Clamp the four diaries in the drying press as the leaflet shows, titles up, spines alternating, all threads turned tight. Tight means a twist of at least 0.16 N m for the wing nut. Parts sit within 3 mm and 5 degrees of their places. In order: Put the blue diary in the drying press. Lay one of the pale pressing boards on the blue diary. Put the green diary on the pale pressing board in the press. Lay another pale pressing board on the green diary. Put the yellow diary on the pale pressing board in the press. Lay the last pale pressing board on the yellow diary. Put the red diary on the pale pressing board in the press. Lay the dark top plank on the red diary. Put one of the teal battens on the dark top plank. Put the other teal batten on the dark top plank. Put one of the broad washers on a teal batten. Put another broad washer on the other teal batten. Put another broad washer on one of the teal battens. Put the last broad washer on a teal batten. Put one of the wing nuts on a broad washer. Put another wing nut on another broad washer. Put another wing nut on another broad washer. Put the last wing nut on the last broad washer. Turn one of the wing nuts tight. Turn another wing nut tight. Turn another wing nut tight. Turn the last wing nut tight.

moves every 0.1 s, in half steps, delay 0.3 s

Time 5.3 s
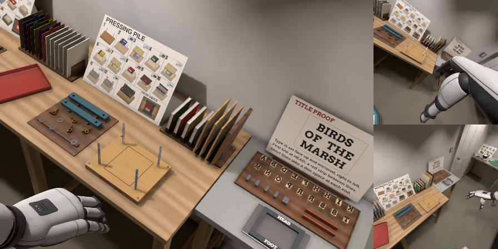C546 R456685338499600500566500575136t521485675i530648677m506649678r482650673l460647646e337625329

hold
Ri499500500m500498500
Ri497500500m500473498r500485502l500497502
Ri494500500m501437479r501441491l502469509
Ri493500499m502424446r502417458l509424494
Rm503447440r503432425l510415454
Rm502479458r502470436l506448436
Rm501496485l501487452
Rm500499491r501500492l500500482
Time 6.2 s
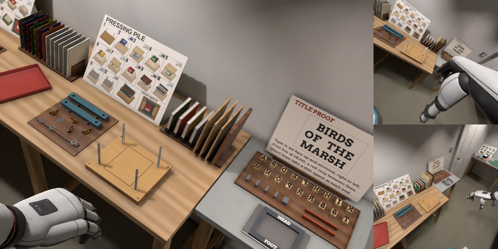C546 R456685338499600500566500575103t521484675i523645677m507572638r484572645l467586649e337625329

Rr501500497l501500497
Rl501500497 B502498501
Rl501500497 B508492502
Rm500500499 B515485504
R506502500l501501498 B522478506
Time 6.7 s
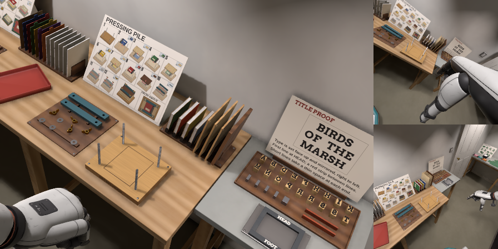C546 R456685338499600500566500575097t521484675i522643678m509562607r486557595l469554589e337625329

B529471508
Rl500501499 B536464509
B541460510
B544457511
B546454513
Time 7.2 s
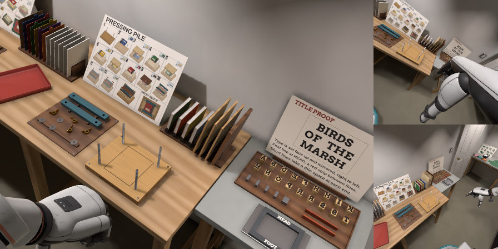C546 R471685341500600501565500576097t521484675i522643678m509562605r486557594l470555585e356625330

B548452513
R500500500 B548453513
B547454512
B544457512
B540460511
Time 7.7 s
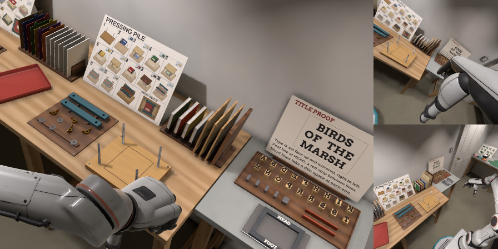C546 R501685349499600500562500579097t521484675i522643678m509562605r486557594l470555585e383625333

B536465509
B530470508
B522477506
B515485504
B508492502
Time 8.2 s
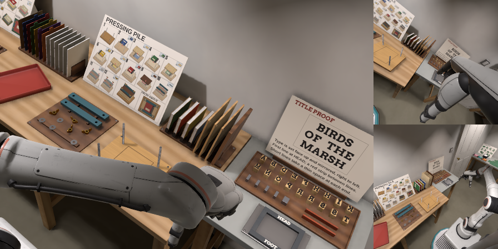C546 R534685360499600500558500582097t521484675i522643678m509562605r486557594l470555585e419625339

hold
hold
hold
hold
hold
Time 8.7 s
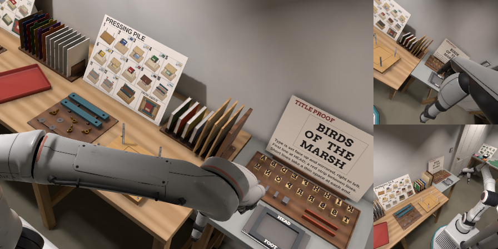C546 R541685363499600500557501582097t521484675i522643678m509562605r486557594l470555585e424625340

R500504500
R500516500e500516500
R498526501e500530500
R498526501e500532500
R500510500
hold
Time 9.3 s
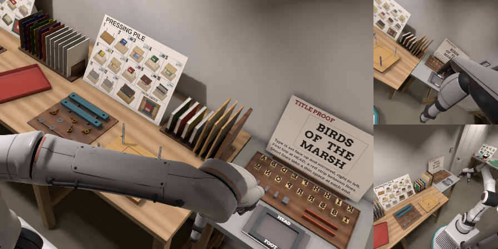C546 R541688362499600500557500582097t521484675i522643678m509562605r486557594l470555585e424628340

hold
hold
hold
R495506528
R489514558499500498500
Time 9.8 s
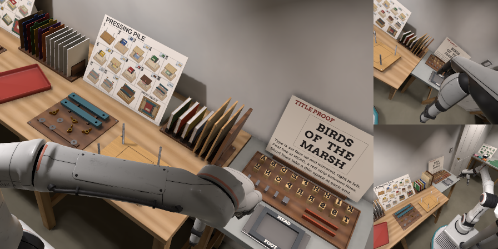C546 R541690363499600500557500582097t521484675i522643678m509562605r486557594l470555585e424630340

R487518584498500497500
R486520599498500494500
R484524608498500494500
R483524609499500496500
R484522608501500494500
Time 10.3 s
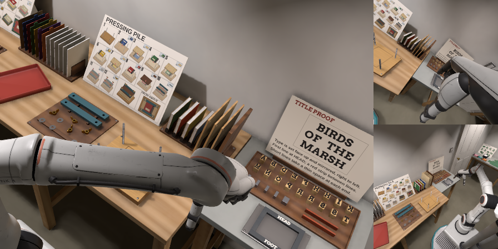C546 R539694376500600499557501582097t521484675i522643678m509562605r486557594l470555585e422630340

R484524608501500494500
R484524608501500494500
R484524608500500493500
R483524609500500493500
R483526609499498491500
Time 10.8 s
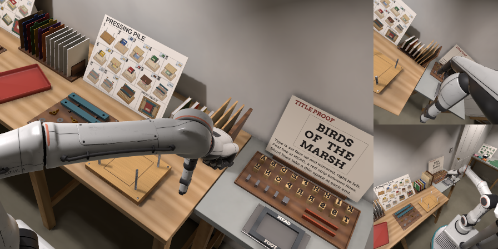C546 R535701407503600495558502582097t521484675i522643678m509562605r486557594l470555585e424630338

R483526606498498489500
R481528607497500488500
R480530608495500486500
R479530607493498483500
R480532606492498481500
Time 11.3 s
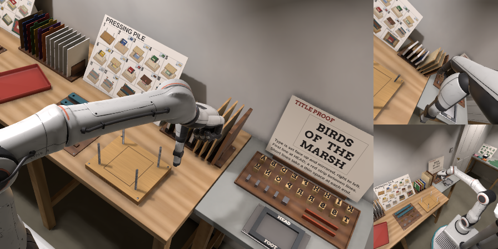C546 R531709436510599490558502582097t521484675i522643678m509562605r486557594l470555585e432630344

R483534609492500481500
R495536605491500480500
R511538601489498476500
R532540597487498477500
R551538589487500477500
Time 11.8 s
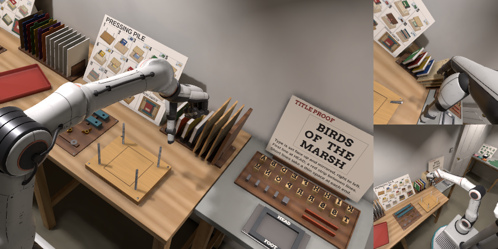C546 R528718463525595480558501581097t521484675i522643678m509562605r486557594l470555585e441634361

R565536574487502477500
R573534564489500476500
R567528551491500480500
R549518537494500485500
R525506519498498489500
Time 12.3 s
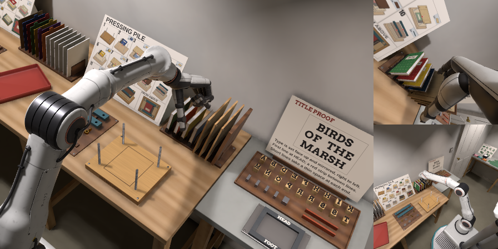C546 R543728485542584467559502581097t521484675i522643678m509562605r486557594l470555585e453648388

hold
hold
hold
hold
hold
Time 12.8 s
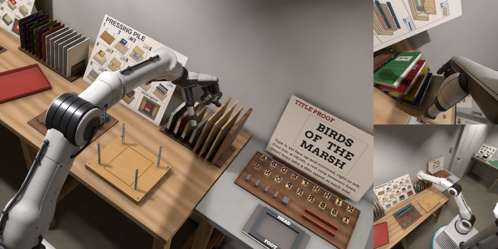C546 R550731490548580464559501581097t521484675i522643678m509562605r486557594l470555585e456654394

R501498497
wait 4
R499496496
hold
hold
hold
R496518498
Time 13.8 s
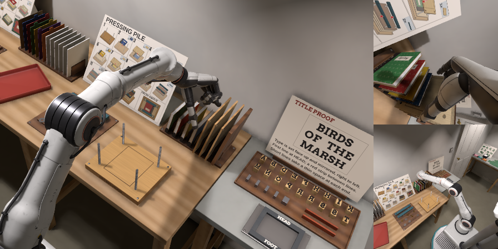C546 R550730490548580465559500581097t521484675i522643678m509562605r486557594l470555585e456654394

R494538499499502498500
R494546502
R494534502
R497518499
hold
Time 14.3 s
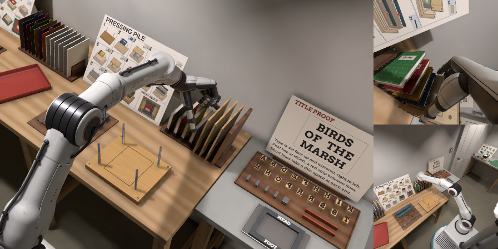C546 R549737490548580463560501580097t521484675i522643678m509562605r486557594l470555585e456656396

Ri500506498
R499498496t500503501i500502499
Rt500508502i500501500
Rt500511501
Rt500506501
Rt500504501i500493502m500500498r500501498l500501498
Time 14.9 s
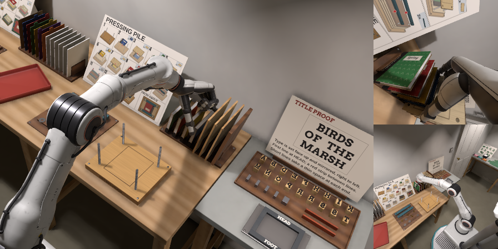C546 R549740491549579464559500580095t522486676i522643678m509562605r486557594l470555585e456656396

Rt500503502i500490503m500500496r500501497l501501497
Rt500507502i500489503m500500495r500500496l501500496
Rt500511502m500500496r499500496l500500496
Rt500512502i500491502m500500496r499501496
Rt500514502i500490502l500501497
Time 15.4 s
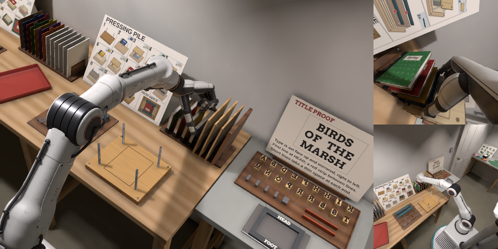C546 R549740491549579464559500580089t522491677i522641679m509562603r486558592l470556583e456656396

Ri500489502m500500497r500501498
R499494496t499516503i500488503r500501498l501501498
R496476483498500501500
R491450472t499520503i500488502m500500498r500501498
R485422460i500485503l500500499
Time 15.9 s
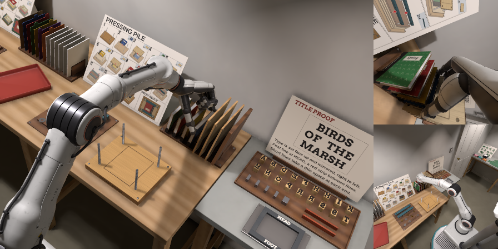C546 R549740491549579464559500581089t522490676i522638679m509562597r486558586l469557578e456656396

R480412453
R481404450t500518502i500481503m501501499r500501498l500501499
R478406450t500520503i500481503m501501498l501501498
R464416447503500508500t500522503i500481503
R447432447507500514500t500523503i500480503m500500498r499500499
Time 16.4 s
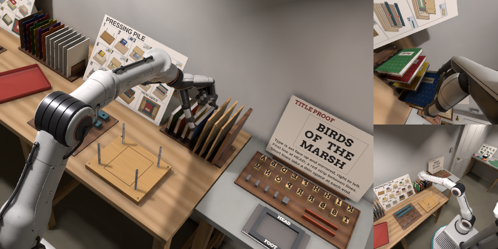C546 R545723482549579464559500581087t522492677i522639679m509562595r486559584l469557577e450645384

R430460454515500521500t500524503i500479503r499500499l500500499
R417490460518500526500t500525503i500478503r500501498
R409504463519500531500t500526503i500477503m500500499r500501498
R409508466520500532500t500528503i500476503m500501498l500501499
R409512466523500533500
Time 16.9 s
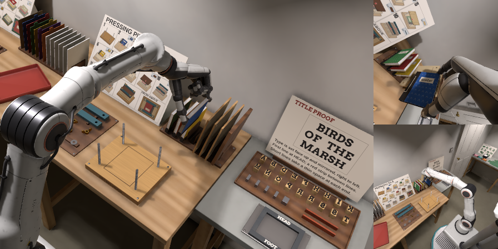C546 R534707470542585470558500581086t522493677i522638679m509563592r485560582l469558575e443636369

R412518463521500531500t500529503i501475503r500501499l500501499
R417532460518500529500
R423550455515500526500
R438566455512500521500
R449576457509500516500
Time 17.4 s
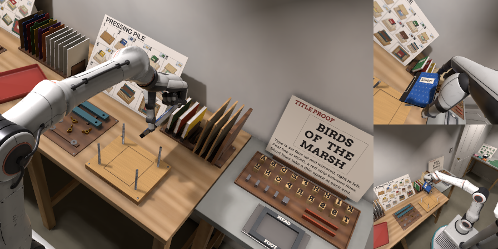C546 R506712461516598490558499582086t521493677i521637679m509564590r486561580l469560573e431630347

R456586457505500511500
R463586460506500508500
R477576467505500507500
R493562476
R508548483
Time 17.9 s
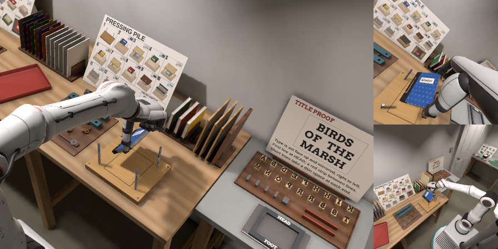C546 R490732450503600498557500582086t521493677i522637679m509564590r486561580l469560573e426630337

R514540485
R519536485t502530503m500500499r500500499l501500499
R519538485
R517538486
R515538487
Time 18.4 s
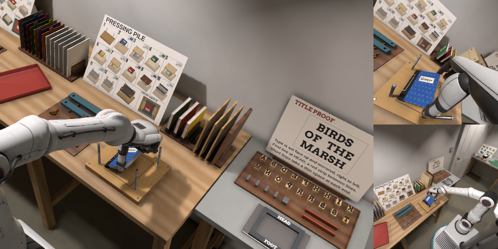C546 R490747445500600500557500582086t520493677i522637679m509564590r486561580l469560573e428630341

R514538488
R510536490
R507520495
R503506498
hold
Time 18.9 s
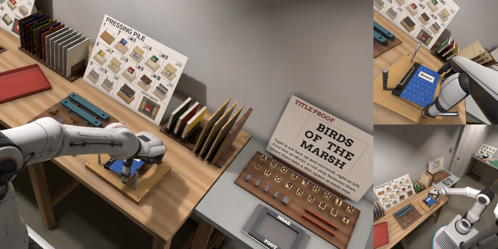C546 R494758442500600500557501582086t522493677i522637679m509564589r486561579l469560572e432630346

hold
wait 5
R502498496
R502496496500502500500
R501496494500504500500
R502498496502504499500
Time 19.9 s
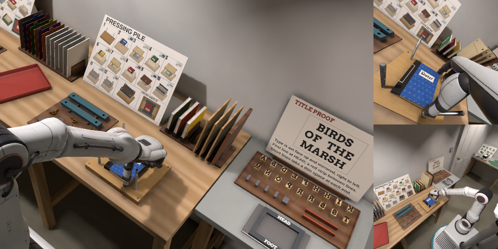C546 R494759442500600500557500582086t522493677i522637679m509564589r486561579l469560572e432630347

R502498496
Rt501522503i500482503
Rt500507501i500494501
Rt500499500i500500501
Rt500499500i500501500
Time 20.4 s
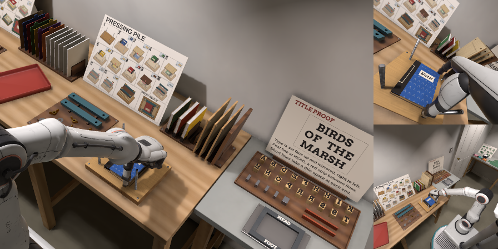C546 R494759441500600500559500581086t522493677i522637679m509564589r486561579l469560572e432630346

R501500497t500499500
Rt500499500i500501500
Rt500494499i500505499m500499504r500499502l500499502
Ri500507498m500498509r500495505l501496504
Ri500507498m500497511r500497508l500498506
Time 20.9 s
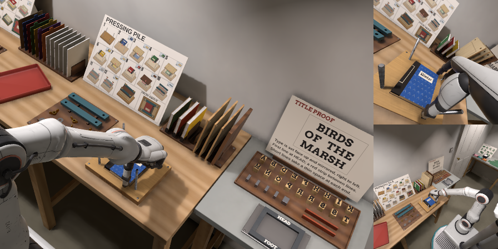C546 R495759441500600500559500581089t522491677i522639679m509564589r486561579l469560572e432630346

Rm499499510r500499505l501499504
Rt500499500i500503499m499500507r500500503l501499507
Rr500500503l501499506
Rl501499505
Rr500500503
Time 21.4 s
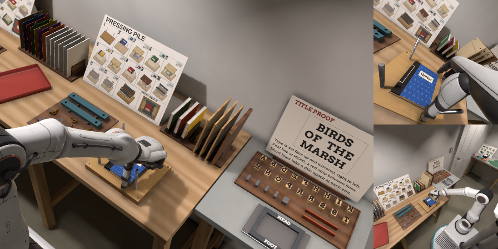C546 R495759441500600500559500581097t522485675i522647677m509561602r486557587l469557578e432630346

Rm500500501r500500503
Rr500500503l500500501
Rr500500503
hold
hold
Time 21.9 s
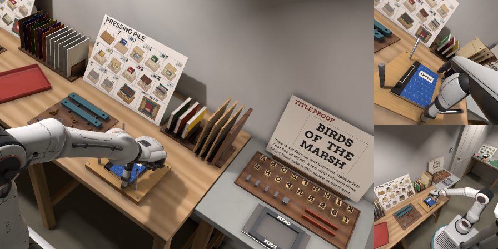C546 R495759441500600500559500581099t522485675i522648676m508561605r486557591l470555584e432630346

R499470498
R499440498498500501500
R497412499
R498400501497500499500
R504390509494500495500
R511398519490500490500
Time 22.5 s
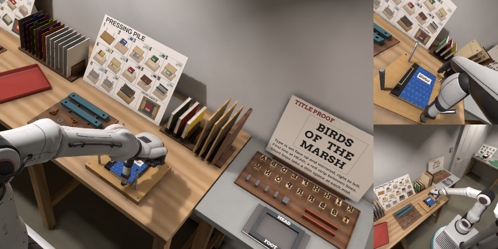C546 R494751441500600500559500580099t522484675i522648676m508561605r486557594l470555585e427630340

R522420539485500481500
R532442553480498475500
R536460560476498473500
R539462561477498470500
R539466561477498467500
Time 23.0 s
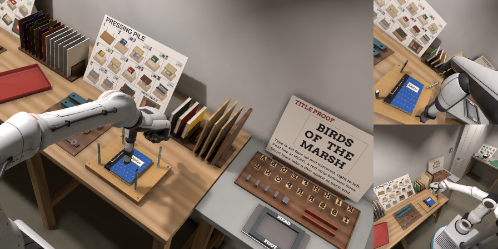C546 R497727445509599494559500580099t522484675i522648676m508561605r486557594l470555585e425630336

R540470558479498466500
R544478557479498466500
R548488557477498467500
R553504553479498469500
R557514551480496468500
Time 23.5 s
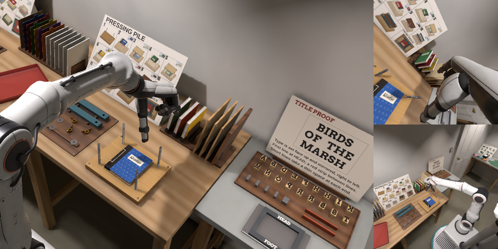C546 R510716462538588472558501581099t522484675i522648676m508561605r486557594l470555585e434632359

R563526546479496466500
R565534545479496466500
R568540546479496466500
R568540543479496466500
R569544545479496466500
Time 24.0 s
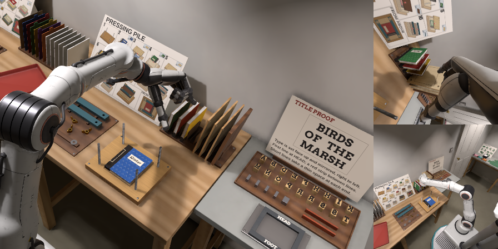C546 R527718475560567457557501582099t522484675i522648676m508561605r486557594l470555585e441642382

R568542543480496468500
R556534532484496472500
R542524522487496477500
R522512511
hold
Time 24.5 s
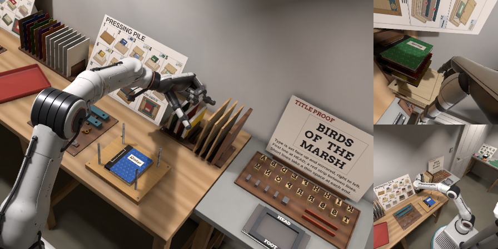C546 R544727486575541448557501582099t522484675i522648676m508561605r486557594l470555585e448656399

R501498497501498497500
R501498497
hold
hold
hold
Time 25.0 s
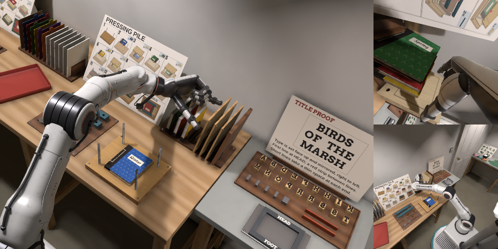C546 R550730489579530447556500583099t522484675i522648676m508561605r486557594l470555585e450663405

Rt500499499i500502499m500501501
Rt500490496i502513494m499507518r499501508l500500502
Rt499477488i505526484m497540546r497515539l501500521
Rt501469480i507533476m497586548r493562562l495530557
Rt497475479i506524476m498608521r494616541l488591552
Rt499487487m500580496r499610505l484619506
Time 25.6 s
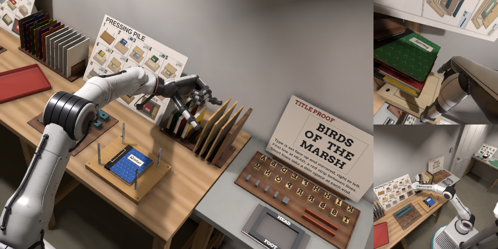C546 R550730489579530447555500583102t522482674i522649676m508563611r486557596l470555585e450663405

Rt499495493l487587474
R499498496500500500500m500512494r503520489l498535472
Ri500501499l502508489
R507502493t500506504i500494506m500495506r500494506l507492509
R518512488t501510509i500489512m500488512r500488512l504488513
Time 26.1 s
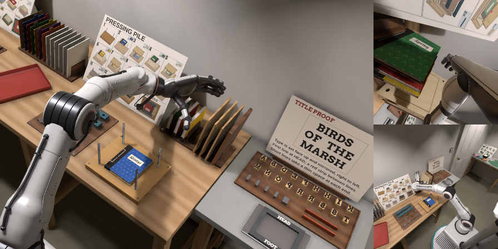C546 R550730489579530447555500583136t521448650i530684648m505682650r482684644l453674623e450663405

R525518483t500512512i500488512m500488512r500488512l503489512
R525518483t500511510i500488511m500488511r500489511
R519512485t500511507i500494505m500495505r500495504
R519512485i500495504m500495504r500495504
R514508488t501501501i500499500m500499500r500496503
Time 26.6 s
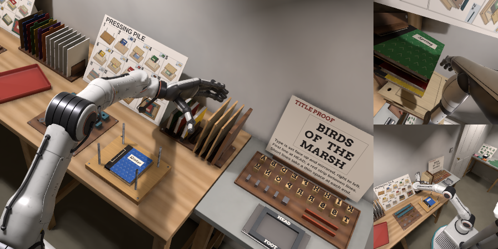C546 R554733487579530447555500583136t521459660i530673660m505673661r482673656l460663634e453664405

R505504494t500499499i500495502m500497501
Rt500496498i500498502m500498502
Rt500500499i500501499m501500500
Rt500507503i500499501m500499501r500496503l500497503
Rt500502501m500498502r500498502l499500500
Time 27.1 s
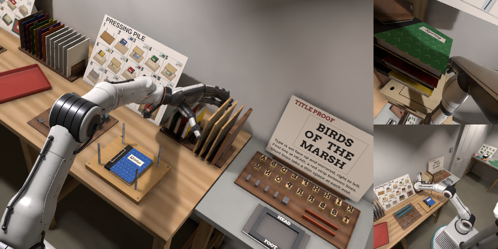C546 R558735484579530447555500583136t522466665i529666664m505667666r482666662l460662634e454664404

Rt500504503i500493506m500492506r500494505l500495504
Rt500509506i500490508m500488508r500490507l500491507
Rt500511507i501489508m500488508r500488507l500490507
Rt500509505i500493504m500495503r500493503
Rt500497497m500500499r500498500l500496503
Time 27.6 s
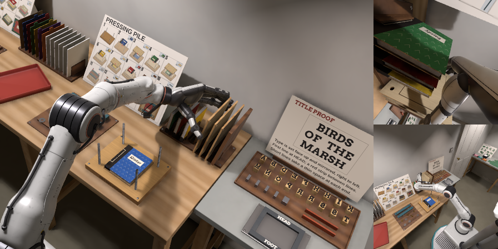C546 R557735485579530447555500583136t522470667i529661669m506661671r483661666l461656640e454664404

Rt500506500i500492502m500499499r500498501
Rt500516503i500488504m500495501r500498501
Rt500523506i500488504m500493502r500497501
Rt501519504i500487504m500494501r500495501
Rt500516503i500483505m500492501r500493502
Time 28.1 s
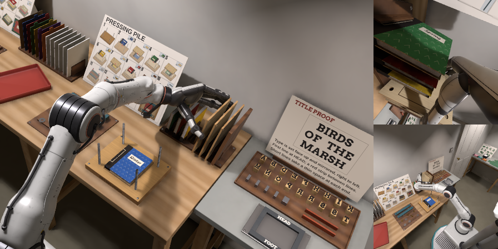C546 R557735485579530447555500583136t521477670i530655674m506653675r483653671l461646647e454664404

R501498497502500499500
Rt499514502
R501500497
R498488489
R489468474
R479442456
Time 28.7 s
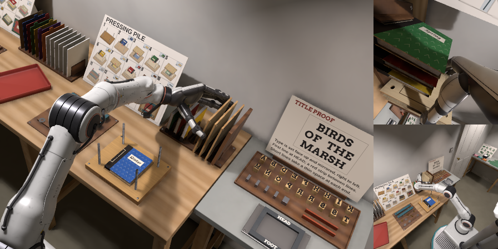C546 R557735484579530447555500583136t522480672i530657673m506654675r482655671l461645647e454664404

R474422445t494514502
R471414437
R470412435
R466414436501502502500
R461418437502502506500
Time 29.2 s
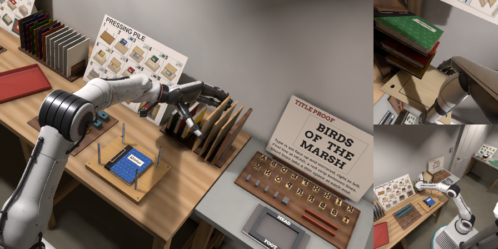C546 R554725477580530448554500584136t524480672i530657673m506654675r482655671l461645647e450654396

R452434441506504513500t494514501m501491501r501492502
R444464454513504523500
R439488467519504528500
R440500473521502531500
R441506475521502534500
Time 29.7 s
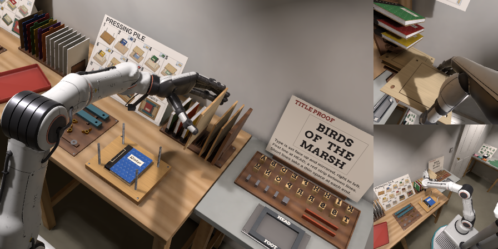C546 R542704459578537450554499584136t523480672i530657673m506654675r483655671l461645647e439636371

R439506474521502534500
R440506476521502534500t494513502
R443506476523502533500
R445510477523502533500
R450514481523502533500
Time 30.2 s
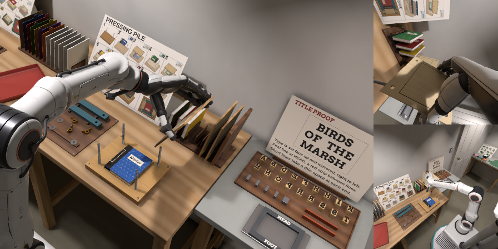C546 R527706453565563458555499584136t522480672i530657673m506654675r483655671l461645647e434632358

R454518483521502534500
R457522486521502534500
R460528488523502533500
R463532492523500533500
R466534492523500533500
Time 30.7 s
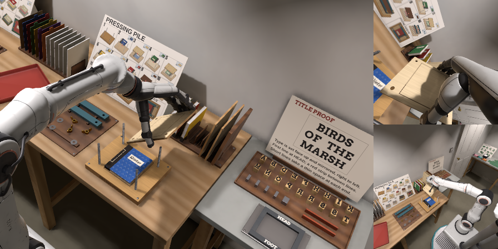C546 R510712448540588474556499583136t521480672i530656673m506654675r483655671l461645647e428630342

R468534493524502532500t497513502
R468534493524502532500
R468534493523502533500
R469536494521502531500
R471540493522500529500
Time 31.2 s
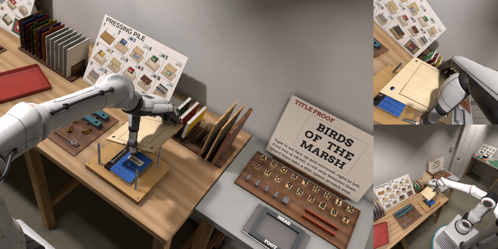C546 R499722448515598491556499583136t521480672i530656673m506654675r483655671l461645647e425630337

R478542493517500522500
R489540495511502512500
R497532499
R499516498
hold
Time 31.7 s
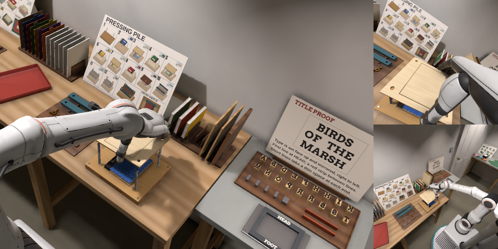C546 R489734447489599510557499582136t521479672i530656673m506654675r483654671l461645647e424630336

R501498497
hold
R502500499t497507501i499491503m500495501r500495501l500501500
Rt500501500i500499500m500499500r500499500
Rt500499499i500501499m500501499r500501500
Rt500499499i500502499m500502499r500502499l500501499
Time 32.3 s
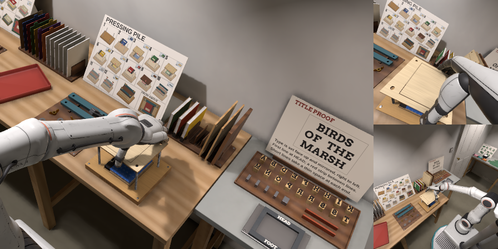C546 R489737447488599511558498582136t521479672i530656673m506654675r483654671l461645647e425630337

Rt500499499i500502499m500502499r500502499
Rt500498498i500502498m500503498r500503498l500502499
Rt503493496i500505496m500507495r500508494l500509495
Rt499494497l500513491
Rt499497498i500503498r500504497
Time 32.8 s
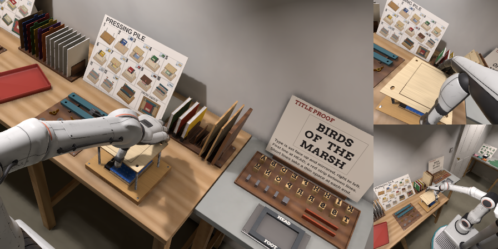C546 R489737447488599511558498582136t521476670i530659671m506656674r483657669l461646646e425630337

hold
R496498501497498499500i500499500
R487498506494496495500
R480498514492496488500t500499500
R477498516491494487500
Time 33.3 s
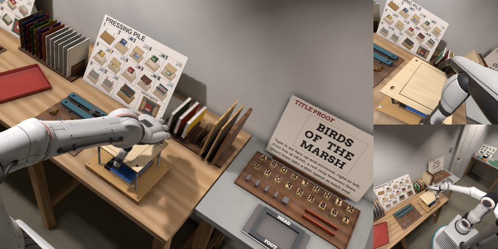C546 R489737447488599510557499582136t521471666i530663668m506663669r483664664l460660637e425630337

R479496515491492487500
R480498514492494488500
R485498510494496492500
R493498505
hold
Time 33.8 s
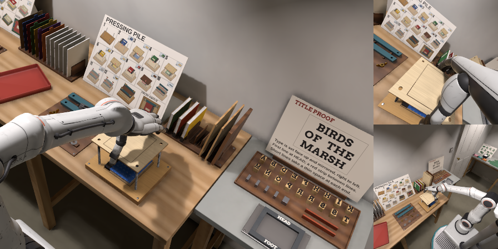C546 R485737450498600502553500585136t521470666i530662668m506663669r483664664l460660636e425630337

hold
Rt500505503i500496503m500496503r500494504l500496503
R499500498t500510507i500491507m500490507r500489507l500491507
Rt500511507i500489508m500488508r500488507l500489508
Ri500494503m500495503r500494503l500495503
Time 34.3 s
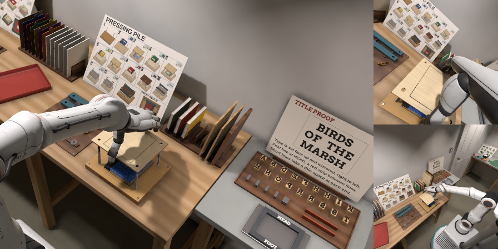C546 R483737451500600500552500586136t521470666i530662668m506663669r483664664l460660637e426630337

Rt501504501i500491504r499495502l500495503
Rt501516504i500488504m500498499r500499500l500496502
Rt501525506i500485505m500494501r500498501
Rt500529507i499483505m500494501r500498501
Rt500529506m500493501r500497501
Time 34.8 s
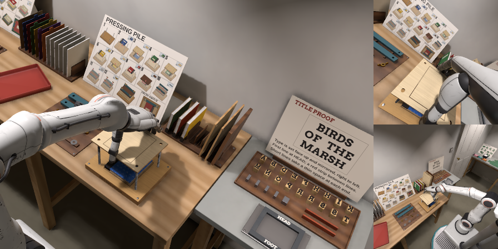C546 R483736451501600501552499585136t521474671i530656674m506654675r482651672l460648645e426630337

Ri499482506r500496501
Ri500481506m500492501r500495501
Rt498525505i500479507
hold
R499500496499500498500
R500496490501498497500t497524505i500479507
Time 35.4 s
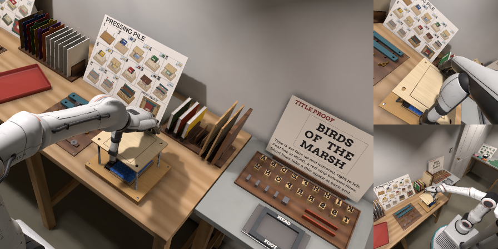C546 R483736451500600500552499586136t522479673i530658673m506655675r482653671l461645646e426630337

R500496486
R501498487
R502502492500498500500t498523505i500481506r501495501
R501504497
R502506499
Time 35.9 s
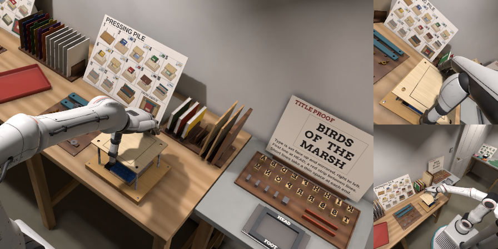C546 R483736449501600501551499586136t521478672i530658673m506654675r482652671l461645646e424630335

R500506500
R499504498
hold
hold
hold
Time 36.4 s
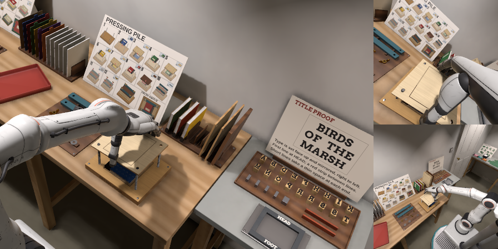C546 R483738449501600500550499586136t521478672i530657674m506654675r483653671l461645646e425630335

hold
Rt498523505i499483506r500496501
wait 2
R502516499
R502536499t498521504i500484505
R501550497i500485505
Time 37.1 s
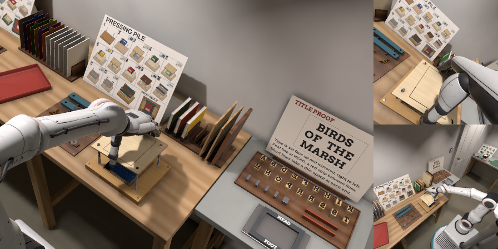C546 R483738449501600501550499586136t521478672i530657674m506654675r483653671l461645646e425630335

R501550497t496520504i499487504
R502558496t499523505i499483505m499493501r500497501
R504570495t499525505l498500501
R502574496t498527505i499480506m500494501l498499501
R502580496i499479507l499499501
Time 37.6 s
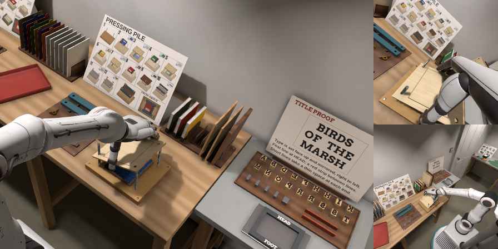C546 R483746449503600502550497587136t524478672i531658673m506652675r483652671l462652643e427630340

R502586496l499499501
R501582494t494521505i499483506r500497501l499498501
R505502504498500501500t497508503i500494503m500501500r500499500l500498501
Rt497502501i500499500r500499500l500498501
Rl499501500
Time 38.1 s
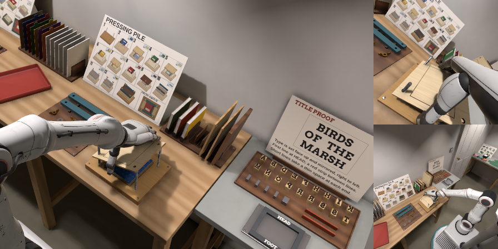C546 R483750449505600503550495587136t530476670i531661672m506647676r483654670l461659638e429629342

Rr500500501l499502499
hold
R502506503
R501504502t495505502
R500502500r500498500
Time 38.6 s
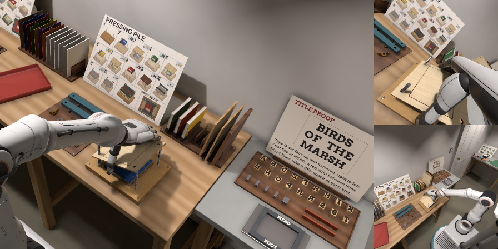C546 R484749449504600501550497586136t532473670i531661671m506648676r483654671l462658638e428630341

Rt495506502i500499501
R500500500t495507502l499499501
R499500498t495507502r500498501
R502500499500500500500t495506502
Ri500497502r500497501l500498502
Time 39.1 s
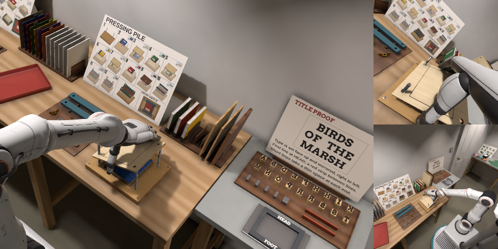C546 R483749449504600501550497586136t530475671i531662671m506648676r483654670l461658638e428630341

Ri500496502
Rt495506502r500496501
Ri500495502
Rt495500498i500505497m500506500r501503498l500504497
Rt498493494i499501497m500515494r501510493l499509493
Rt496484490i499508492m500520488r500518487l497515486
Rt490485490i499505494m500514490r499512491l498509491
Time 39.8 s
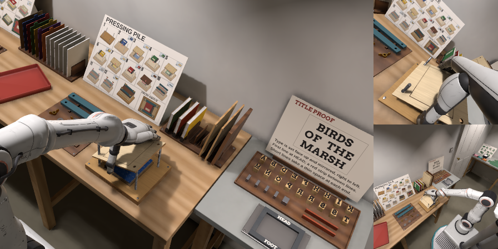C546 R483749449504600501550497586136t529476671i531662671m506648676r482654671l461657639e427630341

Rt494492496i500504496r499505496l499503497
Rt498496498l501497503
R497498499499500498500i500499500l501496504
R494496499497500495500t502499500r500500501l501496504
R494496499494500492500t500499499
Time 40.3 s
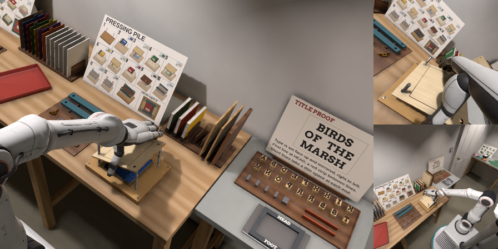C546 R483749449504600501550497586136t519463662i530669664m505669665r482669659l459670628e428630341

R496494501494500492500t500501500
R498494501494500492500
R497494499493500490500
R497496499492500491500t501500500
R497494502492500491500
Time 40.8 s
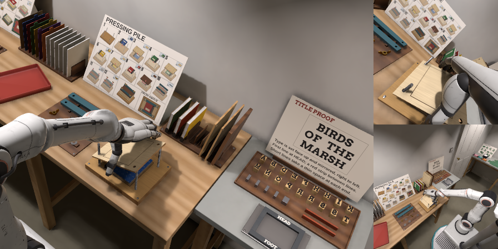C546 R483748449509600497550498587136t520464663i530668664m505669665r482669660l460665632e427630340

R498494501493500490500
R498494501493500490500
R497496499492500491500t501505504i500496504m500495504r500495504l500495504
R497496499492500491500
R498496501493500490500t500504502i500498502m500498501
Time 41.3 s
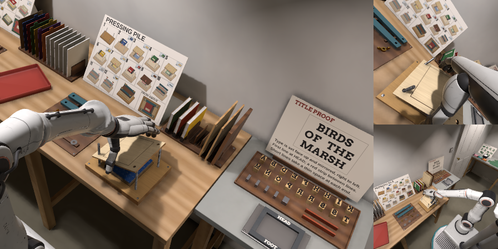C546 R483747449518598490550499586136t521465663i530668664m505669665r482669660l460665632e428630341

R498494501494500492500t500503500i500498500m500500499
R497494499493500493500t500497497i500498501m500499501
R497496499493500493500t500499500i500499500m500501500
R498498501495500493500t500505502i500496502m500498501
R500498500498500497500t500501501i500500501m500499501
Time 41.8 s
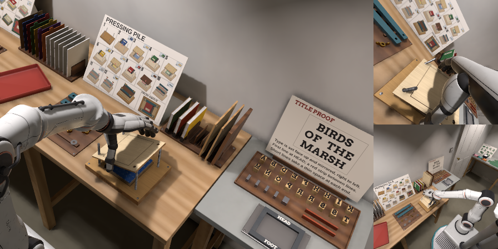C546 R482745449526595484551501586136t521471667i530664667m505665667r482664664l460660636e428630343

Rt500502501i500499501m500498501
Rt500508503i500496502m500497502
Rt500499500i500501500m500500501
Rt500496499i500502499m500501500
hold
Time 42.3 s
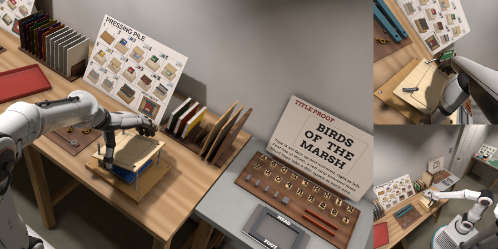C546 R482745449530593481551502586136t521472667i530662669m505663669r482664664l460660636e428630344

hold
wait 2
Rt500506504i500495504m500494504r500493504l500497503
Rt500512507i500489507m500488507r500488508l500491507
Rt500512507i500488508m500488507r500488507l500489508
Rt500506503i500499500m500495503r500495503l500495503
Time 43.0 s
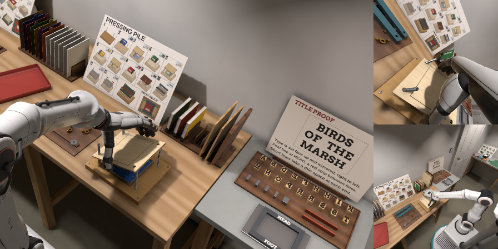C546 R482745449530593481551502586136t521470667i530662668m505663669r482664664l460660636e428630344

Rt501507501i500495501m500500499r500498500l500496503
Rt501516504i500491503m500498499r500498501
Rt501522505i500486505m500495500r500497501
Rt500525505i500484505m500493501r500496501
Rt500525505r500495501
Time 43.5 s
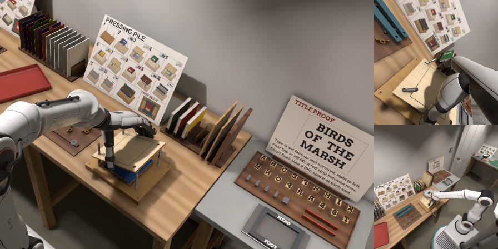C546 R482745450530593481551502586136t521477672i530658672m505656675r482653671l460650644e428630344

Rt500525505i500483505m500492501
hold
hold
R502496499501502502500
R502494499502502503500
R502492496503500505500
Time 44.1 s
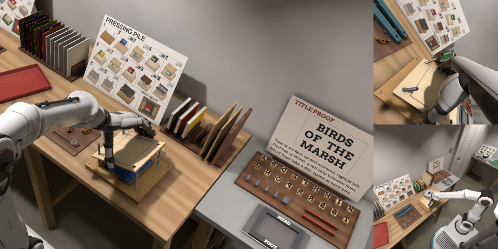C546 R482745449530594481550501586136t522480672i530657672m505655675r482653671l460648645e428630344

R502490496503500505500
R502486496505502507500
R502484496506502508500t497524505
R504480495507502510500
R504478495508502509500
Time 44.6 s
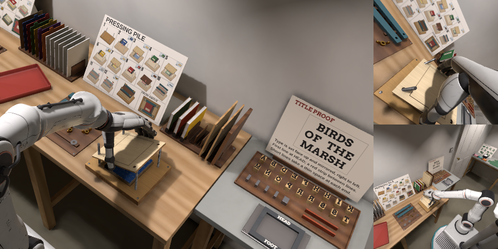C546 R482744449526595483550501587136t523480673i530657672m506655674r482653671l460648645e428630343

R504478495508500509500
R503482493507500510500t495524504i499486504m500492501r501495501
R504490495504502509500i499497501m501492501r501495501l500499501
R507494500506502508500t499517505i500498502m500494503r500500501l500496502
R507494500507500510500t500510504i500500502m500497503r499496501
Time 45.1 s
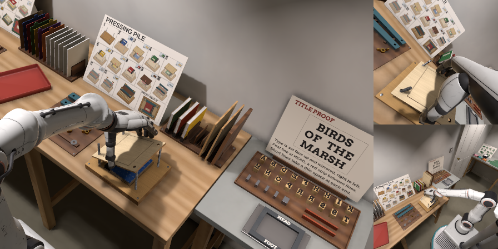C546 R482740448517598491550499587136t523485674i530642677m506651675r482651672l460648645e426630337

R507496495507498510500t500502502i500500501r499497501
R505496497507498507500t500497499i500503499m500501500r500498500
R503496498506500505500t499495499i500503499r500504500l499508496
R503494498506500505500t499494499i500507498m500502500
R502494496505500504500t499491497i501509497m500502500
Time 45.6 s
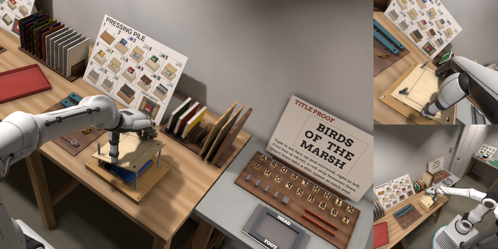C546 R482738449509600495551500586128t523494678i529640679m506647678r482646673l461640650e425630336

R501496497504500502500t500493498m500502500r500501499
hold
hold
R500476500i500505498
R500450500
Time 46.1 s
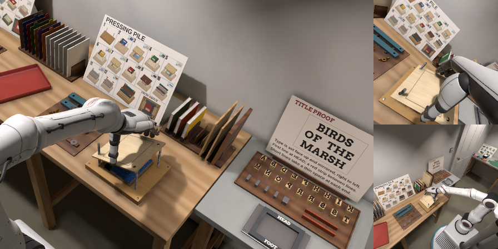C546 R483737449506600499551498586136t521483675i530645678m506650678r482650672l461647646e425630335

R497434499500494500500
R496438501497488499500
R492456503493480500500
R489480505491474501500
R487496506491472501500
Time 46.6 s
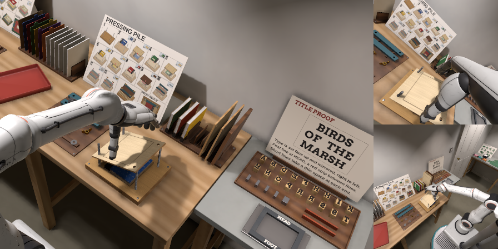C546 R482727449506600499548498588136t522483675i530644678m506650678r482651672l461647646e423630331

R487498506493472500500
R486498505491470501500
R486496505491470501500
R486496505491470501500
R488498503493472500500
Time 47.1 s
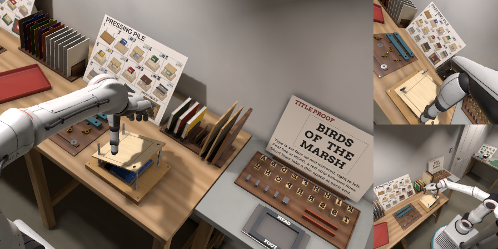C546 R479723450508599493525505597136t522483675i530644678m506650678r482651672l461647646e424630333

R488498503493472500500
R486498505491472501500
R486498505491472501500
R488498503491472501500
R487498502491470501500
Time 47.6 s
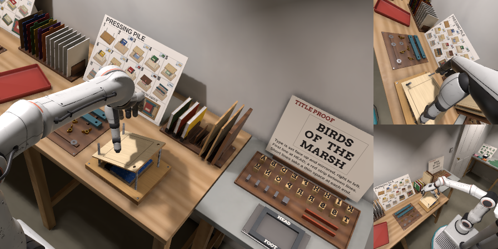C546 R475722452511598487494514599136t522483675i530644678m506650678r482651672l461647646e427630339

R485498503491472501500
R486498505491472501500
R486496505491470501500
R485498503491470501500
R485498503493472500500
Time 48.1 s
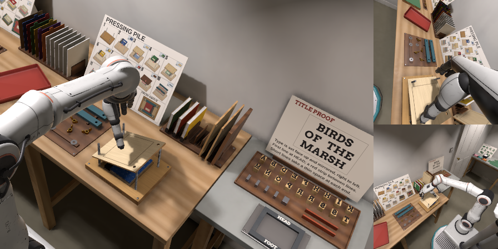C546 R471722453516597482468522592136t522483675i530644678m506650678r482651672l461647646e430630346

R486496505493472500500
R486496505490472500500
R487498502490472500500
R485498503491472501500
R485496503491472501500
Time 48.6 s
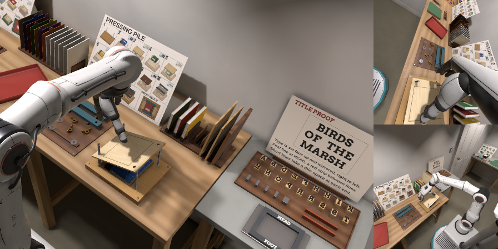C546 R468721454522596480443529577136t522483675i530644678m506650678r482651672l461647646e433631353

R487498502491472501500
R488498501493476500500
R491498501494482499500
R494496499496490501500
R499498498
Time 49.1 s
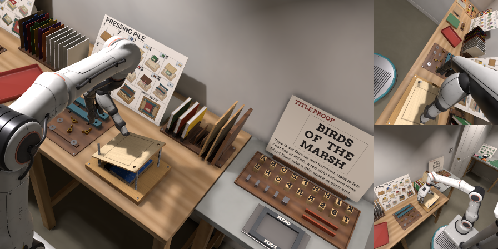C546 R464721455526594479427533559136t522483675i530644678m506650678r482651672l461647646e435632358

hold
hold
Ri500506498
Rt525515504i501516494m500505499r500501500
Rt566553496i503531485m500523496r499511497l498503498
Rt582595472i507549467m500541488r497523491l495506496
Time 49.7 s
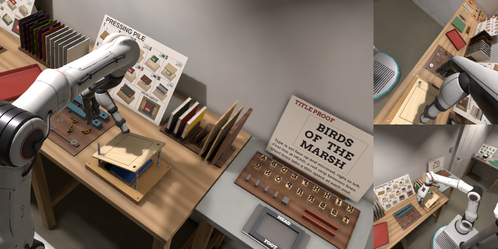C546 R463720456528594479423535553136t522483675i530644678m506650678r482651672l461647646e436633361

Rt551620443i507542467m500553475r495541478l489517487
Rt493610437i505526478m501541474r495536477l485525478
Ri502510489m501520484l488520481
Rt478527483i501506494m500508491r498513487l494511489
Rt490508495i499494504m500498501r499507493l497505494
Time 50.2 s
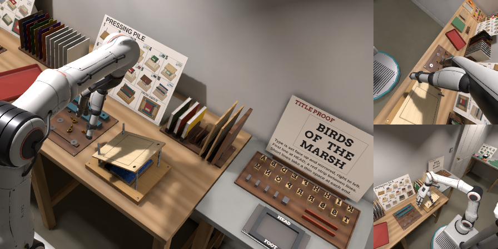C546 R463720456527594479423535554079t612599635i537694648m506704658r478686656l453656640e436633361

Rt499500502i497462516m500473517r500490507l499502497
Rt505495504i496431512m500434523r503453522l503477512
Rt505493506i497429494m501420508r505427515l508449512
Rt504495503m501442494r504435497l509436499
R499498498t504496502m500474492r502462491l505458491
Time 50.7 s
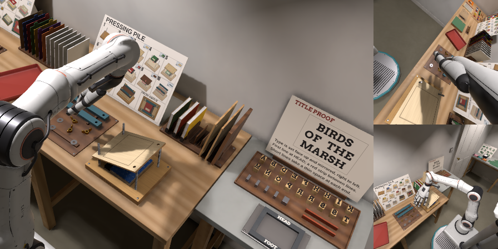C546 R463720456528594479423535554030t583645607i536686656m506707654r476701643l445669627e436633361

Ri500497498m500491496r501485496
Rm500495496r501491497l501495496
Rl501497497
Rt499501499i500510505m500503502r500498498
Rt496505496i501540512m500528512r499514508l499504503
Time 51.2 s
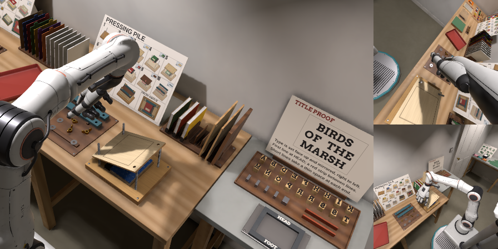C546 R463720456528594479423535553000t590637613i533615650m507623661r481617653l454600632e436633361

Rt494507495i503564505m499559511r497545513l496524511
Rt489510494i504565488m499579489r495572500l493551508
Rt493506496i503541481m499560479r495568484l491559494
Rt494504498i501518487m500529482r497541480l493544485
Ri500508492m500510491r499515488l497517490
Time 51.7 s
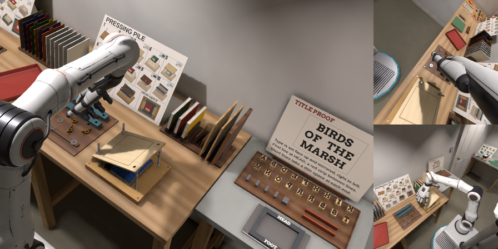C546 R463720456528594479423535553006t587642609i535670660m507668672r479645664l453615639e436633361

Rt501495504i496491509m500495505r500505495l500505496
Rt501480513i487447535m499443528r501470520l500493505
Rt491460518i487399539m500375510r506397521l507443520
Rt473444512i493392521m502368455r510363472l519396493
Rt455438495i500424500m504418429r508400432l521405455
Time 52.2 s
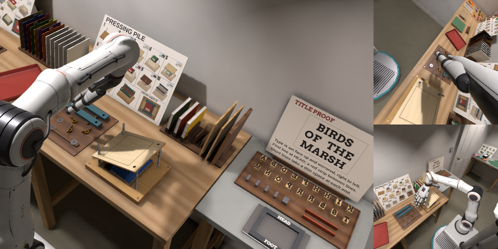C546 R463720456528594479423535553037t579647607i536698644m506712650r475701643l445668628e436633361

Rt467457492i502465494r504464436l505451443
Rt480476493i500491498r501496472l505490466
Rt491496496m500500496r500500491l505500488
R500500500499500498500t497498498i500496499m500500498l503500495
R494506509494500492500t498498498
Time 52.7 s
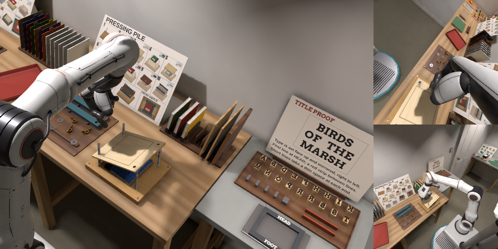C546 R463720456528594479423535553000t537567617i524573678m509562608r485557599l465555593e436633361

R488514518490500485500
R481520525485500479500t499499500
R479522529483500475500
R478524532484498472500
R480526531484498472500
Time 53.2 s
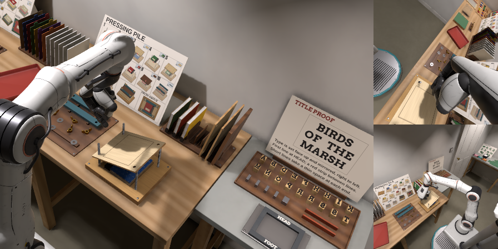C546 R462722458535590473426544551000t530562614i524568677m509562606r485557594l469555585e435634367

R479526529483500475500
R479524529483500475500
R483522524485498479500
R486516519489498484500
R494508509495500489500
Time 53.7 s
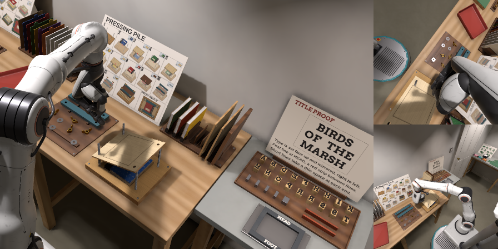C546 R458729466555573459440568542000t530562614i524568677m509562606r485557594l469555585e432641384

hold
R502498496500498500500
hold
hold
hold
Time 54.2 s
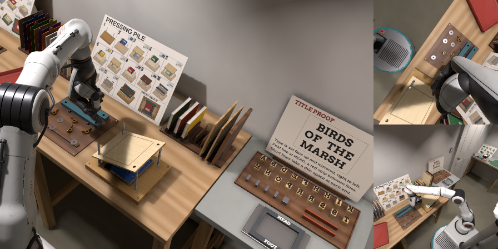C546 R456731470563563455448577536000t530562614i524568677m509562606r485557594l469555585e430645390

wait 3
R503520493
R504542492
R507554493
R509558492
R508558490
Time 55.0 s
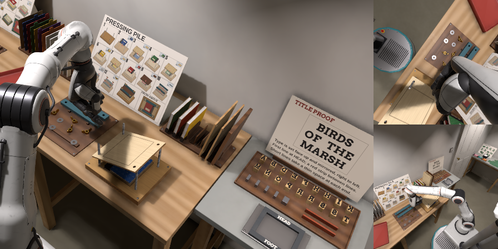C546 R456736469563563455447577535000t530562614i524568677m509562606r485557594l469555585e430646390

R508560490
R509558489
R514550488503498501500
R517532486
R519516482
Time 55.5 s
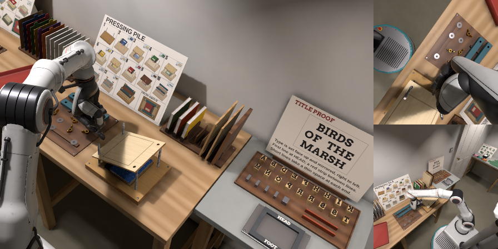C546 R458752467563563454448578535000t530562614i524568677m509562606r485557594l469555585e431648393

R522504483
R522500483
R520500484
R518502483
R512500489
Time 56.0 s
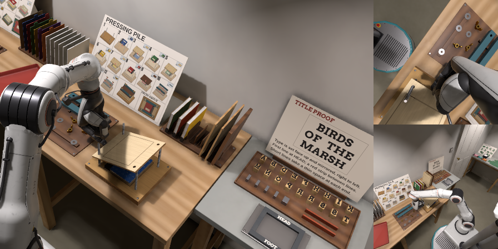C546 R463758464563564455447577536000t530562614i524568677m509562606r485557594l469555585e433647392

hold
hold
hold
R501494497
R501492497
R501488497
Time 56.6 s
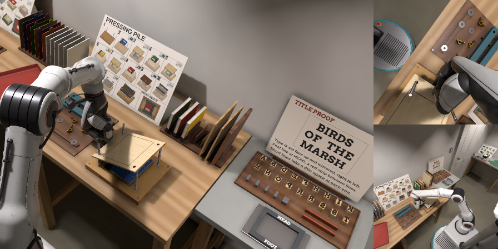C546 R466758462563564455447577536000t530562614i524568677m509562606r485557594l469555585e434646391

R499488498
R500488500
R501488497
R502486496i500499500
R501486497
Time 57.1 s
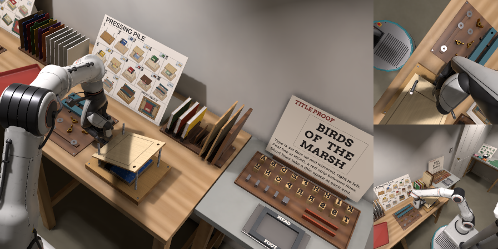C546 R466756462563564456447577536000t530562614i524568677m509562606r485557594l469555585e434646390

R501486497
R502484499i501493498
R502482499i501491497
R500482500i502490497
R500480500i502489497
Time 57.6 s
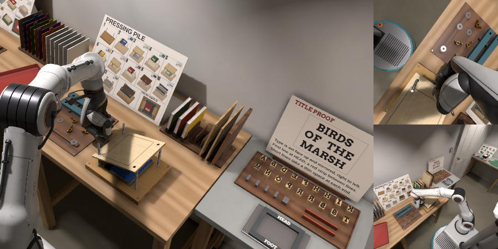C546 R466754462563564455447577535000t530562614i523576679m509562606r485557594l469555585e434645389

R499480498i502486496
R499480498i502482495
R500480500i503479494
R502480499i504475493
Ri505473492
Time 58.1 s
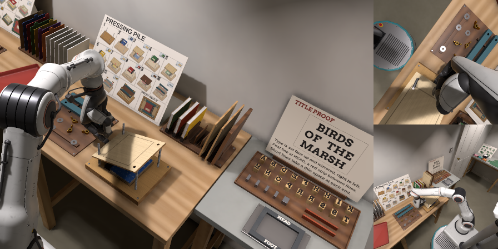C546 R466752462563563455447577535000t530562614i522584681m509562606r485557594l469555585e434645388

Ri505469491
Ri505467490
Ri505465489
Ri506463488
R502486496i504461487
Ri506461486
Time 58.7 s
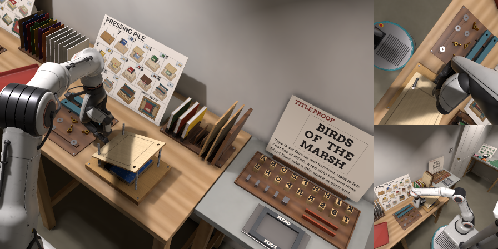C546 R466751462563564455447577535000t530562614i523587681m509562606r485557594l469555585e433644388

Ri507461486
Ri507461486
hold
hold
R505496497501500497500
R505508497498500494500
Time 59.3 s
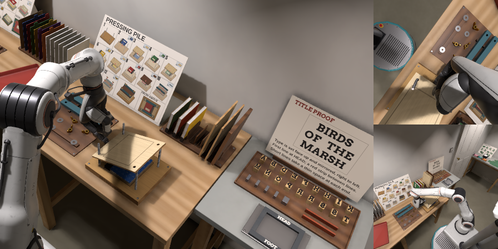C546 R465751462563564455447577535000t530562614i522584681m509562606r485557594l469555585e433644388

R505518497495500493500i507463486
R504520492495500493500i507464485
R500518483495500493500i507467484
R492514471495500493500
R485506464495500493500i506475487
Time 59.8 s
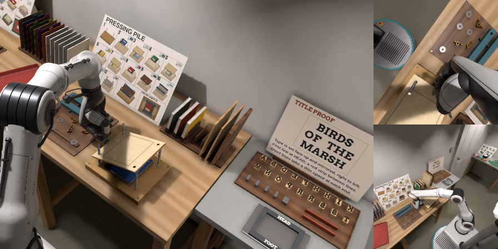C546 R465755463565560454450580534000t530562614i525566676m509562606r485557594l469555585e433647392

R478500464497500495500i505480489
R476498465497500495500i504484491
R477498467495500496500i503485492
R487496477i503488494
R493496490i503487493
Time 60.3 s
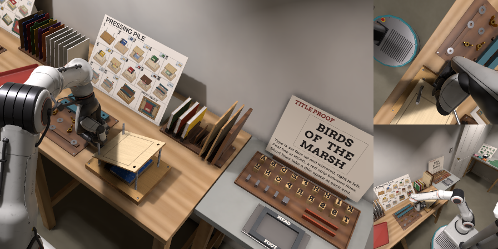C546 R462758457569554452455584531000t530561615i526557673m509562606r485557594l469555585e431646391

hold
R498498494i503486493
Ri502490495
R497492495
R499488496i502491495
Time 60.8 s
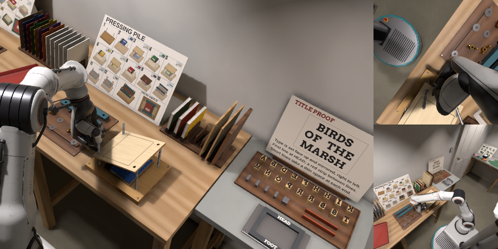C546 R460758454570552451456585529000t530561615i526556672m509562606r485557594l469555585e429645389

R499484496i502492496
R499482496i501494497
R501482497i501493497
R501482497i501492497
R499482498i501491497
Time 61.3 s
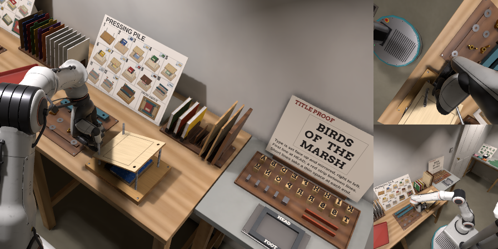C546 R460756453570552451456585529000t530562614i525562675m509562606r485557594l469555585e429645389

R501480497i502490496
R502478499
R502478499
R503476498
R503474498i502481494
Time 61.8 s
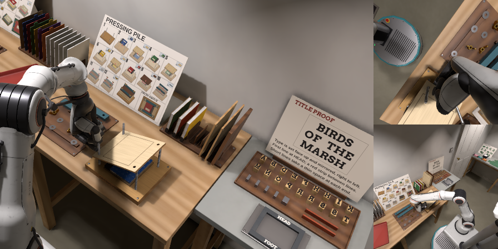C546 R460754453570552451457585529000t530562614i523575679m509562606r485557594l469555585e429644388

R503472498
R503472501i504472491
R503476501503500501500i506467489
Ri507463487
Ri507461486
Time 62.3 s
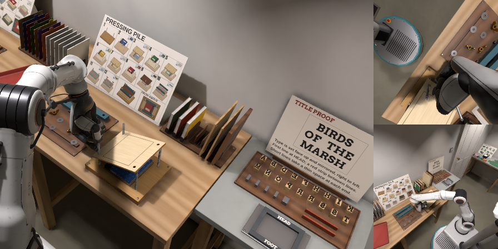C546 R460751452570552450457586528000t530562614i522585681m509562606r485557594l469555585e429643386

Ri508459485
Ri508458484
Ri508456483
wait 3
Ri509454482
R503476501
R503474501
R503474501502500499500
R504472499i509452481
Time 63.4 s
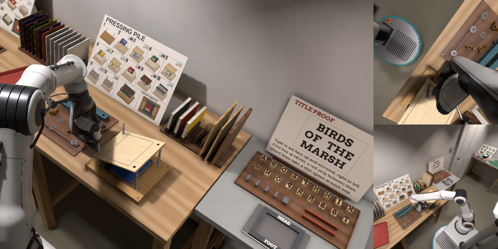C546 R460751452570551450457586528000t530562614i522585681m509562606r485557594l469555585e429643386

R506470501
R506470501
R506470501503500501500i510448480
R506470501502500499500
R506470501
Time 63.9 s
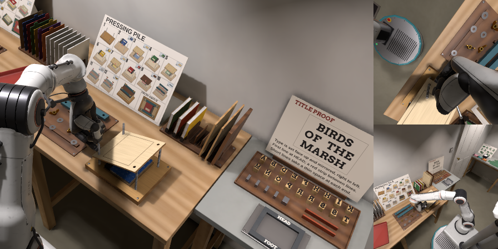C546 R460750452570550450458586528000t530562614i521589682m509562606r485557594l469555585e429643386

R506470501
R506470501503500501500
Ri511441479
R507476500502500499500
Ri512438478
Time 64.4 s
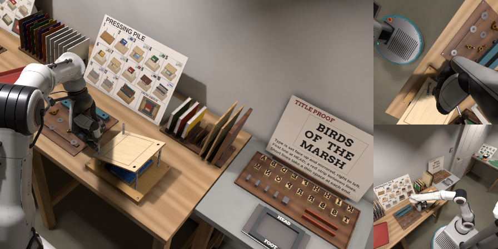C546 R460749452571549449459587527000t530562614i520597682m509562606r485557594l469555585e429643386

Ri512438477
Ri512437477
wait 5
R506490501504500502500
R504502502
R503512501504500502500
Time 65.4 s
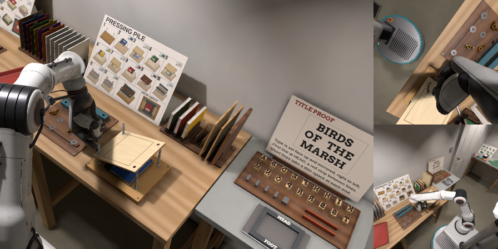C546 R460748452571549449459587527000t530562614i520597683m509562606r485557594l469555585e429643386

R503516501
R502516499504500502500
R501516497
R491510501
R480506506
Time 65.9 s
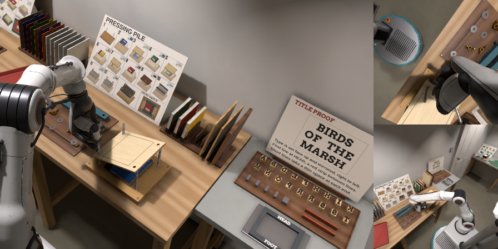C546 R459755454570551450458586528000t530562614i524569677m509562606r485557594l469555585e429644389

R466498514498500501500i506474485
R457488522496500498500i505479487
R460464523492498491500i505480489
R470444513485498489500i501495497
R478432507481500486500i498508504
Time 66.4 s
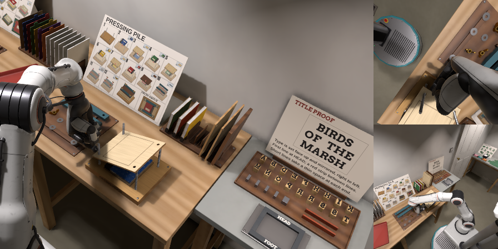C546 R455757456570550450458586528000t530561614i527553671m509562606r485557594l469555585e428646392

R482428502480500485500i498510505
R482426502480500485500i498510505
R482426502478500486500i499507503
R485436503478500486500i499506502
R488448501481500486500i499503501
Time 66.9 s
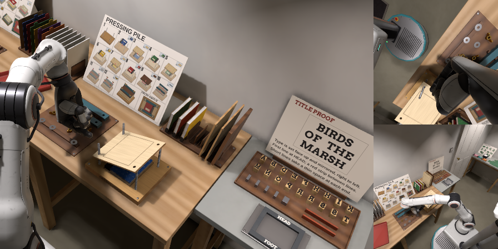C546 R448740460576535445468593515000t530562614i526559674m509562606r485557594l469555585e422650397

R494470499
Ri500502501
Ri500503501
hold
hold
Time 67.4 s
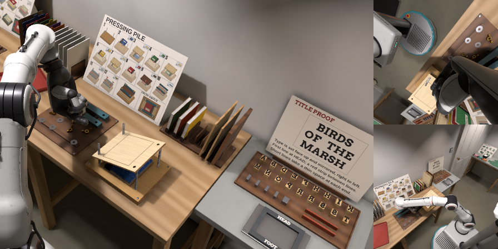C546 R445726461579522442476597504000t530562614i525565676m509562606r485557594l469555585e419655401

hold
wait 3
Rt500501503i499504501m500500501
Rt498498525i498524506m499501516r500499507l500499501
Rt495474554i500551506m497518547r499503536l501496520
Rt493442556i503563500m497561565r497540571l498514554
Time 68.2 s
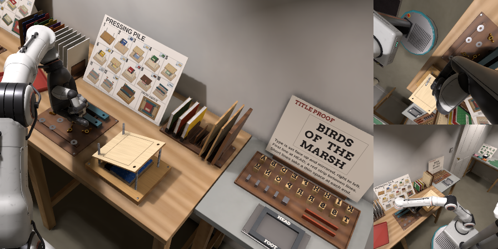C546 R445726461579520442477597502000t530562614i525568677m509562606r485557594l469555585e419656402

Rt494429532i506553494m498579550r497579567l491560565
Rt497454508i505531494m500563521r498578537l491588538
Rt499478498i503517496m500529503r500552506l494572504
Rt499491498m500511499r500522498l501529493
Rm500505500r500510498l501512494
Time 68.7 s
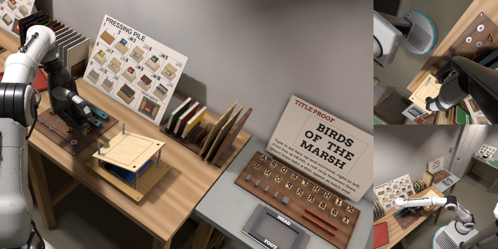C546 R445726461579520442477597502113t522499678i528636680m506630678r482614673l463592653e419656402

Rt500497499l500506497
hold
R504506492496500498500
R508520490491498494500
R512530489487498492500
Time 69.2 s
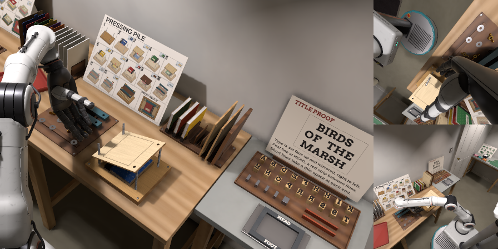C546 R445726461579520442477597502136t521485675i529648677m506649678r482649673l460647646e419656402

R512532489487498492500
R514530488487498492500
R513530487487496492500
R513532487487496492500
R510528490490498492500
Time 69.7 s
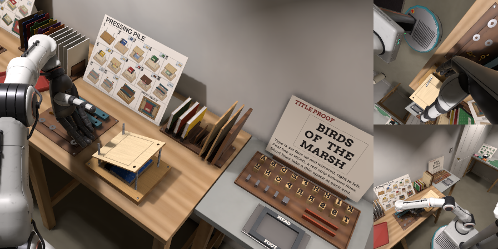C546 R448731459580511442482598494136t521485675i529648677m506649678r482650673l460647646e418659405

R507518493492500496500
hold
hold
hold
hold
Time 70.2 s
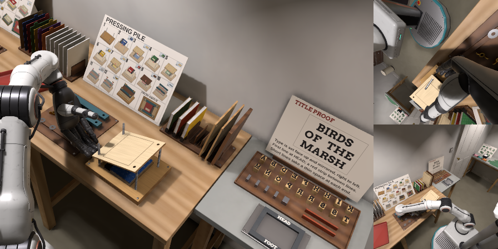C546 R451738457582499443489598483136t521485675i529648677m506649678r482650673l460647646e418665410

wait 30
R502498496
R505498494
R509498492
R509498492
R509498492
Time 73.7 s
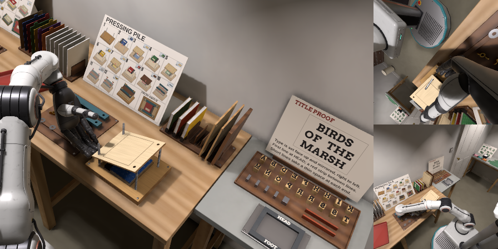C546 R451738457582499443489598483136t521485675i529648677m506649678r482650673l460647646e418665410

R509500492
R510498490
R509498492
R509498492
R509498492
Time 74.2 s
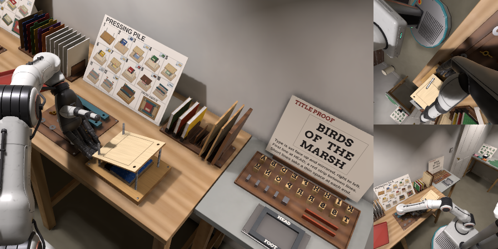C546 R453738455582499443489598483136t521485675i529648677m506649678r482650673l460647646e419663409

R509498492
R509498492
R509498492
R509498492
R507498493
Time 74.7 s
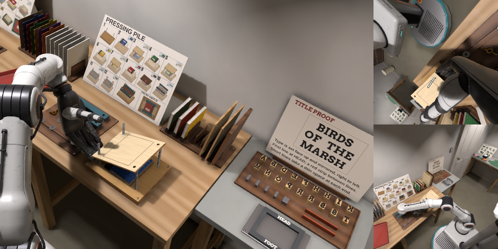C546 R455738454582499443489598483136t521485675i529648677m506649678r482650673l460647646e420662408

Rm500500499
R502498496
hold
Rm500501500
hold
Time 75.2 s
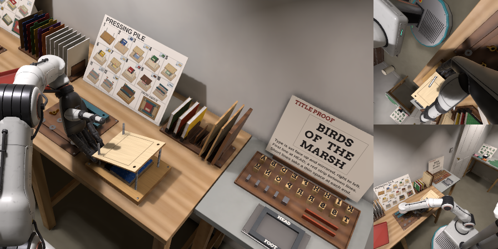C546 R457738452582500443489598483136t521485675i529648677m506649678r482650673l460647646e420661407

hold
R501494497m500501500
R501492497
R501490497
R501490497
R501488497
R501488497i501498501
R501490497
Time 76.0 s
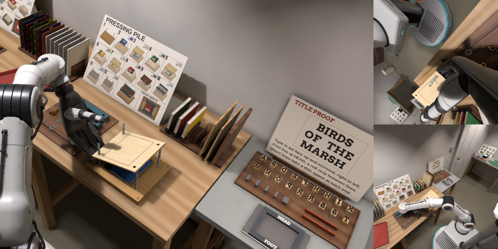C546 R457737452582500443489598483136t521485675i529650676m506650678r482650673l460647646e421660406

R501488497i501493502
R501488497i501491503
R501486497i501489504
R502484496i501487505
R502484496i502485505m500499500
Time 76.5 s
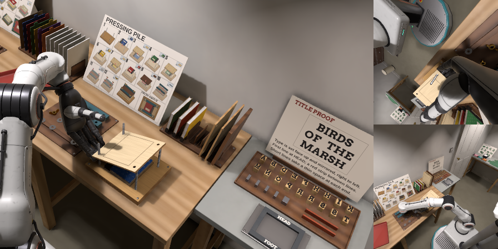C546 R457735452582500442489598483136t521484675i529656674m506650678r482650673l460647646e421659406

R502482496i502482506
R502482496i502478508m500496501
R502482496m500494501
R499482496i502472510m501491502r500497501
R501480494i502468511m501489502r500495501
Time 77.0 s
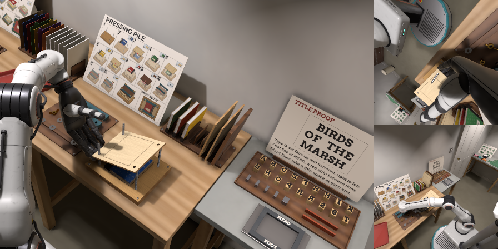C546 R457733452582500442489598484136t521484675i529662671m505655677r482652672l460647646e421659405

R502478496498498501500i502464511m501487502
Ri503461512m501485502r501493502
R502480496i503457513m502482503r501491502
Rm502480503r501490503
Ri503455513m502478503r501488503
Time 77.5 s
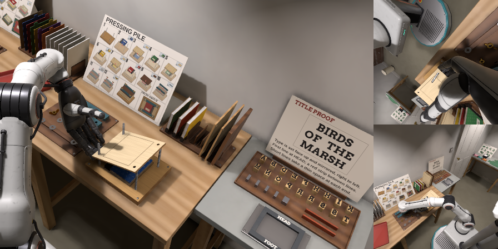C546 R457732452582500442489598484136t521484675i529664670m505658676r481655671l460647646e421658404

Ri503454513m502477503r502487503
Ri503454513m502475503r502487503
Ri503454513m502474502r502486503
Ri503454513m502473502
Ri503453513m502472502r501485504
Rm502470502r502484504
Ri503452513m502469502
Rm502468501r502483503
Ri503451512m502467501
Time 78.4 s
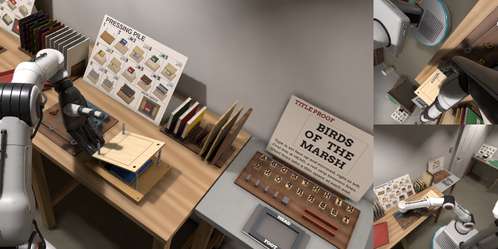C546 R457733453581500442489598485136t521485675i530662671m505656677r482653672l460647646e421658404

Rm502466501r502483503
Ri503451512m502466501r502483504
R499496496500500500500t500503501i503448511m502462499r502480503l500498501
Ri503447511m502461499r502479503
R502488496
Rr500487501
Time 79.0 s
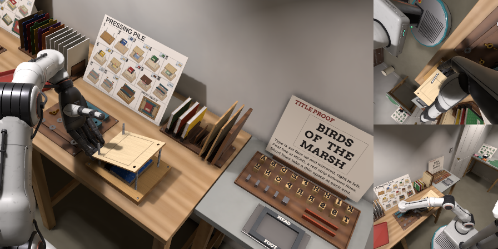C546 R457734453581500441489598485136t521485675i530659673m505653677r482650673l460647646e421658405

hold
Rr500489501
R502484496t500496499i502459507m501474499r500493501l500502499
R502496496m501475499r500494501
R501504497i502460507m501477499r500495501
R501512497i501463506m500480499r500498501
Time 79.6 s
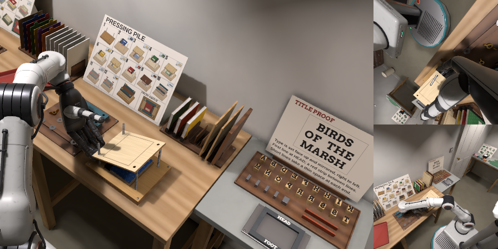C546 R456736452580500440489598486136t521487676i531651676m506644678r483642674l460646646e421659406

R499514498i500467505m500485499r500502500
R495514503i499472504m500490499r499510499
R485506510i499479503m499496499r499511498
R474498518i499484502m499502500
R474478523503498501500i498489502m499507500
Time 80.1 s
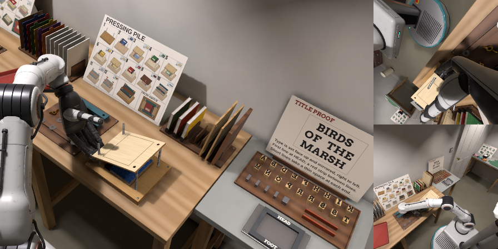C546 R455739453581501441489598486128t521484675i534635681m507631679r483639675l460647646e420661407

R491452516507500500500i499499500m500515500r500501500
R507430510510502500500i498521496m500516500
R517418508514502500500i498524494
R521418503514502500500i499524494m500505499
R529416497514500500500
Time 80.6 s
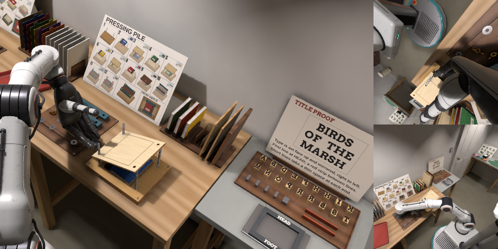C546 R452730459581504442489599491128t522484675i531624683m506644678r482650673l460647646e419661407

R541430486514500500500m500501500
R557452470510502500500i500506498
R568472458508502502500
R572486453507500503500
R571492449505500504500
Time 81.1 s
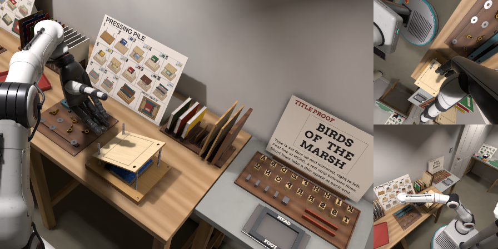C546 R462712457580512442488599505136t522484675i530643679m506649678r482650673l460647646e424650396

R571496449506500505500
R570496450506500505500
R568496451505500504500
R562502455505500504500
R551510461
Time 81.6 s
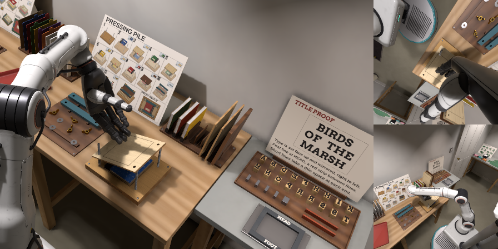C546 R482711445580518442485598510136t522484675i530645678m506649678r482650673l460647646e431641383

R541516467
R532516476
R522512483
hold
Ri500505498
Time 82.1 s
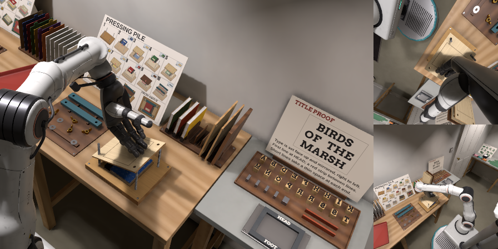C546 R495714435579520442483598512136t522484675i530645678m506649678r482650673l460647646e434638376

R504502495i500506498m500504499r500501499
Ri500507497
R504504495i500508497m500505499
R502508496i500509497m500505499
R502510496m499506499r500501500
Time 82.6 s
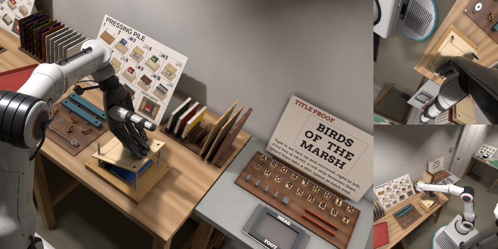C546 R496715435579522443482598513136t522484675i530644678m506647678r482650672l460647646e434637375

R504514495i500511496m499507499
R504516495i500512495m499508499
R505518494i500514495
R505522494i500517494m499511499
R505524494i500519493m499513499r501505500
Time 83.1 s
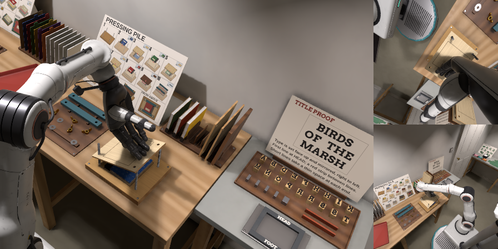C546 R495715435579523443482597514136t522484675i530641679m506645678r482648673l460647646e434637375

R503500498500500500500i500521492m500515498
R503498498i500524491m499517498r500508499
Ri500521491m499514497
Ri500518492r500500499
Rr500499499
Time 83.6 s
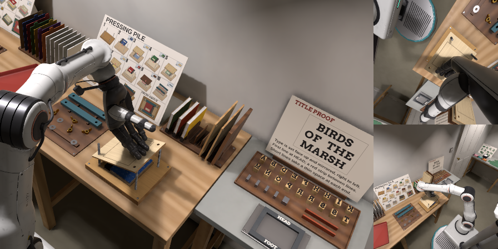C546 R495715435579525444480597515136t522484675i530647678m506649678r483651673l460647646e434637374

Rr500498500
R501508497i500518492
R501494497
R502478499
R500466500m500506499
R499462498i501500500m501496501
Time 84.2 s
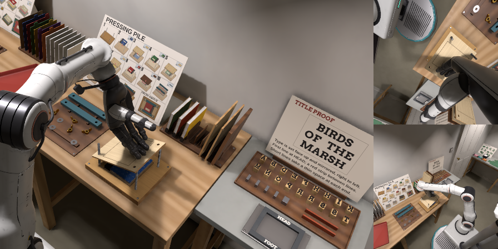C546 R496714435579524444481597515136t522484675i530650677m505651678r483650673l460647646e434637374

R499474498i500490504m501491501
Ri500489505m500491501
Ri500493503m500495501
R501498497
Rt500501500
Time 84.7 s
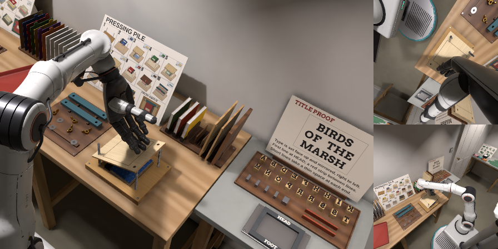C546 R495707435579524443481597514136t522484675i530652676m506652677r483650673l460647646e434636372

Rt520512503i501509497m500503500
Rt563550497i503526488m500519497r499509497l499502499
Rt583592473i506546471m500533492r497523491l494510494
Rt556619445i506542469m501550479r494544476l488519485
Rt499611436i505532471m501542477r494537477l486521481
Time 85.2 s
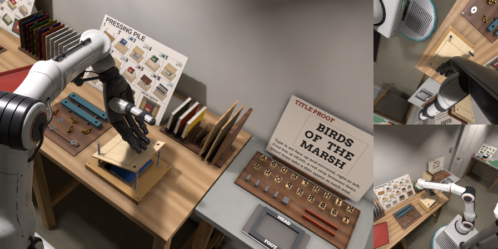C546 R496707435579523443482597514136t535491677i531652676m506652678r483651673l460647646e434636373

Rt471569458i503514485m500523485l489520479
Rt475528485r498509491l494511488
Rt490503501i496489511m499502498r499504496
Rt496483513i487453532m498460514r501473518l499495504
Rt485463518i486409537m500391496r505407524l507446525
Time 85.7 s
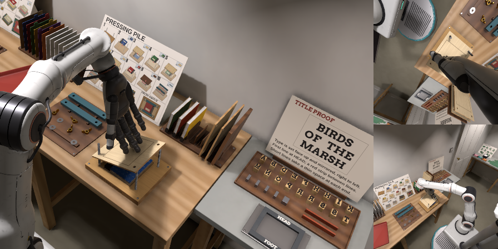C546 R495706436579524444482597515036t589641609i538701642m507696665r476698647l445671626e434636372

Rt470446511i492395520m503375450r509367479l519396503
Rt454438492i500422501m503420429r509397429l522397458
Rt465456489i502463495m503476450r505456431l509443443
Rt480478492i501489497l508488460
Ri500496499m500499495r500500492
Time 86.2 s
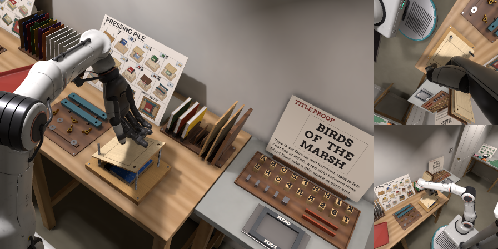C546 R496707435579523443482597514000t559597626i523593682m507571638r483576647l461586640e434636372

Rt497498498i500496499l502500494
R503496498511506502500i500497499l501500498
R506494498525514505500
R508492497534520508500
R509492496541522511500
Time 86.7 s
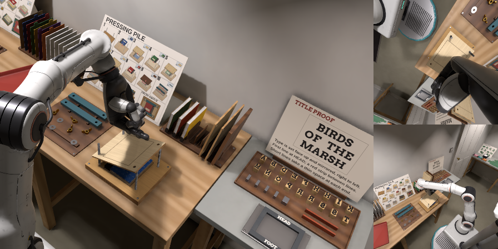C546 R496707436578525443482597517000t530563614i524568677m509562606r486557594l469555585e434636372

R509490496546524510500
R510490493547524509500
R510490493544524508500
R510490493546524510500
R510490493547524509500
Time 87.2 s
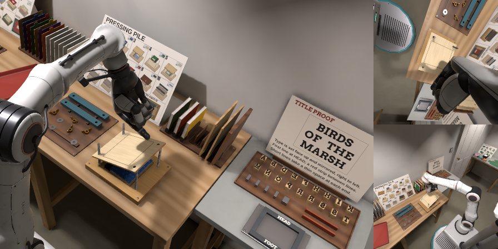C546 R497707435562552442483582554000t530563614i525566676m509562606r486557594l469555585e434632360

R509492492547524509500
R509492492547524509500
R510492490546524510500
R510494490543528509500
R512498492538532510500
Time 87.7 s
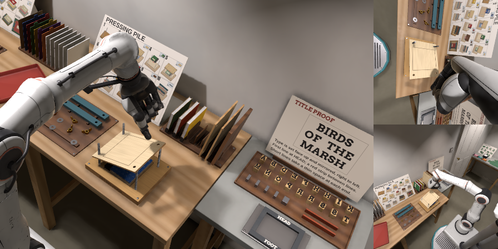C546 R498707435545578456494552585000t530563614i525566676m509562606r486557594l469555585e430630345

R513502494532538512500
R514504493526542514500
R514508493520544515500
R515508494519544516500
R515508494516544516500
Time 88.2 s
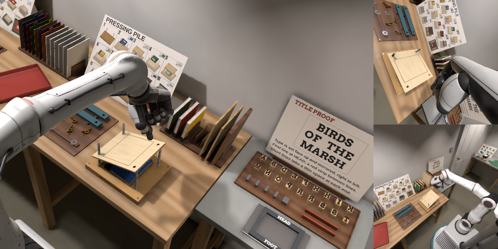C546 R500707435524593472521523595000t530563614i525566676m509562606r486557594l469555585e424630336

R516508491514544517500
R516508491514546517500
R514508493516544516500
R513510491515544514500
R513510491513544515500
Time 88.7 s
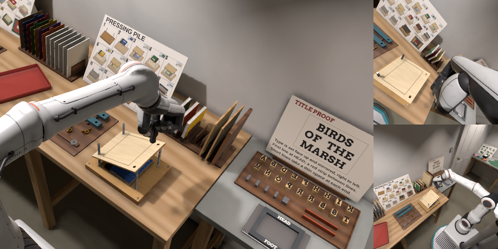C546 R503710434498598482556516581000t530563614i525566676m509562606r486557594l469555585e424630337

R513508491514544517500
R513510491516546516500
R512510489516546516500
R510510490513542515500
R510514490508540519500
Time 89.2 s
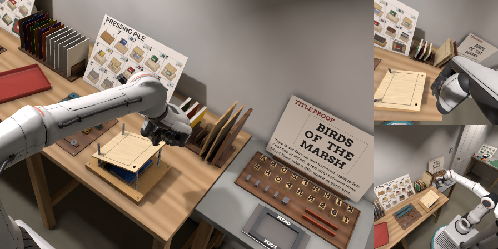C546 R506713433478597502583518553000t530563614i525566676m509562606r486557594l469555585e424630336

R509518492505538521500
R508520494500534522500
R505522494497530521500
R504524495496526522500
R505524497494524523500
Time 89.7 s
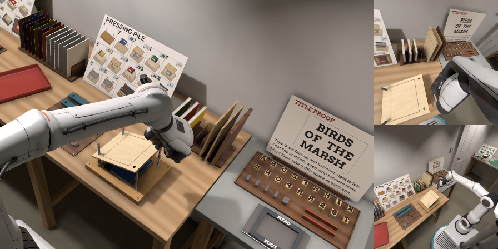C546 R508716432465592519592530524000t530563614i525566676m509562606r486557594l469555585e425630337

R505524497494524523500
R504524495494524523500
R503524493494524523500
R504524495494524523500
R504524495494524523500
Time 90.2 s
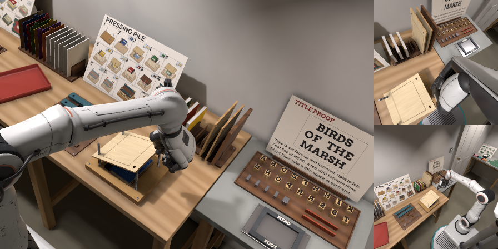C546 R508722431452584526587550499000t530563614i525566676m509562606r486557594l469555585e432630344

R504526495495524525500
R501524494495524525500
R503524493494524523500
R501524494496524522500
R501526494496522522500
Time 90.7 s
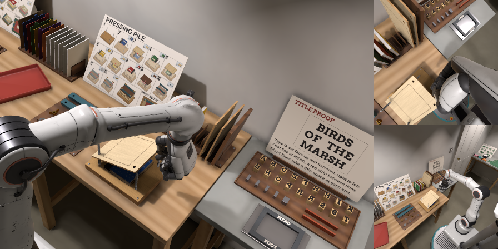C546 R508729430440572535568569476000t530563614i525566676m509562606r486557594l469555585e442632351

R493530500497516517500
R486532507498508508500
R479526512
R479516512
R479510512
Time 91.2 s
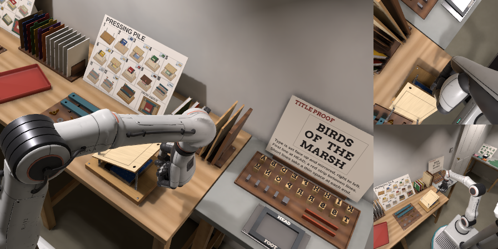C546 R507737431436563544551578463000t530563614i525566676m509562606r486557594l469555585e449634355

R477508513
R477508513
R481508511
R489504505
hold
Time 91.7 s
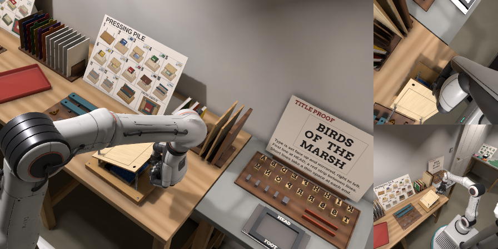C546 R501741435436563544551578463000t530563614i525566676m509562606r486557594l469555585e448634356

hold
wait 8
R497500502
hold
hold
hold
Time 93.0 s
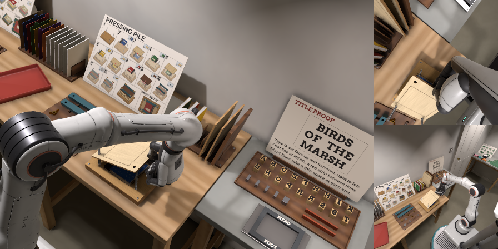C546 R500741436436563544551578463000t530563614i525566676m509562606r486557594l469555585e447634356

R499496498499500498500
R497492499498500497500
R497488502497500495500
R497488502495500493500
R496488501495500493500
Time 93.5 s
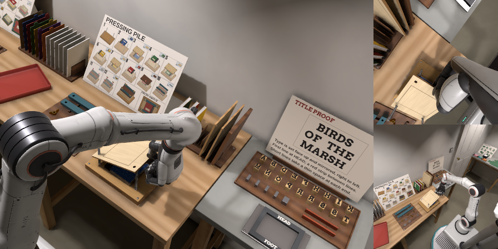C546 R500741436436564543551577462000t530563614i525566676m509562606r486557594l469555585e447634356

R496488501497500495500
R496486501497500495500
R494484502497500495500
R494484502497500495500
R494482502495500493500i501496499
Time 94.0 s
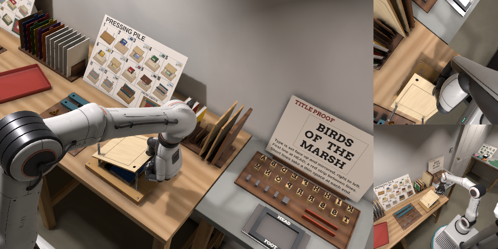C546 R499739437440569541556572459000t530563614i524570677m509562606r486557594l469555585e444633355

R492480503497500492500i501494498
R492480503497500492500
R492480503497500492500i501491497
R491476504497500492500i501489497
R498500497501500502500i502487496
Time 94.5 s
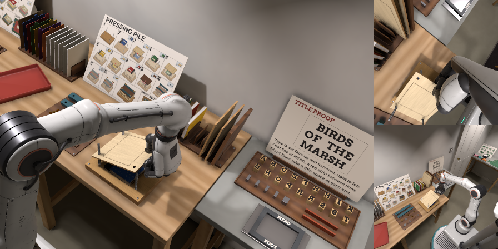C546 R499737437444574538559568456000t530563614i523578680m509562606r486557594l469555585e442632355

R499504498502500503500i502483495
Ri502485495
Ri502486495
R496496501
Ri503485495
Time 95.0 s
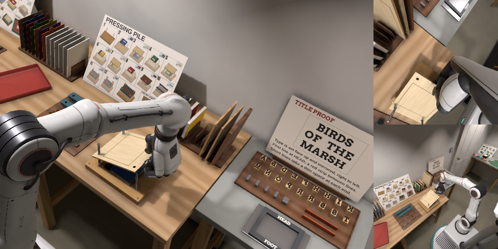C546 R499737437444574537559567456000t530563614i524573678m509562606r486557594l469555585e443632355

R494494502502500499500i503485494
R496498501503500501500i503484494
R497500502505500504500i502483494
R497500502506500505500i502484494
R497502502506500505500i502485494
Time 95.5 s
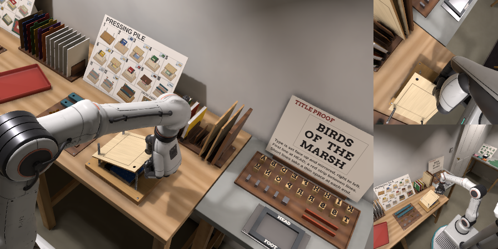C546 R499738436444573538559568456000t530563614i525569677m509562606r486557594l469555585e443632355

R495500503506500505500
R495502503506498505500
R497504502506498505500i502490496
R497504502505500507500
R493504505503500505500i501493497
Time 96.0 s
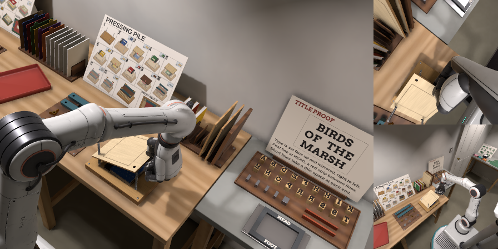C546 R499739436439568542555574460000t530563614i525564676m509562606r486557594l469555585e445633355

R490506507504500502500
R485506510i501493497
R487504509500500500500i501493497
R491500504
Ri501494498
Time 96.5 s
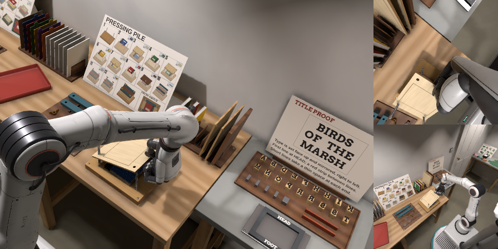C546 R498741438437564544552577463000t530562614i525562675m509562606r486557594l469555585e446633356

Ri501495498
Ri500497499
Ri499500500
Ri500499500
Ri500499500m501499501
Ri499500500
R496496501499500498500i499502501
R493490505497500495500i499505502
R492486506494502492500
R489484505494502492500
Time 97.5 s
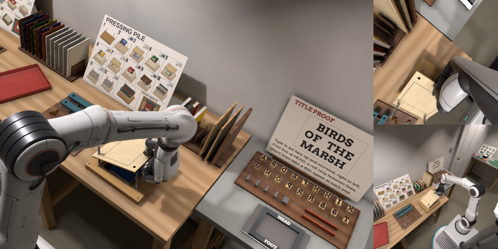C546 R497741438436564543552577463000t530562614i525563675m509562606r486557594l469555585e446633356

R489484505494500492500m499499500
R489482505493500490500
R489480505493500490500i501496499
R487478506493500490500i501494499
R487476506495500489500i501490497m500501500
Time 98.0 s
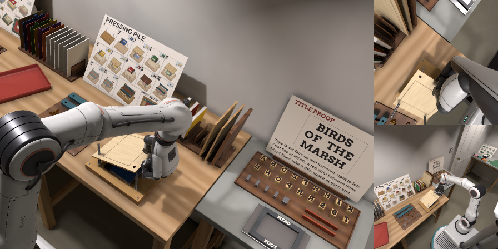C546 R496739439441570541557572460000t530563614i523575679m509561606r486557594l469555585e443633355

R486474507495500489500i502485496
R486470507495500489500i503479495
R484466509494500487500i503476494
R482462510493500486500i503472493
R482462510493502486500i504466491
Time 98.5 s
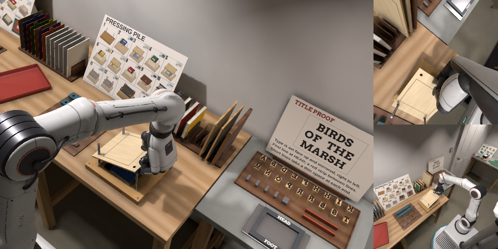C546 R496738440445575537561566456000t530563614i522588682m508562606r486557594l469555585e441632355

R482460510494502485500i505461490
Ri506457488
Ri507453487
Ri508448485
hold
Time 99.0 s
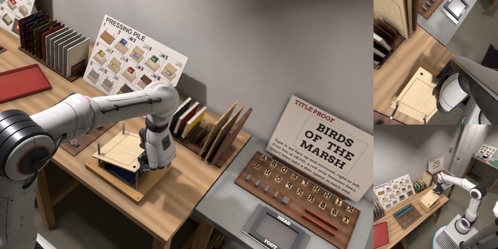C546 R495736440449580533564560453000t530563614i521598683m508562606r486557594l469555585e439632354

Ri509447485
hold
hold
Ri509446485
hold
hold
hold
Ri509444484
hold
hold
hold
hold
hold
Ri510444483
hold
hold
Ri509447484
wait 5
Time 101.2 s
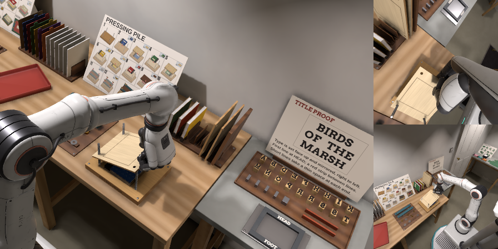C546 R495736440449580533565560453000t530563614i520597682m508562606r486557594l469555585e439632354

hold
hold
hold
hold
hold
hold
hold
Ri509445483
hold
hold
Ri510447484
hold
Ri510447484
hold
hold
hold
hold
Ri509448485
hold
hold
hold
hold
Ri510444484
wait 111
R486476507499502496500
R489482505504502499500
R492488503506500501500
R492492503505500504500i509449484
R493496505505502504500
R492496506505502504500
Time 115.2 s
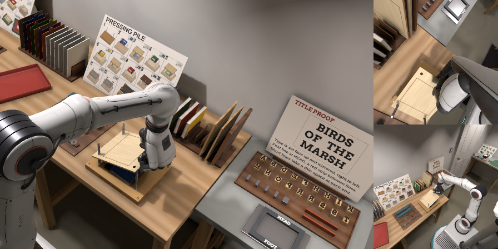C546 R496736440447577535563564455000t530563614i520594682m508562606r486557594l469555585e440632354

R492498506505500504500
R495500506506500505500
R498500504506500505500i506469487
R503500501505500504500i506473487
R513494494505498504500
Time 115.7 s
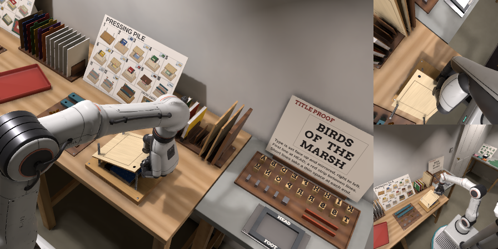C546 R497739438441570540557571458000t530563614i524572678m508562606r486557594l469555585e443632355

R523488487505498504500i505478489
R535478476504500502500i504481490
R540470470503502501500i504482491
R536458475505500507500
R533442485509500513500i504482491
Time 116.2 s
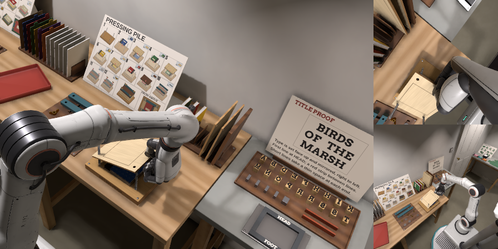C546 R500740437436563543551578463000t530562614i526560674m508562606r486557594l469555585e447634356

R524430500512500518500i503485492
R516432509515500521500i500501501
R512438511515500521500i498508504
R510450508512500518500i498511505
R506472505508498512500i499508503
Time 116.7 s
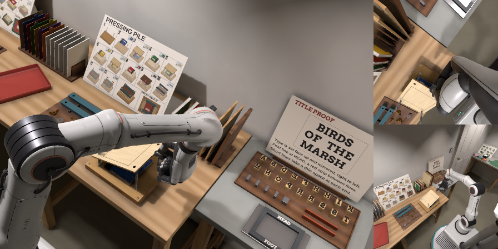C546 R508726434430553549542585468000t530560615i527552670m508562606r486557594l469555585e453635356

R499490503
hold
Ri499502501
R498500497i499503501
Rt500502508i498514504m500500505r500500501
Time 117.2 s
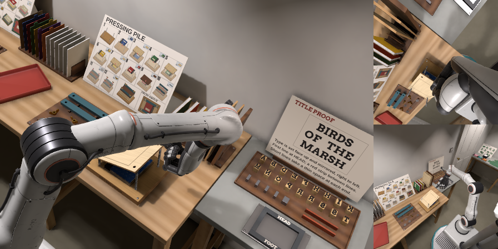C546 R510716436425542552534591475000t530562614i525564676m508562606r486557594l469555585e456636356

Rt497489541i499533507m499504528r500497518l501498507
Rt494455561i501559505m497532559r498514555l500500537
Rt493429548i502562498m497566561r496566575l495534565
Rt495439519i506539496m499578538r497590555l490577555
Rt498465500i505523495r499574518l492588519
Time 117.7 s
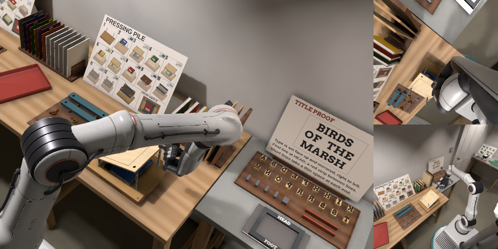C546 R510717436425542552533591475000t528559643i523591682m508563626r486554606l469553590e456636356

Rt499486497m500525500r501527499l498551496
Rr500510498l501518493
Rm500503500l500507496
hold
R497498499501500502500l500502499
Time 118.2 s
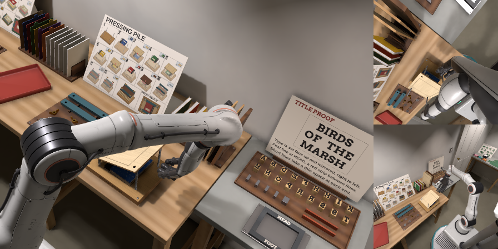C546 R510717436425542552533591475136t522487676i529647677m506646678r483645673l460640649e456636356

R492502506505500507500
R485504513507500510500
R481508518507502510500l500501500
R478508520507502510500
R475508517505500507500
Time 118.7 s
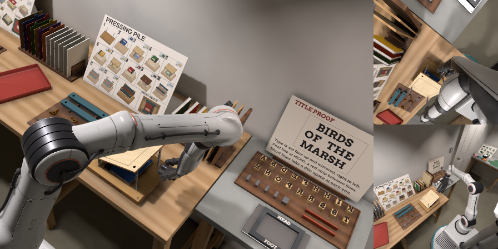C546 R509717437424538552530592477136t521485675i530648677m506649678r482650673l460646646e457637357

R476510514
R476508514
R476508514
R476508514
R477508513
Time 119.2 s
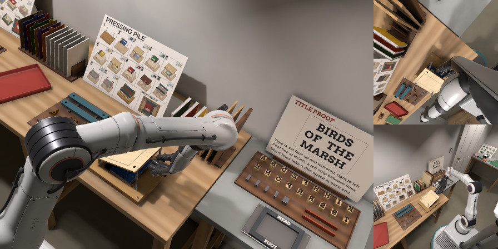C546 R503719442422531554525595481136t521485675i530648677m506649678r482650673l460647646e457637358

R487504506
hold
hold
hold
hold
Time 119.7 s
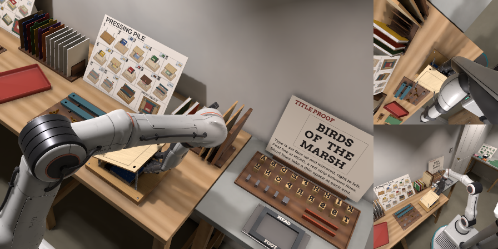C546 R498722445422532554525595480136t521485675i530649677m506649678r482650673l460647646e455636358

hold
hold
hold
Ri501498501
hold
hold
hold
hold
hold
Ri500497501
hold
hold
hold
Ri499497501
hold
hold
hold
Ri500497501
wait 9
Ri501496501
hold
hold
Ri500497501
hold
hold
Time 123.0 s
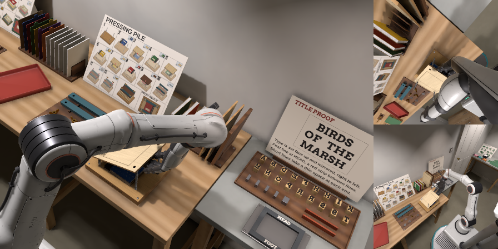C546 R498722445422532554525595480136t521485675i530648677m506649678r482650673l460647646e455636358

hold
R494488502
R491480504
R491476504i499496501
R490474507
R490470507i498489504
R490468507i499485506
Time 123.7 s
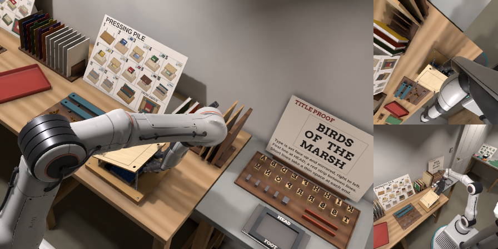C546 R498721445422532554525595480136t521485675i531654675m506649678r482650673l460647646e455636358

R489470505i499481507
Ri499477508m500494500
R492480506502500499500i499474509m500492501r500493502
R490482507i498472509m500490501r500492502
Ri499470509m500489501r500491502
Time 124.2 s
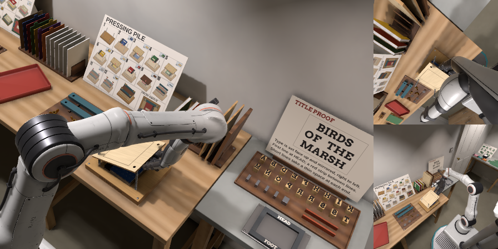C546 R498718445422532554525595480136t521484675i530661672m506656677r482656671l460647646e453636357

Ri499469509m500489501r500491502
Ri499468509m500488501r501490502
Ri499467509m500488502
Ri499466509m500488502r501490503
Ri499465509m500488502
Rm500488502r500491503
Ri499467508r500491502
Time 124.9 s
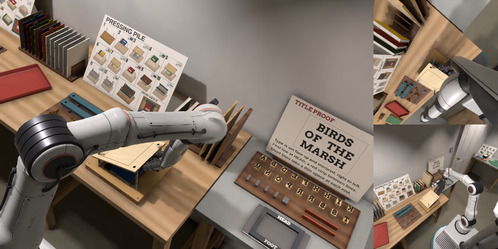C546 R498719445423533554526595480136t521485675i530655674m506651677r482651672l460647646e453636357

Rm500488501r500491502
hold
Ri498469508m499487501
Ri498470508r500491502
hold
Ri499469508
Rm500488501
Ri499469508
Ri499468508r501493501
hold
Ri499467508
Ri498467508r500494501
R480466514i498466508m501490501r500495501
R480464516i498465508
R480460516m500490501r500495501
R477458516i498463509m500490501r500495501
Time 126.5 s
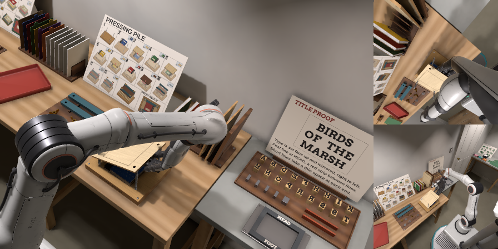C546 R499719445423534554526594479136t521485675i530654675m505648678r482648673l460647646e453635357

R477456516i498462509
R478454517i498460509
Ri498459509
Rm500485502
Rm500483502r500489503
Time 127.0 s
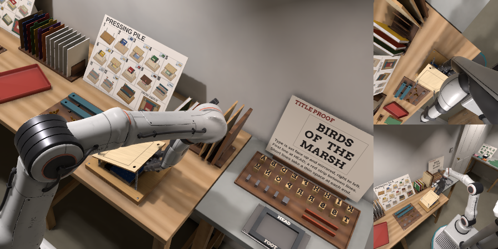C546 R498719445423533554526594479136t521484675i531657674m506652677r483652672l460647646e453635357

Rr500488503
Ri498458510m500482502r500487503
Rm500481502
Rm500480502r500486504
Ri498458510m500479502r500485504
hold
Rm500478502r500484504
Rm500477502
Rr500483504
Rm500476502
Rm500475502r500482504
hold
Ri499459510m500474502r500481504
hold
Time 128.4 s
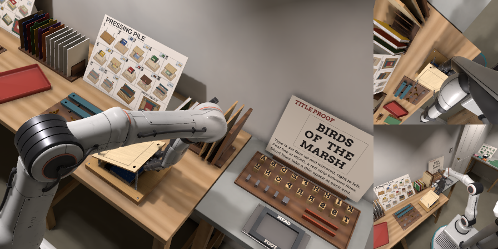C546 R498719445422534553527594480136t521484675i530657674m505652677r482652672l460647646e453635357

Rm500473502r500481504
hold
Rr500481503
Rm501473501
hold
Ri499460509r500481503
R480460516m500473501
R485470513i499460509
R488482511m500473502
R491494508
R493500507r501487503
R495506506i499471505m501483500r501492502
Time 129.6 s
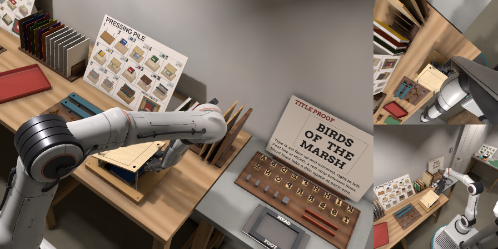C546 R498720445423533554527594480136t521485675i530651676m506647678r482647673l460647646e453635357

R493508505t500503501i499473504m501484498r501493500l500498501
R492506506i499479503m501489498r500495500
R490502507t500506501i500482500m500491498r500504498l500496502
R488498508i500486500m500496499r499509498
R490498507t500506500i501508498m500494499r500506498l500501500
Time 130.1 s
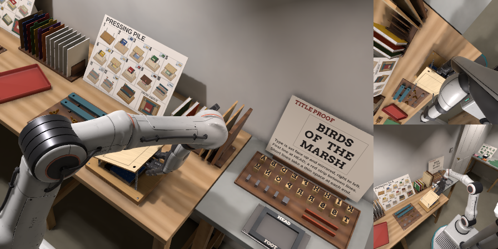C546 R500723444423534554527594480125t521485675i529632681m506632679r483633676l460646646e455636358

R492498503t500504500i501507497m500508500l500496502
R496500501t500505500i501513497m500499500r500498499l500501499
R499502498i500509498r500494499l500497501
R502504496t500510501i500502500m500497500r500493500l500495503
R502504496t500520502i499491502m500492500r500492500l501490505
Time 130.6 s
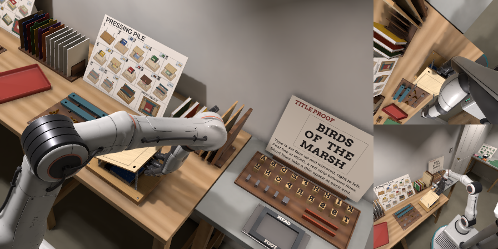C546 R499725444422532554526595480114t521494676i530631680m506629677r483639673l460643648e456637359

R502504496t500522502i499488502m500493500r500494500l501490505
R502504496t501528499i500484501m500492499
R502504496t501518499i500490500m500492499r500496500l500495502
R499504496t501512499i500494500m500493500
R499502496t499484499i500498498m500500501r500493500l500495500
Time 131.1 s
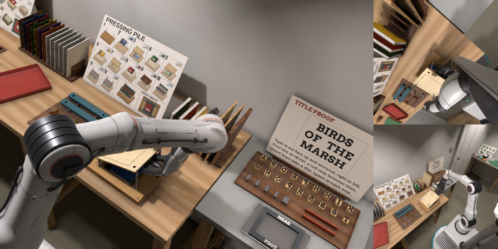C546 R500726444422532554525595481086t522517678i529629680m506622678r483628672l461631653e457637359

R501502497
R501502497t499489500i500496499m499499501r500493500l500493500
R501504497t500499500
R501504497t500504500i500497500m500496500
R501504497t500504500i500495500m500495500r500495500l500496500
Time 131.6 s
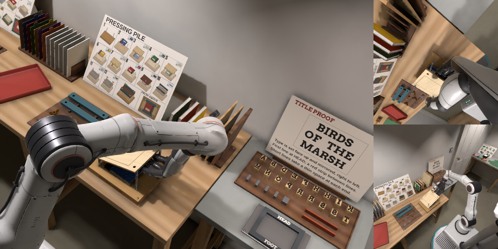C546 R500728444422532554525595481081t521516677i529619678m506618678r483620672l461623655e458638359

R501502497t500505499i500497499m500498499r500493500l500494500
R501504497t500499500i500499500m500499500r500498500l500498500
R502504496t500503500i501496500m500495500r500497500l500497500
R502504496t500504500i500495500r500495500l500496500
R501504497t500508500i500492500m500492500r500491500l500492500
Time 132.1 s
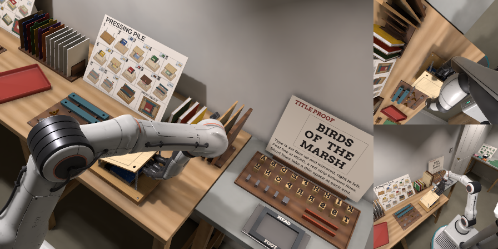C546 R501730443422532554525595481069t522522676i529612678m505613678r483612673l461614655e459638360

R499504498t500510500r500495500l500496500
R501504497t500511500i500492500m500494500r500495500l500494500
R501504497m500494500r500495500
R501504497i500494500m500494500r500492500l500492500
R501504497t500502500i500495500m500494500r500495500l500495500
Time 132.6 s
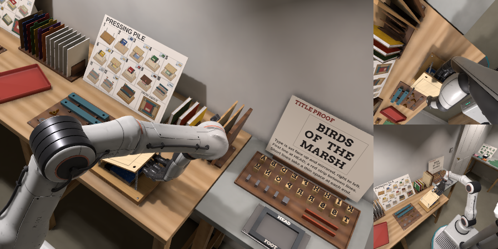C546 R501731443422532554525595481053t522530677i530604678m505604678r483605673l461608655e459638360

R501504497t500506500i500494500m500494500r500495500l500493500
R501504497t500503500i500494500m500494500r500495500l500495500
R501504497t499506500i500494500m500494500r499492500l500495500
R501504497i500494500m500494500r500495500l500495500
R501504497t500507500i500494500m500494500r500495500l500494500
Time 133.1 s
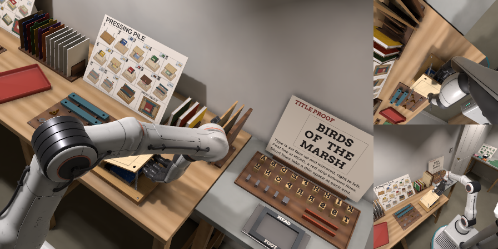C546 R502733442422532554525595481036t522537677i530595678m505595678r483596673l461599655e460639360

R501502497t500509500i500494500m500494500r500495500l500494500
R501502497t500504500i500494500m500500499r500495500l500494500
R501504497t500504500i500499499r500495500l501494500
R501504497t500504500r500495500l501494500
R502504496r500495500l500494500
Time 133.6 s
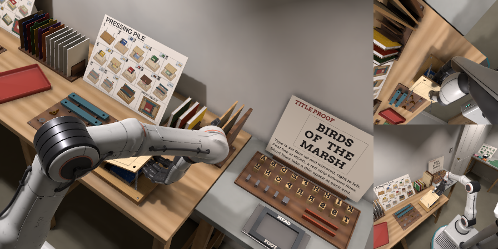C546 R502735442422532554525595481016t521548677i530586679m505586679r482586673l460589655e461639360

R502504496t500504500r500500499l500494500
Rt500504500i500501500r500501500l500495500
Rt500504500r500502500
Rt500504499i500499500m500499500l500507500
Rt502517494i500492498m500496499r500498499
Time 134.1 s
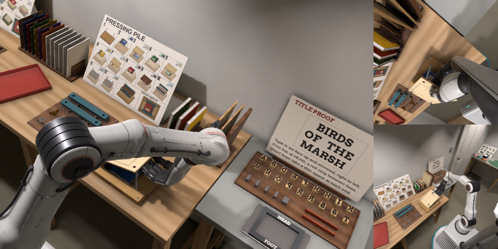C546 R503736442422532554525595481012t522553677i530585678m505588677r482581673l461580655e462639361

Rt503529487i499486495m501493497r500497499
Rt504532486i499486495m501493497r500496499
R499500496i499487495m500494498l500498499
R498496497m500496499r501496499
R497490499
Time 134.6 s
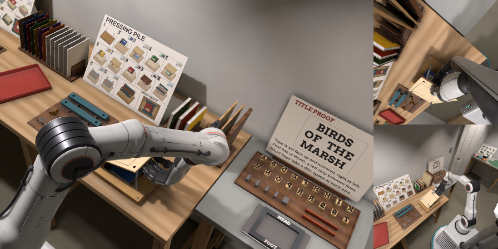C546 R503736442422531554525595481001t522559675i529581676m506583675r482581672l461585655e461639361

R496486501t503528487r501495498
R494482502i500485495m500495498
Rt503526488i500483494m500493497
hold
hold
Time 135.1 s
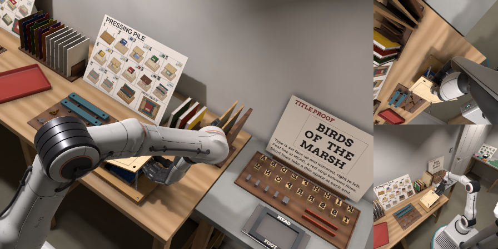C546 R502735442422532554526595481000t522562674i529583677m506584676r482584673l461583654e460639360

hold
Rt503523490i498481493
Rt503526488i498483494m500493497r500494498
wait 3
R496498498
R499506496
R501514494
R504520492
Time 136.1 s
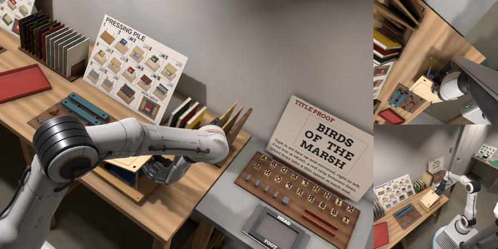C546 R502734442422532554526595481000t522564674i529585678m505586677r482585673l461584655e460639360

R506526491t504529487i500486495m501496499
R506530491t504530487i500487495m501496499r501496499
R504528492
Rt504535485
hold
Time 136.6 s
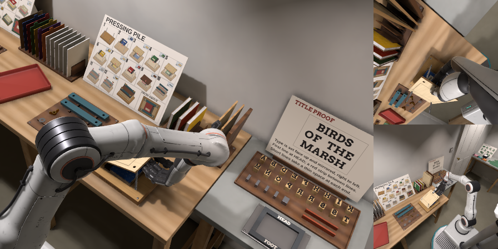C546 R503736442422531555525595482001t521557676i529578676m506580675r482580672l461583654e462639361

hold
Rr500501500
hold
hold
Rr500499500
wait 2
R498512497r500501500
R494504499
R493498500
R493492500r500499500
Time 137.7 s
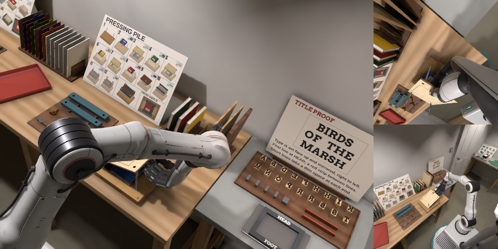C546 R504737441422531555524595482002t521553677i529574675m506578674r483577671l461583654e463640361

R491488501t504532486i499489496m500498499
R488484503t503530487i499487495m500496498r500496499
R487480506i499485494
R487476506
R485478506t504527487i500484494m500494498r501494498
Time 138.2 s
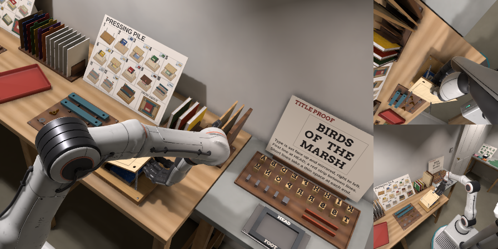C546 R503735442422532554526595480000t522560675i529581677m506582676r483582673l461583654e461639360

hold
R487484506
hold
hold
hold
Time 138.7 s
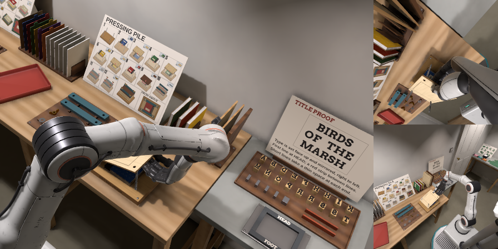C546 R503733442422533554527594481000t522566673i530587678m506587678r482587674l461583654e460638360

hold
R486486507
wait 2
R489494505
R491500504
R494506502
R494512502
R494510502t503526488i499483494m500493497r500494497
Ri499485495m500495498r500495498
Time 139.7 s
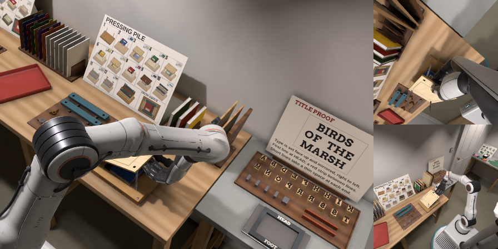C546 R503734441422533554527594481000t522564674i530585678m506586677r483586674l461583654e460639360

hold
hold
Rt504529486i499486495r500496499
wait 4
R493502500
R493500500
R494500502501500504500
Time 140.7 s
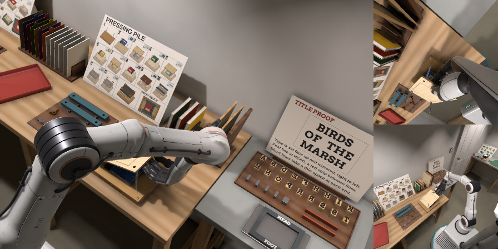C546 R503734441423532555526595481000t522562674i530583677m506584677r482584674l461583654e461639360

R496500501502500506500
R497500499505500507500
R498500497506500508500
R499500496504500509500
R502500496504500509500
R501500494506500508500
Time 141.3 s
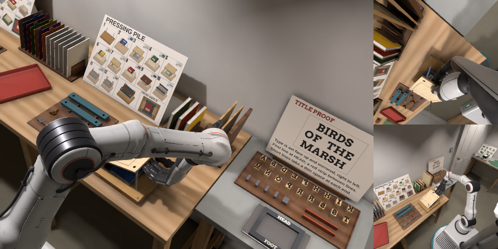C546 R503734441421528555523596483000t522563674i530584678m506585677r482584674l461583654e463640360

R503500493506502508500
R504500492506502508500
R504498492506500508500
R505498494505500507500
R505498494502500506500
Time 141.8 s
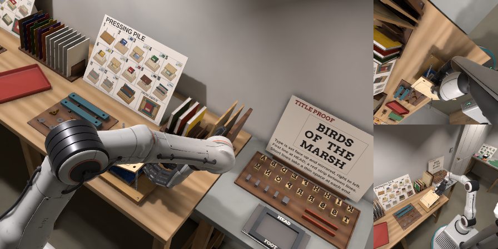C546 R504734441420520556516598488001t522562674i530584678m506585677r482584674l461583654e466642361

R504498492501500504500
hold
hold
hold
Rt503530486m500495498r501495498
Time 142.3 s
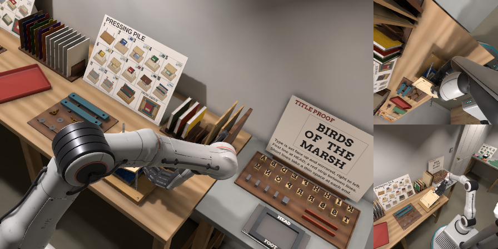C546 R504734441419515557511599490001t522562674i530584678m506585677r482584674l461583654e468643361

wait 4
R499498498500500500500
hold
hold
hold
R499498498500500500500t503531485
hold
hold
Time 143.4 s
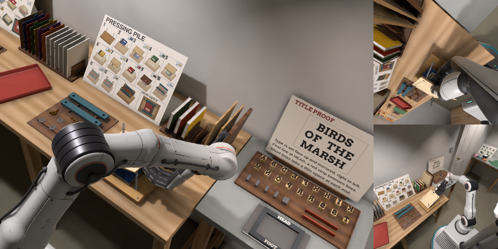C546 R504734441419515557512599490001t522562675i530584678m506585677r482584674l461583654e468643361

hold
Rt502522490i499490497m500497499r500497499
Rt501507498i500497499m500499500r500499500
Rt500499500i500501500m500501500r500501500l500501500
Rt500499500i500501500m500501500r500501500l500502500
Rt500499500i500502500m500502500r500502500l500503500
Rt500498500i500502500m500503500r500503500l500503500
Rt500490500i500506500m500507500r500506499l500507500
Rt500483501i500509500m500508500r500507499l500509500
Ri500506500m500505500r500505499
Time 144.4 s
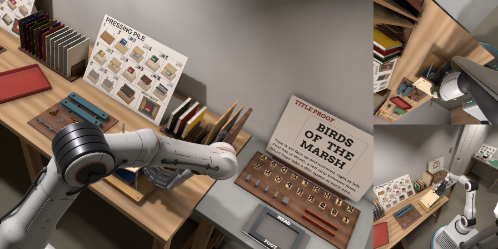C546 R504734441419515557512599490007t522559675i530587678m506588677r482587674l461586654e468643361

Ri500501500m500500501r500502500
Rt500497500i500497500m500497500l500501501
R501498497498500497500
R501496497495500493500t500498500m500499500
R497496499495500493500
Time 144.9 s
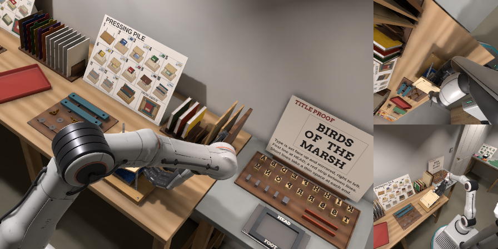C546 R504734441419515557512599490030t522543676i530594678m506594678r482594673l461595654e468643361

R494496502495500493500
R494498502494500492500
R494496502494500492500
R494498502494500492500
R492498503494500492500
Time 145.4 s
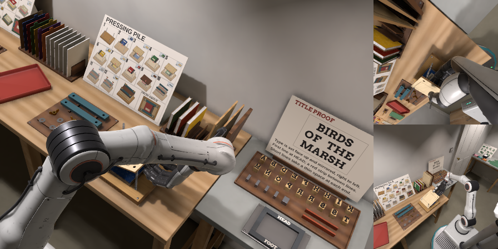C546 R503734441420523556518597486030t522541676i530592678m506592678r482593673l461595655e465641361

R492498503494500492500
R494498502495500493500
hold
hold
R499498498t500499501m500499500r500499500l500499500
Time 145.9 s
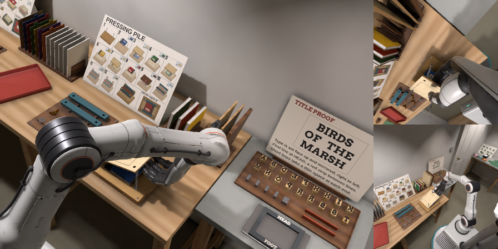C546 R502735442422531555524595481030t522541676i530592678m506592678r482593673l461595655e461639360

Rt500503501i500496500m500495500r500494500l500494500
Rt500504500m500495500
Rt500506500i500495500m500495500r500494500l500494500
Rt500505500i500495500m500495500r500494500l500494500
Rt500504500i500495500m500495500r500494500l500494500
Rt500505500i499500500m500500499r500499499l500494500
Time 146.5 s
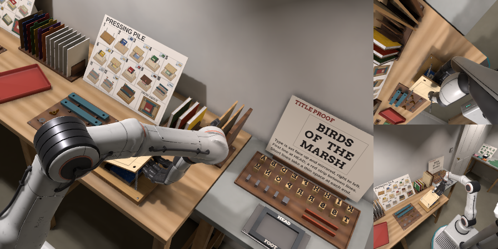C546 R502735442422531554525595481023t522543677i530588678m506588678r482588673l461590655e461639360

Rt500505500i500501500l500494500
Rt500505500l500499499
Rt499505500
Rt499505500m500501501
Rt500505500l500499500
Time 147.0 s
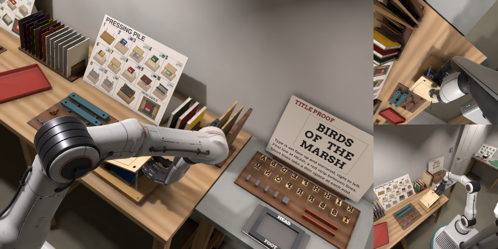C546 R502735442422531554525595481013t522551677i530586678m506586677r482585673l461582656e461639360

Rt500505500l500499500
Rt501507497i499495498m500498499l500499500
Rt502517492i499488496m500494497r501498499
Rt503527487i499483494m500492496r501496499
Rt503527487i499483494m500492497
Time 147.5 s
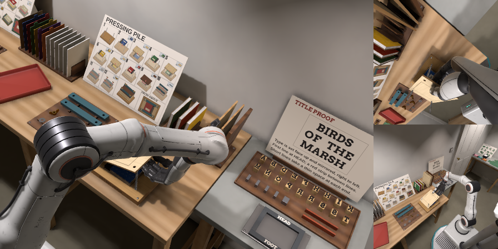C546 R502735442422531555525595481007t521558677i530586678m506587678r482586672l461584655e461639360

Rt503526488
Rr500496499
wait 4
R499496496
hold
hold
Rt502518492i500488496m501495498r500497499
Rt500505498i500497499m500499499r500499500
Rt500499500i500501500m500501500r500501500l500501500
Rt500499500i499501500m500501500r500502500l500502500
Rt500498500i500501500m500502500r500502500l500503500
Rt500498500i500502500m500502500r500502500l500503500
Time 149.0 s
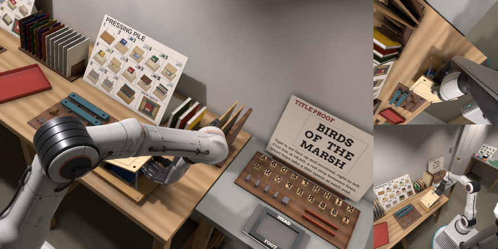C546 R502735442422531554525595481002t522562675i530585678m505585677r482585673l461584655e461639360

Rt500490501i500506500m500506500r500506500l500508500
R499498498t500484501i500509500m500508500r500507500l500509500
Rt500485501i500506500m500505500r500504500
Ri500501500m500500501
Rt500496501i500497500
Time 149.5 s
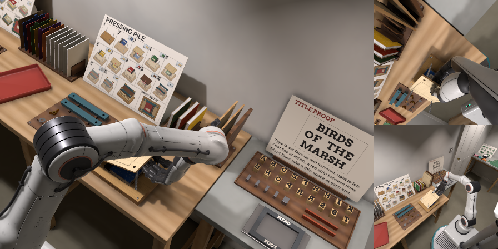C546 R502735442422531555525595481015t522554675i529590678m505591677r482591673l461591655e461639360

Rt500498501m500498500
hold
Rt500499500
hold
hold
Rt500501500r500499500l500499500
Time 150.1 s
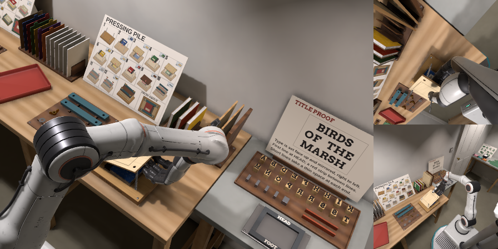C546 R502734442422531554525595481030t521541677i530592678m505592678r482593673l461596655e461639360

Rt500505500i500496500m500495500r500495500l500495500
hold
Rt500505500i500495500m500495500r500495500l500494500
Rt500504500i500495500m500495500r500495500l500494500
Rt500504500i500495500m500495500r500495500l500494500
Rt500504500i501500500m500501500r500498500l500494500
Rt500504500i500501500r501500500l500494500
Rt500504500l500494500
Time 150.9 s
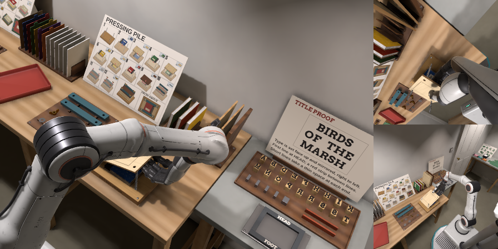C546 R502735442422531554525595481018t522547677i530587678m505587678r482587673l461588655e461639360

Rt500504500l500500499
Rt500504500r500500499l500500499
Rt500504500m500499500
Rt499504500
Rt499504500
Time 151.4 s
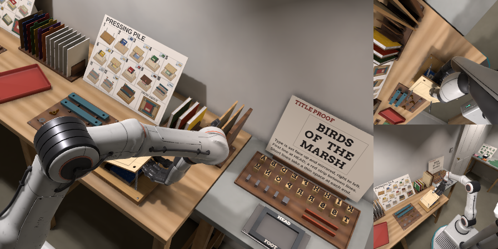C546 R502735442422531554525595482012t522554677i530587678m505588678r483586673l461583655e461639360

Rt500507497i500494498m500497499
Rt502517492i500488496m501494497r500498499
Rt504526487i499483494m501491496r500497499
Rt503527488i499483494r500496499
Rt503525489i499483494l500498499
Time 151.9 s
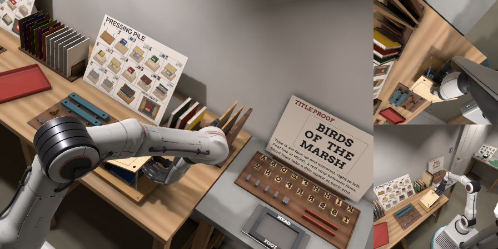C546 R502735442422531554525595481005t521560676i530586678m505587678r483586672l461584655e461639360

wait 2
Rt502518492i499488496m500495498
Rt501505498i500496499m500498499r500499500l500499500
Rt500499500i500501500m500501500r500501500l500501500
Rt500499500i500501500m500501500r500502500l500502500
Rt500499500i500502500m500502500r500502500l500503500
Rt500498500i500502500m500502500r500503500l500503500
Rt500490501i500506500m500506500r500506500l500508500
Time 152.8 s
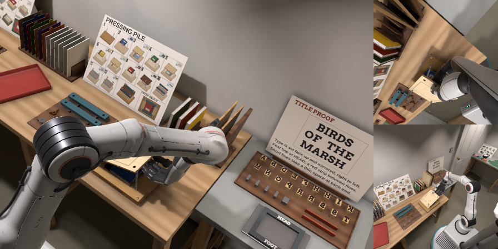C546 R502734442422531555525595481004t522561675i530587678m506587678r482587672l461585655e461639360

Rt500480502i500512500m500512500r500511500l500512500
Rt500480501r500510500l500512500
Rt500486501i500505500m500505500r500505500l500507500
Rt500493500i500499500m500499500r500500501
Rr500499500
hold
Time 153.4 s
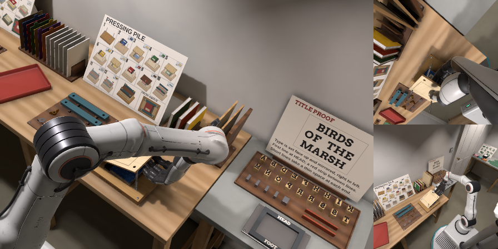C546 R502734442422531555525595481034t521543676i530598678m506598678r482598672l461598655e461639360

hold
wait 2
R514490488
R530482477499500498500
R537472470499498491500
R530466472499492484500
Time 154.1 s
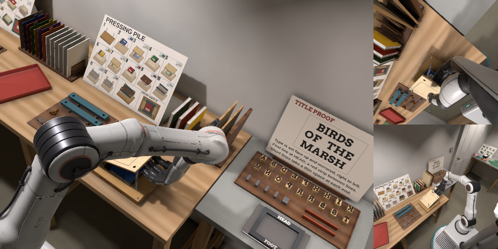C546 R502734442422531554525595481039t521536676i530597678m506598678r482598672l461601655e461639360

R516458481500488471500
R505454489499484460500
R497450492499482452500
R497452492499480452500
R495454493499480452500
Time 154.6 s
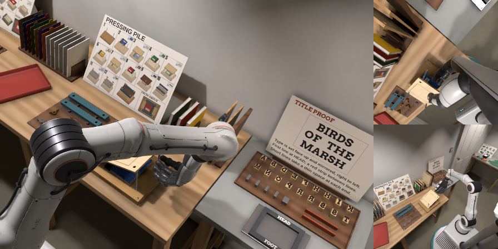C546 R510727436425544549541589482039t521536676i530597678m506598678r482598672l461601655e454636356

R494456495498480455500
R487462499497474461500
R485472506497468463500
R482484512496462469500
R479488515494460473500
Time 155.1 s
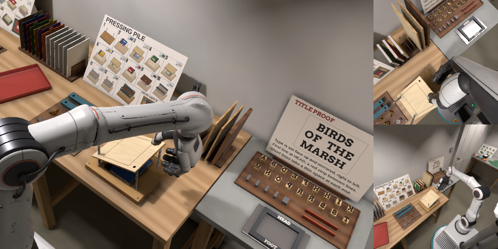C546 R511717433441572537575566492039t521536676i530597678m506597678r482598672l461601655e439631348

R476492514493458476500
R474490515493458476500
R474490515495458475500
R474492515496458476500
R471492515494458477500
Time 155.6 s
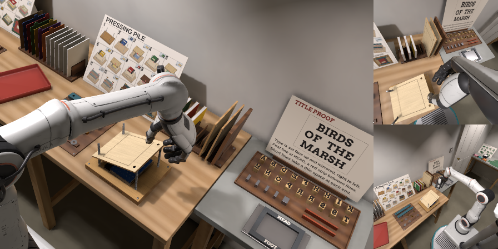C546 R506714435457589512589540523039t521536676i530597678m506597678r482598672l461601655e431630343

R473492514493460476500
R473492514495458475500
R473492514495458475500
R472492512493458476500
R472492512494458477500
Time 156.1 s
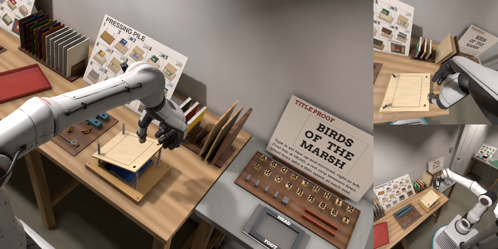C546 R500712438476597494582524552039t521536676i530597678m506597678r482598672l461601655e427630340

R472494512494458477500
R472496512494458477500
R469500514489458481500
R464502518483458482500
R461506522477460487500
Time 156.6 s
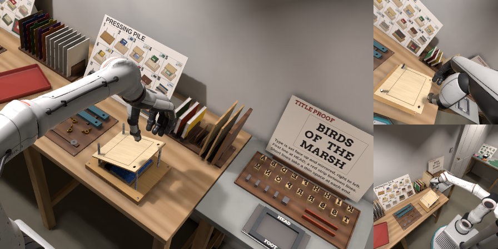C546 R494710442507598483556510582039t521536676i530597678m506597678r482598672l461601655e424630333

R456508525471462493500
R456512528468464495500
R456514528468464495500
R454514529465464495500
R454514529465466495500
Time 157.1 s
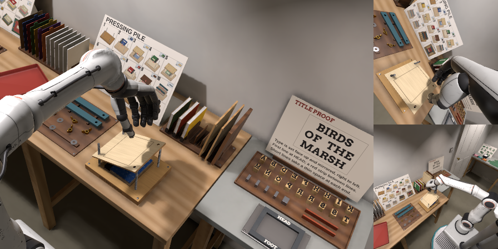C546 R485711447529591470523523594039t521536676i530597678m506597678r482598672l461601655e427630340

R455516526466466497500
R455516526465466495500
R454514524465466495500
R454514524465466495500
R455518523465468495500
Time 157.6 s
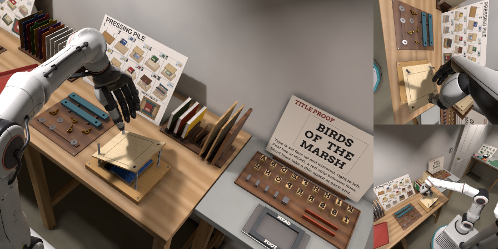C546 R474714453545578457497550587039t521536676i530597678m506597678r482598672l461601655e430631354

R457526522465470495500
R460542520462472494500
R464556518459478494500
R467570515458482492500
R469578514460486491500
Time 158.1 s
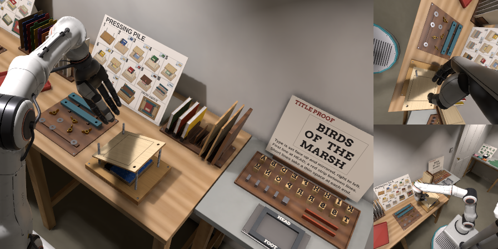C546 R462720461566557451475578557039t521536676i530597678m506597678r482598672l461601655e428638377

R475578510464488490500
R486576505471490493500
R498562497483494497500
R508552490493498500500
R515538487
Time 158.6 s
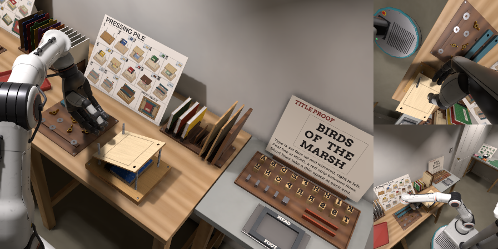C546 R454738465577532445475595521039t521536676i530597678m506597678r482598672l461601655e423654401

R517534486
R520522484
R521508481
R524500481
R522498483
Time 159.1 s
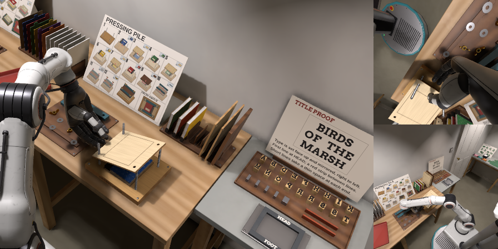C546 R457750463578528445476596515039t521536676i530597678m506597678r482598672l461601655e424657403

R525500480
R529502478m500501501
R519502485
Rm500507502
Rm499508502
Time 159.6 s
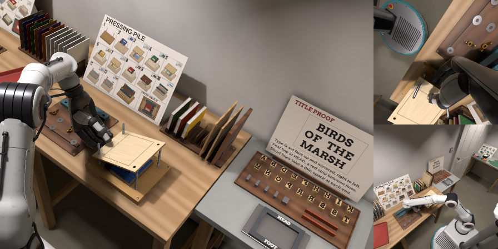C546 R462751460578530446475595516037t521536676i530597678m506594676r482598672l461601655e425654401

Rm499508503
Rm499509503
Rm499510503
Rm500510502
Rm500510502
Rm500511502
Rm499511502
Rm499512502
R504506495m499512502
Rm499513502
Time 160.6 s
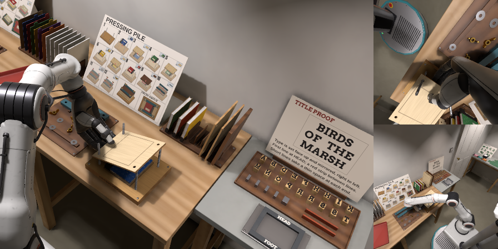C546 R464750458578531446475595517038t521536676i530597678m506594678r482598672l461601655e426653399

R504500495
R505496494t500501500i500497500m500504501r500497500l500497500
R504496495t500504500i500495500m500497500r500495500l500495500
Ri500495500l500495500
Ri500495500m500494500r500495500l500495500
Rt500503500i500495500m500495500r500495500l500495500
R501498497499500498500i500495500m500495500r500495500l500495500
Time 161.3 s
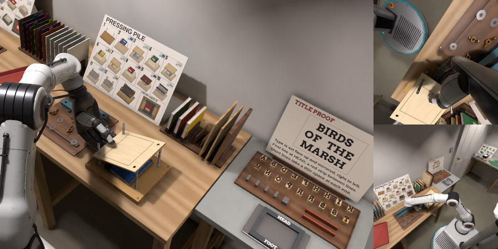C546 R464750458578530445475595516034t521539676i530593678m506596678r482594673l461597655e427652399

Rt500503500i500495500m500494500r500495500l500495500
Rt500503500i500495500m500495500r500501500l500495500
Rt500503501i500499500m500495500l500495500
Rt500504501m500494500l500501500
Rt500505500i500500499m500499499l500501500
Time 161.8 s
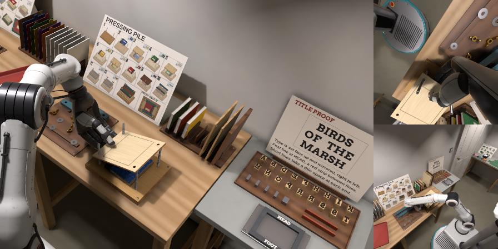C546 R464750458578528445476596515023t522543676i530587678m506587678r482588673l461589655e426653400

Rt500507499m500500499
Rt500506500
Rt499505500
Rt499504500i499500500
Rt500505500
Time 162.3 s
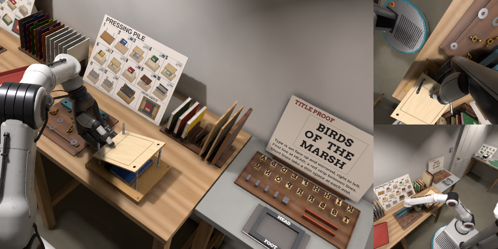C546 R464750458579528445476596515014t522551677i530587678m505585678r482591673l461589655e426653400

Rt500504500
Rt500500499
Rt501511496i500493498m500495498r500498499l500499500
Rt503524491i500487496m501492497r500497499l500498500
Rt504532486i500482493m501489495r501496499
Ri499483494l500497499
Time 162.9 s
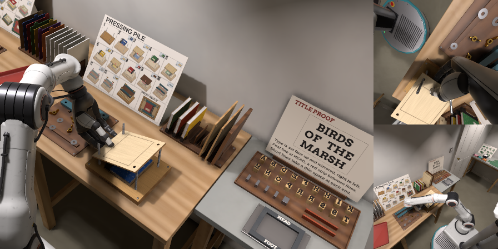C546 R464750458579528445476596515008t521556676i529587678m505585678r482590673l461589655e426653400

Rt503529487r500496499
R499498498
Rl501498500
hold
R499494498
R499492498
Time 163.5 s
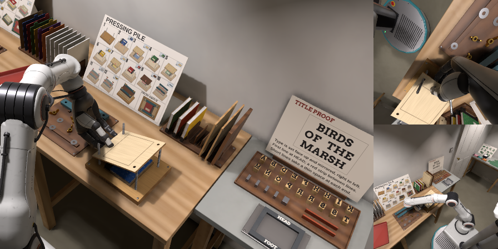C546 R464750458579527445477596514004t522559675i529585677m506584678r482589672l461587655e426653400

R499488498
R499486498
R499484498t503525489i500481494m500488495r501495498l500497499
R499482498
R499480498t504524488i499481493m501488495r501495499l500497499
R499476498
R499476498
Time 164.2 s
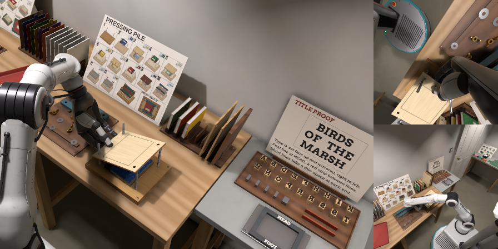C546 R464749458579527445476596513002t522564674i530588678m506587679r482591673l461589655e426653400

R499474498t503518492l501497500
R499472498
R499472498
R499470498
R499468498r501490497l500495499
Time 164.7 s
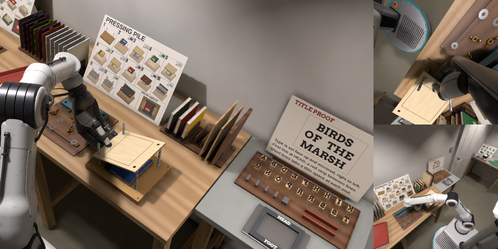C546 R464748457579527445476596512000t523572670i529593679m506591680r482594674l460592655e426653399

hold
Rr501490496
Ri500471492l501494499
Rr501490497
Rr501491497l501495499
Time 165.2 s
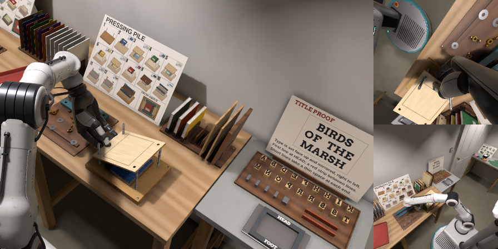C546 R465747457579526445476596512000t523577669i530598680m506594681r482599674l461595656e426652399

Rm500480492
hold
R497472499r501491497l500495499
hold
Rl501496499
Rr500492497
hold
Rl500497500
Rr501492498
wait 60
R499498496500500500500
hold
Rr500493498l500497499
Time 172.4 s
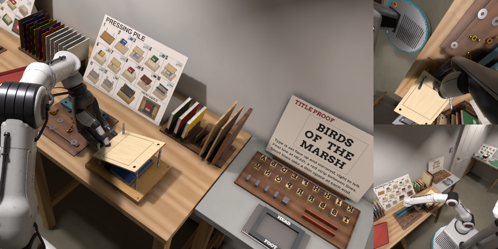C546 R465746457579526444477596513000t523578668i530598680m505595681r482600674l461597656e426652399

Rr500493498l500497499
R501498497500500500500
Rl500498500
hold
hold
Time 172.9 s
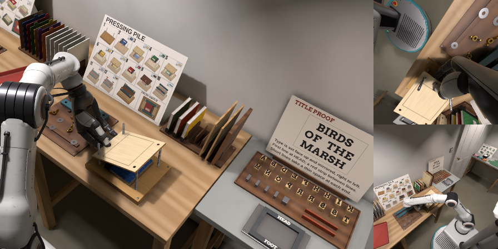C546 R464747458579525444478597512000t523575669i530595679m505592681r482597674l461594655e426654401

R501498497500500500500
hold
hold
Ri499477492m501485493l500499500
hold
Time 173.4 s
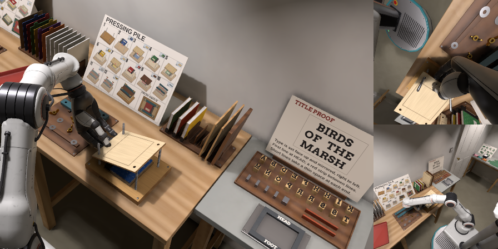C546 R464748458579522443480597510000t523573670i530593679m505591681r482595673l461592655e426655402

Rt501508497i499487497m501491497r500497499
Rt500501500i500499500m500499500r500499500l500501500
Rt500499500i500501500m500501500r500501500
Rt500498500i500501499m500501499r500502500l500502500
Rt500497500i500500499m500501499r500502499l500503500
Rt500497500i500501499m500502499r500502500l500503500
Ri500501500r500502500l500503500
Rt500498501r500501500l500501500
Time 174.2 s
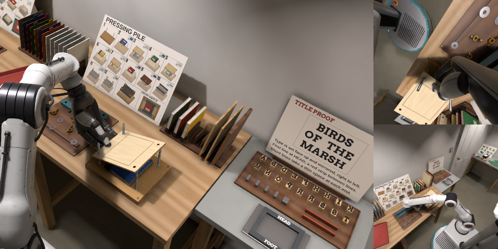C546 R464748458579523443479597511002t523571670i530596679m505593681r482598673l461594655e426655402

Rm500499500r500498500l500498500
Rt500500501i500499500r500496500l500496500
Rt499489503i500495500m500496499r500495500l500496500
Rt499486504i500493500m500496499r500495499l500497500
Rm500496499l500497500
R501486497i500494499m500496499r501496499
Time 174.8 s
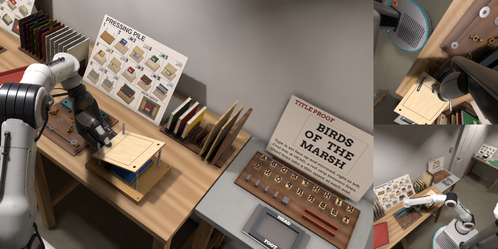C546 R464748458579524443479597511006t523568671i530597679m505594680r482597673l461594655e426655402

R501464497r501496499l500498500
R501452497i500492498m500496498r501495499
R501454497i499486497m501491497r501490498l500495499
R501458497i499479496m501486495r501485497l500491499
Ri499474495m501482494r501483496l500489499
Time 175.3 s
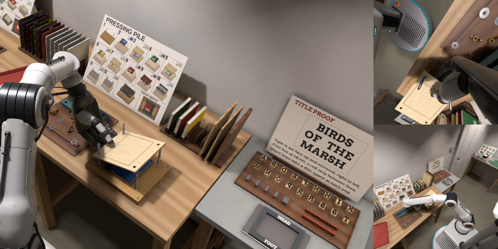C546 R464746458579523443478597509024t522555675i530602681m505598682r482601675l461596656e426654401

Ri500469494m501479493r502480495l500487499
Ri500466493m501476492r502479495l501486498
Ri500463492m502474491r503477494l501485498
Ri500460490m502472490r503475493l501484497
R499496496500500500500t500495501i500459489m502472489l501483497
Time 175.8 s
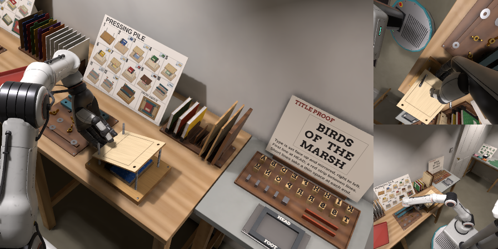C546 R464744457579522443478597507029t522554675i529608681m504602682r481604676l459600656e426654401

Rt500493501i499458487m502471487r502475492l501483497
Rt500492501i498463487m501476487r502480492l501489498
Rm501479489
Rt500497501i498468488m501479489r502486493l501494499
R498472497l502495499
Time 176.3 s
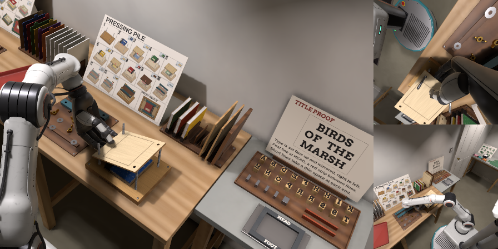C546 R465748457580520444478597503021t522549676i531592678m506590679r482591673l460588654e426656403

R498474497t500499500r501488494l502496499
R498476497i497469488r501489495l502497500
Rt500499500m501481490l502498500
R499478498m501482490r501491496l502500501
Rl502501501
R500480500r501492497l502502501
R498482501m501483491r501493498l502504501
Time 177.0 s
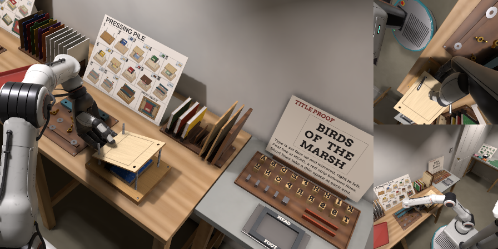C546 R465748457580521444477597504022t522544676i530589678m505588677r483590671l460586653e426656403

R498484501i499472489m501484491r500494498l503504501
Ri499473489r500496498l502505501
R497474502507504500500t500505500i499494498m501497499r500502501l500501500
R495458503513506498500i499500500m500502501r500504502l499501500
R493454505513504498500t500505500i499500500m500501501r500503502l499500500
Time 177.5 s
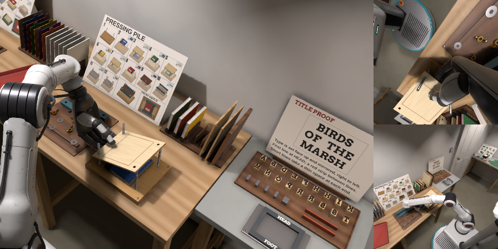C546 R465749457580521443478597505021t521544677i531586677m505586676r483588670l463592655e426656403

Rt500505500i500495499m500497499r500498499l499499500
R496474505507504500500t500505500i500490498m501494497r500495498l500498499
Ri500489498r500494498l500498499
Rt500504500i499488498m501492497r500495498l500499500
Ri499488498m500493497r500495498l499499500
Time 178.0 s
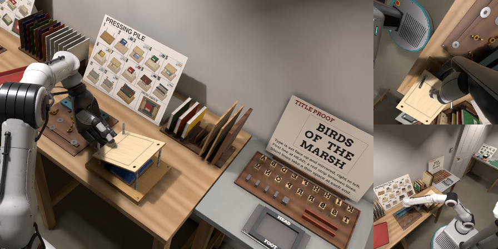C546 R465745457579523443479597509029t522552677i531604680m505600681r482603675l461602655e426654401

Rt500503500i499488498m500493497l499499500
Rt499503500m500493497r501496498l499499500
Ri499488498m501494498
Rt500503500r500497499l500499500
R493484505t500501499i499486497m501493497r500497499
Rt501511495i499480496m500490496r500496499
R501498497500500500500t503522490i499473494m500486495r501494498l499498500
Rt503527488i499470493m501484495
Rt502518492r500495499l499498500
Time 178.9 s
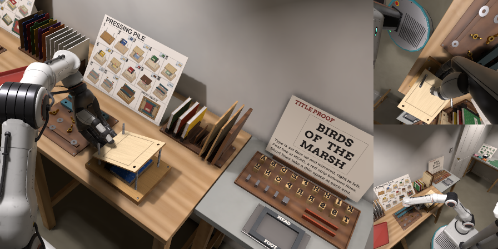C546 R465744457579522442480597510025t521559676i530607680m505604680r482607674l462607655e426654401

Rt501507496r500497500l500498500
hold
Rt500501499i499480495m500491497
Rt499494503i499484497m500493498
Rt498487506i499488498m500495499r500498500
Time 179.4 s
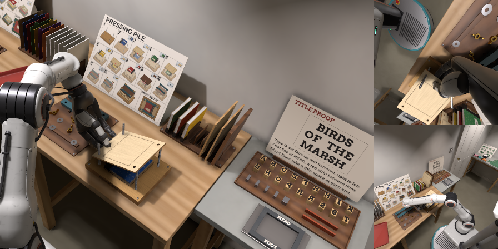C546 R465746457579521442481598509000t524580667i530600679m506599678r482602673l461606655e426655402

Rt498485506i499489498m500496499r500499500l500499500
Rt498472507i500486499m500489500r500487500l500485500
Ri500482498m501486499r500484500l500483500
Ri499479497m501483497r500483499l501482500
Rt500495500i499477496m501483495r500484497l501484499
Ri499477495m501483495r501482496l501485498
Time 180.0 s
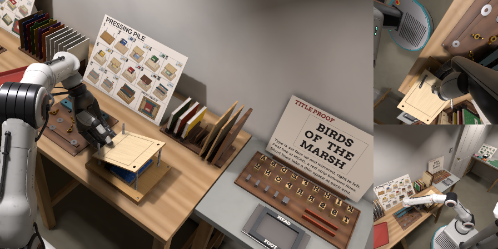C546 R465746457579521443480598509023t521555676i530602680m505599680r482601674l461602655e426655402

Ri499476494m501483494r502482495l501485498
Ri499475494m501483494r502482495l501486497
Rt500503500i500486497m500491496r501490497l501493499
Ri500491498m500494497r501493497l501497499
Rt500503500i500492498m500495497r501494497
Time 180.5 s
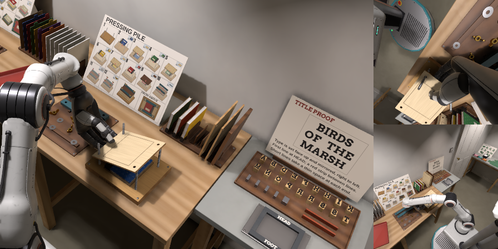C546 R464747457580521443479597507026t521546676i530595680m506592680r481593675l460593656e426655402

Rt500503500l501496499
Rt500503500i499488497m501493497r501492497l501497499
Rt500503500i499488497r501493497
Rt500503500i500489498l500498500
Rt500503500i500490498m500493497r501493498l500499500
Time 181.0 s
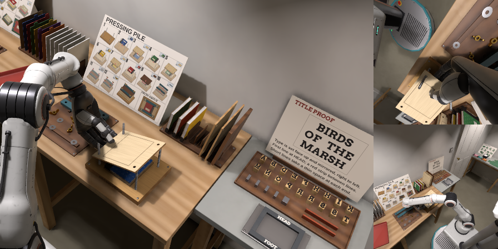C546 R465746457579522443479597507026t521550676i530600681m505596681r481597675l460597655e426655402

Rr501494498
Rt500503500m500493497
Ri499490498m500493497r500494498l500499500
Rt500502500r500494498
Rt500502500m501494497
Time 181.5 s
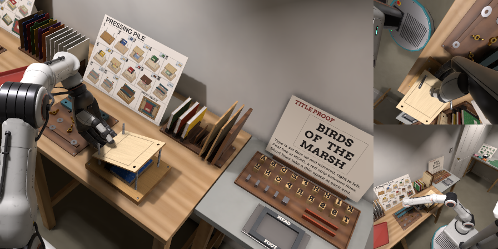C546 R465746457579522443479597508024t521554676i530602680m505598681r482600675l461601655e426655401

Rt500502500i500491498r501494498l500499500
Rt500502500m501494498r501494498
Rt500502500i500491498m500495498r501495498l500499500
Rt500503498i499488497m500493497l500499500
Rt501514494i499482496m500490496r500493498
Rt503525489i499476494m500486495r500492498l500498500
Rt503525488i499474494m501485495r500492498
Rt502515492i499475494m501486495l500498500
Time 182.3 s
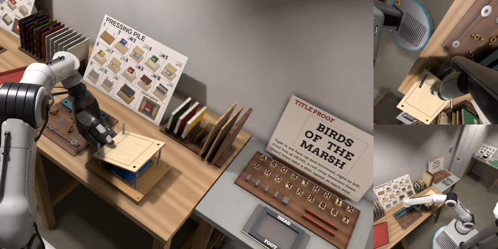C546 R465745457579522443480598509016t522563674i530602679m505600680r482602674l461603655e426654401

Rt501507496r501493498l500498500
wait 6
Rt500503498i499487497m500493497r500496499l500499500
Rt500501500i500499500m500499500r500499500l500499500
Ri500499500m500499500r500499500
Rl500499500
Rt497475509i499492498m500494497r500495498l500499500
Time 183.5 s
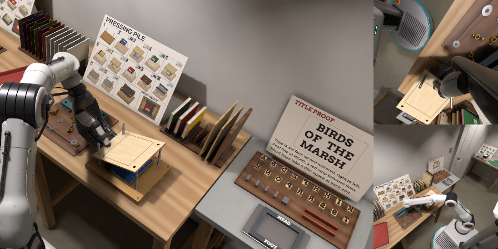C546 R465746457579521443480598509000t524580667i530601679m506599679r482601674l461603655e426654401

Rt497465509i499479498m500485497r500486498l499489501
Rt498470507i499476498m500483497r500484498l499487501
Ri499474497m500481497r500483498l500486500
Ri499474495m501481495r501482497l500486499
Ri499473494m501481494r502480495l501485498
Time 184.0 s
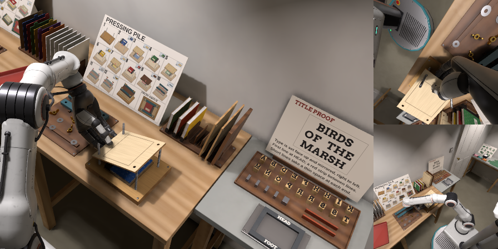C546 R465746457579522443480598509025t522554675i530602680m505599680r481601674l460602655e426655401

Ri499473493m501482493r502480494l502485498
Rt500502500i500485496m501490496r501491497l501495499
Ri500490497m501494497r501495498l501499500
Rt500503501i500491498m501495498r501496498
Rt500503500i500490498m500493497
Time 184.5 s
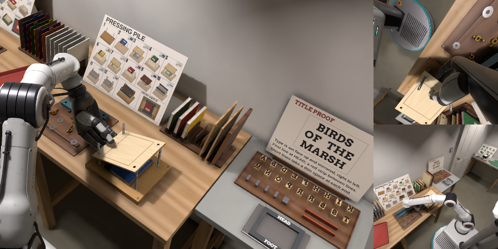C546 R464747457579521443479597507025t521546676i530594680m505591680r481592675l460593655e426655402

Rt500504500i499489498m500492497r501492497l501496499
Rt500505500r501492497l501496499
Rt500503500m501492497r501493497l500497499
Rt500503500l500498500
Rt500503500r501494498l501498500
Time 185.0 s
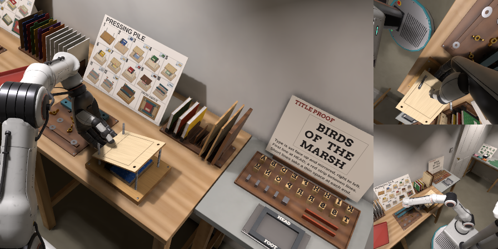C546 R465746457579522443479597508025t522551677i530600681m505596681r481598675l461598656e426655402

Rt500503500m500492497r501494498l501498500
Rt500503500l500498500
Rt500503500r501494498l500499500
Rt499503500m501492497
Rt500501499i500485497r500494498l500499500
Rt501510495i500480495m501489495r500493498
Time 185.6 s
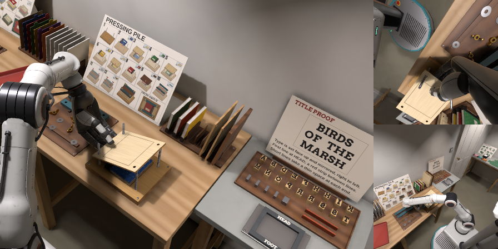C546 R465746457579522443479597508021t522556677i530601681m505597681r482600675l461600655e426655401

Rt502521490i499474493m500485494r501492497
Rt503528487i498469491m500483493r501491497l500497500
Rt502519491
Rt501509495r501493498
hold
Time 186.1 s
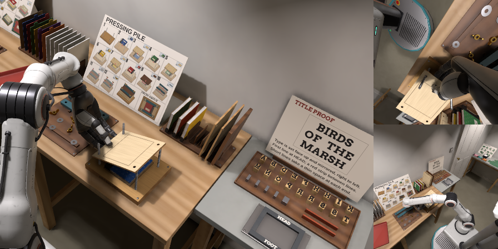C546 R465746457579521443480598509000t523577668i530598679m505596680r482599674l461601655e426655401

hold
hold
Rt501508496
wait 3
Rt501504498i500484497m501491497r500496499l500499500
Rt500501500i500498500m500499500r500499500l500499500
Rt500499500i500501500m500501500r500501500l500501500
Rt500498500
hold
hold
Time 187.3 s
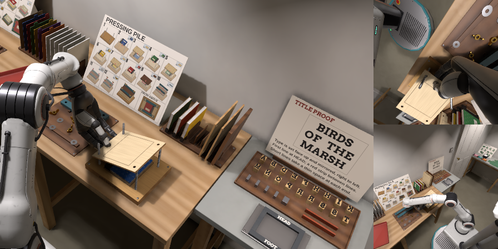C546 R465746457579521443480598509000t523579667i530601680m505598681r482601674l461602655e426654401

Ri499492499m500495498
Ri499491498m500494498r501494499l500496500
Ri499489499m500493498r501494498
Ri500489499m500493498r501493498l500496500
Ri500489499m500492498l500496500
R501498497500500500500i499488498r500493498l500496500
Ri499487498m500492498l500496500
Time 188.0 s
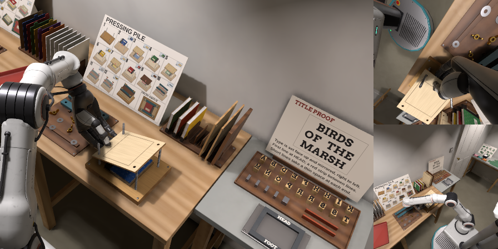C546 R465745457579522443480598509004t523577667i530605680m505601681r482603674l461604655e426654401

R501494497m500493497l500496500
Ri500489498r501495499l500498500
Rt500499501i500490498r501496499l500499500
Rt499486504i500495498m501500498r501502499l500505500
Rt498471507i499495497m501501497r500503498l500506500
Rt498470507i499494497m501500497r500503498l500507500
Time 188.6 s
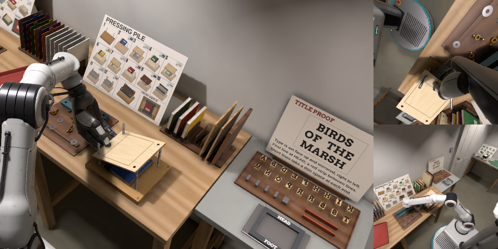C546 R465746457580521443480598508001t523577667i530600680m504598680r482600674l461601655e426655402

Rt499478505i499492497m501498497l500505500
Rt500488502
Rt500494501i500491498l500501500
Rt500497500m500496498l500498500
Rm500496499r500501500l500496500
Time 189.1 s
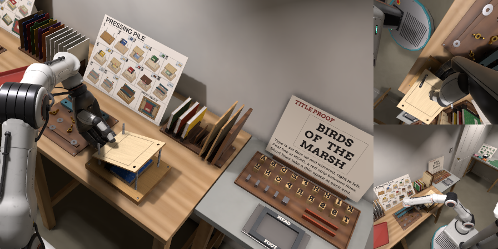C546 R466745457579521443480598508038t521542676i529602677m506601677r482604672l461610655e426655401

Rt500499500l500495500
Rr500501501l500495500
Rt500499500r500499501
Ri499491499r500497501l500495500
Rr500496500
Rm500496500r500496500l501495500
Ri500491499r500497500l501495500
Rr500497500l501495500
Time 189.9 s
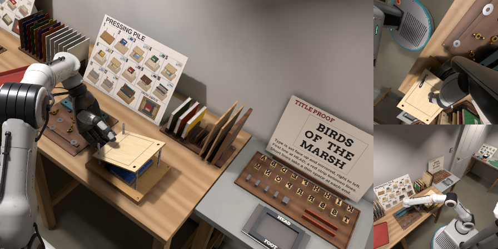C546 R465746457579521443480598508041t521538676i529601678m506600677r482602673l460606655e426655402

Rr500497500l501495500
Rr500496499
Rl501495500
hold
Rm500498499r500496499
hold
hold
hold
Rr500496499
hold
Rr500495499
Ri500492499m500499500
hold
hold
Rr501495499
Ri500492498
hold
Ri500493498m500499499
hold
Rr500494498
hold
hold
Ri499493499
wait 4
Ri500494498
hold
Rm500499500
Ri500494499m500500501
hold
hold
Rt500498500i500496499m500498499
Rt500503500i500500501m500493499r500498500l500499500
Ri500501500m500499499r500499500
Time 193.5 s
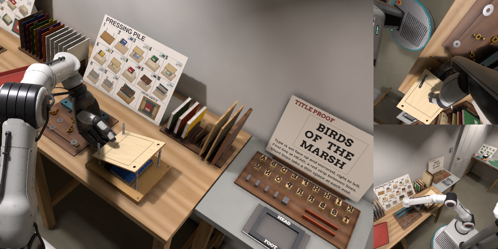C546 R465746457579521443480598507041t521538676i530601678m506600678r482600673l461604655e426655402

Rr500499500l500499500
Rt500502500m500499499l500499500
Rt500502501i500499500m500499500r500498499l500499500
Rt500502500i500499500
Rt500503500i500499500l501499500
Rt500504500i500499500r500498499
Rt500502500m500498499l500499500
Rt500503500r501499500l500499500
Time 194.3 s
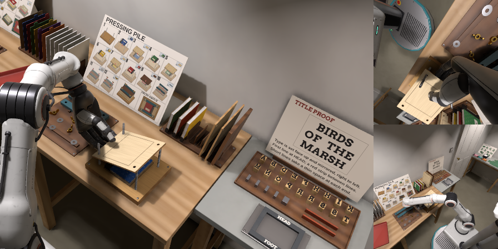C546 R465745457579521443480598508038t521543677i530604678m505602679r482603673l460607655e426655402

Rt500503500
Rl500499500
Rt500503500
Rt500503500
Rl500499500
Rt500503500
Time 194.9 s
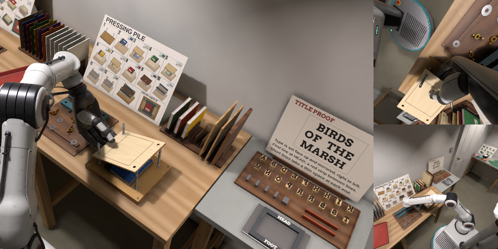C546 R465745457579521443480598508034t522548677i530605678m505602679r482604673l461607655e426655402

hold
Rt500503500
hold
Rt500503500
hold
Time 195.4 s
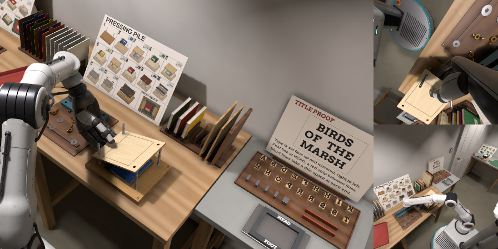C546 R465745457579521443480598508028t522554677i530605678m505602679r482604673l461607655e426655402

Rt499503500
hold
Rt500503500
Rt500503500
Rt501506497i500494499m500496499r500497499
Rt502516493i500488498m500493498r500496499
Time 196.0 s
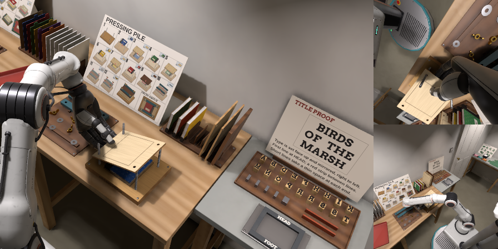C546 R465745457579521443480598508025t521557677i530605678m505602679r482604673l461607655e426655402

Rt503526487i499482496m500490496r500494498l500498500
Rt503523489i499482496m501490497
Rt502512494m501491497r500495499l500498500
Rt501506497i500484496l500497500
Rm500491497
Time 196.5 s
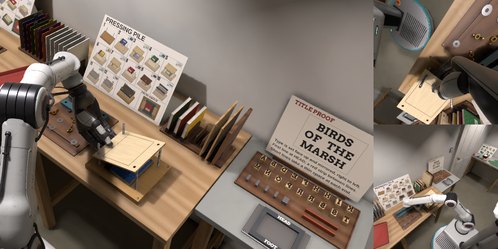C546 R465746457579521443480598508000t524579667i530601678m505599678r482601672l461606655e426655402

Rr501495499
Rl501497500
hold
hold
Rt500506497
Rl500498500
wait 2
Rt500504498i499489498m500494498r500497499
Rt500501499i500497499m500498499r500499500l500499500
Rt500499500i500501500m500501500r500501500l500501500
Rt500498500i500501500m500501500r500501500l500502500
Rt500497501i500501500m500501500r500501500l500502500
Rt500497501m500501500r500501500l500502500
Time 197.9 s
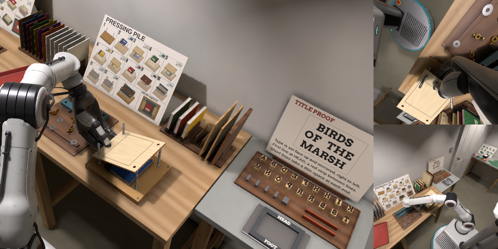C546 R465746457579521443480598508000t524579667i530602678m505600678r482602673l461606655e426655402

Rt500497500i500500499m500501499r500502499l500502500
Rt500498500m500501499
hold
Rr501500500
Rt498478509i500502501r500501500l500496500
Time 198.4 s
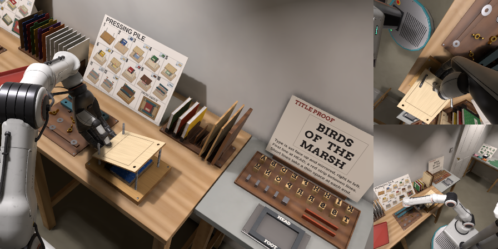C546 R465745457579521443480598508008t524575668i530606677m505604678r482606673l461610655e426655402

Rt498480509l500495500
Rt498485506l500495500
Rt499498501l500501500
Rt500502500
Rt500502500
hold
Rt500501500
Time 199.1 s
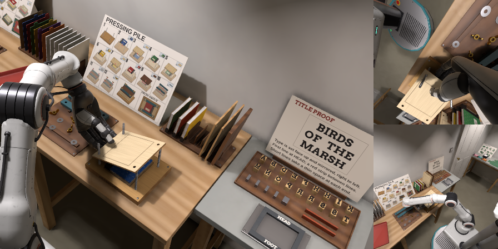C546 R465745457579522443480598509028t521556676i530608678m505605678r482607672l461608655e426655401

Rt500501500
Rt500501500
Rt500501500
Rt500501500
Rt500505498i500495500m500498500r500499500l500499500
Rt502516493i499489498m500495499r500498500
Rt503526488i499484497m501492498r500496500l500498500
Rt503523489i499484497m501492498r500496500l500498500
Rt501513493r500496500l500498500
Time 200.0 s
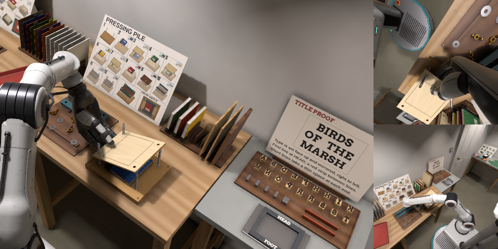C546 R465745457579522443480598509021t522562675i530606678m505604678r482607672l461608655e426655401

Rt500506497i500486497m500493498r500496499l500498500
Rr500496499l500498500
Rm500492498l500498500
Ri499486497l500498500
Rm500493498
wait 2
Rt500504498i500490498m500495498r500498500
Rt500501500i500497500m500498500r500499500l500499500
Rt500499500i500501500m500501500r500501500l500501500
Rt500498500i500501500m500501500r500501500l500502500
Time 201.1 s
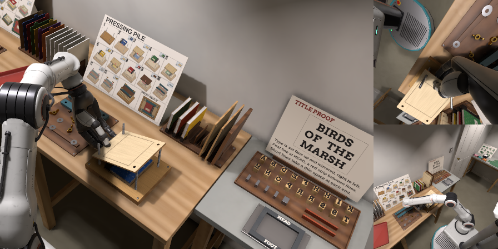C546 R465746457579521443480598508000t524581667i529601677m505600677r482602672l461605655e426655402

Rt500497500i500500499m500501499r500502500l500502500
Rt500497501i500500499m500501500l500502500
Rr500501499l500502500
Rt500499500
Rt498478509i500502501r501500500l500496500
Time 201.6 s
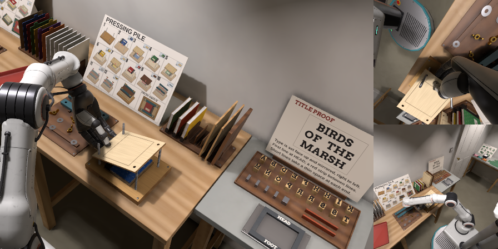C546 R465745457579521443480598508006t524578668i530606677m505604678r482606673l461608655e426655401

Rt498480509r500501501l500495500
Ri500502501l500495500
Rt499498501l500501500
Rt500502500
Rt500502499i500497500m500499500r500499500l500499500
Rt500504498i500496499m500498499l500499500
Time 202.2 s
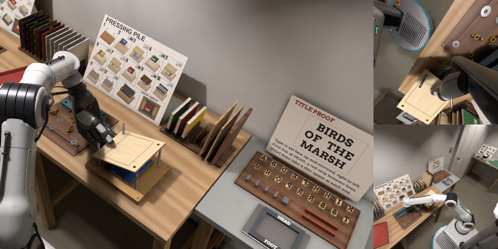C546 R465745457579522443480598509025t522559676i530608678m505605678r482607673l461606655e426655401

Rt500504498i500495500m500497500r500498500
Rt500504498i500496499l500499500
Rt501503499m500498500r500498500
Rt501503499i500497499m501498499
Rt500503499i500497500r500498500l500499500
Rt500503499i500496500m500498499
Rt500503499r500498499
Rt500504498i500495499m500497499r500497499l500499500
Ri500495499
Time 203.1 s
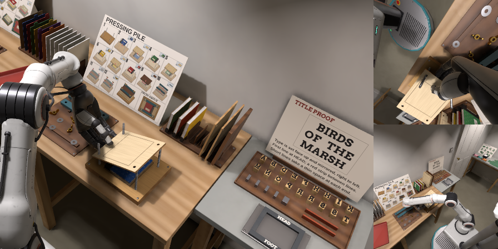C546 R465745457579521443480598509015t522567673i530604678m506603678r482604673l461605655e426655401

Rt500503499i500495499
Rt501503499i500494499m500497499l500499500
Rt501503499
Rt501503499i500494499m500496499
Rt500503499i500493499l500498500
Rt500503499
Rt500503499i499492499m500496499
Rt500503499i499492499r501497500
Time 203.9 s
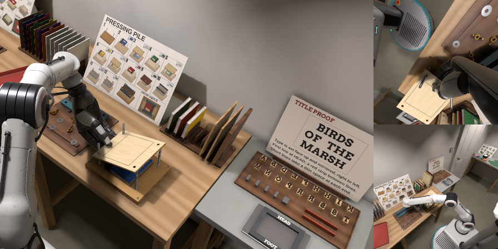C546 R465745457579521443480598508007t523574670i530603677m506602677r482604672l461605655e426655402

Rt500503499i500491499m500495499l500498500
Rt500503498i500490498
Rt500504498m500494499r500496499
Rt501504498i500489498l500498500
Rt501504498
Rt501505498i500488498m501494498
Rm501493498l500497500
Rt501506497i499487497r500496499
Rt501507496i499486497m500492498
Rt501508496
Rt501509496i500485497l501497500
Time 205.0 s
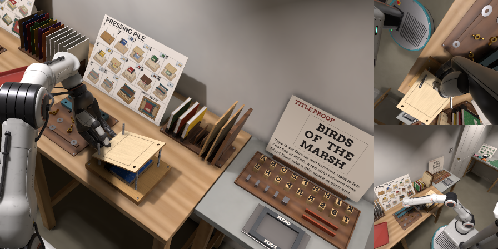C546 R465746457579521443480598508000t524580668i530601677m506600678r482602672l461603655e426655402

Rt501506497i500490498m500494498r500497500l501498500
Rt500502499i500497499m500498499r500499500l500499500
Rt500499500i500501500m500501500r500501500l500501500
Rt500498500i500501500m500501500r500501500l500502500
Rt500497500i500501500m500501500r500501500l500502500
Rt500496501m500501500r500502500l500502500
Ri500501500m500502500r500502499l500502500
Rt500498500m500501499r500502499l499502500
hold
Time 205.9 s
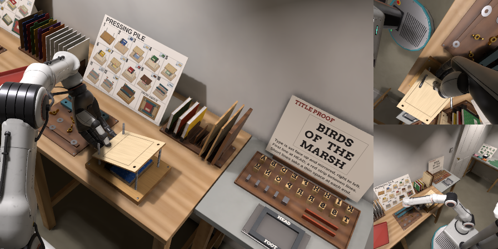C546 R465745457579521443480598508005t524578668i530606678m505604678r482605673l461606655e426655401

Ri499500500
Rt498480508i500501500m500497500r500497501l501496500
Rm500496500r500496501l501494500
Rt498485506m500501500r500495500l501494500
Rt500497501m500502500r500499500l500501500
Rt500501500l500502500
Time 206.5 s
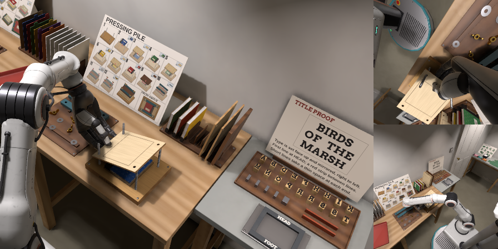C546 R465745457579522443480598509013t523571670i529607678m505605677r482607672l460608655e426655401

Rt500501500
hold
Rt500501500
hold
Rt500497500
Rt501506498i500495500m500498500r501498499l500499500
Rt502518493i500489499m500495499r501496499l500498500
Rt503529487i499483497m501491498r500495499
Rt503523489l500498500
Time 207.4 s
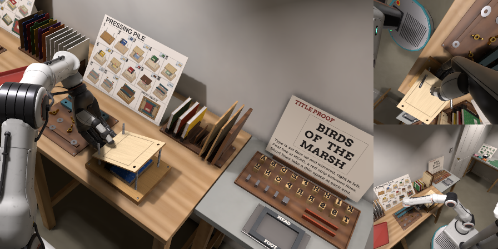C546 R465745457579522443480598509028t521557676i530607678m505605678r482605673l461606655e426655401

Rt502512494i499486497m500493498r500496499l500498500
Rt501505498r501496499l500497500
Ri500486497
Rm500493498
hold
hold
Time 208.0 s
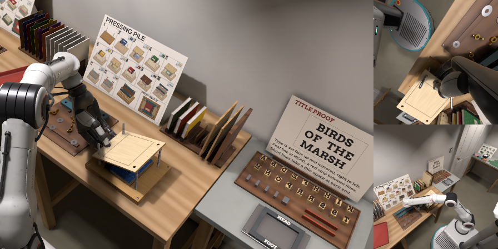C546 R465746457579521443480598508000t524581667i530601677m505601677r483602672l461604655e426655402

hold
Ri499485497
Rt500505498
hold
hold
Rt500504498i500490498m501495499r500497500
Rt500501500i500497500m500498500r500499500l500499500
Rt500499500i500501500m500501500r500501500l500501500
Rt500498500r500501500l500502500
Rt500497500i500500499m500501499r500501500l500502500
Rt500497500i500500499m500501499r500501499l500502500
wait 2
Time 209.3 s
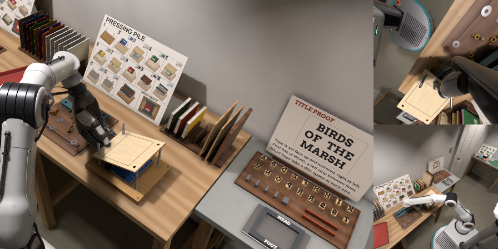C546 R465745457579521443480598508003t524580667i530605678m505603678r482605673l461606655e426655402

Rt498477510i500502501m500502501r500501500l500499500
Rt498478510
Rt498484507
Rt499498501
Rt500502500
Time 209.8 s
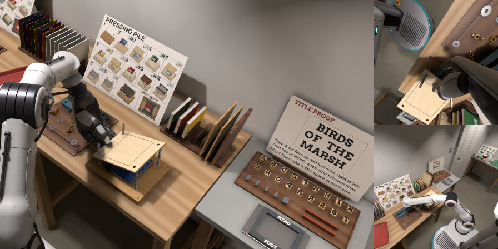C546 R465745457579521443480598509019t522565673i530607678m505606677r482607672l461607655e426655401

hold
Rt500502500
Rt500501499i500497500m500499500
Rt501512495i500491499m500495499r500499500l500499500
Rt503523489i500485497m501492498r500497500l500498500
Rt503527487i500483497m501491498r500496500
Rt502517491r500496500l500498500
Rt501506497r500496500l500497500
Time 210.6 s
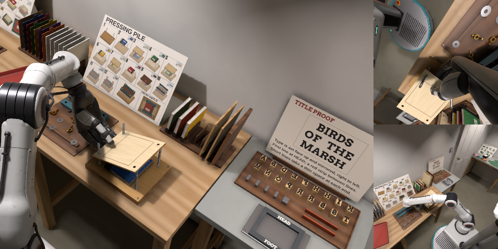C546 R465745457579522443480598509021t522562675i530605678m505605678r482607672l461607655e426655401

Ri499486497m500494498
Rr500496499
Rt501506498
Rl500498500
Ri500486497
Rt501506497i500485497m500493498l500497500
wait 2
Rt500504498i499489498m500495499r500498500l500498500
Rt500501500i500497500m500499500r500499500l500499500
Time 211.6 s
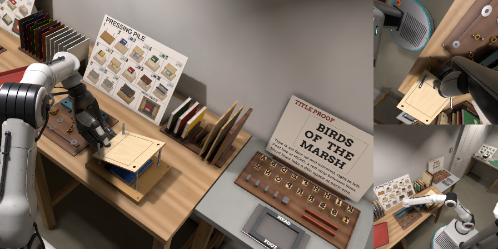C546 R465746457579521443480598508000t524581667i530602678m506601677r482603672l461603655e426655402

Rt500499500i500501500m500501500r500501500l500501500
Rt500498500i500501500r500501500l500502500
Rt500497500i500500499m500501499r500501500l500502500
Rt500497501i500500499m500501500r500502500l500502500
Rm500501500l500502500
Rr500501499l500502500
Rt498478509i500502501m500501501r501496500l500499500
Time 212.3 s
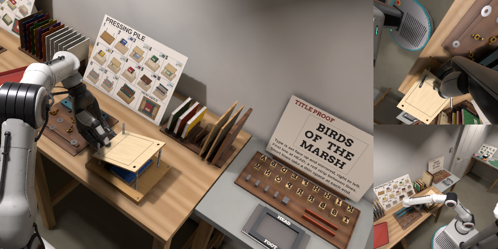C546 R465745457579521443480598508004t524579667i530605678m506604677r482606673l461606655e426655401

Rt498480509r501495500l500499500
Rt498486506r500501500
Rt499498501r500502500
Rt501506497i500494499m500496499r500499500l500499500
Rt502517493i500488498m500493498
Rt503527488i499483497m500490498r500496499l500498500
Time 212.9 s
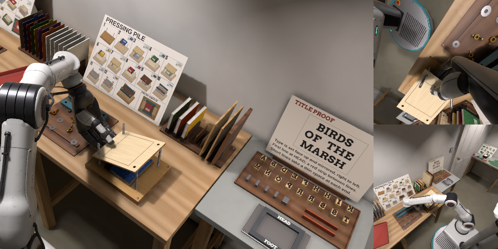C546 R465745457579522443480598509027t521559677i530608678m505606678r482606673l461607655e426655401

Rt503523489i499484497m500492498r500495499l500498500
Rt502513493l500498500
Rt501507496i500485497m501493498r500496500l500498500
hold
Rr500496499l500498500
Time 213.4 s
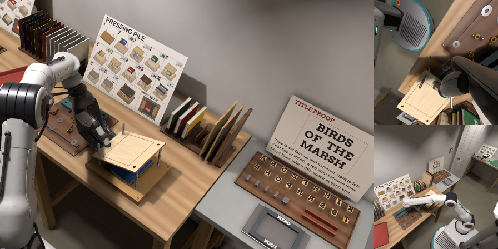C546 R465746457579521443480598508000t524580667i530601677m506600677r482602673l461605655e426655402

Rr500496499
Rm500493498l500498500
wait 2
Rt500505498i500490498m500495498r500497500
Rt500501500i500497500m500498500r500499500l500499500
Rt500499500i500501500m500501500r500501500l500501500
Rt500498500i500501500m500501500r500501500l500502500
Rt500497500i500500499m500501499r500501500l500502500
Rt500497500i500500499m500501499r500501500l500502500
Rt499486504i500504500m500505500r500505499l500505500
Rt498473507i500506501m500506500r500506499l500506500
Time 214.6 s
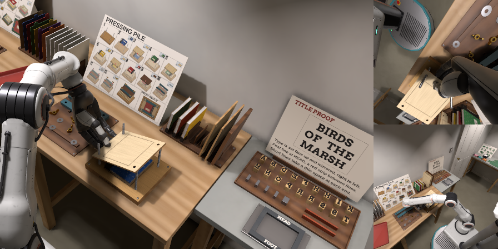C546 R465745457579521443480598508004t524579668i530605678m506603678r482605673l461606655e426655401

Rt498467507i500506501
Rt499473504i500502500m500500501r501500500l500499500
R499500498503500501500t499484502i500498500m500497500r500497501l500496500
R497504502508502502500t500492501i500496500m500495500r500495501l500495500
R493508505t500496501i500495500m500495500r500495500l500496500
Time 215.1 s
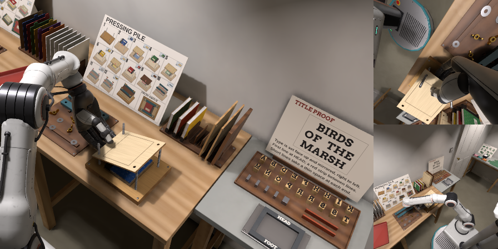C546 R465745457579522443480598509041t522548675i530612678m505610677r482611672l461613655e426655401

R495506503i500495500m500495500r500495500l500496500
R497502499501500502500t500498500i500496500m500496500r500496500l500496500
Rt500499500i500496500m500496500r500496500l499495500
Ri500496500m500496500r500496500
Ri500495500l500498500
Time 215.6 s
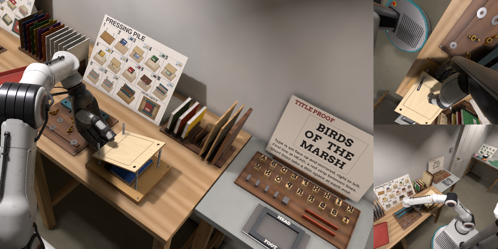C546 R464747458578524443479597512047t521536676i530605678m506602678r482604673l461606655e426655401

Ri500496500r500496500
Ri500497500r500496499
Ri500497500m500498500
hold
Rr501496499
Ri500497499
hold
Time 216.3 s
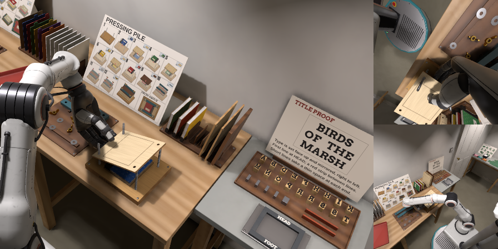C546 R464747458578525443479597512042t521535676i530599678m506599678r482600673l461602655e426654401

R501494497m500498499
R502486496499500498500
R503480493499498498500i500496500
Rr500494499
R501490497i499492499r500492498
R499506498i499490498m501493498r500490498
R499516498i499489498r501489498
R499514498i500491498m501494498r501491498
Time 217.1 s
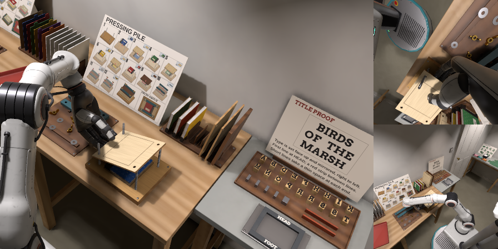C546 R464746458579523443479597511046t521535676i530603679m505602679r482604674l461602655e426654401

Rm500498499
Rm500502501r500498499
R499494498i500499500m499503501r500500499
R499482498i500501500r500501500
R501472497i500502500r500501500
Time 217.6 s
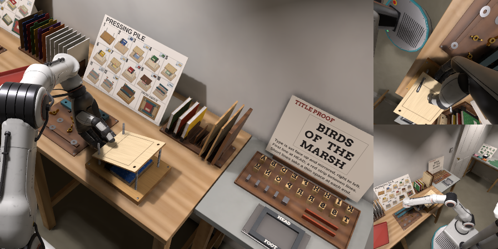C546 R464748458579523443479597511037t521535676i530593677m506595676r483594672l461602655e426655402

R501476497i500499500m500501500r500499500
R499488498
R499504498i500492499m501496499r501492499
R499516498i500490499m501495499r501491498
R499514498i500492499m500495499r500492498
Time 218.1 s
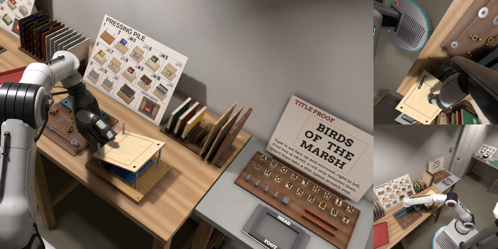C546 R464746458579523443479597511046t521535676i530603679m505602679r482604673l461602655e426654401

Ri500495499m500499500
hold
R499496498i499500500m500501500r500499500
R501482497i500501500m500501500r500501500
R501472497i500502500
R501476497r501499500
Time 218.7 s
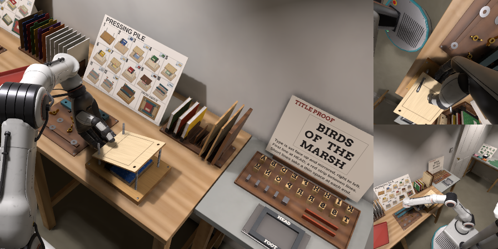C546 R464748458579523443479597511039t521535676i530594677m506597678r482595672l461602655e426655402

R501488497r501495499
R499504498i500492499m500495499r501492499
R499516498i500491499m500494499
R499514498i500492499r500492498
R498506497i500495499
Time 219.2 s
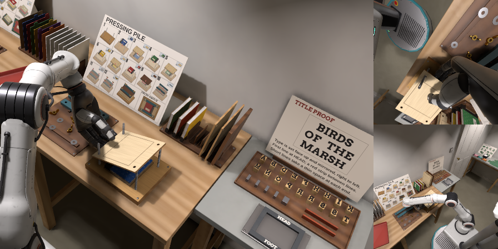C546 R464746458579523443479597511046t521535676i530604679m506602679r482604673l461602655e426654401

Ri500501500m500501500
R501496497i500503500r500499500
R501482497i500504500r500501500
R501472497
R501476497r500499500
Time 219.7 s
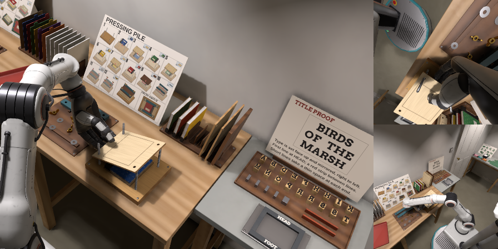C546 R464748458579523443479597511040t521535676i530595677m506597678r482596672l461602655e426655402

R501490497i500496500
R499506498i500493500m500495499r501492499
R499518498i500491499m500494498r501491498
R499514498i500492499m500495498r501492498
Ri500497500m500499500
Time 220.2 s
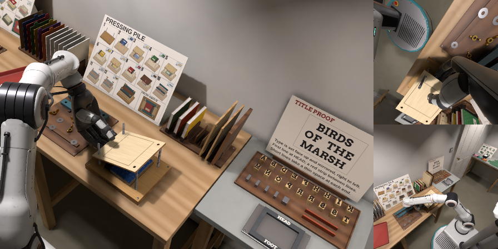C546 R464746458579523443479597511046t521535676i530604679m506602679r482604674l461602655e426654401

Ri500501500m500501500
R501496497i500503500m500502501r500499500
R501482497r500501500
R502472496
R501478497
R501490497m500497499
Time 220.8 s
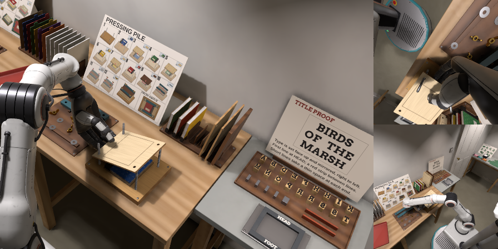C546 R464748458579523443479597511041t521535676i530597678m506598677r483596672l461602655e426655402

R499506498i500492499m500495498r500491498
R499516498i500491499m500494498
R499514498i500493499r500492498
Rm500499500
Ri500501500m500501500r501498500
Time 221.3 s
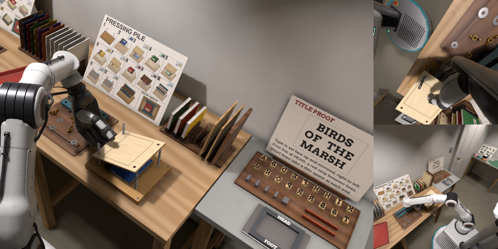C546 R464746458579523443479597511045t521535676i530602678m506601678r482602673l461602655e426654401

Ri500503501m500501501r501499500
Rr500500501
Rr500501500
Rr500501500
Rr500503500
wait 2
R501484497
R503472498
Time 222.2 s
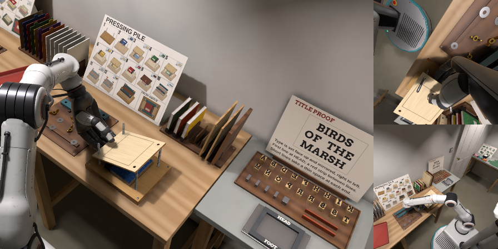C546 R464748458579524443479597512041t521535676i530598678m506598678r483598672l461602655e426655402

R501476497
R501488497
R499504498i499493498m500495498r500493499
R499518498i499491498r500491499
R499516498i500492498m500495498r500492499
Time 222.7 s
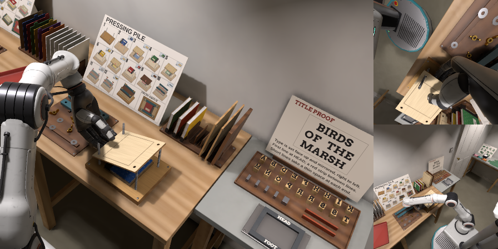C546 R464745458579524443479597511047t521535676i530604679m505602679r482605673l461602655e426654401

Rm500499499
Ri500501500m500501500r500501500
R501496497i500503501m500502501r500503500
R501484497
R502472496
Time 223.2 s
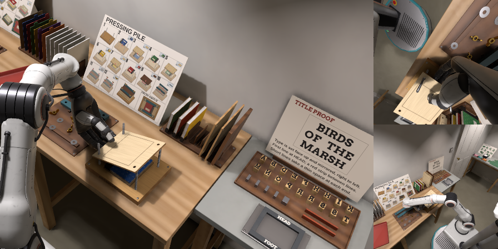C546 R464748458579523443479597511039t521535676i530595677m506597677r482596672l461602655e426655402

R502478496
Rm500497499
R499504498i500493499m500495499r501493499
R499518498i500491499m501494498r501492499
R499516498i500492499m501494498r501492499
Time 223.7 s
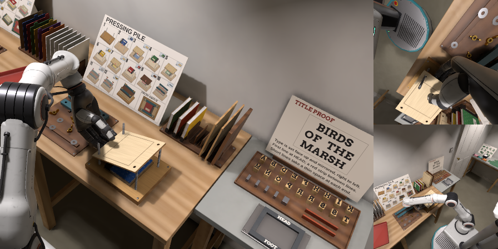C546 R464745458579524443479597511047t521535676i530604679m505603679r482605673l461602655e426654401

Rm500499500r500496499
Ri500501500m500501501r500501500
R501496497i500503500
R501484497m500501500r500503500
R502472496
R502478496
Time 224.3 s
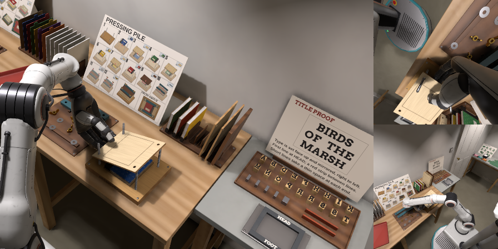C546 R464748458579524443479597512040t521535676i530596678m506597678r483597672l461602655e426655402

R501490497i500496500r500495500
R499504498i500493500m500495499r500493499
R499516498i500491499m500494498r500492499
R499516498i499492499r500493499
Rr500495499
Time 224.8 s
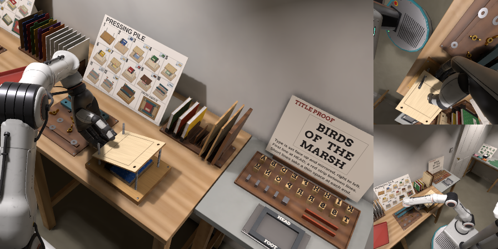C546 R464746458579524443479597511046t521535676i530604679m506602679r482604674l461602655e426654401

Ri500501500m500501501r500501500
R501496497i500503500
R502484496r500503500
R502472496i500502500
R502478496
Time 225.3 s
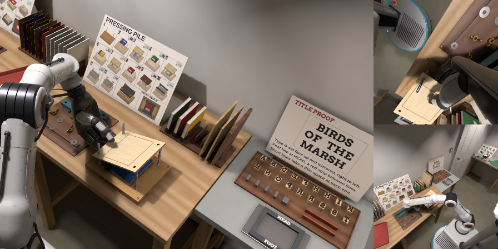C546 R464748458579523443479597512040t521535676i530596678m506597678r482597672l461602655e426655402

R501488497
R499504498i500493499r501493499
R499518498i500492499m500495498r501492499
R499516498i500492499m500495498r501492499
Ri500497500m500499499
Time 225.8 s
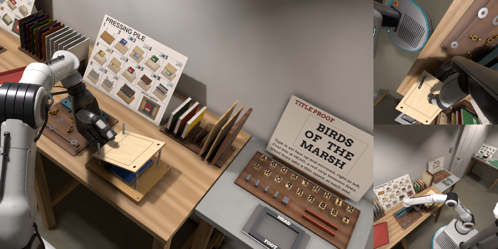C546 R464745458579524443479597511046t521535676i530604679m506602679r482605673l461602655e426654401

Ri500501500m500501500r500501500
R501496497i500503501r499503500
R501484497m500501501
R502472496i500501500
R502478496
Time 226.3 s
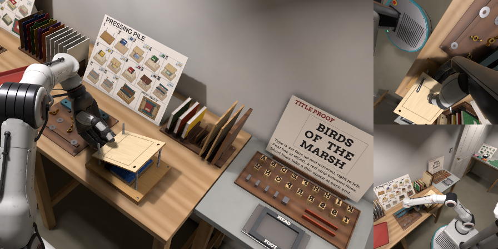C546 R464748458579524443479597512041t521535676i530597678m506598677r483598672l461602655e426655402

R501490497
R499506498i500493499m500495498r501493499
R499518498i500492499m500494498r501492499
R499516498i500493499r501493499
Ri500498499m500499500
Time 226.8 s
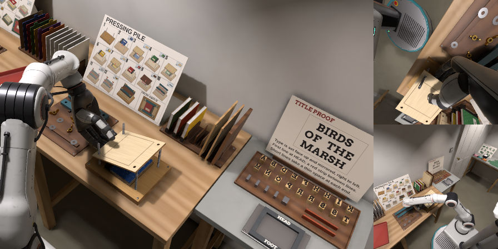C546 R464746458579523443479597511046t521535676i530603679m506602679r482604673l461602655e426654401

Ri500501500m500501500r500501500
Ri500503501m500502501r500503500
hold
hold
hold
hold
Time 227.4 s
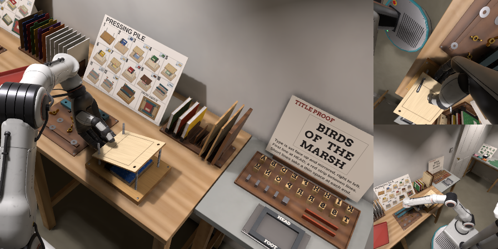C546 R464748458579524443479597512041t521535676i530598678m506598678r483598672l461602655e426655402

hold
R501482497
R501470497
R501476497
R501490497i500496499m500497499r500495500
R499506498i500493498m500495498r500493499
R499518498i500492498m500494498r500491499
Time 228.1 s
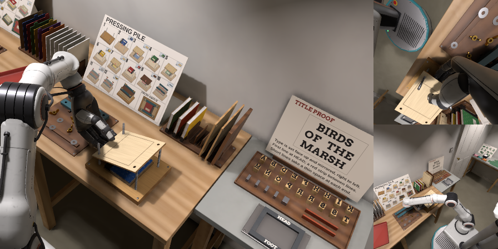C546 R464745458579524443479597511046t521535676i530603679m505602679r482604673l461602655e426654401

R499516498i500493499r500493499
Ri500498500m500499500
Ri500501500m500501500r500501500
R501496497i500502501m500501501r500503500
R501484497
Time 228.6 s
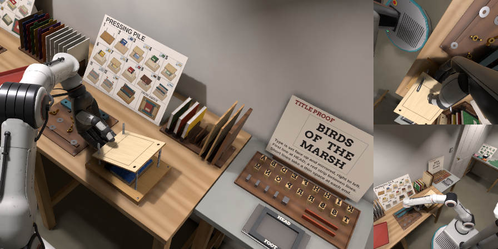C546 R464748458579523443480597511040t521535676i530596677m505597677r482596672l461602655e426655402

R502472496i500501500m500501500
R502478496
R501490497
R499506498i500493499m501495499r501493499
R499518498i500492499m501494499r501492499
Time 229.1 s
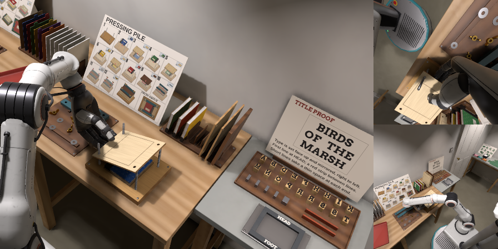C546 R464746458579524443479597511046t521535676i530603679m505602679r482604673l461602655e426654401

R499516498i500493499r500493499
Ri500498500m500499500r500497499
Ri500502500m500501500r500501500
R501496497r500503500
R501484497
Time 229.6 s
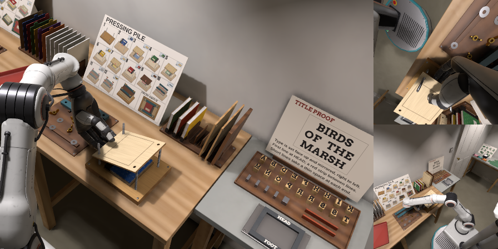C546 R464748458579523443479597511040t521535676i530595677m506597678r482596672l461602655e426655402

R502472496
R502476496
R501490497i500496500r500496500
R499506498i500493500m499495499r500493499
R499518498i500492499r500492499
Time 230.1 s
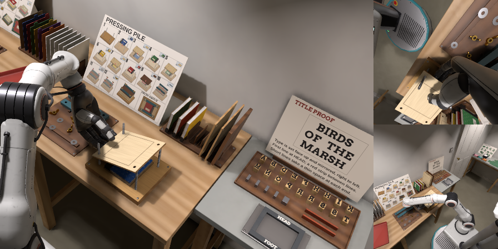C546 R464745458579524443479597511046t521535676i530604678m506602679r482604673l461602655e426654401

R499516498i500493499m500496499r500493499
Ri500498499m500499499
Ri500501500m500501500r500501500
R501496497i500503500r500503500
R501484497
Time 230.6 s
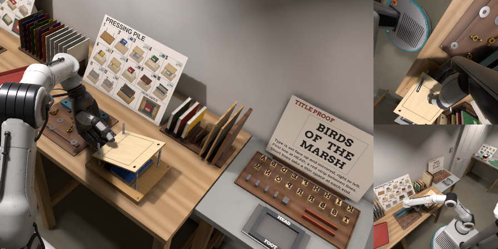C546 R464748458579523443479597511040t521535676i530595678m505597678r482596672l461602655e426655402

R502472496
R502476496
R501490497i500496500
R499506498i499493500m501495499r501493499
R499518498i499492499r501492499
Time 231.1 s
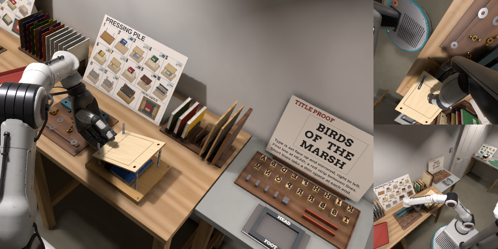C546 R464745458579524443479597511046t521535676i530604678m505602679r481604673l461602655e426654401

R499516498i499493499m501496498r501493499
Ri500498500m500499500r500497499
Ri501501500m500501500r500501500
R501496497i501503500r500503500
R501484497
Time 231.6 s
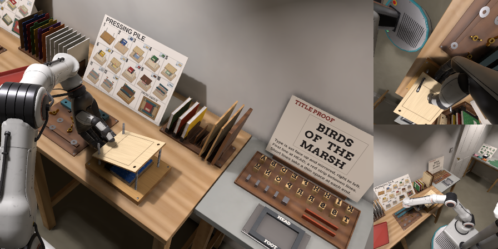C546 R464748458579523443479597511040t521535676i529595678m506597677r483596672l461602655e426655402

R502472496
R502478496
R501490497r500496500
R499506498i499493499m500495499r500494499
R499518498i499492499r500492499
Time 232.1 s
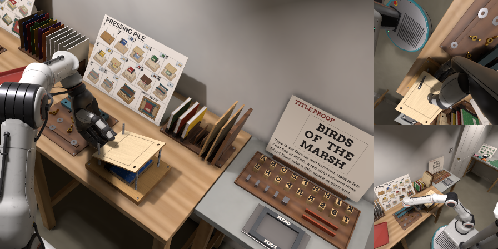C546 R464745458579524443479597511046t521535676i530603678m506602678r482604673l461602655e426654401

R499516498m499496499
Rm500499500
Ri500501500m500501500r500501500
Ri500502500r500502500
hold
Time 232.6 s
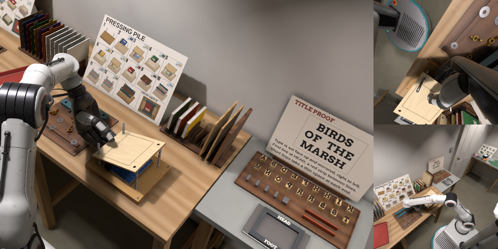C546 R464748458579523443479597511040t521535676i529596677m505597677r482597672l461602655e426655402

Rr500501500
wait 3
R501482497
R502470496
R501478497
R501490497i500496500
R499506498i500494500m500495499r501494499
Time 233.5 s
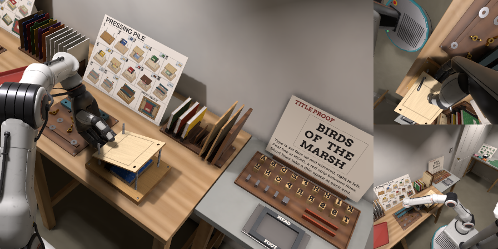C546 R464746458579524444479597512043t521535676i530600678m506599678r482601673l461602655e426654401

R499518498i500492499r501493499
R499516498i500493499m500495499r501493499
Ri500499500m500499500r500498500
Ri500502500m500501500r500501500
R501496497
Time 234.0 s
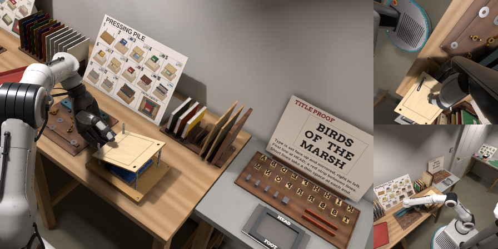C546 R464748458579523443479597511040t521535676i530596678m506597678r483597672l461602655e426655402

R501484497r500502500
R502472496
R502478496
R501490497
R499506498i500494499r500494499
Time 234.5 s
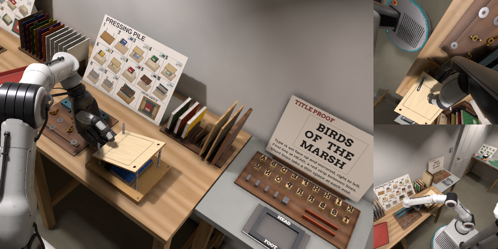C546 R464746458579524444479597511044t521535676i530601678m506600678r482602673l461602655e426654401

R499518498i500493499m500495499r500493499
R499516498i500494499m500496499r500494499
Ri500498500m500499500
Ri500501500m500501500r500501500
R501496497
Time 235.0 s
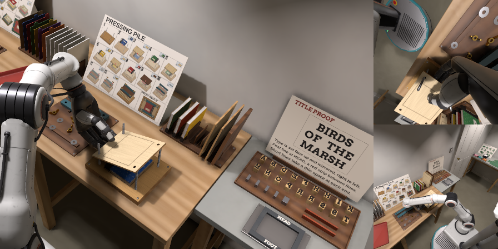C546 R464748458579523443479597511041t521535676i530597677m506598678r482598673l461602655e426655401

R501484497r500502500
R502472496
R502478496
R501490497i500497500
R499506498i500494500m500496499r500494499
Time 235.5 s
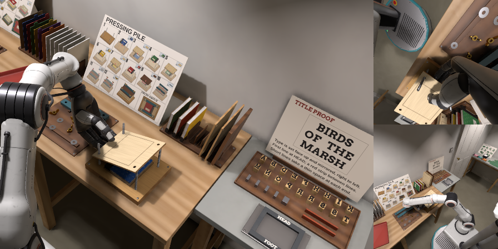C546 R464746458579524444479597511044t521535676i530601678m505600678r482602673l461602655e426654401

R499518498i500493500m500495499r500493499
R499516498i500494499m500496499r500494499
Ri500499500m500499500
Ri500501500m500501500r500501500
R501496497i500502500
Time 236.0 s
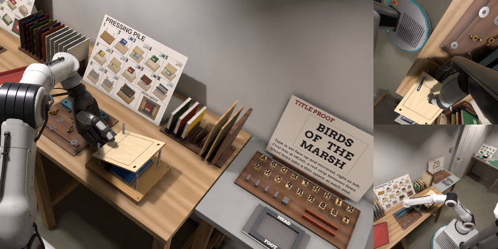C546 R464748458579523443479597511040t521535676i530597678m505597678r482597672l461602655e426655402

R501484497
R502472496r500501500
R502478496
R501490497
R499506498i500494499m500496499r501494499
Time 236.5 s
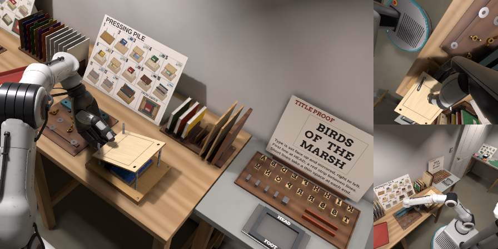C546 R464746458579524444479597511044t521535676i530601678m505600678r482602673l461602655e426654401

R499518498i500493499m501495499r501493499
R499516498i500494499m501495499r501494499
Ri500498500m500499500
Ri500501500m500501500r500501500
R501496497
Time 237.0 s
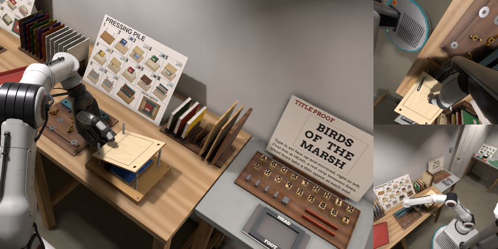C546 R464748458579523443479597511040t521535676i530597678m506597677r483597672l461602655e426655402

R501484497
R502472496
R502478496
R501490497i500497500
R499506498i500494499m500496499r500494499
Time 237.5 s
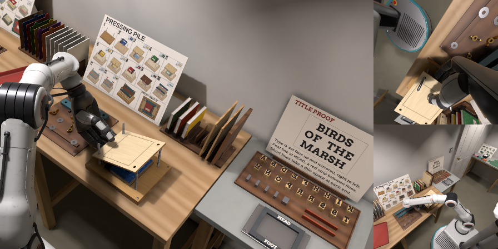C546 R464746458579524444479597511044t521535676i530601678m506600678r482602673l461602655e426654401

R497518499i500493499m500495499r500493499
R499516498i500494499m499496499r500494499
Ri500499500m500499500r500498500
Ri500501500m500501500r500501500
Rr500502500
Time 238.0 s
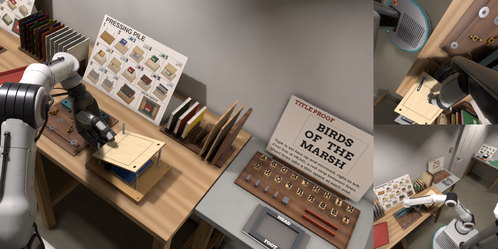C546 R464748458579523443479597511040t521535676i530597677m506597677r482597672l461602655e426655402

hold
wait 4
R501480497
R501468497
R501488497
R499512498
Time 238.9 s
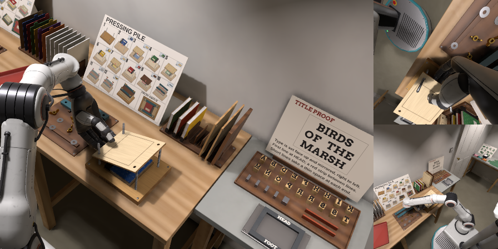C546 R464748458579524443479597511041t521535676i530597677m506598677r482599672l461602655e426654401

R499514498i500495500m500496500r500495499
R499504498r500497500
R501484497m500499500r500499500
R502474496i500501500m500501500r500501500
R501492497
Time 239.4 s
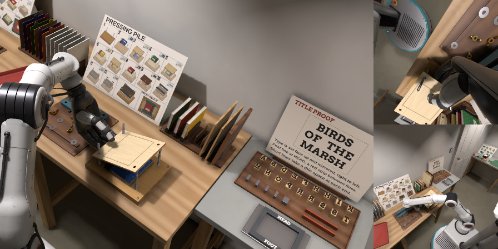C546 R464748458579523443479597511041t521535676i530598678m506598678r482599672l461602655e426655402

R499512498i500496499m500497499r501496499
R499514498i499494499r501494499
hold
R502484496i500499500r500499500
R502472496i500501500r500501500
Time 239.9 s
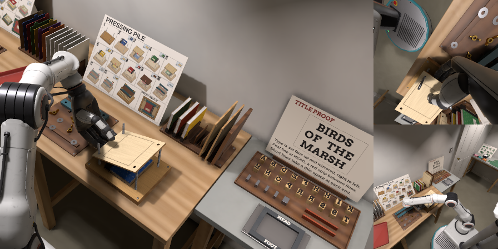C546 R464747458579524443479597512043t521535676i530600678m506599678r482601673l461602655e426654401

R501490497
R499512498
R499514498i500495499r500495499
R499504498r500497500
R501484497r500499500
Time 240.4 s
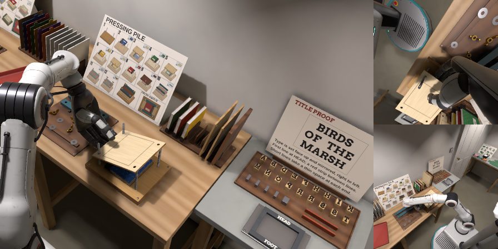C546 R464746458579524443479597511044t521535676i530601678m506600678r482602673l461602655e426654401

R502474496i500500501r500501500
R501492497
R499512498r500495499
R499514498i500495499
R501504497r500497500
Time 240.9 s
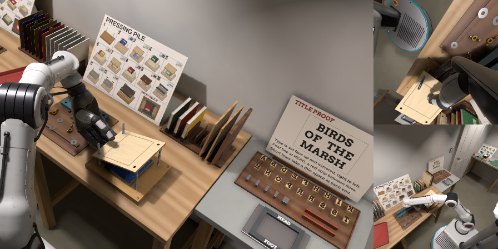C546 R464745458579524443479597511046t521535676i530603679m506601679r482604673l461601655e426654401

R502484496i500500499r500499500
R502472496i500501500r500501500
R501492497
R499514498r500496499
R499514498i500494499r500494499
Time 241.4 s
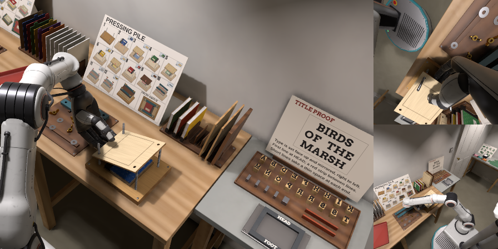C546 R464746458579523443479597511042t521535676i530598678m506598678r482599673l461602655e426654401

R499504498i500498500r500497500
R501484497r500499500
R501474494i500501500r500501500
R501492497
R499512498i500496499r501496499
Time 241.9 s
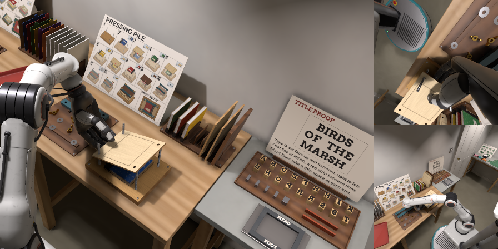C546 R464748458579523443479597511041t521535676i530597678m506598678r482598672l461602655e426655402

R499514498i500495499r501495499
R499504498
R501484497i500500501r500499500
R502472496i500501500r500501500
R502490496
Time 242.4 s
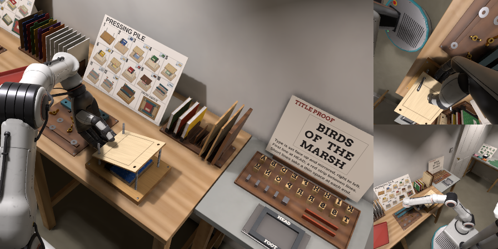C546 R464748458579523443479597511041t521535676i530597678m506598678r483598672l461602655e426655402

R501514497i500495499r500495499
R499516498r500494499
R499504498
R501482497r500500501
R502472496i500501500r500501500
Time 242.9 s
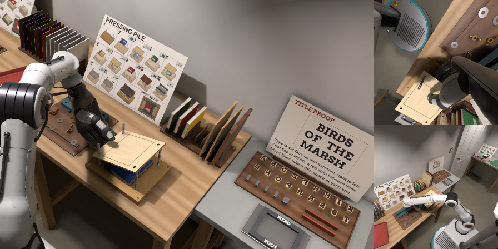C546 R464747458579524443479597512043t521535676i530599678m506599678r482600673l461601655e426654401

R501492497
R499514498i500495499
R499514498r500495499
R499504498
R501484497r500499500
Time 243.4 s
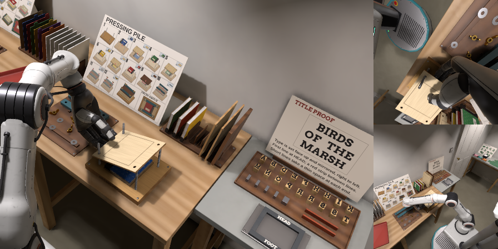C546 R464746458579524443479597511044t521535676i530601678m506600678r482601673l461601655e426654401

R502474496i500501500r500501500
R501492497
R499512498i500496500r501496499
R499514498i500495500r501495499
hold
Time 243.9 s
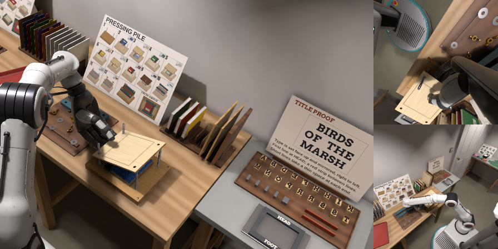C546 R464745458579524443479597511046t521535676i530603678m505601679r482603673l461601655e426654401

Ri500499500r500499500
Ri500501500r500501500
hold
hold
hold
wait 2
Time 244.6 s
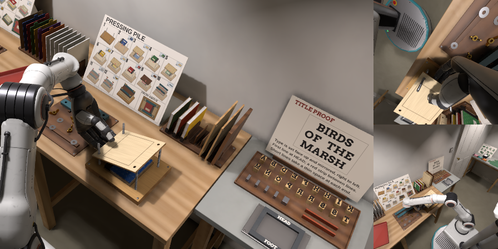C546 R464748458579524443479597512042t521535676i530598678m506598678r483599672l461601655e426655402

R501480497
R502464496
R502470496
R501484497i500493499r500493499
R499504498i500489498m500492498r500490499
R499520498i500487498m500491497r500488498
R499520498i500488498m500491498r500489498
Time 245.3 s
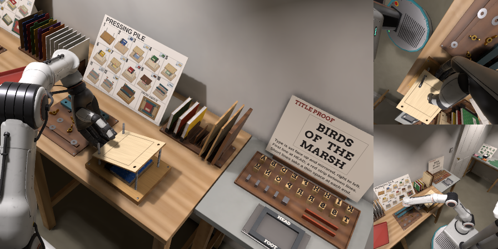C546 R464744458579524443479597511049t521535676i530607679m505605679r482607674l461602655e426654400

Rr500493499
Rm500501500
Rm500503501r501499500
Ri499500500m500503501
Ri499501500r500501500
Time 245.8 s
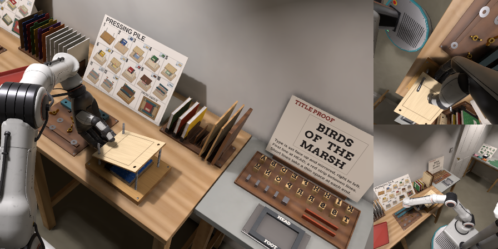C546 R464748458579523443479597511038t521535676i530594677m505595677r482595672l461602655e426655402

Ri500502501m500501500r500501500
Ri500503501r500502500
Ri500503501r500502500
R501494497i500502500r500502500
R501478497r500502500
R502466496
R502472496
R501484497i500493499r500493499
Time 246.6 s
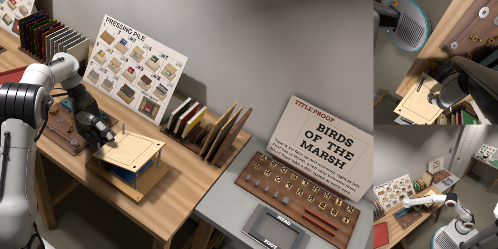C546 R464747458579524443479597511041t521535676i529598678m505598678r482598672l461602655e426654401

R499504498i500489499m501492498r500490499
R499522498i500487498m501490497r500488498
R499520498i500488498m501491497r501489498
Ri500493499m500495499r501493498
Ri500499500m500501501
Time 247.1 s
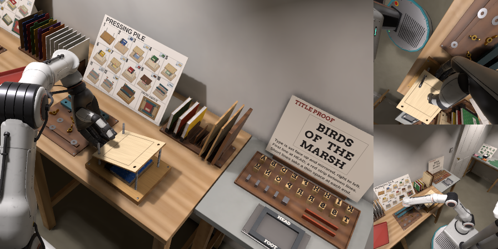C546 R464746458579523443479597511045t521535676i530602679m506601679r482603674l461602655e426654401

Rm500503501r500498499
Ri500502500r500499500
Ri500503500r500501500
Rm500501500
Ri500502500r500502500
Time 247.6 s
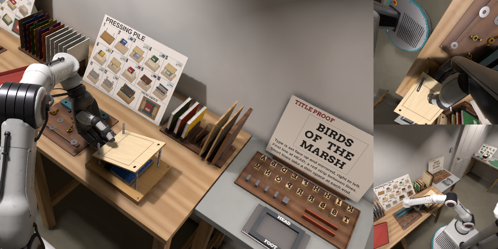C546 R464748458579523443479597511039t521535676i530594677m506597677r483595672l461602655e426655402

hold
R501496497r500502501
R501480497
R502464496
R502470496i500499500
R501484497i500493500r500494498
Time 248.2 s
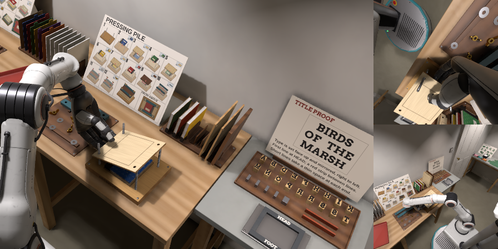C546 R464747458579524443479597512041t521535676i530598677m506598678r482597672l461602655e426655401

R499506498i500489499m500491498r500490498
R499522498i500486499m500490498r500488497
R499520498i500488498m500491498r501489497
Ri500493499
Rm500501500
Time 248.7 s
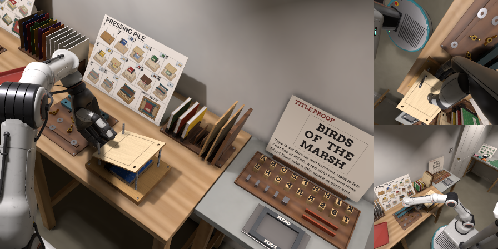C546 R464745458579523443479597511047t521535676i530604679m506603679r482605674l461602655e426654401

Ri500499500m500503501r500499500
Ri500501500m500503501
Rr500500501
Ri500502500m500501500r500501501
Ri500503500r500502501
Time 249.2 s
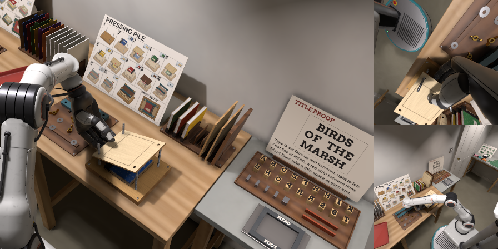C546 R464748458579523443479597512039t521535676i530593678m506597678r482595671l461602655e426655402

Ri500503500r500502500
Ri500503500r500502500
Rr500502500
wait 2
R501500497
R501498497
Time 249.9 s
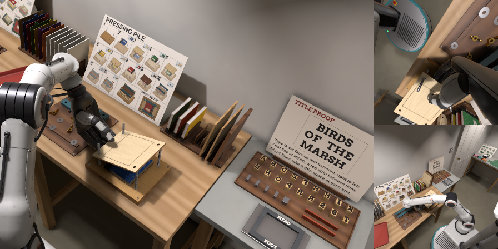C546 R464748458579524443479597512042t521535676i530598678m506598678r482599673l461602655e426655401

R501482497
R501468497
R501490497
R499514498i500495500r500495499
R499500498i500494500m500496499r500494499
R501478497i500498500m500499500
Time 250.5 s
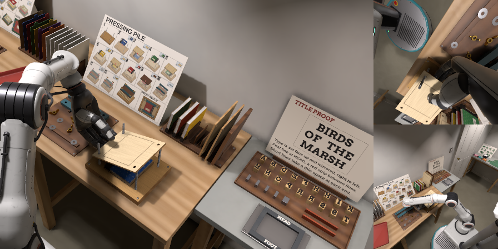C546 R464746458579524443479597511045t521535676i530602678m506601679r482603673l461602655e426654401

R502492496r500499500
R501512497
R501498497i499494499m500496499r501494499
R501478497m500499499
R501492497i500499500r500498499
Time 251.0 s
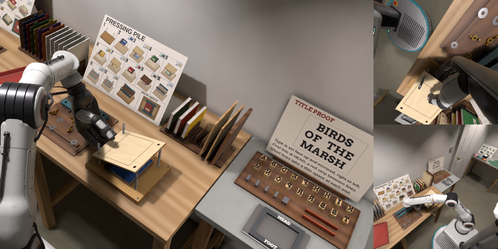C546 R464747458579524443479597511042t521535676i530599678m506599678r482600673l461602655e426654401

R500512500i500495499m500497499
R499498498i500494499m500496499r500494499
R499480498
R501494497i500498500m500499500
R499512498r501493498
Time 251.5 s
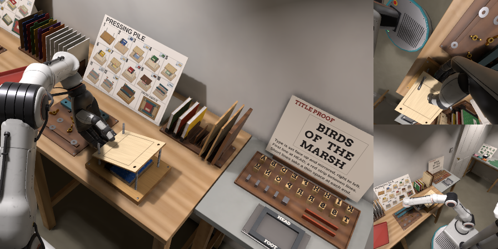C546 R464746458579523443479597511042t521535676i530599678m506598678r482600673l461602655e426654401

R499498498i500494499
R501478497r500496499
R501492497i500499499r500496499
R499512498i500495499
R499498498i500494499r501492498
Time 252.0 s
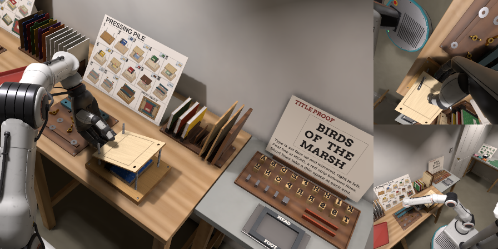C546 R464746458579523443479597511043t521535676i530600678m506599678r482601673l461602655e426654401

R501478497i500497500
R501490497i500499500
R499510498
R499498498i500494499r500491498
R499478498
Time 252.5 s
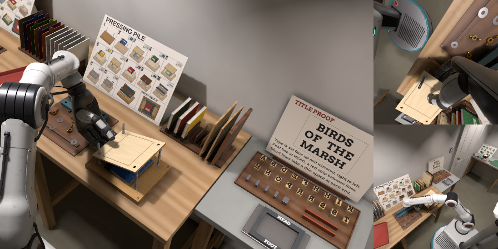C546 R464746458579523443479597511045t521535676i530602679m506601678r482602673l461602655e426654401

R499492498i500499500
R499512498i500495499
R499498498i500494499r501491498
R501476497i500498500
R499490498i500499500
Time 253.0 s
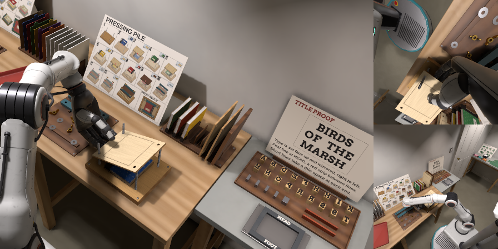C546 R464746458579523443479597511043t521535676i530600678m506599678r482600673l461602655e426654401

R499512498
R499498498i499494499r500490497
R501478497r500493498
R499490498i500499500r500494498
R497510499
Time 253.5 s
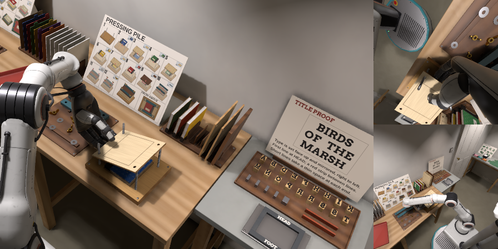C546 R464747458579523443479597511041t521535676i530598678m506598678r483597672l461602655e426654401

R499498498i500495499r501490497
R501478497
R499490498i500499500
R497510499
R499498498i500495499r501489498
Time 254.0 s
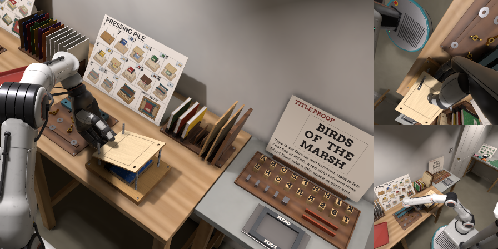C546 R464745457579523443479597511044t521535676i530601678m506600678r482601673l461602655e426654401

R499478498
R499490498i500499500
R499510498
R499496498i500495499
R499476498
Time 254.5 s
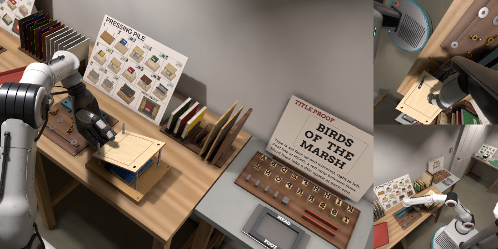C546 R464746458579523443479597511044t521535676i530601678m506600678r482601673l461602655e426654401

R499490498i500499500
R499512498r501489497
R499496498i500495499r501489497
R499476498
R499490498i500499500
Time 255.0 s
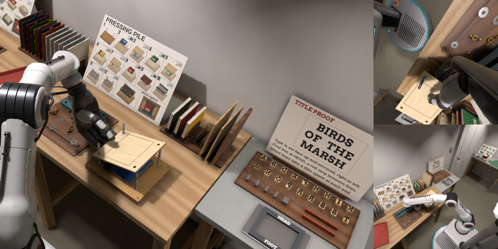C546 R464747458579523443479597511042t521535676i530598678m506598678r483597673l461602655e426655401

R497510499
R499496498
R501476497r500492497
R499490498r500492497
R497510499
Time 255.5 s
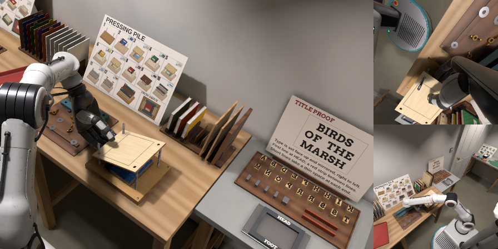C546 R464746458579523443479597511041t521535676i530598678m506598678r483598673l461602655e426654401

R499496498
R499476498i500498499
R499490498i500499499
R497510499
R497496499i500495499r501488497
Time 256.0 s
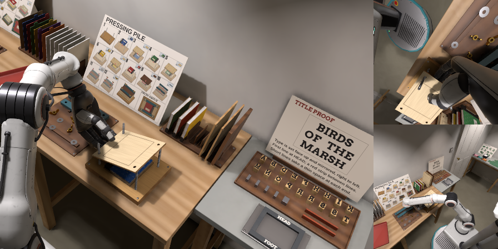C546 R464745457579523443479597510044t521535676i530602679m506600678r482601673l461602655e426654401

R499474498
R499474498i500499500
hold
Ri500492499
R499488498i500490499m500494498r501484496
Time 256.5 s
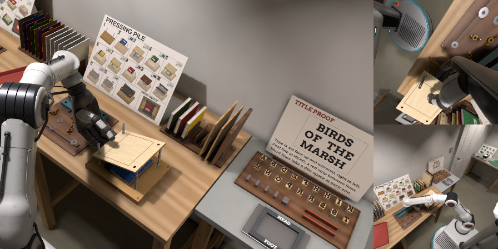C546 R464745457579523443479597510047t521535676i530604679m506602679r482603673l461602655e426654401

Ri499488499m500493498r501483496
Ri499487498m500492498r502482495
Ri499486498m500491498r502481495
Ri500485497m501490497r502480495
Ri500484497m501490497r501479495
Ri500484497m501489497r501479494
Ri499483497m500489497r502479494
Ri499483497m500489497r502479494
R499488498i499482496m500489496r502478493
R497508499i500481496m500488496
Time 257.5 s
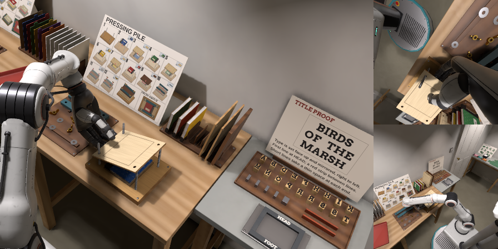C546 R464745457579523443479597510045t521535676i530602679m506601679r482602673l461602655e426654401

R497522499r502478493
R497502499
R497478499
R497490499i499495498m501500500r500490497
R497508499i499493498m501499500r500488496
R497494499i499494498r500490497
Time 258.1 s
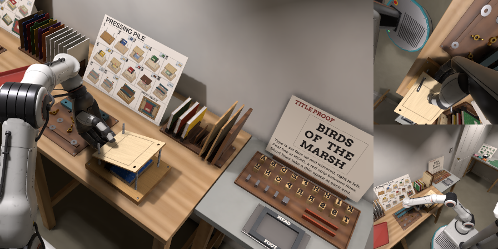C546 R465747457579523443479597510036t521535676i530592677m506592676r483593671l461602655e426655402

R497476499i500498500m500503501r500493498
R497492499i500499500m499505501r500494498
R497512499i500496499m499503501r500491497
R497498499r500492497
R498478497i500499500
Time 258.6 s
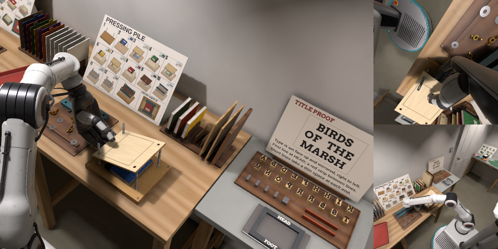C546 R465747457579523443479597510039t521535676i530595677m506595677r482596672l461602655e426655401

R498492497i500501500r501496499
R496514498i500497500r501492498
R496502498
R498480497i500501500
R501492497i500503500r501497499
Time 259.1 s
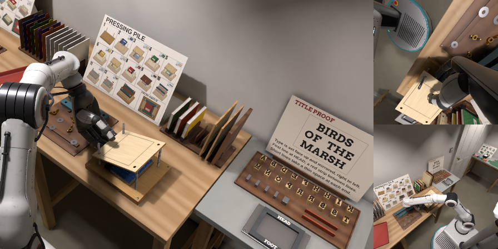C546 R464747458579523443479597511041t521535676i530596678m505599678r482596672l461602655e426655402

R499514498r501494498
R499500498
R499478496
R501492497r500499500
R501516497
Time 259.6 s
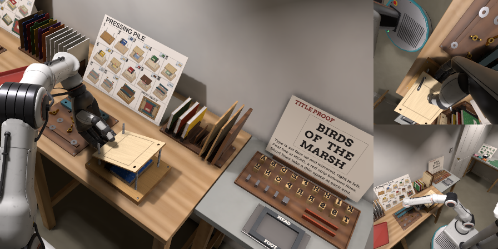C546 R464748458579523443479597511042t521535676i530598678m505599678r483595672l461602655e426655402

R501500497
R501478497r500499500
R501492497r500503501
R499516498
R499500498r500498499
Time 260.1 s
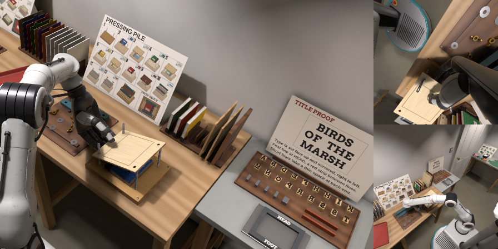C546 R464748458579523443479597511042t521535676i530598678m505599678r483595672l461602655e426655402

R501478497r499500500
R502490496r500501500
R501516497
R499502498
R501478497
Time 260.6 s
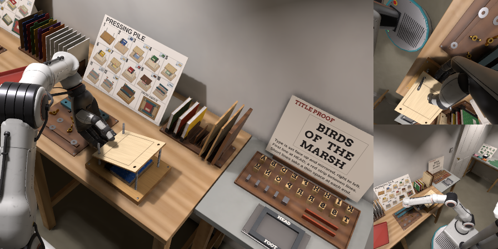C546 R464746458579524443479597511043t521535676i530600678m505599678r482601673l461602655e426654401

R501490497
R501518497
R501502497i500497500r500497500
R501478497i500499500
R501490497
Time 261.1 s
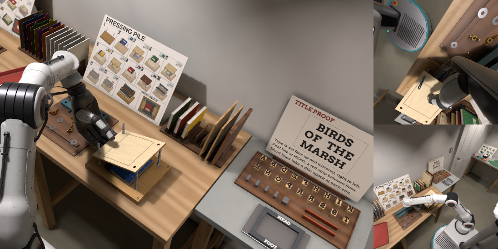C546 R464747458579524443479597512043t521535676i530599678m505599678r483600673l461602655e426655402

R499518498r500498499
R499502498r500498499
R501478497
R502490496
R499516496
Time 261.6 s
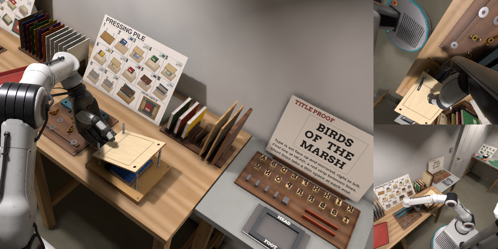C546 R464748458579524443479597512042t521535676i530598678m505599678r482599673l461602655e426655402

R498502497
R501478497
R502492499
R501518497
R501502497
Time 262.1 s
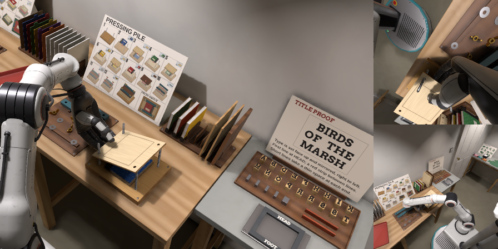C546 R464747458579523443479597511042t521535676i530598678m505599678r482599673l461602655e426655401

R501478497
R501490497
R499516498i500498500
R499502498
R501478497
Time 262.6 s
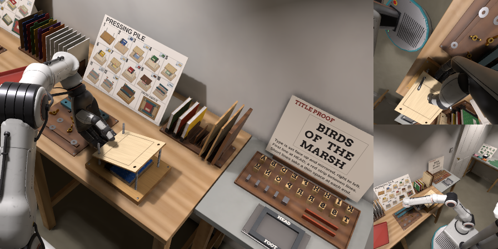C546 R464746458579524443479597512044t521535676i530601678m505600678r482602673l461602655e426654401

R502492496
R501516497
R499502498i500498499
R501478497
R501492497
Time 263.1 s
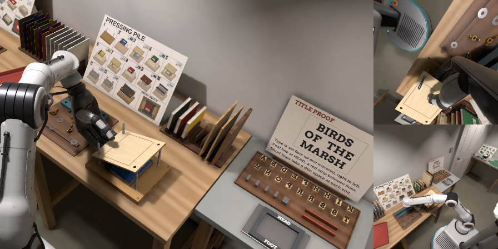C546 R464747458579524443479597512042t521535676i530599678m505599678r482600673l461602655e426655401

R501516497i500498500
R501502497
R501478497
R501492497
R499518498
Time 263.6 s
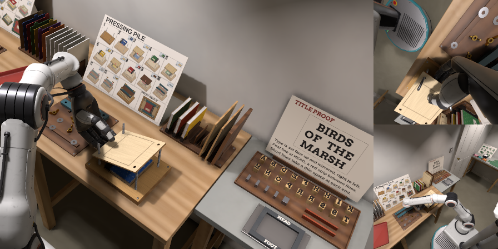C546 R464748458579523443479597511042t521535676i530598678m505599678r482599673l461602655e426655401

R499502498
R501474497
R502474496
hold
R501494497i500494499m501496499r500494499
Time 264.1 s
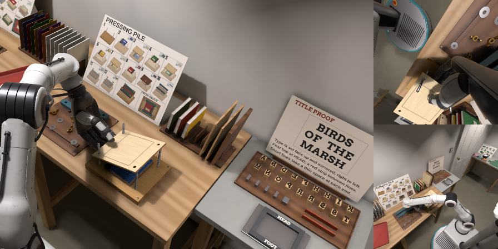C546 R464746458579523443479597511042t521535676i530599678m505599678r482599673l461602655e426654401

hold
Ri500493498m500495498r500493499
Ri500492498m500494498r501492498
Ri500491499r501491498
Ri500491499m500494498
Ri500491499r501491498
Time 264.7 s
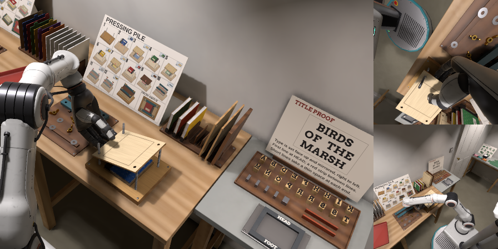C546 R464745458579523443479597511045t521535676i530602678m506601678r482602673l461602655e426654401

Ri500490498m500494498r501491498
Rm501493498r501490498
Ri499490498
R498494497i499489498r500490498
R498504497m500493498r500490498
R497510499r501490497
R499492498
R499474498
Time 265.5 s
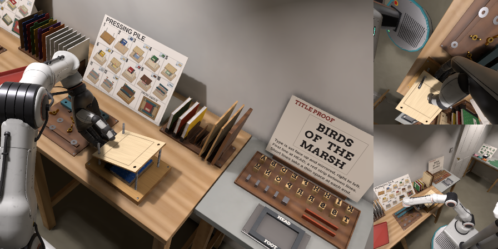C546 R464746458579523443479597511042t521535676i530599678m506598678r482600673l461602655e426654401

R499488498i500495499m500498500r500495499
R497508499m500495499
R499496498
R499476498
R499490498i500495499m500499499
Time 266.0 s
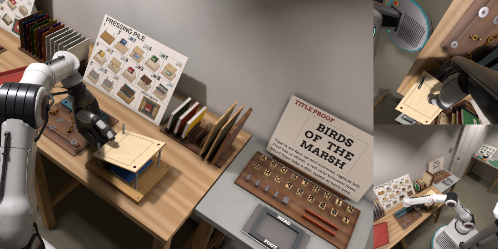C546 R464746458579523443479597511041t521535676i530598678m506597678r482599673l461602655e426654401

R497508499
R499496498
R499478498r501494498
R499490498m499499500r501495498
R497508499
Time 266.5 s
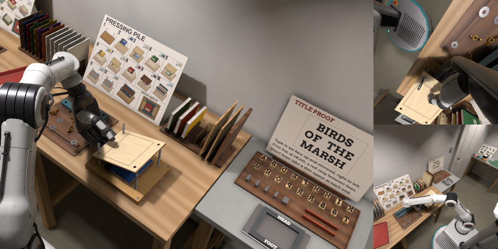C546 R464747458579523443480597511039t521535676i530595678m506596677r482596672l461602655e426654401

R497496499m500496499r501492498
R499478498
R499490498m501500500
R496508498
R496496498
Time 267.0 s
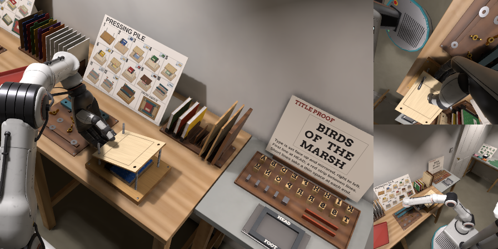C546 R464746458579523443479597511041t521535676i530598678m505598678r483599673l461602655e426654401

R499478498i499495498r500494498
R499490498m500501500
R497508499
R497496499m500498499
R499478498i500494499m500499500
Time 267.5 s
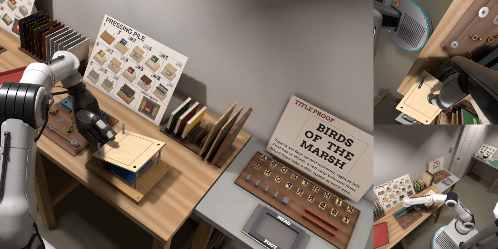C546 R465745458579523443479597511044t521535676i530601678m506600678r482601673l461602655e426654401

R497490499i500495499
R497510499
R497496499i500491498
R499478498i500494499
R497490499
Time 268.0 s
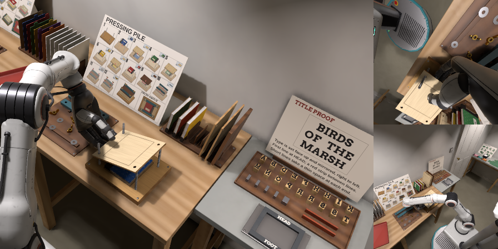C546 R464746458579523443480597511041t521535676i529597677m506598678r483598672l461602655e426654401

R497510499i500491499
R497496499r500490498
R499478498i500494499
R499490498r500494498
R497508499i500491498
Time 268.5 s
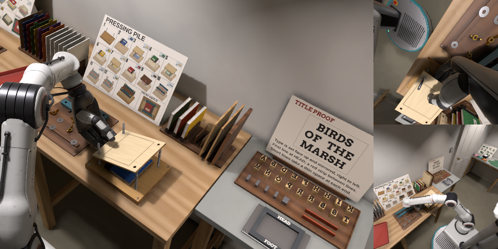C546 R464746458579523443480597511041t521535676i530597678m506598678r482598672l461602655e426654401

R497496499i500491498
R499478498r500493498
R499490498
R497508499
R497496499
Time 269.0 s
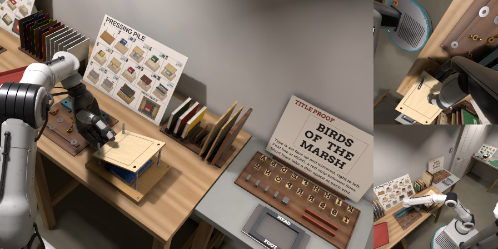C546 R465745458579523443479597511043t521535676i530600678m506600678r482601673l461602655e426654401

R499478498r501493498
R497490499
R497508499
R497496499
R499478498
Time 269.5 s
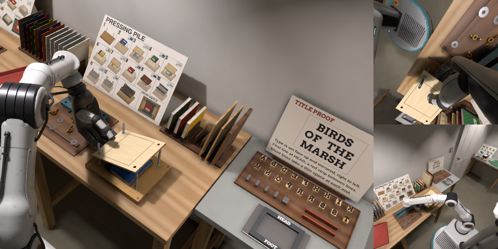C546 R465746458579523443479597511043t521535676i530600678m506600678r482600673l461602655e426654401

R497490499
R497508499
R496496498
R498476497
R497490499
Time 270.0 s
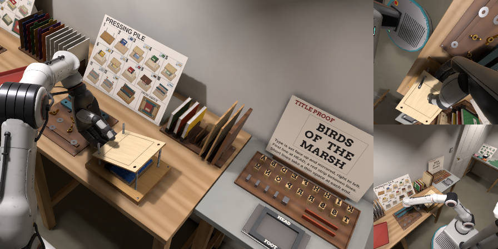C546 R465746458579523443479597511042t521535676i530598678m506599678r482599673l461602655e426654401

R497508499r501490498
R497496499i499490498
R499478498
R497490499i499494499
R497508499
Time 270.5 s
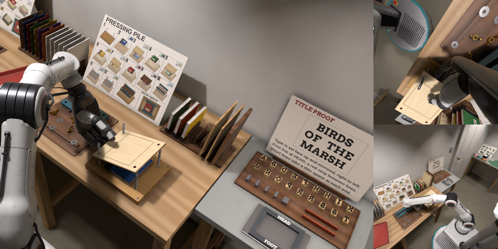C546 R464747458579523443480597511040t521535676i530596678m506598678r482597672l461602655e426654401

R497496499i500490498
R499478498
R499490498i500494498
R497508499
R496496498r501490497
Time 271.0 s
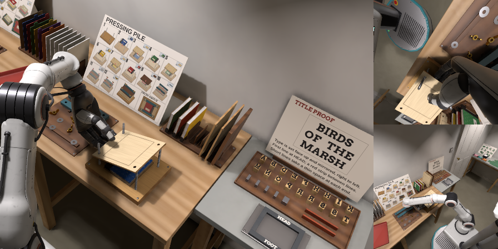C546 R465745458579523443479597511043t521535676i530600678m506600678r482601673l461602655e426654401

R496478498r500493497
R497490499i500494499r500494497
R497508499
R497494499r501490497
R497474499
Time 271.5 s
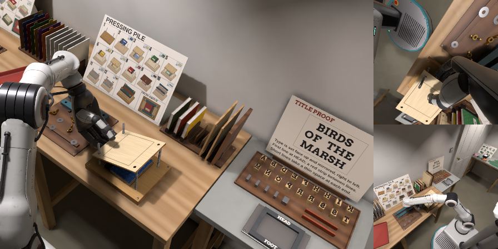C546 R465746457579523443479597511043t521535676i530600678m506600678r482600673l461602655e426654401

R499474498r500493498
hold
R496486498i500487498r501487497
Rm500495498r501486497
Ri500485497m500494498r501485497
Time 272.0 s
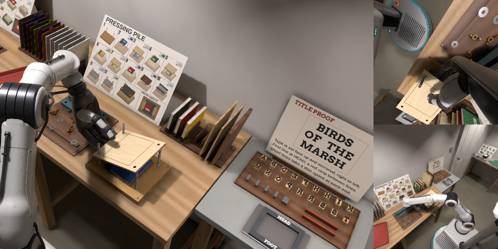C546 R465745457579523443479597510046t521535676i530603679m506602679r482603673l461602655e426654401

Ri499484497m500493498r501484497
Ri499483496m500492498r501483496
Ri499482496m500492498r501483496
Ri500482496m500492498r501482496
R497486499i500482496m500491497
Ri500481496r502482495l499500501
Ri500481496m501491497r502482495
R497488499r502482495l500500501
R497506499i500480495m501491497r502482495l501500499
R496520501m500491497r501482494
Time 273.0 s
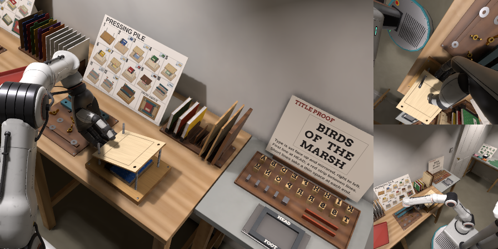C546 R465745457579522443479597510044t521535676i530601678m505600678r482601673l460602656e426654401

R496500498i499485496r501486495
R496476498i499491498m500500501r500492497
R497488499i499494498m500505502r501494498
R496508501i499492498m500504501r501491497
R497494499r501492497
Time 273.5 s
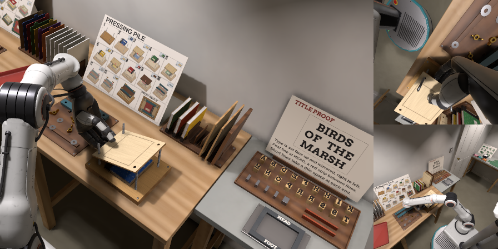C546 R465747457579523443480597510035t521535676i530591677m506592676r483593671l461602655e426655402

R496476498i500496499r500496498
R496490498i500497499r500497499
R497512499i500494498
R497498499r500493498
R496478498i500498499r500497499
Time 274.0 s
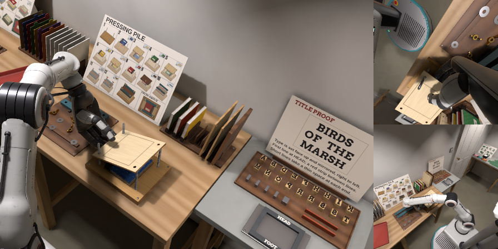C546 R465746458579523443479597511040t521535676i529596678m506598678r483597672l461602655e426654401

R498492497i500499500r500498499
R496514498
R496500498
R498480497i501499500r500498500
R501492497i501502500
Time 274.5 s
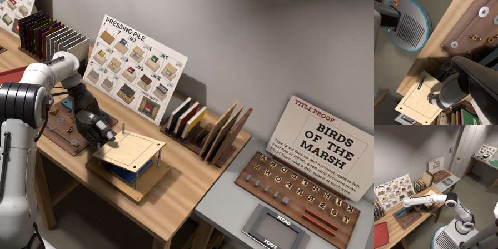C546 R464747458579523443480597511040t521535676i529594677m506598678r483595672l461602655e426655402

R501514497i500498500r500495499
R501500497
R501478497i500501500
R501492497r500502500
R499516498i500499500
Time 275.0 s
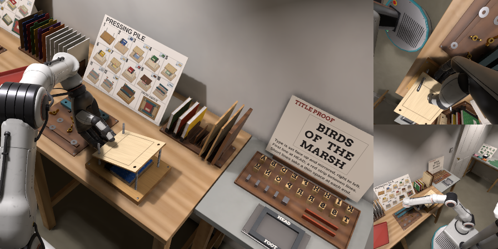C546 R464747458579523443479597511041t521535676i530596678m506598678r482595672l461602655e426655402

R499500498i500498500
R501478497r500500501
R502492496i499500500r500501501
R501516497i500498500
R499500496
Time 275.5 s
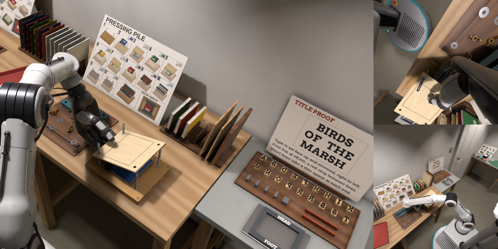C546 R464746458579523443479597511042t521535676i530598678m506598678r482599672l461602655e426655402

R499478496
R501492497
R499516498
R499502498r500498499
R501478497
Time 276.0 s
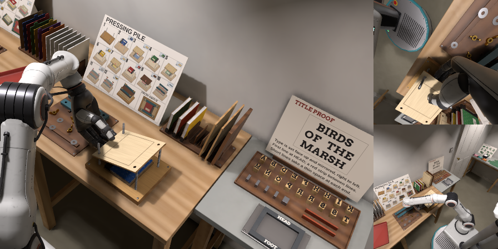C546 R464746458579524443479597512043t521535676i530600679m506599678r482601673l461602655e426654401

R501490497
R501516497
R501502497i499497499
R501478497i500500499
R501490497
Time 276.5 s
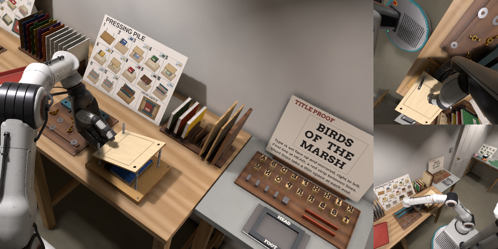C546 R464747458579524443479597512042t521535676i530598679m506598678r482599672l461602655e426655401

R499516498i500498500
R499502498
R501478497
R502492496
R501518497
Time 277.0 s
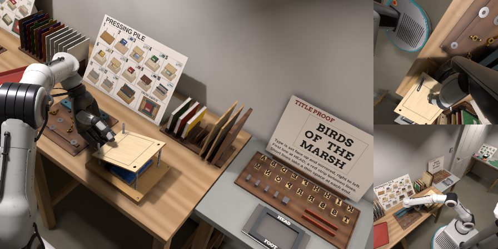C546 R464747458579523443479597511042t521535676i530598678m506598678r482599672l461602655e426655401

R501502497
R501478497
R501490497
R499516498
R499502498
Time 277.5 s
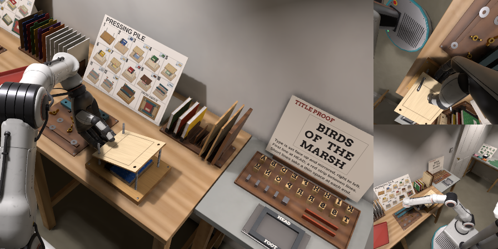C546 R464746458579524443479597511043t521535676i530600679m506599678r482601673l461602655e426654401

R501480497
R501492497
R501516497
R501502497
R501478497
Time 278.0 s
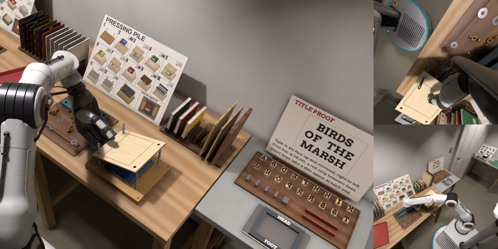C546 R464745458579524443479597512044t521535676i530601679m506600678r482602673l461602655e426654401

R501492497
R499516498
R499502498
R501478497
R502490496
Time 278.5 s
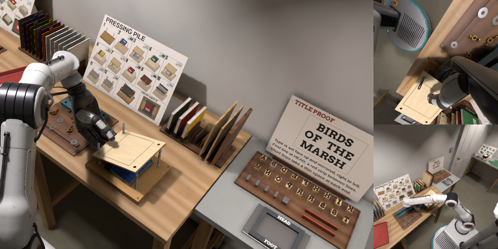C546 R464747458579524443479597512042t521535676i530598678m506598678r482599672l461602655e426655401

R501516497
R501502497i500497499
R499478496
R501492497i500501500
R499516498i500498500
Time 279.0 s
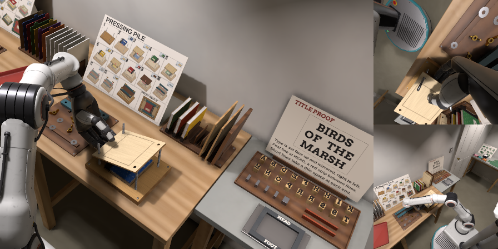C546 R464748458579523443479597511042t521535676i530598678m506598678r482599672l461602655e426655401

R499502498
R501476497
R502476496
hold
Ri500495499m500496499r501494499
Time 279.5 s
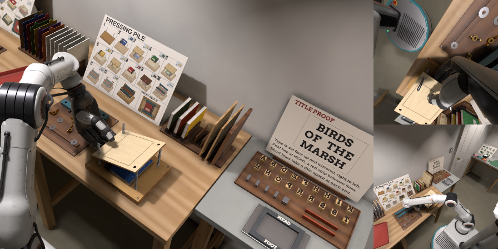C546 R464746458579523443479597511042t521535676i530599678m506598678r482600673l461602655e426655401

Ri500494499
Ri500493499m500495499r501493499
Ri500492499m500494499r501492499
Ri500491498r501491498
Ri500490498m500493498r501491498
Rr500490498
Ri500490498
Ri499489498m501493498r500490498
Rr501489497
R499494498i499489498
R499508498i500488498m500493497r501489497
R497520499
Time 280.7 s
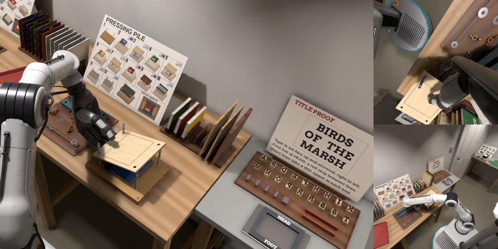C546 R464745458579523443479597511044t521535676i530601678m506600678r482601673l461602655e426654401

R499500498r501492498
R498476497i500497499m500501501
R498490497i500498500m500504502r500498499
R499512498i500495499m500501501r500495499
R499498498
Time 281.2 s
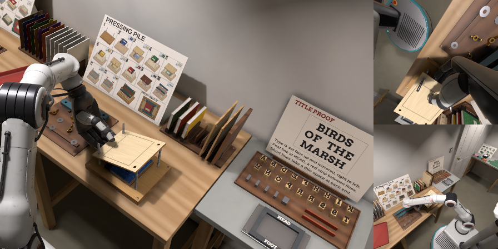C546 R464747458579523443480597511036t521535676i530592677m506593676r483594671l461602655e426655402

R501478497i500499499m500501500
R501492497i500501500r500499500
R499514498
R499500498
R499478496i500501500r500499499
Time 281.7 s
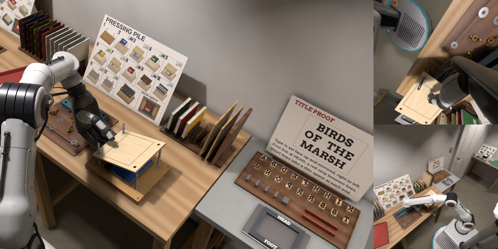C546 R464746458579523443479597511042t521535676i530599678m506599678r482600673l461602655e426654401

R501492497i500503500r500502500
R501516497i500499500
R499502498i500498500
R499480496r500501500
R501490497
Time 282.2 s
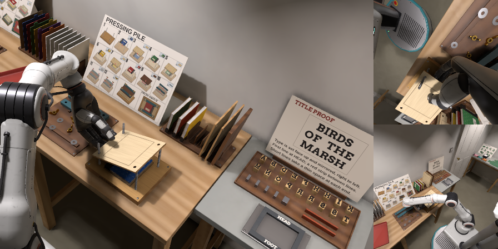C546 R464747458579524443479597511042t521535676i530598678m506599678r482599673l461602655e426655401

R501516497i500498500
R501502497r500497500
R501478497r500499500
R501490497
R499518498
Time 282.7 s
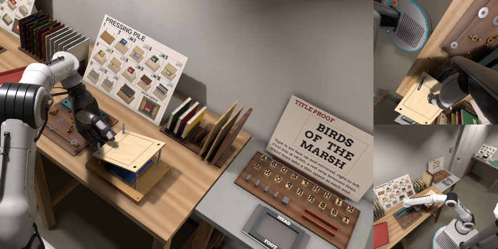C546 R464748458579523443479597511042t521535676i530598678m506598678r482599672l461602655e426655401

R499502498i500497499
R501478497i500500499
R501490497
R501516497i500498500
R501502497i500497500
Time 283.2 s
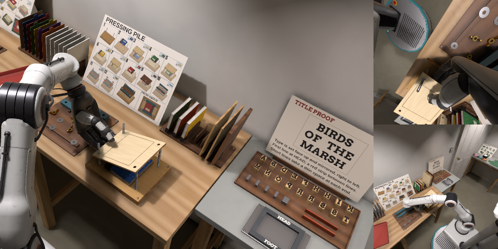C546 R464746458579523443479597511042t521535676i530598678m506598678r482599673l461602655e426654401

R501480497i500499500
R501492497
R499516498
R499502498
R501478497
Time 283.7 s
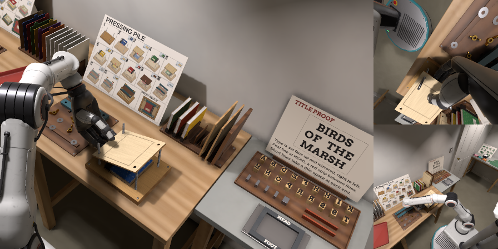C546 R464746458579524443479597511043t521535676i530600678m506599678r482601673l461602655e426654401

R502490496
R501516497
R501502497
R499480496
R501492497
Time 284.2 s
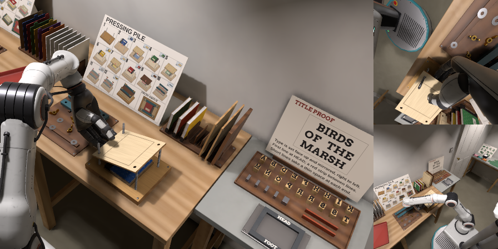C546 R464746458579524443479597512042t521535676i530599678m506599678r482600673l461602655e426654401

R499516498
R499502498
R501478497
R501490497
R501516497
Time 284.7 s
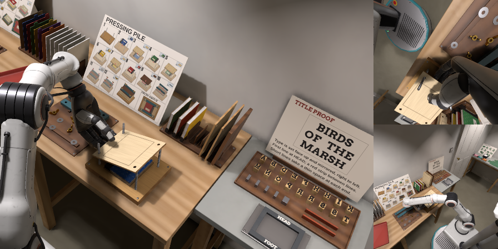C546 R464747458579524443479597512042t521535676i530598678m506598678r482599673l461602655e426655401

R501502497
R501480497
R501490497
R501516497
R499502498
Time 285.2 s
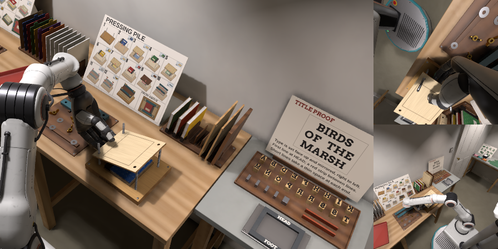C546 R464746458579523443479597511042t521535676i530598678m506598678r482599673l461602655e426654401

R501480497
R501492497
R501516497
R501500497
R501478497
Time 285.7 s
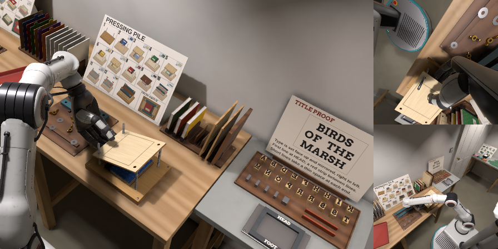C546 R464745458579524443479597512044t521535676i530601678m506600678r482602673l461602655e426654401

R501492497
R499516498
R499502498
R501478497
R501492497
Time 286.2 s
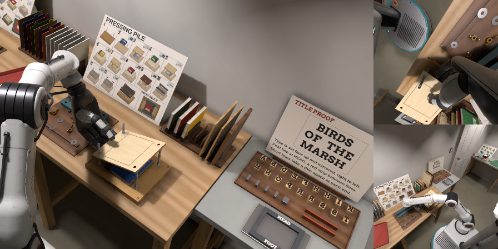C546 R464746458579524443479597512042t521535676i530599678m506599678r482600673l461602655e426655401

R501516497
R499502496
R501478494
R501492497
R500516500
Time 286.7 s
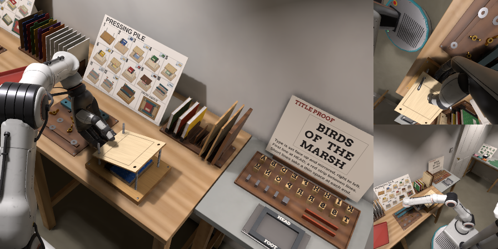C546 R464747458579524443479597512042t521535676i530598678m506599678r482599673l461602655e426655401

R499502498
R501476497
R502474496
hold
R501494497m500496499
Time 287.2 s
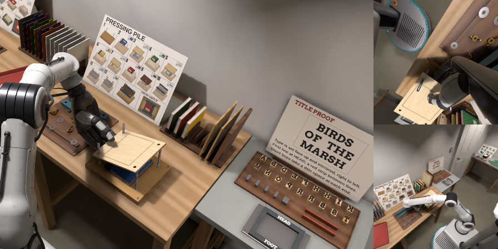C546 R464746458579523443479597511042t521535676i530598678m506598678r482599673l461602655e426654401

Ri499493499m500495499r501494499
Ri499492499m500494499r501493499
Ri500491499r501492498
Ri500491499m500494498r501491498
Ri500491499m500493498
Ri500490498r500491498
Rm500493498r500490498
Ri499490498
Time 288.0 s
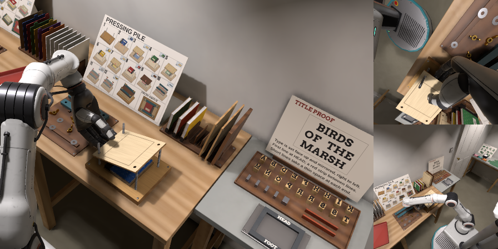C546 R464745458579523443479597511044t521535676i530601678m505600678r482602673l461602655e426654401

Ri499490498m500493498r501490498
R499494498i499489498r501490497
R499508498m501493498r501489497
R499518498i500489498m501493498
R499500498
R499478498m500501500
R499492498i500498500m500504501r501498500
R499512498i500496499m500502500r501495499
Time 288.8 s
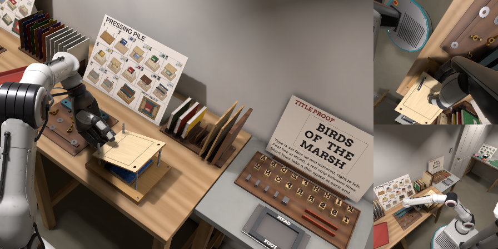C546 R464747458579523443480597511036t521535676i529592677m506593676r483593671l461602655e426655401

R499498498m499501500
R499478496i500499499r500499499
R501492497i500502500
R499514498i500499500r500496499
R499500498m501500500
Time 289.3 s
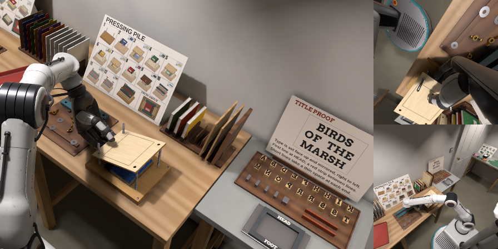C546 R464746458579523443479597511040t521535676i530595678m506598677r483597672l461602655e426654401

R501478497i500501500r499500500
R501492497i500501500r499502501
R499516498i500499500m500499500r500498500
R499502498i500498500
R501478497
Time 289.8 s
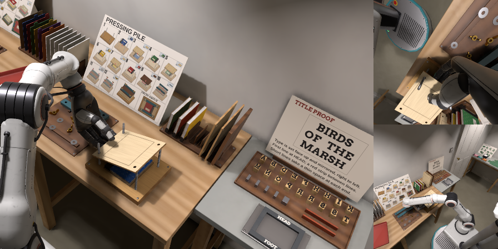C546 R464746458579524443479597511043t521535676i530599678m506599678r482600673l461602655e426654401

R502490496r500501500
R501516497i500498500
R501502497r500498499
R499478496
R499492496
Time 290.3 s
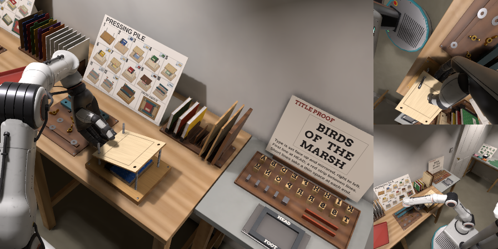C546 R464746458579524443479597512042t521535676i530598678m506599678r482600673l461602655e426655401

R499518498i500498499
R499502498i500498499
R501478497
R501490497
R501516497
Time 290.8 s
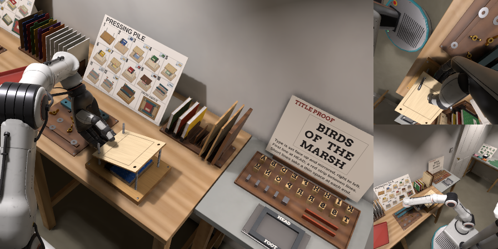C546 R464748458579523443479597511042t521535676i530598678m506598678r482599672l461602655e426655401

R501502497i500497500r501497500
R501480497i500499500r500499500
R501492497
R501516497
R499500498
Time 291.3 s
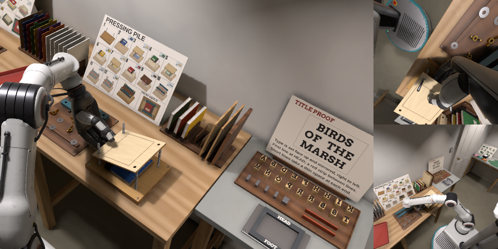C546 R464746458579523443479597511042t521535676i530598678m506598678r482599673l461602655e426654401

R501478497
R501492497
R501516497i500498500
R501502497i500498500
R501478497
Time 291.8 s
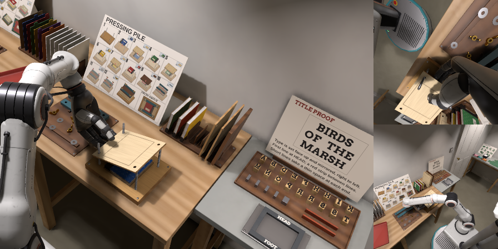C546 R464745458579524443479597512044t521535676i530601678m506600678r482602673l461602655e426654401

R501492497
R499516498
R499502498
R501478497
R501492497
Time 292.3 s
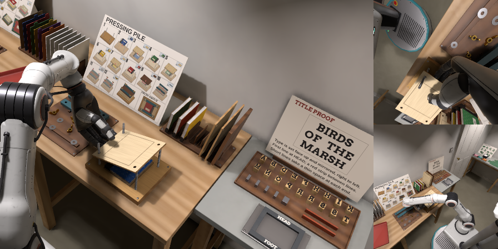C546 R464746458579524443479597512043t521535676i530600679m506599678r482601673l461602655e426654401

R501516497
R501502497
R501478497
R501490497
R501516497
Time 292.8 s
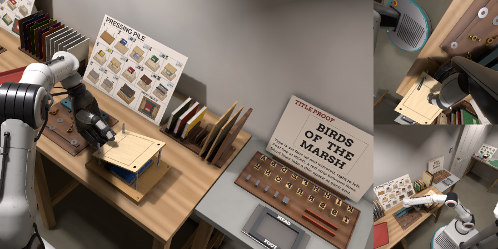C546 R464747458579524443479597512042t521535676i530598678m506598678r482599673l461602655e426655401

R501502497
R501478497
R501492497
R499518498
R499502498
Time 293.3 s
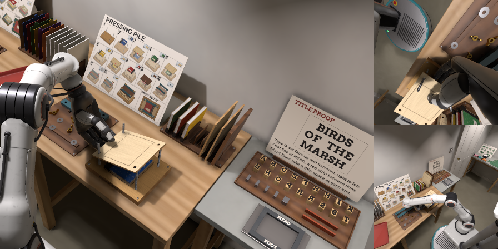C546 R464746458579523443479597511042t521535676i530598678m506598678r482599673l461602655e426654401

R501478497
R501490497
R501516497
R501502497
R499478496
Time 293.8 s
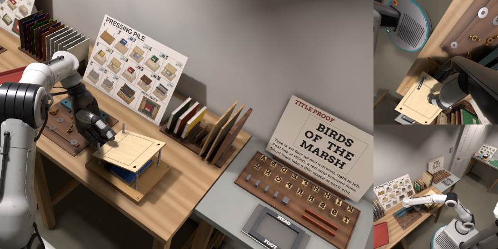C546 R464745458579524443479597511043t521535676i530600679m506599678r482601673l461602655e426654401

R501492497
R499518498
R499502498
R501476497
R502490496
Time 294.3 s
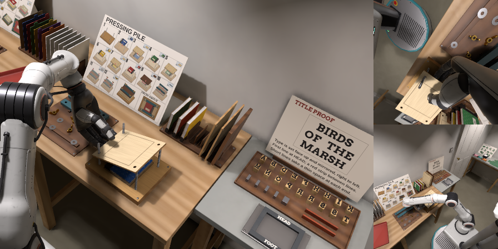C546 R464746458579524443479597512042t521535676i530599678m506599678r482600673l461602655e426655401

R501516497
R501502497i500497499
R501476497
R501474497
R501490497
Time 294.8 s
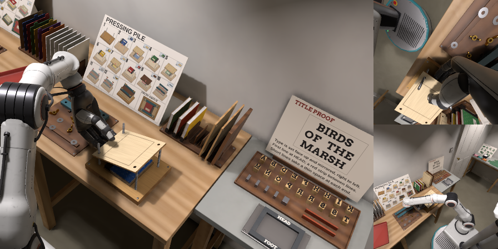C546 R464747458579523443479597511042t521535676i530598678m506598678r482599672l461602655e426654401

Rm500496499
Ri500494499r501494499
Ri500493499m500495498r501493499
Ri500492499r501492499
Ri500491499m500494498r501491498
Rm500494499
Ri499491499m500493499r501491498
Ri499490499r501491498
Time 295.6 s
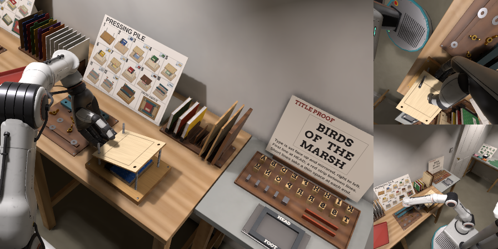C546 R464745458579523443479597511045t521535676i530602678m506601678r482602674l461602655e426654401

Rm500493498r501490498
Ri500490498
R499494498i500489498m500493498r501490497
R498514497i500498499m500499500r500495498
R499530498i500503500m500504501r500499499
R501506497i500506501m500505501r499501501
R501476497i500505501r499503501
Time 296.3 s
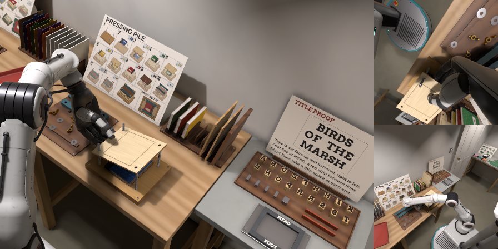C546 R464745458579524443479597512036t521535676i530591677m506593677r483592671l461602655e426654401

R499490496r499506502
R501518497i500502500
R501506497r500503501
R501478497
R501490497
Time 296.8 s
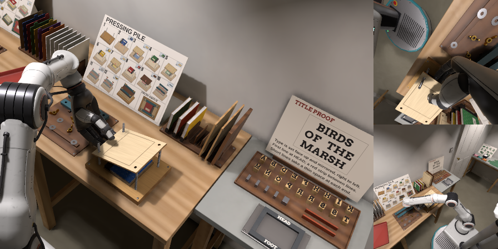C546 R464746458579524443479597512041t521535676i530597678m506598678r482597672l461602655e426654401

R501518497
R501506497
R501478497
R501490497
R501518497
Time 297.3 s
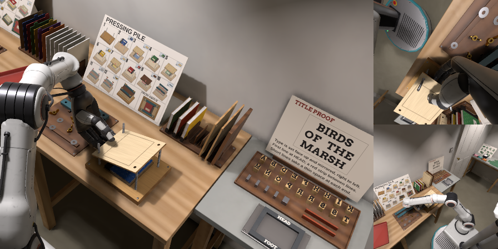C546 R464747458579523443479597511042t521535676i530598678m506598678r482599673l461602655e426655401

R501506497
R501478497
R501490497
R499518498
R501506497
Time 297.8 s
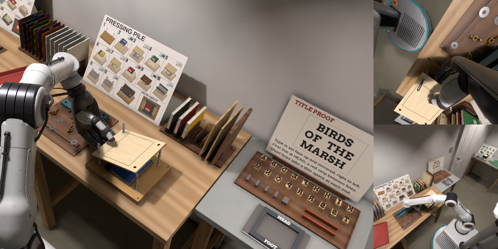C546 R464745458579524443479597512042t521535676i530599678m506598678r482599673l461602655e426654401

R501478497
R501490497
R501518497
R501506497
R501480497
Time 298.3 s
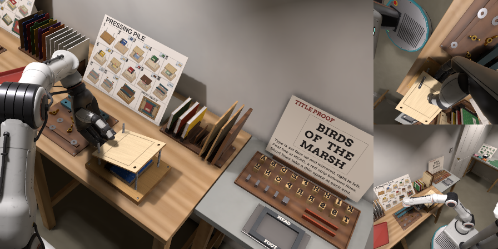C546 R464745458579524444479597512042t521535676i530599678m506598678r482599673l461602655e426654401

R501490497
R501518497
R501506497
R501478497
R501490497
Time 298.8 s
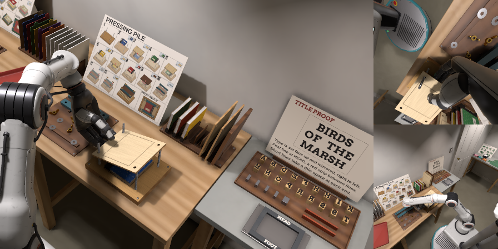C546 R464747458579524443479597512042t521535676i530599678m506598678r482599673l461602655e426654401

R501518497
R501506497
R501478497
R501490497
R501518497
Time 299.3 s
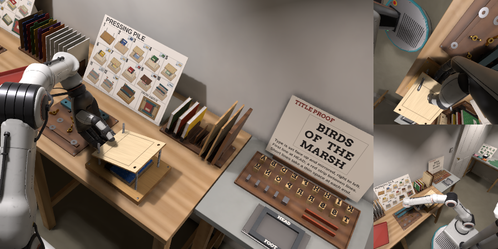C546 R464747458579524443479597511042t521535676i530599678m506598678r482599673l461602655e426654401

R501506497
R501478497
R501492497
R499520498
R501506497
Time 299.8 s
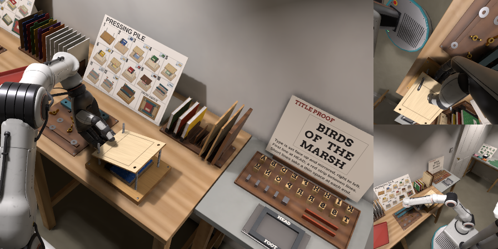C546 R464745458579524443479597512042t521535676i530599678m506598678r482599673l461602655e426654401

R501478497
R501488497
R501518497
R501506497
R501478497
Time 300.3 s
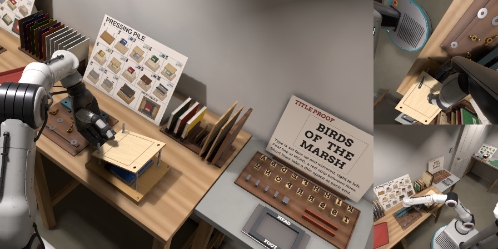C546 R464745458579524444479597512042t521535676i530599678m506598678r482599673l461602655e426654400

R501490497
R501518497
R501506497
R501478497
R501490497
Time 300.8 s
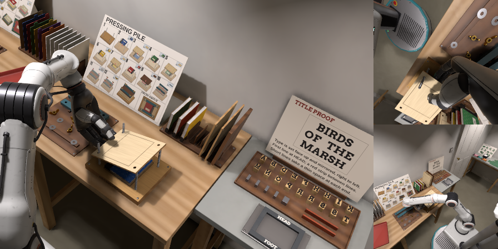C546 R464747458579524443479597512042t521535676i530599678m506598678r482599673l461602655e426654401

R499520498
R501506497
R501478497
R501490497
R501518497
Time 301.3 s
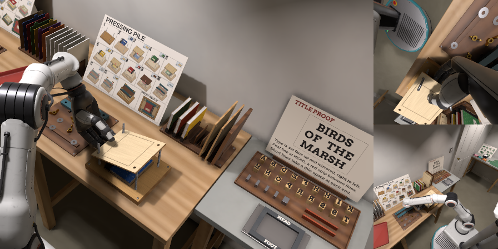C546 R464747458579523443479597511042t521535676i530599678m506598678r482599673l461602655e426655401

R501506497
R501478497
R501490497
R501518497
R501506497
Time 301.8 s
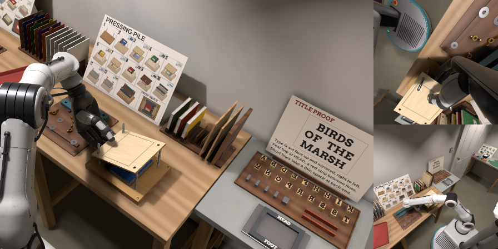C546 R464746458579523443479597511042t521535676i530599678m506598678r482599673l461602655e426654401

R501478497
R501490497
R501518497
R501506497
R501476497
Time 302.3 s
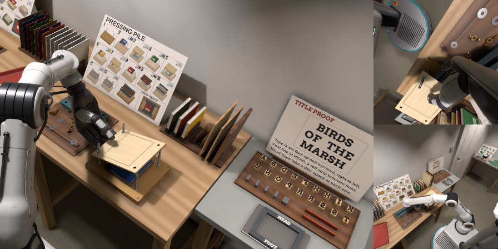C546 R464745458579524444479597512042t521535676i530599678m506598678r482599673l461602655e426654400

R501474497
hold
hold
Rr500499499
hold
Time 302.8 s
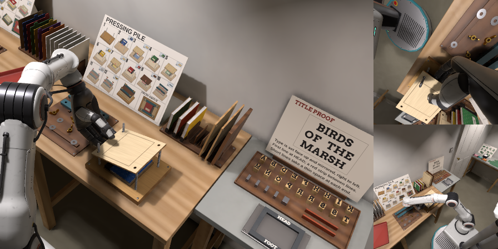C546 R464744458579524443479597512042t521535676i530599678m506598678r482599673l461602655e426653400

hold
hold
Rr501499500
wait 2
R499498498499500498500
R497496499495500493500
R497494499493500490500
R497492499492500488500r499499500
R497492499492500488500
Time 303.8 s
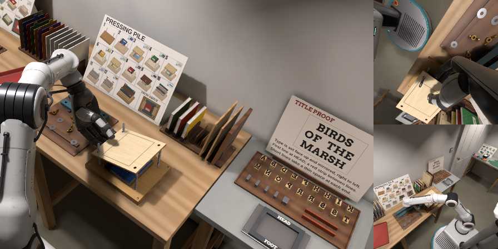C546 R464744458579521443481598510042t521535676i530599678m506598678r483599673l461602655e425654401

R496494501492500488500
R496494501492500488500
R497494499491500487500
R497494499491500487500
R497494499492500488500
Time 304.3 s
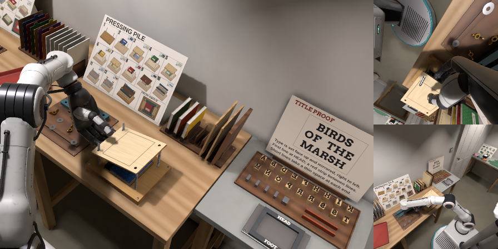C546 R463742458581510442490599504042t521535676i530599678m506598678r482599673l461602655e423658405

R499494498492500488500r501500500
R499494498492498488500
R497496499492498488500
R497494499492500488500i500499500
R497496499491500487500
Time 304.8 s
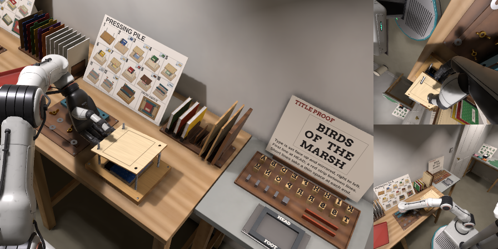C546 R463739459581495442502600495042t521535676i530599678m506598678r483599673l461602655e421664409

R497494499492500488500
R499496498493500490500
hold
hold
Rr499500500
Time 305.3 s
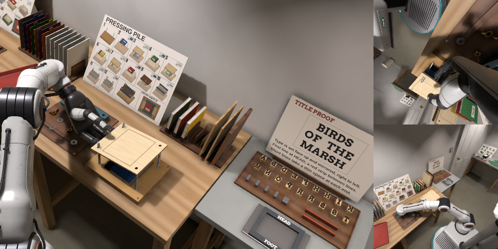C546 R462738459580483443513599488042t521535676i530599678m506598678r483599673l461602655e419668413

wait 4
Rm500499500
hold
hold
R501500497503500505500i501500500
R502502496507498510500
R503502498508498512500
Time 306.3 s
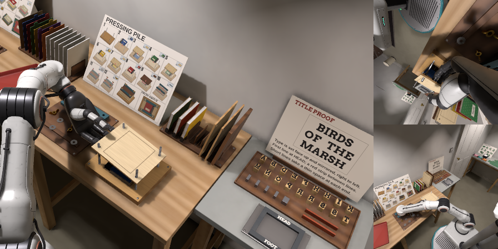C546 R462738459580482443513598488042t521535676i530598678m506599678r482599673l461602655e419669413

R503502498508498512500i499500500
R503504498508496512500
R502504496508496512500
R502502496509498513500
R505502497509498513500
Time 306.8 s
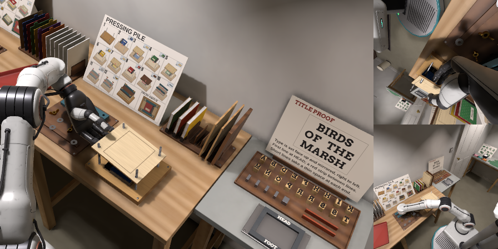C546 R462740460582493444504600494042t521535676i530598678m506598678r482599673l461602655e420664410

R505502497508498512500
R502504496508498512500
hold
hold
hold
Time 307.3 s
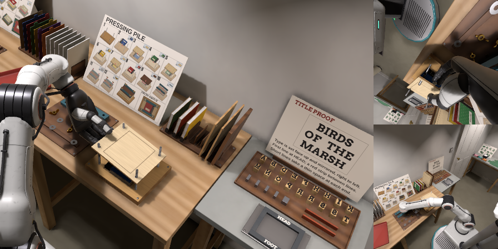C546 R463742459584506446493600501042t521535676i529598678m506598678r482599673l461602655e422659406

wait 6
Rt500504500i500495500m500495500r500495500l500495500
R501496497
Rt500504500i500495500m500495500r500495500l500495500
Rt500503500i500495500m500495500r500495500l500496500
Rt500503500i500495500m500495500r500495500l500496500
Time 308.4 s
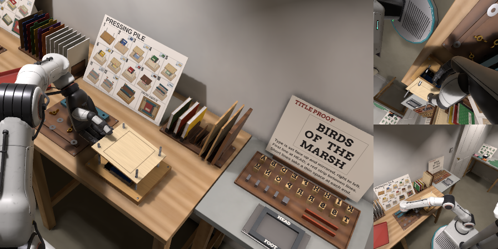C546 R463742459584507446492600502035t521538676i529594678m506594678r482595673l461598655e422659405

Rt500503500i500495500m500495500r500495500l500496500
Rt500504500i500495500m500495500r500495500l500496500
Rt500504500i500495500m500495500r500495500l500496500
Rt500504500i500495500m500495500r500495500l500496500
Rt500504500i500495500m500495500r500494500l500496500
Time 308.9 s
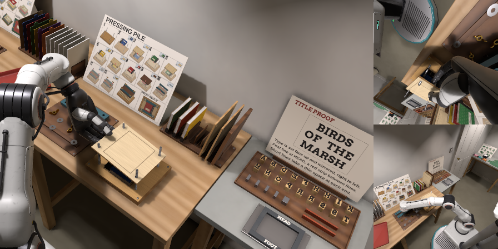C546 R463742459584507446492600502023t522542676i529587678m506586678r482587673l461592655e422659405

Rt500504500i500495500m500495500r500494500l500496500
Rt500504500i500494500m500495500r500494500l500496500
Rt499504500i500494500m500495500r500494500l500496500
Rt499504500i500496500m500500499r501499500l500496500
Rt500504500i500500499m500501499l500496500
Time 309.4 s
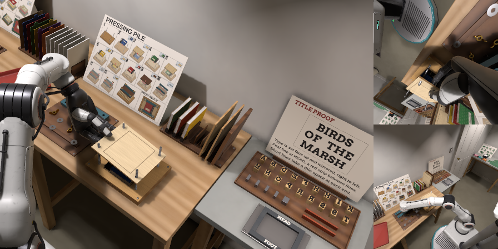C546 R463742459584507446492600502009t522549676i529579678m506579678r482578673l461585655e422659405

Rt500505500l500496500
R502500496t500502500i500496499m500499500r500498499l500495500
R501504497t501513495i500488496m500495498r500496498l500494500
R501504497t503526490i499482494m501492497r500495498
R501504497t504534485i498480492m501492496
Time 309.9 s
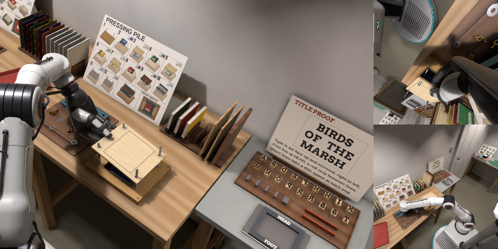C546 R463742459584508446492600502004t521553677i530578678m505579678r483578673l461579655e422659405

R501504497t504532486
R501504497t504533486i498479492m500492497r501496499l500499500
R501504497i499478491
R501504497
R501504497
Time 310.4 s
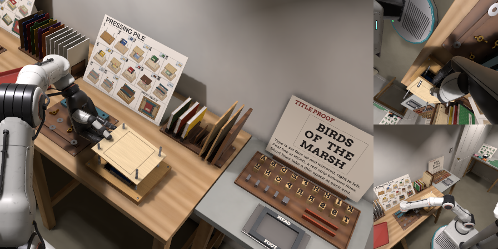C546 R463744459584508446492600502000t521555676i529576679m506576677r482575672l461574655e422659406

R501502497
hold
hold
hold
hold
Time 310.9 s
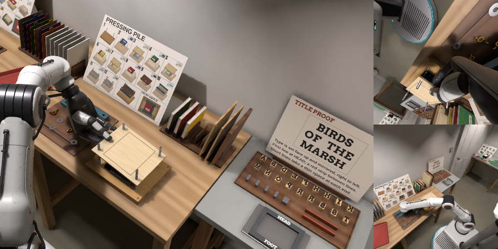C546 R463745459584508446492600502000t522554676i530576679m505576677r483575673l461574655e422660406

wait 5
R502500499
R502504499501500502500
R501506497503500505500
R501506494505500504500
R502504496505500504500
R501506497503500505500
R501506497503500505500
R501506497502498503500
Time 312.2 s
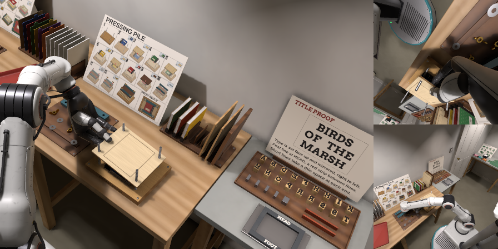C546 R463747459583511446489599504000t522554676i530576679m505576677r483575673l461574655e422659406

R501504497503500505500
R501506497503500505500
R502506496503500505500
R502506496503500505500
R501504497
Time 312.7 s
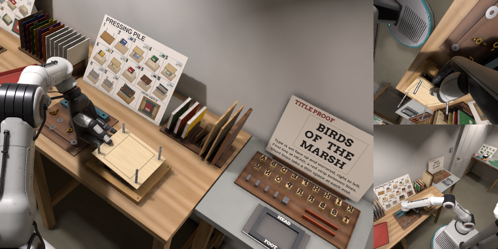C546 R463750460583517446485599507000t522555676i530576679m505576677r483575673l461574655e423658405

R501502497
R501500497501500502500t502532486m501493496
hold
hold
hold
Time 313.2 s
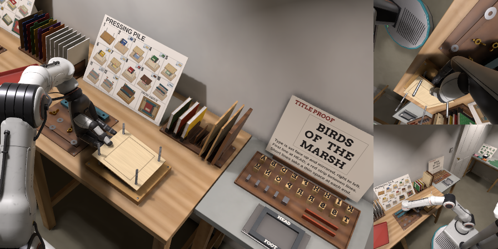C546 R463751459582519446483598508000t522555676i530576679m505576677r483575673l461574655e424657404

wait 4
R501498497503500501500
R501500497506500505500
R502500496507500510500
R502500496509500513500
R502500496509500513500
R502500496509500513500
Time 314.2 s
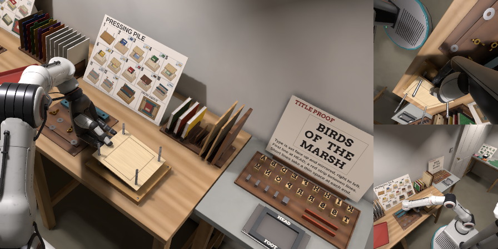C546 R463752459582522447481598510000t522555676i530576679m506576677r483575673l461574655e424656403

R503502498509500513500
R503500498511500512500
R502500496511500512500
R502500496509500513500
R502500496508500512500
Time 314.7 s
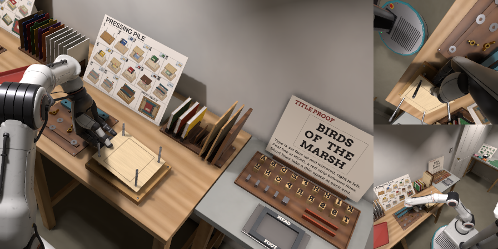C546 R463753459578535449469594517000t522555676i530576679m506576677r483575673l461573655e427652399

Rt502530487i498476489m500491495
hold
hold
R502498499
hold
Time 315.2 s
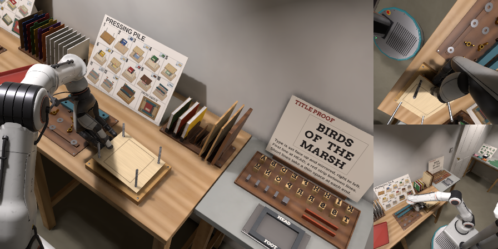C546 R463754459575545451461589523000t521556675i527577679m505577678r482577673l461573655e429649395

hold
R502498499503500501500
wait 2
R503498498506500508500
R503500498510500515500
R505498497513500515500
R505498497513500515500t502522492i502479492m501493496r500496498
R505498497514500517500t501508498i501493498m500497499r500498499
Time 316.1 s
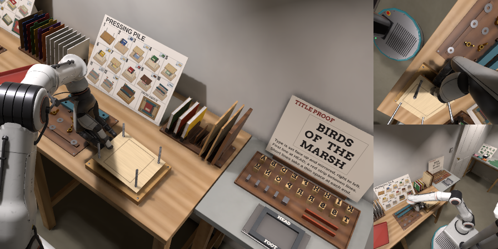C546 R463754459574547452459588524000t521556675i526577679m505577678r482577673l461574655e429648394

R505498497514500517500t500499500i499500500m500500499r500499499l500501500
Rt500499500i499501500m500500499r501499499l500502500
R503500498t500498500i499501499m500501499r501499499l500503500
Rt500499500i499501499m500501500r501500499l500503500
Rt500495500i499508500m500505500r500505499l500507500
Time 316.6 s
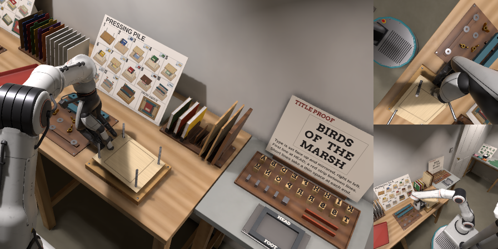C546 R463755459566562458447578533004t520554676i526580680m505580678r482581675l461574655e432643387

Rt501493500i501510500m501507500r500506499l500510500
R501498497501500502500t501492500i504505499m501505499r500507499l500509500
Rt501498501i504500499m501503500r500503499l499507500
Rt500499501i503500500m500505501r500502499l499506500
R499500496m500505501
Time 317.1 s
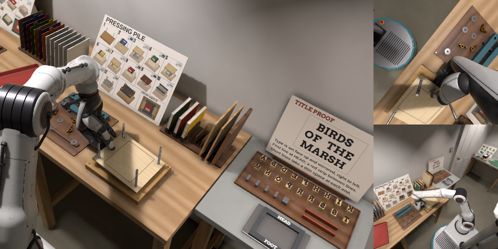C546 R464755459566563458447578533015t521548676i525587679m505584678r482586674l462582655e432643387

Rt500499500m500507501r500501500l500504500
R496502498m500508502
R496502501
R494502502m500508503
R494500502
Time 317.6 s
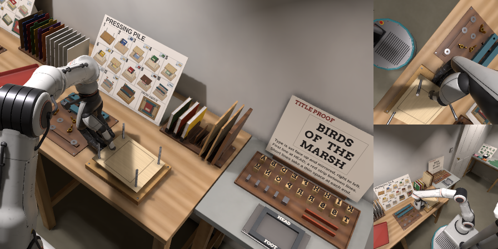C546 R464755459565564459446577534021t521545677i530588678m506586677r482589672l461592655e432643386

R494500502
R494500502i500500499
R492500503m500503501
R491500504
R489500505
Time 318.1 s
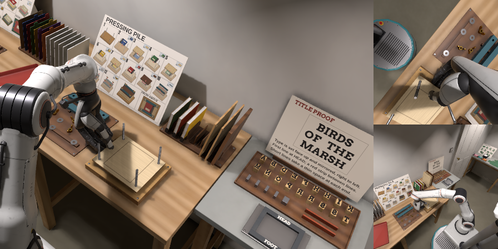C546 R462755460565564459446577534024t521544677i530589679m506591678r482590672l461593655e432644387

R487496506t500497500i500503500m499504500r500503500l500503500
R485490510
R484482511t500497500m500500499
R484474509m500497499
R489470505
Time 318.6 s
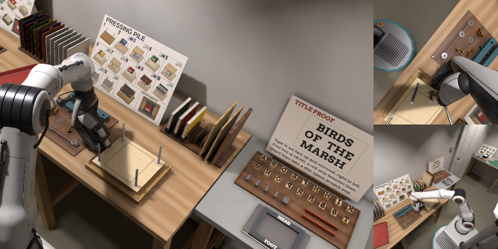C546 R458755462565563458446577533028t521543677i530591678m505595679r482591672l461595655e431645389

R494478502m500498500
hold
hold
hold
hold
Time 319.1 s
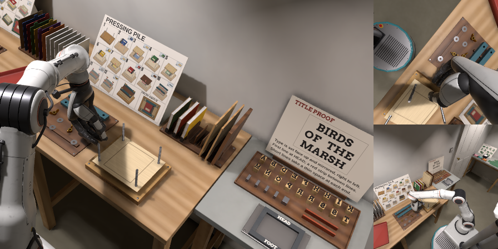C546 R455750465565564459446577534030t521541677i530592678m505592678r482593672l461596655e430644389

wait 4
R500470500504504502500
R501440504509510506500t500497500i500503500m500503500r500503500l500503500
R505406507517514510500t500491500i500509500m500509500r500509500l500508500
R508396504521518510500t500487500i500514500m500514500r500514500l500513500
R522404497527530508500t500484500i500516500m500516500r500515500l500516500
R537426487532542505500t500483500i500517500m500517500r500516500l500517500
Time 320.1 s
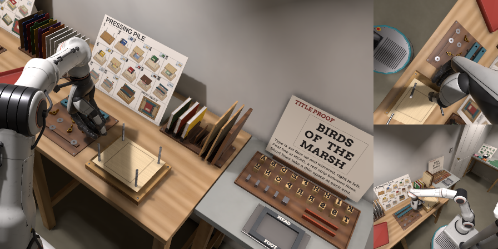C546 R455739466560569459445573542037t521537677i530596678m505596678r482596672l461600655e430641384

R548452482534546501500t500482500i500517500m500517500r500517500l500517500
R550468478533546499500t500482500i500517500m500517500r500518500l501511500
R551476475532546497500t500483500i500516500m500517500r500517500l501510498
R552474474534548496500t500483500i500516500m500517500r500516500l500514495
R551474475534546496500t501484500i500516500m500516500r500517500l500511495
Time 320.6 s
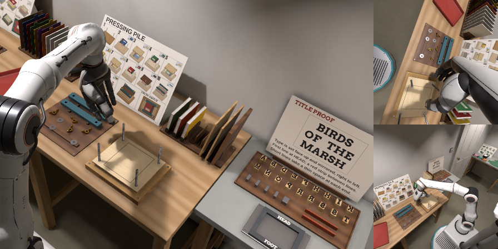C546 R464722464543582463465553577091t521510677i530623678m505623678r482624673l461627655e432633365

R554476475534546496500t501485498m500515499r500515500l499512494
R555480482534546496500l499508496
R563484493532546493500i500504499
R577492520525544490500
R588502547519542489500l500502499
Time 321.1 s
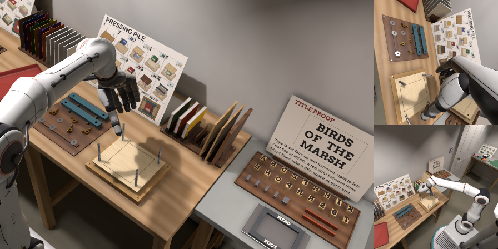C546 R477717459530592474507525597136t522486675i530645678m505648678r482649673l461644647e429630347

R592514563514538488500
R589516570510532486500
R586518572508528487500
R584522576508524490500
R579526579507518493500
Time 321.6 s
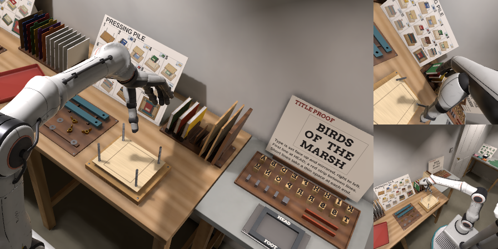C546 R497717469528594478542509590136t522484675i530648677m505649677r482650673l460648645e433631354

R573528581507512495500
R568532582506506498500
R564532580506502498500
R552528566504500499500
R536520548504500499500
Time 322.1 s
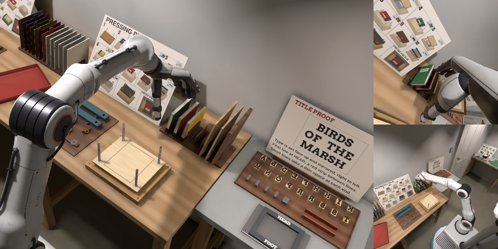C546 R518724491527594477559503581136t522484675i530648677m505649677r482650673l460648645e444641380

R520510525
hold
hold
hold
hold
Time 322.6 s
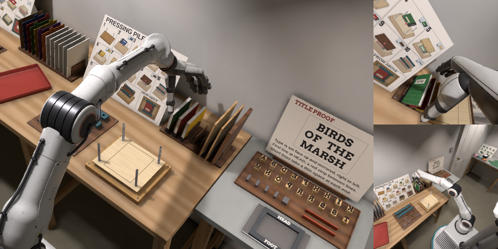C546 R529730504525594479560502580136t522484675i530648677m505650677r482650673l460648645e453654395

hold
R500498500
hold
hold
hold
hold
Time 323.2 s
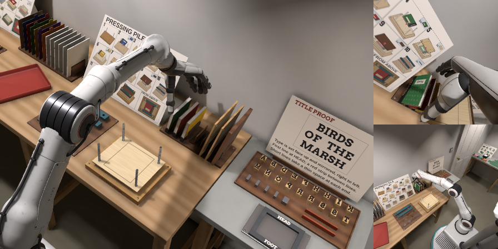C546 R529730505526594480560501580136t522484675i530648677m505650677r482650673l460648645e453654395

Ri499500500m500497501
Ri497500500m500471498r500485501l500496502
Ri494500499m501438479r500441491l503465510
Ri493500499m503425446r502417458l508424494
Rm503447440r504432425l510416454
Rm502478459r503469440l506451432
Rl501489453
Rm500499491l500501481
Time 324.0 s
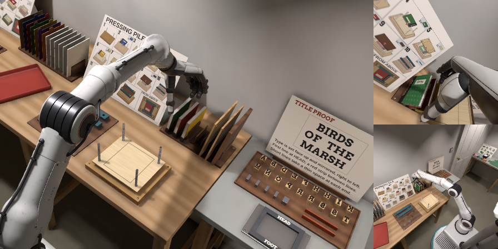C546 R529730505526594480560501580108t522484675i524644678m506583652r483587659l464605654e453654395

Rr500501494l501500494
Rl501500496
Rr500500497
Rm500500499r500500498
hold
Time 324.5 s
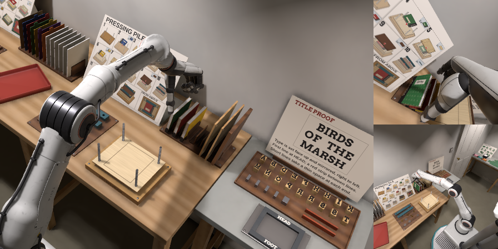C546 R529730505526594480560501580097t522484675i522643678m508562607r486556598l470555587e453654395

R499504498r500501499
R497518499
R496530501498498501500
R496534501
R497530499
R497526499
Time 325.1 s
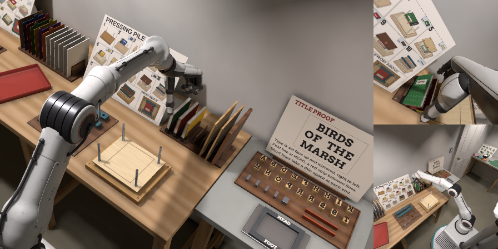C546 R528734505526594479559501580097t522484675i522643678m508561605r486557594l470556585e453654396

R497518499
R497508499
Ri500505498
Ri500506498
Rt500510502i500501500
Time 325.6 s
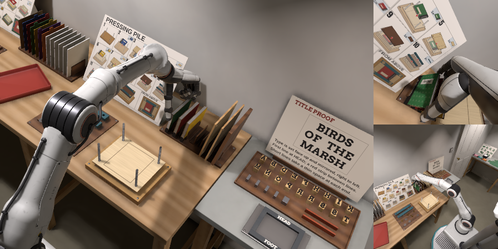C546 R528740506526594479559501581097t522484675i522644678m508561605r486557594l470556585e453656397

Rt499511502
R501498497
Rt500507502i500492503m500500499r500500499l500500499
Rt500517503i500480504m501500496r500500496l500500497
Rt501529503i501470505m501500495l501500496
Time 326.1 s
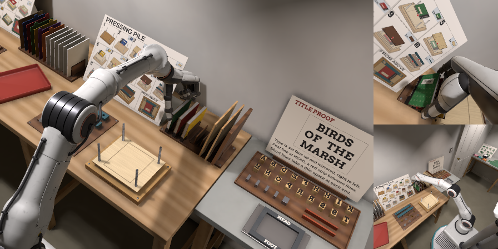C546 R527740506526594479559502581090t521492676i521645677m508561605r486557594l470556585e453656397

Rt501531503m500500495r500500496l501501496
Rt501532502i501474504m500500495r500500496l501501496
Rt501530502m500500496r500500496
Rm500500496r500501496l500501497
Ri500472504m500500496r500501496l500501497
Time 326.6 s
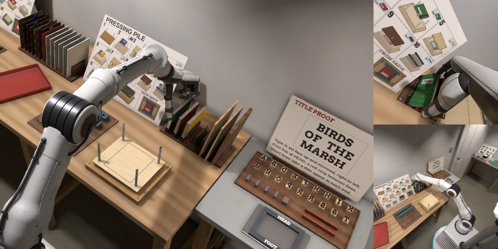C546 R527740506526594479559502581085t522494677i522640679m509562599r486557588l470557579e453656397

R499492491m500500496r500501496l500501497
R494468480m500500496r499501496l500501497
R489436466
R483406454m500501497r499502498l500501498
R480398446
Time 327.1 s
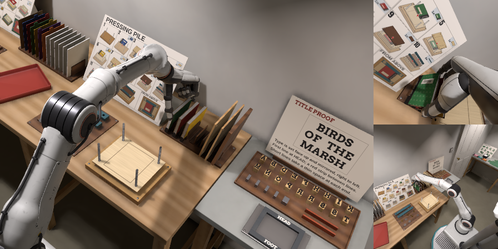C546 R527739505526594479559502581085t522495677i521640679m509562593r486558583l470558575e453655396

R478394443i501473504m500502498r500502499
R474400438501510502500
R467418431507526503500
R460444428512542504500
R457468427515554504500
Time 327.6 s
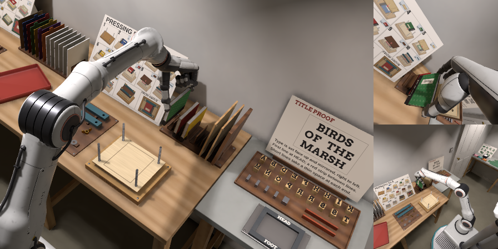C546 R521712490526595480561500579086t522495677i521640679m509564589r486560580l469559572e445641380

R458486432515556504500
R458492435515558504500
R456490436517560503500
R459492441515558504500
R463494446512558504500
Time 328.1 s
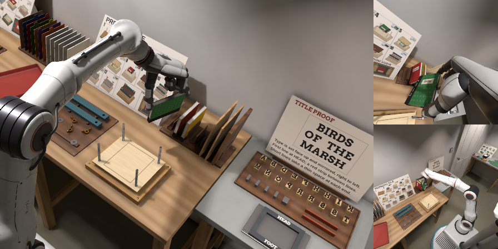C546 R510705472515598487590492543086t522495677i521640679m509564588r486560580l469559572e436634365

R468498457512560504500
R470500467512560504500
R473502475512560504500
R475504478512560504500
R476506483509560503500
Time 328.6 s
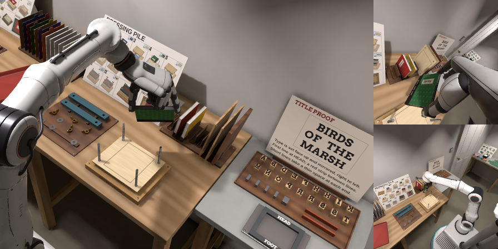C546 R501704461508600496599492494086t522495677i521640679m509564588r486560580l469559572e433632361

R476504483511560505500
R476506483512558504500
R476504480512558504500
R476504480512560504500
R478506481512560504500
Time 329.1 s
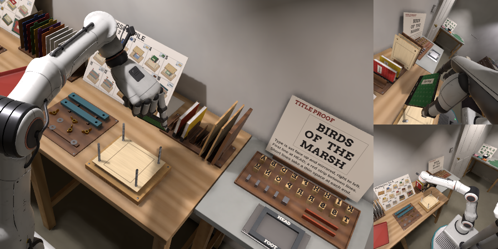C546 R494705456506600506581498441086t522495677i521640679m509564588r486560580l469559572e434634367

R476508483512560504500
R480506485511560505500
R484510487507560507500
R487512492504560509500
R491514494502560511500
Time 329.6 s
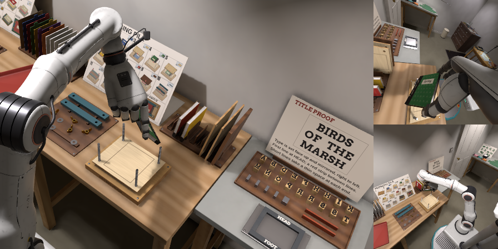C546 R487707452511598514532510406086t522495677i521640679m509564588r486560580l469559572e436637373

R494516495501560512500
R495516493501560512500
R498524494499558513500
R503540491496554515500
R511562488493546515500
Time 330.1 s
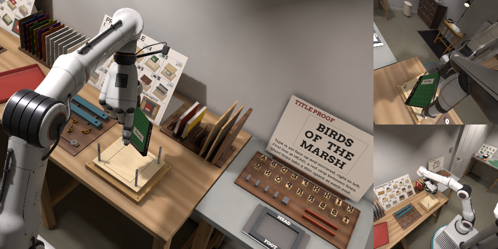C546 R484711450510599510476512404086t522495677i521640679m509564588r486560580l469559572e443641380

R519582485489530512500
R515588487489516512500
R501570497493506507500
R486548507
R476532514
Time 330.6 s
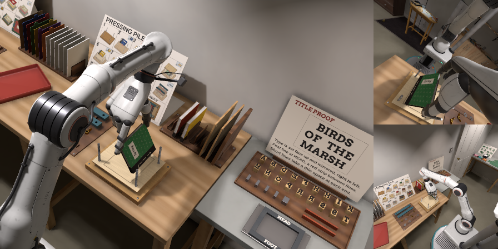C546 R486729447501600499443500418086t522495677i521640679m509564588r486560580l469559572e453648388

R474528515
R474534515
R474536515501500502500
R476534514
R479534512
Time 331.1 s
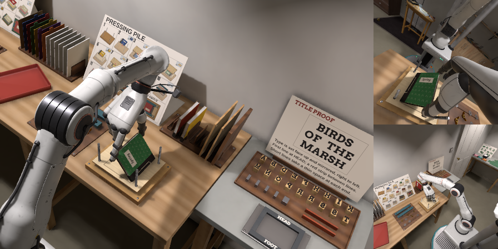C546 R481738450501600498443499418086t521495677i521640679m509564588r486560580l469559572e452650391

R482538510t500511498i501490498r500501499
R486540507t499476497i500527495m500498508r500499506l501498505
R492526503t499474498i499525496m500498517r500497514l501496512
Rt499502500i499487497l501497511
Rt500519499i500477499
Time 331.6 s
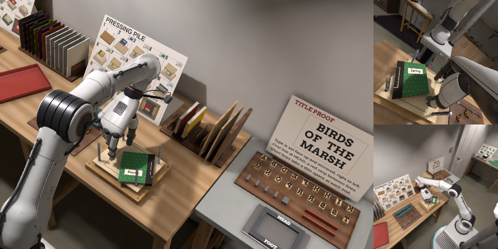C546 R475750455500600498443498418048t522520678i522616681m509563590r486560581l469559573e451654396

R501498497500500500500t500492500i500510499
Rt500473499i500532499
hold
Rt500483497i501514497
Rt500491498
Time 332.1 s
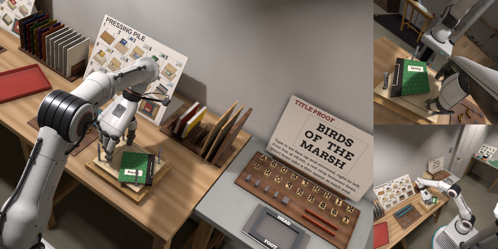C546 R475752455500600498443498418075t521501678i521634679m509562605r486557594l470555584e451654396

hold
hold
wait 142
R516492481
R533486467500498500500
R531486464500490500500
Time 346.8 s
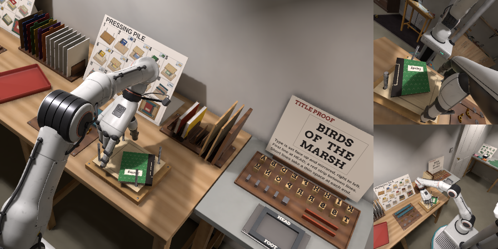C546 R475751455500600498443498418099t521484675i522648676m509562605r486557594l470555584e451654396

R517492471500482500500
R505496479500478500500
R500498483500476500500
R500500486500476500500
R499500484500476500500
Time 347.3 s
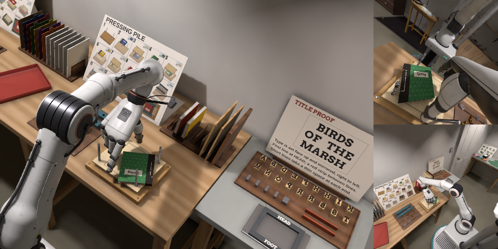C546 R480749449500600498449499414099t521484675i522648676m509562605r486557594l470555584e452651392

R499498484500476500500
R499496484502476499500
R499498484502478499500
R500498486500478500500
R500500486500476500500
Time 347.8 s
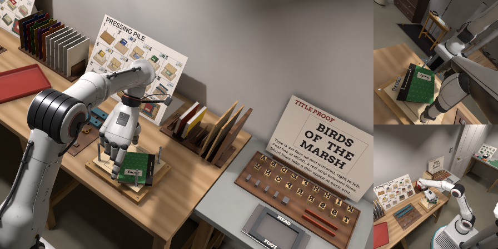C546 R480749445499600499469499405099t521484675i522648676m509562605r486557594l470555584e448648390

R499500484500478500500
R500506486500482500500
R500514490500488500500
R498520494500494500500
R498520497
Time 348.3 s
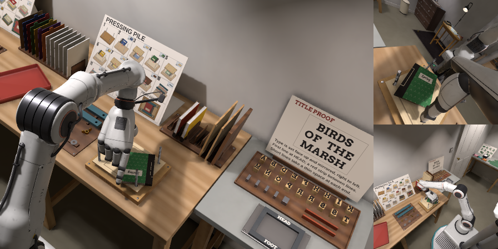C546 R480750441499600501492500400099t521484675i522648676m509562605r486557594l470555584e444644385

R501512497
hold
hold
Rt500508502i499490502
Rt500510502i499489502
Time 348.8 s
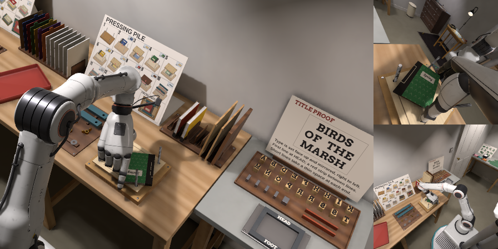C546 R480754440499600500497500400099t521484675i522648676m509562605r486557594l470555584e444645386

Rt500509501
Rt500501500i500499500
Rt500505501i500495501m500500499r500500499l500500499
Rt501511503i501489502m500500495r500500496l501500496
Rt501516503i501485502
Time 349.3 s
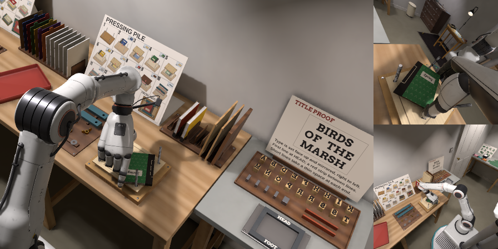C546 R480754440499600500497500400087t521492676i521638678m509562605r486557594l470555584e444645386

Rm500500495r500500496l501501496
Rt500516502i500485502m500500496r500500496l501501496
Rm500500496r500500496
Rm500500496r500501496l500501497
Rm500500496r500501496l500501497
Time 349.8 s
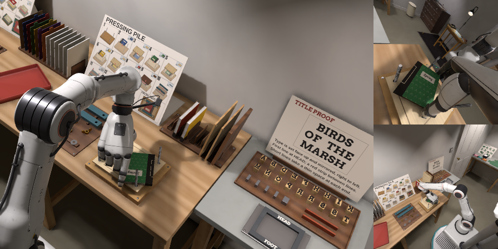C546 R480754440499600501497501400085t521493677i521636678m509562599r486557589l470556580e444645386

Rt501516503m500500496r500501496l500501497
Rm500500496r499501496l500501497
R499500496
Rt501516502m500501497r499502498l500501498
hold
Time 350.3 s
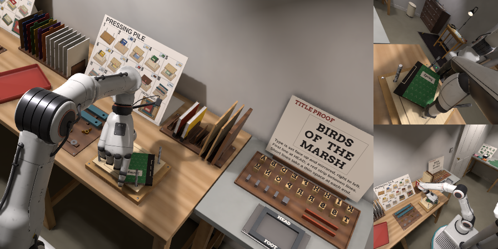C546 R480754440499600500497500400085t521493677i521636678m509562593r486558583l470558575e444645386

hold
R499500506500506500500m500501499r500502499
R499498516500510500500
R497498521500512500500
R497500521500514500500
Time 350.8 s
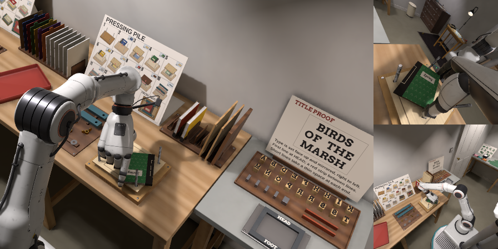C546 R480754441499600500495500400085t521493677i521636678m509563589r486560580l469559572e444645387

R499500520503514501500
R499498520503514501500
R498498518500514500500
R497498517500516500500
R498498511503516501500
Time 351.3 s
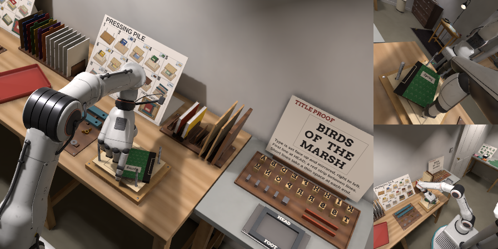C546 R479754447499600501483500402085t521493677i521636678m509564589r486561579l469559572e447649391

R498498508503516501500
R498498508501518502500
R497498509500518500500
R496498508500518500500
R496498508501518502500
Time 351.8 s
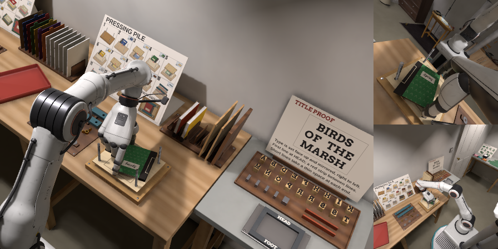C546 R479754451499600500467500405085t521493677i521636678m509564589r486561579l469559572e449652394

R497498507503516501500
R496498505500516500500
R492498503500514500500
R491500501501512502500
R492498498503512501500
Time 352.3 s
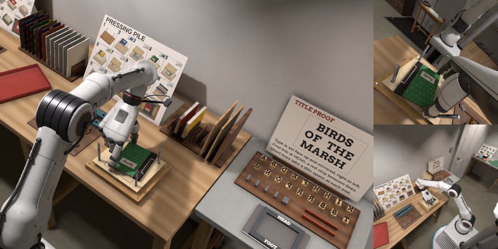C546 R477754453500600500452500412085t521493677i521636678m509564589r486561579l469559572e451654396

R492498498501512502500
R492498498500510500500
R493500500500508500500
R494498499
hold
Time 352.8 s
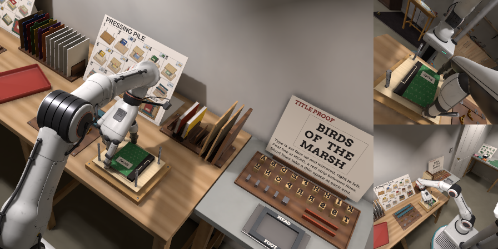C546 R475754454499600500444500417085t521493677i521636678m509564589r486561579l469559572e451654395

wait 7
R501498497
R502496496
hold
Rt500511502i501489502
Rt500504501i500496501
Rt500499500i500501500
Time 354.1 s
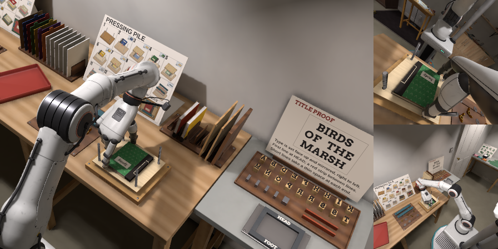C546 R475754454499600500442500419085t521493677i521636678m509564589r486561579l469559572e451653395

Rt500499500
Rt500498500i500502500
Rt500498500i500502500
Rt500495499i500506499m500499503r500499502l500499502
Rt500495499i500508498m500499508r500500505
Ri500507498m500499508r500497508l500499506
Rm500500509r500499504l502496506
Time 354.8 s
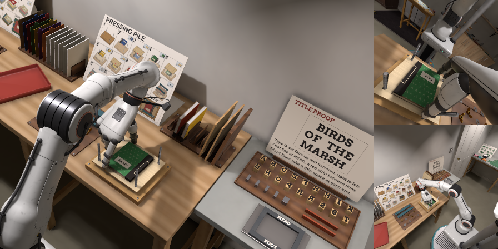C546 R475754454499600500442500419091t521490677i521639678m509564589r486561579l469559572e451653395

Rt500499500m500500508r500496506l501498507
Rm500499507r500498507l500501504
Rl500501504
hold
Rm500500501
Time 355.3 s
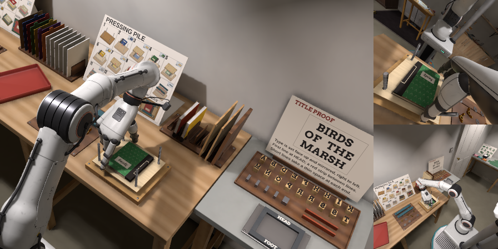C546 R475754454499600500442500419099t521484675i521648676m509563601r486558587l470555580e451653395

Rl501499501
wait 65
R499498496
R499498496500498500500t500505501i500491502
Rt500507502i500489502
Rt500508501
hold
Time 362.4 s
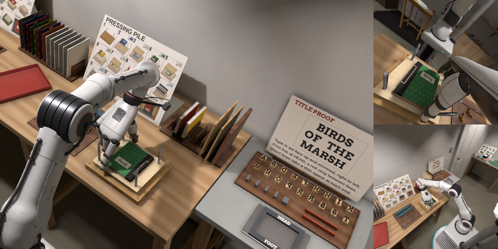C546 R475754454499600500442500419099t521484675i521648676m509562605r486557594l470555584e451653395

Rt500500501i500499500
Rt500504502i500495501m500500498r500501498l500501499
Rt500507503i500490502m500499495r500500496l501501496
Rt500508502r500500496
Rt500509502m500500495r500500496l501501496
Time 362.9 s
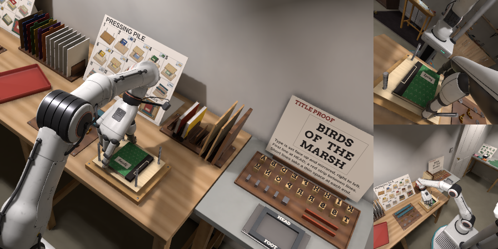C546 R475754454499600500442500418088t521490676i521637678m509562605r486557594l470555584e451653395

Rm500500495r500500496l501501497
Rr500501496l500501497
Rm500500496r500501496l500501497
Rm500500496r500501496l500501497
hold
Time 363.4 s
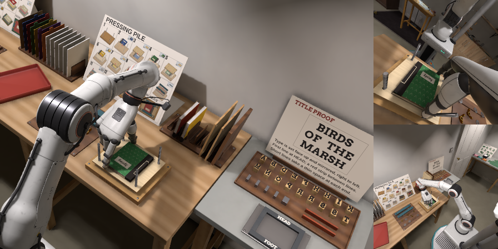C546 R475754454499600500442500418085t521492677i521636679m509561597r486557587l470557578e451653395

R497498499m500501496r499501496l500501497
hold
R497498499
Rt500506501i500493501m500501499r500501499
Rt500502500i500498500m500500501r500501500
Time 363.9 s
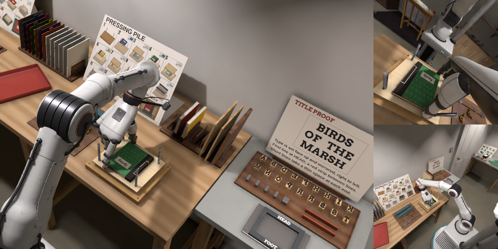C546 R474754454499600500442500418086t521492677i521636679m509562591r486558581l469559574e451653395

Rt500499500i500501500r500500501l500500501
Rt500499500i500501500
Rt500499500i500502501
Rt500498499i500502500
Rt500497499i500506499m500499502r500499502l501499501
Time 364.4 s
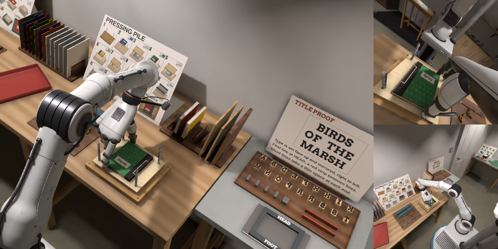C546 R474754454499600500442500418088t521490677i521637678m509562591r486559581l469559573e451653395

Rt500496499i500508498m500499508r500497504l500499502
Ri501512496m500500509r500499508l501497505
Rt501498499i501506498m500500509r500500507l501499504
Rm500501506r500500504
Rm500500504r500500503l501498504
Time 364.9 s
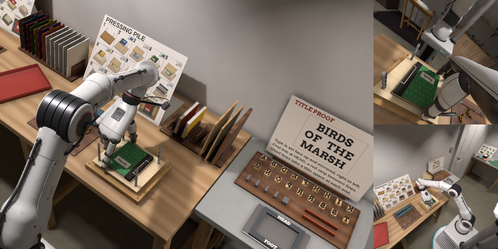C546 R474754454499600500442500418094t521487676i521642678m509561594r486557583l469558575e451653395

Rt500499500r500500503l501498504
Rm500500501
Rr500501502l500500502
Rl500500502
hold
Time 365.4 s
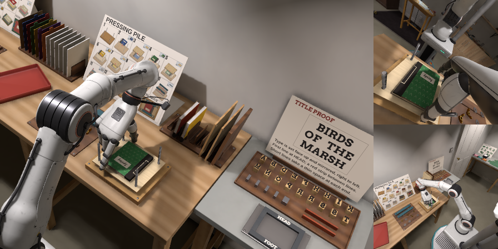C546 R474754454499600500442500418099t522484675i522648676m509561605r486556592l470555582e451653395

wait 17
R499472498
R499440498
R499410498500498500500
R502400496501492497500
R512410497500474493500
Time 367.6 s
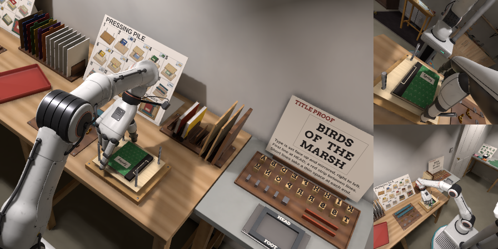C546 R474752454499600500442500418099t521484675i522648676m509562605r486557594l470555584e451653395

R524436496500456490500
R531462496500448490500
R533476495499444488500
R534482493501442487500
R533482492501442487500
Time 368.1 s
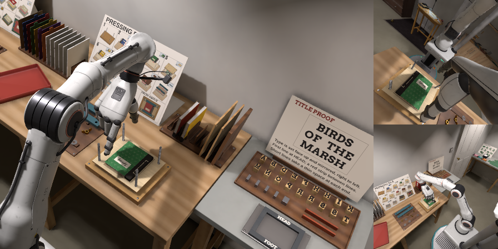C546 R478729454503600503463504407099t521484675i522648676m509562605r486557594l470555584e446647389

R535480491501442487500
R534480493502442489500
R534482493502442489500
R535482495502442489500
R533482499496442491500
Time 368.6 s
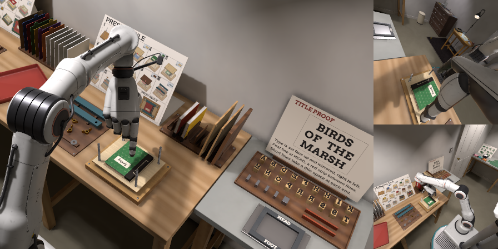C546 R487724453510599509517507402099t521484675i522648676m509562605r486557594l470555584e440641380

R532482505489442495500
R531484513480444499500
R530486518472448502500
R527490522469452504500
R526490524469452504500
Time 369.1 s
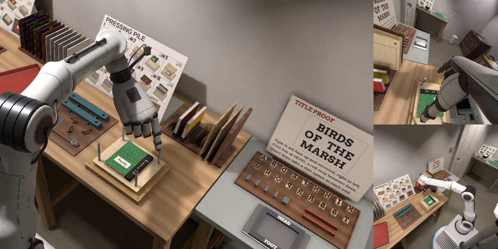C546 R496720453509599512561504421099t521484675i522648676m509562605r486557594l470555584e437636372

R525490522471452503500
R523490523471450503500
R522490521469450504500
R522492521469452504500
R522492521471452503500
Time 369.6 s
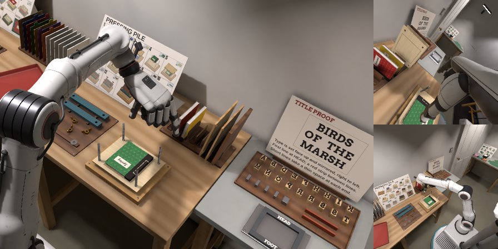C546 R504717459505599484593489464099t521484675i522648676m509562605r486557594l470555584e439640379

R522492521471452503500
R524492520471452503500
R527496522470452501500
R540504526467452498500
R550514531466454492500
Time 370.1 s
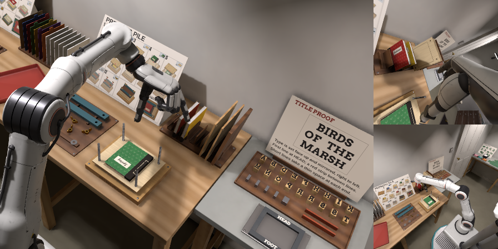C546 R510714464513590458599491512099t521484675i522648676m509562605r486557594l470555584e440643384

R565528535467458484500
R576534537467460477500
R585542539466460472500
R589546538468462471500
R591548537470462470500
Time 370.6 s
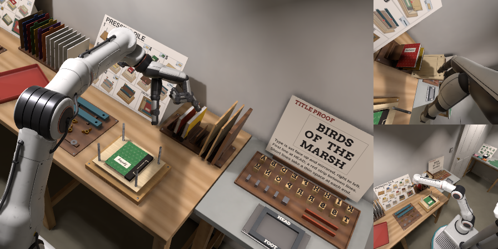C546 R525717472540571442585496553099t521484675i522648676m509562605r486557594l470555584e444649393

R590546535471462472500
R572538528476468475500
R552528520485476481500
R526514509493486490500
hold
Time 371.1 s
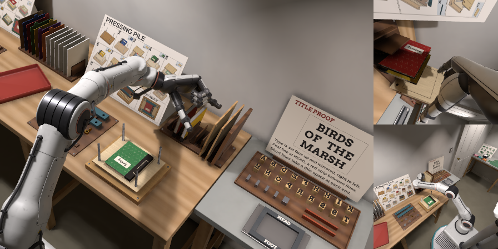C546 R551727483573538443562499579099t521484675i522648676m509562605r486557594l470555584e451660402

hold
hold
hold
Ri500501500
Rt500494498i501508497m499503509r500500502
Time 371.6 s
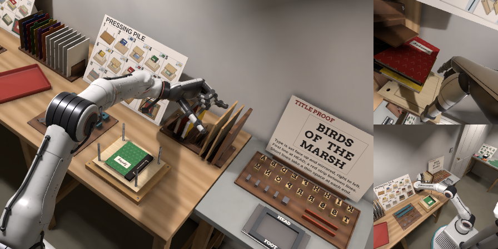C546 R556730485580530447555500583099t522484675i522648676m509562605r486557594l470555584e453661403

Rt497482492i503518491m497523536r498505524l501499510
Rt501471482i506528480m496572553r494540557l497514546
Rt501471478i506525478m498601535r491596556l491566562
Rt502482483m500595503r497618520l484616524
Rt499492491i502509489m501553488l486603486
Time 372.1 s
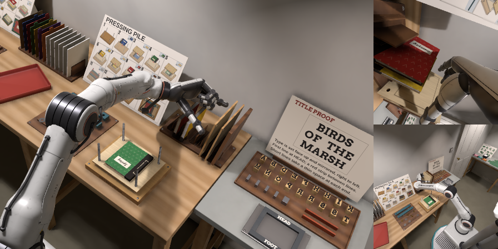C546 R556730485580531448555500583136t520466667i525667667m506588646r484565625l471554603e453661403

Rt499497496i501504495m500521491r504534486l497551473
R501498497m500506497r502510494l502513487
R504500495t500503502i501496505m500498504r501499503l505498502
R515506490t500510507i500490511m500491510r500492510l504492509
R525514483t500511511i500488512m500488512r500488512
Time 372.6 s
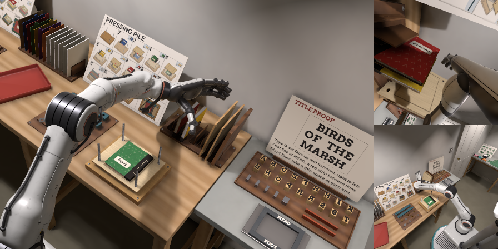C546 R556730485580531448555500584136t521447649i529684648m506684649r482683645l456674622e453661403

R526518482t500512511i500487512m500487512r500487512l502491508
R523516484t500510507i500494505m500489509r500494505
R519514485t500509505i500494505m500495504r500494505l500498502
R515512487t500503503i500498501m500500499
R509506492t500501501i500494503m500499500
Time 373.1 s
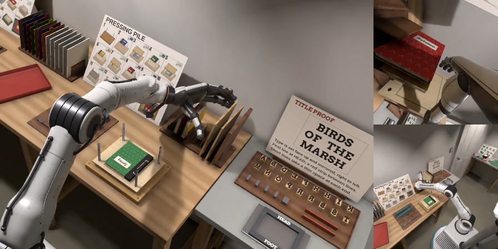C546 R561733482579531447555500583136t521461661i530670663m506670663r482671659l461662635e455662403

Rt500497498i500498502m500498502
Rt500498498
Rt500503502i500497503m500496504r500496503l500497503
R501498497t500510506i500491506m500491507r500491506l500491507
Rt500511507i500487508m500488508r500487508l500488509
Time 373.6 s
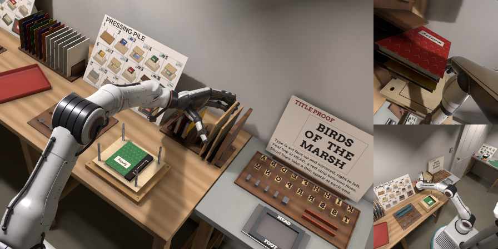C546 R563735481580531448555500583136t521465664i530665667m506666667r482666662l460662635e456663402

Rt500511506i500489507m500488507r500489507l500490507
Rt500505503i500498501m500494503r500495503l500496503
Rt501501498i500495501m500500499r500499500l500496502
Rt501510501i500490503m500498499r500497501
Rt501520504i500486504m500495500
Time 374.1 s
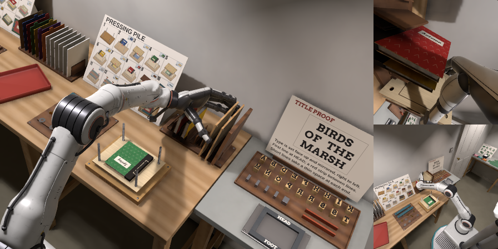C546 R563735481580531448555500584136t521474671i530656674m506653677r482654671l460649644e456663402

Rt500520505i500486504m500494501r500497501
Ri500485505r500494502
Rt499515503i500483505m500492501
hold
Ri499481506r501491502
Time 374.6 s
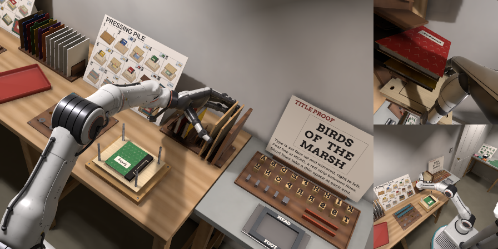C546 R563735480580531448555500584136t522480672i530657673m506654675r482655671l461642648e456662402

R498494494
R491476480
R482452464t497514502i500481506r501493502
R477428448
R473418439t493514502
R469412434500502500500
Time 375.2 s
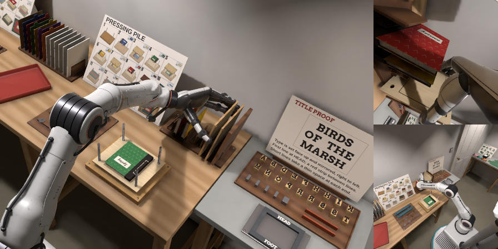C546 R561731477580530448555500584136t525480672i529657673m506654675r482654671l461642649e454657398

R466414433
R462416434502504503500
R455426438506504508500
R443452452512504518500t494513501m501491501l499504498
R432480469516502528500
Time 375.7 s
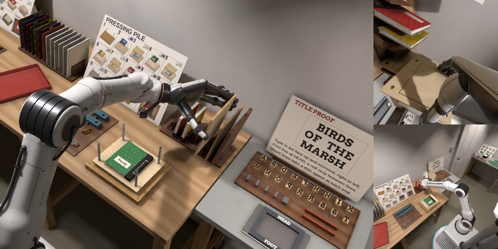C546 R554711462580531449554499584136t523480672i530657673m506654675r482654671l462642648e447644383

R426496480520502532500
R427504482520502532500
R427506482521502534500
R430506483521502534500
R431506484523502533500
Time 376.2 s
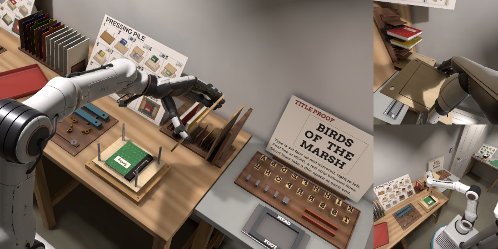C546 R535705452570556455554499584136t521480671i530656673m506654675r483655671l461645647e436633361

R434510485523502533500
R439514486523502533500
R445518487521502534500
R450522488521502534500
R454526490523500533500
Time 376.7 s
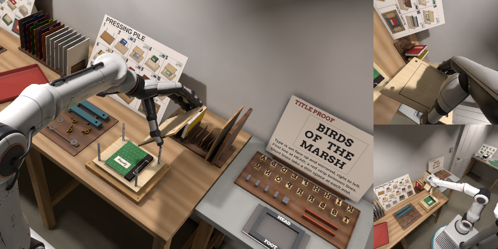C546 R516710449550580468555498583136t521480671i530656673m506654675r483655671l461645647e430630347

R460530491524500535500
R464532493524502535500
R467534494523502533500
R467534494521500531500
R468536493524500532500
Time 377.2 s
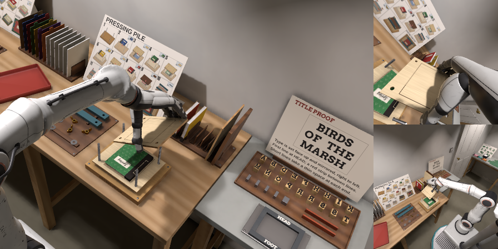C546 R502719448523596486556499583136t521480671i530656673m506654675r483655671l461645647e426630338

R468536493524502532500
R471538493520502530500t497512502r500492502l499501499
R474540494518502526500
R485542496512502518500
R495538496
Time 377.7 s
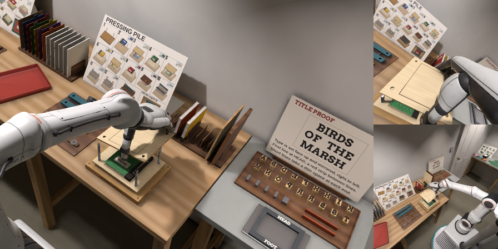C546 R492730447496600505557499582136t521479671i530656673m506654675r483655671l461645647e424630335

R499522498502500503500
Rm500491502r500493502l499505497
Rl499504498
hold
R499502498t498509502i500486504m500494501r500495501l499502499
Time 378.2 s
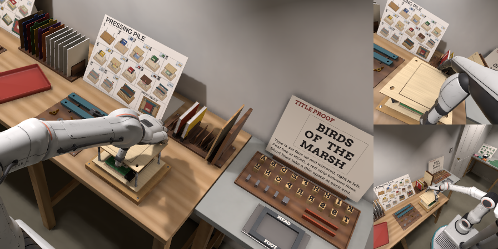C546 R489737447487599511557498582136t521479671i530656674m506653675r482654671l461642648e425630337

Rt499503501i500496502m500498501r500498501l500499501
Rt500500499i500501500m500501500r500501500l501498501
Rt500499499i500501499m500501499r500501499l501499500
Rt500498499i500501499m500502498r500501499l500501499
Rt500498499i500501499m500502498r500502498l500502499
Rt500496497i500507495m500507495r500504497l500505497
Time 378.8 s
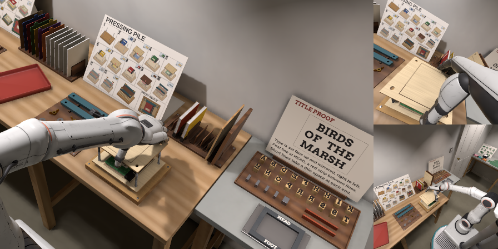C546 R489737447488599511557498582136t521478671i530658673m506654676r482655671l461644648e425630337

Rt499494496i500506495m500507495r500508494l500507496
Rt499496498i500503497r500506496l500512492
Rt500498499m500502499l499511493
R500498500499500498500l499507495
R493498505497498495500l499504497
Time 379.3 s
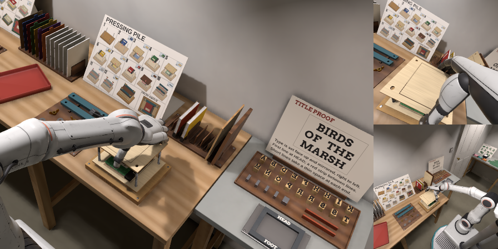C546 R489737447487599511557498582136t521471667i530664668m506662670r482662665l461649645e425630337

R484498511493496490500i500499500
R477498513491494487500
R477496516491494487500
R480496514492494488500
R482498512492494488500
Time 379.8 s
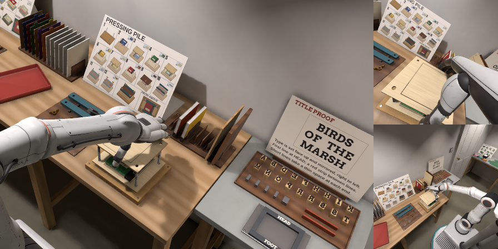C546 R487737448492599507556499583136t521470667i530663668m506663669r482664664l460660637e425630337

hold
R497498502
hold
Rt500505504i500496504m500495504r500494504l500493505
Rt500511507i500490507m500489507r500488507l500488509
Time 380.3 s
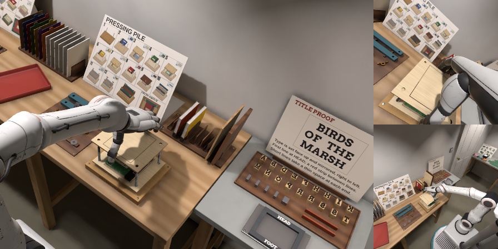C546 R483737451501600500552499585136t521470667i530662668m506663669r482664664l460660637e426630337

Rt500511507i500488508m500488507r500488507
Rt500505503i500492504m500494503r500495503l500495503
Rt501506501i500494502m500500499r500496502l500497502
Rt501516504i500490503m500498499r500499500
Rt501523505i500487504m500496500r500498501
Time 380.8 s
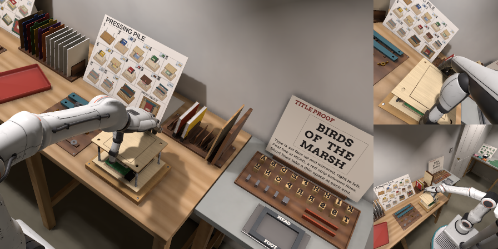C546 R483737451501600500552499585136t521475671i530658673m506654676r482653671l460649644e426630337

Rt500527506i499484505m500494501r500497501
Ri499483505m500493501r500496501
Ri499481505m500492501r500494502
Ri500481506
R501500494t499525505
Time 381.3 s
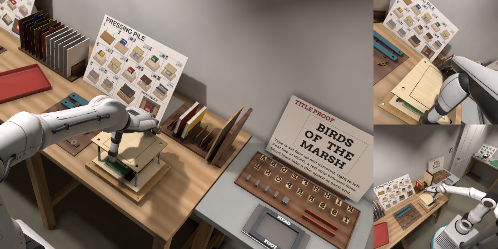C546 R483737451501600501552499586136t522479672i530658673m506654675r482653671l460647646e426630337

R501496487
R500496483502498499500
R503498486t497524505m500491502r501493502
R502502492
R501506497
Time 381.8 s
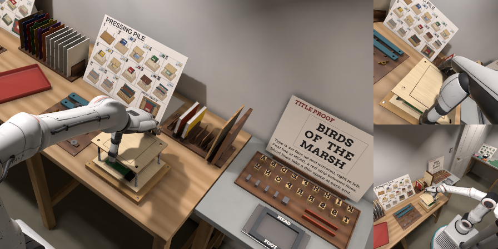C546 R483736449501600501551499586136t523479673i530658673m506655675r482653672l460647646e425630335

R499506498
R499506498
hold
R502500499
Rt497524505
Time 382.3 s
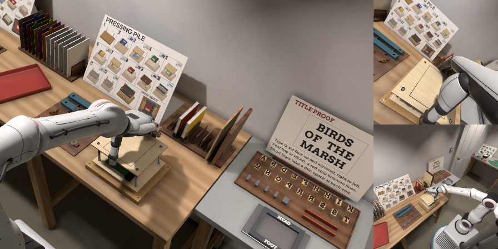C546 R484738448501600501551499586136t522479672i530657673m506654675r482653672l460647646e424630335

hold
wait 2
R499518498
R499536498
R500548500
R502548499
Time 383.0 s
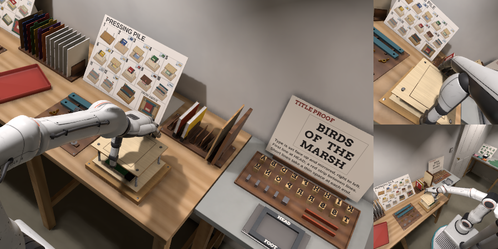C546 R484739448501600501551498586136t521478672i530657673m506654675r482653672l460647646e425630336

R501548497500500500500
R501542497
R499530498
R499520498t497518504i500486505m501494501r500495501
R502508499t499506502i500495502m500498501r500498500
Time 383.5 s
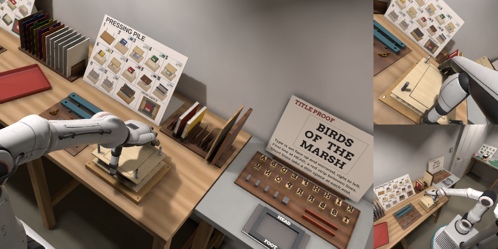C546 R484752448501600500551499586136t521478672i530657673m506654675r482653672l460647646e429630343

Rt500499500i500501500m500501500r500501500
Rt500499499i500501499m500501499r500501499l500501499
Rt500499499i500501499m500502498r500502499l500502498
Rt500499499i500502498m500502498r500503498l500505497
Rt500494496i500505496m500505496r500507496l500506497
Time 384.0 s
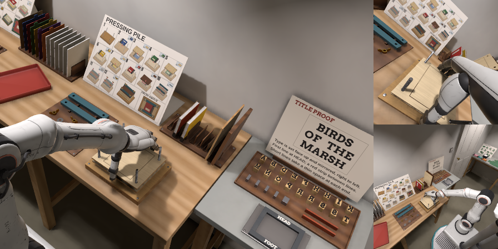C546 R484755448501600501551499586136t521476672i530658673m506655676r482653671l460647646e430630344

Rt500493495i500506495m500508495r500509494l500511492
Rt499495496i500504497m500506496r500508494
Ri500501499l499510492
Rt500500499l499506496
hold
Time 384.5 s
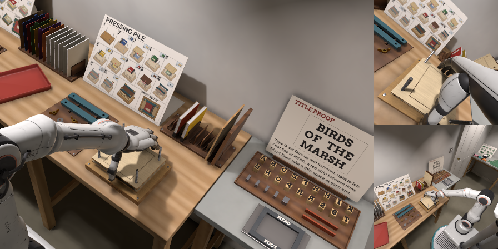C546 R484755448501600501551499586136t521470668i530663668m506661671r482661667l461651643e430630344

Rt501501500i500499500l500501499
hold
hold
R499474498
R497444499
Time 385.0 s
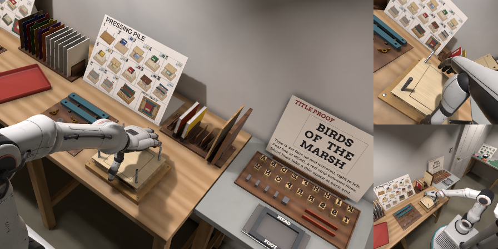C546 R484755448501600501551499586136t521469665i530664667m506664669r482665663l460661636e430630344

R497416499
R500404500497500499500
R517404510493502497500
R537418523492502491500
R562440537488504486500
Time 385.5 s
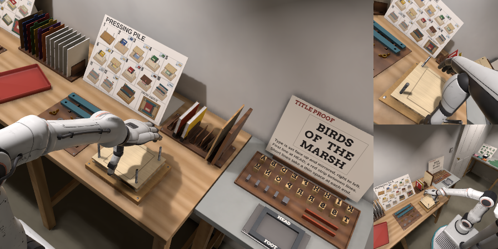C546 R483743448502600501551498586136t522469666i530664667m506664669r482665663l460661635e425630336

R578464546487504485500
R586478551488504482500
R587480549488504479500
R587480552487504477500
R586484555487504477500
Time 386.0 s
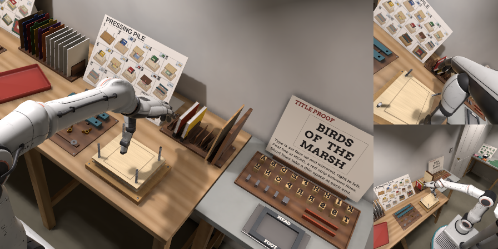C546 R498726457511599491554501584136t522469666i530664667m506664669r482665663l460661635e431630347

R581492558487504477500
R576500562489502476500
R572510570487502475500
R568520575486502476500
R563528578486500476500
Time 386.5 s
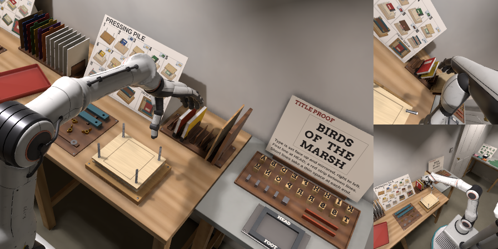C546 R521722471527594478557503582136t522469666i530664667m506664669r482665663l460661635e443636369

R555530574487500475500
R543528563490500478500
R531522545494498485500
R519510524498498489500
hold
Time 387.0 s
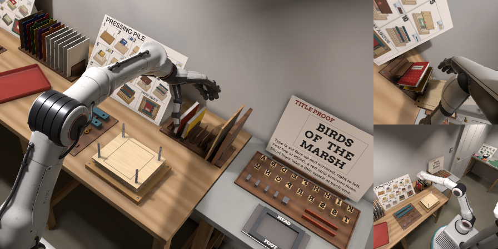C546 R539728490544583465560503580136t522469666i530664667m506664669r482665663l460661635e452652393

hold
hold
hold
hold
Rt500500501i499499501m500498500l500500501
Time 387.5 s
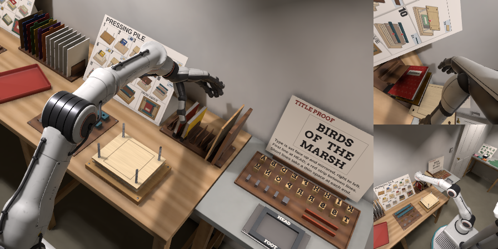C546 R542730495549579463559501580136t522469666i530664667m506664669r482665663l460661635e453655397

Rt500503503i497496503m499476503r500487504l500498502
Rt502509507i494491507m500428487r500440501l501476513
Rt504512508i493487508m502409455r502402466l506420508
Rt503513507i495488506m504433439r503417437l510400468
Rt498507503m502473460r503459436l508430436
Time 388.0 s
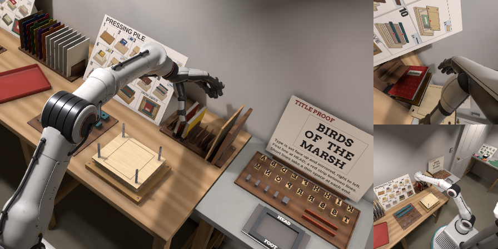C546 R543730495549579464559501581136t522472669i527660671m505629670r482642668l460654640e453655397

Rm501494486l503476448
Rm500498492l501499481
Rr500500497l501500497
R502506499r500500498l501500497
R500520500
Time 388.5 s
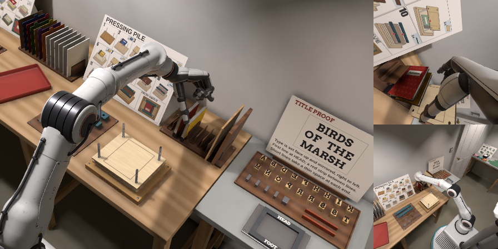C546 R543730495549579464559501581099t522484675i522647677m508562611r485557596l469554589e453655397

R498532501l501500497
R497532499l500501498
R497528499501500502500
R496524501
R497516499
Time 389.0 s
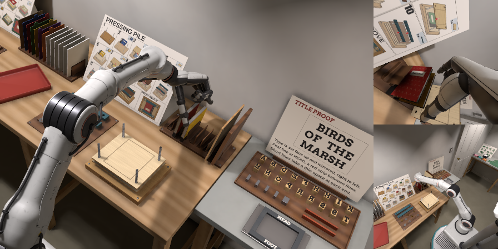C546 R542736496549579463559501581099t521484675i522647677m508562606r486557594l470555585e453657398

R499506498
hold
Rt500503501i499497501
Rt500508501i499491501
Rt500511501i500489501
Rt500503501i500497501
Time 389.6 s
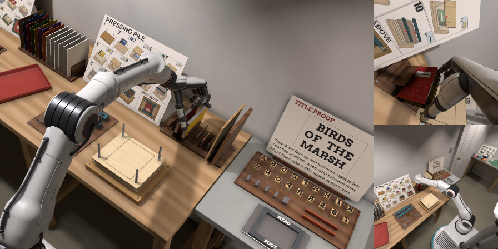C546 R542740496548580464559501581099t521484675i522647677m508562605r486557594l469555585e454658399

Rt500511503i500495501m500500498r500500498l501500498
Rt500521504i500484503m500499495r500500496l501501496
Rt501530504i501474504r500500496
Rt501528504m501500495r500500496l501501496
Rt501529503i501474504m501500495r500500496l501501496
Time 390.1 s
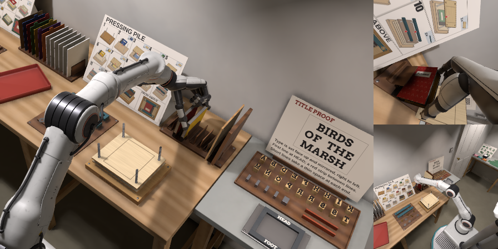C546 R542740496548580464559501581088t521491677i521639679m508562604r486557593l470555584e454658399

Rr500501496
Rm500500496r500501496l500501497
R499496496m500500496r500501496l500501497
R494476485
R490450471m500501496r500501496l500501497
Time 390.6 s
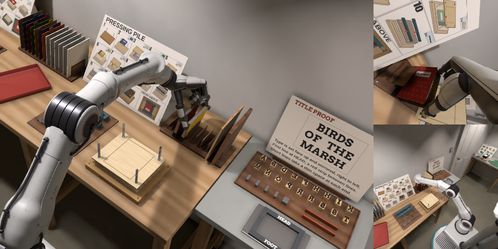C546 R542740496548580464559501581086t521493677i522639679m509561596r486558586l470557578e454658399

R485422460500500500500
R482408452
R481402448t501529503i500474503m500502498r499502498l500501499
R478404447
R466416443503502508500
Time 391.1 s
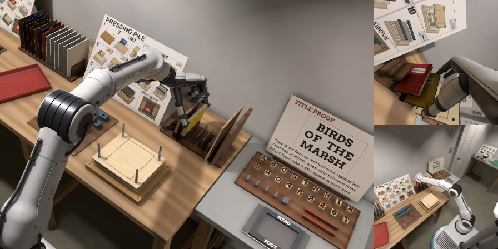C546 R539729490549580464559500581086t522492677i522638679m509562591r486559581l469559573e450649390

R450434442509502516500
R436462442514500524500
R428490448518500529500
R424506450520500532500
R423508451521500534500
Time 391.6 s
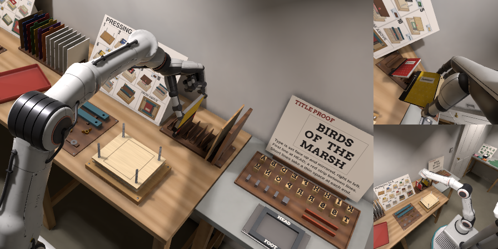C546 R530708476544584469559500581086t522493677i522638679m509564589r485560579l468560572e442637371

R422510449521500534500
R423514448520500532500
R426530444518500529500
R429546442514500524500
R437562439511502519500
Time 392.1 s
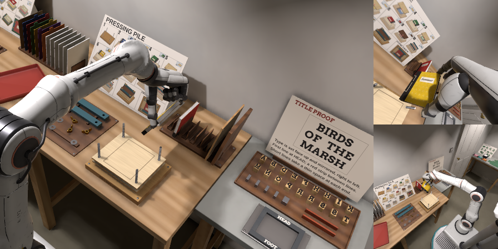C546 R508711464519597486557501582086t522493677i522638679m509564589r485560579l468560572e432630350

R446568442509502516500
R463568453505500511500
R482560466503500508500
R500552476
R512542482
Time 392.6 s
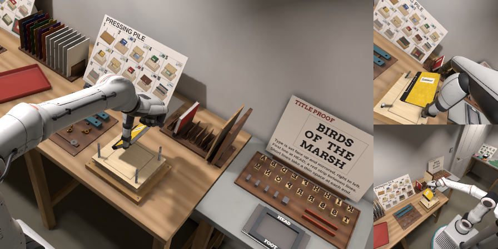C546 R491724451503600497557501582086t522493677i522638679m509564589r485560579l468560572e425630336

R519538485
R520536484
R519540485
R515540487
R509538489
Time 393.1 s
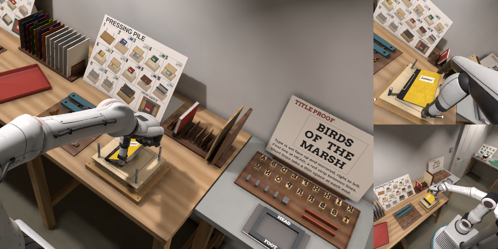C546 R491737444499600499557502582086t522493677i522638679m509564589r485560579l468560572e425630336

R509532492
R505520494
R502508496
hold
hold
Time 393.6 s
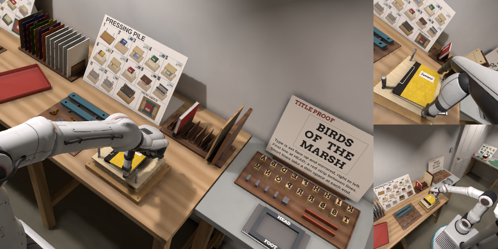C546 R494748442499600498557502582086t522493677i522638679m509564589r485560579l468560572e428630341

hold
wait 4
R500500500499502498500
hold
R500500500500502500500
Rt501521503i500481503
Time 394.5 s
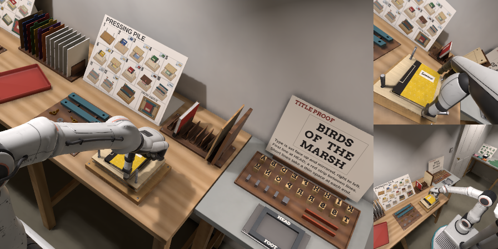C546 R494749441499600498558502582086t522493677i522638679m509564589r485560579l468560572e428630341

Rt500507501i500494501
Rt500499500i500501500
R501500497t500499500i500501500
Rt500499500i500501500
Rt500499500i500501500
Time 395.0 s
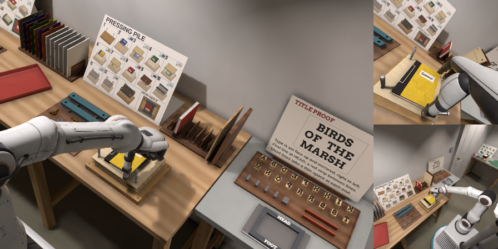C546 R494749442499600498558503581088t522492677i522639679m509564589r485560579l468560572e428630342

Rt500495499i500505499m500499503r500499502l500499502
Rt500495499i500506498m500499508r500499505l501497504
Rt500496499i500506498m500499508r500499505l501497508
Ri500504499m499500509r500498509l501499504
Rm499500508l500500502
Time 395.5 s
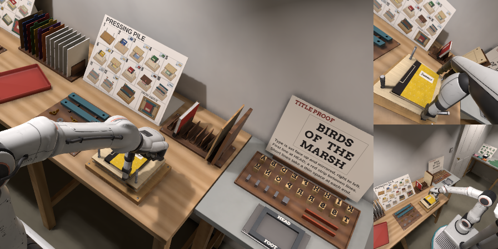C546 R494749441499600498558502581094t522487676i522643678m509563591r485559581l468559574e428630341

Ri500501500m500499507r500499507l501500502
Rr500500503
Rr500500503l500500502
Rl500500502
Rr500500501l500500502
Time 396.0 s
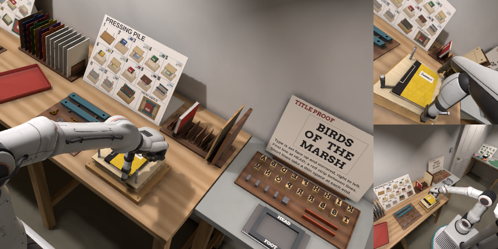C546 R494749441499600498558502581098t522485675i522647677m509562605r486557592l469557581e428630341

hold
R502494499l501499501
R500470500l501499501
R498440501501500497500l501499501
R503414508498500494500
R508404519493500490500
R520416537485500481500
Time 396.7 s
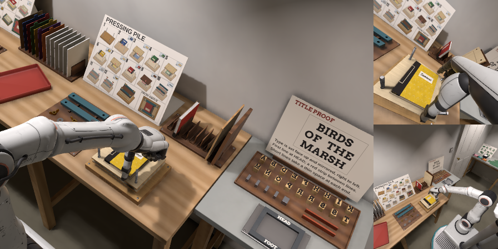C546 R494745442499600498559502581098t522485675i522647677m509562605r486557594l470556584e426630338

R532436551479500473500
R539456561477498470500
R540462562477498467500
R539466561479498466500
R541468559479498466500
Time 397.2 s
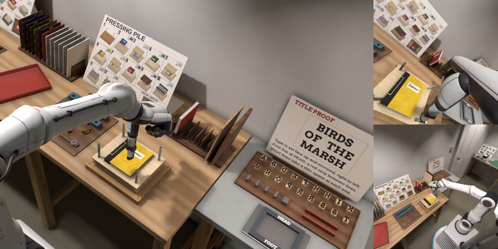C546 R500724450516598487559501581098t522485675i522647677m509562605r486557594l470556584e429630343

R547480555479498466500
R557494551477496467500
R566510547476496468500
R574524541475496466500
R580538535476494468500
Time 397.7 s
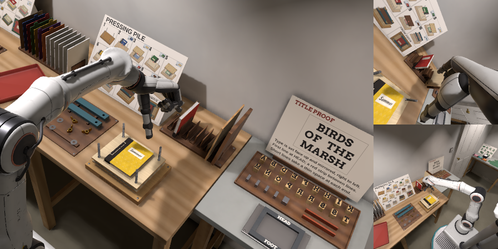C546 R512716463540587471558501581098t522485675i522647677m509562605r486557594l470556584e434632359

R585546532476494468500
R589552531476494468500
R589554531474494469500
R590554528474494469500
R589552527474494469500
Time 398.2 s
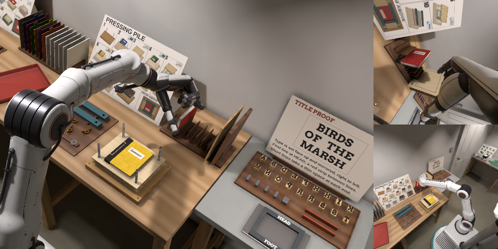C546 R534722473562564454556504583098t522485675i522647677m509562605r486557594l470556584e443642382

R575546521479494473500
R555534516486494480500
R529518507492494488500
R511506502
hold
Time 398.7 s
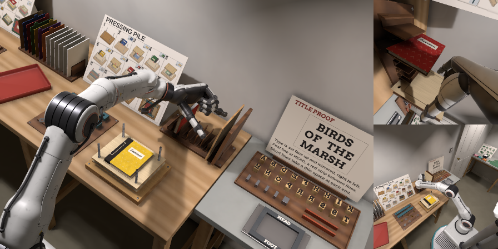C546 R559735481577533445556510583098t522485675i522647677m509562605r486557594l470556584e455663403

R499500498
hold
hold
Rt500498499i500504498m500501501
Rt500489496i502515494m499507518r500501508l500499502
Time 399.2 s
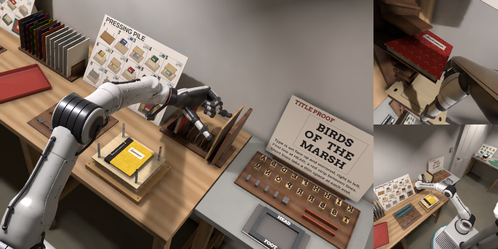C546 R561736482579529446554510584098t522485675i522647677m509562605r486557594l470556584e456664404

Rt497478489i505527484m497540547r498515539l501500524
Rt500471481i507533476m496586548r494564563l495530558
Rt499475480i506524477m498608522r496614542l488591552
Rt499486486m500580495r499606507l484619505
Rt500493492i501505493r501561485l488586474
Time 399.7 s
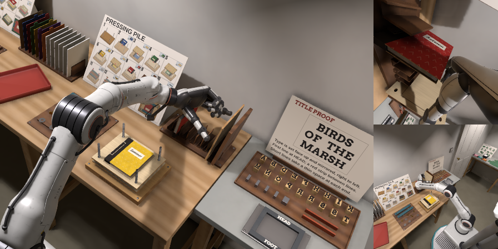C546 R561736482579529446554510584136t520462664i526671663m506603654r484576639l470557616e456664404

Rm500512494r501521489l498536472
Rt501499498m500504498r500507495l502509488
R507504493t500506504i500494507m500495506r500496506l506491510
R517512486t500510509i500489512m500488512r500489512l504492510
R524518481t500512512i500488512m500488512r500488512l503492509
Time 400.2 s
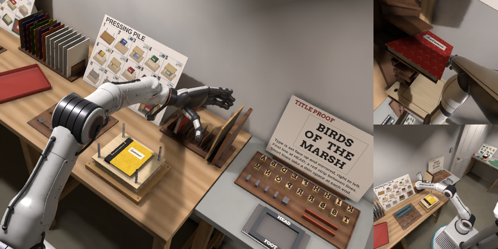C546 R561736482579529446554510584136t521447649i530684647m505685649r482684644l455678618e456664404

R524518481t500511509i500487511m500488511r500487511l501496504
R520514484t500510507i500494505m500495505r500494505l501496504
R519512485t500508504i500495504m500495504r500495504
R514508488t501502502i500499500m500499500l500496504
Rt501500500i500496502m500497501l500497503
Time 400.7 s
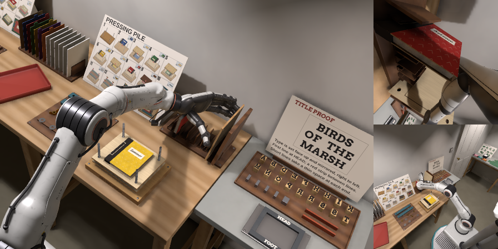C546 R566740479579529446554510584136t521461662i530669663m506670664r482669660l460667630e458665403

Rt500496498i500498502m500498502
Rt499498498
Rt499504502i500494505m500494505r500494505l500494504
Rt500511507i501489508m500488508r500489508l500489508
Rt500511507i501488508m500488508r500488508l500489508
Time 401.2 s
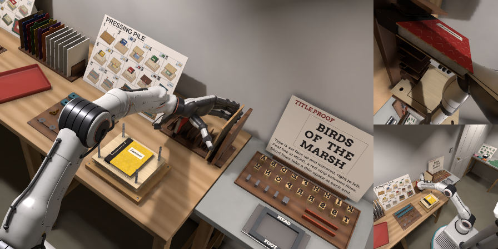C546 R568742477579529446554510584136t522464664i529665666m506666667r482666662l460663635e460665403

Rt500510506i500494504m500494504r500494503l500496503
R499498496t500501501i500498500m500495503r500495503l500496503
Rt501505500i500491503m500499500r500495502l500495503
Rt501514502i499486505m500496500r500495502
Rt501522504i499483505m500495499
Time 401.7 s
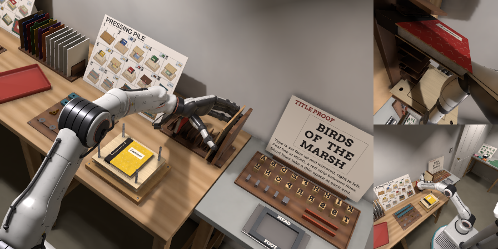C546 R568742477579529446554510584136t521474670i530657673m506653676r482654671l460651643e460665403

Rt500519504i499482505r500497501
Rt499515503i499480506m500494500r500496501
Rm500492501r500494501
hold
hold
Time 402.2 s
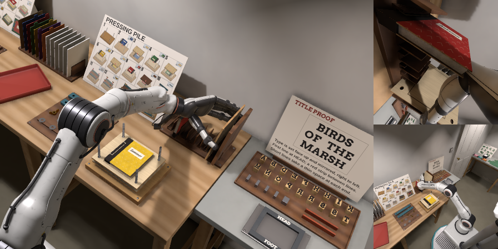C546 R568742477579529446554510584136t522480671i530658672m505653675r482651672l460646646e460665403

R493478483r501496501
R485454464
R475428446t496513502i500478507
R471416437
R470414435
R470414435t495513502
R463416436502504503500
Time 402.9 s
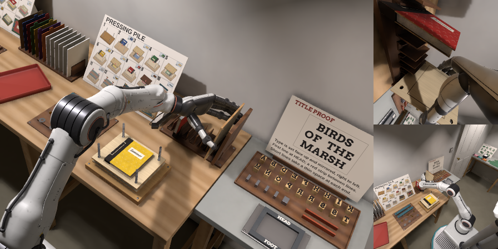C546 R564731469580529447553509584136t523480672i530658672m505653675r482651671l460646646e454652392

R452422441503504508500
R433446459510504518500t495512502m501492502
R417474477517504525500
R410492489520504530500
R411498493521502534500
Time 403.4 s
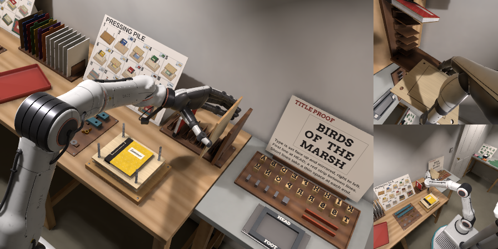C546 R554711453579533448553509585136t522479672i530658673m506653675r483652671l460646646e444638373

R413500494521502534500
R413502494523502533500
R413504494523502533500
R417504492521502534500t498512502
R423506494522502536500
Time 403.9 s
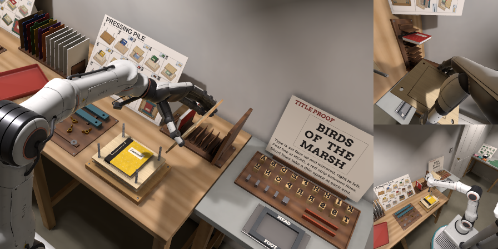C546 R532711451567559455551508586136t521479672i531657673m506652676r483652671l460646646e436633361

R433508495523502533500
R441512492523502533500
R448514492523502533500
R457518491523502533500
R462520490524502535500
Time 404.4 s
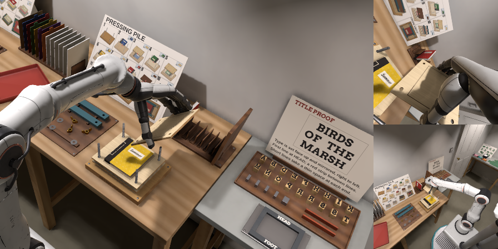C546 R510715451546583469549506587136t521479671i531657673m506652676r483651671l460646646e430630347

R464522490524500535500
R466522492523500533500t498511501r500495502
R464524490523502533500
R467524491521502531500
R469526490523502530500m500493501r500494502
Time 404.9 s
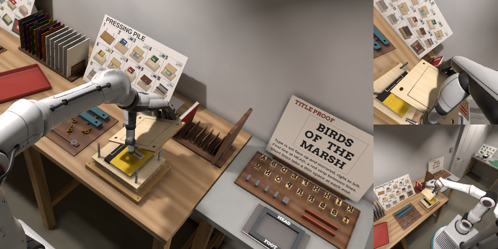C546 R495723449516598489548502588136t521479671i531657673m506652676r483651671l460646646e426630337

R471530493521502527500
R482534495512502518500
R493536497506500508500
R501522497502500503500
R501508497
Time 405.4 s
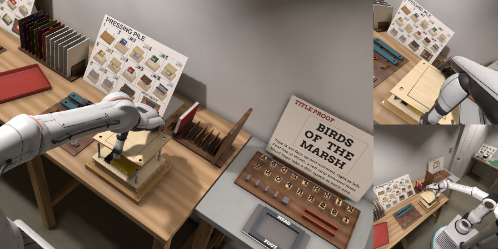C546 R485731449490599507548499587136t521478671i531656673m506651676r483650672l460646646e424630335

hold
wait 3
Rt499511502r500494502
hold
hold
hold
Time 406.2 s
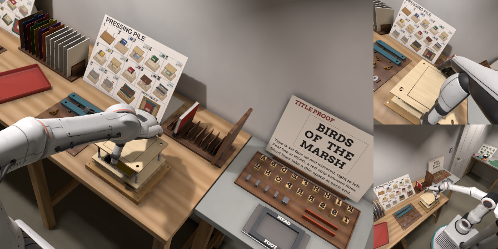C546 R484735449488599508549499587136t521478671i531656673m506651676r483650673l460646646e424630336

hold
R498498501
hold
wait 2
R501506494502500499500
R502512492503500498500
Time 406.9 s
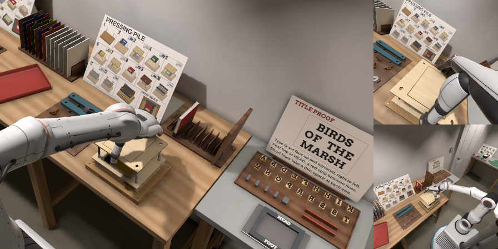C546 R484735449488599508549499587136t522478671i530656673m506651676r482650673l460646646e425630336

R501512494
R501508497
R499508498
R501508497
hold
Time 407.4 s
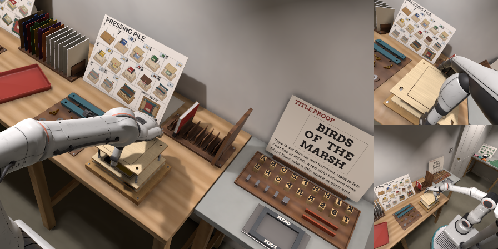C546 R484737448489599510548497587136t522478671i530656673m506651676r482650673l460646646e424630336

hold
Rt497511502
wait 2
R500518500
R500538500
R499548498
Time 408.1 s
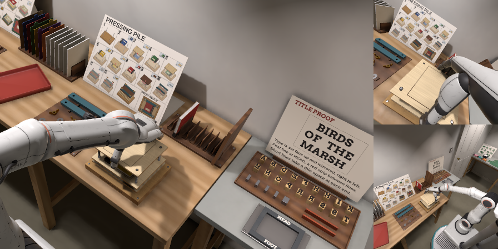C546 R484739448489599510549497587136t522478671i530656673m506651676r482650673l460646646e425630337

R501544497
R501532497
R501522497t498509502i499485505m500495501r500496501
R499510498t499503501i500495502m500498501r500499500
Rt500499500i500501500m500501500r500501500
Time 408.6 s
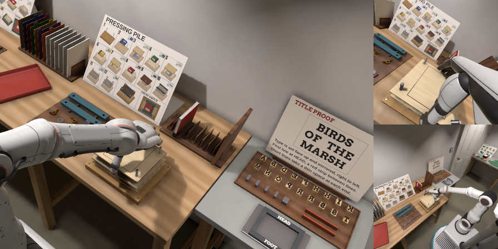C546 R484749448488599509548497587136t522478671i530656673m506651676r482650673l460646646e429630342

Rt500499499i500501499m500501499r500501499l500502499
Rt500499498i500501499m500502498r500502499
Rt498499498i500502498m500502498r500503498l500503498
Rt500496497i500506495m500508495r500507496l500508495
Rt503492496i500507495m500510494r500508494l500513491
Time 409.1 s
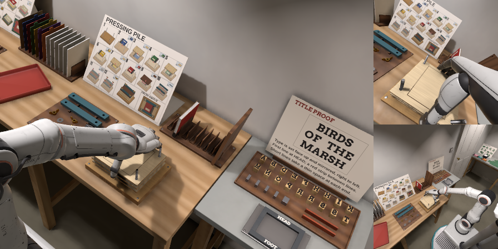C546 R484751448489599510548497587136t522475670i530658673m506653676r482651672l460648645e429630343

Rt502494497i500504497m500508495r500509494
Rt499498499r500507495
Rt498501501
Ri499499500
hold
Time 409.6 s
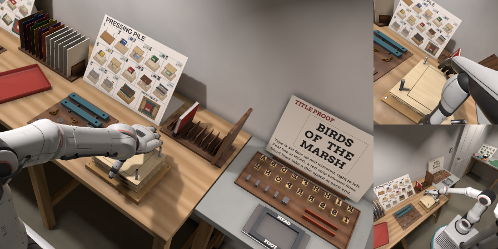C546 R484751448489599510548497587136t524468665i531665667m506663669r482662665l460660637e429630343

hold
R500472500
R498440501
R503412505498502497500
R511406512494502495500
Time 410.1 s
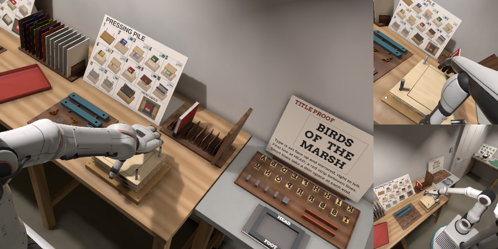C546 R484749448489599510549497587136t522469666i530664667m506664669r482665663l460661636e429630342

R530420530489504488500
R550442545485506481500
R565460560481506476500
R571472565481506472500
R577478571480506470500
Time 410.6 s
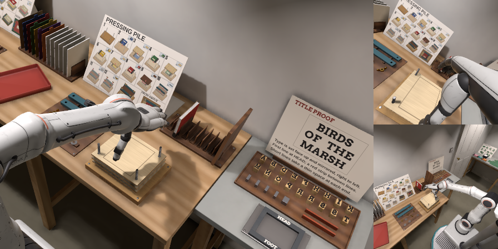C546 R491728454498600503551499586136t522469666i530664667m506664669r482665663l460661636e427630340

R575482570480506470500
R575486574480504468500
R573494574481504469500
R568506577482504471500
R567518583484502470500
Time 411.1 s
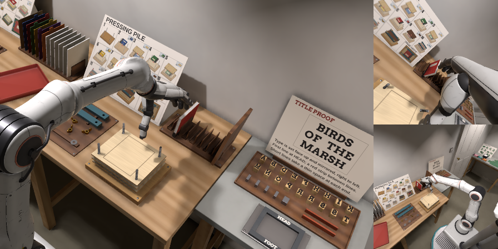C546 R512723472522596483556502583136t522469666i530664667m506664669r482665663l460661636e439634363

R560528585484500472500
R557532582485500474500
R545530569488500479500
R533526552493500483500
R520514530497498488500
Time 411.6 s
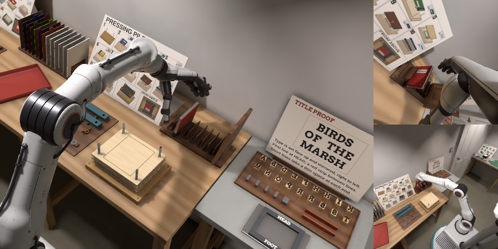C546 R529726491540586468559503580136t522469666i530664667m506664669r482665663l460661636e447645385

hold
R502498499
hold
hold
Rt500501500i500499501m500495501r500499500
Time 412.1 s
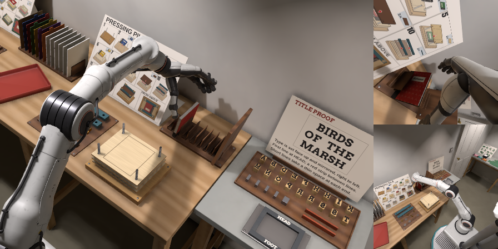C546 R535730500548580463560501580136t522469666i530664667m506664669r482665663l460661636e451657400

Rt500505504i497494505m499467501r500478505l499497503
Rt501510507i494488507m501417477r500425493l503455516
Rt501513508i493487507m502412451r502403459l508408497
Rt501511505i495490504m503445443r504426435l510406453
Rt499506503i498495502m502481466r503470448l507447435
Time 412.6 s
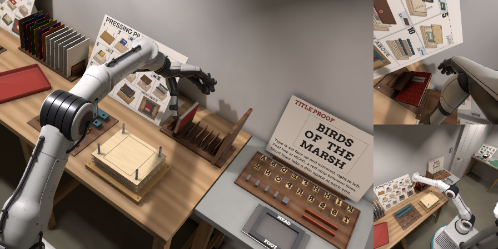C546 R535730500548580464559501580136t522471668i528661671m505639670r482649667l460657639e451657400

Rt499502501l502488460
Rm500497493r500499494l500500488
Rr500500497l501500497
Rr500500497
Rr500500497l501500497
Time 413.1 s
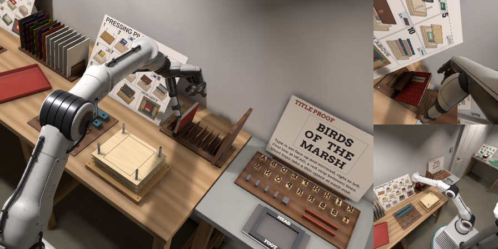C546 R535730500548580464559501580100t522484675i522648676m509562610r486557601l470554590e451657400

R501510497r500500497
R499524498r500500497l500501498
R497532499r500500497
R497530499
R497528499
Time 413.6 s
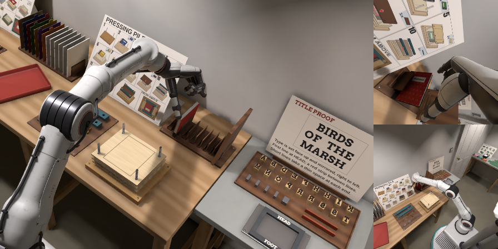C546 R535733500548580464560501580099t522484675i522648676m508561606r486557596l470555586e451658400

R497524499
R497514499
R499504498
R501498497500500500500
Rt500506501i500499500
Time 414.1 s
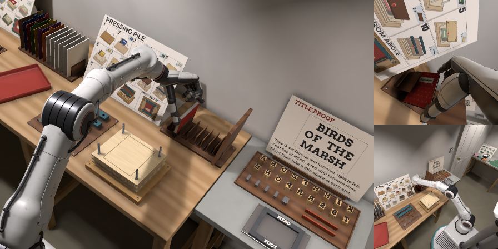C546 R535740501548580463560501580099t522484675i522648676m508561606r486557595l470555585e451659401

Rt500509502i500494502
Rt500509501i500490502
Rt500501500
Rt500503501i500497501
Rt500515503i500490503m501500497r500501497l500501497
Rt500527504i500479504m501499495r500500496l501500496
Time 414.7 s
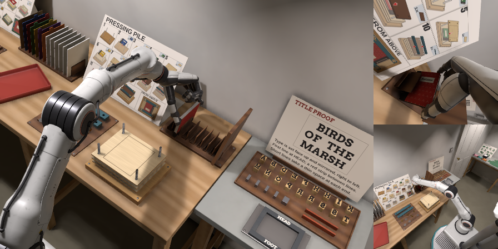C546 R535740501548580463560501580088t522492676i522641678m508561606r486557595l470555585e451659402

Rt500531503i500471504r500500496l501501496
R501500497m500500495r500500496l501501496
Rt501530503m500500495r500500496l501501496
Rm500500495r500500496l500501497
Rt502529503m500500496r500501496l500501497
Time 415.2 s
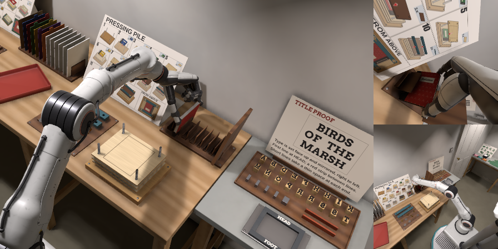C546 R535740501548580463559501580085t521493677i522639679m509561601r486557591l470556581e451659402

Rm500500496r500501496l500501497
Rm500500496r500501496l500501497
R501498497500500500500
R498492494t501529503m500501497r499501497l500501498
R495470482
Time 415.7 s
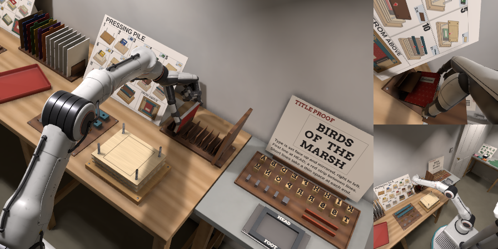C546 R535740501548580463559501580085t521493677i521638679m509561593r486557584l470558575e451659402

R489442469m500502498r499502498
R484414455
R480402446
R479394444m500501500r500502499
R476400444502506503500
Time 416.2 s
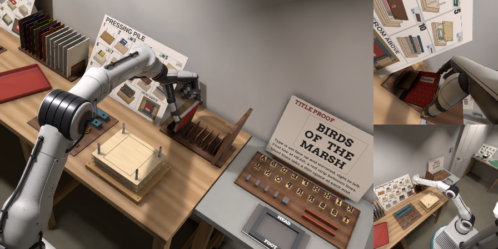C546 R534734498549579464559501581085t522493677i521638679m509562590r486559580l469559573e450655398

R467420441512518507500
R459442436520532508500
R455470441525542512500
R452490448529546514500
R452498451532548515500
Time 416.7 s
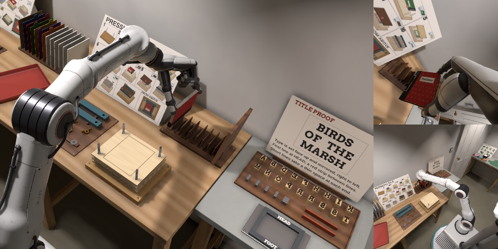C546 R525709482544583466565496576086t522493677i521638679m509564589r486561580l469559573e442640378

R452496448532550515500
R452496448532550515500
R453498450531548513500
R457500455528550512500
R459502458524552510500
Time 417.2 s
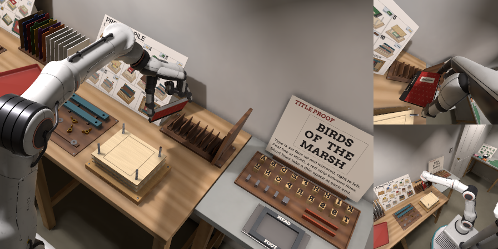C546 R512707469521596479592488538086t522493677i521638679m509564589r486561580l469559572e436634366

R465504466520554508500
R470504474516556506500
R474504479513558505500
R478504481512558507500
R476504483512558507500
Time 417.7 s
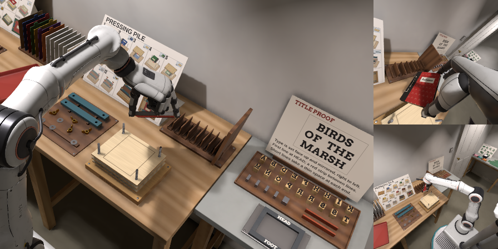C546 R500708459508600498599492489086t522493677i521638679m509564589r486561580l469559572e433632360

R476506483511556505500
R476506483512556504500
R476504483512558504500
R476504483512558504500
R476506483512558507500t499530503i501475504
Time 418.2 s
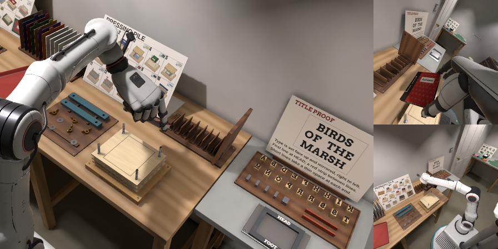C546 R494709455506600507583499444086t522493677i521638679m509564589r486561580l469559572e434634366

R479508483512558507500
R481508486509558506500
R482510488507558507500
R488512489504558509500
R493514493502558513500t502530503i501473504
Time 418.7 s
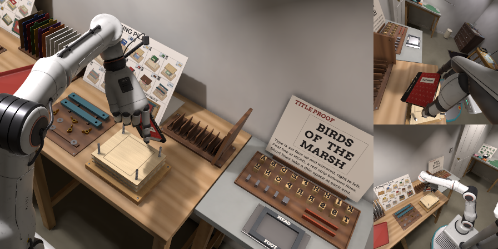C546 R487711451510598516537511408087t520494677i521640679m509564589r486561580l469559572e436636371

R495514496502558513500
R495516496501558512500
R495518496499556513500
R494526499494554516500
R491536501490548517500
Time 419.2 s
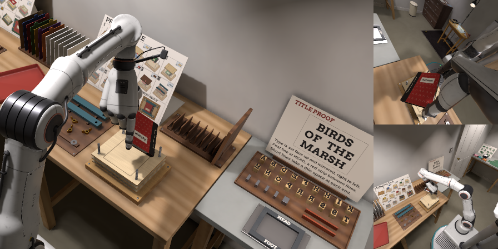C546 R484714449510599513483515403086t520494677i522640679m509564589r486561580l469559572e443640379

R488550508489532515500
R483556511489518512500
R482550512
R481538511
R480534509
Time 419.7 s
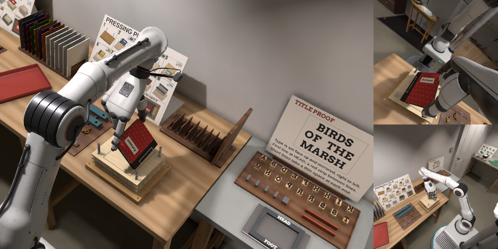C546 R482723450502600503445504417086t521494677i522639679m509564589r486561580l469559572e450646386

R481536511t503530503i499474503
R485538510
R486538507
R489538505
R492532503
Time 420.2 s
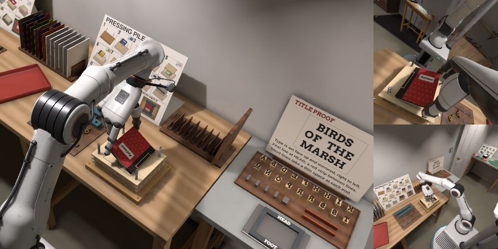C546 R476736454500600500442500418086t521494677i521639679m509564589r486561580l469559572e450650392

R497516499
hold
Rt500530503
hold
hold
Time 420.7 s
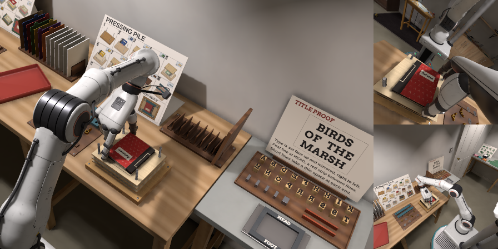C546 R474744455500600500443500418086t523494677i520638679m509564589r486561580l469559572e450652394

hold
hold
hold
Rt499530503i502476504
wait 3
R497500499
R496502501
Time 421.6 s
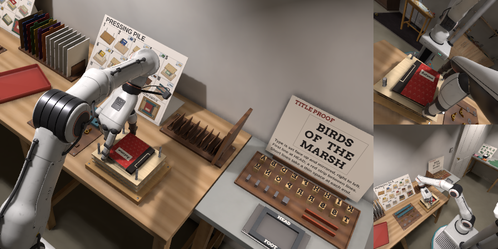C546 R474743455500600501443500418085t522496678i522641679m509564589r486561580l469559572e450651393

hold
Rt499521502i500479503
Rt500507501i500493502
Rt500499500i500501500
Rt500499500i500502499
Rt500499501i500501500
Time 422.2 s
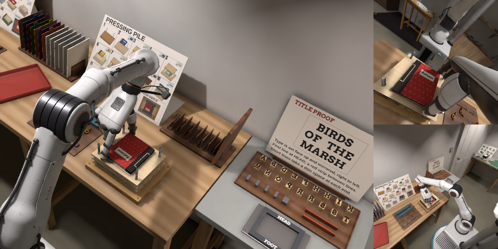C546 R474744456500600501442500418086t522495677i522641679m509564589r486561580l469559572e450652394

Rt500500501i500502499
Rt500498499i500506498m500499502r500499502l500499502
Rt500495499i500507498m500499508r500496505l500500504
Rt500495499i500509497m500497511r500497509l500499505
Rt499496499i499505498m500498510r500499506l502496505
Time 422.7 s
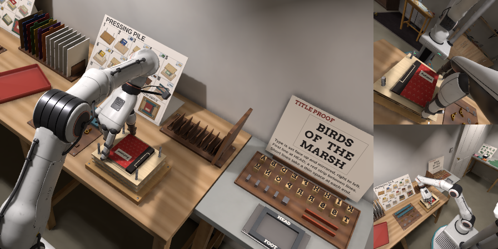C546 R473744456499600501443500418090t522490677i522640679m509564590r486560580l469559573e450652394

R499500496500502500500m500500507r500500503l501497505
Ri500503499m500501505r500500503l500500504
R501498497l500501504
Rr500500503
Rr500500503
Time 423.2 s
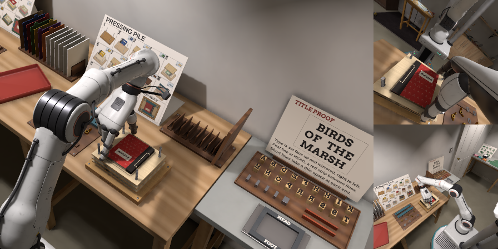C546 R473744455499600500442500419096t521485675i521644678m509562604r486557589l469556581e450652394

Rr500500503l501499501
Rl501499501
hold
hold
hold
hold
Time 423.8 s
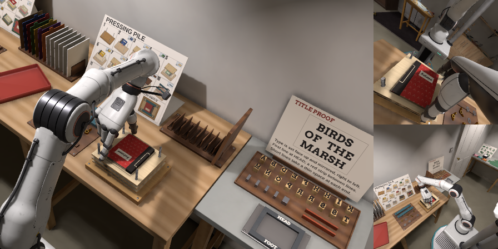C546 R473744455499600500442500419098t521485675i522646677m509562605r486557594l470555585e450652394

hold
hold
hold
hold
hold
hold
R501498494
hold
R501498497
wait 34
R504498495499498498500
R507496493499496498500t500507501i499496501
R505496494t500509501i499494501
R502498496500498500500t500508501
Rt500501500i500499499
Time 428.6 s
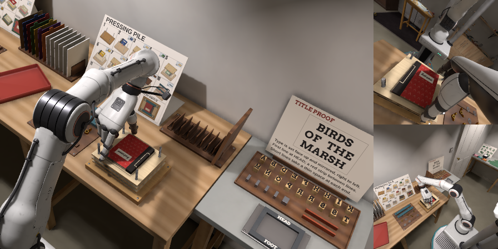C546 R474744455500600500443500418097t521485675i522646677m509562605r486557594l470555585e450652393

R501498497t500505501i501503499
Rt500510502i501499500m500500497r500500497l500501497
Rt499514503i500497501m500499495r500500496l501500496
Rt500513502i500496501r500500496l501501496
Rm500500495r500500496l501501496
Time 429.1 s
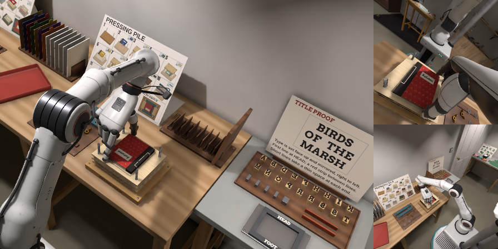C546 R475743454500600500444499417086t522491676i521636680m509562605r486557594l470555584e450652394

Ri500494501m500500495r500500496
Rm500500496r500501496l500501497
Rm500500496r500501496l500501497
R498498497500502500500i500495501m500500496r500501496l500501497
R498496497500504500500
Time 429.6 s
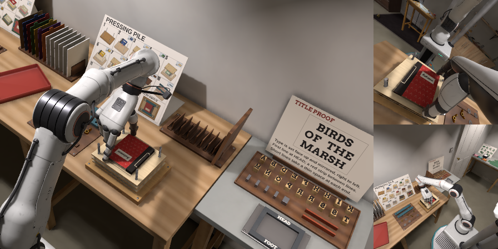C546 R475743454500600500444500417084t521493676i521637680m509561596r486557586l470557578e450652393

Rm500501497r499501497l500501497
Rt501509502i500497501
Rt500503500i500499500m500500501r500500501l500500501
Rt500499500i500501500
Rt500499500i500501500
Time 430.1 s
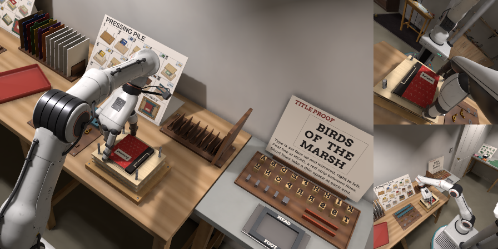C546 R474743454500600499442499418085t521492676i522636680m509562591r486558581l469559573e450651393

Rt500499500i500503499
Rt500499500i500503499
Rt500494499i500506498m500500502r500500502l501499501
Rt500494499i500507498m500500507r500499503l501497504
Ri500507498m500500509l500499504
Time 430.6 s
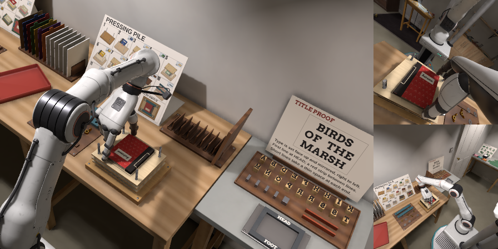C546 R474743454500600500442499418089t521490676i522639679m509562593r486558583l469559575e450651393

Rm500500508r500500503l500500504
Ri500503499m500500505r500500503l500501504
Rm499500503l500500502
Rr500500503l500500502
Rr500500503l500499502
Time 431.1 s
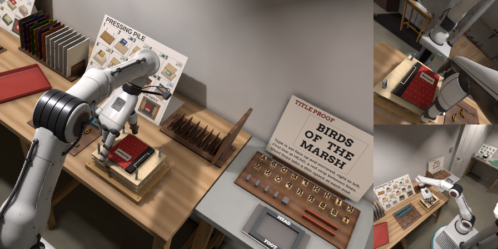C546 R474743454500600500442499418099t521484675i521647676m509561603r486557588l469557581e450651393

hold
Rr500500503l501499501
Rl501499501
hold
hold
hold
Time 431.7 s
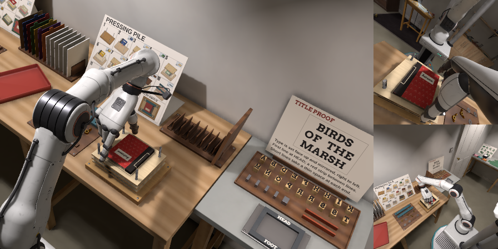C546 R474743454500600500442499418100t521484675i521648676m508561605r486557593l470555584e450651393

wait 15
R499470498
R501444497501496497500
R509428496501478494500
R519434496502460492500
R527454496502448492500
R532474493502444489500
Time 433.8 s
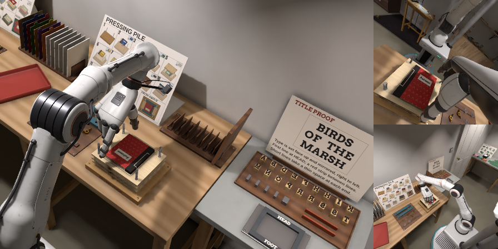C546 R475736454501600500445501416100t521484675i521648676m508561605r486557593l470555584e449650392

R533482492501444487500
R533482492501442487500
R534482493502440489500
R534482493502442489500
R534480493504444488500
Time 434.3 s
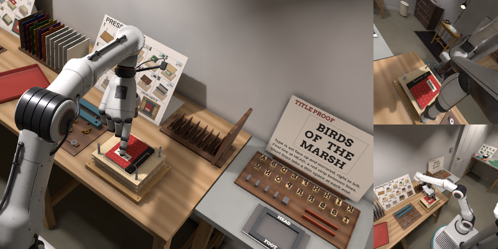C546 R484726453509599506497507400100t521484675i521648676m508561605r486557593l470555584e442644386

R534480493502442489500
R534480496497442492500
R533482502491442494500
R531486510482446498500
R529486517474448501500
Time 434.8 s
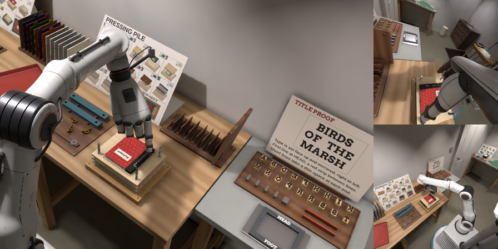C546 R494721453510599513550506413100t521484675i521648676m508561605r486557593l470555584e437637373

R527490522471450503500
R526490524471450503500
R525490522469450504500
R524490520469452504500
R524490520471452503500
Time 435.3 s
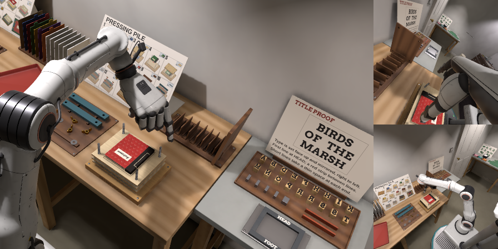C546 R501718457505600494585492448100t521484675i521648676m508561605r486557593l470555584e438638376

R522490521471452503500
R522490521472454505500
R522492521472452505500
R524494520469452504500
R524494520470452501500
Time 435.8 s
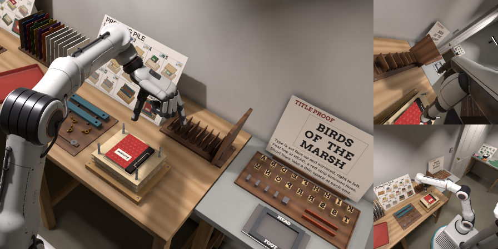C546 R507715461508595469599488489100t521484675i521648676m508561605r486557593l470555584e439641381

R536504521468452500500
R548512520466456497500
R568528521463458489500
R581540522463460482500
R588548519466466479500
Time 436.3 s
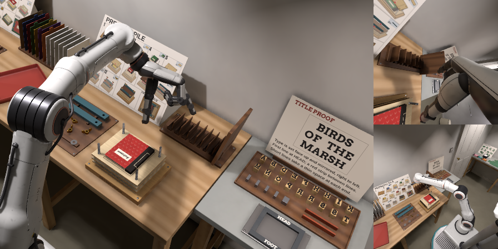C546 R518715467526580446592497539100t521484675i521648676m508561605r486557593l470555584e442645387

R595552518469468475500
R596556517467468474500
R597558514467466474500
R597554514469466475500
R593552512469468475500
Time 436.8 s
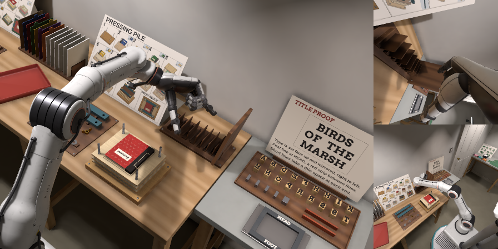C546 R541725472555554436576500565100t521484675i521648676m508561605r486557593l470555584e447653396

R577546510474474479500m500500501
R555532506483480485500
R528514502493488493500
hold
hold
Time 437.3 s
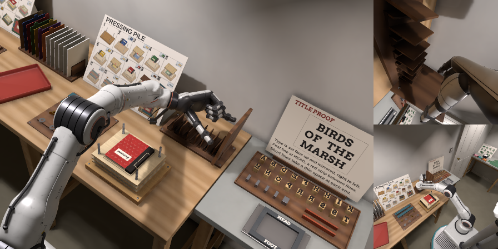C546 R566737477579521443557509582100t521484675i521648676m508561606r486557593l470555584e458666404

R501500497502498499500
R501500497
hold
hold
Ri500501500
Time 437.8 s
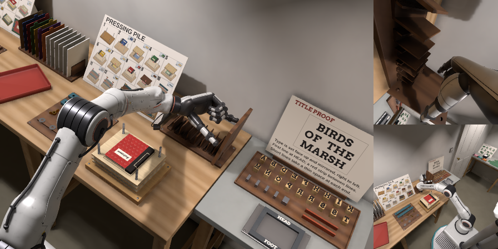C546 R567738477581520445555508583100t521484675i521648676m508561606r486557593l470555584e459666404

Rt500494498i501509496m500504510r499500504
Rt499482491i504520489m498526538r498507528l501499514
Rt499472483i507530478m497577552r494545559l497517549
Rt501472478i507526477m498603531r492601553l490572561
Rt504482484m500593501r498610520l485620515
Rt500491491i502507492l486599483
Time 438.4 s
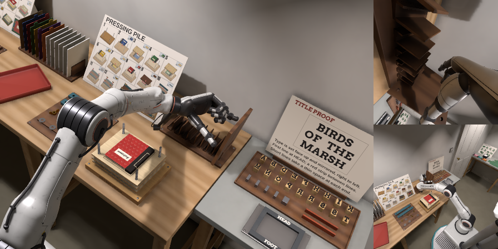C546 R567738477581520445555508583136t520465666i525668665m506591648r484567628l470555606e459666404

Rt499497496m500519492r504527490l496546473
Rr501514492l501511488
R504500495t500504502i500494506m500496505r500503501l505498502
R515506490t500510507i500489511m500490511r500494508l505492509
R525512483t500512511i500487512m500488512r500489512l503493509
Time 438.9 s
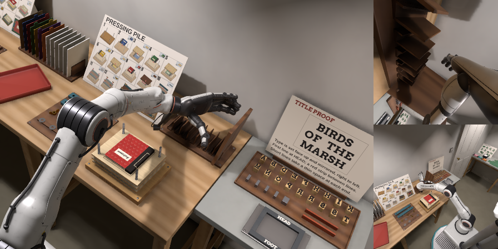C546 R567738477581520445555508583136t522447649i530685648m506685648r482680647l455675621e459666404

R527514479t500512511i500487512m500487512r500488511l502491509
R524514481t500510508i500495505m500489509r500495505
R519512485t500509505i500495504m500495504r500494504l500496503
R515510487t500503502m500500499
Rt500492495i500498501m500500501r500499501
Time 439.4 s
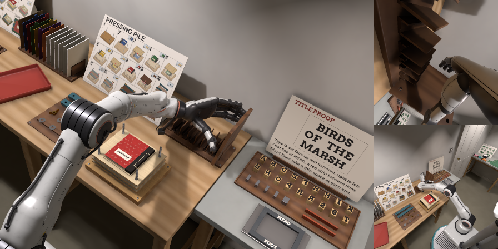C546 R573741474581520444555508583136t522463662i530668664m506668665r482669660l461662635e461667403

Rt500497498i500498502m500498502r500499501
Rm500498502
Rt500507504i500495504m500495503r500495504l499500500
Rt500508505i500490507m500490507r500490507l499495504
R501498497t500506503i500487508m500488508r500488508l499491507
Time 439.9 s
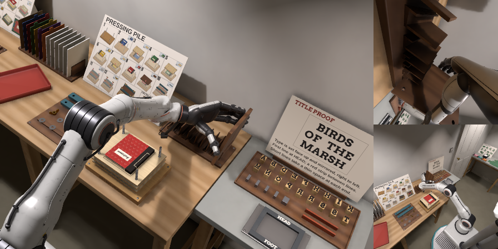C546 R575743472581520445555508583136t522463662i530665667m506665668r482666662l461658638e463667403

Rt500508505i500492505m500489507r500489506
Rt500510506i500499500m500494503r500495503
Rt500505502i500494502m500499499r500495502l500497502
Rt501509501i500488504m500498499
Rt501517503i500483506m500494500
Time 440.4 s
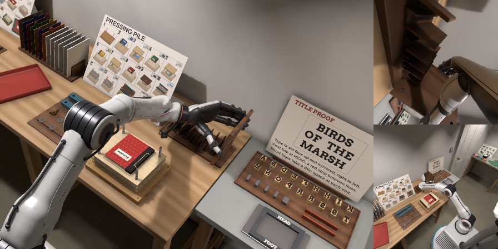C546 R575742473581520445555508583136t521472669i530657673m506651677r482652672l460649645e463667403

Rt501519504i499482505m500493501r500495501
Rt500517504
Rt500515503i499480506m500492501r500496501
hold
Rt499514502
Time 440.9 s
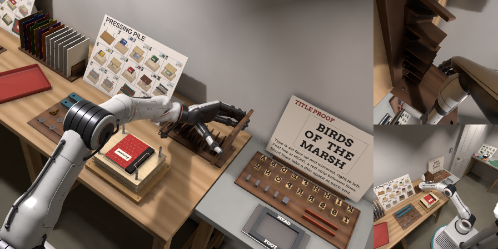C546 R575742472581520445555509583136t522477671i530656673m506652676r482650672l460646646e463667403

R498494494
R493474478
R484450462t497513502i500478506
R475426447
R470414435t494512502i500479506
R469410434
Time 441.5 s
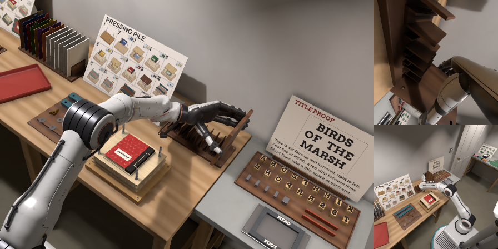C546 R574739470581520445555508583136t525478671i530657673m506652676r482650672l460646646e461662399

R466412436501502502500
R461418439502502503500t494512502m500491502
R447424447506504508500
R424452467511504519500
R404476488516504528500
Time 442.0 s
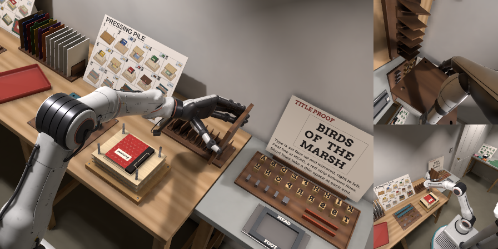C546 R566720455582521446553508584136t523477671i530656673m506652676r482650672l460646646e453646384

R396492501520504532500
R394498505523502533500
R396500504523502533500
R399502504523502533500t495511501i499479506r501496501
R404502505521502534500
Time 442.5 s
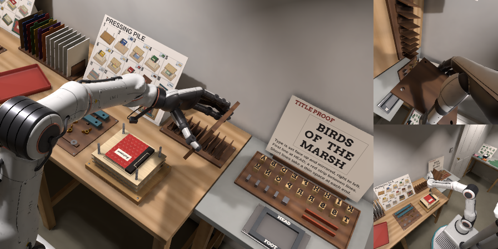C546 R542711449575544450553508585136t522477670i530656673m506652676r483651672l460646646e438634364

R405504502521502534500
R415504500523502533500
R426508498523502533500
R437510497523502533500
R443514495522502536500
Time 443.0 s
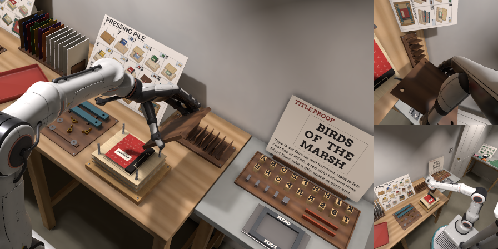C546 R515714450558572461551506586136t521476670i530655673m506651676r483650672l460646646e431631351

R454516493522500536500t498511502r500496501
R461518493523500533500
R463518492524502532500
R464518493523502533500r500494502
R466518492523500533500
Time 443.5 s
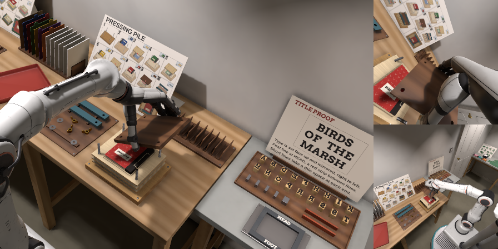C546 R500719450536590475550504587136t520476669i530655673m506651676r483650672l460646646e428630342

R466520492524500532500
R467524491523502530500t499512503r500496501
R473528492518502526500
R485532496511502517500
R496530498
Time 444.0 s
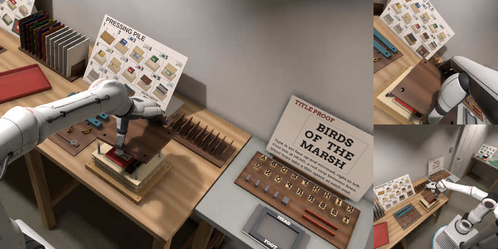C546 R487727449505600497549500587136t521476669i530655674m506651677r483649673l460646646e424630334

R499518498
R499504498501500502500
hold
hold
hold
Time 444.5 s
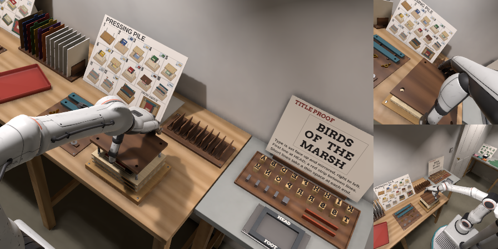C546 R484734449495600503550500586136t522476670i530655674m506651677r483649673l460646646e424630335

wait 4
R502502499498500497500
R504506499497500495500
R504506499
R502506499499498498500
R501506497
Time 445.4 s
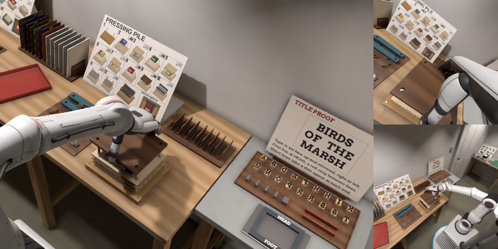C546 R484735449496600503550500586136t522476670i530655674m506651677r483649673l460646646e424630335

R499506498
R499506498
R499506498
hold
R502498499
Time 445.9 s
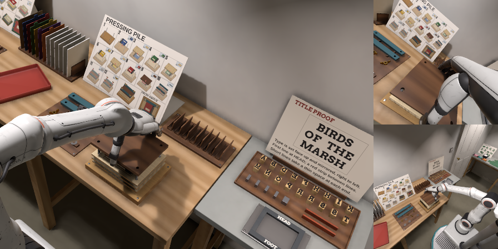C546 R484737449497600502550500587136t522476670i530655674m506651677r483649673l460646646e425630336

Ri499480506m500491501
hold
hold
R501516497
R501534497
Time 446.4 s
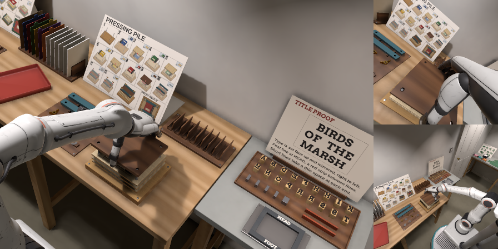C546 R484738449497600502550500587136t522476670i530655674m506650677r483649673l460646646e425630337

R499534498
R500522500t501510502i499485504m500494501r500497501
R500508500t499503501i500495502m500498501r500499500
R501502497t499499500i500501500m500501500r500501500
Rt499499499i500501499m500501499r500502499l500501499
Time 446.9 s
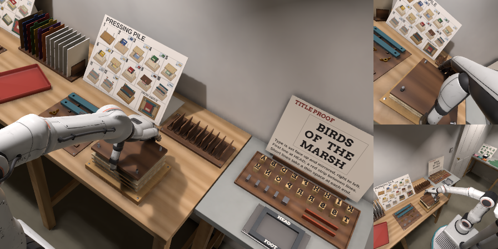C546 R484744449497600501549500587136t522475670i530655674m506650677r482649673l460646646e427630340

Rt499498498i500501499m500502498r500502499l500502499
Rt498499499i500502499m500502498r500503498l500504497
Rt503495497i500507495m500508495r500507496l500505497
Rt501494496m500511493r500508494l501510493
Rt500496498r500509494l500511493
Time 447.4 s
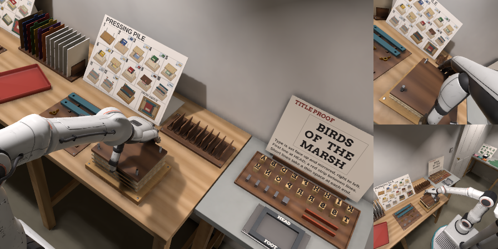C546 R484745449497600502550500587136t522472668i530657672m506653675r482651672l460646647e427630340

Rt498500500r500508495
Rt499502501l499506495
Rl499505496
hold
hold
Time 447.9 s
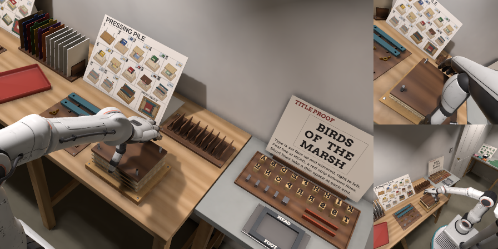C546 R484745449497600502550500587136t522468666i530664668m506664668r482664664l461657639e427630340

R499482498
R499464498
R500446500
R500442500
R500448500
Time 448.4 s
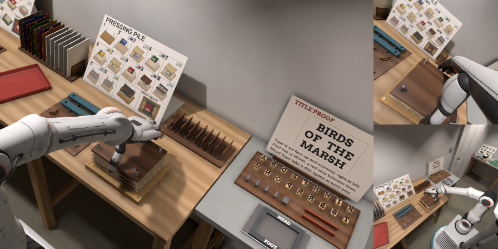C546 R484744449497600502550500587136t522469666i530664668m506664668r482665663l460661636e427630339

R499462498
R501480497
hold
hold
R500500500
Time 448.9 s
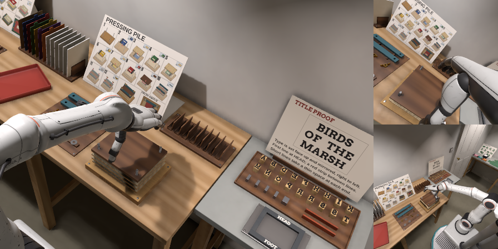C546 R484730449497600502550500587136t522469666i530664668m506664668r482665663l460661636e423630334

hold
Rt500501501i501498502m500499501r500498501
Rt500506504i502493505m501496503r499473504l501489508
Rt504511508i503488508m502490507r501416487l504445516
Rt501514508i503487507m503487508r503401448l509404489
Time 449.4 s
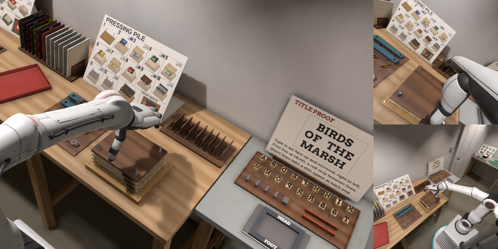C546 R484730449497600502550500587136t522469666i530664668m506664668r482665663l460661636e423630334

Rt501512505m502490506r504432430l509413444
Rt497505502r502477454l504457439
Rr501497485l501494464
Rr501500497l501500493
Rr500501493l501500495
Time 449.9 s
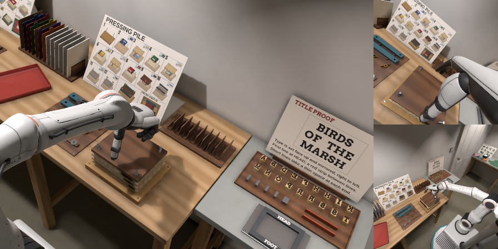C546 R484730449497600502550500587136t523485675i534649677m509650677r485558606l469555607e423630334

R498498501t500505501i500493501m500497500
R482498517500502500500t500510501i500488501m500491500
R464500537t500515501i500485500m500487500r500500499
R449502557499502498500t501512501i500488500m500487500
R438502569499502498500i500487500m500487500
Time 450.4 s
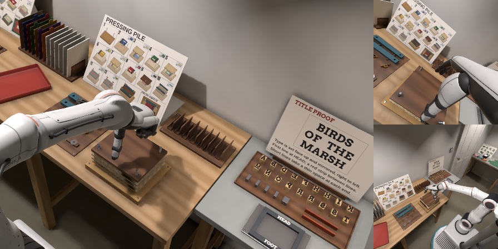C546 R483730450497600502550500587134t521488676i534641678m509646678r486557594l470556585e424630334

R433502572500504500500i500486500m500488500
R432504574t500501498i500487500m500488500
R433508572502502499500t500508499i500487500m500488500
R433514572502502499500t500511500i500488500m500488500
R433522572500504500500t500512500i500488500m500488500
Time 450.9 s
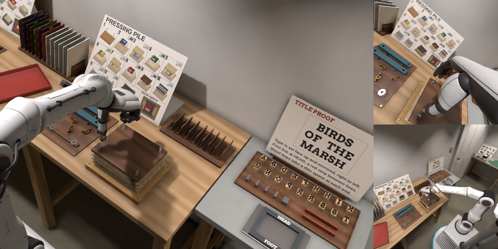C546 R468731466498600500553501585101t522501677i534620678m509626678r486557594l470555585e428630341

R434528570t500512500i500488500m500488500
R437534567503502501500t500511500i500489500m500488500
R439538566503502501500t500511500i500490500m500488500
R439542566t500511500i500496500m500488500
R439542563500502500500t500511500i500497500m500495500
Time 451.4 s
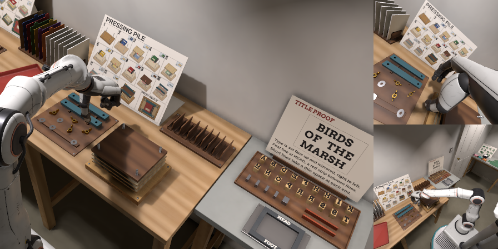C546 R449737488500600499555501583061t522519677i534599678m508605678r486557594l470555585e429633363

R441544562502504499500t500511500m500496500
R446546556t500507500i500501500m501500500
R466548535t500505499i500496499m500495499r500500499l501500499
R486544515501500502500t499502500i500499500m500499500r501500500l501500500
R497526502t499502500i499500500r500500501
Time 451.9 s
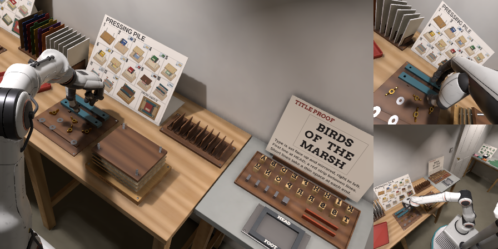C546 R433750505501600498557501582037t522535677i534593678m509594678r486557594l470555585e424641383

Rt500511498i499497499m500497499r500500498l500500498
R502496496503500501500t500502500i500501500m500501500r499500500l500500501
Rt500503500i500499500m500499500l500500499
Rt500497501i501502501m500502501r500500501l500500501
hold
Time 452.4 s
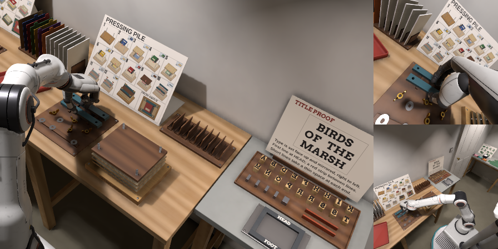C546 R431756508500600499557501582025t522544675i533590677m509591677r486557593l470556584e423643387

R501498497
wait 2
R500508493
R499520488
R500524490
R499520496
hold
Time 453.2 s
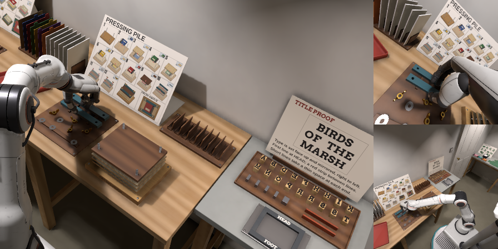C546 R431757507500600499557501582030t521541676i534592678m509592678r486557594l469556585e423643387

R501506497
Rm501503501
Rt500503500i500497500m501500501
Rt500505500i500495500m500498501
Ri500495500m500498501
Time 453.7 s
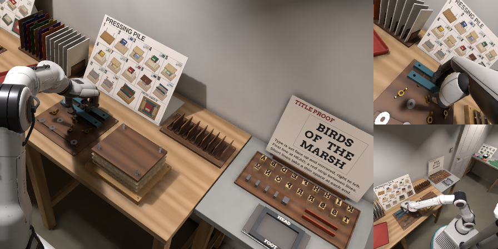C546 R430761507500600499557500582029t521541676i534592678m509590677r486557594l469556585e423644388

Rt500499500i500495500m500502501
Rt500505499i499498499m500499500
Rt501515496i499495498m500496498r500501497l501501497
Rt502524493i498491497m499491497r500500496l501501496
Rt503524492i498489496m499491496r500500496
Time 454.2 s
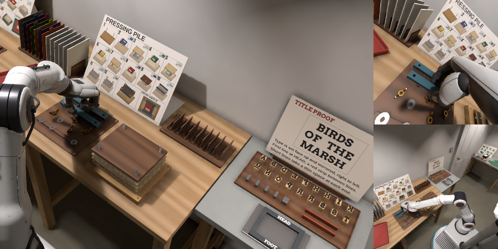C546 R431761507500600499557500582023t521543677i534587678m509588677r486557594l469556585e423644388

Rt503524492m499490496r500500496l501501496
Ri498488496r500500496
Rr500501496l501501497
Rr500501496l500501497
hold
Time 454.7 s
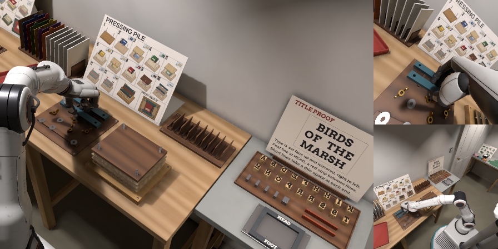C546 R430761507500600499557501582020t521546676i533587677m508587677r486557588l470557579e423644388

R502496496r499501496l500501497
R502472496
R507444495r499501497l500501497
R521418485
R538410471t502523493r500502498
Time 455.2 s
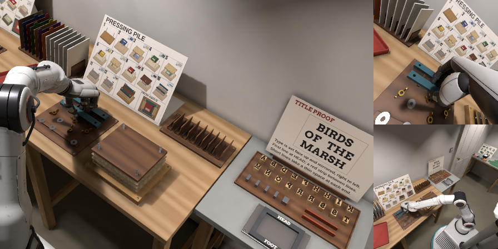C546 R431761506500600499557501582020t521546676i533587678m508587677r486558582l470559574e423644387

R553408461
R560416457
R568428451
R574440445
R581462437
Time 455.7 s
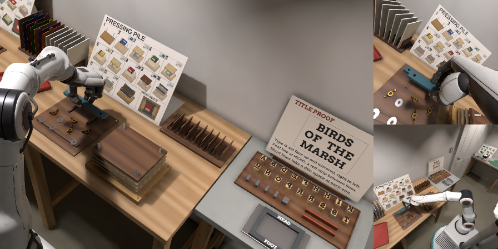C546 R439739501500600500557500582020t521546676i533587678m508587677r486560579l469560572e427636373

R582482436
R586494434
R589498432
R589500432499502498500
R589502432
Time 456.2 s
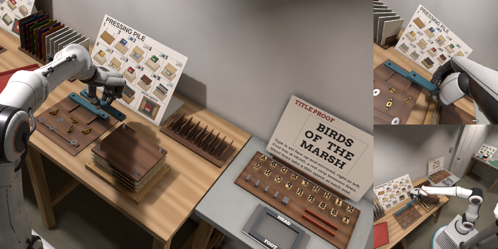C546 R460729486499600500557501582020t521546676i533587678m508587677r486560579l469560572e430632357

R587502433
R586502434
R568500446
R551500458
R527500476
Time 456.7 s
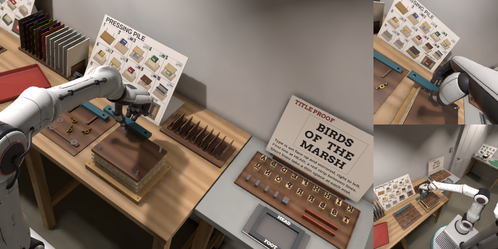C546 R483730468499600499558501582020t521546676i533587678m508587677r486560579l469560572e431630348

hold
hold
hold
hold
hold
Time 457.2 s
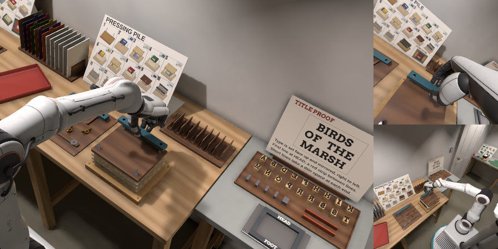C546 R493730461499600499558501582020t521546676i533587678m508587677r486560579l469560572e431630346

hold
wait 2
R500500500498498501500
R501504502498496501500
R503506501498496501500
R502508499
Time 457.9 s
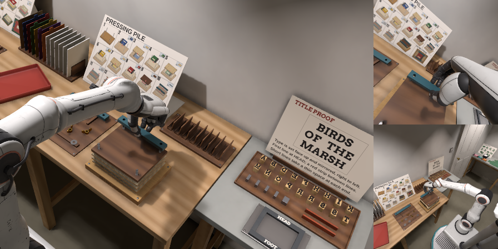C546 R492730461500600498557501582020t521546676i533587678m508587677r486560579l469560572e431630347

R501506497
R499506498
R499506498
R499506498
hold
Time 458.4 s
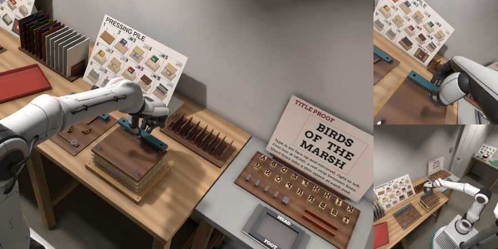C546 R493732461499600497556503583020t521546676i533587678m508587677r486560579l469560572e432630348

hold
R501498497
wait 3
R499508498
R499518498
R502518499
R502512499t501518495i499492498m500492497r500501500
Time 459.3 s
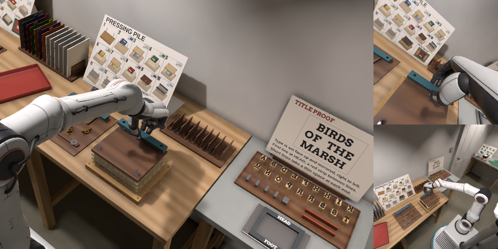C546 R493733461499600498556502583020t521546676i533587678m508587677r486560579l469560572e432630349

R501508497t500506498i500497499m500497499
Rt500499500i500501500m500501500r500499500
R499498498t500499500i500501500m500501500r500499500
Rt500499500i500502500m500502500
Rt500498500i500502500m500502500
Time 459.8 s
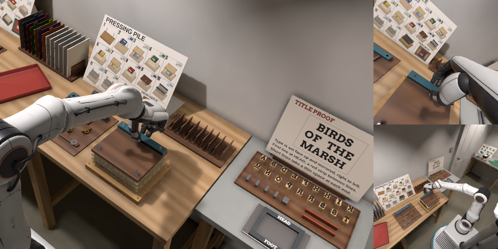C546 R493737461499600498556503583021t521545676i533588678m508587677r486561579l469560572e433630350

Rt500496500i500504500m500504500
Ri500502500m500503500
Ri500502500r500499506l501498505
Rt501499500i500501500m500501501r500498505l500498504
Rm500501501r500498510l501497508
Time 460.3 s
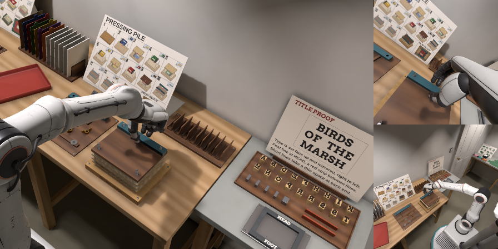C546 R493737461499600498556502583029t521541677i533592678m508592677r486560580l469560572e433630350

Ri500501500l500499505
Rt500499500m500501500r500500506l500500504
Rr500500503l500500502
Rr500500503l501500502
R499494498l501500502
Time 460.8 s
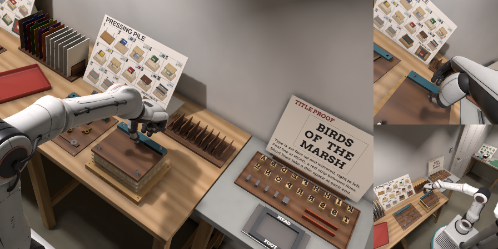C546 R493737461499600498556502583033t521539676i533594678m509594678r486557591l469557581e433630350

R495474503l501500502
R486454515l500499501
R460460537l500499501
R437482560
R426498572500500500500
R423500575502500499500
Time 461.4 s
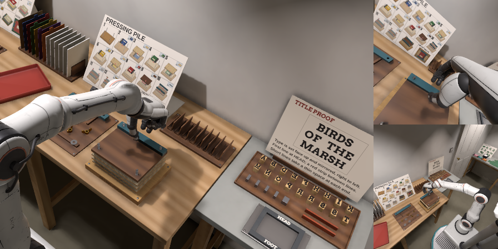C546 R490731464499600498556502583034t521539676i533594678m509594678r486557594l470556584e432630349

R422504573
R423508572
R428518571503502501500
R428526571
R428534569
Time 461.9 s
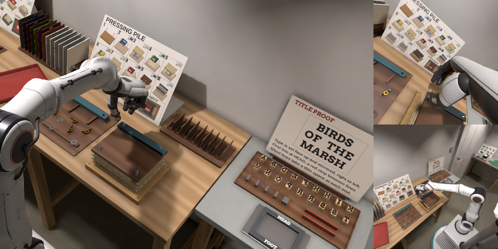C546 R470731483500600498556502583034t521539676i533594678m509594678r486557594l470555584e432632361

R430538567
R432542564
R433542565
R435544564
R439548559
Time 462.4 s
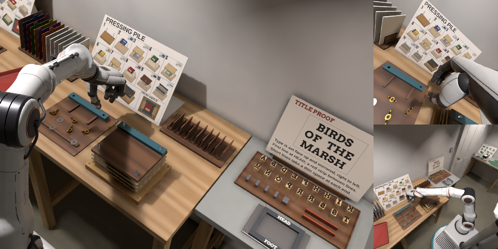C546 R451740503501600498557502582034t521539676i533594678m509594678r486557594l470555584e429639379

R460550537
R481546515
R497526502
R501506497
R502498496
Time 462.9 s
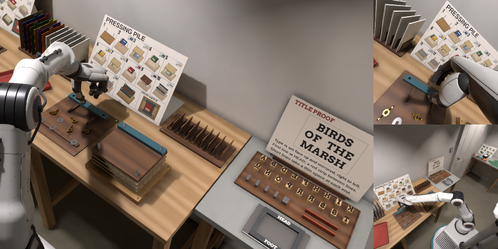C546 R436753517501600497557502582034t521539676i533594678m509594678r486557594l470555584e425648394

hold
hold
hold
hold
hold
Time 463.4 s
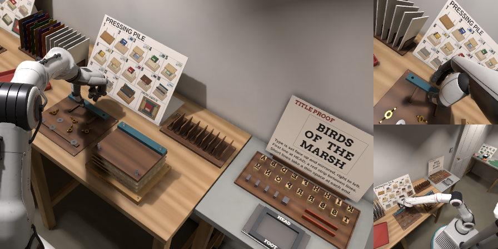C546 R436755518500600499557501582034t521539676i533594678m509594678r486557594l470555584e425648394

hold
R501510497
R502524499501502502500
R501530497
R501524497
R501510497500500500500
hold
R501496497
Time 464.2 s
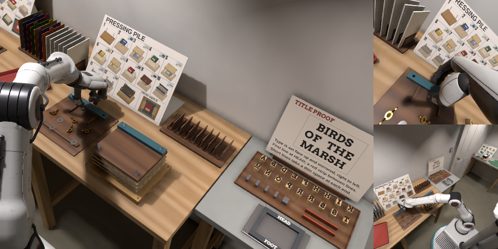C546 R436761518500600499558501582034t521539676i533594678m509594678r486557594l470555584e425650396

Rt500502500i500498500m500497500
Rt500508500i500492500m500492500
Rt500502500i500499500m500499500
Rt501510498i500496499m500496498r500500497l501500498
Rt502518495i499492498m500492497r500500496l501501496
Rt502524493i498488497m500488496r500500496
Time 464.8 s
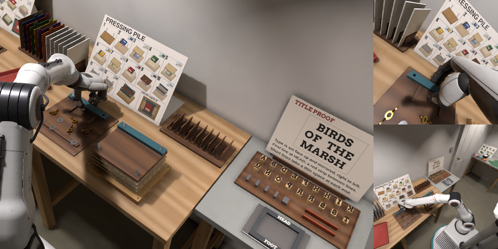C546 R436762518500600499558501582025t521543677i533589678m509589678r486557594l470555584e425650396

Rr500500496l501501496
Rt502522493i498488496m499489496r500500496l501501497
Rr499500496l500501497
Rr499501496l500500497
Rr500501496l500501497
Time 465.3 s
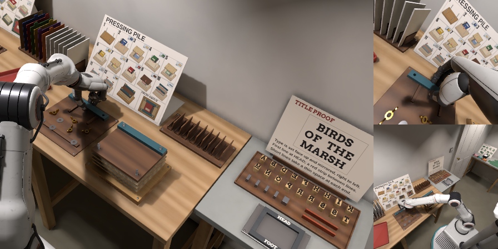C546 R436762518500600499558501582020t522547676i533589678m509588677r486557589l470557580e425650396

R501494497
R502470496r500501497l500501497
R504440492
R512418472t501522493r499502498l500501498
R524416450
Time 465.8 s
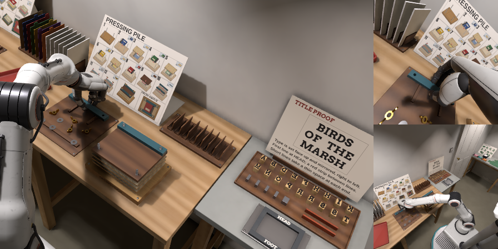C546 R436761517500600498558501582020t522546676i533588678m508588677r486558583l470558575e425649395

R532416434
R534422426498500501500r500502498
R535428420
R538438418497500502500
R543454410
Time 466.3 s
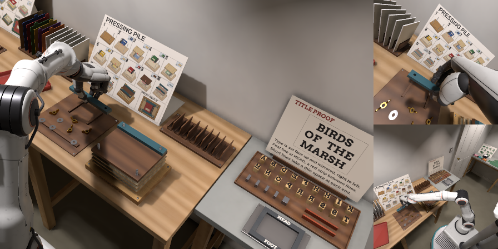C546 R441740507500600500558501582020t521546676i533588678m508588677r486560580l469559573e427638377

R547472402
R548488400
R548498397
R546502398
R548502400
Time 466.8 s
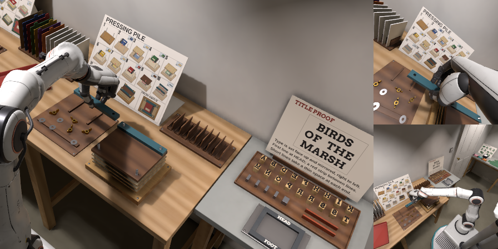C546 R451728486499600499558501582020t521546676i533588678m508588677r486561579l469559572e429632358

R549502398
R548504397
R548504397
R546502401
R538502418
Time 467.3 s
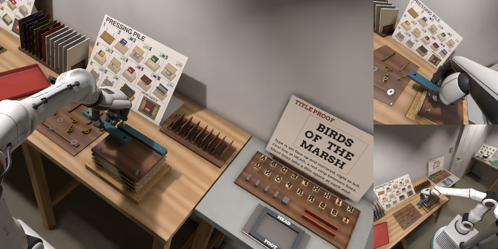C546 R464728460498600499557501582020t521546676i533588678m508588677r486561579l469559572e426630335

R529502439
R516502467
hold
R502500499
hold
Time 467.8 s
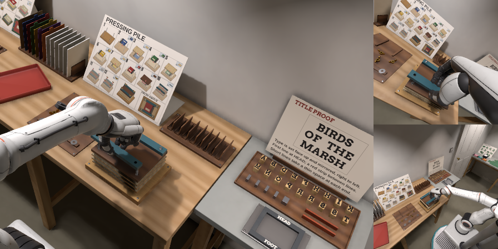C546 R474729437498600500557501582020t521546676i533588678m508588677r486561579l469559572e417633319

hold
hold
hold
hold
hold
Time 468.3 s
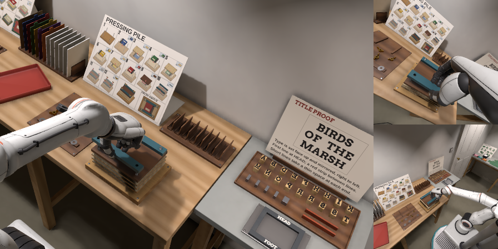C546 R475729435498600498558502582020t521546676i533588678m508588677r486561579l469559572e416633319

hold
hold
R503500501
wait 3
R499506498502498496500
R499512498
R499514498502498496500
R500512500
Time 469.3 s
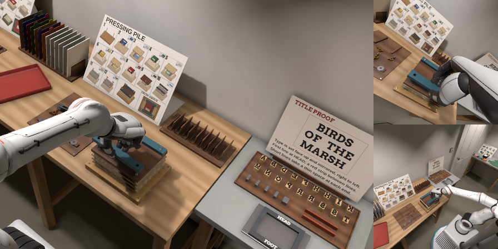C546 R475729436499600498557502582020t521546676i533588678m508588677r486561579l469559572e416633319

R500508500
R502508499
R501508497
R501508497
hold
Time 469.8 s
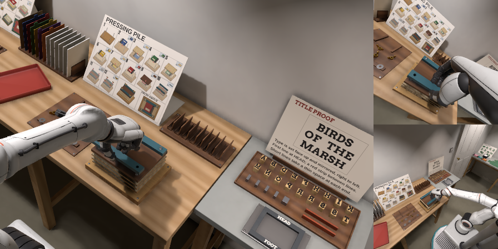C546 R475732436501600500556500583020t521546676i533588678m508588677r486561579l469559572e417633319

hold
hold
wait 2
R500508500
R500516500
R500518500
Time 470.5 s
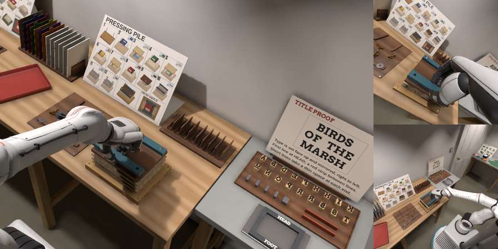C546 R475734435501600500556500583020t521546676i533588678m508588677r486561579l469559572e417633319

R502514499t501517495i499492498m500492497
Rt500506498i500497499m500497499
Rt500499500i500501500m500501500
Rt500499500i500501500m500501500
Rt500499500i500502500m500502500
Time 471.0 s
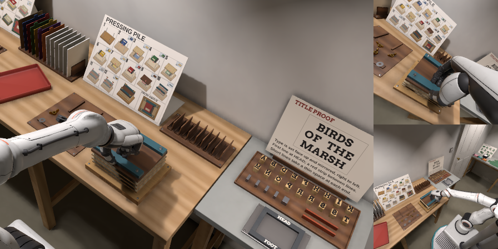C546 R475738436501600500556500583021t521546676i533588678m508588678r486561579l469559572e418632321

Rt500498500i500502500m500502500
Rt500497500i500503500m500503500
hold
Rt500497500m500502500r500498506l501498505
Ri500501500r500498505l500498504
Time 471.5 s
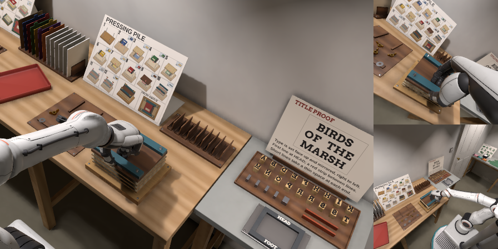C546 R475738436501600500556500583028t521542676i533592678m508592678r486561579l469559572e418632321

Rt500498500r500497509l501497508
Rr500500506l500499505
Rr500500505l500500504
Rr500500503l500500502
Rr500500503l501500502
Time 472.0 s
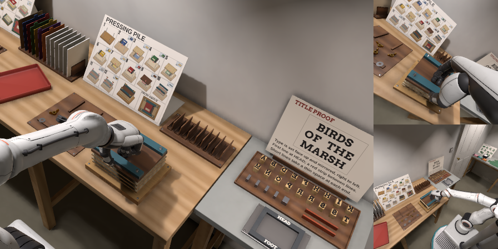C546 R475738436501600500556500583033t521539676i533594678m508594678r486558589l469556580e418632321

R500498500r500499502l501500502
R500484500r500499502l501500502
R500468500l500499502
R501460497
R501466497
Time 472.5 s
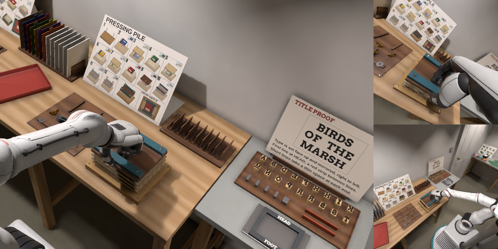C546 R475737436501600500556500583033t521539676i533594678m508594678r486558593l470556583e418632321

R500480500
hold
hold
R502500499
Ri500501500
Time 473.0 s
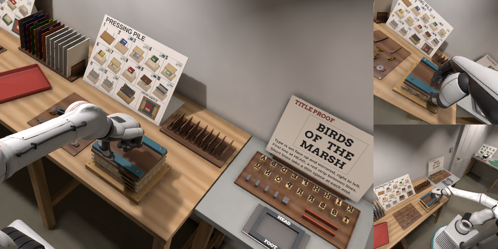C546 R475730436501600500556499583033t521539676i533594678m508594678r486557593l469555585e416633318

Rt500494501i500509502m500495497
Rt500478504i497526504m499478480
Rt501464503i493540502m499468453
Rt500455497i491541496m500476439
Rt500467495i492527494m501491458
Rt500482496i495513496m501499482
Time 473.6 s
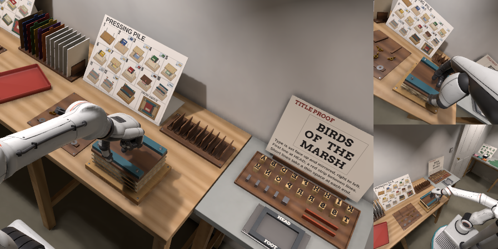C546 R475730436501600500556500583057t521517680i530622682m507569653r486557593l469555585e416633318

Rm501501493
Rm501502494
R497498502t500502501i499497501
R478498517t500508501i500492502
R456500535500502500500t500512501i500489502
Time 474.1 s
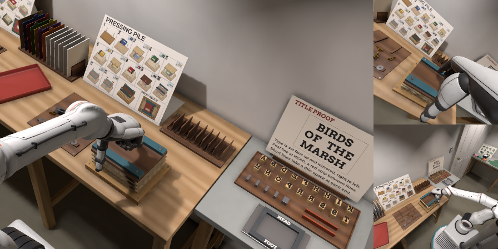C546 R475730436501600500556500583099t521485675i522649676m509561607r486557593l469555585e416633318

R434500552500504500500t500513501i500489501
R420500564498506501500i500489500
R415504568499506503500i500490499
R414512569501504502500i500490500
R419528563501504502500t500502498i500489500
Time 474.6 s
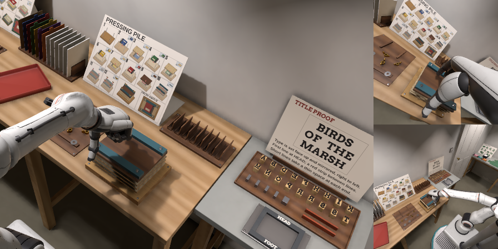C546 R462730446502600499559500581076t521499679i521633678m509562605r486557593l469555585e423632322

R426546558501504504500t500508499i500487500
R437566550501504504500t500510500i500489497
R444578546t500511500i500488487
R451586538502502503500t500511500i502488479
R458588531t500510498i502490483
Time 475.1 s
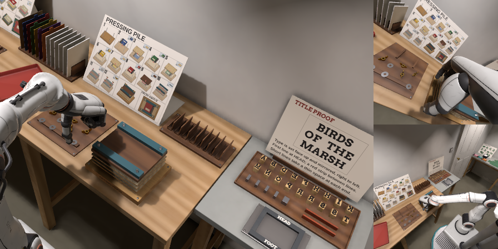C546 R441739463501600498563501578058t522508677i522613677m509562605r486557593l469555585e427630342

R474576518503502501500t500509494i502490492
R490560507t500510487i501490499
R499532498t501511480i500495500
R502510496t501511484i500497500
Rt502509492
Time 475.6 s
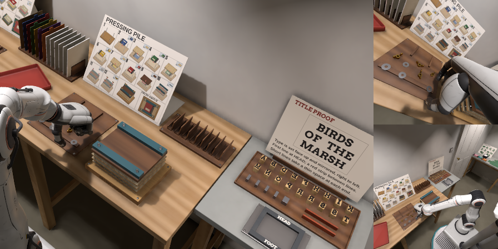C546 R432761470501600498564501577032t522525670i524594657m509562605r486557594l469555585e424633362

R503498498501500502500t501508498
Rt501506500
Rt500497499i501498499
Rt500500499i501494498m500500497r500500498l501501498
Rt500503500i500499500m499500500r499500500l501500500
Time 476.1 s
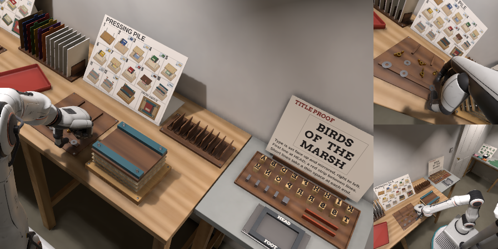C546 R432762470500600499564501577016t524539655i524592657m509562605r486557594l469555585e424633362

Rt501505499i500497499m500500499r500500499l501500499
Rt500503500i499503501m500500502r500500501l500500501
Rr500500501
Rt500500501
R501500497
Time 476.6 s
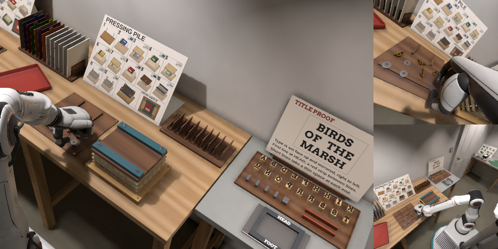C546 R432762470500600499564501577011t524542654i525588656m509562604r486557593l470556584e424633362

R502512499
R503526498
R503530498
R502524496
R501512497
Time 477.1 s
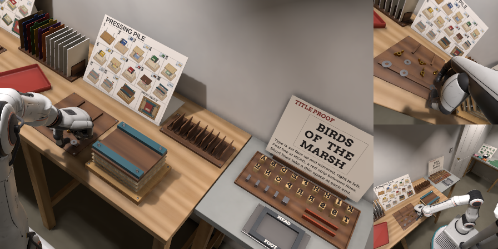C546 R432765470500600499564501577012t524543655i524591656m509562605r486557594l470556585e424633364

R501502497
hold
Rt500503500i500497500
Rt500509500i501492500
Rt500501500i500499500
Rt500502499i500498499m500500498r500500498l501500498
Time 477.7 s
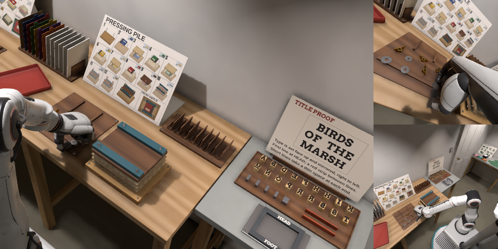C546 R432769470500600499564501577012t524543655i524591657m509562605r486557594l470556585e424634366

Rt501502498i501498498m500499495r500500496l501500496
Rr500500496
Rt500502499i500498499m500500495r500500496l501501496
Rt500502500m500500495r500500496l501501496
Rr500501496
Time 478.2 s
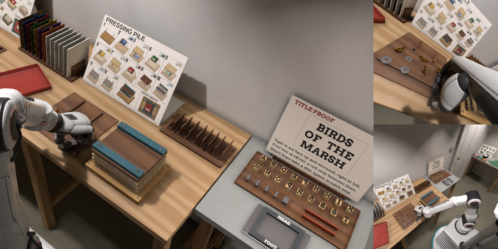C546 R432769470500600499564501577005t524548654i525586656m509562603r486557592l470556583e424634366

Ri500498500m500500496r500501496l500501497
R502496499t500502499m500501496r500501496l500501497
R502494499
R502490499t500503499i500497499m500501497r499502498l500501498
R502484499
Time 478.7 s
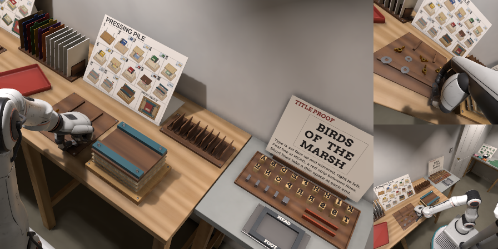C546 R432768470500600499564501577003t525549654i525585655m509561595r486558585l470558576e424634366

R503464498m500501499r499502499
R509442499
R524424500
R542416501500498500500
R554416502500496500500
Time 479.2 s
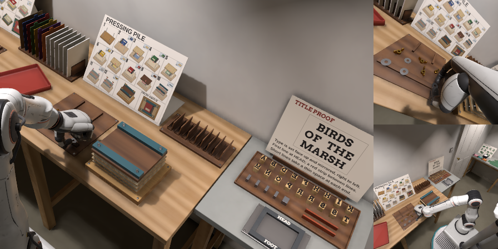C546 R432765470500600499564501577003t524549654i525585656m509563591r486559582l469559574e424633364

R559418501
R562420501499498498500
R566422501499496498500
R576436501500496500500
R588456501500496500500
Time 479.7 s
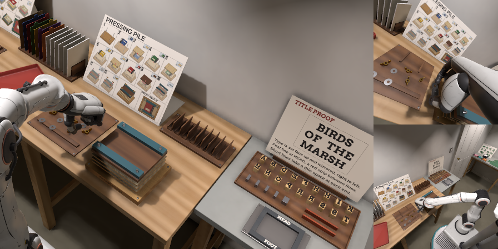C546 R445741471500600500562500578004t524549654i525585656m509563591r485560582l469559574e427630349

R595480500499494498500
R595496500
R578502500502496499500
R558502499
R529500497
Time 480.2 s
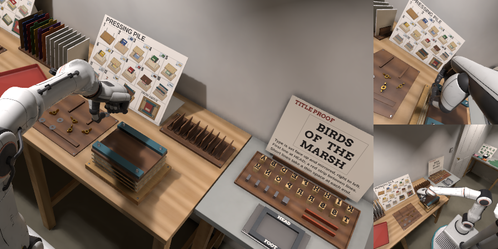C546 R464729472500600499559501581004t524549654i525585656m509563591r485560582l469559574e429630347

R509500496
hold
R499498498501500497500
hold
hold
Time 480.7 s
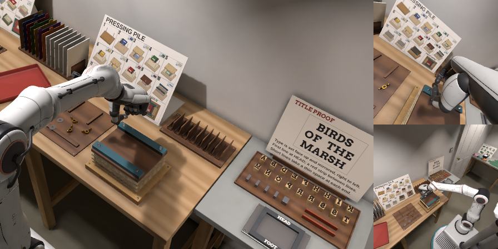C546 R477730472499600499558501582004t524549654i525585656m509563591r485560582l469559574e431630350

hold
hold
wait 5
R498514497502500499500
R497530495505498497500
R497536495505498497500
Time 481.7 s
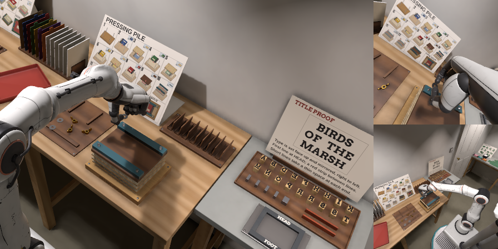C546 R477730472501600499557500582004t524549654i525585656m509563591r485560582l469559574e431630350

R498534497505500497500
R501524497503500498500
R501514497
R502508496
R501508497
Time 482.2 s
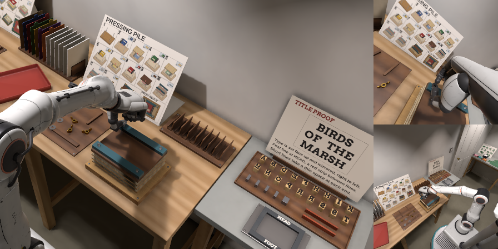C546 R476738472503600503557496582004t524549654i525585656m509563591r485560582l469559574e431631351

hold
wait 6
Rt500502500i500498500
Rt500501500i500499500
Rt500499500i500501500
Rt500498500i500502500
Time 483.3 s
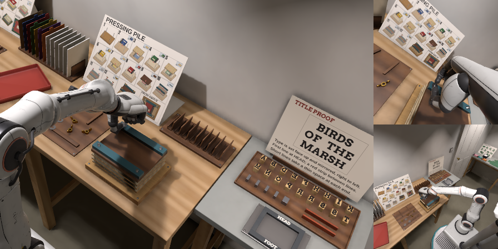C546 R477740472503600503557496582004t524549654i525585656m509563591r485560582l469559574e431631352

Rt500497500i500503500
Rt500496500i499503500m500499504r500499503l500499502
Rm500499508r501497505
Ri500501500m500500509r501496505l501496505
Rm500500508r500497505l501497505
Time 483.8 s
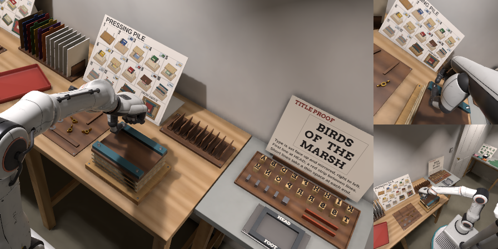C546 R477740472503600503557496582006t524547654i525587656m509563591r485560582l469559574e431631352

Rm500499505r500500503l501499503
Rt500499500m499500503r500500503l501500502
Rm499500502r500500503l501500503
Rm500500502
Rr500501502l500500502
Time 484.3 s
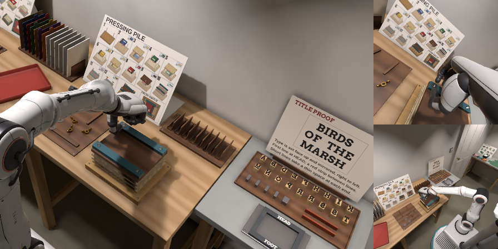C546 R477740472503600503557496582010t524544654i525589657m509562603r486556589l470555580e431631352

Rr500501502l500500502
R494488499t500499501i499502500
R482466502
R457460508
R424480513498500501500
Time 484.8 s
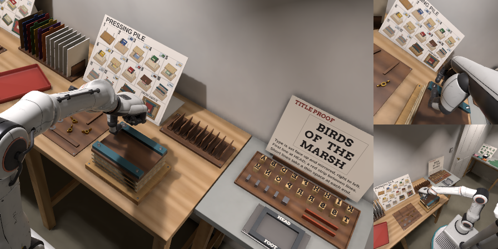C546 R476740472503600503557496582010t524544654i525589657m509561605r486557593l470555584e431631352

R401504519497500502500
R398516521
R398528521497500502500
R403536521
R404542520
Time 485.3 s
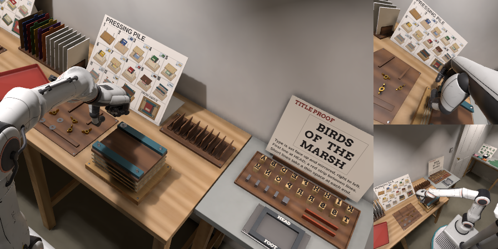C546 R459735476503600502557497582012t524543655i524591657m509562605r486557594l470555584e429630350

R404542520498500504500
R404542520
R404542520
R408544517501498504500
R410546518
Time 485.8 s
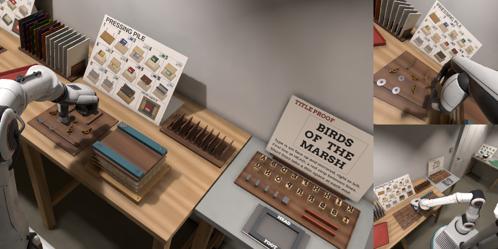C546 R432746481502600500558499582012t524543655i524591657m509562605r486557594l470555584e426632359

R428550515499500503500
R461550507499500503500
R486540500
R498516497
R501502497
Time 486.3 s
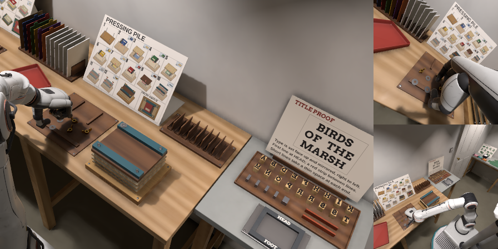C546 R410759486501600499558500582012t524543655i524591657m509562605r486557594l470555584e418636373

hold
R502498499
hold
hold
hold
hold
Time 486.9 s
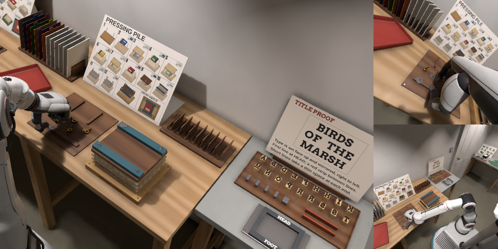C546 R409763486500600499557501582012t524543655i524591657m509562605r486557594l470555584e417638376

hold
R502512496
R504524495
R505528497
R502522499500500500500
R499512498
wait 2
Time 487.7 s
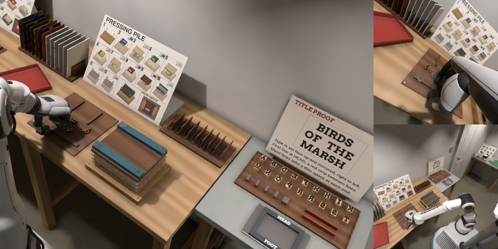C546 R409767486500600499557501582012t524543655i524591657m509562605r486557594l470555584e417639378

Rt500504500i500497500
Rt500509500i501491500
Rt500501499i500498499
Rt501502498i501498498m500500498r500501498l500501498
Rt501502498i501498498m500499495r500500496l501501496
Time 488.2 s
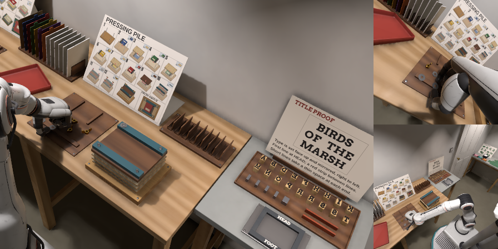C546 R409769486500600499557501582007t524547655i525588657m509562605r486557594l470555584e416639379

Rr500500496
Ri500498500m500500495r500500496l501501496
Rt500502500m500500495r499500496l500501497
Rt500503499r499500496l500501497
Ri500498499m500500496r500501496l500501497
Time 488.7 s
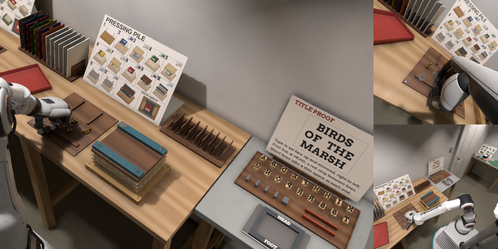C546 R409768486500600499557501582004t525548654i526586656m509561600r486557589l470556580e416639379

R502496499i500498499m500501496r500501496l500501497
R502494499r500501497l500501497
R502488499m500502498r499502498
R501482497
R504460495
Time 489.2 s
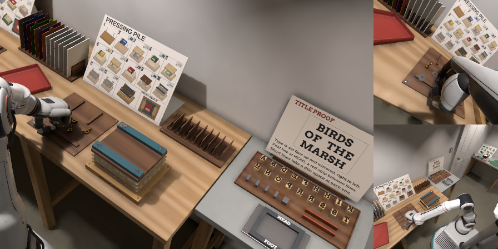C546 R409768486500600499557501582004t525549654i525586656m509562593r486558583l469558575e416639378

R510438490
R532430476
R553436457
R566438448
R568440446
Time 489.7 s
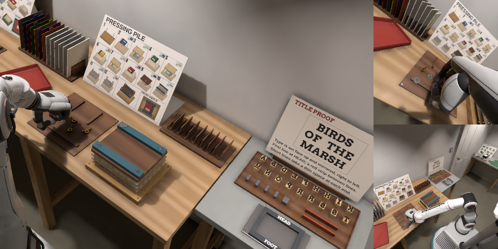C546 R412757484500600499557500582005t525549654i525586656m509563592r485559582l469558574e419635370

R568442446
R568444444
R568444444
R569442445
R571450444499500498500
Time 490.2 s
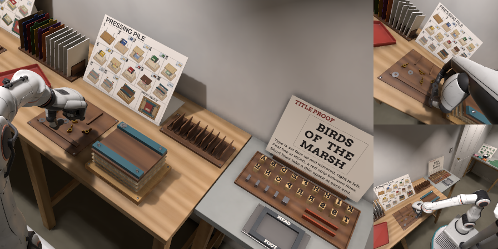C546 R430741470500600500557500582005t525549654i525586656m509563592r485559582l469558574e426630348

R576460441
R578476437
R577490440
R564500449
R546504464
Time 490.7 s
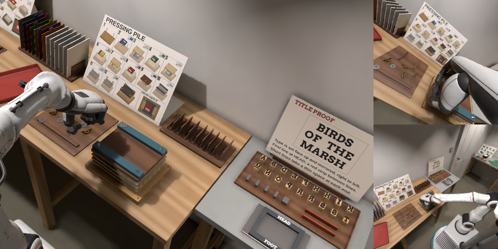C546 R449729455500600500557500582005t525549654i525586656m509563592r485559582l469558574e426631327

R524504479
R510500493
hold
R500500500499500498500
hold
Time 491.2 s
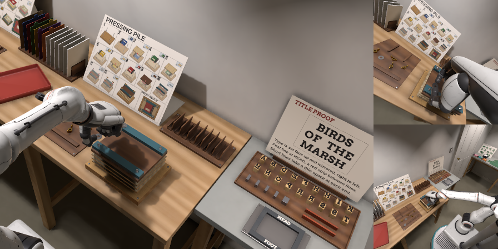C546 R459730446499600500557500582005t525549654i525586656m509563592r485559582l469558574e423632321

hold
R502498499
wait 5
R502500499
hold
hold
hold
R500516500
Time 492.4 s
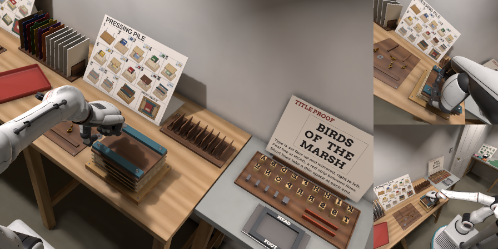C546 R459730447500600499557500582005t525549654i525586656m509563592r485559582l469558574e423632321

R500532500501500497500
R501540497
R501536497
R502524499502500499500
R502516499
R501510497
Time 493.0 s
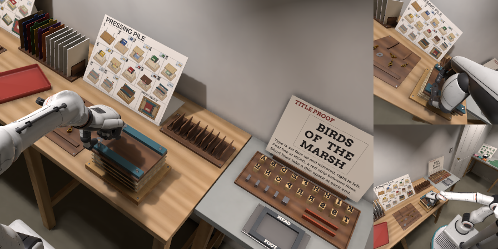C546 R459736447501600499557500582005t525549654i525586656m509563592r485559582l469558574e424631325

R501512497
hold
R502500499
hold
hold
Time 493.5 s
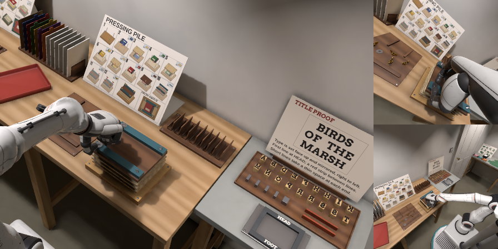C546 R459740446502600500557499582005t525548654i525586655m509563592r485559582l469558574e424631326

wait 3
Rt500501500i500499500
Rt499500500i500499500
Rt500499500i500501500
Rt500498500i500502500
Rt500498500i500503500
Rt500497500m500499504r500499503l500499502
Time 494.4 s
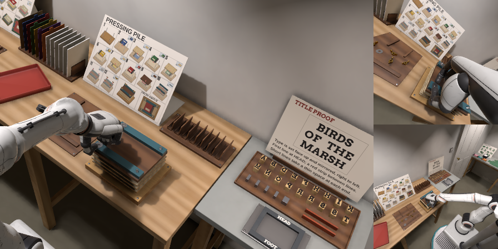C546 R459740447502600500557499582005t525548654i525586656m509563592r485559582l469558574e424631326

Rm500499508r500498506l500500504
Ri500501501m500499510r500499505l500499505
Rt500499501m500500508
Rm500500503r500500503l500500502
Rm500500503l501500502
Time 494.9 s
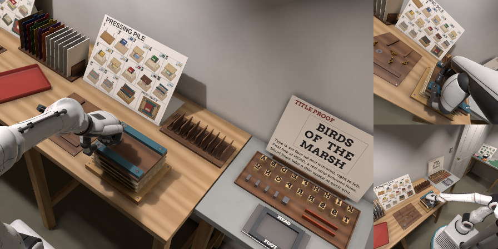C546 R459740447502600500557499582009t525545654i525589656m509562600r486558587l469558578e424631326

Ri499500500r500500503l501500502
Rr500500503l500500502
R497486502t500498500i500502500r500500503l500500502
R490464510i500502500
R472460529t500499500i500501500l501499501
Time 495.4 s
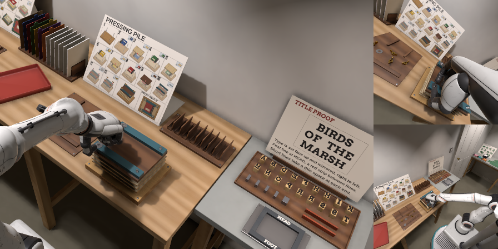C546 R459740447502600500557499582010t524544655i525589657m509562605r486558591l469557581e424631326

R448476555l501499501
R433502572498500501500
R427518577r500500501l501499501
R430528575499500503500
R435536571
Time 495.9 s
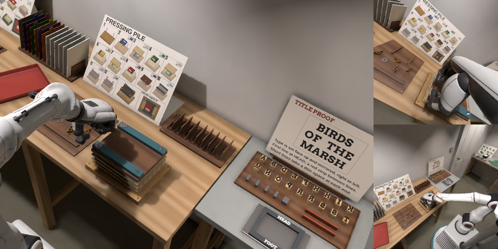C546 R449734457502600499557499582012t524542655i525591657m509562605r486557593l469556584e427630332

R437540570
R434542570
R434542570502498503500
R435542568
R438544569
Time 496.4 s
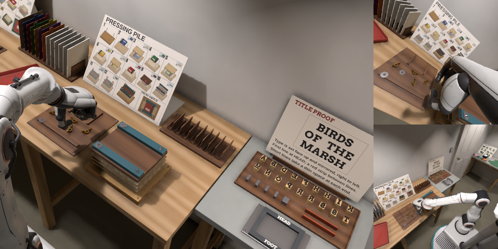C546 R431744477502600498557501582012t524542655i525591657m509562605r486557594l470556584e425632357

R437548567
R453548552
R473550528504500502500
R490538510
R498518501
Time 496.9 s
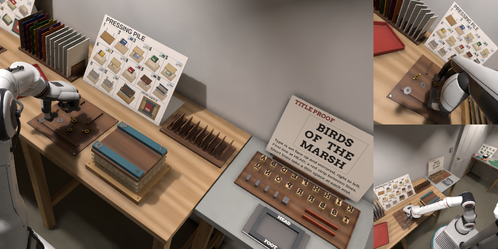C546 R415756494501600498557501582012t524542655i525591657m509562605r486557594l470556584e420638376

hold
hold
hold
hold
hold
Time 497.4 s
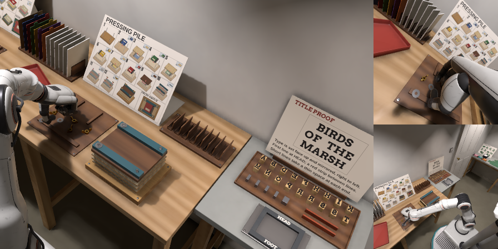C546 R412763497500600499557501582012t524542655i525591657m509562605r486557594l470556584e417641383

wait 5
R501496497
hold
hold
hold
R502500499500490500500
R502500499500480500500
R501500502500474500500
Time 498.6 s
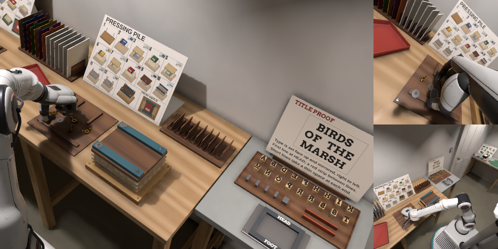C546 R413762497500600499557501582012t524542655i525591657m509562605r486557594l470556584e417641382

R501500502501472502500
R501502502501470502500
R501502502498468501500
R500500500498468501500
R503500501501470502500
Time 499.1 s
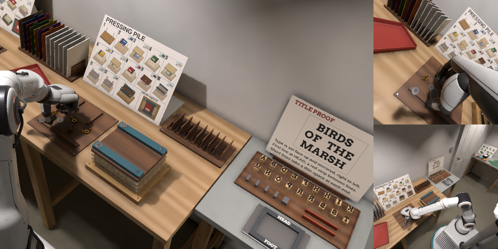C546 R413763497500600499539501592012t524542655i525591657m509562605r486557594l470556584e420640381

R503498501501474502500
R503500501501480502500
R500498500501488502500
hold
hold
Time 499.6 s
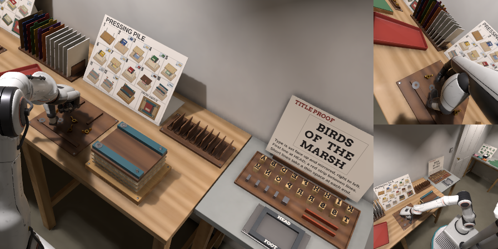C546 R413764498501600498512502599012t524542655i525591657m509562605r486557594l470556584e423640381

hold
hold
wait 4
R501514497
R501528497
R501532497
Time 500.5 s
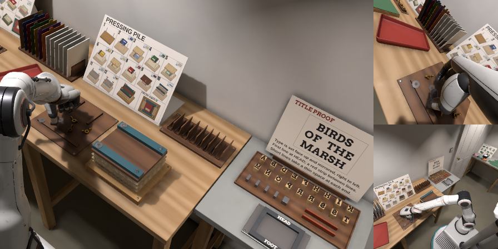C546 R413764498500600498509502600012t524542655i525591657m509562605r486557594l470556584e423640381

R501524497
R501512497
hold
Rt500504500i500495500
hold
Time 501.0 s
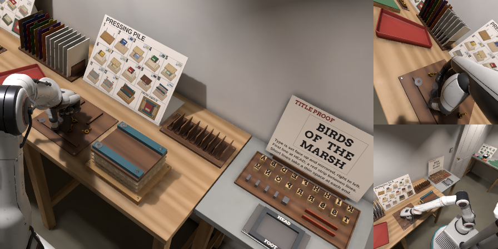C546 R412770498500600498509502600012t524543654i525591657m509562605r486557594l470556584e423642384

Ri500495500
Rt501503500i501496500
Ri501496500
Rt500503500i500496501
Rt501500499i500499500r500500499
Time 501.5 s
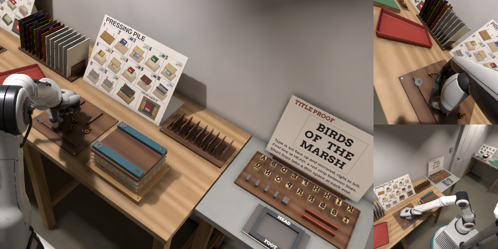C546 R412770498500600498509502600006t524546654i525586656m509562605r486557594l470556584e423642384

Rt501502498i500498499m500500497r500500497l500500498
Rt501505497i501496498m500499495r500500496l501500496
Rr500500496
Rt501506498i501494498m500500495r500500496l501501496
Rm500500495r500500496l501501496
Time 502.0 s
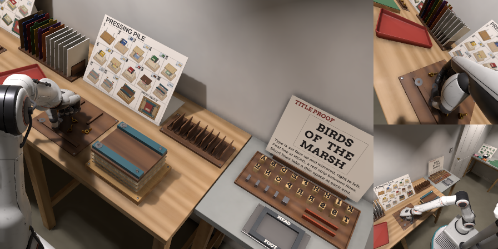C546 R412770498500600499509501600005t524546654i526584656m509562604r486557592l470556583e423642384

Rm500500496r500501496
Rm500500496r500501496l500501497
Rm500500496r500501496l500501497
R502492496m500500496r500501496l500501497
R502476496m500501496r500501496l500501497
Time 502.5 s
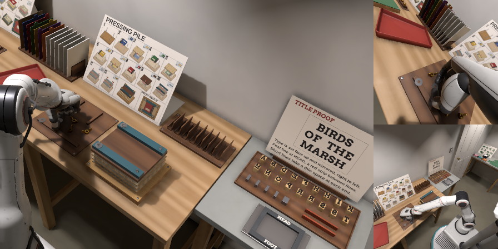C546 R412770498500600499509501600005t524546654i526584656m509561596r486557586l470557577e423642384

R499462496
R498458489501506502500m500502498r499502498l500501499
R495470482500510500500
R494484477500512500500
R492496474500514500500
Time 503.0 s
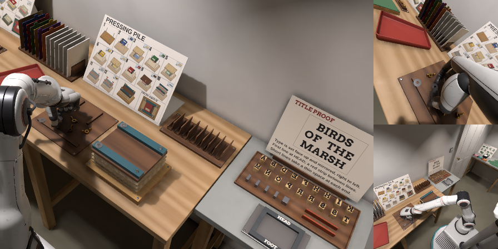C546 R413766498500600499509501600005t524546655i526584656m509562590r486558581l469558573e423640382

R492498474500516500500
R494498473499516498500
R492498474499516498500
R492498474500514500500
R493500476500514500500
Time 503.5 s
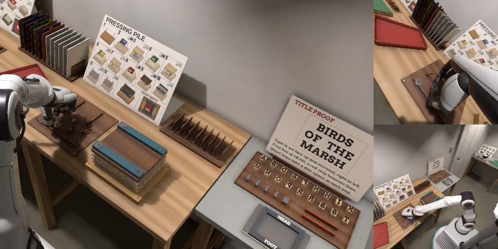C546 R411762492499600499523501597006t524546655i526584656m509564589r486560580l469559572e421637375

R496498481499510498500
hold
hold
R502500499498500501500
hold
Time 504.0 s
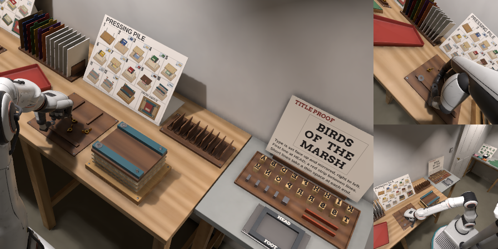C546 R409762486500600499534501594006t524546655i526584656m509564589r486560580l469559572e420636372

hold
hold
hold
hold
hold
R499506498
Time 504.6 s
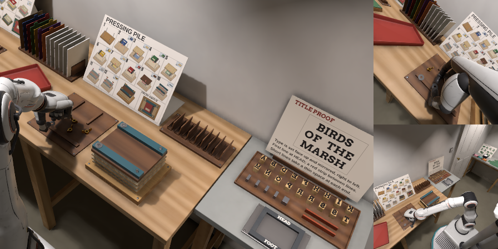C546 R409762486500600498534502594006t524546655i526584656m509564589r486560580l469559572e420636373

R500514500
R500518500
R500516500
R502516499
R502514499
R502508499
Rt500505498i500496498r500501499
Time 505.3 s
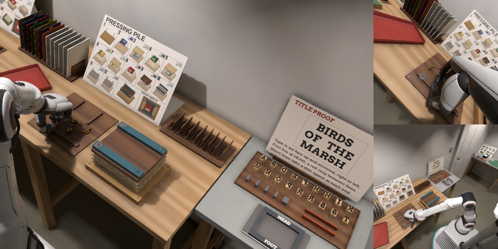C546 R409766487500600498534502594006t524546655i526584656m509564589r486560580l469559572e420638376

Rt500502499i500499499
Rt500499500i500501500r500499500
Rt500498500r500499500
Rt500497500i500502500
Rt500495500i499506500m500499506r500500504l501498504
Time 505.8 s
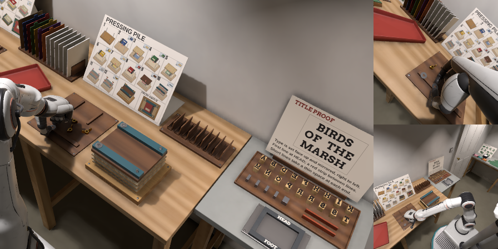C546 R409768487500600498534502594006t524546655i525584656m509564589r486560580l469559572e419638376

Rt500497500i499506500m500498510r500499505l500498504
Rm500498511r500496506l501496505
Rm499500508r500498508l501498506
Rm499501506l501499505
Rt500501500m500500503r500501505l500501504
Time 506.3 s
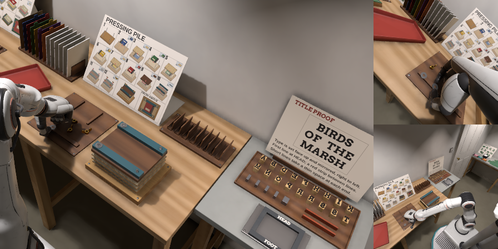C546 R409768487500600498534502594012t524542654i525590656m509562595r486559583l469557576e419638376

Rm500500502r500500503l500500503
Rr500500502
Rl501500502
hold
R501496497
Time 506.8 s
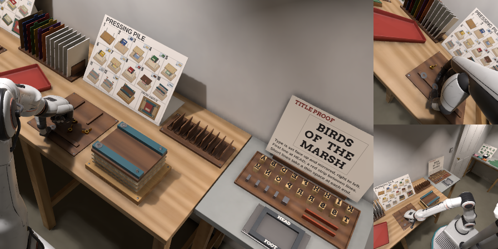C546 R409768487500600498534502594012t524542655i525591656m509561605r486557593l469555583e419638376

R501486497
R499474496
R499470496
R501474494
R501486497
R501494497
hold
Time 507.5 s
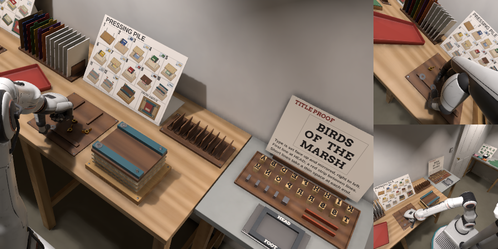C546 R409763486500600499534501594012t524542655i525591656m509561605r486557593l470555585e420636373

hold
R502498499
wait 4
R502512499502500499500
R503526498
R503530498
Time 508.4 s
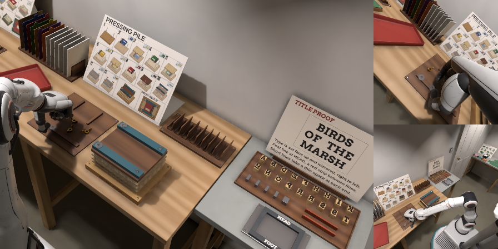C546 R409762486500600498534502594012t524542655i525591656m509561605r486557593l470555585e420636373

R502522499
R501512497
hold
hold
Rt500502500i500497500
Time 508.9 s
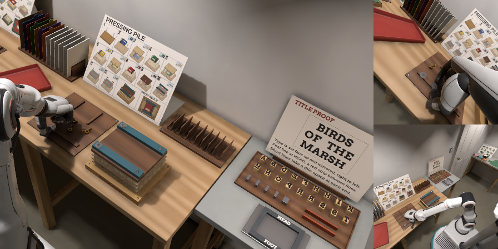C546 R409768486500600499534501594012t524542655i525591656m509561605r486557593l470555585e419638376

Rt500508500i501492500
Rt501500500i500498500
Rt500502499i500498499m500500499r500500498l500500498
Rt500499500i500497500m500500501r500500501l500500499
Rt500506500i501495500r500500501l500500501
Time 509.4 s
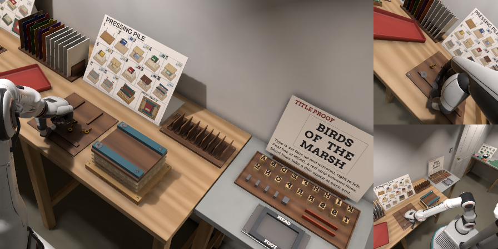C546 R409768486500600499534501594008t524545655i525588657m509561605r486557593l470555585e419638376

Rt500504500l500500501
Rt500499500i500498500
Rt500500499i500497499m500501499r500500499l500500499
Rt500502498i500496498m500500495r500500496l501500496
Ri500497498l501501496
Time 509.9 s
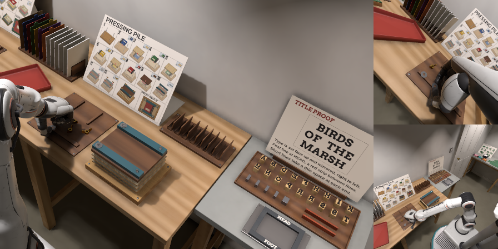C546 R409768486500600499534501594003t524548655i526584657m509561605r486557594l470555585e419638376

Rt501504499m500500495r500500496l501501496
Rm500500495r500500496l501501496
Rr500500496
Rm500500496r500501496l500501497
Rm500500496r500501496l500501497
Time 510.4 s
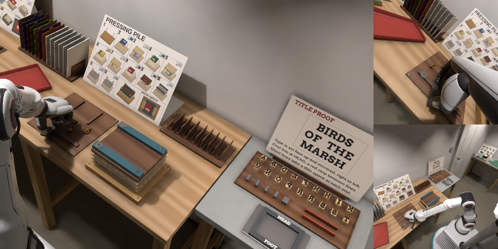C546 R409768486500600499534501594004t524547654i525583656m509562599r486557589l470556580e419638376

R500496500
R500492500m500501497r499501498l500501498
R502486499
R503476498m500501499r499502499
R511452495500502500500
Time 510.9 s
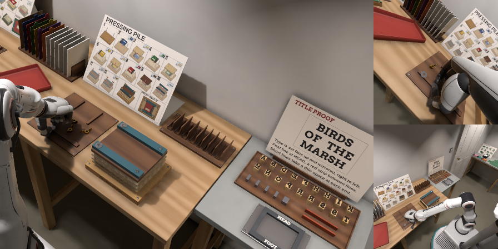C546 R409768487500600499534501594003t524548654i525583656m509562593r486558583l470558575e419638376

R524432489
R549426479500504500500
R576432470500506500500
R588438466500506500500
R590440465500506500500
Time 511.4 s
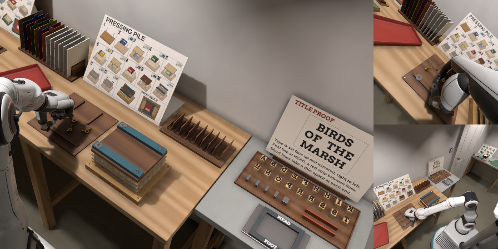C546 R413757485501600499535500594004t525548654i525583656m509563591r486559582l469559574e422634366

R587440464499506498500
R587440465499506498500
R588442466497506499500
R592444464497506499500
R593456463499506498500
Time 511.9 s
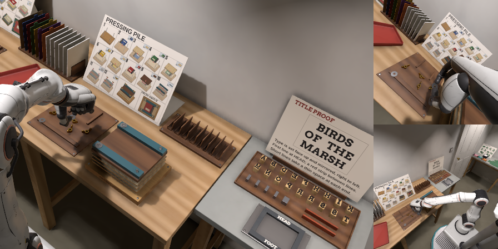C546 R436740477500600500540500592004t525548654i525583656m509563591r486559582l469559574e427630350

R599466461499508498500
R604484460499508498500
R604496460499508498500
R605502459499510498500
R604502458499510498500
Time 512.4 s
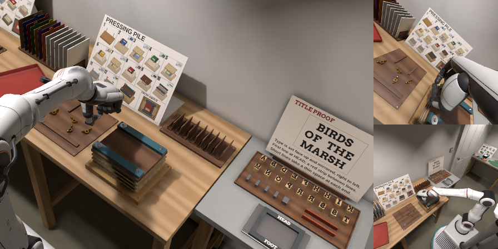C546 R461728467499600500545500589004t525548654i525583656m509563591r486559582l469559574e427630340

R603504459498508497500
R603504459499508496500
R605502459501508497500
R601502460499508498500
R584502467499506498500
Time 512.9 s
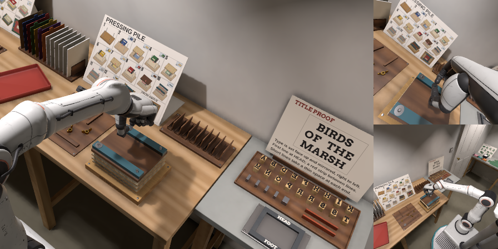C546 R486729458499600500551501586004t525548654i525583656m509563591r486559582l469559574e428630341

R561502475501506497500
R531500486
hold
R500498500
R500500500499500498500
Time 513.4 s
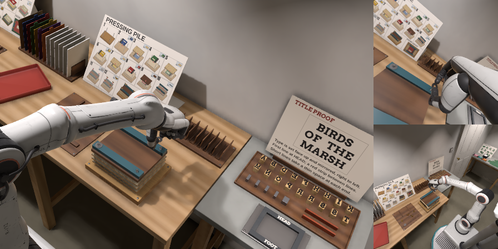C546 R510730449499600500557500582004t525548654i525583656m509563591r486559582l469559574e432630345

hold
R499498498499500498500
hold
hold
hold
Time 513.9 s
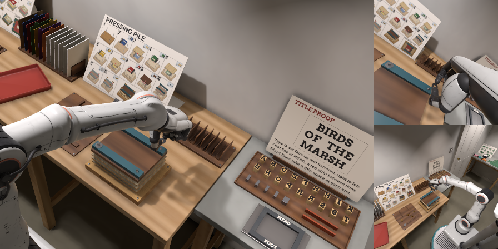C546 R511730449500600500557500582004t525548654i525583656m509563591r486559582l469559574e432630345

hold
hold
R499500498
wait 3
R499516498499500503500
R498532501
R498538501499500503500
R498534501499500503500
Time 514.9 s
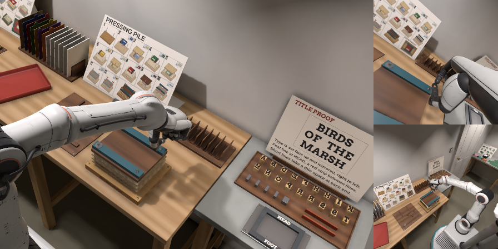C546 R511730449501600500557500582004t525548654i525583656m509563591r486559582l469559574e432630345

R499524498
R501514497
R501508497
R499512498
Rt500505498i500498501r500501499
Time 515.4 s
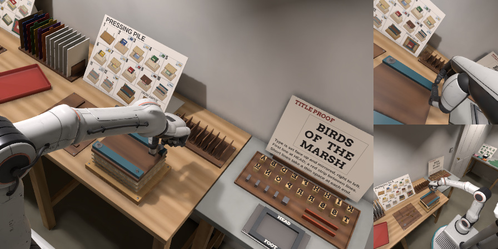C546 R510738449498600499557502582004t525548654i526583656m509563591r486559582l469559574e435631349

R499504498
hold
hold
hold
hold
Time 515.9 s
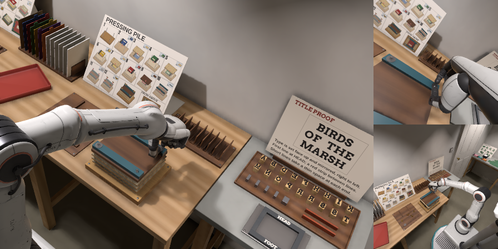C546 R510740449498600499557502582003t524548654i525584657m509563591r486560582l469559574e435631349

hold
Rt500502499i500498499
Rt500499500i500499500
Ri500501500
Rt500498500i500502500
Rt500497500i499503500
Rt500497500i499504500
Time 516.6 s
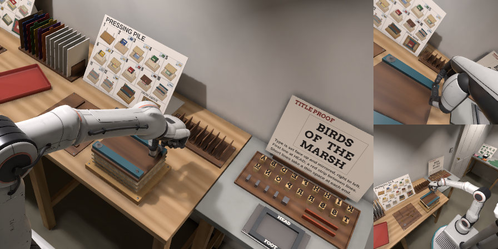C546 R510740449498600499557502582004t524548654i525584657m509563591r486560582l469559574e435631349

Ri499505500
Ri499504500
Rm500499504r500499502l500499502
Rm500499508r500497505l501497504
Rm500499510r500496505l501497505
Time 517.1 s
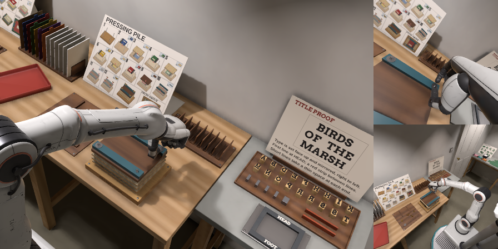C546 R510740449498600499557502582010t524544654i525590657m509563591r486560582l469559574e435631349

Ri500499500m500500508r500499507l501497505
Rm500500503r500500506
Rm500500503r500501505l500500503
Rr500500503
R496486501t501498500i500501499r500500502l501501502
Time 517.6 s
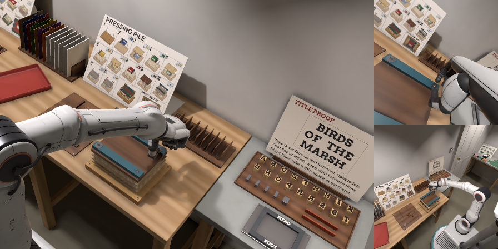C546 R510740449498600499557502582010t524544654i525590657m509561603r486557590l470554581e435631349

R488466503l501501502
R463460513500502500500i500501500
R430474526500504500500m500501501
R410490535500506500500
R404498537500506500500
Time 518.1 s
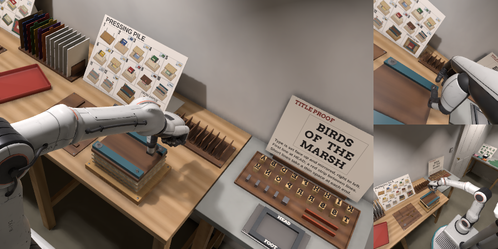C546 R508736450498600499557502582012t525542654i525591656m509561605r486557594l470555584e434630348

R402500538500506500500
R404500537501506502500
R402498538501506502500
R402498538499506503500
R404502537499506503500
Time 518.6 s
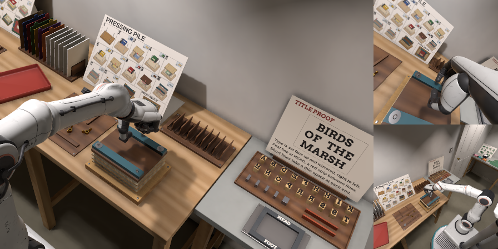C546 R484734459499600499562501579013t525542654i525591657m509562606r486557594l470556584e429630344

R406506536499506503500
R404512537501506502500
R407516537501504502500
R408524536499504503500
R408528536499506503500
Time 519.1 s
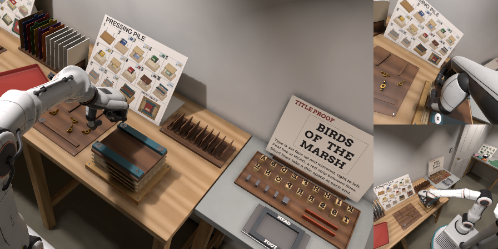C546 R456735471500600499567501574013t525542654i525591657m509562606r486557594l470556584e428630348

R411532532500506500500
R409532533500504500500
R410534535501504502500
R412534534501506502500
R412534534501506502500
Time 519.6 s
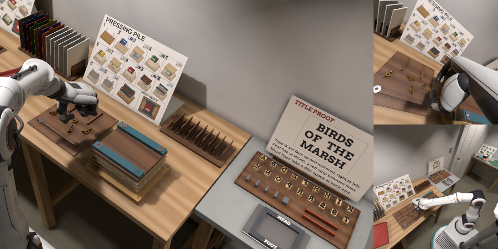C546 R431743480501600499571501570013t525542654i525591657m509562606r486557594l470556584e424633362

R412532534501504502500
R413534533501504502500
R417538530501506502500
R434542524
R465544512501502502500
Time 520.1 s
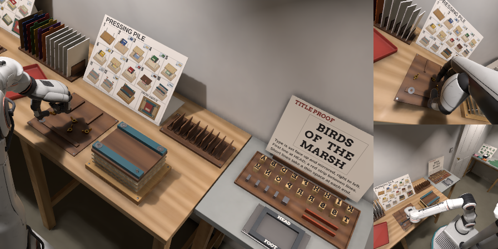C546 R409751489501600499575500567013t525542654i525591657m509562606r486557594l470556584e416638375

R486536505
hold
hold
hold
hold
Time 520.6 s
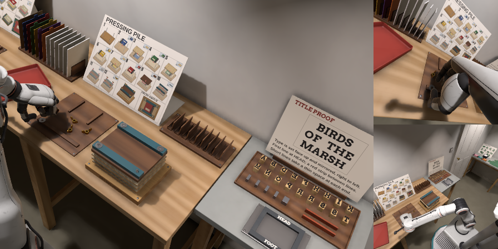C546 R397762494501600499577500564013t525542654i525591657m509562606r486557594l470556584e408645386

R502500499
hold
hold
hold
hold
hold
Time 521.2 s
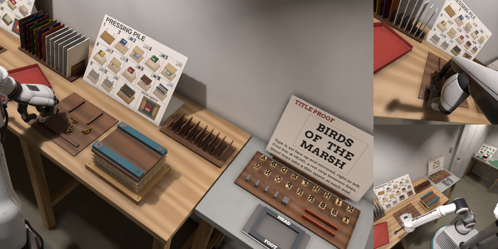C546 R397762494500600499577501564013t525542654i525591657m509562606r486557594l470556584e408645386

hold
R502498496
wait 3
R503512498
R505524497
R505528497
R501522497500500500500
R501512497
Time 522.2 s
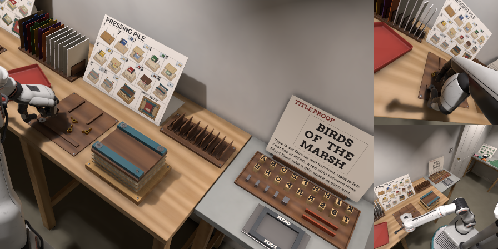C546 R397764494500600499577501564013t525542654i525591657m509562606r486557594l470556584e408646387

hold
hold
Rt499503500i500497500
Rt500509500i501491500
Rt500501500i500499499
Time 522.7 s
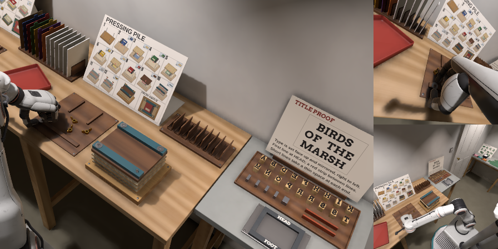C546 R398768494500600499577501564013t525542654i525591657m509562606r486557594l470556584e408647388

Rt500502499i500498498m500500498r500500498l500500499
Rt500502499i500498498m500499495r500500496l500500496
Rm500499495r500500496l501500496
Rt500500501i500500501m499500502r500500502l500500502
hold
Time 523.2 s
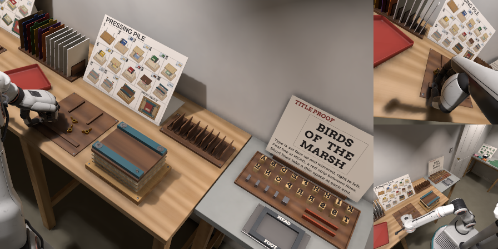C546 R398768494500600499577501564005t524547654i525586655m509562603r486557592l470556583e408647388

Rt500502499i500498499m500501500r500501500l500501500
Rt500503499i500497499m500500495r500500496l501501496
Rt500501501i500499501m500500502r500500501l501500501
Rt500501500i500499500m500500503r500500502
Rt500503499i500498499m500501500r500501499l500499500
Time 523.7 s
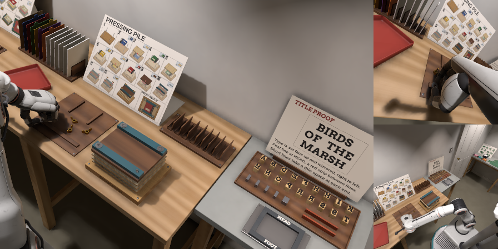C546 R398768494500600499577501564004t524548654i525585656m509562601r486557591l470556581e408647388

Rm500500495r500500496l500500496
Rt500504499i500496499r500500496
Rm500500496r500500496l501501496
Rm500500496r500500496l501501497
R502494499i501497498m500500496r499501496l501501497
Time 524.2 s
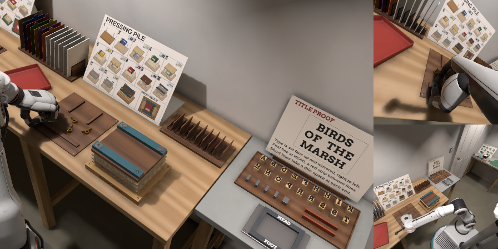C546 R398768494500600499577501564003t524549655i525585656m509562600r486557590l470556581e408647388

R502488499m500500496r499501496l500501497
R501478497
R507454493t501504498m500501497r500502498l500501498
R519432485500498500500
R545430467500496500500
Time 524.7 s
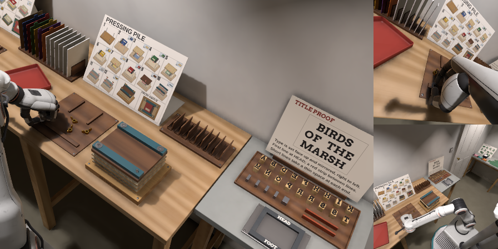C546 R398766494500600499577501564003t524549655i526585656m509562594r486558583l469558575e408646388

R567442449500494500500
R577448442500494500500
R579450441500494500500
R577450442497494499500
R577450440497494499500
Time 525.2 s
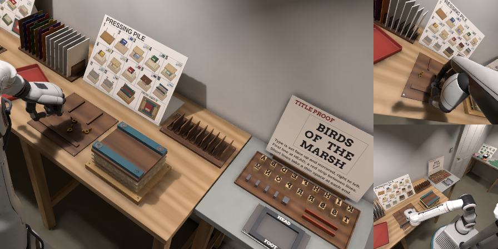C546 R411750484500600500574500567004t525549655i526585656m509563592r486559582l469558574e417636371

R577450442499494498500
R579448441499496498500
R577450442499496498500
R579454441499494498500
R582464439499494498500
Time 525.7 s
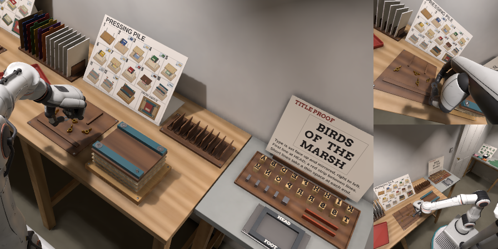C546 R432737469499600500570501572004t525549655i526585656m509563592r486559582l469558574e426630348

R587472436499494498500
R587486436499494498500
R588494435499494498500
R588500435499494498500
R588502435499494498500
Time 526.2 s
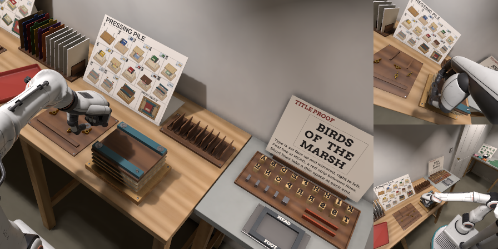C546 R454728453499600500565501576004t525549655i526585656m509563592r486559582l469558574e426631327

R586502434499494498500
R586502434498494497500
R588502435498494497500
R585502437498494497500
R570502447
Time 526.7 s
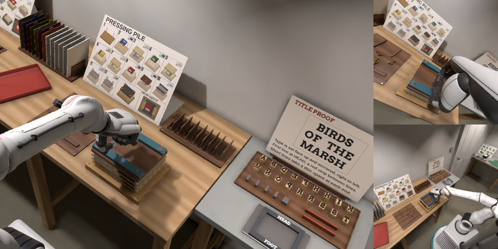C546 R477729435499600500560501580004t525549655i526585656m509563592r486559582l469558574e416633319

R551502461499498498500
R529500478499498498500
R510500493
hold
hold
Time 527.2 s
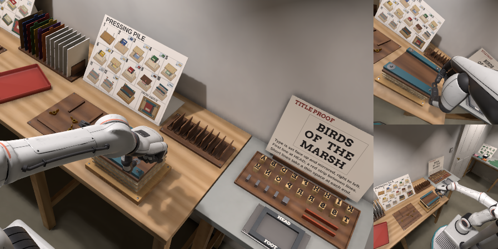C546 R493729423499600500557500582004t525549655i526585656m509563592r486559582l469558574e410633323

R500500500499500498500
hold
hold
hold
hold
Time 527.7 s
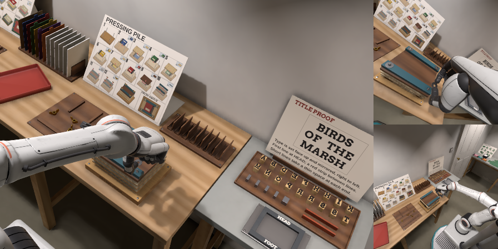C546 R493729423500600499557501582004t525549655i526585656m509563592r486559582l469558574e411633323

hold
hold
R500500500
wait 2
R499500498
hold
R500502500
R500514500501500502500
R499530498501500504500
R498536497
R498534497499502503500
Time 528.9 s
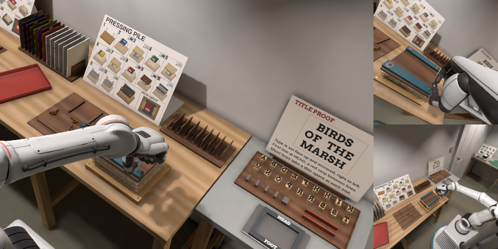C546 R493730424500600499557501582004t525549655i526585656m509563592r486559582l469558574e411633323

R501524497
R501516497
R500508500
R499508498
hold
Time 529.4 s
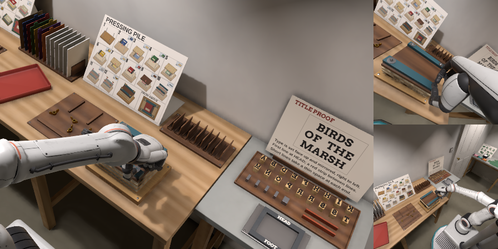C546 R493738423497600499557502582004t525549655i526585656m509563592r486559582l469558574e413632326

hold
R500500500
hold
hold
hold
hold
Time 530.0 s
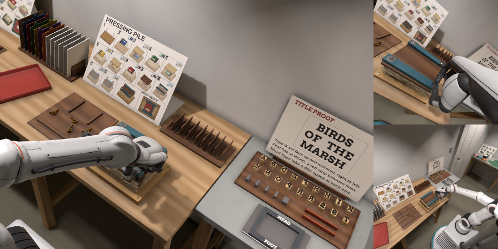C546 R493740423498600499557502582004t525549655i526586656m509563592r486559582l469558574e414632326

Rt500502499i500498500
Rt500500499i500499500
Rt500499500i500501500
Rt500498500i500502499
Rt500497501i500503500
Rt500496500m500499506r500498504l500499502
Rm500500508r500498506l500499505
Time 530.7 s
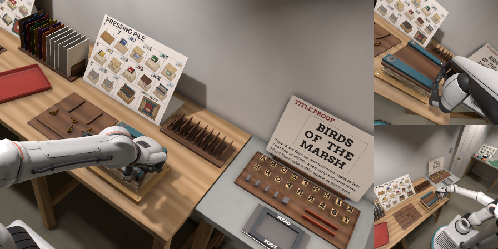C546 R493740423498600499557502582005t524548654i525587656m509563592r486559582l469558574e414632326

Rt500498500i499501500m500500509l500499504
Rm500500507
Rm500499505r500500503l500500502
Rm500500503r500499504l500500502
Rr500500503l500500502
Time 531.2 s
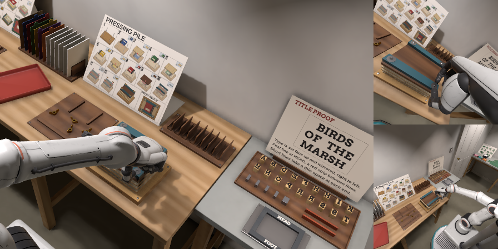C546 R493740423498600499557502582010t524544655i525590656m509562602r486557588l469557579e414632326

Rr500500503l501500502
R496488505t500494500i500505500l501500502
R486466515500502500500t499489500i499511500m500500501l501500502
R471460532502506499500t499489500l500499502
R457476551502510499500
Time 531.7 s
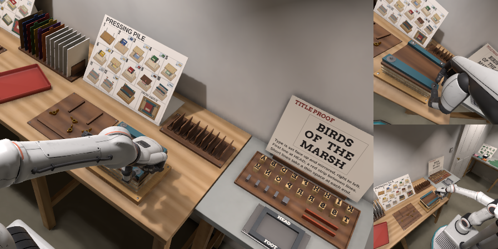C546 R492739423497600499557502582012t524543655i525591656m509562605r486557593l469557582e414632326

R446494563500512500500t500498500
R443500568500514500500l501499501
R438500572500514500500
R435500576501514502500
R432500581501516502500
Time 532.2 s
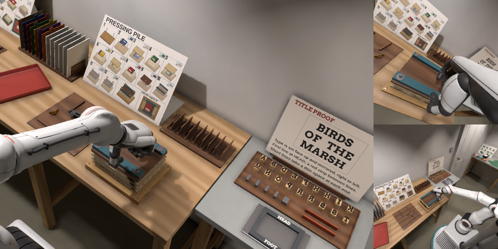C546 R481734437499600499565502576027t523532655i524601657m509562605r486557593l469556584e419632324

R428502586501516502500
R428502586500516500500
R430512582502516499500
R432524581503516501500
R437542575501514502500
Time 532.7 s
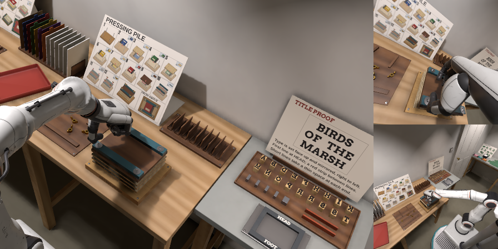C546 R462734459499600498576502565027t524532655i524601657m509562605r486557593l470555585e427630340

R441558570501512502500
R445572562501512502500
R451578556503512501500
R465574541503508501500
R483564521
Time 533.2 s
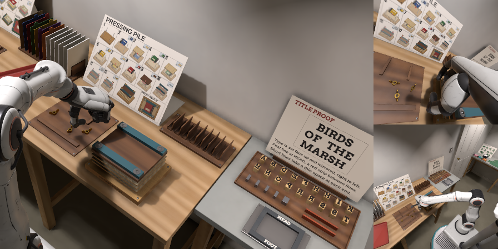C546 R447744477500600498583501555027t524532655i524601657m509562605r486557593l470555585e427632361

R496540505503500501500
R501518497
hold
hold
hold
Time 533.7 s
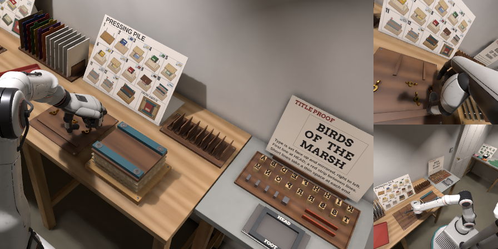C546 R440761485500600499586500551027t524532655i524601657m509562605r486557593l470555585e423639379

hold
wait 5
R501496497
R502496496
hold
R501498497
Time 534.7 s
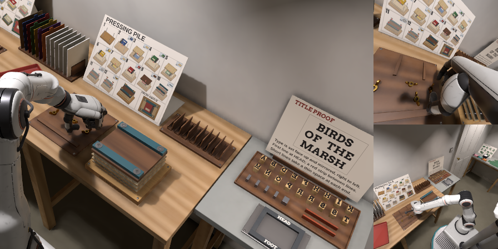C546 R440761485500600499586500551027t524532655i524601657m509562605r486557593l470555585e423639379

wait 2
R501506497
R501518497500502500500
R503526498
R502526499
R501522497
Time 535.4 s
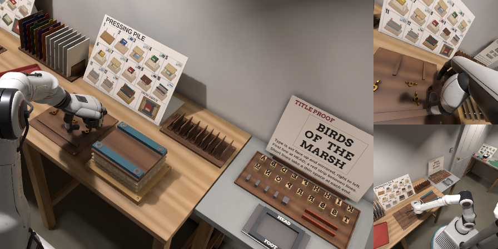C546 R440762485500600499586500551027t524532655i524601657m509562605r486557593l470555585e423639379

R499520496
R501514497
hold
hold
Rt500506500i500496500
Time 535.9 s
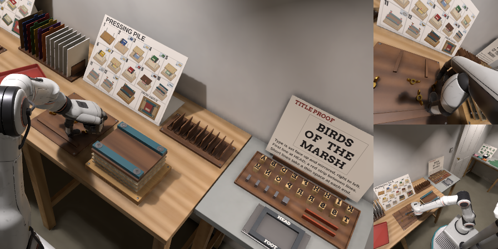C546 R441768485500600499587500550027t524532655i524601657m509562605r486557593l470555585e423641382

Rt501507500i501491500
Ri500495500
R501498497t500501500
Ri500499499m500500499l500500499
Rt500502498i501496498m500500496r500501497l500501497
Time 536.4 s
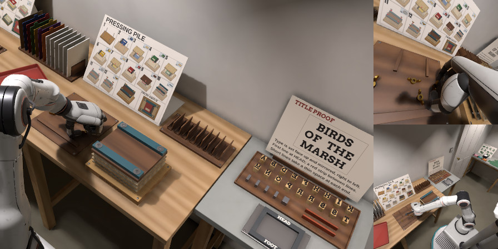C546 R441769485500600499587500550020t524537655i524595657m509562605r486557593l470555585e423641383

Rt500505498i501494498m500499495r500500496l501501496
Rm500500495r500500496l501501496
Rt501506499i501494499m500500495r500500496l501501496
Rm500500496r500500496l501501497
Ri501494498m500500496r499501496l500501497
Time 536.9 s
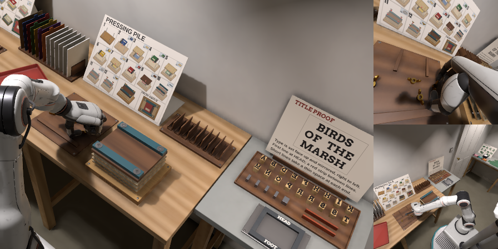C546 R441769485500600499587500550019t524538654i524594656m509561601r486557590l470556581e423641383

R501492497m500500496r499501496l500501497
R501470497m500500496r500501496l500501497
R505442497t500506498m500500496r500501496l500501497
R518420490500498500500
R532408483498494501500m500501497r499502498l500501498
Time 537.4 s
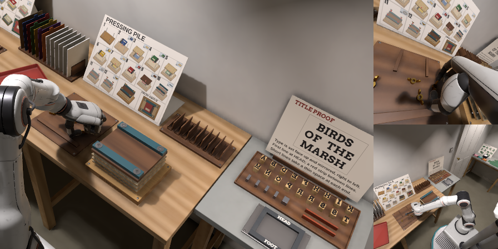C546 R441768485500600499587500550018t524538655i524594657m509562594r486558584l470558576e423641382

R544406475498492501500
R548410472500490500500m500502498r500502499
R555414470500490500500
R561420468500488500500
R571438461500486500500
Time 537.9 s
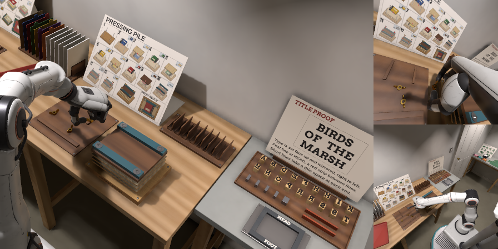C546 R448746481500600499584501554019t524538655i524594657m509563589r486560580l469559573e426635369

R582460456500486500500
R590480451499486498500
R593494451499486498500
R593500451502484499500
R593502448502484499500
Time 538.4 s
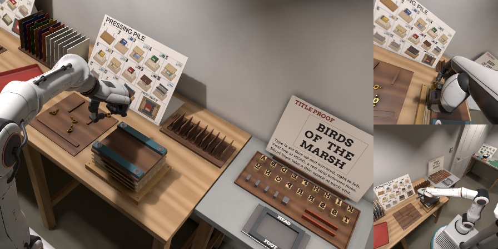C546 R469730470500600499576501565019t524538654i524594657m509564589r486561580l469559572e429630350

R591500449501486497500
R593502448499486498500
R591502449499484498500
R587502453501484497500
R572500460501488497500
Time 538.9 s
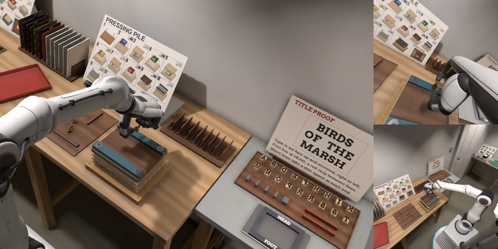C546 R494730457499600499565501576019t524538654i524594657m509564589r486561580l469559572e430630344

R553500471499492498500
R526498485
hold
hold
hold
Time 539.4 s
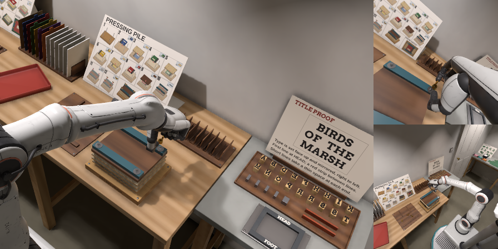C546 R510731449500600499557501582019t524538654i524594657m509564589r486561580l469559572e433630346

hold
hold
hold
hold
hold
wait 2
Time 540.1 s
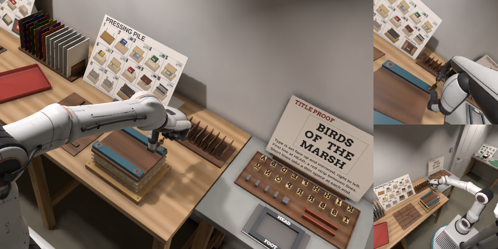C546 R510731449500600499557501582019t524538654i524594657m509564589r486561580l469559572e432630346

R499500498
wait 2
R499502498
R499514498503500501500
R499524498504500499500
R501526497504500499500
R501520497
R501514497
R500508500
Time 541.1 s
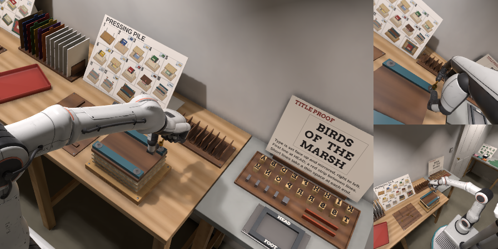C546 R510735449500600501557499582019t524538654i524594657m509564589r486561580l469559572e433630347

hold
hold
hold
hold
hold
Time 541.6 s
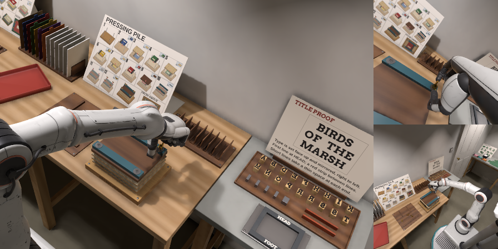C546 R510738449500600501557499582019t524538654i524594656m509564589r486561580l469559572e434630347

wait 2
Rt501503499i500497499
Rt501500500i500499500
Rt500499500i500501500
Rt500498500i500501500
Rt499498500i500502500
Rt499497501i500502500
Rt500498500i500503500
Ri500502500
Rm500498507r500499502l501497504
Rm500499508r500497509l500498504
Rm500501510r500499507l501497508
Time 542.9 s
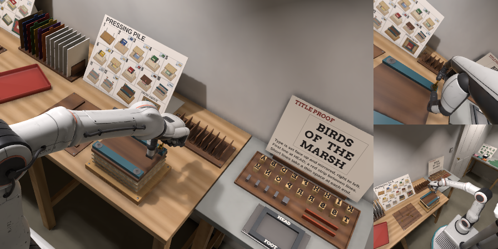C546 R510738449500600501557499582025t523535654i524599657m509564589r486561580l469559572e434630347

Rm500500509r500499504
Rm500499507r500500503l500500504
Rm500499505l500500503
Rr499500503
R497484499t500498501i500501500r499500503l501500502
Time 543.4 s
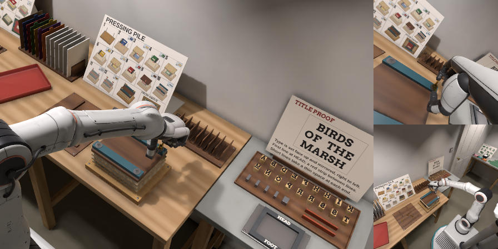C546 R510738449500600501557499582025t524534654i524599657m509563602r486558588l470556581e434630347

R496460501500498500500r500500503l501500502
R480452509500490500500r500499502
R454468524500476500500r500499502
R436486537498466501500
R429494541498464501500
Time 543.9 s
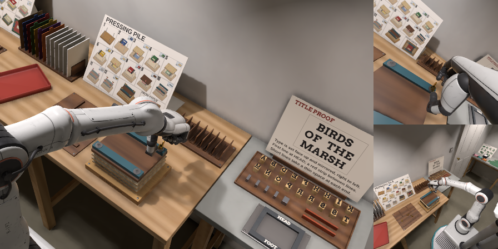C546 R508731450500600502554498584027t524533655i524600657m509562605r486558593l470556585e432630345

R429500541499464503500
R429500541501462502500
R431500540501462502500
R431500540499464503500
R429500541501464504500
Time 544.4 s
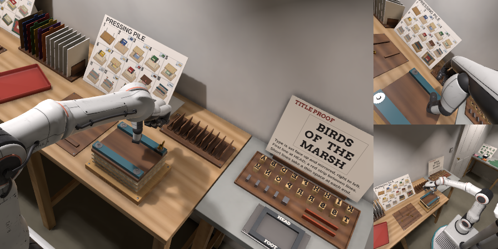C546 R492730460501600500528500596027t524532655i524600657m509562605r486557594l470556585e432630346

R431500540502464503500
R429502539501464502500
R431502540501464502500
R431510540499462503500
R431518540499462503500
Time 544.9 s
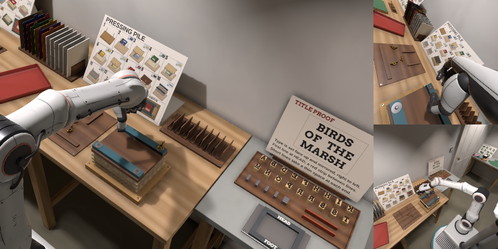C546 R472729472501600500490500600027t524532655i524600657m509562605r486557594l470556585e434631353

R429528541501464504500
R429536539501464504500
R429544539501464502500
R432548539501464502500
R432550539502464503500
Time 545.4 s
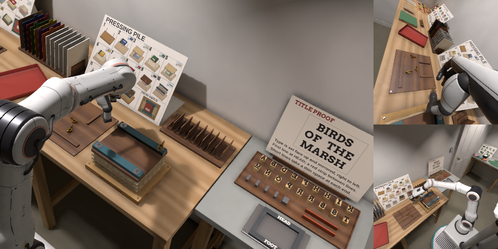C546 R455734482500600499460501592027t524532655i524600657m509562605r486557594l470556585e436633363

R431554540501464502500
R433554536501466502500
R433556536501466502500
R447558529502472503500
R470556516502484503500
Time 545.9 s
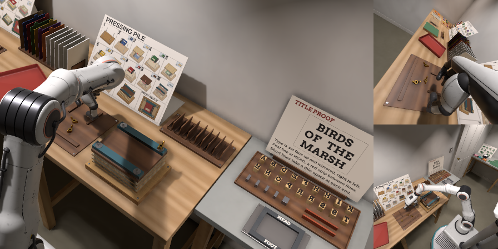C546 R434749494501600498429502571027t524532655i524600657m509562605r486557594l470556585e438642384

R489540502501494502500
R496518498
hold
hold
hold
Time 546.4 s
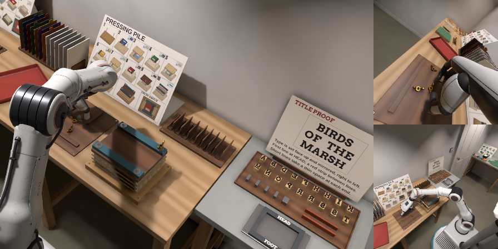C546 R426761499501600498420502560027t524532655i524600657m509562605r486557594l470556585e438649394

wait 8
R502498496
hold
hold
hold
R500510500501502502500
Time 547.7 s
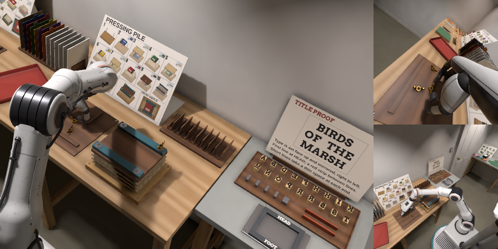C546 R426761499500600499420501560027t524532655i524600657m509562605r486557594l470556585e438649394

R500522500501504502500
R501526497500504500500
R501520497
R501520497
R501518497
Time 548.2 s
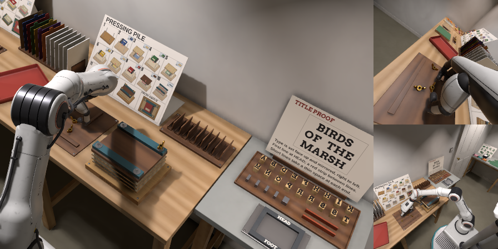C546 R426765499500600499421501562027t524532655i524600657m509562605r486557594l470556585e438650395

R501510497
hold
hold
Rt500505500i500497500
Rt500507500i500495500
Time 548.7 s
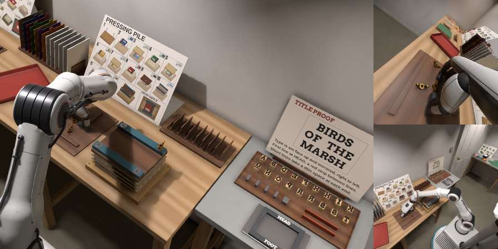C546 R426769499500600499421501562027t524532655i524600657m509562605r486557594l470556585e439651396

Ri500495500
Rt501504500i501495500
Rt500499499i500498499
Rt500501498i500497498m500500498r500500498l500500498
Rt500504498i501495498m500499495r500500496l501500496
Ri501495498r500500496
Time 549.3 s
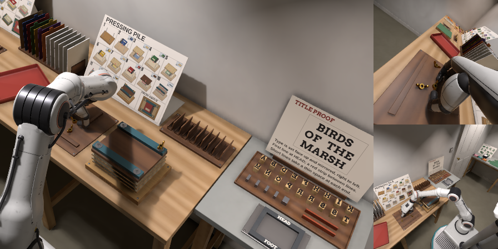C546 R426769499500600499421501562019t524538655i524596657m509562605r486557594l470556585e439651396

Rt501506499i501494499m500500495r500500496l501501496
Ri501494498m500500495r500500496l501501496
Rt501506498r500501496
Rm500500496r500501496l500501497
Rm500500496r500501496l500501497
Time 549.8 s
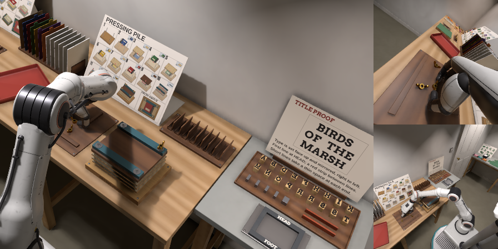C546 R426769499500600499421501562019t524538654i524594656m509562599r486557589l470556580e439651396

R501494497
R501472497m500501496r500501496l500501497
R504446492500504500500
R519428478500512500500
R535422459500522500500t500506499m500502498r499502499l500501499
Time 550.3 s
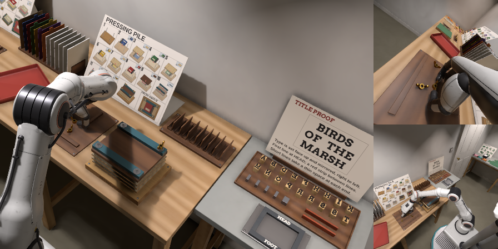C546 R426769499500600499421501562018t524538654i524594656m509561593r486558583l470558575e439651396

R546426447500530500500
R551432441500534500500
R555434436500534500500r500502499
R555436436497534499500
R555436436497536499500
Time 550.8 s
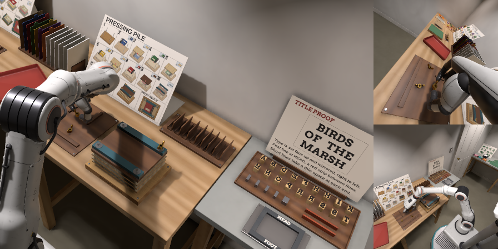C546 R434750490500600500434500575020t524538655i524594656m509564589r486560580l469560573e437638376

R554440437499536498500
R555450436499534498500
R555462436497534499500
R556478437496534498500
R555490436496536498500
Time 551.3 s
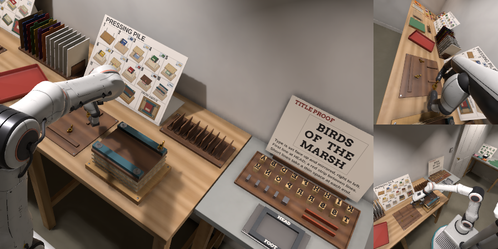C546 R449733473499600501463499593020t524538655i524594656m509564589r486561579l469560572e432631352

R555498436497536499500
R555500436499536498500
R555502436498536497500
R554502437496534498500
R556502437496534498500
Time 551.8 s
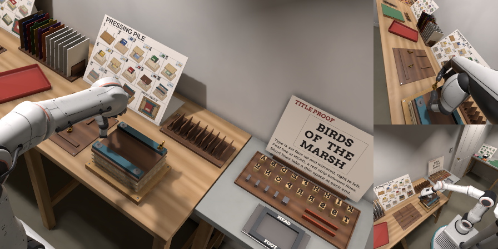C546 R462729458499600501491499600020t524538655i524594656m509564589r486561579l469560572e427630339

R556502437498534497500
R556502437498536497500
R555504436497536499500
R555504436497536499500
R555502438496534498500
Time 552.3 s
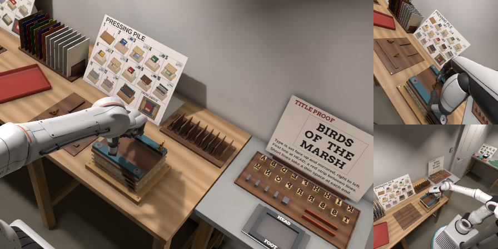C546 R476730442499600501524499597020t524538655i524594656m509564589r486561579l469560572e419631328

R544502451496528498500
R533502463496520498500
R520502479498510497500
R509500492498504497500
hold
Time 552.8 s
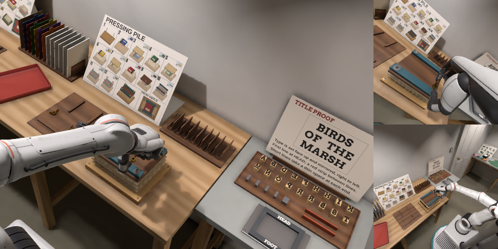C546 R491731425498600501555500584020t524538655i524594656m509564589r486561579l469560572e411633323

hold
hold
hold
hold
hold
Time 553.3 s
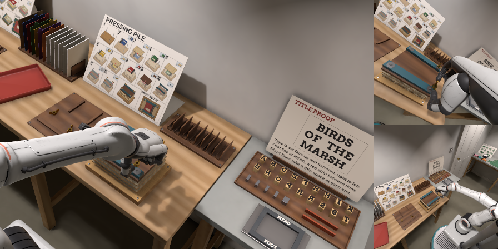C546 R492731423500600500557500582020t524538655i524594656m509564589r486561579l469560572e411633322

hold
hold
hold
R501500502
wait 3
R501514497501500502500
R502528499
R502530499501500502500
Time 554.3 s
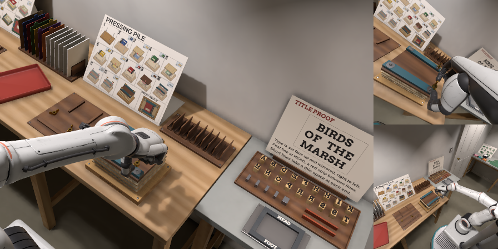C546 R492731424500600500557500582020t524538655i524594656m509564589r486561579l469560572e411633323

R502522499501500502500
R501516497
R499510498
hold
R500500500
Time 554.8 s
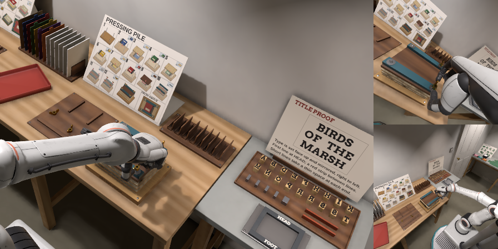C546 R493737424498600500557501582020t524538655i524594656m509564589r486561579l469560572e413632325

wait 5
Rt501503499i500497499
Rt500499500i500499500
Ri500501500
Rt500498500i500502500
Rt500498500i500502500
Rt500497500i500503500
Rm500500501r500500501l500500501
Rm500499507r500500504l500500504
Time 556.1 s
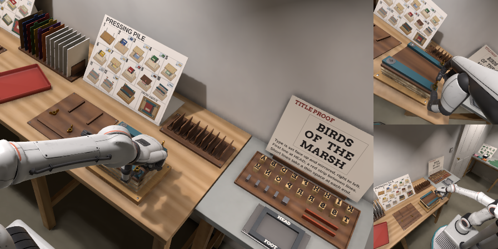C546 R493738424498600500557501582023t523536655i524597657m509564589r486561579l469560572e413632325

Rm500499508r500499506l501497507
Rm500500508r500497510l502495506
Rm499500508l501497506
Rm499499507r500499503l501499505
Rm500498506r500500503l500500503
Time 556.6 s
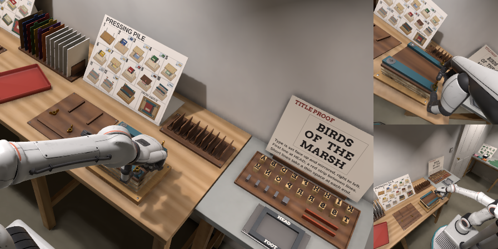C546 R493738424498600500557501582026t523533655i524599657m509563597r486559587l469556579e413632325

Rl500500502
hold
R500486500r500499502
R497462502
R480452516500498500500t500499500i499502500
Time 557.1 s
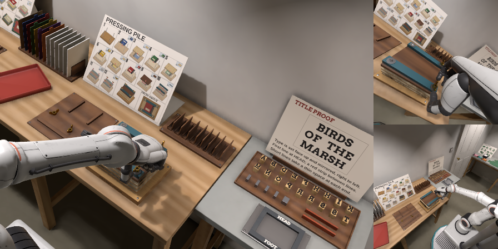C546 R493738424498600500557501582025t524533655i524599657m509561605r486558593l469555584e413632325

R455464541500494500500
R435482561500490500500
R427494570498490501500
R422500570498490501500
R422500570501488502500
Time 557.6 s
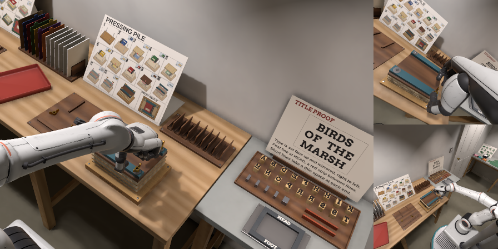C546 R486730430499600501555500584027t523533655i523601657m509561605r486557594l469555584e412633322

R424500569501488502500
R425500568501490502500
R424504569502490503500
R425508568502490503500
R427516567501490502500
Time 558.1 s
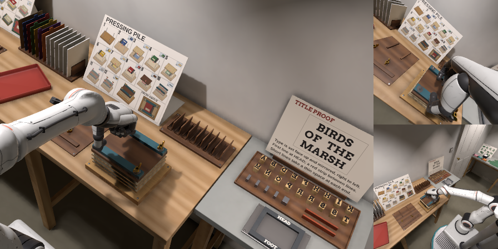C546 R464729450500600498546502589027t523533655i523601657m509561605r486557594l469555584e423631327

R427528567503488501500
R431542562504490502500
R436552556502492503500
R438556555501490502500
R441560552503490501500
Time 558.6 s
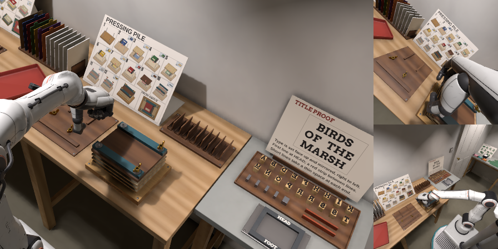C546 R444735468500600498537502593027t523532655i523601657m509561605r486557594l469555584e427630342

R443564551504492502500
R446568549504492502500
R458564538503494501500
R478558520
R493540505
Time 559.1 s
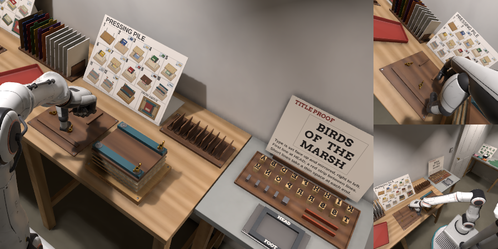C546 R428752483500600498530502595027t523532655i523601657m509561605r486557594l469555584e426633363

R501518497
R502502496501500502500
hold
hold
hold
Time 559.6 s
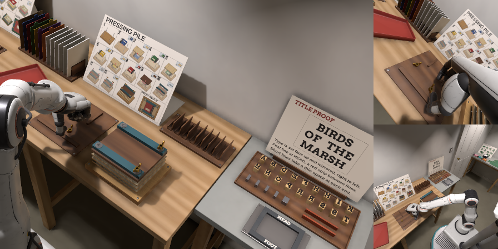C546 R425761486500600499529501596027t523532655i523601657m509561605r486557594l469555584e425635370

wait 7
R502496499
hold
hold
hold
R502512496
R505524497
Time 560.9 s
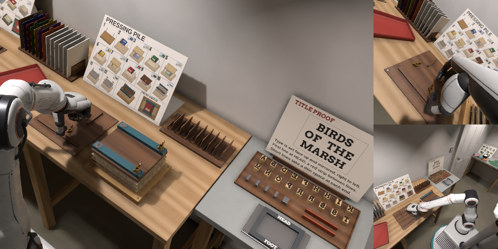C546 R425761486500600498529501596027t523532655i523601657m509561605r486557594l469555584e425635370

R503528498
R502522499
R501520497
R501518497
R501510497
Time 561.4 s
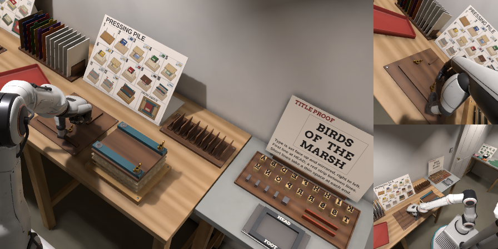C546 R426766486500600498529502596027t523532655i523601657m509561605r486557594l469555584e425636373

hold
hold
Rt501505501i501498500
Rt501507501i501492500
Ri501495500
Ri501495500
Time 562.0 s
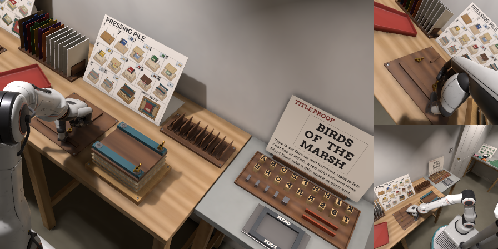C546 R426768486500600498529502596027t523533654i523601657m509561605r486557594l469555584e425637375

Rt500499500i500499499
Rt500501499i500496498m500500498r500500498l501500499
Rt500503499i500495498m500499495r500500496l501501496
Rt501505499i501495498r500500496
Rt501506500i501494499m500500495r500500496l501501496
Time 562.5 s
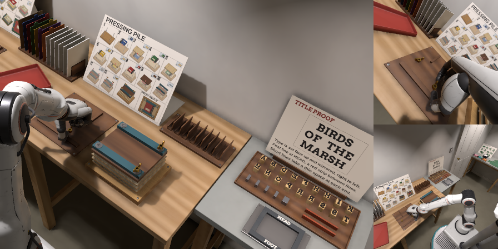C546 R425768486500600498529502596020t523537654i524595657m509561605r486557594l469555584e425637375

Rm500500495r500500496l501501497
Rr500500496l501501497
Rt501506499m500500496r499501496l500501497
Rm500500496r499501496l500501497
R502498499
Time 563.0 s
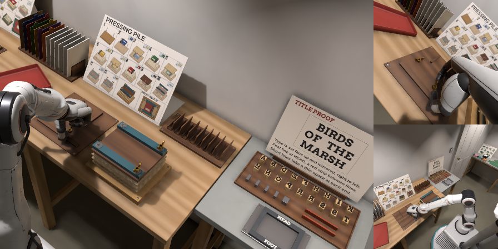C546 R425768486500600498529502596018t524537654i524593656m509561597r486557587l470557578e425637374

R503474498m500501497r500501496l500501497
R509444496502502499500
R530420491502506499500m500502498r500502497l500501498
R552416484500510500500
R569420480500512500500m500502498r499502499
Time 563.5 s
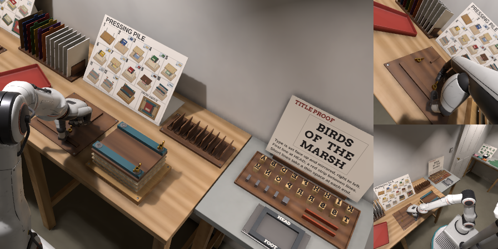C546 R426765486500600498529501596019t524537654i524593657m509562592r486558582l469559574e426635371

R577424478500512500500
R579426477500512500500
R583426477500514500500
R587434474499514498500
R591444474497516499500
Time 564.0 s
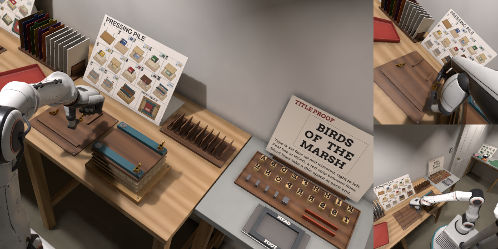C546 R439746482500600500537500593020t524537654i524593657m509564589r485560580l469559572e428632359

R599464471499518498500
R602484472499518498500
R587498474499514498500
R565502482499512498500
R534502489
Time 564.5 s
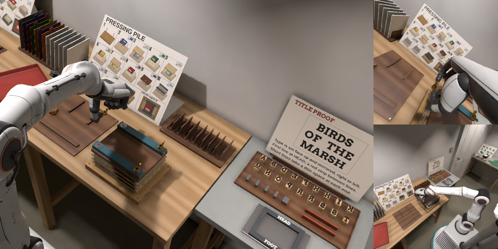C546 R463731476499600500549500587020t524537654i524593657m509564589r485560580l469559572e429630350

hold
R501500497
hold
hold
hold
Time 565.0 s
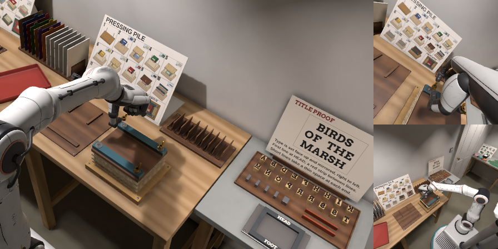C546 R477731472499600500557501582020t524537654i524593657m509564589r485560580l469559572e431630350

hold
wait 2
R501510497
R501524497498500501500
R502526499
R502518499499500503500
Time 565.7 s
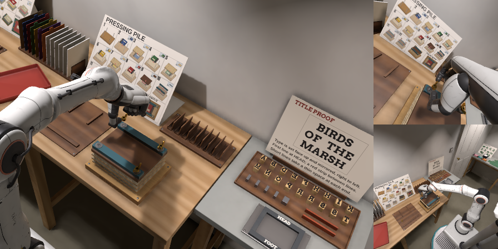C546 R477731472500600499557500582020t524537654i524593657m509564589r485560580l469559572e431630350

R501510497
R501508497
hold
hold
hold
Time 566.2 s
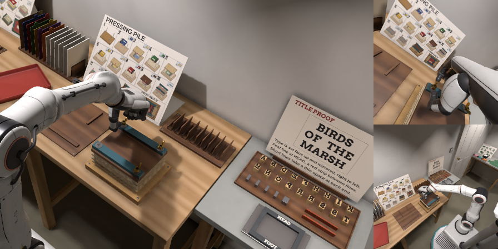C546 R477737472498600498556502582020t524537654i524593657m509564589r485560580l469559572e432631353

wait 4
Rt500503499i500497499
Rt500499500i500499500
Ri500501500
Rt500498500i500502500
Rt500498500i500502500
Rt500497500i500503500
Ri500503500
Ri500503500m500499503r500499502l500499502
Rm500498509r500499505l501497504
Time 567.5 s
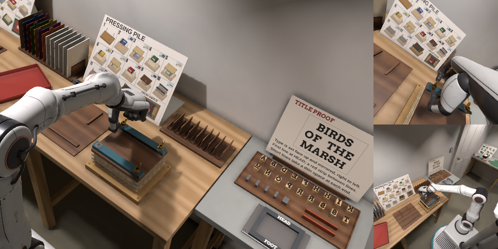C546 R477737472498600498557502582023t524535654i524596657m509564589r485560580l469559572e432631353

Rm500497511r500499505l502496506
Rt500501500m500499510r500498509l501498507
Ri499500499m500500507r501499507
Rr500499507l500500502
Rm500500503r500500503l501500503
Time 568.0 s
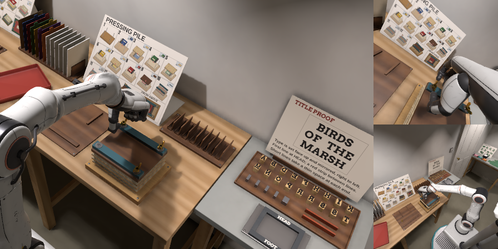C546 R477737472498600498557502582026t524533654i524599657m509562597r486559584l469556577e432631353

Rr500500502
R496484498t500498500i500501500r500500501
R491460501l500500501
R467454513500504500500i500501500l500500501
R433470529500508500500
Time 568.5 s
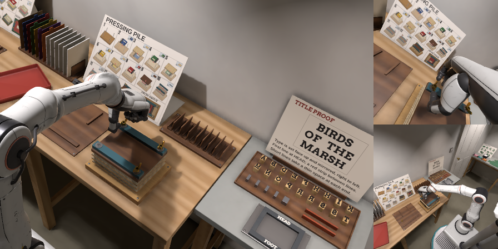C546 R477737472498600498557502582025t524534654i523599656m509562605r486557593l470556584e432631353

R409494541499512498500
R404512544499514498500
R407526544500514500500
R408534543500512500500
R409538541500512500500
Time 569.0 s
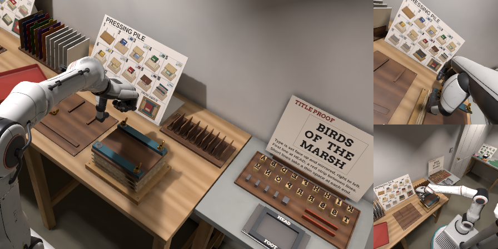C546 R464730478499600499561502579027t524532654i523601656m509562605r486557594l470556584e430631353

R409540541501512502500
R412540541501512502500
R412540541501512502500
R411540539500512500500
R411540539500512500500
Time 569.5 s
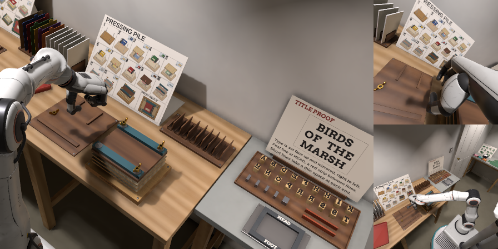C546 R437740491500600498572501569027t524532654i523601656m509562605r486557594l470556584e424636372

R413542540501510502500
R417544538503510501500
R433546529503508501500
R461550517501504502500
R487538506501502502500
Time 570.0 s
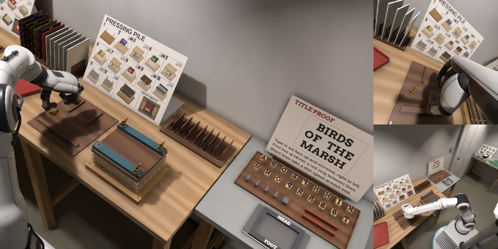C546 R415751501500600498579501561027t524532654i523601656m509562605r486557594l470556584e415644386

R497516499
hold
hold
hold
hold
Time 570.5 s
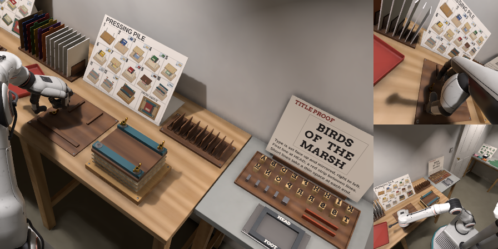C546 R405761506500600499582500558027t524532654i523601656m509562605r486557594l470556585e409651395

hold
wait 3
R503510498
R503522498500502500500
R502526496
R501522497
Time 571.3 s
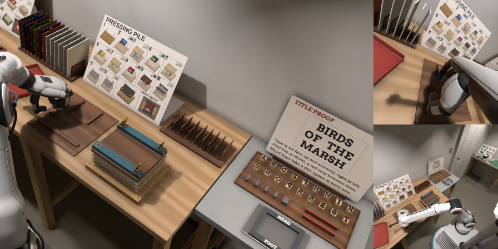C546 R406762506500600499582500558027t524532654i523601656m509562605r486557594l470556584e410651395

R501520497
R501516497
R501508497
hold
hold
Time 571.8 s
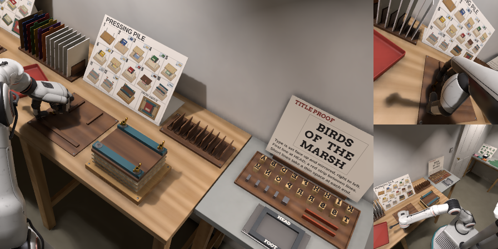C546 R406768506500600499582501557027t524532654i523601656m509562605r486557594l470556585e409653397

Rt500505500i500497500
Rt500508500i501492500
Ri500495500
Ri500495500
Rt500499500i500499499
Rt500501499i500496498m500500497r500500497l501500498
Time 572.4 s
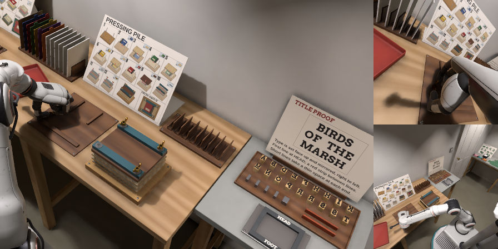C546 R406769506500600499582500557019t524538655i524596657m509562605r486557594l470556585e409653397

Rt500504498i501495497m500499495r500500496l501501496
Ri501495498r500500496
Rt501506499i501495499m500500495r500500496l501501496
Rt501506499m500500495r500500496l501501497
Rm500500496r500500496l500501497
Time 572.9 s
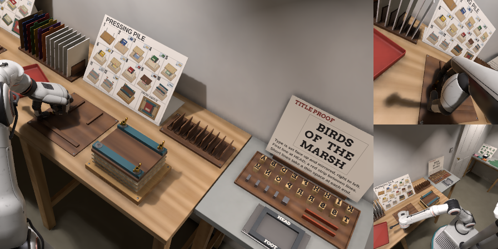C546 R406769506500600499582501557019t524537654i524594655m509561601r486557590l470556581e409653397

Ri501494498m500500496r500501496l500501497
Rm500500496r500501496l500501497
R501494497m500500496r500501496l500501497
R502470496m500501496r499501496l500501497
R507444493500498500500
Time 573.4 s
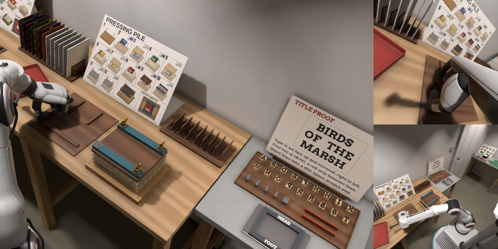C546 R406769506500600499582501557018t524538654i524594656m509561595r486558585l470558576e409653397

R525430473500494500500m500502498r499502498
R544434448500492500500
R559438433500490500500
R564444427500488500500
R566450426498488501500
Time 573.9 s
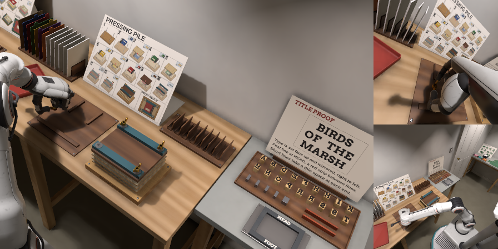C546 R409758502500600499580500559019t524538655i524594656m509563590r486559580l469559573e411648392

R567450425498488501500
R565452429499488498500
R566450426499488498500
R566450426499488498500
R566450426499488498500
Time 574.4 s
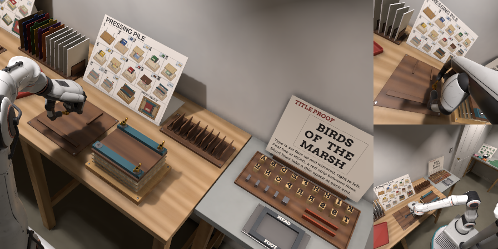C546 R428743481500600500572500569019t524538655i524594656m509563589r486560580l469559573e423633363

R567456425497488499500
R569464424497488499500
R571480423499488498500
R571492423499488498500
R559500433497490499500
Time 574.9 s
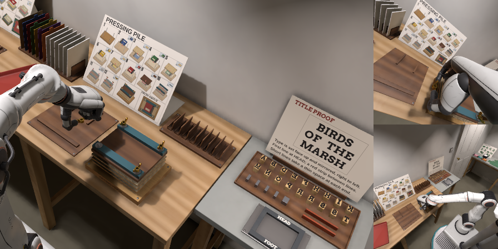C546 R446731461500600500563500577019t524538655i524594656m509563589r486560580l469559573e427630336

R544502451497494499500
R524502474499498498500
hold
hold
hold
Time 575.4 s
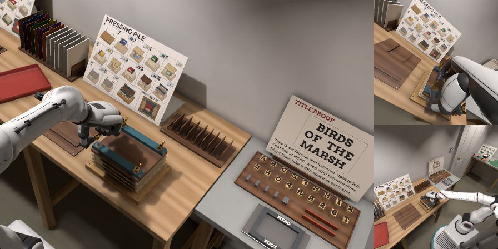C546 R459731447500600500557500582019t524538655i524594656m509563589r486560580l469559573e423632322

hold
R502498499
hold
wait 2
R502514499
R503528498501500502500
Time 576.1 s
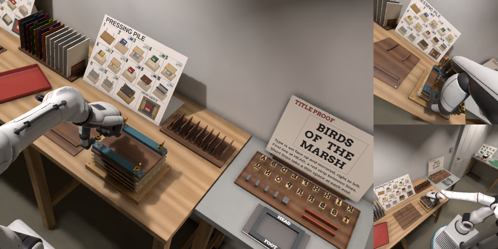C546 R459731446501600499557500582019t524538655i524594656m509563589r486560580l469559573e423632322

R503530498
R502522499501502502500
R502516499
R501510497
hold
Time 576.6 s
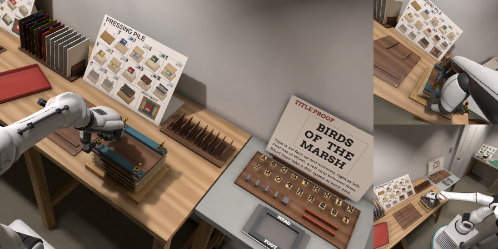C546 R460736446500600499557501582019t524538655i524594656m509563589r486560580l469559573e423631323

R502500499i500495499m500501499r500501499
R502500499
hold
hold
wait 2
Rt500503499i500497499
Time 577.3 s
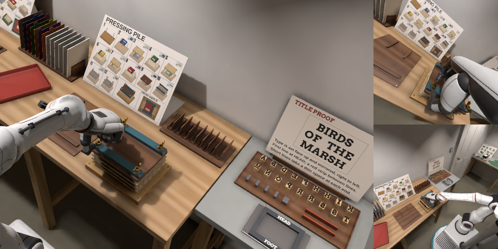C546 R460738446500600500558501582021t524537655i524595657m509564588r486561580l469559573e424631325

Rt499500500i500499500
Rt500499500i500501500
Rt500498500i500502500
Rt500498500i500503500
Rt500497500i500503500
hold
Ri499502500m500498507r500500504l501497504
Rt499500500m500497510r500498505l501496505
Ri500501500m500498512r500497510l501498507
Rm500500509r500499506l500499504
Rm500501506r500500505
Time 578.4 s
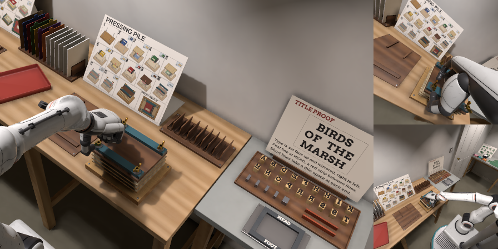C546 R460738446499600500558501582026t524533655i524599657m509563590r486560580l469558574e424631325

Rr500500503l501500502
Rm500500502r500500503l501500502
Rr500500503l501500503
R500488500r500499502
R499468498l500500502
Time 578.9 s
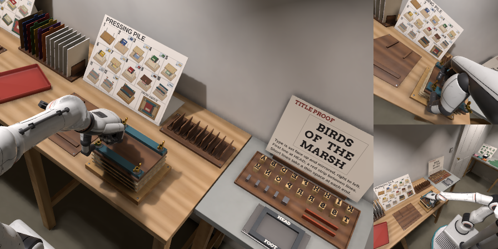C546 R460738446499600500558501582026t523534655i524600657m509562604r486558591l470555581e424631325

R501454497
R501454497
R502466499
R502484499
hold
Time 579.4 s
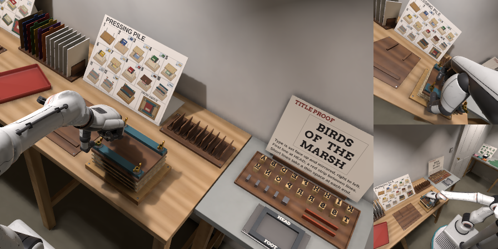C546 R460732446500600500558500582025t523534655i524600657m509562605r486557594l469555584e423632322

hold
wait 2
Rt506503501i499505502m500500501
Rt536521503i499529509m499499521r500499507l501500502
Rt562548493i502567504m496541564r497513549l500499519
Rt562572472i506586484m496616562r492573576l489531557
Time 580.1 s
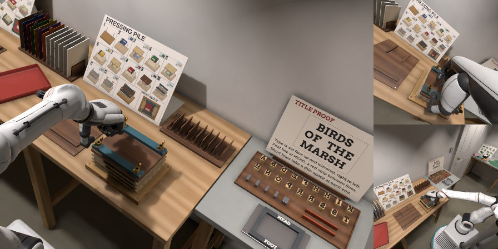C546 R460728446499600500558501582025t523534655i524600657m509562605r486557594l469555584e423632320

Rt530581455i511563477m499643517r489634542l475592552
Rt498566455i513533478m501603477r492622498l473609516
Rt483538474i509513488r498566474l484582478
Rt488513491i503501500m500507494l498525485
Rt495490510i491469527m499469519r501491507l500507494
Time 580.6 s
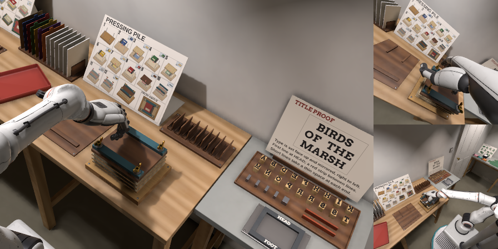C546 R460728446499600500558501582050t600621622i531695646m505691667r476662668l451618650e423632321

Rt491469519i486422543m499402522r504434524l503474516
Rt477450518i489386532m502364474r508376494l514416512
Rt459440502i496409510m504396434r509383439l523392473
Rt461451491m504456438r507436431l518423443
Rt474470490i501488497l513475453
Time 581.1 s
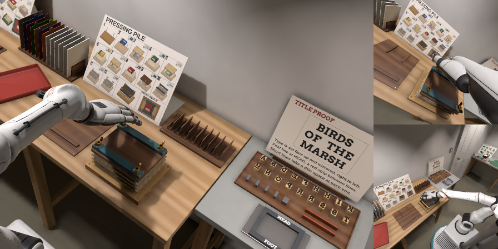C546 R460728446499600499558501582000t577624622i525646677m505636678r478650669l446651639e423632321

Rt488491493i500495498m500499492r501498490
Rt493497496r500500492l501500493
R497500509500498500500t498499497i500498499r499501494l500501494
R490502528t498499497
R488512532499498498500
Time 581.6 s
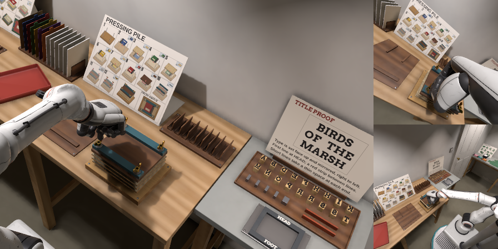C546 R460728446499600500558501582000t533564618i524570677m509562607r486556599l468555590e423632320

R492524520i500502501
R503524505t498502498
R518512498
R528500491
R535498481
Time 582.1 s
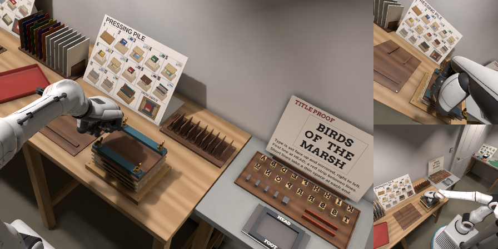C546 R458731452500600499557501582000t531561615i525565676m509562606r485557594l468556584e425631327

R532498469
R516500455
R493500454i499501500
R471498464i499500500
R458498485
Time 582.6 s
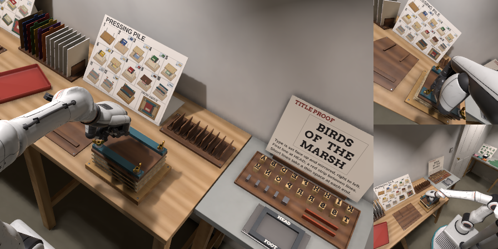C546 R465732447500600499557501582000t529563614i525568677m509562606r485557594l468556584e422631323

R454500507i500499500
R465502527i500497499
R481502542i500497499
R503500547
R527500540i499503501
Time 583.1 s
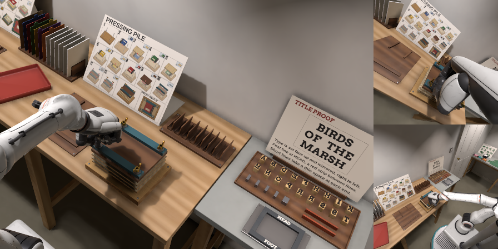C546 R456732443501600500557500582000t529563614i524569677m509562606r485557594l468556584e423632318

R544500521i499505502
R548500496
R540498473i499504501
R526498456i499504501
R502498453
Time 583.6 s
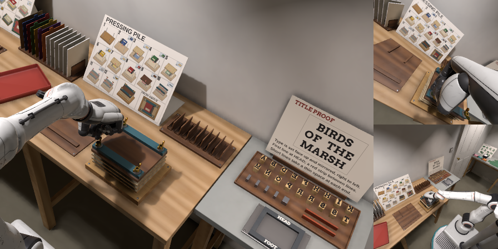C546 R460733452500600498557501582000t529563614i525566676m509562606r485557594l468556584e424631328

R479500459i499504501
R463500474
R455500494
R459500518
R473500538
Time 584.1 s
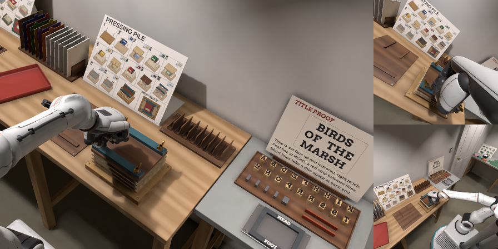C546 R462733442500600500557500582000t529563614i524569677m509562606r485557594l468556584e421633317

R493500546
R518500544
R536500528
R546500507
R545500484i499507502
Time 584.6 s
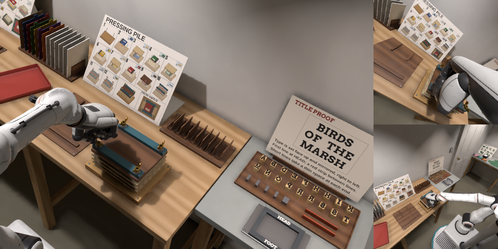C546 R455733447501600499557501582000t529563614i525566676m509562606r485557594l468556584e424631323

R534498465
R514498454i499507502
R492498452
R472500466i499504501
R457500486i499502500
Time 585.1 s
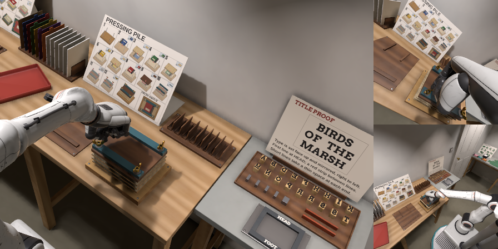C546 R464733448500600499557501582000t529563614i524568677m509562606r485557594l468556584e423631326

R457500508i499500500
R464500529
R483500543i500501500
R505502550i499500500
R527502540i500501500
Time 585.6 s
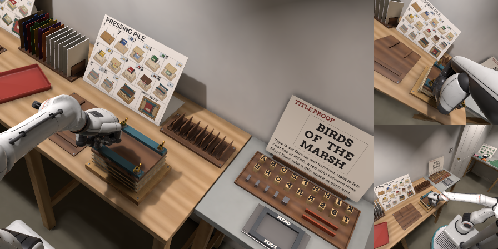C546 R457733442501600500557500582000t529563614i524570678m509562606r485557594l468556584e422633317

R542500519i499505502
R547498494
R541498472
R524498457
R500498454
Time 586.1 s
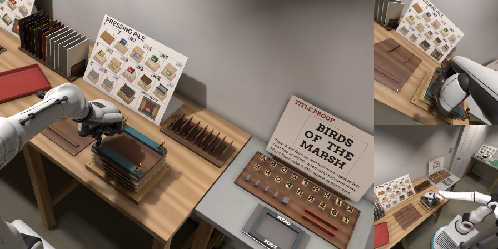C546 R459733451500600498557501582000t529563614i525566676m509562606r485557594l468556584e425631328

R477500460i500497499
R461500476
R457500498
R460500520
R472500536i500496499
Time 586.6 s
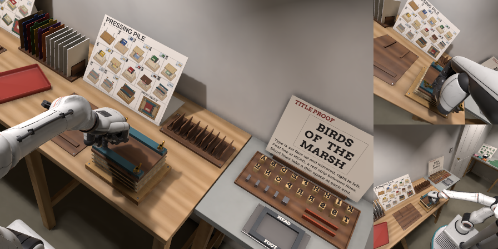C546 R461733442500600500557500582000t529563614i524573678m509562606r485557594l468556584e421633317

R489502541i501496499
R505502535i500498499
R515500521i500501500
R514498510i499502501
R508498504i499503501
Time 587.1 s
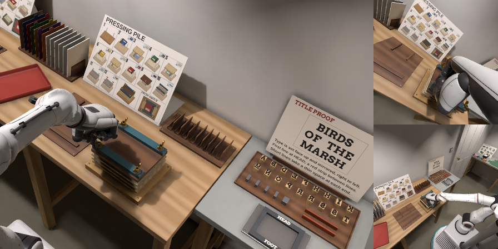C546 R455733448501600499557501582000t529563614i525564675m509562606r485557594l468556584e425631324

Ri499503501
Ri499504501
Ri499505502
R504500499
R508500502i499505502
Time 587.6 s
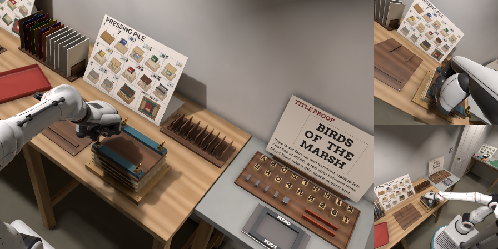C546 R457733450500600499557501582000t529563614i526562674m509562606r485557594l468556584e425631326

R511500502i499505502
R514500503
R514498500
R516498499i498510503
R518498495i498512504
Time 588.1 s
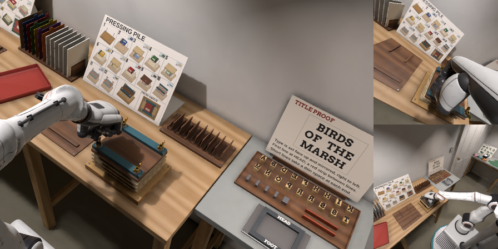C546 R457734451500600499557501582000t529563614i525562675m509562606r485557594l468556584e425631327

R520498494
R523496491i497514505
R524498489i497515505
R503498501
hold
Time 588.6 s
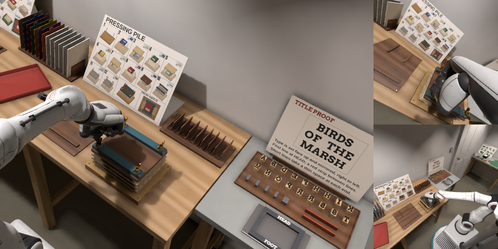C546 R459734451500600499557501582000t529563614i526559673m509562606r485557594l468556584e424631327

Ri497513505
Ri498509503
Ri498506502
Ri499503501
R503490501i499502501
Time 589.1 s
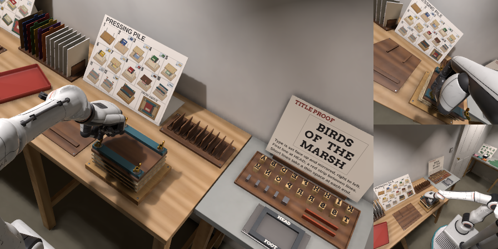C546 R459733451500600499557500582000t529563614i524568676m509562606r485557594l468556584e425631327

R498472504i499501501
R515462504
R551466504i500499499
R582482502
R594494503i500501500
R599500503
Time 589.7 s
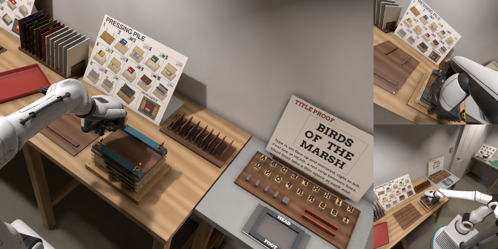C546 R462728452500600499557500582000t529563614i524568677m509562606r485557594l468556584e424631327

R598500501
R599500500
R598502501
R596504502
R589510502
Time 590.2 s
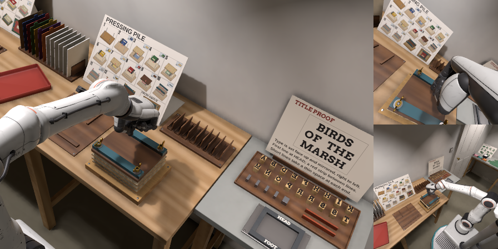C546 R487727453499600499556502583000t529562614i525565676m509562606r485557594l468556584e425630336

R566518501
R530528499
R512524497
R515514497
R524502493
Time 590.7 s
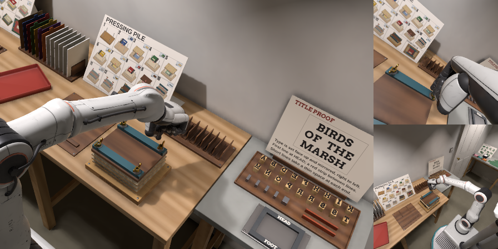C546 R509730455499600499556502583000t529562614i525565676m509562606r485557594l468556584e434630348

R534498482
R530498465499500498500i499503501
R513498455
R488498455i499504501
R470498463
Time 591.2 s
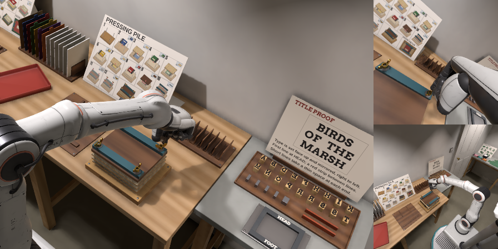C546 R515733452500600499557501582000t529562614i525565676m509562606r485557594l468556584e436631350

R457500483
R454500507i499503501
R463500528
R478500542
R500502546
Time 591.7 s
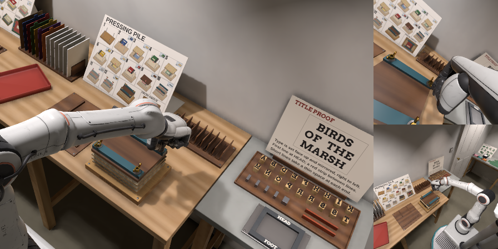C546 R508733445501600499557500582000t529563614i524568677m509562606r485557594l468556584e430630343

R527500540
R542500519i499504501
R548498496
R538498474
R522498458
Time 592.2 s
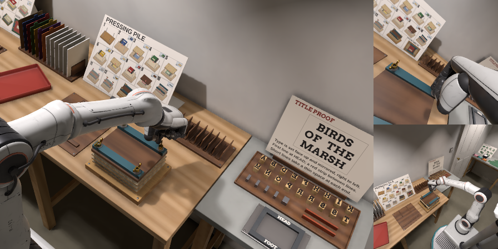C546 R509733454500600498557502582000t529563614i524568677m509562606r485557594l468556584e434630348

R502498453i499505501
R479498459
R461500476i499504501
R453500496i499504501
R458500517
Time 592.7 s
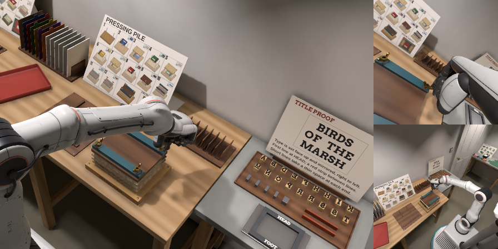C546 R515733446500600499557501582000t529563614i524569677m509562606r485557594l468556584e434630348

R470500538
R493500546
R516500545
R535500530
R546498507
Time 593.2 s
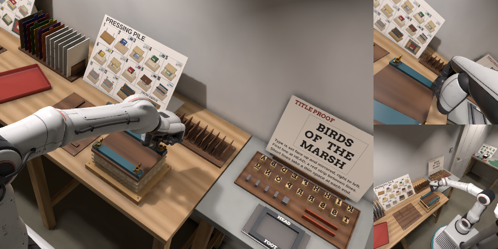C546 R506733450500600498557501582000t529563614i525566676m509562606r485557594l468556584e432630345

R545498484i499507502
R534498465
R510500454
R487498453
R469498465i499503500
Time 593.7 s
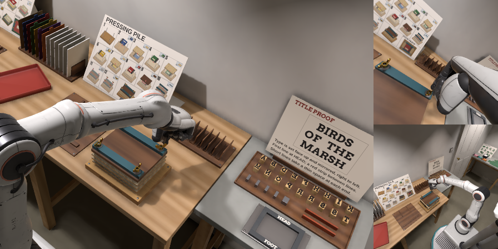C546 R515733452500600498556502583000t529563614i524569677m509562606r485557594l468556584e436631351

R455498484i500501500
R455500509
R464500529
R482500541
R504500545i499505501
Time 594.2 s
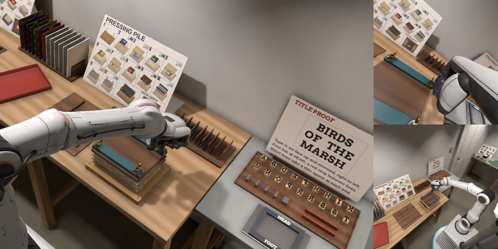C546 R509733444501600499557500582000t529563614i524570677m509562606r485557594l468556584e431630344

R528500537
R542500519
R545498496i499507502
R538498471i499508502
R521498456i498509502
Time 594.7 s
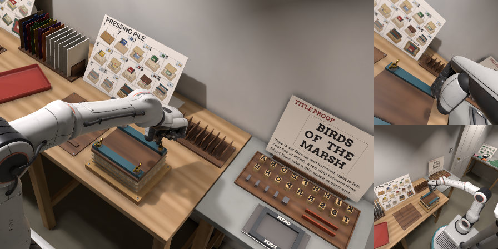C546 R510734454500600498556502583000t529562614i525566676m509562606r485557594l468556584e436631350

R499498452i498509502
R477498460i498508502
R460500477i499507501
R454500497
R458500519i499503500
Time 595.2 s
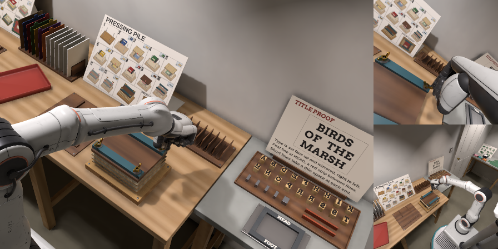C546 R514733445500600499557500582000t529563614i524572678m509562606r485557594l468556584e433630346

R469502536
R488502542
R505500535
R514498524i498509502
R513498513i498510502
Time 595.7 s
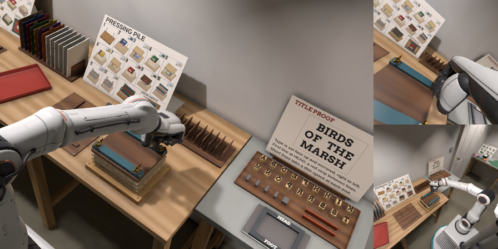C546 R506734449500600498557501582000t529563614i524568677m509562606r485557594l468556584e431630345

Ri498510502
Ri498510502
Ri498510502
hold
R504498499i498510502
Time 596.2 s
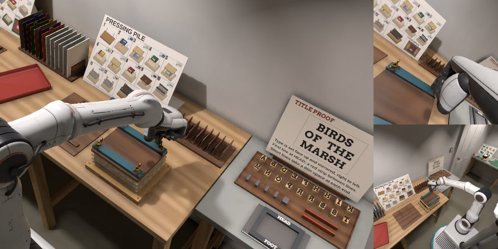C546 R507734453500600498556501583000t529563614i524570677m509562606r485557594l468556584e434630348

R508498502
R511498502
R514498503
R517498500i498513503
R518498498
R519496496i497515504
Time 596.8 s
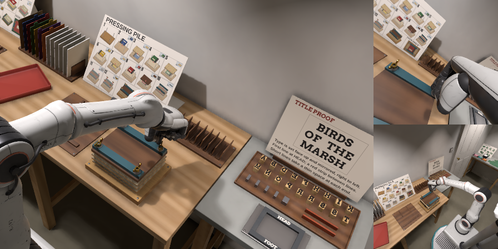C546 R508734453500600499557501582000t529563614i524568677m509562606r485557594l468556584e435631349

R521496495i497516504
R522498493i497517504
R525496490i497518504
R527496489
R503500498500500500500i496519504
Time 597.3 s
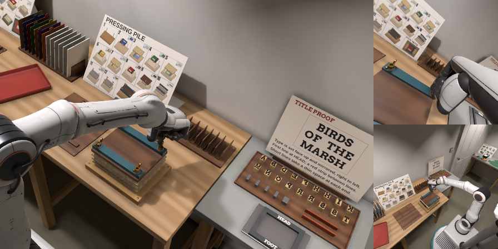C546 R510734453499600499557502582000t529563614i525566676m509562606r485557594l468556584e435631350

hold
hold
hold
hold
hold
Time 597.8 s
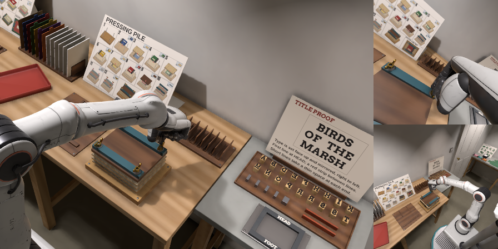C546 R510734453498600499557502582000t529563614i524570677m509562606r485557594l468556584e435631350

R508496497
R502478499
R491462504
R464460522
R438474540i500499500
R420488553i501492498
R419496555502500499500i501491498
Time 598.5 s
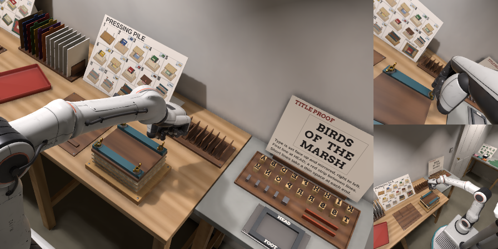C546 R507728455499600499557501582000t529563614i523578680m509562606r485557594l468556584e433630348

R418500557i501493498
R416500555
R421504551502498499500
R431512545
R458522527
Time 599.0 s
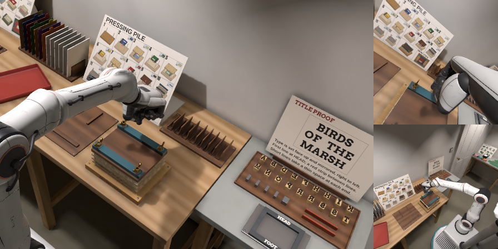C546 R485727470500600499557501582000t529563614i524569677m509562606r485557594l468556584e432630350

R487528509501500502500
R509522499
R523506494
R533498485
R537498472
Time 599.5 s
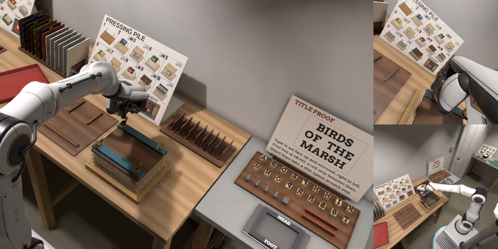C546 R476733477501600499557500582000t529563614i524568677m509562606r485557594l468556584e432631355

R522498458
R503498452
R481498458
R464500472
R453500496
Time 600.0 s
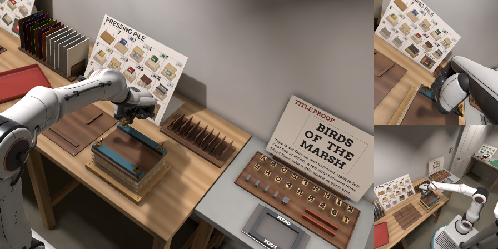C546 R482732470501600500557500582000t529563614i524570677m509562606r485557594l468556584e431630350

R458500517i501497499
R473500535i501496499
R492500544
R515500543
R535500530i499503501
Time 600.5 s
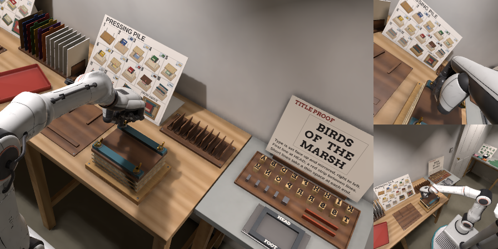C546 R473733470501600500557500582000t529563614i525566676m509562606r485557594l468556584e430630348

R546498507i499503501
R546496486i499504501
R534496465i499505502
R516498453
R492498452i499503501
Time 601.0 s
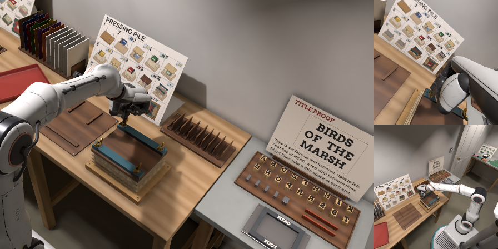C546 R480733476500600499557501582000t529563614i525566676m509562606r485557594l468556584e433631355

R470500463
R455500484i500499500
R456500506i500496499
R468500527i501495498
R480500545i500497499
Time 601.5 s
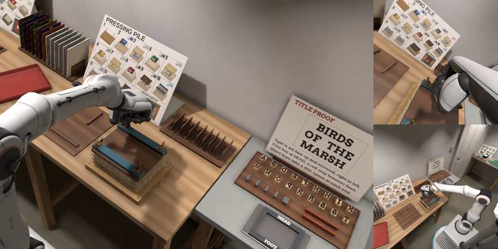C546 R478733467501600500557500582000t529563614i524573678m509562606r485557594l468556584e430630347

R503500547i500496499
R524500539i500501501
R543500517i499504501
R548498496
R542498473i499503501
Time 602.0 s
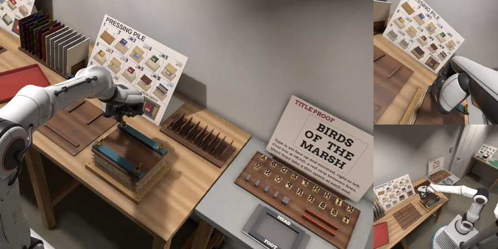C546 R474733476501600499557501582000t529563614i525563675m509562606r485557594l468556584e431631354

R526498456
R501498451i500501501
R479498456i500499500
R463500477i500499500
R454500497
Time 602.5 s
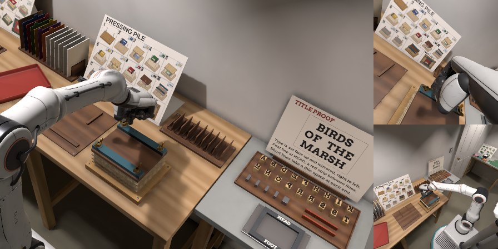C546 R482733470500600500557500582000t529563614i524570677m509562606r485557594l468556584e431630350

R460500520
R473500535i500498499
R494500545
R518498544
R538498527i499503501
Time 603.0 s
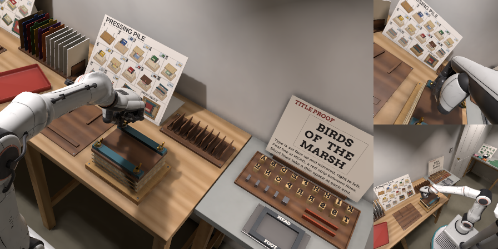C546 R473733469501600500557500582000t529563614i525567676m509562606r485557594l468556584e429630347

R548498506
R544498482i499504501
R533498463i499505502
R512498453i499505502
R489498452i499505502
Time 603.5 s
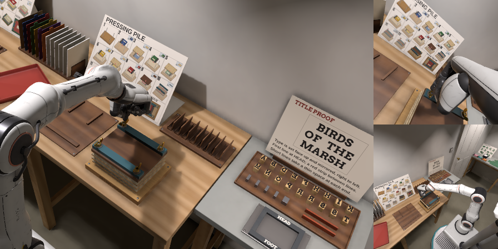C546 R479733476500600499557501582000t529562614i525565676m509562606r485557594l468556584e432631356

R469500465
R458500485i500498499
R456500511i500497499
R463500528i500497499
R482500537
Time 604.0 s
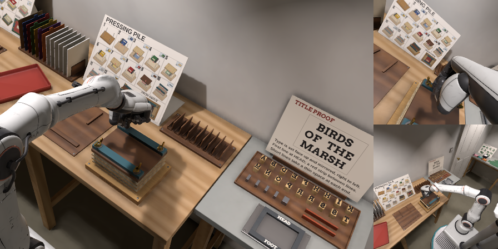C546 R477734467501600500557499582000t529563614i524572678m509562606r485557594l468556584e429630346

R500500536
R512498528
R516498516
Ri499505502
hold
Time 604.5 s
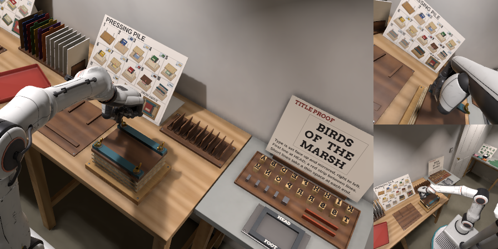C546 R473734475501600499557501582000t529563614i525565676m509562606r485557594l468556584e431631353

R503498498i499506502
Ri499505502
hold
hold
R506500501i499504501
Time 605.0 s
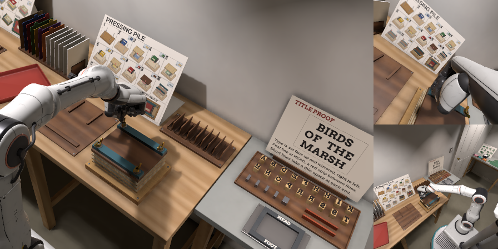C546 R474734476501600499557500582000t529563614i525566676m509562606r485557594l468556584e431631354

R511500502
R514500500i499504501
R515498497
R517498496
R518498495i498508503
R520498494
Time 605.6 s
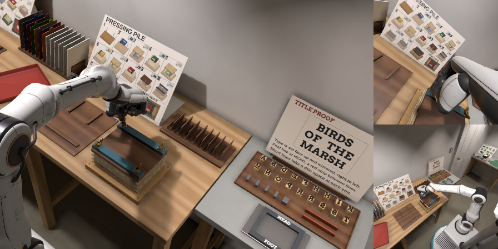C546 R475734476500600499557500582000t529563614i525563674m509562606r485557594l468556584e432631355

R523498491
R524496489i498510504
R502498496500500500500i498512504
R502498499
Ri498511504
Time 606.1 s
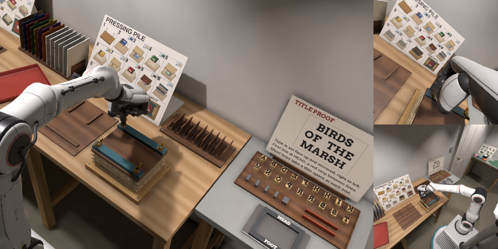C546 R477734477500600500557500582000t529563614i526560673m509562606r485557594l468556584e432631355

Ri498511504
Ri498510504
Ri498507503
R506496498i499506502
R503482501i498507502
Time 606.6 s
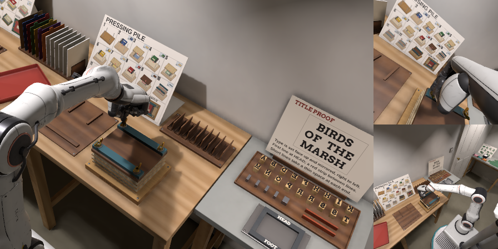C546 R476734476500600499557501582000t529563614i525564675m509562606r485557594l468556584e432631355

R497464499i498508502
R504460473i498508502
R517470437499500498500i499506502
R528484413i499503501
R530492406i500501500
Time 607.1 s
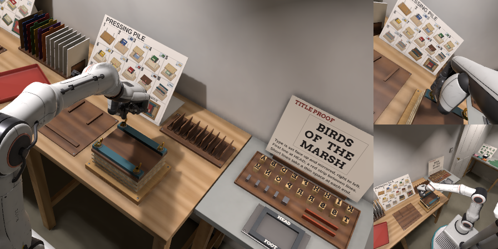C546 R476729476500600500557500582000t529563614i525567676m509562606r485557594l468556584e431631352

R530498406i500498499
R530500406
R531500404i500498500
R531500401i500498500
R528504410i500499500
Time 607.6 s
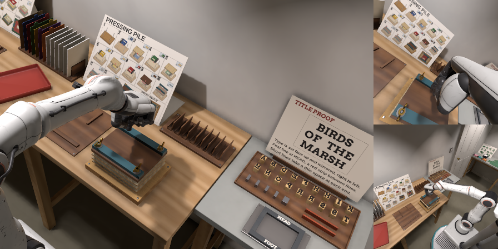C546 R483726454501600500557499582000t529563614i524568677m509562606r485557594l468556584e424630334

R526510417i500501500
R519520446i500501500
R510530476
R513524494
R519510496
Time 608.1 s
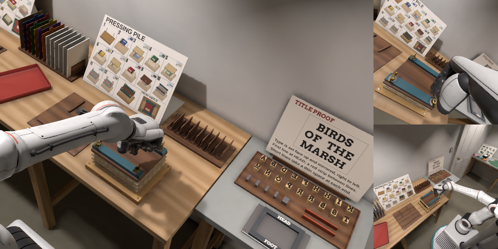C546 R491728430501600501557499582000t529563614i525566676m509562606r485557594l468556584e414632324

R531500489
R536498478
R527498465
R507500454i499503501
R482500456i499504501
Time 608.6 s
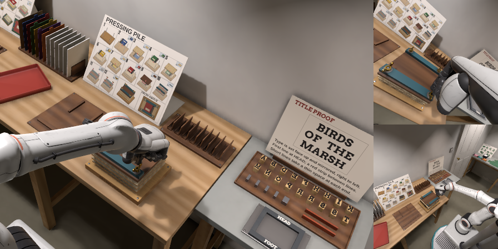C546 R496732428500600499557500582000t529562614i525565676m509562606r485557594l468556584e415631327

R464500469i499504501
R456500492
R456502513i499503501
R469502533
R488502547
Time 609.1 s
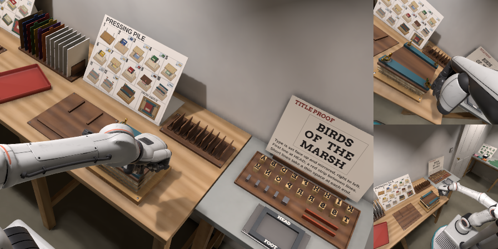C546 R493732419501600500557500582000t529563614i524568677m509562606r485557594l468556584e407634320

R510502546
R534500535
R545498513
R546498490
R535498469
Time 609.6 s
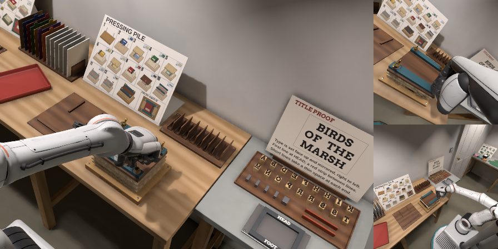C546 R490732427501600498557501582000t529563614i525567677m509562606r485557594l468556584e414632324

R518500456
R493500454i500498499
R471500462
R459500482i501496499
R455500504
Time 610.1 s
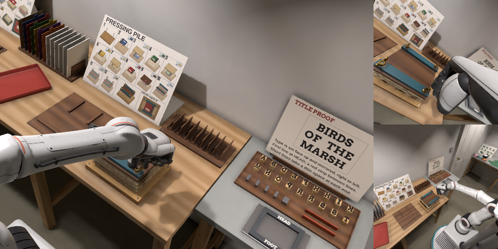C546 R498732422500600500557500582000t529563614i524573678m509562606r485557594l468556584e411632325

R464500525
R477500540i500498499
R500502546
R522502543500500500500
R540500523i500502501
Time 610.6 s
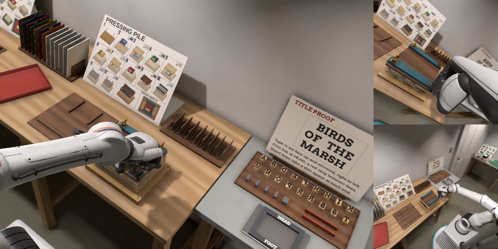C546 R489732422501600499557500582000t529563614i524568677m509562606r485557594l468556584e410634319

R547498502i499503501
R543498478i499504501
R529498461i499506502
R503500454i500502500
R481500455i500500499
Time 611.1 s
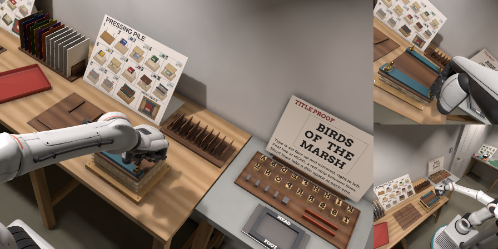C546 R496732428501600499557501582000t529563614i525565676m509562606r485557594l468556584e415631328

R464500472i500499500
R456500492
R458500517
R469502536
R490502548i500497499
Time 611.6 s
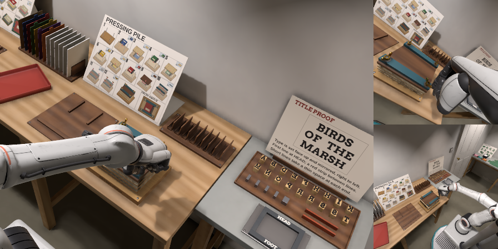C546 R493732419501600500557499582000t529563614i524573678m509562606r485557594l468556584e407634320

R510504549i500498499
R533500533
R545498513
R545498488
R536498468
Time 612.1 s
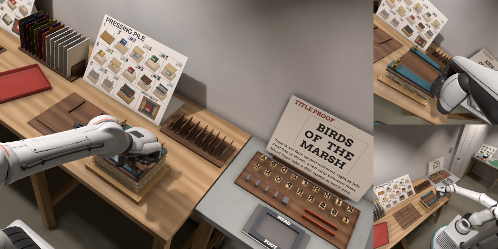C546 R490733428501600498557501582000t529562614i525564675m509562606r485557594l468556584e414632325

R513500455i499504501
R492500452i499504501
R472500466i499504502
R459500482i499505502
R456500506
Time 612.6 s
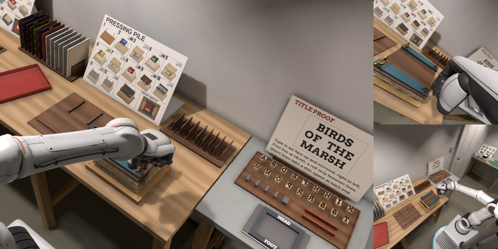C546 R498733422501600500557500582000t529562614i525566676m509562606r485557594l468556584e411632325

R462500526i499502501
R477502540i499500500
R495502542i500499500
R510502532
R516500520
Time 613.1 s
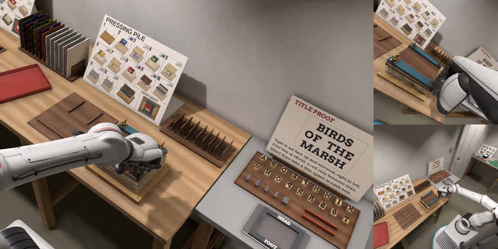C546 R489732421502600499557500582000t529563614i524570678m509562606r485557594l468556584e410634319

R511498509i499503501
R505498504
R503498501
Ri499503501
hold
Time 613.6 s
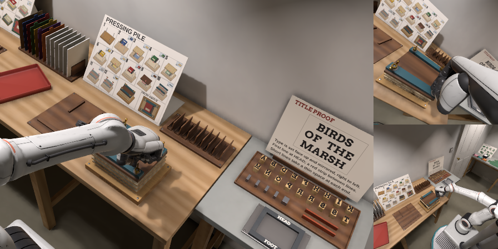C546 R490733427501600499557501582000t529563614i525566676m509562606r485557594l468556584e414632323

Ri499504501
R506498501i499505502
R509500503i499504501
R514500503i499506502
R514500500i499506502
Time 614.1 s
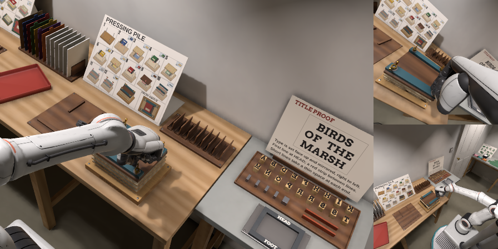C546 R490733428501600499557500582000t529563614i525566676m509562606r485557594l468556584e414632323

R516498499
R518498498
R519498496i498508503
R520498494i498510503
R520498491
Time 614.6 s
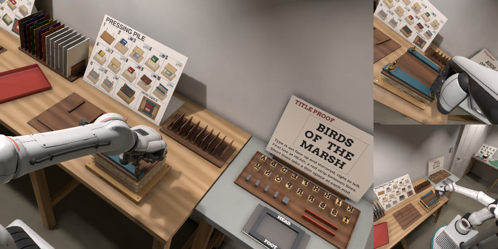C546 R492733428500600499557501582000t529563614i525564675m509562606r485557594l468556584e415632325

R522496490i498511503
R503500498500500500500i498509503
R502500499i497510503
Ri497510503
Ri497512503
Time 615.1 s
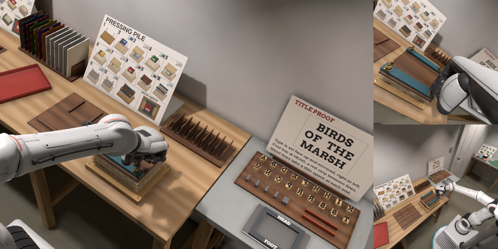C546 R493733428499600499557501582000t529562614i526562675m509562606r485557594l468556584e415632326

hold
hold
R500480500i497512503
R492462510i497513503
R484462540i497512503
R475478573i499502501
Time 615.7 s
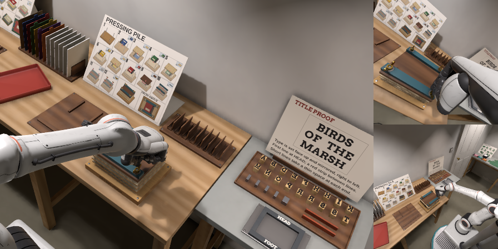C546 R493733428499600499557501582000t529562614i525566676m509562606r485557594l468556584e414632325

R470494594i500497499
R467500598i501494498
R468504595
R467504598503498501500
R469504596
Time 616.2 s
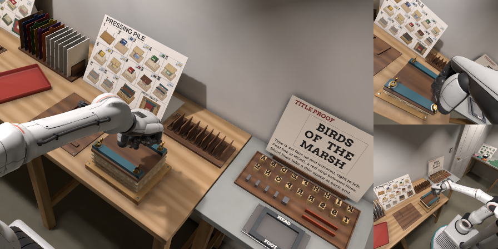C546 R487727444500600498557502582000t529563614i524571678m509562606r485557594l468556584e423630332

R468504595
R472512582503500498500
R476518567
R487526538
R496528512i500499500
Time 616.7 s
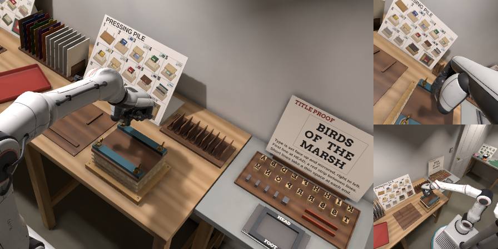C546 R479728468500600498557502582000t529563614i524568677m509562606r485557594l468556584e430630347

R502518499i500501500
Ri500501500
hold
hold
hold
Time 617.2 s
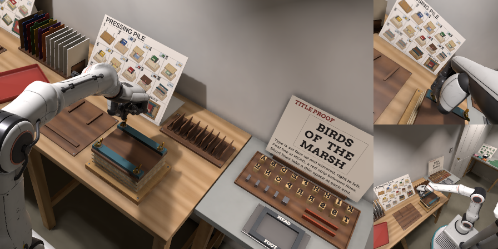C546 R476734478501600499557501582000t529563614i525566676m509562606r485557594l468556584e432631356

Ri499502501
hold
R498498497
Ri500502501
hold
hold
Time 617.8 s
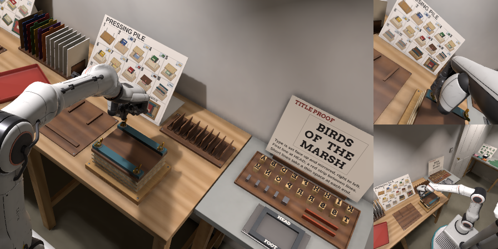C546 R476734478501600499557500582000t529563614i525566676m509562606r485557594l468556584e432631356

R502500496
R507500495
R510498493
R512498492
R513498491
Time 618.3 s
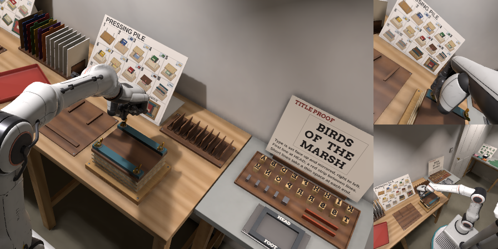C546 R476734477501600499557500582000t529563614i525568677m509562606r485557594l468556584e432631356

R515498490
R518498488i499501500
R519496485
R520496484i499501500
R502498496500500500500i499500500
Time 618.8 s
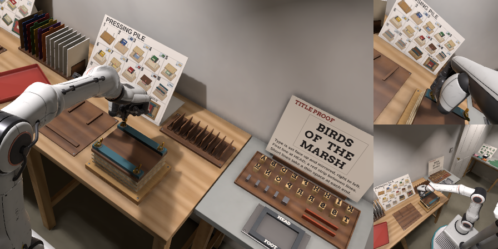C546 R477734477501600499557500582000t529563614i525566676m509562606r485557594l468556584e432631356

R501498497
hold
Ri499500500
hold
Ri499501500
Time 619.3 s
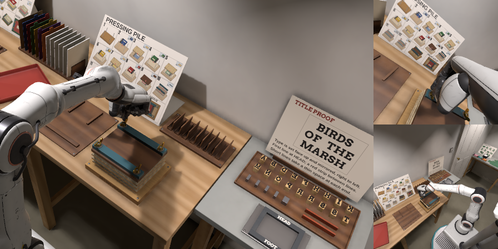C546 R477734477500600500557500582000t529563614i525566676m509562606r485557594l468556584e432631356

R504488495
R498468497
R504446488i499502501
R521436464
R538434442
R547438431
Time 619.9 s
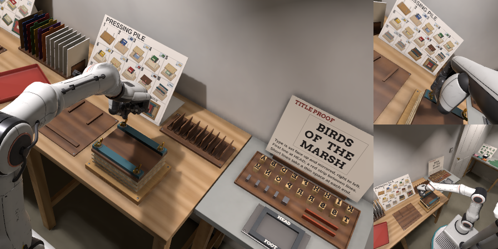C546 R477730477500600499557500582000t529563614i525567676m509562606r485557594l468556584e432631355

R549444427
R550446424
R548444426
R548444428
R545450435
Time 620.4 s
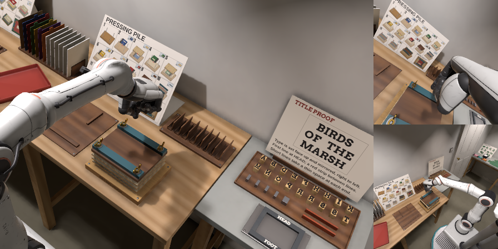C546 R489713459500600500557499582000t529563614i524568677m509562606r485557594l468556584e427630339

R537460448
R525474466
R511488485
hold
hold
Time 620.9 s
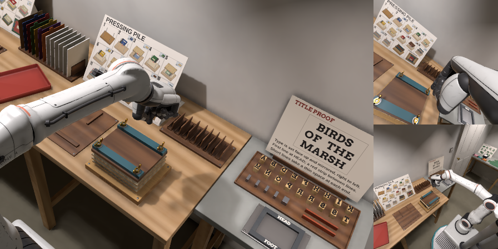C546 R499702445500600501557499582000t529563614i524568677m509562606r485557594l468556584e422630333

R499500498499500498500
hold
hold
hold
hold
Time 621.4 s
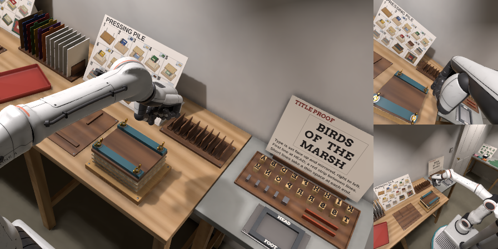C546 R500701444500600500557500582000t529563614i524568677m509562606r485557594l468556584e421630333

hold
R500498500
hold
hold
R502500499
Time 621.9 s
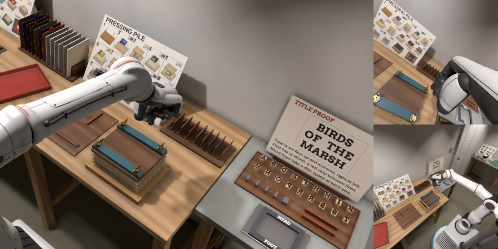C546 R500701444501600500557500582000t529563614i524568677m509562606r485557594l468556584e421630333

hold
hold
hold
hold
hold
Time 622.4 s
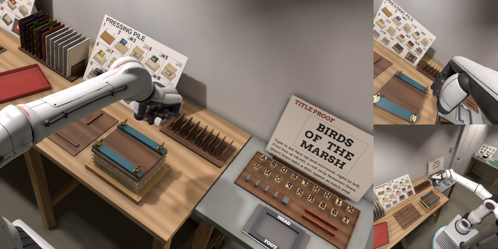C546 R500701444501600500557500582000t529563614i524568677m509562606r485557594l468556584e422630333

done
